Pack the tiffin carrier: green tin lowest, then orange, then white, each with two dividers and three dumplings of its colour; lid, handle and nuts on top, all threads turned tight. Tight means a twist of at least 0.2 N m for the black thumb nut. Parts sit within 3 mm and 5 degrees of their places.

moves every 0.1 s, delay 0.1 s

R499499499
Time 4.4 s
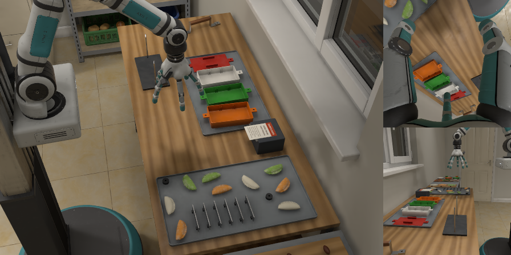C545 R486769562500600500477500597158t500410647i585472647m553573647r447573647l415472647e409644538

Ri502499499l498499499
Ri510497495l490497495
Ri519494489l481494489
Ri518494489l482494489
Ri516495489l484495489
Ri511496491l489496491
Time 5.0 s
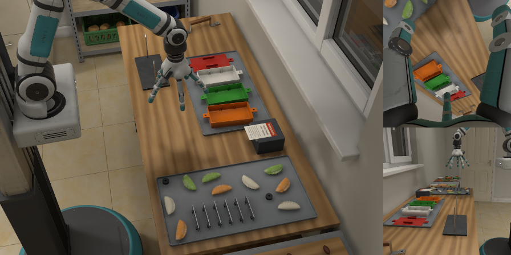C545 R486769562500600500477500597158t500410647i604466637m553573647r447573647l396466637e409644538

Ri507498494l493498494
hold
hold
B504502500
B514507500
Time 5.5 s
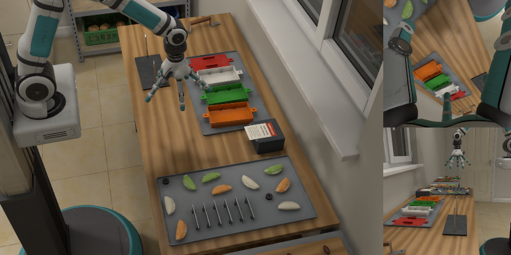C545 R486769562500600500477500597158t500410647i612464629m553573647r447573647l388464629e409644538

B526512500
B533516501
B533516501
B526513500
B513506500
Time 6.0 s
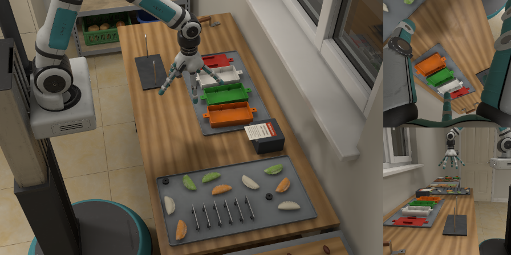C545 R499769573500600500477500597158t500410647i612464629m553573647r447573647l388464629e420644547

hold
hold
hold
hold
hold
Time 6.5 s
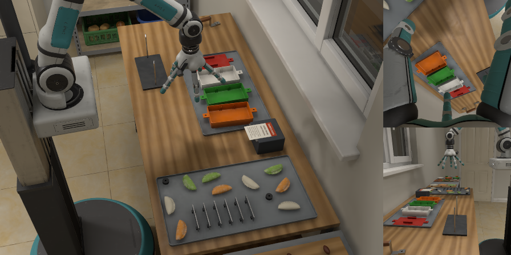C545 R499768573500600500477500597158t500410647i612464629m553573647r447573647l388464629e422644549

hold
hold
hold
R499501498
R500506499e501507500
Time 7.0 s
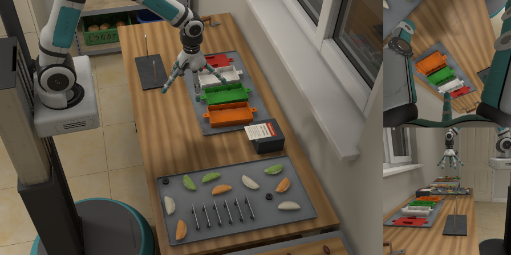C545 R500769574500600500477500597158t500410647i612464629m553573647r447573647l388464629e423644549

R500514499e500516500
R499521499e500522500
R498525499e502523501
R499525499e503522501
R499521498e501521500
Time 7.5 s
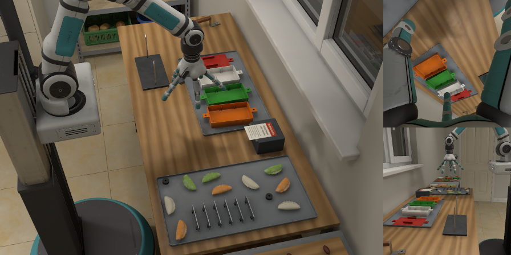C545 R500779574500600500477500597158t500410647i612464629m553573647r447573647l388464629e423652550

R499520498e500521500
R499519499e499521500
R499514499e497520499
Re497511499
hold
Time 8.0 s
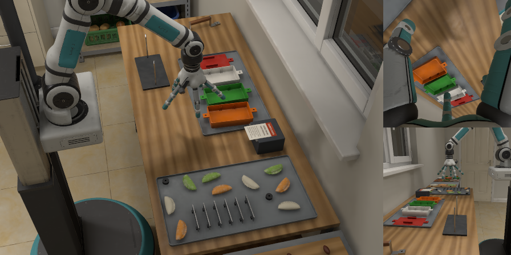C545 R500789574500600500477500597158t500410647i612464629m553573647r447573647l388464629e423663550

hold
hold
hold
R504504503500512500500t500502500m499499500r501499500
R510509509500525500500t500505500m497496500r503496500
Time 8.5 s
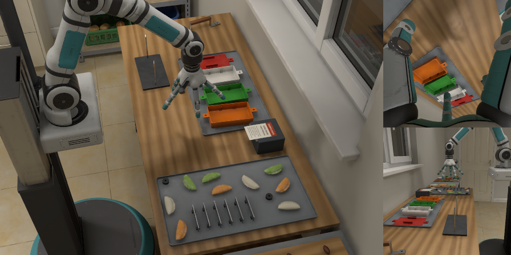C545 R500789574500600500478500598158t500410647i612464629m553573647r447573647l388464629e423664550

R515514514500536500500t500508500m495493500r505493500
R518517516500543500500t500509500m494492500r506492500
R519518517500547499500t500508502i499500502m496494502r504494502l501500502
R519518517500547499500t500497500i501500500m501501500r499501500l499500500
R519517516500547499500t500498499m500499499r500499499
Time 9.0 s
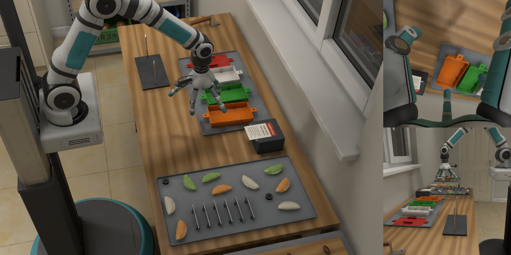C545 R509797582500600499550501587141t500422648i613463629m546564648r454564648l387463629e434670555

R519517516501548500500t500501499
R519517517501548499500t500506501i499500500m498497501r502497501l501500500
R519518517500547499500t500522501i496501503m489486502r511486502l504501503
R519517517500547499500t500503500i500499500m498498500r502498500l500499500
R519517517500547499500t500508500i498500502m494493500r506493500l502501502
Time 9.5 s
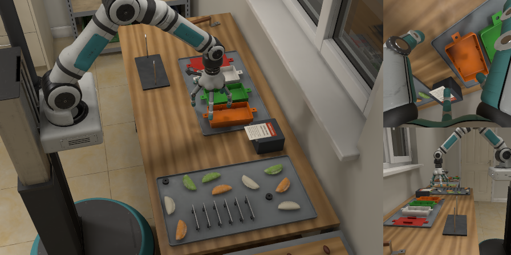C545 R520807592499600499599501517122t500433648i610464631m541556648r459556648l390464631e445680561

R519517517501547499500t500489498i502499498m506508498r494508498l498499498
R519518517501548499500
R520517517501548499500
R520517517500547499500t500497500i501500499l499500499
R519517517500547500500
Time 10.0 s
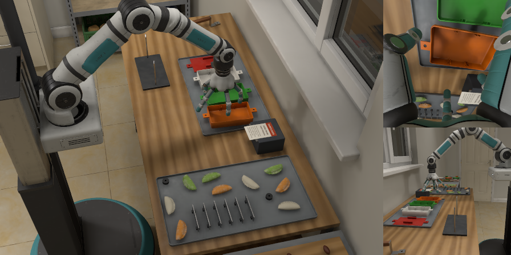C545 R531817602500600500575500434139t500423646i613463629m546563647r454563647l387463629e455692568

R518517516501545499500
R515514513501538499500
R511510510500529499500
R505504505500516499500
R501500501
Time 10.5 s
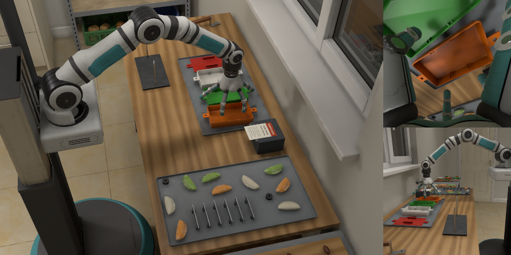C545 R540825609500600499517499401140t500422647i613463629m546563646r454563646l387463629e462706573

hold
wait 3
R499499498
R499498497
hold
hold
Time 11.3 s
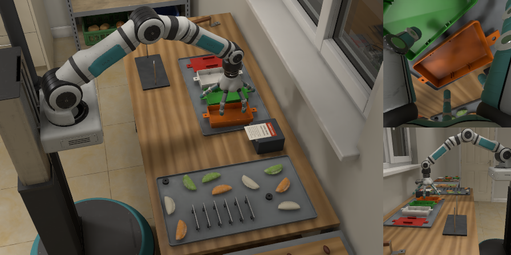C545 R540825609500600499516499401140t500422647i613463629m546563646r454563646l387463629e462706573

hold
R499499498t500504500m498497500r502497500
R499498497501500500500m498497501r502497501
Rt500517501i497501503m491488502r509488502l503501503
Rt500501500i501500500m499498500r501498500l499500500
Rt500503500i500500501m497496500r503496500l501500501
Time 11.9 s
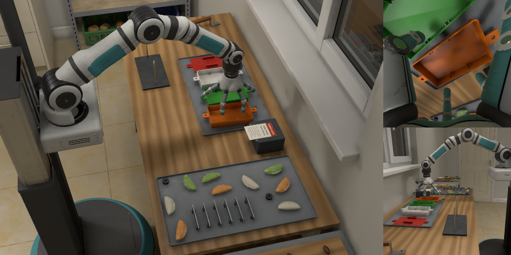C545 R540824608500600500516500401122t500433648i612464630m541556648r459556648l388464630e462705572

Rt500514500i495502504m491488500r509488500l505501504
R499501499t500497499i500500499m502502499r498502499l499500500
R500510499i503499497m504506499r496506499
R500520498500501501500i505498495
R500522497i502499498
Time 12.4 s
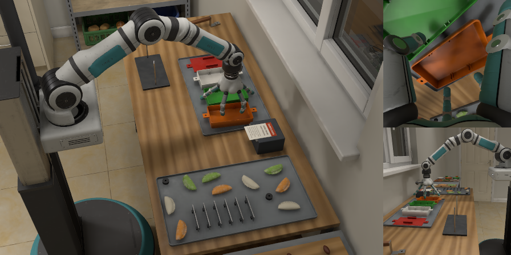C545 R540828608500600500516500401125t500429647i610464632m541557647r459557647l388464630e463707573

R500517496500500500500t500499500i504499496
R500508493i503499498
R500502490
R500500491i503499497
hold
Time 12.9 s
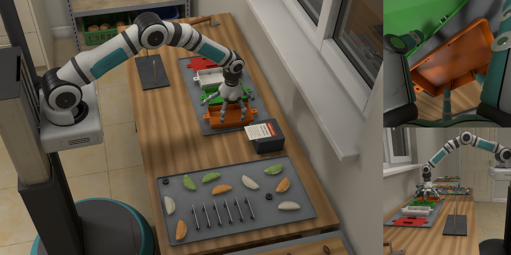C545 R540834606499600500515500401128t500427646i611464631m543558647r457558647l387464629e465711572

Ri501500499r500502500
Rm500502500r499503500
R499498498
R499486499500498500500m501503500r499504500
R499475501501493500500t500503500m499500500r501500500
R499475507501478500500t500504500m498497500r502497500l500500501
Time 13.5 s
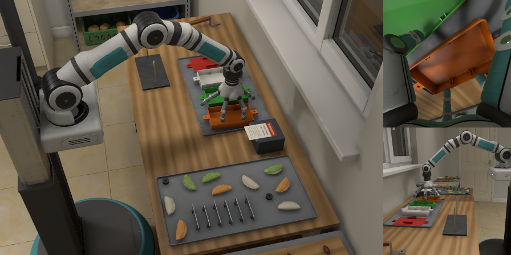C545 R540830605499600500518500402131t500427647i612464629m543560647r457560647l387464629e464710572

R498484511500463500500t500512501i496501503m494491501r506491501l504501504
R498493515500454500500t500501500i501500500m500499500r500499500l501500500
R498498516500451500500t500503500i501500500m498497500r502497500
R498500515500450500500t500495499i502499498m502503499r498503499l497499497
R498500516501449500500l498499498
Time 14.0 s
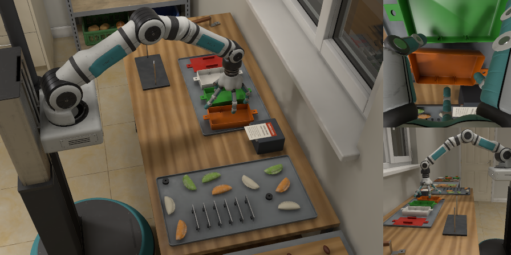C545 R540825613499600499579500439119t500434647i613464629m540555647r460555647l391465633e462708574

R497500516501449500500i501500499
R497501515500450500500i504499496m501501500l496499496
R498500515500450500500i504499496l496499496
R498501515501450500500
R498500515501450500500
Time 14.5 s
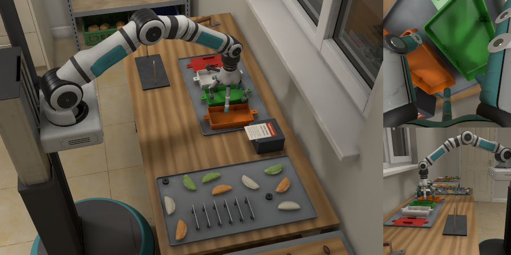C545 R539826622500600500596501528125t500430646i611464631m542557647r459557646l390464632e462711579

R497500516500450500500
R497500516500450500500
R497500515500450500500
R498500515501450499500
R498500515501451500500
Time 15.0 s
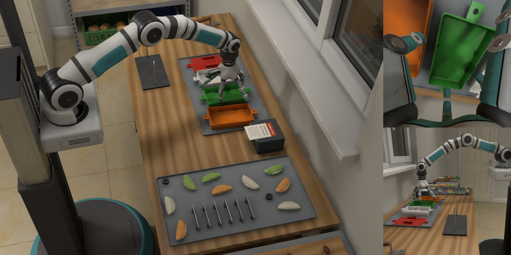C545 R538826631500600500535500594125t500430646i611464631m542557647r458557646l390464632e462716583

R498500513500459500500
R498499509500469500500
R498499504500482500500
hold
hold
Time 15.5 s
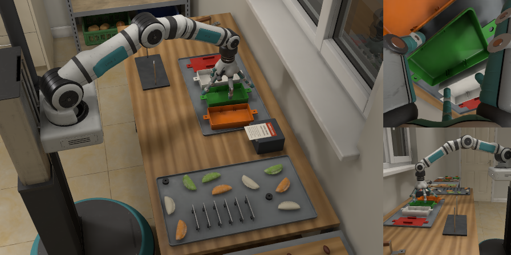C545 R538827636499600500478500598125t500430646i611464631m542557647r458557646l390464632e461719586

hold
R500505499501501499500
R500511500
R499515499
R499515499
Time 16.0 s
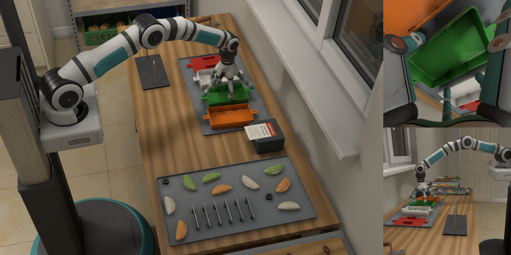C545 R538830636500600500479500598125t500430646i611464631m542557647r458557646l390464632e461720586

R499513499
R499508499
R499504499
hold
hold
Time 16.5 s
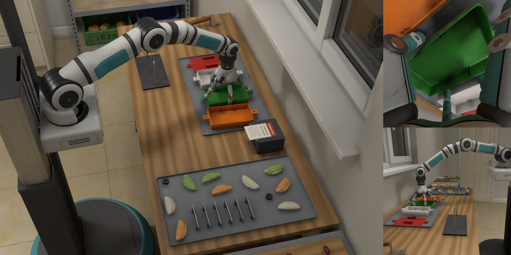C545 R538836636500600500479500598125t500430646i611464631m542557647r458557646l390464632e462724586

Rt500502500i502499498m499498500r501498500l497499497
Rt500505500m497496500r503496500
Rm497496500r503496500
Rm497496500r501499500
Rt500500501m498498501r502497501l498499498
Rt500506501i499500500m496494501r505493501l500500499
Rt500512500i496501503m493490500r508489500l503501503
Rt500514500i494502505m493489500r507489500l506502505
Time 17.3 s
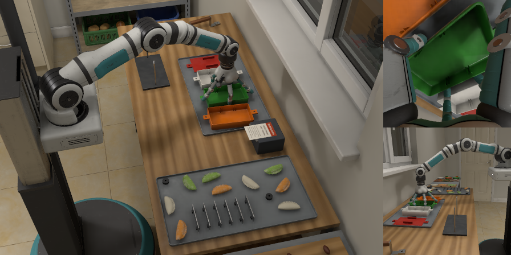C545 R538836636500600500479500598117t500434647i609464633m539554647r461554647l391465633e462724587

Rt500515499i495502504m493489499r507488499l506502505
Rt500516499i497501502m494489500l505502504
Ri498501501r506488500l504501503
Rt500515499m494489500l503501502
hold
Rt500511500i503499498m496491500r504491500
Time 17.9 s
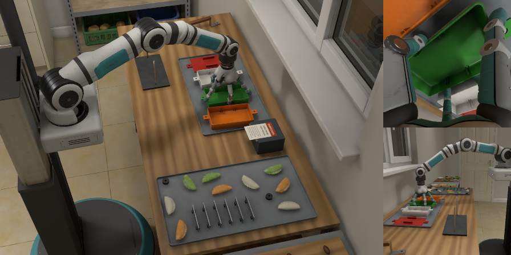C545 R538836636500600500479500598115t500434647i599468641m537553647r462553647l400467640e462725587

Rt500504500i501500500m499497500r502497500l499500499
Rt500499500m501500500r500501500
Rm501501500
Rr499501500l500500501
Rt500499500i499500501m501501500l499500500
Rt500497500i499500500m502502500r498502500
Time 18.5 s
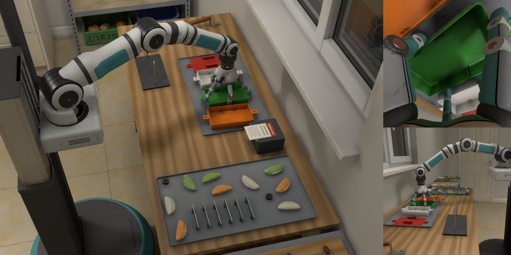C545 R538836636500600500479500598118t500432647i600468640m538554647r461555647l399467639e462724586

Rt500496500i500499500m503503500r498503500l499499499
Rm502502500r498502500
Rt500499500i502499499
hold
R500500500500499500500i502499498l498500499
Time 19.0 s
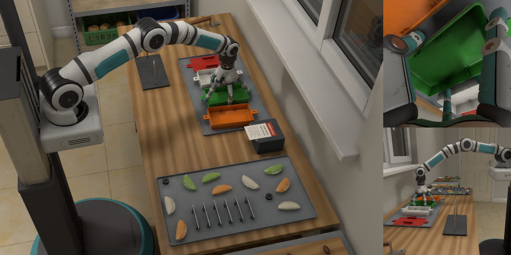C545 R538836636500600500479500598125t500428647i599468640m541557647r459557647l398467638e462725586

R501503501
R501506501i503499498
R501507500
R500506499
hold
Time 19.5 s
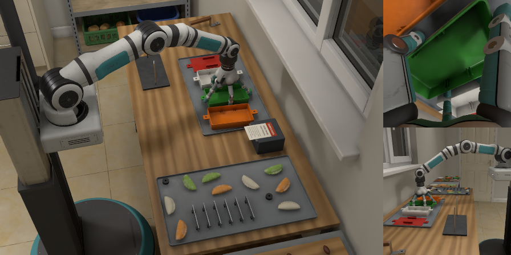C545 R539838637499600500478500598125t500429647i604466637m541557647r459557647l396466637e463728587

Ri499501501
Rt500503500i508497492m500499500r501498500l492497492
Rt500506500m498496500r502496500
hold
Rt500499500m497496500r503496500
Rt500498500m500499500r500499500
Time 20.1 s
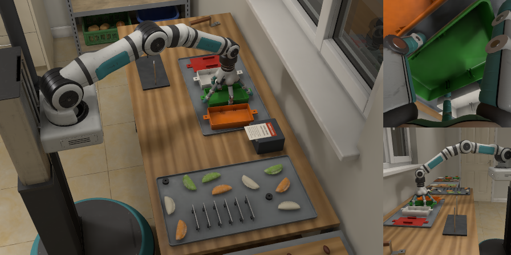C545 R539839637500600500478500598119t500432647i608465633m539554647r461554647l392465634e463728587

Rt500505500i504499497m498496500r503496500l496499496
Rt500512500i501500499m495492500r505492500l499500499
Rt500515500i497501503m492490500r508489500l502501502
Ri494502505m493490500l504501503
Rt500516499i494502505m492488499r508488499l504501503
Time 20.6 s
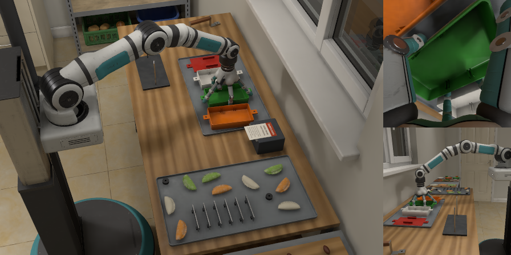C545 R539839637500600500478500598114t500433647i608465634m537552647r463552647l394466636e463728587

Ri494502505l504501503
Ri494502505r507488499l505501504
Ri495502504m494488499
R499496499
R498484499r506487499l504501503
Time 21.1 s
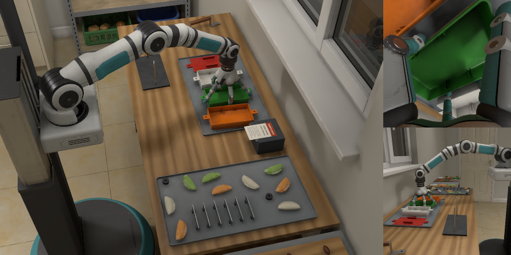C545 R539839637500600500478500598113t500433647i605466636m536552647r464552646l396467637e463728587

R495470501501502500500
R483460508500509500500
R469458516500516500500i495501504m495487499r505487499
R458464523500522500500
R452472526500525501500
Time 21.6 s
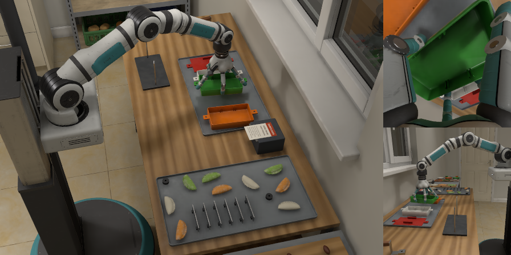C545 R530822642501600501495499600113t500433647i605466636m536552647r464552646l396466637e458714588

R449477527500526501500
R449478528500527500500
R448478528500527500500m496487499r504487499
R449478528500527501500
R449478527500527501500
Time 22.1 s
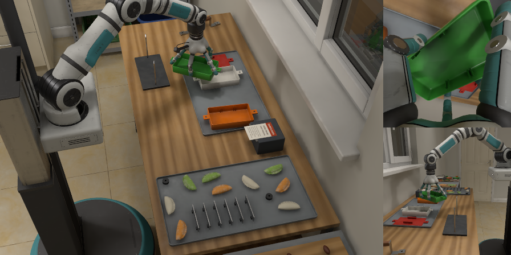C545 R503811658501600500543499590113t500433647i605466636m536552647r464552646l396466637e443698593

R449479527500527501500
R448479527500527501500
R449478528500527501500
R449478528501527500500
R449481528501526500500m497486499r503486499
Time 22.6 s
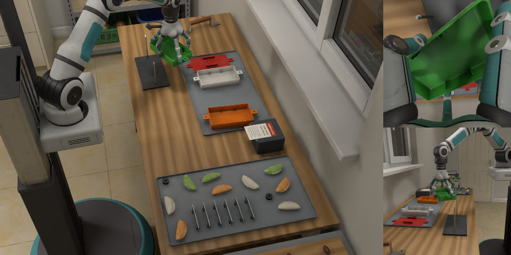C545 R476800674500600500581500558113t500433646i605466636m536552647r464552646l396466637e429690597

R451493525500525501500
R457506523500523501500
R472521515500515500500
R486528507500508500500
R495519501
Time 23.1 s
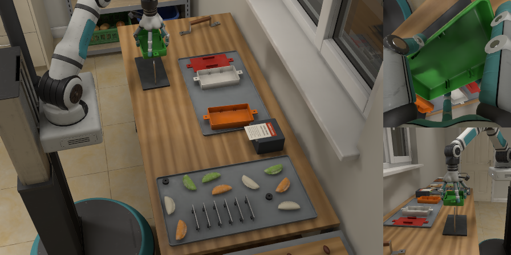C545 R455803686500600499597500524113t500433646i605466636m537551647r463551646l396466637e419691603

hold
R499498498
hold
R499499498
R498501496m498486499r502486499
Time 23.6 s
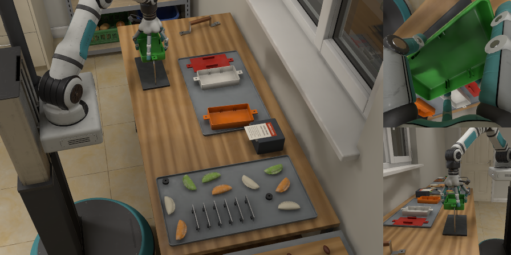C545 R455807686500600500597500523113t500433646i605466636m537551647r463551646l396466637e419693605

R497504495500499500500
R498504496
R500503499
R500502500
R498500500
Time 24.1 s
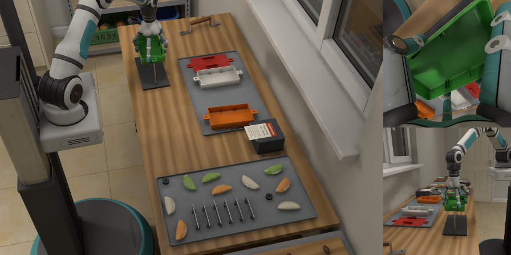C545 R454809686500600500597500524113t500433646i605466636m537551647r463551646l396466637e419694605

R497499499
R497499498
R498499497
R499499496
R501499496
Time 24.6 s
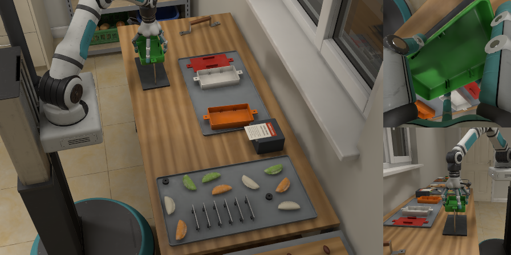C545 R454810685500600500597500523113t500433646i605466636m537551647r463551646l396466637e419694605

R501499498
R501499499m499486499r501486499
R501499500
R500500500
R498500499
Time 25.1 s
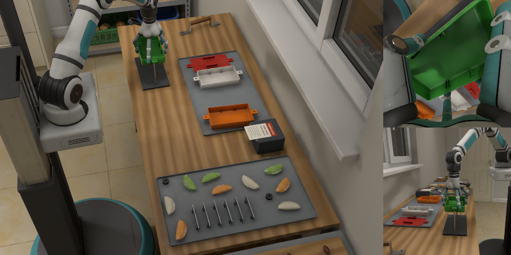C545 R454810685500600500597500524113t500432646i605466636m537551647r463551646l396466637e419694605

hold
hold
R499499499
hold
hold
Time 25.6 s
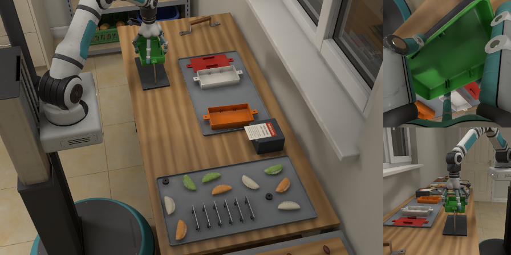C545 R454811685500600500597500524113t500432646i605466636m537551647r463551646l396466637e419694605

hold
R499502498
R499506498
R499508499
R500506499
R500503499m500486499r500486499
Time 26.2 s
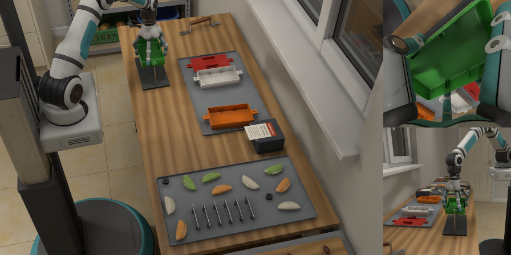C545 R454814685500600500597500524113t500432646i605466636m537551647r463551646l396466637e419696606

hold
hold
R499498498
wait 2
R499501499
R499512499
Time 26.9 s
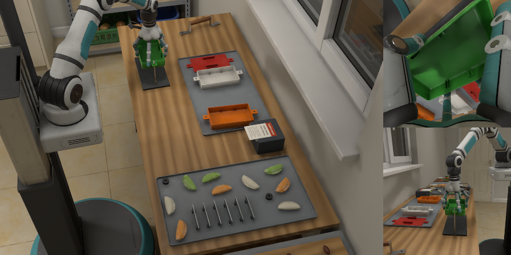C545 R454815685500600500597500524113t500432646i605466636m537551647r463551646l396466637e420696607

R499524499
R499530499
R499530499
R499530499
R499528499
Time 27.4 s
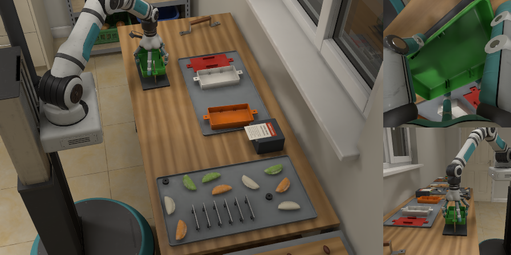C545 R454829685500600499597500524113t500432646i605466636m537551647r463551646l396466637e421703611

R499519499
R500509499t500513500i497501502m500490500r500489500l501501501
R500502498t500504500i499501501m500497500r500496500l501500501
Rt500499500i500500501m501500500r500501500l501500500
Rm501500500
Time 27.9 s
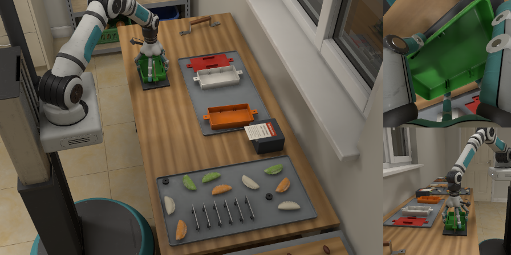C545 R454837685500600500597500524114t500431646i606465636m537551647r463552646l396466637e423709613

Ri499500501m501501500r499501500
R499500499t500499500r498500500l499500500
Rt500497500m502502500r497502500
Rt500494500i501500499m505506500r494506500l498500499
Rt500497500i505499496m504505500l497499497
Rt500501500i505499495r498503500l493498494
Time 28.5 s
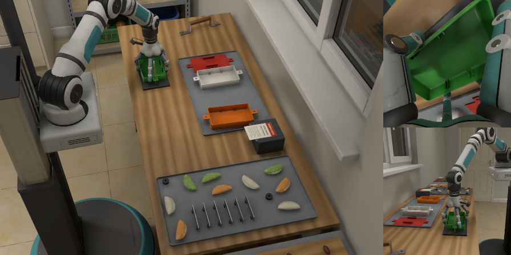C545 R454837685500600500597500524123t500427646i606465635m540555647r460555647l395466636e423709613

Ri505498496l497499497
Rl492498493
Ri502499498l495499496
Rl497499497
hold
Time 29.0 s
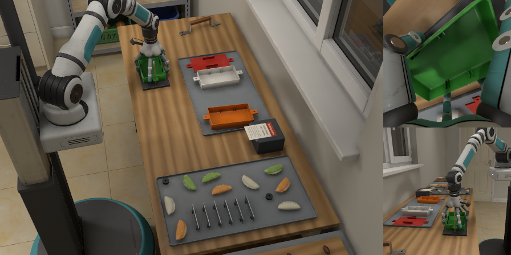C545 R454837685500600500597500524128t500428646i612463630m542558647r458558647l388464630e422709613

hold
R500484498
R501471493500503500500t500502500m499499500r501498500
R505467477501511500500t500505500m497496500r503496500
R510474458500519500500t500508500m495493500r505493500
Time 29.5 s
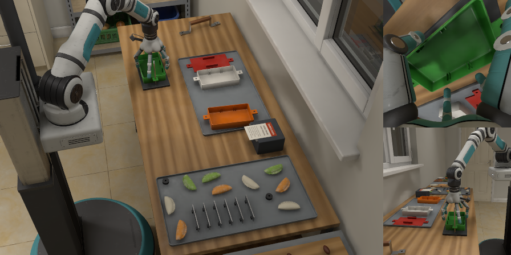C545 R454829683500600500598500520126t500429646i612463629m542557647r458557647l388464629e422704611

R513485446500525500500t500510500m494492500r506492500
R515496441500528500500t500508500m493491500r506491500
R515502440500529501500t500506500m493491500r507491500
R515503440499528501500t500505500m493491500r507490500
R514503440499528500500t500505500m493490500r507490500
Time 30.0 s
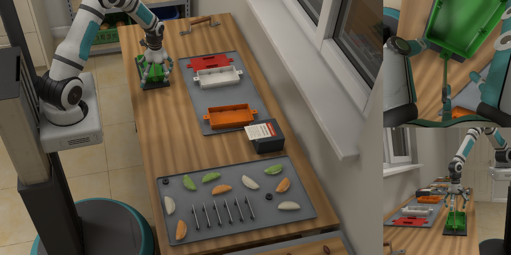C545 R462825654499600501596501472097t500441646i612463629m532545647r467545647l388464629e425688597

R514503440499528499500t500507500m493490498r507490498
R515503439499528500500t500509500m493490494r507491494
R515503440500528500500t500510500m493491490r507491490
R515503440500529500500t500511496m494491488r506491488
R514503440499529500500t500511492m498497494r502496494
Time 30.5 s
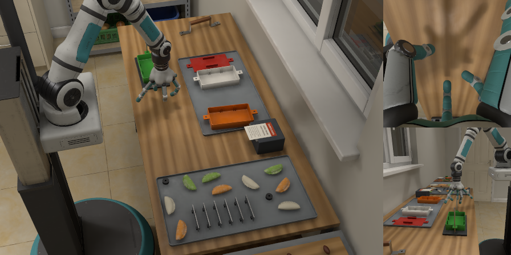C545 R469827622499600501569501427063t500454646i612463629m521530639r479530639l388464629e430680583

R514503440499528500500t500511489m498497496r502497496
R515503440499528499500t500509492m499499499r501499499
R515503440499528500500t500504499i499501501m498497497r503497497l501500501
R515503440499528500500t500496503i501500500m500499499r501499499l499500500
R515503440499528500500t500499499
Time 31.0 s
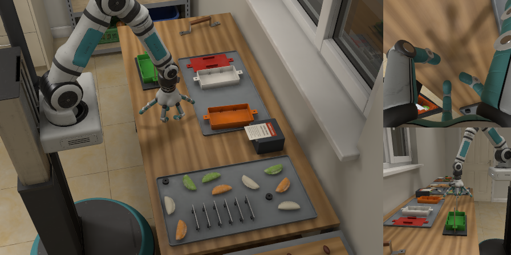C545 R477829590499600501522501402046t500468636i612464630m518525632r482525632l388464630e437676568

R515503440499528500500t500502496m499499500r500499500
R515504440499528499500t500506496i497501503m497497499r502497499l502500502
R515504440499529499500t500502498i499500500m500501500r500500501l499499499
R515503440500529500500m501501501r499501501
R515503440500528500500i501499499
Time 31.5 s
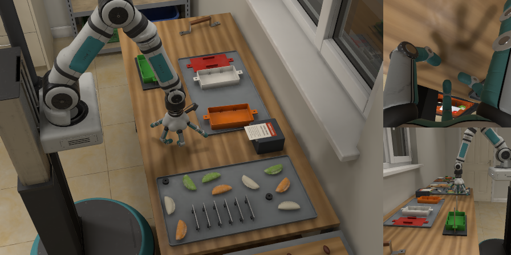C545 R485832558500600501469501405043t500469633i611464630m517524632r483523632l388463630e443676552

R515504440499528500500
R516504440499528500500i501500500
R516503440499528500500
R515503441499527500500
R513503450499523500500
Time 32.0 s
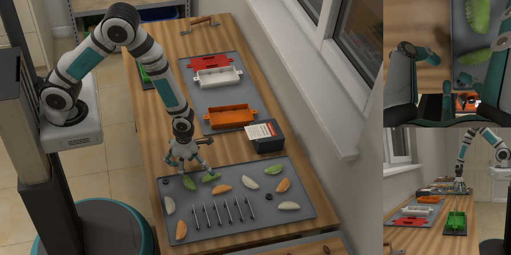C545 R492834526499600501425500434046t500469633i613463629m518525633r482525633l387463629e448679533

R510502461499518500500
R506500479499510500500
R502500493
R500499500499500499500
hold
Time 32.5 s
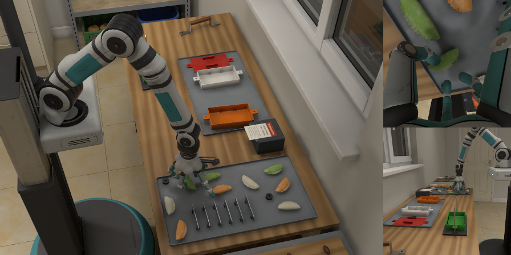C545 R496835513499600501412500452046t500469633i613463629m518525633r482525633l387463629e450682524

hold
hold
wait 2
R499500501
hold
hold
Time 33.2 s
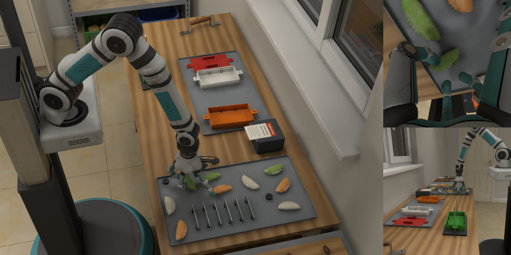C545 R496835513500600500412500452046t500469633i613463629m518525633r482525633l387463629e450682524

hold
R497507501
R495514501
R496517501
R498516500
R499513500
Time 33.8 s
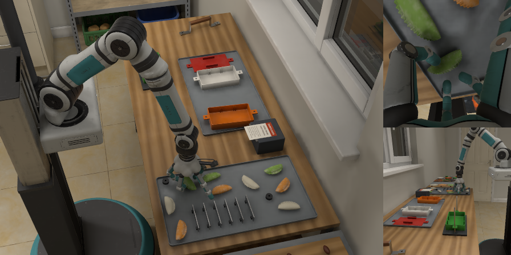C545 R495840513500600500412500452046t500469633i613463629m518525633r482525633l387463629e453685524

R499509500
R499504500
hold
hold
Rt500502500m498497500r502497500
Rt500504500m497496500r503496500
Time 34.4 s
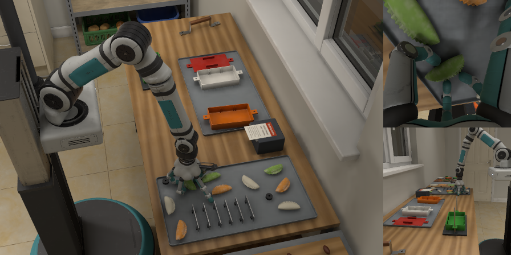C545 R495844514500600500412500452046t500469633i613463629m518525633r482524633l387463629e456688523

Rm497496500r503496500
Rt500503500m497496500r503496500
Rt500506500m497496500r503496500
Rt500501500m497496500r500500499
Rt500501499m499499499r501499499
Rt500503497i498500501m499498498r502497498l502501502
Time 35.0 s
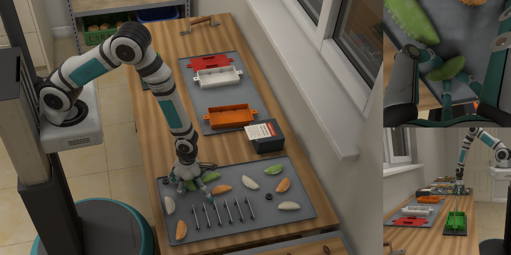C545 R495844514500600500412500452034t500473634i613463629m514519634r485521633l387463629e456688523

R499498500i497501503m499499498l504501503
R500496500i496501503l504502504
R500493500i498501502l504502504
R499490500t500502499l505502504
R499486499i497501503l502501502
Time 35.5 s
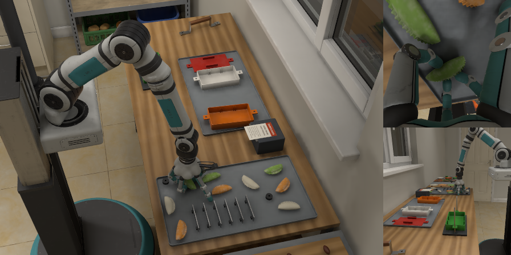C545 R495842514500600500412500452033t500474632i608465633m514519632r486520633l392465634e455687523

R499483499i498500501l501500501
R499486500l501500501
R499493500i499500500l501500500
Ri497501502
Ri496502503
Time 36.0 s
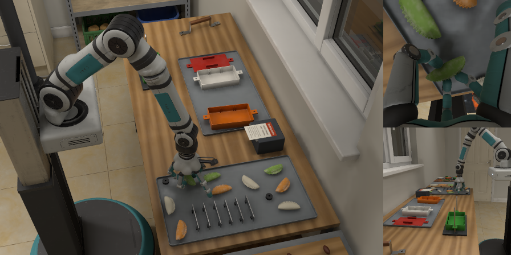C545 R495837514500600500412500452032t500474632i605465635m513519632r486519633l396466637e451683524

hold
R498494506500496500500
R495483517500488500500
R491478531500478500500
R487480544500469500500
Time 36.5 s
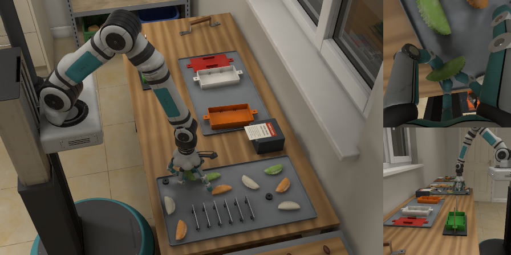C545 R494832518500600500419500442032t500474632i602467638m513519632r486519633l399467639e449680526

R485484552500463500500
R485486554500461500500
R485488554500461500500
R485489554501461500500
R485488554501461501500
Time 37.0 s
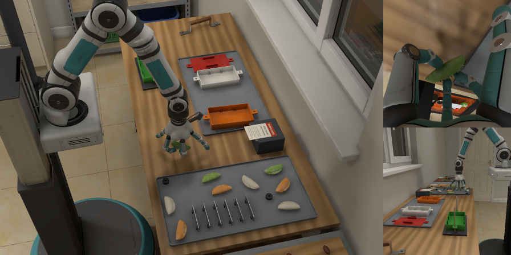C545 R487825546500600499475499403032t500475632i602467638m513518632r486519632l399467639e440672542

R486488553501461501500
R485488553501461500500
R485488553501461500500
R485488554501461500500
R486488554501461501500
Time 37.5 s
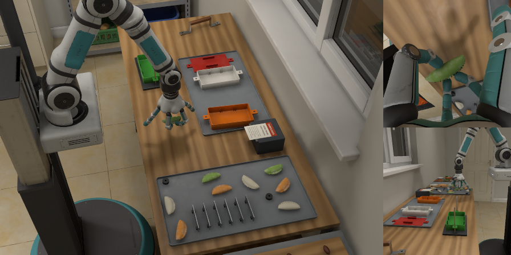C545 R479819575500600499545499411032t500475632i602467638m513518632r486519632l399467639e432669555

R486488554501461501500
R486488553501462501500
R485488553501462500500
R485488553501461500500
R485488553501461501500
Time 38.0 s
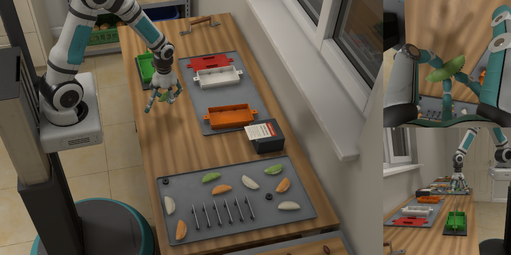C545 R472813605500600499593499463032t500475632i602467638m513518632r486519632l399467639e425669566

R486488553501461501500
R486488553501461500500
R485488553501462500500
R485487553501462500500t500501500m499499500r501498499
R485488552500461501500
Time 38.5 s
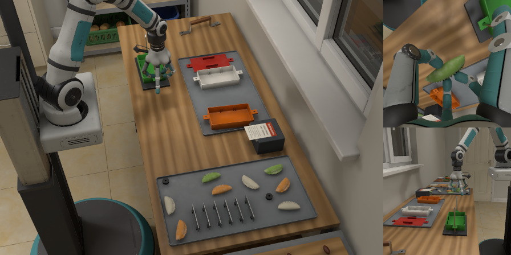C545 R465807634500600499594500534031t500475632i602467638m513518632r486519632l399467639e421671576

R486488552500461501500
R486488553501461500500
R485487553501461500500
R484487552501461500500
R485489552501462500500
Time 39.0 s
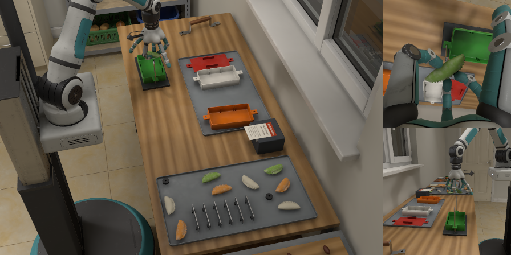C545 R458801663500600499547501588031t500474633i602467638m513518632r486519632l399467639e418678589

R485490552501462500500
R486499549500464500500
R488512544500467500500
R491526532501475501500
R494536518501486501500m499498499r501498499
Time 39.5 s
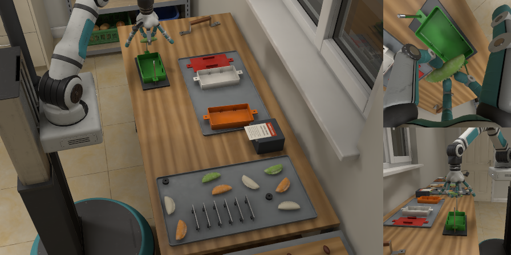C545 R451802690500600499483501599031t500474633i602467638m513518632r486519632l399467639e417691604

R497541507501494500500
R499543501
R499541499
R499537498
R499526499
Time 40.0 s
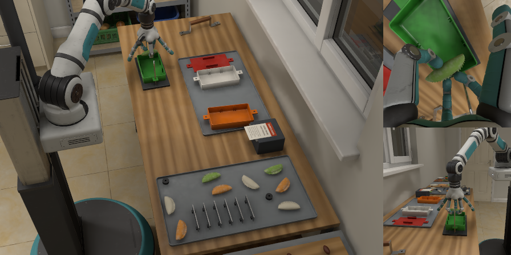C545 R450824693499600499475501597030t500474633i602467638m512517632r486519632l399467639e419705613

R500512498
hold
hold
R499498499
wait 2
R499498498
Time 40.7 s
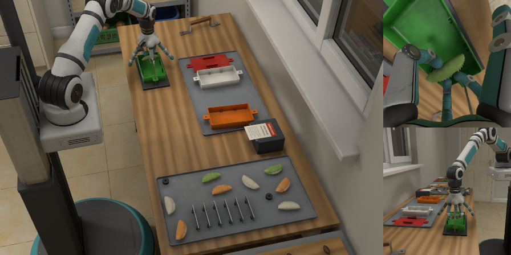C545 R450830693500600500475500597030t500474633i602467638m512517632r486519632l399467639e420709614

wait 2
R499498499
hold
R499500499
R499509500t500502499r500498500
R498519500501500499500
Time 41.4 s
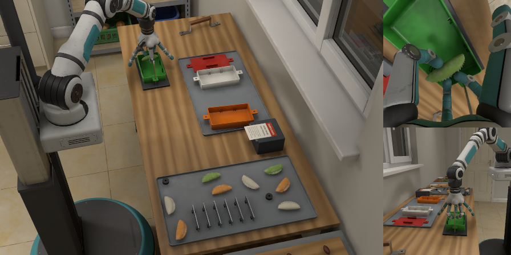C545 R450830693500600500475500597030t500474633i602467638m512517632r486518632l399467639e420709614

R498524500
R499522499m500499499l496499497
R499512499t500501500r500499500l499500499
R499503499t500499500m500501500r500501500l499500500
Rm501501500
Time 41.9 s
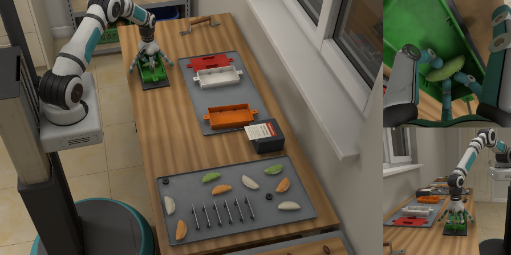C545 R450840694500600500475500597031t500474633i602467638m512517632r486518633l399467639e420715617

Rt500499499m501501500r499501499l499499499
Rt500499500m501501500
Rt500497500m502502500r498502500
Ri501500500m502503500r498503500l499500499
Ri503499498m502503500l497499498
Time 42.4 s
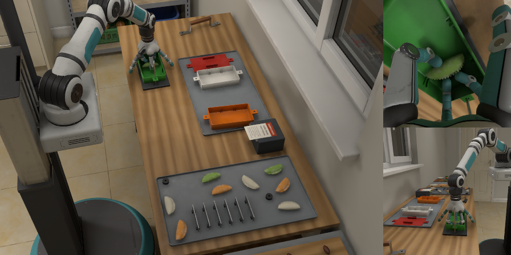C545 R450840693500600500475500597036t500472633i602467638m514519632r484520633l399467639e420715617

Rt500501500i506498495m502503501l493498495
R500497498i507497494l492498493
R501490495499500500500i507497494l494498495
R501484492497500499500t500503500i506498495m499499500r502499500l494498494
R502486487495501499500t500506500m497496500r504496500
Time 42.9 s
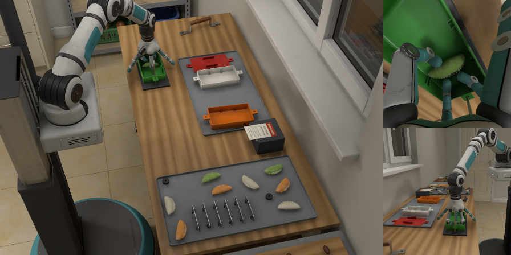C545 R450838692500600499475501597040t500472633i610464631m516522633r483522633l392465634e420714617

R503493482494501498500t500509500m495493500r505493500
R505497480493500498500t500510500m494491500r506491500
R505498480493500498500t500505500m497496500r503495500
R504502481493501498500t500502498i498501502m499498498r502498498l498499498
R503506484494500498500t500501500i499500500m499499500r501499500l496499496
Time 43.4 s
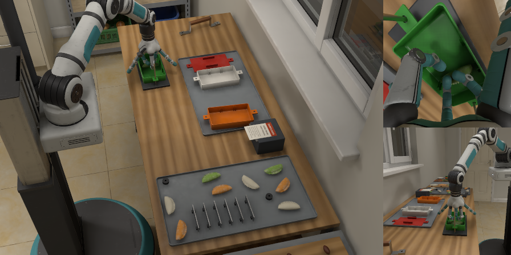C545 R452835683503599488476513596019t500483633i613463629m510514633r489514633l391465633e420711615

R501511493t500504500i500500499m497496500r503497500
R498512501499500500500t500501500i499500500m499499500r501499500l497499497
R497508507i502500499m500499500r500499500l496499496
R496504510t500499500
R496501512t500502499i498501502m499498499r501498499l497499497
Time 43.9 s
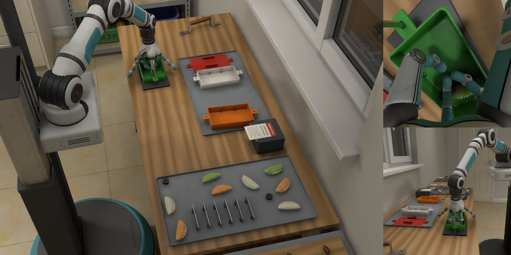C545 R453840682504598483476517596015t500485632i613463629m509512632r491512632l391465633e421715617

R496500510i496501504l499499499
R497498506i495501504l501500500
Rt500501500i495501504
Rt500500501i503499497m500500501r500500501l495498495
hold
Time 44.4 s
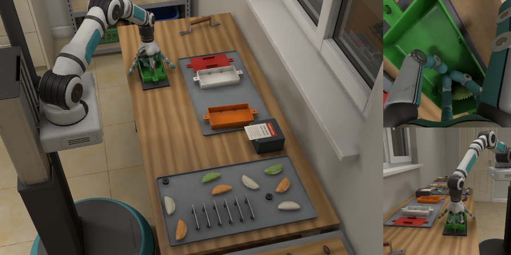C545 R451841686504598483476517596011t500487631i607465634m508510631r492511632l395466636e420719619

R500499499t500501500i501500500m499500500r501499500l495498495
Rt500500501i502499498r501500500l494498495
R500491499t500501499i498501502m499499499r501499499l497499497
R499477499t500500501i502499498m500500501r500500501l494498494
R499461499l496499496
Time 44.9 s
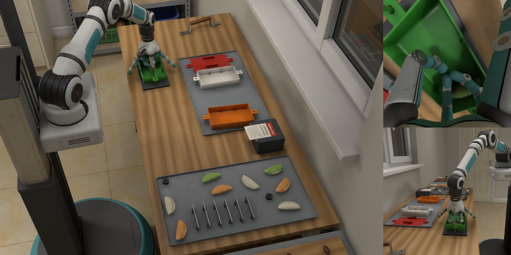C545 R452838687504599483476517596010t500487632i611464631m508510632r492510632l391464633e420719618

R499448499
R501441495500502500500i501500499
R503440489500505499500
R509450476501511498500t500497500m502502500r498503500
R515466460502519497500t500493500m504505500r496506500
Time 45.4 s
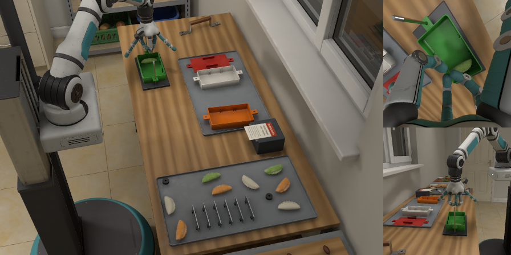C545 R453811684505599484481517597010t500487633i613463629m508511633r492510633l391464633e418701611

R521484448502525497500t500490500m505508500r494508500
R523498444502528497500t500489500m506509500r494509500
R523506443502529497500t500489500m507509500r493509500
R522508443502529496500m505507500r495507500
R522508442502528496500
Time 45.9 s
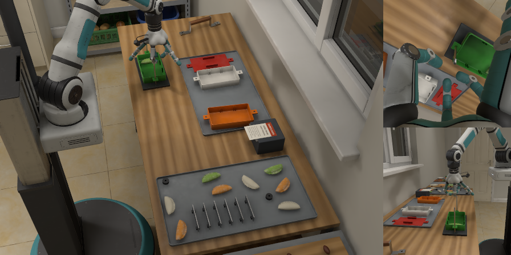C545 R464807656503599487530512595039t500472633i613463629m516522633r484522633l391464633e421684595

R522508442503528497500
R523508442503529497500m501501500
R523507443502529497500
R522507443502528497500
R522508442502528497500
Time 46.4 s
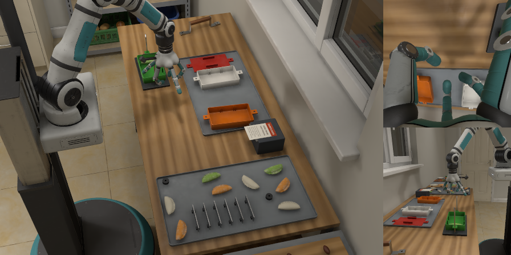C545 R476811625503599490575505566045t500469633i613463629m518525633r482525633l391464633e426676581

R522508442502528498500
R523508443502529498500
R523508443502529498500
R523507442501528498500
R523507442501528498500
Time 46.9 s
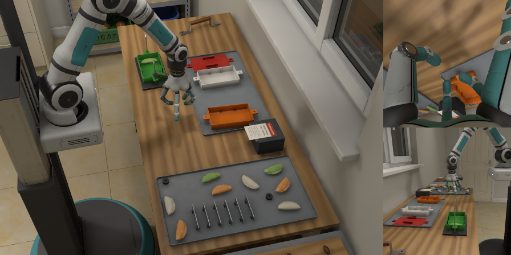C545 R488816595501600493598500519045t500469633i613463629m518525633r482525633l391464633e433673567

R522508442502529498500
R522508443502529498500
R523508443501528498500
R523508443501528499500
R523508443502529499500
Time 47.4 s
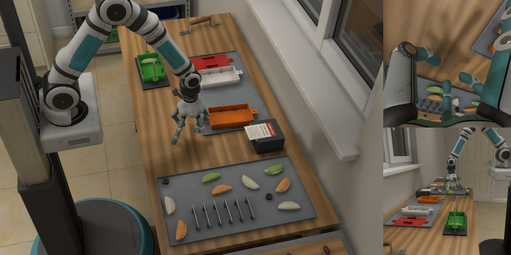C545 R500821564501600496594498466045t500469633i613463629m518525633r482525633l391464633e441675554

R522508442502529499500
R522508442501529499500
R522509443501528500500
R522510444501528500500
R519514452501524500500
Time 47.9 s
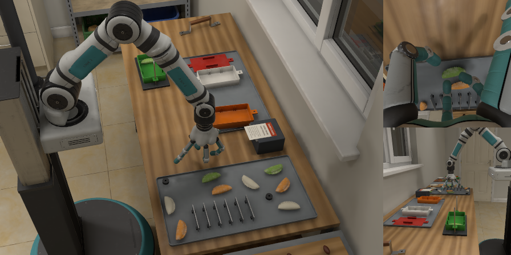C545 R512826534500600500563500422045t500469633i613463629m518525633r482525633l391464633e450681538

R514518465500518500500
R508516479500510499500
R503507492500504499500
R499501499
hold
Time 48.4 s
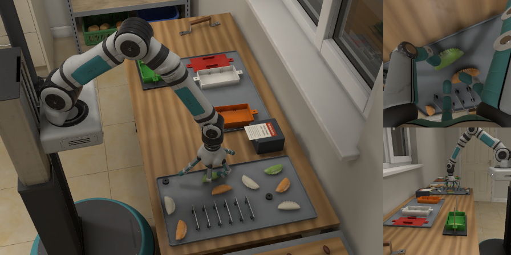C545 R517833520500600501543501410045t500469633i613463629m518525633r482525633l391464633e457688529

R499499500
R500501500499498500500t500502500m499498500r501498500
R500507500499494500500t500500499i499500501m499499499r501498499l497499497
R499511501500492500500t500500499i495501504m499498499r502498499l499500499
R499512501500491500500t500501500i501500500m499499500r501499500l496499496
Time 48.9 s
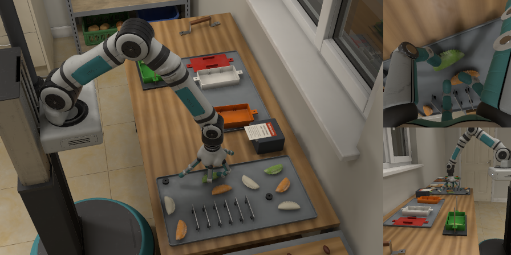C545 R517835520500600500548500412043t500470632i612464630m517524632r483523632l391464633e458689529

R499513500500493500500l496499496
R499515500l494498494
R499515500l496499496
R499511500
R499506500l496499496
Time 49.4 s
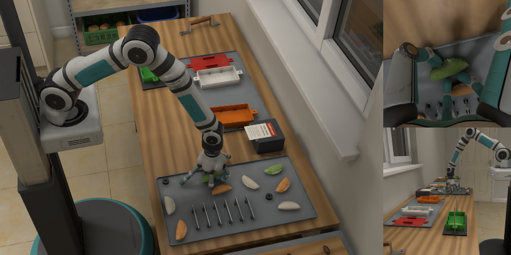C545 R517843520500600500555500416041t500471633i613464629m517523632r483523633l391465633e462694529

Rl496499496
hold
hold
Rt500504500m498497500r502497500l496498496
Rt500505500m497496500r503496500
Rt500501500m500499500r503496500
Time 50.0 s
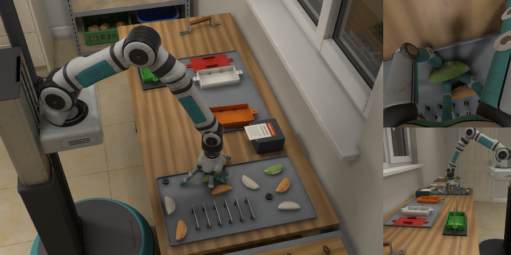C545 R517844521500600500555500416038t500473633i613464629m516522633r484521633l391465633e463695529

Rt500499500r503496500
Rm501500499r503496500
Rt500501499m499499499r500500499
Rt500503499i497501503m498498499r501499499l499500499
Ri494501505l501500501
R499498500t500503499i494502505l502501502
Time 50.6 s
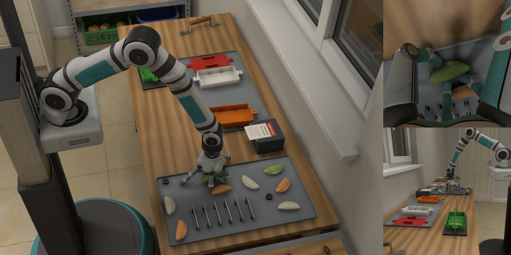C545 R517844521500600500555500416035t500473633i612464630m516522632r487518633l391464632e463695529

R500496499i494502505m499498499
R500493499i495502504l501501501
R499490500t500502499i495501503r501498499
R499486500
R499483500
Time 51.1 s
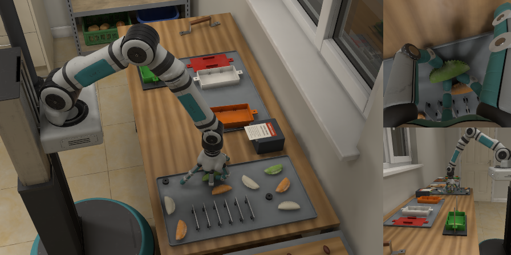C545 R517841520500600500555500416033t500474633i603467637m515521632r488517632l393465634e461694529

R499486500
R499493500
hold
hold
hold
R495488509
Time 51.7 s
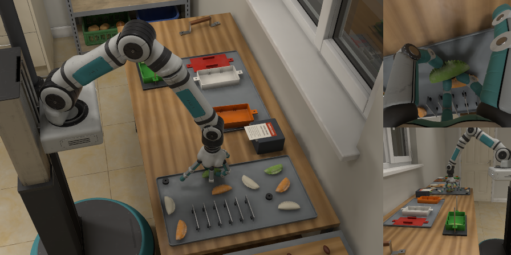C545 R517837521500600500555500416032t500474632i602467637m515521632r488517632l393465634e459691529

R490477520500501500500
R484477536
R478484548500502500500
R476488554500502500500
R476488555500502500500
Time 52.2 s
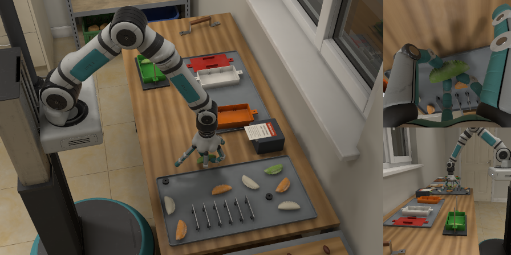C545 R511828535500600500553500415032t500474632i602466637m515521632r488517632l393466634e452683537

R476488554500502500500
R476488554501502500500
R476488554501502500500
R477488554501502500500
R477488554501502500500
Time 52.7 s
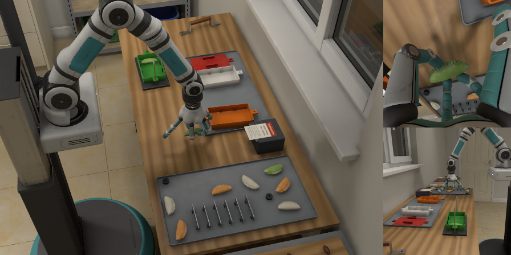C545 R499822565501600499550499413032t500474632i602466637m515521632r488517632l393466634e443676552

R476488553501502501500
R476489553501502501500t500502499i500501501m500498500r499498500l501500501
R477488553501502500500
R477488553501502500500
R477488554501502500500r500499499
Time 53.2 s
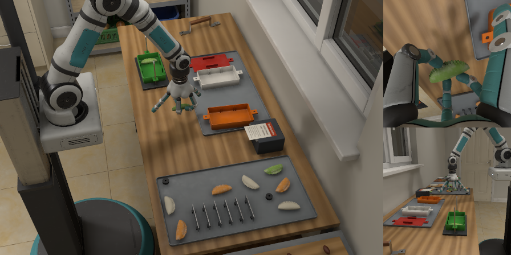C545 R487817594501600499547499411032t500474633i602467638m515520632r487517632l393466635e434672564

R477488554501502500500
R476488553501502500500
R476488553501502501500
R476488553501502501500
R477488553500502500500
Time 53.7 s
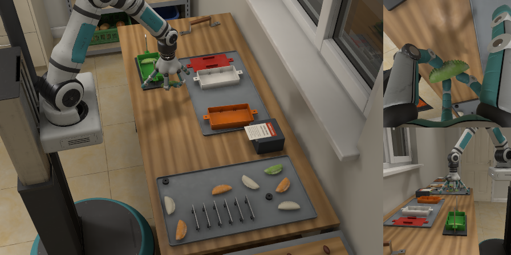C545 R475811624501600499543499410031t500474633i602467638m515520632r487516632l394466635e426673575

R477487553500502500500
R477488554501502500500
R477488554501502500500
R476488553501502500500
R476489552501502501500
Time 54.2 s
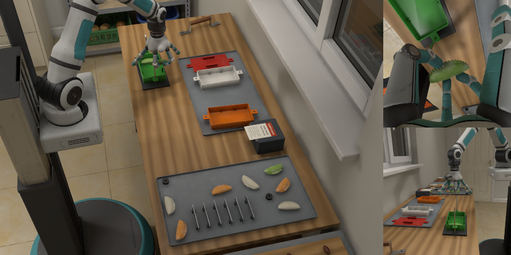C545 R464805654501600499539499408031t500474633i602467638m515520632r487516632l394466635e421678587

R478494549501502501500
R481504544501502500500
R487521528
R494535511
R499542500
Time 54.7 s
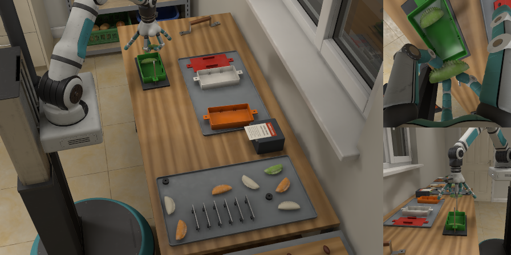C545 R454806678500600499536499407031t500474633i602467638m515520632r487516632l394466635e418687600

R500543498
R500540498
R499533499
R499519498
hold
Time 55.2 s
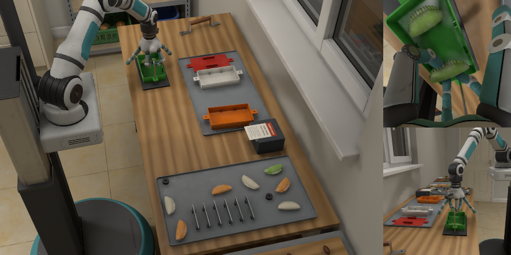C545 R454828679500600499536499407031t500474633i602467638m515520632r487516632l394466635e421699608

Rm499498499r500500501
hold
hold
hold
R500509499
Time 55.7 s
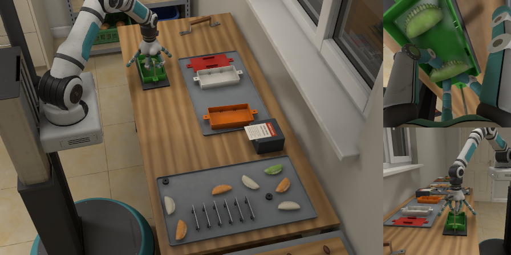C545 R453830678500600500536500407031t500474633i602467638m515519632r487517633l394466635e422699608

R500520498
R500525498
R500522499m500499499
R499513499t500501500m500499500
Rt500499500m500501500r500501500
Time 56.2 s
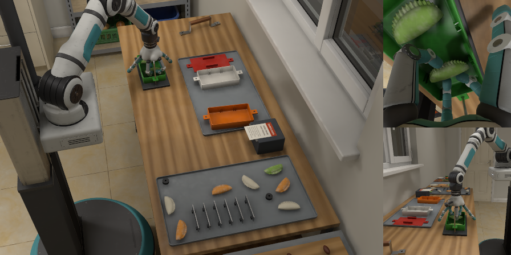C545 R454839678500600500536500407031t500474633i602467638m515519632r487517633l394466635e423705611

Rr499501500
Rt500498500m501501500r499501500
Rm501501500r499501500
Rt500497500m502502500r498502500
hold
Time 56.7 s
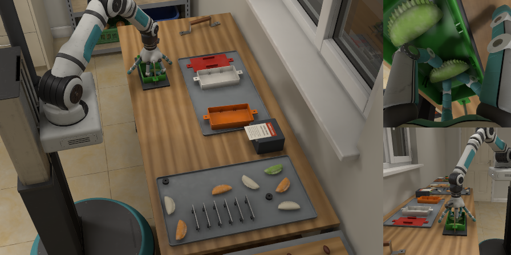C545 R454840678500600500536500407034t500473633i602467638m515521632r487518633l394466635e423706611

Rt500499500i503499498m501501500r498503500l498499498
Rt500501500i507498495r498504500l496499496
R499498499i508497493
R498491502501501501500i507497494
R498484505502502501500t500502500i504498496m499499500r502498500l494498494
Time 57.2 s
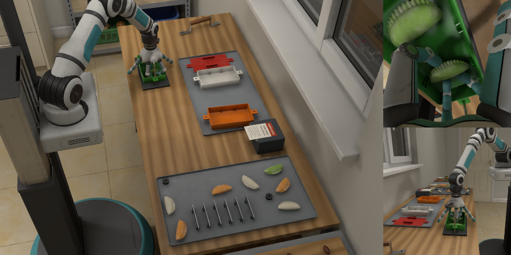C545 R454840678500600500536500407040t500471633i608465633m517522632r484522633l394466635e423706611

R497486510504503501500t500506500m497496501r504495500
R495493514506504501500t500509500i503499497m495494501r506492500
R494497517507505502500t500510500m493492500r506491500
R495497517506505502500t500510499r503495499l495498495
R495498517506505502500t500504500m496495499r503495499
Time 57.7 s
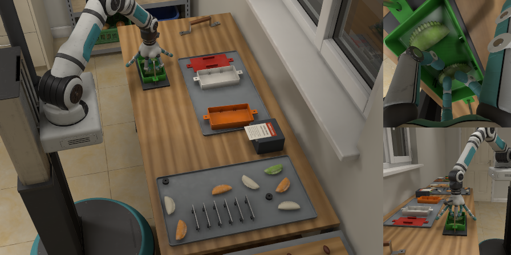C545 R452836685498600508530508405023t500481633i611464631m512517633r489516633l392465634e422704611

R495501515506505502500t500500499m499499499r501499499
R497508509505503502500t500501499i500500499m499498499r502497499l498499498
R499512502503502501500t500501500i502499498m499499500r501499500l496499496
R501510494t500501500m500499500
R502505489t500501499i501500499m499498499r501499499l498499498
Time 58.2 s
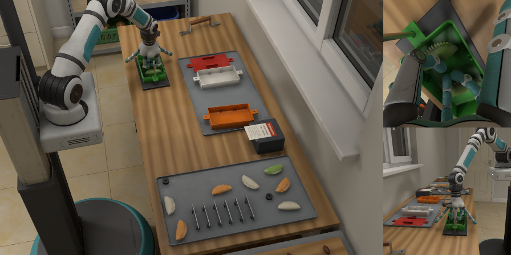C545 R450839692496599516523517404013t500486632i609464633m508512632r492511632l392465633e423707612

R502504487i499501501l500500499
R502503487t500501500i497501502l501500501
R502502487
R502500488i499500500l499500499
R501499492
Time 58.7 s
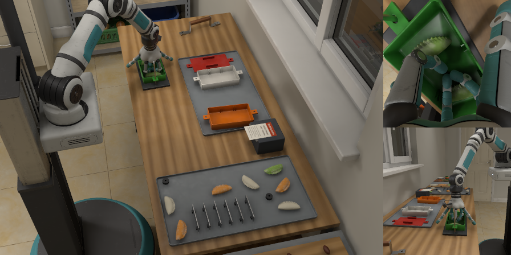C545 R452841686496598517523517404010t500487631i605466636m508510631r492510631l394465635e424706611

Rt500500501i509497492m500500501r500500501l494498494
Rt500501500i509497492m499500500r501500500l495498496
Ri506498495m499499500r501499500l501500500
Rt500500501i507498494m500500501r500500501l498499498
R500498497i507498494
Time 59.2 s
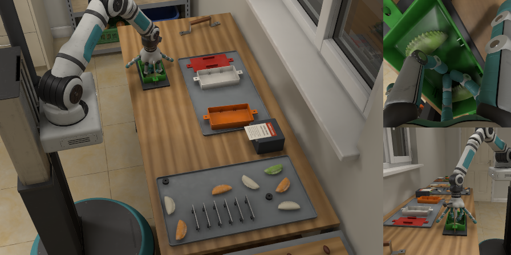C545 R452841684496599517523517404009t500488632i607465634m508510632r493510632l390464631e424705610

R501498497i504499496
R501498497
R500499498
hold
hold
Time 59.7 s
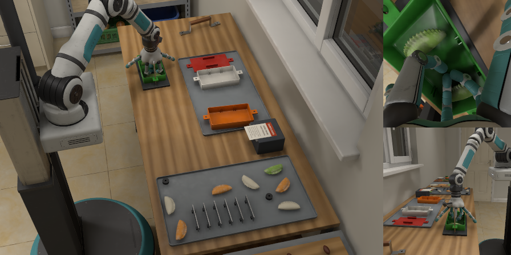C545 R453841684496599517523517404010t500487633i612464630m508511633r492510633l388463629e425705610

R499492499
R499486499t500498500m501501500r499501500
R499486499t500495500m503504500r497504500
R500490499t500492500m505507500r495507500
R500492499t500490500m506508500r494509500
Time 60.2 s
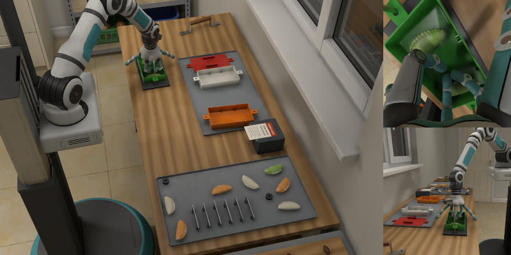C545 R452837684496599517523517404016t500484633i612464629m509513633r491512633l388463629e424702609

R500492499t500489500m506509500r493509500
R499492499t500489500m507509500r493509500
R499492500t500489504m507510504r493509504
R498492501t500490507m507510508r493510508
R498493502t500490511m505507509r494509511
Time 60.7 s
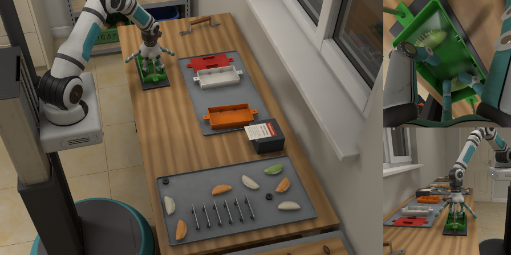C545 R452833684496599517523517404049t500467635i612464629m519526635r481526635l388463629e423700608

R498494502499499500500t500490510m505507509r495507509
R498496502m504506507r496505506
R498497502t500497502m503504504r498503503
R498497502
R498497503
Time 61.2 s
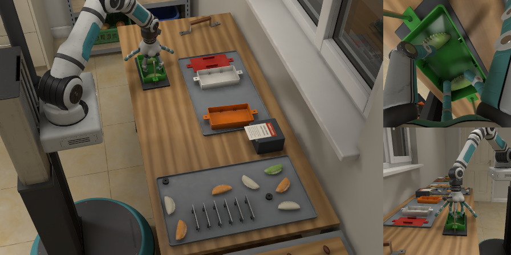C545 R452831686496599516524516404073t500456647i612464629m526536647r474536646l388463629e423700608

R498498503499500499500
R497499503
R497499503
R497499502
R498498502499500500500
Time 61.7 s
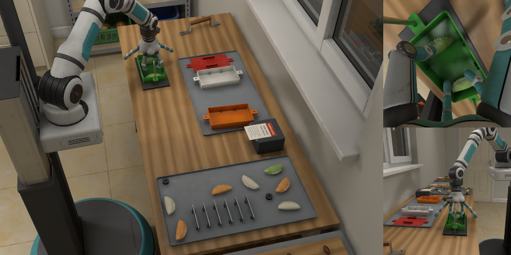C545 R451831688497599514524515404074t500456646i612464629m527537647r474536647l388463629e422701609

hold
R499499500
hold
hold
R499503501
R499508504501500500500
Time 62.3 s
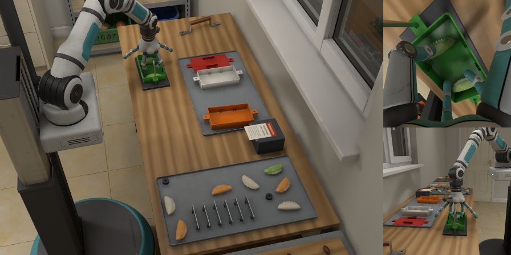C545 R450831689496599513524514404074t500456646i612464629m527537647r474536647l388463629e421701609

R498509504
R498506503
R498504503
R499502504
R499501502
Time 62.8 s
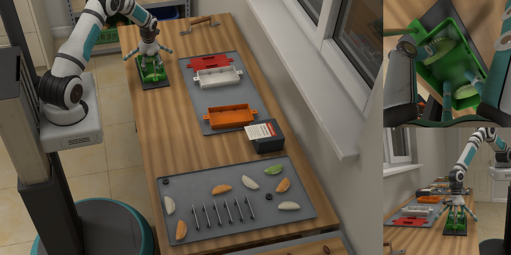C545 R450835691496599514524515404074t500456646i612464629m527537647r474536647l388463629e422705612

R499500500
hold
hold
R498500500502500500500t500499501
R498501501503500500500
R499500499
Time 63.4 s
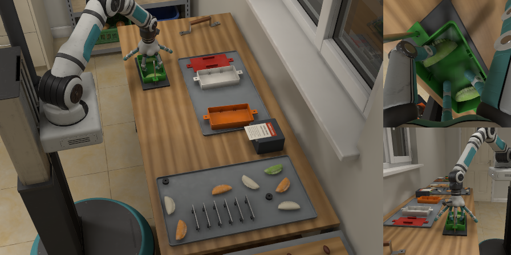C545 R450836692496599515524516404074t500455646i612464629m527537647r474536647l388463629e422706612

R500500497501500500500
R501500495
R501500495t500501499
R501499496
hold
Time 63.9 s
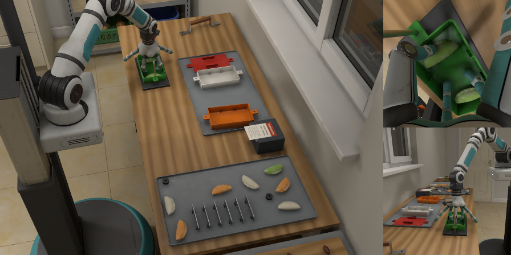C545 R450836691496598517524518404074t500455647i612464629m527537647r474536647l388463629e422705611

hold
R499499499
R499497499
R499486499
R499471499
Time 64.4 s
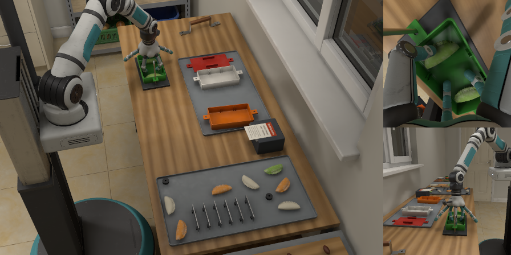C545 R450836691496598517524517404074t500455646i612464629m527536647r474536647l388463629e422705611

R499455499
R501445497
R507442490
R514447481t500503498m499498499r501499499
R524464468499499500500t500506494m497496495r503496495
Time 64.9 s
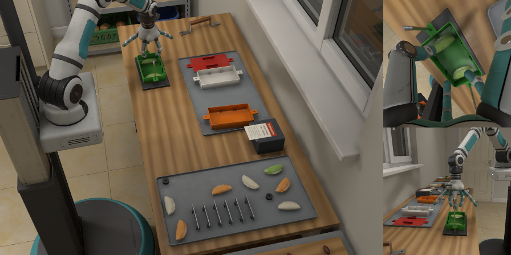C545 R452811688497598518524518405073t500456646i612464629m527536647r474536647l388463629e419691603

R533482457498499499500t500509490m495493491r505493490
R538496452498499499500t500510489m494492489r506492488
R539502451498499499500t500504494m497496494r502497494
R539505451498498499500t500501498m497497495r502497496
R538505451498498499500m498498497r502498498
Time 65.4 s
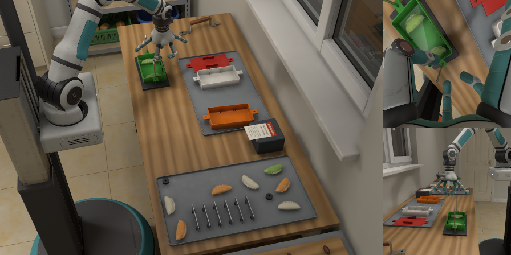C545 R470805665497599515526515405051t500467634i612464629m520527635r480527635l388463629e424681590

R538506450498499499500
R538506450498499498500t500502498
R538505451498499498500t500502499r500500499
R538505451498499499500t500501501i497501503m499498499r501498499l503501503
R539505451498499499500t500499500i501500500m500499500r500499500l499500500
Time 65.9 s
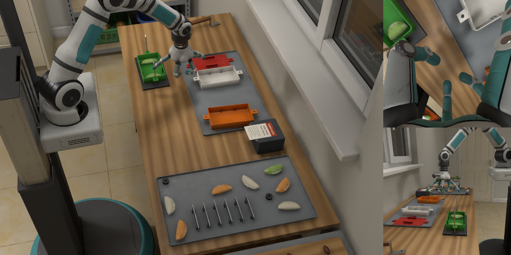C545 R491808639499599512529512405047t500468633i612464629m518525633r482525633l388463629e433680580

R538506451498499499500t500501500m499499500r500499500
R538505451498499498500t500501499m500501500r500501500
R538505451498498498500
R539505451
R538506451498499499500i502499498
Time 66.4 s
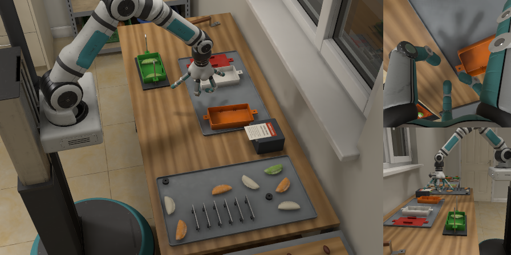C545 R512812612500600509531509405046t500469633i612464631m518525632r482525632l389464631e443682570

R538505451498499498500
R538505451498499498500
R539505451498499499500
R538506451498498499500
R538506451498498498500i499500500
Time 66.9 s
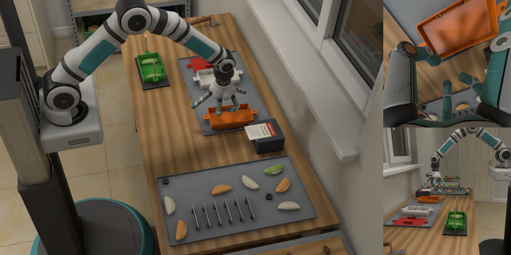C545 R532815586501600506533506406046t500469633i613463629m518525632r482525632l389464631e454688560

R538505451498499498500
R538505451498499499500
R539505451498499499500
R539505451498499498500i501500500
R538505451498499498500i500500501
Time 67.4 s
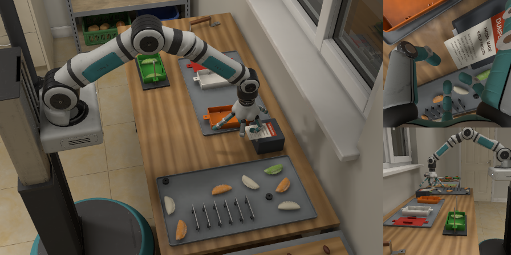C545 R553818560503600503536502407046t500469633i612463629m518525632r482525632l389464631e465699549

R537506451i500500501
R537507452498499499500
R535511456498498498500
R531515461i501500499
R522522471499499499500
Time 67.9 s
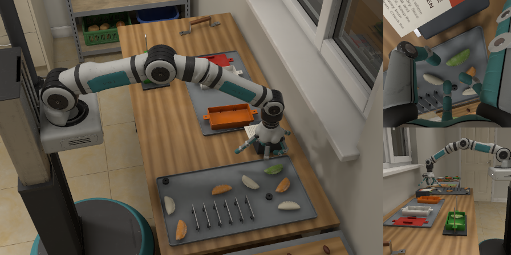C545 R573823534504600501538499408046t500469633i611464631m518525632r482525632l389464631e475719538

R514527482
R506520492
R501508497
hold
hold
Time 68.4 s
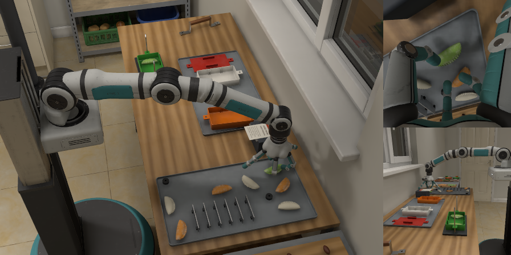C545 R578833527505600500539498408046t500469633i611464631m518525632r482525632l389464631e479738534

hold
hold
R499499501
hold
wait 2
R499509500
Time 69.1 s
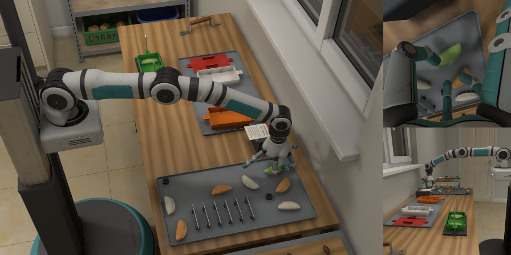C545 R578833528505600500539498408046t500469633i611464631m518525632r482525632l389464631e479738534

R499519501
R499523501
R499518500
R499513500
R499508500
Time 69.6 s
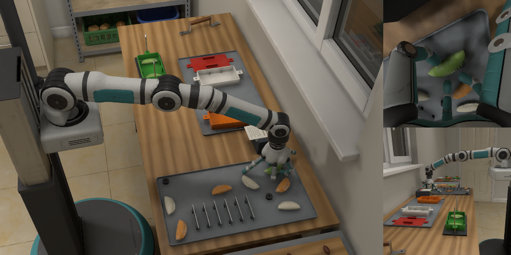C545 R579842528505600500539498408046t500469633i611464631m518525632r482525632l389464631e479746534

hold
hold
Rm499498500r500498500
Rt500504500m498496500r502496500
Rm498496500
Rm497496500r503496500
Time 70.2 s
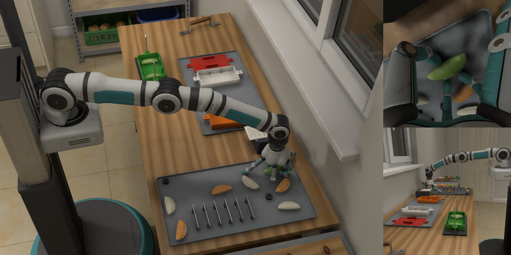C545 R579844528505600500539498408043t500470633i611464631m517524632r483524632l389464631e479749534

Rt500503500m497496500r503496500
Rt500506500m497496500r503496500
Rm497496500r503496500
Rt500501498m499499499r501499499l499500499
Rt500501497i499500501m499498498r501499498l501500501
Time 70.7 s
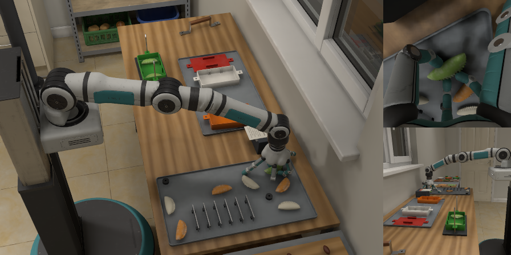C545 R579844528505600500539498408033t500475634i611464631m514519633r486519633l389464631e479749534

R498498499i498501502l503501502
R498494500t500503499i497501502m499498499r502498499l503501502
R498490500i497501502l502501502
R498487500i498500502l506502504
R499484500i495501504l505502504
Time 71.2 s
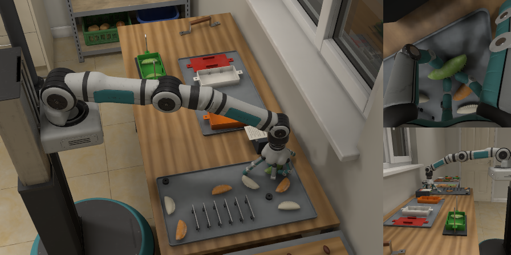C545 R579842528505600500539498408031t500475632i607465634m514519633r487519632l392465633e479746534

R498484500
R499488500i498501502l502501501
hold
hold
Rt500501500i502499498r501498499
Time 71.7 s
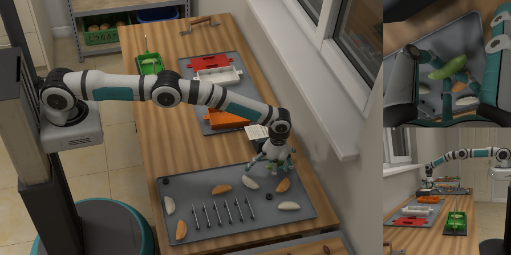C545 R579836528505600500539498408031t500476632i604466637m514519633r487519632l398467638e479741534

R498496499
R498482500
R497467502500499500500
R489462512499493500500
R478466524499487500500
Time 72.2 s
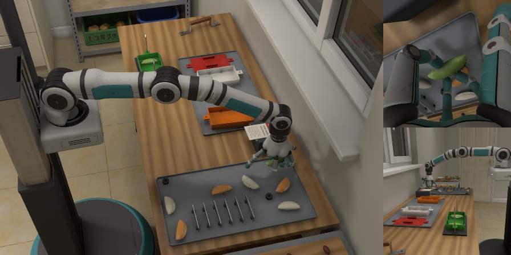C545 R579830528505600500539498408030t500476633i603466637m514518633r487518632l398467638e478735534

R469475535499481500500
R464485542499477501500
R461492546498475501500
R460493546498474501500t500502499m498498498
R460492546499474501500
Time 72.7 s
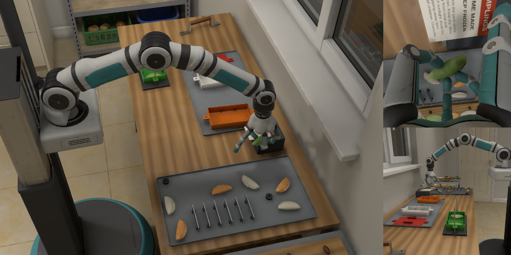C545 R563819547505600499569496428030t500476633i603466638m514518633r487518632l398467638e470707543

R461492546499474502500
R461492546499475502500
R461493546499475501500
R461492545499475501500
R461492545499475501500
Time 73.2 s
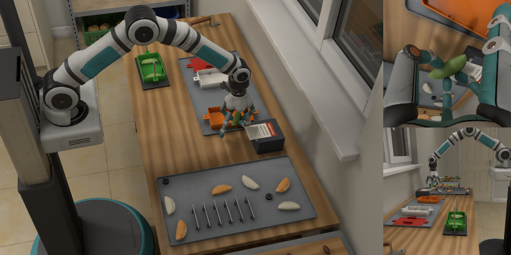C545 R543815573504600498595495468030t500476633i603466638m513518632r487518632l398467638e459692555

R461492545499474501500
R461493545499474501500
R462493545499475502500m499498499r502498498
R462492545499475502500
R461492545499475501500
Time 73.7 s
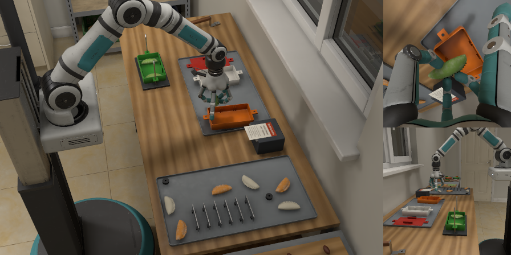C545 R523811598504600497599497516030t500476633i603466638m513518632r487518632l398467638e448684566

R461492545499475501500
R461492545499474502500
R461492545499474502500
R461493545500475502500
R461493545500475501500
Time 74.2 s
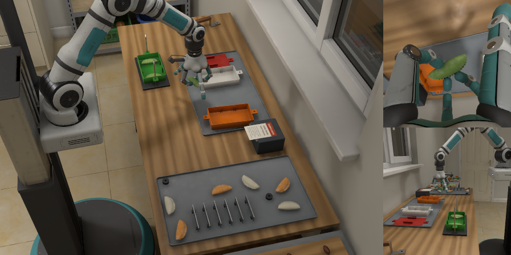C545 R502808623503600496580500560029t500476633i603466638m513518632r488518632l398467638e438681576

R462492545500475501500
R461492545499474502500
R461492545499474502500
R461492545500475502500
R462492545500475502500
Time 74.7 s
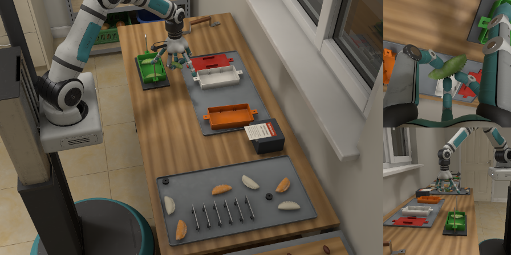C545 R482804648502600496544503590029t500476633i603466638m513518632r488518632l398467638e429681587

R461492544499475501500
R461492545499474501500
R461493545500474502500
R464498542500476502500
R467505538500479502500
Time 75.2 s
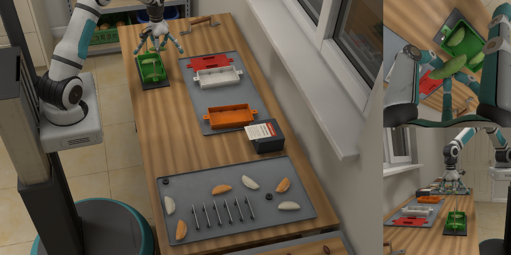C545 R462801674502600495497505600029t500476633i603466638m513518632r488518632l398467638e420686598

R477520525500486501500
R489534511501493500500
R497542501
R500543499
R500541498
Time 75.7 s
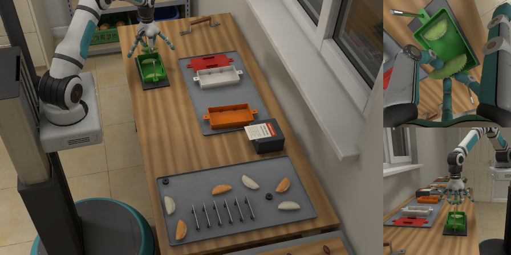C545 R452814686502600495474505597029t500476633i603466638m513518632r488518632l398467638e418697608

R500535498500500500500
R500522498
hold
R499499499
hold
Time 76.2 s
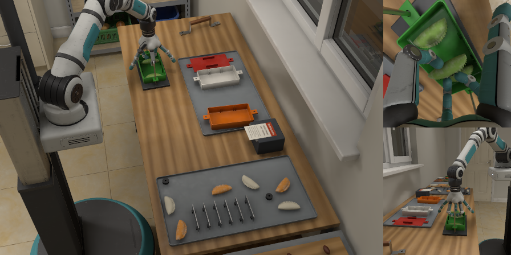C545 R452829686501600495475505597029t500476633i603466638m513518632r488518632l398467638e420705612

hold
Rm500498500r500498499
hold
R500498497
hold
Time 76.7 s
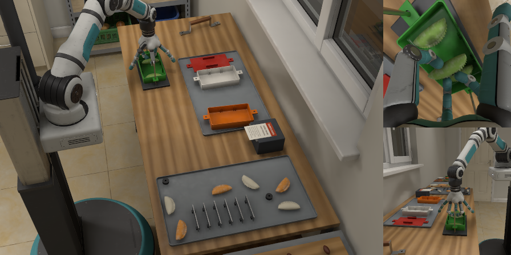C545 R452829686502600495475505597029t500476633i603466638m513518633r488517632l398467638e420705612

hold
R499499499
hold
R499503499501500500500
R500512499504500501500
R500520499505501502500
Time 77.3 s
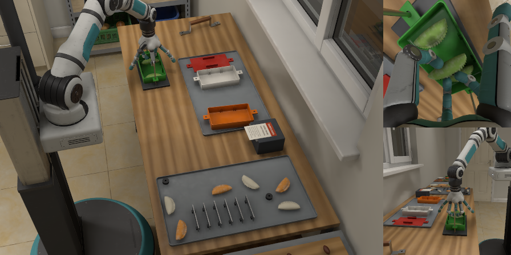C545 R452830685502600495475505597029t500476633i603466638m513518633r488517632l398467638e420705612

R500522499
R500518500t500501499i502500498m500499499r500499499
R499509499t500501500i501500500m500499500r500499500
R499501499t500499500m500501500r500501500
Ri501499499m501501500r499501500
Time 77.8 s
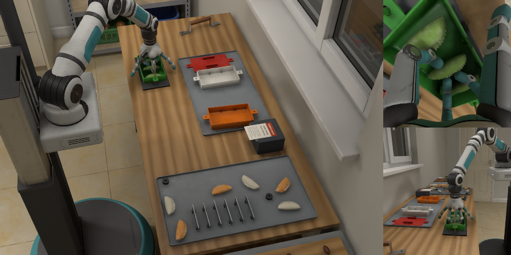C545 R453839686500600500475500597029t500476633i602467638m513518633r488517632l398467638e422710614

Rt500499500m501501500r499501500
Rt500498500i501500500m502502500r498502500l499500499
Rt500497500i504499497m503504500r497504501l495498497
Ri506498495l493497495
Ri505499496l493497495
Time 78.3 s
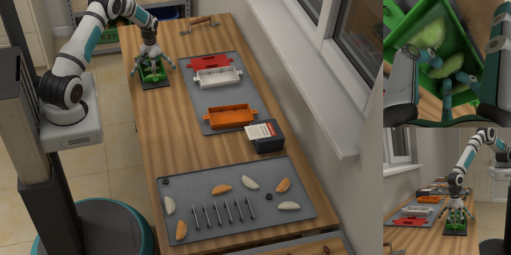C545 R453839686500600500475500597035t500473633i604466637m515520633r486520632l397467637e422710614

Ri504499496l494498495
Ri504499496r499501500
hold
Rl498500498
Ri506498494l498499498
Ri504499496
R499494499
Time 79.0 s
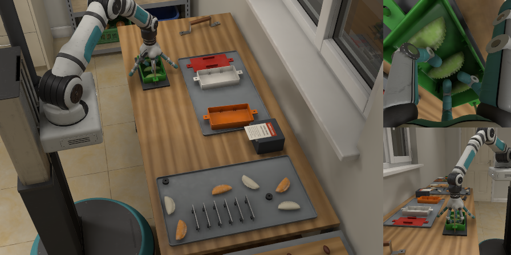C545 R453839686500600500475500597040t500472633i609465633m517522633r484523633l389464631e422710614

R499480499i504499496l499500499
R499465499i504499496
R500453499
R500447498
R500444498l498499498
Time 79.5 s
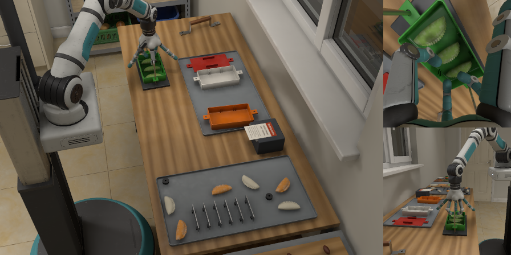C545 R453824686500600500475500597040t500472633i609465633m517522633r483523633l389464631e421702610

R499448499
R499457499
R499470499
R499485499
hold
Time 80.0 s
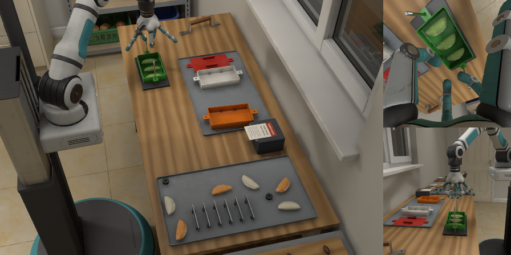C545 R452802686500600500475500597040t500472633i609465633m517522633r483523633l387463629e417690603

hold
hold
Rt500499501m500501501r499501501
Rt500489509m507510509r493509509
Rt500471515m519527516r481527516
Rt500453513i502499498m527538513r473537514
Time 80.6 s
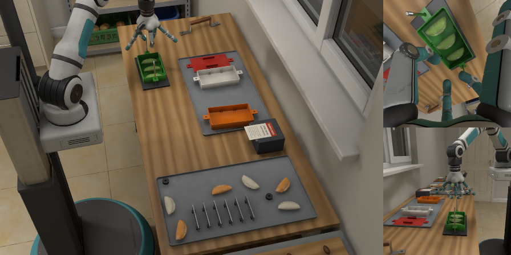C545 R452802686500600500475500597054t500465639i609465633m521528639r479528639l387463629e417690603

Rt500455505m526535505r474535505
Rt500468498m519526498r481526498
hold
hold
hold
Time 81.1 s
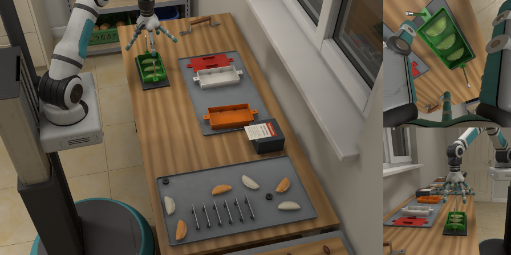C545 R452802686500600500475500597158t500411647i608465634m552572647r448571647l387463629e417690603

hold
R503492485501503500500t500503500i505498495m499498500r502498500
R507486469501506500500t500505501i504498496m499498501r501498501l501500501
R511490452500510500500t500506501i502499498m498498501r502498501l503501503
R514500443500512500500t500502500i504499496m499499500r501499500l500501500
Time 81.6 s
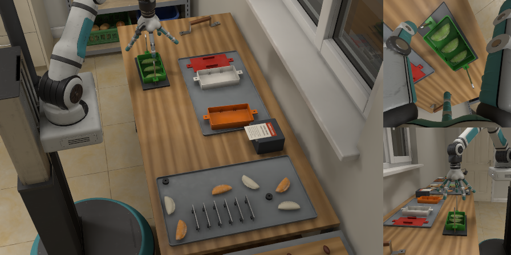C545 R455799677500600501481499598158t500414647i609464633m552571647r448571647l387463629e417685598

R515505439500513500500t500504499m497496499r503496499l499500499
R515506438499513500500t500506499m496494499r504494499
R514507438499513500500t500509500m495493499r505492499l498499498
R514507438499514500500t500509500m494492499r506492499
R515507438499514499500t500507500m494492500r506492500
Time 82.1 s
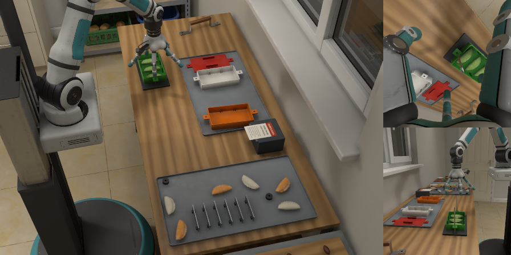C545 R462802645500600501506499600138t500424647i609465633m546563647r455562647l389464631e419673582

R515507439500513499500t500505500m494492500r506492500
R514507439500513500500t500505500m494491500r506491500
R514507438499513500500t500506500m493491500r507491500
R515507438499513500500t500507500m493491500r507491500
R515506439499513500500t500508500m493491500r507491500
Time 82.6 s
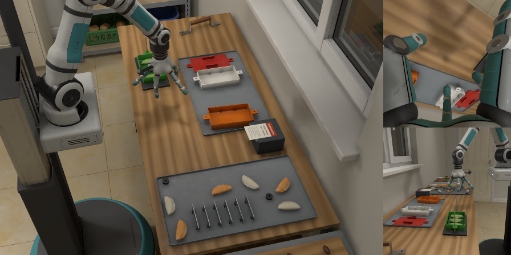C545 R470806612500600501530499595110t500434647i609465633m536550647r464549646l388464630e420667568

R514507439499513500500t500508500m493490500r507490500
R514507439500513500500t500508500m493490500r507490500
R515507439500513499500t500508500m493490500r507490500
R515507438499513499500t500509500m493491500r507491500
R515507438499514500500t500510500m493491500r507491500
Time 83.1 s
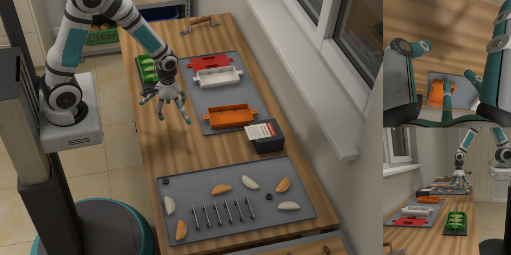C545 R478811580500600501552499585078t500446647i609465633m526535647r475535647l388464630e423665555

R515507439499514500500t500510500m493491500r507491500
R515507439499513500500t500510500m493490500r507490500
R515507438499513500500t500511500m493490500r507490500
R516507438499513499500t500511500m493490500r507490500
R516507439499513499500t500511500m494491500r506491500
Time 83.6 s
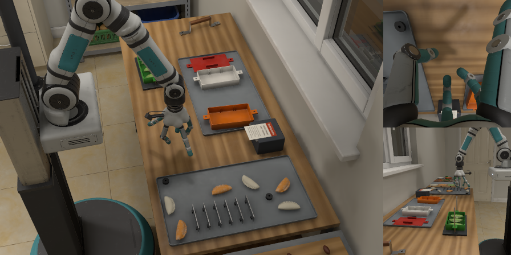C545 R485815547500600501572500569044t500463647i609465633m515522647r485521647l388464630e429666543

R516507439499513500500t500511500m497495500r503495500
R516507438499513500500t500511499m497496499r502497499
R516508438499513500500t500511499
R515508439499514500500t500502499i503499497m497497499r503497499
R515507439499514500500t500500499i501500499m498497499r503497499l502501502
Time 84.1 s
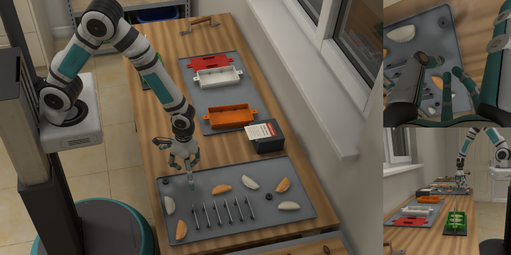C545 R493819514500600501587500550021t500480646i609465633m510514647r489514646l388464630e437671529

R516507439499513499500t500501500i504499496m501500500r500500501l499500499
R516507439499513499500t500501500m500500499r499500500
R515507441499513500500t500502499i502499498m499499499r501499499l501500500
R512506449499511500500t500500501i504498496m500501501r499501500l498499498
R509504461500508500500t500503501
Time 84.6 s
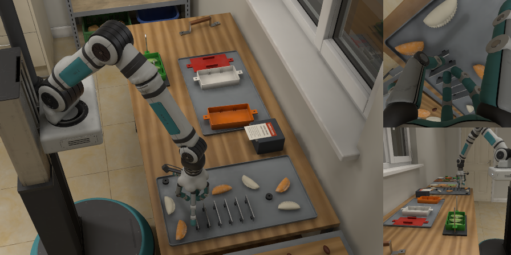C545 R501823482500600501596500527017t500481645i608465633m509512645r491512646l391465632e444680513

R504502479500505500500t500501500i503499497m500499500r501499500l497499497
R501500493499502499500t500501500i504499496m501501500r500501500l498499498
Rt500501500
Ri504499496l498499498
Rl499500499
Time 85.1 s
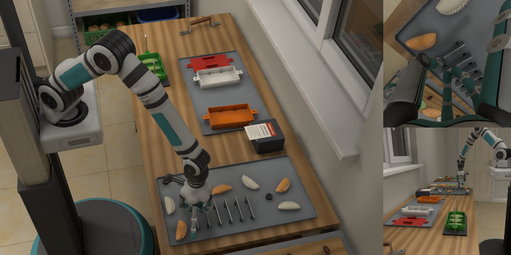C545 R502824474500600501598499521018t500482646i609465633m510514646r491514646l388463630e445684507

hold
R499499501
R499499502
hold
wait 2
R497510501
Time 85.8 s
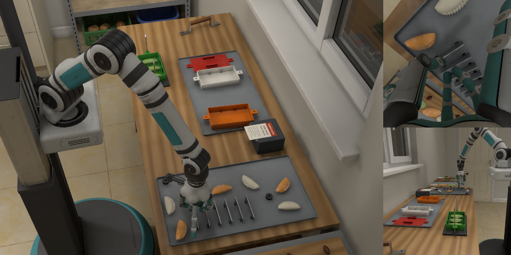C545 R503824474501600500598499521018t500483646i609465632m510514647r490514646l387463629e445684507

R496520501500500501500
R497526500
R499525500
R498519501
R498511501
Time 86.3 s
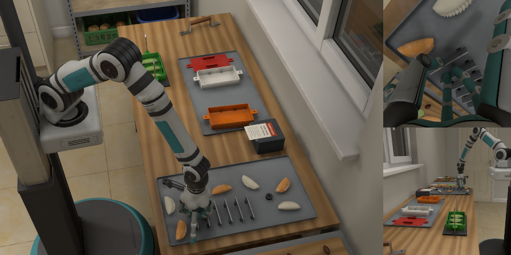C545 R502834475499600501598500521018t500483646i609465632m510514647r490514646l387463629e450690505

hold
hold
R499499500t500501500m499499500r500499500
Rt500504500m497496500r502496500
hold
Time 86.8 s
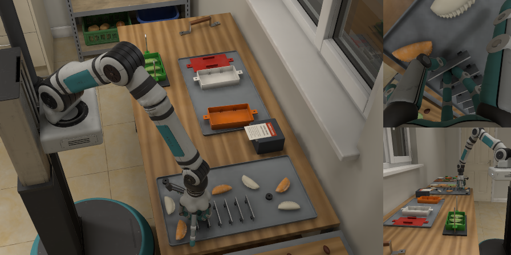C545 R502838475500600500598500521017t500484646i609465632m510514647r490514646l387463629e451692504

Rt500504500m497496500r503496500
Rt500504500m497496500r503496500
Rt500504500m497496500r503496500
Rt500504500m496495499r503496500
Rt500504500m495494501r504495501
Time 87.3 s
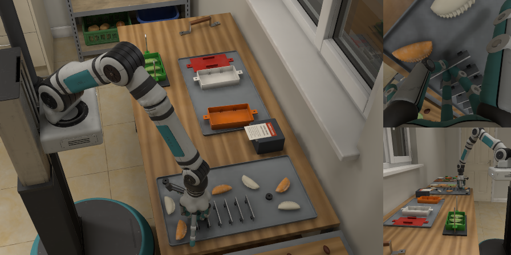C545 R502838475500600500598500521005t500490646i609465632m507508648r493508647l387463629e451692504

Rt500501500m496495501r505495502
Rt500504497i503499498m496495495r504496496l501500501
Rt500508494i499500500m493492491r507493491l505502505
Rt500511493i496501504m492491490r508492489l506502505
Ri494502505r507492492l507502506
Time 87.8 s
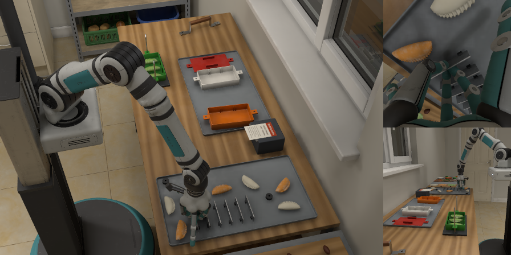C545 R502838475500600500598500521001t500492646i609465632m506507648r494507648l390464632e451692504

Rt500508495i494502505m493491493l506502505
Ri494502505l506502505
Ri494502504l506502504
Ri494502504
R499497501
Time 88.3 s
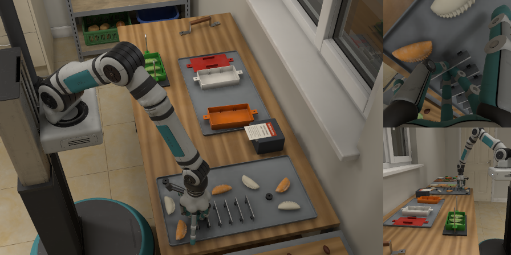C545 R502838475500600500598500521001t500493645i600468640m506507647r494507647l400467640e451692504

R499486502500501500500i496501502l505501503
R497474507500502500500i496501502r507492494l506502503
R492471525499505500500
R488475545499509500500i496501502l504501502
R486481557499511500500l505502502
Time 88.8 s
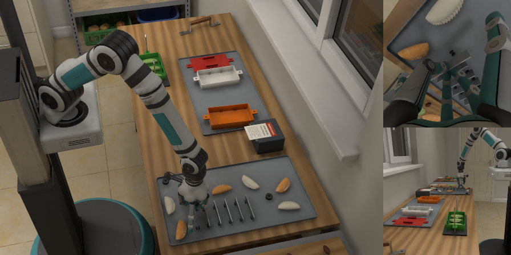C545 R500828482500600500599500516001t500493645i594469643m506507647r494507647l407470643e447685508

R485486559500512501500
R484488559500512501500i497501501m492491493
R484488559500512501500
R483488560500512500500
R483489560500512500500
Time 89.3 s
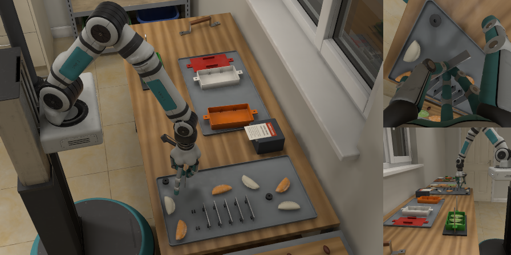C545 R493821514498600498600501493001t500493645i589471645m506507647r494507647l411471645e440674526

R484489560500512501500
R485489560500512501500
R485489559500512500500
R484489559500512500500
R484488559500513501500
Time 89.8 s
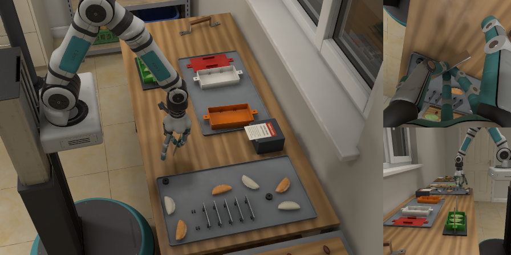C545 R485815546498600497596501471001t500493645i589471645m506507647r494507647l411471645e432668542

R484488560500513501500
R485489560501512500500r507493495
R485489560501512500500
R484489559500512501500
R485488559500512500500
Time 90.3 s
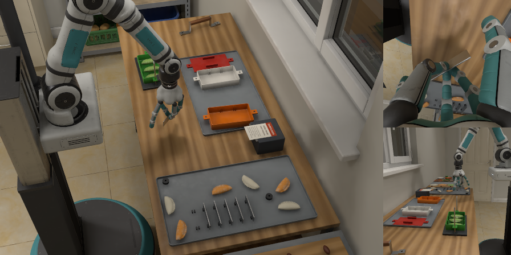C545 R477810578497600496587501450001t500493645i589471645m506507647r494507648l411471645e425665554

R485488559500512500500
R485488560500512501500
R485489560500512501500
R485489560500513500500
R485489559500513500500
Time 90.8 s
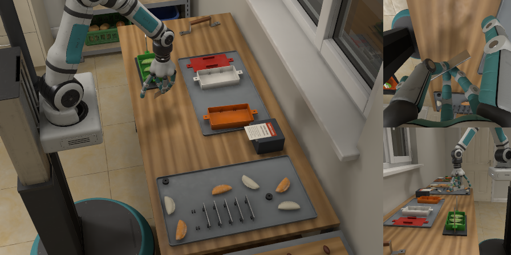C545 R469804610495600495573500432001t500493645i589471645m506507647r494507648l411471645e421667565

R485488559500512500500
R485488559500512500500
R484488559500512500500
R484489559500512500500
R484489559499512500500
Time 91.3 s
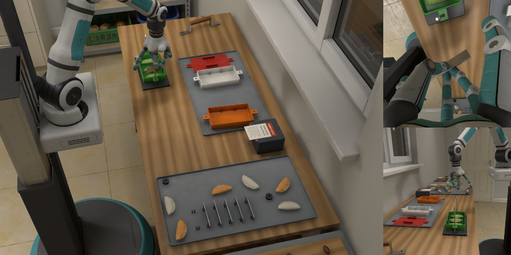C545 R462798643495600494556498417001t500493645i589471645m506507647r494507648l411471645e419672579

R485488558499512500500
R485488558500512500500
R484489558500512500500
R484492557499512500500
R486504552499511500500t500508495r508494494
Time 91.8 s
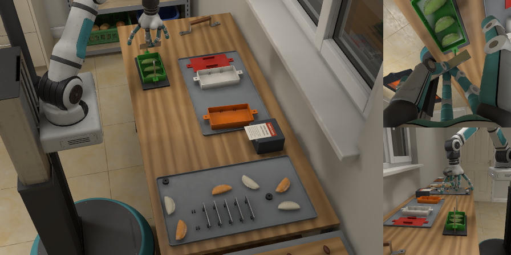C545 R454793675493599493536496407001t500493645i589471645m506507647r494507648l411471645e418683595

R488518544500509500500
R492531529501506500500m491491492r507491493
R495539515501503500500
R498544504
R500545500
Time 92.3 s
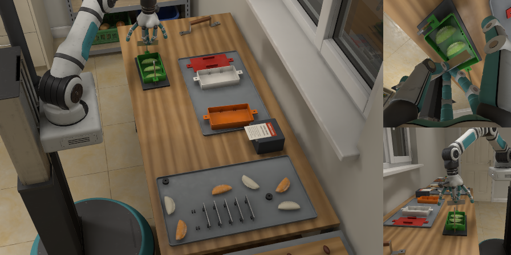C545 R450807693492599492524494403001t500493645i589471645m506507647r494507647l411471645e419701610

R500541498
R499534498m492491493r508491493
R499520498
hold
R500498499500501499500r509491492
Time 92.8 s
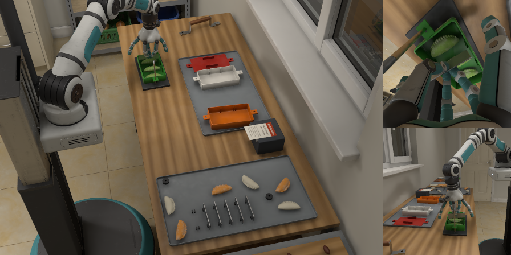C545 R450825693492599493525495403001t500493644i589471645m506507647r494507647l411471645e421711615

hold
R499499499
hold
hold
R499498498
R499498497m493491494r510491492
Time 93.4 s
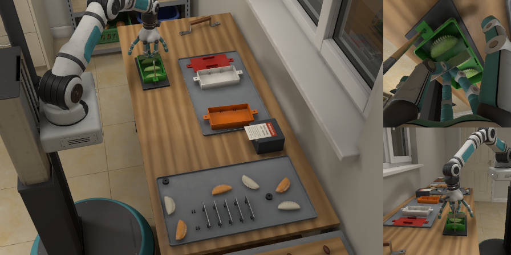C545 R450825693493599492524494403001t500494644i589471645m506507647r494508647l411471645e421711615

hold
R500499498
hold
hold
R499500499496500498500
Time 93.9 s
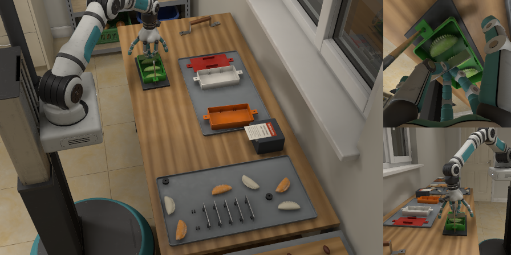C545 R450824692493599492524494403001t500494644i589471645m506507648r494508647l411471645e421711615

R499501500493501496500
R499504501494501496500t500507496r511490491
R500506500
R501505499
R502503499
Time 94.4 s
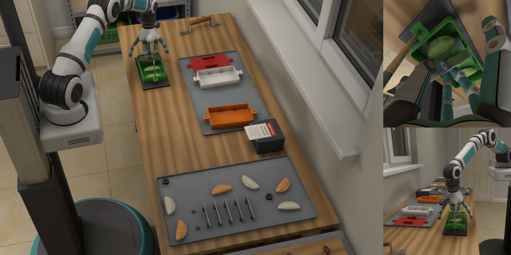C545 R450827693497599485523486404001t500493645i589471645m507507648r495508647l411471645e420716617

R500503499501500498500m492492494r506491494
R498504499502500495500
R496507498502500494500
R496510498502499494500r508491493
R498510498501499496500
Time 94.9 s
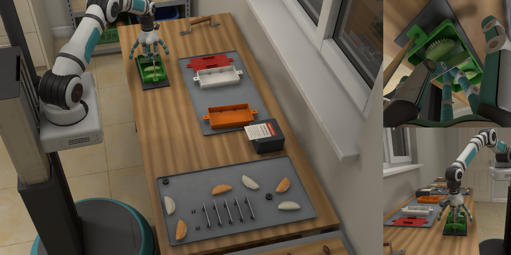C545 R450830693502599487522486403001t500493645i589471645m506507648r494508647l411471645e419716618

R499508498501500498500
R499505498
R499502499t500506497m493492494r509491493
hold
hold
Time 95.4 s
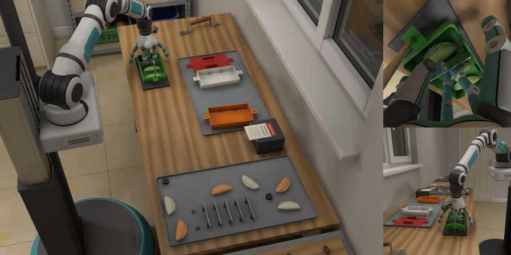C545 R450834693506599488522487403001t500493645i589471645m506507648r494508647l411471645e418717618

hold
Rt500503498m496496497r505495496
Rt500500499m499500500r500500499
Rt500499500m500501500r500501500
Rm500501500r500501500
Rt500499500m501500499
Rt500499500i502500499m501501499r499501499l498499499
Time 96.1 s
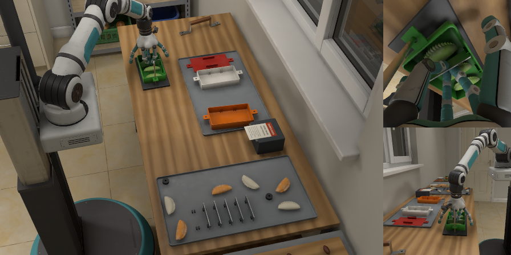C545 R450834693506599488522487403005t500492645i589471645m507509648r493509648l411471645e418717618

Rt500498500
Rt500499500
Ri509497495m500501500l491497495
Rt500499501i515495491l488496493
Ri515495490m499500499r501500500l483495489
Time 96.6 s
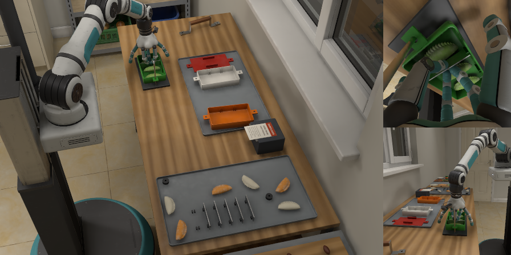C545 R450834693506599488522487403008t500490645i593470643m508510647r492510647l408470643e418717618

Rt500499501i512496491l487496491
Ri508497494l491497493
R499491498
R499477498t500499500
R499461499t500499500i501500499l498499499
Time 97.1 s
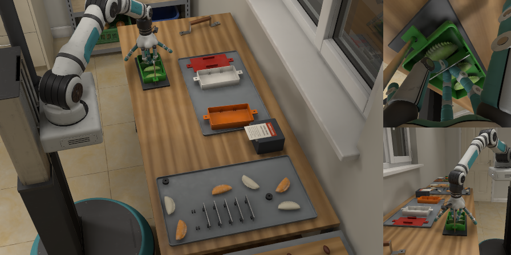C545 R450833692506599488522487403008t500489646i611464631m508510646r493510647l390464631e418716618

R500447499
R501440495l499500499
R503439488499498500500l499500499
R507450474499495501500t500496500m502503500r498503500
R512467458500492502500t500495500i501500499m502504500r497504500
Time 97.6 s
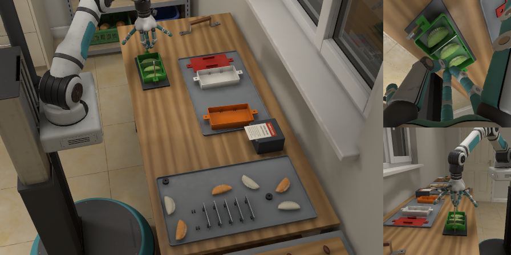C545 R450806690506599488523487404009t500488646i612464630m508510646r493510647l388464630e416700611

R516485445500489502500
R517498440500488502500
R517505439500488502500
R518507440500488501500
R518507440499488501500
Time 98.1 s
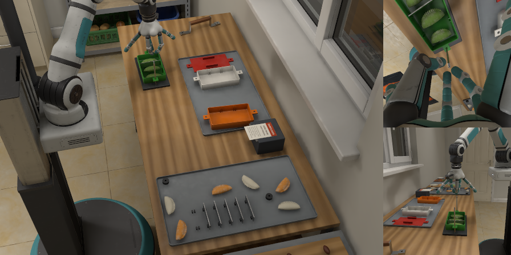C545 R458799663505599490542489410018t500483646i613464629m510513646r490514647l387464629e417680593

R517507439499488502500
R517507439500488502500
R517506440500488501500
R517506440500487501500
R517507440500487501500
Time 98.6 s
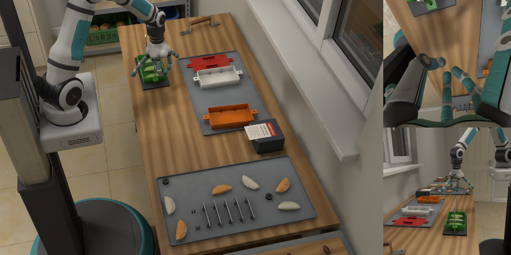C545 R468804631504600491561490421018t500483646i613464629m510514646r490514647l387464629e420671577

R518507439500488501500
R518507439500488501500
R517507440500488502500
R517507440500488501500
R517507440500488501500
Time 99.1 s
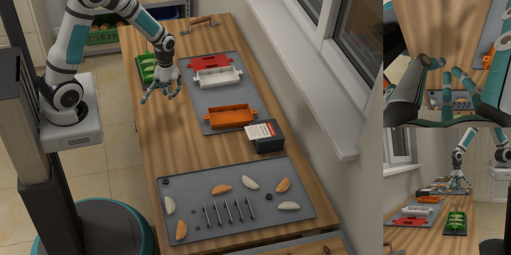C545 R477808599503600494578493438018t500483646i613464629m510514646r490514647l387464629e423667564

R517507440500487501500
R518507440500487501500
R518507439500488501500
R518507439500488501500
R518507440500488500500
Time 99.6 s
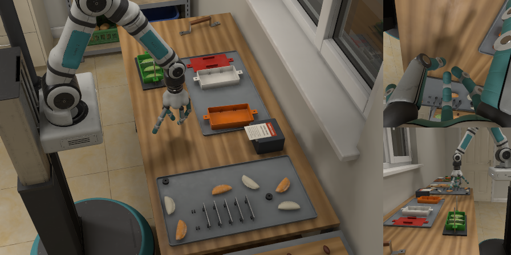C545 R486812567502600496590496457018t500483646i613464629m510514646r490514647l387464629e428667551

R518507440499487500500
R518507439499487500500
R518507439500488501500
R518507440500488501500
R518507440500487501500
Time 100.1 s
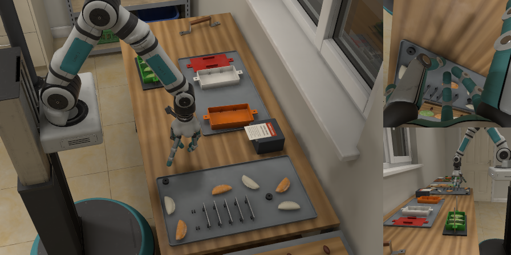C545 R495816535502600497598498479018t500483646i613464629m510514646r490514647l387464629e436670538

R518507440500487500500
R519507439500488500500
R519508440500488500500
R518508440500488501500
R518507441500487500500
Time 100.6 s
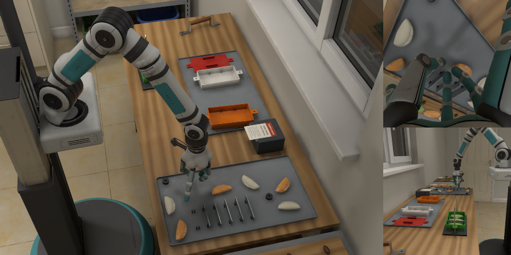C545 R505821502501600499600499502018t500483646i613464629m510514646r490514647l387464629e444678522

R516506446500488500500
R512505455500491500500
R508503470500494500500
hold
R500499498
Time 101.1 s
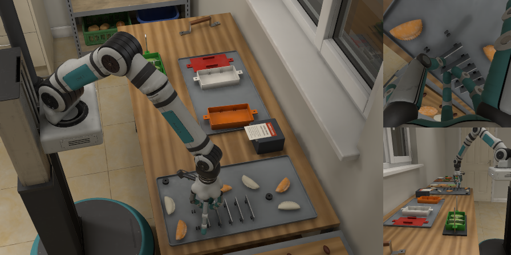C545 R512824477500600501598500520018t500483646i613464629m510514646r490514647l387464629e450687509

hold
hold
hold
R499499501
R499499502
R499499502
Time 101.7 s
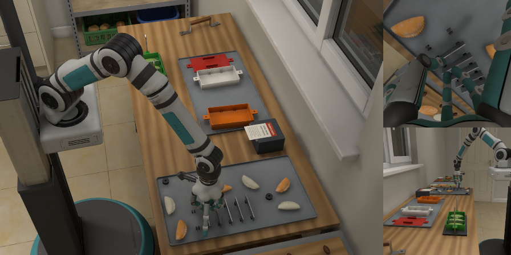C545 R512824476500600500598500521018t500483646i613464629m510514646r490514647l387464629e450688508

hold
R499499501
hold
R499501501
R498510500
R497520500
R497525500
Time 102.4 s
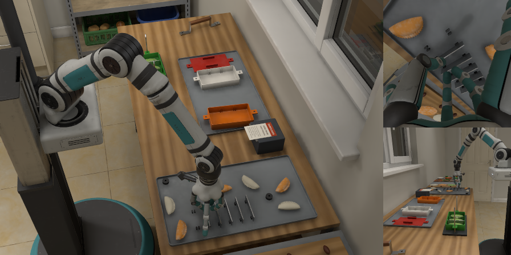C545 R512826477500600500598500521018t500483646i613464629m510514646r490514647l387464629e450689508

R498525501
R499519501
R500511500
R499504500
hold
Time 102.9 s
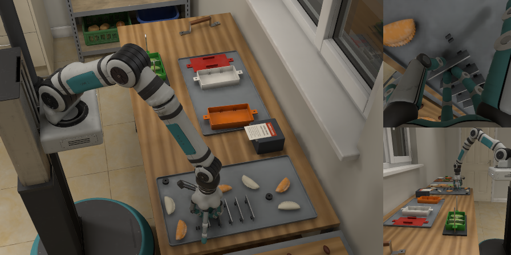C545 R512837477500600500598500521018t500483646i613464629m510514646r490514647l387464629e455695506

hold
Rt500501500m499499500r501498500
Rt500505500m497496500r503496500
Rr503496500
Rt500505500m497496500r503495500
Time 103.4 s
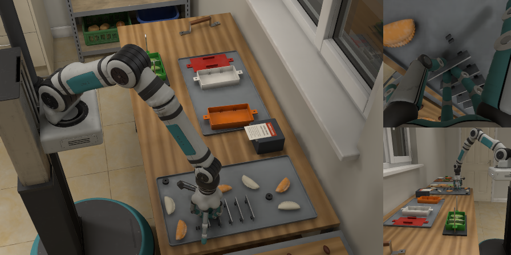C545 R512838477500600500598500521013t500486646i613464629m508512647r491512647l387464629e455695506

Rt500505500m497496500r504495500
Rt500505500m497496500r504495499
Rt500505500m496495501r505494501
Rt500500499m495494501
Rt500504497i498500502m496496496r504495495l501500501
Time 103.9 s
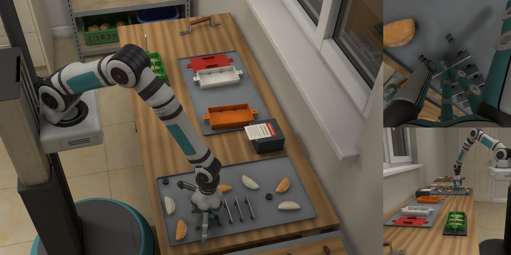C545 R512837477500600500598500521003t500492647i613464629m507508649r493508650l387464629e455695506

Rt500508494i494501505m494493492r507492491l505502505
Rt500512493i494502505m493492490r508491490l506502505
Rt500510494i494502505l506502505
Ri494502505m492491493l506502505
Ri494502505r508490493l506502505
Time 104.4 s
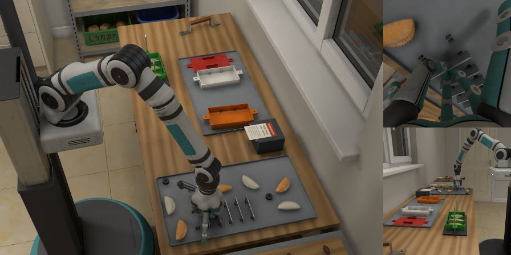C545 R512838477500600500598500521001t500493645i606465635m506507647r494507647l394466635e455695506

Ri494502504l506502504
R499497501i494502504l506502504
R499486502i494502504l505501503
R497474506500501500500i493502504l506502504
R492471523499505500500
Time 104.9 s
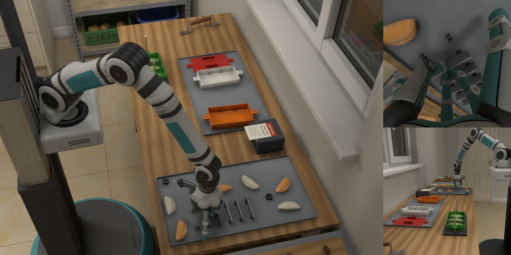C545 R512834477500600500598500520001t500493645i597468641m506507647r494507648l402468641e454694506

R486476542499509501500
R483482554499511501500i496501502
R482487557500512501500
R482489557500513501500
R482490557500513501500i498501501
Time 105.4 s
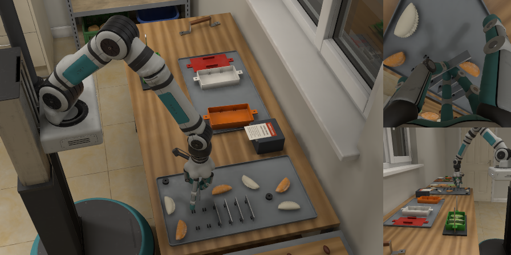C545 R505824501499600499600501502001t500493645i591470644m506507647r494507648l406470644e447681519

R482490557500513501500
R482490557500513501500
R482490557499512500500
R482490557499512500500
R482489557500513501500
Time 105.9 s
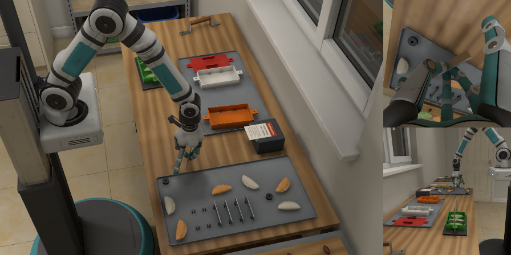C545 R496819532498600497598501479001t500493645i590471645m506507647r494507648l406470644e440673535

R482489557500513501500
R482490557500513500500
R482490557500512500500
R482490556500512501500
R482490556500513501500
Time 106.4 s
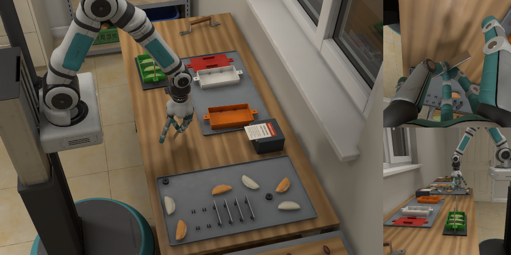C545 R487814563496600495590501457001t500493645i590471645m506507647r494507648l406470644e432668549

R483490557500513500500
R483489557500513500500
R483489557500513500500
R483489557500513501500
R483489557500513501500m491492493r509490492
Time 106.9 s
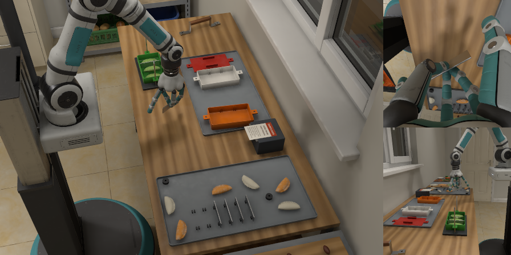C545 R478808594495600494577500437001t500493645i590471645m506507647r494507648l406470644e426668561

R483490556500512500500
R482490556500512500500
R482489557499513500500
R483489556499513501500
R483490556500513500500
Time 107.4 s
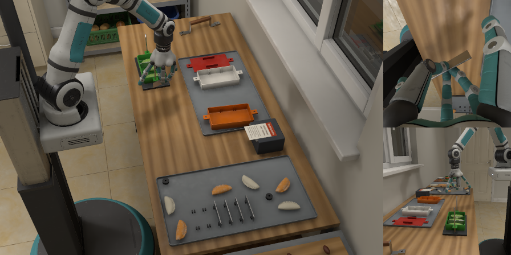C545 R469803625494600493561498420001t500493645i590471645m506507647r494507648l406470644e423670573

R482490556500513500500
R482489556499512500500
R482489556499512500500
R482491556499512500500
R482497554499512500500
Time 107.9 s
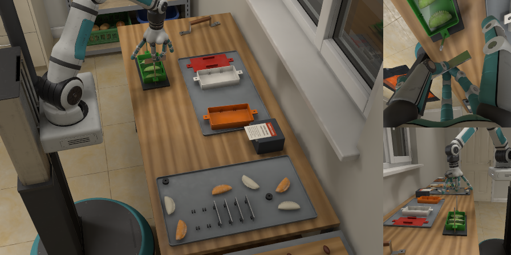C545 R460798656492599492541496409001t500493645i590471645m506507647r494507648l406470644e421678587

R484506551499512500500
R488520539500509500500
R492532524500506500500
R495540511
R498542503
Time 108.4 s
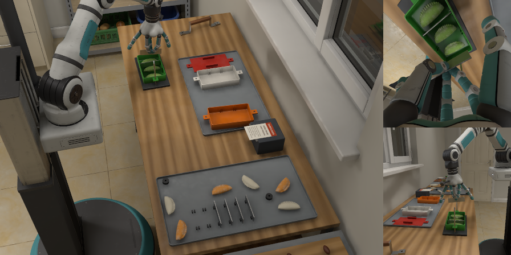C545 R454808678491599491525494403001t500493645i590471645m506507647r494507648l406470644e421692603

R499539499
R500533498
R500519498
hold
R499498499
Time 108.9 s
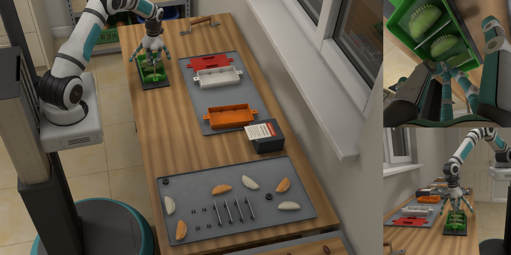C545 R454825678491599491525494403001t500493645i590471645m506507647r494507648l406470644e424702609

hold
R499499499
hold
R500499498
R500499497
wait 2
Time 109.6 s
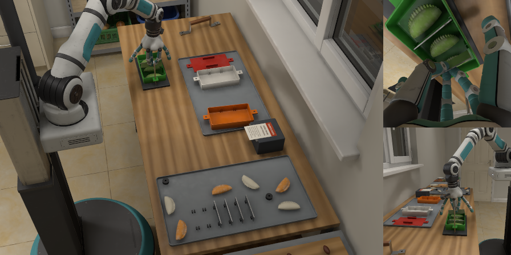C545 R454825678491599492525494403001t500493645i590471645m506507647r494507648l406470644e424702609

R499498499
hold
R499499499
R499501500500499500500
R499503500
R499506499
R500506499t500508496m491492494r510490492
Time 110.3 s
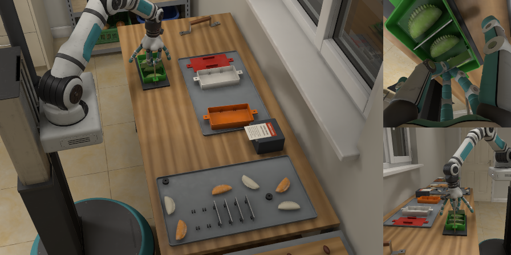C545 R454826678491599491526494404001t500493645i590471645m506507647r494507648l406470644e424702609

R502504499
R502503499500500498500m493491494
R499504499501500495500
R496506498501500494500
R496508498502500494500t500509495m492491493
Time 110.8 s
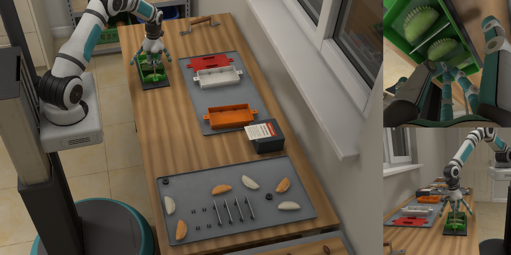C545 R454829678494599492526494404001t500493646i590471645m506507648r494507648l406470644e424704610

R497510498502500495500
R498509498
R499506499500500499500
R499503499t500508495m491491492
R499501499
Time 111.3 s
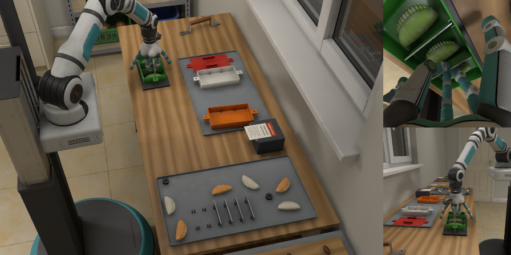C545 R453834678501600493525493403001t500493646i590471645m506507648r494507648l406470644e422704611

hold
hold
hold
Rt500504498m495495496r505495496
Rt500500501m500499500r500499500
Rt500499500m500501500r500501500
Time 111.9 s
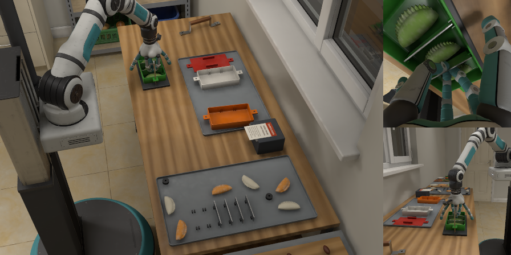C545 R453834678501600493525493403002t500493646i590471645m506508648r494508648l406470644e422705611

hold
Rt500499499m500501499r500501499
Rm500501499r499501499
Rt500498499m501501499
Rm501501500
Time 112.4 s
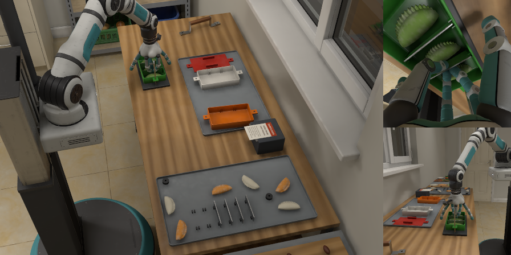C545 R453834678501600493525493403006t500491646i590471645m508510647r493509648l406470644e422705611

Rt500499500i508498496m500501500r499501500l494498496
Rt500499501i513496492m499500500r500501500l490496493
Ri517494488r500500499l486495490
Rt500499501
Rl494498495
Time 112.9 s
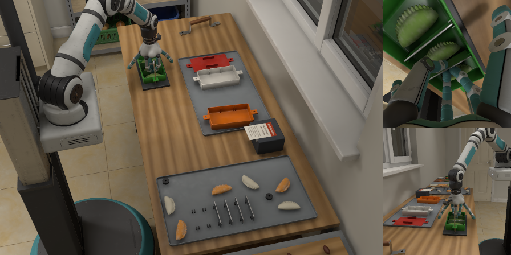C545 R453834678501600493525493403008t500489646i604466636m508510647r492510647l395466636e422705611

R499491499i503499498
R499478499l498500498
R500462499i502500499r501500500
R500450498i503499498l495498495
R504445494i503499497
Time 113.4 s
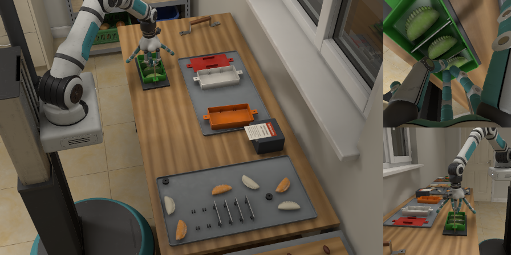C545 R453823678501600493525493403008t500489646i610464632m508510647r492510647l393466635e421699609

R511449488l494498495
R520462481500501500500t500496500i501500499m502502499r498503500
R526479476t500492500i502499498m504505499r496505500
R530494473500501500500t500490500i502499498m505508500r495508500l496499496
R530503472501501500500t500489500i504499496m506510500r494509500
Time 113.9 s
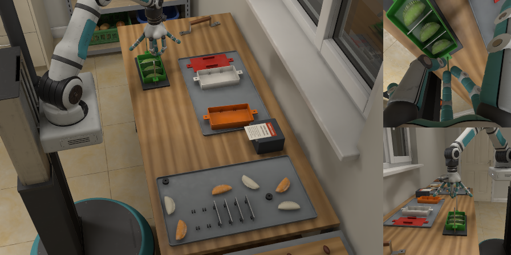C545 R463804669501600494524494403017t500483646i610464632m510513646r490513646l389464631e421687598

R530506472501501500500t500489500m507510500r493510500
R530507472t500489500m507510500r493510500l497499497
R530508473500501500500t500489500m507510500r493510500
R530508472t500489500m507510500r493510500
R530508472501501500500t500489500m507509500r493510500l498499498
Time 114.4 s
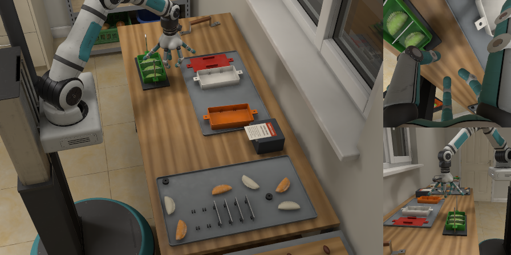C545 R479808655500600495522495403051t500466646i610464632m519527646r481527646l388464630e429685592

R529508472501501499500t500489500m507509500r493510500
R529508472501502499500t500489500m507509500r493509500
R530507473t500489500m507510500r493509500
R530507473t500489500m507510500r493509500
R530508473501501500500t500489500m507510500r493510500
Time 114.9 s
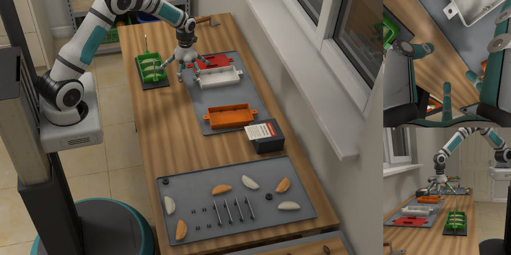C545 R496813640500600497520497402086t500448646i610464631m530541646r470541646l387463629e437687586

R530508472t500489500m507510500r493510500
R530507472501501500500t500489500m507509500r493510500
R530507472t500489500m507509500r493509500
R530508472500501499500t500491500m506508500r494508500
R530508473500502499500
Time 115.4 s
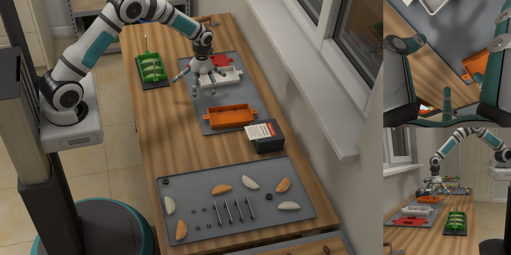C545 R512817626500600498519498402122t500430647i610464631m540555646r460556647l387463629e446691581

R529508473
R530507472501501500500
R530508472501501500500
R530508472501501500500
R530508473
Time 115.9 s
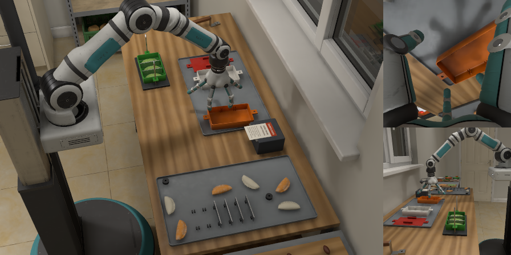C545 R528822611499600499516499401130t500427647i611464631m543559646r457559647l387463629e455697575

R529507474501501499500
R526506476
R518504481500501500500
R508502490500501500500
hold
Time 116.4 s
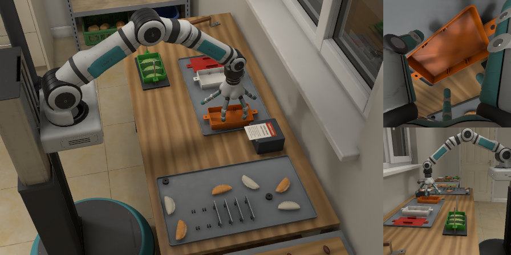C545 R541826600499600500515500401130t500427647i611464631m543559646r457559647l387463629e463705569

hold
hold
R499509500
R499519500500500499500
R499522500
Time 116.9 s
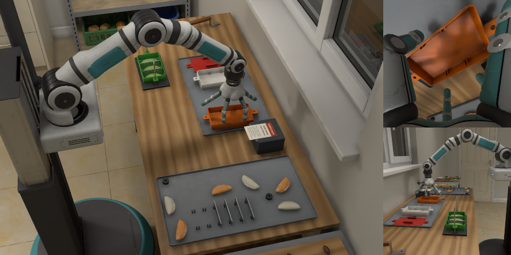C545 R541829600500600500515500401130t500427647i611464631m543559646r457559647l387463629e464706569

R500517499
R500513499
R500508499
R499504499
hold
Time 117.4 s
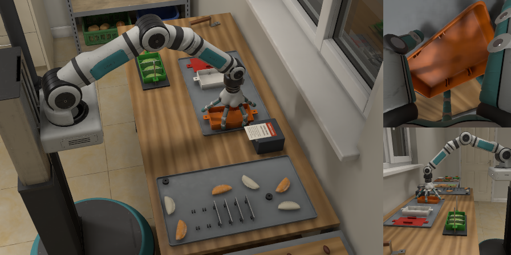C545 R541837600500600500515500401130t500427647i611464631m543559646r457559647l387463629e466711570

hold
Rt500504500i502499498m499498500r501498500
Rt500507500m497495500r503496500
Rr503496500
Rt500502500m496495500r503496500
Rt500496500m496496500r503496500
Rm499499500r503496500
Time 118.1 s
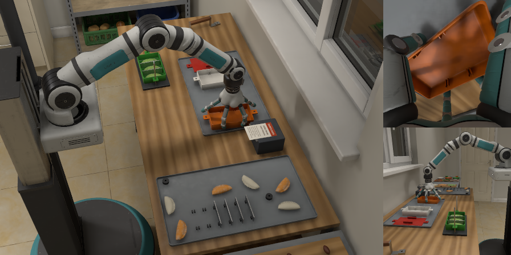C545 R541837600500600500515500401120t500432647i611464631m540555646r460555646l387463629e466711570

Rt500501500m499498500r501498500l501500500
Rt500508500i500501500m496494500r504495500l502501502
Rt500514500i497501503m493490500r506492500l505502505
Rt500514500i494502505m493489500r507490500l506502505
Rt500517500i494502505m492487500r508488500l507502505
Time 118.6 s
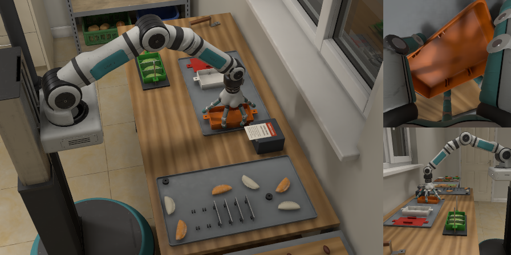C545 R541837600500600500515500401114t500432647i608465633m537552646r463552646l392465633e466711570

Ri494502505l506502504
Rt500517499i495502504l503501502
Rr506488499
hold
R498498499500499500500
R494489503500497500500
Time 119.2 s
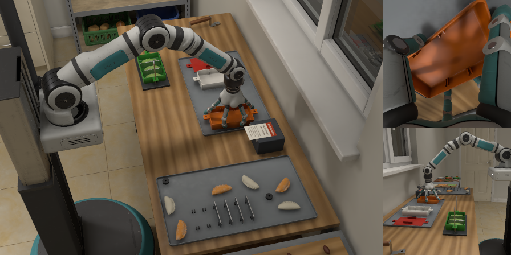C545 R541837600500600500515500401112t500433647i602467638m536551647r465552647l398467639e466712570

R487479510500494500500i497500502m493487499r504487499l502500501
R475474523500487500500
R464475533500481500500
R459475538500478500500
R458475538500478500500
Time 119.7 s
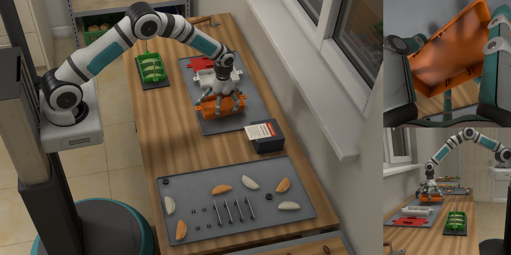C545 R529827611500600500536500407112t500433647i602467639m536551647r464551647l399468639e459702574

R457476538501478500500
R457476539501478501500
R458476539500477501500m494487499r503486499
R458476539500477500500
R457476538500478500500
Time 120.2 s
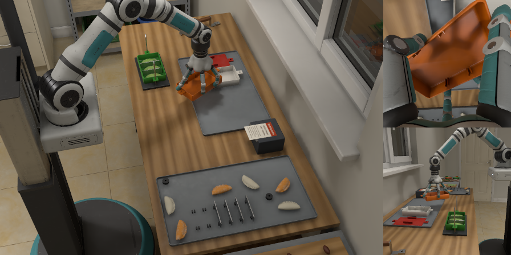C545 R507815633501600500572500430112t500433647i602467639m536551647r464551647l399467639e445690582

R457476538500478501500
R458476538500478501500
R458476538501478501500
R458475539501478500500
R457475539500478500500
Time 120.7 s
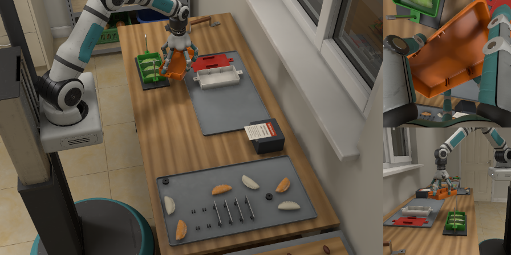C545 R485803655500600500594500465112t500433647i602467639m536551647r464551647l399467639e432684588

R457475539500477500500m495486499r502486499
R457477538500477501500
R457480538501478501500
R458487537501478501500
R466505531500482500500
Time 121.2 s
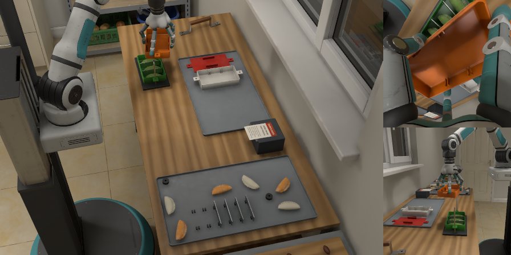C545 R462792677500600500600500507112t500432647i602467639m536551647r464551647l399467639e421683594

R475523523500487500500
R486533512501493500500
R495532503501497500500
R499519498m495486499r501485499
R499506498
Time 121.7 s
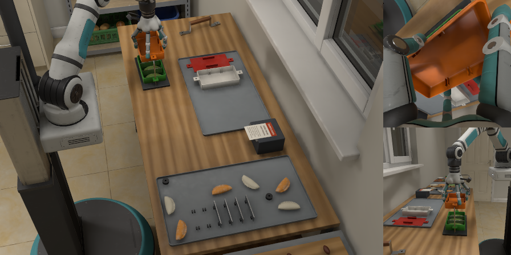C545 R454805685500600500597500524112t500432647i602467639m536551647r464551647l399467639e418691603

hold
hold
R501500499
R502502499499501501500
R502503500
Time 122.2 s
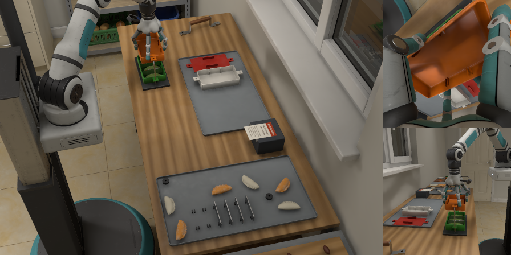C545 R454806686500600500597500524112t500432647i602467639m536551647r463551647l399467639e418692604

R502503500
R500501500
R498500499m496487500r501485499
R497500499
R497500498
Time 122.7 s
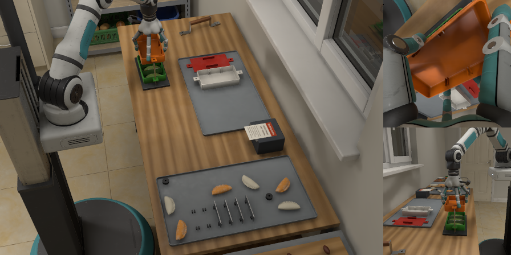C545 R454808686499600500597501523112t500432646i602467638m536550647r463550647l399467639e419694605

R498499497
R499499497
R500499497
R501499498
R502498499
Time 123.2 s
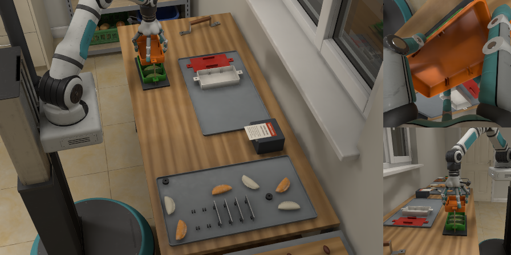C545 R454808685499600499597501523112t500432646i602467638m536550647r463550647l399467639e419693605

R501499501
R499500500
R498500499
Rm497487499r500485499
hold
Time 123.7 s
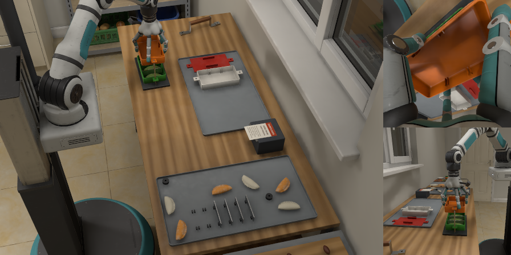C545 R454809686499600499597501523112t500432646i602467638m537550647r463550647l399467639e419694605

hold
R499503499
R499507499
R499508498
R499506498
R499503498
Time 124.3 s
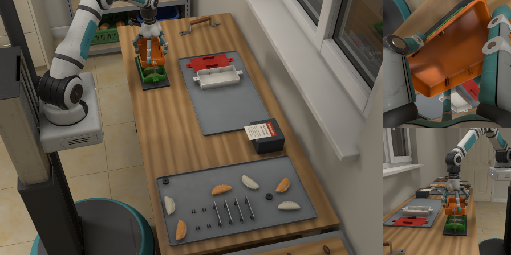C545 R454812686499600499597501523112t500432646i602467638m536550647r463550647l399467639e419695606

hold
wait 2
R500501499
R500510499
R499520499
R499525499
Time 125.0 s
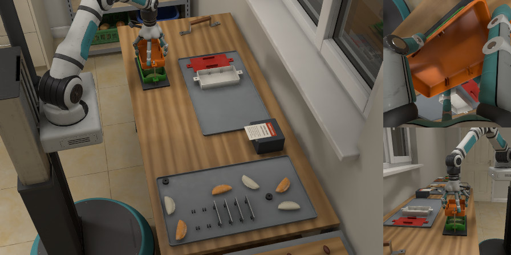C545 R454815686499600499597501523112t500432646i602467638m536550647r463550647l399467639e420697607

R499524499m498487499r499485499
R499516498
R499508498t500513500i499500500m498491499r500489499l499500500
R499502499t500505500m500497500r500496500
Rt500499500i500500501m500500501r500501500
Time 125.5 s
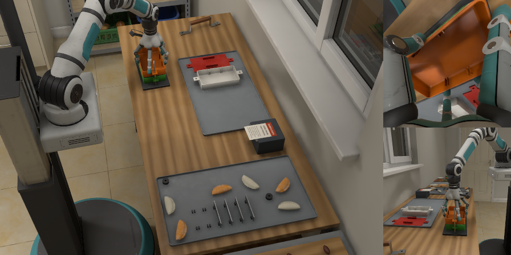C545 R454826686499600499597501523113t500432646i602467638m536550647r463550647l399467639e421702610

Ri501500499m501500500
Ri501500500m501500500r499500500
Rt500499500i499500501m501500500r499500500
Rt500497500i499500501m502502500r497502500
Rt500495500i502499498m505507500r494506500l497499498
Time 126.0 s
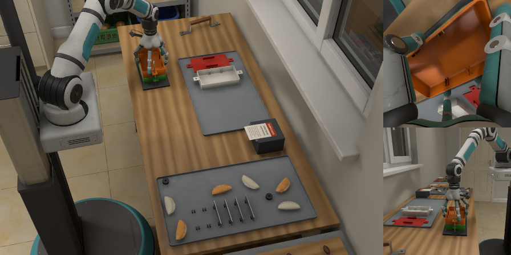C545 R454826686500600499597501523116t500429646i603467638m537552647r463552647l398467639e421703610

Rt500498500i506498495m505506500r495506500l495498496
Rt500501500i505499496m503504500l490497492
Ri509497492r500501500l492497493
Rt500502500l496499496
Rl496499497
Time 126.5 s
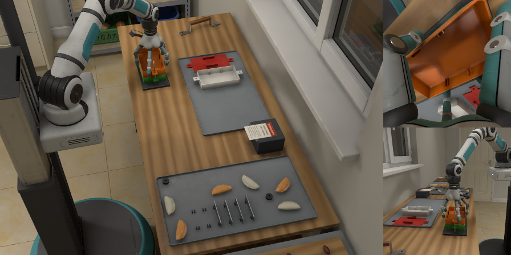C545 R454826686499600499597501523128t500427646i607466635m542558647r458558647l391465633e421703610

hold
Ri504499496
hold
hold
R500488499
R500478499
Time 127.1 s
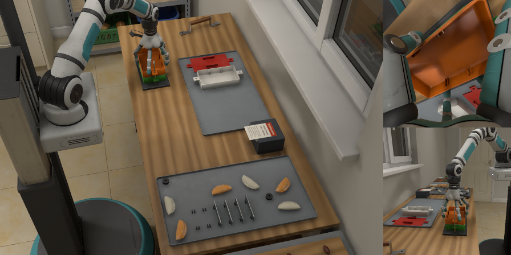C545 R454826686499600499597501523127t500428646i610464631m542558647r458558647l388464630e421703610

R500474499
R499478498
R499486498
hold
hold
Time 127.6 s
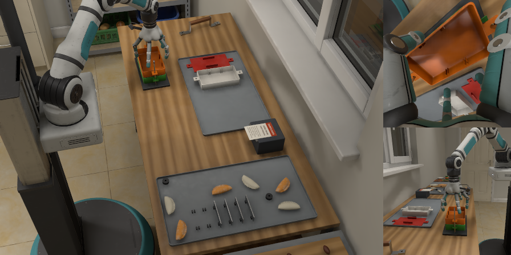C545 R454816686499600499597501523127t500428646i610464631m542558647r458558647l388464630e420697607

hold
Rt500499501r499501500
Rt500495501m503504500r497504500
Rt500488501m507510500r493510500
Rt500488501m509513500r491513500
Rt500489499m508510499r492510499
Rt500493499
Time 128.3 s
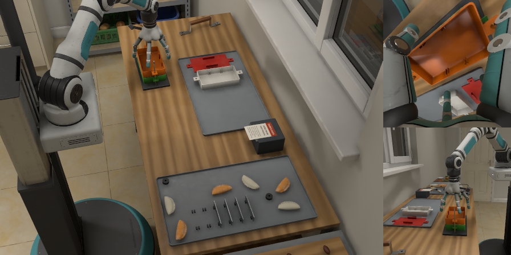C545 R454816686499600499597501523155t500415648i610464631m550570647r449570647l388464630e420697607

Rr499502500
hold
Rm500501500
R503499491500502500500t500505500i502499498m497497500r503496500
R509501475500505500500t500508500m495494500r505493500
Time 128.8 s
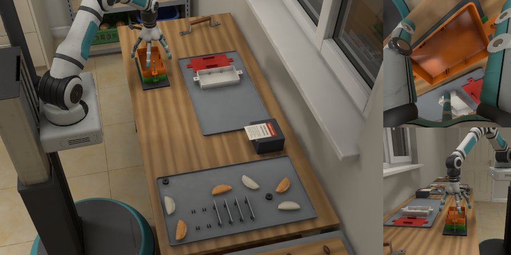C545 R454816685499600499597501523158t500410647i610464631m553572646r447573647l388464630e420697607

R516502459501509500500t500510500m494492500r506492500
R521503448501512500500t500510500m494492500r506492500
R523504443500513500500t500508500m494492500r506492500
R524504442499514500500t500506500m494491500r506491500
R524504442499514499500t500505500m494491500r506491500
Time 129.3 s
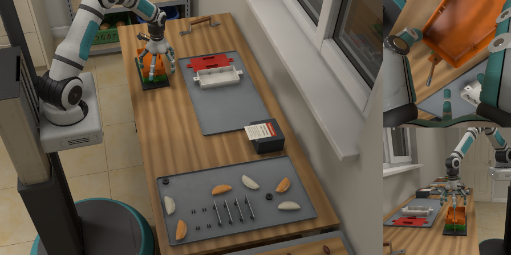C545 R464818661499600500600501503132t500425647i611464631m543560647r457560647l388464630e424688597

R523504441500513499500t500506500m493491500r506491500
R523504441500513500500t500507500m493491500r506491500
R524504442500514500500t500508500m493491500r507491500
R524505442499514500500t500508500m493491500r507491500
R523505441499514500500t500508500m493490500r507491500
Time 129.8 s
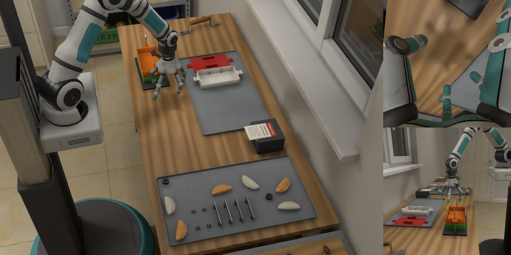C545 R477821630499600501597501478103t500436647i611464631m533546647r466546647l388464630e431681584

R523504442499513499500t500508499m493490499r507491499
R523504442500513499500t500508499m493490495r507490495
R523504442500514500500t500509500m493491491r507490492
R524504442499514500500t500509501m494491489r506491490
R524504442499514499500t500510498m497496494r503496494
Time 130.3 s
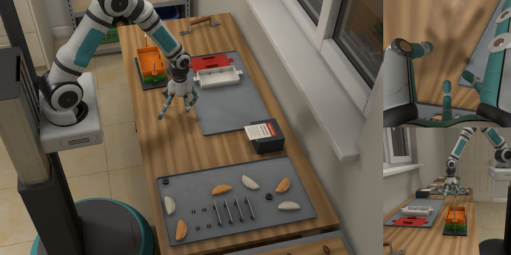C545 R489824599499600501589501454069t500449647i611464631m522531640r478531641l388464630e438678570

R523505442499513499500t500511494m498496495r502497495
R523505441500513500500t500511490m498497497r502497496
R524504442500514500500t500510489
R524504442499514499500t500507495m499499498
R524504442499514499500t500502501i500500499m497497498r503496498l503501503
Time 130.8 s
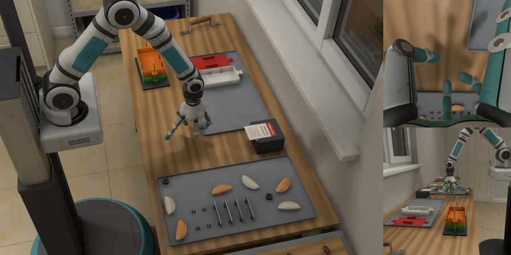C545 R502827568500600501574501433048t500466635i611464631m518525633r481526633l388464630e446679555

R524505442499513500500t500498501i502499498m500501500r500499500l499500499
R524504442499513500500t500501497m501501501
R523505442500514500500t500503497i503499498m499499500r501499499l500500499
R524504442500514499500t500501498i502500498m501500500r500501500l499499499
R523505442499513499500t500501499i501500499
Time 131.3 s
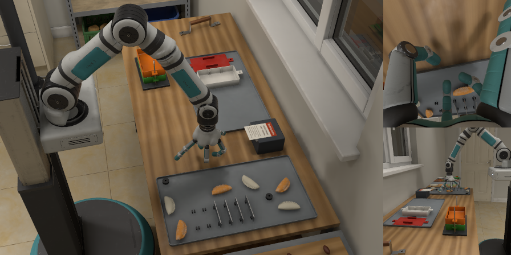C545 R514830537499600501554501416044t500469634i611464630m517524632r482524632l388464630e454684539

R523504442499513500500
R521504448500513500500
R518503457500511499500
R512502471499507499500
hold
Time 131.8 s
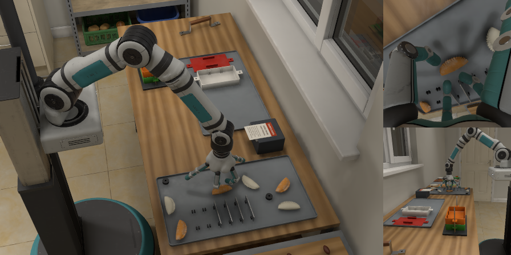C545 R525832510500600501535501406045t500469633i613463629m518525632r482525632l387463629e459692525

R500499498
hold
hold
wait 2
R499499501
hold
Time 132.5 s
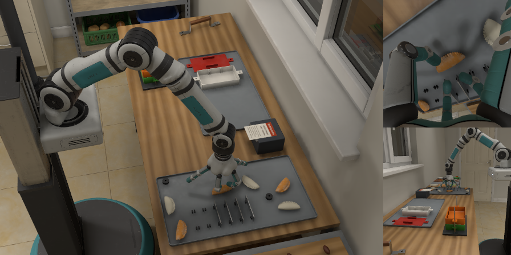C545 R526832508500600500534500406045t500469633i613463629m518525632r482525632l387463629e460693523

R499499501
hold
hold
R499510497
R499520495
R499521496
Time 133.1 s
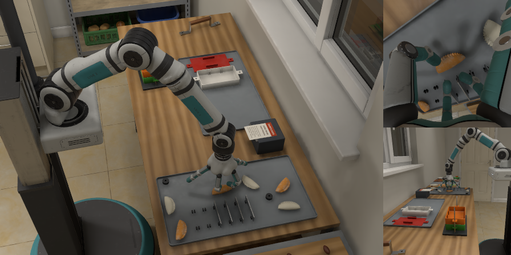C545 R526834508500600500534500406045t500469633i613463629m519525632r482525632l387463629e461694523

R500515498
R499510500
R499507501
R499503502500500500500
R498501504
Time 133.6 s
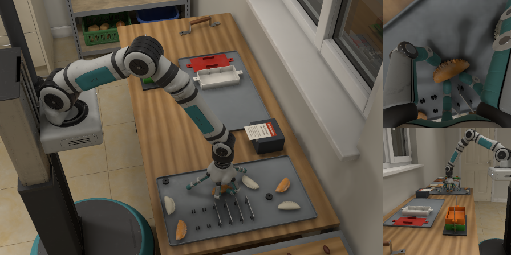C545 R526842507500600500534500406045t500469633i613463629m519525632r482525632l387463629e464700522

R498502503
R498503501
R499502500
hold
hold
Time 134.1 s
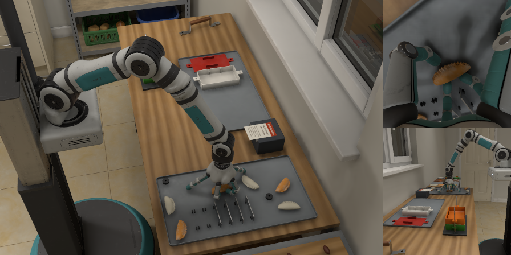C545 R526844508500600500534500406046t500469633i613463629m519525632r482525632l387463629e465700522

Rm499499500
Rt500503499m497497500
hold
Rt500503500m500501500
Rt500503500
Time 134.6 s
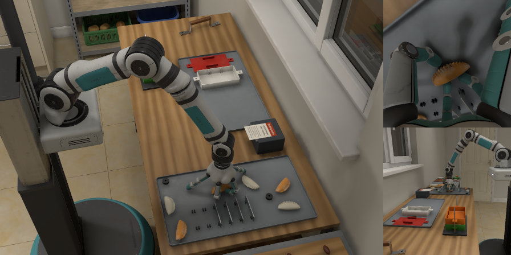C545 R526844508500600500534500406043t500471632i613463629m517523632r482525632l387463629e465701522

Rt500505500
Rt500505500
Rt500504500
Rt500499500m500499500r500499500
Rt500500499i497501503m499498499r501498499l504502504
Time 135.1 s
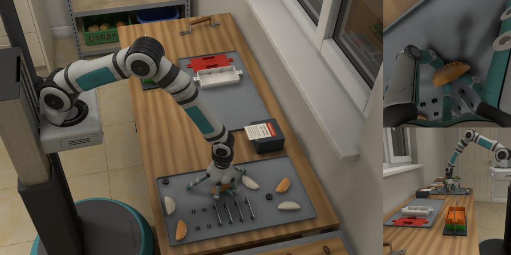C545 R526844508500600500534500406040t500477633i613463629m518525632r482525633l387463629e465701522

Ri495502505l506502505
R499497500i495502505l506502505
R499494500l505502504
R499490500l505502504
R499488500i499500501l505502504
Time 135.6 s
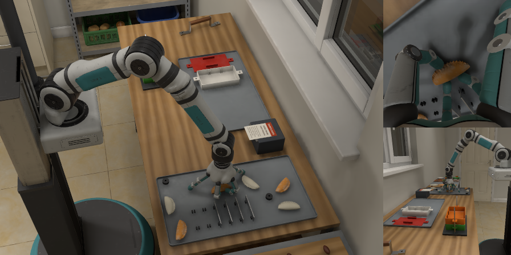C545 R526843508500600500534500406038t500477632i608465634m517523632r483524632l393465634e464700522

R499485500t500500501i505498495m500500501r500500501l493497494
R499484500t500503501m498497501r502497501
R499489500
Rt500504500m497496500r503496500
R499499500t500504500m497496500r503496500
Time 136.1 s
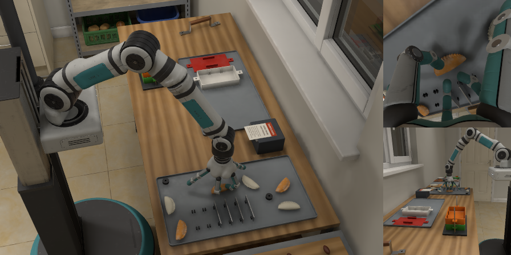C545 R526836508500600500534500406034t500479633i609465633m516521633r484522633l389463630e462696523

Rt500504500m497496500r503496500l499500499
Rt500504500m497496500r503496500
Rt500505500m497496500r503496500
Rt500505500m497496500r503496500
Rt500505500m497496500r503496500
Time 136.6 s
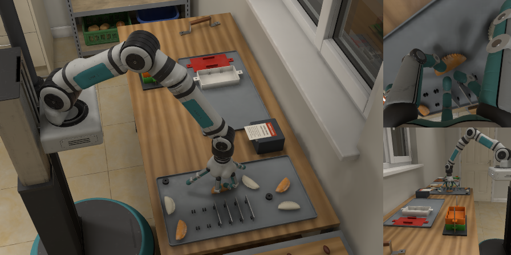C545 R526836508500600500534500406020t500485633i609465633m511516633r488516633l387463629e462695523

Rt500505500m497496500r503496500
Rt500505500m497496500r503496500
Rt500505500m497496500r503495500
Rt500504500m497496500r503495500
R494496510m497495500r504495500
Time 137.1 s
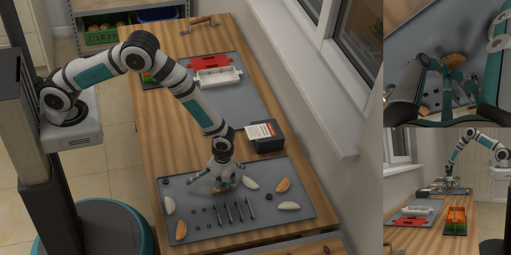C545 R526836508500600500534500406005t500493633i609465633m507510633r492510633l387463629e462695523

R488493525m496495500r505495500
R482489540500501500500t500501499m497497499r503497499
R478487549t500504497i502499498m497498496r503497496l503501503
R476486553t500504497i500500499m496498496r504498496l506502505
R475486554500501500500i499500501l506502505
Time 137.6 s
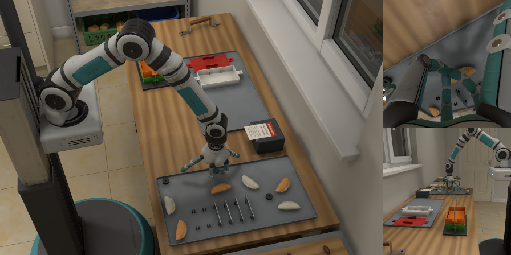C545 R519832524500600500533500406000t500495634i609465633m507506634r494506635l388463629e458689531

R475486554i499500501l506502505
R475487553l505502504
R476487553501501500500l504502503
R476486553i499500500l503501502
R475486553
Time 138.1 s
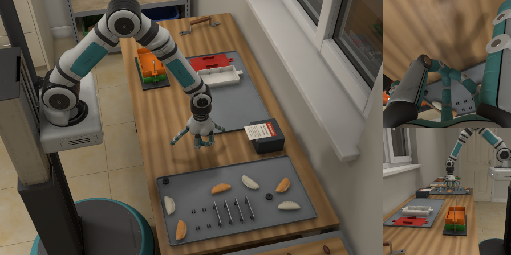C545 R507826553501600500531500405000t500495633i607465634m506507634r494506634l396466637e449679546

R475486553501501501500i499500500l501500501
R476486553i496502503
R476486552500501500500
R476486552500501500500m497498497r503497497
R476486552501501500500
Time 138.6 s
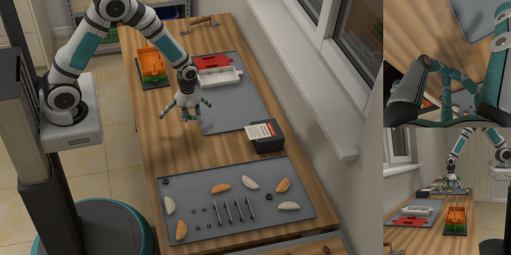C545 R494818582500600499530499405000t500495633i603466637m506507634r494506634l398467638e438674559

R477486553
R476486552501501501500
R476486552t500502498r503498497
R476486553501501500500
R476486553
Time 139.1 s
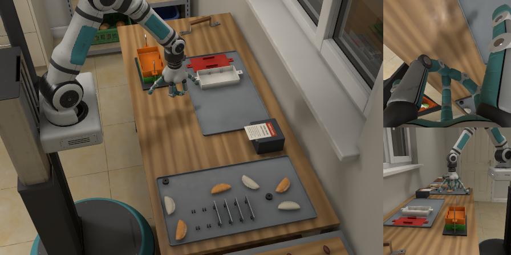C545 R482811611500600500528500404000t500495633i602467638m506507633r494506634l398467638e429672570

R476486552501501500500
R476486552
R476486552500501501500
R476486552
R475487552501501500500
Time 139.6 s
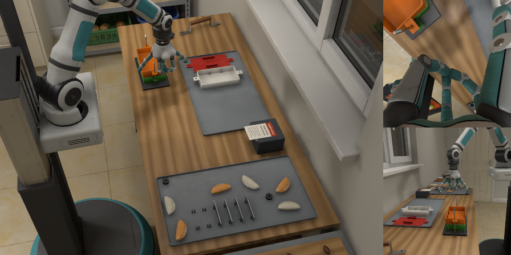C545 R470804640500600499526499404000t500495633i602467638m506507633r494506634l398467638e422674580

R475487552501501500500
R476488552m498498498
R478499548501501500500
R480513542
R486527529
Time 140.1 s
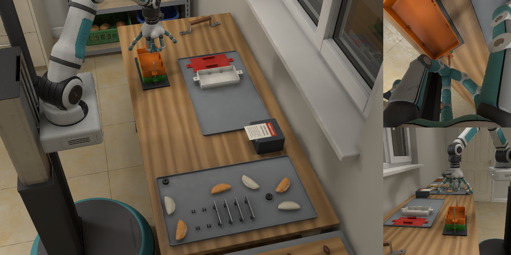C545 R458800669500600499525499403000t500495633i602467638m507507633r494506634l398467638e418681593

R492537515
R497539505
R499535500
R499523499
R499509498
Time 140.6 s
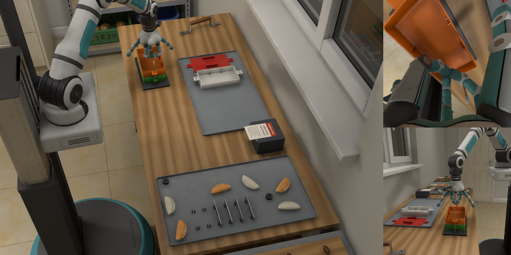C545 R454818678500600500524500403000t500495633i602467638m507507633r494506634l398467638e420693604

hold
hold
R500499499
hold
R500494499m497498498
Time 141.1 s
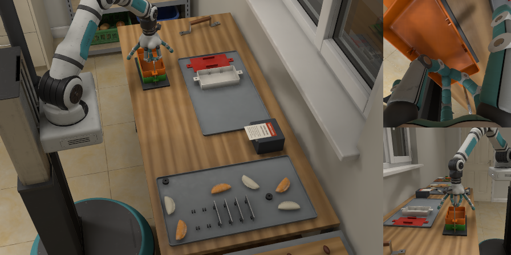C545 R454820678500600500524500403000t500495633i602467638m507507633r494506634l398467638e420694605

R500478497
R502464491
R508458478
R515464464t500501499m498498498r502498498
R520482452t500493500i503499497m502504499r498505499l497499497
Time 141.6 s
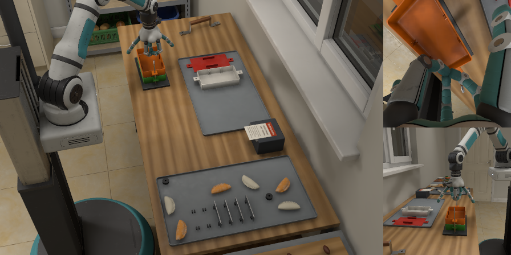C545 R456808674501600500525500403000t500495633i602467638m507507633r494507634l398467638e419686598

R523499446499499500500t500482500i508497494m509514500r491514500l492497493
R524507445t500477501i509497493m509514499r489517500l490497492
R523509445499499500500t500481501i508497494m510514500r490514500
R523510444500499500500t500490499m505509500r495508499
R523509444500499500500l499500499
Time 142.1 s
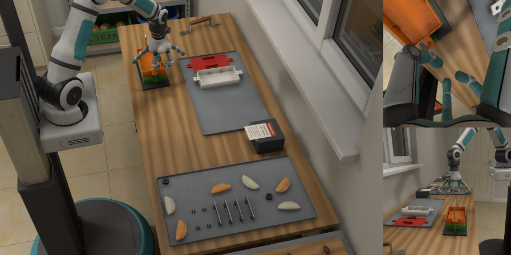C545 R467806646500600500526500403037t500473633i611464631m515520632r484521633l389464630e422676584

R523509444t500499499i501500499
R523510444499499500500
R523510444
R523509445500499499500
R523509445500499499500
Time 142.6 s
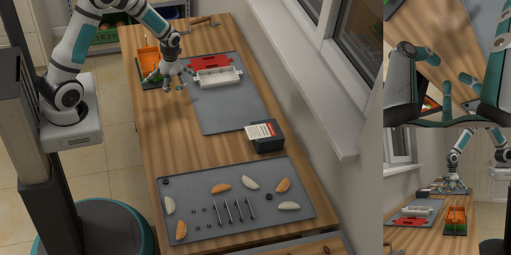C545 R480812616499600500527500404046t500469632i611464631m518525632r482525632l388464630e429673572

R523510444
R523510444499499500500
R523510445499498500500
R524509445
R524509445
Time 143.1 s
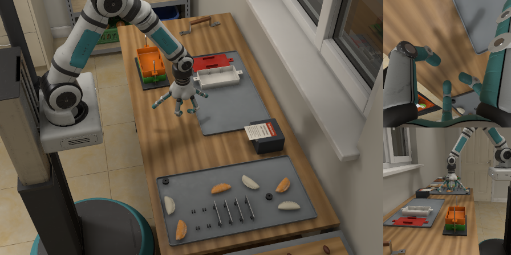C545 R492818587499600500530500404046t500469632i611464631m518525632r482525632l388464629e437673561

R523509444
R523510444499499500500
R523510445
R523510445500499499500
R523509445500499499500
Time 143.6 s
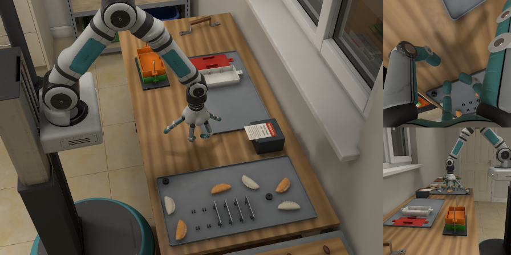C545 R505823557499600500531500405046t500469632i611464631m518525632r482525632l388464629e446678548

R523509444
R524510445499499500500
R524510445
R523510445499499499500
R521509448499499499500
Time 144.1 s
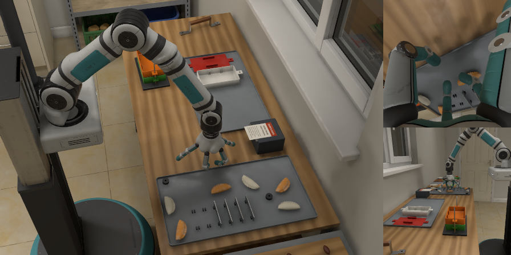C545 R517829528499600500533501405046t500469632i611464631m518525632r482525632l388464629e455686533

R518507456
R513505468500499500500
R506502484
hold
hold
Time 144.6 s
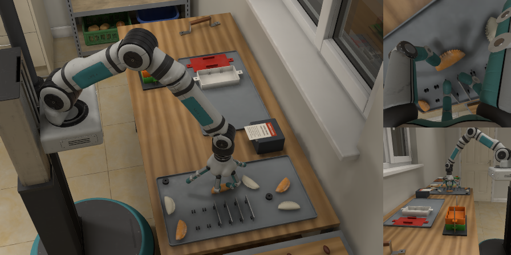C545 R525833507499600501534501406046t500469632i611464631m518525632r482525632l388464629e460694523

R499499501
hold
R500502500
R500512501
R500520501
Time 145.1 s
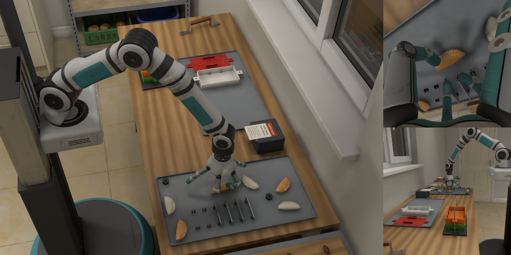C545 R526833508500600500534500406046t500469632i611464631m518525632r482525632l388464629e460694523

R500522500
R499519500500500499500
R499513500
R499507500
R499503500
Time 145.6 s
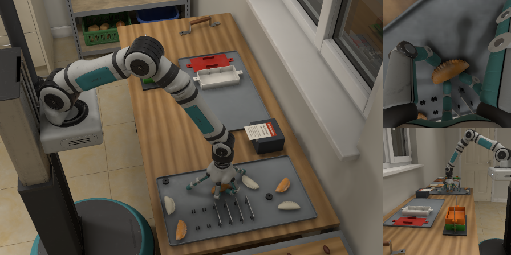C545 R526843508500600500534500406046t500469632i611464631m518525632r482525632l388464629e464700522

hold
hold
Rt500501500m499498500r501498500
Rt500504500m497496500r503496500
hold
Rm497496500r503496500
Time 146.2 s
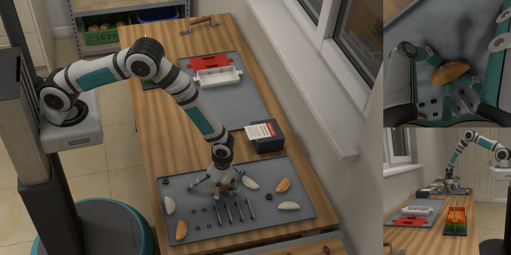C545 R526844508500600500534500406043t500470632i611464631m517524633r483523632l388464629e465701522

Rt500503500m497496500r503496500
Rt500501500m497496500r500501500
Rt500502499i501500499m500499499r500499499l501500501
Ri499500501r501499499l504501504
R499498500t500503498i497501502m500499498r501498499l506502505
R499496500t500503499i497501502m499498499l506502505
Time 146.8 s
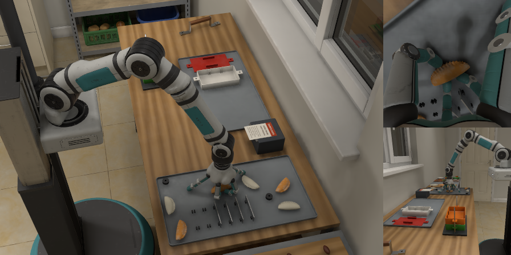C545 R526844508500600500534500406036t500473632i610464632m515521633r485521632l389464631e465701522

R499493500i498501502
R499490500i494502504l504501503
R499487500
R499484500i497501502l504501502
R499485500i499500501
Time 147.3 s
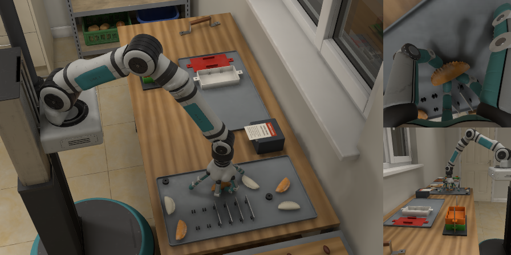C545 R526840508500600500534500406034t500474632i602467637m514520632r485520632l397466637e463698522

R499491500
hold
R499499500
hold
R498498504
R492495517
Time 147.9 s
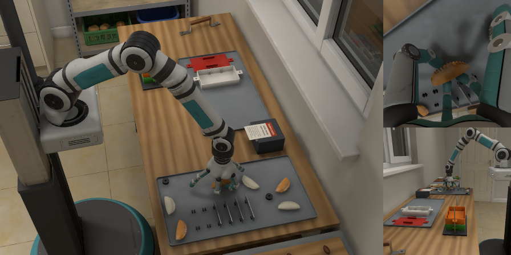C545 R526837508500600500534500406034t500474632i602467638m514520632r485520632l399467638e462696523

R485491532500501500500
R479487545
R476486552500501500500
R475486555500501500500
R476487554500501500500
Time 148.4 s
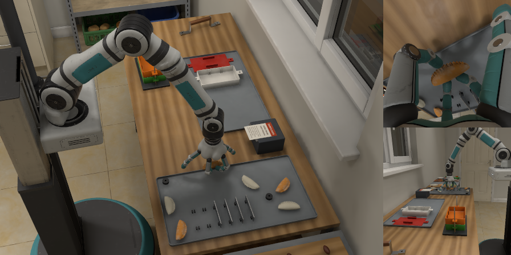C545 R517832529500600500533500406034t500474632i602467638m514520632r485520632l399467638e457688532

R476486553
R476486553500501501500
R476486554
R475487554501501500500
R475487553501502500500
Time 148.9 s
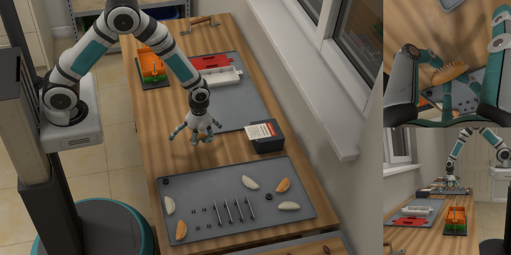C545 R505825559500600499531499405034t500474632i602467638m514520632r485520632l399467638e448679548

R476486553
R477486553501501500500
R476486553
R476486553501501501500
R476486553
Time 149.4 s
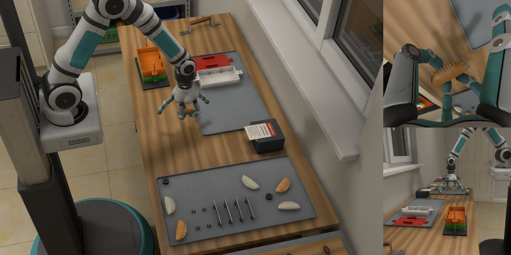C545 R492818588501600499529499404034t500474632i602467638m514520632r485520632l399467638e438674561

R476486553501501500500
R476486552501501500500
R476486552
R476486553501501501500
R476486553501502500500
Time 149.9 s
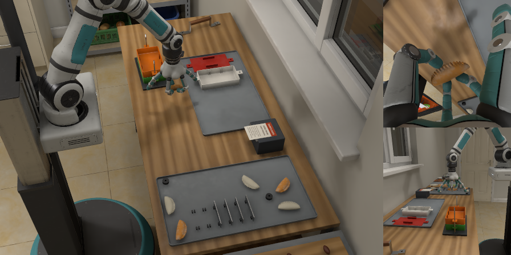C545 R480811617500600499527499404034t500474632i602467638m514520632r485520632l399467638e429673571

R476486553
R476486552
R476486552500501501500
R476486553
R476487553501501500500i499500500m499499499r502499499l500500501
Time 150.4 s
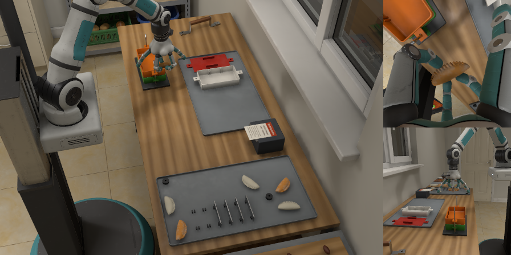C545 R468804646500600499525499403034t500474632i602467638m514520632r485520632l399467638e422675582

R476488553501501500500
R477492551501501500500
R479506545501501500500
R483520536
R489533522
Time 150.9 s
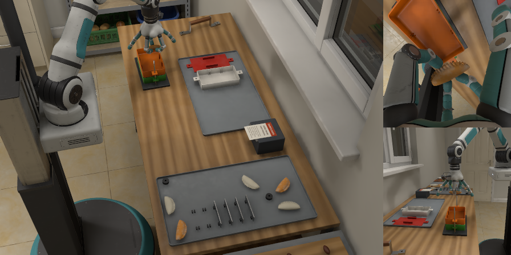C545 R456803674500600499523499403033t500474632i601467638m514520632r486520632l398467638e419683595

R494538510
R498538502501501500500
R499530499
R500516498t500502499r500499500
hold
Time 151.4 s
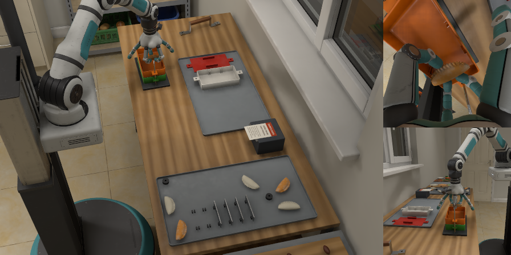C545 R454821678500600499522499403033t500474632i601467638m514520632r486520632l399467638e421695605

hold
hold
R499499499
hold
R499499498
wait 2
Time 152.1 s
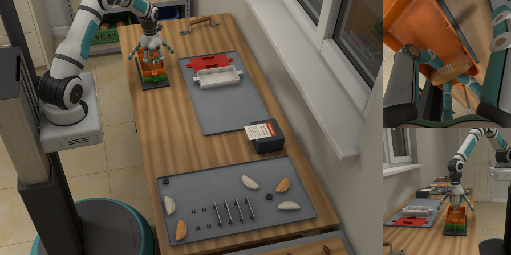C545 R454821678500600500522500403033t500475632i601467638m514520632r486520632l399467638e421695605

hold
R498509498500499500500
R497519497500498500500
R498524498
R499522499m500499500
R499513499t500501500
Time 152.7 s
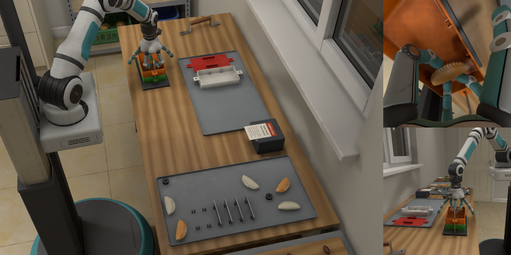C545 R454828678500600499524499403033t500475632i601467638m514520632r486520632l399467638e422699608

R499503499t500499500m500501500r500501500
Rm500501500r499501500
Rt500499500m501501500
Rt500499500m501501500r499501500
Rt500499500r499501500
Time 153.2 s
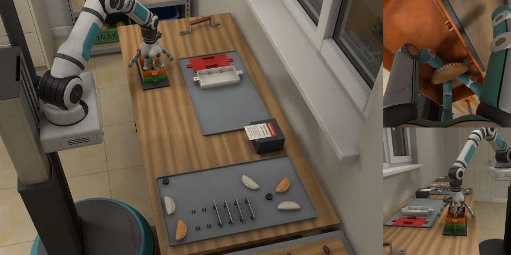C545 R454832678500600499524500403036t500474632i601467638m514521633r485521632l399467638e422701609

hold
R499498499
R499491500501500500500
R498484502502500501500t500502500i512496491m500498500r500499500l489496491
R497486505503500501500t500506500m498495500r502496500
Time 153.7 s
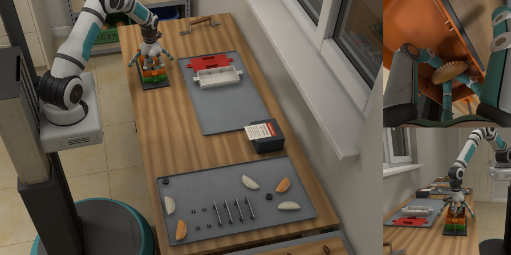C545 R454831678500600500524500403038t500473632i601467638m515522633r485522632l399467638e422700608

R497492508503500501500t500509500m495493500r505493500
R496497510504500501500t500510500m494491500r506491500
R496497510505500501500t500501500m499499500r500499500
R496497510505500501500t500501499i498501502m498498499r501498499l501501501
R496497510504500501500t500502500i500501500m498498500r502498500l499500499
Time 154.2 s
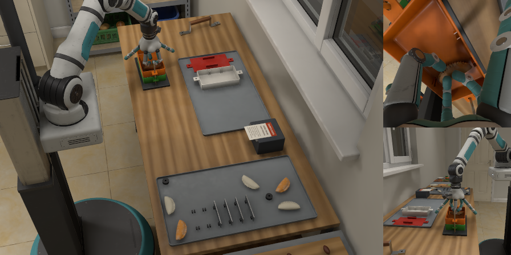C545 R452827683498600507524507403019t500483632i613463629m510514633r489515633l388463630e421698607

R496497510504500501500t500504500i500500499m497496500r503496500
R496497511505500501500t500504500r503496500
R497497510505500501500t500501499i501499499m499499499r501499499l500501500
R497497509504500501500t500502499i499500502m499498499r501499499l504501503
R498497505t500500501i501500500m500499500r500500501l500500499
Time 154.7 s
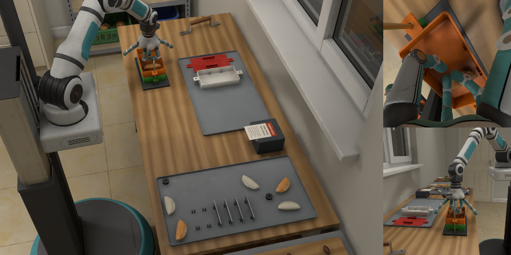C545 R451826690496599514524515404012t500486632i612463629m508511633r491512632l387463629e421699608

Rt500501500i497501503m499498499r501499500l501500501
R499499499501500500500i497501503l502501502
Rt500501500i501500499m500501500r501499500l498499499
Rt500501500i501500499m499500500r501499500l499500500
R499500499t500501499i499500501r501499499l503501502
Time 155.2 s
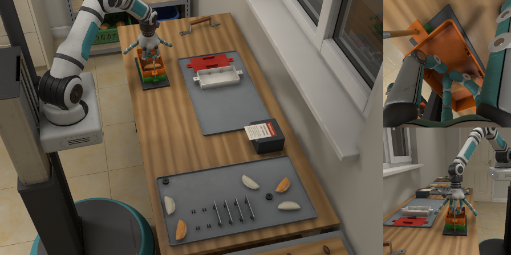C545 R450826691496598517524517404010t500487632i611464631m507510632r492511632l390464631e421699608

R499507499500501500500t500500501i502499498m500501501r500499500l499500499
R499514499r500500501
R500513495r500500501l496499496
R502508490l496499496
R503503487
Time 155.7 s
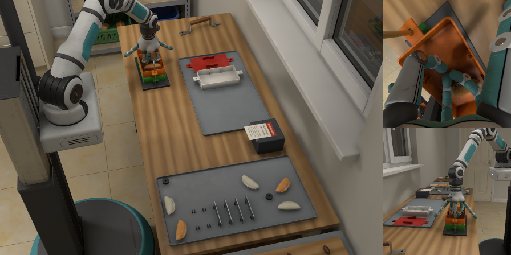C545 R450830691496599517523517404010t500487633i612463630m507511633r492510633l390464632e421701610

R502501486l498499498
R502500486l498499498
R502499487
R502499492l496499496
hold
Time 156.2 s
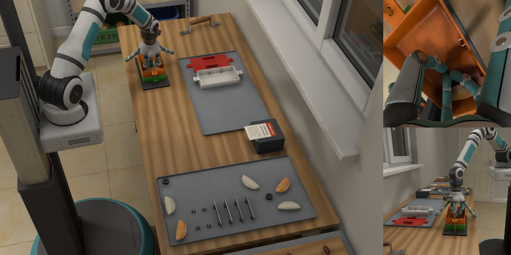C545 R452832684496598517523517404010t500487633i613463629m507511633r492510633l391465633e423699607

hold
Rl498499498
hold
R498498498500497500500
R498498497500495500500l496499496
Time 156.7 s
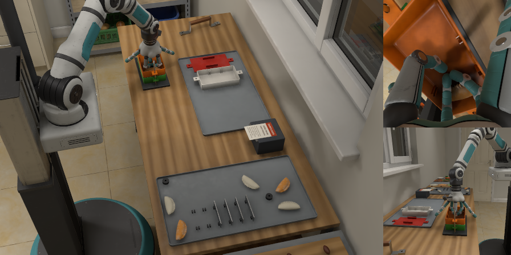C545 R452832684496598517523517404010t500487633i613463629m507511633r492510633l391465632e423699607

R498499498500496500500
hold
R499499499l498499498
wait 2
Rl496499496
R500491499
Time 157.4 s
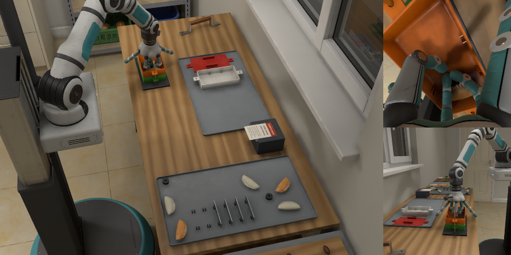C545 R452832683495599516528517405010t500487633i613463629m507511633r492510633l390464632e423699607

R500478499
R499462498
R499448498
R501443491500499500500
R503446479499497500500
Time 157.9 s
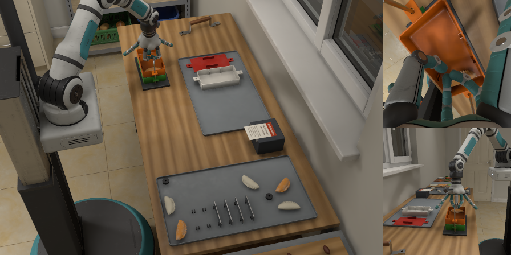C545 R452817683495598517528517406010t500487633i613463629m507511633r492510633l390465632e420690602

R506460464499495499500t500497500m502502500r499503500
R509480450499493498500t500493500m504505500r496505500
R511497442499491498500t500491500m506508500r495508500
R511505440499491499500t500490500m507509500r493509500
R511508440499491499500t500489500m507510500r493510500
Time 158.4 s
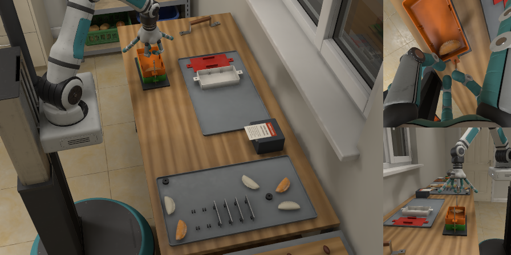C545 R455801663496599515538516409021t500481633i613463629m511515632r489515633l390465632e418675585

R511509440498491498500
R510509440498491498500t500495500
R510509439498491498500m502502500
R511508439499491498500
R511508440499492498500
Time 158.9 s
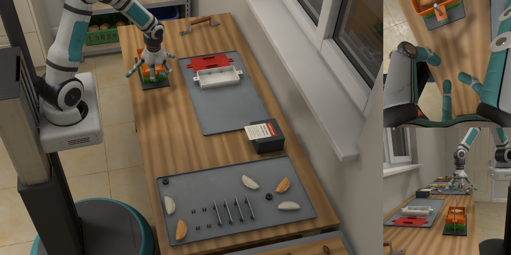C545 R461806631496599513553513416045t500469633i613463629m518525632r482524633l390465632e419668571

R510508440498492499500
R510509440498491499500
R511509440498491498500
R511509440498491498500
R511508440498491498500
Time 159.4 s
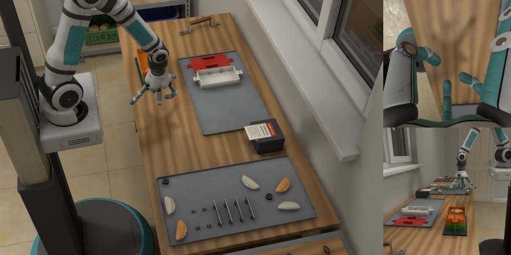C545 R466811599496599511566510426046t500469633i613463629m518525632r482525633l390465632e421665560

R511508440498491498500
R511509440498491499500
R511509440498491499500
R512509439498491499500
R512509439498491498500
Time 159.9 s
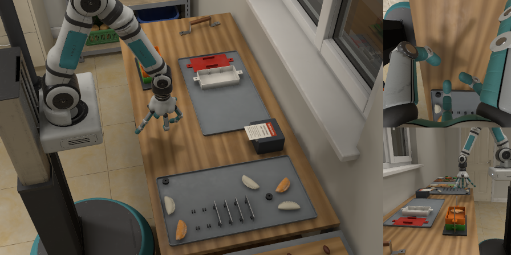C545 R472816567497600508578507438046t500469633i613463629m518525632r482525633l390465632e425665549

R512509440498491498500
R511509440498491499500
R512509439498491499500
R512509439498491499500
R512509440498491499500
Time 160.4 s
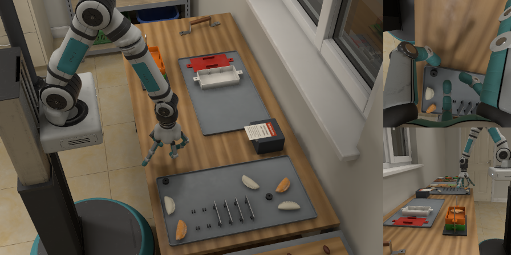C545 R477821535498600506587505452046t500469633i613463629m518525632r482525633l390465632e433668535

R512509440498491499500
R512509440498491499500
R512509439497491499500
R512509439497491499500
R512509440498491499500
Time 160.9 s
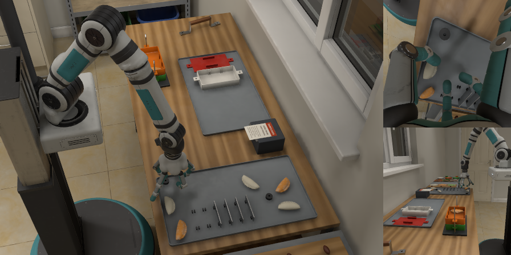C545 R483826503499600504594502467046t500469633i613463629m518525632r482525633l390465632e439674519

R512509440498491499500
R512509440498491499500
R510508446498492499500
R508506455498494499500
R505504470498496500500
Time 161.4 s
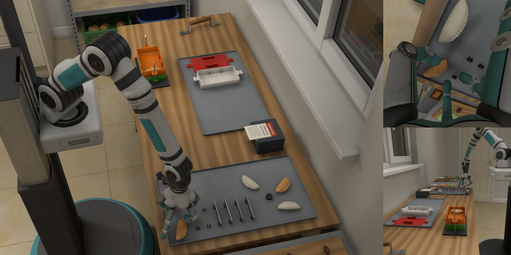C545 R489831471500600502599501483046t500469633i613463629m518525632r482525633l390465632e442684503

R502501487
hold
hold
hold
hold
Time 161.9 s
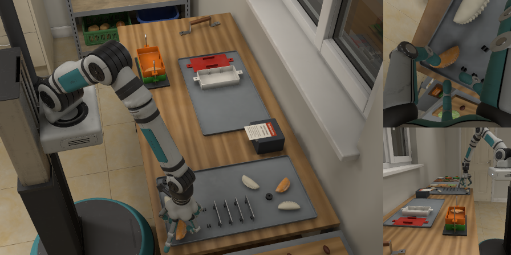C545 R490833464500600500599500487046t500469633i613463629m518525632r482525633l390465632e443687499

hold
R500499502
hold
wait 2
R498510501
R498520501
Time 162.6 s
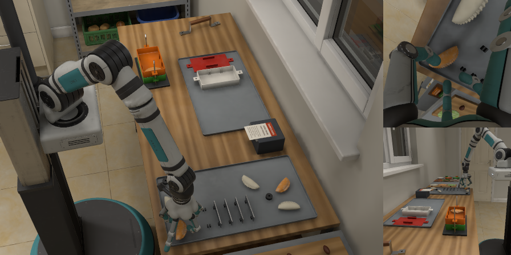C545 R490833464500600500599500486046t500469633i613463629m518525632r482525633l390465632e443687500

R499523501
R500519500
R499514500
R498509501
hold
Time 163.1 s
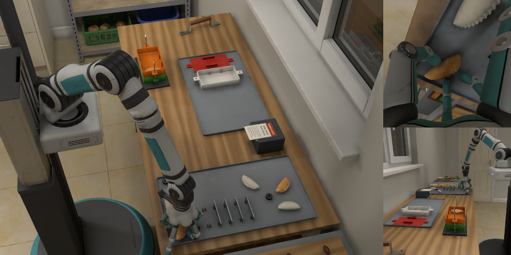C545 R490843464499600500599501486046t500469633i613463629m518525632r482525633l390465632e448694496

hold
R499499500m499499500r501498500l497499497
Rt500504500m497496500r503495500
hold
Rm497496500r504495499
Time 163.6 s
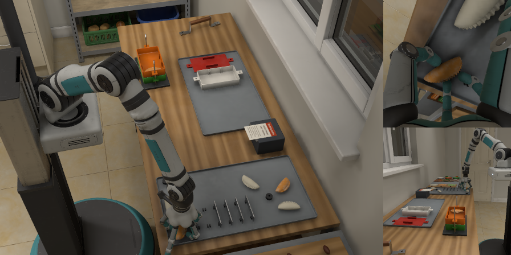C545 R490844464500600500599500486041t500471633i613463629m517523633r484522633l389464631e448694496

Rm497496500r501499499
Rm497496500
Rm497496500
Rm497496500
Rm497496500
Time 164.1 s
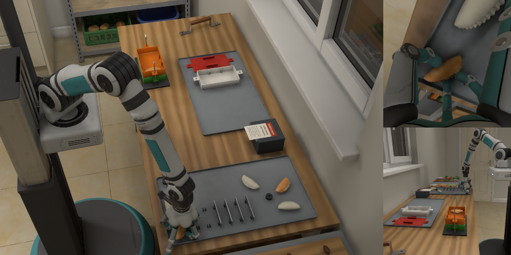C545 R490844464500600500599500486034t500472633i613463629m513517633r485521633l389464631e448694496

Rt500503498m499499499r501499499l498499498
Ri497501502r501498499l501500500
R499497501t500504498i496502504m500499498r502498499l502500502
R499494501t500503499i496502504m499498498l502501502
R499490500l501500501
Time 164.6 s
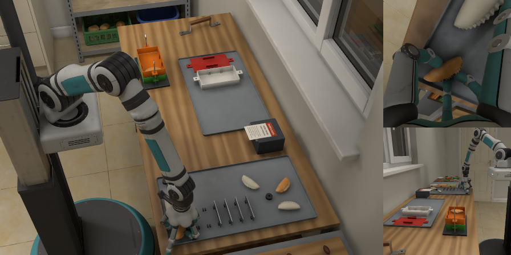C545 R490843464500600500599500486032t500474632i608465633m512517633r486520632l392465634e448694496

R499488500
R499485500
R499484501i499500501r500498499
R499489501
hold
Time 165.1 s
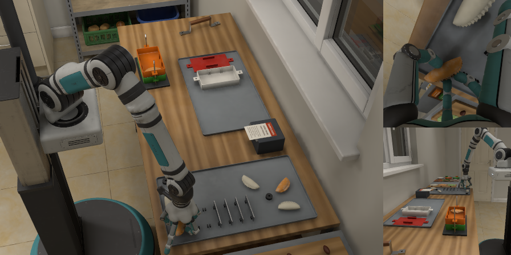C545 R490837464500600500599500486031t500474632i608465634m512517632r486520632l393465634e445690498

R499499500
hold
hold
hold
R496496517500496500500
R492492536500491500500
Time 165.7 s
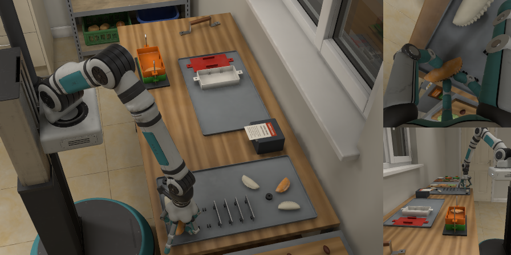C545 R490837464500600500599500486031t500474632i607465634m512517632r485520632l393465634e445689498

R489489550500488499500
R488488557500486499500
R487488560500485500500
R487488561500485500500
R487489561501485500500
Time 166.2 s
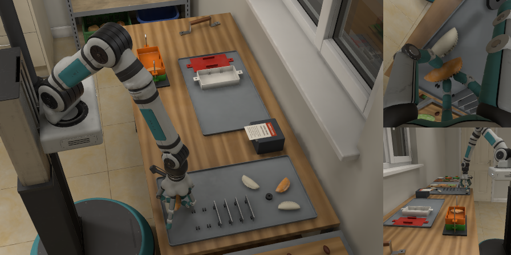C545 R486832490500600499600500508031t500474632i607465634m512516632r485520632l393465634e443679512

R487489560501485500500
R487488560501485500500
R487488560501485500500m500498499r502499499l501500501
R487489560501485501500
R488489560501485501500
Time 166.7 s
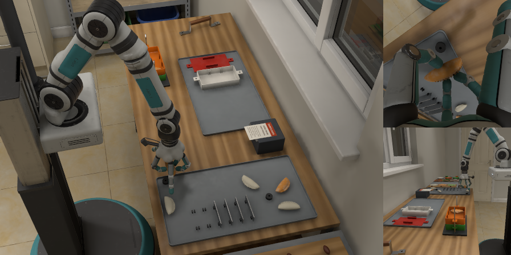C545 R480826522500600499593500536031t500474632i607465634m512516632r486520632l393465634e437671531

R488488560501485500500
R488488560501486500500
R488488560501486500500
R488488560501485500500
R487489560501485500500
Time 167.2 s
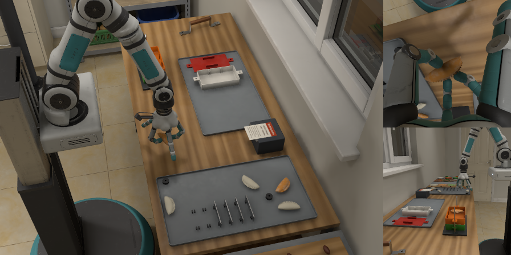C545 R474820555500600499580500560030t500474632i607465634m512516632r487520632l394465635e429666547

R488489560501485501500
R488488560501485501500
R489488560501485500500
R488488560501485500500
R488488560501485501500
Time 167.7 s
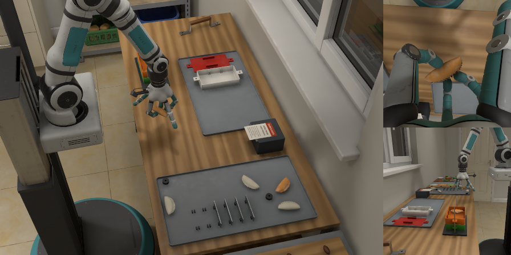C545 R468814587501600499561501580030t500474632i607465634m512516632r487520632l394465635e422665559

R489488560501485501500
R489488560501485500500
R489488560502486500500
R488488560501486501500
R488488560501485501500
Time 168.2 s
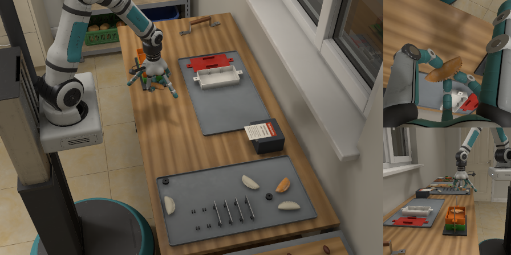C545 R462809620501600499536500593030t500474632i607465634m512516632r487520632l394465635e418668571

R488488559501485500500
R488488559501485500500
R488488559501485500500
R487488559501485500500r500498500
R487488559501485500500
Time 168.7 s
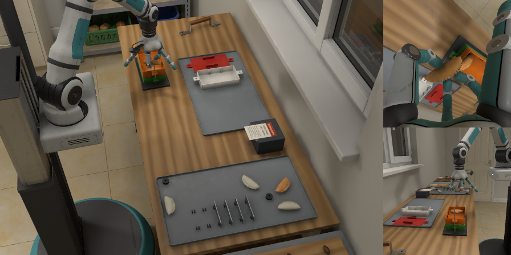C545 R456803652500600499509501600030t500474632i607465634m512516632r487520632l394465635e417674585

R488489559501485500500
R488492557501486500500
R489504552501487500500
R490518544500489500500
R493531529500492500500
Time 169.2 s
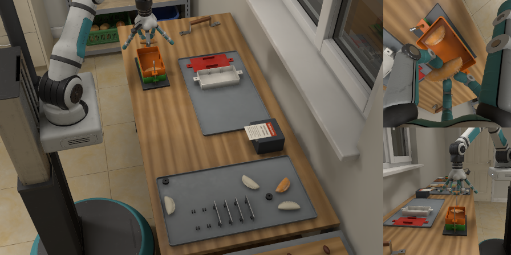C545 R450800684500600500483500598030t500474632i607465634m512516632r486519632l394465635e416688601

R496539515501496500500
R498539504
R499534500
R500519499
R500506498
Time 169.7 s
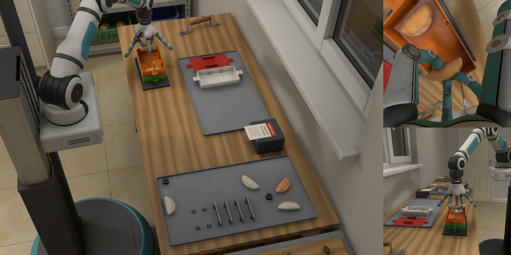C545 R448819693500600499475501597030t500474632i607465634m512516632r486519632l394465635e418702612

hold
hold
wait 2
R499499498
R499498497
hold
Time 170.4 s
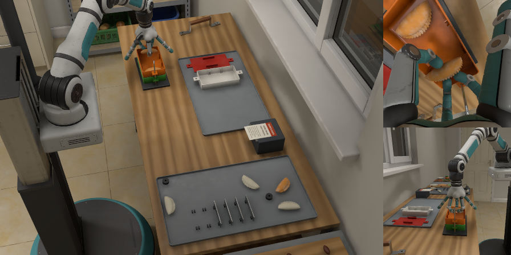C545 R449821693500600500475500597030t500474632i607465634m512516632r486519632l394465635e418703612

hold
hold
R500510500
R500521501501499500500
R499526500
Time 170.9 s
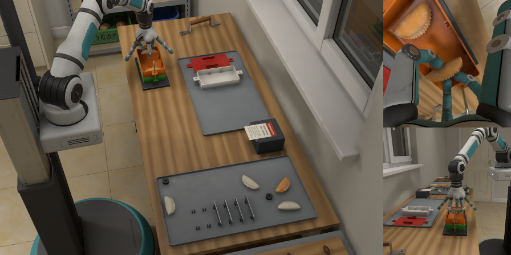C545 R449824693500600500475500597030t500474632i607465634m512516632r486519632l394465635e418704612

R499521500m499499500r501499499
R499512499500500500500t500501500
Rt500499500m501500500r500501500
R499499498m501501500r499501500
hold
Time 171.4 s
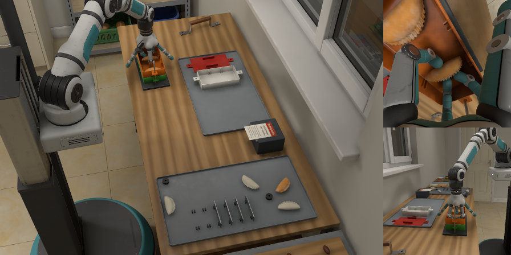C545 R449831693500600500475500597031t500474633i607465634m513516632r486520632l394465635e419709615

Rt500499500m501501500r499501500
Rt500497500i502499498m503505500r498502500l498499498
Rt500498500i504499497m503505500r498502500l496499496
Ri504499496l495499495
Rt500501500i504499496m501503500l495499496
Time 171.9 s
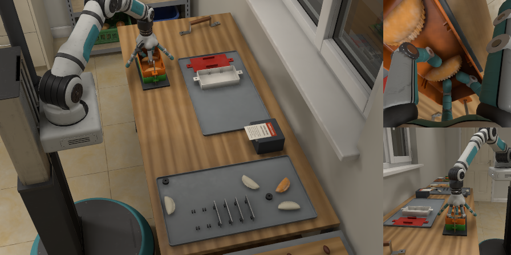C545 R449831693500600500475500597038t500471633i609465633m515521632r484522632l392464633e419709615

R500497499i503499497
R500491498
R501484495499500500500t500502500m499499500r501499500
R502486491497500499500t500506500m497495500r503496500
R503493489496501499500t500509500m495493500r505493500
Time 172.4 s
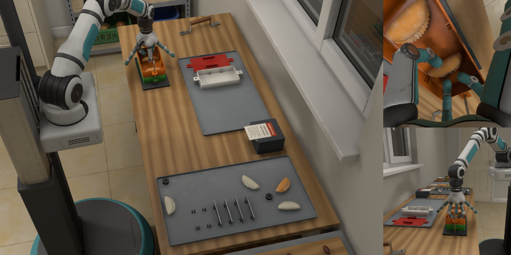C545 R449827692500600499475501597038t500473633i612464630m516522632r484522632l387463629e419707614

R503497488496501499500t500510500m494491500r506492500
R503498488496500499500t500507500r505494500
R503498487496500499500t500502499i499500501m499498499r501498499l501500501
R504498487495501498500t500501500i501499499m500499500r500499500l500500499
R504497487495501498500t500503500m498497500r502497500
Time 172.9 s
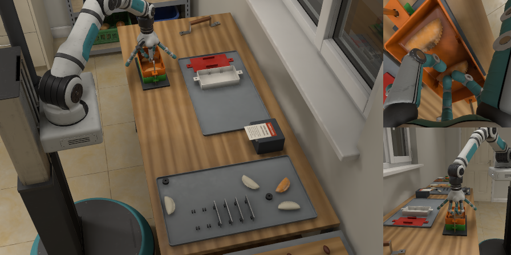C545 R451826686502600491475509597017t500484632i612464630m510514632r490514632l388463630e419705613

R503497488496500499500t500501500i499500500m499499500r501499500l500500499
R503498488496500499500t500502499i496502504m499498499r501498499l501500500
R503498488496501499500t500501500i501500499m499498500r501498500l496499496
R502498492t500502499i501500500m499499499r501499499l496499496
Ri497501503l497499498
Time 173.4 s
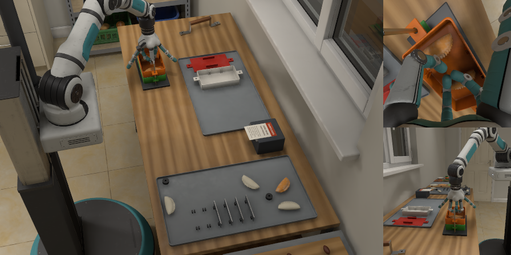C545 R453826680504599484477517596012t500486632i611464631m508511632r491511632l392465634e420705612

Rt500499500i501500499m500501500r500501500l495498495
Rt500501500i499500501m499499500r501499500l497499497
R499500499i499500501l501500500
R499507498499499500500i498500502l506502505
R499514498t500499501i503499497m500500501r500500501l497499498
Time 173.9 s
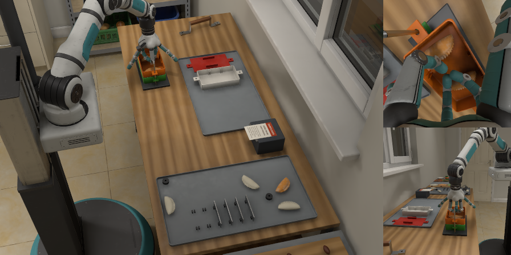C545 R453826679504599484477517596009t500488632i610464632m507510632r492510632l391464632e420705612

R499513502t500499501
R498507507
R496503510
R495502510
R496501510
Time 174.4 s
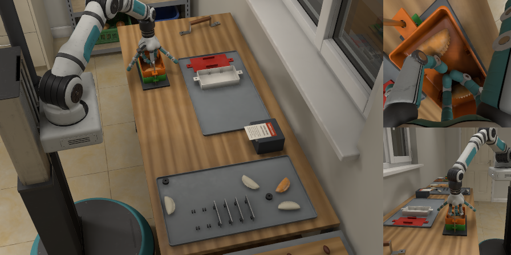C545 R452831683504598483476518595010t500487632i612463629m508510633r492511633l387463629e420710615

R497500509
R498499505
hold
R499498499
hold
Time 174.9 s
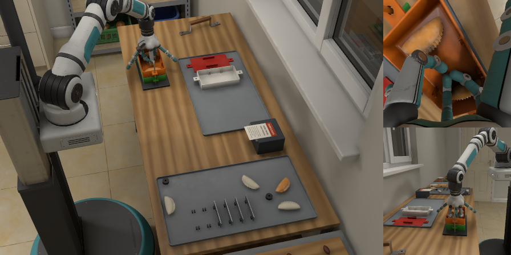C545 R452832686504598483476518595010t500487632i613463629m508510633r492511633l387463629e419714617

hold
hold
R500485498
R502469496500501499500
R509458486501505498500
R518459474501510498500t500498500m501502500r499501500
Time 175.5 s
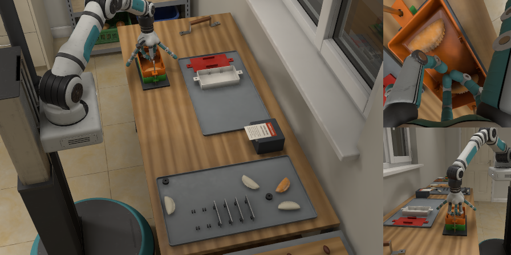C545 R452826686504598483477518596010t500487632i613463629m508510633r492511633l387463629e419709615

R528471463502515497500t500495500m503504500r497504500
R535486455502518496500t500491500m505507500r495507500
R537496451502519495500t500490500m506509500r494509500
R538499450502519495500t500489500m507509500r493509500
R537500450502519496500t500491500m506508500r494508500
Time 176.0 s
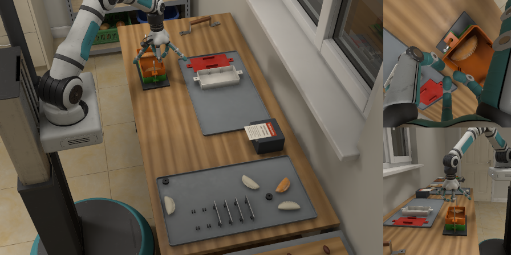C545 R467814666506599485505515599026t500478632i613463629m512517632r488517632l387463629e424693602

R537501450502519496500t500494500
R537501450502520496500
R537500450502520496500
R537500450502519496500
R538500451503519495500
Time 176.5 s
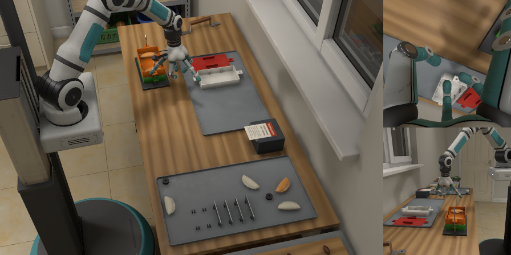C545 R487815640508599487541509591045t500469632i613463629m518524632r482524632l387463629e432685589

R538501451503519495500
R537500451503519496500
R537500450503519496500
R538500450503520496500
R537501450503520496500
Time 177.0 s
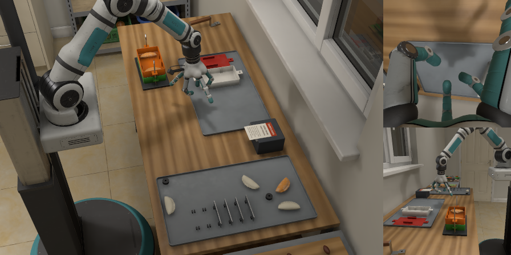C545 R507815613511599489570500571045t500469632i613463629m518525632r482525632l387463629e441683576

R537501451503519496500
R537501451503519496500
R538500450504519496500
R537500450504519497500
R537500451504519497500
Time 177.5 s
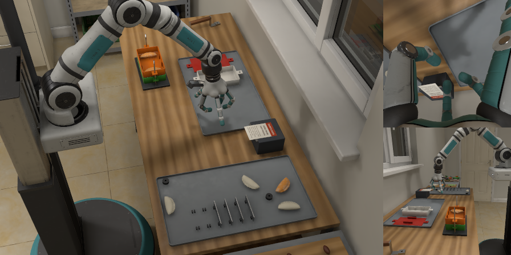C545 R528816587514599491591491541045t500469632i613463629m518525632r482525632l387463629e450685564

R537501451504519497500
R538501450504519496500
R537501450503519496500
R537501451504520497500
R537500451504520497500
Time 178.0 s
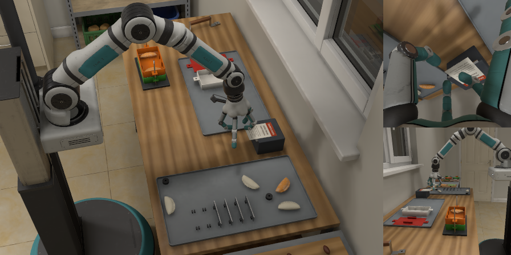C545 R548817560516598493599484506045t500469632i613463629m518525632r482525632l387463629e459691551

R537501450504519497500
R537501451504519497500
R538501451505519497500
R537500451505519497500
R536501451504519497500
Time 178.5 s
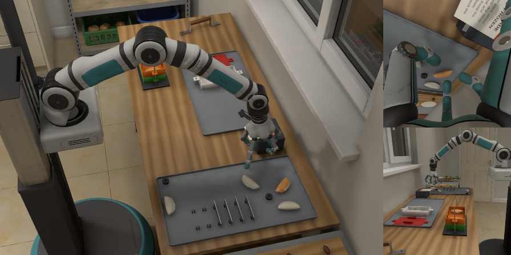C545 R568818534518598495593481469045t500469632i613463629m518525632r482525632l387463629e469705538

R533506456504517497500
R530511461504515497500
R523518470503512498500
R514525481502507498500
R506521491500503499500
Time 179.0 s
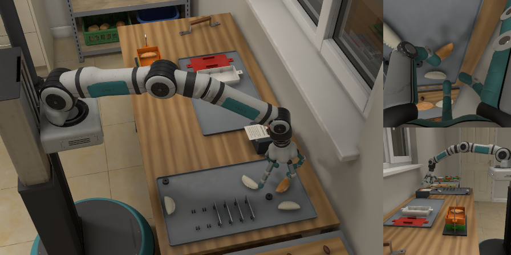C545 R585823512520598497579482441045t500469632i613463629m518525632r482525632l387463629e477729527

R502508497500501499500
hold
hold
hold
hold
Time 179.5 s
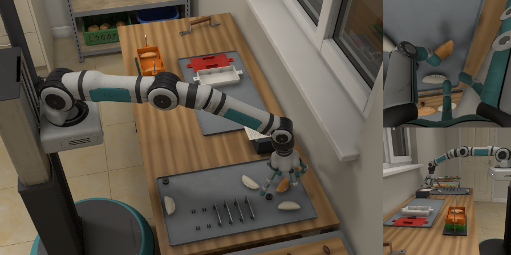C545 R587829509521598497577482439045t500469632i613463629m518525632r482525632l387463629e478736526

hold
R498498502
hold
R499499501
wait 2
R497510499
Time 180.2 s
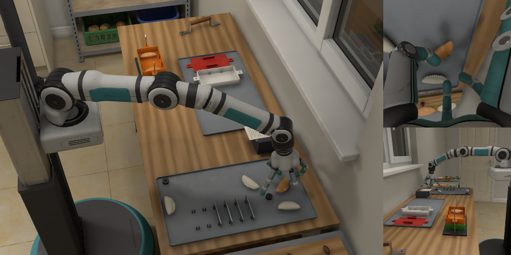C545 R587829510521598497577482439045t500469632i613463629m518525632r482525632l387463629e478736526

R496522499499500501500
R497526499
R498522500500499501500m499499500r501499500
R496515502499493502500t500503500m498497500r502497500
R493510503498485503500
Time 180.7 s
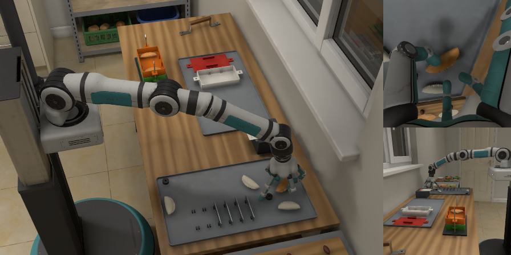C545 R586839509519598497578483439045t500469632i613463629m518525632r482524632l387463629e478745526

R491506504497479504500t500503500
R491504502496475504500
R492503502496474504500
R491503501497474504500
R490503501498474504500m501499501
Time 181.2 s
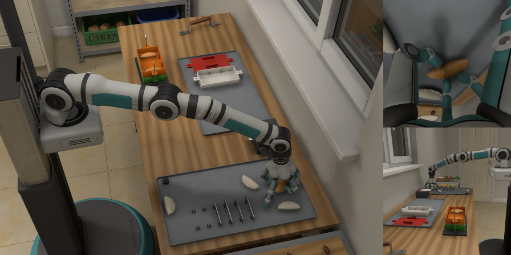C545 R583842510514599497595486474038t500473632i613463629m515523632r484522632l387463629e478749526

R489503500498474504500
R490503499497474504500
R490502498497474504500m502498502
R489502497498478504500
R488503496499483505500m503498502
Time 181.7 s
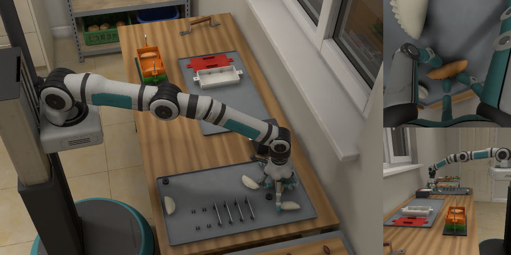C545 R580842510509600499597491522038t500473632i613463629m515523631r484522632l387463629e478748526

R486503495500490506500m503498502
R486503495500496505500
R489503496500500504500
Rm503498503
hold
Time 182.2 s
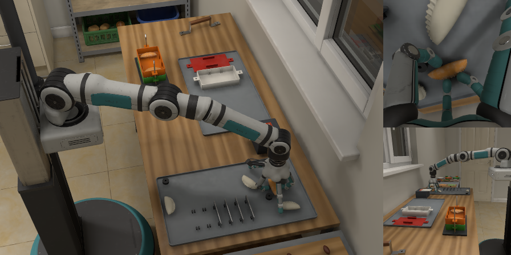C545 R575842509503600500593498538039t500473632i613463629m516523632r484522632l387463629e478748525

hold
hold
R497504500500503500500
R499504500500505499500
R501503501499506498500
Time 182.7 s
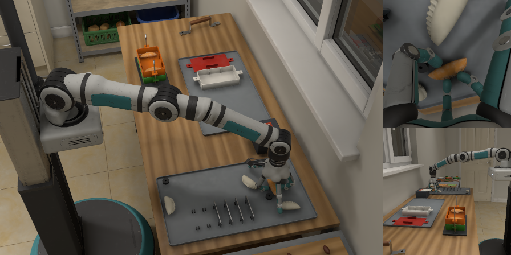C545 R575842509502600500593498536038t500473632i613463629m516521632r484522632l387463629e478748525

R502503501499507498500
R502502502500507498500m500502502
R502501501500507498500
R501500501
Rm499501499
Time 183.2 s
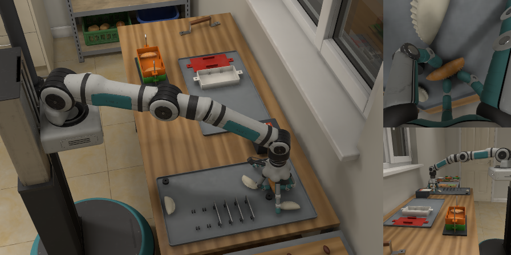C545 R577843509506600499597494525038t500473633i613463629m517521634r484522632l387463629e478748525

R498500500
Rm497497498r501499500
Rm496495499r503496500
hold
Rm496496500r501499500
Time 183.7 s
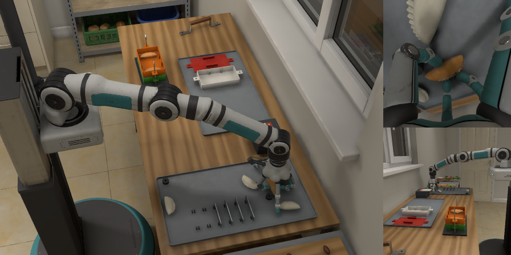C545 R577844510506600499597494524035t500473632i613463629m515519633r485521632l387463629e478748525

Rm499500500
Rt500503499i497501502m499499499r501498499l503501502
R499499500i495502505l505502504
R499496500i494502505r502498499l506502505
R498494500i494502505m499498499
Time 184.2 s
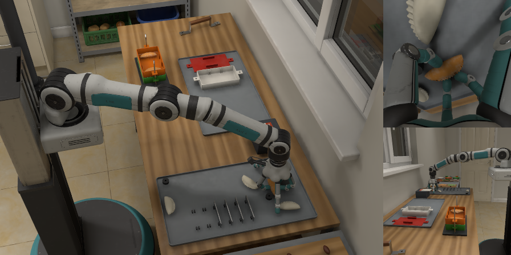C545 R578844510506600499597494524032t500473632i610464631m513517633r486519633l390464632e478749525

R498490500i496501503l504501503
R498488500i496501503r501498499l504501504
R499484500
R499483500
R499487500t500503499i498501501l498500499
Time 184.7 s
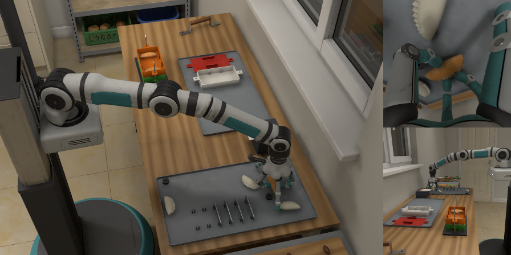C545 R577839509506600499597494524031t500474633i603466637m513517633r486519632l395466636e478743525

hold
hold
hold
R496481504
R492465509500498500500
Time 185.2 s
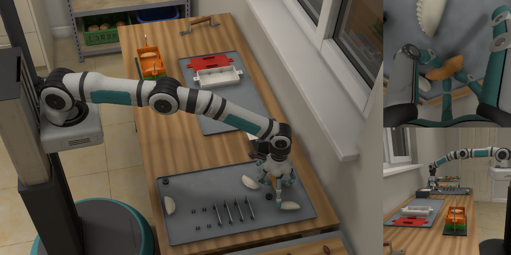C545 R577836510506600499597494524031t500474633i601467638m513517633r486519632l396466637e478741525

R485460520499495500500
R477469530499492501500
R471476539499490501500
R466485545499489501500
R463491549499488501500
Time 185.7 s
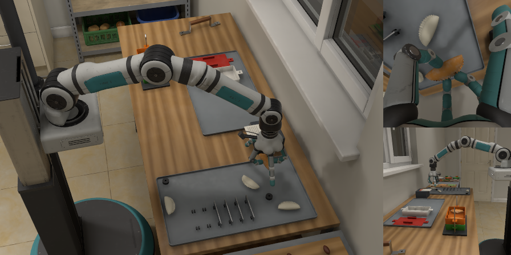C545 R567820524506600498593495536030t500475633i601467638m513517633r486519632l396466637e473714531

R462493549499487501500
R462493549499487501500
R463493549500487501500
R463494549500487502500
R463494549499487502500
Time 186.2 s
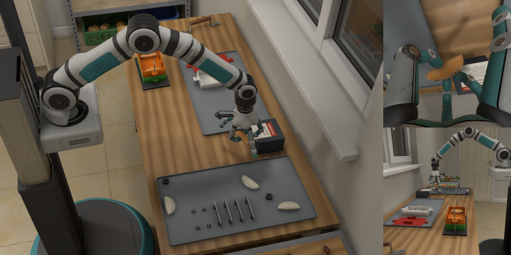C545 R548816551506600498582497557030t500475633i601467638m513517633r486519632l396466637e463695544

R463493549499488501500
R463493549500488501500
R463493549500487501500
R463493549499487501500
R463493549499487501500
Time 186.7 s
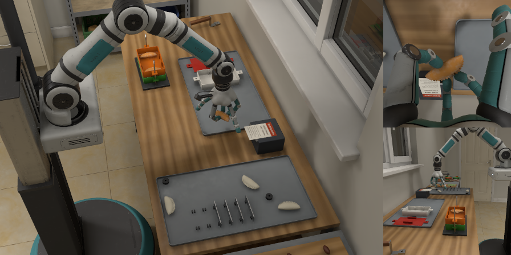C545 R529813578505600497566499575030t500475633i601467638m513517633r486519632l396466637e452685557

R463493548500487501500
R463493548500487502500
R463493548500488502500
R463494548500488501500
R463493548500487501500
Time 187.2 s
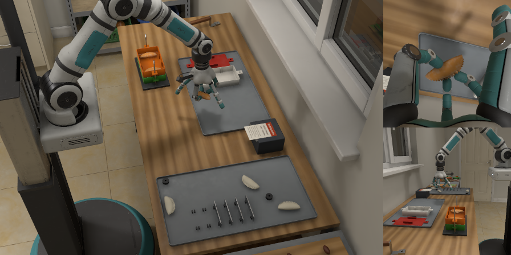C545 R509810605504600496547502588030t500475633i601467638m513517633r486519632l396466637e442680568

R463493548500487501500m498498499l498499498
R463493548500487501500r501498500
R463493548500487501500t500502499
R464493549500487501500
R463493548500487502500
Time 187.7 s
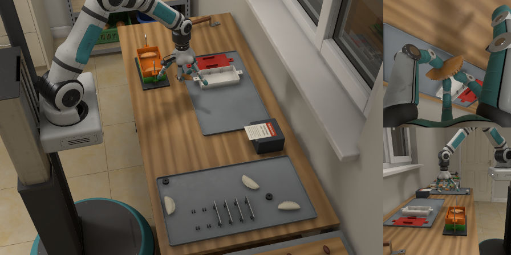C545 R490807632503600496524503597029t500475633i601467638m512516632r486518633l397467638e433679579

R463493548500488502500
R463493548500488501500
R463493548500487501500
R463493548500487501500
R463493548500487502500
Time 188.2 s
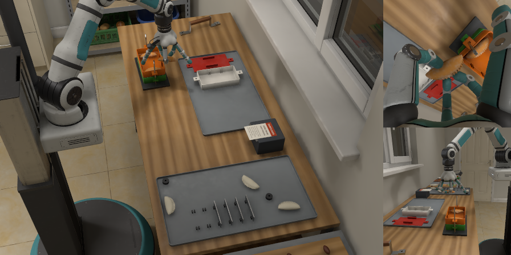C545 R471804659502600495500505600029t500475633i601467638m512516632r486518633l397467638e425682590

R463497548500488502500
R464504547500488501500
R470516539500489501500
R479528527500492501500
R488535514
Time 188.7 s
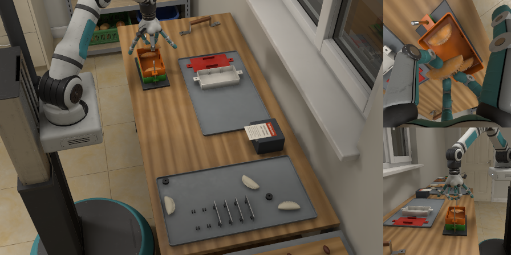C545 R454808684501600494479506597029t500475633i601467638m512516632r486518633l397467638e418692604

R494536505501499500500
R498525500
R499510499
hold
Rm500499500r502499499
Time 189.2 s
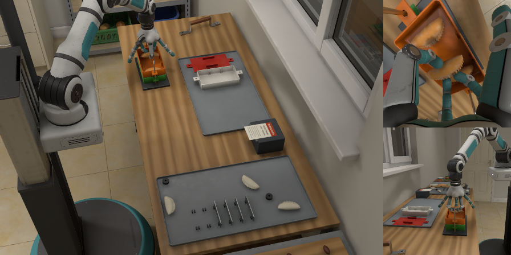C545 R451821687501600495477506597029t500475633i601467638m512516632r486518633l397467638e419701611

R500499498
hold
hold
R500499497t500503498m499498499r501498499
hold
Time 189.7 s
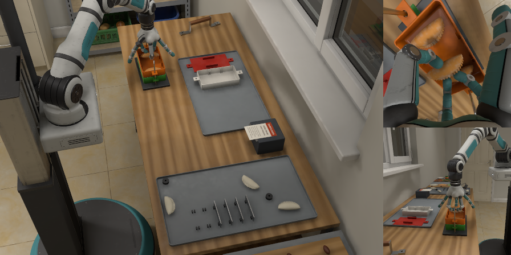C545 R452821686501600495477505597029t500475633i601467638m512516633r487518633l397467638e419701610

hold
hold
R499508499500499500500
R498518499
R498522499
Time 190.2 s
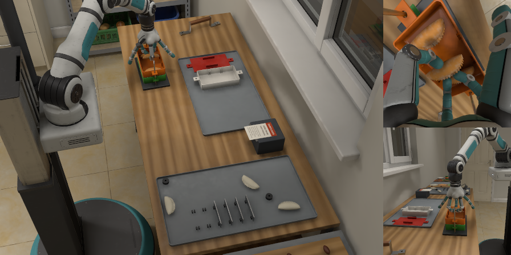C545 R452823686501600495476506597028t500476632i601467638m512516633r487518633l397467638e419702611

R498519499t500502499m499499499l497499498
R499510499t500501500r500499500l499500499
Rt500499500m500501500r500501500l501500500
Rm501501500l501500501
R499499498501500500500t500499500m501501500r499501500l503501502
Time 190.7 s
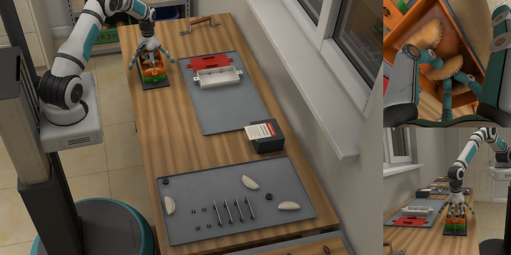C545 R451830686501600495476505597030t500475633i601467638m512516633r487518633l397467638e420706613

Rt500498500i502499499m502503500r498503500l500500501
Rt500496500i505498496m504506500r497504500l495498496
R500498499t500497500i507498495l493498494
Rt500499500i507498494r498502500
Ri506498495
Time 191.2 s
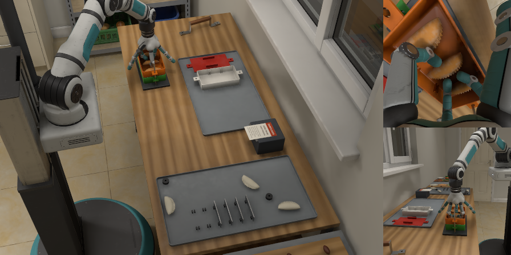C545 R451830686501600495476505597039t500471632i607465634m516522633r484522633l395466636e420706613

R499499499l496498496
Ri503499498l495498496
hold
Ri501500499
Rl496499496
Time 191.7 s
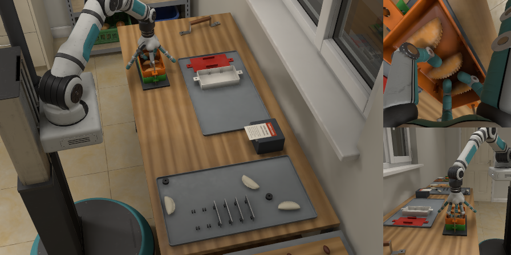C545 R451830686501600495476505597040t500472632i613463629m517523633r484523633l392465634e420706613

Rl496499496
hold
Rl498499498
R499498499
hold
Rl496499496
R499499499
hold
R499490499
R499475499
R499460499
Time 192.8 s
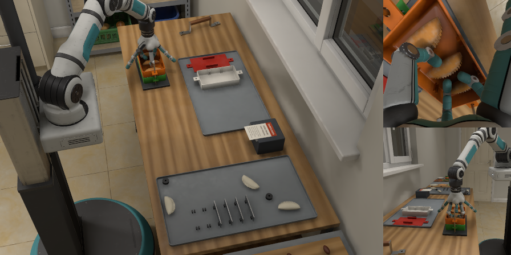C545 R451829686501600495476505597040t500472632i613464629m517523633r484523633l392465633e420705613

R499449498
R499448498
R500456499
R500472499
R500487499
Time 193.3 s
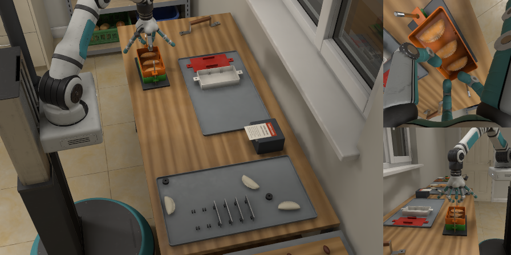C545 R451806686501600496476504597040t500472632i613464629m517523633r484523633l392465633e417693606

hold
hold
hold
Rt500493506m504506506r496506506
Rt500477514m515521514r485521514
Rt500454515m525536515r474536515
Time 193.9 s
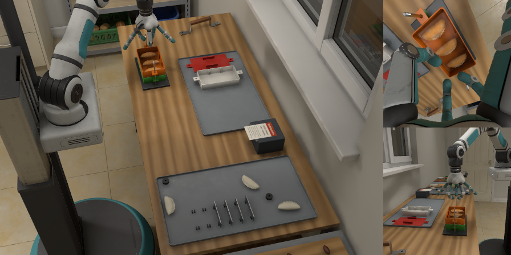C545 R451803686501600495476505597043t500470634i613464629m518524634r483524634l392465633e417692605

Rt500451508m530541507r470541507
Rt500464500m520528500r480528500
Rt500482497m512516497r488516497
hold
hold
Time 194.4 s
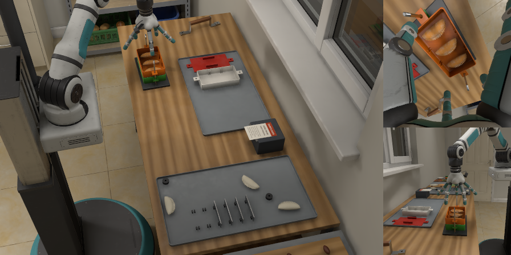C545 R451803686501600495476505597157t500412648i613464629m551569648r450570648l392465633e417692605

R502485491500502499500t500500499m499499500r501498500
R506474480500504499500t500505500m499499500r501499500
R512477463501507500500t500508500m497497500r503497500
R517490449500511500500t500510500m496495499r504495499
R519500442500513500500t500510500m495492500r505492500
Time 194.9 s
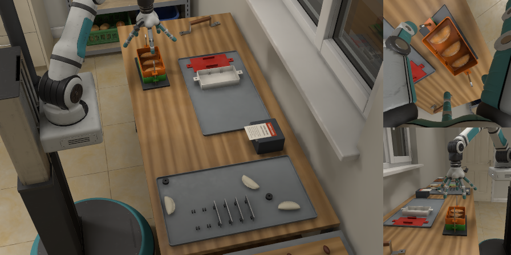C545 R454796678501600496482504598157t500415647i613464629m551570647r449571647l392465633e416685598

R519506442500513500500t500508500m494492500r506492500
R519508442500512499500t500506500m494492500r506492500
R520507443500512499500t500504500m494491500r506491500
R520507442500513499500t500505500m494491500r506491500
R519507442500513500500t500506500m494491500r506491500
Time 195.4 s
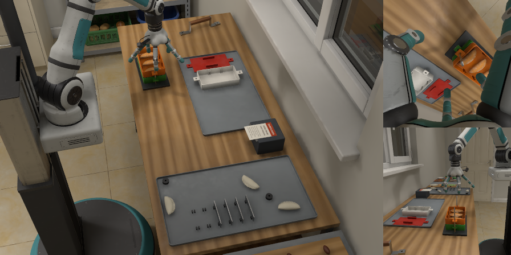C545 R464798648501600496505503600127t500428647i613464629m542558647r458558647l392465633e419673582

R519508442500512500500t500507500m493491500r507491500
R520507443500512499500t500507500m493491500r507491500
R520507443500513499500t500507500m493491500r507491500
R519507442500513499500t500508500m493491500r507491500
R519508442500512499500t500508500m493491500r507491500
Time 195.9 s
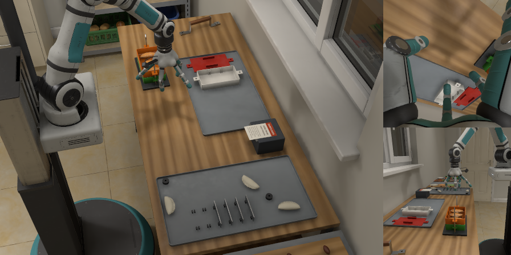C545 R475803617501600497529502596098t500438647i613464629m532544647r468544647l392465633e422668569

R519508442500512500500t500508500m493491500r507491500
R519507443500513500500t500509500m493490500r507490500
R520507443500513499500t500510500m493490500r507490500
R520508442499513499500t500510500m493490500r507490500
R519508442499512500500t500511500m493491500r507491500
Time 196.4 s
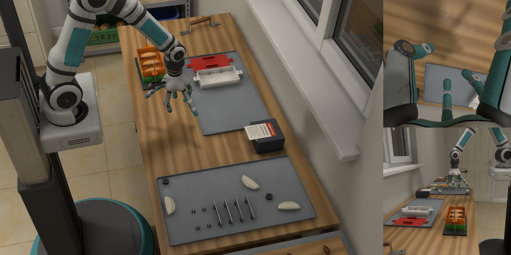C545 R485807586501600498550501586066t500452647i613464629m522530647r478530647l392465633e426667557

R519508443500512500500t500511499m493491499r507491499
R520507443500513499500t500511499m493490499r507490499
R520507442500513499500t500511500m497495500r503495500
R520507442500513499500t500511500m497496500r503495500
R520508442499512500500t500511500m498496500r502496500
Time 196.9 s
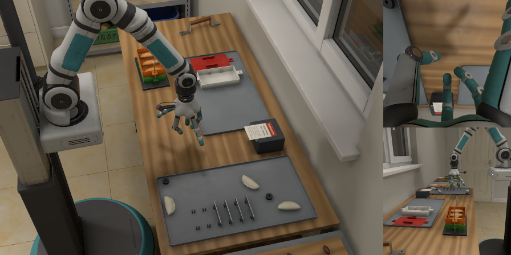C545 R495812556500600499569501572033t500469646i613464629m512517647r488517647l392465633e433669546

R520508443499512500500t500508500m499499500r501499500
R520508443500513499500t500502499i498501502m497496498r503496498l497499497
R520507443500513499500t500501500i500499500m499499500r501499500l496499496
R519507442500512500500t500503500i500499500
R520508443499512500500t500502499i499500501m499499499r501499499l496499496
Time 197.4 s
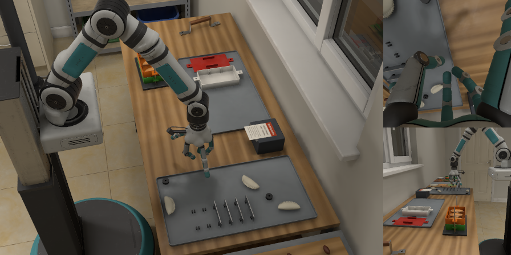C545 R506816525500600500584500554020t500479646i612464630m510514646r490513646l392465633e442674533

R520508443499513500500t500501500i500501500m500499500r500501500l495498496
R520508444500513499500r500500499
R519508443500513499500t500502499i498501502m499498499r501498499l498499498
R518507445500512500500t500503499i495501504l503501502
R515506453499510500500t500500501i501499499m500501500r499501501l499500499
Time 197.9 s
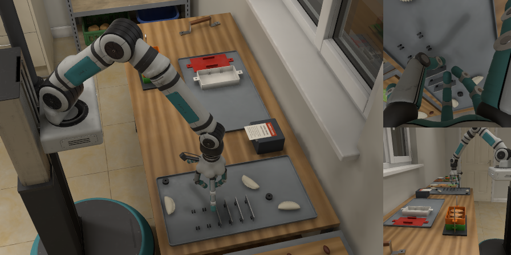C545 R516821494500600500594500533018t500482646i612464630m510513646r491513646l388464630e450684518

R512504464499508499500t500501500i500499500m499499500r500501500l501500500
R507502481i497501502r501500500l503501502
Rt500500501i501500499m501501501r499501501l498499498
R499499501t500500501r499501501l497499498
R498498501500500500500
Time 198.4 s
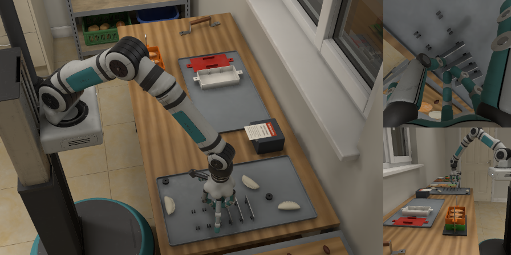C545 R522824478500600500598500522015t500483646i609464633m509512646r491513646l391464632e454691510

Rl499500499
hold
Ri501500499m500501500
hold
R499499502
hold
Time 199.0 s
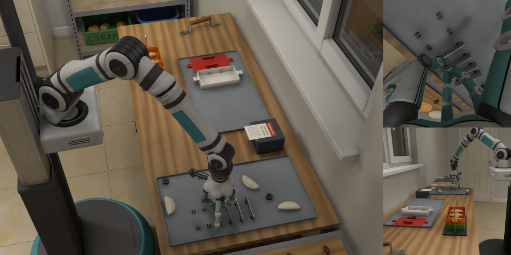C545 R521823478500600500598500522017t500483647i613464629m510514647r490514646l388464629e454691510

hold
hold
R499510501500501500500
R499521501
R499528500500501500500
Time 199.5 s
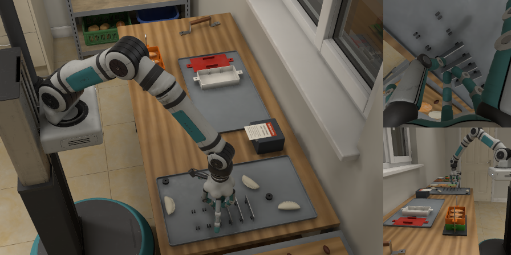C545 R522825479500600500598500521018t500483647i613464629m510514647r490514646l388464629e454692510

R499527500
R498521500
R499511500
R499504500
hold
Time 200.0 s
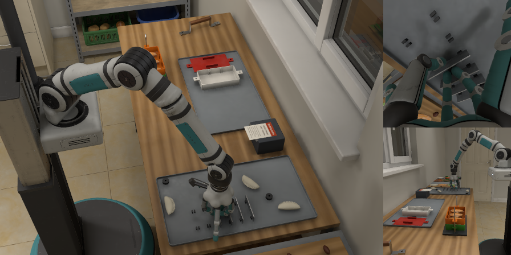C545 R521837479500600500598500520018t500483647i613464629m510514647r490514646l388464629e459699508

hold
Rt500502500m499498500r501499500
Rt500505500m497496500r503496500
Rt500505500m497496500
Rt500505500m497495500r503496500
Rt500505500m497495500r503496500
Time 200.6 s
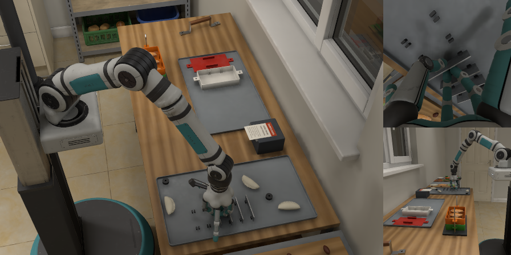C545 R521838479500600500598500520010t500487647i613464629m508511647r492511647l388464629e459699507

Rt500505500m496495500r503496500
Rt500505500m495494502r504495501
Rt500501499m496496500r505494501
Rt500505497i499500502m495495494r504495496l501500501
Rt500509494i495501504m493491490r506492492l504501503
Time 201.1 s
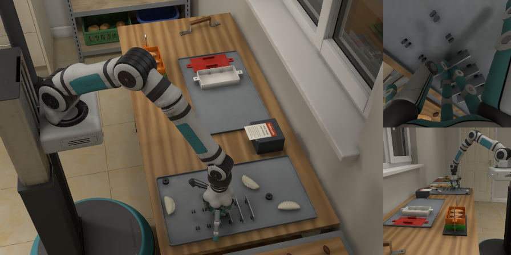C545 R521837479500600500598500520003t500492648i613464629m507508652r493508650l388464629e459699508

Rt500513492i494502505m492490489r508492490l506502505
Rt500511493i492503507m492491491l506502505
Ri495502504r507491493l506502505
Ri497501502l506502505
Ri498500501r507490493l506502504
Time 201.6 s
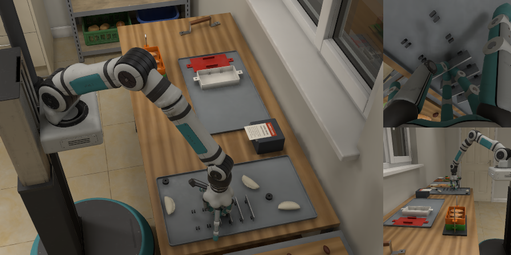C545 R521838479500600500598500520001t500494646i602467638m506508648r494508647l394466635e459699507

R499496501l506502504
R498485502i502499499l506502504
R497475507500501500500l507502504
R491473523500505501500m493490493l507502504
R484476542499509501500i501500499l506502503
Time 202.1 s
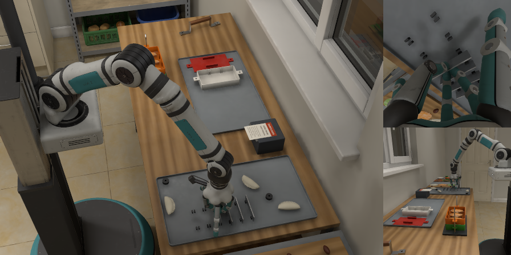C545 R521832480500600500598500520001t500494646i599468641m506508648r494508647l403469641e457695509

R480482553499512501500l505502503
R479487556499512501500i499501501
R479490556500512501500i497501502
R479490557500513500500
R479490557500513500500i499500500m493491493r508490492
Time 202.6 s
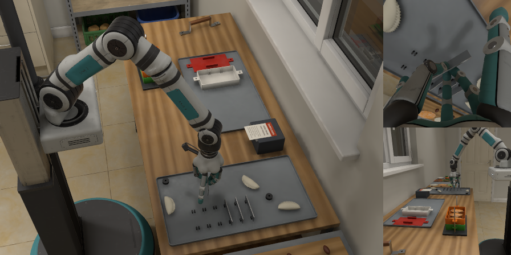C545 R512823506499600498600501500001t500494646i599468641m506508648r494508647l410471645e450682524

R479490556500513501500i499500500
R479490556500512501500
R479490556500512501500i497501502
R479490556500513501500i496501502
R479490556500513501500
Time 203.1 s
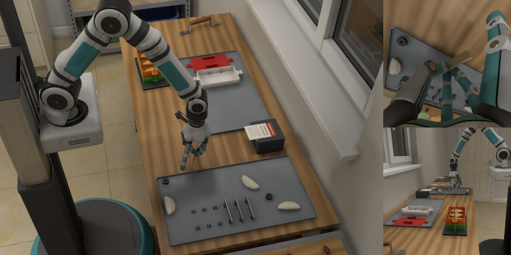C545 R502818537498600497597502476001t500494645i596469642m506508648r494508647l411471645e442674539

R480490556499512500500
R480490556499512500500i498501501m493491494
R479490556500513500500
R479490556500513501500
R480490556500513501500
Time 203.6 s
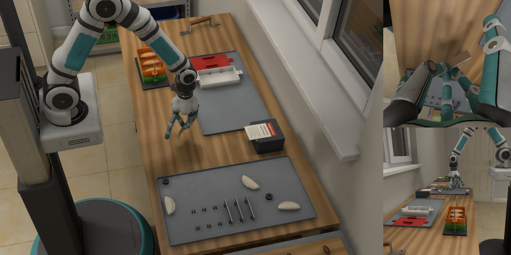C545 R491813568497600495589501454001t500494645i591470644m506508648r494508647l411471645e434670552

R480490556500513500500
R480490555500513500500
R480490555500512501500
R480490556500512501500
R480490556500513500500
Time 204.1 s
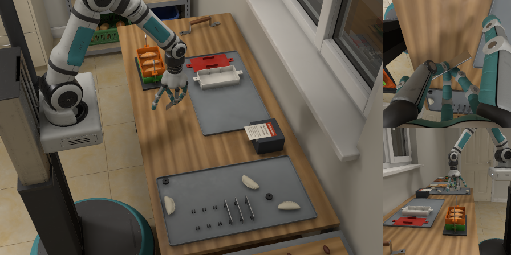C545 R481808598495600495576500435001t500494645i591470645m506508648r494508647l411471645e428669564

R480490556499513500500
R480490555499513500500t500510494i499500500m493492494
R479490555500512500500
R479490555500512500500
R479490555499513500500
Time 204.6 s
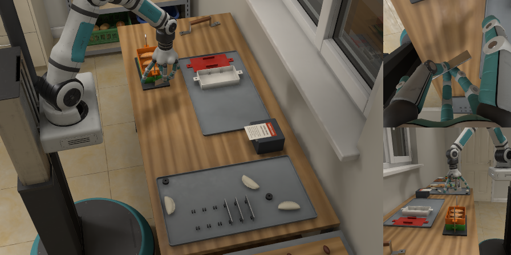C545 R470804629494600493559498419001t500494645i590471645m506508648r494508647l411471645e424673576

R480490556499513500500
R480490555500512500500
R480491555500512500500
R479496554499513500500
R480505551499512500500
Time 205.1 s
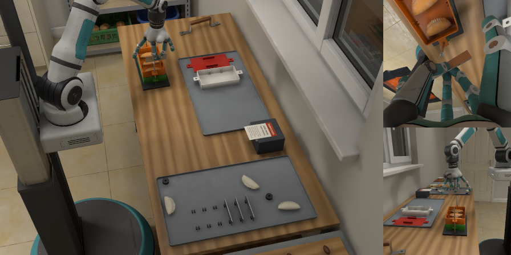C545 R460799659493599493538496408001t500494645i590471645m506508648r494508647l411471645e421680591

R485519540500509500500
R490530526500506500500
R495535512
R498533503501501500500t501510494i499501500m493493495r509489492
R499520499
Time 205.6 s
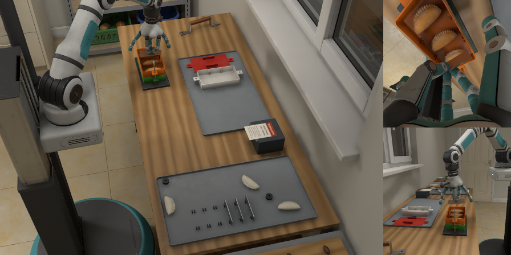C545 R453810679491599491524494403001t500494645i590471645m506508648r494508647l411471645e421695605

hold
hold
R500498499
hold
R499499499497498499500
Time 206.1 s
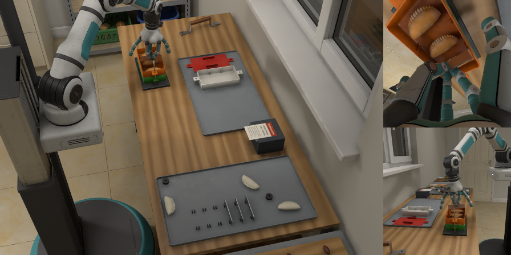C545 R453816679491599492524495403002t500495645i589471645m506509648r494509647l411471645e422697606

R498500498495497498500
R499504499496498498500
R500506499
R501505499
R502503499
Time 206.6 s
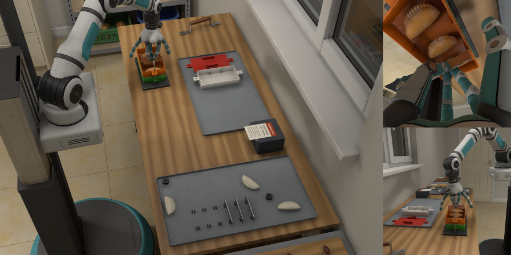C545 R454818679494599487527489404002t500495645i589472645m506509648r494509647l411471645e422700608

R500503499501500497500
R498505499502500495500
R496508498502500494500
R496510498502500494500
R497509498501500496500
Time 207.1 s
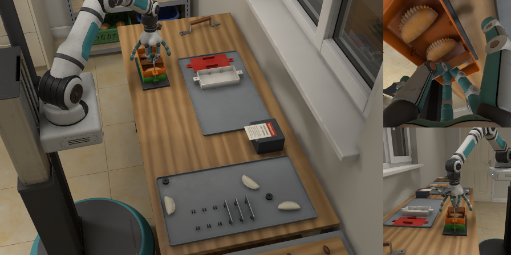C545 R454821679499599489526489404002t500495645i589472645m506509648r494509647l411471645e421700609

R499507499
R499505499500500499500
R499503499
hold
hold
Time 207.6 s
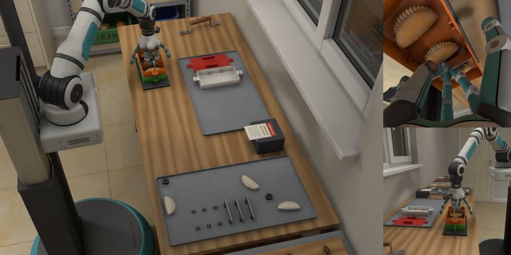C545 R453825679503599489525489404002t500495645i589472645m506509648r494509647l411471645e420701610

Rt501509494r510489491
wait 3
R500498497
hold
hold
R499499498t501509495m491489492r509489492
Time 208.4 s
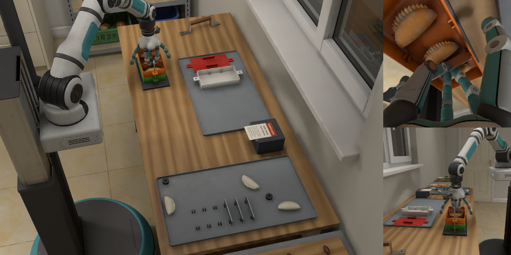C545 R453825678503599489525489404001t500495645i589472645m506509648r494509647l411471645e420701610

hold
hold
Rt500505497m495494496r505494496
Rt500501500m500499500r501499500
Rt500499500m500501500r500501500
Rm500501499
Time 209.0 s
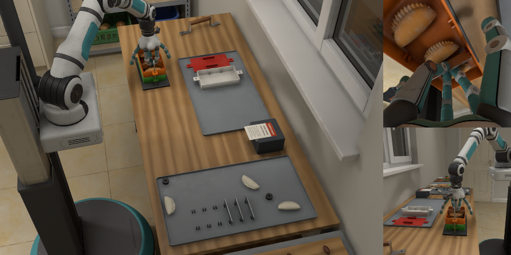C545 R453825678503599489525489404003t500494646i589472645m506509649r494509648l411471645e420700610

Rt500499499m500501499r500500499
Rt500499499m500501499r500501499
Rt500497499i503499499m501502499r499501499l497499499
Rt500498500
Ri508497496m501501500l492497496
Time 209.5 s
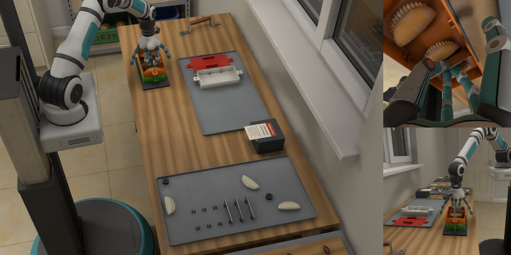C545 R453825678503599489525489404008t500491645i590471644m508511648r493511647l409470645e420701610

Rt500499501i513496492m500499500r500499500l488496493
Rt500498501i513496492m499499499l489496492
Ri512496492m499498499r501499500l492497494
Ri509497493l496499496
R499492499i507497494l494498495
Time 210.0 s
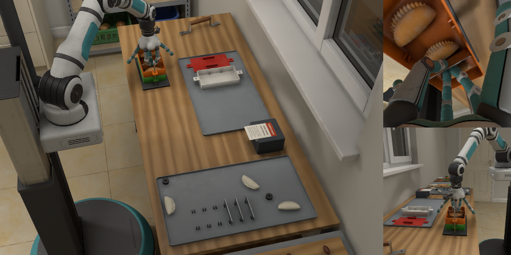C545 R453825678503599489525489404009t500488646i607466635m508510647r492510647l398466638e420701610

R499479499l495499496
R500464498i503499497l495498496
R501451496500499500500l490497491
R504448486500497501500t500497501m501502500r498503500l492497492
R510455471500494501500t500495501m502504500r497504500l496499497
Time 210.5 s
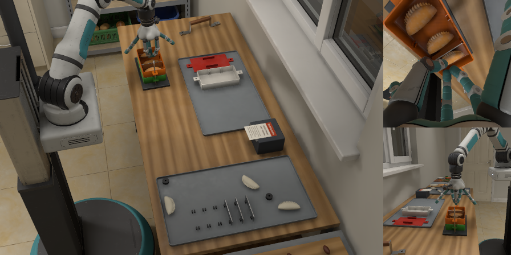C545 R454809677503599490527489404009t500488646i612464629m508510647r493510647l391465633e418693605

R517470457500491501500t500495500l496499496
R521488448500489501500l497499497
R522501444500488502500
R522506443500488502500
R522507444500488501500
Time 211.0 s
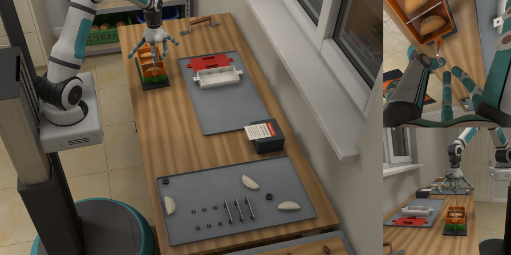C545 R463800652502600491544491411018t500483647i613463629m510514647r490514647l387463629e419678589

R522507444500488501500
R522506443500488501500
R522506443500488501500
R522507444500488501500
R522507444500488501500
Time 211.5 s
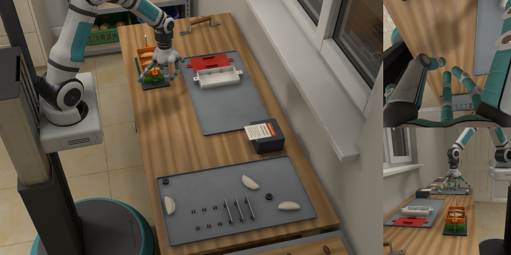C545 R475804622502600493563493423018t500483647i613463629m510514647r490514647l387463629e423671575

R522507444500487501500
R522506443500487501500
R522507443500488501500
R522507444500488500500
R522507444500487500500
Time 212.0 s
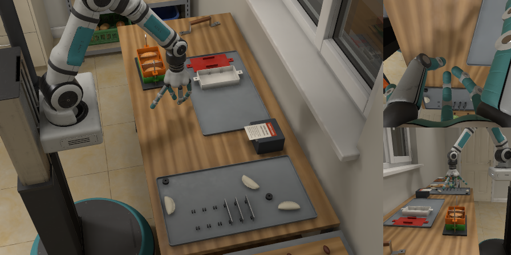C545 R487808592501600494579496439018t500483647i613463629m510514647r490514647l387463629e428669563

R522506444500487501500
R522506444500488501500
R522507444500488500500
R522507443500488500500
R522507443500487500500
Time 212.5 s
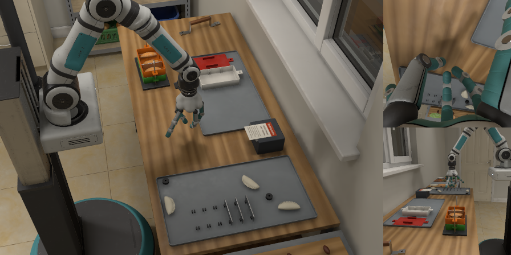C545 R499812563501600496591498459018t500483647i613463629m510514647r490514647l387463629e435670551

R522507444500487500500
R523507444500488501500
R523507444500488501500
R522507444500488500500
R521507444501487500500
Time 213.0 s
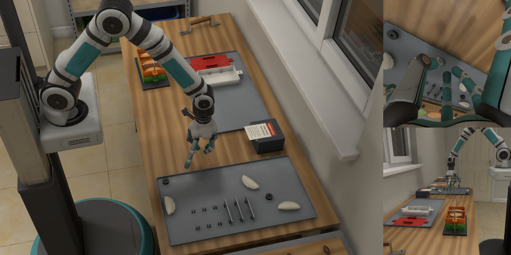C545 R511816532500600497598500481018t500483647i613463629m510514647r490514647l387463629e444675538

R522507444501487500500
R522507444500488500500
R522507445500488500500
R522507445500488500500
R522507445500488500500
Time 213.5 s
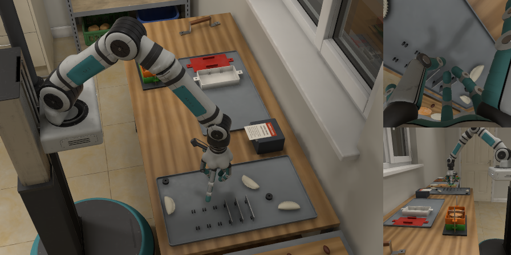C545 R522821502500600500600500504018t500483647i613463629m510514647r490514647l387463629e452684523

R520506449500488500500
R516504458500490500500
R510503471500494499500
R504501487
hold
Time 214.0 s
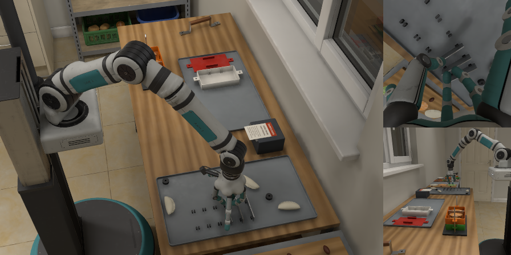C545 R531824480500600501598500521018t500483647i613463629m510514647r490514647l387463629e458696511

R499498502499500500500
hold
hold
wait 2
R499500502
hold
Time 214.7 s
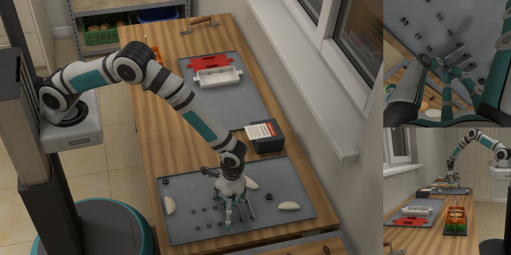C545 R531824480500600500598500521018t500483647i613463629m510514647r490514647l387463629e458696511

hold
hold
R499509501
R500520501
R500527501
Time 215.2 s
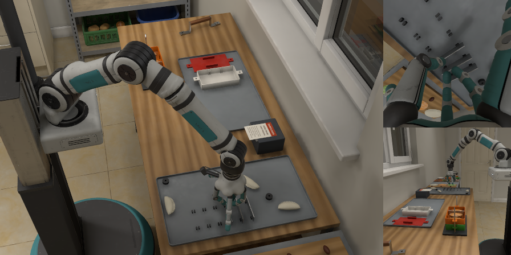C545 R531825481500600500598500521018t500483647i613463629m510514647r490514647l387463629e459697511

R500526500
R499519500
R499510500
R499504500
hold
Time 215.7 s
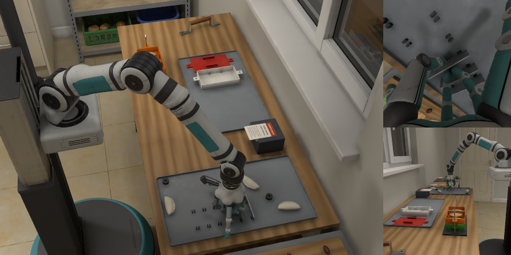C545 R531837481499600500598501521018t500483647i613463629m510514647r490514647l387463629e463704509

hold
Rt500502500m499498500r502498500
Rt500505500m497495500r504495500
hold
Rt500505500m496495499r504495499
Rt500505500m496495499r504494499
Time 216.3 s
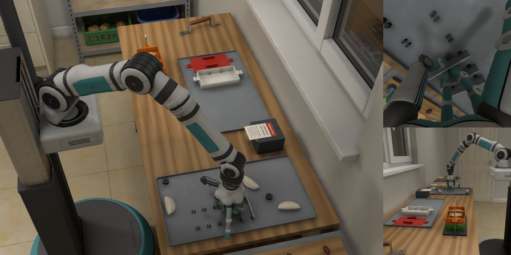C545 R531837481500600500598500521010t500487647i613463629m508511647r492510647l387463629e463705509

Rt500505500m496495500r505494501
Rt500505500m495495502r505495502
Rt500502498m495496499r504496497
Rt500506495i498501503m495495493r506494492l503501503
Rt500510493i495502504m493492490r508491490l506502505
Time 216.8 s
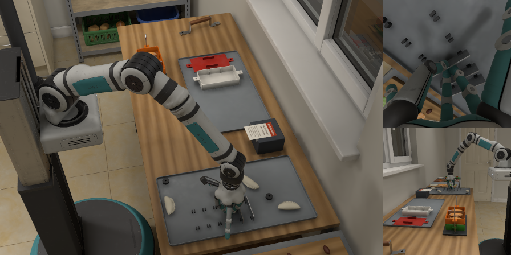C545 R531837481500600500598500521003t500491648i613463629m507507651r494507651l387463629e463704509

Ri494502505m493492491r508491491l506502505
Rt500510495i494502505m492491493l506502505
Rt500509495i494502505l506502505
Ri494502505l506502505
Ri494502504r508489492l506502504
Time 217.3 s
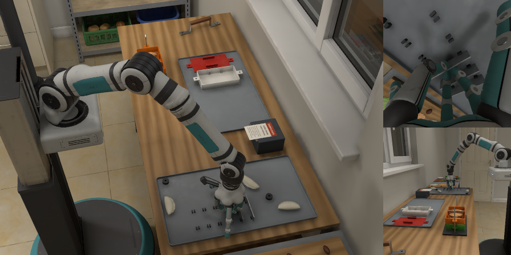C545 R531837481500600500598500521001t500493645i605466635m506507647r494507648l395466636e463705509

R498496501i493502504l506502504
R498485502i493502504
R496474507500501500500i493502504l505502503
R489471525500505500500i494502503
R482475544500509500500i494502503
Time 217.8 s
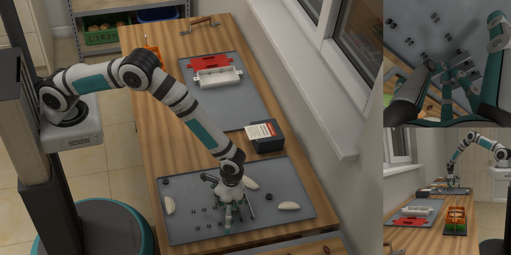C545 R531832482500600500598500520001t500493645i595469642m506507647r494507648l403469642e461700511

R478481555499511501500l503501501
R476486557499512501500
R476489558500512501500m492491493l503501501
R476489558500512501500r509490493l503501501
R476489558500512501500
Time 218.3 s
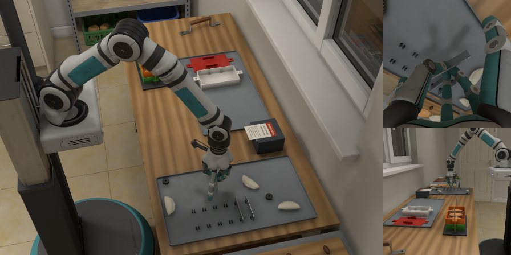C545 R520823510499600499600501500001t500493645i590471645m506507647r494507648l408470644e453685525

R476489558500512500500
R476489557500512500500
R476489557500512501500
R476489557500512501500
R477489557500512501500
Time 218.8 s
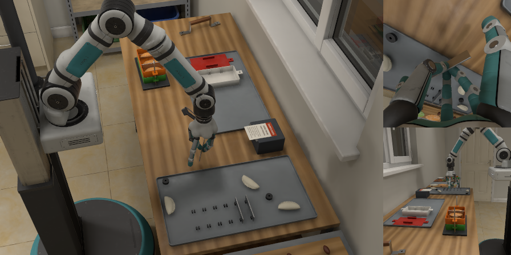C545 R508817541498600498598501478001t500493645i589471645m506507647r494507648l411471645e445676541

R476489557500512501500
R476489557500512501500
R476488557500513500500
R477488557500513500500
R477489557499512501500
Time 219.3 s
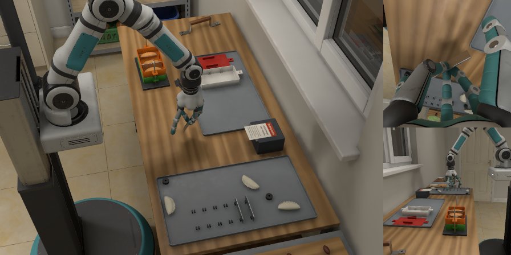C545 R496811572497600496590501456001t500493645i589471645m506507647r494507648l411471645e435671554

R477489557499512501500
R477489557500512500500
R477489557500512500500
R476489557500512501500t500508496m491491493r509490492
R477489557500512500500
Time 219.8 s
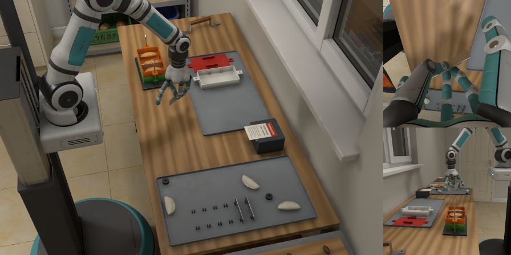C545 R484806603496600495578500437001t500493645i589471645m506507647r494507648l411471645e428670566

R477488557500512500500
R476488556500512500500
R477489556500513501500
R477489556499513501500
R477489557499512500500
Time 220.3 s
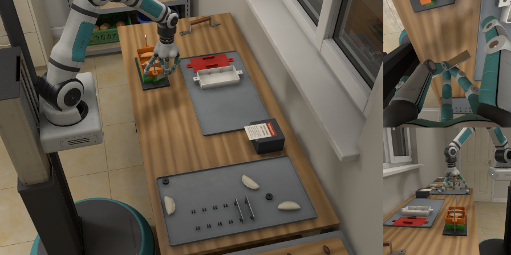C545 R472800635494600494562499421001t500493646i589471645m506507647r494507648l411471645e424674578

R476489557499511500500
R476489556500512500500
R476488556500512500500
R476489556499512500500
R476492556499512500500
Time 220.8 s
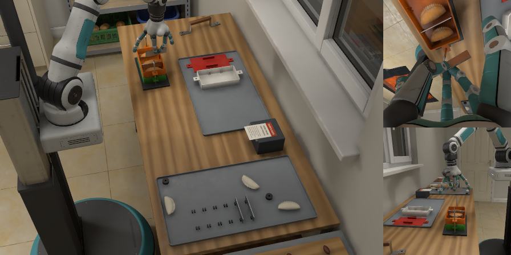C545 R460795666493600493543497410001t500493646i589471645m506507647r494507648l411471645e421682593

R478504551499511500500
R481517543500509500500
R488531528500506500500
R494539514501504500500
R497541504
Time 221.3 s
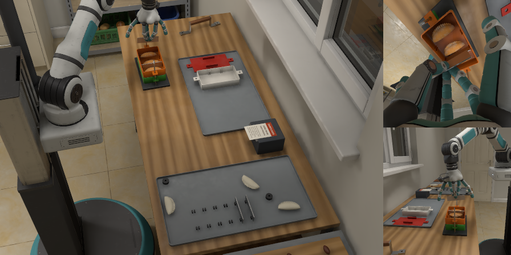C545 R450800692491599492526494404001t500493646i589471645m506507647r494507648l411471645e419699609

R499535500
R500520498
R500506498
hold
hold
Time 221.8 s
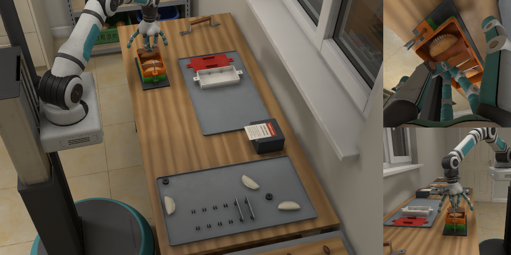C545 R450815693491599493524495403001t500493646i589471645m506507647r494507648l411471645e421706613

hold
Rm490491492
R499498497
hold
Rm493491493
hold
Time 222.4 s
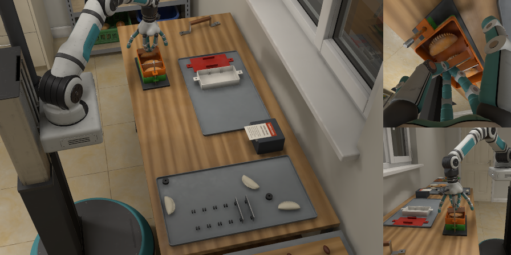C545 R450815693491599493524495403001t500493646i589471645m506507647r494507648l411471645e420706612

hold
R500500499499499500500
R501502499499498500500
R501505499
R500506499m491491493
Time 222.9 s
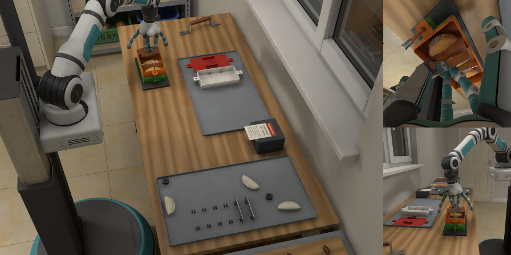C545 R450816693491599492526494404001t500493646i589471645m506507647r494507648l411471645e421707613

R501505499
R502503499
R501503499501500497500
R498505498502500495500
R496508498502500494500
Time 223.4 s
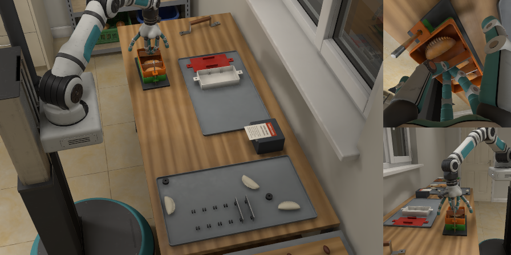C545 R451819693494600493526494404001t500493646i589471645m506507647r494507648l411471645e421709614

R496511498501500494500
R497510498501500496500
R498508498
R499504498
R499502498t500507495m490491492
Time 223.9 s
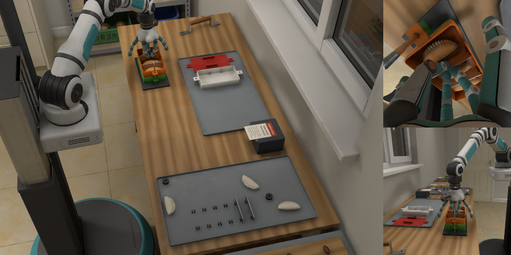C545 R450825692500600494526494403001t500493646i589471645m506507647r494507648l411471645e419708614

hold
Rt500507496m493491493
R499499499
hold
Rt500506497m494493495r506493495
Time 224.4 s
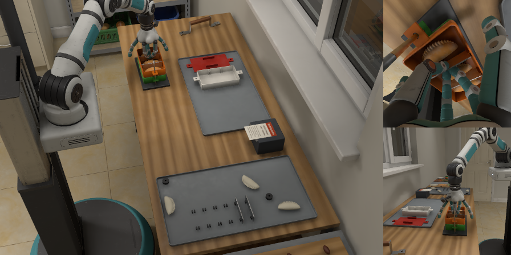C545 R450825692500600494526494403001t500492646i589471645m506507647r494507648l411471645e419708614

Rt500502499m498498498r502497498
Rt500499500m500501500r499500500
hold
Rt500499500m500500499r500500499
Rt500499499m500500499r500501499
Rt500498499i502499499m501502499r499502499l498499499
hold
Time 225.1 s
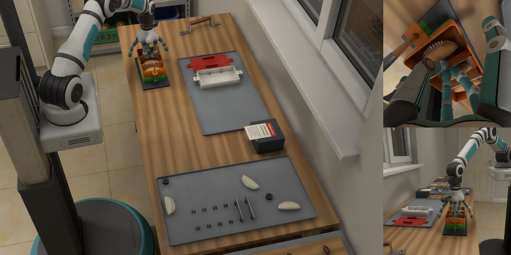C545 R450825692500600494526494403006t500490646i589471645m508509647r493508648l411471645e419708614

Rt500499500i504499498l496499498
Rt500500501i512496493r500501500l488496493
Rt500500501i516495490m499500500l484495490
Ri515495490l485495490
Rt500499500i510497492l489496492
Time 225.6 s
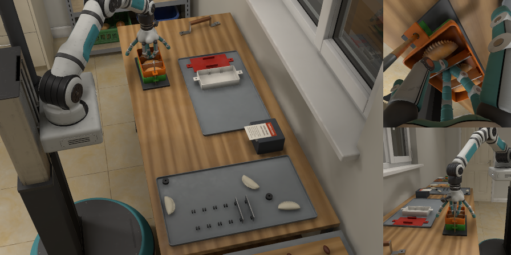C545 R450825692500600494526494403008t500489646i603466637m508510646r492510647l397467637e419708614

R500497499500499499500i506498495r501500499l493498495
R499486500500497500500i504499496
R498475501500491500500t500498500m501501500r499502499l499500499
R498476504501477501500t500495500m503504500r497504500l498499498
R497485508500462502500t500492500m505507500r495507500
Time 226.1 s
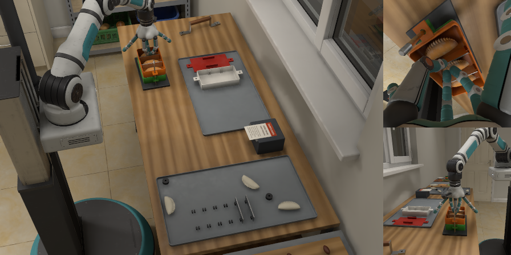C545 R450819693501600495536495407010t500487646i612464630m508510646r492510646l389464631e418706613

R496493511500454502500t500490500m506509500r494509500
R496497512500452502500t500489500m507510500r493510500l499500499
R496498511500451503500t500489501m507510501r493510501
R496498511501451503500t500489501m507510501r493510501
R496499511501451502500t500489500m507509500r493509500
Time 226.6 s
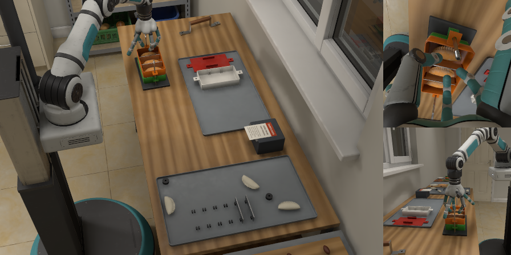C545 R448816700501600496594498466042t500471647i612464629m517523647r483523646l387464629e417708615

R496499511501451501500t500489500m507509500r493509500
R496498511501451501500t500489500m506509500r494509500
R496498511501451502500t500493500
R496498511500451501500
R496499511500451501500
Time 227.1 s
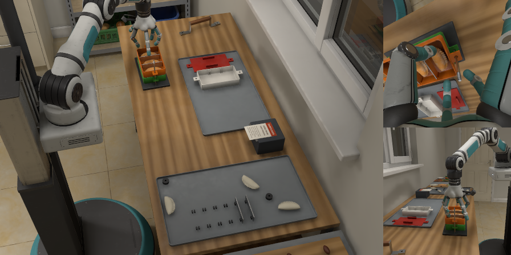C545 R447816707500600498585501553072t500456647i612464629m526535647r475535647l387464629e416713618

R496499512501451501500r499501500
R496499511501451501500
R496499511501451501500
R495502510501453500500
R496509508501462500500
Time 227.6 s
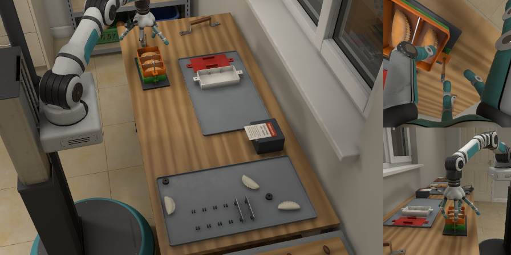C545 R445816713500600499510501599074t500455647i612464629m526536647r474537647l387464629e416721621

R497514505500473500500
R499510502500485500500
R499503500
hold
hold
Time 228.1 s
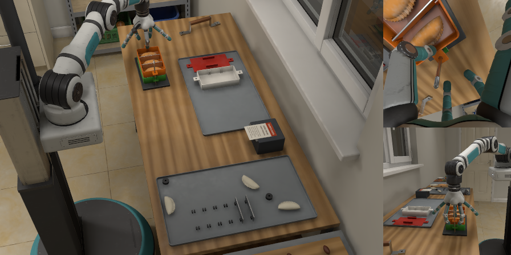C545 R444821716500600499476501597074t500455647i612464629m526536647r474537647l387464629e416728622

R499504498
R499509498501501500500
R499512498
R499510498
R500506496
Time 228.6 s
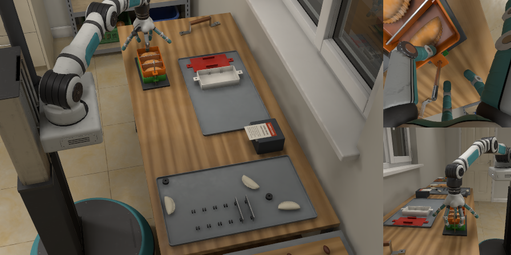C545 R444825716500600500477500597074t500455647i612464629m526536647r474537647l387464629e416729623

R500501495
hold
hold
hold
R499496499
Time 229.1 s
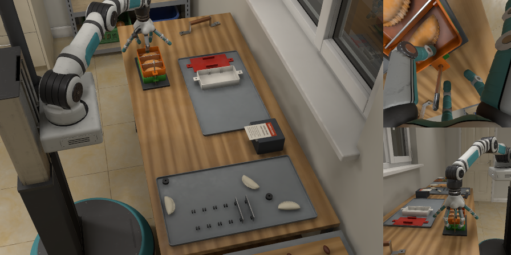C545 R444826715500600500477500597074t500455647i612464629m526536647r474537647l387464629e416729623

R499494498
R499493498
R499493498
R499493499
R499494499
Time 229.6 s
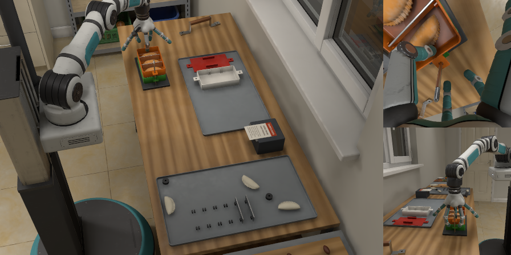C545 R444824715500600500477500597074t500455647i612464629m526536647r474537647l387464629e416727622

R499496499
hold
R500498498
hold
R501499499
R508499501502500501500
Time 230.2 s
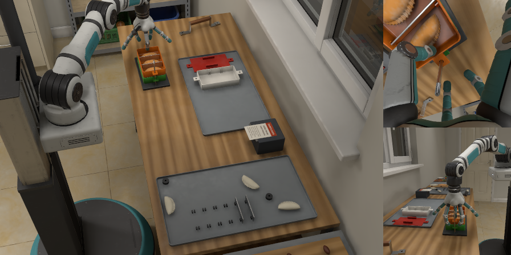C545 R444823715500600500477500597074t500455647i612464629m526536647r474537647l387464629e416727622

R516499504504500502500
R516501504
R511506501502500500500
R504509500
R500509499
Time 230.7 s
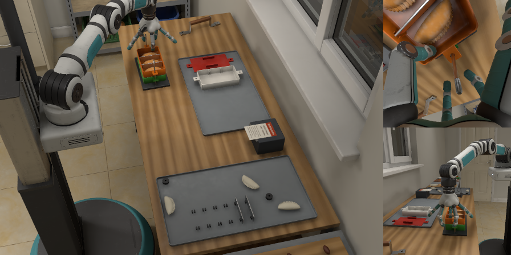C545 R451825717499600504477496597074t500455647i612464629m526536647r474537647l387464629e419731622

R499506498
hold
hold
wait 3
R499499497
R500499496
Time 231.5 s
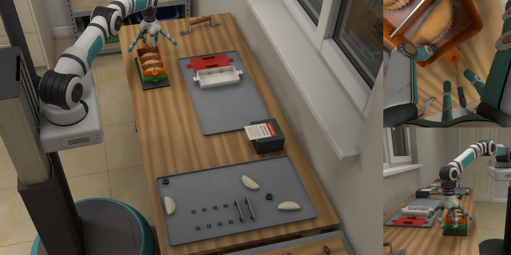C545 R451827717499600504477495597074t500455647i612464629m526536647r474537647l387464629e419733622

R500498496
hold
hold
hold
R499492499
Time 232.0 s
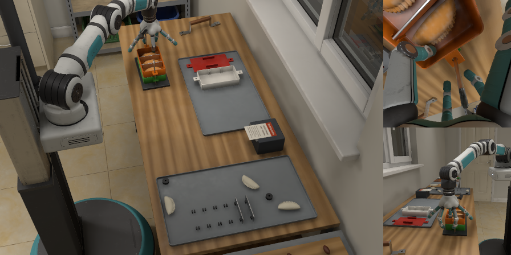C545 R451827716499600504477495597074t500455647i612464629m526536647r474537647l387464629e420732622

R498486499
R495487494498500499500
R492494489494500499500
R489499484492500498500
R487502482491500497500
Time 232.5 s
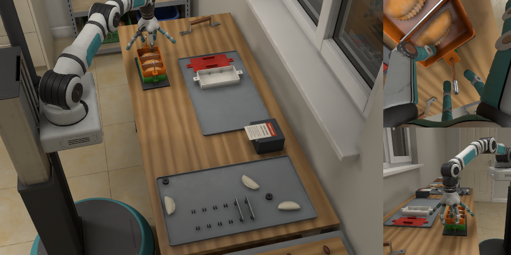C545 R449823714500600499477501597074t500455647i612464629m526536647r474537647l387464629e418729622

R487502481490500497500
R489503482491500498500
R493503488494500499500
R496503493
hold
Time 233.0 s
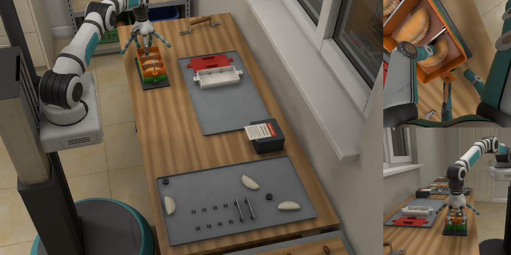C545 R444826706503599485477515596074t500455647i612464629m526536647r474537647l387464629e415729623

hold
hold
R500500498
R500501497
hold
hold
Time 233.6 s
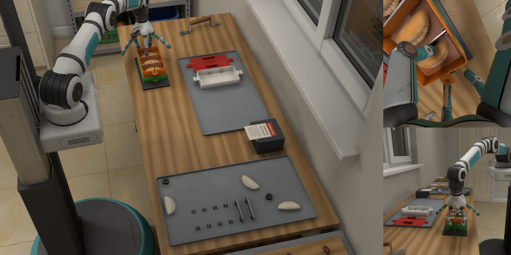C545 R444827706503599485477515596074t500455647i612464629m526536647r474537647l387464629e415729623

R499499499
R499499500
R499499500
R499499500
hold
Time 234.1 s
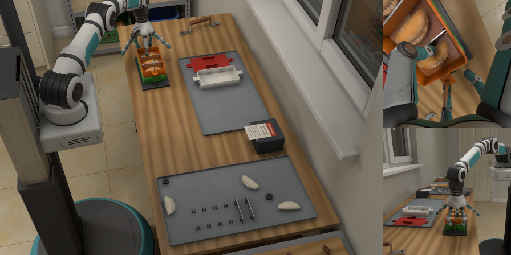C545 R444827706503599485477515596074t500455647i612464629m526536647r474537647l387464629e415730623

R499499499
hold
hold
R499495499501500499500
R499491500503499500500
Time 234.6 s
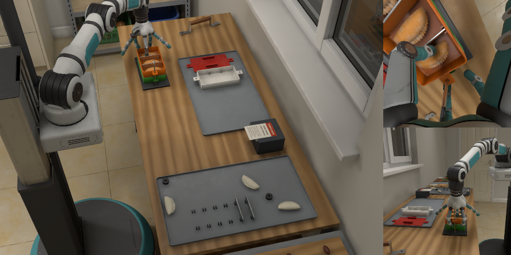C545 R444827706503599485477515596074t500455647i612464629m526536647r474537647l387464629e415730623

R500487502505499501500
R501485501506500501500
R502484497509500502500
R503485490512500503500
R506488481512500503500
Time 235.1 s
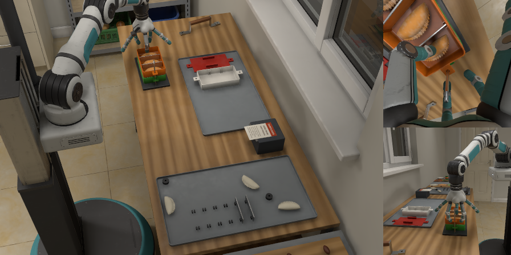C545 R445820707501600497476503597074t500455647i612464629m526536647r474537647l387464629e415719620

R507492475510500503500
R508495471508500503500
R509497469508500502500
R509498468507500502500
R509498470506500502500
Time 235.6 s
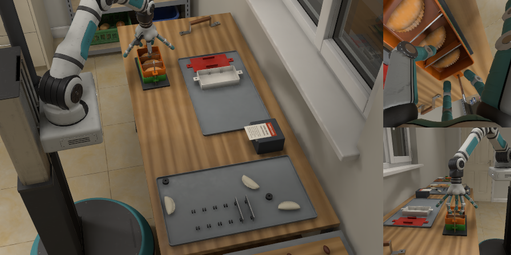C545 R449818694497599515476485596074t500455647i612464629m526536647r474537647l387464629e418698608

R506500477505500501500
R504503485503500501500
R501507493
R500509498500500500500
R499509499
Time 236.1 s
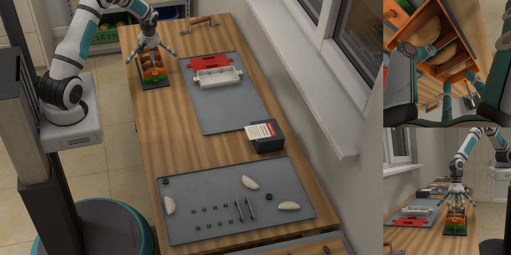C545 R451820686495598521477479595074t500455647i612464629m526536647r473537647l387464629e421691602

R499508499
hold
hold
R499499499
hold
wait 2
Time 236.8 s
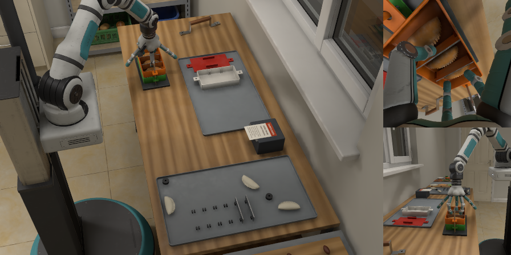C545 R451823686495598521477479595074t500455647i612464629m526536647r473537647l387464629e421693604

R500500499
R500501499
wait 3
R500499498
R500499497
hold
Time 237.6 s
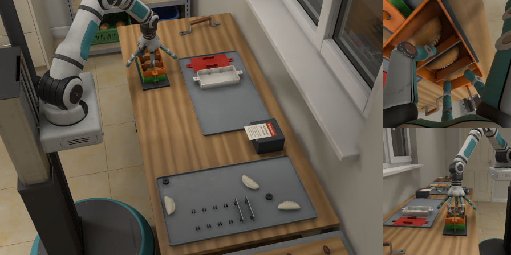C545 R452824686495598521477479595074t500455647i612464629m526536647r473537647l387464629e422694604

hold
R499499498
hold
hold
R500499498
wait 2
R499498498
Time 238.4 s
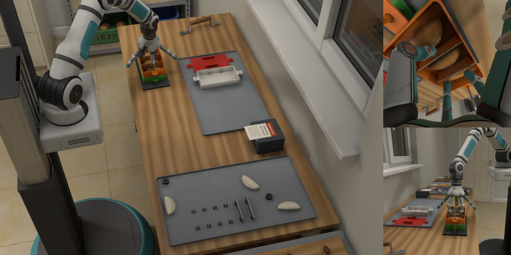C545 R452824685495598521477479595073t500455647i612464629m526536647r473537647l387464629e422693604

Rt500499500
hold
R500497499
R500486499
R500473499
R504460498
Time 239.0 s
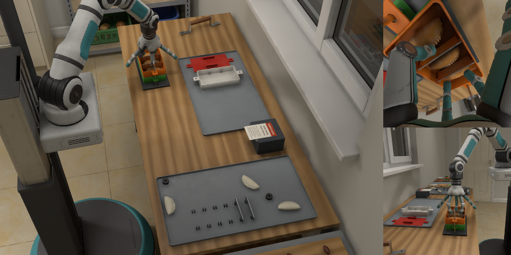C545 R452822685495598521477479595074t500455647i612464629m526536647r473537647l387464629e421692603

R513456496t500499500m501501500r499501500
R532464493498500499500t500495500m503504500r497504500
R549478490497501498500t500492500m505507500r495507500
R559493489496501497500t500490500m507509500r494508500
R561502489496501497500t500489500m507509500r493509500
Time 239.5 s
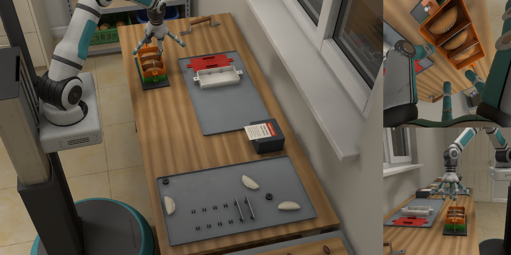C545 R465804682497598519477481595083t500450647i612464629m528540647r471540647l387464629e424686596

R561506488496500498500t500489500m507509500r493509500
R561506487497500497500t500489500m507509500r493510500
R561506488497501497500t500489500m507510500r493510500
R561507488497501497500t500491500m506509500r494508500
R560509488497501497500
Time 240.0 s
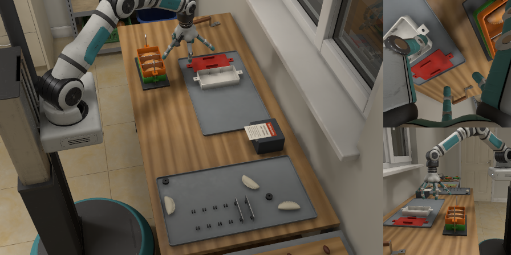C545 R498806676501599512477489597118t500433647i612464629m539554647r461554647l387464629e439699597

R559511488497501497500
R551519490497501497500
R541528492498500497500
R525534495499500498500
R513533497
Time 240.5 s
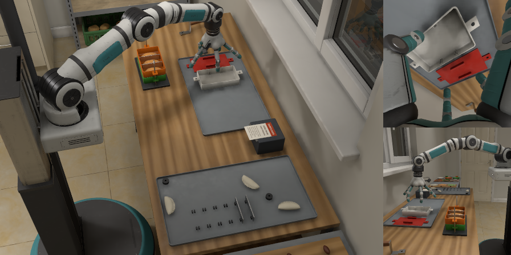C545 R527816670505600506478495597129t500427647i612464629m543559647r457559647l387464629e453724599

R504520498
R500506498
R498499499500500499500
hold
R499499499
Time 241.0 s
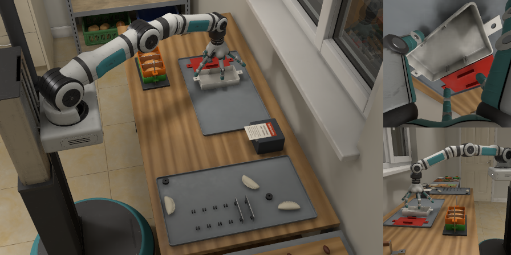C545 R531826669506600505478496597129t500427647i612464629m543559647r457559647l387464629e455735599

R500500498
R500509498
R500518498
R499521498
R499518498
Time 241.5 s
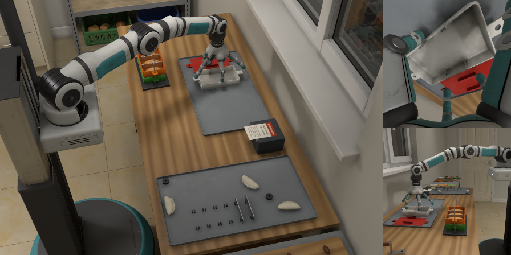C545 R531830669506600505478496597129t500427647i612464629m543559647r457559647l387464629e455739599

R499513498501501500500
R499508498
R499503498500500500500
hold
hold
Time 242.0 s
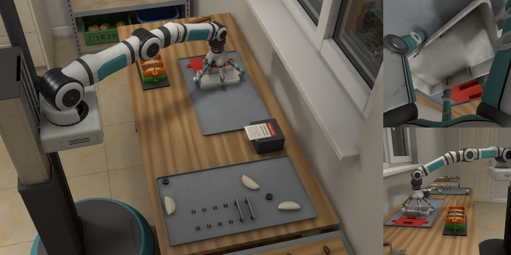C545 R531837669506600506479496598129t500427647i612464629m543559647r457559647l387464629e456744599

Rt500504500r501500500
Rt500507500m498497500r502497500
Rt500506500
Rt500502500r502497500
Rt500496500m498497500r503497500
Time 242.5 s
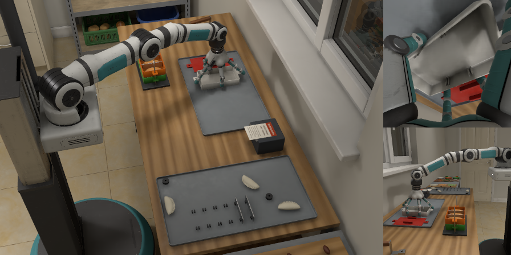C545 R531837669506600505478496598122t500433647i612464629m541557647r459556647l387464629e456744599

Rr503497500
Rm498497500r502496500
Rm498497500r502496500
Rm498497500r499500500
Rm498497500r499501500
Rm498497500
Rm498497500
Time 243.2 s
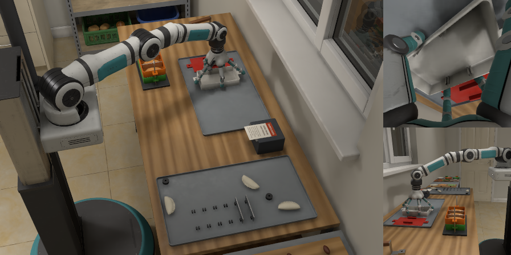C545 R531837669506600505478496598119t500429647i612464629m538553647r461554647l387464629e456744599

Rt500508500i499500501r503497500l501500501
Rt500513500i497501503m496494500r506492500l505501504
Rt500517500i494502505m493490500r508489500l506502505
Ri494502505m493489500l506502505
Rt500516499i494502505m492487499r507489499l506502505
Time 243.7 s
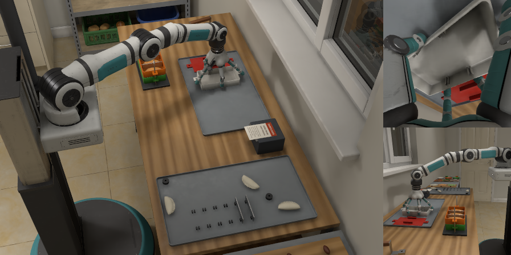C545 R531837669506600505478496598113t500432647i608465633m536551647r463552647l392465633e456744599

Ri494502505l506502505
Ri494502504l506502504
Ri494502504l506502504
Ri493502504l506502504
R496493499500502500500m494487499l507502504
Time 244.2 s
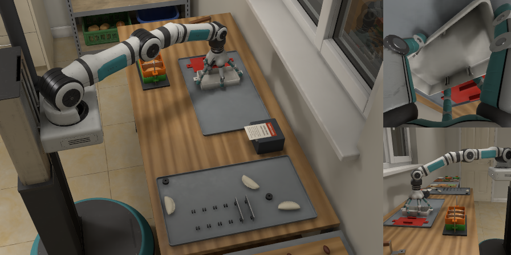C545 R531837669505600505478496598112t500432647i603467637m535551647r464551647l401468640e456744599

R491483500500505500500
R479474503500511500500i493502504m495486499
R464470505500519501500l507502504
R453470508500525501500
R450470508500528501500
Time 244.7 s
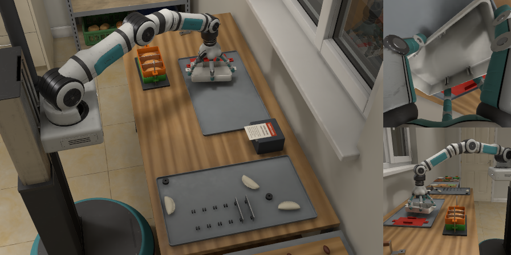C545 R520827671506600504500496600112t500432647i602468637m535551647r464551647l402468641e452728601

R450471508499528501500
R450471509499529501500
R450471509499529501500
R450470509500528501500
R450470509500528501500i494501504m496485499r505489500
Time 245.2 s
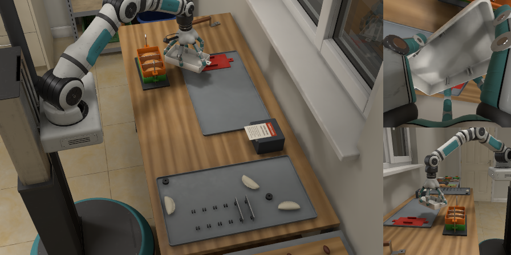C545 R494812677506600500551497586112t500432647i602468637m536551647r464551647l402469641e438705603

R449470509499529500500
R450471509499529500500
R450472509500529500500
R451479508500528500500
R452492508499527499500
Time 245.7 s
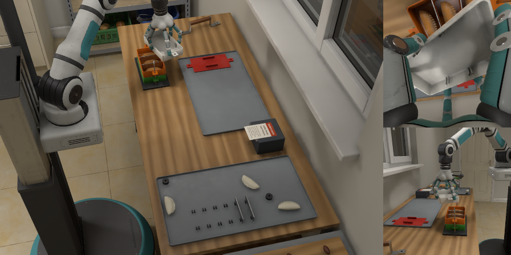C545 R467798683506600497588496548112t500432647i602467637m536551647r465551647l402469641e423692602

R463508506499521499500
R478522503500512500500
R491523500501505501500
hold
R500500499
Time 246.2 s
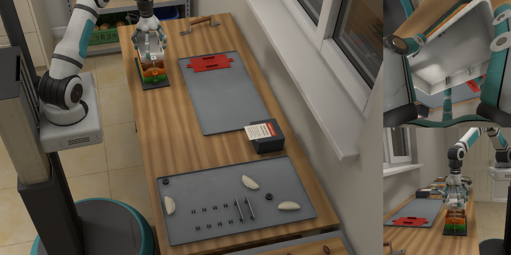C545 R454805686505600494597496523112t500432647i602467637m536551647r465551647l402469641e417693605

R500498498500500500500
Rt500517499r503489499
R500499499
R500502499500500499500
R500504499
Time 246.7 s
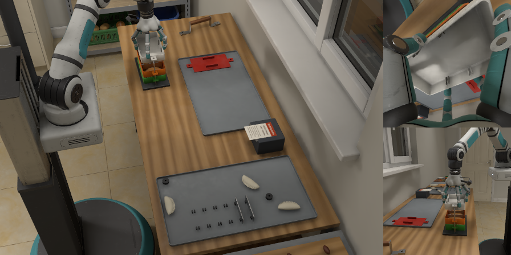C545 R454805686505600494597496523112t500432646i602467637m536551647r465551647l402469641e417693606

R500504499
R500502500
R499501500
R498500500
R497499499
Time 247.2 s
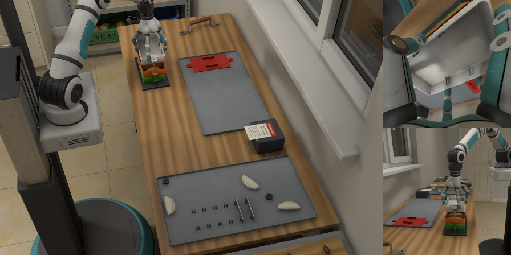C545 R454808686506600494597496523112t500432646i602467637m536551647r464551647l402469641e417695607

R497498498
R498498497m496485499r502490500
R500499496
R502499497
R502499498
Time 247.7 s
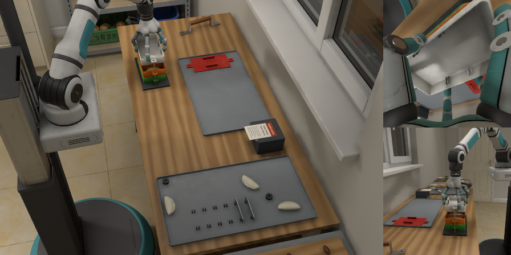C545 R454808685506600494597495524112t500432646i602467637m536551647r464551647l402469641e417694606

R501499500
R499500501
R498500500
R498500499
hold
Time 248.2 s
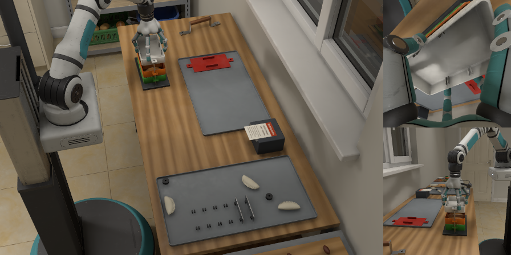C545 R454809686506600494597496523112t500432646i602467637m536551647r464551647l402469641e417695607

hold
R499502498
R499506498
R499508498
R500507499
R500504499
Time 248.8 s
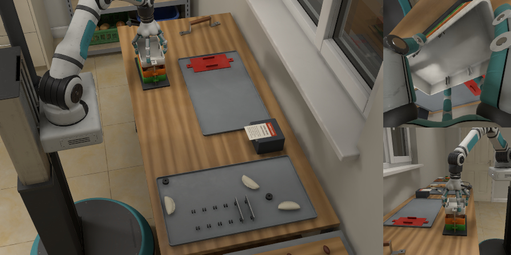C545 R454812686506600494597495523112t500432646i602467637m536551647r464551647l402469641e418696607

Rt501517500r501490500
R499498499500500500500
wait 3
R499499498
R499503498
R499507499
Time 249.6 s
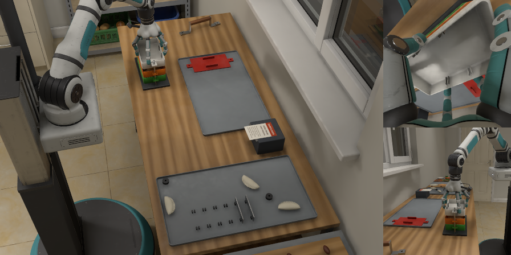C545 R454814686506600494597496523112t500432647i602467637m536551647r464551647l402469641e418697608

R500508499
R500506499t501513500i495502503m496489499r501493500l504501503
R499503498t500504500i498501501m499496500r500498500l502500501
Rt500499500i500499500m501500500r500501500l501500500
Ri500499500m501500500l500500499
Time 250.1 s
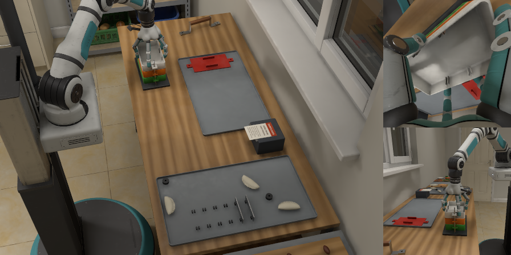C545 R454817686506600494597496523114t500431647i603467637m536552647r464552647l402468641e418699609

Ri499500501m501500500r499500500l501500500
Rt500499500m501501500r498501500
Rt500497500m502502500r497502500l501501501
Rt500495500i502500499m505506500r495506500l496499498
Rt500498500i506498496r496505500l492497495
Rt500501500i508498494m503503500l489496492
Rl491497493
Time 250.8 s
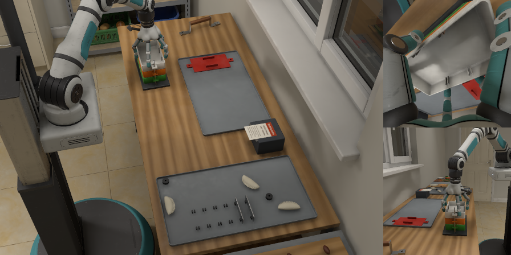C545 R454817686506600494597496523127t500426647i607465635m541557647r459557647l397467638e418699609

Ri503499497
Rl497499497
Ri502499498
Rl497499497
hold
hold
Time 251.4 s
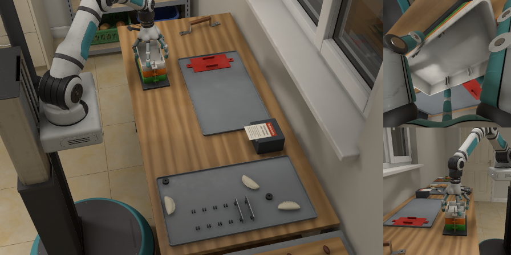C545 R454817686506600494597496523127t500428647i612464630m542557647r459558647l390464632e418699609

R500489499
R499479499
R499474499
R499477499
R500485499
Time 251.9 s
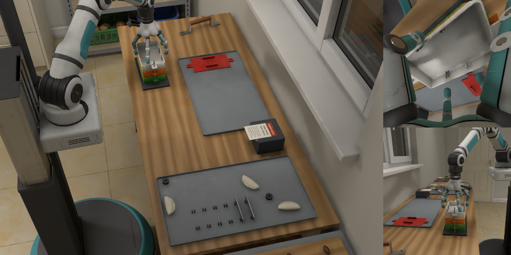C545 R454811686506600494597496523127t500428647i613463629m542557647r459558647l389464631e417696607

hold
hold
hold
R499499498 B500499500
B500492500
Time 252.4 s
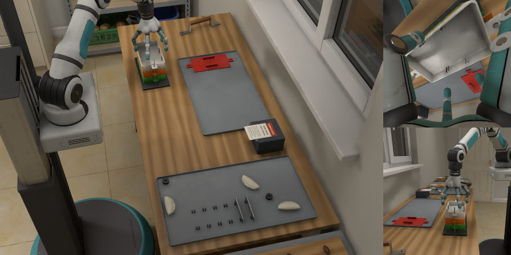C545 R454807686506600494597496523127t500428647i613463629m542557647r459558647l389464631e417694606

B499480500
B499465501
B498452501
B498444501
B498440500
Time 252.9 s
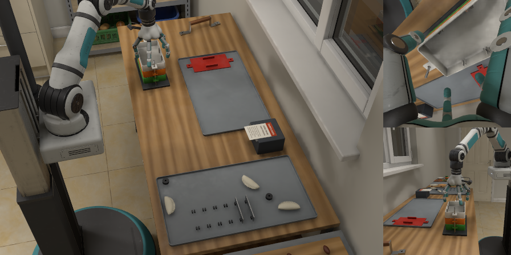C545 R457807669506600494597496524127t500428647i613463629m542557647r459558647l389464631e420694593

B498440500
B498444501
B498453501
B499464500
B499477500
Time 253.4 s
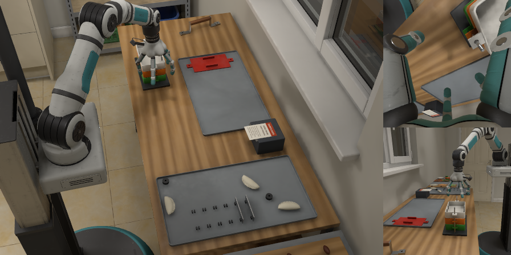C545 R463807641506600494597496524127t500428647i613463629m542557647r459558647l389464631e426694564

hold
hold
hold
hold
hold
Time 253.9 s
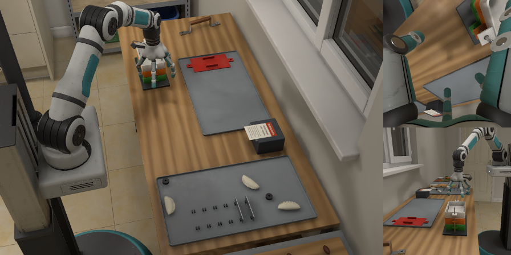C545 R463808638506600494597496524127t500428647i613463629m542557647r459558647l389464631e427695559

hold
hold
hold
hold
hold
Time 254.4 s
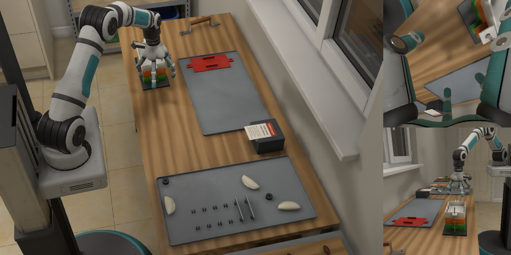C545 R463807638506600494597496524127t500428647i613463629m542557647r459558647l389464631e427694558

Rr499500500
Rt500497501m502503500r497502500
Rt500491501m506508500r494507500
Rt500486500m509512500r491512500
Rt500487499m509512499r491512499
Rt500491499
hold
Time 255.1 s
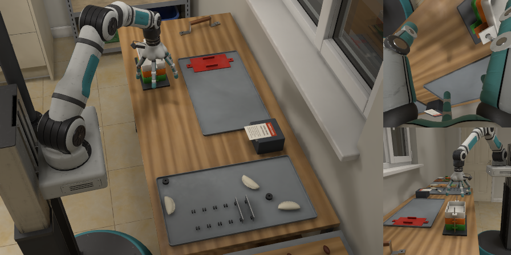C545 R463807637506600494597496524158t500412647i613463629m552571647r448571647l389464631e427694558

hold
hold
R508492488501504500500t500502500m499498500r501499500l498499498
R518487476501508500500t500503500m498498500r502498500l499499499
R529491464501512500500t500506500m497495500r504495500
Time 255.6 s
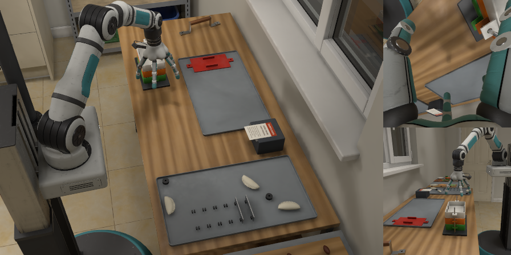C545 R466805635506600494598495520158t500411646i613463629m552572646r448572646l388464630e427693557

R535500456501514499500t500508500m495494500r505494500
R538505453501516499500t500510500m494492500r506492500
R538506453501516499500t500510500m494492500r506492500
R538507452501516500500t500508500m494492500r506492500
R539507452501516499500t500506500m494491500r506491500
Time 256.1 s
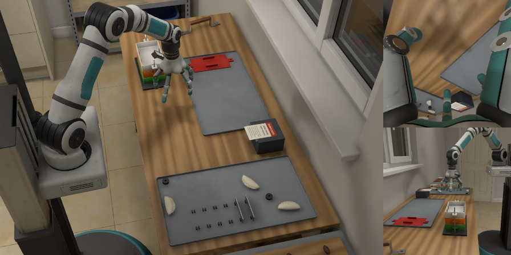C545 R485807611505600495600495493134t500425647i613463629m544561646r456561647l388463630e435685546

R539507453501516499500t500505500m493491500r506491500
R538507453501516499500t500506500m493491500r507491500
R538507453501516500500t500507500m493491500r507491500
R538507453501516499500t500508500m493491500r507491500
R538507453501516499500t500508500m493491500r507491500
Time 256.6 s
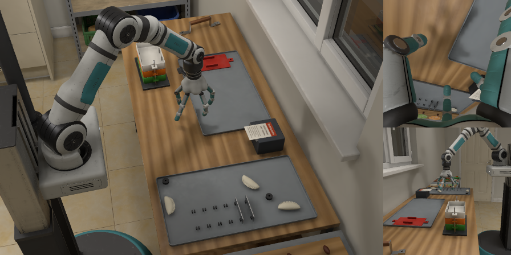C545 R505811586504600496593495463105t500435647i613463629m534547646r466547646l388463630e445683535

R538507453501516499500t500508500m493490500r507490500
R539507453501516500500t500508500m493490497r507490497
R538507453501516500500t500509500m493490493r507490493
R538507453501516499500t500509500m494491490r506491490
R538507453501516499500t500510499m494492489r506492489
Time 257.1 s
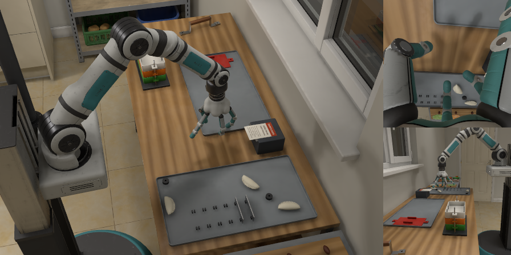C545 R526816561503600497578496437071t500448647i613463629m523532642r477532642l388463630e456686525

R538506453501516499500t500511495m498496494r503496494
R538507452501516500500t500511491m498497496r502497496
R538507453501516500500t500511489
R538508453501516499500t500508493
R538507453501516499500t500504500i498500501m498497498r502497498l501501501
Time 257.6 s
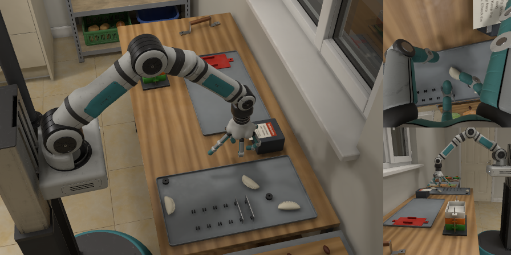C545 R547820536502600499555498417049t500466636i613463629m519525633r481526633l388463630e468693514

R538507453501516500500t500499500i499500500m499500500r500499500l500500499
R539507453500516500500t500501497m500500501r500500501l499500499
R538508453500516500500t500502497i502500498m499499500r501499500l500500499
R538507453501516499500t500500498i504499496m501501500r500501500l499500499
R538507453501515499500t500500499i502499498
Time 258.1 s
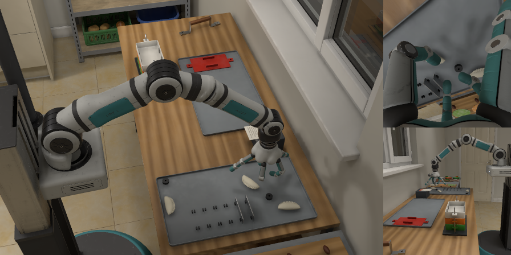C545 R567824511502600499528499404044t500469634i608465633m517524632r482524632l388464630e479706502

R536508455501515500500t500500499i502499498
R534511459500514500500
R527514467500512499500
R520517476500508499500
R511512487500504499500
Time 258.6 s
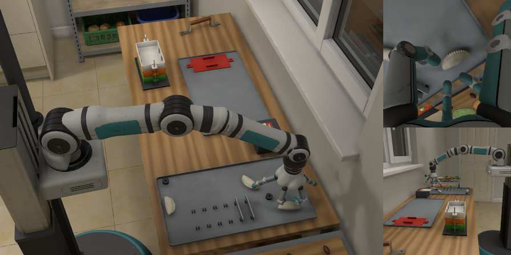C545 R585831489501600500503500400046t500469633i608465634m518525632r482525632l387464629e487730491

R503505495
hold
hold
hold
hold
R498499501
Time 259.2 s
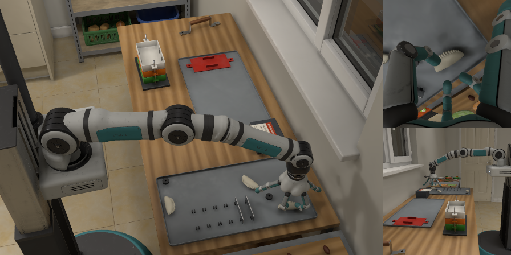C545 R587833487502600500501500400046t500469633i608465634m518526632r482525632l387464629e489738489

R498499502
hold
R498500500
hold
hold
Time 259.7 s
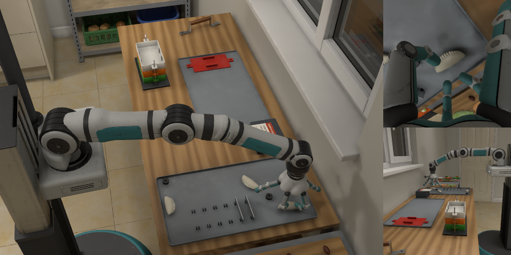C545 R586834488502600500501500400046t500469633i608465634m518526632r482525632l387464629e489738489

R499509499500501500500
R499519499500501501500
R499522499
R499517499
R498512500
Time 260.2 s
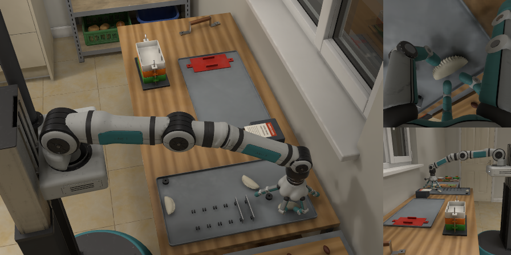C545 R587841487501600500500500400046t500469633i608465634m518526632r482525632l387464629e489745489

R498508500
R499503500
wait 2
Rt500501500i505499495m499499500r501499500
Rt500504500m497496500r502496500
hold
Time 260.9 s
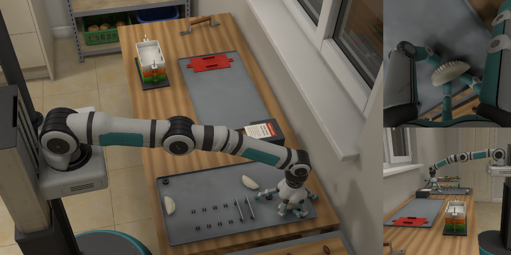C545 R587844487501600500500500400046t500469633i608465634m518525632r482525632l387464629e489750489

Rm497496500r503496500
Rt500503500m497496500r503496500
Rt500501500m497496500r503496500
Rm500499500r500500499
Rt500503498i503499497m500499498r501499498l502500502
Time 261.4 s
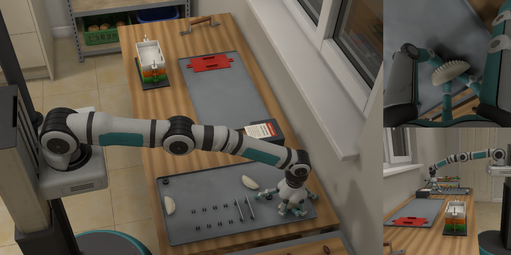C545 R587844487501600500500500400036t500472633i608465633m514520633r485520633l387464629e489750489

Ri501499499l503501503
R498497500i500499500m499499499r501498499l504501504
R498494500l506502505
R499490500i499500500l506502505
R498487499l506502504
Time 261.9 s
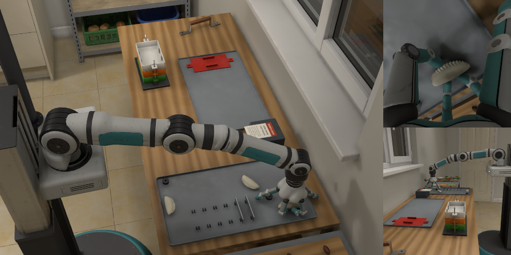C545 R586843487501600500500500400035t500474632i608465634m515520632r485520632l393465634e489748489

R498484499
R499483500i496502503l503501502
R499489500
hold
hold
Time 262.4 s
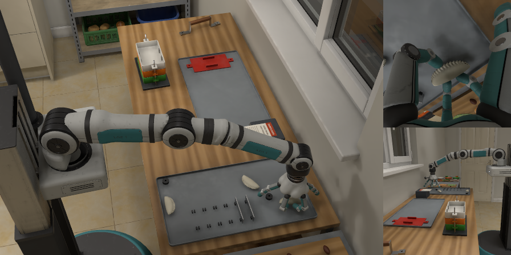C545 R587837487501600500501500400035t500474632i603467637m514520632r485520632l398467638e489742489

hold
R498482500
R498465500
R499456500
R498461499
R498474499
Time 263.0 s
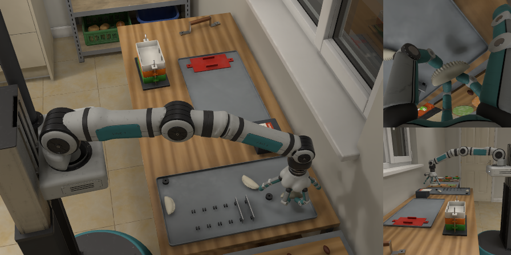C545 R587826487501600500501500400034t500474632i602467638m514520632r485520632l398467638e488733489

hold
hold
hold
hold
B500506500
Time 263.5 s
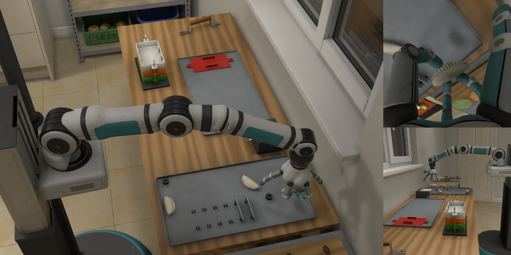C545 R586819487501600500501500400034t500474632i602467638m514520632r485520632l398467638e487729489

B500517500
B501530500
R498498504 B501541500
B501550500
B501557500
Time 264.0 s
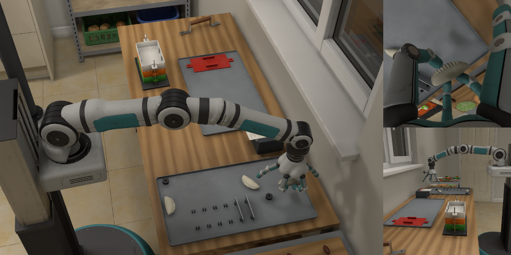C545 R584819498501600500501500400034t500474632i602467638m514520632r485520632l398467638e485729500

B502562501
Rt500501500m499499499r501499500 B502565501
B502566500
B501565500
Rr502499499 B501560500
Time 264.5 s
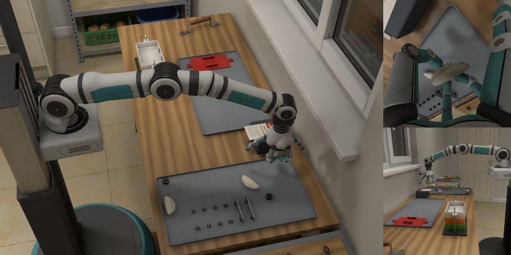C545 R577819531501600500501500400034t500474632i602467638m514520632r485520632l398467638e478729533

Rm499499500 B501554500
B501546500
B501536501
Rt500502499r500498499 B501524501
B500512500
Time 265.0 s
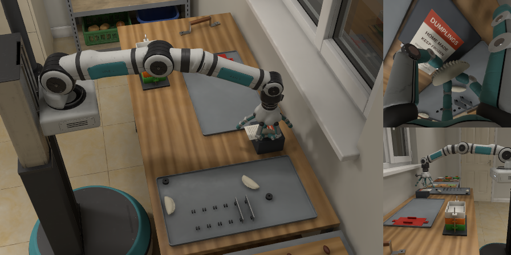C545 R571819558501600500501500400034t500474632i602467638m514520632r486520632l398467638e472729559

hold
hold
hold
hold
hold
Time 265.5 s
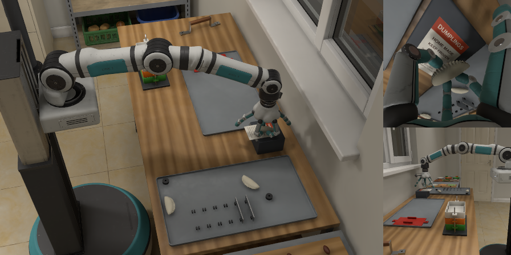C545 R570819560501600500501500400033t500474632i602467638m514520632r486520632l398467638e471729562

hold
hold
R497498501
R487497511
R476495523500499500500
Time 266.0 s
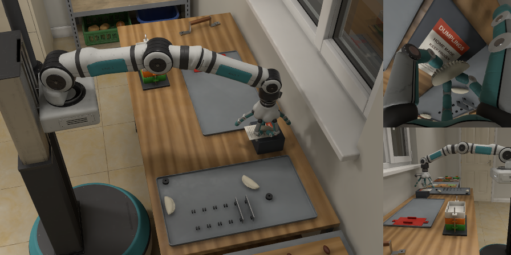C545 R570819561501600500501500400033t500474632i602467638m514520632r486520632l398467638e471729562

R466492533500498500500
R460492537500498500500
R457492540500497500500
R456493541
R456493542500498501500
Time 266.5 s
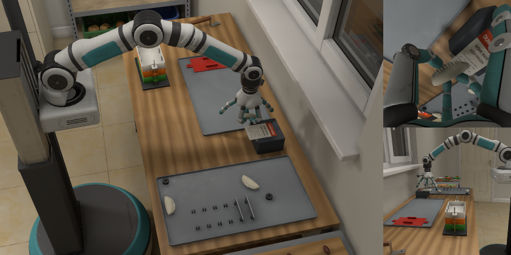C545 R553816578501600500504500400033t500474632i602467638m514520632r486520632l398467638e462705571

R456492541500498501500
R456492541500497501500
R456492541501497501500
R457493541501498500500
R457493541500498500500
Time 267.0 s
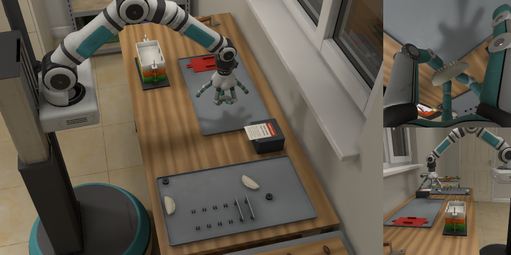C545 R530813601501600500509500400033t500474632i602467638m514520632r486520632l398467638e450689581

R456492541500498501500
R457492541501498501500
R457492540501497501500
R457492540
R457492540500498500500m500498500
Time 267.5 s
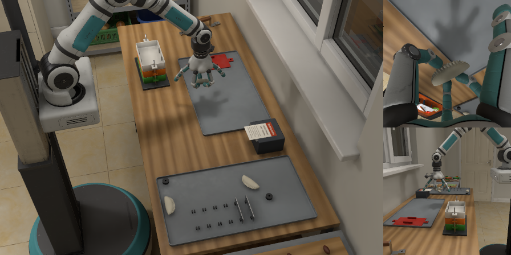C545 R507809624501600500513500401033t500474632i602467638m514520632r486520632l398467638e437680590

R456493541500498500500
R456493541500497501500
R457493540501497501500
R458492540501498501500
R457492540501498501500
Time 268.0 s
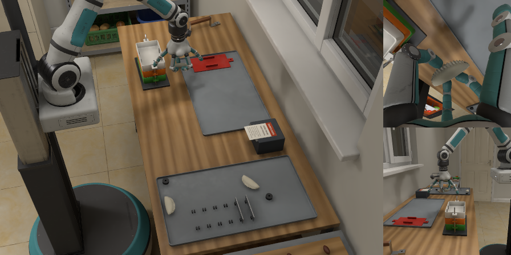C545 R485806647501600500517500401033t500474632i602467638m514519632r486520632l398467638e425675598

R456492541500498500500
R456493541500498500500
R458498539501498501500
R462505536501498501500
R472515526501498500500
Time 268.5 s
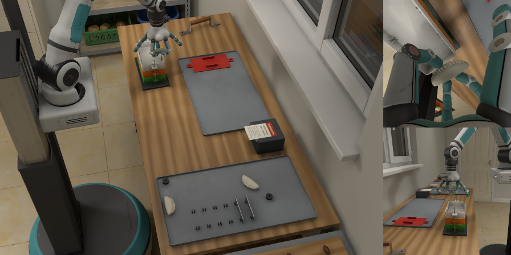C545 R462803670500600500521500402033t500474632i602467638m514519632r486520632l398467638e415675607

R482523515
R492517506
R498506501
hold
hold
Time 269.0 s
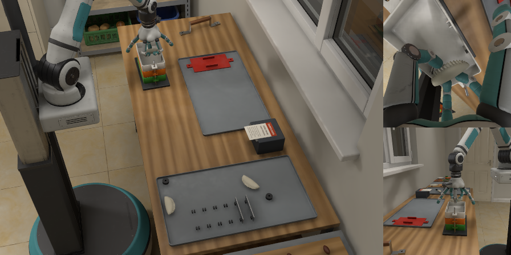C545 R454811679501600500522500403033t500474632i602467638m514519632r486520632l398467638e414679614

hold
R499499499
R499499498
hold
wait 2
R500510498500500501500
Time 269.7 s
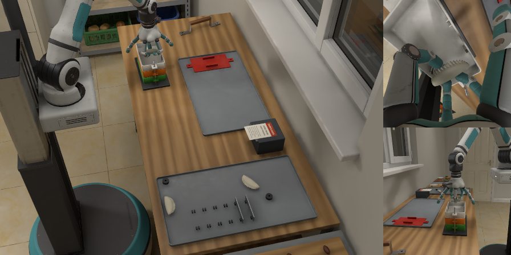C545 R454811678500600500522500403033t500474632i602467638m514519632r486520632l398467638e414679614

R500521497499500501500m499499499r500498500
R500526497
R499523498t500501500r500499500
R499514498m500499500
Rt500499500m501500501r500501500
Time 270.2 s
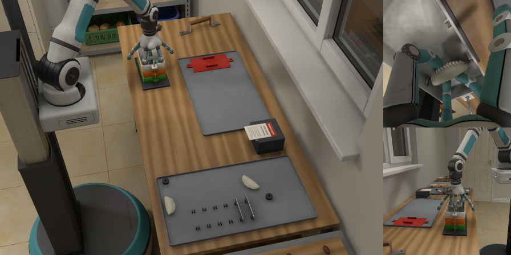C545 R454822677499600499522499403033t500474633i602467638m513519632r485519633l398467638e417684618

Rm501501500
Rm501501500r499501500
Rt500499499r499501499
Rt500498500m501501500r499502500
Rt500499500i502499498m502502500r499502500l497499498
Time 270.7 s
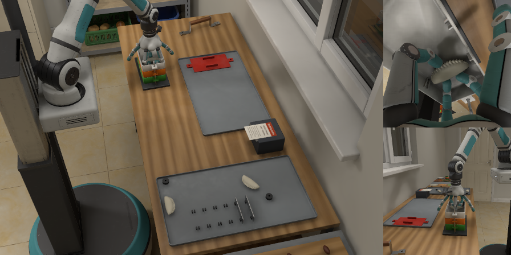C545 R454822677499600499522500403037t500472632i602467638m515520633r484521632l398467638e418685619

R499497499i506498495m502502500l493498495
R499491501501500500500i508497494l492497494
R498485503502500500500t500502500i509497493m499498500r501499500l492497493
R497487506503499501500t500506500m496495500r503496500
R497493509504499501500t500509500m494493500r505493500
R497496511504500501500t500510500m493491500r506491500
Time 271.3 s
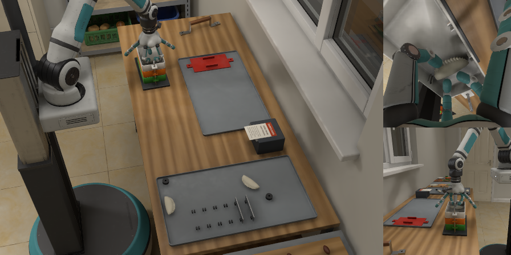C545 R453818679499600502523502403035t500474632i612463630m515520633r485521632l389464630e416683617

R496497510504500501500t500509500m497496500r506492500
R496497510504500501500t500504500m497495500r503496500
R496497511505500501500t500499500m499499499r500500499
R497497511505500501500t500501498i498501502m498497498r501498498l502501503
R497498510505500501500t500501500i499500500m499499500r501499500l499500500
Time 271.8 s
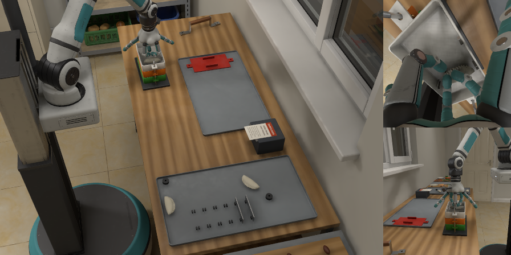C545 R452817686497600510523510403014t500485632i613463629m509512633r491512633l387463629e416683617

R496498510504500501500t500501500m500499500l500501500
R496498510504499501500t500501500i497501502m499499500r501499500l503501503
R498498506i497501503m499498499
Rt500501499l502500502
Ri496501503l502500501
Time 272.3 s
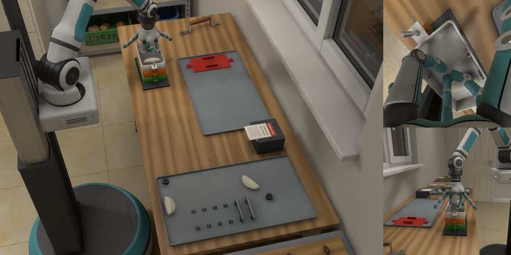C545 R450817692496599516524517404011t500486632i610464631m508510632r492511632l391465633e416683618

Rt500499501i504499497m500501501l496499496
R499500499t500501500i502500498m499500499r501499499l497499498
R498507499501501500500i498501501l501501501
R498514498i496501503m499499499l504502504
R500513493i499500501l503501502
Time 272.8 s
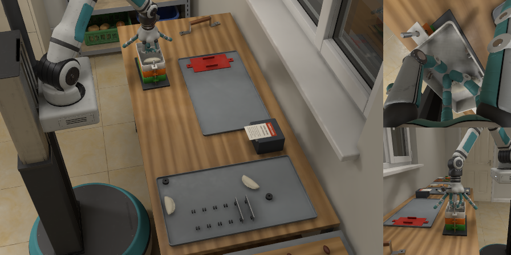C545 R450818692495598517523517404009t500487631i608465633m507510631r492510632l390464632e416684619

R502508489
R502503486l499499499
R502501486i501500499l498499498
R502500487
R503499488
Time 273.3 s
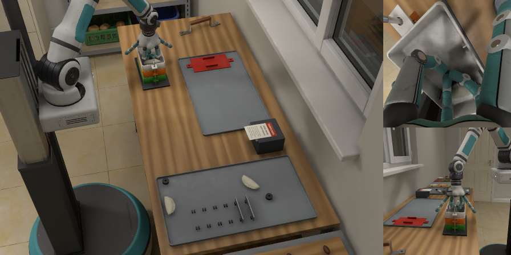C545 R451822687495598517523518404009t500487631i606465635m507509631r492510631l396466637e418684618

R502499492i498500501l497499498
Ri497501502
R499499499i497501502
Ri497501502
hold
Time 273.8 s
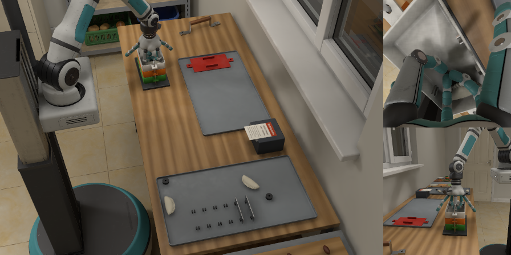C545 R452823684496598517523518404009t500487631i603466637m507509631r492510631l394465635e418684617

R499499497
R500499496
hold
hold
hold
R499484499
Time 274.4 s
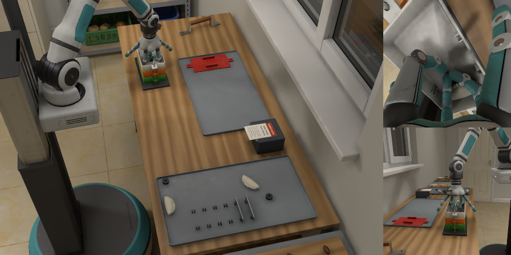C545 R452823683496598517523518404009t500487631i602467638m507509631r492510631l394465635e418683616

R500469497
R501455489500498499500
R503452479500495499500
R506464463500491499500t500496501i503499498m502504501r498503501l498500499
R509483447499489498500t500488501i508498494m508511501r493510501l496499496
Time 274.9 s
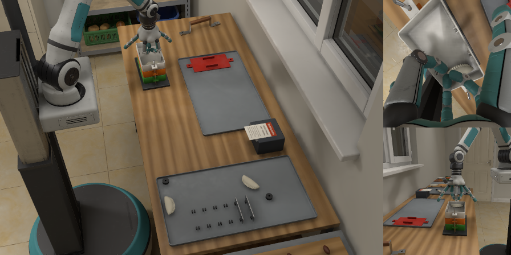C545 R453806679496598517526518405009t500487631i602467638m507509631r492510631l394465635e413674607

R510498440498487497500t500483501i510497492m511515501r490514501l495499496
R510506439498486497500i508497493l494498494
R510510440498486498500l495498495
R510510440499487498500r498503500
R509510439499487498500l496499496
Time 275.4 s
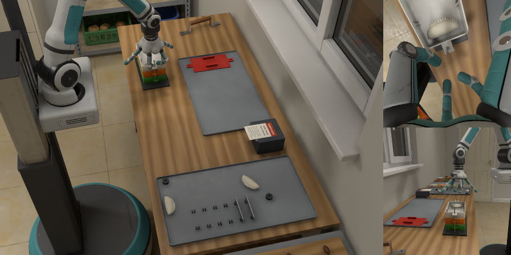C545 R458805649496599514548514414043t500470633i612464630m517524632r483524632l391465632e412666592

R509510439498486497500
R510510439498486497500
R510510439498486498500
R510510439498486498500
R510510439498486498500
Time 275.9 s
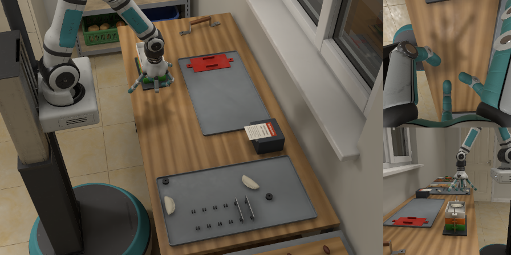C545 R463810616497599512569511428045t500469633i612463629m518525632r482525632l390465632e414664581

R510510439498487498500
R510510439498487498500
R510510439498486498500
R511510439498486498500
R511510439498486498500
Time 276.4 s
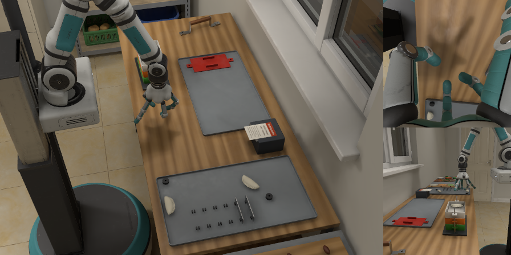C545 R468816584497600510585507448045t500469633i612463629m518525632r482525632l390465632e420665570

R511510439498486498500
R511510439497486498500
R510510439497487498500
R511510439498487498500
R511511439498486499500
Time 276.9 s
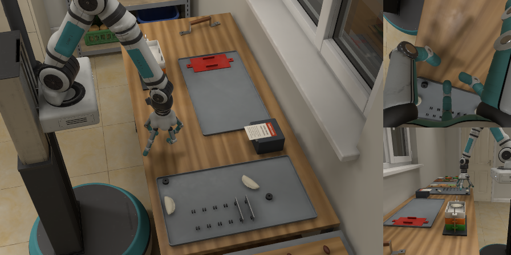C545 R473821552498600507596503471045t500469633i612463629m518525632r482525632l390465632e427669556

R511511439497486499500
R511510440497486499500
R511510440497486499500
R511510439498486499500
R511510439498486499500
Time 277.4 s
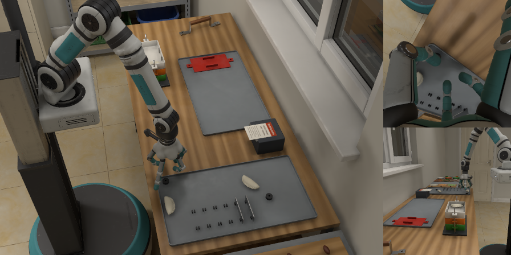C545 R478827520499600504600501497045t500469633i612463629m518525632r482525632l390465632e433676540

R511510441497487499500
R509508450497489499500
R507506461498491499500
R503503479
R501500493
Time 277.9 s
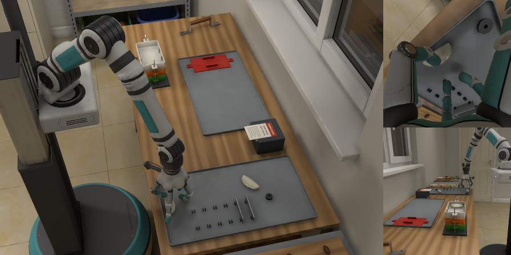C545 R482832492500600501598500519045t500469633i612463629m518525632r482525632l390465632e436685525

R500498500499500500500
hold
R499500501m499499500r501499500l497498497
R497505501t500499500m499500500r500499500
R495510500t500501499i497501503m499499499r501499499l499499499
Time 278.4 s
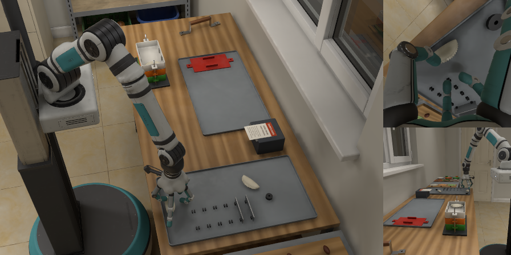C545 R483833490500600500598500520045t500469633i612463629m518525632r482525632l390465632e436686524

R493512500t500500501i501500500m499499500r501499500l498500498
R493512500t500499501m501500500r500500501
R495512500t500501500i499501501m499499500r501499500l500501500
R497512501t500501499i497501503l502500501
R499510501i497501503l502500502
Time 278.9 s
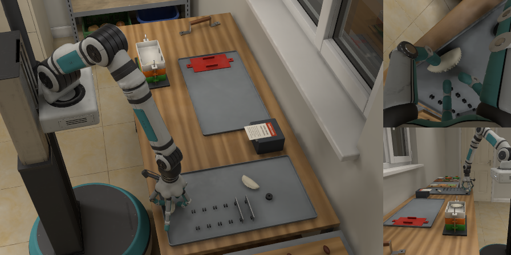C545 R480839489500600500598500520044t500469633i611464631m517524632r483524633l390465632e438689522

R500506500t500501499i498501502l501500501
R502502501t500501500i504499496l494498494
R505500502t500499500i504499496m500499500r500499500l495498495
R506500502t500499500i501499499r501499500l498499498
R506500502t500501501i504498496m501500501r500500501l497499498
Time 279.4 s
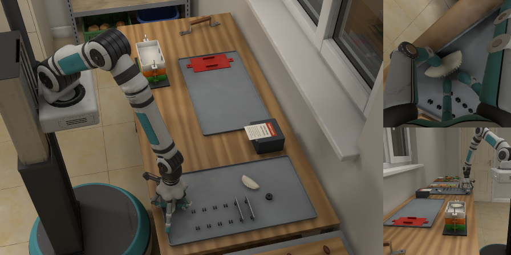C545 R481842490500600500598500520041t500470632i610465632m516523632r484523632l391464633e440692521

R504502502t500503501i504499496
R501503501i503499497r499501500l496499496
Rt500501500i502499498
R499500500i503499497
Ri502499498m499499500r501498500
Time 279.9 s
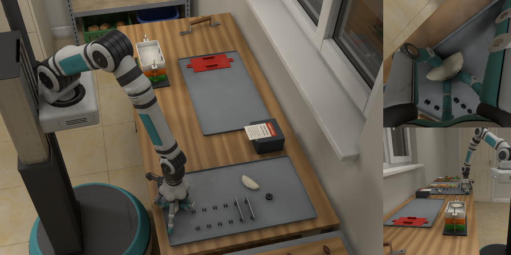C545 R483844490499600500598500520041t500472633i611464631m517523633r483523633l388463630e441693521

Rm497496500r503496500
Ri501500499
Rm497496500r503496500
Rm497496500r503496500
Rm497496500r501500500
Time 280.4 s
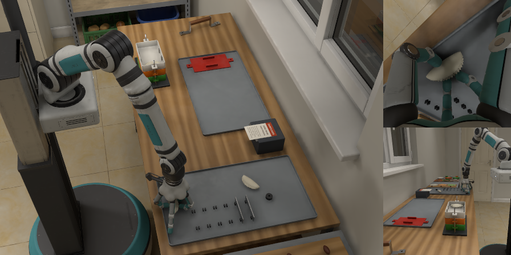C545 R483844490500600500598500520035t500472633i611464631m514519633r486520633l387463629e441694521

Rm496496500r500501500
Rt500503499m499499499r501498499l501500501
Ri499500501m500499498l504502504
R499497500t500504499i498501502m500498498r502497499l506502505
R499494500i497501502l506502505
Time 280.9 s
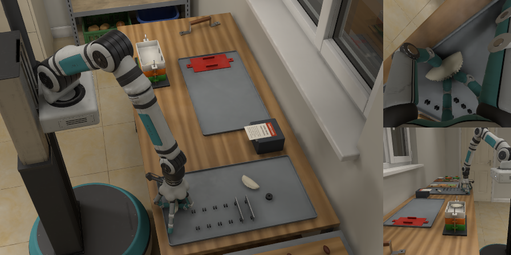C545 R483844490500600500598500520031t500472633i610464631m512517633r487518633l388464630e441693521

R499490501t500503498i497501502l506502505
R499488501l505502504
R499485500i495501504l504501503
R499484500
R499488500
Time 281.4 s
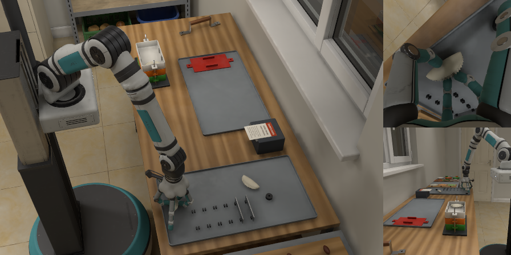C545 R483839490500600500598500520030t500473633i606466635m512516633r488518633l397467637e439690523

hold
Rt500502499i500501500r500498499
hold
hold
Ri499500500
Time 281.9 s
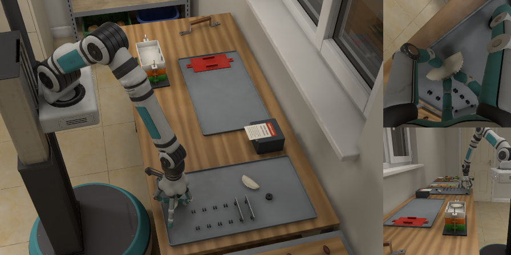C545 R483836490500600500598500520029t500473632i602467638m512516632r488517632l398467638e438688524

R499499501
R499499502
hold
hold
hold
R496496517500496499500
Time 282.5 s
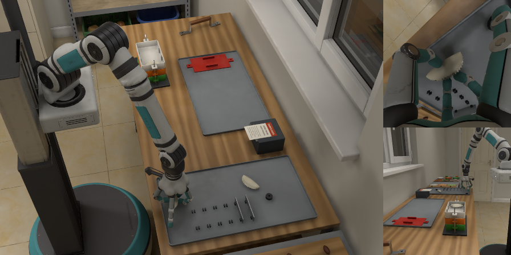C545 R483836491500600500598500520029t500473632i601467638m512516632r488517632l398467638e438688524

R493492535500492499500
R490488550500489500500
R489487557500487500500
R488487561500486500500
R488488561500487500500
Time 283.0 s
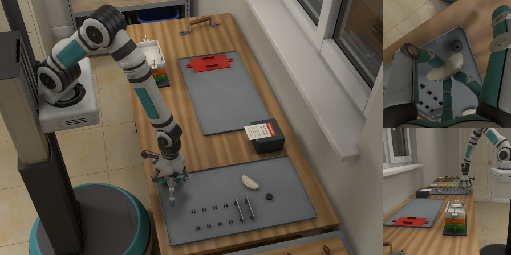C545 R480832513500600500593500537029t500473632i601467638m512516632r488517632l398467638e437681534

R488488560500487500500
R488487560501487500500
R488487560501487500500
R488487560501487500500
R488488560501486500500
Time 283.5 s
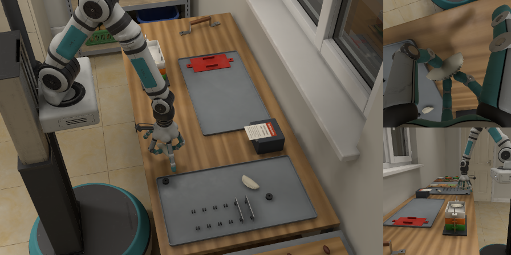C545 R474825545500600499581500558029t500473632i601467638m512516632r488517632l398467638e431672553

R488488560501486501500
R488487559501486501500
R489487559501487500500
R489487560501487500500
R489487560501487500500
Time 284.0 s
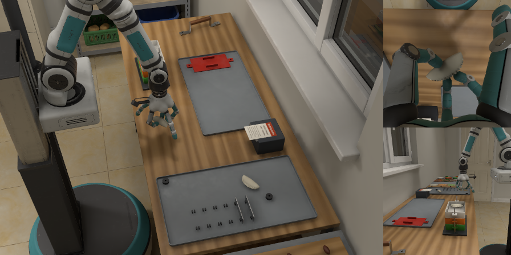C545 R469819578500600499564501577029t500473632i601467638m512516632r488517632l398467638e423666569

R489487560501487500500
R489488560501487501500
R489487560501486501500
R489487560502486500500
R490487560502487500500
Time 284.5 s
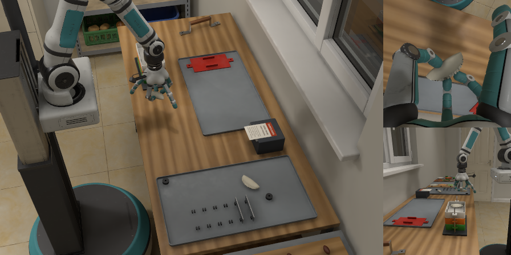C545 R463812610500600499543501590029t500473632i601467638m512516632r488517632l398467638e415665581

R490487560501487501500
R490487560501487501500
R489487560501487500500
R489487560501486500500
R489487560501486500500
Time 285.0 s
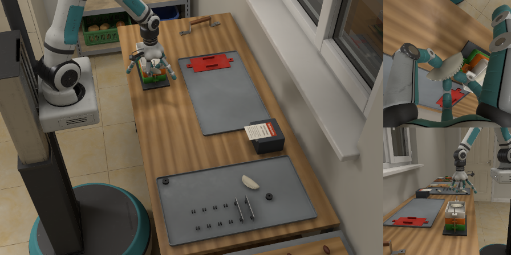C545 R458806643501600499520501598029t500473632i601467638m512516632r488517632l398467638e412667592

R489488559501487501500
R489488559501487501500
R489488559501487500500
R488490558501487500500
R489501553501488500500
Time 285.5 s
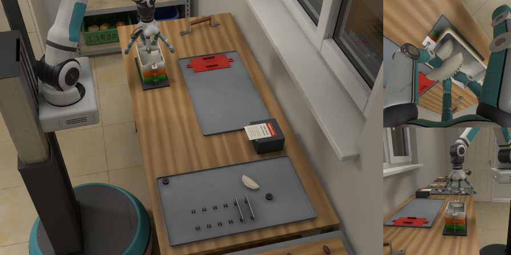C545 R452800675500600499495501600029t500473632i601467638m512516632r488517632l398467638e411673606

R491514545501489500500
R494526529501493500500
R497530514501497500500
R499520503
hold
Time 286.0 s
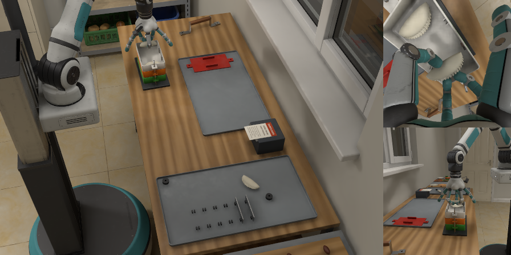C545 R449811693500600499481501598029t500473632i601467638m512516632r488517632l398467638e413684621

R499499498
hold
hold
R500499499
R500499498
R500499497
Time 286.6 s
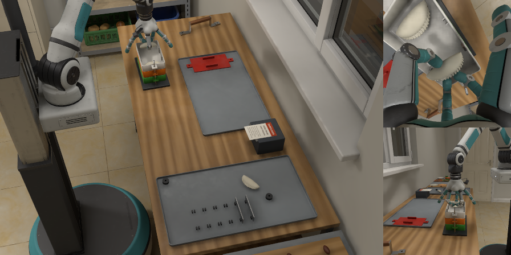C545 R450811693500600500481500598029t500473632i601467638m512516632r488517632l398467638e413685621

R500498498
Rt500503499r501499500
hold
hold
R500510498
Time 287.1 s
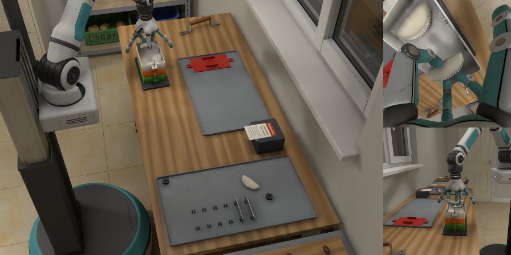C545 R450811693500600500481500598029t500474633i601467638m512516632r488517633l398467638e413685621

R500521498
R500526498
R500522499t500502499
R500513499t500501500m500499500r500499500
Rt500499500m500501500r500501500
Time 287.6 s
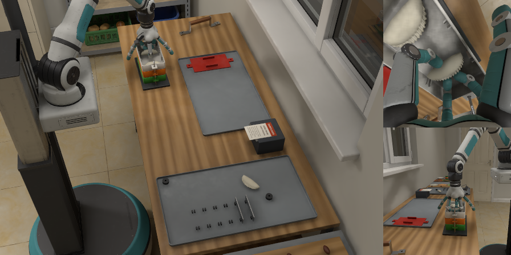C545 R450822693500600500481500598029t500474633i601467638m512516632r488517633l398467638e415690625

Rm501501500r499501500
Rt500499500r499501500
R499499499t500499500m501501500r499501500
Rt500497500m502503500r498503500
Rt500496500
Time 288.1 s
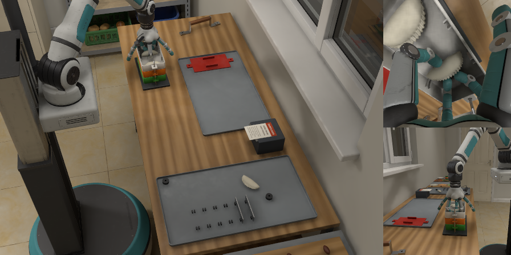C545 R450822693500600500481500598032t500472633i601467638m513517633r487519633l398467638e416690625

Rt500498500i501500499m502503500r498503500l499500499
Ri506498496m502503500r498502500l495498496
R499497498t500502500i508497495m502503500l492498494
R500490497499500500500i507498494l492498494
R501484494498500500500t500499500i506498495m499498500r501498500l494498495
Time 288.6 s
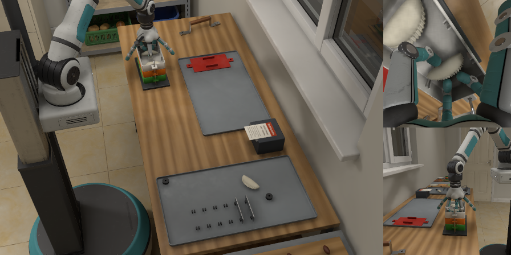C545 R450822692500600500481500598040t500470633i609465633m516522633r484522633l392465633e416690625

R502487490497499499500t500502500m496495500r503495500
R502494487496499499500t500506500m494492500r505492500
R502497486496499499500t500509500m493491500r506491500
R502498486496499499500t500510500m497496500r504495500
R502498486496498499500t500511499m497496499r504495499
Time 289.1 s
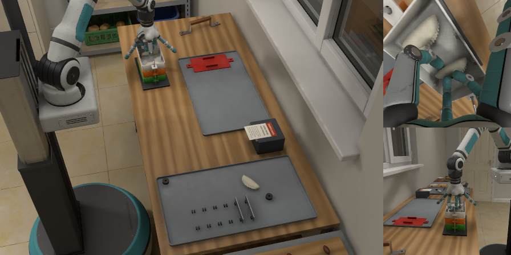C545 R451817687501600494480506598022t500478633i612464630m510514633r489514633l388463630e415687623

R503498486496499499500t500501498i500500499r502498498
R503498486496499499500t500500498i498501502m497496498r503496498l502501502
R502498486496499499500t500502500i501500499m499499500r501499500l500500499
R502497486495498499500t500502500r500499500l500500499
R503497487496499499500t500502500i500500499m500500499l502501502
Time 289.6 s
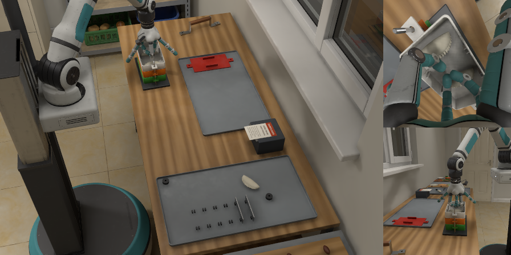C545 R453817680503599486478514596012t500484632i610465632m508510632r493510632l389464631e415686622

R502498491498499499500t500500501i503499497m500500501r500500501l498499499
R500499496499500499500m500500501r500501500
Rt500501500i503499497m499499500r501499499l501500501
Rt500501500i504499496m499500500r501500500l499500499
Ri503499497m499499500l499500499
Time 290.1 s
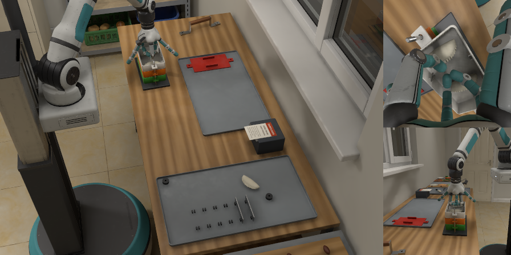C545 R454817677504598483477518596011t500485632i609465633m507510632r493510632l389464631e415686621

Rt500502499i502499498m499499499r501499499l501500501
Rt500502500i502499498m501500500r500501500l498499498
Ri504499496r500501500
Rt500500501i504499496r500501501
Rl499500499
Rm499500500
hold
R499502498
R499509498
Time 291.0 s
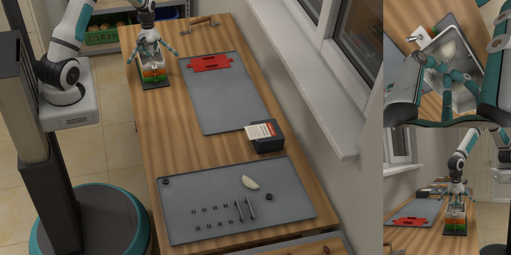C545 R454817677504598483477518596010t500487633i609465632m508510633r492511633l387463629e415686621

R499511501
R498508506
R496505510
R495505511
R496504511
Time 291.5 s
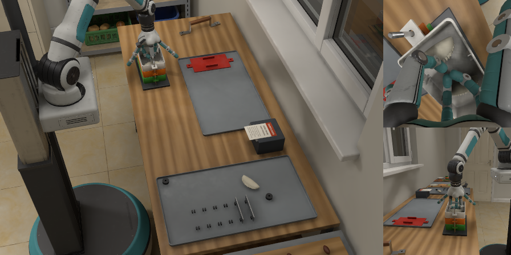C545 R453821680504598483477518596010t500487633i609465632m508510633r492511633l387463629e416689624

R496502511
R497499509
hold
R499499500
hold
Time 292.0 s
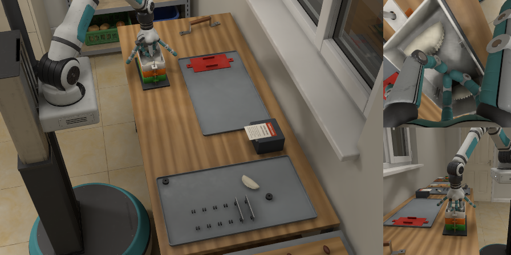C545 R452823685504598483477518596010t500487633i609465632m508510633r492511633l387463629e415692627

hold
R499499500
R499499502
hold
hold
hold
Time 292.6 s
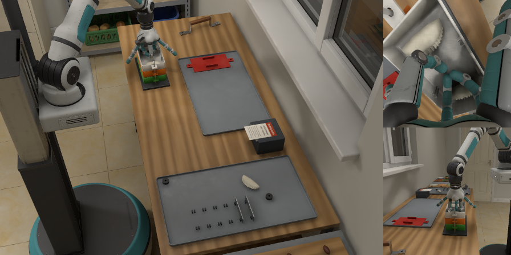C545 R452823686504598483477518596010t500487633i609465632m508510633r492511633l387463629e415693628

R499484499
R501470496t500498500m501502500r499501500
R509467483501503500500t500495500m503504500r497504500
R519474467501506499500t500492500m505507500r495506500
R527486455502508499500t500490500m506509500r494508500
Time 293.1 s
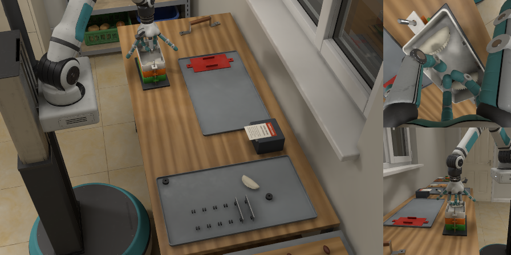C545 R454812681504599484480517597016t500484633i609465632m509513633r491513633l387463629e414687623

R530498449502509499500t500489500m507509500r493509500
R532505446501509499500t500490500m506509500r494509500
R532505446501509499500m504506500
R531504447502509499500
R531504447502509499500r499501500
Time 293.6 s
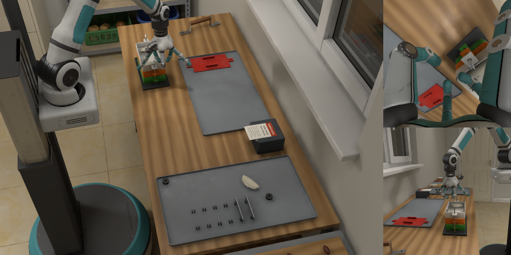C545 R471812654503599487496514599044t500469633i609465632m517524632r483524633l387463629e421679609

R531505446501509499500
R532505446501509499500
R532505447501509499500
R532504447501509499500
R531505446501509499500
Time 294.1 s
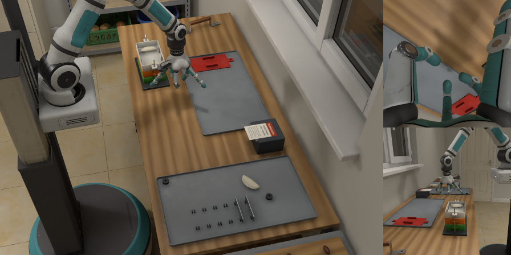C545 R487815626502599489513510599046t500469633i609465632m518525632r482525633l387463629e429676596

R531505446502510498500
R531505447502510499500
R531504447501509499500
R532505446501509499500
R532504447501509499500
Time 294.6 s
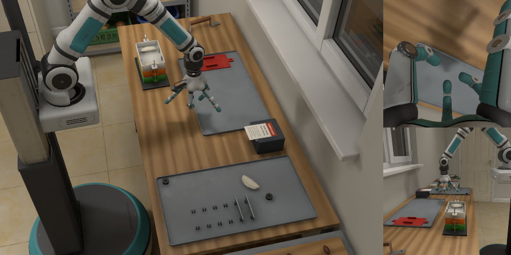C545 R504818597502600492530507595046t500469633i609465632m518525632r482525633l387463629e438678583

R531505447501509499500
R531505447501509499500
R532505446501509500500
R532504447501509500500
R532505447501509499500
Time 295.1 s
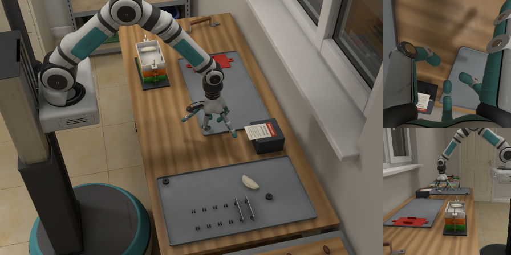C545 R521821568500600495546504589046t500469633i609465632m518525632r482525633l387463629e448685569

R531505447501510499500
R531505447501510499500
R531504447501509500500
R531504447501509500500
R532505447501509499500
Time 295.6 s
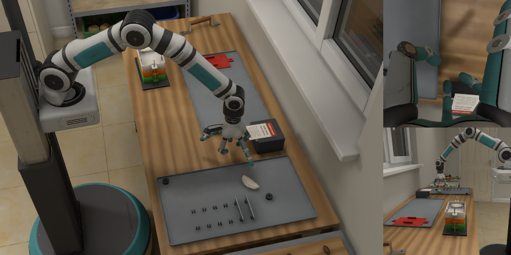C545 R538824540500600498561502580046t500469633i609465632m518525632r482525633l387463629e458697555

R532506448501509499500
R529507450501509500500
R522513461501507500500
R515518475501504499500
R507512490500502499500
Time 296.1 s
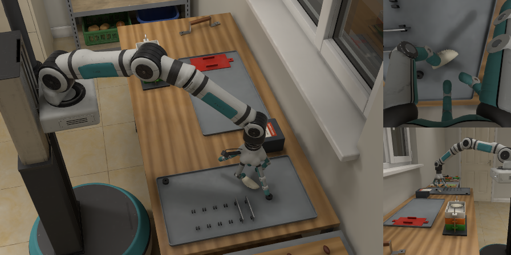C545 R553830515499600501572500570046t500469633i609465632m518525632r482525633l387463629e465719541

R501503497
hold
hold
hold
hold
R499499502
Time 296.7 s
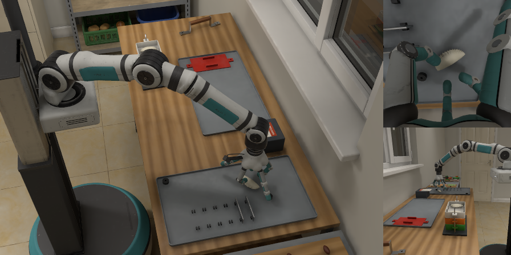C545 R554832513500600500573500569046t500469633i609465632m518525632r482525633l387463629e466724539

R499499503
hold
hold
hold
R499509499
R498520499
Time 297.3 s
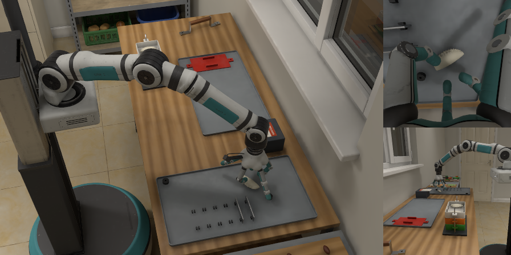C545 R554832514500600500573500569046t500469633i609465632m518525632r482525633l387463629e466724540

R498524499
R499519500
R499513500
R499509500
hold
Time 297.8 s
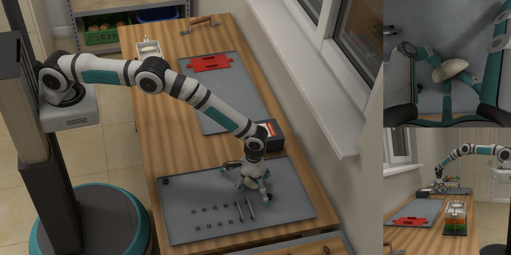C545 R554843514499600500573500569046t500469633i609465632m518525632r482525633l387463629e468731539

hold
hold
Rt500502500m498497500r502497500
Rt500504500m497496500r503496500
Rm497496500r503496500
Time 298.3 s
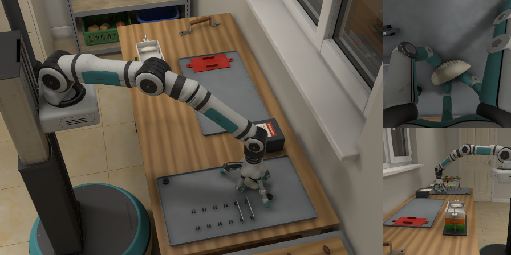C545 R554844514500600500573500569043t500470633i609465632m517524633r483524633l387463629e468732539

Rt500503500m497496500r503495500
Rt500505500m497496500r503495500
Rt500501500m500499500r500499500
Rt500502498i502499498m499499498r501499498l503501502
Ri500499500l505502504
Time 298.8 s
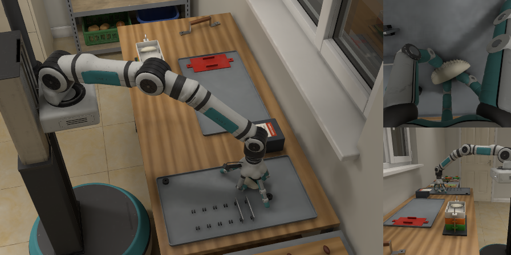C545 R554844514500600500573500569035t500473633i609465632m515521633r485520634l387463629e468732539

R499498501t500504498i499500501m499498499r502497498l506502505
R499495501t500503499i499500501r502498499
R499492501i498501501l504501503
R499489500m499498499l504501503
R499486500i499501501l504501503
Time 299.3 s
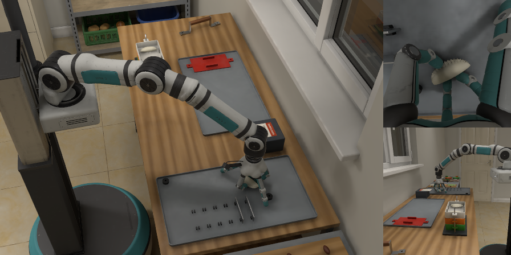C545 R554842514500600500573500569033t500475632i607465635m514520632r487519632l394466635e468731539

R499483500i496501503l503501503
R498486500
R499492500
hold
R499499501t500502499r500499500l499500499
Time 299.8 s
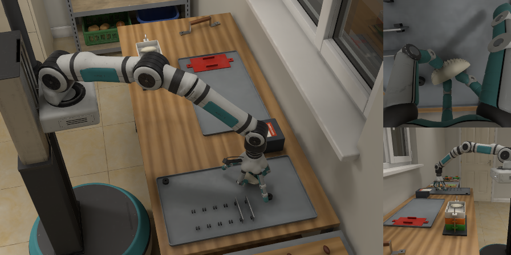C545 R554836514500600500573500569032t500475632i603466637m514519632r487519632l398467638e467726539

hold
R494497508500503500500
R486494521500508500500l501500501
R478490535500512500500
R471487545500515500500
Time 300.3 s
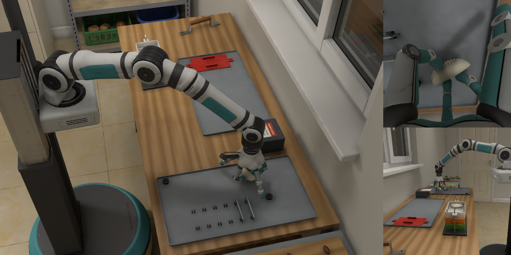C545 R550835519500600500578500563032t500475632i602466638m514519632r487519632l397467637e466722541

R468487550501517500500l499500499
R468487551501518500500
R468487550501518501500
R468487550501518501500m499499500l501500500
R468487550502518501500r501499499
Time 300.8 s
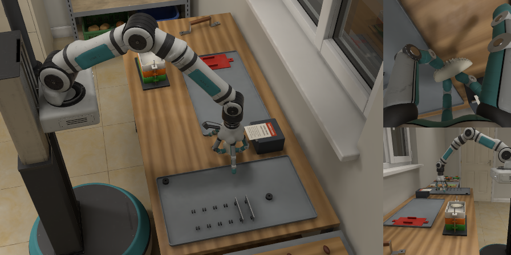C545 R534829546500600501594500535031t500476632i602466638m514519632r487518632l397467637e459700554

R468487550502518501500
R468487550501518501500t500502499
R468487550501518501500
R468487550501518501500
R468487550501518501500m499498499r501498500
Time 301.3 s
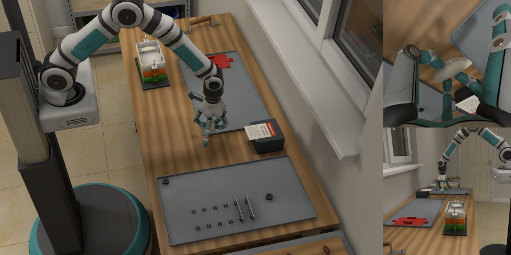C545 R518822574500600503600500502031t500476632i602466638m514519633r487518632l398467638e449686567

R468487550502518501500
R468487550502518502500
R468488549501518502500
R468488549501518501500
R468487549502518501500
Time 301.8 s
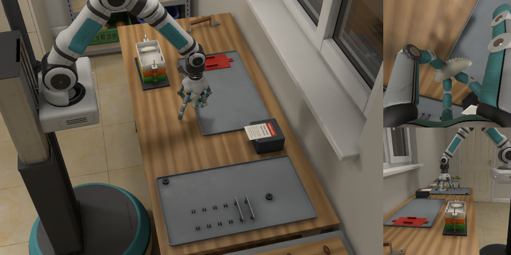C545 R501816601499600504595502469030t500476632i602466638m513519632r487518633l398467638e438677579

R469487549502518502500
R469487549501518502500
R469487549501518501500
R468487549502518501500
R468487549502518502500
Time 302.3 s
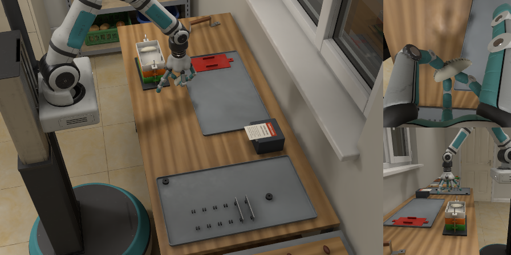C545 R485810629500600506579504439030t500476632i602466638m513519632r487518633l398467638e427672589

R468487549501518502500
R469487549501518502500
R468487549501518502500t500502500r501498498
R468487549502518502500
R468488549502518502500
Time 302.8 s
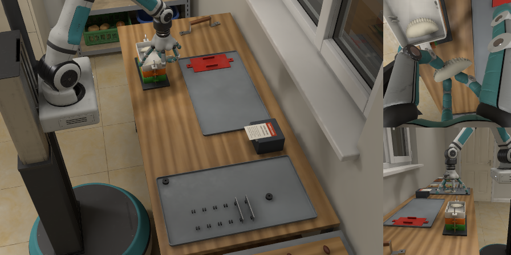C545 R468803656499600507555507417030t500476633i602466638m513519632r488518632l398467638e418671597

R468489549501518502500
R470496547501517502500
R473508542501515502500
R480521531501512501500
R489529517501507501500
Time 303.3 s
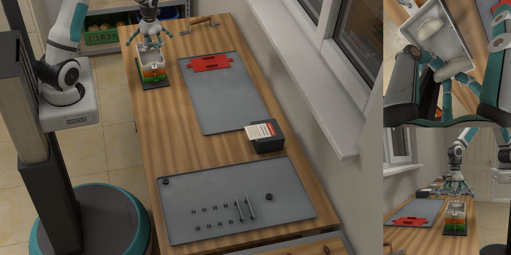C545 R453803682498600508527509404029t500476633i602466638m513518632r488517632l398467638e413675608

R495525506
R498513500
hold
hold
hold
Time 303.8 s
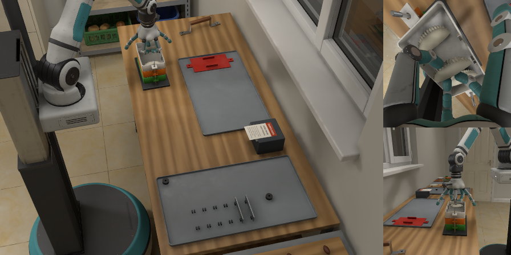C545 R451812685498600509523509403029t500476633i602466638m513518632r488517632l398467638e414680615

hold
hold
R500498497
hold
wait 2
R497508498498500499500
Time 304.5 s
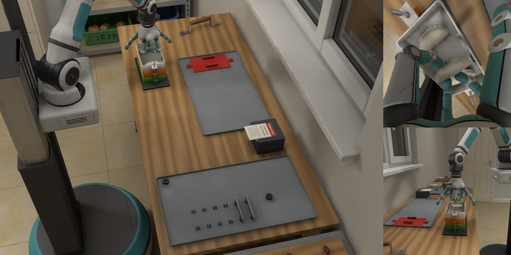C545 R452812684498600509523510403029t500476633i602466638m513518632r488517632l398467638e414679614

R495517497496501498500t500502498r500499500
R496522498
R498520499499500500500m500499500
R499512499t500501500r500499500
Rt500499501m501500500r500500499
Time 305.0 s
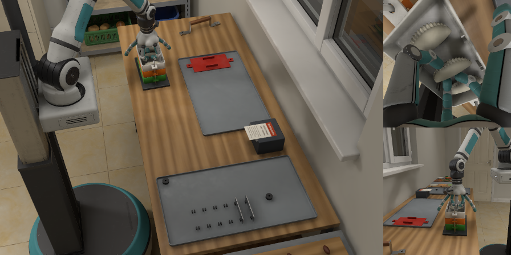C545 R450821684499600505523505403029t500476632i602466638m513519633r487518632l398467638e416684619

Rm501501500
Rt500498500r499501500
Rm501502500r499502500
Rt500497500m502503500r498503501
Rt500497500i502499499r497504500l498499499
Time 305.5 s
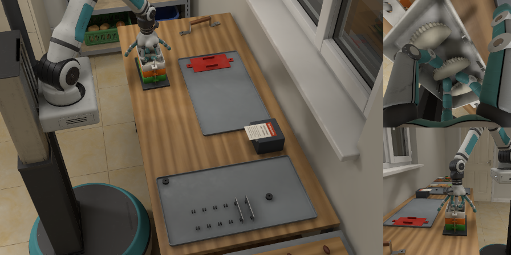C545 R450821684499600505523505403033t500474633i602466638m514520633r487519632l398467638e416684619

Ri506498495l494498495
Rr498502500l494498496
Ri504499497
Ri505499496l497499497
Ri506498495l497499497
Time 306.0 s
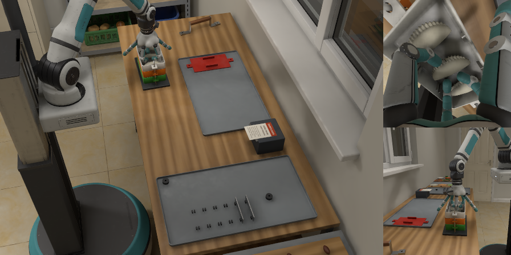C545 R450821684499600505523505403040t500471633i606465635m516522633r484522632l391464633e416684619

Rl496499496
Ri503499497l498500498
Rt500503500i503499497m499498500r501499501l495499496
Rt500502499m500499499r500500501
R499499498t500503498i500500499m499498499r501499499l497499497
Rt500502500i502500498m499499500r501498500l497499497
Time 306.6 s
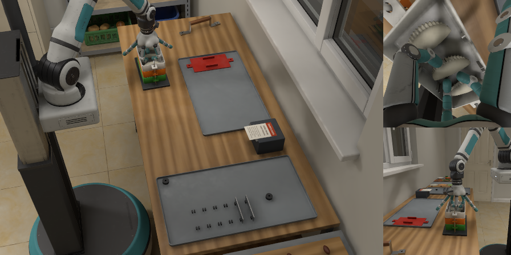C545 R450821684499600505523505403037t500473633i611464631m516521632r484522633l390464632e416684619

R499499499t500502499i501500499m499499499r501498499l498499498
Ri501500499l500500499
Rt500501499i499500500m499499499r501499499l501500501
Rt500500501i503499498m500500501r500500501l496499496
Ri503499497l496499496
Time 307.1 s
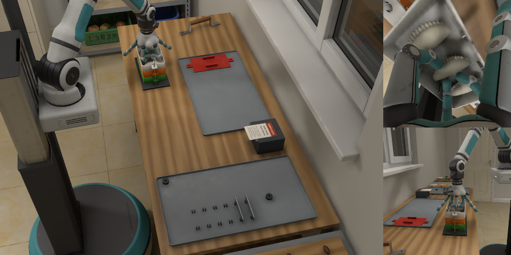C545 R450821684499600505523505403033t500476631i606466635m514520631r485520632l392465634e416684619

Rt500499501
R499499498i504499497l496499496
Ri503499497l496498496
R500499498l494498494
Ri504499497l496498496
hold
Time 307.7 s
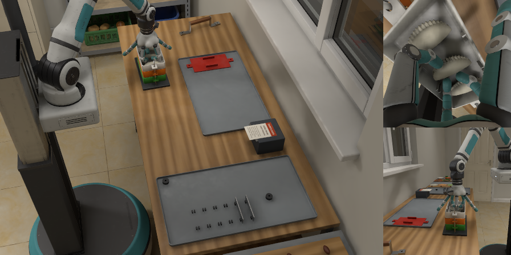C545 R450821684499600505523505403034t500475632i607465635m515520632r485520633l391465632e416684619

Rl496499496
R499496499
R499484499i504498496
R499470498
R499464498
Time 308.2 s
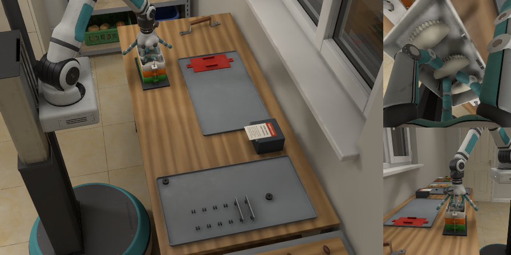C545 R450819684499600505523505403034t500475632i610465632m515520632r485520633l389464631e415683618

R499467498i503499497
R500479499
R500492500
hold
hold
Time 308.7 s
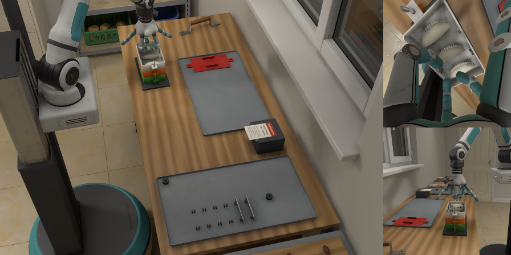C545 R450806683499600505523505403034t500475632i611464631m515520632r485520633l389464631e412677613

hold
Rt500493506m505506506r496505505
Rt500476514m516522515r484522515
Rt500456516m526536516r474536516
Rt500451509m529540509r471540509
Rt500461500m521529500r479529500
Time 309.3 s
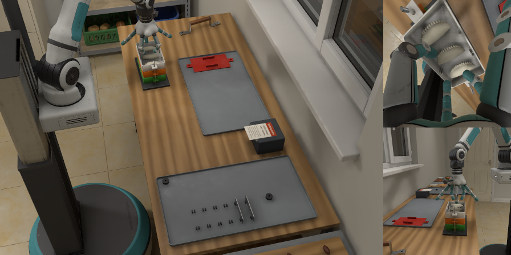C545 R450806683499600505523505403083t500450647i611464631m529540647r471540648l389464631e412677613

Rm511516497r489516497
Rt500490497m507509497r493510497
Rt500499499
Rm502503499r498503499
Rt500501500
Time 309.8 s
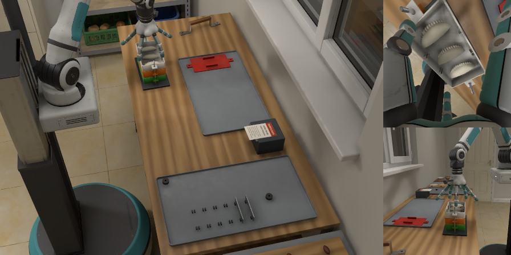C545 R450806683499600505523505403158t500411647i611464630m552571647r447572647l389464631e412677613

R500497497t500502500i501500499m499499500r501499500l498499498
R503485491500498499500r502498500
R507474481500496499500t500504501i500500499m498498501r502498501l499499499
R515478465500493499500t500500499i502499498m499500500r500500499l498499498
R522490451499490500500t500503499m498497499r501498499
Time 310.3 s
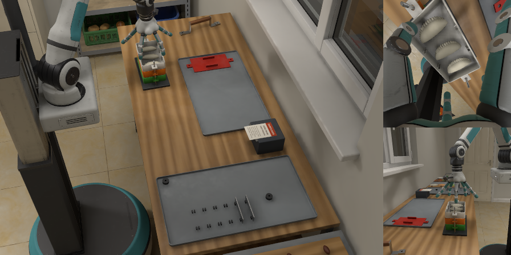C545 R452801680500600505526505403158t500415647i610464632m552571647r449571647l389464631e411674608

R525499445499488500500t500505499m496495499r503495499
R525504445499487499500t500509500m495493499r505493500
R525506445500488499500t500510500m494492500r506492500
R525507444499488499500t500508500i501500499m494492500r506491500
R525506444499488499500t500506500m494491500r507491500
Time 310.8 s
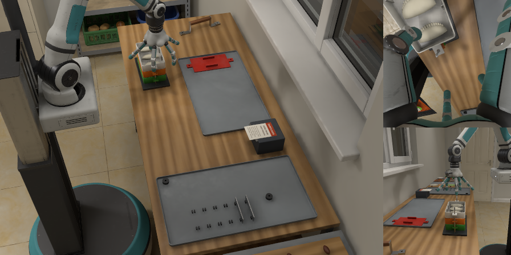C545 R465800652499600505545505411138t500424647i612463630m545563646r454563647l388463630e413668595

R525506444499488499500t500505500m494491500r507491500
R525506444499488499500t500505500m494491500r507491500
R525507444499488499500t500506500m493491500r507491500
R525507445499488499500t500507500m493491500r507491500
R525506445499487499500t500508500m493490500r507491500
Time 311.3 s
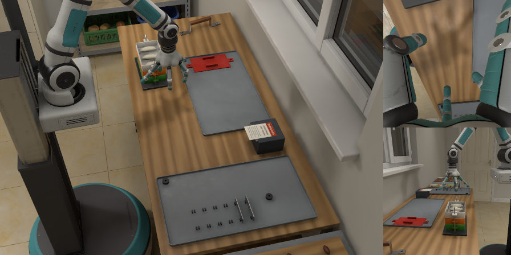C545 R478804622499600504564503423109t500434647i611464631m536549647r464549647l388463630e419667584

R525506444499487499500t500508500m493490500r506490500
R525507444499488499500t500508500m493490500r506490500
R525507445499488499500t500508500m493491500r507490500
R525506445499488500500t500509500m493491500r507491500
R525506444499488499500t500510500m493491500r507491500
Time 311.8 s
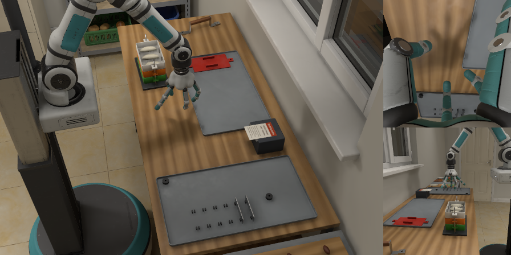C545 R491808593500600503580502440078t500446647i611464631m525535647r474535647l388463630e427669574

R525507444499488499500t500511500m493490500r507491500
R525506445499488499500t500511500m493490500r507490500
R526506445499487499500t500511500m493490500r507490500
R525507445499487499500t500511500m493490500r507490500
R525507445499488499500t500511500m497495500r504495500
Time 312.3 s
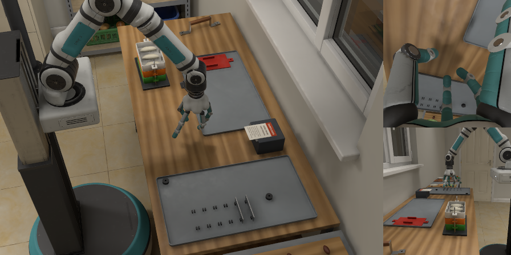C545 R505812563500600503592501460044t500463647i611464631m515521647r484521647l388463630e436674563

R525506445499488499500t500511500m497495499r504495499
R525506445499488499500t500511500
R525507445499488500500t500502499
R525507445499488500500t500502499i500500499m497497499r502497499l502501501
R525506445499488499500t500503500i502499498m499500500r500500501l499500499
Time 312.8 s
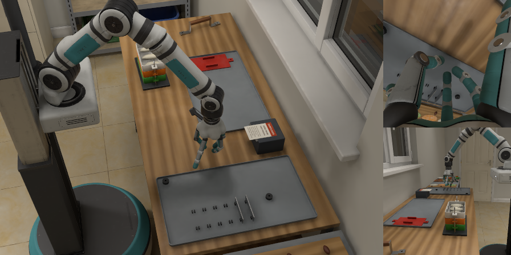C545 R518816533499600502598501482021t500479647i611464631m510514646r490514646l388463630e446684549

R524506446499488499500r500500501l499500499
R524506446499488499500t500504500
R525507446499488499500t500502499i501500499m499498500r501498499l498499498
R525506446498488499500t500501500i501500499m501500500r500500499l497499497
R524506447498488499500
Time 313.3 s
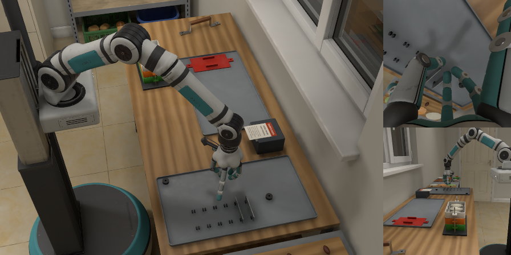C545 R532820503500600502600500505017t500482646i612463630m509513646r490513647l390464632e454700535

R520505455499490499500i503499497r499501500
R515504466499493499500l497499497
R508501482499496499500
hold
hold
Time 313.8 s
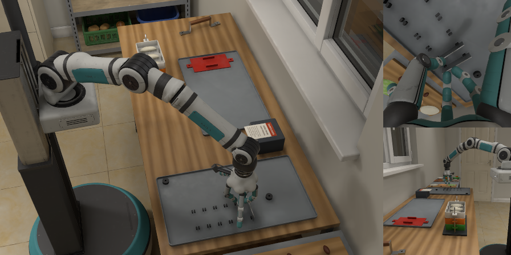C545 R541823482500600500598500521018t500482646i612464630m510513646r490513646l389464631e458718525

hold
R499498501500500500500
hold
R499505501
R499515502
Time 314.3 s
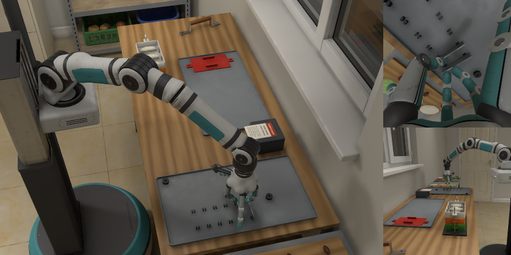C545 R541823482500600500598500521018t500482646i612464630m510513646r490513646l388464630e458717525

R499524502
R499529502
R499525501500500500500
R499516501
R499507500
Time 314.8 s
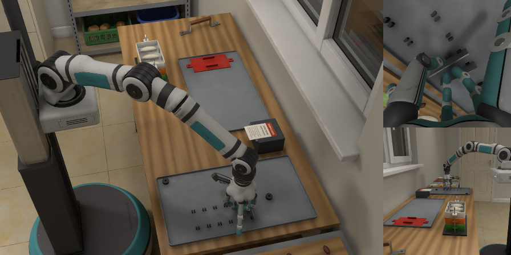C545 R541836483500600500598500521018t500482646i612464630m510513646r490513646l388464630e461725524

hold
hold
Rt500501500i501500499m499499500r501499500l499500499
Rt500505500m497497500r503497500
hold
Rt500505500m497496500r503496500l498499498
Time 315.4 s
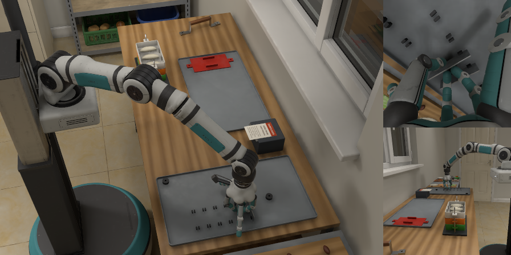C545 R541837483500600500598500521013t500485647i611464631m509512646r491512646l389464631e461727524

Rt500505500m497496500r502496500
Rt500505500m497496500r503496500
Rt500505500m497496500r503496500
Rm495494502r505495501
Rt500502499m497497499r504496500
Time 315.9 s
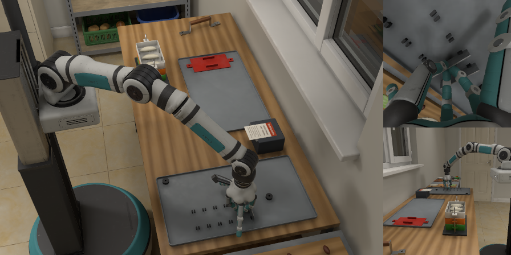C545 R541837483500600500598500521004t500492647i611464631m507508648r493508648l388464630e461727524

Rt500506496i501500499m495495494r505495495l501500500
Rt500510493i497501502m493492490r507492491l504501503
Rt500511492i494502505m492491491r507492491l507502506
Rt500510494i494502505l506502505
Rt500509495i496501503m493491493l504502503
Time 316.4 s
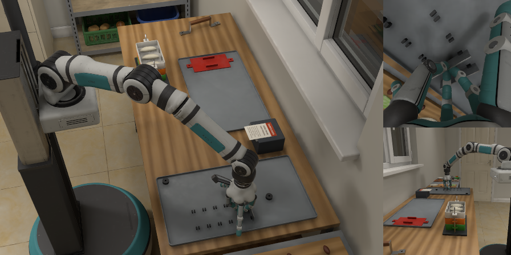C545 R541837483500600500598500521001t500493645i604466637m506507647r494507647l396466637e461727524

Ri498501502r507491494l503501502
hold
hold
hold
Ri499500501
R498498503
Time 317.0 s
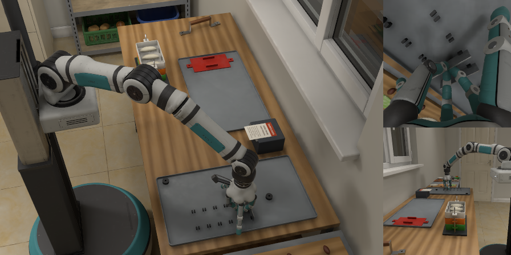C545 R541837483500600500598500521001t500493646i601468640m506508647r494508647l403468642e461727524

hold
hold
hold
R498485502
R495472508500502500500
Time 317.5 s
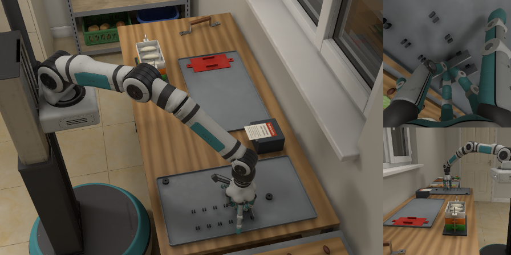C545 R541837483500600500598500521001t500493646i598468641m506508647r494508647l403468642e461726524

R488468525499506500500
R479475543499509501500m492491493r507492494l497499498
R475481553500511501500
R473486556500513501500
R472488557499513501500
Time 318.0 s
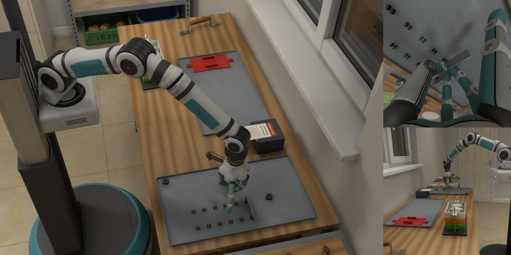C545 R534825499499600499600501509001t500493646i598468641m506508647r494508647l402468641e456705533

R472488557499513501500
R473488557500513501500
R473488557500513501500
R473488557500513501500
R473488556500513501500
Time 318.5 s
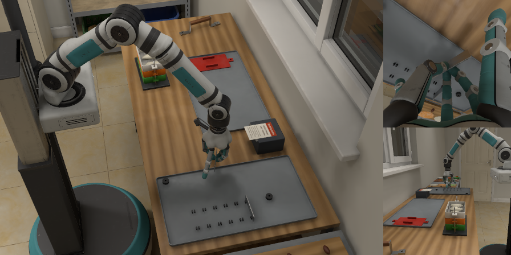C545 R520819530498600498599501484001t500493646i598468641m506508647r494508647l401468641e448687549

R473488556500513501500
R473488556499513501500
R473489556499513501500
R473489556500513500500
R473488556500513500500m491491493r506493495
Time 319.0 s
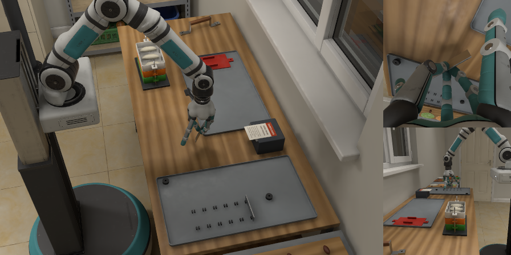C545 R506813560496600496592502461001t500493646i598468641m506508647r494508647l401468641e439676563

R473488556500513501500
R473489556500513501500
R473489556499513501500
R473488556499513501500
R473488555500513500500
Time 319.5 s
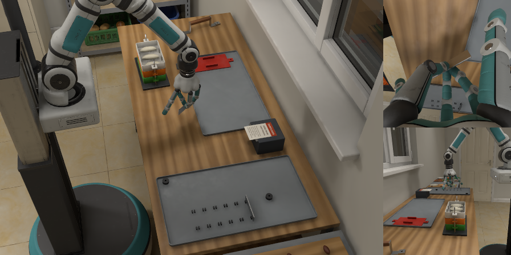C545 R492807591495600495580501440001t500494646i598468641m506508647r494508647l401468641e428670576

R474489555500513500500
R474488556499513500500
R474488556499513501500
R474488556500513501500
R473489555500513500500
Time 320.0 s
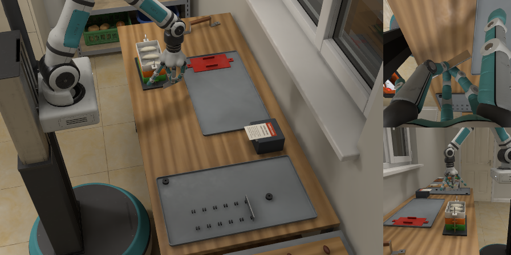C545 R479801622494600494563499423001t500494646i598468641m506508647r494508647l401468641e420668587

R473489555499513500500
R473489555499513500500
R474488555499513501500
R474489555499513501500
R474492554500513500500
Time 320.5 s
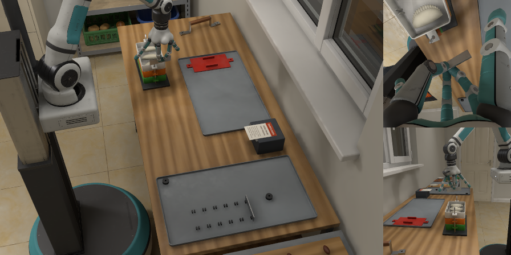C545 R465796652492599493543497410001t500494646i598468641m506508647r494508647l401468641e415670598

R475502550500512500500
R478514543500510500500
R486527528500507500500
R493531513500503500500
R497520503500501500500
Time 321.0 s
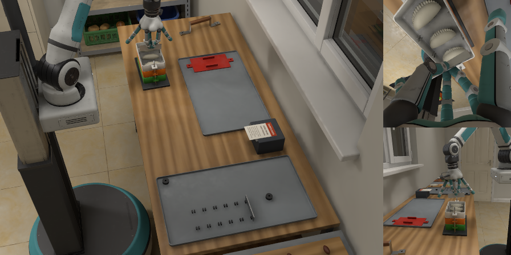C545 R454800677491599492525495403001t500494646i598468641m506508647r494508647l401468641e415678612

R499506499
R500499498t499509494m491490492r506494495
hold
hold
hold
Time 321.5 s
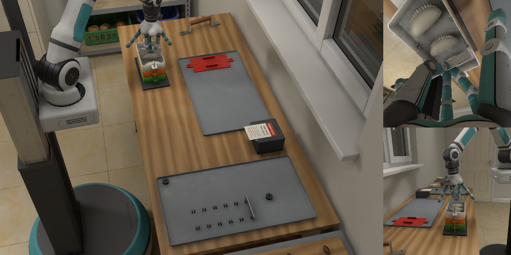C545 R453806678491599492524495403001t500494645i598468641m506508647r494508647l401468641e416681615

R500499498
R500499497
hold
hold
hold
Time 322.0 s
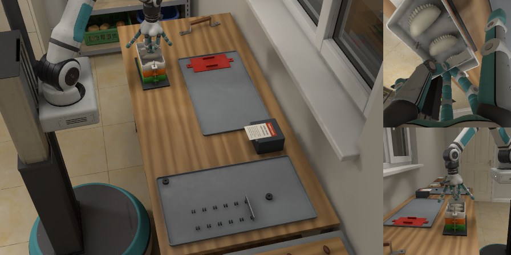C545 R454806678491599492524495403001t500494645i598468641m506508647r494508647l401468641e416681615

R499500499498500499500
R499502500497499499500
R499505500t499509495m490490492r506494496
R499506499499500500500
R501504499
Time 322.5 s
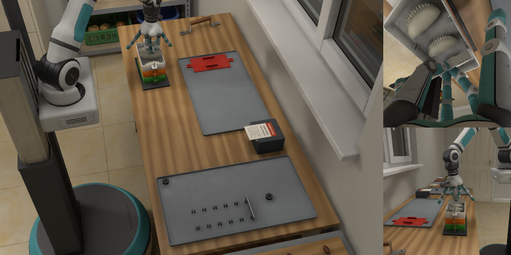C545 R454808678492599489525492403002t500494645i598468641m506508647r493508647l401468641e416682616

R502503500500500499500t499508495m491490492r507491493
R500504499501500497500
R497505498501500495500
R496508498502500494500
R496511499502499494500
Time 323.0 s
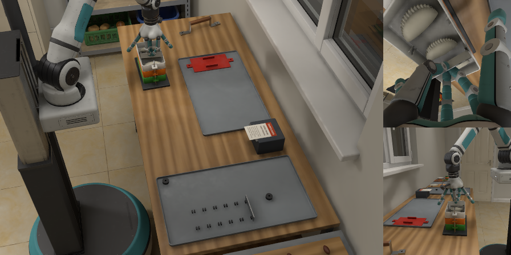C545 R454811678497599490524491403001t500494645i598468641m506508647r493508647l401468641e416683617

R498511498501500496500
R499508498501500498500
R499505498t499509495m491489492r508492494
R499502499
hold
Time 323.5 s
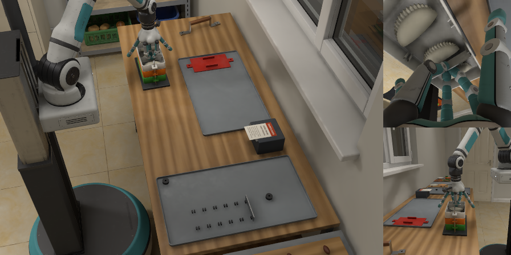C545 R453816678502600492524491403001t500494646i598468641m506508647r494508647l401468641e415683618

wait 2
Rt499504497m495494496r504496497
Rt500500499i501500500m500499500r500499500l499500500
Rt500499500m500501500r500501500
Rm500501500r500501500
Rt500499500m500501499r500501499
Ri499500501m500501499r499501499l501500501
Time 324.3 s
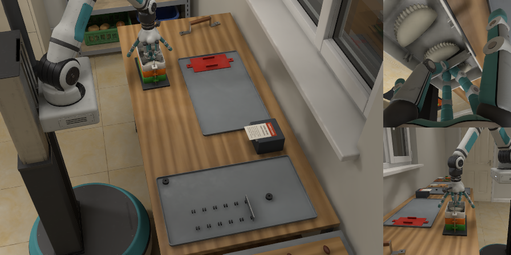C545 R453816678502600492524491403005t500492646i598468641m507509648r493509648l401468640e415683619

Rt500498499m501501499
Rt500499500i499500501l501500501
Rt500498500i505498496r501500500l495498496
Rt500498501i509497493l494498495
Ri508497494m499500500l489497491
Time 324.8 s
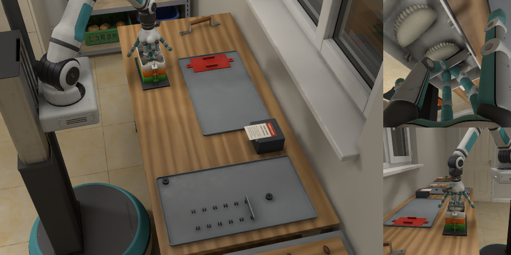C545 R453816678502600492524491403008t500490646i598468641m508510647r492510647l401467640e415683619

Ri512496490l490497492
Rm499499500l492498494
R499491498
R500477498l496499496
R504465490500498500500i504499496l496498496
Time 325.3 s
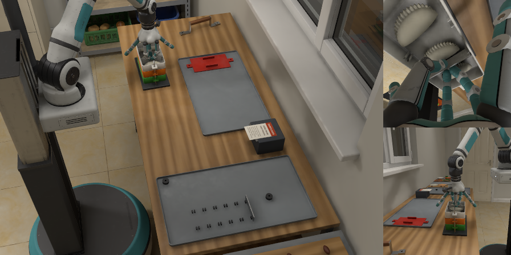C545 R453815678502600491524491403009t500488646i609465633m507510647r492510647l391465633e415683618

R511460477500495500500
R519468462500492501500t500496500m502503499r499502499l498499498
R524485451500489501500t500495500i502499498m503504499r498504499
R527499445500488501500r498504500
R528505444500488501500
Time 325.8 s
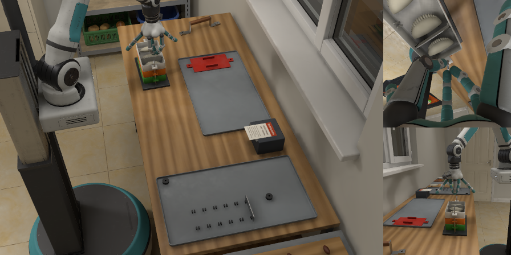C545 R461800664502600492535492407013t500485646i609465632m509511646r492511646l388463629e413672604

R529506444500487501500i504499496
R528507444500487501500
R528507444500487501500
R528507444500488501500
R528506444500488500500
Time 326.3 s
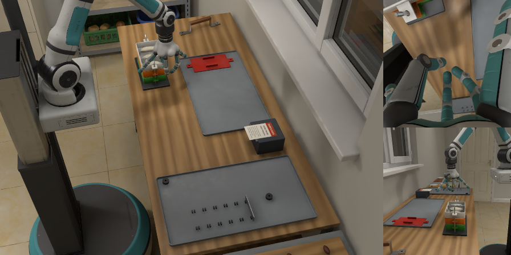C545 R476803634501600494556494417018t500484646i610465632m510514646r490514646l387463629e419669592

R527506444500487500500
R527507445500487500500
R528507445500487501500
R528507444500487501500
R528507444500487500500
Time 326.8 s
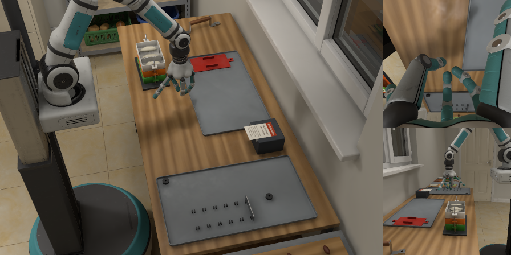C545 R490807604501600495574496432018t500484646i610465632m510514646r490514646l387463629e426670581

R528507444500488500500
R528507444500488500500
R528506444500487500500
R528507445500487500500
R528507445500487500500
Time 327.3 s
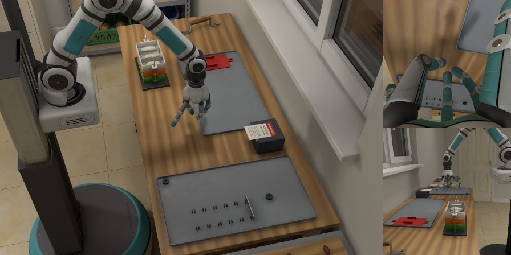C545 R505812574500600496587498452018t500484646i610465632m510514646r490514646l387463629e436674569

R528507445500487500500
R528506444500487500500
R528507444500488500500
R528507445500488500500
R528507445500487500500
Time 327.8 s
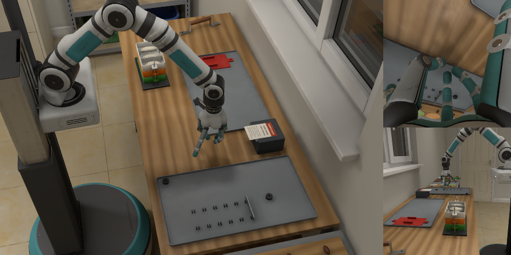C545 R521816544500600498596499473018t500484646i610465632m510514646r490514646l387463629e446683556

R528507445500487500500
R527507445500488500500
R527507446500488500500
R528506446500487499500
R527506447500488499500
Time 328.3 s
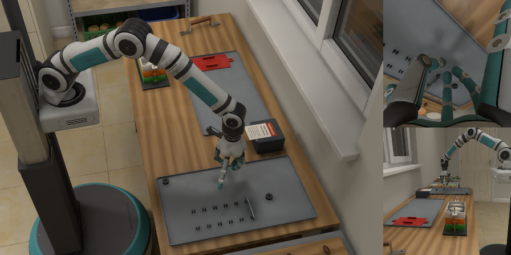C545 R535820515499600499600501497018t500484646i610465632m510514646r490514646l387463629e456699541

R525506450500489500500
R523506454500489500500
R521505460500490499500
R516503469500493499500
R508500484
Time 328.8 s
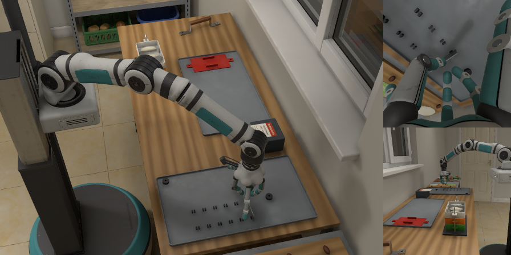C545 R548824488499600500598501518018t500484646i610465632m510514646r490514646l387463629e462724528

hold
R500497501499500499500
hold
R499502502
R499511503
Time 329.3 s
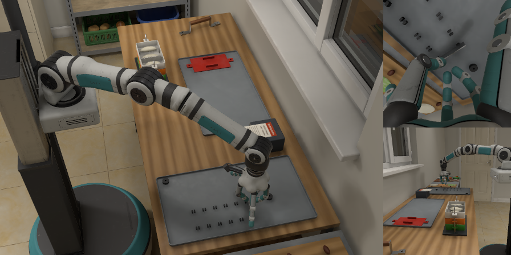C545 R551824484500600500598500521018t500484646i610465632m510514646r490514646l387463629e463731526

R500520504
R500526503
R499524501
R499516500500500499500
R499508500
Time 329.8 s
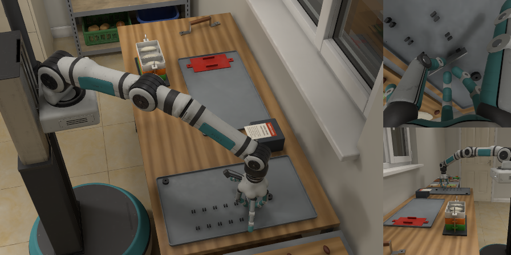C545 R551835485499600500598500521018t500484646i610465632m510514646r490514646l387463629e464739526

R499502501
R498500501
hold
Rt500502500i503499497m499499500r501498500
Rt500504500m497497500r502496500
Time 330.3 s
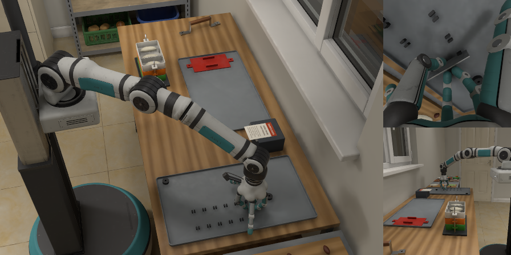C545 R551838485500600500598500521018t500484646i610465632m510514646r490514646l387463629e464740526

Rt500504500
Rt500505500m497496500r503496500
Rt500504500m497496500r503496500
Rt500505500m497496500r503496500
Rt500505500m497496500r504495500
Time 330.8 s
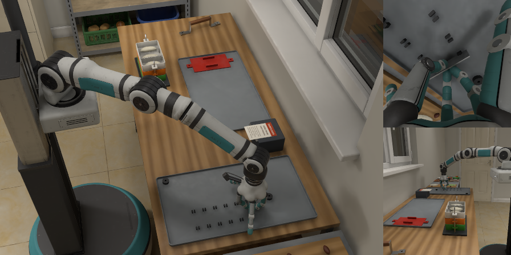C545 R551838485500600500598500521007t500490646i610465632m507510647r493509647l387463629e464740526

Rt500503500m496495501r505494501
Rt500501499m496495501r503498498
Rt500506496i502499498m496495495r505494494l502501501
Rt500510494i499500501m493493492r507492492l506502505
Rt500512493i496501504m492492491r508491492l506502505
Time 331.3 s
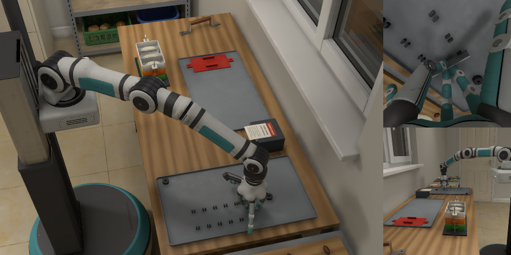C545 R551837485500600500598500521002t500491647i610464632m506507650r494507648l388463630e464740526

Ri494502505l506502505
Rt500510494i494502505l506502505
Ri494502504m493491493l506502504
Rl506502504
Ri497501502l506502504
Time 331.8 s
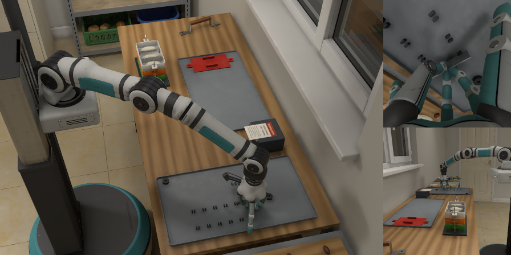C545 R551838485500600500598500521001t500493646i602467638m507507648r494507647l397466637e464740526

Ri495502503r507490493l506502504
Ri494502504l507502504
R498498502l507502504
Ri497501502m492492493l506502503
hold
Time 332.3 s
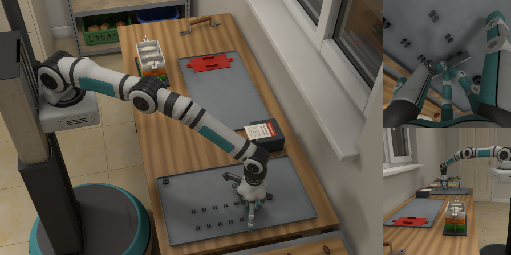C545 R551838485500600500598500521001t500493646i595469643m507507647r494507647l407469643e464739526

hold
R498485502
R496473506500501500500
R491471518500503500500
R483480531500506501500
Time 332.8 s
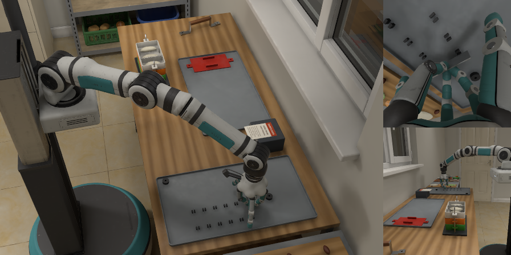C545 R551832486500600500598500520001t500493646i594470644m506508647r494507647l410471645e463733527

R479483541499508501500
R475486548499510501500
R473488552499511501500i500500499m493492494r508490493
R471489554500512501500
R471489554500512501500i499500500
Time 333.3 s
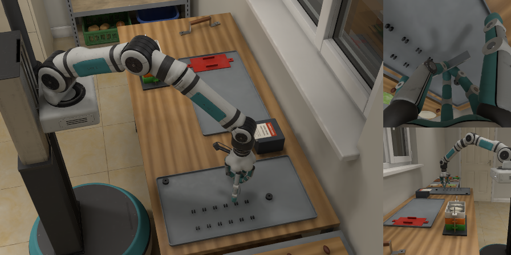C545 R540824508499600498600501505001t500493646i593470644m506508647r494507647l410471645e459706538

R471489554500511501500i496501502
R472490554500511501500
R472490554499511501500
R472490554499512501500
R472489554500512501500
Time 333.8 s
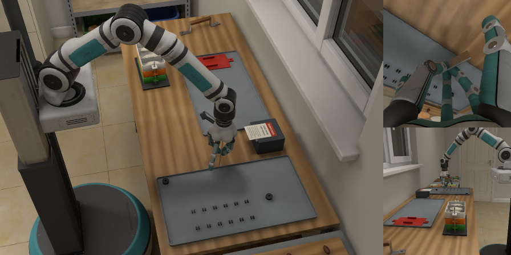C545 R526819537498600497599501483001t500493646i590471645m507508647r494507647l410471645e451689552

R472489553500511501500
R473490553500511501500
R473490553500511501500
R472490553499511501500t500510494m493493495r508490492
R472489553499512501500
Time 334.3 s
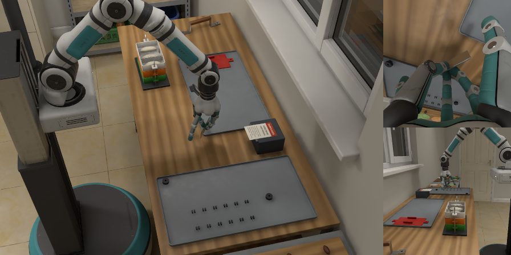C545 R511814567496600496593502463001t500493646i589471645m507508647r494507647l410471645e442679566

R472489553500512501500
R473490553500511500500m492491493
R473490553499511500500
R472490552499512501500
R473489552500512501500
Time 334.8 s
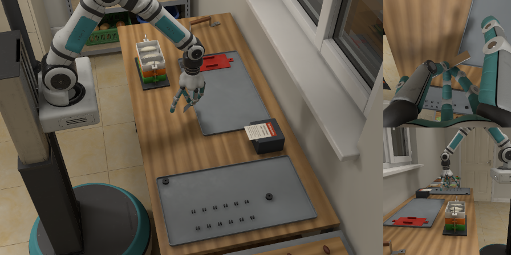C545 R497808596495600495583501444001t500493646i589471645m507508647r494507647l410471645e432673579

R473490552500511501500
R473490552500511500500
R472490553499512500500
R472489553499512500500
R473489552499511501500
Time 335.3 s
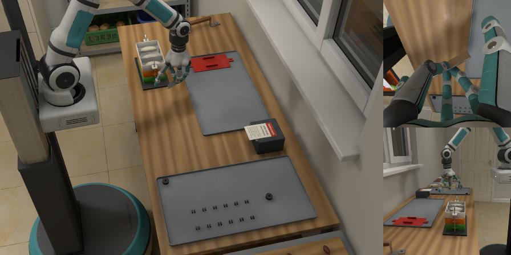C545 R483803625494600494569500427001t500493646i589471645m507508647r494507647l410471645e424671589

R473490552500511501500
R473490552500512500500
R472489552499512500500
R472489552499511500500
R473490552499511500500
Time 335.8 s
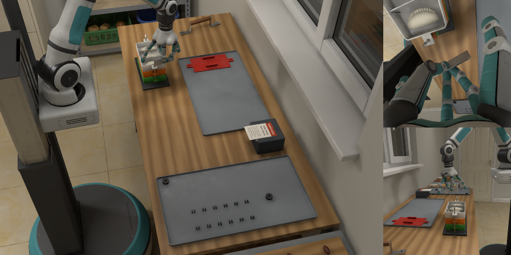C545 R469798654492599493551498414001t500493646i589471645m507508647r494507647l410471645e419673600

R473490552499512500500
R472491552499512501500m491491493r507490493
R473497550499511500500
R477510544500509500500
R482522533500507500500
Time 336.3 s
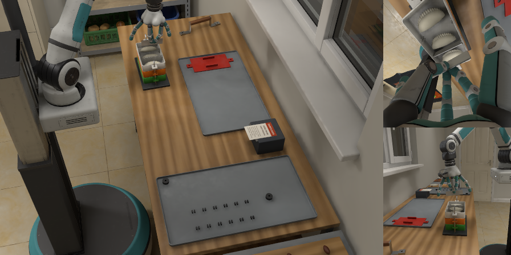C545 R455794683490599491532495405001t500493646i589471645m506508647r494507647l410471645e415679614

R490530519500505500500
R495526508
R498513501
R499502498
hold
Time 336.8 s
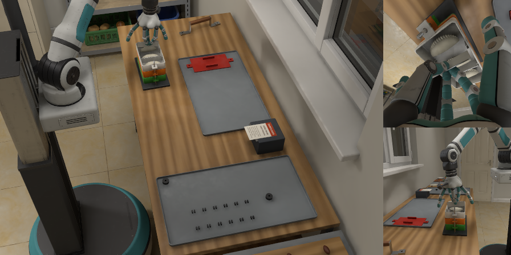C545 R450806693490599491525494403001t500493646i589471645m506508647r494507647l410471645e416688623

hold
hold
Rm490491492
R500499498
R500499497
hold
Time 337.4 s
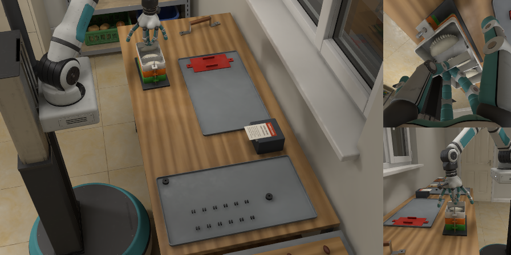C545 R450806693490599492525494403001t500493646i589471645m506508647r494507647l410471645e416688623

hold
hold
R500499499500499501500
R500500499501498501500
R500504499501498501500
R500506498
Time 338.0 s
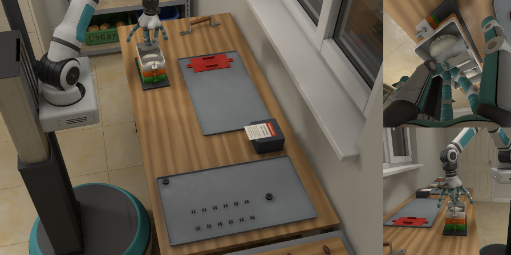C545 R450807693489599492527495404001t500493646i589471645m506508647r494507647l410471645e416688623

R501505499r506490494
R502503499500500499500
R500503499501500497500
R498505498502500495500
R497508498502500494500m491490492r508490493
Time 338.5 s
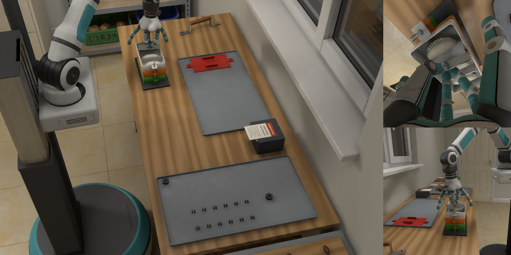C545 R451810693491599493527496404001t500493646i589471645m505508647r493507648l410471645e417689624

R497511498501500494500
R497510499501500496500
R498508499
R499505498
hold
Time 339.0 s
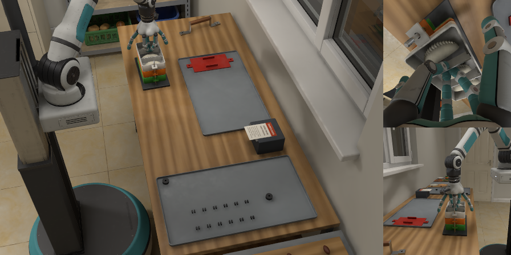C545 R450815693498600494527495404001t500493646i589471645m506508647r494507648l410471645e415689625

R499500499
hold
hold
hold
Rt500505497m495495496r504495497
Rt500499500m500499500r500499500
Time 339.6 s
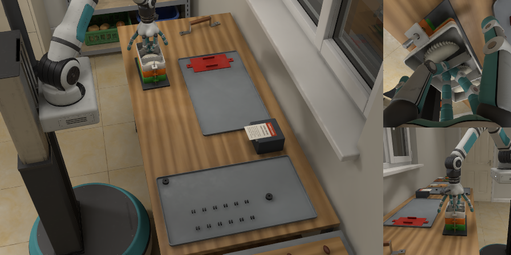C545 R450816693498600494527495404001t500493646i589471645m506508647r494507648l410471645e415689625

Rm500501500r500501500
Rm500501500r500501500
Rt500500499m500501499r500501499
Rt500499499m500501499r499501499
Rt500497499m501501499r499502499
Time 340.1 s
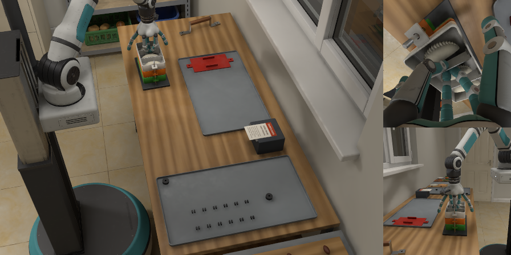C545 R450816693498600494527495404005t500491646i589471645m507509648r493509648l410471645e415689625

Rt500498500
Ri508498496l492498496
Ri513496492m499500500l485495491
Rt500499501i516495489r501500500l484495490
Ri513496491l486496490
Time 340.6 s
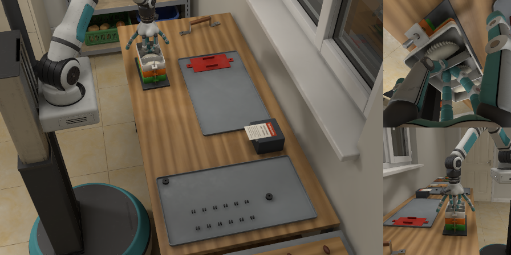C545 R450816693498600494527495404009t500489646i598468640m508510647r492510647l400468639e415689625

Ri511496492l491497493
R500490498l494498495
R500475498i504499496
R499462499t500497500m502502500r499502500l498499498
R499457499t500494500m504505500r497505500
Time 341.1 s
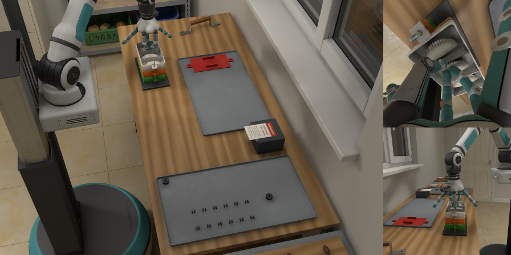C545 R450809693498600495527495404009t500488647i611464630m507510647r492510647l388464630e414687623

R499466499t500491500m506508500r495507500
R499483499t500489500m506509500r494509500
Rt500489500m507509500r493510500
Rt500489500m507510500r493510500
Rt500489500m507510500r493510500
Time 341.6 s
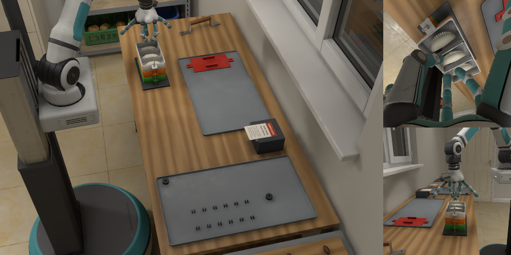C545 R450799693498600494527495404036t500473647i612464629m515521646r485521647l387463629e412682619

Rt500489500m507510500r493510500 B500501500
Rt500489500m507510500r493510500 B500505500
Rt500489500m507510500r493510500 B500512500
R499499500t500489500m507509500r493509500 B501521500
Rt500491500m506508500r494508500 B501529500
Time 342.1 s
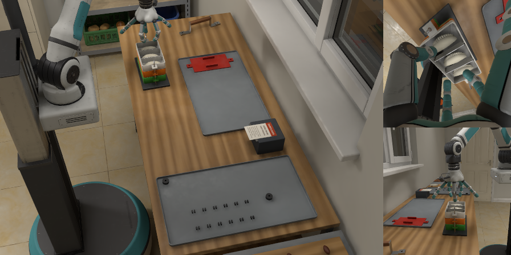C545 R449798695498600495527495404072t500456647i612464629m526536647r474536647l387463629e411682621

B501535500
B501541500
B502546500
B502550500
B502554500
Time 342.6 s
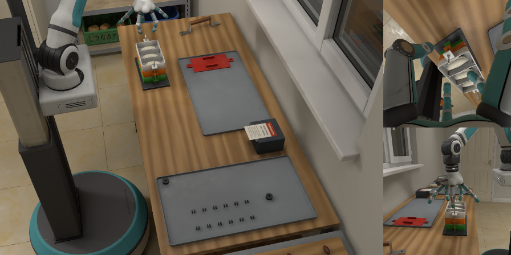C545 R445798717498600494527495404087t500449647i612464629m530542647r470542647l387463629e407682640

B502558499
B502560499
B502560500
B502560500
B502559500
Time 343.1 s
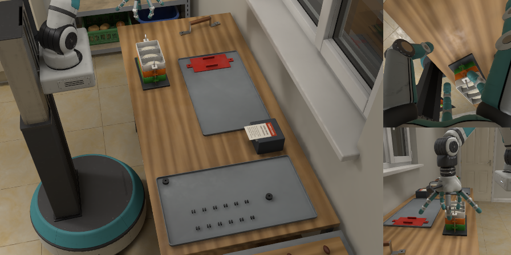C545 R439799747498600494527495404087t500449647i612464629m530542647r470542647l387463629e401682670

B502557500
B502554500
B502550500
B502545500
B501540500
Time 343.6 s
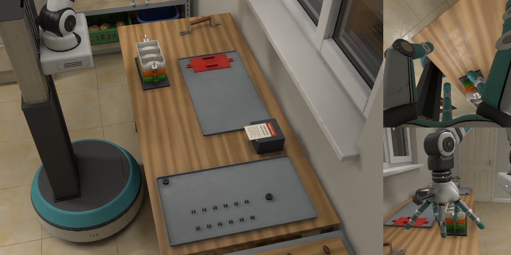C545 R433799776498600494527495404087t500449647i612464629m530542647r470542647l387463629e395682699

B501534499
B501527499
B501520500
B501513500
hold
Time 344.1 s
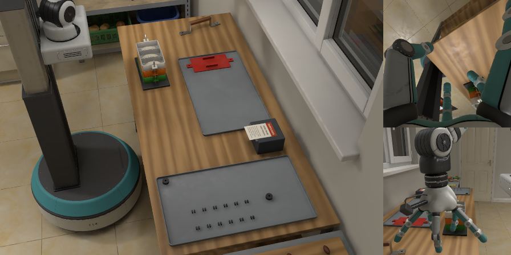C545 R430799791498600494527495404087t500449647i612464629m530542647r470542647l387463629e392682716

hold
hold
hold
hold
R511503488
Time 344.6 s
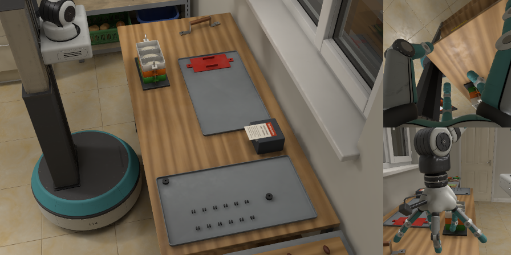C545 R430798791498600494527495404087t500449647i612464629m530542647r470542647l387463629e392682717

R524506475
R535509465501501500500
R540512460
R541513458
R541513458501501499500
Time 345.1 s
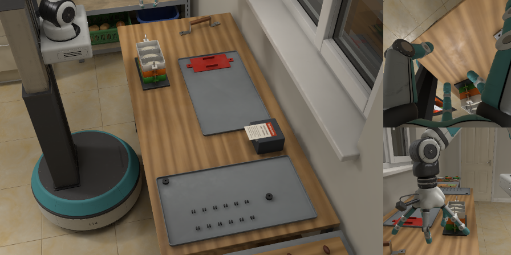C545 R446804776498600495526496403087t500449647i612464629m530542647r470542647l387463629e398681712

R542513458
R542512457
R542512458
R542513458501501499500
R542513458
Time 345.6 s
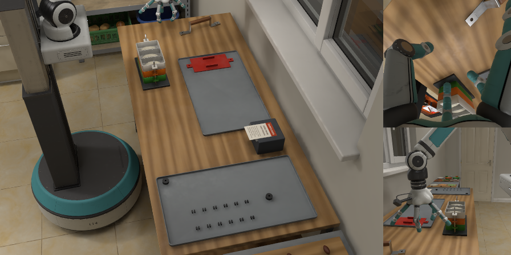C545 R468811753498600497525497403087t500449647i612464629m530542647r470542647l387463629e409682704

R541512458
R542512459
R542513458501501499500
R542513458
R541512458
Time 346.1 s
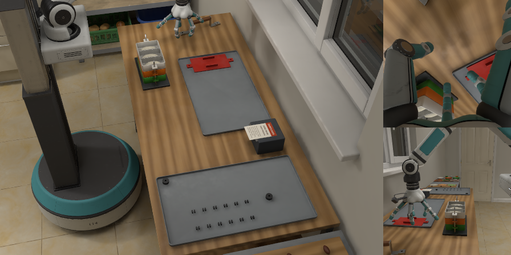C545 R491818731499600498523499403087t500449647i612464629m530542647r470542647l387463629e422688696

R541513458
R542513458501501499500
R542513458
R540512459
R534510465500501499500
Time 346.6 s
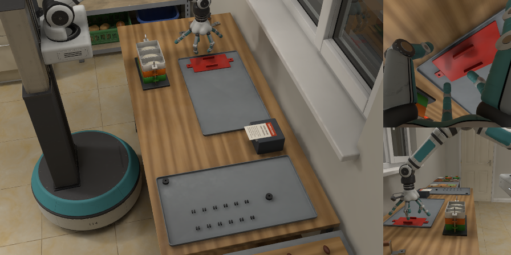C545 R514826709499600500523500403087t500449647i612464629m530542647r470542647l387463629e435700686

R526508473
R514504485
hold
hold
hold
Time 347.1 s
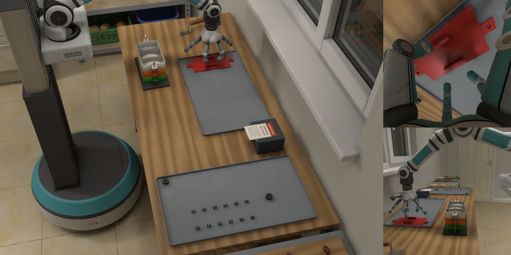C545 R523829699499600500522500402087t500449647i612464629m530542647r470542647l387463629e442708681

hold
hold
R501509499501500500500
R502519499
R501523499
R500518499
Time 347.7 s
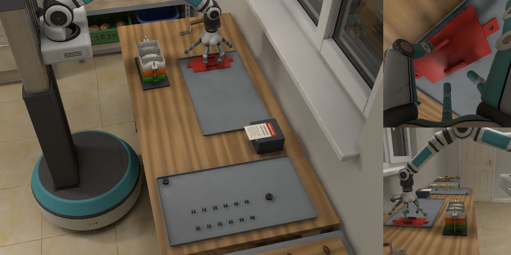C545 R523833699499600500522500402087t500449647i613464629m530542647r470542647l387463629e443711681

R499513499
R499508499
R500503499
R499501499
hold
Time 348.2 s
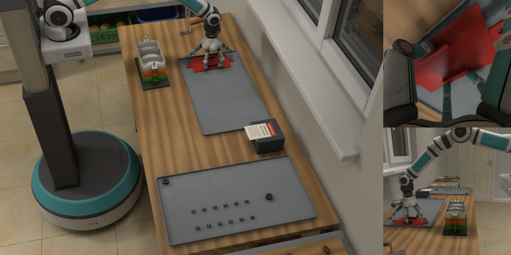C545 R524840699499600500522500402087t500449647i613464629m530542646r469542647l387463629e445715681

Rt500502500m499499500r501499500
Rt500505500m497496500r503496500
R499501499501500499500t500505500
Rt500506500m497496500
Rt500500499m497496500r503496500
Rm497496500r503496500
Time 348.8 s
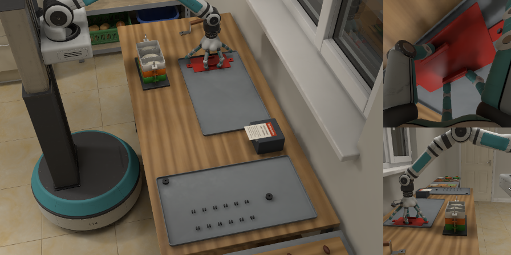C545 R524840699500600500522500402081t500452647i613464629m528538646r471540647l387463629e444715681

R499501499m501500500r503496500
Rm501501500r503496500
Rt500500501r503496500
Rr501499500
Rt500505499i499500501m497496499r502497499l501501501
Rt500510497i497501503m494492498r505493498l504502504
Rt500514496i494502505m492490497r507490497l506502505
Ri494502505m494491498l506502505
Rt500514497i494502505m494491498r507490498l506502505
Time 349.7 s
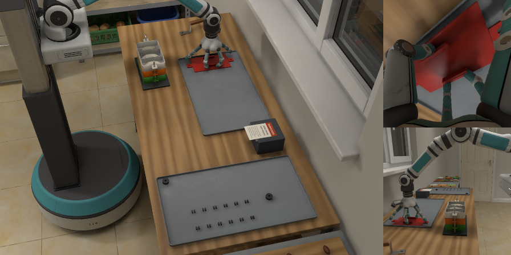C545 R524840699500600500522500402074t500452646i610465632m525536646r474536646l390465632e444715681

Ri494502505l506502505
Ri494502504m495491498r506490498l506502505
R499497499i494502504l506502504
R499484499i493502504l503501502
R497468499501499500500i493502504l502500501
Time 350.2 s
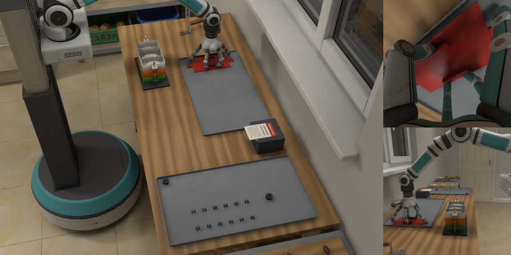C545 R524840699500600500522500402074t500452646i600468639m525536646r475536646l399468640e444715681

R490452497500494500500i493502504l503501502
R481446495500488500500
R467451492500479500500i495501503m495490498r505489497
R455462489500472501500
R448472488500467501500
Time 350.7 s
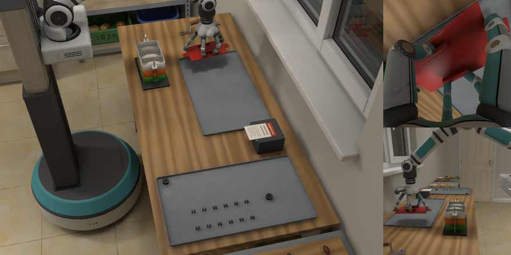C545 R516818698501600501539500408074t500453646i592470644m525536646r475536646l404469642e434695679

R445478487500464501500
R443481487500463501500
R442481487500463500500
R442481486500463500500
R442481486500462501500
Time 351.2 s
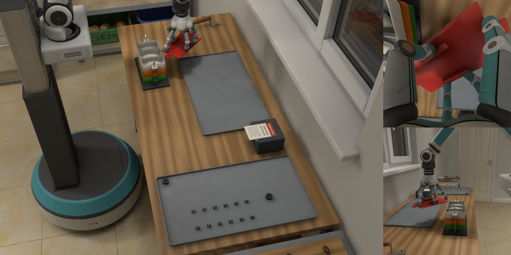C545 R487806692501600501587500450074t500452646i590471645m525535646r475535646l404469642e413673674

R443482487500462501500
R445486487500464501500m496490497r504489497
R454495489500471501500
R467504492500479501500
R483505496500488501500
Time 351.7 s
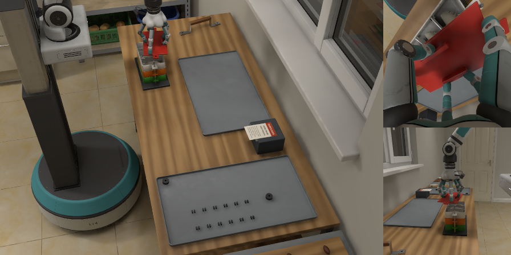C545 R458799686500600501599500513073t500452646i590471645m525535646r474535646l404469642e390662669

R494502498
hold
hold
R500500499
R501503499499500499500
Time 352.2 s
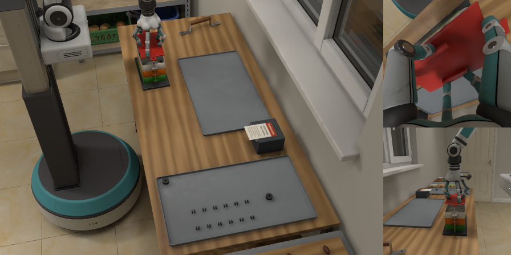C545 R453800685499600501597500523073t500452646i590471645m525535646r474535646l404469642e388661669

R501504499
R501504499
R500502500m497490497r504488497
R498501500
R497500500
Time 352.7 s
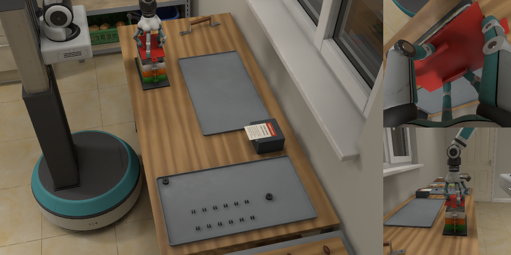C545 R454802685500600500597500523073t500452646i590471645m525535646r474535646l404469642e390662669

R497500498
R498499497
R499499496
R501500497
R502500498
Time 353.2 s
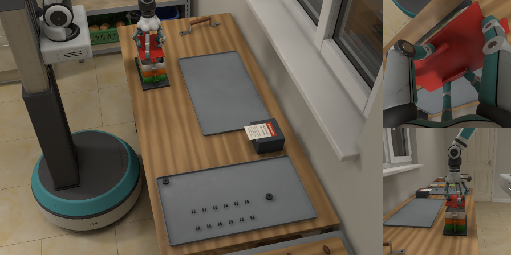C545 R453803685500600500597500523073t500452646i590471645m525535646r474535646l404469642e390662669

R502501500
R500501501
R499502500
R498503499
R497503499
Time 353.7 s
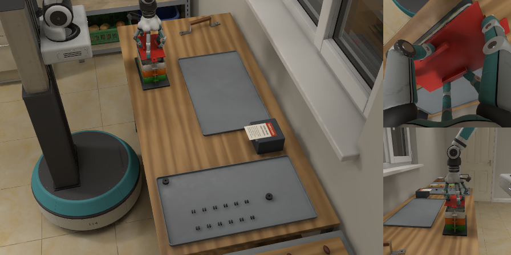C545 R454803685500600500597500523073t500452646i590471645m525535646r474534646l404469642e391662669

Rm498490498r503489497
hold
hold
R498497499
R498492499
R499492499
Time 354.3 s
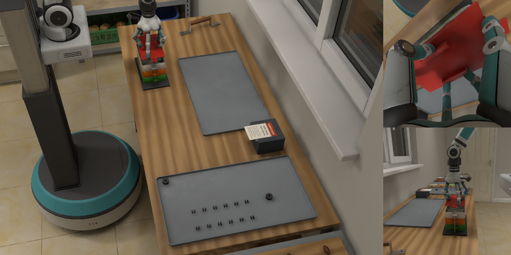C545 R454802685500600500597500523073t500452646i590471645m525535646r474535646l404469642e390662669

hold
hold
hold
R500500500
R500501501
R501502501
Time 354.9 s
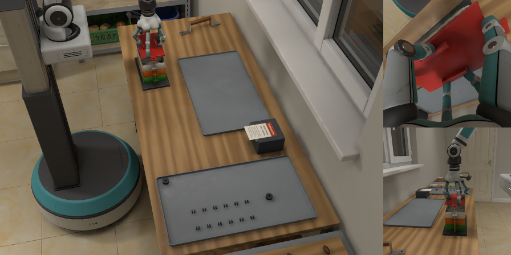C545 R454801685500600500597500523073t500452646i590471645m525535646r474535646l404469642e389661669

R502503501
R500503501
R498501501
R496499499m499490498
R496499497
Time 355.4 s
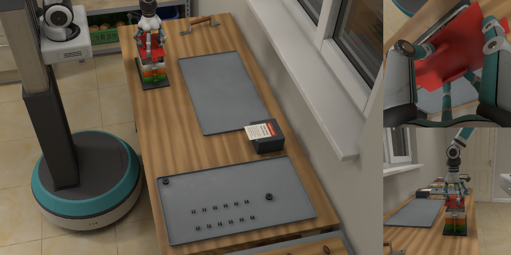C545 R454803686500600500597500523073t500452646i590471645m525535646r474535646l404469642e391662670

R497500496
R499500495
R501500496
R503500498
R503500500
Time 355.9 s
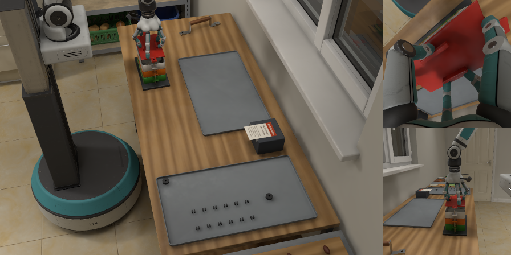C545 R454803685500600500597500523073t500452646i590471645m526534646r475535646l404469642e391662669

R502500501
R500501500
R499501499
hold
R499500499
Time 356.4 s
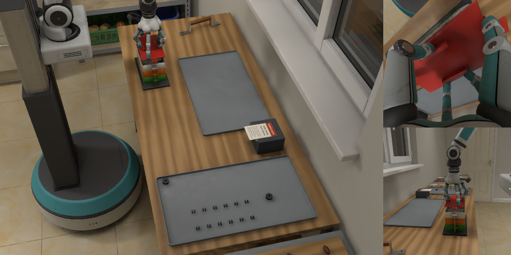C545 R454804685500600500597500523073t500451647i590471645m526534646r475534646l404469642e392662670

hold
hold
R499503499r501489498
R499507499
R499508499
R499507499
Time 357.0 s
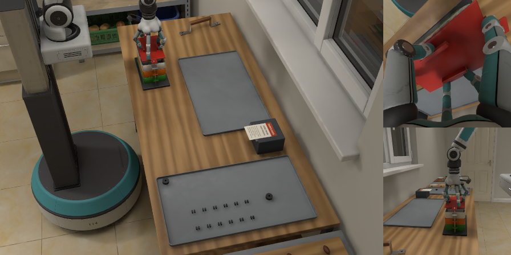C545 R454806686500600500597500523073t500451646i590471645m526534646r474534646l404469642e393663670

R499504499
hold
hold
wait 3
R499501499
R499503499
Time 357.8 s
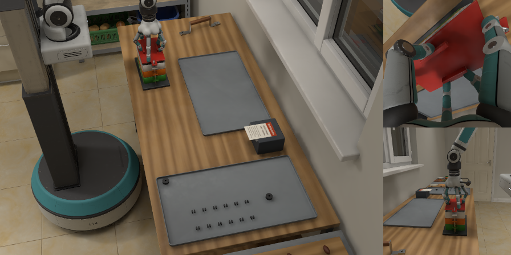C545 R454808686500600500597500523073t500451646i590471645m526534646r474534646l404469642e395663671

R499504499
R500504499t500511498m499494498r502492498
R500503499t500504500m500498500r501497500
Rt500499500m501500500r499500500
Rm501501500r499501500
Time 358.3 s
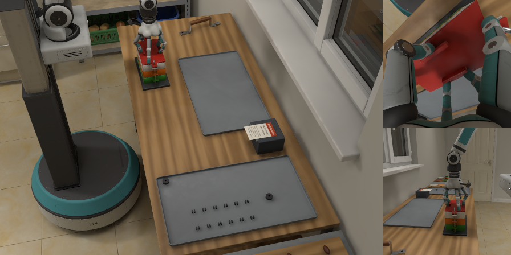C545 R454811686500600500597500523074t500451647i590471645m526534646r474534646l404469642e397664671

hold
Rt500500499m501501500r499501500
Rt500498500m502502500r498502500
hold
Ri502500499l499500499
Rt500501500i512496493m502503500r498503500l491497494
Ri515495491m502503500l490497493
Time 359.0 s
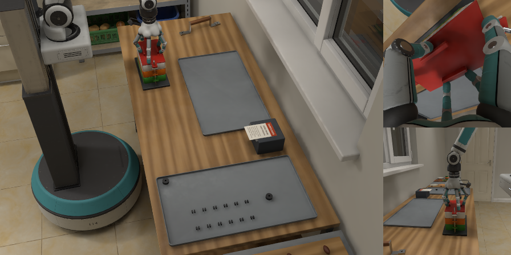C545 R454810686500600500597500523082t500447647i591470645m528537646r472537646l404469642e397664671

Rt500502500i515495490r499503500l490497493
Ri512496491l495498496
R499497499i509498493m500501500
R500486500i505499496l496498496
R503476505500503500500t500502500i503499497m499499501r501499501l495498495
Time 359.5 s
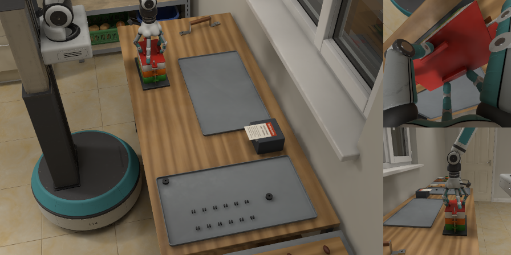C545 R454810686500600500597500523084t500449647i611464631m530540646r471540646l392465634e397664671

R513480522500510500500t500505500m497496501r503496501
R524492539500517500500t500508500m495494500r505493500
R531502548501520500500t500510500m494492500r506491500
R532506550501521500500t500511500m493491500r507491500
R531507550501522500500t500511500m493490500r507491500
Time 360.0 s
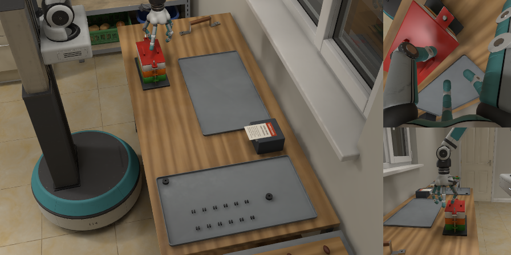C545 R465804703500600500600500498066t500459647i611464631m524533647r476533647l391464633e399666676

R531506550501522500500t500511500m493490500r507491500
R531506550501522499500t500503499m499499499r501498499
R531506550501522499500t500505498i501500499m497496498r503495498l497499498
R531507549501522500500t500502500i502500498m498498500r501498500l496499497
R531507549501522500500t500503501r502497501
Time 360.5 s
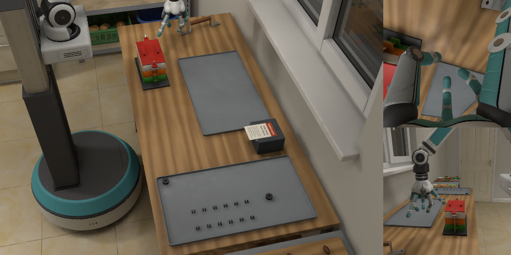C545 R482808730500600500591500458044t500471646i611464631m518524646r482524646l390464631e413678690

R531506550501521499500t500503501m498497501r502498501
R531506550501521499500t500504499i502499498m498497499r503497499
R531506549501522499500t500501500i503499497m499499500r501499500
R530506548501521499500i504498496
R526505542501518499500
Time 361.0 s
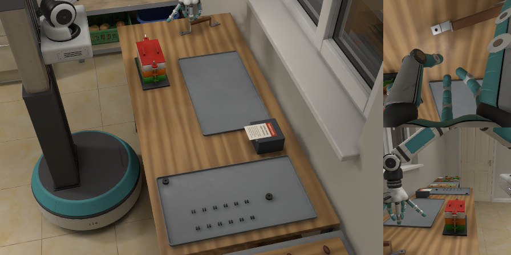C545 R500812757500600500567500426036t500474646i610464632m515521646r485521647l389464631e425698705

R522505535501516499500i502499498
R520505531501514499500
R517511525501511499500m500499500
R512518519501508500500
R507513510501505500500
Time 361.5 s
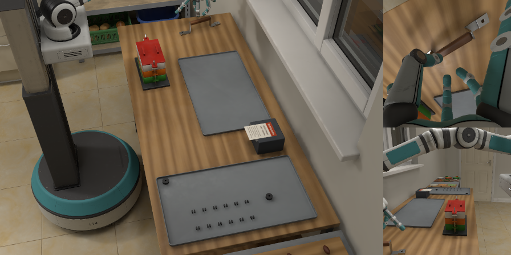C545 R511817775500600500546500411037t500474647i613463629m516521647r485522647l389464631e432724714

R502504503
hold
hold
hold
hold
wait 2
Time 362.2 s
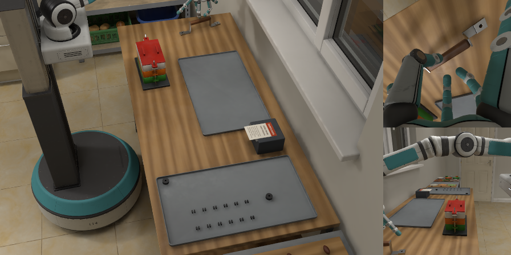C545 R513820777500600501543501410037t500474647i613463629m516521647r485522647l389464631e433733716

hold
R498510499
R498520499
R499523499
R500518499
R499513498
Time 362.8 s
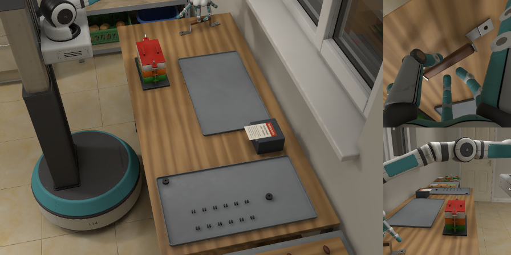C545 R513828777500600501543501410037t500474647i613463629m516521647r485522647l389464631e434738716

R499508498
hold
R498500499
hold
Rt500504500m497497500r502496500
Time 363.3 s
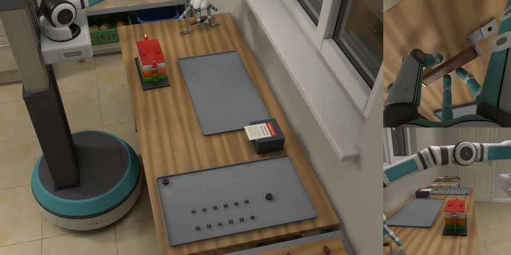C545 R513832777500600501543501410037t500474647i613463629m516521647r485522647l389464631e434741716

Rt500505500m497496500r503495500
Rt500505500m497496500r503495500
Rt500505500m497496500r504495500
Rt500505500m497496500r504495500
Rt500505500m497495500r504495500
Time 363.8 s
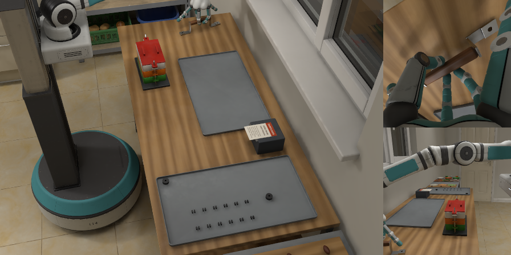C545 R513831777500600501543501410023t500480647i613463629m512516647r488516647l389464631e434741716

R499499498t500500499m496495499r501498499
R499499498t500504498m498497498r503496497
Rt500509495i497501502m496495496r505493495l501500501
Rt500514493i494502505m495492494r507490494l504501503
Rt500514492i494502505m494491494r506489494l507502506
Ri494502505l506502505
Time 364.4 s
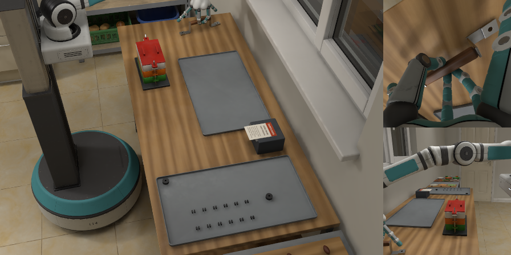C545 R513832777500600501543501410018t500482646i610464632m509514646r491514647l390464632e434741716

Ri494502505m495491495l506502505
Rt500513493i494502505m496490495r505489494l506502504
Ri494502504
Ri494502504r504489494l503501502
Ri494502504l505502503
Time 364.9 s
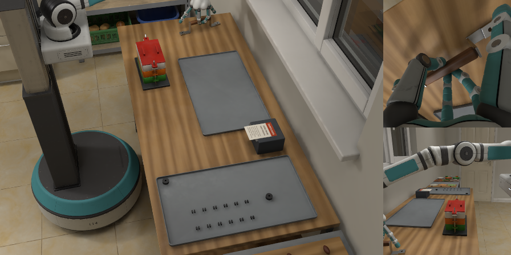C545 R513832777500600501543501410017t500483646i601467639m509513646r491513647l400467640e434741716

R498497498i494502503l505502503
hold
Ri497501502m497490495l504501502
Ri496501502l504501502
hold
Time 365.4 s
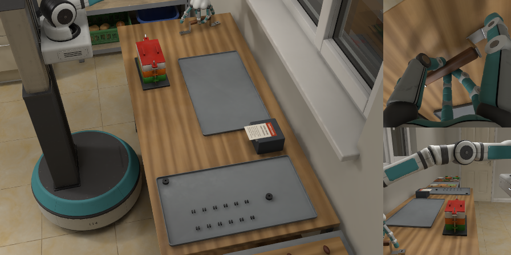C545 R513831777501600501543501410017t500482646i593470643m509513646r491513647l405469643e434741716

R499496498i498501501r503488494l503501501
R498483497500499500500i499501500
R496470494500498500500l502501501
R491466486500495499500
R486471478500492500500
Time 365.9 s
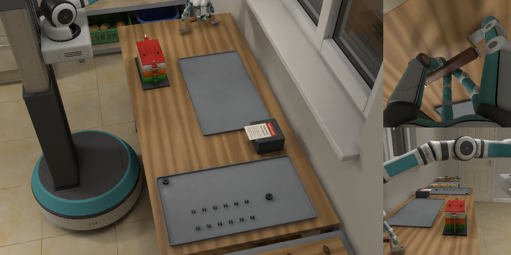C545 R512825776500600501544500410017t500482646i589471645m509513646r491513647l410471645e433734716

R483473474500490500500m499490495
R480477468500487500500
R476479463500485500500
R473481458499483501500m500490496r501489495
R471480454499481501500
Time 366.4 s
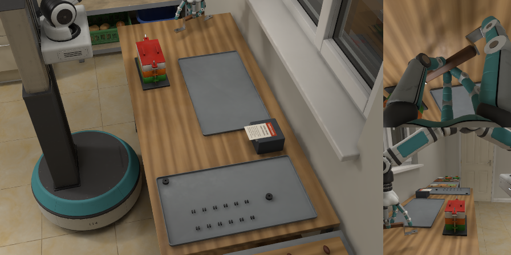C545 R503813762501600501562500422016t500482647i589471645m508513646r492512646l411471645e427704708

R470480452499480501500
R470479451500481501500
R469480451500481501500t500514492m501489495
R469480451499480500500
R469480452499480500500r500488495
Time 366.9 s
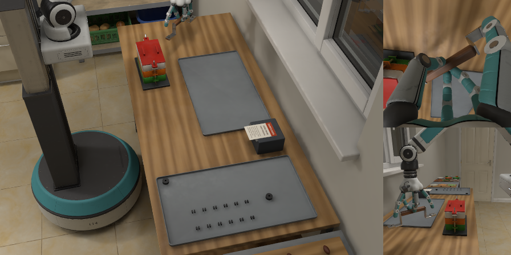C545 R487802737500600501586500448016t500482647i589471645m508513646r492512646l411471645e415680693

R470480452499480501500
R470480451499480501500
R470480451499480501500t500515492m502490496r499489495
R470479451500480501500
R470479451500480501500
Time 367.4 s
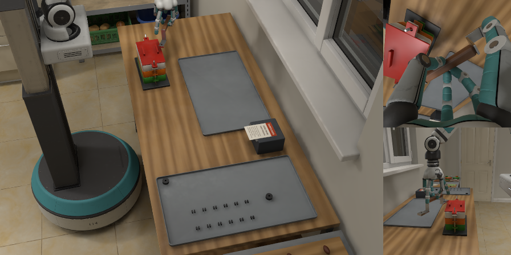C545 R470792712500600501599500483016t500481647i589471645m509512645r492512646l411471645e398665678

R470483452499481501500
R471489452499481500500
R476500460499484500500m502490497r498489496
R483514472499489501500
R492518485499494501500
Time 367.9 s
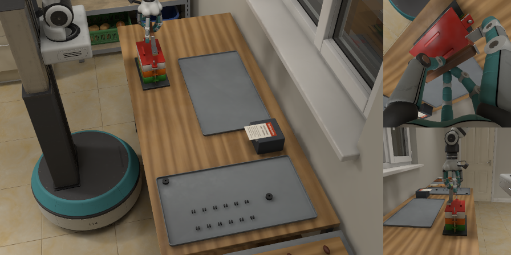C545 R454786688500600501598499518016t500481647i589471645m509512646r492512646l411471645e379659667

R498510494
hold
Rt500516491m503490496r497489496
hold
hold
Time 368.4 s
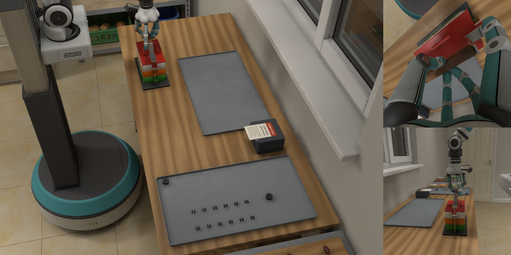C545 R452791684499600500597500523016t500481647i589471645m509512646r491512646l411471645e380659667

hold
R500500500
hold
Rm504490497
R500499499
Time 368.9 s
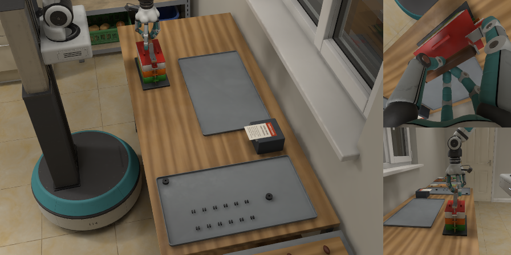C545 R452792685499600500597501523016t500481647i589471645m509512646r491512646l411471645e381659667

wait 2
R500498504
R501498509499501500500
R501499507
R500499502
hold
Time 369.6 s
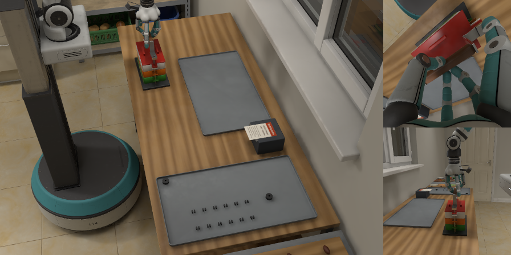C545 R453791687499600499597501522017t500481647i589471645m510512646r491512646l411471645e382659668

R499499500
hold
R499500498501501500500
R499501496503501500500
R499501496503501500500
R499501496503501500500
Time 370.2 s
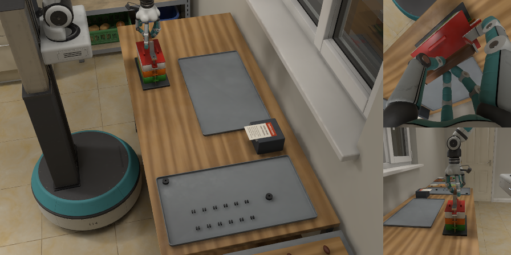C545 R453792687499600502598500522017t500481647i589471645m510512646r491512646l411471645e382659667

hold
R499499498
hold
hold
R499499498t500517490
R499499497
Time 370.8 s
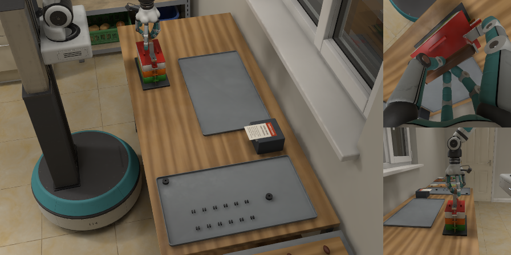C545 R453792686499600503598500521017t500481647i589471645m510512646r491512646l411471645e381659667

R500500496
R500501496501499500500
R500502497502499501500
R500501498502500501500
hold
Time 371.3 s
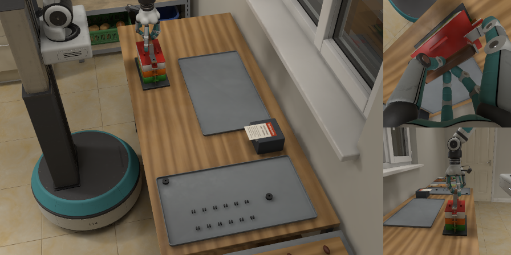C545 R453793685498600505598501522017t500481647i589471645m510512646r491512646l411471645e382659667

R499499499r497490497
hold
hold
R499501499500500499500
R499502499499500499500
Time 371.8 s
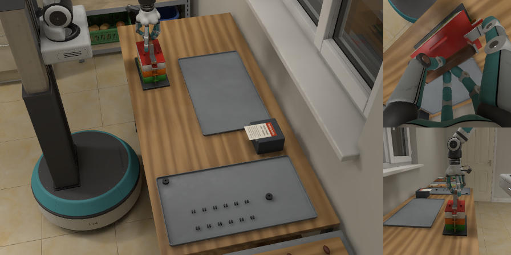C545 R453793685498600506598500522017t500482647i589471645m510512646r491512647l411471645e383659667

R499503499
R500503499
R500502499
hold
hold
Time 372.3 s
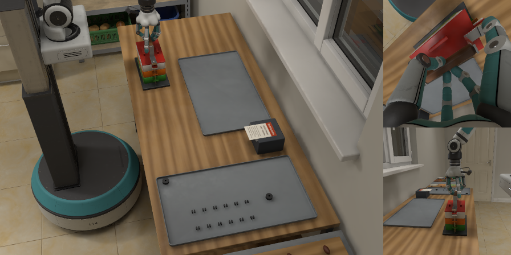C545 R453795685499600505598500522017t500482647i589471645m510512646r491512647l411471645e384660667

R499499499500499500500
R499500498
R500502498
R500502499
R499503499
R499504499
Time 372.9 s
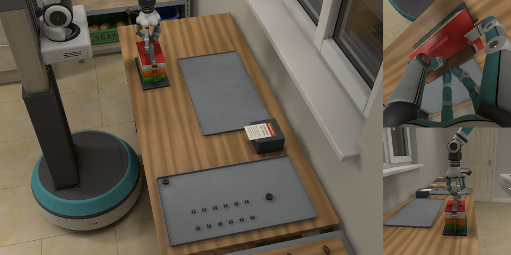C545 R453796685499600504597500522017t500482647i589471645m510512646r491512647l411471645e385660667

hold
hold
R498501498
R497500498
R498500498
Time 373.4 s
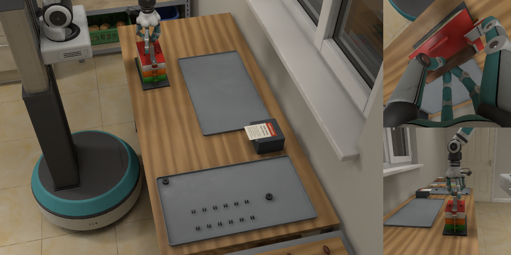C545 R453796685499600504597500522017t500482646i589471645m510512646r491512647l411471645e385660667

R500500498
R501501498
hold
R500501499t500517490m501490496
R499501500
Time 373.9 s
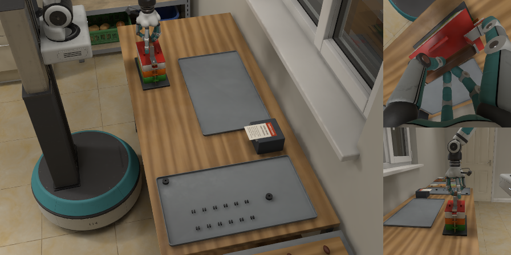C545 R453796685499600504597500522017t500482646i589471645m511512646r491512647l411471645e385660667

hold
R498501499
R497502499
R498502498
hold
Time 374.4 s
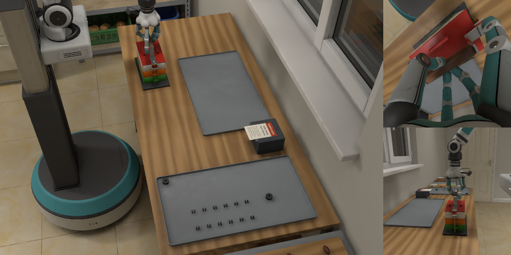C545 R453796685499600504597500522017t500482646i589471645m510512646r491512647l411471645e384660667

R500502498
R500503498
hold
R499503499
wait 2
R499500499
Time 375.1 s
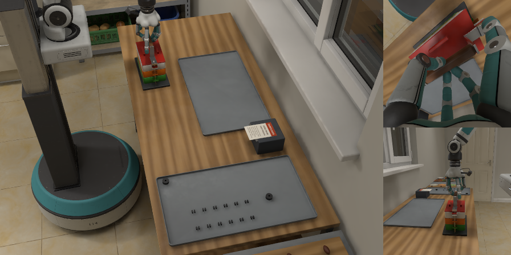C545 R453796685499600504597500522017t500482646i589471645m510512646r491512647l411471645e385660667

R499498499
R499498500
hold
R499499500
R500500499
R500502499
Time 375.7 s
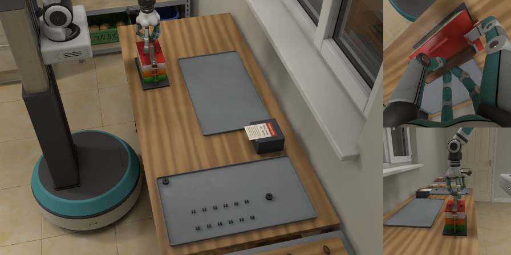C545 R453796685499600504597500522017t500482646i589471645m510512646r491513647l411471645e384660667

R500503499
hold
hold
hold
R499500499
R499502499
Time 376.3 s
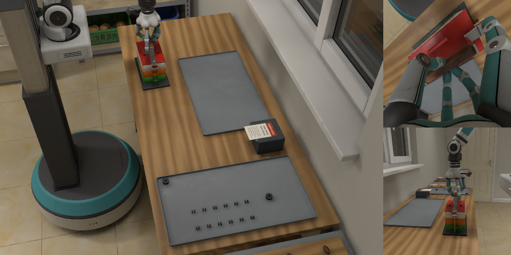C545 R453797685499600504597500522017t500482646i589471645m510512646r491513647l411471645e385660667

R499502499
R499502499t501513493m499494497r501494497
Rt500504498m500498499r499497499
Rt500499500m501500500r499500500
Rm501500500r499500500
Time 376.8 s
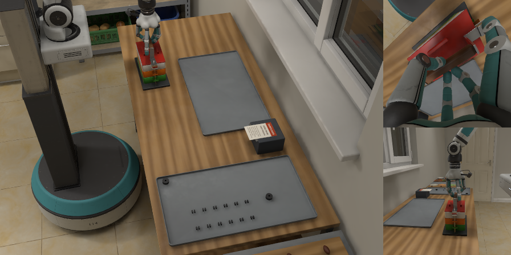C545 R453798685499600504597500522018t500482646i589471645m510513646r491513647l411471645e386660668

Rt500500499
Rt500500499m501501500r499501500
R500499499t500498500m503502500r497503500
Rt500494500i508497496m505506500r494506500l492497496
Ri513496492m503505500r495505500l487496492
Rt500498500i513496492l486495491
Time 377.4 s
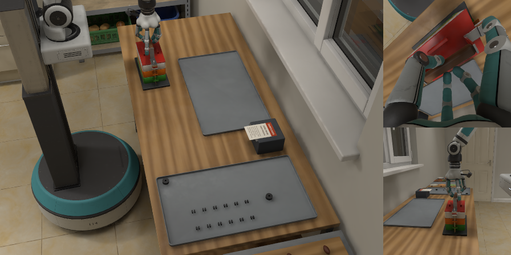C545 R453798685499600504597500522026t500477647i591471644m513516646r488516647l409471645e386660668

Rt500501500i512496491l487496491
Ri509497494r500501500l489497492
Ri507497495l492497493
Ri505498496
Ri503499497
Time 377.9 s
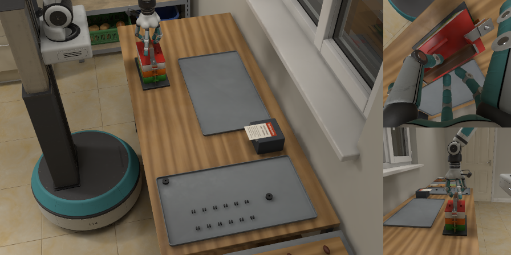C545 R453798685499600504597500522033t500476647i609465632m514519647r485520647l389464631e386660668

R499497499l496499497
R499485499
R499474499l497499497
R499479498l499500499
hold
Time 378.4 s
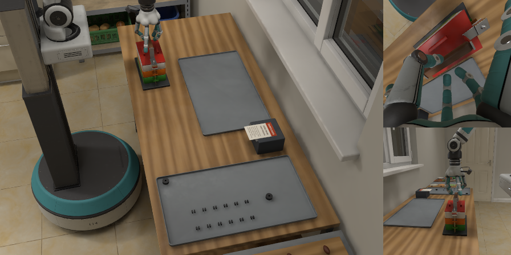C545 R453792685499600504597500522033t500476647i612464630m514519647r486520647l387463629e382659667

R500499499
hold
Rm500501500
Rt500491503i497501503m506508503r495507503l504501503
Rt500469507i488504510m518525507r482524506l512504510
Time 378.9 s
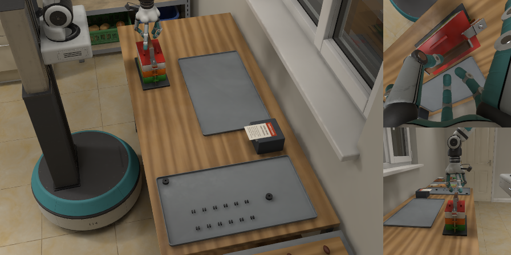C545 R453790685499600504597500522033t500476647i612464629m514519647r486520647l387464629e380659666

Rt500448503i479507514m530542503r470541503l521507514
Rt500449497i477507514m532543497r468544497l522507514
Rt500465493m522530493r478531493l516505508
Rt500483495l509503504
Rr496506497
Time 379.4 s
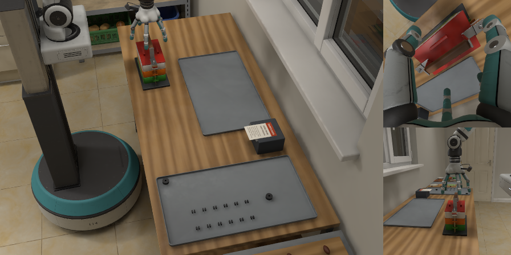C545 R453791685499600504597500522151t500416649i589471645m549567649r451567650l411471645e380659666

Rl501500501
Rt500501500
R500500495500499500500t500504500i497501500m498498500r501498500l503501500
R502504481500498500500t500507500i494502500m496495500r503495500l506502500
R505508464500497500500t500509500i492503500m495493500r505493500l509503500
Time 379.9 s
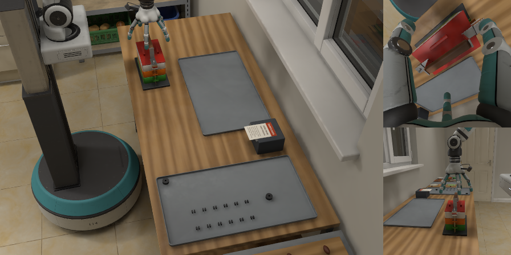C545 R453791685499600504597500523158t500411647i585472647m552572646r448572647l415472647e380659666

R507511449500496499500t500510500i491503500m494492500r506492500l509503500
R508512441499495499500t500509500i491503500m494492500r506492500l510503500
R508513439499495500500t500507500i490503500m494492500r506492500l510503500
R509513439499494500500t500505500i490503500m494491500r506491500l510503500
R509513438499494499500t500505500i490503500m494491500r507491500l510503500
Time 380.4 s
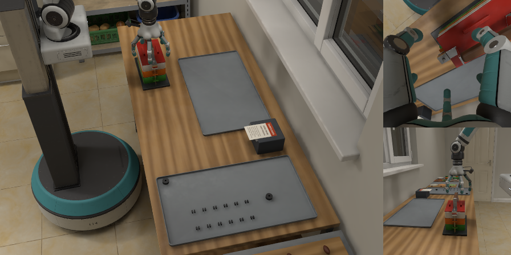C545 R456796659499600504595500530132t500426647i571477647m543559647r456560647l430477647e387660661

R509513438499495499500t500506500i490503500m493491500r507491500l510503500
R509513439499495499500t500507500i490504500m493491500r507491500l510504500
R509513439498495500500t500508500i490504500m493491500r506491500l511504500
R509513439498495500500t500508500i489504500m493491500r506491500l511504500
R509513439499494500500t500509500i489503500m493490500r507491500l511503500
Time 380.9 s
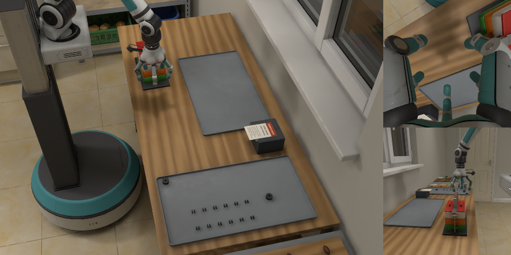C545 R461804626499600504592499540103t500436647i556482647m533546647r467546647l445482647e398665649

R509513439499494499500t500509500i489503500m493490500r507490500l511503500
R509513439498495499500t500509500i489503500m493490500r507490500l511503500
R509513439498495499500t500509500i489504500m493490500r507490500l511504500
R509513439498495500500t500510500i489504500m497496500r506491500l511504500
R508513439499494500500t500511500i494502500m497496500r503495500l506502500
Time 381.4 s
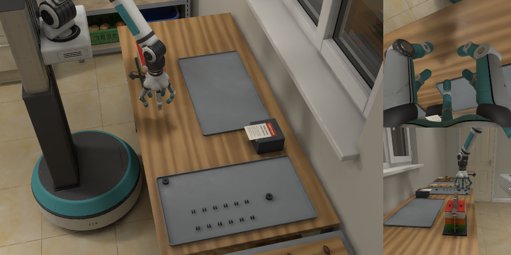C545 R465811594500600503587499549070t500450647i539487647m523531647r477532647l462487647e408675632

R509513440499494499500t500511500i495502500m498497500r502497500l504501500
R509513440499495499500
R508513440498495500500t500506500
R508512440498495500500t500503499i496501499m498497499r502497499l503501499
R509512441499495499500t500506498i491503497m495492497r506493497l509503497
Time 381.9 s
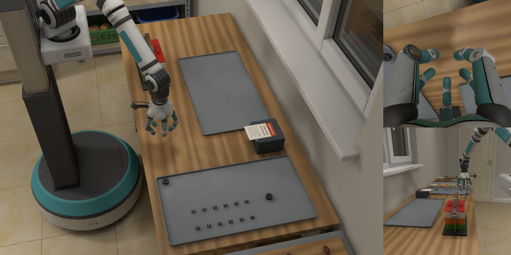C545 R470819561499600502582499558052t500464647i532490647m520527647r480527647l468490647e414691614

R509513441499495499500t500502500i500500499m500499500r501500500l500500499
R508512443499495499500m501502501r499502501l498499501
R507510450498495499500
R506509456498496499500i502499501
R506508462499497500500r499501500l499500500
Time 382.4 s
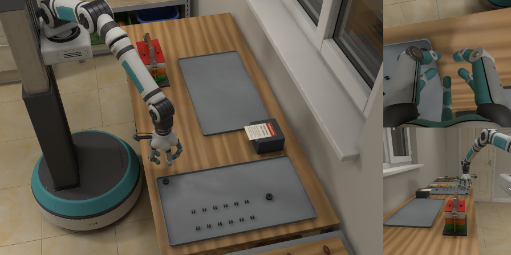C545 R474826530500600501576499565048t500467647i530490646m518525647r482525647l470490647e417715599

R504506469499497500500
R503504476
R503502480499498499500
R501502487
R500500495
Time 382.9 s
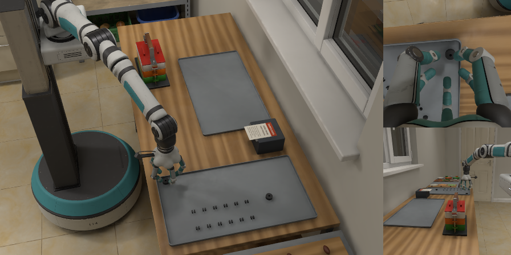C545 R476829514500600501572500569049t500467647i531490647m519526647r481526647l469490647e417740592

hold
hold
hold
R499499501
hold
R498498503
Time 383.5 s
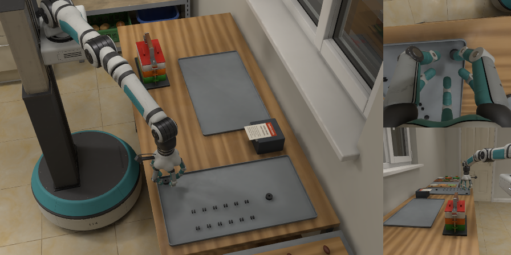C545 R477830512500600500572500569049t500467647i531490647m519526647r481526647l469490647e417745592

R498498503
hold
hold
hold
hold
R498499503 B500498500
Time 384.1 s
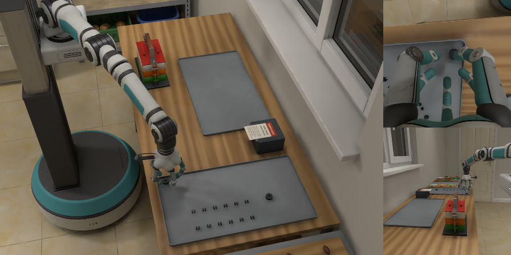C545 R476830513500600500572500569049t500467647i531490647m519526647r481526647l469490647e417743592

R498499506 B500495500
R498498508 B500492500
R497499510 B499490500
R496498512 B499489500
R496498513 B499487500
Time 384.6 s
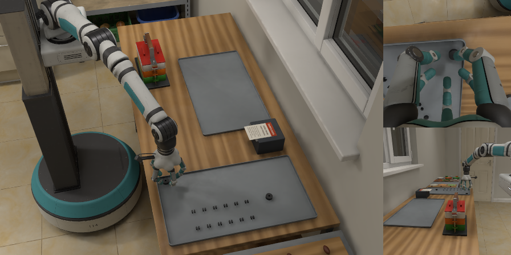C545 R476830513500600500572500569049t500467647i531490647m519526647r481526647l469490647e418736590

R496498515 B500486500
R496499515 B500485500
R496499515 B500485500
R496498515 B499485500
R496498515 B499486500
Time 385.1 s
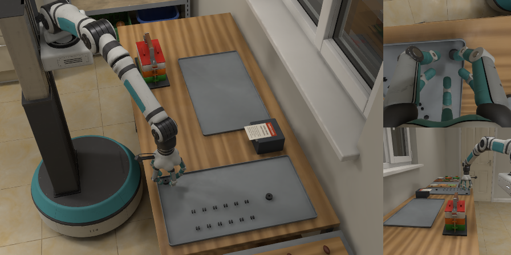C545 R477830513500600500572500569049t500467647i531490647m519526647r481526647l469490647e419724585

R496498513 B499487500
R496499511 B500489501
R497499509 B500492501
R498499507 B500495500
B500497500
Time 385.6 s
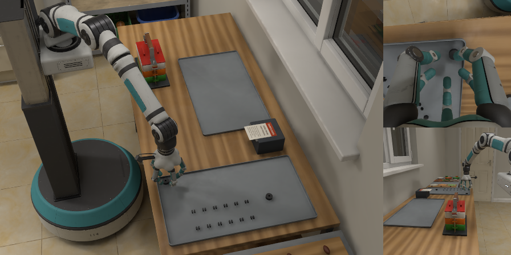C545 R477830513500600500572500569049t500467647i531490647m519526647r481526647l469490647e420717582

hold
hold
hold
hold
R498510501
R497521501
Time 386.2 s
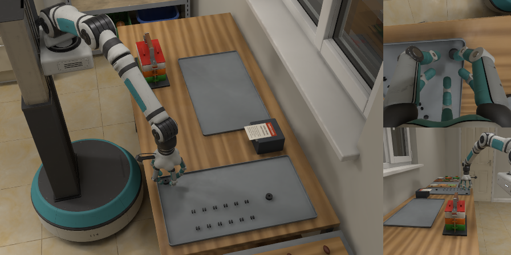C545 R477830513500600500572500569049t500467647i531490647m519526647r481526647l469490647e420716581

R497524500
R498519500
R500511498
R502505495
R503500493
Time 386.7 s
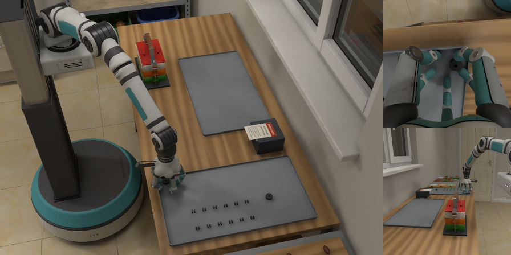C545 R476840512500600501572500569049t500467647i531490647m519526647r481526647l469490647e421723579

R501500495t500502500i498501500m499498500r501498500l502501500
R499500501t500506500i495502500m497496500r503496500l505502500
R496501507i495502500m497495500r503496500
R495501509t500505500i500500499m501500500r503496500l505502500
R495500509t500502498i497501498m498497498r502497498l503501498
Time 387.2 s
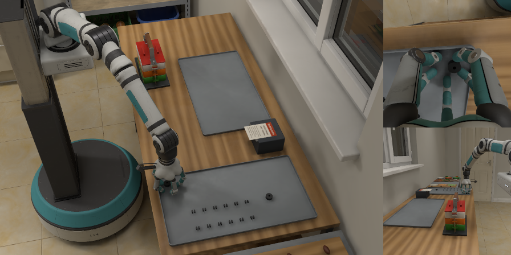C545 R477841511500600500572500569041t500472647i527491647m517523647r483523647l473491647e422725579

Rt500504497i492503496m496493496r504494496l507502496
R498500503t500506497i488504496m493490495r506492495l510503495
Rt500505498i490504496
Rt500502500i495504498m498494498r502497499l503501499
Rt500501500i496505498m499494498r501499500l502500500
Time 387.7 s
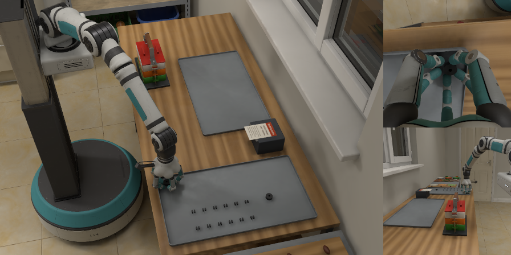C545 R476842514500600500572500569025t500479644i520490644m510519644r489515642l483495642e422723579

Rm500494498r501499500l501500500
Rt500501499
Rr501499499
hold
hold
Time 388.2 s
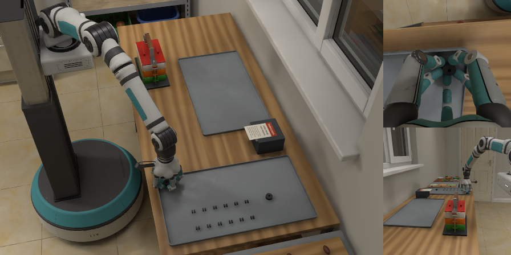C545 R476842514500600500572500569023t500480643i519490644m509519643r490514642l484495642e422723579

Ri496505497
hold
hold
Ri496505498
hold
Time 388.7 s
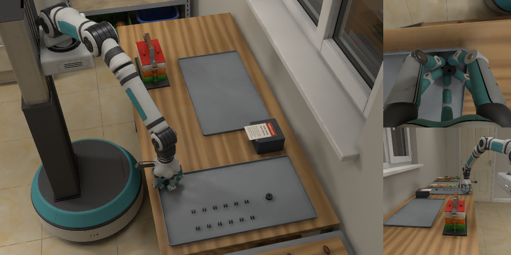C545 R476842514500600500572500569022t500480643i519490643m509519643r490514642l484495642e422723579

hold
hold
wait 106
R499496502
R498486507500499500500
R497474515500497500500
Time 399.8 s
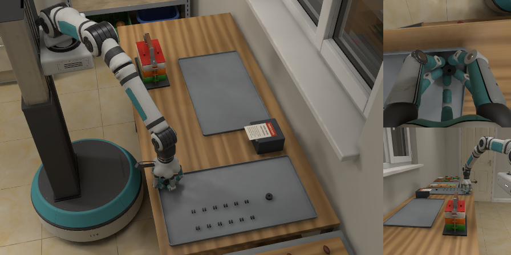C545 R476841514500600500572500569022t500480643i519490644m509519643r490514642l484495642e421722580

R495472532500494500500
R493476548500490500500
R492480557500488501500
R492483558500488501500
R492485558500488501500
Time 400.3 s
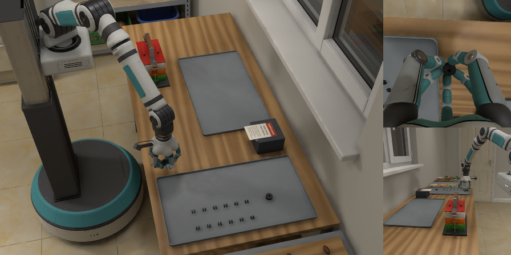C545 R474829532500600500562500578022t500480643i519490644m509519643r490514642l484495642e420701590

R491485558500488501500
R491485558500488501500
R491485559501488500500
R491485559501488500500
R491484558501488501500
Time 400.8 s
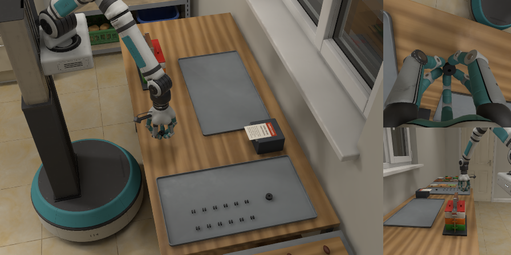C545 R470822564499600499543502590022t500480643i519490644m509519643r490514642l484495642e417683607

R492484558501488501500
R492485558500488501500
R491485558500488501500
R491485558501489501500
R491485557501489500500
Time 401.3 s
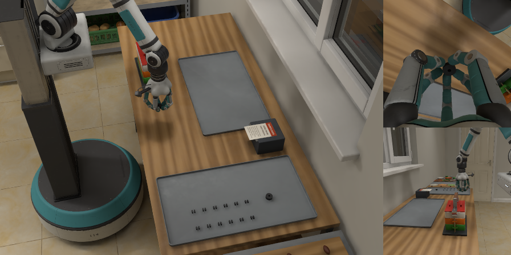C545 R466814595498600498522503598022t500480643i519490644m509519643r490514642l484495642e410672624

R492485557501488500500
R492485558501488501500
R492485558501488501500
R492485557501488501500
R492485557501488501500
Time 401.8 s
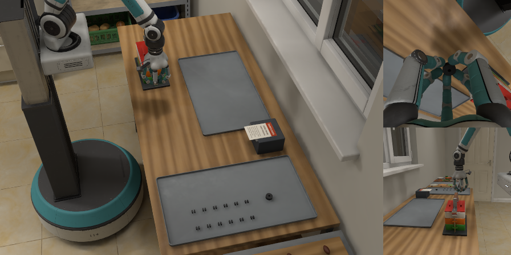C545 R462806626497600497500503600022t500480643i519490644m509519643r490514642l484495642e401664639

R492487558501488501500
R492490556501489501500
R494498545502491501500
R496506531502493501500
R499506516
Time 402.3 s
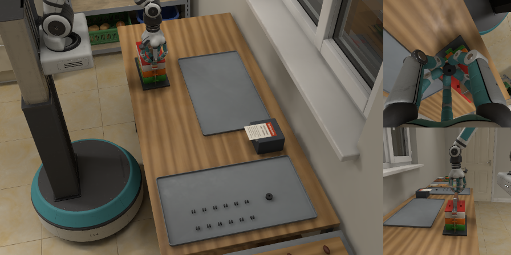C545 R459801655496600497480502598022t500480643i519490644m509519643r490514642l484495642e395662649

R500502505501499500500
hold
hold
hold
hold
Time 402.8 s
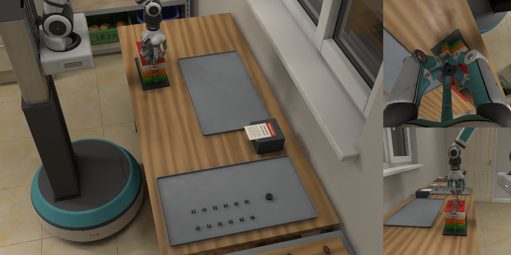C545 R458803660496600498476501597022t500480643i519490644m509519643r490514642l484495642e396662650

R500499498
R500499497
hold
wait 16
R501503500
R502506501
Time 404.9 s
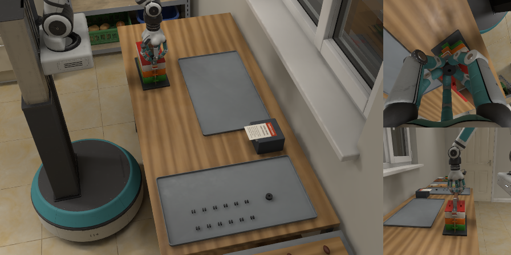C545 R458803659496600498476501597022t500480643i519490644m509519643r490514642l484495642e396662650

R502506501
R501504500
R499502500
R498501500
R497501499
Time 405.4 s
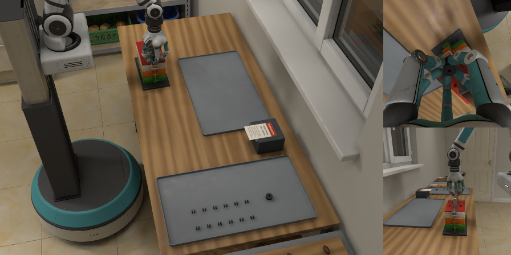C545 R459805660496600498476501597022t500480643i519490644m509518643r490514642l484495642e399663651

R496501498
R497501497
R498501496
R501500497
R502499499
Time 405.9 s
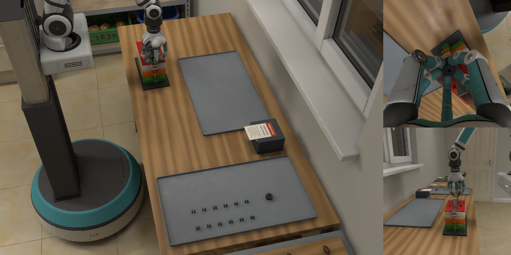C545 R459806659496600498476501597022t500480643i519490644m508518643r490514642l484495642e399663651

R501500500
R500501500
hold
hold
hold
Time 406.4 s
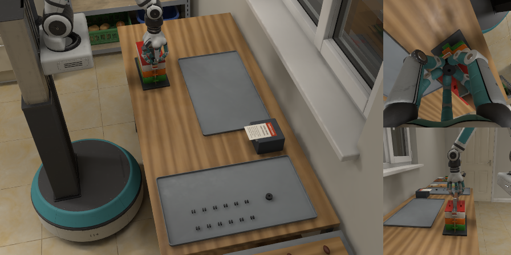C545 R459806660496600498476501597022t500480643i519490644m509518643r490514642l484495642e400664651

R499503499
R498505499
R498505499
R498503499t500497501i500504499m503497500r499502501l497499501
Rt500499501i497505498m501495499r500500501l499500500
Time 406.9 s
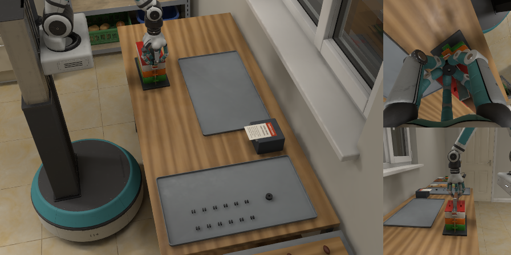C545 R459808660496600498476501597022t500480643i519490644m509518643r490514642l484495642e401664651

Rt500501500r501499500l501500499
Ri496505498m501494498
hold
Rr501499499
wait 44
R499499498
R499494498
R499489499
R499487499
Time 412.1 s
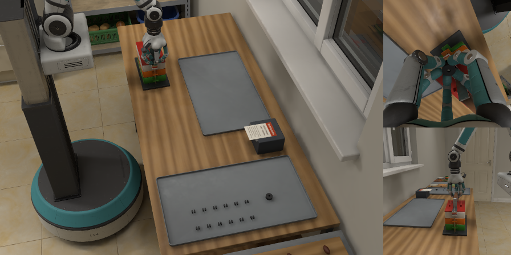C545 R459808659496600498476501597022t500480643i518490644m508518643r490514642l484494642e401664651

R500487499
Ri498502500m499497500r501499501l501501501
R500497499t500502500i498501500m499498500r501499500l502501500
Rt500495504i508498505m505507505r495506505l492498505
Rt500494503i506498504m504506504r496505504l494498504
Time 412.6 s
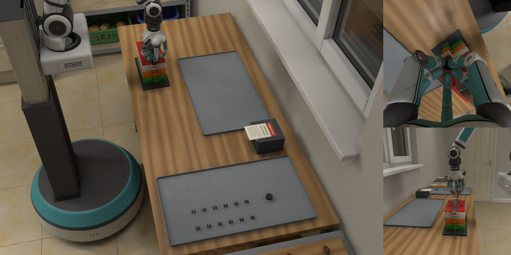C545 R459803659496600498476501597018t500481643i515495642m510513642r491513642l485495642e397663650

Rt500496502
R498498499503500498500t500503501i498501501m499498501r501499501l502500501
R497496499505500497500t500508501i494502501m496495501r504495501l506502501
R497496498505500498500t500510500i491503500m494492500r506492500l509503500
R499498499505500500500t500506500i494502500m497496500r504495500l505502500
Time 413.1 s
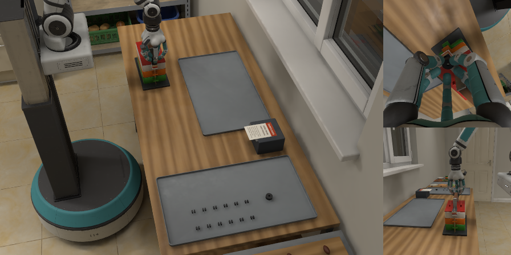C545 R458803660498600502476498597024t500480647i519494647m512516647r488516647l481494647e395662649

R500500499504500501500t500503499i497501499m498497499r502497499l503501499
R500500499504497500500t500504498i494502497m497496497r504495497l505502497
R499500499503480499500t500502500i498501500m499499500r501498500l501500500
R499501498501462497500t500501500i499501500m499499500r501499500l501500500
R499501499501453496500t500502499i496501498m498497499r502497498l503501499
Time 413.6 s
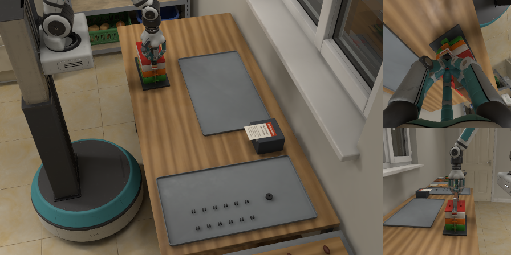C545 R458803660498600509465491593009t500488646i511496646m508510646r493510646l488496646e395662648

R499500499501451496500t500501500i499500500m500499500r500499500l501500500
R499499499501451496500t500502499i497501499m499498499r502497499l502501499
R499500499501455496500t500503499i496501498m498497498r503496498l503501498
R499505499501472497500t500501500i501500500m499500500r500501500l501500500
R499510499501493499500i501500500r499501500
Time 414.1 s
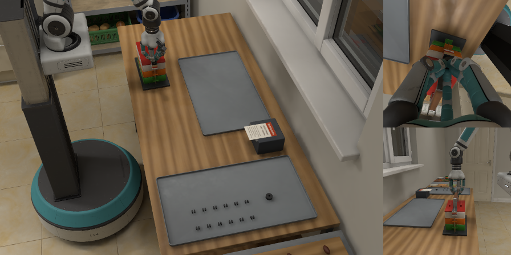C545 R458803659498600508406495533007t500488646i511497646m507510646r494509646l488496646e395662648

R499508499500520502500m500500501l500500501
R500508500499542504500i502499502
R499508500499553505500
R499508500499555505500
R499508500499555505500i503499502
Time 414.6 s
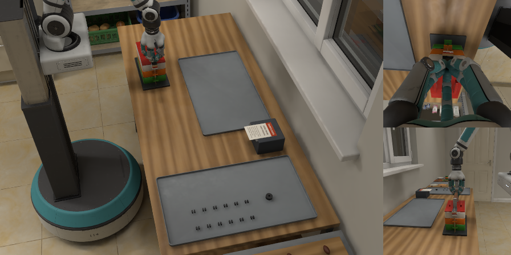C545 R458804659499600508427493568008t500488647i510497645m507509646r493510647l488497646e396662648

R498508500499555505500
R498508500500555505500i503499503m500500501
R498508500500555506500l500498501
R498508500500555506500t500500499m500501501
R498508501499555506500t500500499i504500503
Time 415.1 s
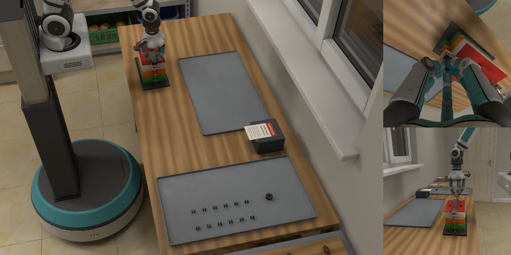C545 R459804659499600508517492598009t500488647i510496646m507509647r493511647l489497646e396662648

R498508501499555505500t500501500l499498502
R498508501500555505500t500501500m500500499l499498502
R498508501500555505500i504502502
R498508502500555505500i505502502l498499502
R498508502499555505500i505502502
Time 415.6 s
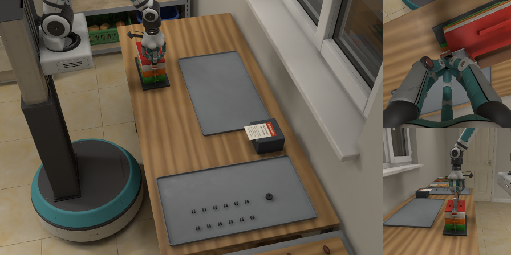C545 R459804659498600508592498539010t500486647i510495647m507510647r492511647l490496646e397662648

R498508502499555505500i505503502
R499508502500555505500l496498503
R499508501500555505500i506502502m500501501
R499508501500555505500i506502502m500501501l495497504
R499508501499555505500
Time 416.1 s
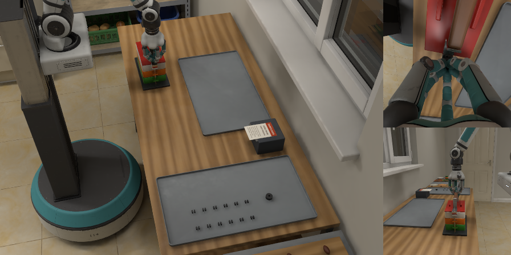C545 R458804659499600508583506444010t500487647i510496647m507509646r492511647l491497645e396662648

R499508501499556505500i506502502l495496504
R499508501500556505500m500501502l494496504
R499508501500555505500r502497499
R498508501500555506500i502501501m501501502l494495504
R498508501500555505500i497499498m502502502l494495503
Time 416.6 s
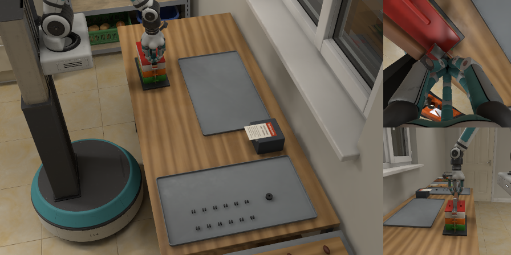C545 R459804659499600508498508400009t500487647i515497648m505509646r491512647l490497646e396662648

R498508502499555505500i496499498r503496498l493495503
R499508502499555505500m503504503
R499508502500555505500r503495498
R499507502500555504500m503505504l493495504
R500507502499541503500m504506504r502494497
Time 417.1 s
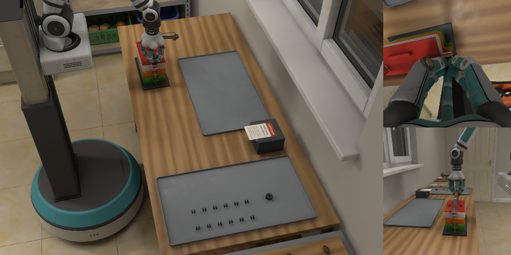C545 R458804659498600508415503448008t500487647i514496647m506507645r493512648l489497646e397662648

R501507502500520502500m504507504r502494497
Rm504508504r502493496
Rm504508505
Rt500501499m504508505r502492496
R500504502m504509505
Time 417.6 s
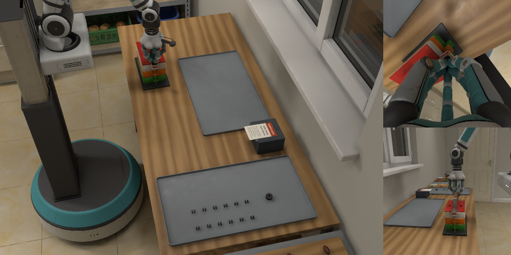C545 R458804659498600508402500482008t500487647i514496647m506507645r493512648l489497646e397662648

R500498502t500501500r502491496l492495504
R500496501502487499500m505510505l492495503
R499497500502466497500r501498499l499500500
R499498499501452496500r499504502l505503498
R499499499501447495500i499500500m498497498r499505502l506504497
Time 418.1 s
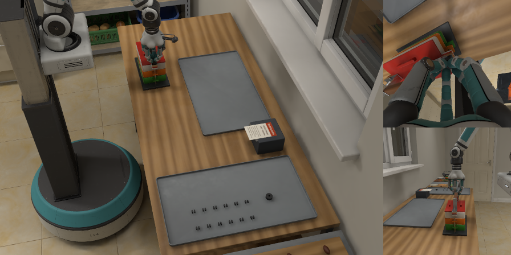C545 R458803660498600509413503451010t500488647i513496647m511516650r494505644l484493649e395662648

R500500499502446495500m497494497
R500500499502447495500m497494497r499502501
R500499499501447495500m498496498
R499499499501446495500
R499500499501446495500
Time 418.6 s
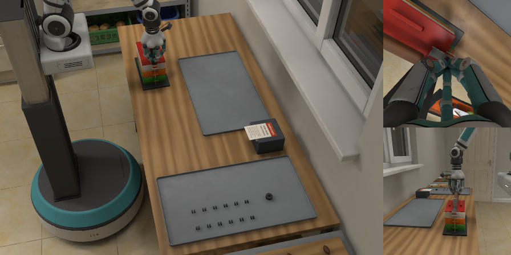C545 R458803659498600509493509401009t500488647i513496647m508511647r493509647l487495647e395662648

R499500499502447495500
R499500499502447495500
R499499499501446495500
R499499499501446495500
R499499499501446495500
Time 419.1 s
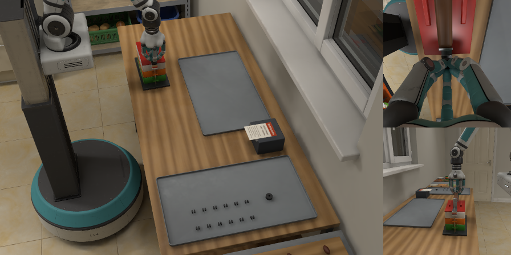C545 R458803659498600509580507440009t500488647i513496647m508511647r493510647l487495647e395662648

R500500499502447495500
R500500500502447495500
R499500499501446495500
R499499499501446495500
R499499499501447495500
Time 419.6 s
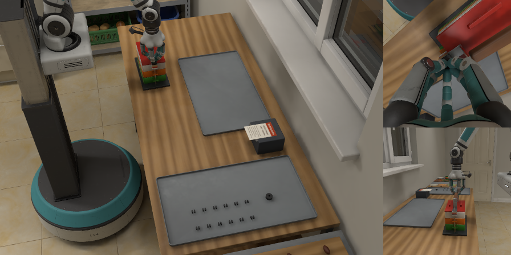C545 R458803659498600509594499534009t500488647i513496647m508511647r493510647l487496647e395662648

R500499499501447495500
R499500499501446495500
R499500499502446495500
R499500499502447495500
R499499499501447495500
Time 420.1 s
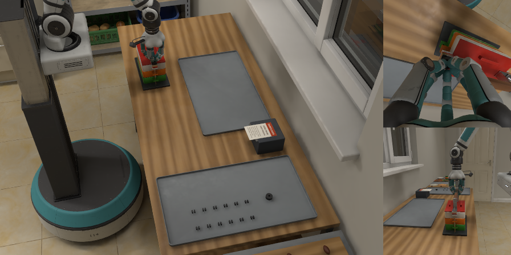C545 R458803659498599510523491597009t500488647i513496647m508511647r493510647l487496647e395662648

R499499500501446494500
R500499500501446494500
R500500499501447495500
R499500499501447495500
R499499499501446495500
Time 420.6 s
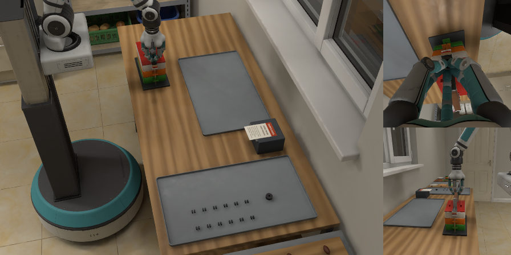C545 R458803659498600509431492572009t500488647i513496647m508511647r493510647l487496647e395662648

R499500499501453496500
R499506499501473498500
R499510499501497500500
R499508499500525502500
R500508500499545504500
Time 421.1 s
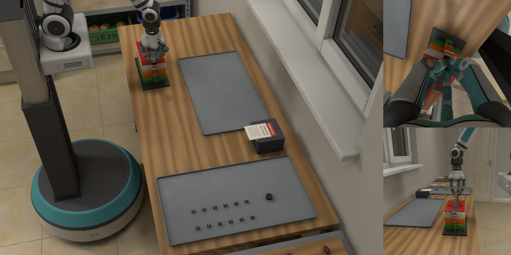C545 R458804659498600509406495533008t500488647i510496646m507510646r493510647l487496647e397662648

R499507500499554505500
R499507500499555506500
R499507500499555506500i502500502l502499500
R499507500499555506500
R498507500499555505500i502500502l502498500
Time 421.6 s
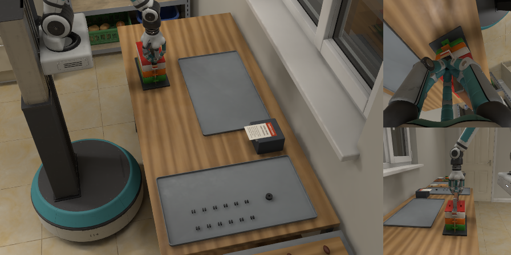C545 R459804659498600509474491596009t500488647i510496646m508510646r493510647l488497647e397662648

R498507500499555505500l501500500
R498507501500555506500
R498507501500555506500i503501503r499499500
R498507501499555506500
R498507501499555506500t500501499i504501502
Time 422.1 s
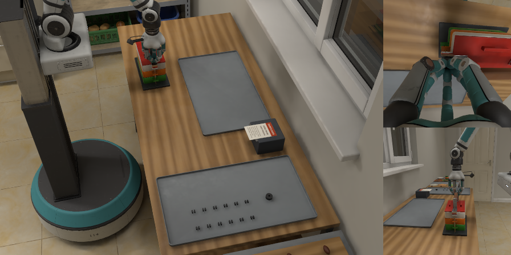C545 R459804659498600509567494574009t500487647i510496647m508510647r494510646l488496647e397662648

R498508501499555506500l500501499
R498508501499555506500r498500501
R498507501500555505500
R498507501500555505500l501503499
R498507502499555506500r498501502
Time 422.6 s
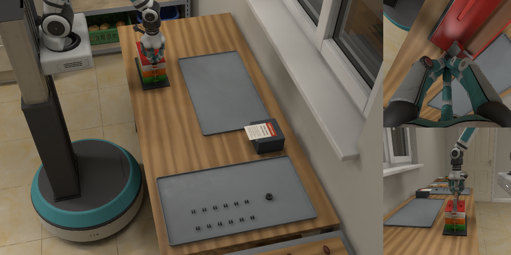C545 R459804659499600509599503485009t500486647i511495647m508509646r493509645l488494647e397662648

R498507502499555506500t500503499i504502501
R498507502500556506500t500504499r498502503l503503499
R498507501500556506500t500503499
R498507501500555506500i504502501m499501501
R499508501499555506500t500500499r497503503l505501498
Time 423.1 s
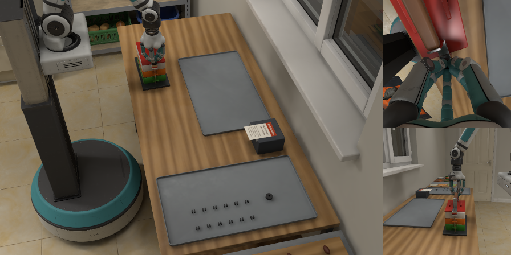C545 R458804659498600509541509409006t500488647i512496647m508509646r494508646l486497648e397662648

R499508501499555506500l506501497
R498508502499555506500t500499500i498500499r496504503l507501497
R498508502500555505500i496499499m499503502l508500497
R499508502500555505500r496504503l509500496
R499508502500555505500r496504503
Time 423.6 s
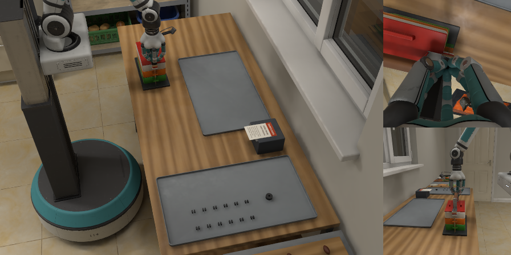C545 R458804659498600509446507416006t500488646i514496647m506508646r494509646l486497648e397662648

R500508502500555506500l509500495
R500508501500554506500m501504502r496504503
R500508501500538504500i498501499l510500495
Rm501504503r496504503
R499507501500504500500i497500499l511500495
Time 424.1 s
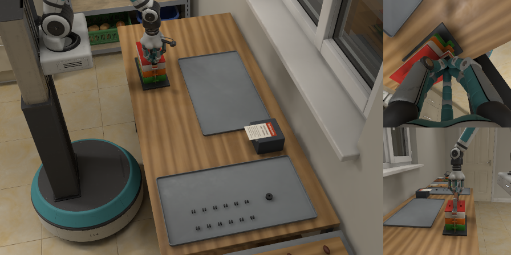C545 R458804659498600509402499483008t500488646i513497647m506509646r493510647l486497648e397662648

Rl511500495
Rl511500494
Rm502504503l511501494
R500503501r497504502l502501498
R500498501502499500500i499500499l499501500
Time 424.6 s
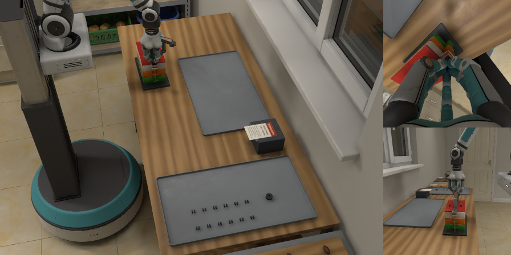C545 R458804659498600509401500483008t500488646i512496647m506509646r492510647l491496646e396662648

R499497501502483499500r498503501l498500500
R498498500502462497500r502499498
R499499499502450495500r503497498l500500501
R500499499502447494500m501500500
R500499499502447494500m500497498l501500500
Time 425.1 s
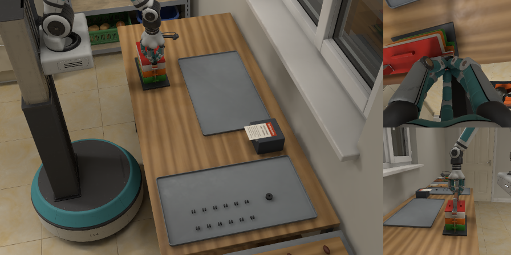C545 R458803659497599510425505433012t500487646i512496647m508513649r492511647l488496647e396662648

R499500499501447494500m499497498
R499500499501447494500
R499499499502446495500
R499499499502446495500
R500500499501447494500
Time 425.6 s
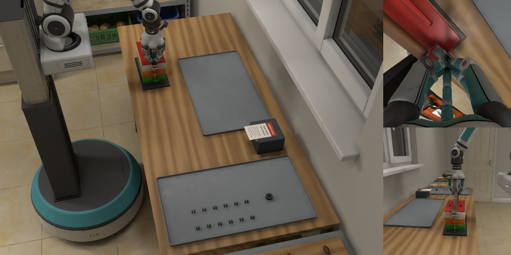C545 R458803659497599510515511402010t500487646i512496647m508511647r492511647l488496647e396662648

R499500499501447494500
R499500499501446495500
R499499499502446495500
R500499500502447495500
R500500499501447494500
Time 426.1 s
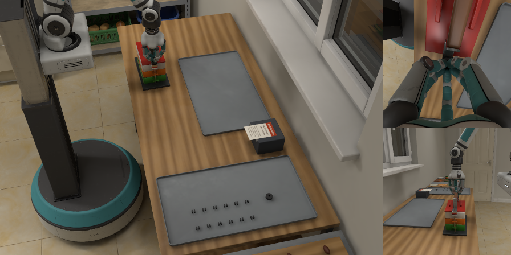C545 R458803659497599511591507459010t500487646i512496647m508511647r492511647l488496647e396662648

R499500499501447494500
R499499499502447495500
R499499499502446495500
R499500499501446494500
R499500499501447494500
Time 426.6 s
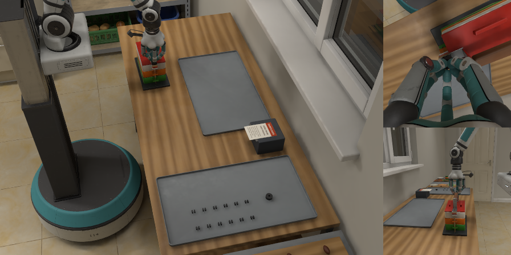C545 R458803659497599511584497554010t500487646i512496647m508511647r492511647l488496647e396662648

R500499500501447494500
R500499500501447495500
R499499499501446495500
R499500499502446494500
R499500499502447494500
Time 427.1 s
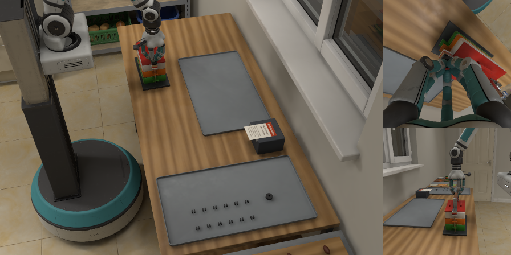C545 R458803659497599510501490599010t500487646i512496647m508511647r492511647l488496647e396662648

R499499499501447494500
R499499499501446495500
R499500499501446495500
R500500499502447494500
R499502499502457495500
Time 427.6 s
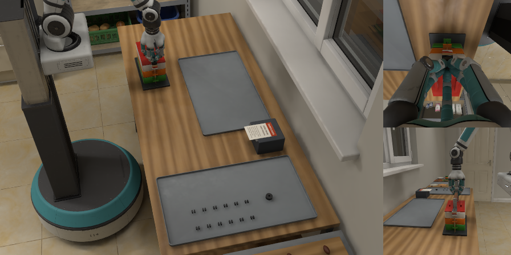C545 R458803659497599510417492555010t500487646i512496647m508511647r492511647l488496647e396662648

R499507499501477498500
R499509499500503501500
R500508500499530503500i500500501
R500508500499548505500
R500508500499554505500
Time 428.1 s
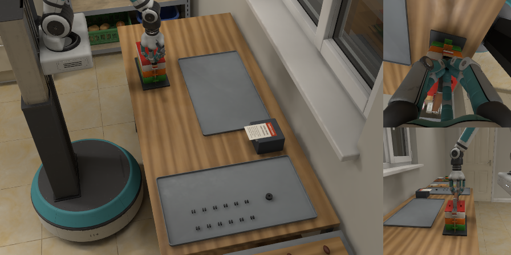C545 R458804659498599510416493553009t500487646i510496645m507510646r492511647l488497646e397662648

R499507500499555506500i502501502
R499507500499555506500i503500502l501497500
R499508500499555506500
R499508501499555506500l500496501
R499507501499555507500i503501502m500499500r500498499
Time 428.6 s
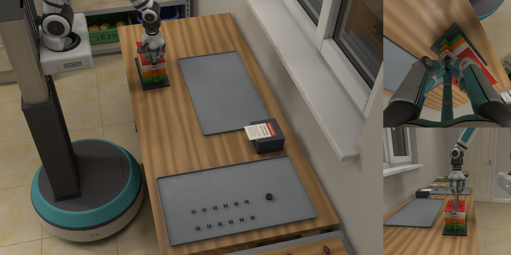C545 R458804659498599510499490599010t500487646i510496646m507510647r493511647l489498646e397662648

R498507500499555507500t500501500
R498507500499555506500i503501502m499500499l499497502
R497507500499555506500i503501502r500499500l498496502
R497507501499555506500t500502500
R498507501500555506500l498496503
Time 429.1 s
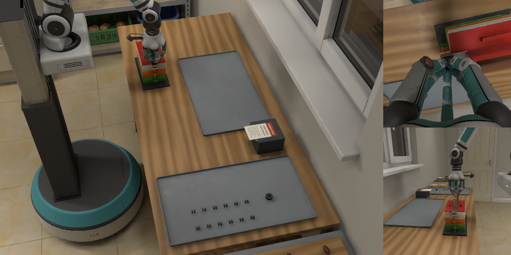C545 R459804659498600510584496555010t500487647i511496647m508510647r493511647l490497645e397662648

R498507502500555506500l497496503
R498507502499555506500t500502499i503501502
R498507502499555506500
R499507502499555506500t500503498l496496503
R499507501500555506500t500502499i504501501m500499501l496495504
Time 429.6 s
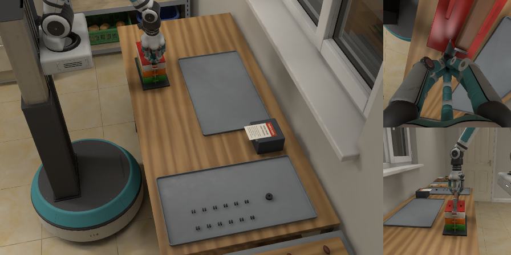C545 R458804659498600510592506460010t500487648i511496647m507510646r492511647l490497645e397662648

R499508501500555506500t500501499r501498499l496495504
R499508501499555506500l495496504
R499507502499555506500
R499507502499555506500
R499508501499555506500r502497499l493496504
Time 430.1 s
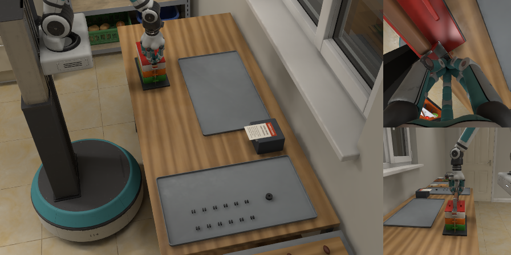C545 R458804659498599510516510402011t500487647i511496646m507510647r492512647l490497646e397662648

R499508501499555506500i505501502m500499499r503496498
R499508502499556506500m501499499
R499507502499556506500l493495503
R499507501499555506500i506501503r504495497
R499507501499555506500
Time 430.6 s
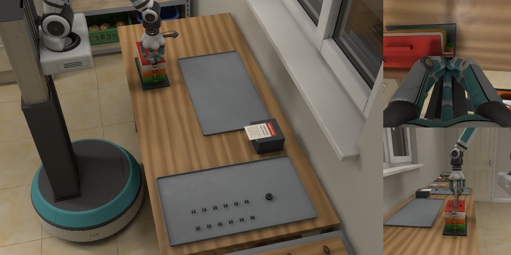C545 R458805659498599510425505434011t500487647i510497645m507511647r492512648l489496647e397662648

R499507501499551505500i507500504m501497500
R499507501500533503500r504493496
hold
Ri507499505m501496499
Rr505492496
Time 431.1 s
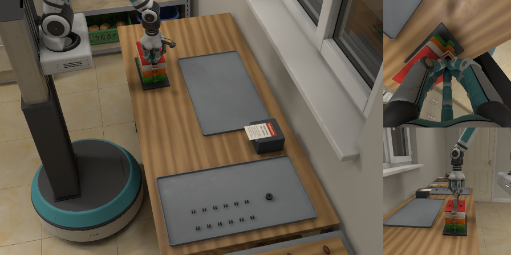C545 R458805659498599510401500485011t500487647i510497645m507511647r492512648l488495647e397662648

R500506501i508499505r505492495
R500502501501501501500i508498505m501496499l496498502
R500497501501498501500m500498499r505491494l498499501
R500497500502479498500i508498504m499499499r503495496l503503498
R500498499502459495500i507498503r499503502l504503498
R499499499502449494500i499499499r498505503
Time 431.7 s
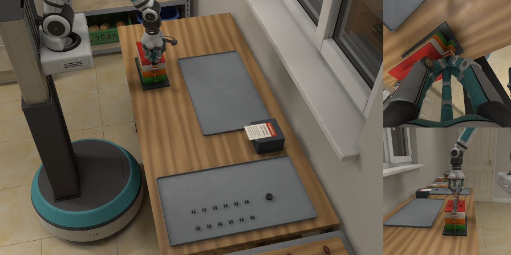C545 R458804659497599511406501465005t500487647i517496650m508510647r496504643l485494648e396662648

R499499499502447494500i495500497r498505503
R499500499502447494500i494501497l502501499
R499500499502446494500
R499500499501446494500
R499499499501447494500
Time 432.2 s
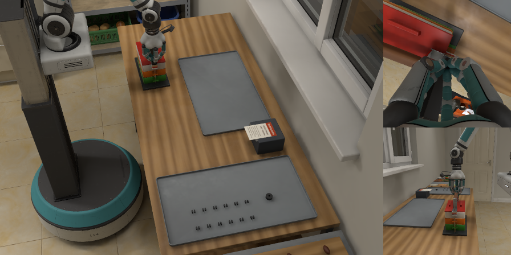C545 R458804659497599512477511403009t500488647i513496647m508510647r493509646l487496647e396662648

R499499499502447494500
R500500499502447494500
R500500499502446494500
R499500500501446494500
R499499499501447494500
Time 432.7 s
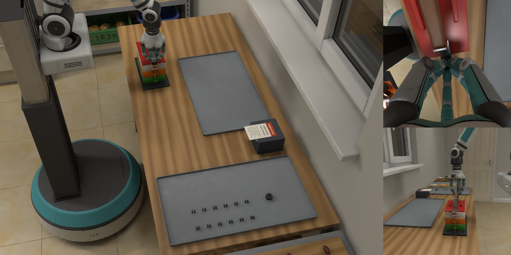C545 R458804659497599511569510429009t500488647i513496647m508510647r493510646l487496647e396662648

R499499499502447494500
R500499499502447494500
R499500499502446494500
R499500499502446494500
R499500499501447494500
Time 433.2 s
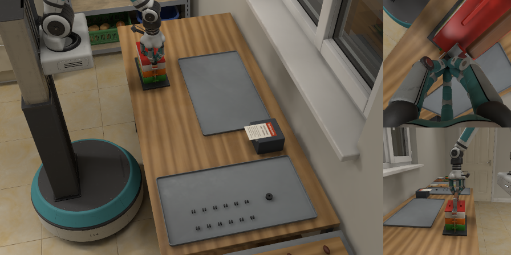C545 R458804659497599512598501519009t500488647i513496647m508510647r493510646l487496647e396662648

R499499499501447494500
R499499500502447494500
R500499499502447494500
R500500499501446494500
R499500499501446494500
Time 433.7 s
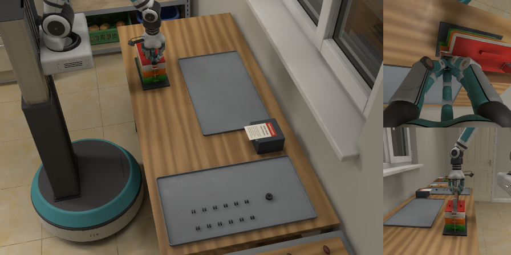C545 R458803659497599511538491592009t500488647i513496647m508510647r493510646l487496647e396662648

R499500499502447494500
R499499499502447494500
R499499499502447494500
R499499500502447494500
R499500499502446493500
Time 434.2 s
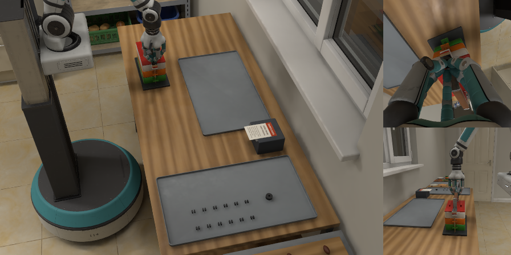C545 R458803659497599511444489582009t500488647i513496647m508510647r493510646l487496647e396662648

R499500499502446493500
R499503499501460495500
R500508499500482498500
R500509499500510501500
R499508500499535504500
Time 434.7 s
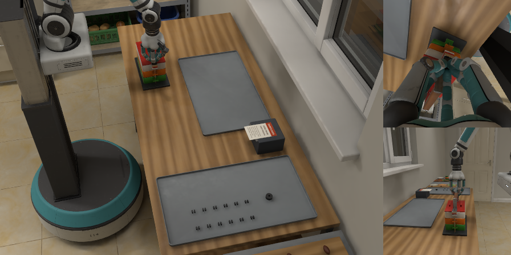C545 R458804659497599511405494532009t500488647i510497646m507511646r493510646l487496647e397662648

R499508501499549506500
R499507501499554506500l502500499
R499507501499555506500i503499502m500500501
R499507501499555506500
R499507501499555507500i504499503
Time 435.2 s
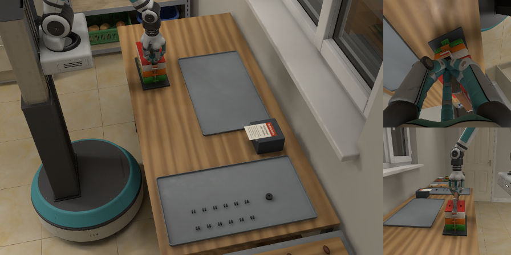C545 R458805659498599511466489593008t500488646i509496645m508509646r493510646l488496647e397662648

R499507501499555507500r499500500
R499507501499555506500i505499503
R499507501499555506500t500501500i505500503
R499507501500555507500r498500501l501501500
R499507501500555507500i505500503
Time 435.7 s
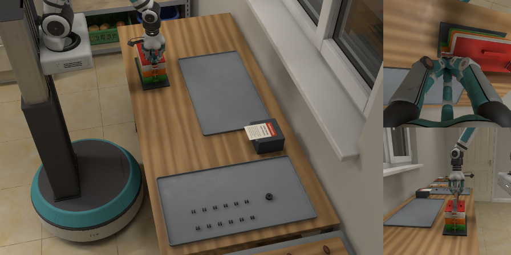C545 R458805659498599511560493579008t500487647i510496646m508509647r494510646l488496647e397662648

R499507501499555507500i505500503r497500502l502501500
R499507501499555506500
R498507501499555506500t500502499i505501502r496501502
R498507502499555507500m498502500l502503499
R499508502499555507500r496502503
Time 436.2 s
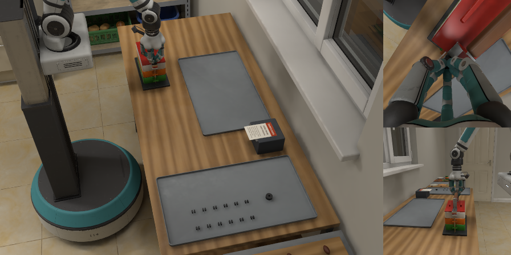C545 R458805659498599511600503493007t500487647i512496648m508509646r494508645l488495647e397662648

R499508501499556507500t500501500i500501500m498502500r496502503
R499508501499556507500r496503503l503504498
R499508501500555506500i500501500m498503501
R499508501499555506500r496504503
R499508501499555507500i500502499l505504497
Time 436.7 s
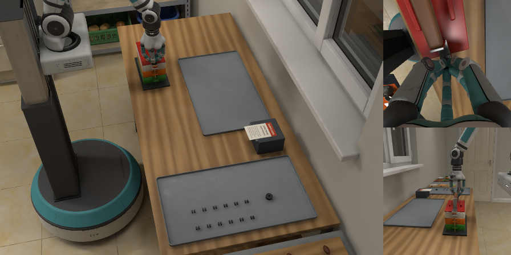C545 R458805659498599511548511413006t500487647i512495647m507508646r493508646l486496648e397662648

R499508501499555507500m499504502r496505504l506504497
R498508501500555507500l507503497
R498508501500555507500r496505504l508503496
R498508501499555507500i499500500m499504502r496505504l509502495
R499508501499555506500l509502495
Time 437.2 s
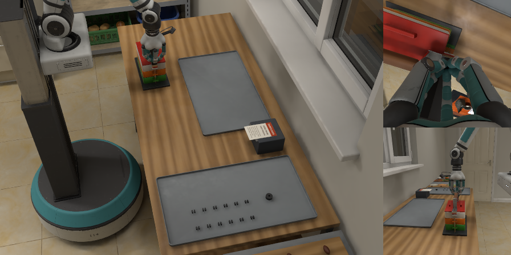C545 R458805659498599511452508413007t500488647i513496647m507509646r493508646l485497649e397663648

R499508502499555506500r496506504l510502494
R499508502500555506500m500505503l511502494
R499508501500549506500l512501494
R498508501500529504500r494505503l501500499
Rm500505503l499499501
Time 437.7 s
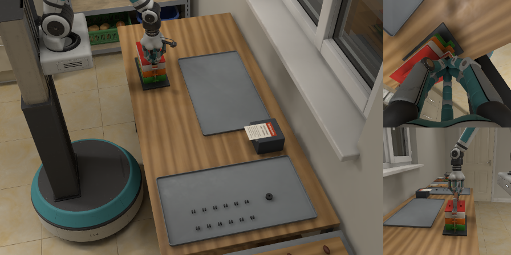C545 R458805659498599511401499485007t500488647i513496647m506509646r493510647l491497645e397662648

Rl498499501
Rm501505503
Ri498500499m502506504
hold
R499506502m503506504r497504503
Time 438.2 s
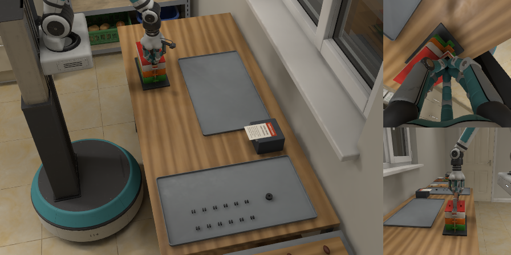C545 R458805659498599511401499487008t500487647i513496647m505509646r492510647l489496646e397663648

R499501502501501501500i498500499m504506504
R499497502502495500500m504506504
R499497501502475497500r500501500
R498498500502456494500r503497498
R499499499502448494500m502502501
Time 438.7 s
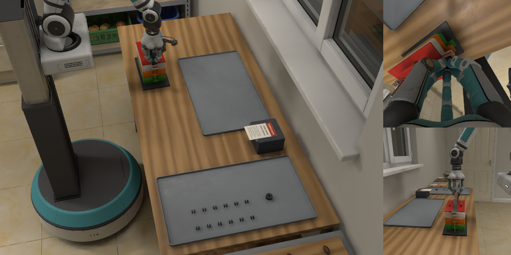C545 R458804660497599512407502464013t500487647i512496647m507513649r490513649l488496646e396662648

R500500498502447494500i499500500m503500501r503497498
R500500499502446493500m501498499
R499500499502446493500m499496498r501499499
R499499499502447493500m498496497
R499499499502447494500
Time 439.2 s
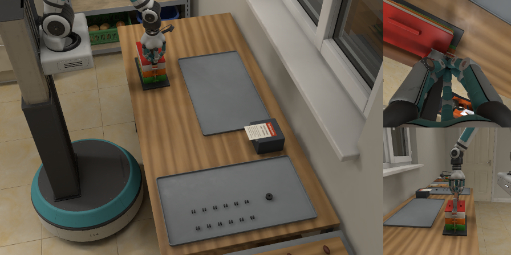C545 R458804659497599512480511403011t500487647i512496647m509512648r493510647l488496646e396662647

R499500499502446494500
R500500499502446493500
R500500499502447493500
R499499499502447493500
R499499499501447494500
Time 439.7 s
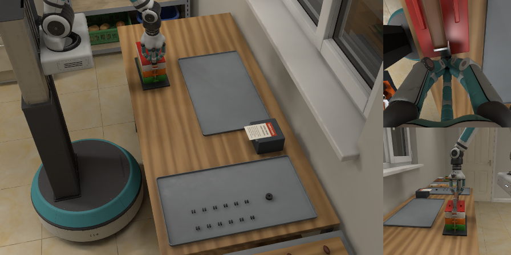C545 R458804659497599512571511430010t500487647i512496647m508510647r493510647l488496646e396662647

R499500499501446494500
R499500500502446493500
R499500500502447493500
R499499499502447493500
R500499499502446494500
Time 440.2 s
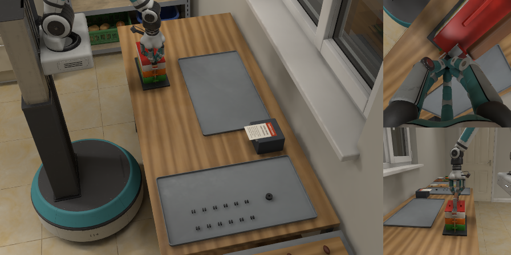C545 R458804660497599512598500521010t500487647i512496647m508510647r493510647l488496646e396662647

R500499499501446494500
R499500499501447493500
R499500499502447493500
R499499499502447493500
R499499499502446493500
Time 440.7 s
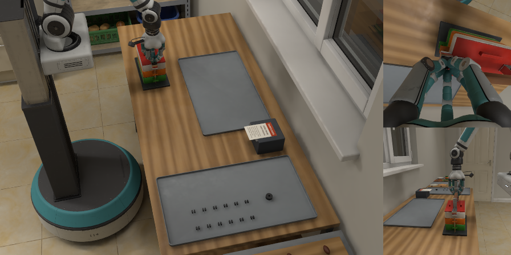C545 R458804659497599512535489593010t500487647i512496647m508510647r493510647l488496646e396662647

R499501499501450494500
R499506499501469496500
R500509500500492499500
R500508500499520503500
R499508500499542505500
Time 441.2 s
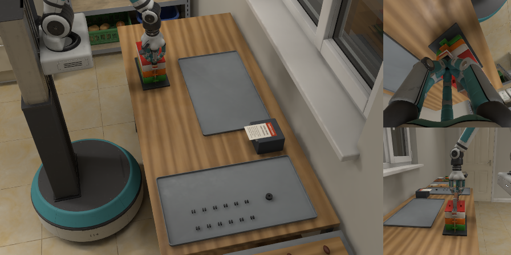C545 R458805659497599512483488598009t500488647i512497646m508511647r493511647l488497646e397662647

R499508500499553506500
R498508500499555507500t500499500i500499501
R498508500499555508500l500497502
R498508501499555507500
R498508501499555507500
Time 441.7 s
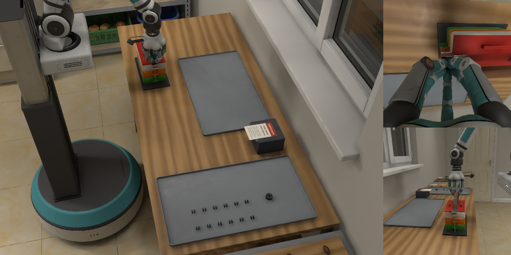C545 R459805659497599512570494571010t500488647i511496646m508511647r493511647l490498645e398663647

R498507501499555507500l497497503
R498507501499555507500
R498507501499555507500i501501500l495497503
R498507501499556507500m498500500
R498507501499556507500t500502499l494496504
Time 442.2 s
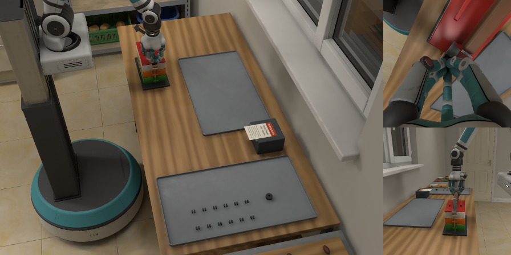C545 R459805659498599512598505480010t500486647i511495647m508509646r493511647l492497645e398663647

R498507501499555508500m498501501
R497507500499555508500r500498499l493496505
R497507500499555507500i501502500m499500500r500497499l492496505
R497507501499555507500r500496499l491496505
R497507501499555508500i501502501
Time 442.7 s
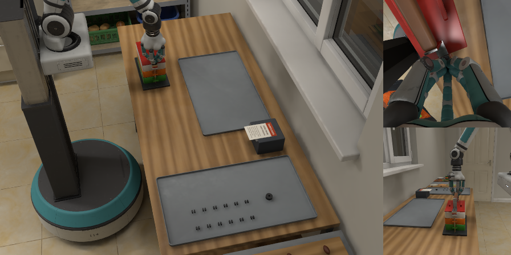C545 R459805659498599512535512407010t500486647i511495646m507510647r493512647l491497645e398663647

R497507501499555508500i501502501l490495505
R497507502499556507500r501495498
R497507502499556507500i502502502r502494498l491495505
R497508502499555508500i503502502m501499501
R498508502499551507500m501499500r502493497
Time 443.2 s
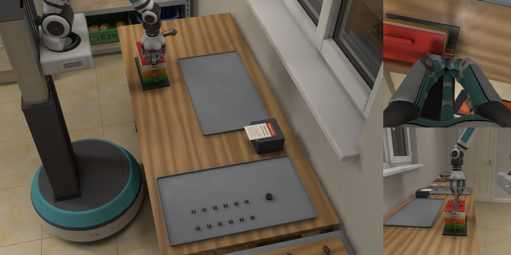C545 R459805659498599512440508421011t500487647i510497646m506511647r492513648l488496647e397663647

R498508502500533505500m502498500r502492496l493496503
R498508503500514502500i504501503r503492496
Ri504500503m502497500r503491496
Rr504491495l495497502
R499508502i505499503m502496499
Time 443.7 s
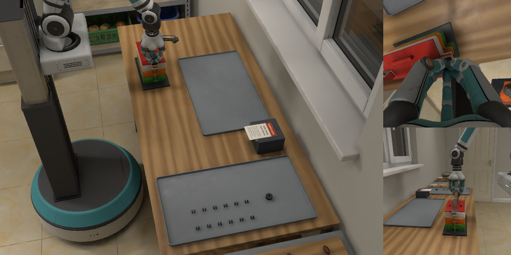C545 R458805659498599512414504450010t500488647i510498645m506512647r491511648l487494648e397663647

Ri506498503m503496499r504492495l495499502
Ri506498504m503495499l496500502
Ri506497504r505492494
R499497502i507497504m503494499l496501501
R500483502t500499500i508496504m504495499
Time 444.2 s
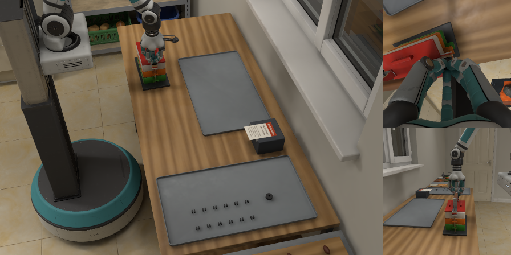C545 R458805659498599512414504450010t500487647i510498646m507511647r492510647l486494648e397663647

R500471501t500496500i508497502m502501499r499503500l497500499
R499465499t500492500i505498499m502507500r493511503l497499498
R498474498t500490500i506498498m504511500r491514504l494498498
R499488498t500490500i507498498m505510500r492513502l493498499
R500498499i505498499r495508501l494498500
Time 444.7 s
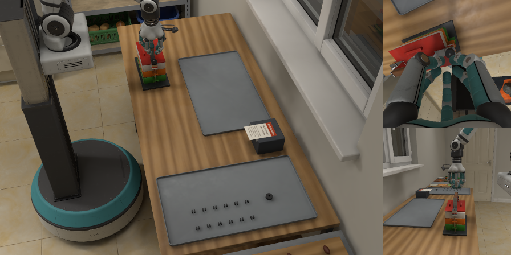C545 R458792659498599512413504450024t500479646i521493647m512516646r489515646l480494646e387659647

Rt500497500
hold
hold
B500499500
B500494500
B500486500
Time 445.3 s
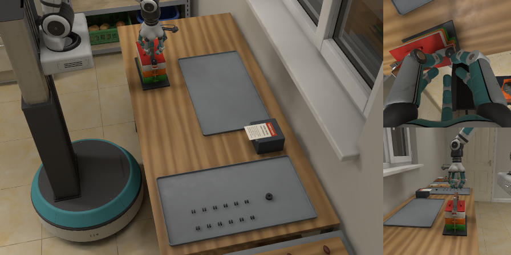C545 R458792659497599512413504450035t500474647i524492647m515521646r485521646l475492647e386659647

B499477500
B499468499
B499460499
B499453499
B498446500
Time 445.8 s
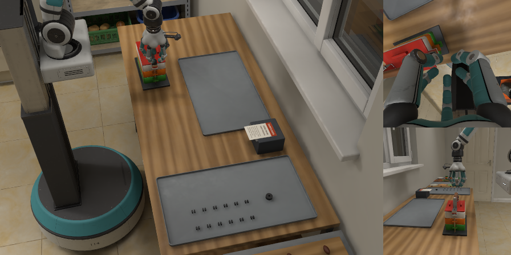C545 R462792643497599512413504450035t500474647i524492647m515521646r485521646l475492647e389659633

B498441499
B498437499
B498433499
B498430499
B498429499
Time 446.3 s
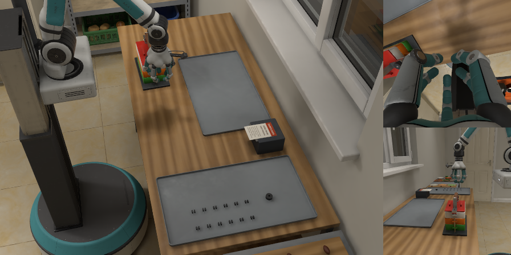C545 R468792611498599512413504451035t500474647i524492647m515521646r485521646l475492647e396659602

B498430499
B498431499
B498433499
B498436499
B498441499
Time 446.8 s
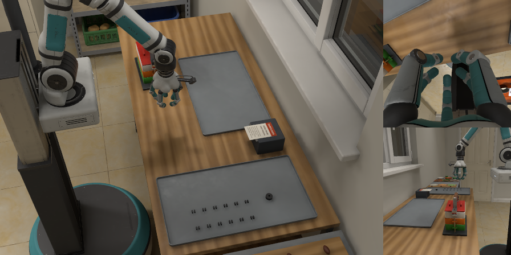C545 R476792574498599512413504451035t500474647i524492647m515521646r485521646l475492647e404659565

B498446499
B499452500
B499459500
B499468499
B499476499
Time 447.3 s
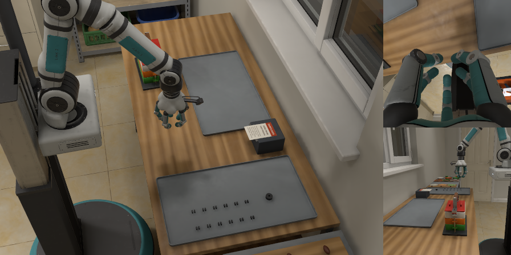C545 R482792547498599512413504451035t500474647i524492647m515521646r485521646l475492647e409659538

B499485500
B500493500
hold
hold
hold
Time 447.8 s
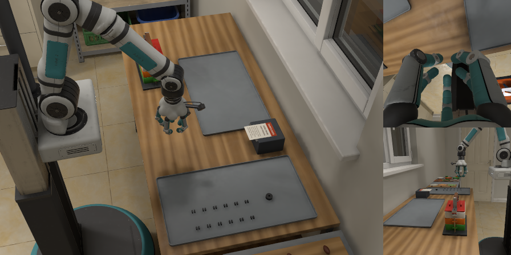C545 R483792542498599512413504451035t500474647i524492647m515521646r485521646l475492647e411659530

hold
hold
R513505492500490499500
R527512485500479497500
R540517479499470496500
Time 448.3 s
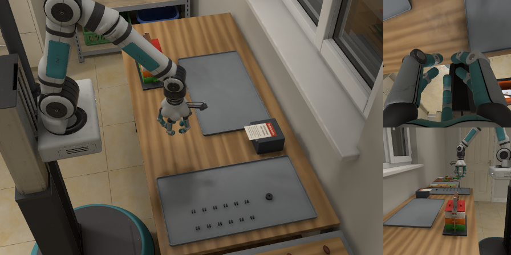C545 R486793540498599512418505443035t500474647i524492647m515521646r485521646l475492647e413660530

R546520476499465496500
R549521475499462496500
R549521475499462495500
R549520475498462495500
R548520475498462496500
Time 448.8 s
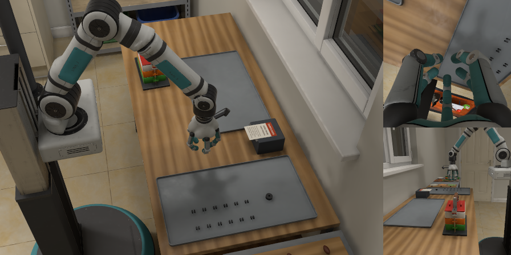C545 R511805527498600509471508405035t500474647i524492647m515521646r485521646l475492647e437670527

R548520475498462496500
R549521475499462496500
R549521475499462497500
R548521475498462497500
R548520475498461497500
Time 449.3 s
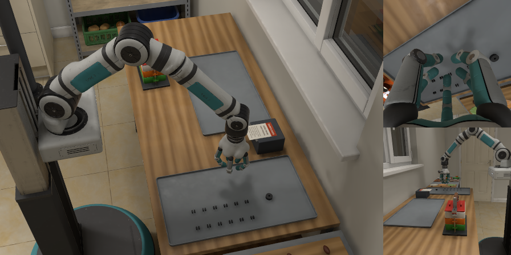C545 R538816514498600505540505409035t500474647i524492647m515521646r485521646l475492647e458688521

R548520476498462497500
R547519476498463497500
R545518478498465498500
R539516481498469499500
R532513484499475499500
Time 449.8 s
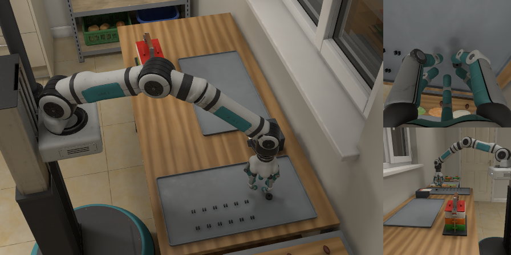C545 R563827501499600501589501454035t500474647i524492647m515521646r485521646l475492647e473714516

R519507490499485498500
hold
R500498501500499499500
hold
hold
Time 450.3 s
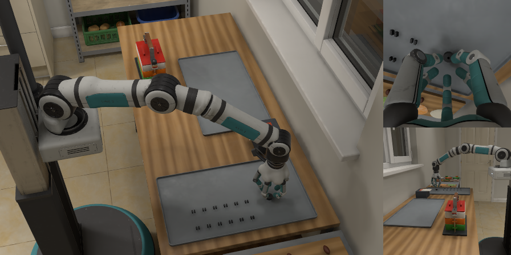C545 R570830497500600500596500471035t500474647i524492647m515521646r485521646l475492647e477728514

R499499500
hold
hold
R498498501
hold
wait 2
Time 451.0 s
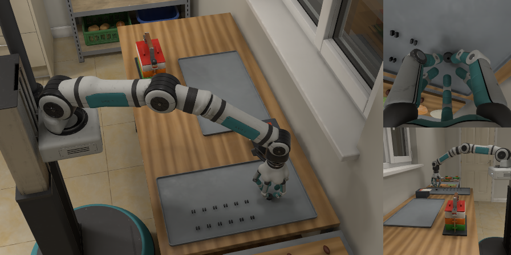C545 R570830497500600500596500471035t500474647i524492647m515521646r485521646l475492647e477728514

R500509501
R501520501
R500524501
R500519500
R499513500
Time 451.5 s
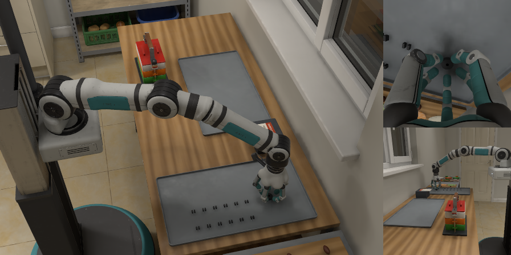C545 R570838498500600500596500471035t500474647i524492647m515521646r485521646l475492647e478734514

R498508500
R499503500
hold
hold
Rt500502500i499501500m499499500r501499500l501501500
Rt500505500i496502500m497497500r502496500l505502500
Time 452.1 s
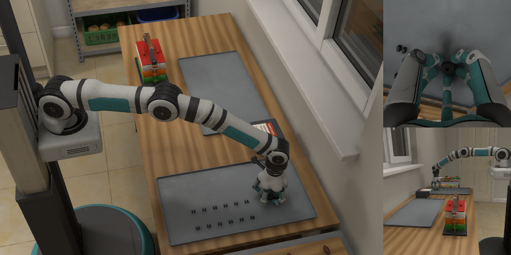C545 R570841497500600500596500471035t500474647i524492647m515521646r485521646l475492647e478737514

hold
Rt500505500i495502500m497497500r503496500l505502500
Rt500505500i495502500m498496500r503496500l506502499
Rt500505500i495502500m498496500r503496500l506502499
Rt500503500i494502499m497496500r502498500l506502499
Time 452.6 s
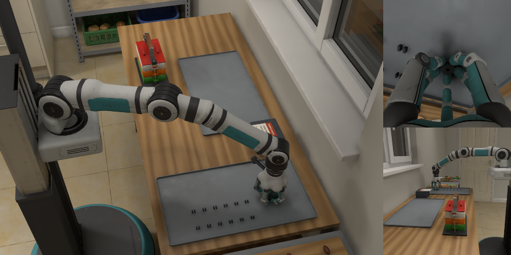C545 R570841497500600500596500471023t500481647i519494647m512517647r488516647l480493647e478738514

Rt500499500i500500499m500501500r500500499l505502500
Rt500503498i497501498m499498498r503497498l501501499
Rt500506497i492503496m496494496r506493496l506502496
Rt500509496i487504494m493489494r508490494l509503494
Rt500510495i486505493m492489493r508489493l511503494
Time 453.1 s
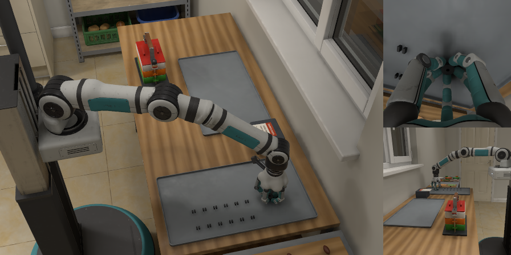C545 R570841498500600500596500471021t500483646i518494647m511516646r489515647l484495646e478738514

hold
Rt500509496
Rm493489494
hold
hold
R493492508500494500500
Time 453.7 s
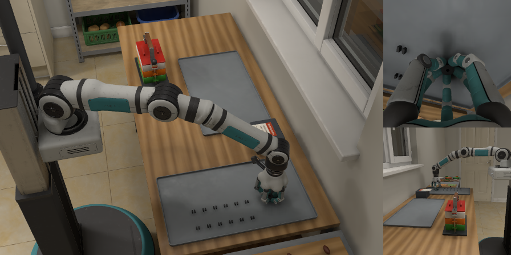C545 R570841498500600500596500471020t500483646i517494646m511515646r489515646l484495646e478738514

R485484518500487500500
R477479531499478499500
R470482540499471500500
R466484547500467500500
R464484549500465500500
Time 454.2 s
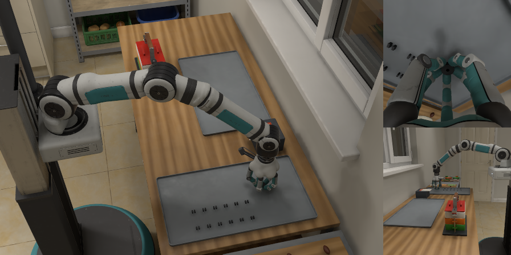C545 R562835510500600499600500501020t500483647i517494647m511515646r489515646l484495646e475718520

R463483549500465501500
R463484549500465501500
R463485549500464501500
R463484549500464501500
R464483549500465501500
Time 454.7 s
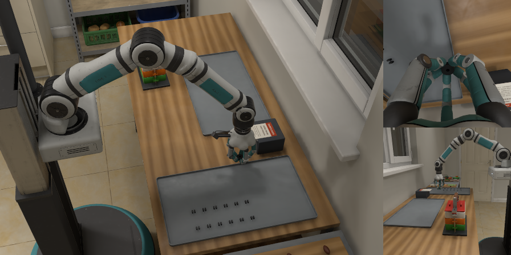C545 R543827536501600499579500562020t500483647i517494647m511515646r489515646l484495646e465697533

R464484549500465501500i488506493r509490493l511502494
R464484548500465501500
R464484548500465501500
R464484548501464501500
R463484549501464501500
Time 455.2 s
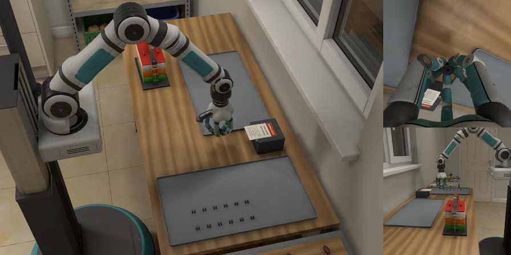C545 R524818563501600499524501597020t500483647i517494647m511515646r489515646l484495646e453684546

R463484548500465501500
R464484548500465501500
R464484548500465501500
R464484548501465501500
R464484548501464501500
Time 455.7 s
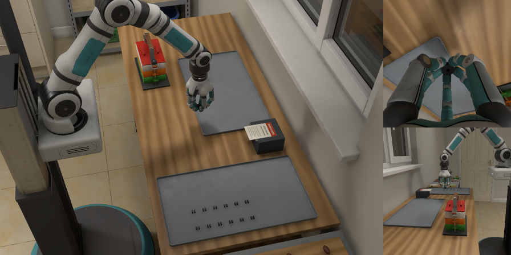C545 R506810590500600499459501591020t500483647i517494647m511515646r489515646l484495646e440677556

R464483548501464501500
R464484548500465500500
R464484548500465500500
R464484548501465501500t500509495m492489493r509491494l511501495
R464484548501465501500
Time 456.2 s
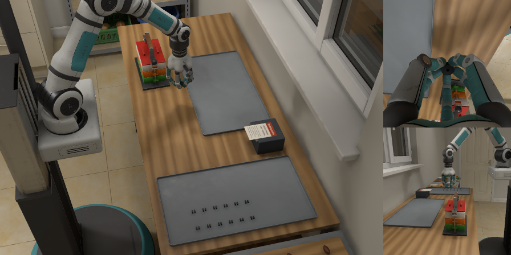C545 R487802617501600498411501546020t500483647i517494647m511515646r489515646l484495646e429674565

R464483548500465501500
R464484548500465501500
R464484548501464501500
R464484547501465501500
R468486541500470501500
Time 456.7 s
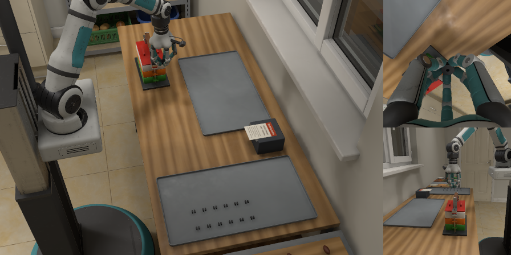C545 R468794644500600499402500482020t500483646i517494646m511516646r489515646l484495646e421675574

R475489533500476500500
R485493519501485500500
hold
R499498499
hold
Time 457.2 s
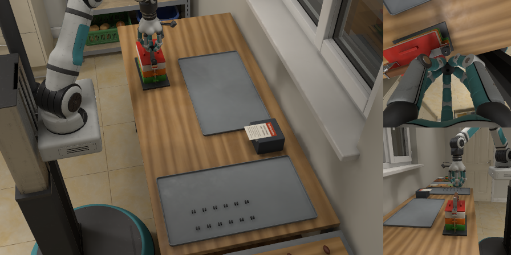C545 R457789659500600499415500448020t500483646i517494646m511516646r489515646l484495646e417677580

hold
R499499499500500500500
B500502500
Rm493489493l510502494 B500509500
B500519500
B500530500
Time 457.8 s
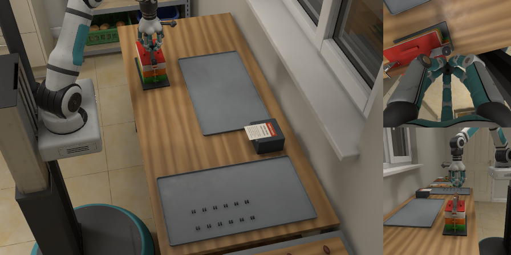C545 R457789660500600499415500448020t500483646i517494646m511516646r489515646l484495646e416677581

B501539500
B501546501
B501551501
B500553501
B500553500
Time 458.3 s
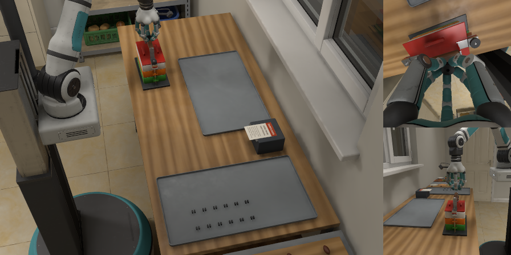C545 R452789681500600499415500448020t500483646i517494646m511515646r489515646l484495645e412677602

B500550500
B501545500
B501538501
B500529501
B500518500
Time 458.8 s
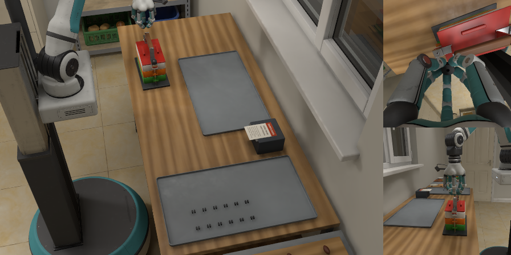C545 R447789707500600499415500447020t500483646i517494646m511515646r489515646l484495645e406677626

B500507500
hold
hold
hold
hold
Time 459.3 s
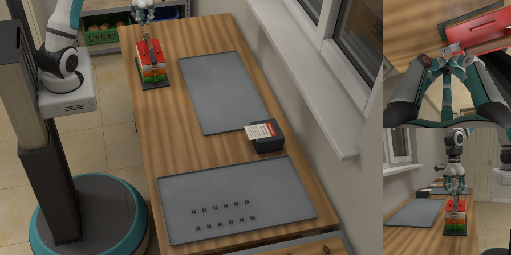C545 R446789710500600499415500447020t500483646i517494646m511515646r489515646l484495645e405677631

R499500500
hold
hold
hold
R499512499
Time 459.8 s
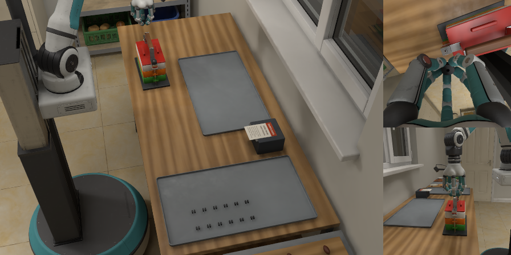C545 R445789711500600499415500447020t500483646i517494646m511515646r489515646l484495645e405677631

R499525500
R499531500i488507493m493488493r510491494l509502496
R499526500
R499515499
R499505498
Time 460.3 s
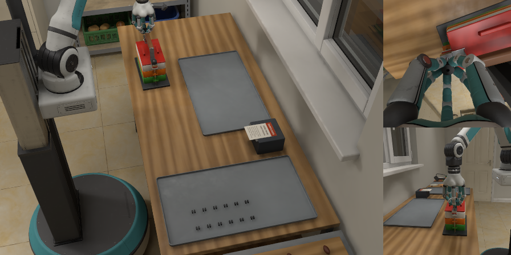C545 R445802711500600499415499447020t500484646i517495647m511515646r489515647l484495646e407682636

hold
hold
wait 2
R500498498
hold
hold
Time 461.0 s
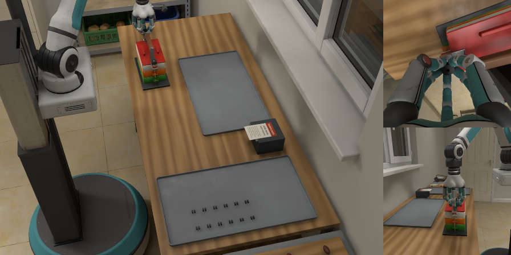C545 R446802711500600499415500447020t500484646i517495647m511515646r489515647l484495646e407682636

hold
R499502499
R499505499501500501500
R500505500
R501504500
R500502500
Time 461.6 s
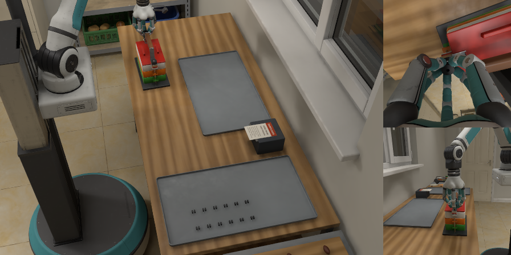C545 R446804711499600500415499447020t500484646i517495647m511515646r489515647l484495646e408683637

R498500500
R496499499
R496499498
R497499497t501508496m491489493r509490493l510501495
R498499496
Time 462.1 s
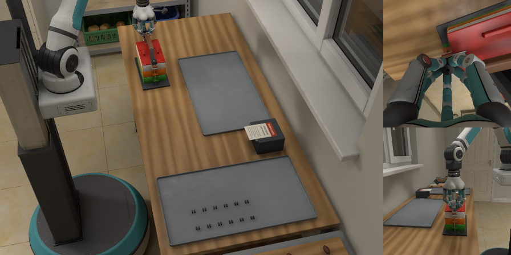C545 R445805711499600500415499447020t500483646i517494647m512515646r489515647l484495646e408683637

R499499496
R500500497
R500500498
R500501499
hold
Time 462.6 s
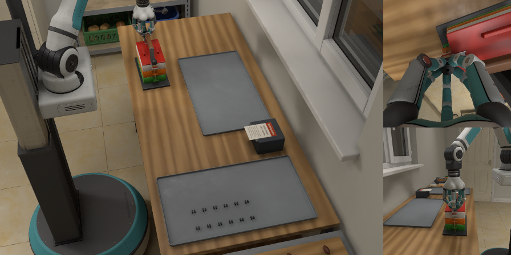C545 R446805711499600500415499447020t500483647i517494647m511515646r489514647l484494646e408683637

hold
R499498499
hold
R499499499
R499502498
R499505498
R499505498
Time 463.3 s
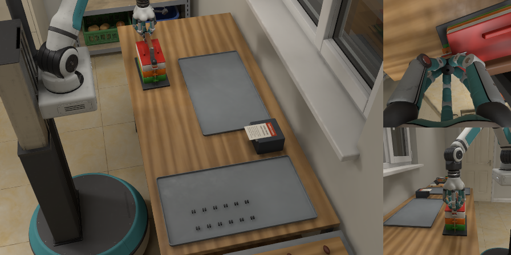C545 R446806711499600500415499447020t500483647i517494647m511515646r489514647l484494646e408683637

Rt500507497i491505495m494491495r507493495l507502496
R499501497t500502499i497502499m498497499r503498499l502501499
Rt500499500i501500500m500501500r500501500l500500499
Rl500499500
Rt500499500i501500500m501501500r500501500l500499500
Ri501500500r500501500l499500500
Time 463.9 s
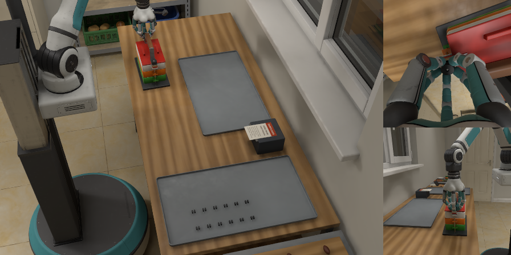C545 R446807711499600500415499447023t500481647i518494647m511516647r488516647l482494646e409684638

Rt500497500i503499500m502503500r499503500l497499500
R499499498t500496500i504499500r498503500l497499500
Ri503500500m501501500l497499500
Ri501500500r499501500l499500500
R499497499
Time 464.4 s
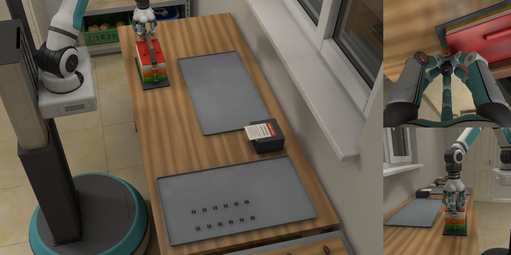C545 R446808711499600500415499447030t500477647i522493647m513519647r486519647l479493646e409684638

R499493499r501500500
R499489499m501500500l499500500
R499487499
R499489499
R500493499
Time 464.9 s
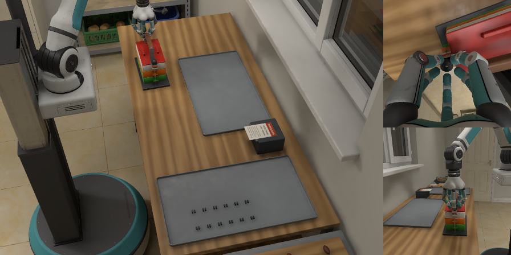C545 R445804711499600500415499447030t500477647i522493647m513518647r486519647l478493646e408683636

hold
hold
hold
R498497499499499499500t500505499i496501500m498497500r503496499l503501500
R498496500497499498500t500508500i493502500m496495500r505493500l506502501
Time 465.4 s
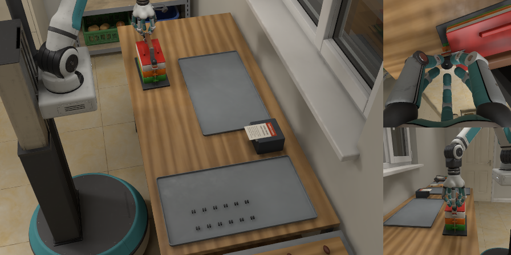C545 R446803711499600500415499447030t500477647i522493647m514518647r487519647l478493646e408682636

R498497500496500498500t500506500i495502500m494492500r503495500l509503500
R499499500496500499500t500505500i494502500m497496500r503495500l505502500
R499499500496500499500t500505499i494502499m497496499r503496499l506502499
R499500499496497499500t500504498i495502497m497497497r503495497l504502497
R499500499498478501500t500501500i498501500m499499500r501499500l501501500
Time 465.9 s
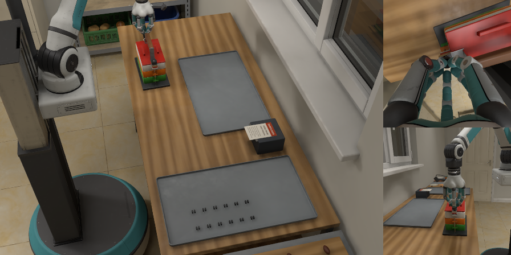C545 R445802711502600492416497447011t500487646i513496647m508511647r492511647l487496647e407684638

R499501499499462503500t500500499i498500499m499499499r501499499l502501499
R499506498499470502500t500503498i494502497m497495497r504495497l506502497
R499510498500492501500t500500501i499500500m500500501r501500500l500500501
R499507499501520498500t500500501i499500500m500499500r500499500l501500500
R500506498501542496500t500502499i494502497m497496497r502496497l504501498
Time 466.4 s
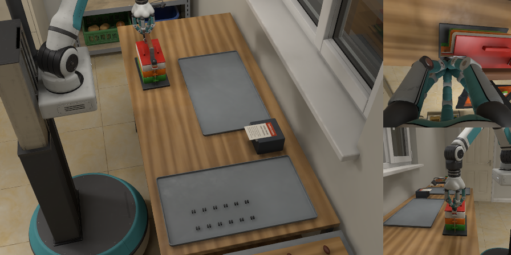C545 R445804711502600492438495422008t500489645i511497646m508511646r494510645l489497645e407685639

R500506498501553496500t500505497i489503494m493491494r505491495l509502495
R500506498501555496500i489503493m493490493r506490494l510502494
R500505497501555496500t500505497i490503494m493491494r505491495l509502495
R499505497501555496500
R500505497501555495500
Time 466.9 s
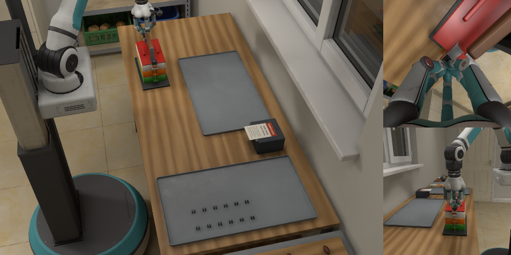C545 R445804712502600492400503504004t500490644i509497645m507508645r495508644l491497644e407685640

R500505497500555495500
R500505497501555496500
R500505497501555496500m494493495
R500505497501556495500
R500505498501556495500
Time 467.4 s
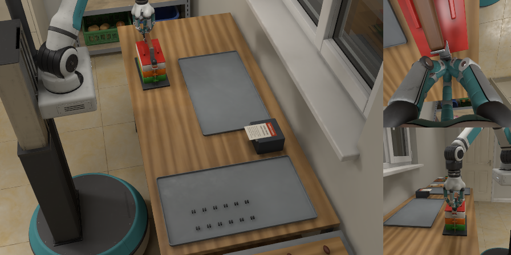C545 R445804711502600492449508586004t500489645i509496645m507508644r495508644l491497644e408685640

R500505498501555495500
R500505497501555496500t500506497
R500505497501555496500t500501500i498501499m498499499r500499499l502501499
R500505497501555495500t500500501i499502500m499499500r500499500l501501500
R500505498501555495500t500501500m499499500r500499500
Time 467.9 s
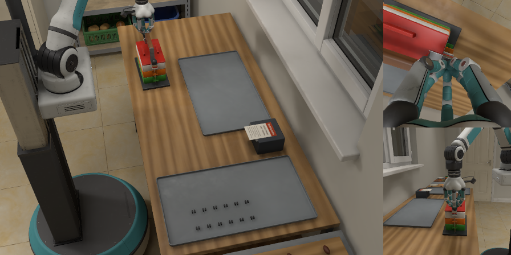C545 R445804712502600492545506589005t500488645i509496645m507508644r494508645l490496645e408685640

R499505498501555496500t500501499i500502500
R500505498501555496500
R500505497501555495500m498499499
R500505497501555495500
R499505497501555496500
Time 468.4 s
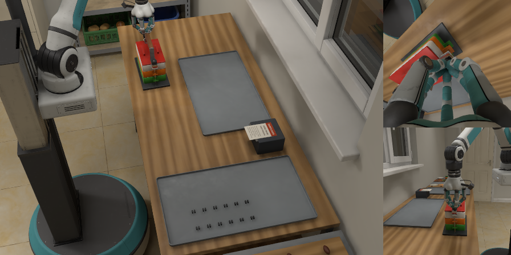C545 R445804712503600492599498511006t500488645i509496645m507508645r494509645l489497646e407685640

R500505497501555496500
R500505497501556496500
R499505498501556495500
R499505498501555495500m497498499
R499505497501555495500i500502499l502500499
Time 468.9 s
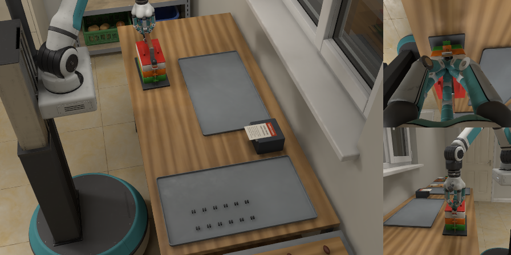C545 R445804712502600492563492423007t500488645i509497645m507509645r494510646l490498645e408685640

R500505497501555496500l501500499
R500505497501555496500
R499505498501541496500
R499505498500520498500t500502498i497503498m496496497r502495497l503501498
Rt500506497i492504496m494492495r505492495l508502496
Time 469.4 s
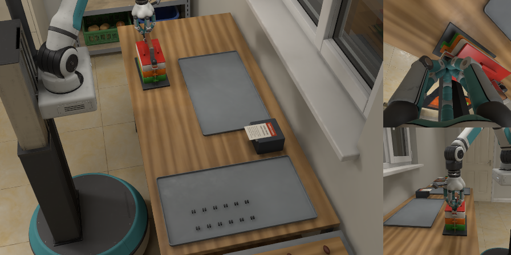C545 R445804711503600492484492402007t500488645i511497645m507509646r494509645l490497644e408685640

Rt500507497i490504495m493491494r505491495l509503496
Rm493492494
R499501497
R500496497499501500500m494492494l508502495
R500494497499487501500r505492494l508503495
R499495498499466503500t500507496i491503495
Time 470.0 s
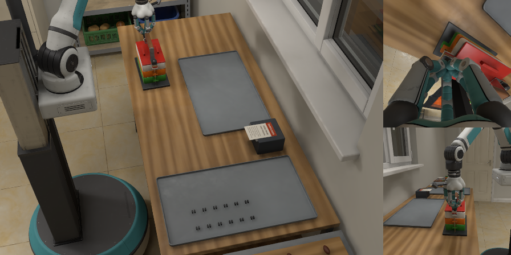C545 R445804711502600491482492402005t500488646i509497645m506508645r494508645l491497645e407685640

R499497498499451504500t500499500i501500500m499500500r499500500l499500500
R499499499498447505500t500503499i496501498m497496498r502496498l503501498
R499499499498446505500t500507497i492503495m494492495r506492495l508503495
R499499499499446505500t500508496i490504494m493491493r507491494l510503494
R500499499499446505500t500499501i502500502m501501501r499501501l498499502
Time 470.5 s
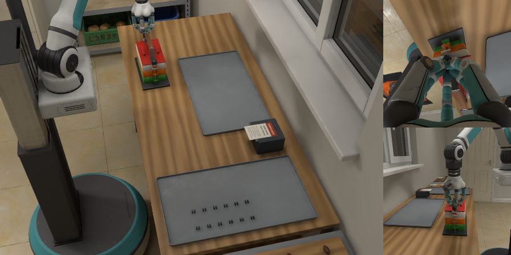C545 R445803711502599490560491420005t500489646i509497645m506508646r494508645l490497645e407685639

R500499499499447505500t500499501
R499499499499447505500i502500501
R499499498499446505500
R499499498498446505500
R499499499498446505500
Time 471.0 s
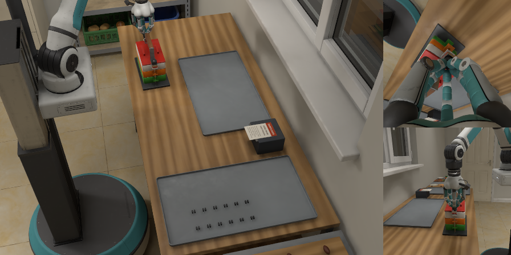C545 R445803711502600491600498507009t500487647i511496647m508510647r493510647l488496647e407685639

R499499499499446505500
R499499499499447505500
R500499498498447505500
R500499499498446505500
R499499499499446505500
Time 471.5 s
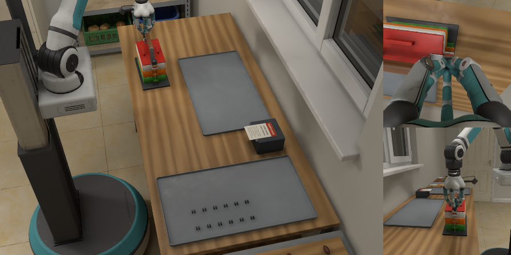C545 R445803711502600490549507587009t500487647i512496647m508510647r493510647l488496647e407685639

R499499499499446505500
R499499498499446505500
R499499499499447505500
R499498499498447505500
R499499499498446505500
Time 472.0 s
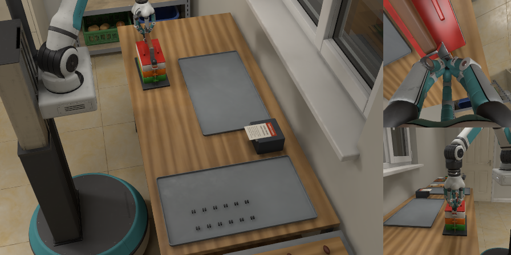C545 R445803711502600491453509588009t500487647i512496647m508510647r493510647l488496647e407685639

R499499499499446505500
R500499499499446505500
R500498498499446505500
R499499498499447505500
R499499499499447505500
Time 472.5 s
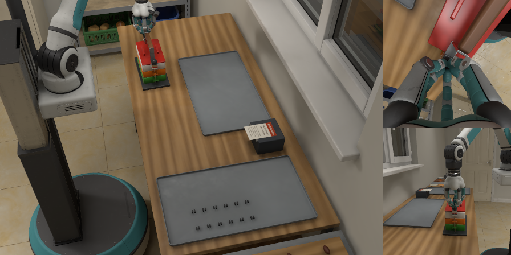C545 R445803711502600490400503508009t500487647i512496647m508510647r493510647l488496647e407685639

R499499499499446505500
R499499499499446505500
R499500498499453504500
R500506498499473502500
R500509499500497500500
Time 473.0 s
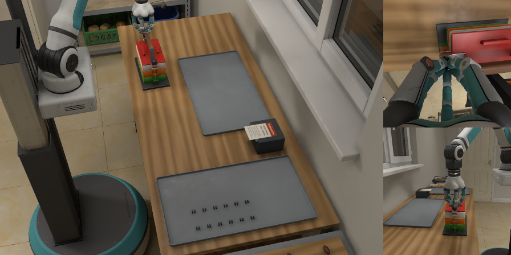C545 R445803711502600491436494423009t500487647i512496647m508510647r493510647l488496647e407685639

R499507498501525498500
R500507498501545496500
R500507498501554495500
R500507497501555495500r498499501l498499502
R500507497501555495500m498500500
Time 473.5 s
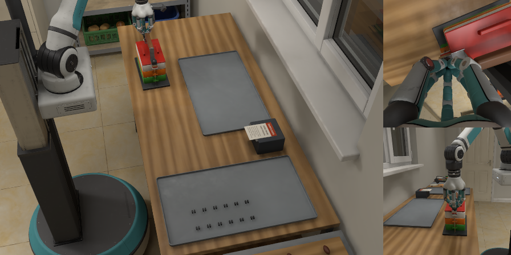C545 R445804712502600491409499459009t500487647i512496647m508510647r494510646l490497645e407686640

R500507497501555495500
R500507497500555495500r497499501l497499502
R500507497500555495500m497501500
R500508497501555495500
R500508497501555495500l497499502
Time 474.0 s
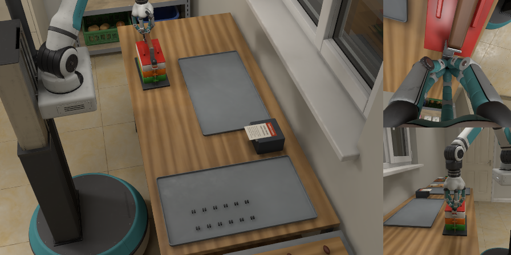C545 R445804712502600491416507554008t500487647i512496647m508509646r494509646l489496646e408686640

R500508497500555495500m498502500r497500502
R500508497500555495500
R500508496501555495500r498501502
R500507496501556495500m498503501
R500507496500556496500
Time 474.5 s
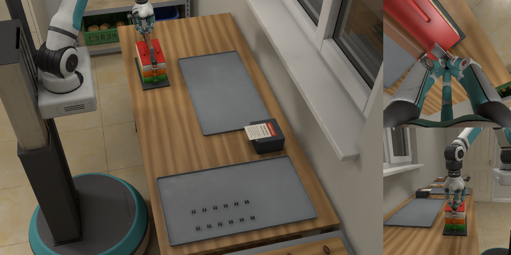C545 R445804712503600492500508600007t500487647i512496646m507509646r493508646l488496647e407685640

R499508496500555496500m500501501r498502502
R499508496501555496500l500501500
R499508496501555495500l501501499
R499508496500555495500i501501501
R498507496500555496500m501502501
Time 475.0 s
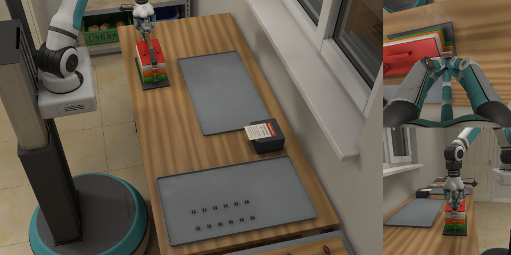C545 R446804712503600492584502554008t500487647i511496646m506509646r493509647l487496648e407686640

R498507496501555496500
R499507496501555496500m502501501r498501501
R499507496501555496500i502500502
R499507496501555495500r498501500
R499507497501555495500m501500501l501499500
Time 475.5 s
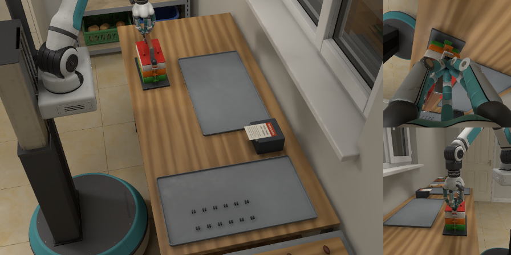C545 R445804712503600491591494459009t500488647i510497646m507510647r493510647l488497647e408686640

R499507497501555496500i503499502r500499499
R499507497501555496500m500499500r501498499l501498500
R499507497501555495500i504499502l501497500
R499507497501554495500
R499507497500538497500i504499502m499499499
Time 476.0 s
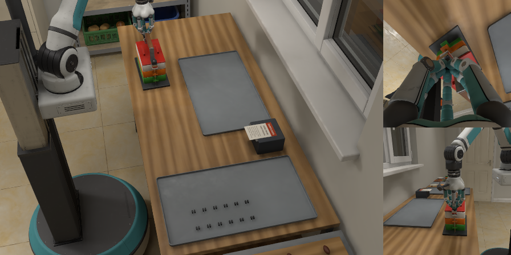C545 R445804712503600491515491402010t500488647i511497646m508511647r492511647l489498646e408686640

Ri503499502l500497501
R499507498499504500500i503499502
Rr500498500l500497502
R499507497500501500500l500496502
R499503497499501500500
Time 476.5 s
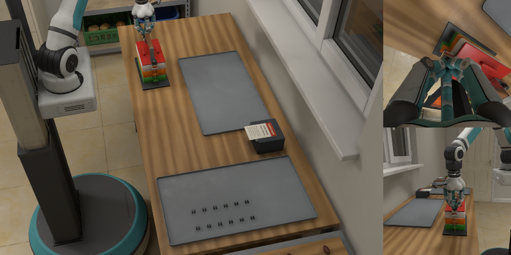C545 R445804712502600491482491402010t500488647i511497646m508511647r493511647l490497646e408686640

R500497498498500500500r499497499
R500496498498483502500r500499500l498496502
R500497499499462504500i501500501l498498501
R499498498499454505500i499501499l499501499
R499498498500471503500i498501498
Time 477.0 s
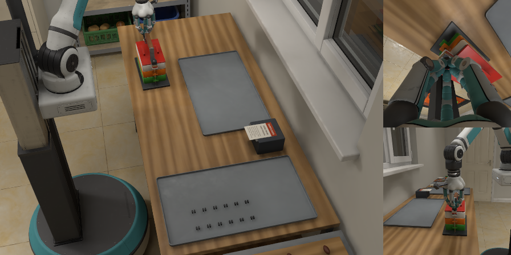C545 R445803711502599489509489401010t500487647i514496648m508510647r492510647l489495648e407686640

hold
hold
Ri499500500
R499499499500500500500
hold
R499499499500490500500
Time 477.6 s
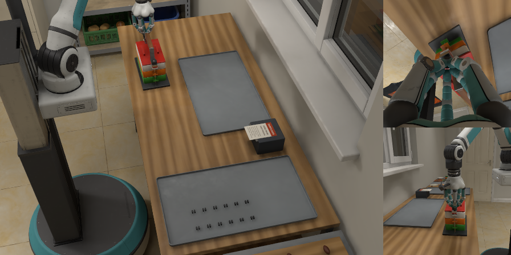C545 R445803711502599490534490407009t500487647i512496647m508510647r493510647l488496647e407685640

R500499499499470502500
R499499499499454505500
R499499499498448506500
R500499499498448505500
R499499499499448505500
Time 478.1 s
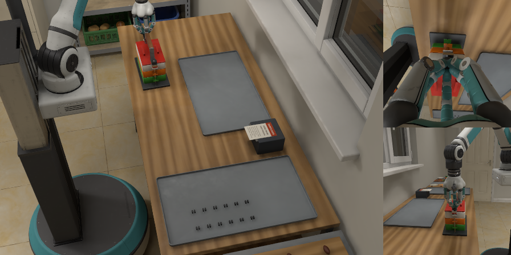C545 R445803711503599489586492449009t500487647i512496647m508510647r493510647l488496647e407685640

R499499499499447506500
R499499499499447506500
R500499499498448505500
R500499498498448505500
R499499499499447505500
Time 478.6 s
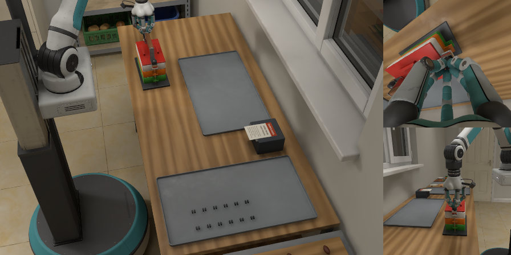C545 R445803711503599489591502542009t500487647i512496647m508510647r493510647l488496647e407685640

R499499499499447506500
R499499499498448505500
R499499498498448505500
R499499499499447505500
R499499499499447506500
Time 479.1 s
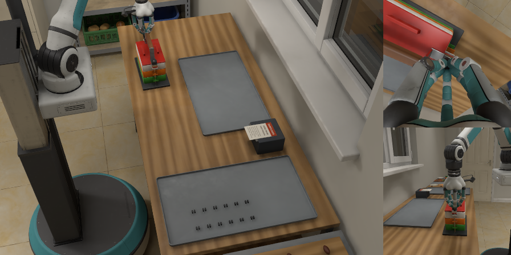C545 R445803711503599490516510598009t500487647i512496647m508510647r493510647l488496647e407685640

R499499498498448505500
R500499498498448505500
R499499499499447505500
R499499499499447506500
R499498499498448505500
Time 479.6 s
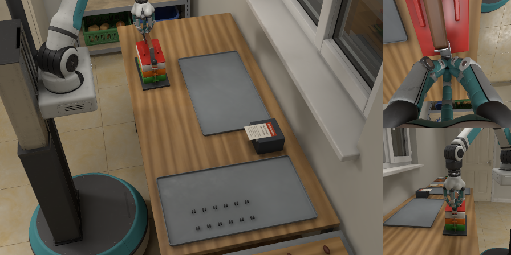C545 R445803711503599490427509568009t500487647i512496647m508510647r493510647l488496647e407685640

R500499499498448505500
R499499499499447505500
R499499498499447505500
R499498498499448505500
R499499499498448505500
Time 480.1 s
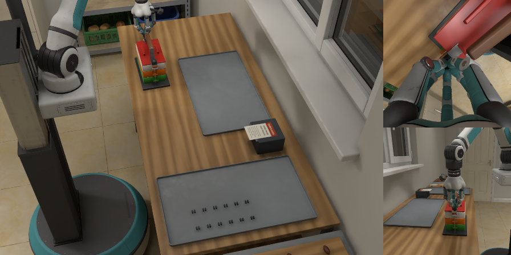C545 R445803711503599490402501478009t500487647i512496647m508510647r493510647l488496647e407685640

R500499499498447505500
R500500499499452505500
R499505499499471503500
R499509498500495501500
R499508498501523498500
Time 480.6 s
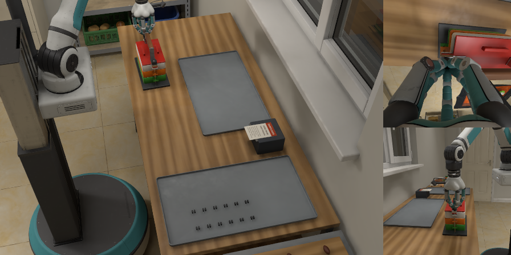C545 R445804712503599490443493418009t500487647i512496647m508510647r493510647l489496646e407686640

R500507498501544496500r499500500
R500507498501553495500
R500507498501555494500i499501499
R500507497501555494500r497499501l498500502
R500507497501555494500
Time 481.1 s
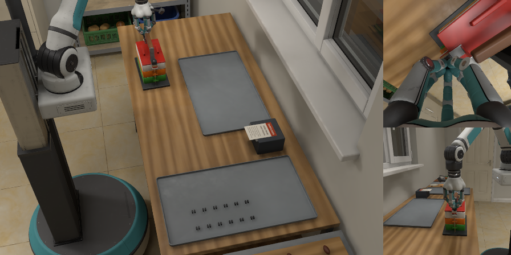C545 R445804712503599490401501485009t500487647i512496647m509509647r495510646l490496645e407686640

R500507497501555495500r496499501
R500507497501555495500m497501500l498500502
R500507497501555495500i499501500
R500507496500555494500r495499502l497500503
R500507496500555495500m497502501
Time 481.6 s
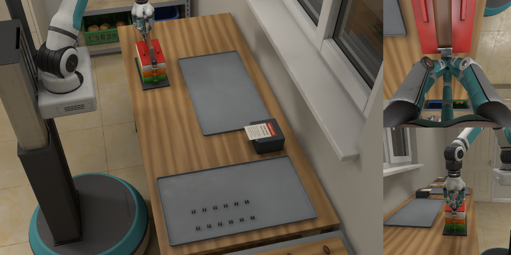C545 R445804712503600491434509575008t500487647i512495647m508509646r494509646l489496646e408686640

R499507497501555495500r496500502l498500502
R499508496501555495500
R499508496501555495500l498500501
R499508496500555495500m498503501
R499508496500555495500r497501501l499500500
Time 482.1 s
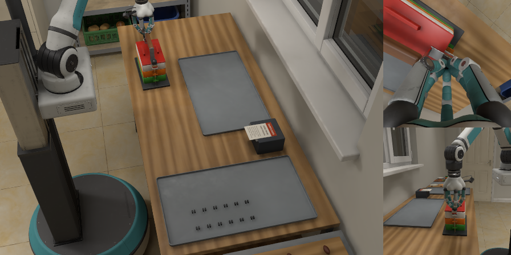C545 R445804712503600491527508596008t500487647i511496647m506509646r492509647l488497648e407686640

R499508496501555495500i501501500m499503501l500500499
R499507496501555495500l501500499
R499507496501555495500i502501501
R499507496501555495500i503501501m501503502
R499507496501555495500r499500500
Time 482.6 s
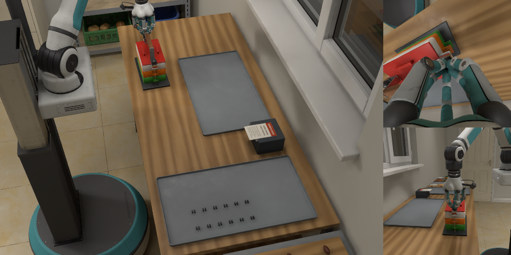C545 R445804712503599491595500530008t500488647i510497646m505510646r491510647l487496647e407686640

R499507496501555495500i502500501m502502501r500499500
R499507497501555495500m502502501r502499499
R499507497501555495500i501499501l502499499
R499507497501555495500t500498501r502499499
R499507497501555495500i501498501
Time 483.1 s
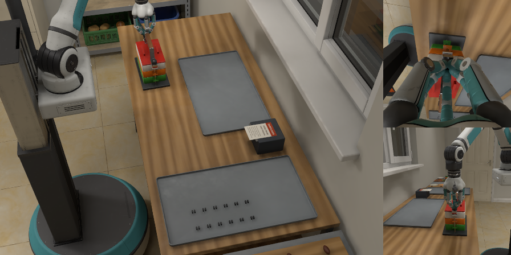C545 R445804712503599490577491436009t500490646i511498646m507511647r492511647l488498647e408686640

R499507497501555495500t500497502m501500501
R499507497501555494500i501497501l501497500
R499507497501555494500t500496502i501497502m500499500
R499507497501540496500m500499499
R499507497500518499500t500495502i500498501m499498499r500497499l501496501
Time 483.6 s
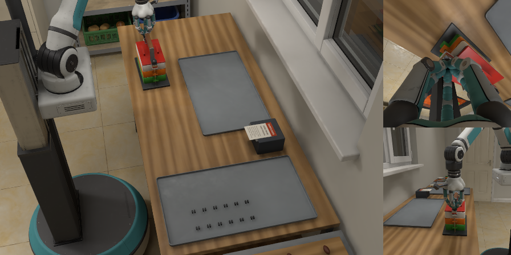C545 R445804712503599490490491401009t500490646i511497646m508511648r493512647l489498646e407686640

hold
Rl501496501
R499507498499501500500t500496503r500499500
R499503498t500501500l500495501
R499497498498500500500t500503499
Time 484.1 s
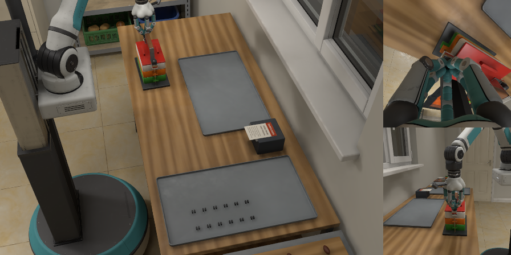C545 R445804712503599490482491402011t500485648i511496647m508511647r493511647l490497646e408686640

R499496498498485502500l498496502
R499496498499464504500l499500501
R499497498499451506500i500501499l499501500
R499498498498447506500
R500499499498446506500
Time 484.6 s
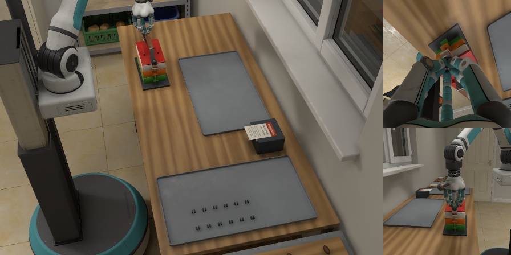C545 R445803711503599489536489407010t500486648i512496647m507510647r492510647l489496647e407686640

R499499499499446506500
R499499498499446506500
R499499498498446506500
R500499499498447506500
R500499499498447506500
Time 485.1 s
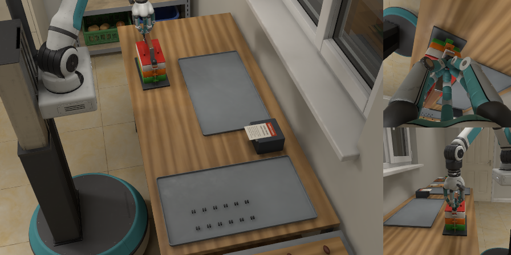C545 R445803711503599488598495481010t500487648i512496646m507510647r492510647l489496647e407686640

R499499499499446506500
R499499499499446506500
R499499499498447506500
R499499499498447506500
R499499499498446506500
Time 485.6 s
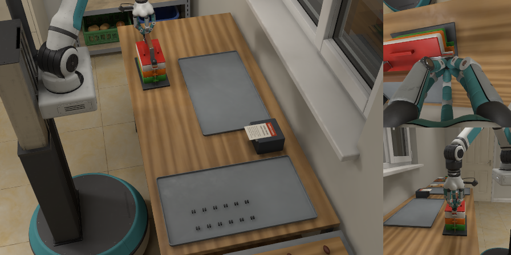C545 R445803711503599489570506571010t500487648i512496646m507510647r492510647l489496647e407686640

R499499498498446506500
R499499498498446506500
R499499499499446506500
R500499499499447506500
R500499499498447506500
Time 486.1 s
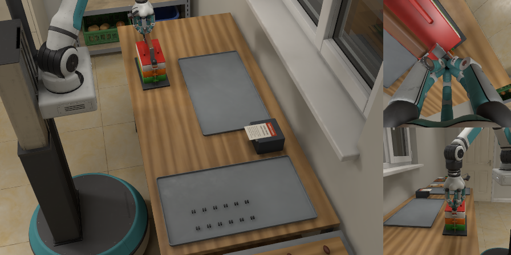C545 R445803711503599489478511597010t500487648i512496646m507510647r492510647l489496647e407686640

R499499499498446506500
R499499499498446506500
R499499498498447506500
R499499498499447506500
R499499498499446506500
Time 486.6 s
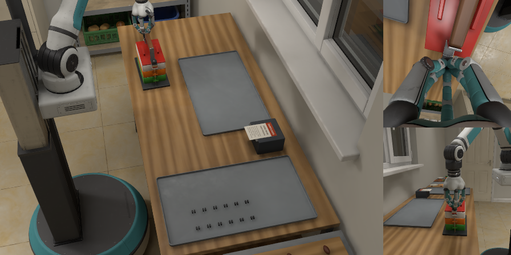C545 R445803711503599488406507534010t500487648i512496646m507510647r492510647l489496647e407686640

R500499499499446506500
R500499499498446506500
R499499499498447506500
R499499499499447506500
R499501498499454505500
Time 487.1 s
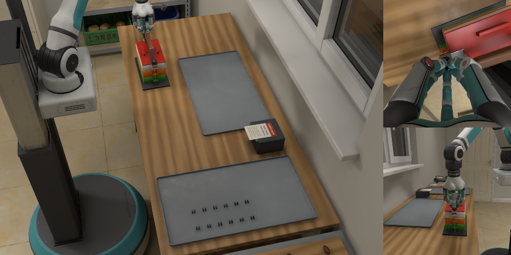C545 R445804711503599488420495440010t500487648i512496646m507510647r492510647l489496647e407686640

R499506498499474503500
R499509499500500500500
R500507498501528497500l499500501
R500507498501547495500
R500507497501554494500l498499502
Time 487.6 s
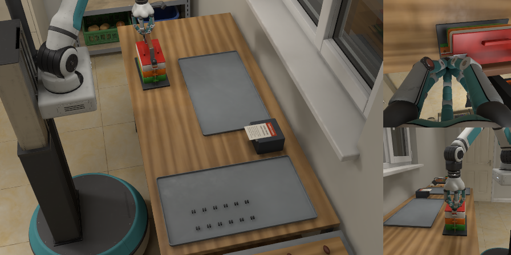C545 R445805712503599489424495435009t500488647i512496646m508510647r493511647l490497645e408686641

R499507497501555494500
R499507497501555494500l497498502
R500507497501555494500l496498503
R500507498501555493500m498501500
R500507498501555493500l496497503
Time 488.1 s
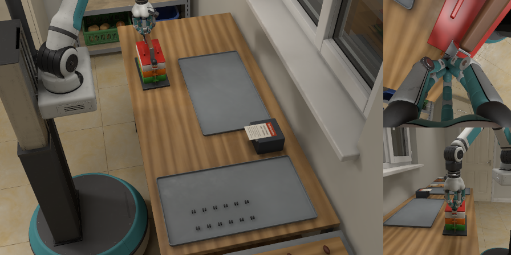C545 R445805712502599489404505528009t500487647i512496646m508509646r493511647l490497645e408687641

R500507497501555494500
R500507497502555494500m498502501l495497503
R500507497501555494500
R500507497501555494500m498503501l495497503
R500507497501555494500m499504502
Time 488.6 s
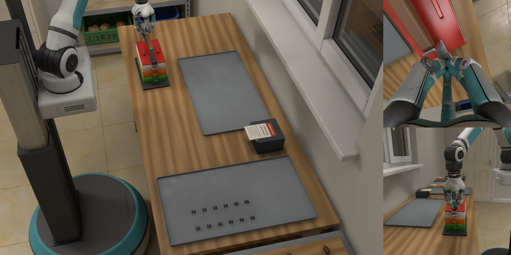C545 R445805712503599489472511595008t500487647i512495646m507508645r492511647l489497646e407687641

R500507496501555494500
R500507496501555494500i500501501l496497503
R500507496501555494500m500504502
R499507496501555495500i501501502m501505503
R499507496501555495500l498497502
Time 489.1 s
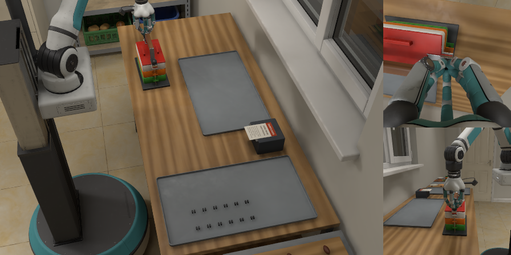C545 R445805712503599489565506576008t500487647i510496645m505509645r491511648l487496648e407687641

R500507496501555494500i503500502m503504503l498497501
R499507496501555494500m503504503l499497501
R499507497501555494500m503504503
R499507497501555494500i504499502m504504503l499498500
R499507497501555494500l499497500
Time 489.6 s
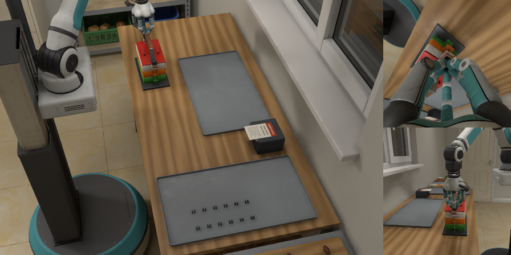C545 R446804712503599489599496487009t500488647i510497646m505510646r491511648l487496648e408687641

R499507497502555494500m504504503l500497500
R499507497502555494500i504498503
R499507497501555494500i504498503
R499507497501555494500i504498503
R498508498501555494500l500496501
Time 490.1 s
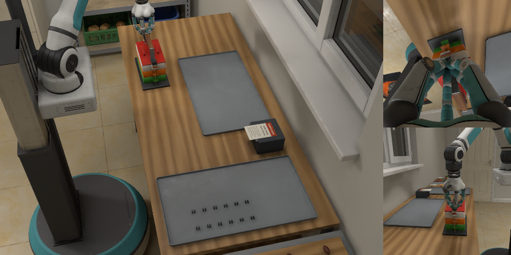C545 R446805712503599489543489410010t500488647i511497646m507511648r492511647l488497646e408687641

R499508498502553495500i504497503
R499507497501535497500m502501500
R499507497500515499500
Ri504497502m500499499
Rm498498498l499495502
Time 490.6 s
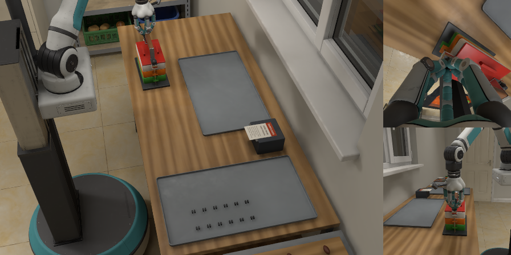C545 R445805712503599489483490402011t500488647i511497647m510513648r493511647l489497646e408686641

hold
R499502498499501500500m498498499
R499497497498498500500
R500496498498481502500i503498502
R500497499498461505500i501499500l498498501
R499498498498450506500i498501499l500501500
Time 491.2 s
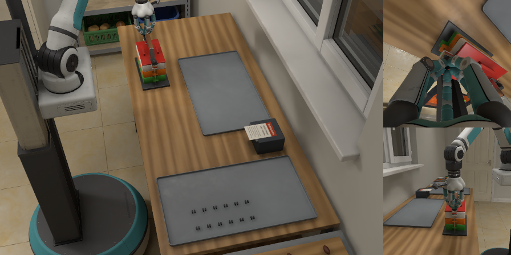C545 R445804711503599488494488401010t500487647i514495648m508510647r492510647l488494647e407686641

R499499498499447506500i497502498l500502499
R499499499499446507500
R499499499498447507500
R499499499498447506500
R499499498498447506500l501500500
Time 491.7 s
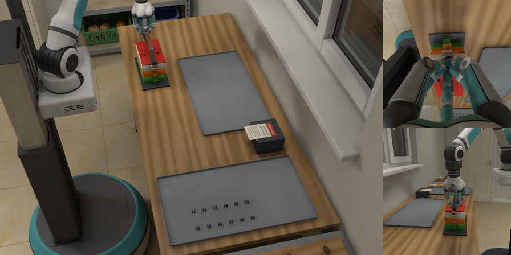C545 R445804711503599488579490439009t500488647i513496647m507510647r492510647l488496647e407686641

R499499498498447507500
R500499499498446507500
R500499499498446507500
R499499499498447506500
R499499499499447506500
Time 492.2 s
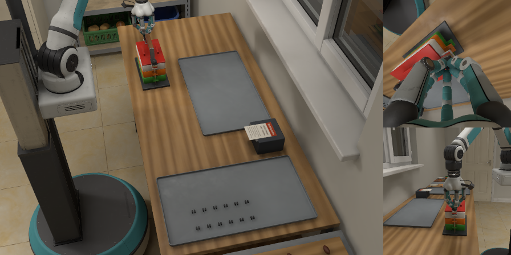C545 R445804711503599487594501533009t500488647i513496647m507510647r492510647l488496647e407686641

R499499499499447507500
R500499498498447507500
R500499498498447506500
R499499499498447506500
R498499499498447507500
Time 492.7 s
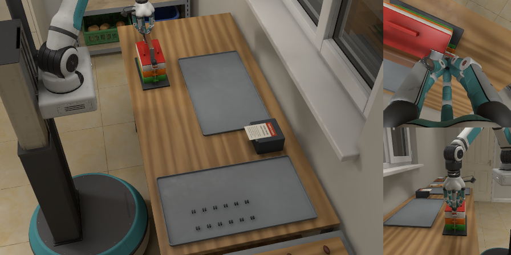C545 R446804711503599488525511596009t500488647i513496647m507510647r492510647l488496647e407686640

R499499499498446507500
R500499499498446506500
R499499499499447506500
R499499499499447507500
R499498498498447506500
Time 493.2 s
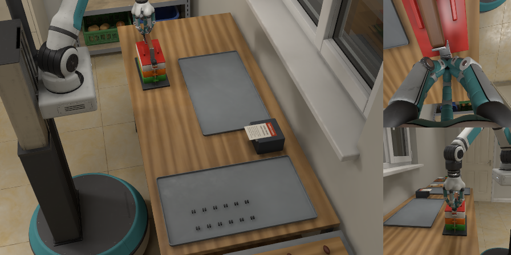C545 R445804711503599488432511573009t500488647i513496647m507510647r492510647l488496647e407686641

R499499498498447506500
R499499499498447506500
R500499499498447507500
R499499499498447507500
R499499498499447507500
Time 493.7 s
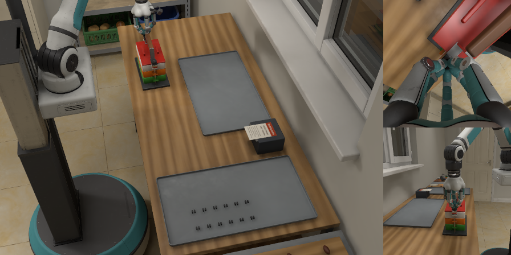C545 R445804711503599487401501483009t500488647i513496647m507510647r492510647l488496647e407686641

R499499498499446506500
R500502499499458505500
R499507499499479502500
R499509499500506499500
R499508497501532496500
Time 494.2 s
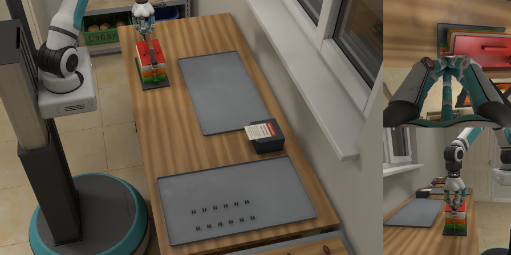C545 R445804712503599488442492419009t500488647i513496647m507510647r493510647l490497646e407687641

R500507496501549495500
R500507496501554494500l497498502
R500507497501555494500i499501500
R499507497501555493500
R499507497501555493500l496498503
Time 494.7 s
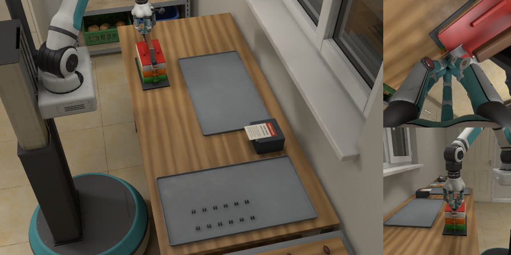C545 R445805712503599488401501484009t500487647i513496647m508509646r493511647l490497645e408687641

R499507497501554494500l496497503
R499507497502554494500m498502501
R499507497501555493500
R499507497501555493500m498503501l496498503
R499507497501554494500
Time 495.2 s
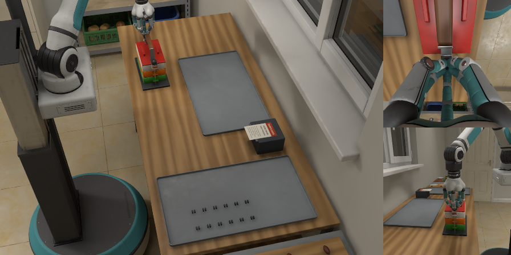C545 R445805712504599488433511574008t500487647i512495647m507508646r493511647l489497646e408687641

R499507497502554494500m499504502l496498503
R499507497502555494500m499505502
R499507497501555494500i500502500
R499507497501555494500i501502500m501505502
R499507497502554494500
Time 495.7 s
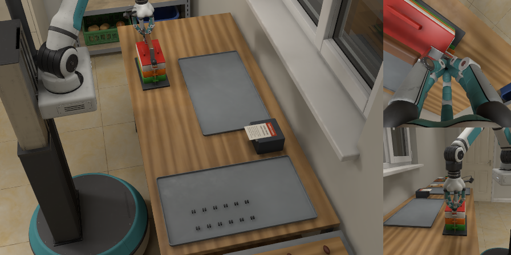C545 R445805712503599488525511596008t500487647i510496646m505508646r492511647l488497647e408687641

R499507497502554494500i502502501m502505503l498497501
R499507497501555494500m503505504l499497501
R499507498501555494500i503502502l499497501
R499507498502554493500m504505504l500498500
R499507497502554493500i504502502
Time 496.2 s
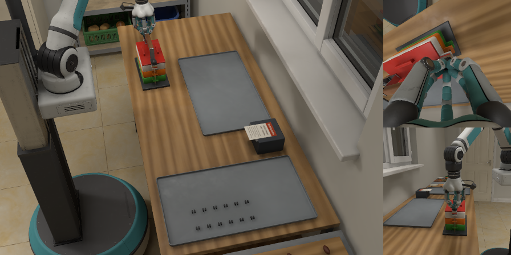C545 R445805712503599488595501532008t500488647i510496645m505509646r491511648l487496648e408687641

R499507497502555494500m505505503
R499507498501555494500i503500501m505505503l501500499
R500508498501555494500i503500502m505505503l502501499
R500507497502554494500m505505503
R500507497502554494500i504499503l502501499
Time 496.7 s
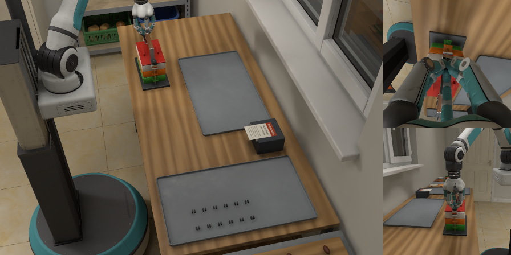C545 R445805712503599488579490439009t500488647i509497645m506510646r492511647l487495648e408687641

R500507497501548494500i505499503m505504503l502501499
R500507497500529497500r501498499
Ri506499503l502500499
Rr500497499l502500499
Ri507499504
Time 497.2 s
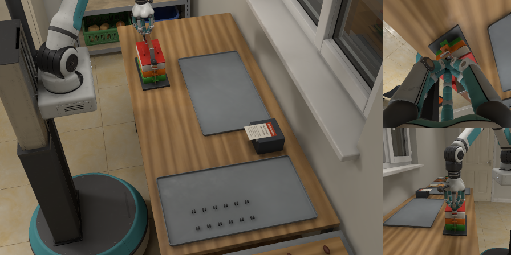C545 R445805712503599488527488404010t500488647i509497645m508511647r493511647l487497647e408687641

R500505497m502503502l503500499
R500500496499501500500r500499500l502500499
R500496496499495501500i508499504l501500499
R500496497499475503500m499500500
R500497498498457505500m498498499l501500500
R499498498498449506500i497500499m497497498
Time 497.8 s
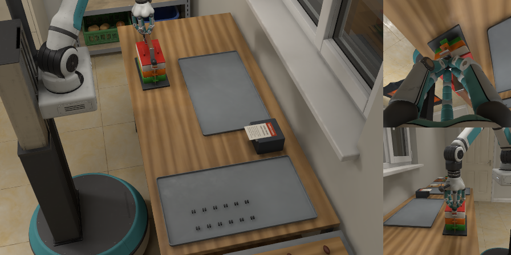C545 R445804711503599488541487410011t500488647i516496649m510513649r493510647l488496647e407686641

R499499499498447507500i495500498
R499499499498447507500
R499499499498447507500i497500498
R499499499498447507500
R499499499498447507500
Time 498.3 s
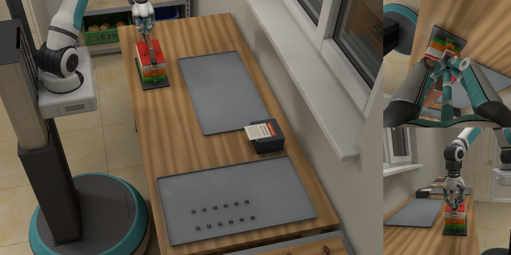C545 R445804711503599487598495483009t500488647i513496647m508511647r493509647l488496647e407686641

R499499498498447507500
R500499498499447507500
R500499499499447507500
R499499499498447506500
R499499499498447506500
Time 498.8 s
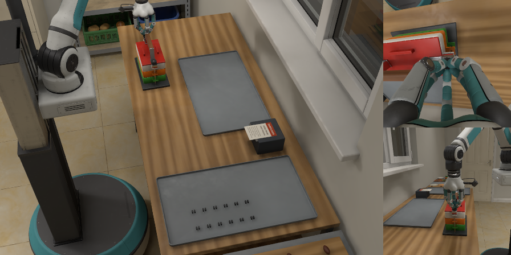C545 R445804711503599488568507573009t500488647i512496647m508511647r493509647l488496647e407686641

R499499499498447507500
R500499498498447507500
R499499498498447507500
R499499499498447506500
R499499499498447506500
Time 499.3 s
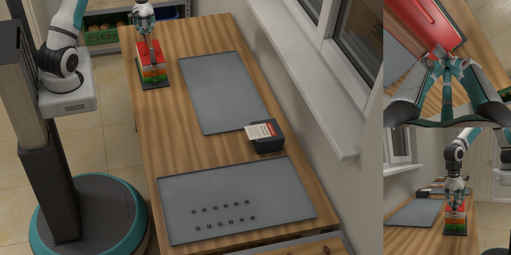C545 R445804711503599487477513596009t500488647i512496647m508511647r493509647l488496647e407686641

R499499499498447507500
R499499499498447507500
R500499499499448507500
R499499498499448507500
R499499498498447507500
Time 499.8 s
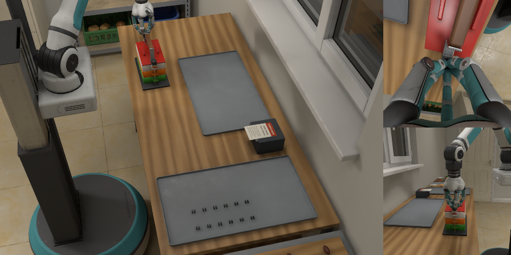C545 R445804711503599487406507534009t500488647i512496647m508511647r493509647l488496647e407686641

R499500499498450506500
R499505499499469503500
R499509499500492501500
R499509497501520498500r499500500
R500509497501542495500
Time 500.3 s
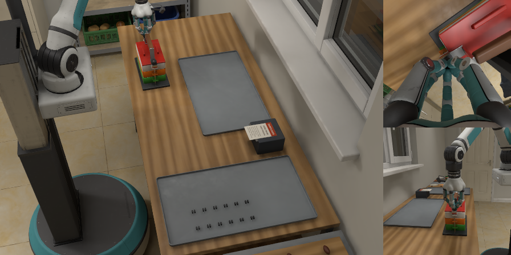C545 R445805712503599488405499470008t500488647i512496647m508511647r494509646l490496646e407687641

R500509497501552493500l498500501
R500509497501554493500
R500509497501555493500r496500502l497499502
R500509496501555494500r495500502l496499502
R501509496501555494500r493500503l496498503
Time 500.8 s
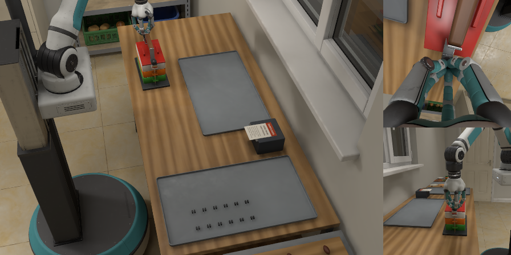C545 R445805712504599488416510553008t500488647i512495647m509510647r497510645l491498645e407687641

R502509496501555494500i500501500l495497503
R502509496501555493500i499502500r491501504
R502508496501555493500i499501500l494497504
R501508496501555494500r489502505l494497504
R501509496501555494500r488503505l494497504
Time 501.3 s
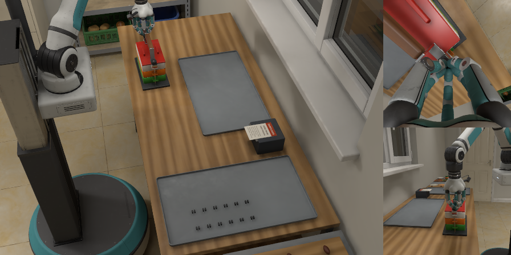C545 R445805712504599488499512599007t500488647i512496647m510511648r497508644l490498645e407687641

R501509496501555493500r488504505l494496503
R500509496501555493500i499501499r487504505l494496503
R500509496502555493500r487505505
R501509496502555494500
R500509495501555494500r489506505
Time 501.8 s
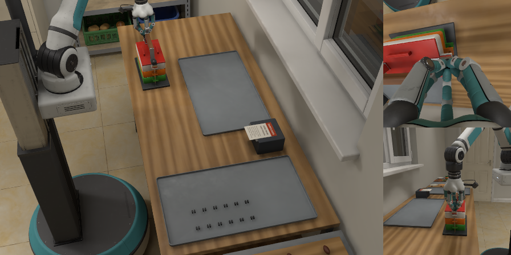C545 R445805712504599488583503555007t500488647i512496647m508511647r494507645l487497647e407687642

R500509496501555494500r489506505
R499510496502555494500m498499499r490505505l498495502
R499510496502555493500m498500499l500494502
R499510496502555493500r492504504
R498510496502555494500i498502499r495502502
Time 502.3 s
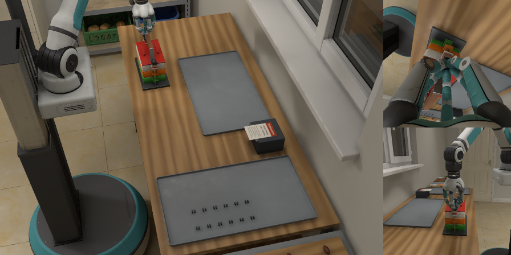C545 R446805712504599488592492461011t500488647i512496647m508510647r490511648l485500647e408687642

R499510497502555494500r506496497l501492502
R499511497501553493500t500499500m497497498r508494495l501490502
R499511497501537495500m496497498r507494495l501488502
R500510497500517498500i497503499m495496498r505494497l500487503
Rt500498501l498487504
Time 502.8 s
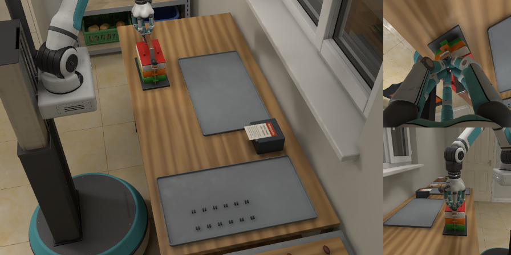C545 R445805712504599488528487405013t500489646i513495647m510512648r490514649l489502645e407687642

Ri497504499m494496497l497486504
Rt500498501i497505499m494496497l497485504
R499504497i497506498r501497498l497484504
R499497497t500497501i498506498m495496496r500498498l495483504
R499495498499500500500t500493501i501506498m498499496r498501498l491482503
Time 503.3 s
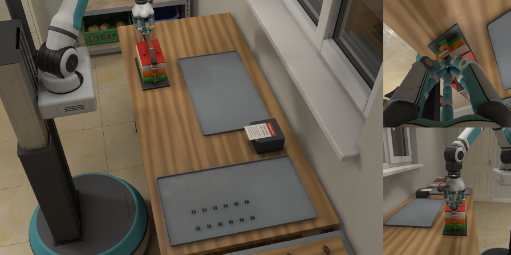C545 R445805711503599487524487404010t500487647i513494648m507510647r492512648l491497646e408687641

R499497498498499499500t500493500i505502498m504506499r496505499l487487502
R499498499498499499500t500493499i510496500m508510501r495508500l490501499
R499499499499498500500t500494499i510495501m508509502r495508500l493507498
R500499498500496500500i507495501l496508498
R500500498500494500500m503503501
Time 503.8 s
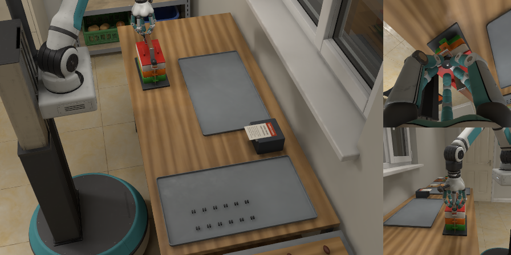C545 R445804711504599485527484405030t500476647i521494646m513518646r487519646l477489647e407687642

R499503499500493500500l499502500
R498507499500492500500
R499509499500493500500
R500510498500494500500
R500507498
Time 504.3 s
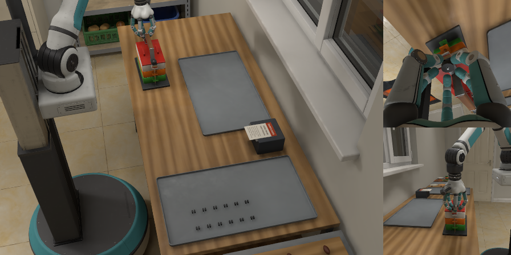C545 R445807711506599485539484409034t500475646i523492646m514520647r485521646l476492647e407688642

hold
hold
R499499499t500502500i498501500m498498500r501498500l503501500
Rt500504500i495501500m497496500r502497500l505502500
Rt500504500m497496500r502497500l505502500
Rt500504500i495502500m497495500r503496500l505502500
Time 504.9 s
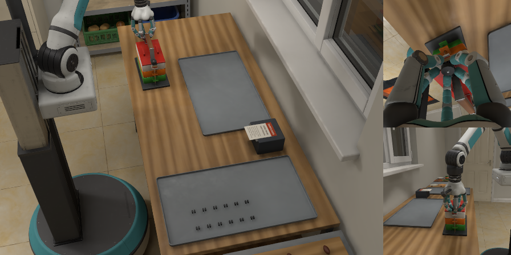C545 R445809711506599485541484410029t500478646i521493647m513518647r486519646l479493647e407689643

Rt500504500i495502500m497495500l505502500
Rt500504500i500500499m500499499r503496500l505502499
Rt500501499i497501498m497496498r501498499l503501498
Rt500507496i488504493m492488492r507490494l512504493
Rt500512493i482506490m488483488r510486489l517505489
Rt500511494m489484489r510486490l516505490
R499499499500501500500t500511494i482505490m489484489l517506490
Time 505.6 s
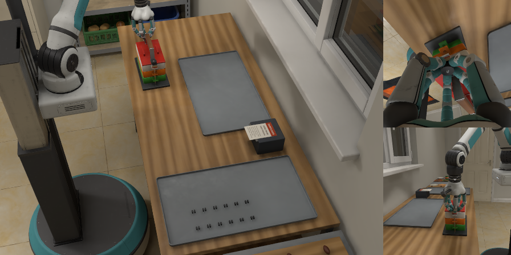C545 R445809711506599486541484410021t500482646i518495646m510515646r489515646l484494646e407689643

R499499499500503500500t500513493i479505488m488482487r511484489l519507488
R499499499500506500500i478505487m487481486r511483488l520507487
R499499499500508500500t500515492i477506486m486479485r513481487l522507486
R499499499500508500500r512481486
R499499499500508500500i478508486m485480485
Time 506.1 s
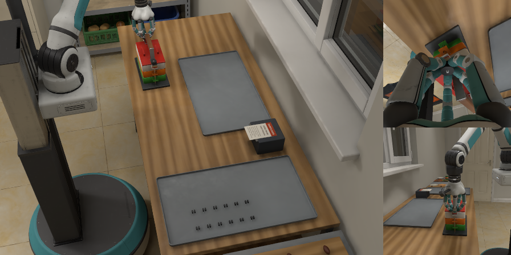C545 R446809711506599485532484407020t500483646i516494646m511514646r490516646l483496646e408689643

R499499499500508500500r511480486l523505485
R499499499500508501500
R499499499500507501500
R499499499500506500500t500515491i480510486m483482485r510479486
R499499499500506500500
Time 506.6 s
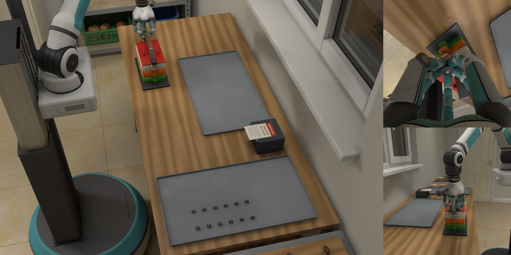C545 R446809711503599485519485403020t500483646i515493646m512513646r491516646l483496646e408689643

R499499499500506500500r509479486l523504485
R499499499500505500500
R499499499500504500500i480511487m483483486l524503486
R499499499500504500500
R499499499500503500500
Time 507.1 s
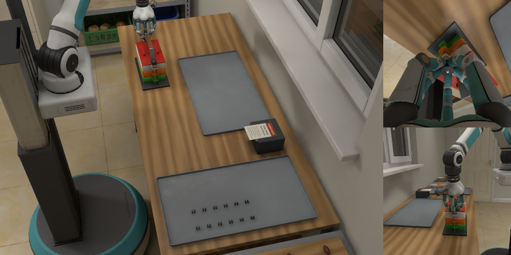C545 R446809711502599485511485402020t500483646i516494646m511514646r490516646l484495646e409690643

R498499499500502501500
Ri480511486m483483486r509478486l524503485
R499499499500501500500
hold
hold
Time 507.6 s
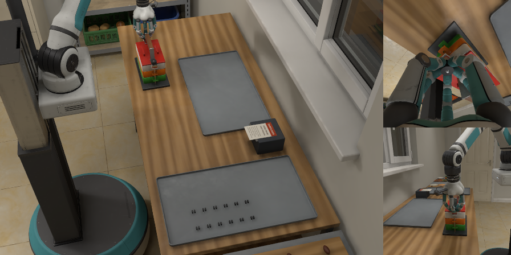C545 R446809711502599485508484402020t500483646i516494646m511514646r490515646l484495646e409690643

Rt500509495i488507493m489489492r506486492l515502492
Rt500502499i498501499m498498499r501497499l503500499
Rt500499500i501500500m501500500r500501500l499500500
Rm500501500
Rt500500499i500500499m500500499r499500499l499500499
Rt500499499i500500499m500500499r499500499
Rt500496500i503499500m502503500r497502500l496498500
Rt500496500i504499500m502504500r497503500
Rt500498500r498502500
Rt500499500i503499500m501502500l497499500
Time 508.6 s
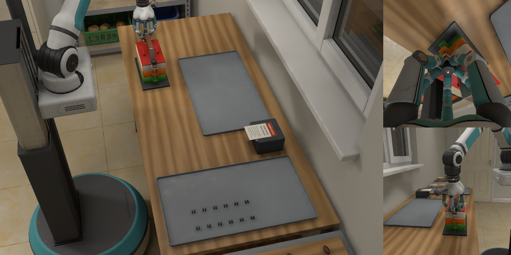C545 R445809711501599485508484402029t500477646i520493646m514518646r487519646l479494646e409690644

R499499499500493500500t500499501l498499500
R498499499500475500500
R498498498500467500500t500501501i498501501m498498500r500498501l503500500
R499498498500479500500t500504500i497502500m497496500r501497500l504501500
Rt500505500i496502500r502496500l504501500
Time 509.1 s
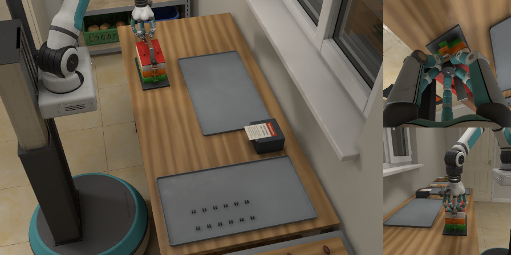C545 R445809711506599485536484408032t500476647i523492646m514519646r486520646l477493646e407689643

R500499499500499500500t500505500i495502500m497496500r503496500l504501500
Rt500505500m500500499r503497500l505501500
Rt500503500i495501500m501501500r503496500l505501500
Rt500502498i497501498m497496498r502497498l503501498
Rt500508495i488504493m491488493r507489493l511504493
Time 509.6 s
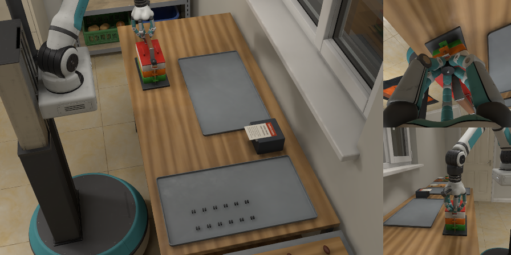C545 R445809711506599486541484410023t500482646i518495647m512517647r489516647l483494647e407689643

Rt500512493i482505489m488484490r511485489l516506490
Rm490486491
R499499499500501500500r511485489
R499499499500504500500m489487491l515506491
R499499499500507500500t500512494i482505490m489486491r510485490
R499499499500508500500i482505489m488486490l516506490
R499499499500508500500i482505489r510484489
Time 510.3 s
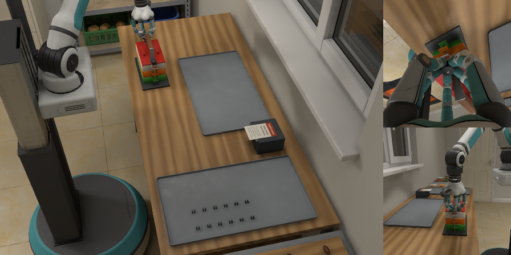C545 R445809711506599485537484408020t500483646i517495646m512515646r490515646l484495646e407689643

R499499498500508500500t500514492i480506487m486484488r511482487l519506488
R499499498500508500500t500515491i478507486m484482486r512480486l521507487
R499499499500508500500
R499499499500508500500m483483486l520506487
R499499498500507500500
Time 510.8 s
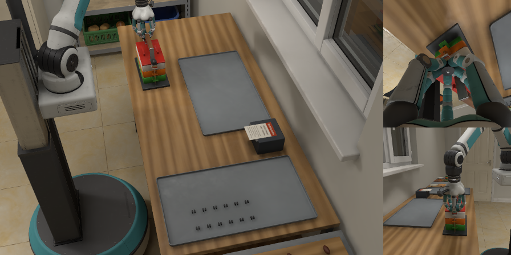C545 R445809711504599485523484404020t500484646i516495646m513514646r490515646l484495646e408690643

R499499498500506500500
R499499498500505500500
R499499498500505500500
R499499499500504500500i478507485m482484486l520506487
R499499499500504500500
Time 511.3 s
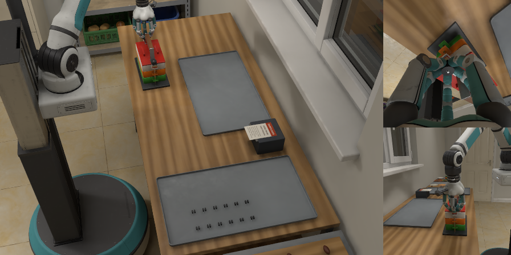C545 R445809711502599485513484402019t500484646i516495646m512514646r490515646l484495646e409690643

R499499498500503500500
R499499498500502500500
hold
R499499498500501500500m481484486r511479486l521504487
hold
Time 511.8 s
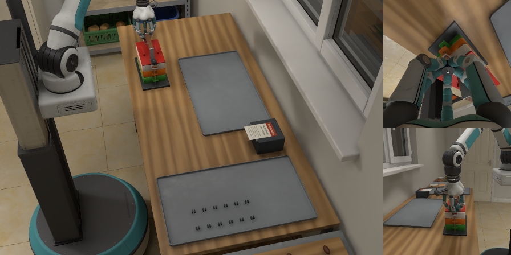C545 R445809711502599484509484402019t500484646i516495646m512514646r490515646l484495646e409690644

hold
Rt500509495i486505492m489490492r507487492l513503492
R499499499t500502499i497501499m498498499r501498499l502501499
Rt500499500i501500500m501500500r500501500l500501500
Rm501500500l499500500
Ri500500499m500500499r500500499
Rt500499499i500500499m500501499r499500499l499500499
Rt500496500i503499500m502503500r497503500l496499500
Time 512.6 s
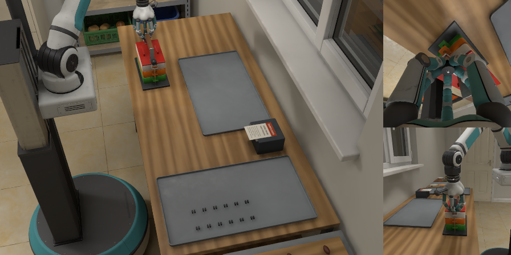C545 R445809711501599484508484402024t500482646i519494646m514516646r489517646l482494646e409690644

Rt500493500i505498500m502505500r496504500l494498500
hold
Rt500497500m500502500
R499498499500493500500r500500501l499500501
R499498498500475500500t500500501
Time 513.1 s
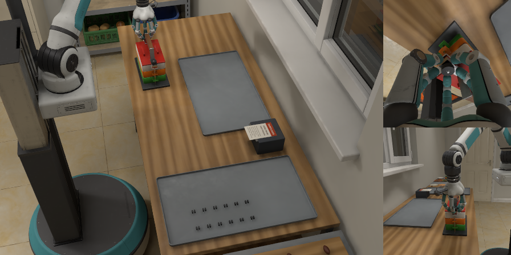C545 R445809711501599484509484402035t500475646i523492646m515520646r485520646l476492646e409690644

R498498498500467500500t500502500i498501500m499499500r501499500l501500500
R499499498500479500500t500504501i496501501m497497501r503496500l505501500
R500499499t500505500r503496500
R500499499501499500500t500505500i495502500m497496500r503496500l505502500
Rt500506500i494502500m496495500r503495500l505502500
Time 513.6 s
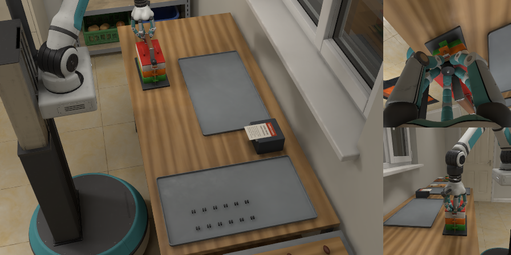C545 R445809711506599486541484410027t500479647i521493647m513518647r488517647l480493647e407689643

Rt500505500i494502500m497495500r500499500l505502500
Rt500501499i499500499m499499499l503501499
Rt500506496i491503494m495492494r507491494l508503495
Rt500512493i482506489m489485489r512483489l517505489
Rt500517490i475508484m485479484r516478484l523507484
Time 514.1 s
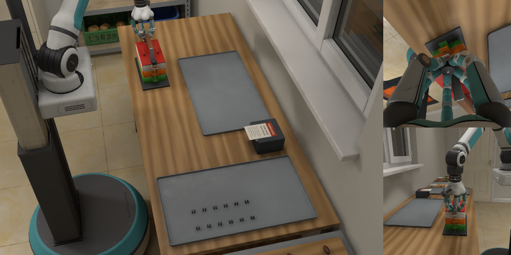C545 R445809711506599486541485410021t500483646i517494647m511515646r488516647l483495646e407688643

R499499499500501500500m485480485
R499499499500504500500l522507486
R499499499500507500500m486481486
R499499499500508500500r516478483
R499499499500508500500
R499499499500508500500i477510485m484482485l522505486
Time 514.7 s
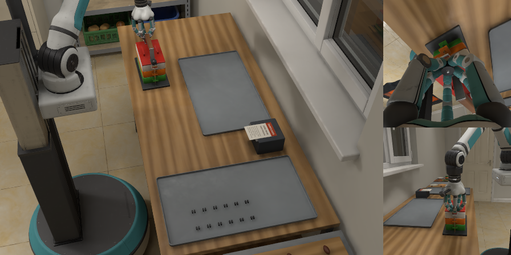C545 R445809711505599485534484407020t500484646i517493646m512514646r489516647l484496646e408689643

R499499499501508500500
R499499499501508500500
R499499499500508500500t500515491i478512485m483483485r513475483l523504486
R499499499500507500500
R499499499500506500500
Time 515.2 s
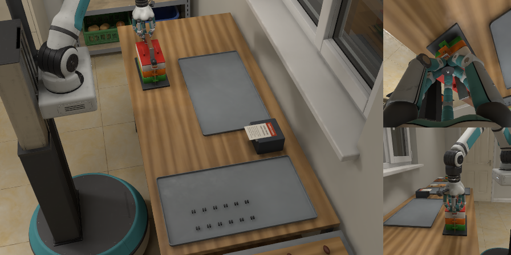C545 R445809711503599485520484403020t500484646i516493646m512514646r491517647l484496646e408690643

R499499499501506500500
R499499499501505500500i479513485r512475482
R499499499500504500500
R499499499500504500500m482484485l523503485
R499499499500504500500
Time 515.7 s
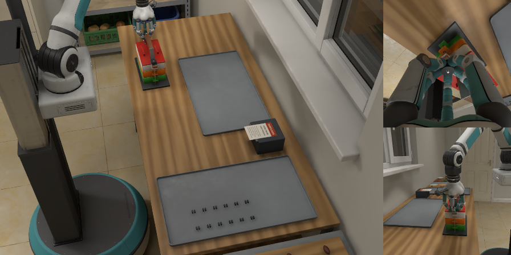C545 R445809711502599484512484402020t500484646i516493646m512514646r490516647l484496646e409690644

hold
hold
R499499498501501500500t500509495i487508492m489490492r508484490l514502492
Rt500502499i498501499m498498499r502497499l503500499
Rt500499500i501500500m501500500r500501500l499500500
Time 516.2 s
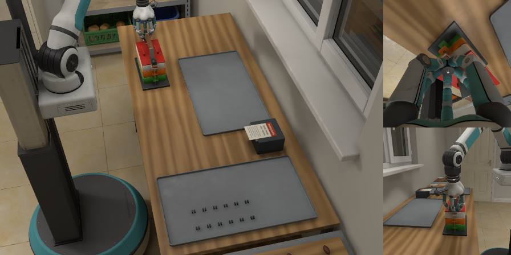C545 R445809711502599484509484402020t500484646i516494646m511515646r489516647l484495646e409690644

hold
Rt500499500m500500499r499501500
Ri500500499m500501499l499500499
Rt500496499i503499499m501503499r497504499l496498499
Rt500493500i506499500m502505500l494497500
Rt500492501i506499500l495498501
Rt500497501i503500500m501502501r499501500
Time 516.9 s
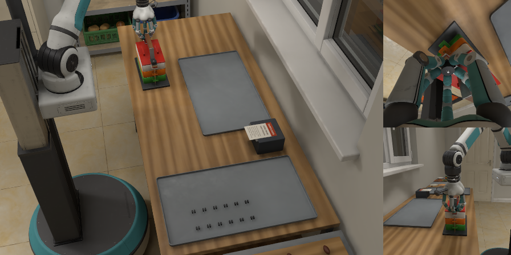C545 R445809711502599485508485402029t500478645i521492646m514518646r487519647l479493646e409690643

R499498499500493500500i501500500r499500500
R499498499500475500500
R498498499500467500500t500502500i498501500m499498500r501498500l502501500
R499499499500479500500t500505500i496502500m497496500r503496500l505501500
R500499499500493500500m497496500
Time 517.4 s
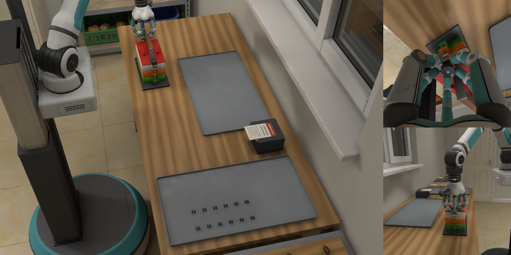C545 R445809711506599485536484408033t500475646i524492646m515520647r486520646l477493647e407689643

Rt500505500i496501500m497496500r503496500l505501500
Rt500505500i496501500m497495500r503496500l505502500
Rt500503500i496501500m499499499r500499500l505502500
Rt500499499i496501500l501500499
Rt500499499i495502500r500500499l500500499
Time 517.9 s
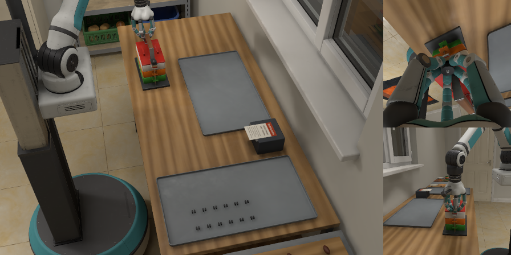C545 R445809711507599486541484410024t500481647i518494647m512517648r488516647l482494647e407689643

Rt500504498i496501498m496495497r504495497l506502497
Rt500511496i488504493m491487493r509487493l515505493
Rt500517492i480506486m487481487r514481487l523508486
Rt500513494i483505490m489484490r511484490l519506489
R499499498500501500500i483505489
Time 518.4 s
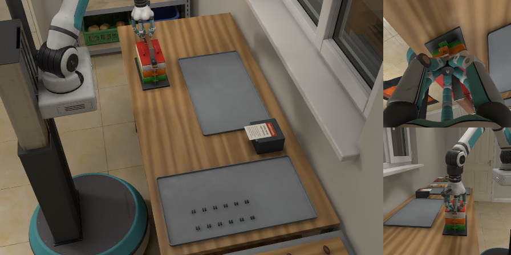C545 R445809711507599486541484410021t500483646i517495646m511516646r489516647l484495647e407689643

R499499498500504500500t500513493i481505488m488483488r511483488l520507488
R499499498500506500500t500514492m488482488r512483488
R499499499500508500500r511482488
R499499499500508500500i480506487m487482487l521507487
R499499499500508500500t500515492i480507487r510480487l521506487
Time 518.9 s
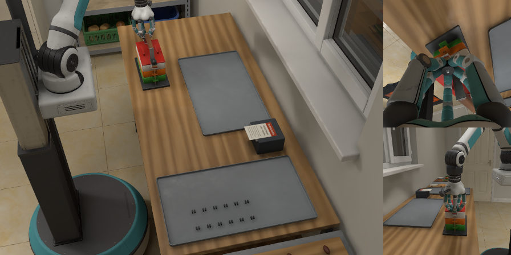C545 R445809711505599486532485407021t500483646i516494646m512515646r491517647l484496647e407689643

R499499499500508500500i480508487m486482487l522505487
R499499499500508500500t500516491i479509486m484482486r510478485l523505485
R499499499500507500500t500517490i479510485m483481484r510476484l525505484
R499499498500506500500m483481485l525504484
R499499498500506500500i480511486r509476485
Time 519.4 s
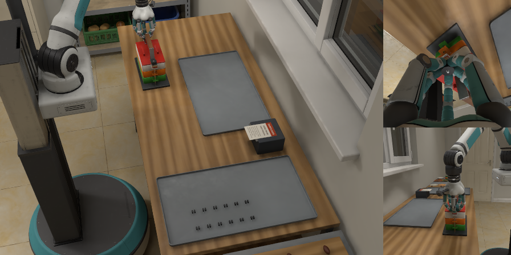C545 R445809711503599485519485403020t500483646i515493646m512514646r492517646l484496647e408689643

R499499499500506500500
R499499499500505500500
R499499499500504500500i481512486m482482485r508476485l525503484
R499499499500504500500
R499499499500503500500
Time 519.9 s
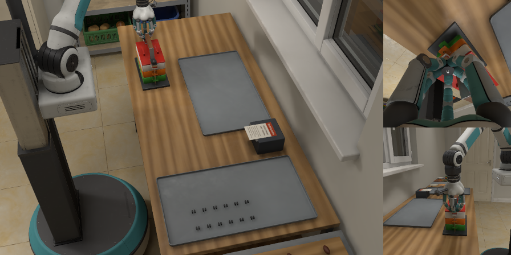C545 R446809711502599485511485402020t500483646i515494646m512514646r491516646l484496647e409690643

R499499498500502500500
Rt501517490i481512487m482482485r508475485l526502484
hold
hold
Rt500511494i488507493m489489492r507486492l516502491
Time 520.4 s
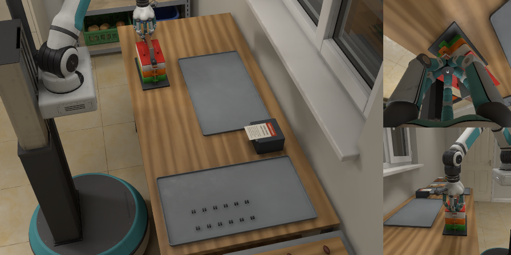C545 R446809711502599485509485402020t500483646i516494646m511514646r491516646l484495647e409690643

Rt500502499i498501499m498498499r501497499l503501499
Rt500499500i501500500m501500500r500501500l499500500
Rr499500500
Rt500500499m500500499r499500499l500500499
Rt500499499i500500499m500501499r499500499l499500499
R499499499t500496499i503499499m501503499r497503499l496498499
R499499499500501500500t500494500i506499500m502506500r495504500l493497500
Ri507500500m502504500r496503500l495497500
R500498499500500500500i504500501m501502501r498501501
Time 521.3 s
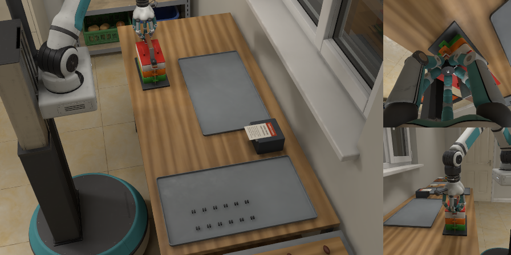C545 R445809711501599485508485402030t500477646i520492646m514518646r488520646l479494646e409690643

R499498499500492500500r499499500
R499499499500475500500
R498499499500467500500t500502500i498501500m498498500r501498500l502501500
R499499498500479500500t500504500i495502500m496496500r503496500l504502500
Rm496496500
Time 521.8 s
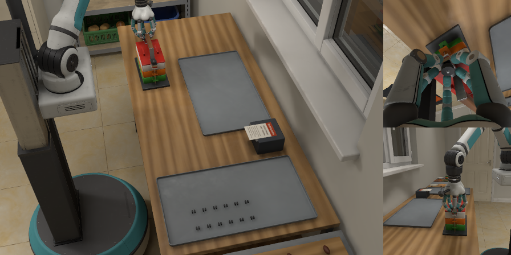C545 R445809711506599485536484408034t500475646i524492647m515520647r486520646l476492646e407689643

Rt500504500i495502500m497495499r503496500l504501500
Rt500504500i495502500m497495499r503496500l504501500
Rt500504500i495501500m500499499r503496500l504501500
Rt500499500i498500499m499499499r501499499l501500500
Rt500505497i491503495m494492495r505492495l508503496
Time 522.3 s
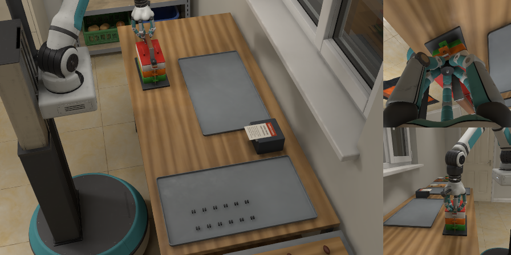C545 R445809711506599486541484410023t500481647i518494648m512516647r489516648l481494647e407689643

R499499499t500511493i482505489m488484489r510485489l516505490
Rt500516491i476507484m485479484r514480484l523507485
Rt500514492l522508485
R498498499500503500500m485481486r515480485
R499498499500506500500t500513493l521509486
R499498499500508500500
R499498499500509500500m484483486
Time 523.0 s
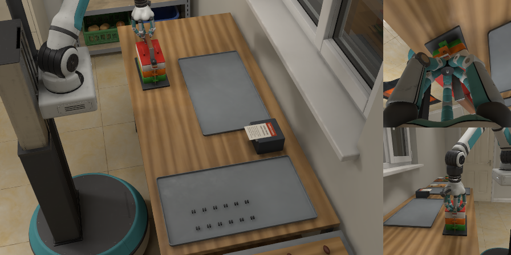C545 R446809711506599485537484409020t500483645i517495646m512514646r490515646l483494646e407689643

R499498499501509500500
R499498499501508500500i478508485m482484486r512478484l520507487
R499498499500508500500
R499498499500508500500
R499498499500507500500i479509486m481485486r510476484l521506487
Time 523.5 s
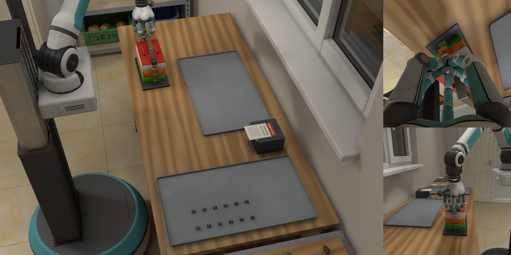C545 R445809711504599485523484404020t500483645i516494646m513513646r492517647l483495645e408689643

R499498499501507501500
R499498499501506501500
R499498499500505500500i479510486m480486486r508475484l521506487
R499498499500505500500
R499498499501504500500r506474484
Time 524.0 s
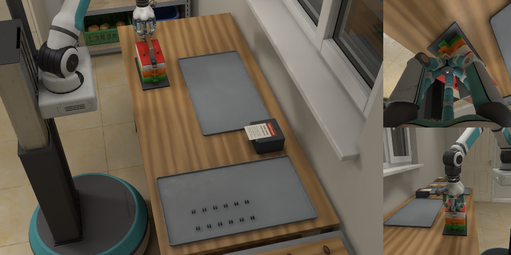C545 R446809711502599484513484402020t500483645i516495646m512513646r493517647l483495646e409690644

R498498499501504500500
Ri480510486r505473483l521507486
hold
hold
Rt500508496i488506492m489490492r506484490l514504492
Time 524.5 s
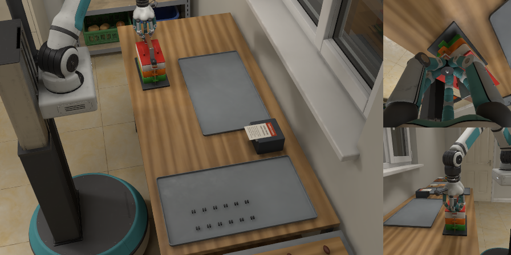C545 R446809711502599484509484402020t500483645i516495646m511514646r493518647l483495646e409690643

Rt500501499i498501499m498498499r500497499l503501499
Rt500499500i501500500m501500500r499500500l499500500
Rr499501500
Rt500499500i500500499m499500499l499500500
Rt500499500m499500499r499501500l499499500
Rt500496500i502499499m500502499r498503500l496499500
Rt500497500i502499499m501502499
Rt500499500m500502499
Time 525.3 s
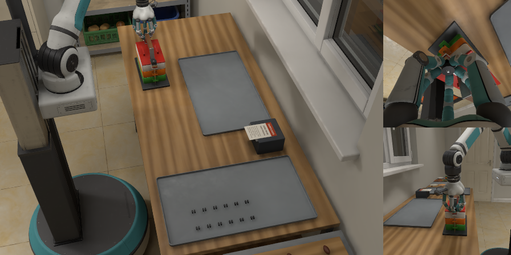C545 R445809711502599485508485402028t500478645i520494646m514517646r491520647l480494646e409690643

R500499499
R500499499500493500500t500499500i502499501m500501500r497501500l499499500
R498499499500475500500t500498501i502499501m500502501r496500500l499499500
R497499499500467500500t500500501i499500501m499500501r499494500l502500500
R498499498500479500500t500503501i496501501m498498501l504501501
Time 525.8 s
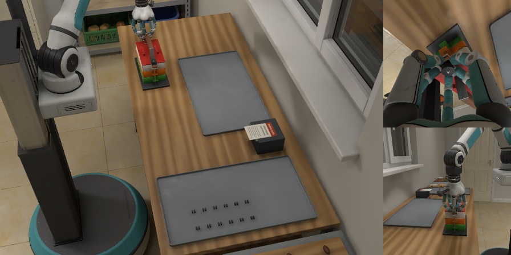C545 R445809711505599485531485406032t500477646i522493646m514519646r488522647l477493646e408689643

R500499498500493500500t500504500m497497500r502494499
Rt500505500m497496500r503495500l505502500
Rt500505500i500500499m497496499r500499499l506502499
R499499499t500499500m500500499r500500499l506502499
Rt500502498i494502497m497496497r504495497l504501497
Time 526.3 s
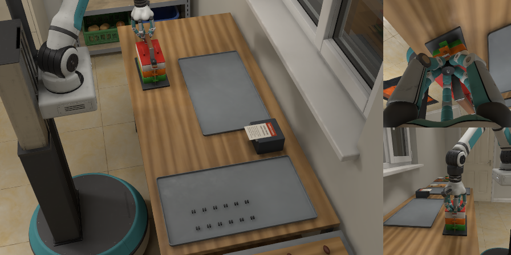C545 R445809711507599486542485410024t500481647i520493647m512517647r488516647l483494647e407688643

Rt500509495i485505493m491488493r510487493l512504493
Rt500513494i481506491m488484490r512484490l516505490
Ri481506490m488484490r513484489l518506490
R499499499500501500500i481506489m488484489r513483488l518506489
R499499499500504500500t500510494i481507488r514483487l519505488
R499499499500506500500t500511494i480507488m488483488r514482487
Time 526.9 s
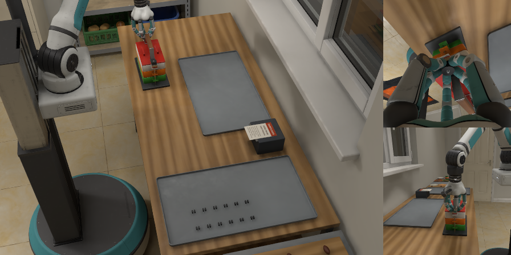C545 R445809711507599486541485410020t500484646i518494647m511515647r489515647l484495646e407689643

R499499499500508500500m487483488
R499499499500509500500t500512493i478508486m485482486r515479484l521506486
R499499499500508500500t500513492i477510485m483481485r515478483l523506485
R499499499500508500500r514477483l523505485
R499499499500508500500
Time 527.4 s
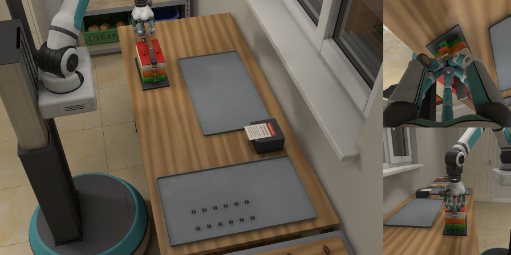C545 R445809711505599485529484406020t500484645i517493646m512514646r490516647l484496646e408689643

R499499499500508500500i478512485m482483485r513476483l523504485
R499499499500507501500
R499499499500506501500
R499499499500506500500i479514485m481483485r513475482l523503485
R499499499501505500500
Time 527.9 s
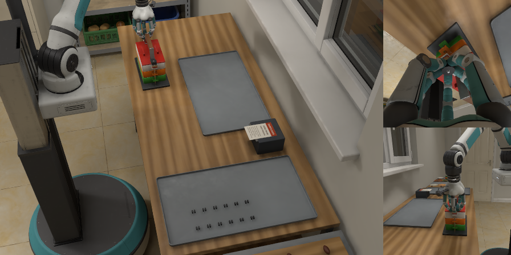C545 R445809711503599484517484403020t500484645i516492646m513514646r491517647l484496646e408690644

R499499499501504500500m481484485r512476483
R499499499500504500500r513479484
R499499499500504500500
hold
hold
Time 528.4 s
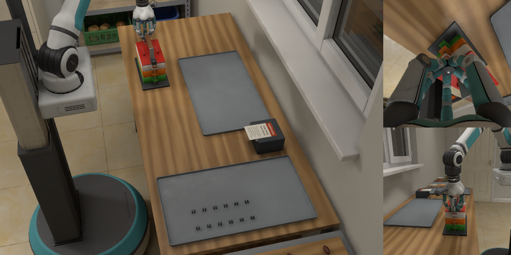C545 R445809711502599484510484402019t500484645i517494646m511515646r489514646l484495646e409690644

Rt500508496i486508492m489489492r509487492l514503492
Rt500501499i498502499m498498499r502498499l503501499
Rt500499500i501500500m500501500r500501500l499500500
R499499498500501500500
Rt500500499i500500499m500500499r499500499l500499499
Rt500499499i500500499m500500499l499499499
Rt500496500i503499500m502503500r497503500l496498500
R499499499t500493501i505499500m502504500r497504500l494498500
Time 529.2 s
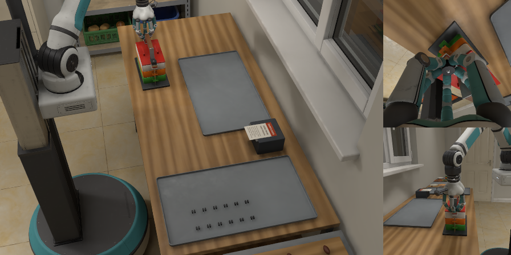C545 R445809711502599484508484402024t500482645i519493646m513517647r488516647l482495646e409690644

Ri506500500
Rt500497501i503500500r499502500
R499499499500493500500
R499499498500475500500
R499498498500467500500t500502500i498501500m498498500r502498500l502500500
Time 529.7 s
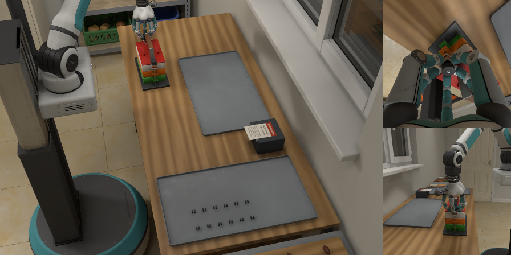C545 R445809711502599484512484402034t500475646i524492646m515521647r485520647l476493646e408690644

R499498498500479500500t500505500i496501500m497496500r503496500l504501500
R499499499500493500500r503496500
Rt500504500i496501500m497496500r503496500l504501500
Rt500504500i496502500m498498500r503496500l504501500
Rt500505500i496502500m500500499r500500499l504501500
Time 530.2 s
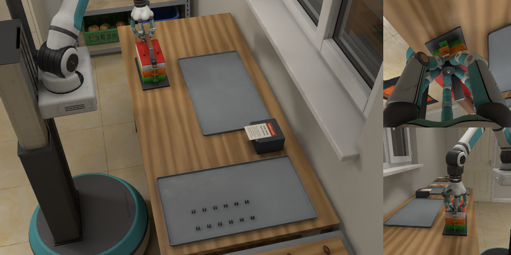C545 R445809711507599486542484411025t500480646i521493646m513518647r488517647l480494646e407689643

Rt500499500i499500500m500500499r500500499l504501500
Ri501499500l504502500
Rl505502500
Rt500507497i491502496m495493496r505493496l507502496
Rt500513494i484505492m491487492r510487492l514505491
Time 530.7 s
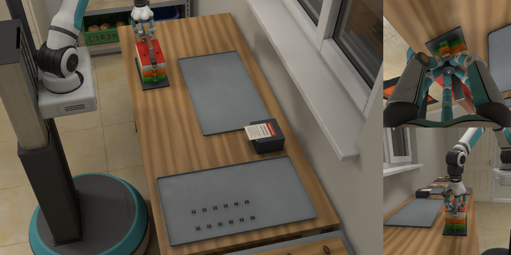C545 R445809711507599486541484410026t500480647i520494647m513518647r488517647l485495647e407689643

Rt500514493i482505490m489485490r511485490l516505489
R500499499500501500500t500511495i482505490
R500499499500504500500l515505490
R500499499500506500500t500511494i481505489m490485490r511485489l516506489
R500499499500508500500t500511494r511485490l515505490
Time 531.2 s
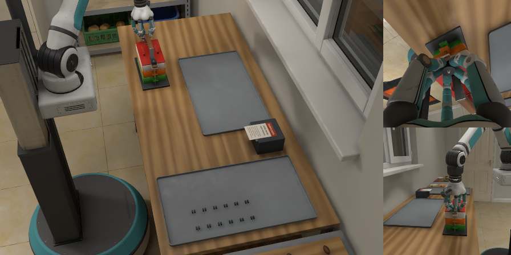C545 R445809711506599486538484409021t500484646i518495646m512517646r489516646l485495646e407689643

R500499499500508500500l516505490
R500499499500508500500t500513493i479507488m487484489r512482488l518505489
R500499499500508500500t500515492i478508486m486482487r512480486l520505487
R500499498500508500500t500515491i477509485m485482486r513479485l522505486
R500499498500507500500t500512494i483508489m487486490r510484489l517503490
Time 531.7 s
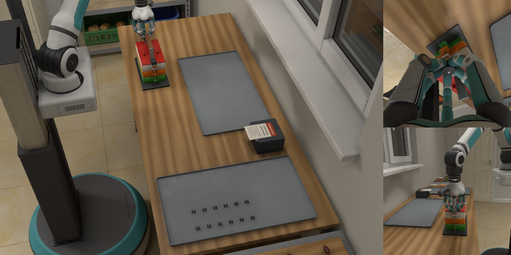C545 R445809711504599485524485404020t500484646i517494646m513516646r489516646l485497646e408689643

R500499498500506500500t500512493i483508489r510484489l518502489
R500499498500506500500t500514492i481510487m485485488r511481487l520502487
R500499499499506500500t500515491i479511486m483484486r512479485l523502485
R500498499499505500500
R499498498500504500500i480512486
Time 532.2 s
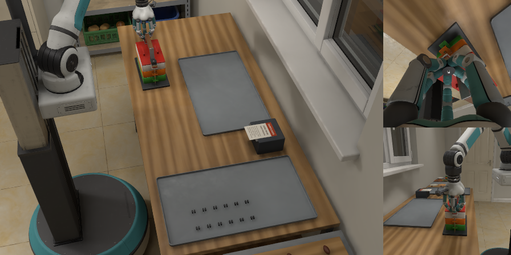C545 R445809711502599484514484402020t500484646i516493645m513515646r490516646l485497646e408690644

R499498498500504500500m482484486l523501486
R499498498500503500500
R499498498500502500500
hold
Ri480513486m482485486r512479485l523500486
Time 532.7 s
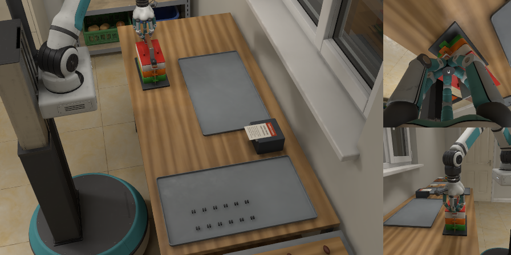C545 R445809711502599485509485402020t500484646i516493646m512515646r490515646l485497646e409690643

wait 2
Rt500509495i487507492m489490492r507487492l514501492
Rt500502499i498501499m498498499r502498499l503500499
Rt500499500i500499500m501500500r500501500l499500500
Ri501500500m500501500
Rt500500499r499500499l499500499
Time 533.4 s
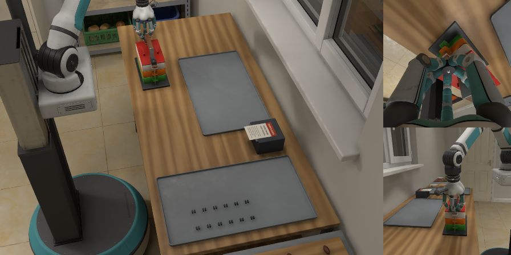C545 R445809711501599485509485402024t500482646i518492646m514516646r489517647l483496647e409690643

Rt500500499i500501499m500501499r499500499
Rt500497499i503500499m502503499r497503499l496499499
Rt500494500i506500500m503505500r497504500l494497500
Rt500494501i507500500m502504501r498503501
Ri503500501
R499499499500493500500m499500501
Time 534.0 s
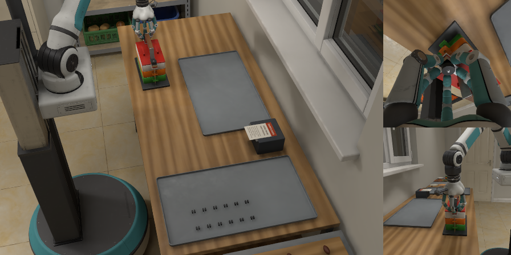C545 R445809711501599485509484402034t500476646i524492646m516521646r486520646l478494646e409690643

R499500499500475500500
R499499499500467500500t500503500i498501500m498498500r501498500l502500501
R499499498500479500500t500505500i495502500m497496500r503496500l504500501
Rt500505500m497496500l504501500
R500499499t500505500i495501500m497496500r503496500l505502500
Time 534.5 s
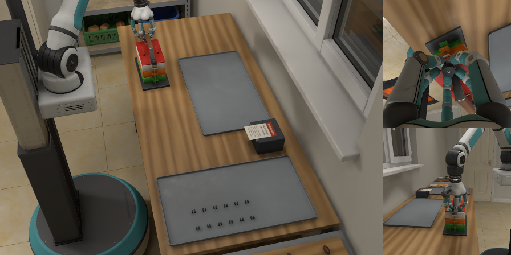C545 R445809711506599486542484410029t500478647i522493647m514519647r487518647l479493647e407689643

Rt500505500i499500500m496495500r503496500l505502500
Rt500501500m500499500r500499500l505501500
Rt500499500
Rt500507496i491503496m494491494r506492495l508503495
Rt500514493i482506491m488483489r511485490l516505490
Ri483505491m487483489r511484490l516506490
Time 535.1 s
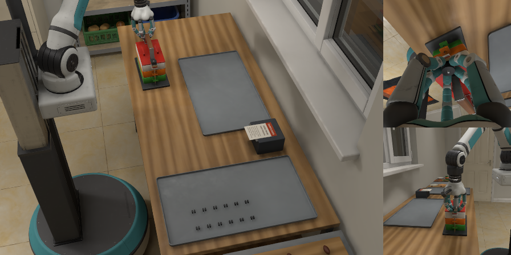C545 R445809711506599486541484410022t500483646i518495646m512517647r489516647l484495647e407689643

R499499499500501500500l516506490
R499499498500504500500i484504491m487483489r512484489
R499499499500506500500i483504490m487483488l517506489
R499499499500507500500t500512493i482505489m485482487r513482487l518507488
R499499499500508500500t500514493i480506488m483481485r513480486l520507487
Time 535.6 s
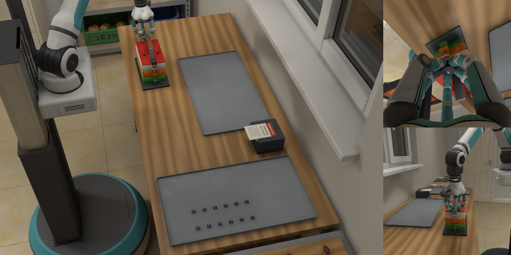C545 R445809711506599485536484408021t500484646i517494646m513516647r490516647l485495646e407689643

R499499499500509500500t500515491i478508486m481480483r514478484l522508485
R499499499500509500500
R500499499500508500500
R500499499500507500500i479509486m480481483r512476483l521506485
R500499498500507500500
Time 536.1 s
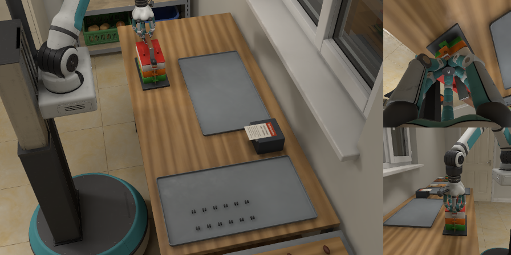C545 R445809711504599484522484404021t500484646i516494646m514515647r491518647l485497646e408690644

R499499498501507500500
R499499498501506501500t500515492i481510487m479481483r511475483l521505486
R499499498500505501500
R499499499500505500500i481511487m478482483r510474483l521504487
R499499499500504500500
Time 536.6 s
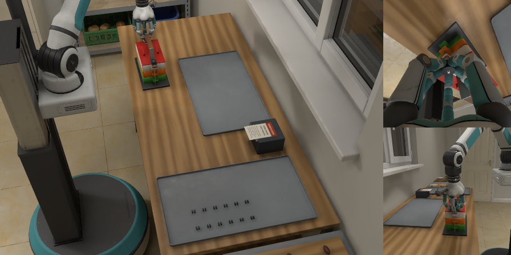C545 R445809711502599484513484402021t500484646i516493646m513515647r491518647l485497646e408690644

R499499498500503500500
R499499498500503500500i481512487r509473483l521503487
hold
hold
Rt500509496i488507493m487488491r507484491l513503493
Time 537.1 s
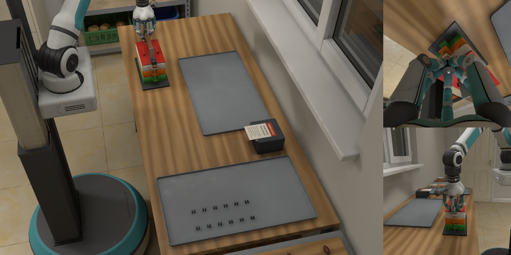C545 R445809711502599484509484402020t500484646i517495646m511516647r490516647l485496646e409690644

Rt500501499i498501499m499498499r502498499l502501499
Rt500499500i500499500m501500500r500501500l500501500
R499499498i500499500m501500500r500501500l499500500
Rt500499500i500500499r499501500
Ri500500499m500501499l499500499
Rt500496500i503499499m502503499r498503500l496499499
Rt500493500i506499500m503504499r497503500l493498500
Rt500492500i506499500m502503499r497502499
Rt500496501i503500501m500501500l496498501
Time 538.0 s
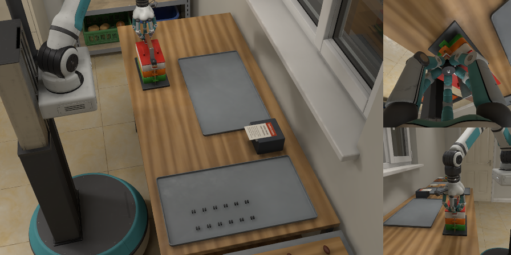C545 R445809711501599484508484402030t500478646i521493646m515520647r488520647l480495646e409690644

R499498499501493500500t500499500i500500501r498500500
R499499499501475500500t500501500
R499499499500467500500t500503500i498500500m499498500r501498500l503500500
R499499499500479500500t500505500i495501500m497496500r503496500l505501500
R499498499500493500500i495502500m497496500r503496500l505501500
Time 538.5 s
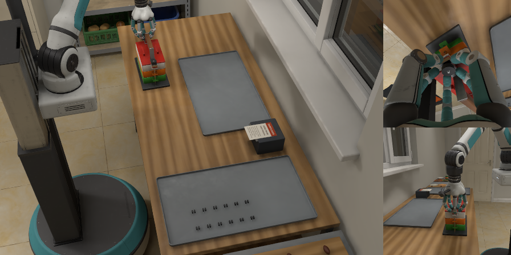C545 R445809711506599486536484408034t500475646i524492647m515520647r486520647l477493647e407689643

Rt500505500i495502500m497496500r503496500l505502500
Rt500505500i494502500m497495500r503495500l505502500
Rt500505500i500500499m499499499r500499499l505502499
Rt500502499i496501498m497496498r503496498l504501498
Rt500507495i486504492m491488492r509489492l512504492
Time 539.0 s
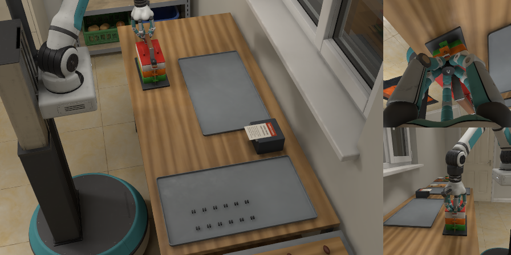C545 R445809711506599486542485410023t500482647i520494647m513517648r488516647l483495647e407689643

Rt500513492i478507487m486481487r514482487l520506487
Rt500515491i476508484m484478483r515479484l523508484
R499499499500501500500r516479484
R499499499500504500500t500513493i476508485l522509485
R499499499500507500500m484480484
R499499499500508500500t500512493r516479483
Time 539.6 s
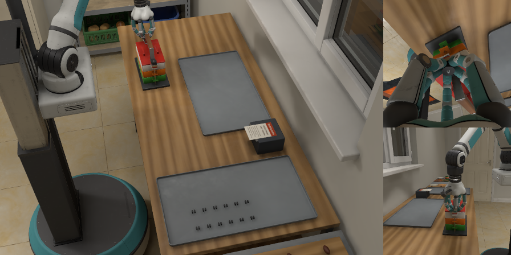C545 R445809711506599485538484409020t500485645i518494646m512515647r489516647l484495646e407689643

R500499499500508500500
R500499499501508500500
R499499499501508500500i478510485m482482484r514477482
R499499499500508500500
R500499499500508500500i478511485m480484485r513476483l522507486
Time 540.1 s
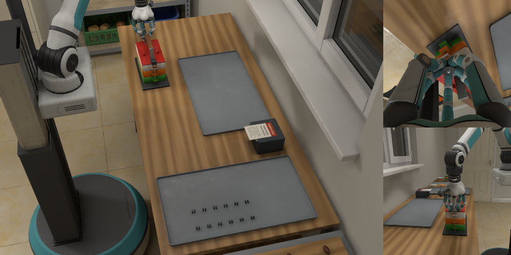C545 R445809711504599485525484404020t500485645i517493646m514514646r491517647l484496646e408689643

R500499499500507500500
R499499499501506500500i478511485m479485485r511475482l522505486
R499499499501506500500
R499499498500506500500i478512485m478485485r511474482
R499499499500505500500
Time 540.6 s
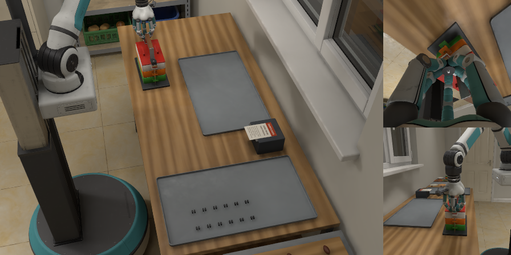C545 R445809711503599484514484402020t500485645i517493646m514513646r491517647l485496646e408690644

R499499499500504501500i479512485m477486484r511475482
R499499498501503500500r511477484
R499499498501503500500
R499499499500502500500
hold
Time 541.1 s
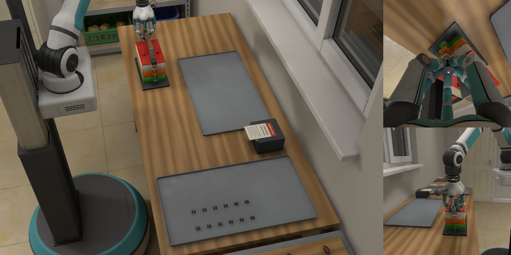C545 R445809711502599485509485402019t500485645i517494646m513514646r490515646l484495646e409690643

hold
Rt500507496i487507492m486491491r507486491l514503491
Rt500501500i498501499m497498499r501497499l503501499
Rt500499500i501500500m501500500r500501500l499500500
hold
Rt500499499m500500499r499500499l499500499
Ri500500499m499501499
Rt500496500i503500500m501503500r497502500l496498500
Rt500493501i505499500m501505500r496504500l494497500
R499499498
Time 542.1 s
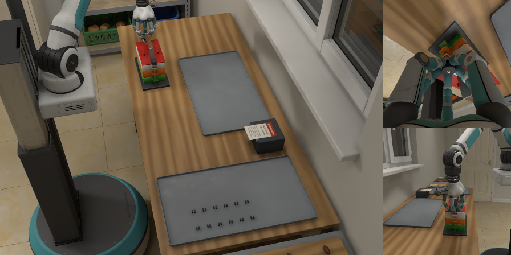C545 R445809711502599484508484402025t500482645i520493646m515517646r489517646l481495646e409690644

Rt500496501i502499500m499502500r498502500
R499499499500493500500r499500500
R499499499500475500500
R499499499500467500500t500501501i498501500m498498500r501498500l502500501
R499498498500478500500t500504500i496502500m497496500r503496500l504501500
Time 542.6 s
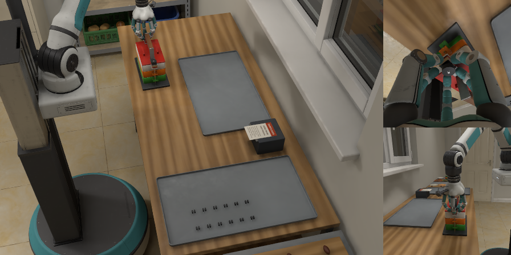C545 R445809711504599485524484404034t500475646i524492646m515520647r485520646l476492646e408690644

Rt500504500i496502500m497496500
Rt500505500i495501500m497496500r503496500l505502500
Rt500504500i495501500m497496500r503496500l504502500
Rt500504500i495501500m500500499r500499500l504502500
Rt500499500i500500499r500500499l505502500
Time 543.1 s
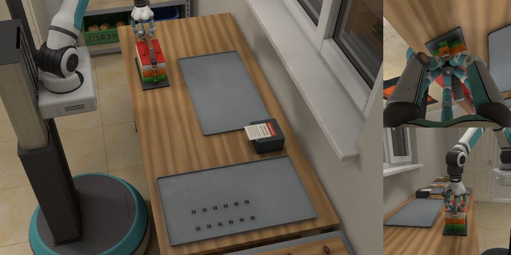C545 R445809711507599486542484411024t500481647i519494647m512516647r488516647l482494647e407689643

Rt500502499i496501498m497496498r503496498l503501499
Rt500509496i487504493m490487494r509488493l511503494
Rt500513493i481506489m487483489r512484489l516505489
R499500499500501500500i481506489m487483489r513484489l517505489
R499500499500504500500m488484489
R499499499500506500500t500511494i480507488m487483488r514484488l518505489
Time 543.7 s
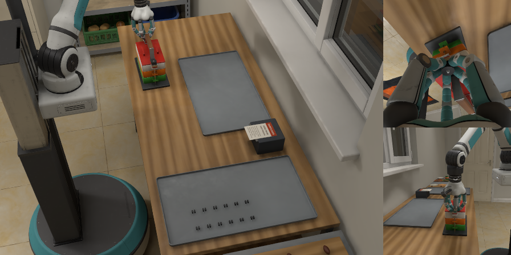C545 R445809711507599486541484410020t500484645i517494646m511515647r488515647l484495646e407689643

R499499499500508500500t500513493i478508486m486481486r515482486l520506487
R499500499500509500500t500513492i477509485m485481485r515480485l521506486
R499500499501508500500t500514492m483480484r515479484l522506485
R499499499501508500500i477510485m483481485l523505485
R499500499500508500500i478511485m482482485l523504485
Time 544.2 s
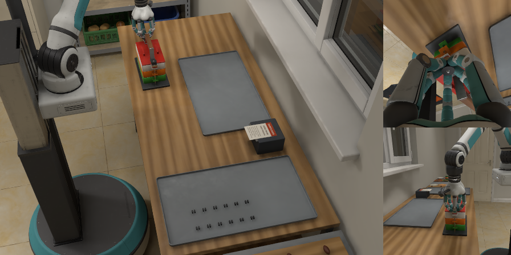C545 R445809711505599485529484406020t500484645i516493646m513514647r490516647l484496646e408689643

R499500499500508501500i478512485r512478485
R499499499500507501500
R499499499500506500500i479513485m481483485l523503485
R499499499500506500500
R499499499501505500500i479514485m480484485l523502485
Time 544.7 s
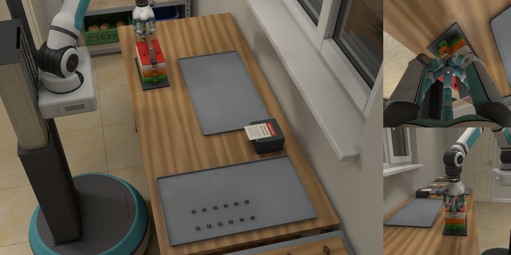C545 R445809711503599484517484403019t500484645i516492646m513513646r490515646l484497646e408690644

R499499499501504501500
R499499499500504501500
R499499499500504500500
R499499499500503500500i479515485m480484485l524502485
hold
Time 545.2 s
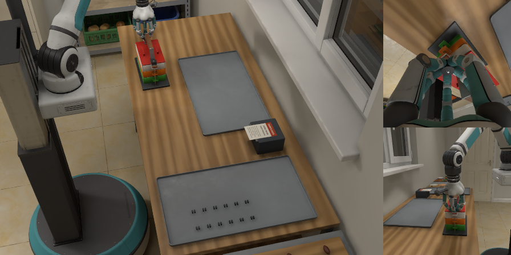C545 R445809711502599484510484402019t500484645i516493646m512514646r490515646l484496646e408690644

hold
Rt500508496i486508492m488489492r508487492l515501492
Rt500501499i497501499m498498499r502498499l503500499
Rt500499500i500499500m501500500r500501500l499500500
Ri501500500
Rt500500499m500500499r499500499l500500499
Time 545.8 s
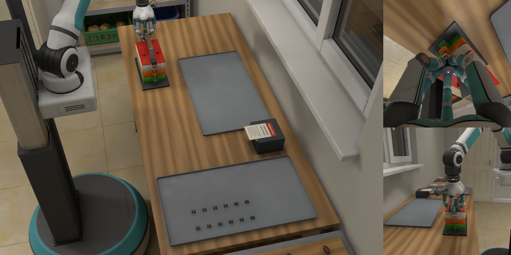C545 R445809711502599484509484402023t500482646i518492647m514515647r489516647l482496647e409690644

Rt500499499i501500499m500500499r499500499l499499499
Rt500496500i504499499m502503499r497502499l496498499
Rt500493501i506499499m502505499r497504500l494497500
Rt500495501i505500500m501505500
Rt500497501m500503501
R499499499500493500500i501501501m499501501l499499501
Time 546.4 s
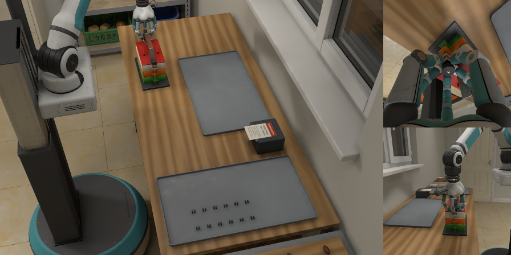C545 R445809711501599484508484402033t500476646i523492646m515520646r486520646l477493646e409690644

R498499499500475500500
R498499498500467500500t500502500i498501500m498498500r501498500l502500500
R499499498500479500500t500505500i495502500m497495500r503496500l505501500
R500499499500493500500m497495500
Rt500505500i495502500m497495500r503496500l505502500
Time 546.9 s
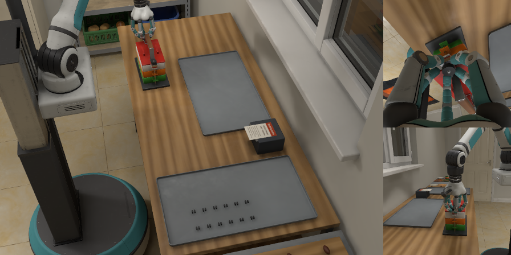C545 R445809711506599486541484410028t500478647i521493647m513518647r487518647l479493647e407689643

Rt500505500i495502500m500499499r503496500l505502500
Rt500503500i494502500r500499500l505502500
Rt500499500i500500499l505502500
Rt500503498i495501497m497495498r504495497l504501498
Rt500510495i486503492m491487493r510487492l512504492
Rt500514493i481505490m488483490r512483489l517505489
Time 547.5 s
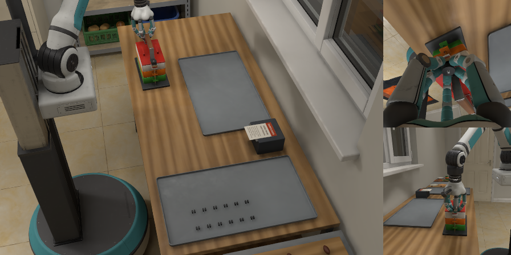C545 R445809711507599486542484410025t500481647i518495647m513518647r488517647l484495648e407689643

R499499498500501500500i482505490
R499499498500504500500m489485490
R499499499500507500500l516506490
R499499499500508500500i481506489m488484489r512483489l517506489
R499499499500508500500t500514492i479507487m486483487r512481487l519506487
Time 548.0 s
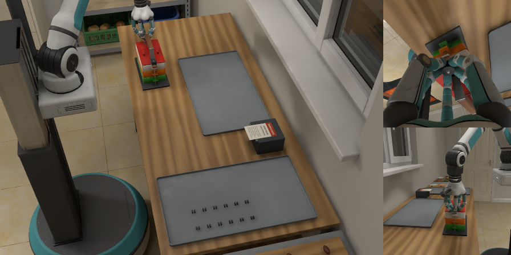C545 R445809711506599485537484408022t500483646i517495646m512516647r489516647l485495646e407689643

R499499499500508500500t500515492i478508486m484482486r513479485l522506486
R499499499500508501500t500516491i477509485m482481485r513477484l523506485
R499499499500508501500
R499499498500507500500i478510485m483482485r512476483l523504485
R499499498500507500500
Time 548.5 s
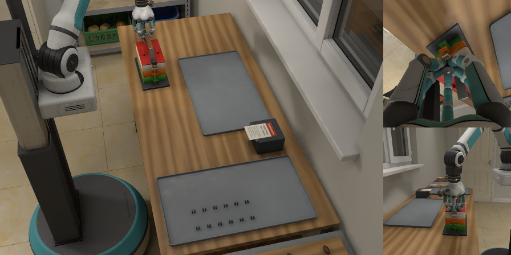C545 R445809711504599485523484404021t500484646i516493646m513515646r490517647l484497646e408690644

R499499499500507500500i479512485m482484485r512475483
R499499499500506500500
R499499499501505500500i479513486m481485486r511475483l524502485
R499499498501504501500i480514486m480485486r511474483l524501485
R499499498500504501500
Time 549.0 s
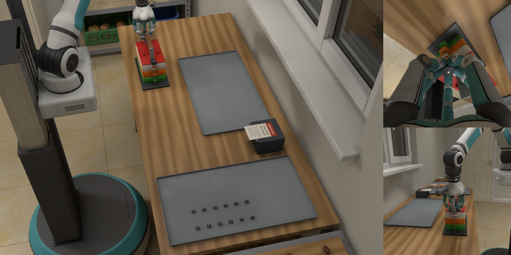C545 R445809711503599485513484402020t500484646i515493646m513514646r491517647l484497646e408690644

R499499499500504500500i480515485m479486486r510474483l524500485
R499499499500503500500
Ri480516485r510473482
hold
Ri481517485l525499484
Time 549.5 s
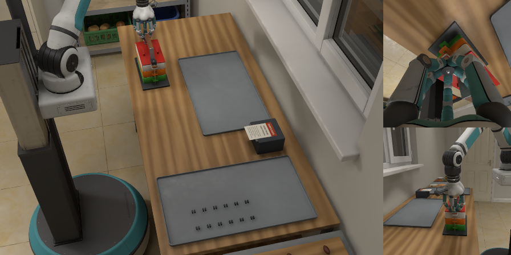C545 R445809711502599484509484402020t500484646i516493646m513514646r490517647l484497646e409690644

Rm478487485r510473482
Rt500509495i487510492m487491492r508484491l515501492
Rt500502499i498502499m498498499r501497499l503500499
Rt500499500i500499500m501500500r500501500l499500500
Ri501500500r499501500
Rt500499499m499500499l500499499
Ri501501499m499501499r499500499l499499499
Rt500496500i504500499m501503499r497503499l496498499
R499499498t500493501i507499500m502506500r496503500l493497500
Rt500493501i507500500m501506500r497502500l495497501
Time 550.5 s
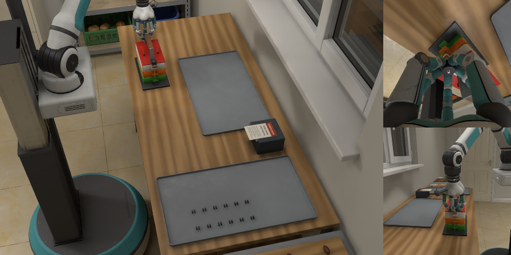C545 R445809711501599484509484402026t500481645i518492646m515516646r488519647l481496646e409690644

Rt500497501i503500501m500503501
R499499499500493500500t500499500m499500500
R499499499500475500500m499499500r500499500l499499500
R498499499500467500500t500503500i498501500m498498500r501497500l503500500
R499498498500479499500t500505500i495502500m497496500r503495500l505501500
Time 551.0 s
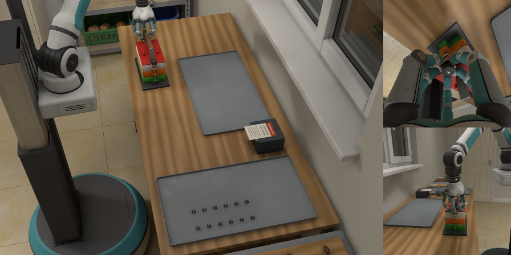C545 R445809711503599485524484404035t500475646i524492647m516521646r486521647l476493647e408690643

Ri495502500r503495500
Rt500505500i495502500m497496500r503495500l505501500
R499499499t500505500i494502500m497496500r504495500l505501500
Rt500499500i494502499m499500500r501499499l505502500
Rt500499499i499500499l505502499
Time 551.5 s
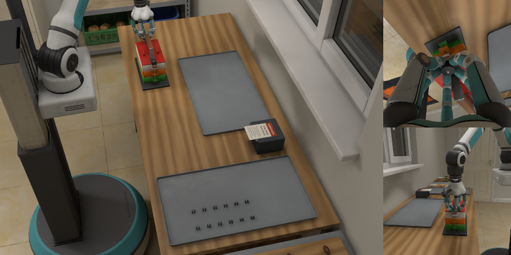C545 R445809711507599486541484410024t500481647i519494648m513517647r488516648l482494647e407689643

Rt500507497i491503495m494492496r507491495l508503496
Rt500514494i482506489m489484490r512483489l516505490
Rt500514493i479506487m487482488r514481487l519506487
Rt500511494i481505489m489484489r512483488l516506489
R500499499500503500500
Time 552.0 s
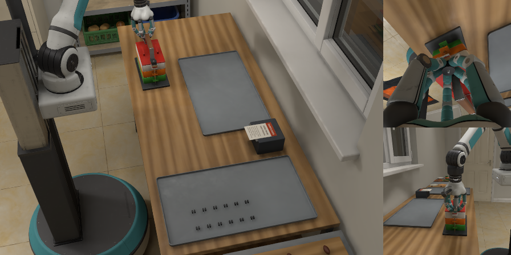C545 R445809711507599486541484410021t500484646i517495647m512517647r489516647l485495646e407689643

R500499499500507500500l515506490
R500499499500508501500r511482488
R500499499500508501500t500512494i480506489m488484489r511481488l516505490
R499499499500508500500t500514493i479508487m486482488r512478486l519506488
R499499499500508500500t500515491i477509485m485481486r513476483l521506486
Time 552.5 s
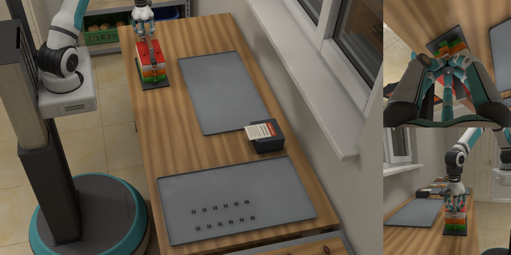C545 R445809711505599485532484406021t500483646i517494647m512516647r491517647l485496646e408689643

R499499499500508500500t500516490i477510484m484481485r513474482l522505485
R499499499500508500500
R499499499500507500500i478511485m483482485r511473482
R499499499500506500500
R499499499500506500500i479513485m482483485r509472482l523502486
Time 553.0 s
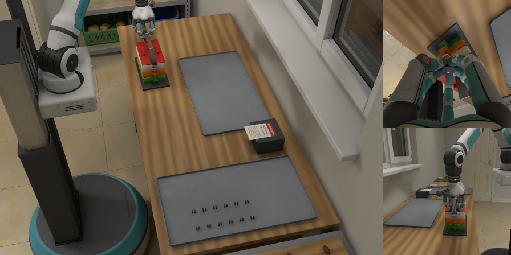C545 R445809711503599484519484403021t500484646i515493646m513514646r492518648l484497646e408690644

R499499499501506500500
R499499498501505500500i479514485r508470481l523501486
R499499498501504500500
R499499499500503500500i480516485m481485486r506469481l524500486
R499499499500503500500
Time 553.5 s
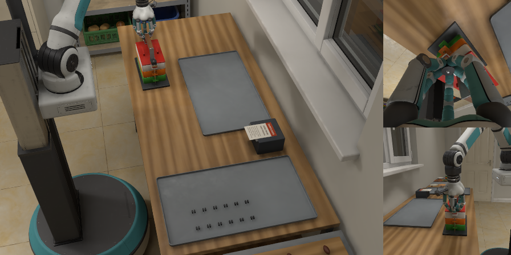C545 R445809711502599485511484402020t500484646i515492646m513514646r493518647l484497646e408690644

Ri481517485m480486486r505468481
Rr504467480l525499485
hold
Ri482519486l525498485
Rt500510495i487508493m489490493r505478489l515501492
Rt500502499i498502499m498498499r500496499l503500499
Rt500499500i500500499m500501500r499500500l499500500
Ri501500500r499501500
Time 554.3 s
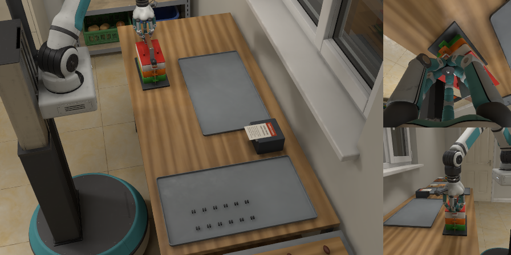C545 R445809711502599484509484402021t500483646i515492647m514514647r493519648l483498647e409690644

Rt500499499m499501499
Ri501501499r500501499l499499499
Rt500496499i504500499m501503499r498503499l496498499
Rt500493501i507500500m502505500r494504499l493496500
Ri507501500m501505500r494501499l495496500
Ri504501501m500503501r496499500l497497501
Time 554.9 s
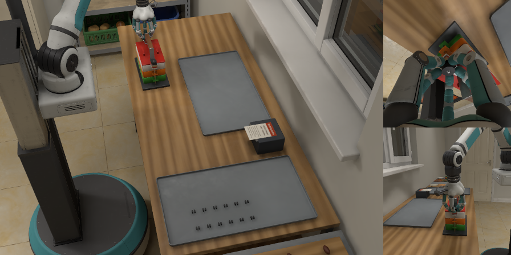C545 R445809711502599484508484402030t500478645i520491646m515518646r490522647l479496646e409690644

R499499499500493500500m499500500r498498500
R498499499500475500500
R498499499500467500500t500502500i498501500m498498500r501497500l502500500
R499499498500479500500t500504500i495502500m497497500r502496500l505501500
Ri495502500m497497500r503496500l505501500
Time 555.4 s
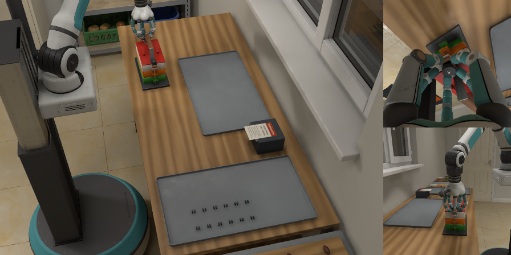C545 R445809711506599485536484408033t500475646i524492647m515520646r486520647l476493647e407689643

R500499498500499500500t500504500i495502500m497496500r503496500l505501500
Rt500504501i494502500m500499500r503496500l505502500
Rt500504501i499500500r500499500l505502500
Rt500499500l505502500
Rt500505497i490503495m494493496r505492495l507502496
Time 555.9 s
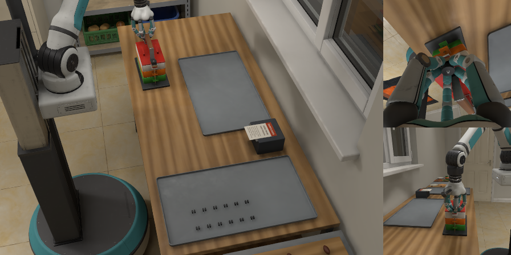C545 R445809711507599486542484411025t500481647i519494648m513518647r488516648l483494647e407689643

Rt500511493i481505490m489485491r511485490l515505490
Rt500513493i480506489m488484490r512484489l516505489
R499499499500501500500i481505489m489484490r512483489l517506489
R499499499500504500500t500510495i482505490m489485490r512484489l516506490
R499499499500506500500
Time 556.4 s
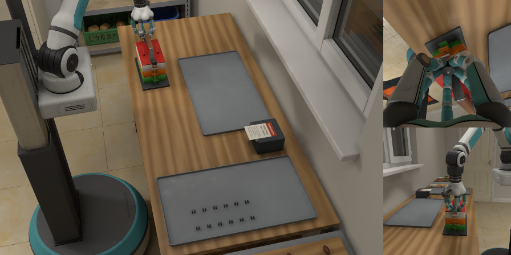C545 R445809711507599486540484410021t500483645i517495647m512516646r489515647l485495646e407689643

R499499499500508500500t500511494i480506488m487484488r513482487l518507488
R499499499500509500500t500513493i478507486m485482486r514480485l520507486
R499499499500509500500t500515492i476508485m483481485r514478484l522507485
R499499499500508501500i477509485
R499499499500508501500i477510485m482482485r513476483
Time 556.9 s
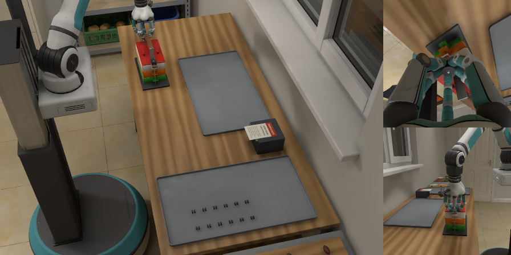C545 R445809711505599485527484405022t500483645i516494646m514515646r491517647l485496646e408689643

R499499499501507500500t500514492m481483485l523505485
R499499499501507500500
R499499499500507501500i479512486m480483485r512474483l523504485
R499499499500506501500
R499499499501505501500i479514485m479484485r511473482l524502485
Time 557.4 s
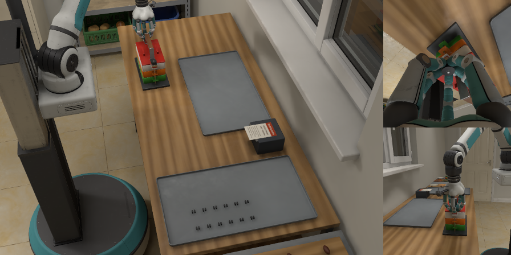C545 R445809711503599484516484403021t500484645i515493646m514514646r492518647l484497646e408690644

R499500499501505500500
R499500499501504500500
R499500499500503501500i480516485m478486485r509473482l524501484
R499499499500503501500
hold
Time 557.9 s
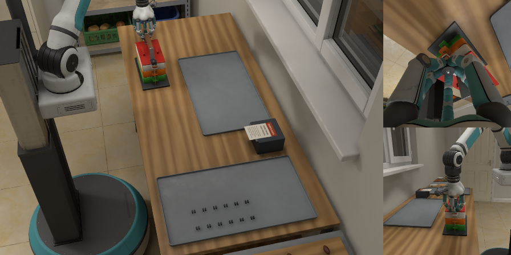C545 R445809711502599484510484402021t500484645i515493646m514514646r491517647l484497646e409690644

Ri481517486m477486485r509472482l525499485
hold
Ri482518485m476487485r509472481l525499484
Rt500508496i487508492m488489492r506482490l516501491
Rt500501500i498502499m498498499r501497499l503500499
Rt500499500i501500500m501500500r500501500l499500500
Rr499501500
Rt500499500i500501500m500501500
Rt500499500i501500500r499500500l499499500
Rt500496499i504499499m502504499r497503499l496498499
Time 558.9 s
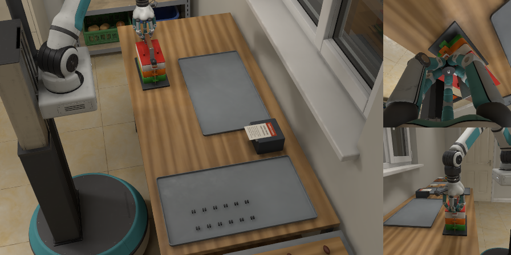C545 R445809711501599484509484402025t500482646i517491647m515516647r490519648l482497647e409690644

Rt500493500i507500499m502506499r496503499l494496499
Rt500494501i507500500m501505500r496502499l495496500
Ri504501501m499502501r497500500
R499498499501498500500t500499501
R499497499501493500500m498499500
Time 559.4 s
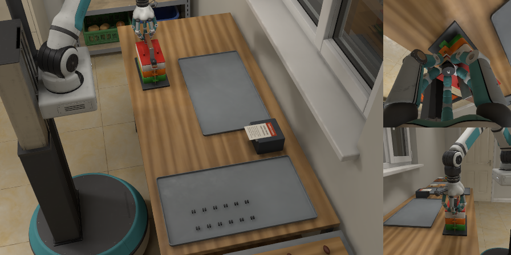C545 R445809711501599484509484402035t500475646i524492647m516521647r486521647l477493646e409690644

R499492499500489500500
R499485498500490500500
R499482498500493500500
hold
R499496499
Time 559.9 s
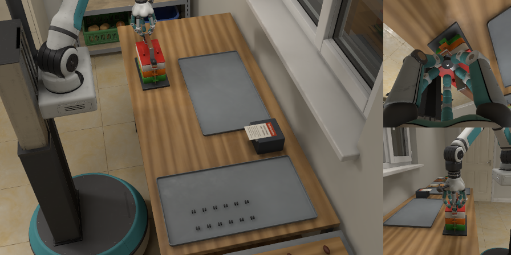C545 R445804711503599485523485404034t500475647i524492647m515520647r485521647l477493646e407687642

hold
hold
R500483498500498500500
R500468496500493501500t500502500i498501500m499499500r501498500l501500501
R502466489501478503500t500505500i495502500m497496500r503495500l504501501
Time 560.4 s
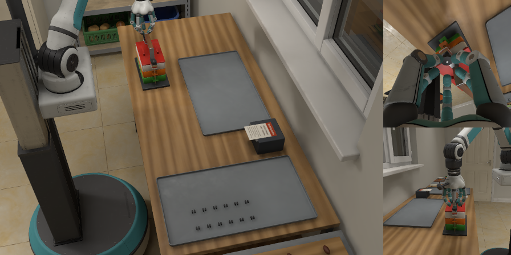C545 R445799711504599485526484405034t500475647i524492647m515520647r485521647l477493646e407686641

R503474482501462506500t500508500i492503500m495493500r505493500l508502500
R504484480501454507500t500510500i490503500m494491500r506491500l510503500
R505493480501452506500t500505500i494502500m497495500r504495500l506502500
R505498480501451506500t500505499i494502499m497495499r504495499l506502499
R504499480501451506500t500504497i493502496m496495496r504494496l507502496
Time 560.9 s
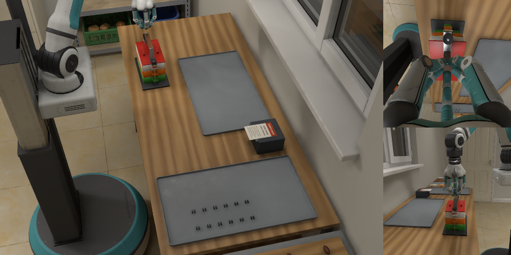C545 R447790703503599490584492447014t500485647i514495647m509512647r491512647l486496647e405677631

R504498479502452505500t500502500i498501500m498498500r501498500l502501500
R504498479502453504500t500504498i493502496m496495496r504494496l507502496
R504498480502453503500t500502499i496501498m498497498r502497498l504501498
R504498480502453503500t500500501i500500501m500500501r500500501l500500501
R504498480502453503500t500501500i498501499m499499500r501498499l502501499
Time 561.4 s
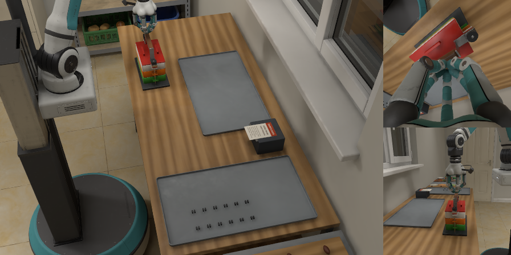C545 R450790692502600495595500531007t500488645i510496646m507509645r493509645l490496646e405672623

R505498480502453502500t500502499i496501498m498497498r502497498l504501498
R504498480502453502500t500501500i500501500m499500500r501500500l500501500
R504498480502453501500t500500501i501500501m500500501r500501501l499500501
R504498481502453500500
R504498481502454500500
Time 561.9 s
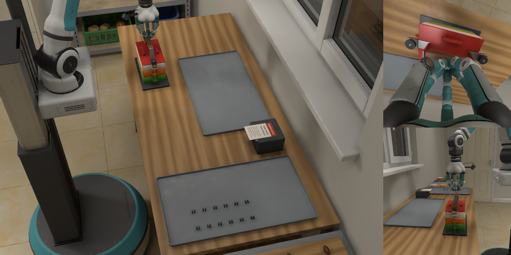C545 R452789682500600501538499593009t500488647i512496647m508510647r493510647l488496647e404668615

R504498481503455500500
R505498481503455499500l501500499
R504498481503455499500i499500499
R503498481503455498500
R504498481503456497500
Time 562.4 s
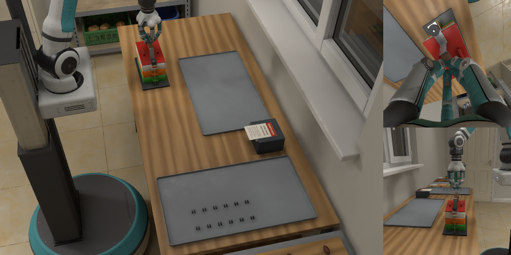C545 R455789673499600506457494590009t500488647i512496647m507510647r493511647l488496647e403665608

R504499481503455497500
R504499481503455497500
R504500481503455497500
R504509481503456496500
R504521482504458496500
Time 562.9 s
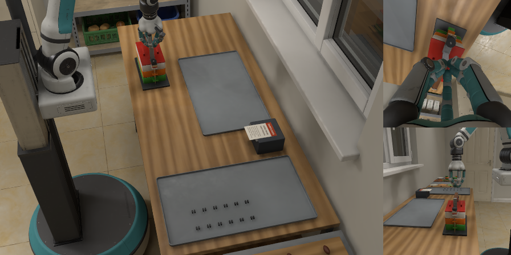C545 R457789664498599510404495529009t500488647i512496647m507510647r493511647l488496647e401662602

R503531487503469497500
R501534492502483498500
R500524496
R499509498
R499500498500500499500
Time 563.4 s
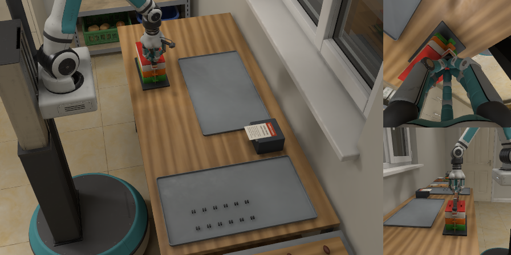C545 R458803659497599513400498491009t500488647i512496647m507510647r493511647l488496647e408665606

hold
hold
R499501500
R499502501500500501500
R499501501
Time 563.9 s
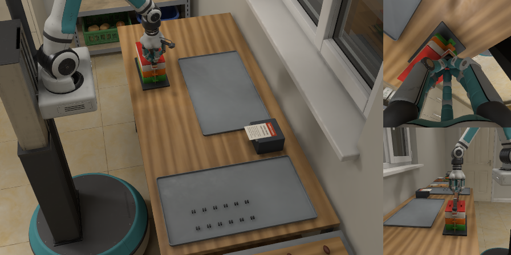C545 R458804659497599513400498491009t500488647i512496647m507510647r493511647l488496647e408666606

R499501500
R499505499
R499509498500503500500
R499509499500522502500
R500509500499542505500i501501501
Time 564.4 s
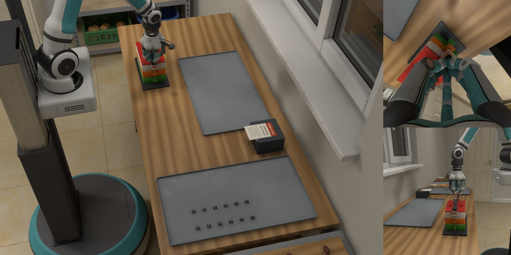C545 R458805659497599513400497496008t500487647i510495645m506509646r492510647l488496647e409666607

R499509500499551507500m502501501
R498509500499553508500i502501502
R497509499498554508500i503502503m501503502
R496509498498555508500
R495509498499554509500t500499500i504501503m501501501
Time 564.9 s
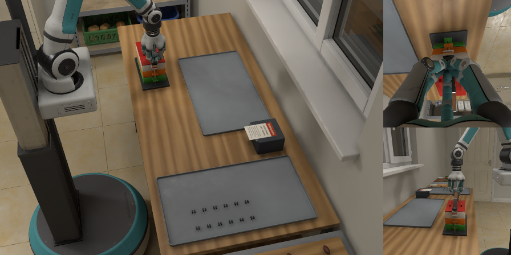C545 R459805660498599513438489578008t500488647i509496645m507510646r493511647l488496647e410666607

R495510499499554509500i505501503
R495510500498554509500
R495509500498554508500i506501503m500499500
R496509501499554508500i507501504
R496509502499554508500i508501504
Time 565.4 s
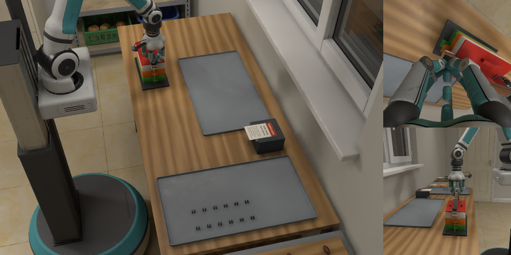C545 R459805659498599512532489594009t500488646i509497645m507510647r493511647l488496647e410667607

R496509502499554508500
R497509503499554507500i508501504m501499500
R497509503499554507500i508500504r501499499
R497509502499555507500i508500504m501500500
R498510502499555507500t500502500l503497500
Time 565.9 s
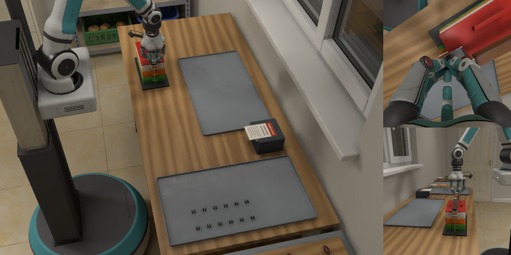C545 R458805659497599513597500526010t500486647i511496647m508509647r493511647l486500647e410667607

R498509501499554508500i508501503m499500500l504496500
R498509501498554508500t500503499r498497499l505492500
R498509501498555508500t500502499i509503503m498500500l506490500
R498509501498555507500t500502499l507490499
R498509501498555507500i509506504r496495500l508488499
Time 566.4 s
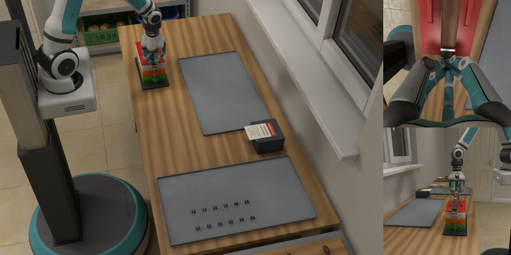C545 R458805659497599513574511434012t500486648i510492646m509509647r496514646l484505647e410667607

R498509501498554508500t500502499i509506504l509485499
R498509501499553508500i511510504m496501499r494491500l510482499
R498509501499538506500i512511504r493490499l510480498
Rt500502499i500504499r491490500l510481498
Ri493501497m495503500r489490500l510480498
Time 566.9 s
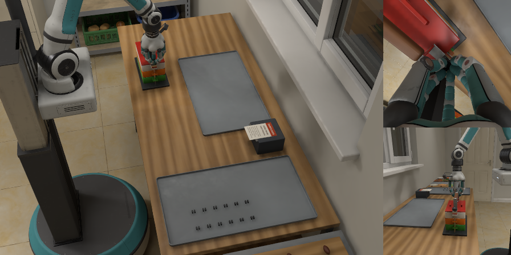C545 R458806658497599513502513401011t500486648i521498650m511506646r500514646l485505647e410667607

Rt500503498r488490500l511480497
Rt500504498i493500497m494504501r487490500l512480497
R498502504500502500500m494505501r486490500l513479496
R497495504500500500500t500505498m493506501r485489500l513478496
R498494504501484498500t500506498m493506501r488491499l514482495
R499496501502464495500t500503499m493503499r495493498l504501498
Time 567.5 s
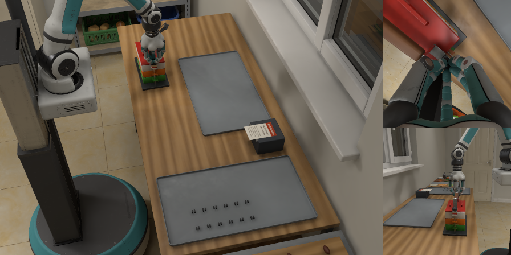C545 R458805659497599512502512401012t500486647i515496648m508511647r488508648l489489647e409666607

R499498499502452494500t500502499i498500500m494498498r505503500l500507499
R499499498502449494500m495497497r505504500l500508499
R499499498502448493500i499500500m501495499r504503500l500504499
R499499499502448493500m504496499r503501499l500504499
R499499499502449494500m505497500r503501500l501503499
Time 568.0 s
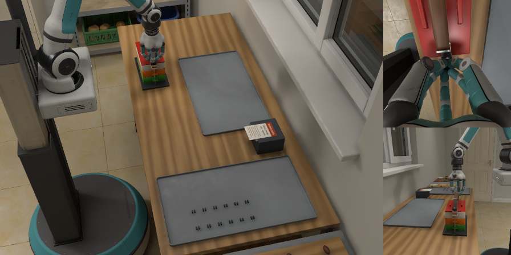C545 R457804660497599513575511435011t500487647i512497647m502513646r488507647l487493647e408666606

R499500499502449494500i499500499r503501500
R500500498502448493500r503501500
R499499498502448493500
R499499499502450493500t500499500i501499500m501501500r501501500l500501500
R499499499502465496500t500496500i504498500m503503500r498504500l497499500
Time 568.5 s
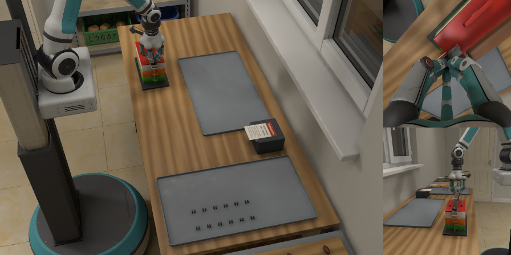C545 R457804660497599513597500524009t500487647i512497647m507510646r492510647l487496647e408666606

R500500499502484499500t500492500i507497500m505506500r496506500l494498500
R500500498502495500500t500490500i510497500m506508500r494508500l491497500
R500499498501497500500t500492500i509497500m506507500r495507500l491497500
R499499499501496500500t500495500r497505500
R499500499500494500500
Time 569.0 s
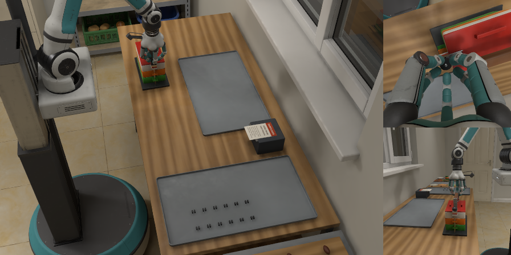C545 R457804659496599515583495555028t500477647i521493646m513517646r487517647l479493647e409666606

R499504499500493500500i501500500
R500507499500492500500
R500510499500493500500
R500511499500495500500t500501500i499500500m499500500r501499500l501501500
R499507499500497500500t500505500i496501500m497497500r503496500l505502500
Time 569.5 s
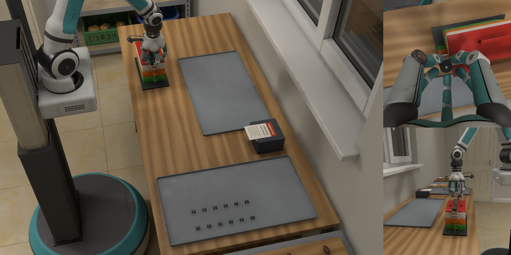C545 R458807660494599514576495565033t500475647i524492646m515520646r486520647l476492647e411667608

R499502499t500505500r503495500
Rt500505500i495501500m497496500r503495500l506502500
Rt500505500i495502500m497496500r504495500l501500499
Rt500500499i495502500m497496500r501499499
Rt500500499i495502500m497496500
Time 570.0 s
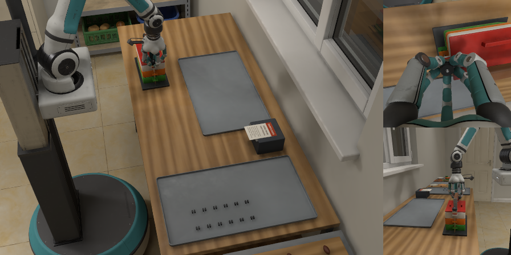C545 R458809659493599514574496567023t500480647i519494647m511516647r489516648l479494648e412668609

Rt500507497i494502496m497495497r506492495l509503496
Rt500513495i487504492m493489492r511485491l517506492
Rt500514493i484506489m491487490r513483489l519507490
Rr511483489l517506491
R499499499501502500500t500514493i481506488m489485489r512481488l518506490
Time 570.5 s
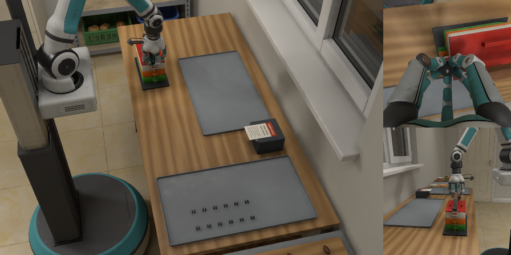C545 R457809660493599514574496567019t500482646i517494647m510514646r490515647l481494646e412668609

R500499499501505500500t500516491i478507486m488483487r513479486l520507488
R500499499501507500500i479507486
R499499499500508500500t500512493i483507489m490487490r509483489l516505492
R499499499500508499500
R499499499501508499500t500514493i481509487m487486489r509480488l518504491
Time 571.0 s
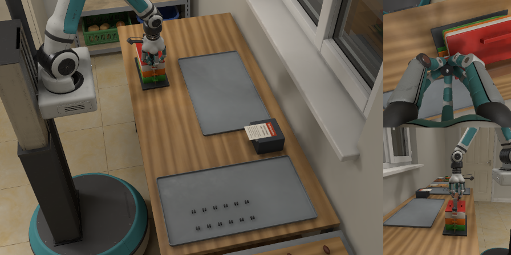C545 R457809660495599514581496559019t500482646i517493647m511513646r491516647l482495646e412668609

R499499499501508500500t500515491i479511485m485484486r510477485l520504489
R499499499501508500500t500517490i477512483m483483484r511475483l521504488
R499499499500507500500i477513483l521502488
R499499499500507500500t500516491i477514483m481484484r511475484
R499499499501507500500r510475484l521500489
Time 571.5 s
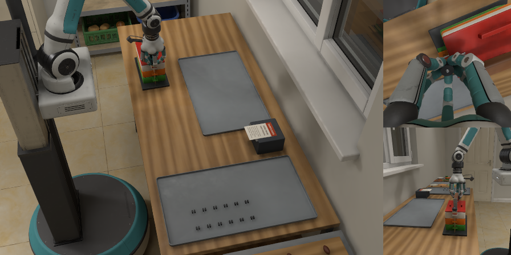C545 R457809659497599515588496548019t500483646i517492647m513512646r492516647l482497645e411667608

R499499499501506500500
R499499499500505500500i478515482m479485484r510474483l522498489
R499499499500505500500
R499499499501504500500i478517482m477487484l522496489
R499499499501503500500
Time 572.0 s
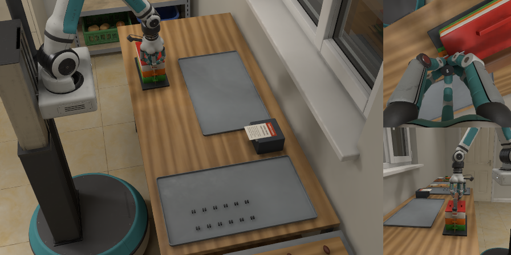C545 R457809659498599515591496541020t500483646i517492647m514511646r492516647l482498646e411667608

Rt501516491i478517482m476487483r509474483l523495489
Rt501516491m475488483l523494489
R499499499501502500500
Rt501516491i478517482m474488483l523493489
Rt501513493i480514485m479486485r509478486l520494491
Rt500506497i491506495m491494495r504490495l508499497
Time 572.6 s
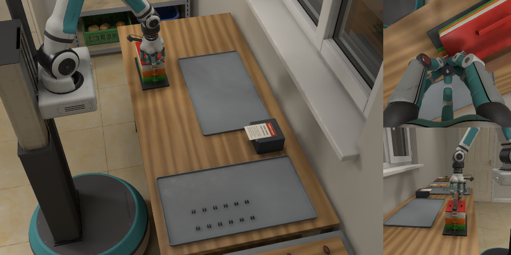C545 R457809659499599515592495539020t500483646i517493647m514511646r491516647l482497646e411667608

Rt500499500i500499500m500501500r500500501l500501500
Ri501500500r499500500l499500500
Ri501500500m501501500
R500500500500501500500t500500499i501501500r499500499l498499500
Rt500498499i502500499m502502499r498501499l497499500
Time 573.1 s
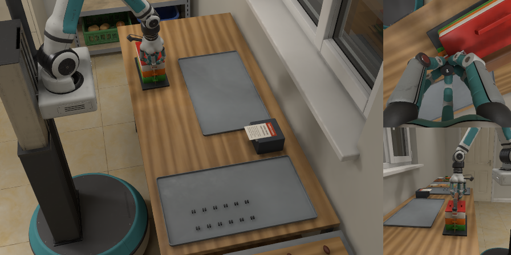C545 R457809659499599516592495538023t500481647i518492647m515513647r490518648l480497646e410667608

R499500499t500494500i506499500m503505500r495504499l494497500
Rt500494500i505499500m501506500r495503499l493495501
Rm499505501l495495501
R500499499500499500500t500499500i501500500r499500500l499498501
R500498499500484500500m499502500l502500500
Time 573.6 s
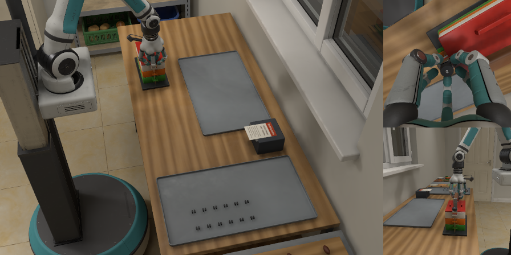C545 R457809660499599515592495538034t500475646i523492647m516519647r485521646l474492646e411667608

R500498498500467500500i499501500m498500500r500499500l501500500
R501499498501471500500t500503500i496502500m496496500r502496500l504501500
Rt500504500i495502500l505501500
R499499499500498500500t500504501i495502500m497495500r503496500l505501500
Rt500504501i495502500m496495500r503496500l505501500
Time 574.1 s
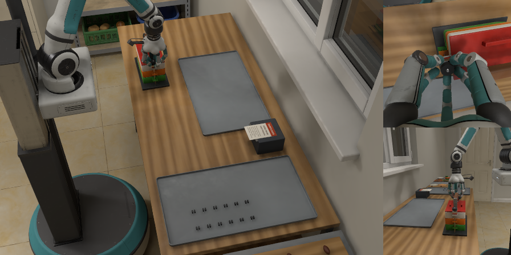C545 R458809659493599515574495567027t500478646i520493647m512516647r487518647l478493647e413668608

Rt500505500i495502500m496495500r503496500l505502500
Rt500501499i499501499m499499499r503496499l501500499
Rt500506497i492503495m495492495r505494496l508503496
R499500499t500512493i483506489m489485488r510487490l517505490
Rt500518490i475508484m485478483r514481485l523508485
Ri475509483r513481485l522507486
R499499499500502500500
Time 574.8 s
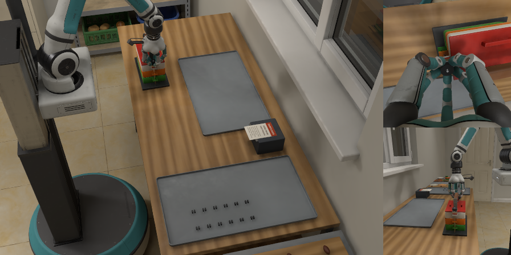C545 R458809659493599514574495567019t500481646i518494647m510514647r490515646l482494646e412668609

R499499499500504500500
R499499499500506500500i475509483
R499499498501507499500
R499499498501508499500
R499499499500508500500
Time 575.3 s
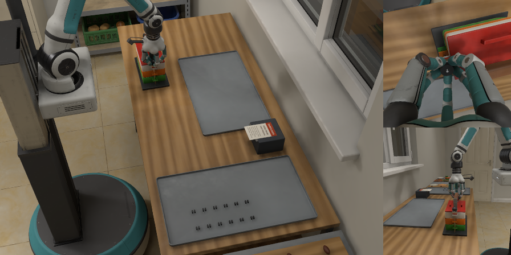C545 R458809659495599515579495561019t500482646i517493647m511513647r491515646l482495646e412668608

R499499499500507500500i475512482m483480483r511479485l522504487
R499499499500506500500
R499499499500506500500
R499499499500506499500i476514482m481481483r509478485l521502488
R499499499501506499500
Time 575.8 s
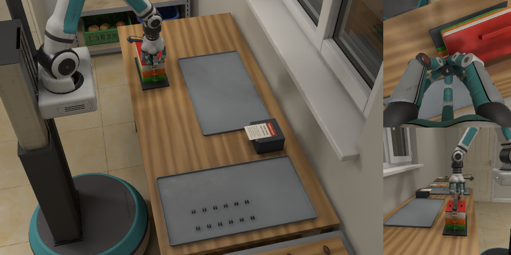C545 R458809659496599515586496551019t500482646i517491647m512512647r492516646l482496645e412668608

R499499499501506500500i476516482l522500488
R499499499500505500500
R499499499500504500500i476511484m482481484r511479486l522504487
R499499499501503500500
R499499499501503500500
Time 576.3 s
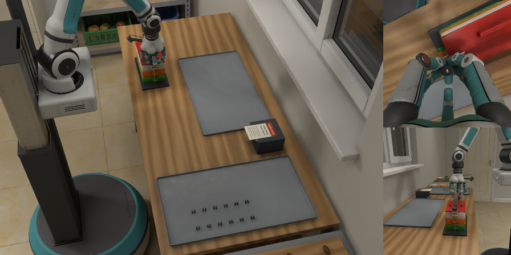C545 R457809659497599515590496544019t500483646i516492647m513512647r493516646l482497645e411667608

R499499499500503500500
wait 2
Ri477511484m482481483r511479485
Rt500512493i482509488m485485487r508483489l518502490
Rt500502498i494505495m493496495r501493496l507499497
Rt500494500i505502499m500506499r494502500l496495501
Rt500492501i508501500m502508500r493504501l494495502
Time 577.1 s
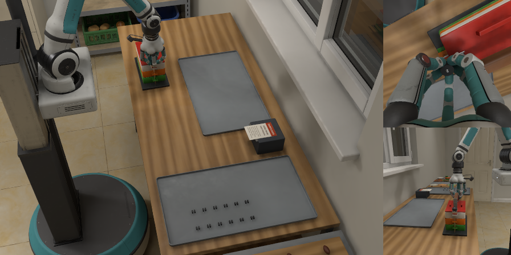C545 R457809659498599515591496541020t500482646i516491647m514512647r493517646l482498645e411667608

Rt500493501i508501500m502509500r492504500l493494502
Rt500497501m501505501r495502501l495495502
Ri502499500m500502500r498501500l499498500
R500499498500499499500i500499501
R500499499500486500500r501500500l501501500
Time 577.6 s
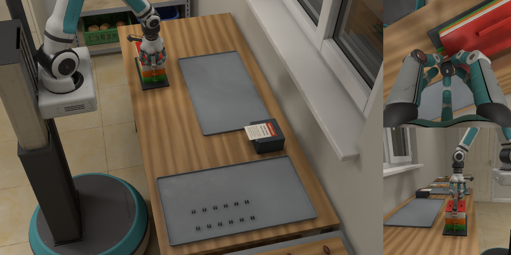C545 R457809660498599515591496541035t500475647i524493646m515521647r484521647l475491647e411667608

R500499499500470500500t500502500m499499500r501499500l501501500
R501500499501474500500t500505500i496501500m497496500r503496500l504502500
R500500499501489500500t500506500i494502500r503496500l505502500
R499499499500498500500t500506500m497496500r503496500l505502500
Rt500501500i494502500m497496500r503496500l506502500
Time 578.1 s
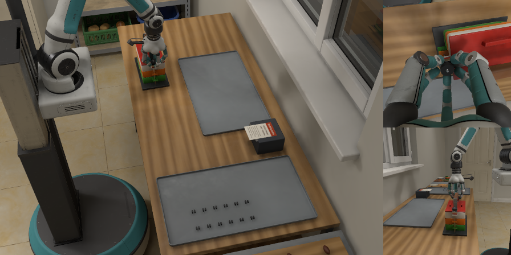C545 R458809659493599515574495567028t500478647i522493647m513518647r487518647l479493647e413668609

Ri494502499m497496500r503496500l501500499
Rt500499499i494502500m500499500r503495500
Rt500509496i492503495m496494496r505494496l510504495
Rt500515493i485506490m491487491r509488491l519507490
Rt500516492i480508486m488484488r512484487l522507488
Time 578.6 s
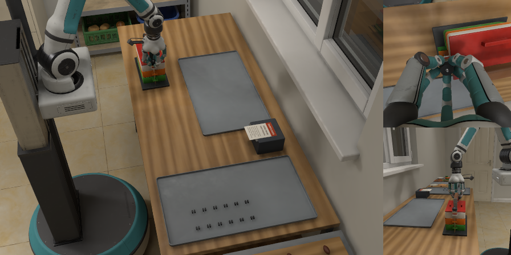C545 R458809660493599514574495567022t500480647i517494648m511515647r489514648l480493647e412668609

Rt500514493i480507487m489485489l518506490
R499499499500502500500t500513493m490485489r510485489
R499499499500505500500m489484489
R499499499501507500500t500512494i481506488m490485490r509486490l517505491
R499499499501508500500i481507488
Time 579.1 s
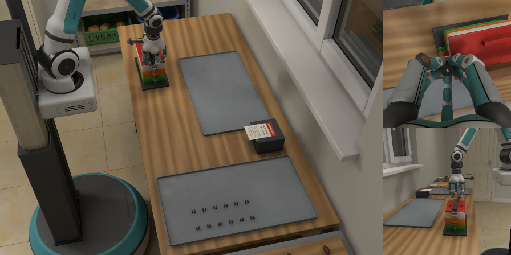C545 R458809659494599514577496564020t500482646i517493647m511514647r490515647l482495646e412668609

R499499499501509500500i481508488
R499499499500508500500t500514493i479510486m487484488r509483488l519504490
R499499499500508500500t500515491i477511484m485483485r510480486l521504488
R499499499501508500500t500517491i475513482m483481484r511478485l523504487
R499499499501507499500i476514482l523503487
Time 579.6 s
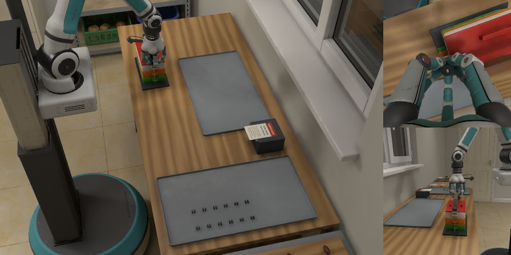C545 R457809659496599515586496552020t500483646i517491647m513513647r492516646l483497646e412668608

R499499499501507499500i476515482m481482483r510477485l523502487
R499499500500506500500t501516491r509477485l523500487
R500499500500506500500t500516490i476511483m483482484r511479485l524504486
R500499499501505500500
R500499499501504500500
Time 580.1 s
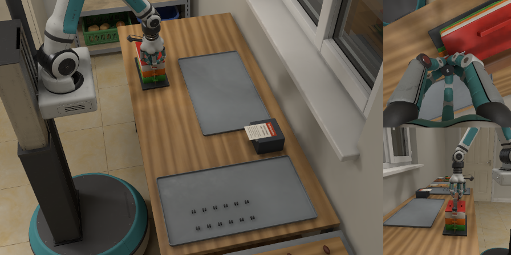C545 R457809659498599515590496543020t500483646i516491647m514513647r493517646l482498646e411667608

R500499500501504500500
R500499500501504499500
hold
hold
Ri477511484m482482484r511479485l524503486
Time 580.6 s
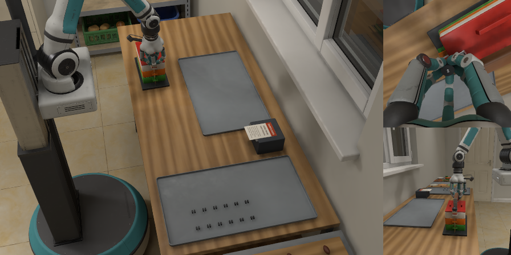C545 R457809659499599515592495538020t500484646i516491647m515512647r494517646l482499646e411667608

Rt500512493i482510487m485486487r508483488l519502489
Rt500502497i494505494m493496494r501493495l507498496
Rt500493500i505502499m500505499r494502500l496495500
Rt500492501i507501500m501507500r493504501l493494502
R499499499t500492501i508501500m501509501r492504501l493493502
R498499498500499500500t500497501i505500501m500505501r495502501l494495502
R499499498500485500500i502500500l498498500
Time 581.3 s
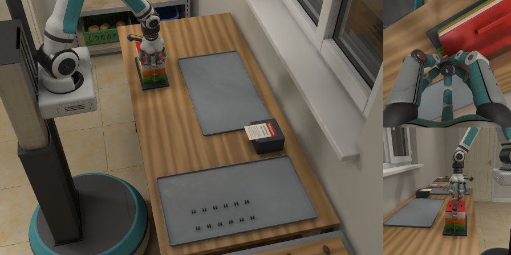C545 R457809660499599516592495538034t500474646i523492646m515520646r486521647l476492647e411667608

R500499499500467500500t500501500r500499500l501501500
R501499499500471500500t500504500i496501500m498497500r503496500l505502500
R500499499500487500500t500505500m497496500l505502500
Rt500505500i496501500m497496500r503495500l505502500
Rt500505500i495502500m497496500r503495500l506502500
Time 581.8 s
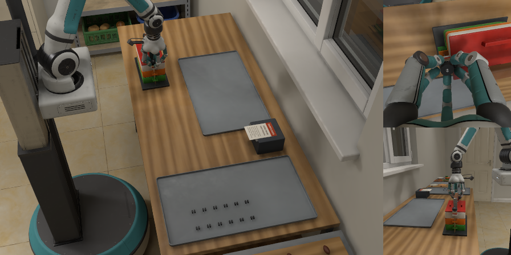C545 R458809659494599514574495568027t500478647i521493647m513518647r487518647l479493647e412668609

Rt500505500i495502500m497496500r503495500l501500500
Rt500500499i495502500m497495500r501499500
Rt500503499i498501499m498497499r503496498l505501498
Rt500510495i490503494m493490493r508489493l515505493
Rt500515493i484506490m490486489r512484489l521507489
Ri483506490m490485490
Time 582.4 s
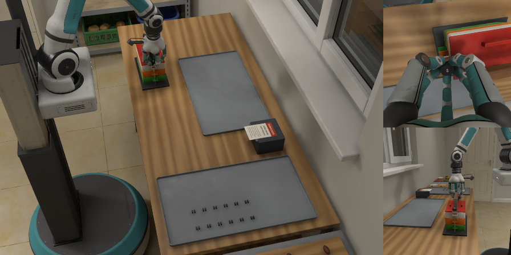C545 R458809659494599514574495567021t500481647i517494647m510515647r489515647l481494647e412668609

R499499499500503500500t500514492i483506489m489484489r511483488
R499499499501506500500t500515491i480506488m488482487r512481486l519507488
R499499499501508500500i481506488m488483487r512481487l519507489
R499499499501509500500m487482487
R499499499500509500500t500513493i485506490m488486489r509483489l516504491
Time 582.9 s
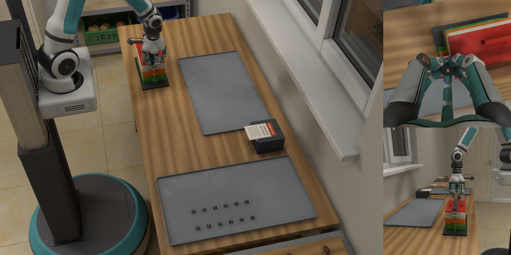C545 R458809659495599514579495562020t500482647i516494646m511515647r491515647l483495646e412668608

R499499499500509500500t500514492i483508489m486484487r509481487l518504490
R499499499501508500500t500516491i481509487m484483485r510478485l520504488
R499499499501508501500t500517490i479511485m483481483r511476483l522504487
R499499499501508501500m482481483l522503487
R499499499501507500500l522502487
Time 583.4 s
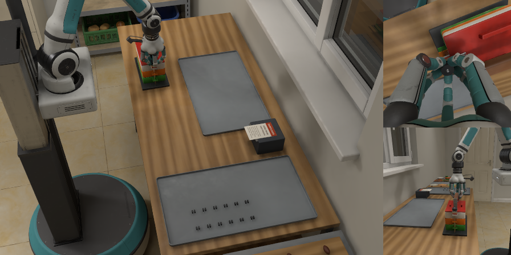C545 R457809659497599515587495549020t500482646i516493646m512514647r492516647l483497646e411667608

R499499499501507500500i479512485m481482483l522501487
R499499499501506500500
R499499499501505500500i480513485m483482484r510476483l523499487
R499499499501505500500
R499499499501504501500r509475483l523497487
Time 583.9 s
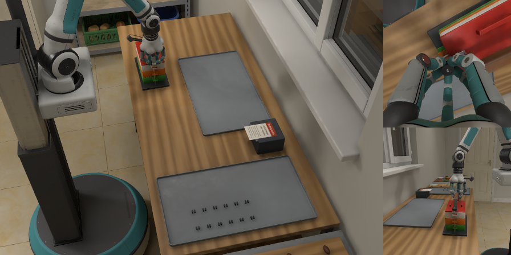C545 R458809659499599515592495539019t500482646i516493646m511514646r492515647l483498646e410667608

R499499499501503501500
R499499499501503500500i480514486l524496488
hold
Rm483483485l524494488
hold
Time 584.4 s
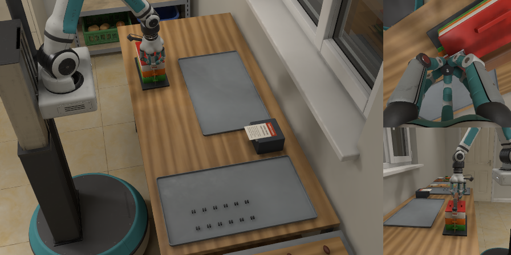C545 R458809659500599515593495535019t500482647i516494646m510514646r491515647l482498646e410667608

Rt500515491i482511487m485485487r509479486l521495489
Rt500507497i492505496m494493496r504491496l509499497
Rt500500499i500499500m501500500r500501500l500501500
Rt500499500l499500500
Ri501500500m500500499
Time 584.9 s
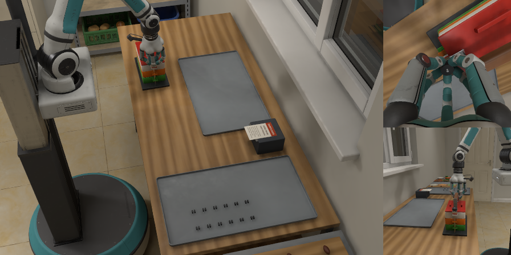C545 R457809659500599515594495535021t500481647i517494646m511515647r490515648l482498646e410667608

Rt500499500m500500499r500500499l499499500
Rt500498499i502500499m501501499r499501499l498499499
Rt500495499i506499499m503504499r496505499l494497500
Rt500496500i506499500m503504500r495504499l494495500
Ri504499501r496503500l496496501
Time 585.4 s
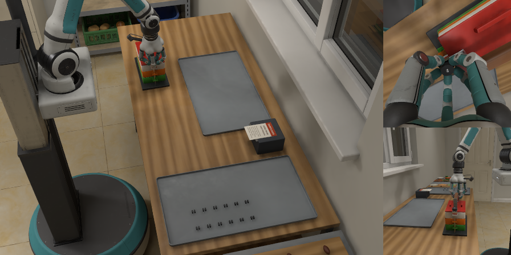C545 R457809659500599516594495534027t500478646i520493646m512517646r489518647l479497646e410667608

R499499499500499500500l499498501
R500499499500484500500l501499500
R501499499500466500500l501499500
R501499499500468500500t500504500i496502500m498498500r502497500l504500500
R500499499500484500500t500505500i495502500m497497500r503496500l505501500
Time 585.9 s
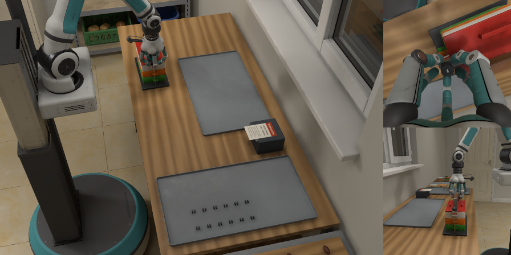C545 R458809659496599515583495556034t500475647i524492647m515520646r485521646l476492647e412668608

Rt500505500i495502500m497496500l505502500
Rt500505500i494502500m497496500r503496500l505502500
Rt500500499i494502500m497496500r503496500l505502500
Ri499500499m500499500r503496500l501500499
Rt500501500i497501499m499499500r500499500l503501499
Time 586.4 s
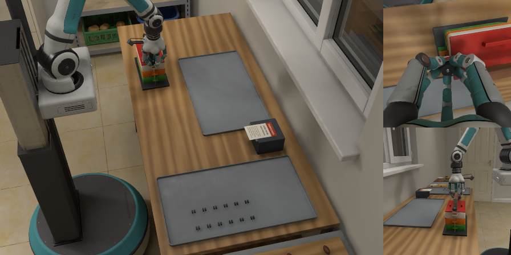C545 R458809659494599514574495567023t500481647i518494648m511516647r489516647l481494648e412668609

Rt500508497i488504493m494491494r506492494l512504494
Rt500515494i479507488m488484489r511485489l520507489
Rt500517491i473509483m485480485r514481485l525508484
R499499499501502500500t500516491i473508482
R499499500501505500500
R499499500500507500500
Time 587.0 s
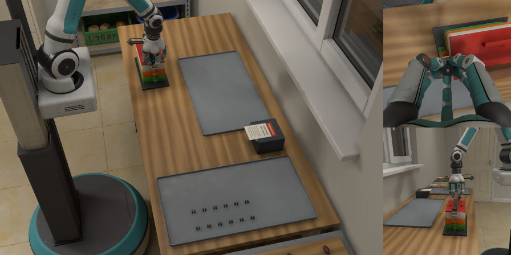C545 R457809659494599514575495566019t500483646i518495648m511514646r490514646l483494646e412668608

R499499499500509500500i473509482m485481485
R499499499501509499500
R499499499501509499500
R499499500500509500500i474511483m483482485l523504486
R499499500500509500500
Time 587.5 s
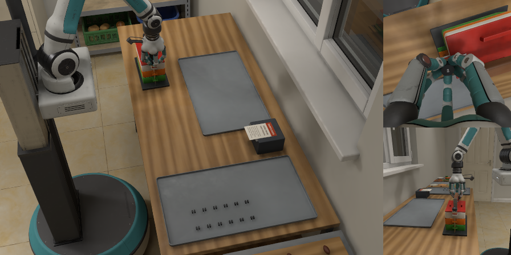C545 R457809659496599515584495555019t500483646i517492648m512514646r491515646l483496646e411668608

R499499500501508500500i474513481m483483485l523502486
R499499500501507499500
R499499500501507499500i474514481m482483485r511480486l523500487
R499499500501507500500
R499499500501506500500i475514481l524498487
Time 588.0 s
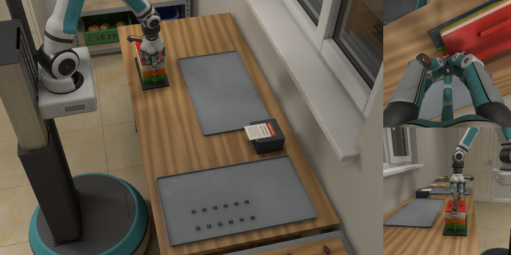C545 R457809659498599515590495543019t500483646i517493648m512514646r491515646l483498646e411667608

R499499500501505500500
R499499500501504500500
R499499499501504500500i475514481m482483485l524496487
hold
Rr512482486l525495486
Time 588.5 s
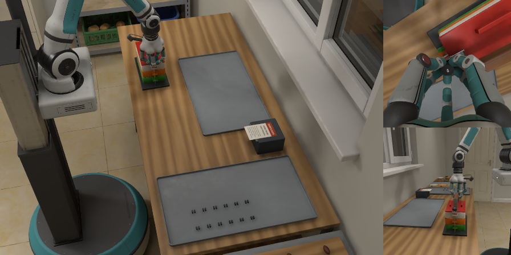C545 R457809659499599515593495536019t500483646i517496647m511514646r490514646l483498646e410667608

R499499500501501500500
Ri475511482r513482486l525494486
hold
Ri476510483m484483486r512483487l524495487
Rt500507496i488505493m491492494r506492495l511499495
Rt500499500i500501500m500500501r501500500l500501500
Ri501500500m500501500r500501500l499500500
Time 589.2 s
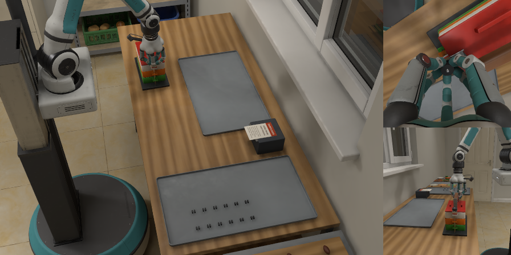C545 R457809659499599515594495535020t500482646i517495647m511514647r490514646l482497646e410667608

Rm501501500
Rt500500499i501500500r500500499l499499500
Rt500499499i501500499m501501499r500501499
Rt500495499i505498499m503504499r497504499l495497499
Rt500494501r497505500l495495500
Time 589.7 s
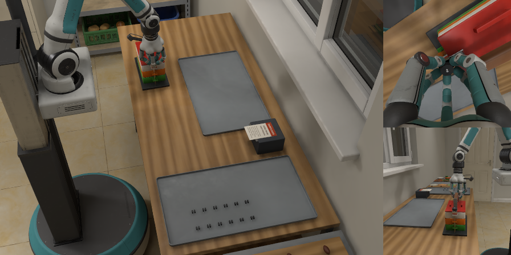C545 R457809660499599516594495534024t500480646i519495647m512516646r488516646l480497646e410667608

Rt500496501i504498500l495494500
Rm501502501r499502501l498497501
R500499498500488500500i501499500l500499500
R500499498500469500500
R500499499500466500500t500503500i497500500m498498500r501498500l502501500
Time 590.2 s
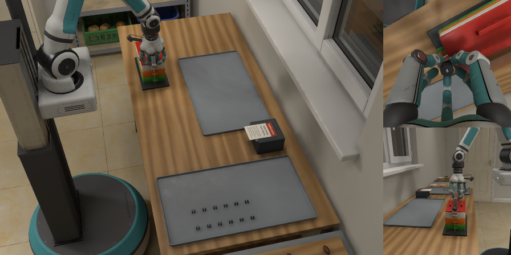C545 R457809659497599515588495546034t500475647i524493646m515520647r485521647l475492646e411667608

R500499500500480500500t500505500i496501500m497496500r503496500l504501500
Rt500505500i496501500m497495500r503496500
Rt500505500i495502500m497495500r503496500l504501500
Rt500501500i495502500m496495500r503496500l504501500
R500499499i495502500m496495500r502497500l504501500
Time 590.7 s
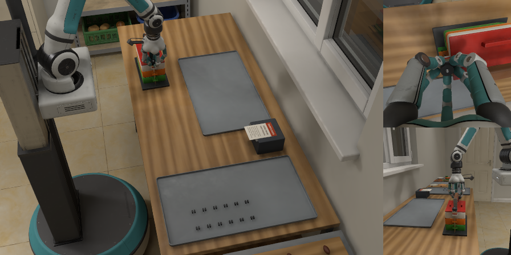C545 R457809659493599514574495567024t500480647i519494647m512515647r488517647l479493647e412668609

Rt500502499i499500500m498498499r501498499l501500500
Rt500508496i491503495m494492494r506492495l508503495
Rt500515493i483506489m489485488r511485489l517506490
Rt500518489i476508483m485480483r515480484l523508485
R500499498501501500500r514480485l521508487
R500499498501504500500t500517490i478508485m486480484r513480485
R500499498500507500500t500516491l521507487
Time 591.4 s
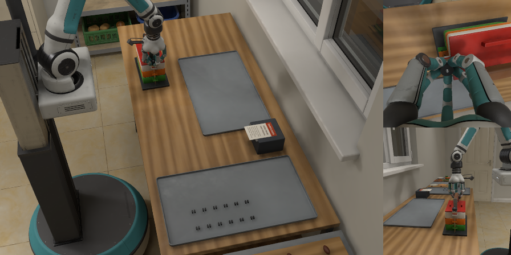C545 R457809659493599514575495566019t500482646i516494646m510514647r491515646l482494645e412668609

R499499499500508500500r512479485
R499499499501509500500
R499499498501509500500
R499499498501508500500i479511486m483481484r510478486l521504488
R499499499500508500500
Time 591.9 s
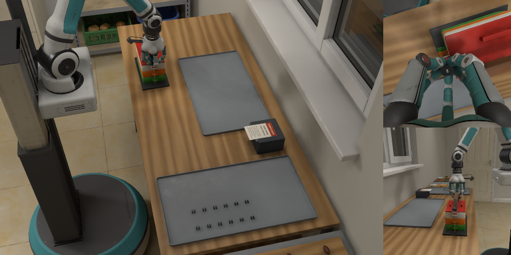C545 R457809659496599515584495554019t500483646i515492646m512512647r492516646l482496645e412668608

R499499499500508500500
R500499499501507500500i480513486m481483484r509477485l520501489
R500499499501507500500
R499499499501507500500i480514485m479484483l521499488
R499499499501506500500i481515485r508476484
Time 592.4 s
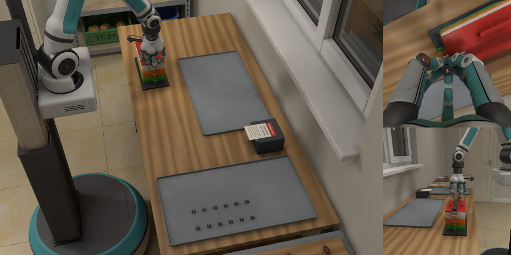C545 R457809659498599515590495544019t500483646i515492646m514511647r492516646l482497645e411667608

R500499499500505500500m478485483l522497488
R500499499500504500500
R499499499501504500500i481517485m476486483r507475485l522495489
R499499499501504500500
Ri482518485m474487482l523494488
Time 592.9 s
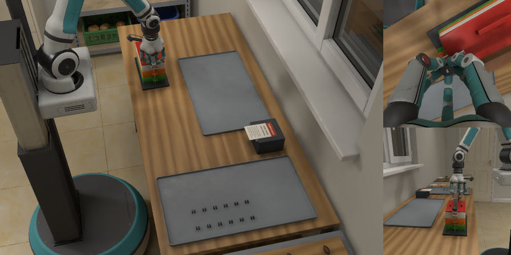C545 R457809659499599516592495538019t500483646i515492646m514511647r491516646l482497645e411667608

R500499499
hold
Rt501515492i482519485m473488482r508475484l523493488
Rt500508496i489511492m487490491r506486492l513497494
Rt500501500i499501500m498499500r501499500l501500500
Rt500499500i500499500m500501500r499500500l499501500
Ri500500499m501501500r499500500l499500500
Rt500500499i500501499r498500499l499500500
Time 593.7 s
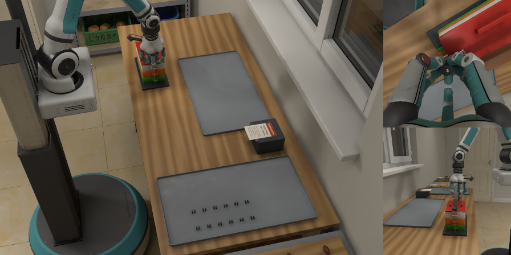C545 R457809659499599516593495537022t500481647i517490647m514512647r491518647l481496646e411667608

Rt500500499i501501499m501501499l499500500
Rt500496499i504500500m503503500r496503500l495499500
Rt500494500i506501500m502506500r496503500l493497500
Ri506502500m500506500l494496501
Rt500498501i504501501m499505500l498497501
R499499498500491500500m499503500r499500500l501499501
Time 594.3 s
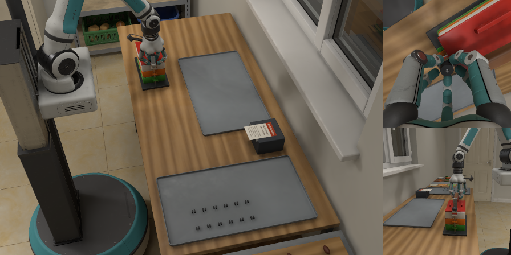C545 R458809660499599516593495536032t500475646i522491646m517517647r486520646l475494646e411667608

R499499499500473500500m499502500
R500499499500466500500t500502500i498501500m497498500r501498500
R500498499500479500500t500505500i495502500m496496500r503496500l504501500
R499499499t500505500i495502500l505501500
R499499499t500505500i495502500m496495500r503496500l505501500
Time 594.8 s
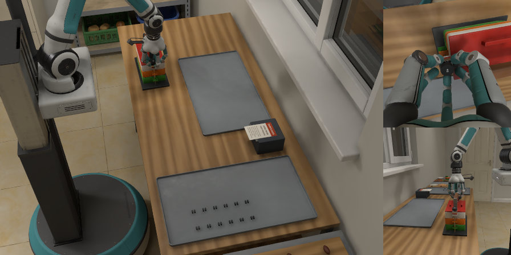C545 R458809659493599514574496567030t500477647i522492647m514518647r487519647l476493647e412668608

Rt500505500i495502500m496495500r503496500l505501500
Rt500500499i495502500m498497500r500499500l505502500
Ri494502500m500500499l500500499
Rt500507496i492503495m494491494r505492495l508503495
Rt500514494i484505489m488484489r511485490l517505490
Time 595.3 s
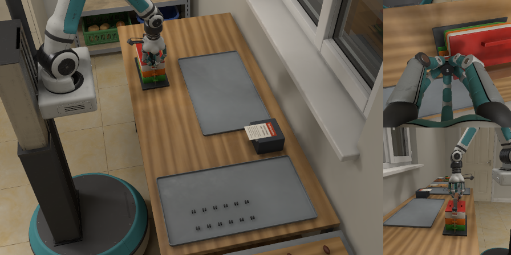C545 R457809659493599514574496567024t500480647i517494648m511515648r488516647l480494648e412668608

Rt500517492i478507484m485480485r514480486l521507487
Rt500514493i480507487m488483488r511484489l517506490
R500499499501503500500t500515492i478507485m487481487r512482488l519506489
R500499499501506500500t500517491i476508483m486479485r513480486l522507487
R499499499501508499500t500517490i475509482m485479484r513480485
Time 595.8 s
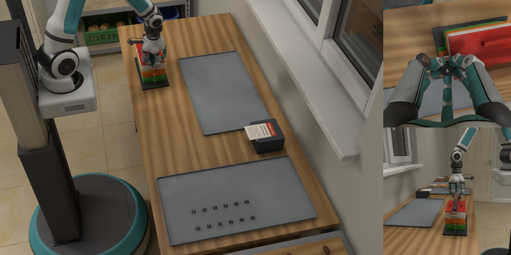C545 R457809659494599514576496565019t500482646i517494647m510514647r490515646l482494646e412668609

R499499499500508499500
R499499499500508500500t500517490i475511482r512479485
R500499499501508500500
R500499499501508500500i476513482m483480483r511478485l522504487
R499499499501508500500i477513483l522503487
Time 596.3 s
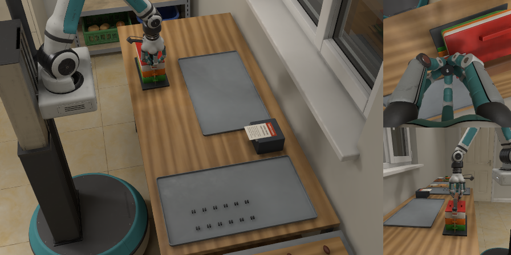C545 R457809659496599515585495553019t500483646i517492647m512513647r492516646l482496645e411668608

R499499499500507500500i477515483m481481483r509477485l522502488
R499499499500506499500
R499499499501506499500i477516482m480482483r508476485l522499488
R500499499501506500500
R500499499500505500500t501517490i477517482m478483483l523497488
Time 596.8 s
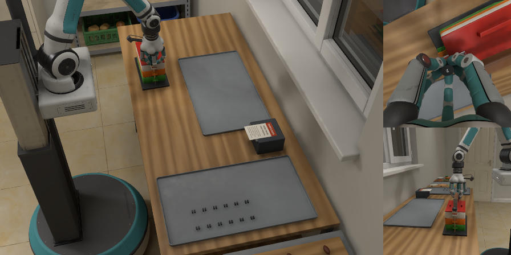C545 R457809659498599515590495543019t500483646i516492647m514512647r492517646l482497645e411667608

R499499499500504500500
R499499499501504500500t501517490i478518482m477484483r507475485l523496488
hold
Rt501517490i478518482m476485482l524494487
R499499499500502499500
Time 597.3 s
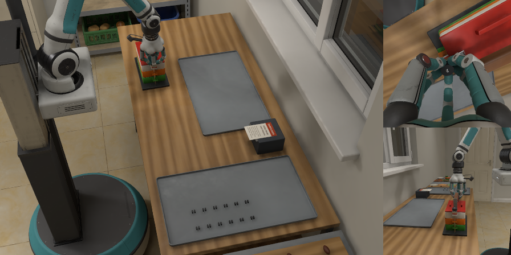C545 R457809659498599515592496540019t500483646i517493647m514511647r492516646l482497646e411667608

Rt501517490i478518482m474485482r507474484l524493487
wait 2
Rt501510495i485508491m486488490r505484492l514500494
Rt500502499i498502499m497498499r501497499l503500499
Rt500499500i501500500m500501500r500501500l499500500
Rm501500500
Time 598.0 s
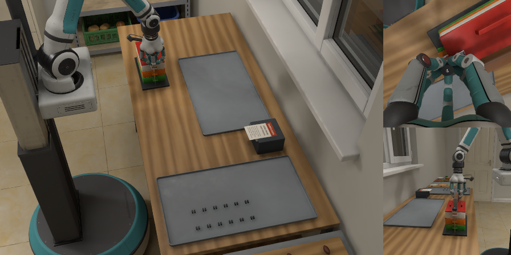C545 R457809659499599515592495539020t500483646i517493647m513512647r491517647l482496646e410667608

Ri501501500m501500500r499500500l498500500
Rt500499500i502500500m501500500
Rt500496499i505499499m503503499r497502499l496499500
Rt500493499i506499499m503507499r494503499l493497500
Rt500495500m501506499l494496500
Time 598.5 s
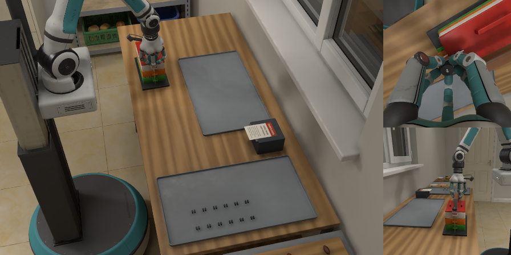C545 R457809660499599515592495538027t500479646i520492647m516514647r490519647l479495646e410667608

Ri503500500m499504500r497501500l497497501
R500499499500493500500t500500501i501501500m499502500l501499501
R500499499500475500500m499501500
R501499499500467500500t500502500i498501500m497498500r501498500
R501499499501479500500t500505500i495502500m496496500r502496500l504501500
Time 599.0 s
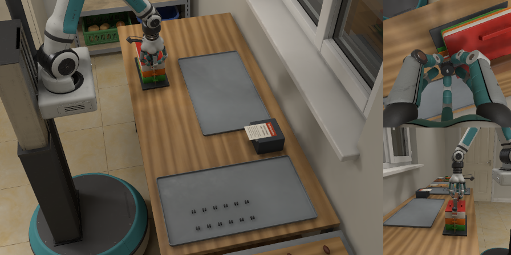C545 R457809659495599515581495558034t500475647i524492647m515520647r486521646l476492647e411667608

Rl505501500
R498499499500499500500t500505500i495502500m497496500r502496500l505501500
R499499499t500499500i495502500m497496500r503496500l505502500
Rt500499500i495501500m500499500l501500500
Ri497501500m500500499r503496500
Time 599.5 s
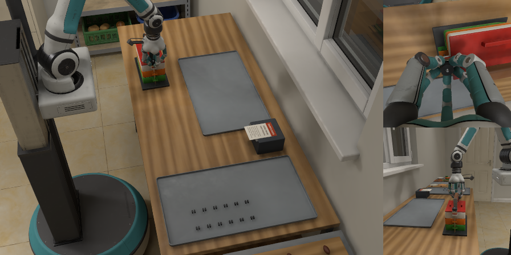C545 R458809659494599514574495567024t500479647i518494647m511515648r489516647l480493647e412668608

Rt500506498i493502496m495493496r504495497l508503496
Rt500512494i484505490m489485491r509488491l517506491
Rt500515492i479507486m486481487r512483487l522508487
R499499499500501500500m487482487l520507488
R499499499500504500500
R499499499501506500500i479507487m487481487
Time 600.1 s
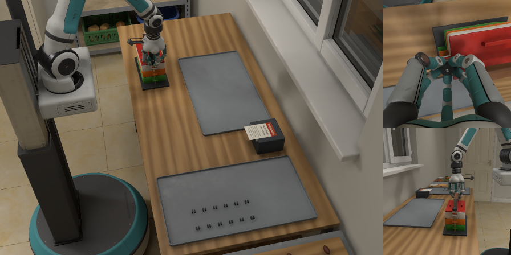C545 R458809659494599514575495566019t500481646i516494646m510514647r490514646l482494646e412668609

R499499499501508500500t500514492i479508486m487481486r511483487l521507487
R499499499501509500500
R499499499501508500500
R499499499501508501500
R499499499500508501500t500513493i481510488m486484487r508482489l520503489
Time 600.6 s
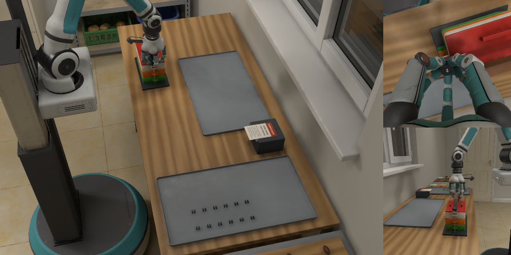C545 R458809659496599515583495555019t500482646i516493646m511513646r492515646l482496646e411668608

R499499499500507500500t500510495i485510490m487487489r505485491l516501492
R499499499501506500500t500512494i483511489m485485488r506483490l518501491
R499499498501506500500t500514493i481513487m484484486r507481488l521501489
R499499499501506500500t500515492i479514485m483482484r509478486l523501487
R499499499501505500500m482482484r508478486l523499487
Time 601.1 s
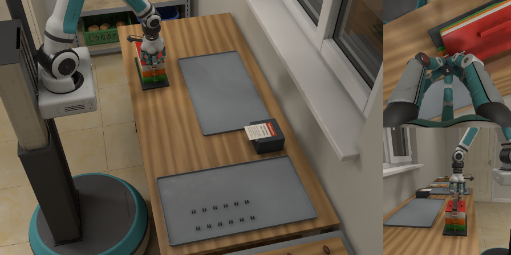C545 R458809659498599515589495545019t500482646i516492646m511512646r492516646l482497646e411667608

R499499499501505500500i479515485l524498487
R499499499501504500500i480515485r507477486
R499499499501504500500
Ri481517485m480483483r506477485l525496486
hold
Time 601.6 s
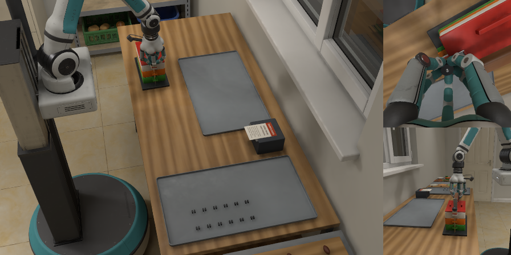C545 R458809659499599515592495540019t500482646i515492646m512512646r493516646l482497646e410667608

R499499499501502501500i481518485r505476485l525495486
hold
Ri482519485m479484483r504476486l525494486
Rt500509495i487508492m488489491r503485492l515500493
Rt500502499i498502499m498498499r501497499l503500499
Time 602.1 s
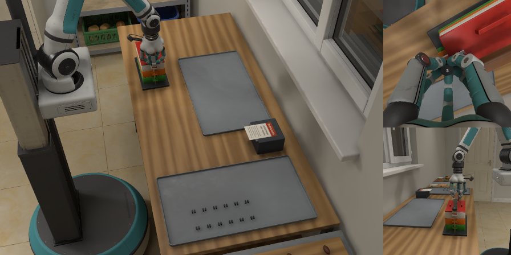C545 R458809659498599515592496539019t500482646i516492646m511512646r492516646l482497646e411667608

Rt500499500i501500500m501500500r500501500l499500500
Ri501500500
Rt500499500i501500500m500501499r499500499l499499500
Rt500499500i501500500l498499500
Rt500496499i504500499m502503499r497502499l495498500
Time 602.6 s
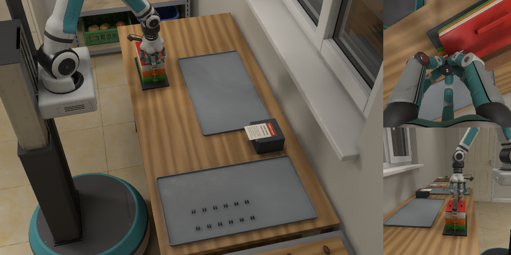C545 R457809660498599516592495538023t500480646i517491647m513514647r492518646l481497646e411667608

Rt500496500m502503500r497503500l495498500
Ri503499500l496498500
Ri504500501m501504501r497501501l499498501
R499499499500493500500l500498501
R500499499500475499500i503501500m500503500r497500500
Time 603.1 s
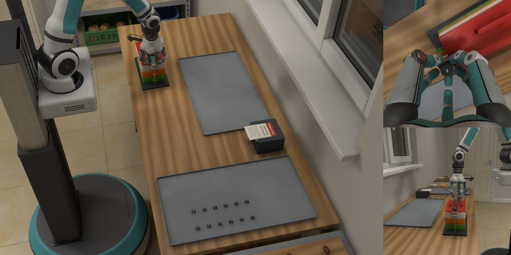C545 R457809660498599516592495539031t500476646i522491646m515518647r488521646l476494646e411667608

R501499499500467499500t500501501i498503500m497498500r500497500l502499500
R500499499500479500500t500504501i496503500m496496500r502495500l505500500
Rr502496500l505501500
Rt500505500i495502500m496496500r502496500l505501500
Ri495501500m496496500r503496500l501500500
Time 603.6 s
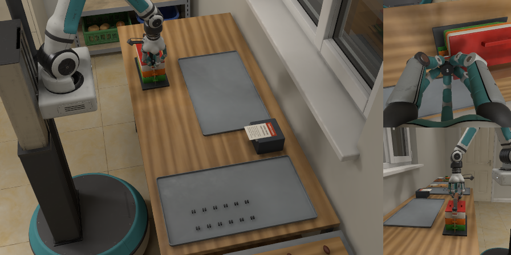C545 R457809659494599514574495567024t500479647i520494647m512516647r488516646l479493647e412668608

Rt500501499i495501500m500499499r503496500
Rt500503498i497501498m497496497r502497498l504501498
Rt500510495i489504493m492489493r507490493l514505493
Rt500517491i481507487m487482487r512483487l521507487
Rt500519490i477508485m485479484r514480485l523508486
hold
R500499499501503500500t500517490
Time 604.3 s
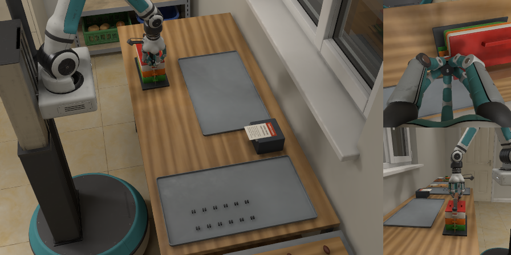C545 R457809659494599514574495567019t500482646i516495646m510515647r490515646l482494646e412668609

R500499499501507500500m486478484
R499499499501508500500
R499499499501508500500
R499499499501509500500
R499499499500509500500i478509485r511479485l522505487
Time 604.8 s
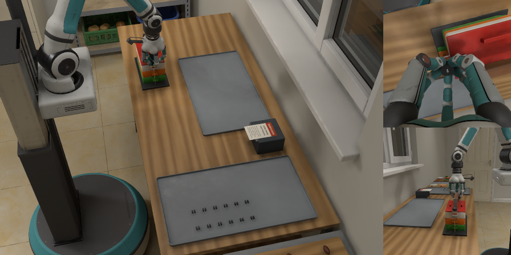C545 R457809659495599515581495558019t500482646i516494646m511514647r491515646l482496646e412668608

R499499499500508500500
R500499499501507500500t500515491i481511486m483482485r508479486l520502489
R499499499501507500500t500516491i480512486r508478486l521501489
R499499499501507500500i479513485m481481484r508477485l522501488
R499499499501506501500m481482484l523500488
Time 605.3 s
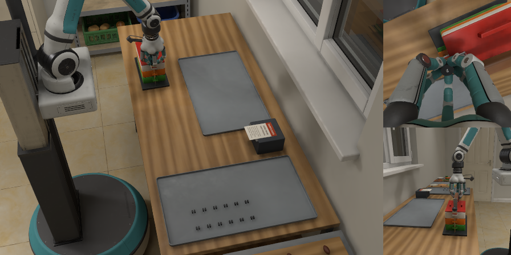C545 R457809659498599515588495546019t500483646i515493646m512513647r492516646l482497646e411667608

R499499499501505501500i480514485r508476485l523499488
R499499499501505500500
R499499499501505500500i480516484m481483484r507476484l524497487
R499499499501504500500
R499499499501503500500i481517484m480484484r506475484l524495487
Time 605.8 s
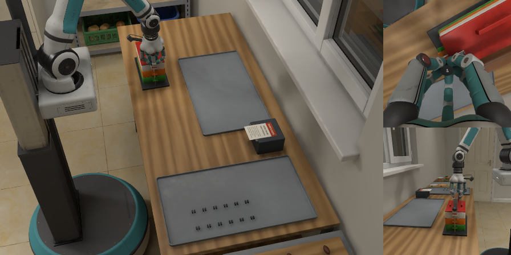C545 R457809659499599515592495539019t500483646i515492646m512512647r493516646l482498646e410667608

hold
Ri481518485r505474485l525494487
hold
Ri481519484m479485484r504474484l525493486
Rt500510495i487508492m488489492r506486492l514500493
Rt500502499i498502499m498498499r501497499l503500499
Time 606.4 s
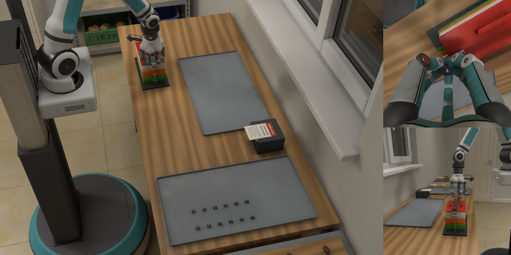C545 R457809659499599515592495538019t500483646i515493646m511512647r492516646l482497646e410667608

Rt500499500i501500500m501500500r500501500l499500500
hold
Rt500499500i501500500m500501499r499500499l499499500
Rl498499500
Rt500496499i504500499m502504499r497502499l495498500
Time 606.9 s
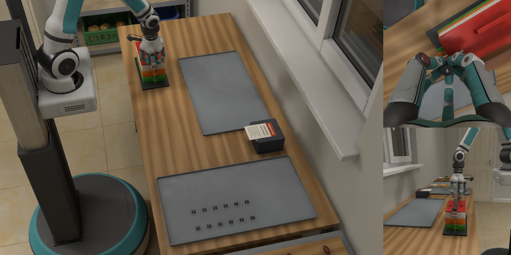C545 R457809660499599516593495537023t500481647i517491646m514514647r492519647l481498646e410667608

Rt500494500i507500500m502506500r494503500l494496501
Rt500495500i506501500r494502500l495495501
Rl499497501
R500499499500498500500m500502500
R500497499500491500500
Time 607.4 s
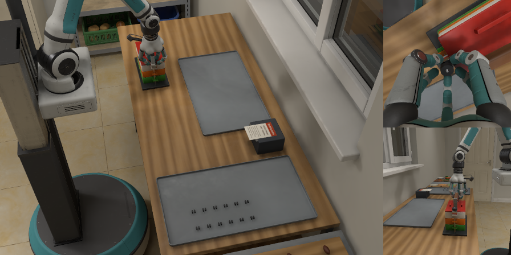C545 R457809660499599516593495536034t500475646i523492646m515519647r486521646l475493647e410667608

R500493499500487500500
R499486498500489500500r500499500
R499483498500493500500
R500488499
hold
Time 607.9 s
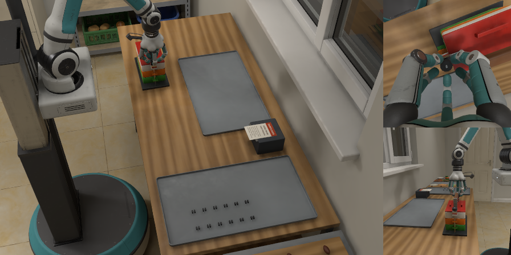C545 R457804659497599515586495551034t500475646i523492646m515520647r486520646l476493647e408666606

hold
R499500499
hold
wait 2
R499500499
hold
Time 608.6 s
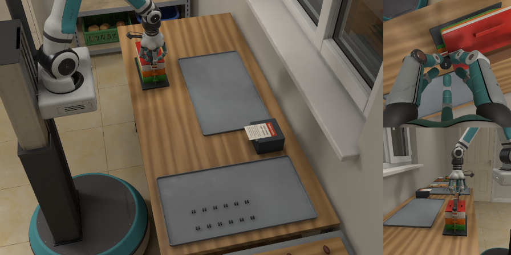C545 R457803659496599515586495552034t500475646i523492646m515520647r486520646l476493647e408665605

hold
hold
R499485498
R498472501500502500500
R496468512498512501500
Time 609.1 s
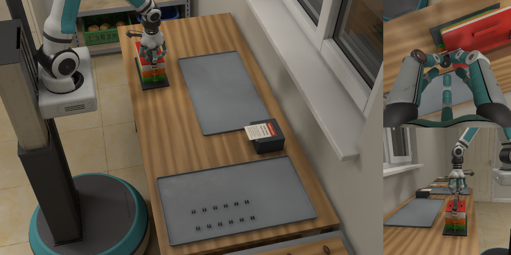C545 R457800660497599515586495551034t500475646i523492646m515520647r486520646l476493647e407665605

R493472523495523502500
R491481531494530502500
R490491533494534501500
R490497534494535501500
R491498535495536501500
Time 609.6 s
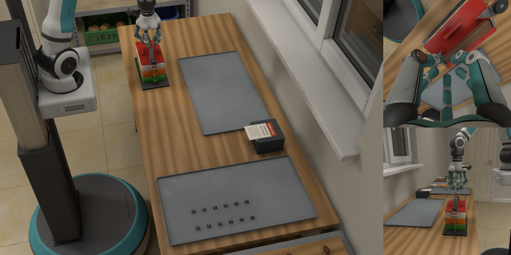C545 R454790674499600507600500506034t500475646i523492646m515520647r486520646l476493647e402664607

R491498535495536500500
R490498535495537498500
R489498537495538497500
R489498538495539497500
R489498540495540496500
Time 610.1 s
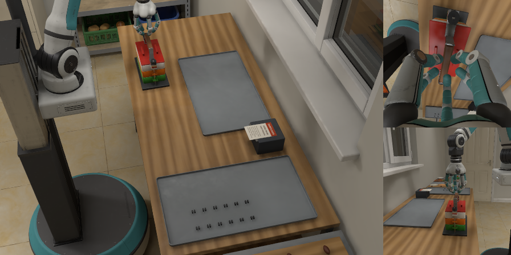C545 R449789694503600495581495442034t500475646i523492646m515520647r486520646l476493647e404670621

R488500540496541494500
R490511533497534494500
R492525522498524496500
R496532511499513498500
R499531503500505499500
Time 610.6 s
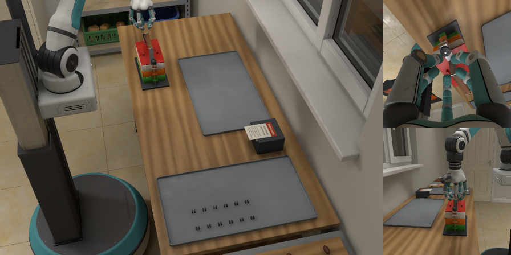C545 R445797711505599486535485408034t500475646i523492646m515520647r486520646l476493647e405682637

R500520499
R499507498
hold
hold
hold
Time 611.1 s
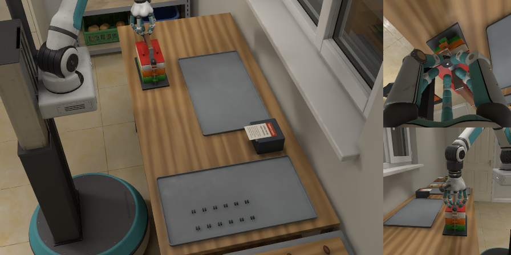C545 R445804711505599486533485407034t500475646i523492646m515520647r486520646l476493647e407687641

hold
hold
R500498499
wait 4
R500501498500499500500
R500509498500495500500
R500517499500492500500
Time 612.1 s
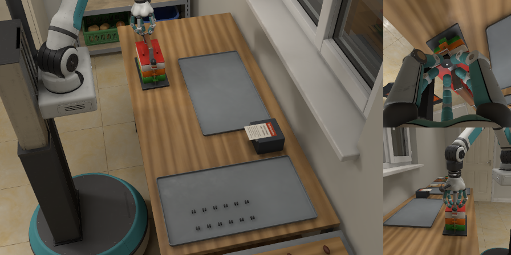C545 R445804711505599486534485407034t500475646i523492646m515520647r486520646l476493647e407687641

R499513499500494500500
hold
hold
Rt500501500i499501500m499499500l503500499
Rt500504500i496502500m497496500r502497500l506501499
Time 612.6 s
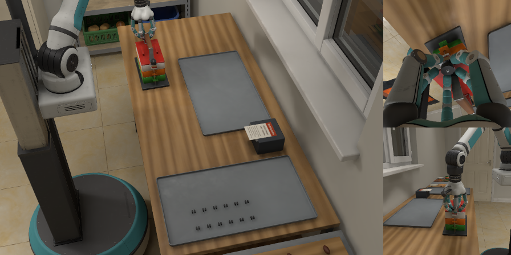C545 R445809711506599486541485410034t500475646i523492646m515520647r486520646l476493647e407689643

Rt500504500
Rt500505500i496501500m497496500r502497500l504501500
Rt500504500i496501500m497496500r502497500l504501500
Ri496501500m497496500r502497500l504501500
Rt500499500i500500501m499500500r502497500l504502500
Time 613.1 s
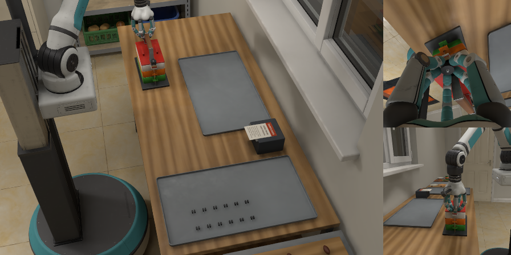C545 R445809711506599486541485410024t500480647i519494647m512516647r488516646l482494647e407689643

Ri501500500m500500499r503496500l499500500
Rt500507496i491503495m494491494r504494496l508503495
Rt500513494i483505491m489485491r509488492l515505491
Rt500514494i482506490m488484490r509487490l517506490
R499499499500503500500
R499499499500506500500t500512494
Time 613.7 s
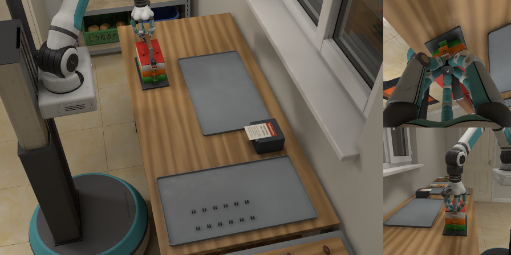C545 R445809711506599486540485410020t500482646i517494646m510515647r490514646l484495646e407689643

R500499499500508500500t500512493i483506490m489483489r509486490
R500499499500509500500t500514492i480507488m487482487r510483488l519506488
R500499498500509500500t500516491i479508486m486480485r511481486l521506486
R499499498500509500500i478509486m485480484r511480486l522506486
R499499499500508499500i479510486l523505486
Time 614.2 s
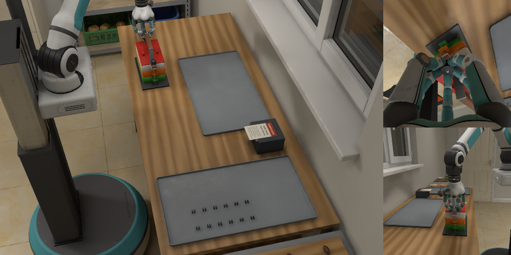C545 R445809711504599485526485405019t500482646i516493646m511514646r491515646l484496646e408689643

R499498499500507500500i479511486m484481485r510480486l523504486
R499498499500507500500
R500499499500507500500t500516491i480513486m483482485r508479486l523503486
R499499499500506500500
R499498499500506500500i480514486m482483485r508478486l524501486
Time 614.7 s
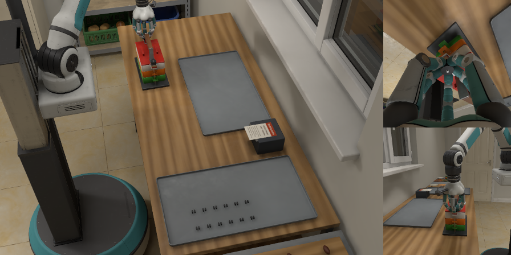C545 R445809711502599485514485402019t500482646i516492646m512513646r492516646l484497646e408690643

R499499498500505500500
R500499498500504500500i481516486m481483485r507477486l524500486
R500499499499504500500
R499499499499504500500i481517486m480484485r506477486l524499486
hold
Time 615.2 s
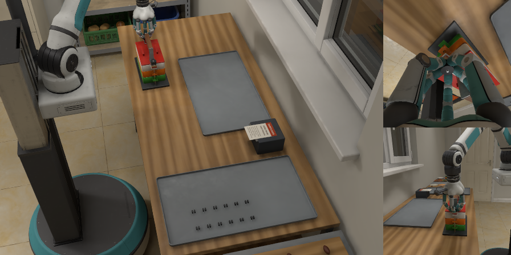C545 R445809711501599485507484401019t500483646i516492646m512512646r491516646l484497646e409690643

Ri482518485m479485484l525497485
hold
Ri482519485m478485484r507477485l525496485
Rt500512494i484512490m486486489r506482490l518501490
Rt500504498i495505497m494496497r502494497l507499497
Rt500499500i501500500m500501500r500501500l500499500
Rl499499500
R500499498t500499500m499501500
Ri501501500m499501500r499500500l499499500
Rt500497499i503500499m501502499r498502499l498498499
Rt500494500i506501500m503506500r496504500l494496500
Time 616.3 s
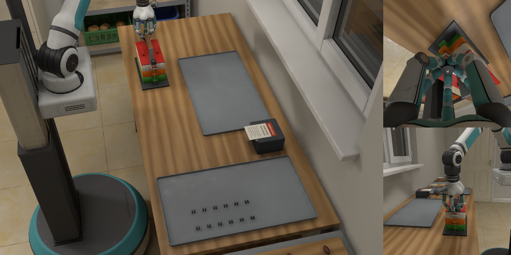C545 R445809711501599484506484401023t500480646i517490646m513514647r490517646l481497646e409690644

Rt500494500i507501500m502505500l495496500
Rt500497501i504501501m501504500r497502501
R499499499500497500500
R498499499500480500500m499501500
R498499499501464500500t500502500i499501500m498499500r501498500l501500500
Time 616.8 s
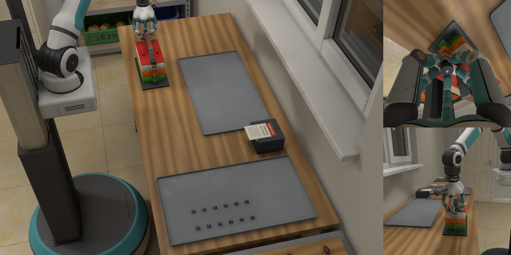C545 R445809711501599484507484402034t500474647i524491646m515520646r486520647l476493646e409690644

R498498499501472500500t500505500i496502500m497497500r503496500l504501500
Rt500505500i496502500m497496500r503496500
Rt500505500i495502500m497496500r503495500l504501500
R500499498500500499500t500505500i495502500m497496500r503495500l504501500
Rt500501500i495502500m500499500r503495500l504501500
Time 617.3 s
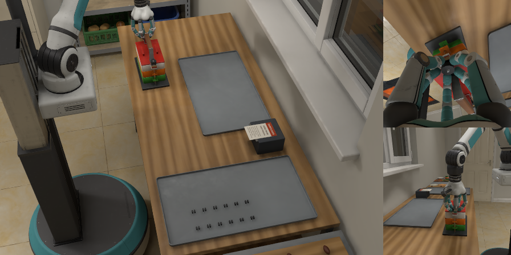C545 R445809711506599486541485410025t500480647i520493647m512517647r488516647l480494646e407688643

Rt500500499i499500499r501499499l504501500
Ri500500499m500500499l505501500
Rt500506498i493503497m496495497r505494496l504501498
Rt500512495i484506492m491488493r510487492l512504493
R500499499500501500500t500514493i480507489m489485490r512483489l516505489
R500499499500503500500l515505490
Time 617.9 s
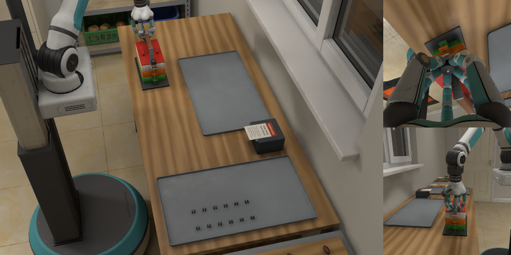C545 R445809711507599486541485410021t500481647i518494647m511515646r490514647l484495646e407688643

R500499499500506500500
R500499499500509500500t500514493i480507488m489484489r512481488l517506490
R500499499500510500500t500516492i478508486m488482488r513479486l519506488
R500499499500510500500t500517490i476510484m486481486r513477484l521506486
R500499499500510500500t500518490r513476483l522505486
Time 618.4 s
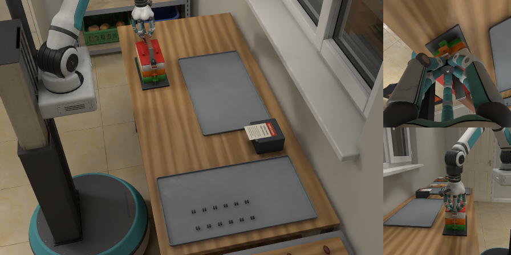C545 R445809711505599485530484406020t500481647i517493647m511514646r492515647l484496646e408689643

R500499499500509500500r512476483l522504486
R499499499501508500500i478513485m485483486r511475483
R499499499501508500500
R500499499500508500500t500517490m484484486r509473483l523502485
R500499499500507499500i479515484r508473483l523501485
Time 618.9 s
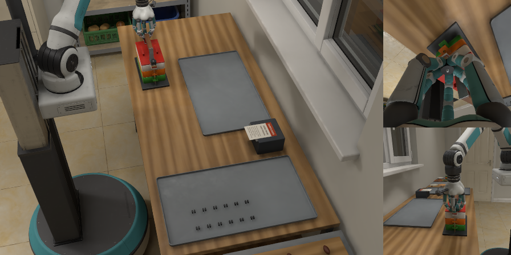C545 R445809711502599485515485402019t500482646i516491646m512513646r493517647l484498646e409690643

R499499498500506499500i480516485m483485487r507472483l524500486
R499499498501505500500
R499499498501505500500i480518485m482486487r506472483l524498486
R499499499500505500500
R499499499500504500500i481520485r504471483l525497485
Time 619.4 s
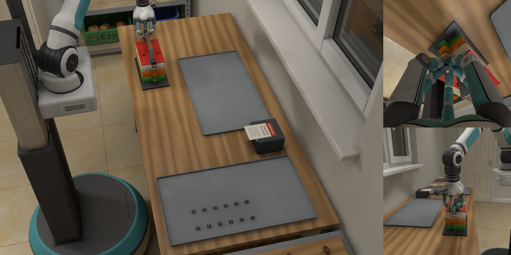C545 R445809711501599485506485401019t500482646i515491646m512512646r494516647l483498646e409690643

hold
Ri481521485m481487487r504470483l525496485
hold
Ri481522484m480487487r504470483l525495485
Rt500512493i483515488m487488491r507478487l519500489
Rt500504498i494505497m495497497r502492497l507499497
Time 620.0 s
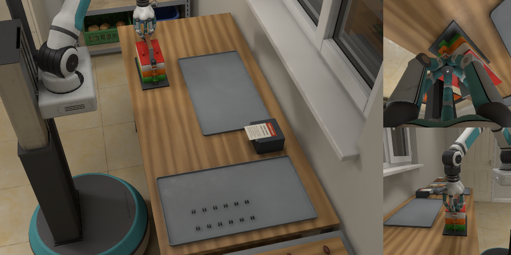C545 R445809711501599485504485401019t500482646i515491646m512512646r491515647l483498646e409690643

Rt500499500i501500500m500500499r502502500l500499500
Rm500501500r502503500l499499500
Rt500499500i501501500r502502500
Rt500499500i501501500m499501500r501502500l499499500
Rt500497500i503500500m500502500r500503500l497498500
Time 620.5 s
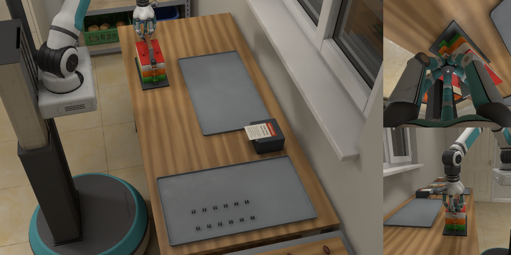C545 R445809711501599485503485401023t500481646i517489647m515513647r490516648l482498646e409690643

Rt500494500i507500500m501506500r496507499l495496500
Rt500494500i508502500m501506500r496505499
Rt500497500i505502500m500504500r496502499l497497500
R499499499500499500500i501502500m500502500
R499497499500491500500t500501500r499499500
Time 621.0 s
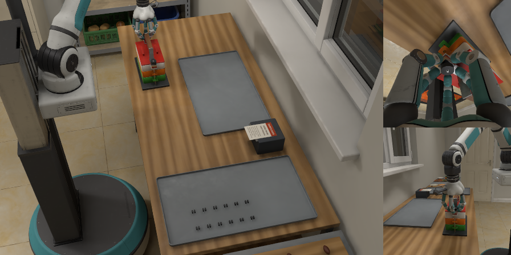C545 R445809711500599485502485401034t500474646i524491647m515519646r486521647l477494646e409690643

R499495499500484500500
R498487499500485500500l500499501
R498482498500490500500
R499486498
hold
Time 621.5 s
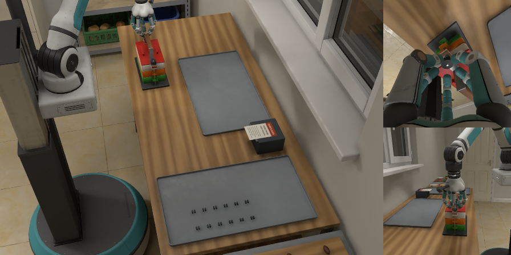C545 R445804711504599485523485404034t500475646i524492647m515520646r485520647l476492647e407687642

hold
hold
R499485499
R498472497t500498500i502500500m501502500r499501500l498499500
R494466490t500495500i505499500m503505500r497504500l495498500
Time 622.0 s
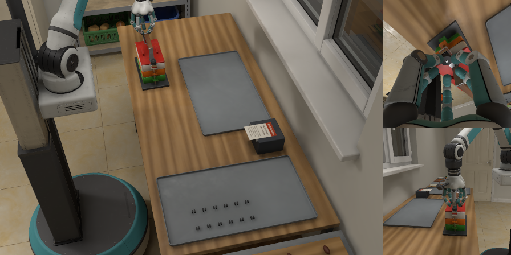C545 R445800711504599485523485404034t500475646i524492647m515520646r485520647l476492647e407686641

R488469479t500491500i508497500m505507500r495507500l492497500
R481468466t500490500i510497500m506509500r494509500l490497500
R475467457t500492500i509497500r495507500l492498500
R476470458
R481477466
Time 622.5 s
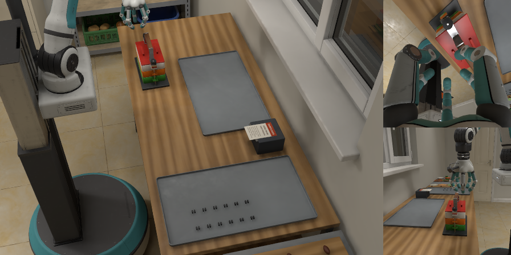C545 R436783696504599486523485404057t500463646i535489647m521529646r479529647l466489647e399672626

R489487481i501500500
hold
hold
R500500499
hold
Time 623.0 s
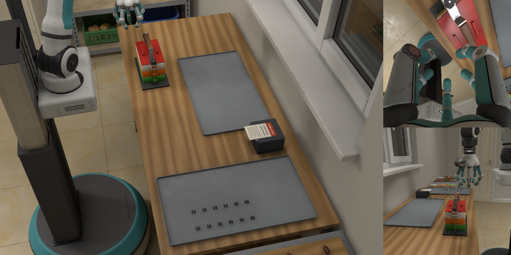C545 R432778690504599485523485404059t500462646i536488647m522530646r478531647l464489647e395666617

hold
hold
hold
hold
hold
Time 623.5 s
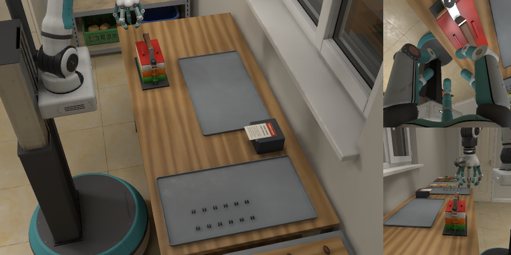C545 R432779690504599485523485404059t500462646i536488647m522530646r478531647l464489647e395666617

hold
hold
hold
hold
hold
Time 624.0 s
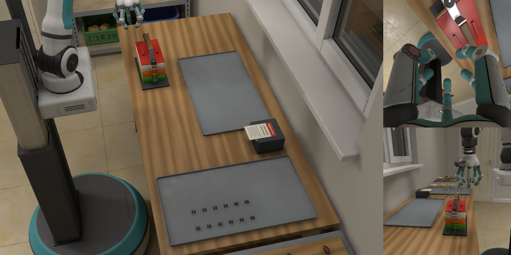C545 R432779690504599485523485404059t500462646i536488647m522530646r478531647l464489647e395666617

done
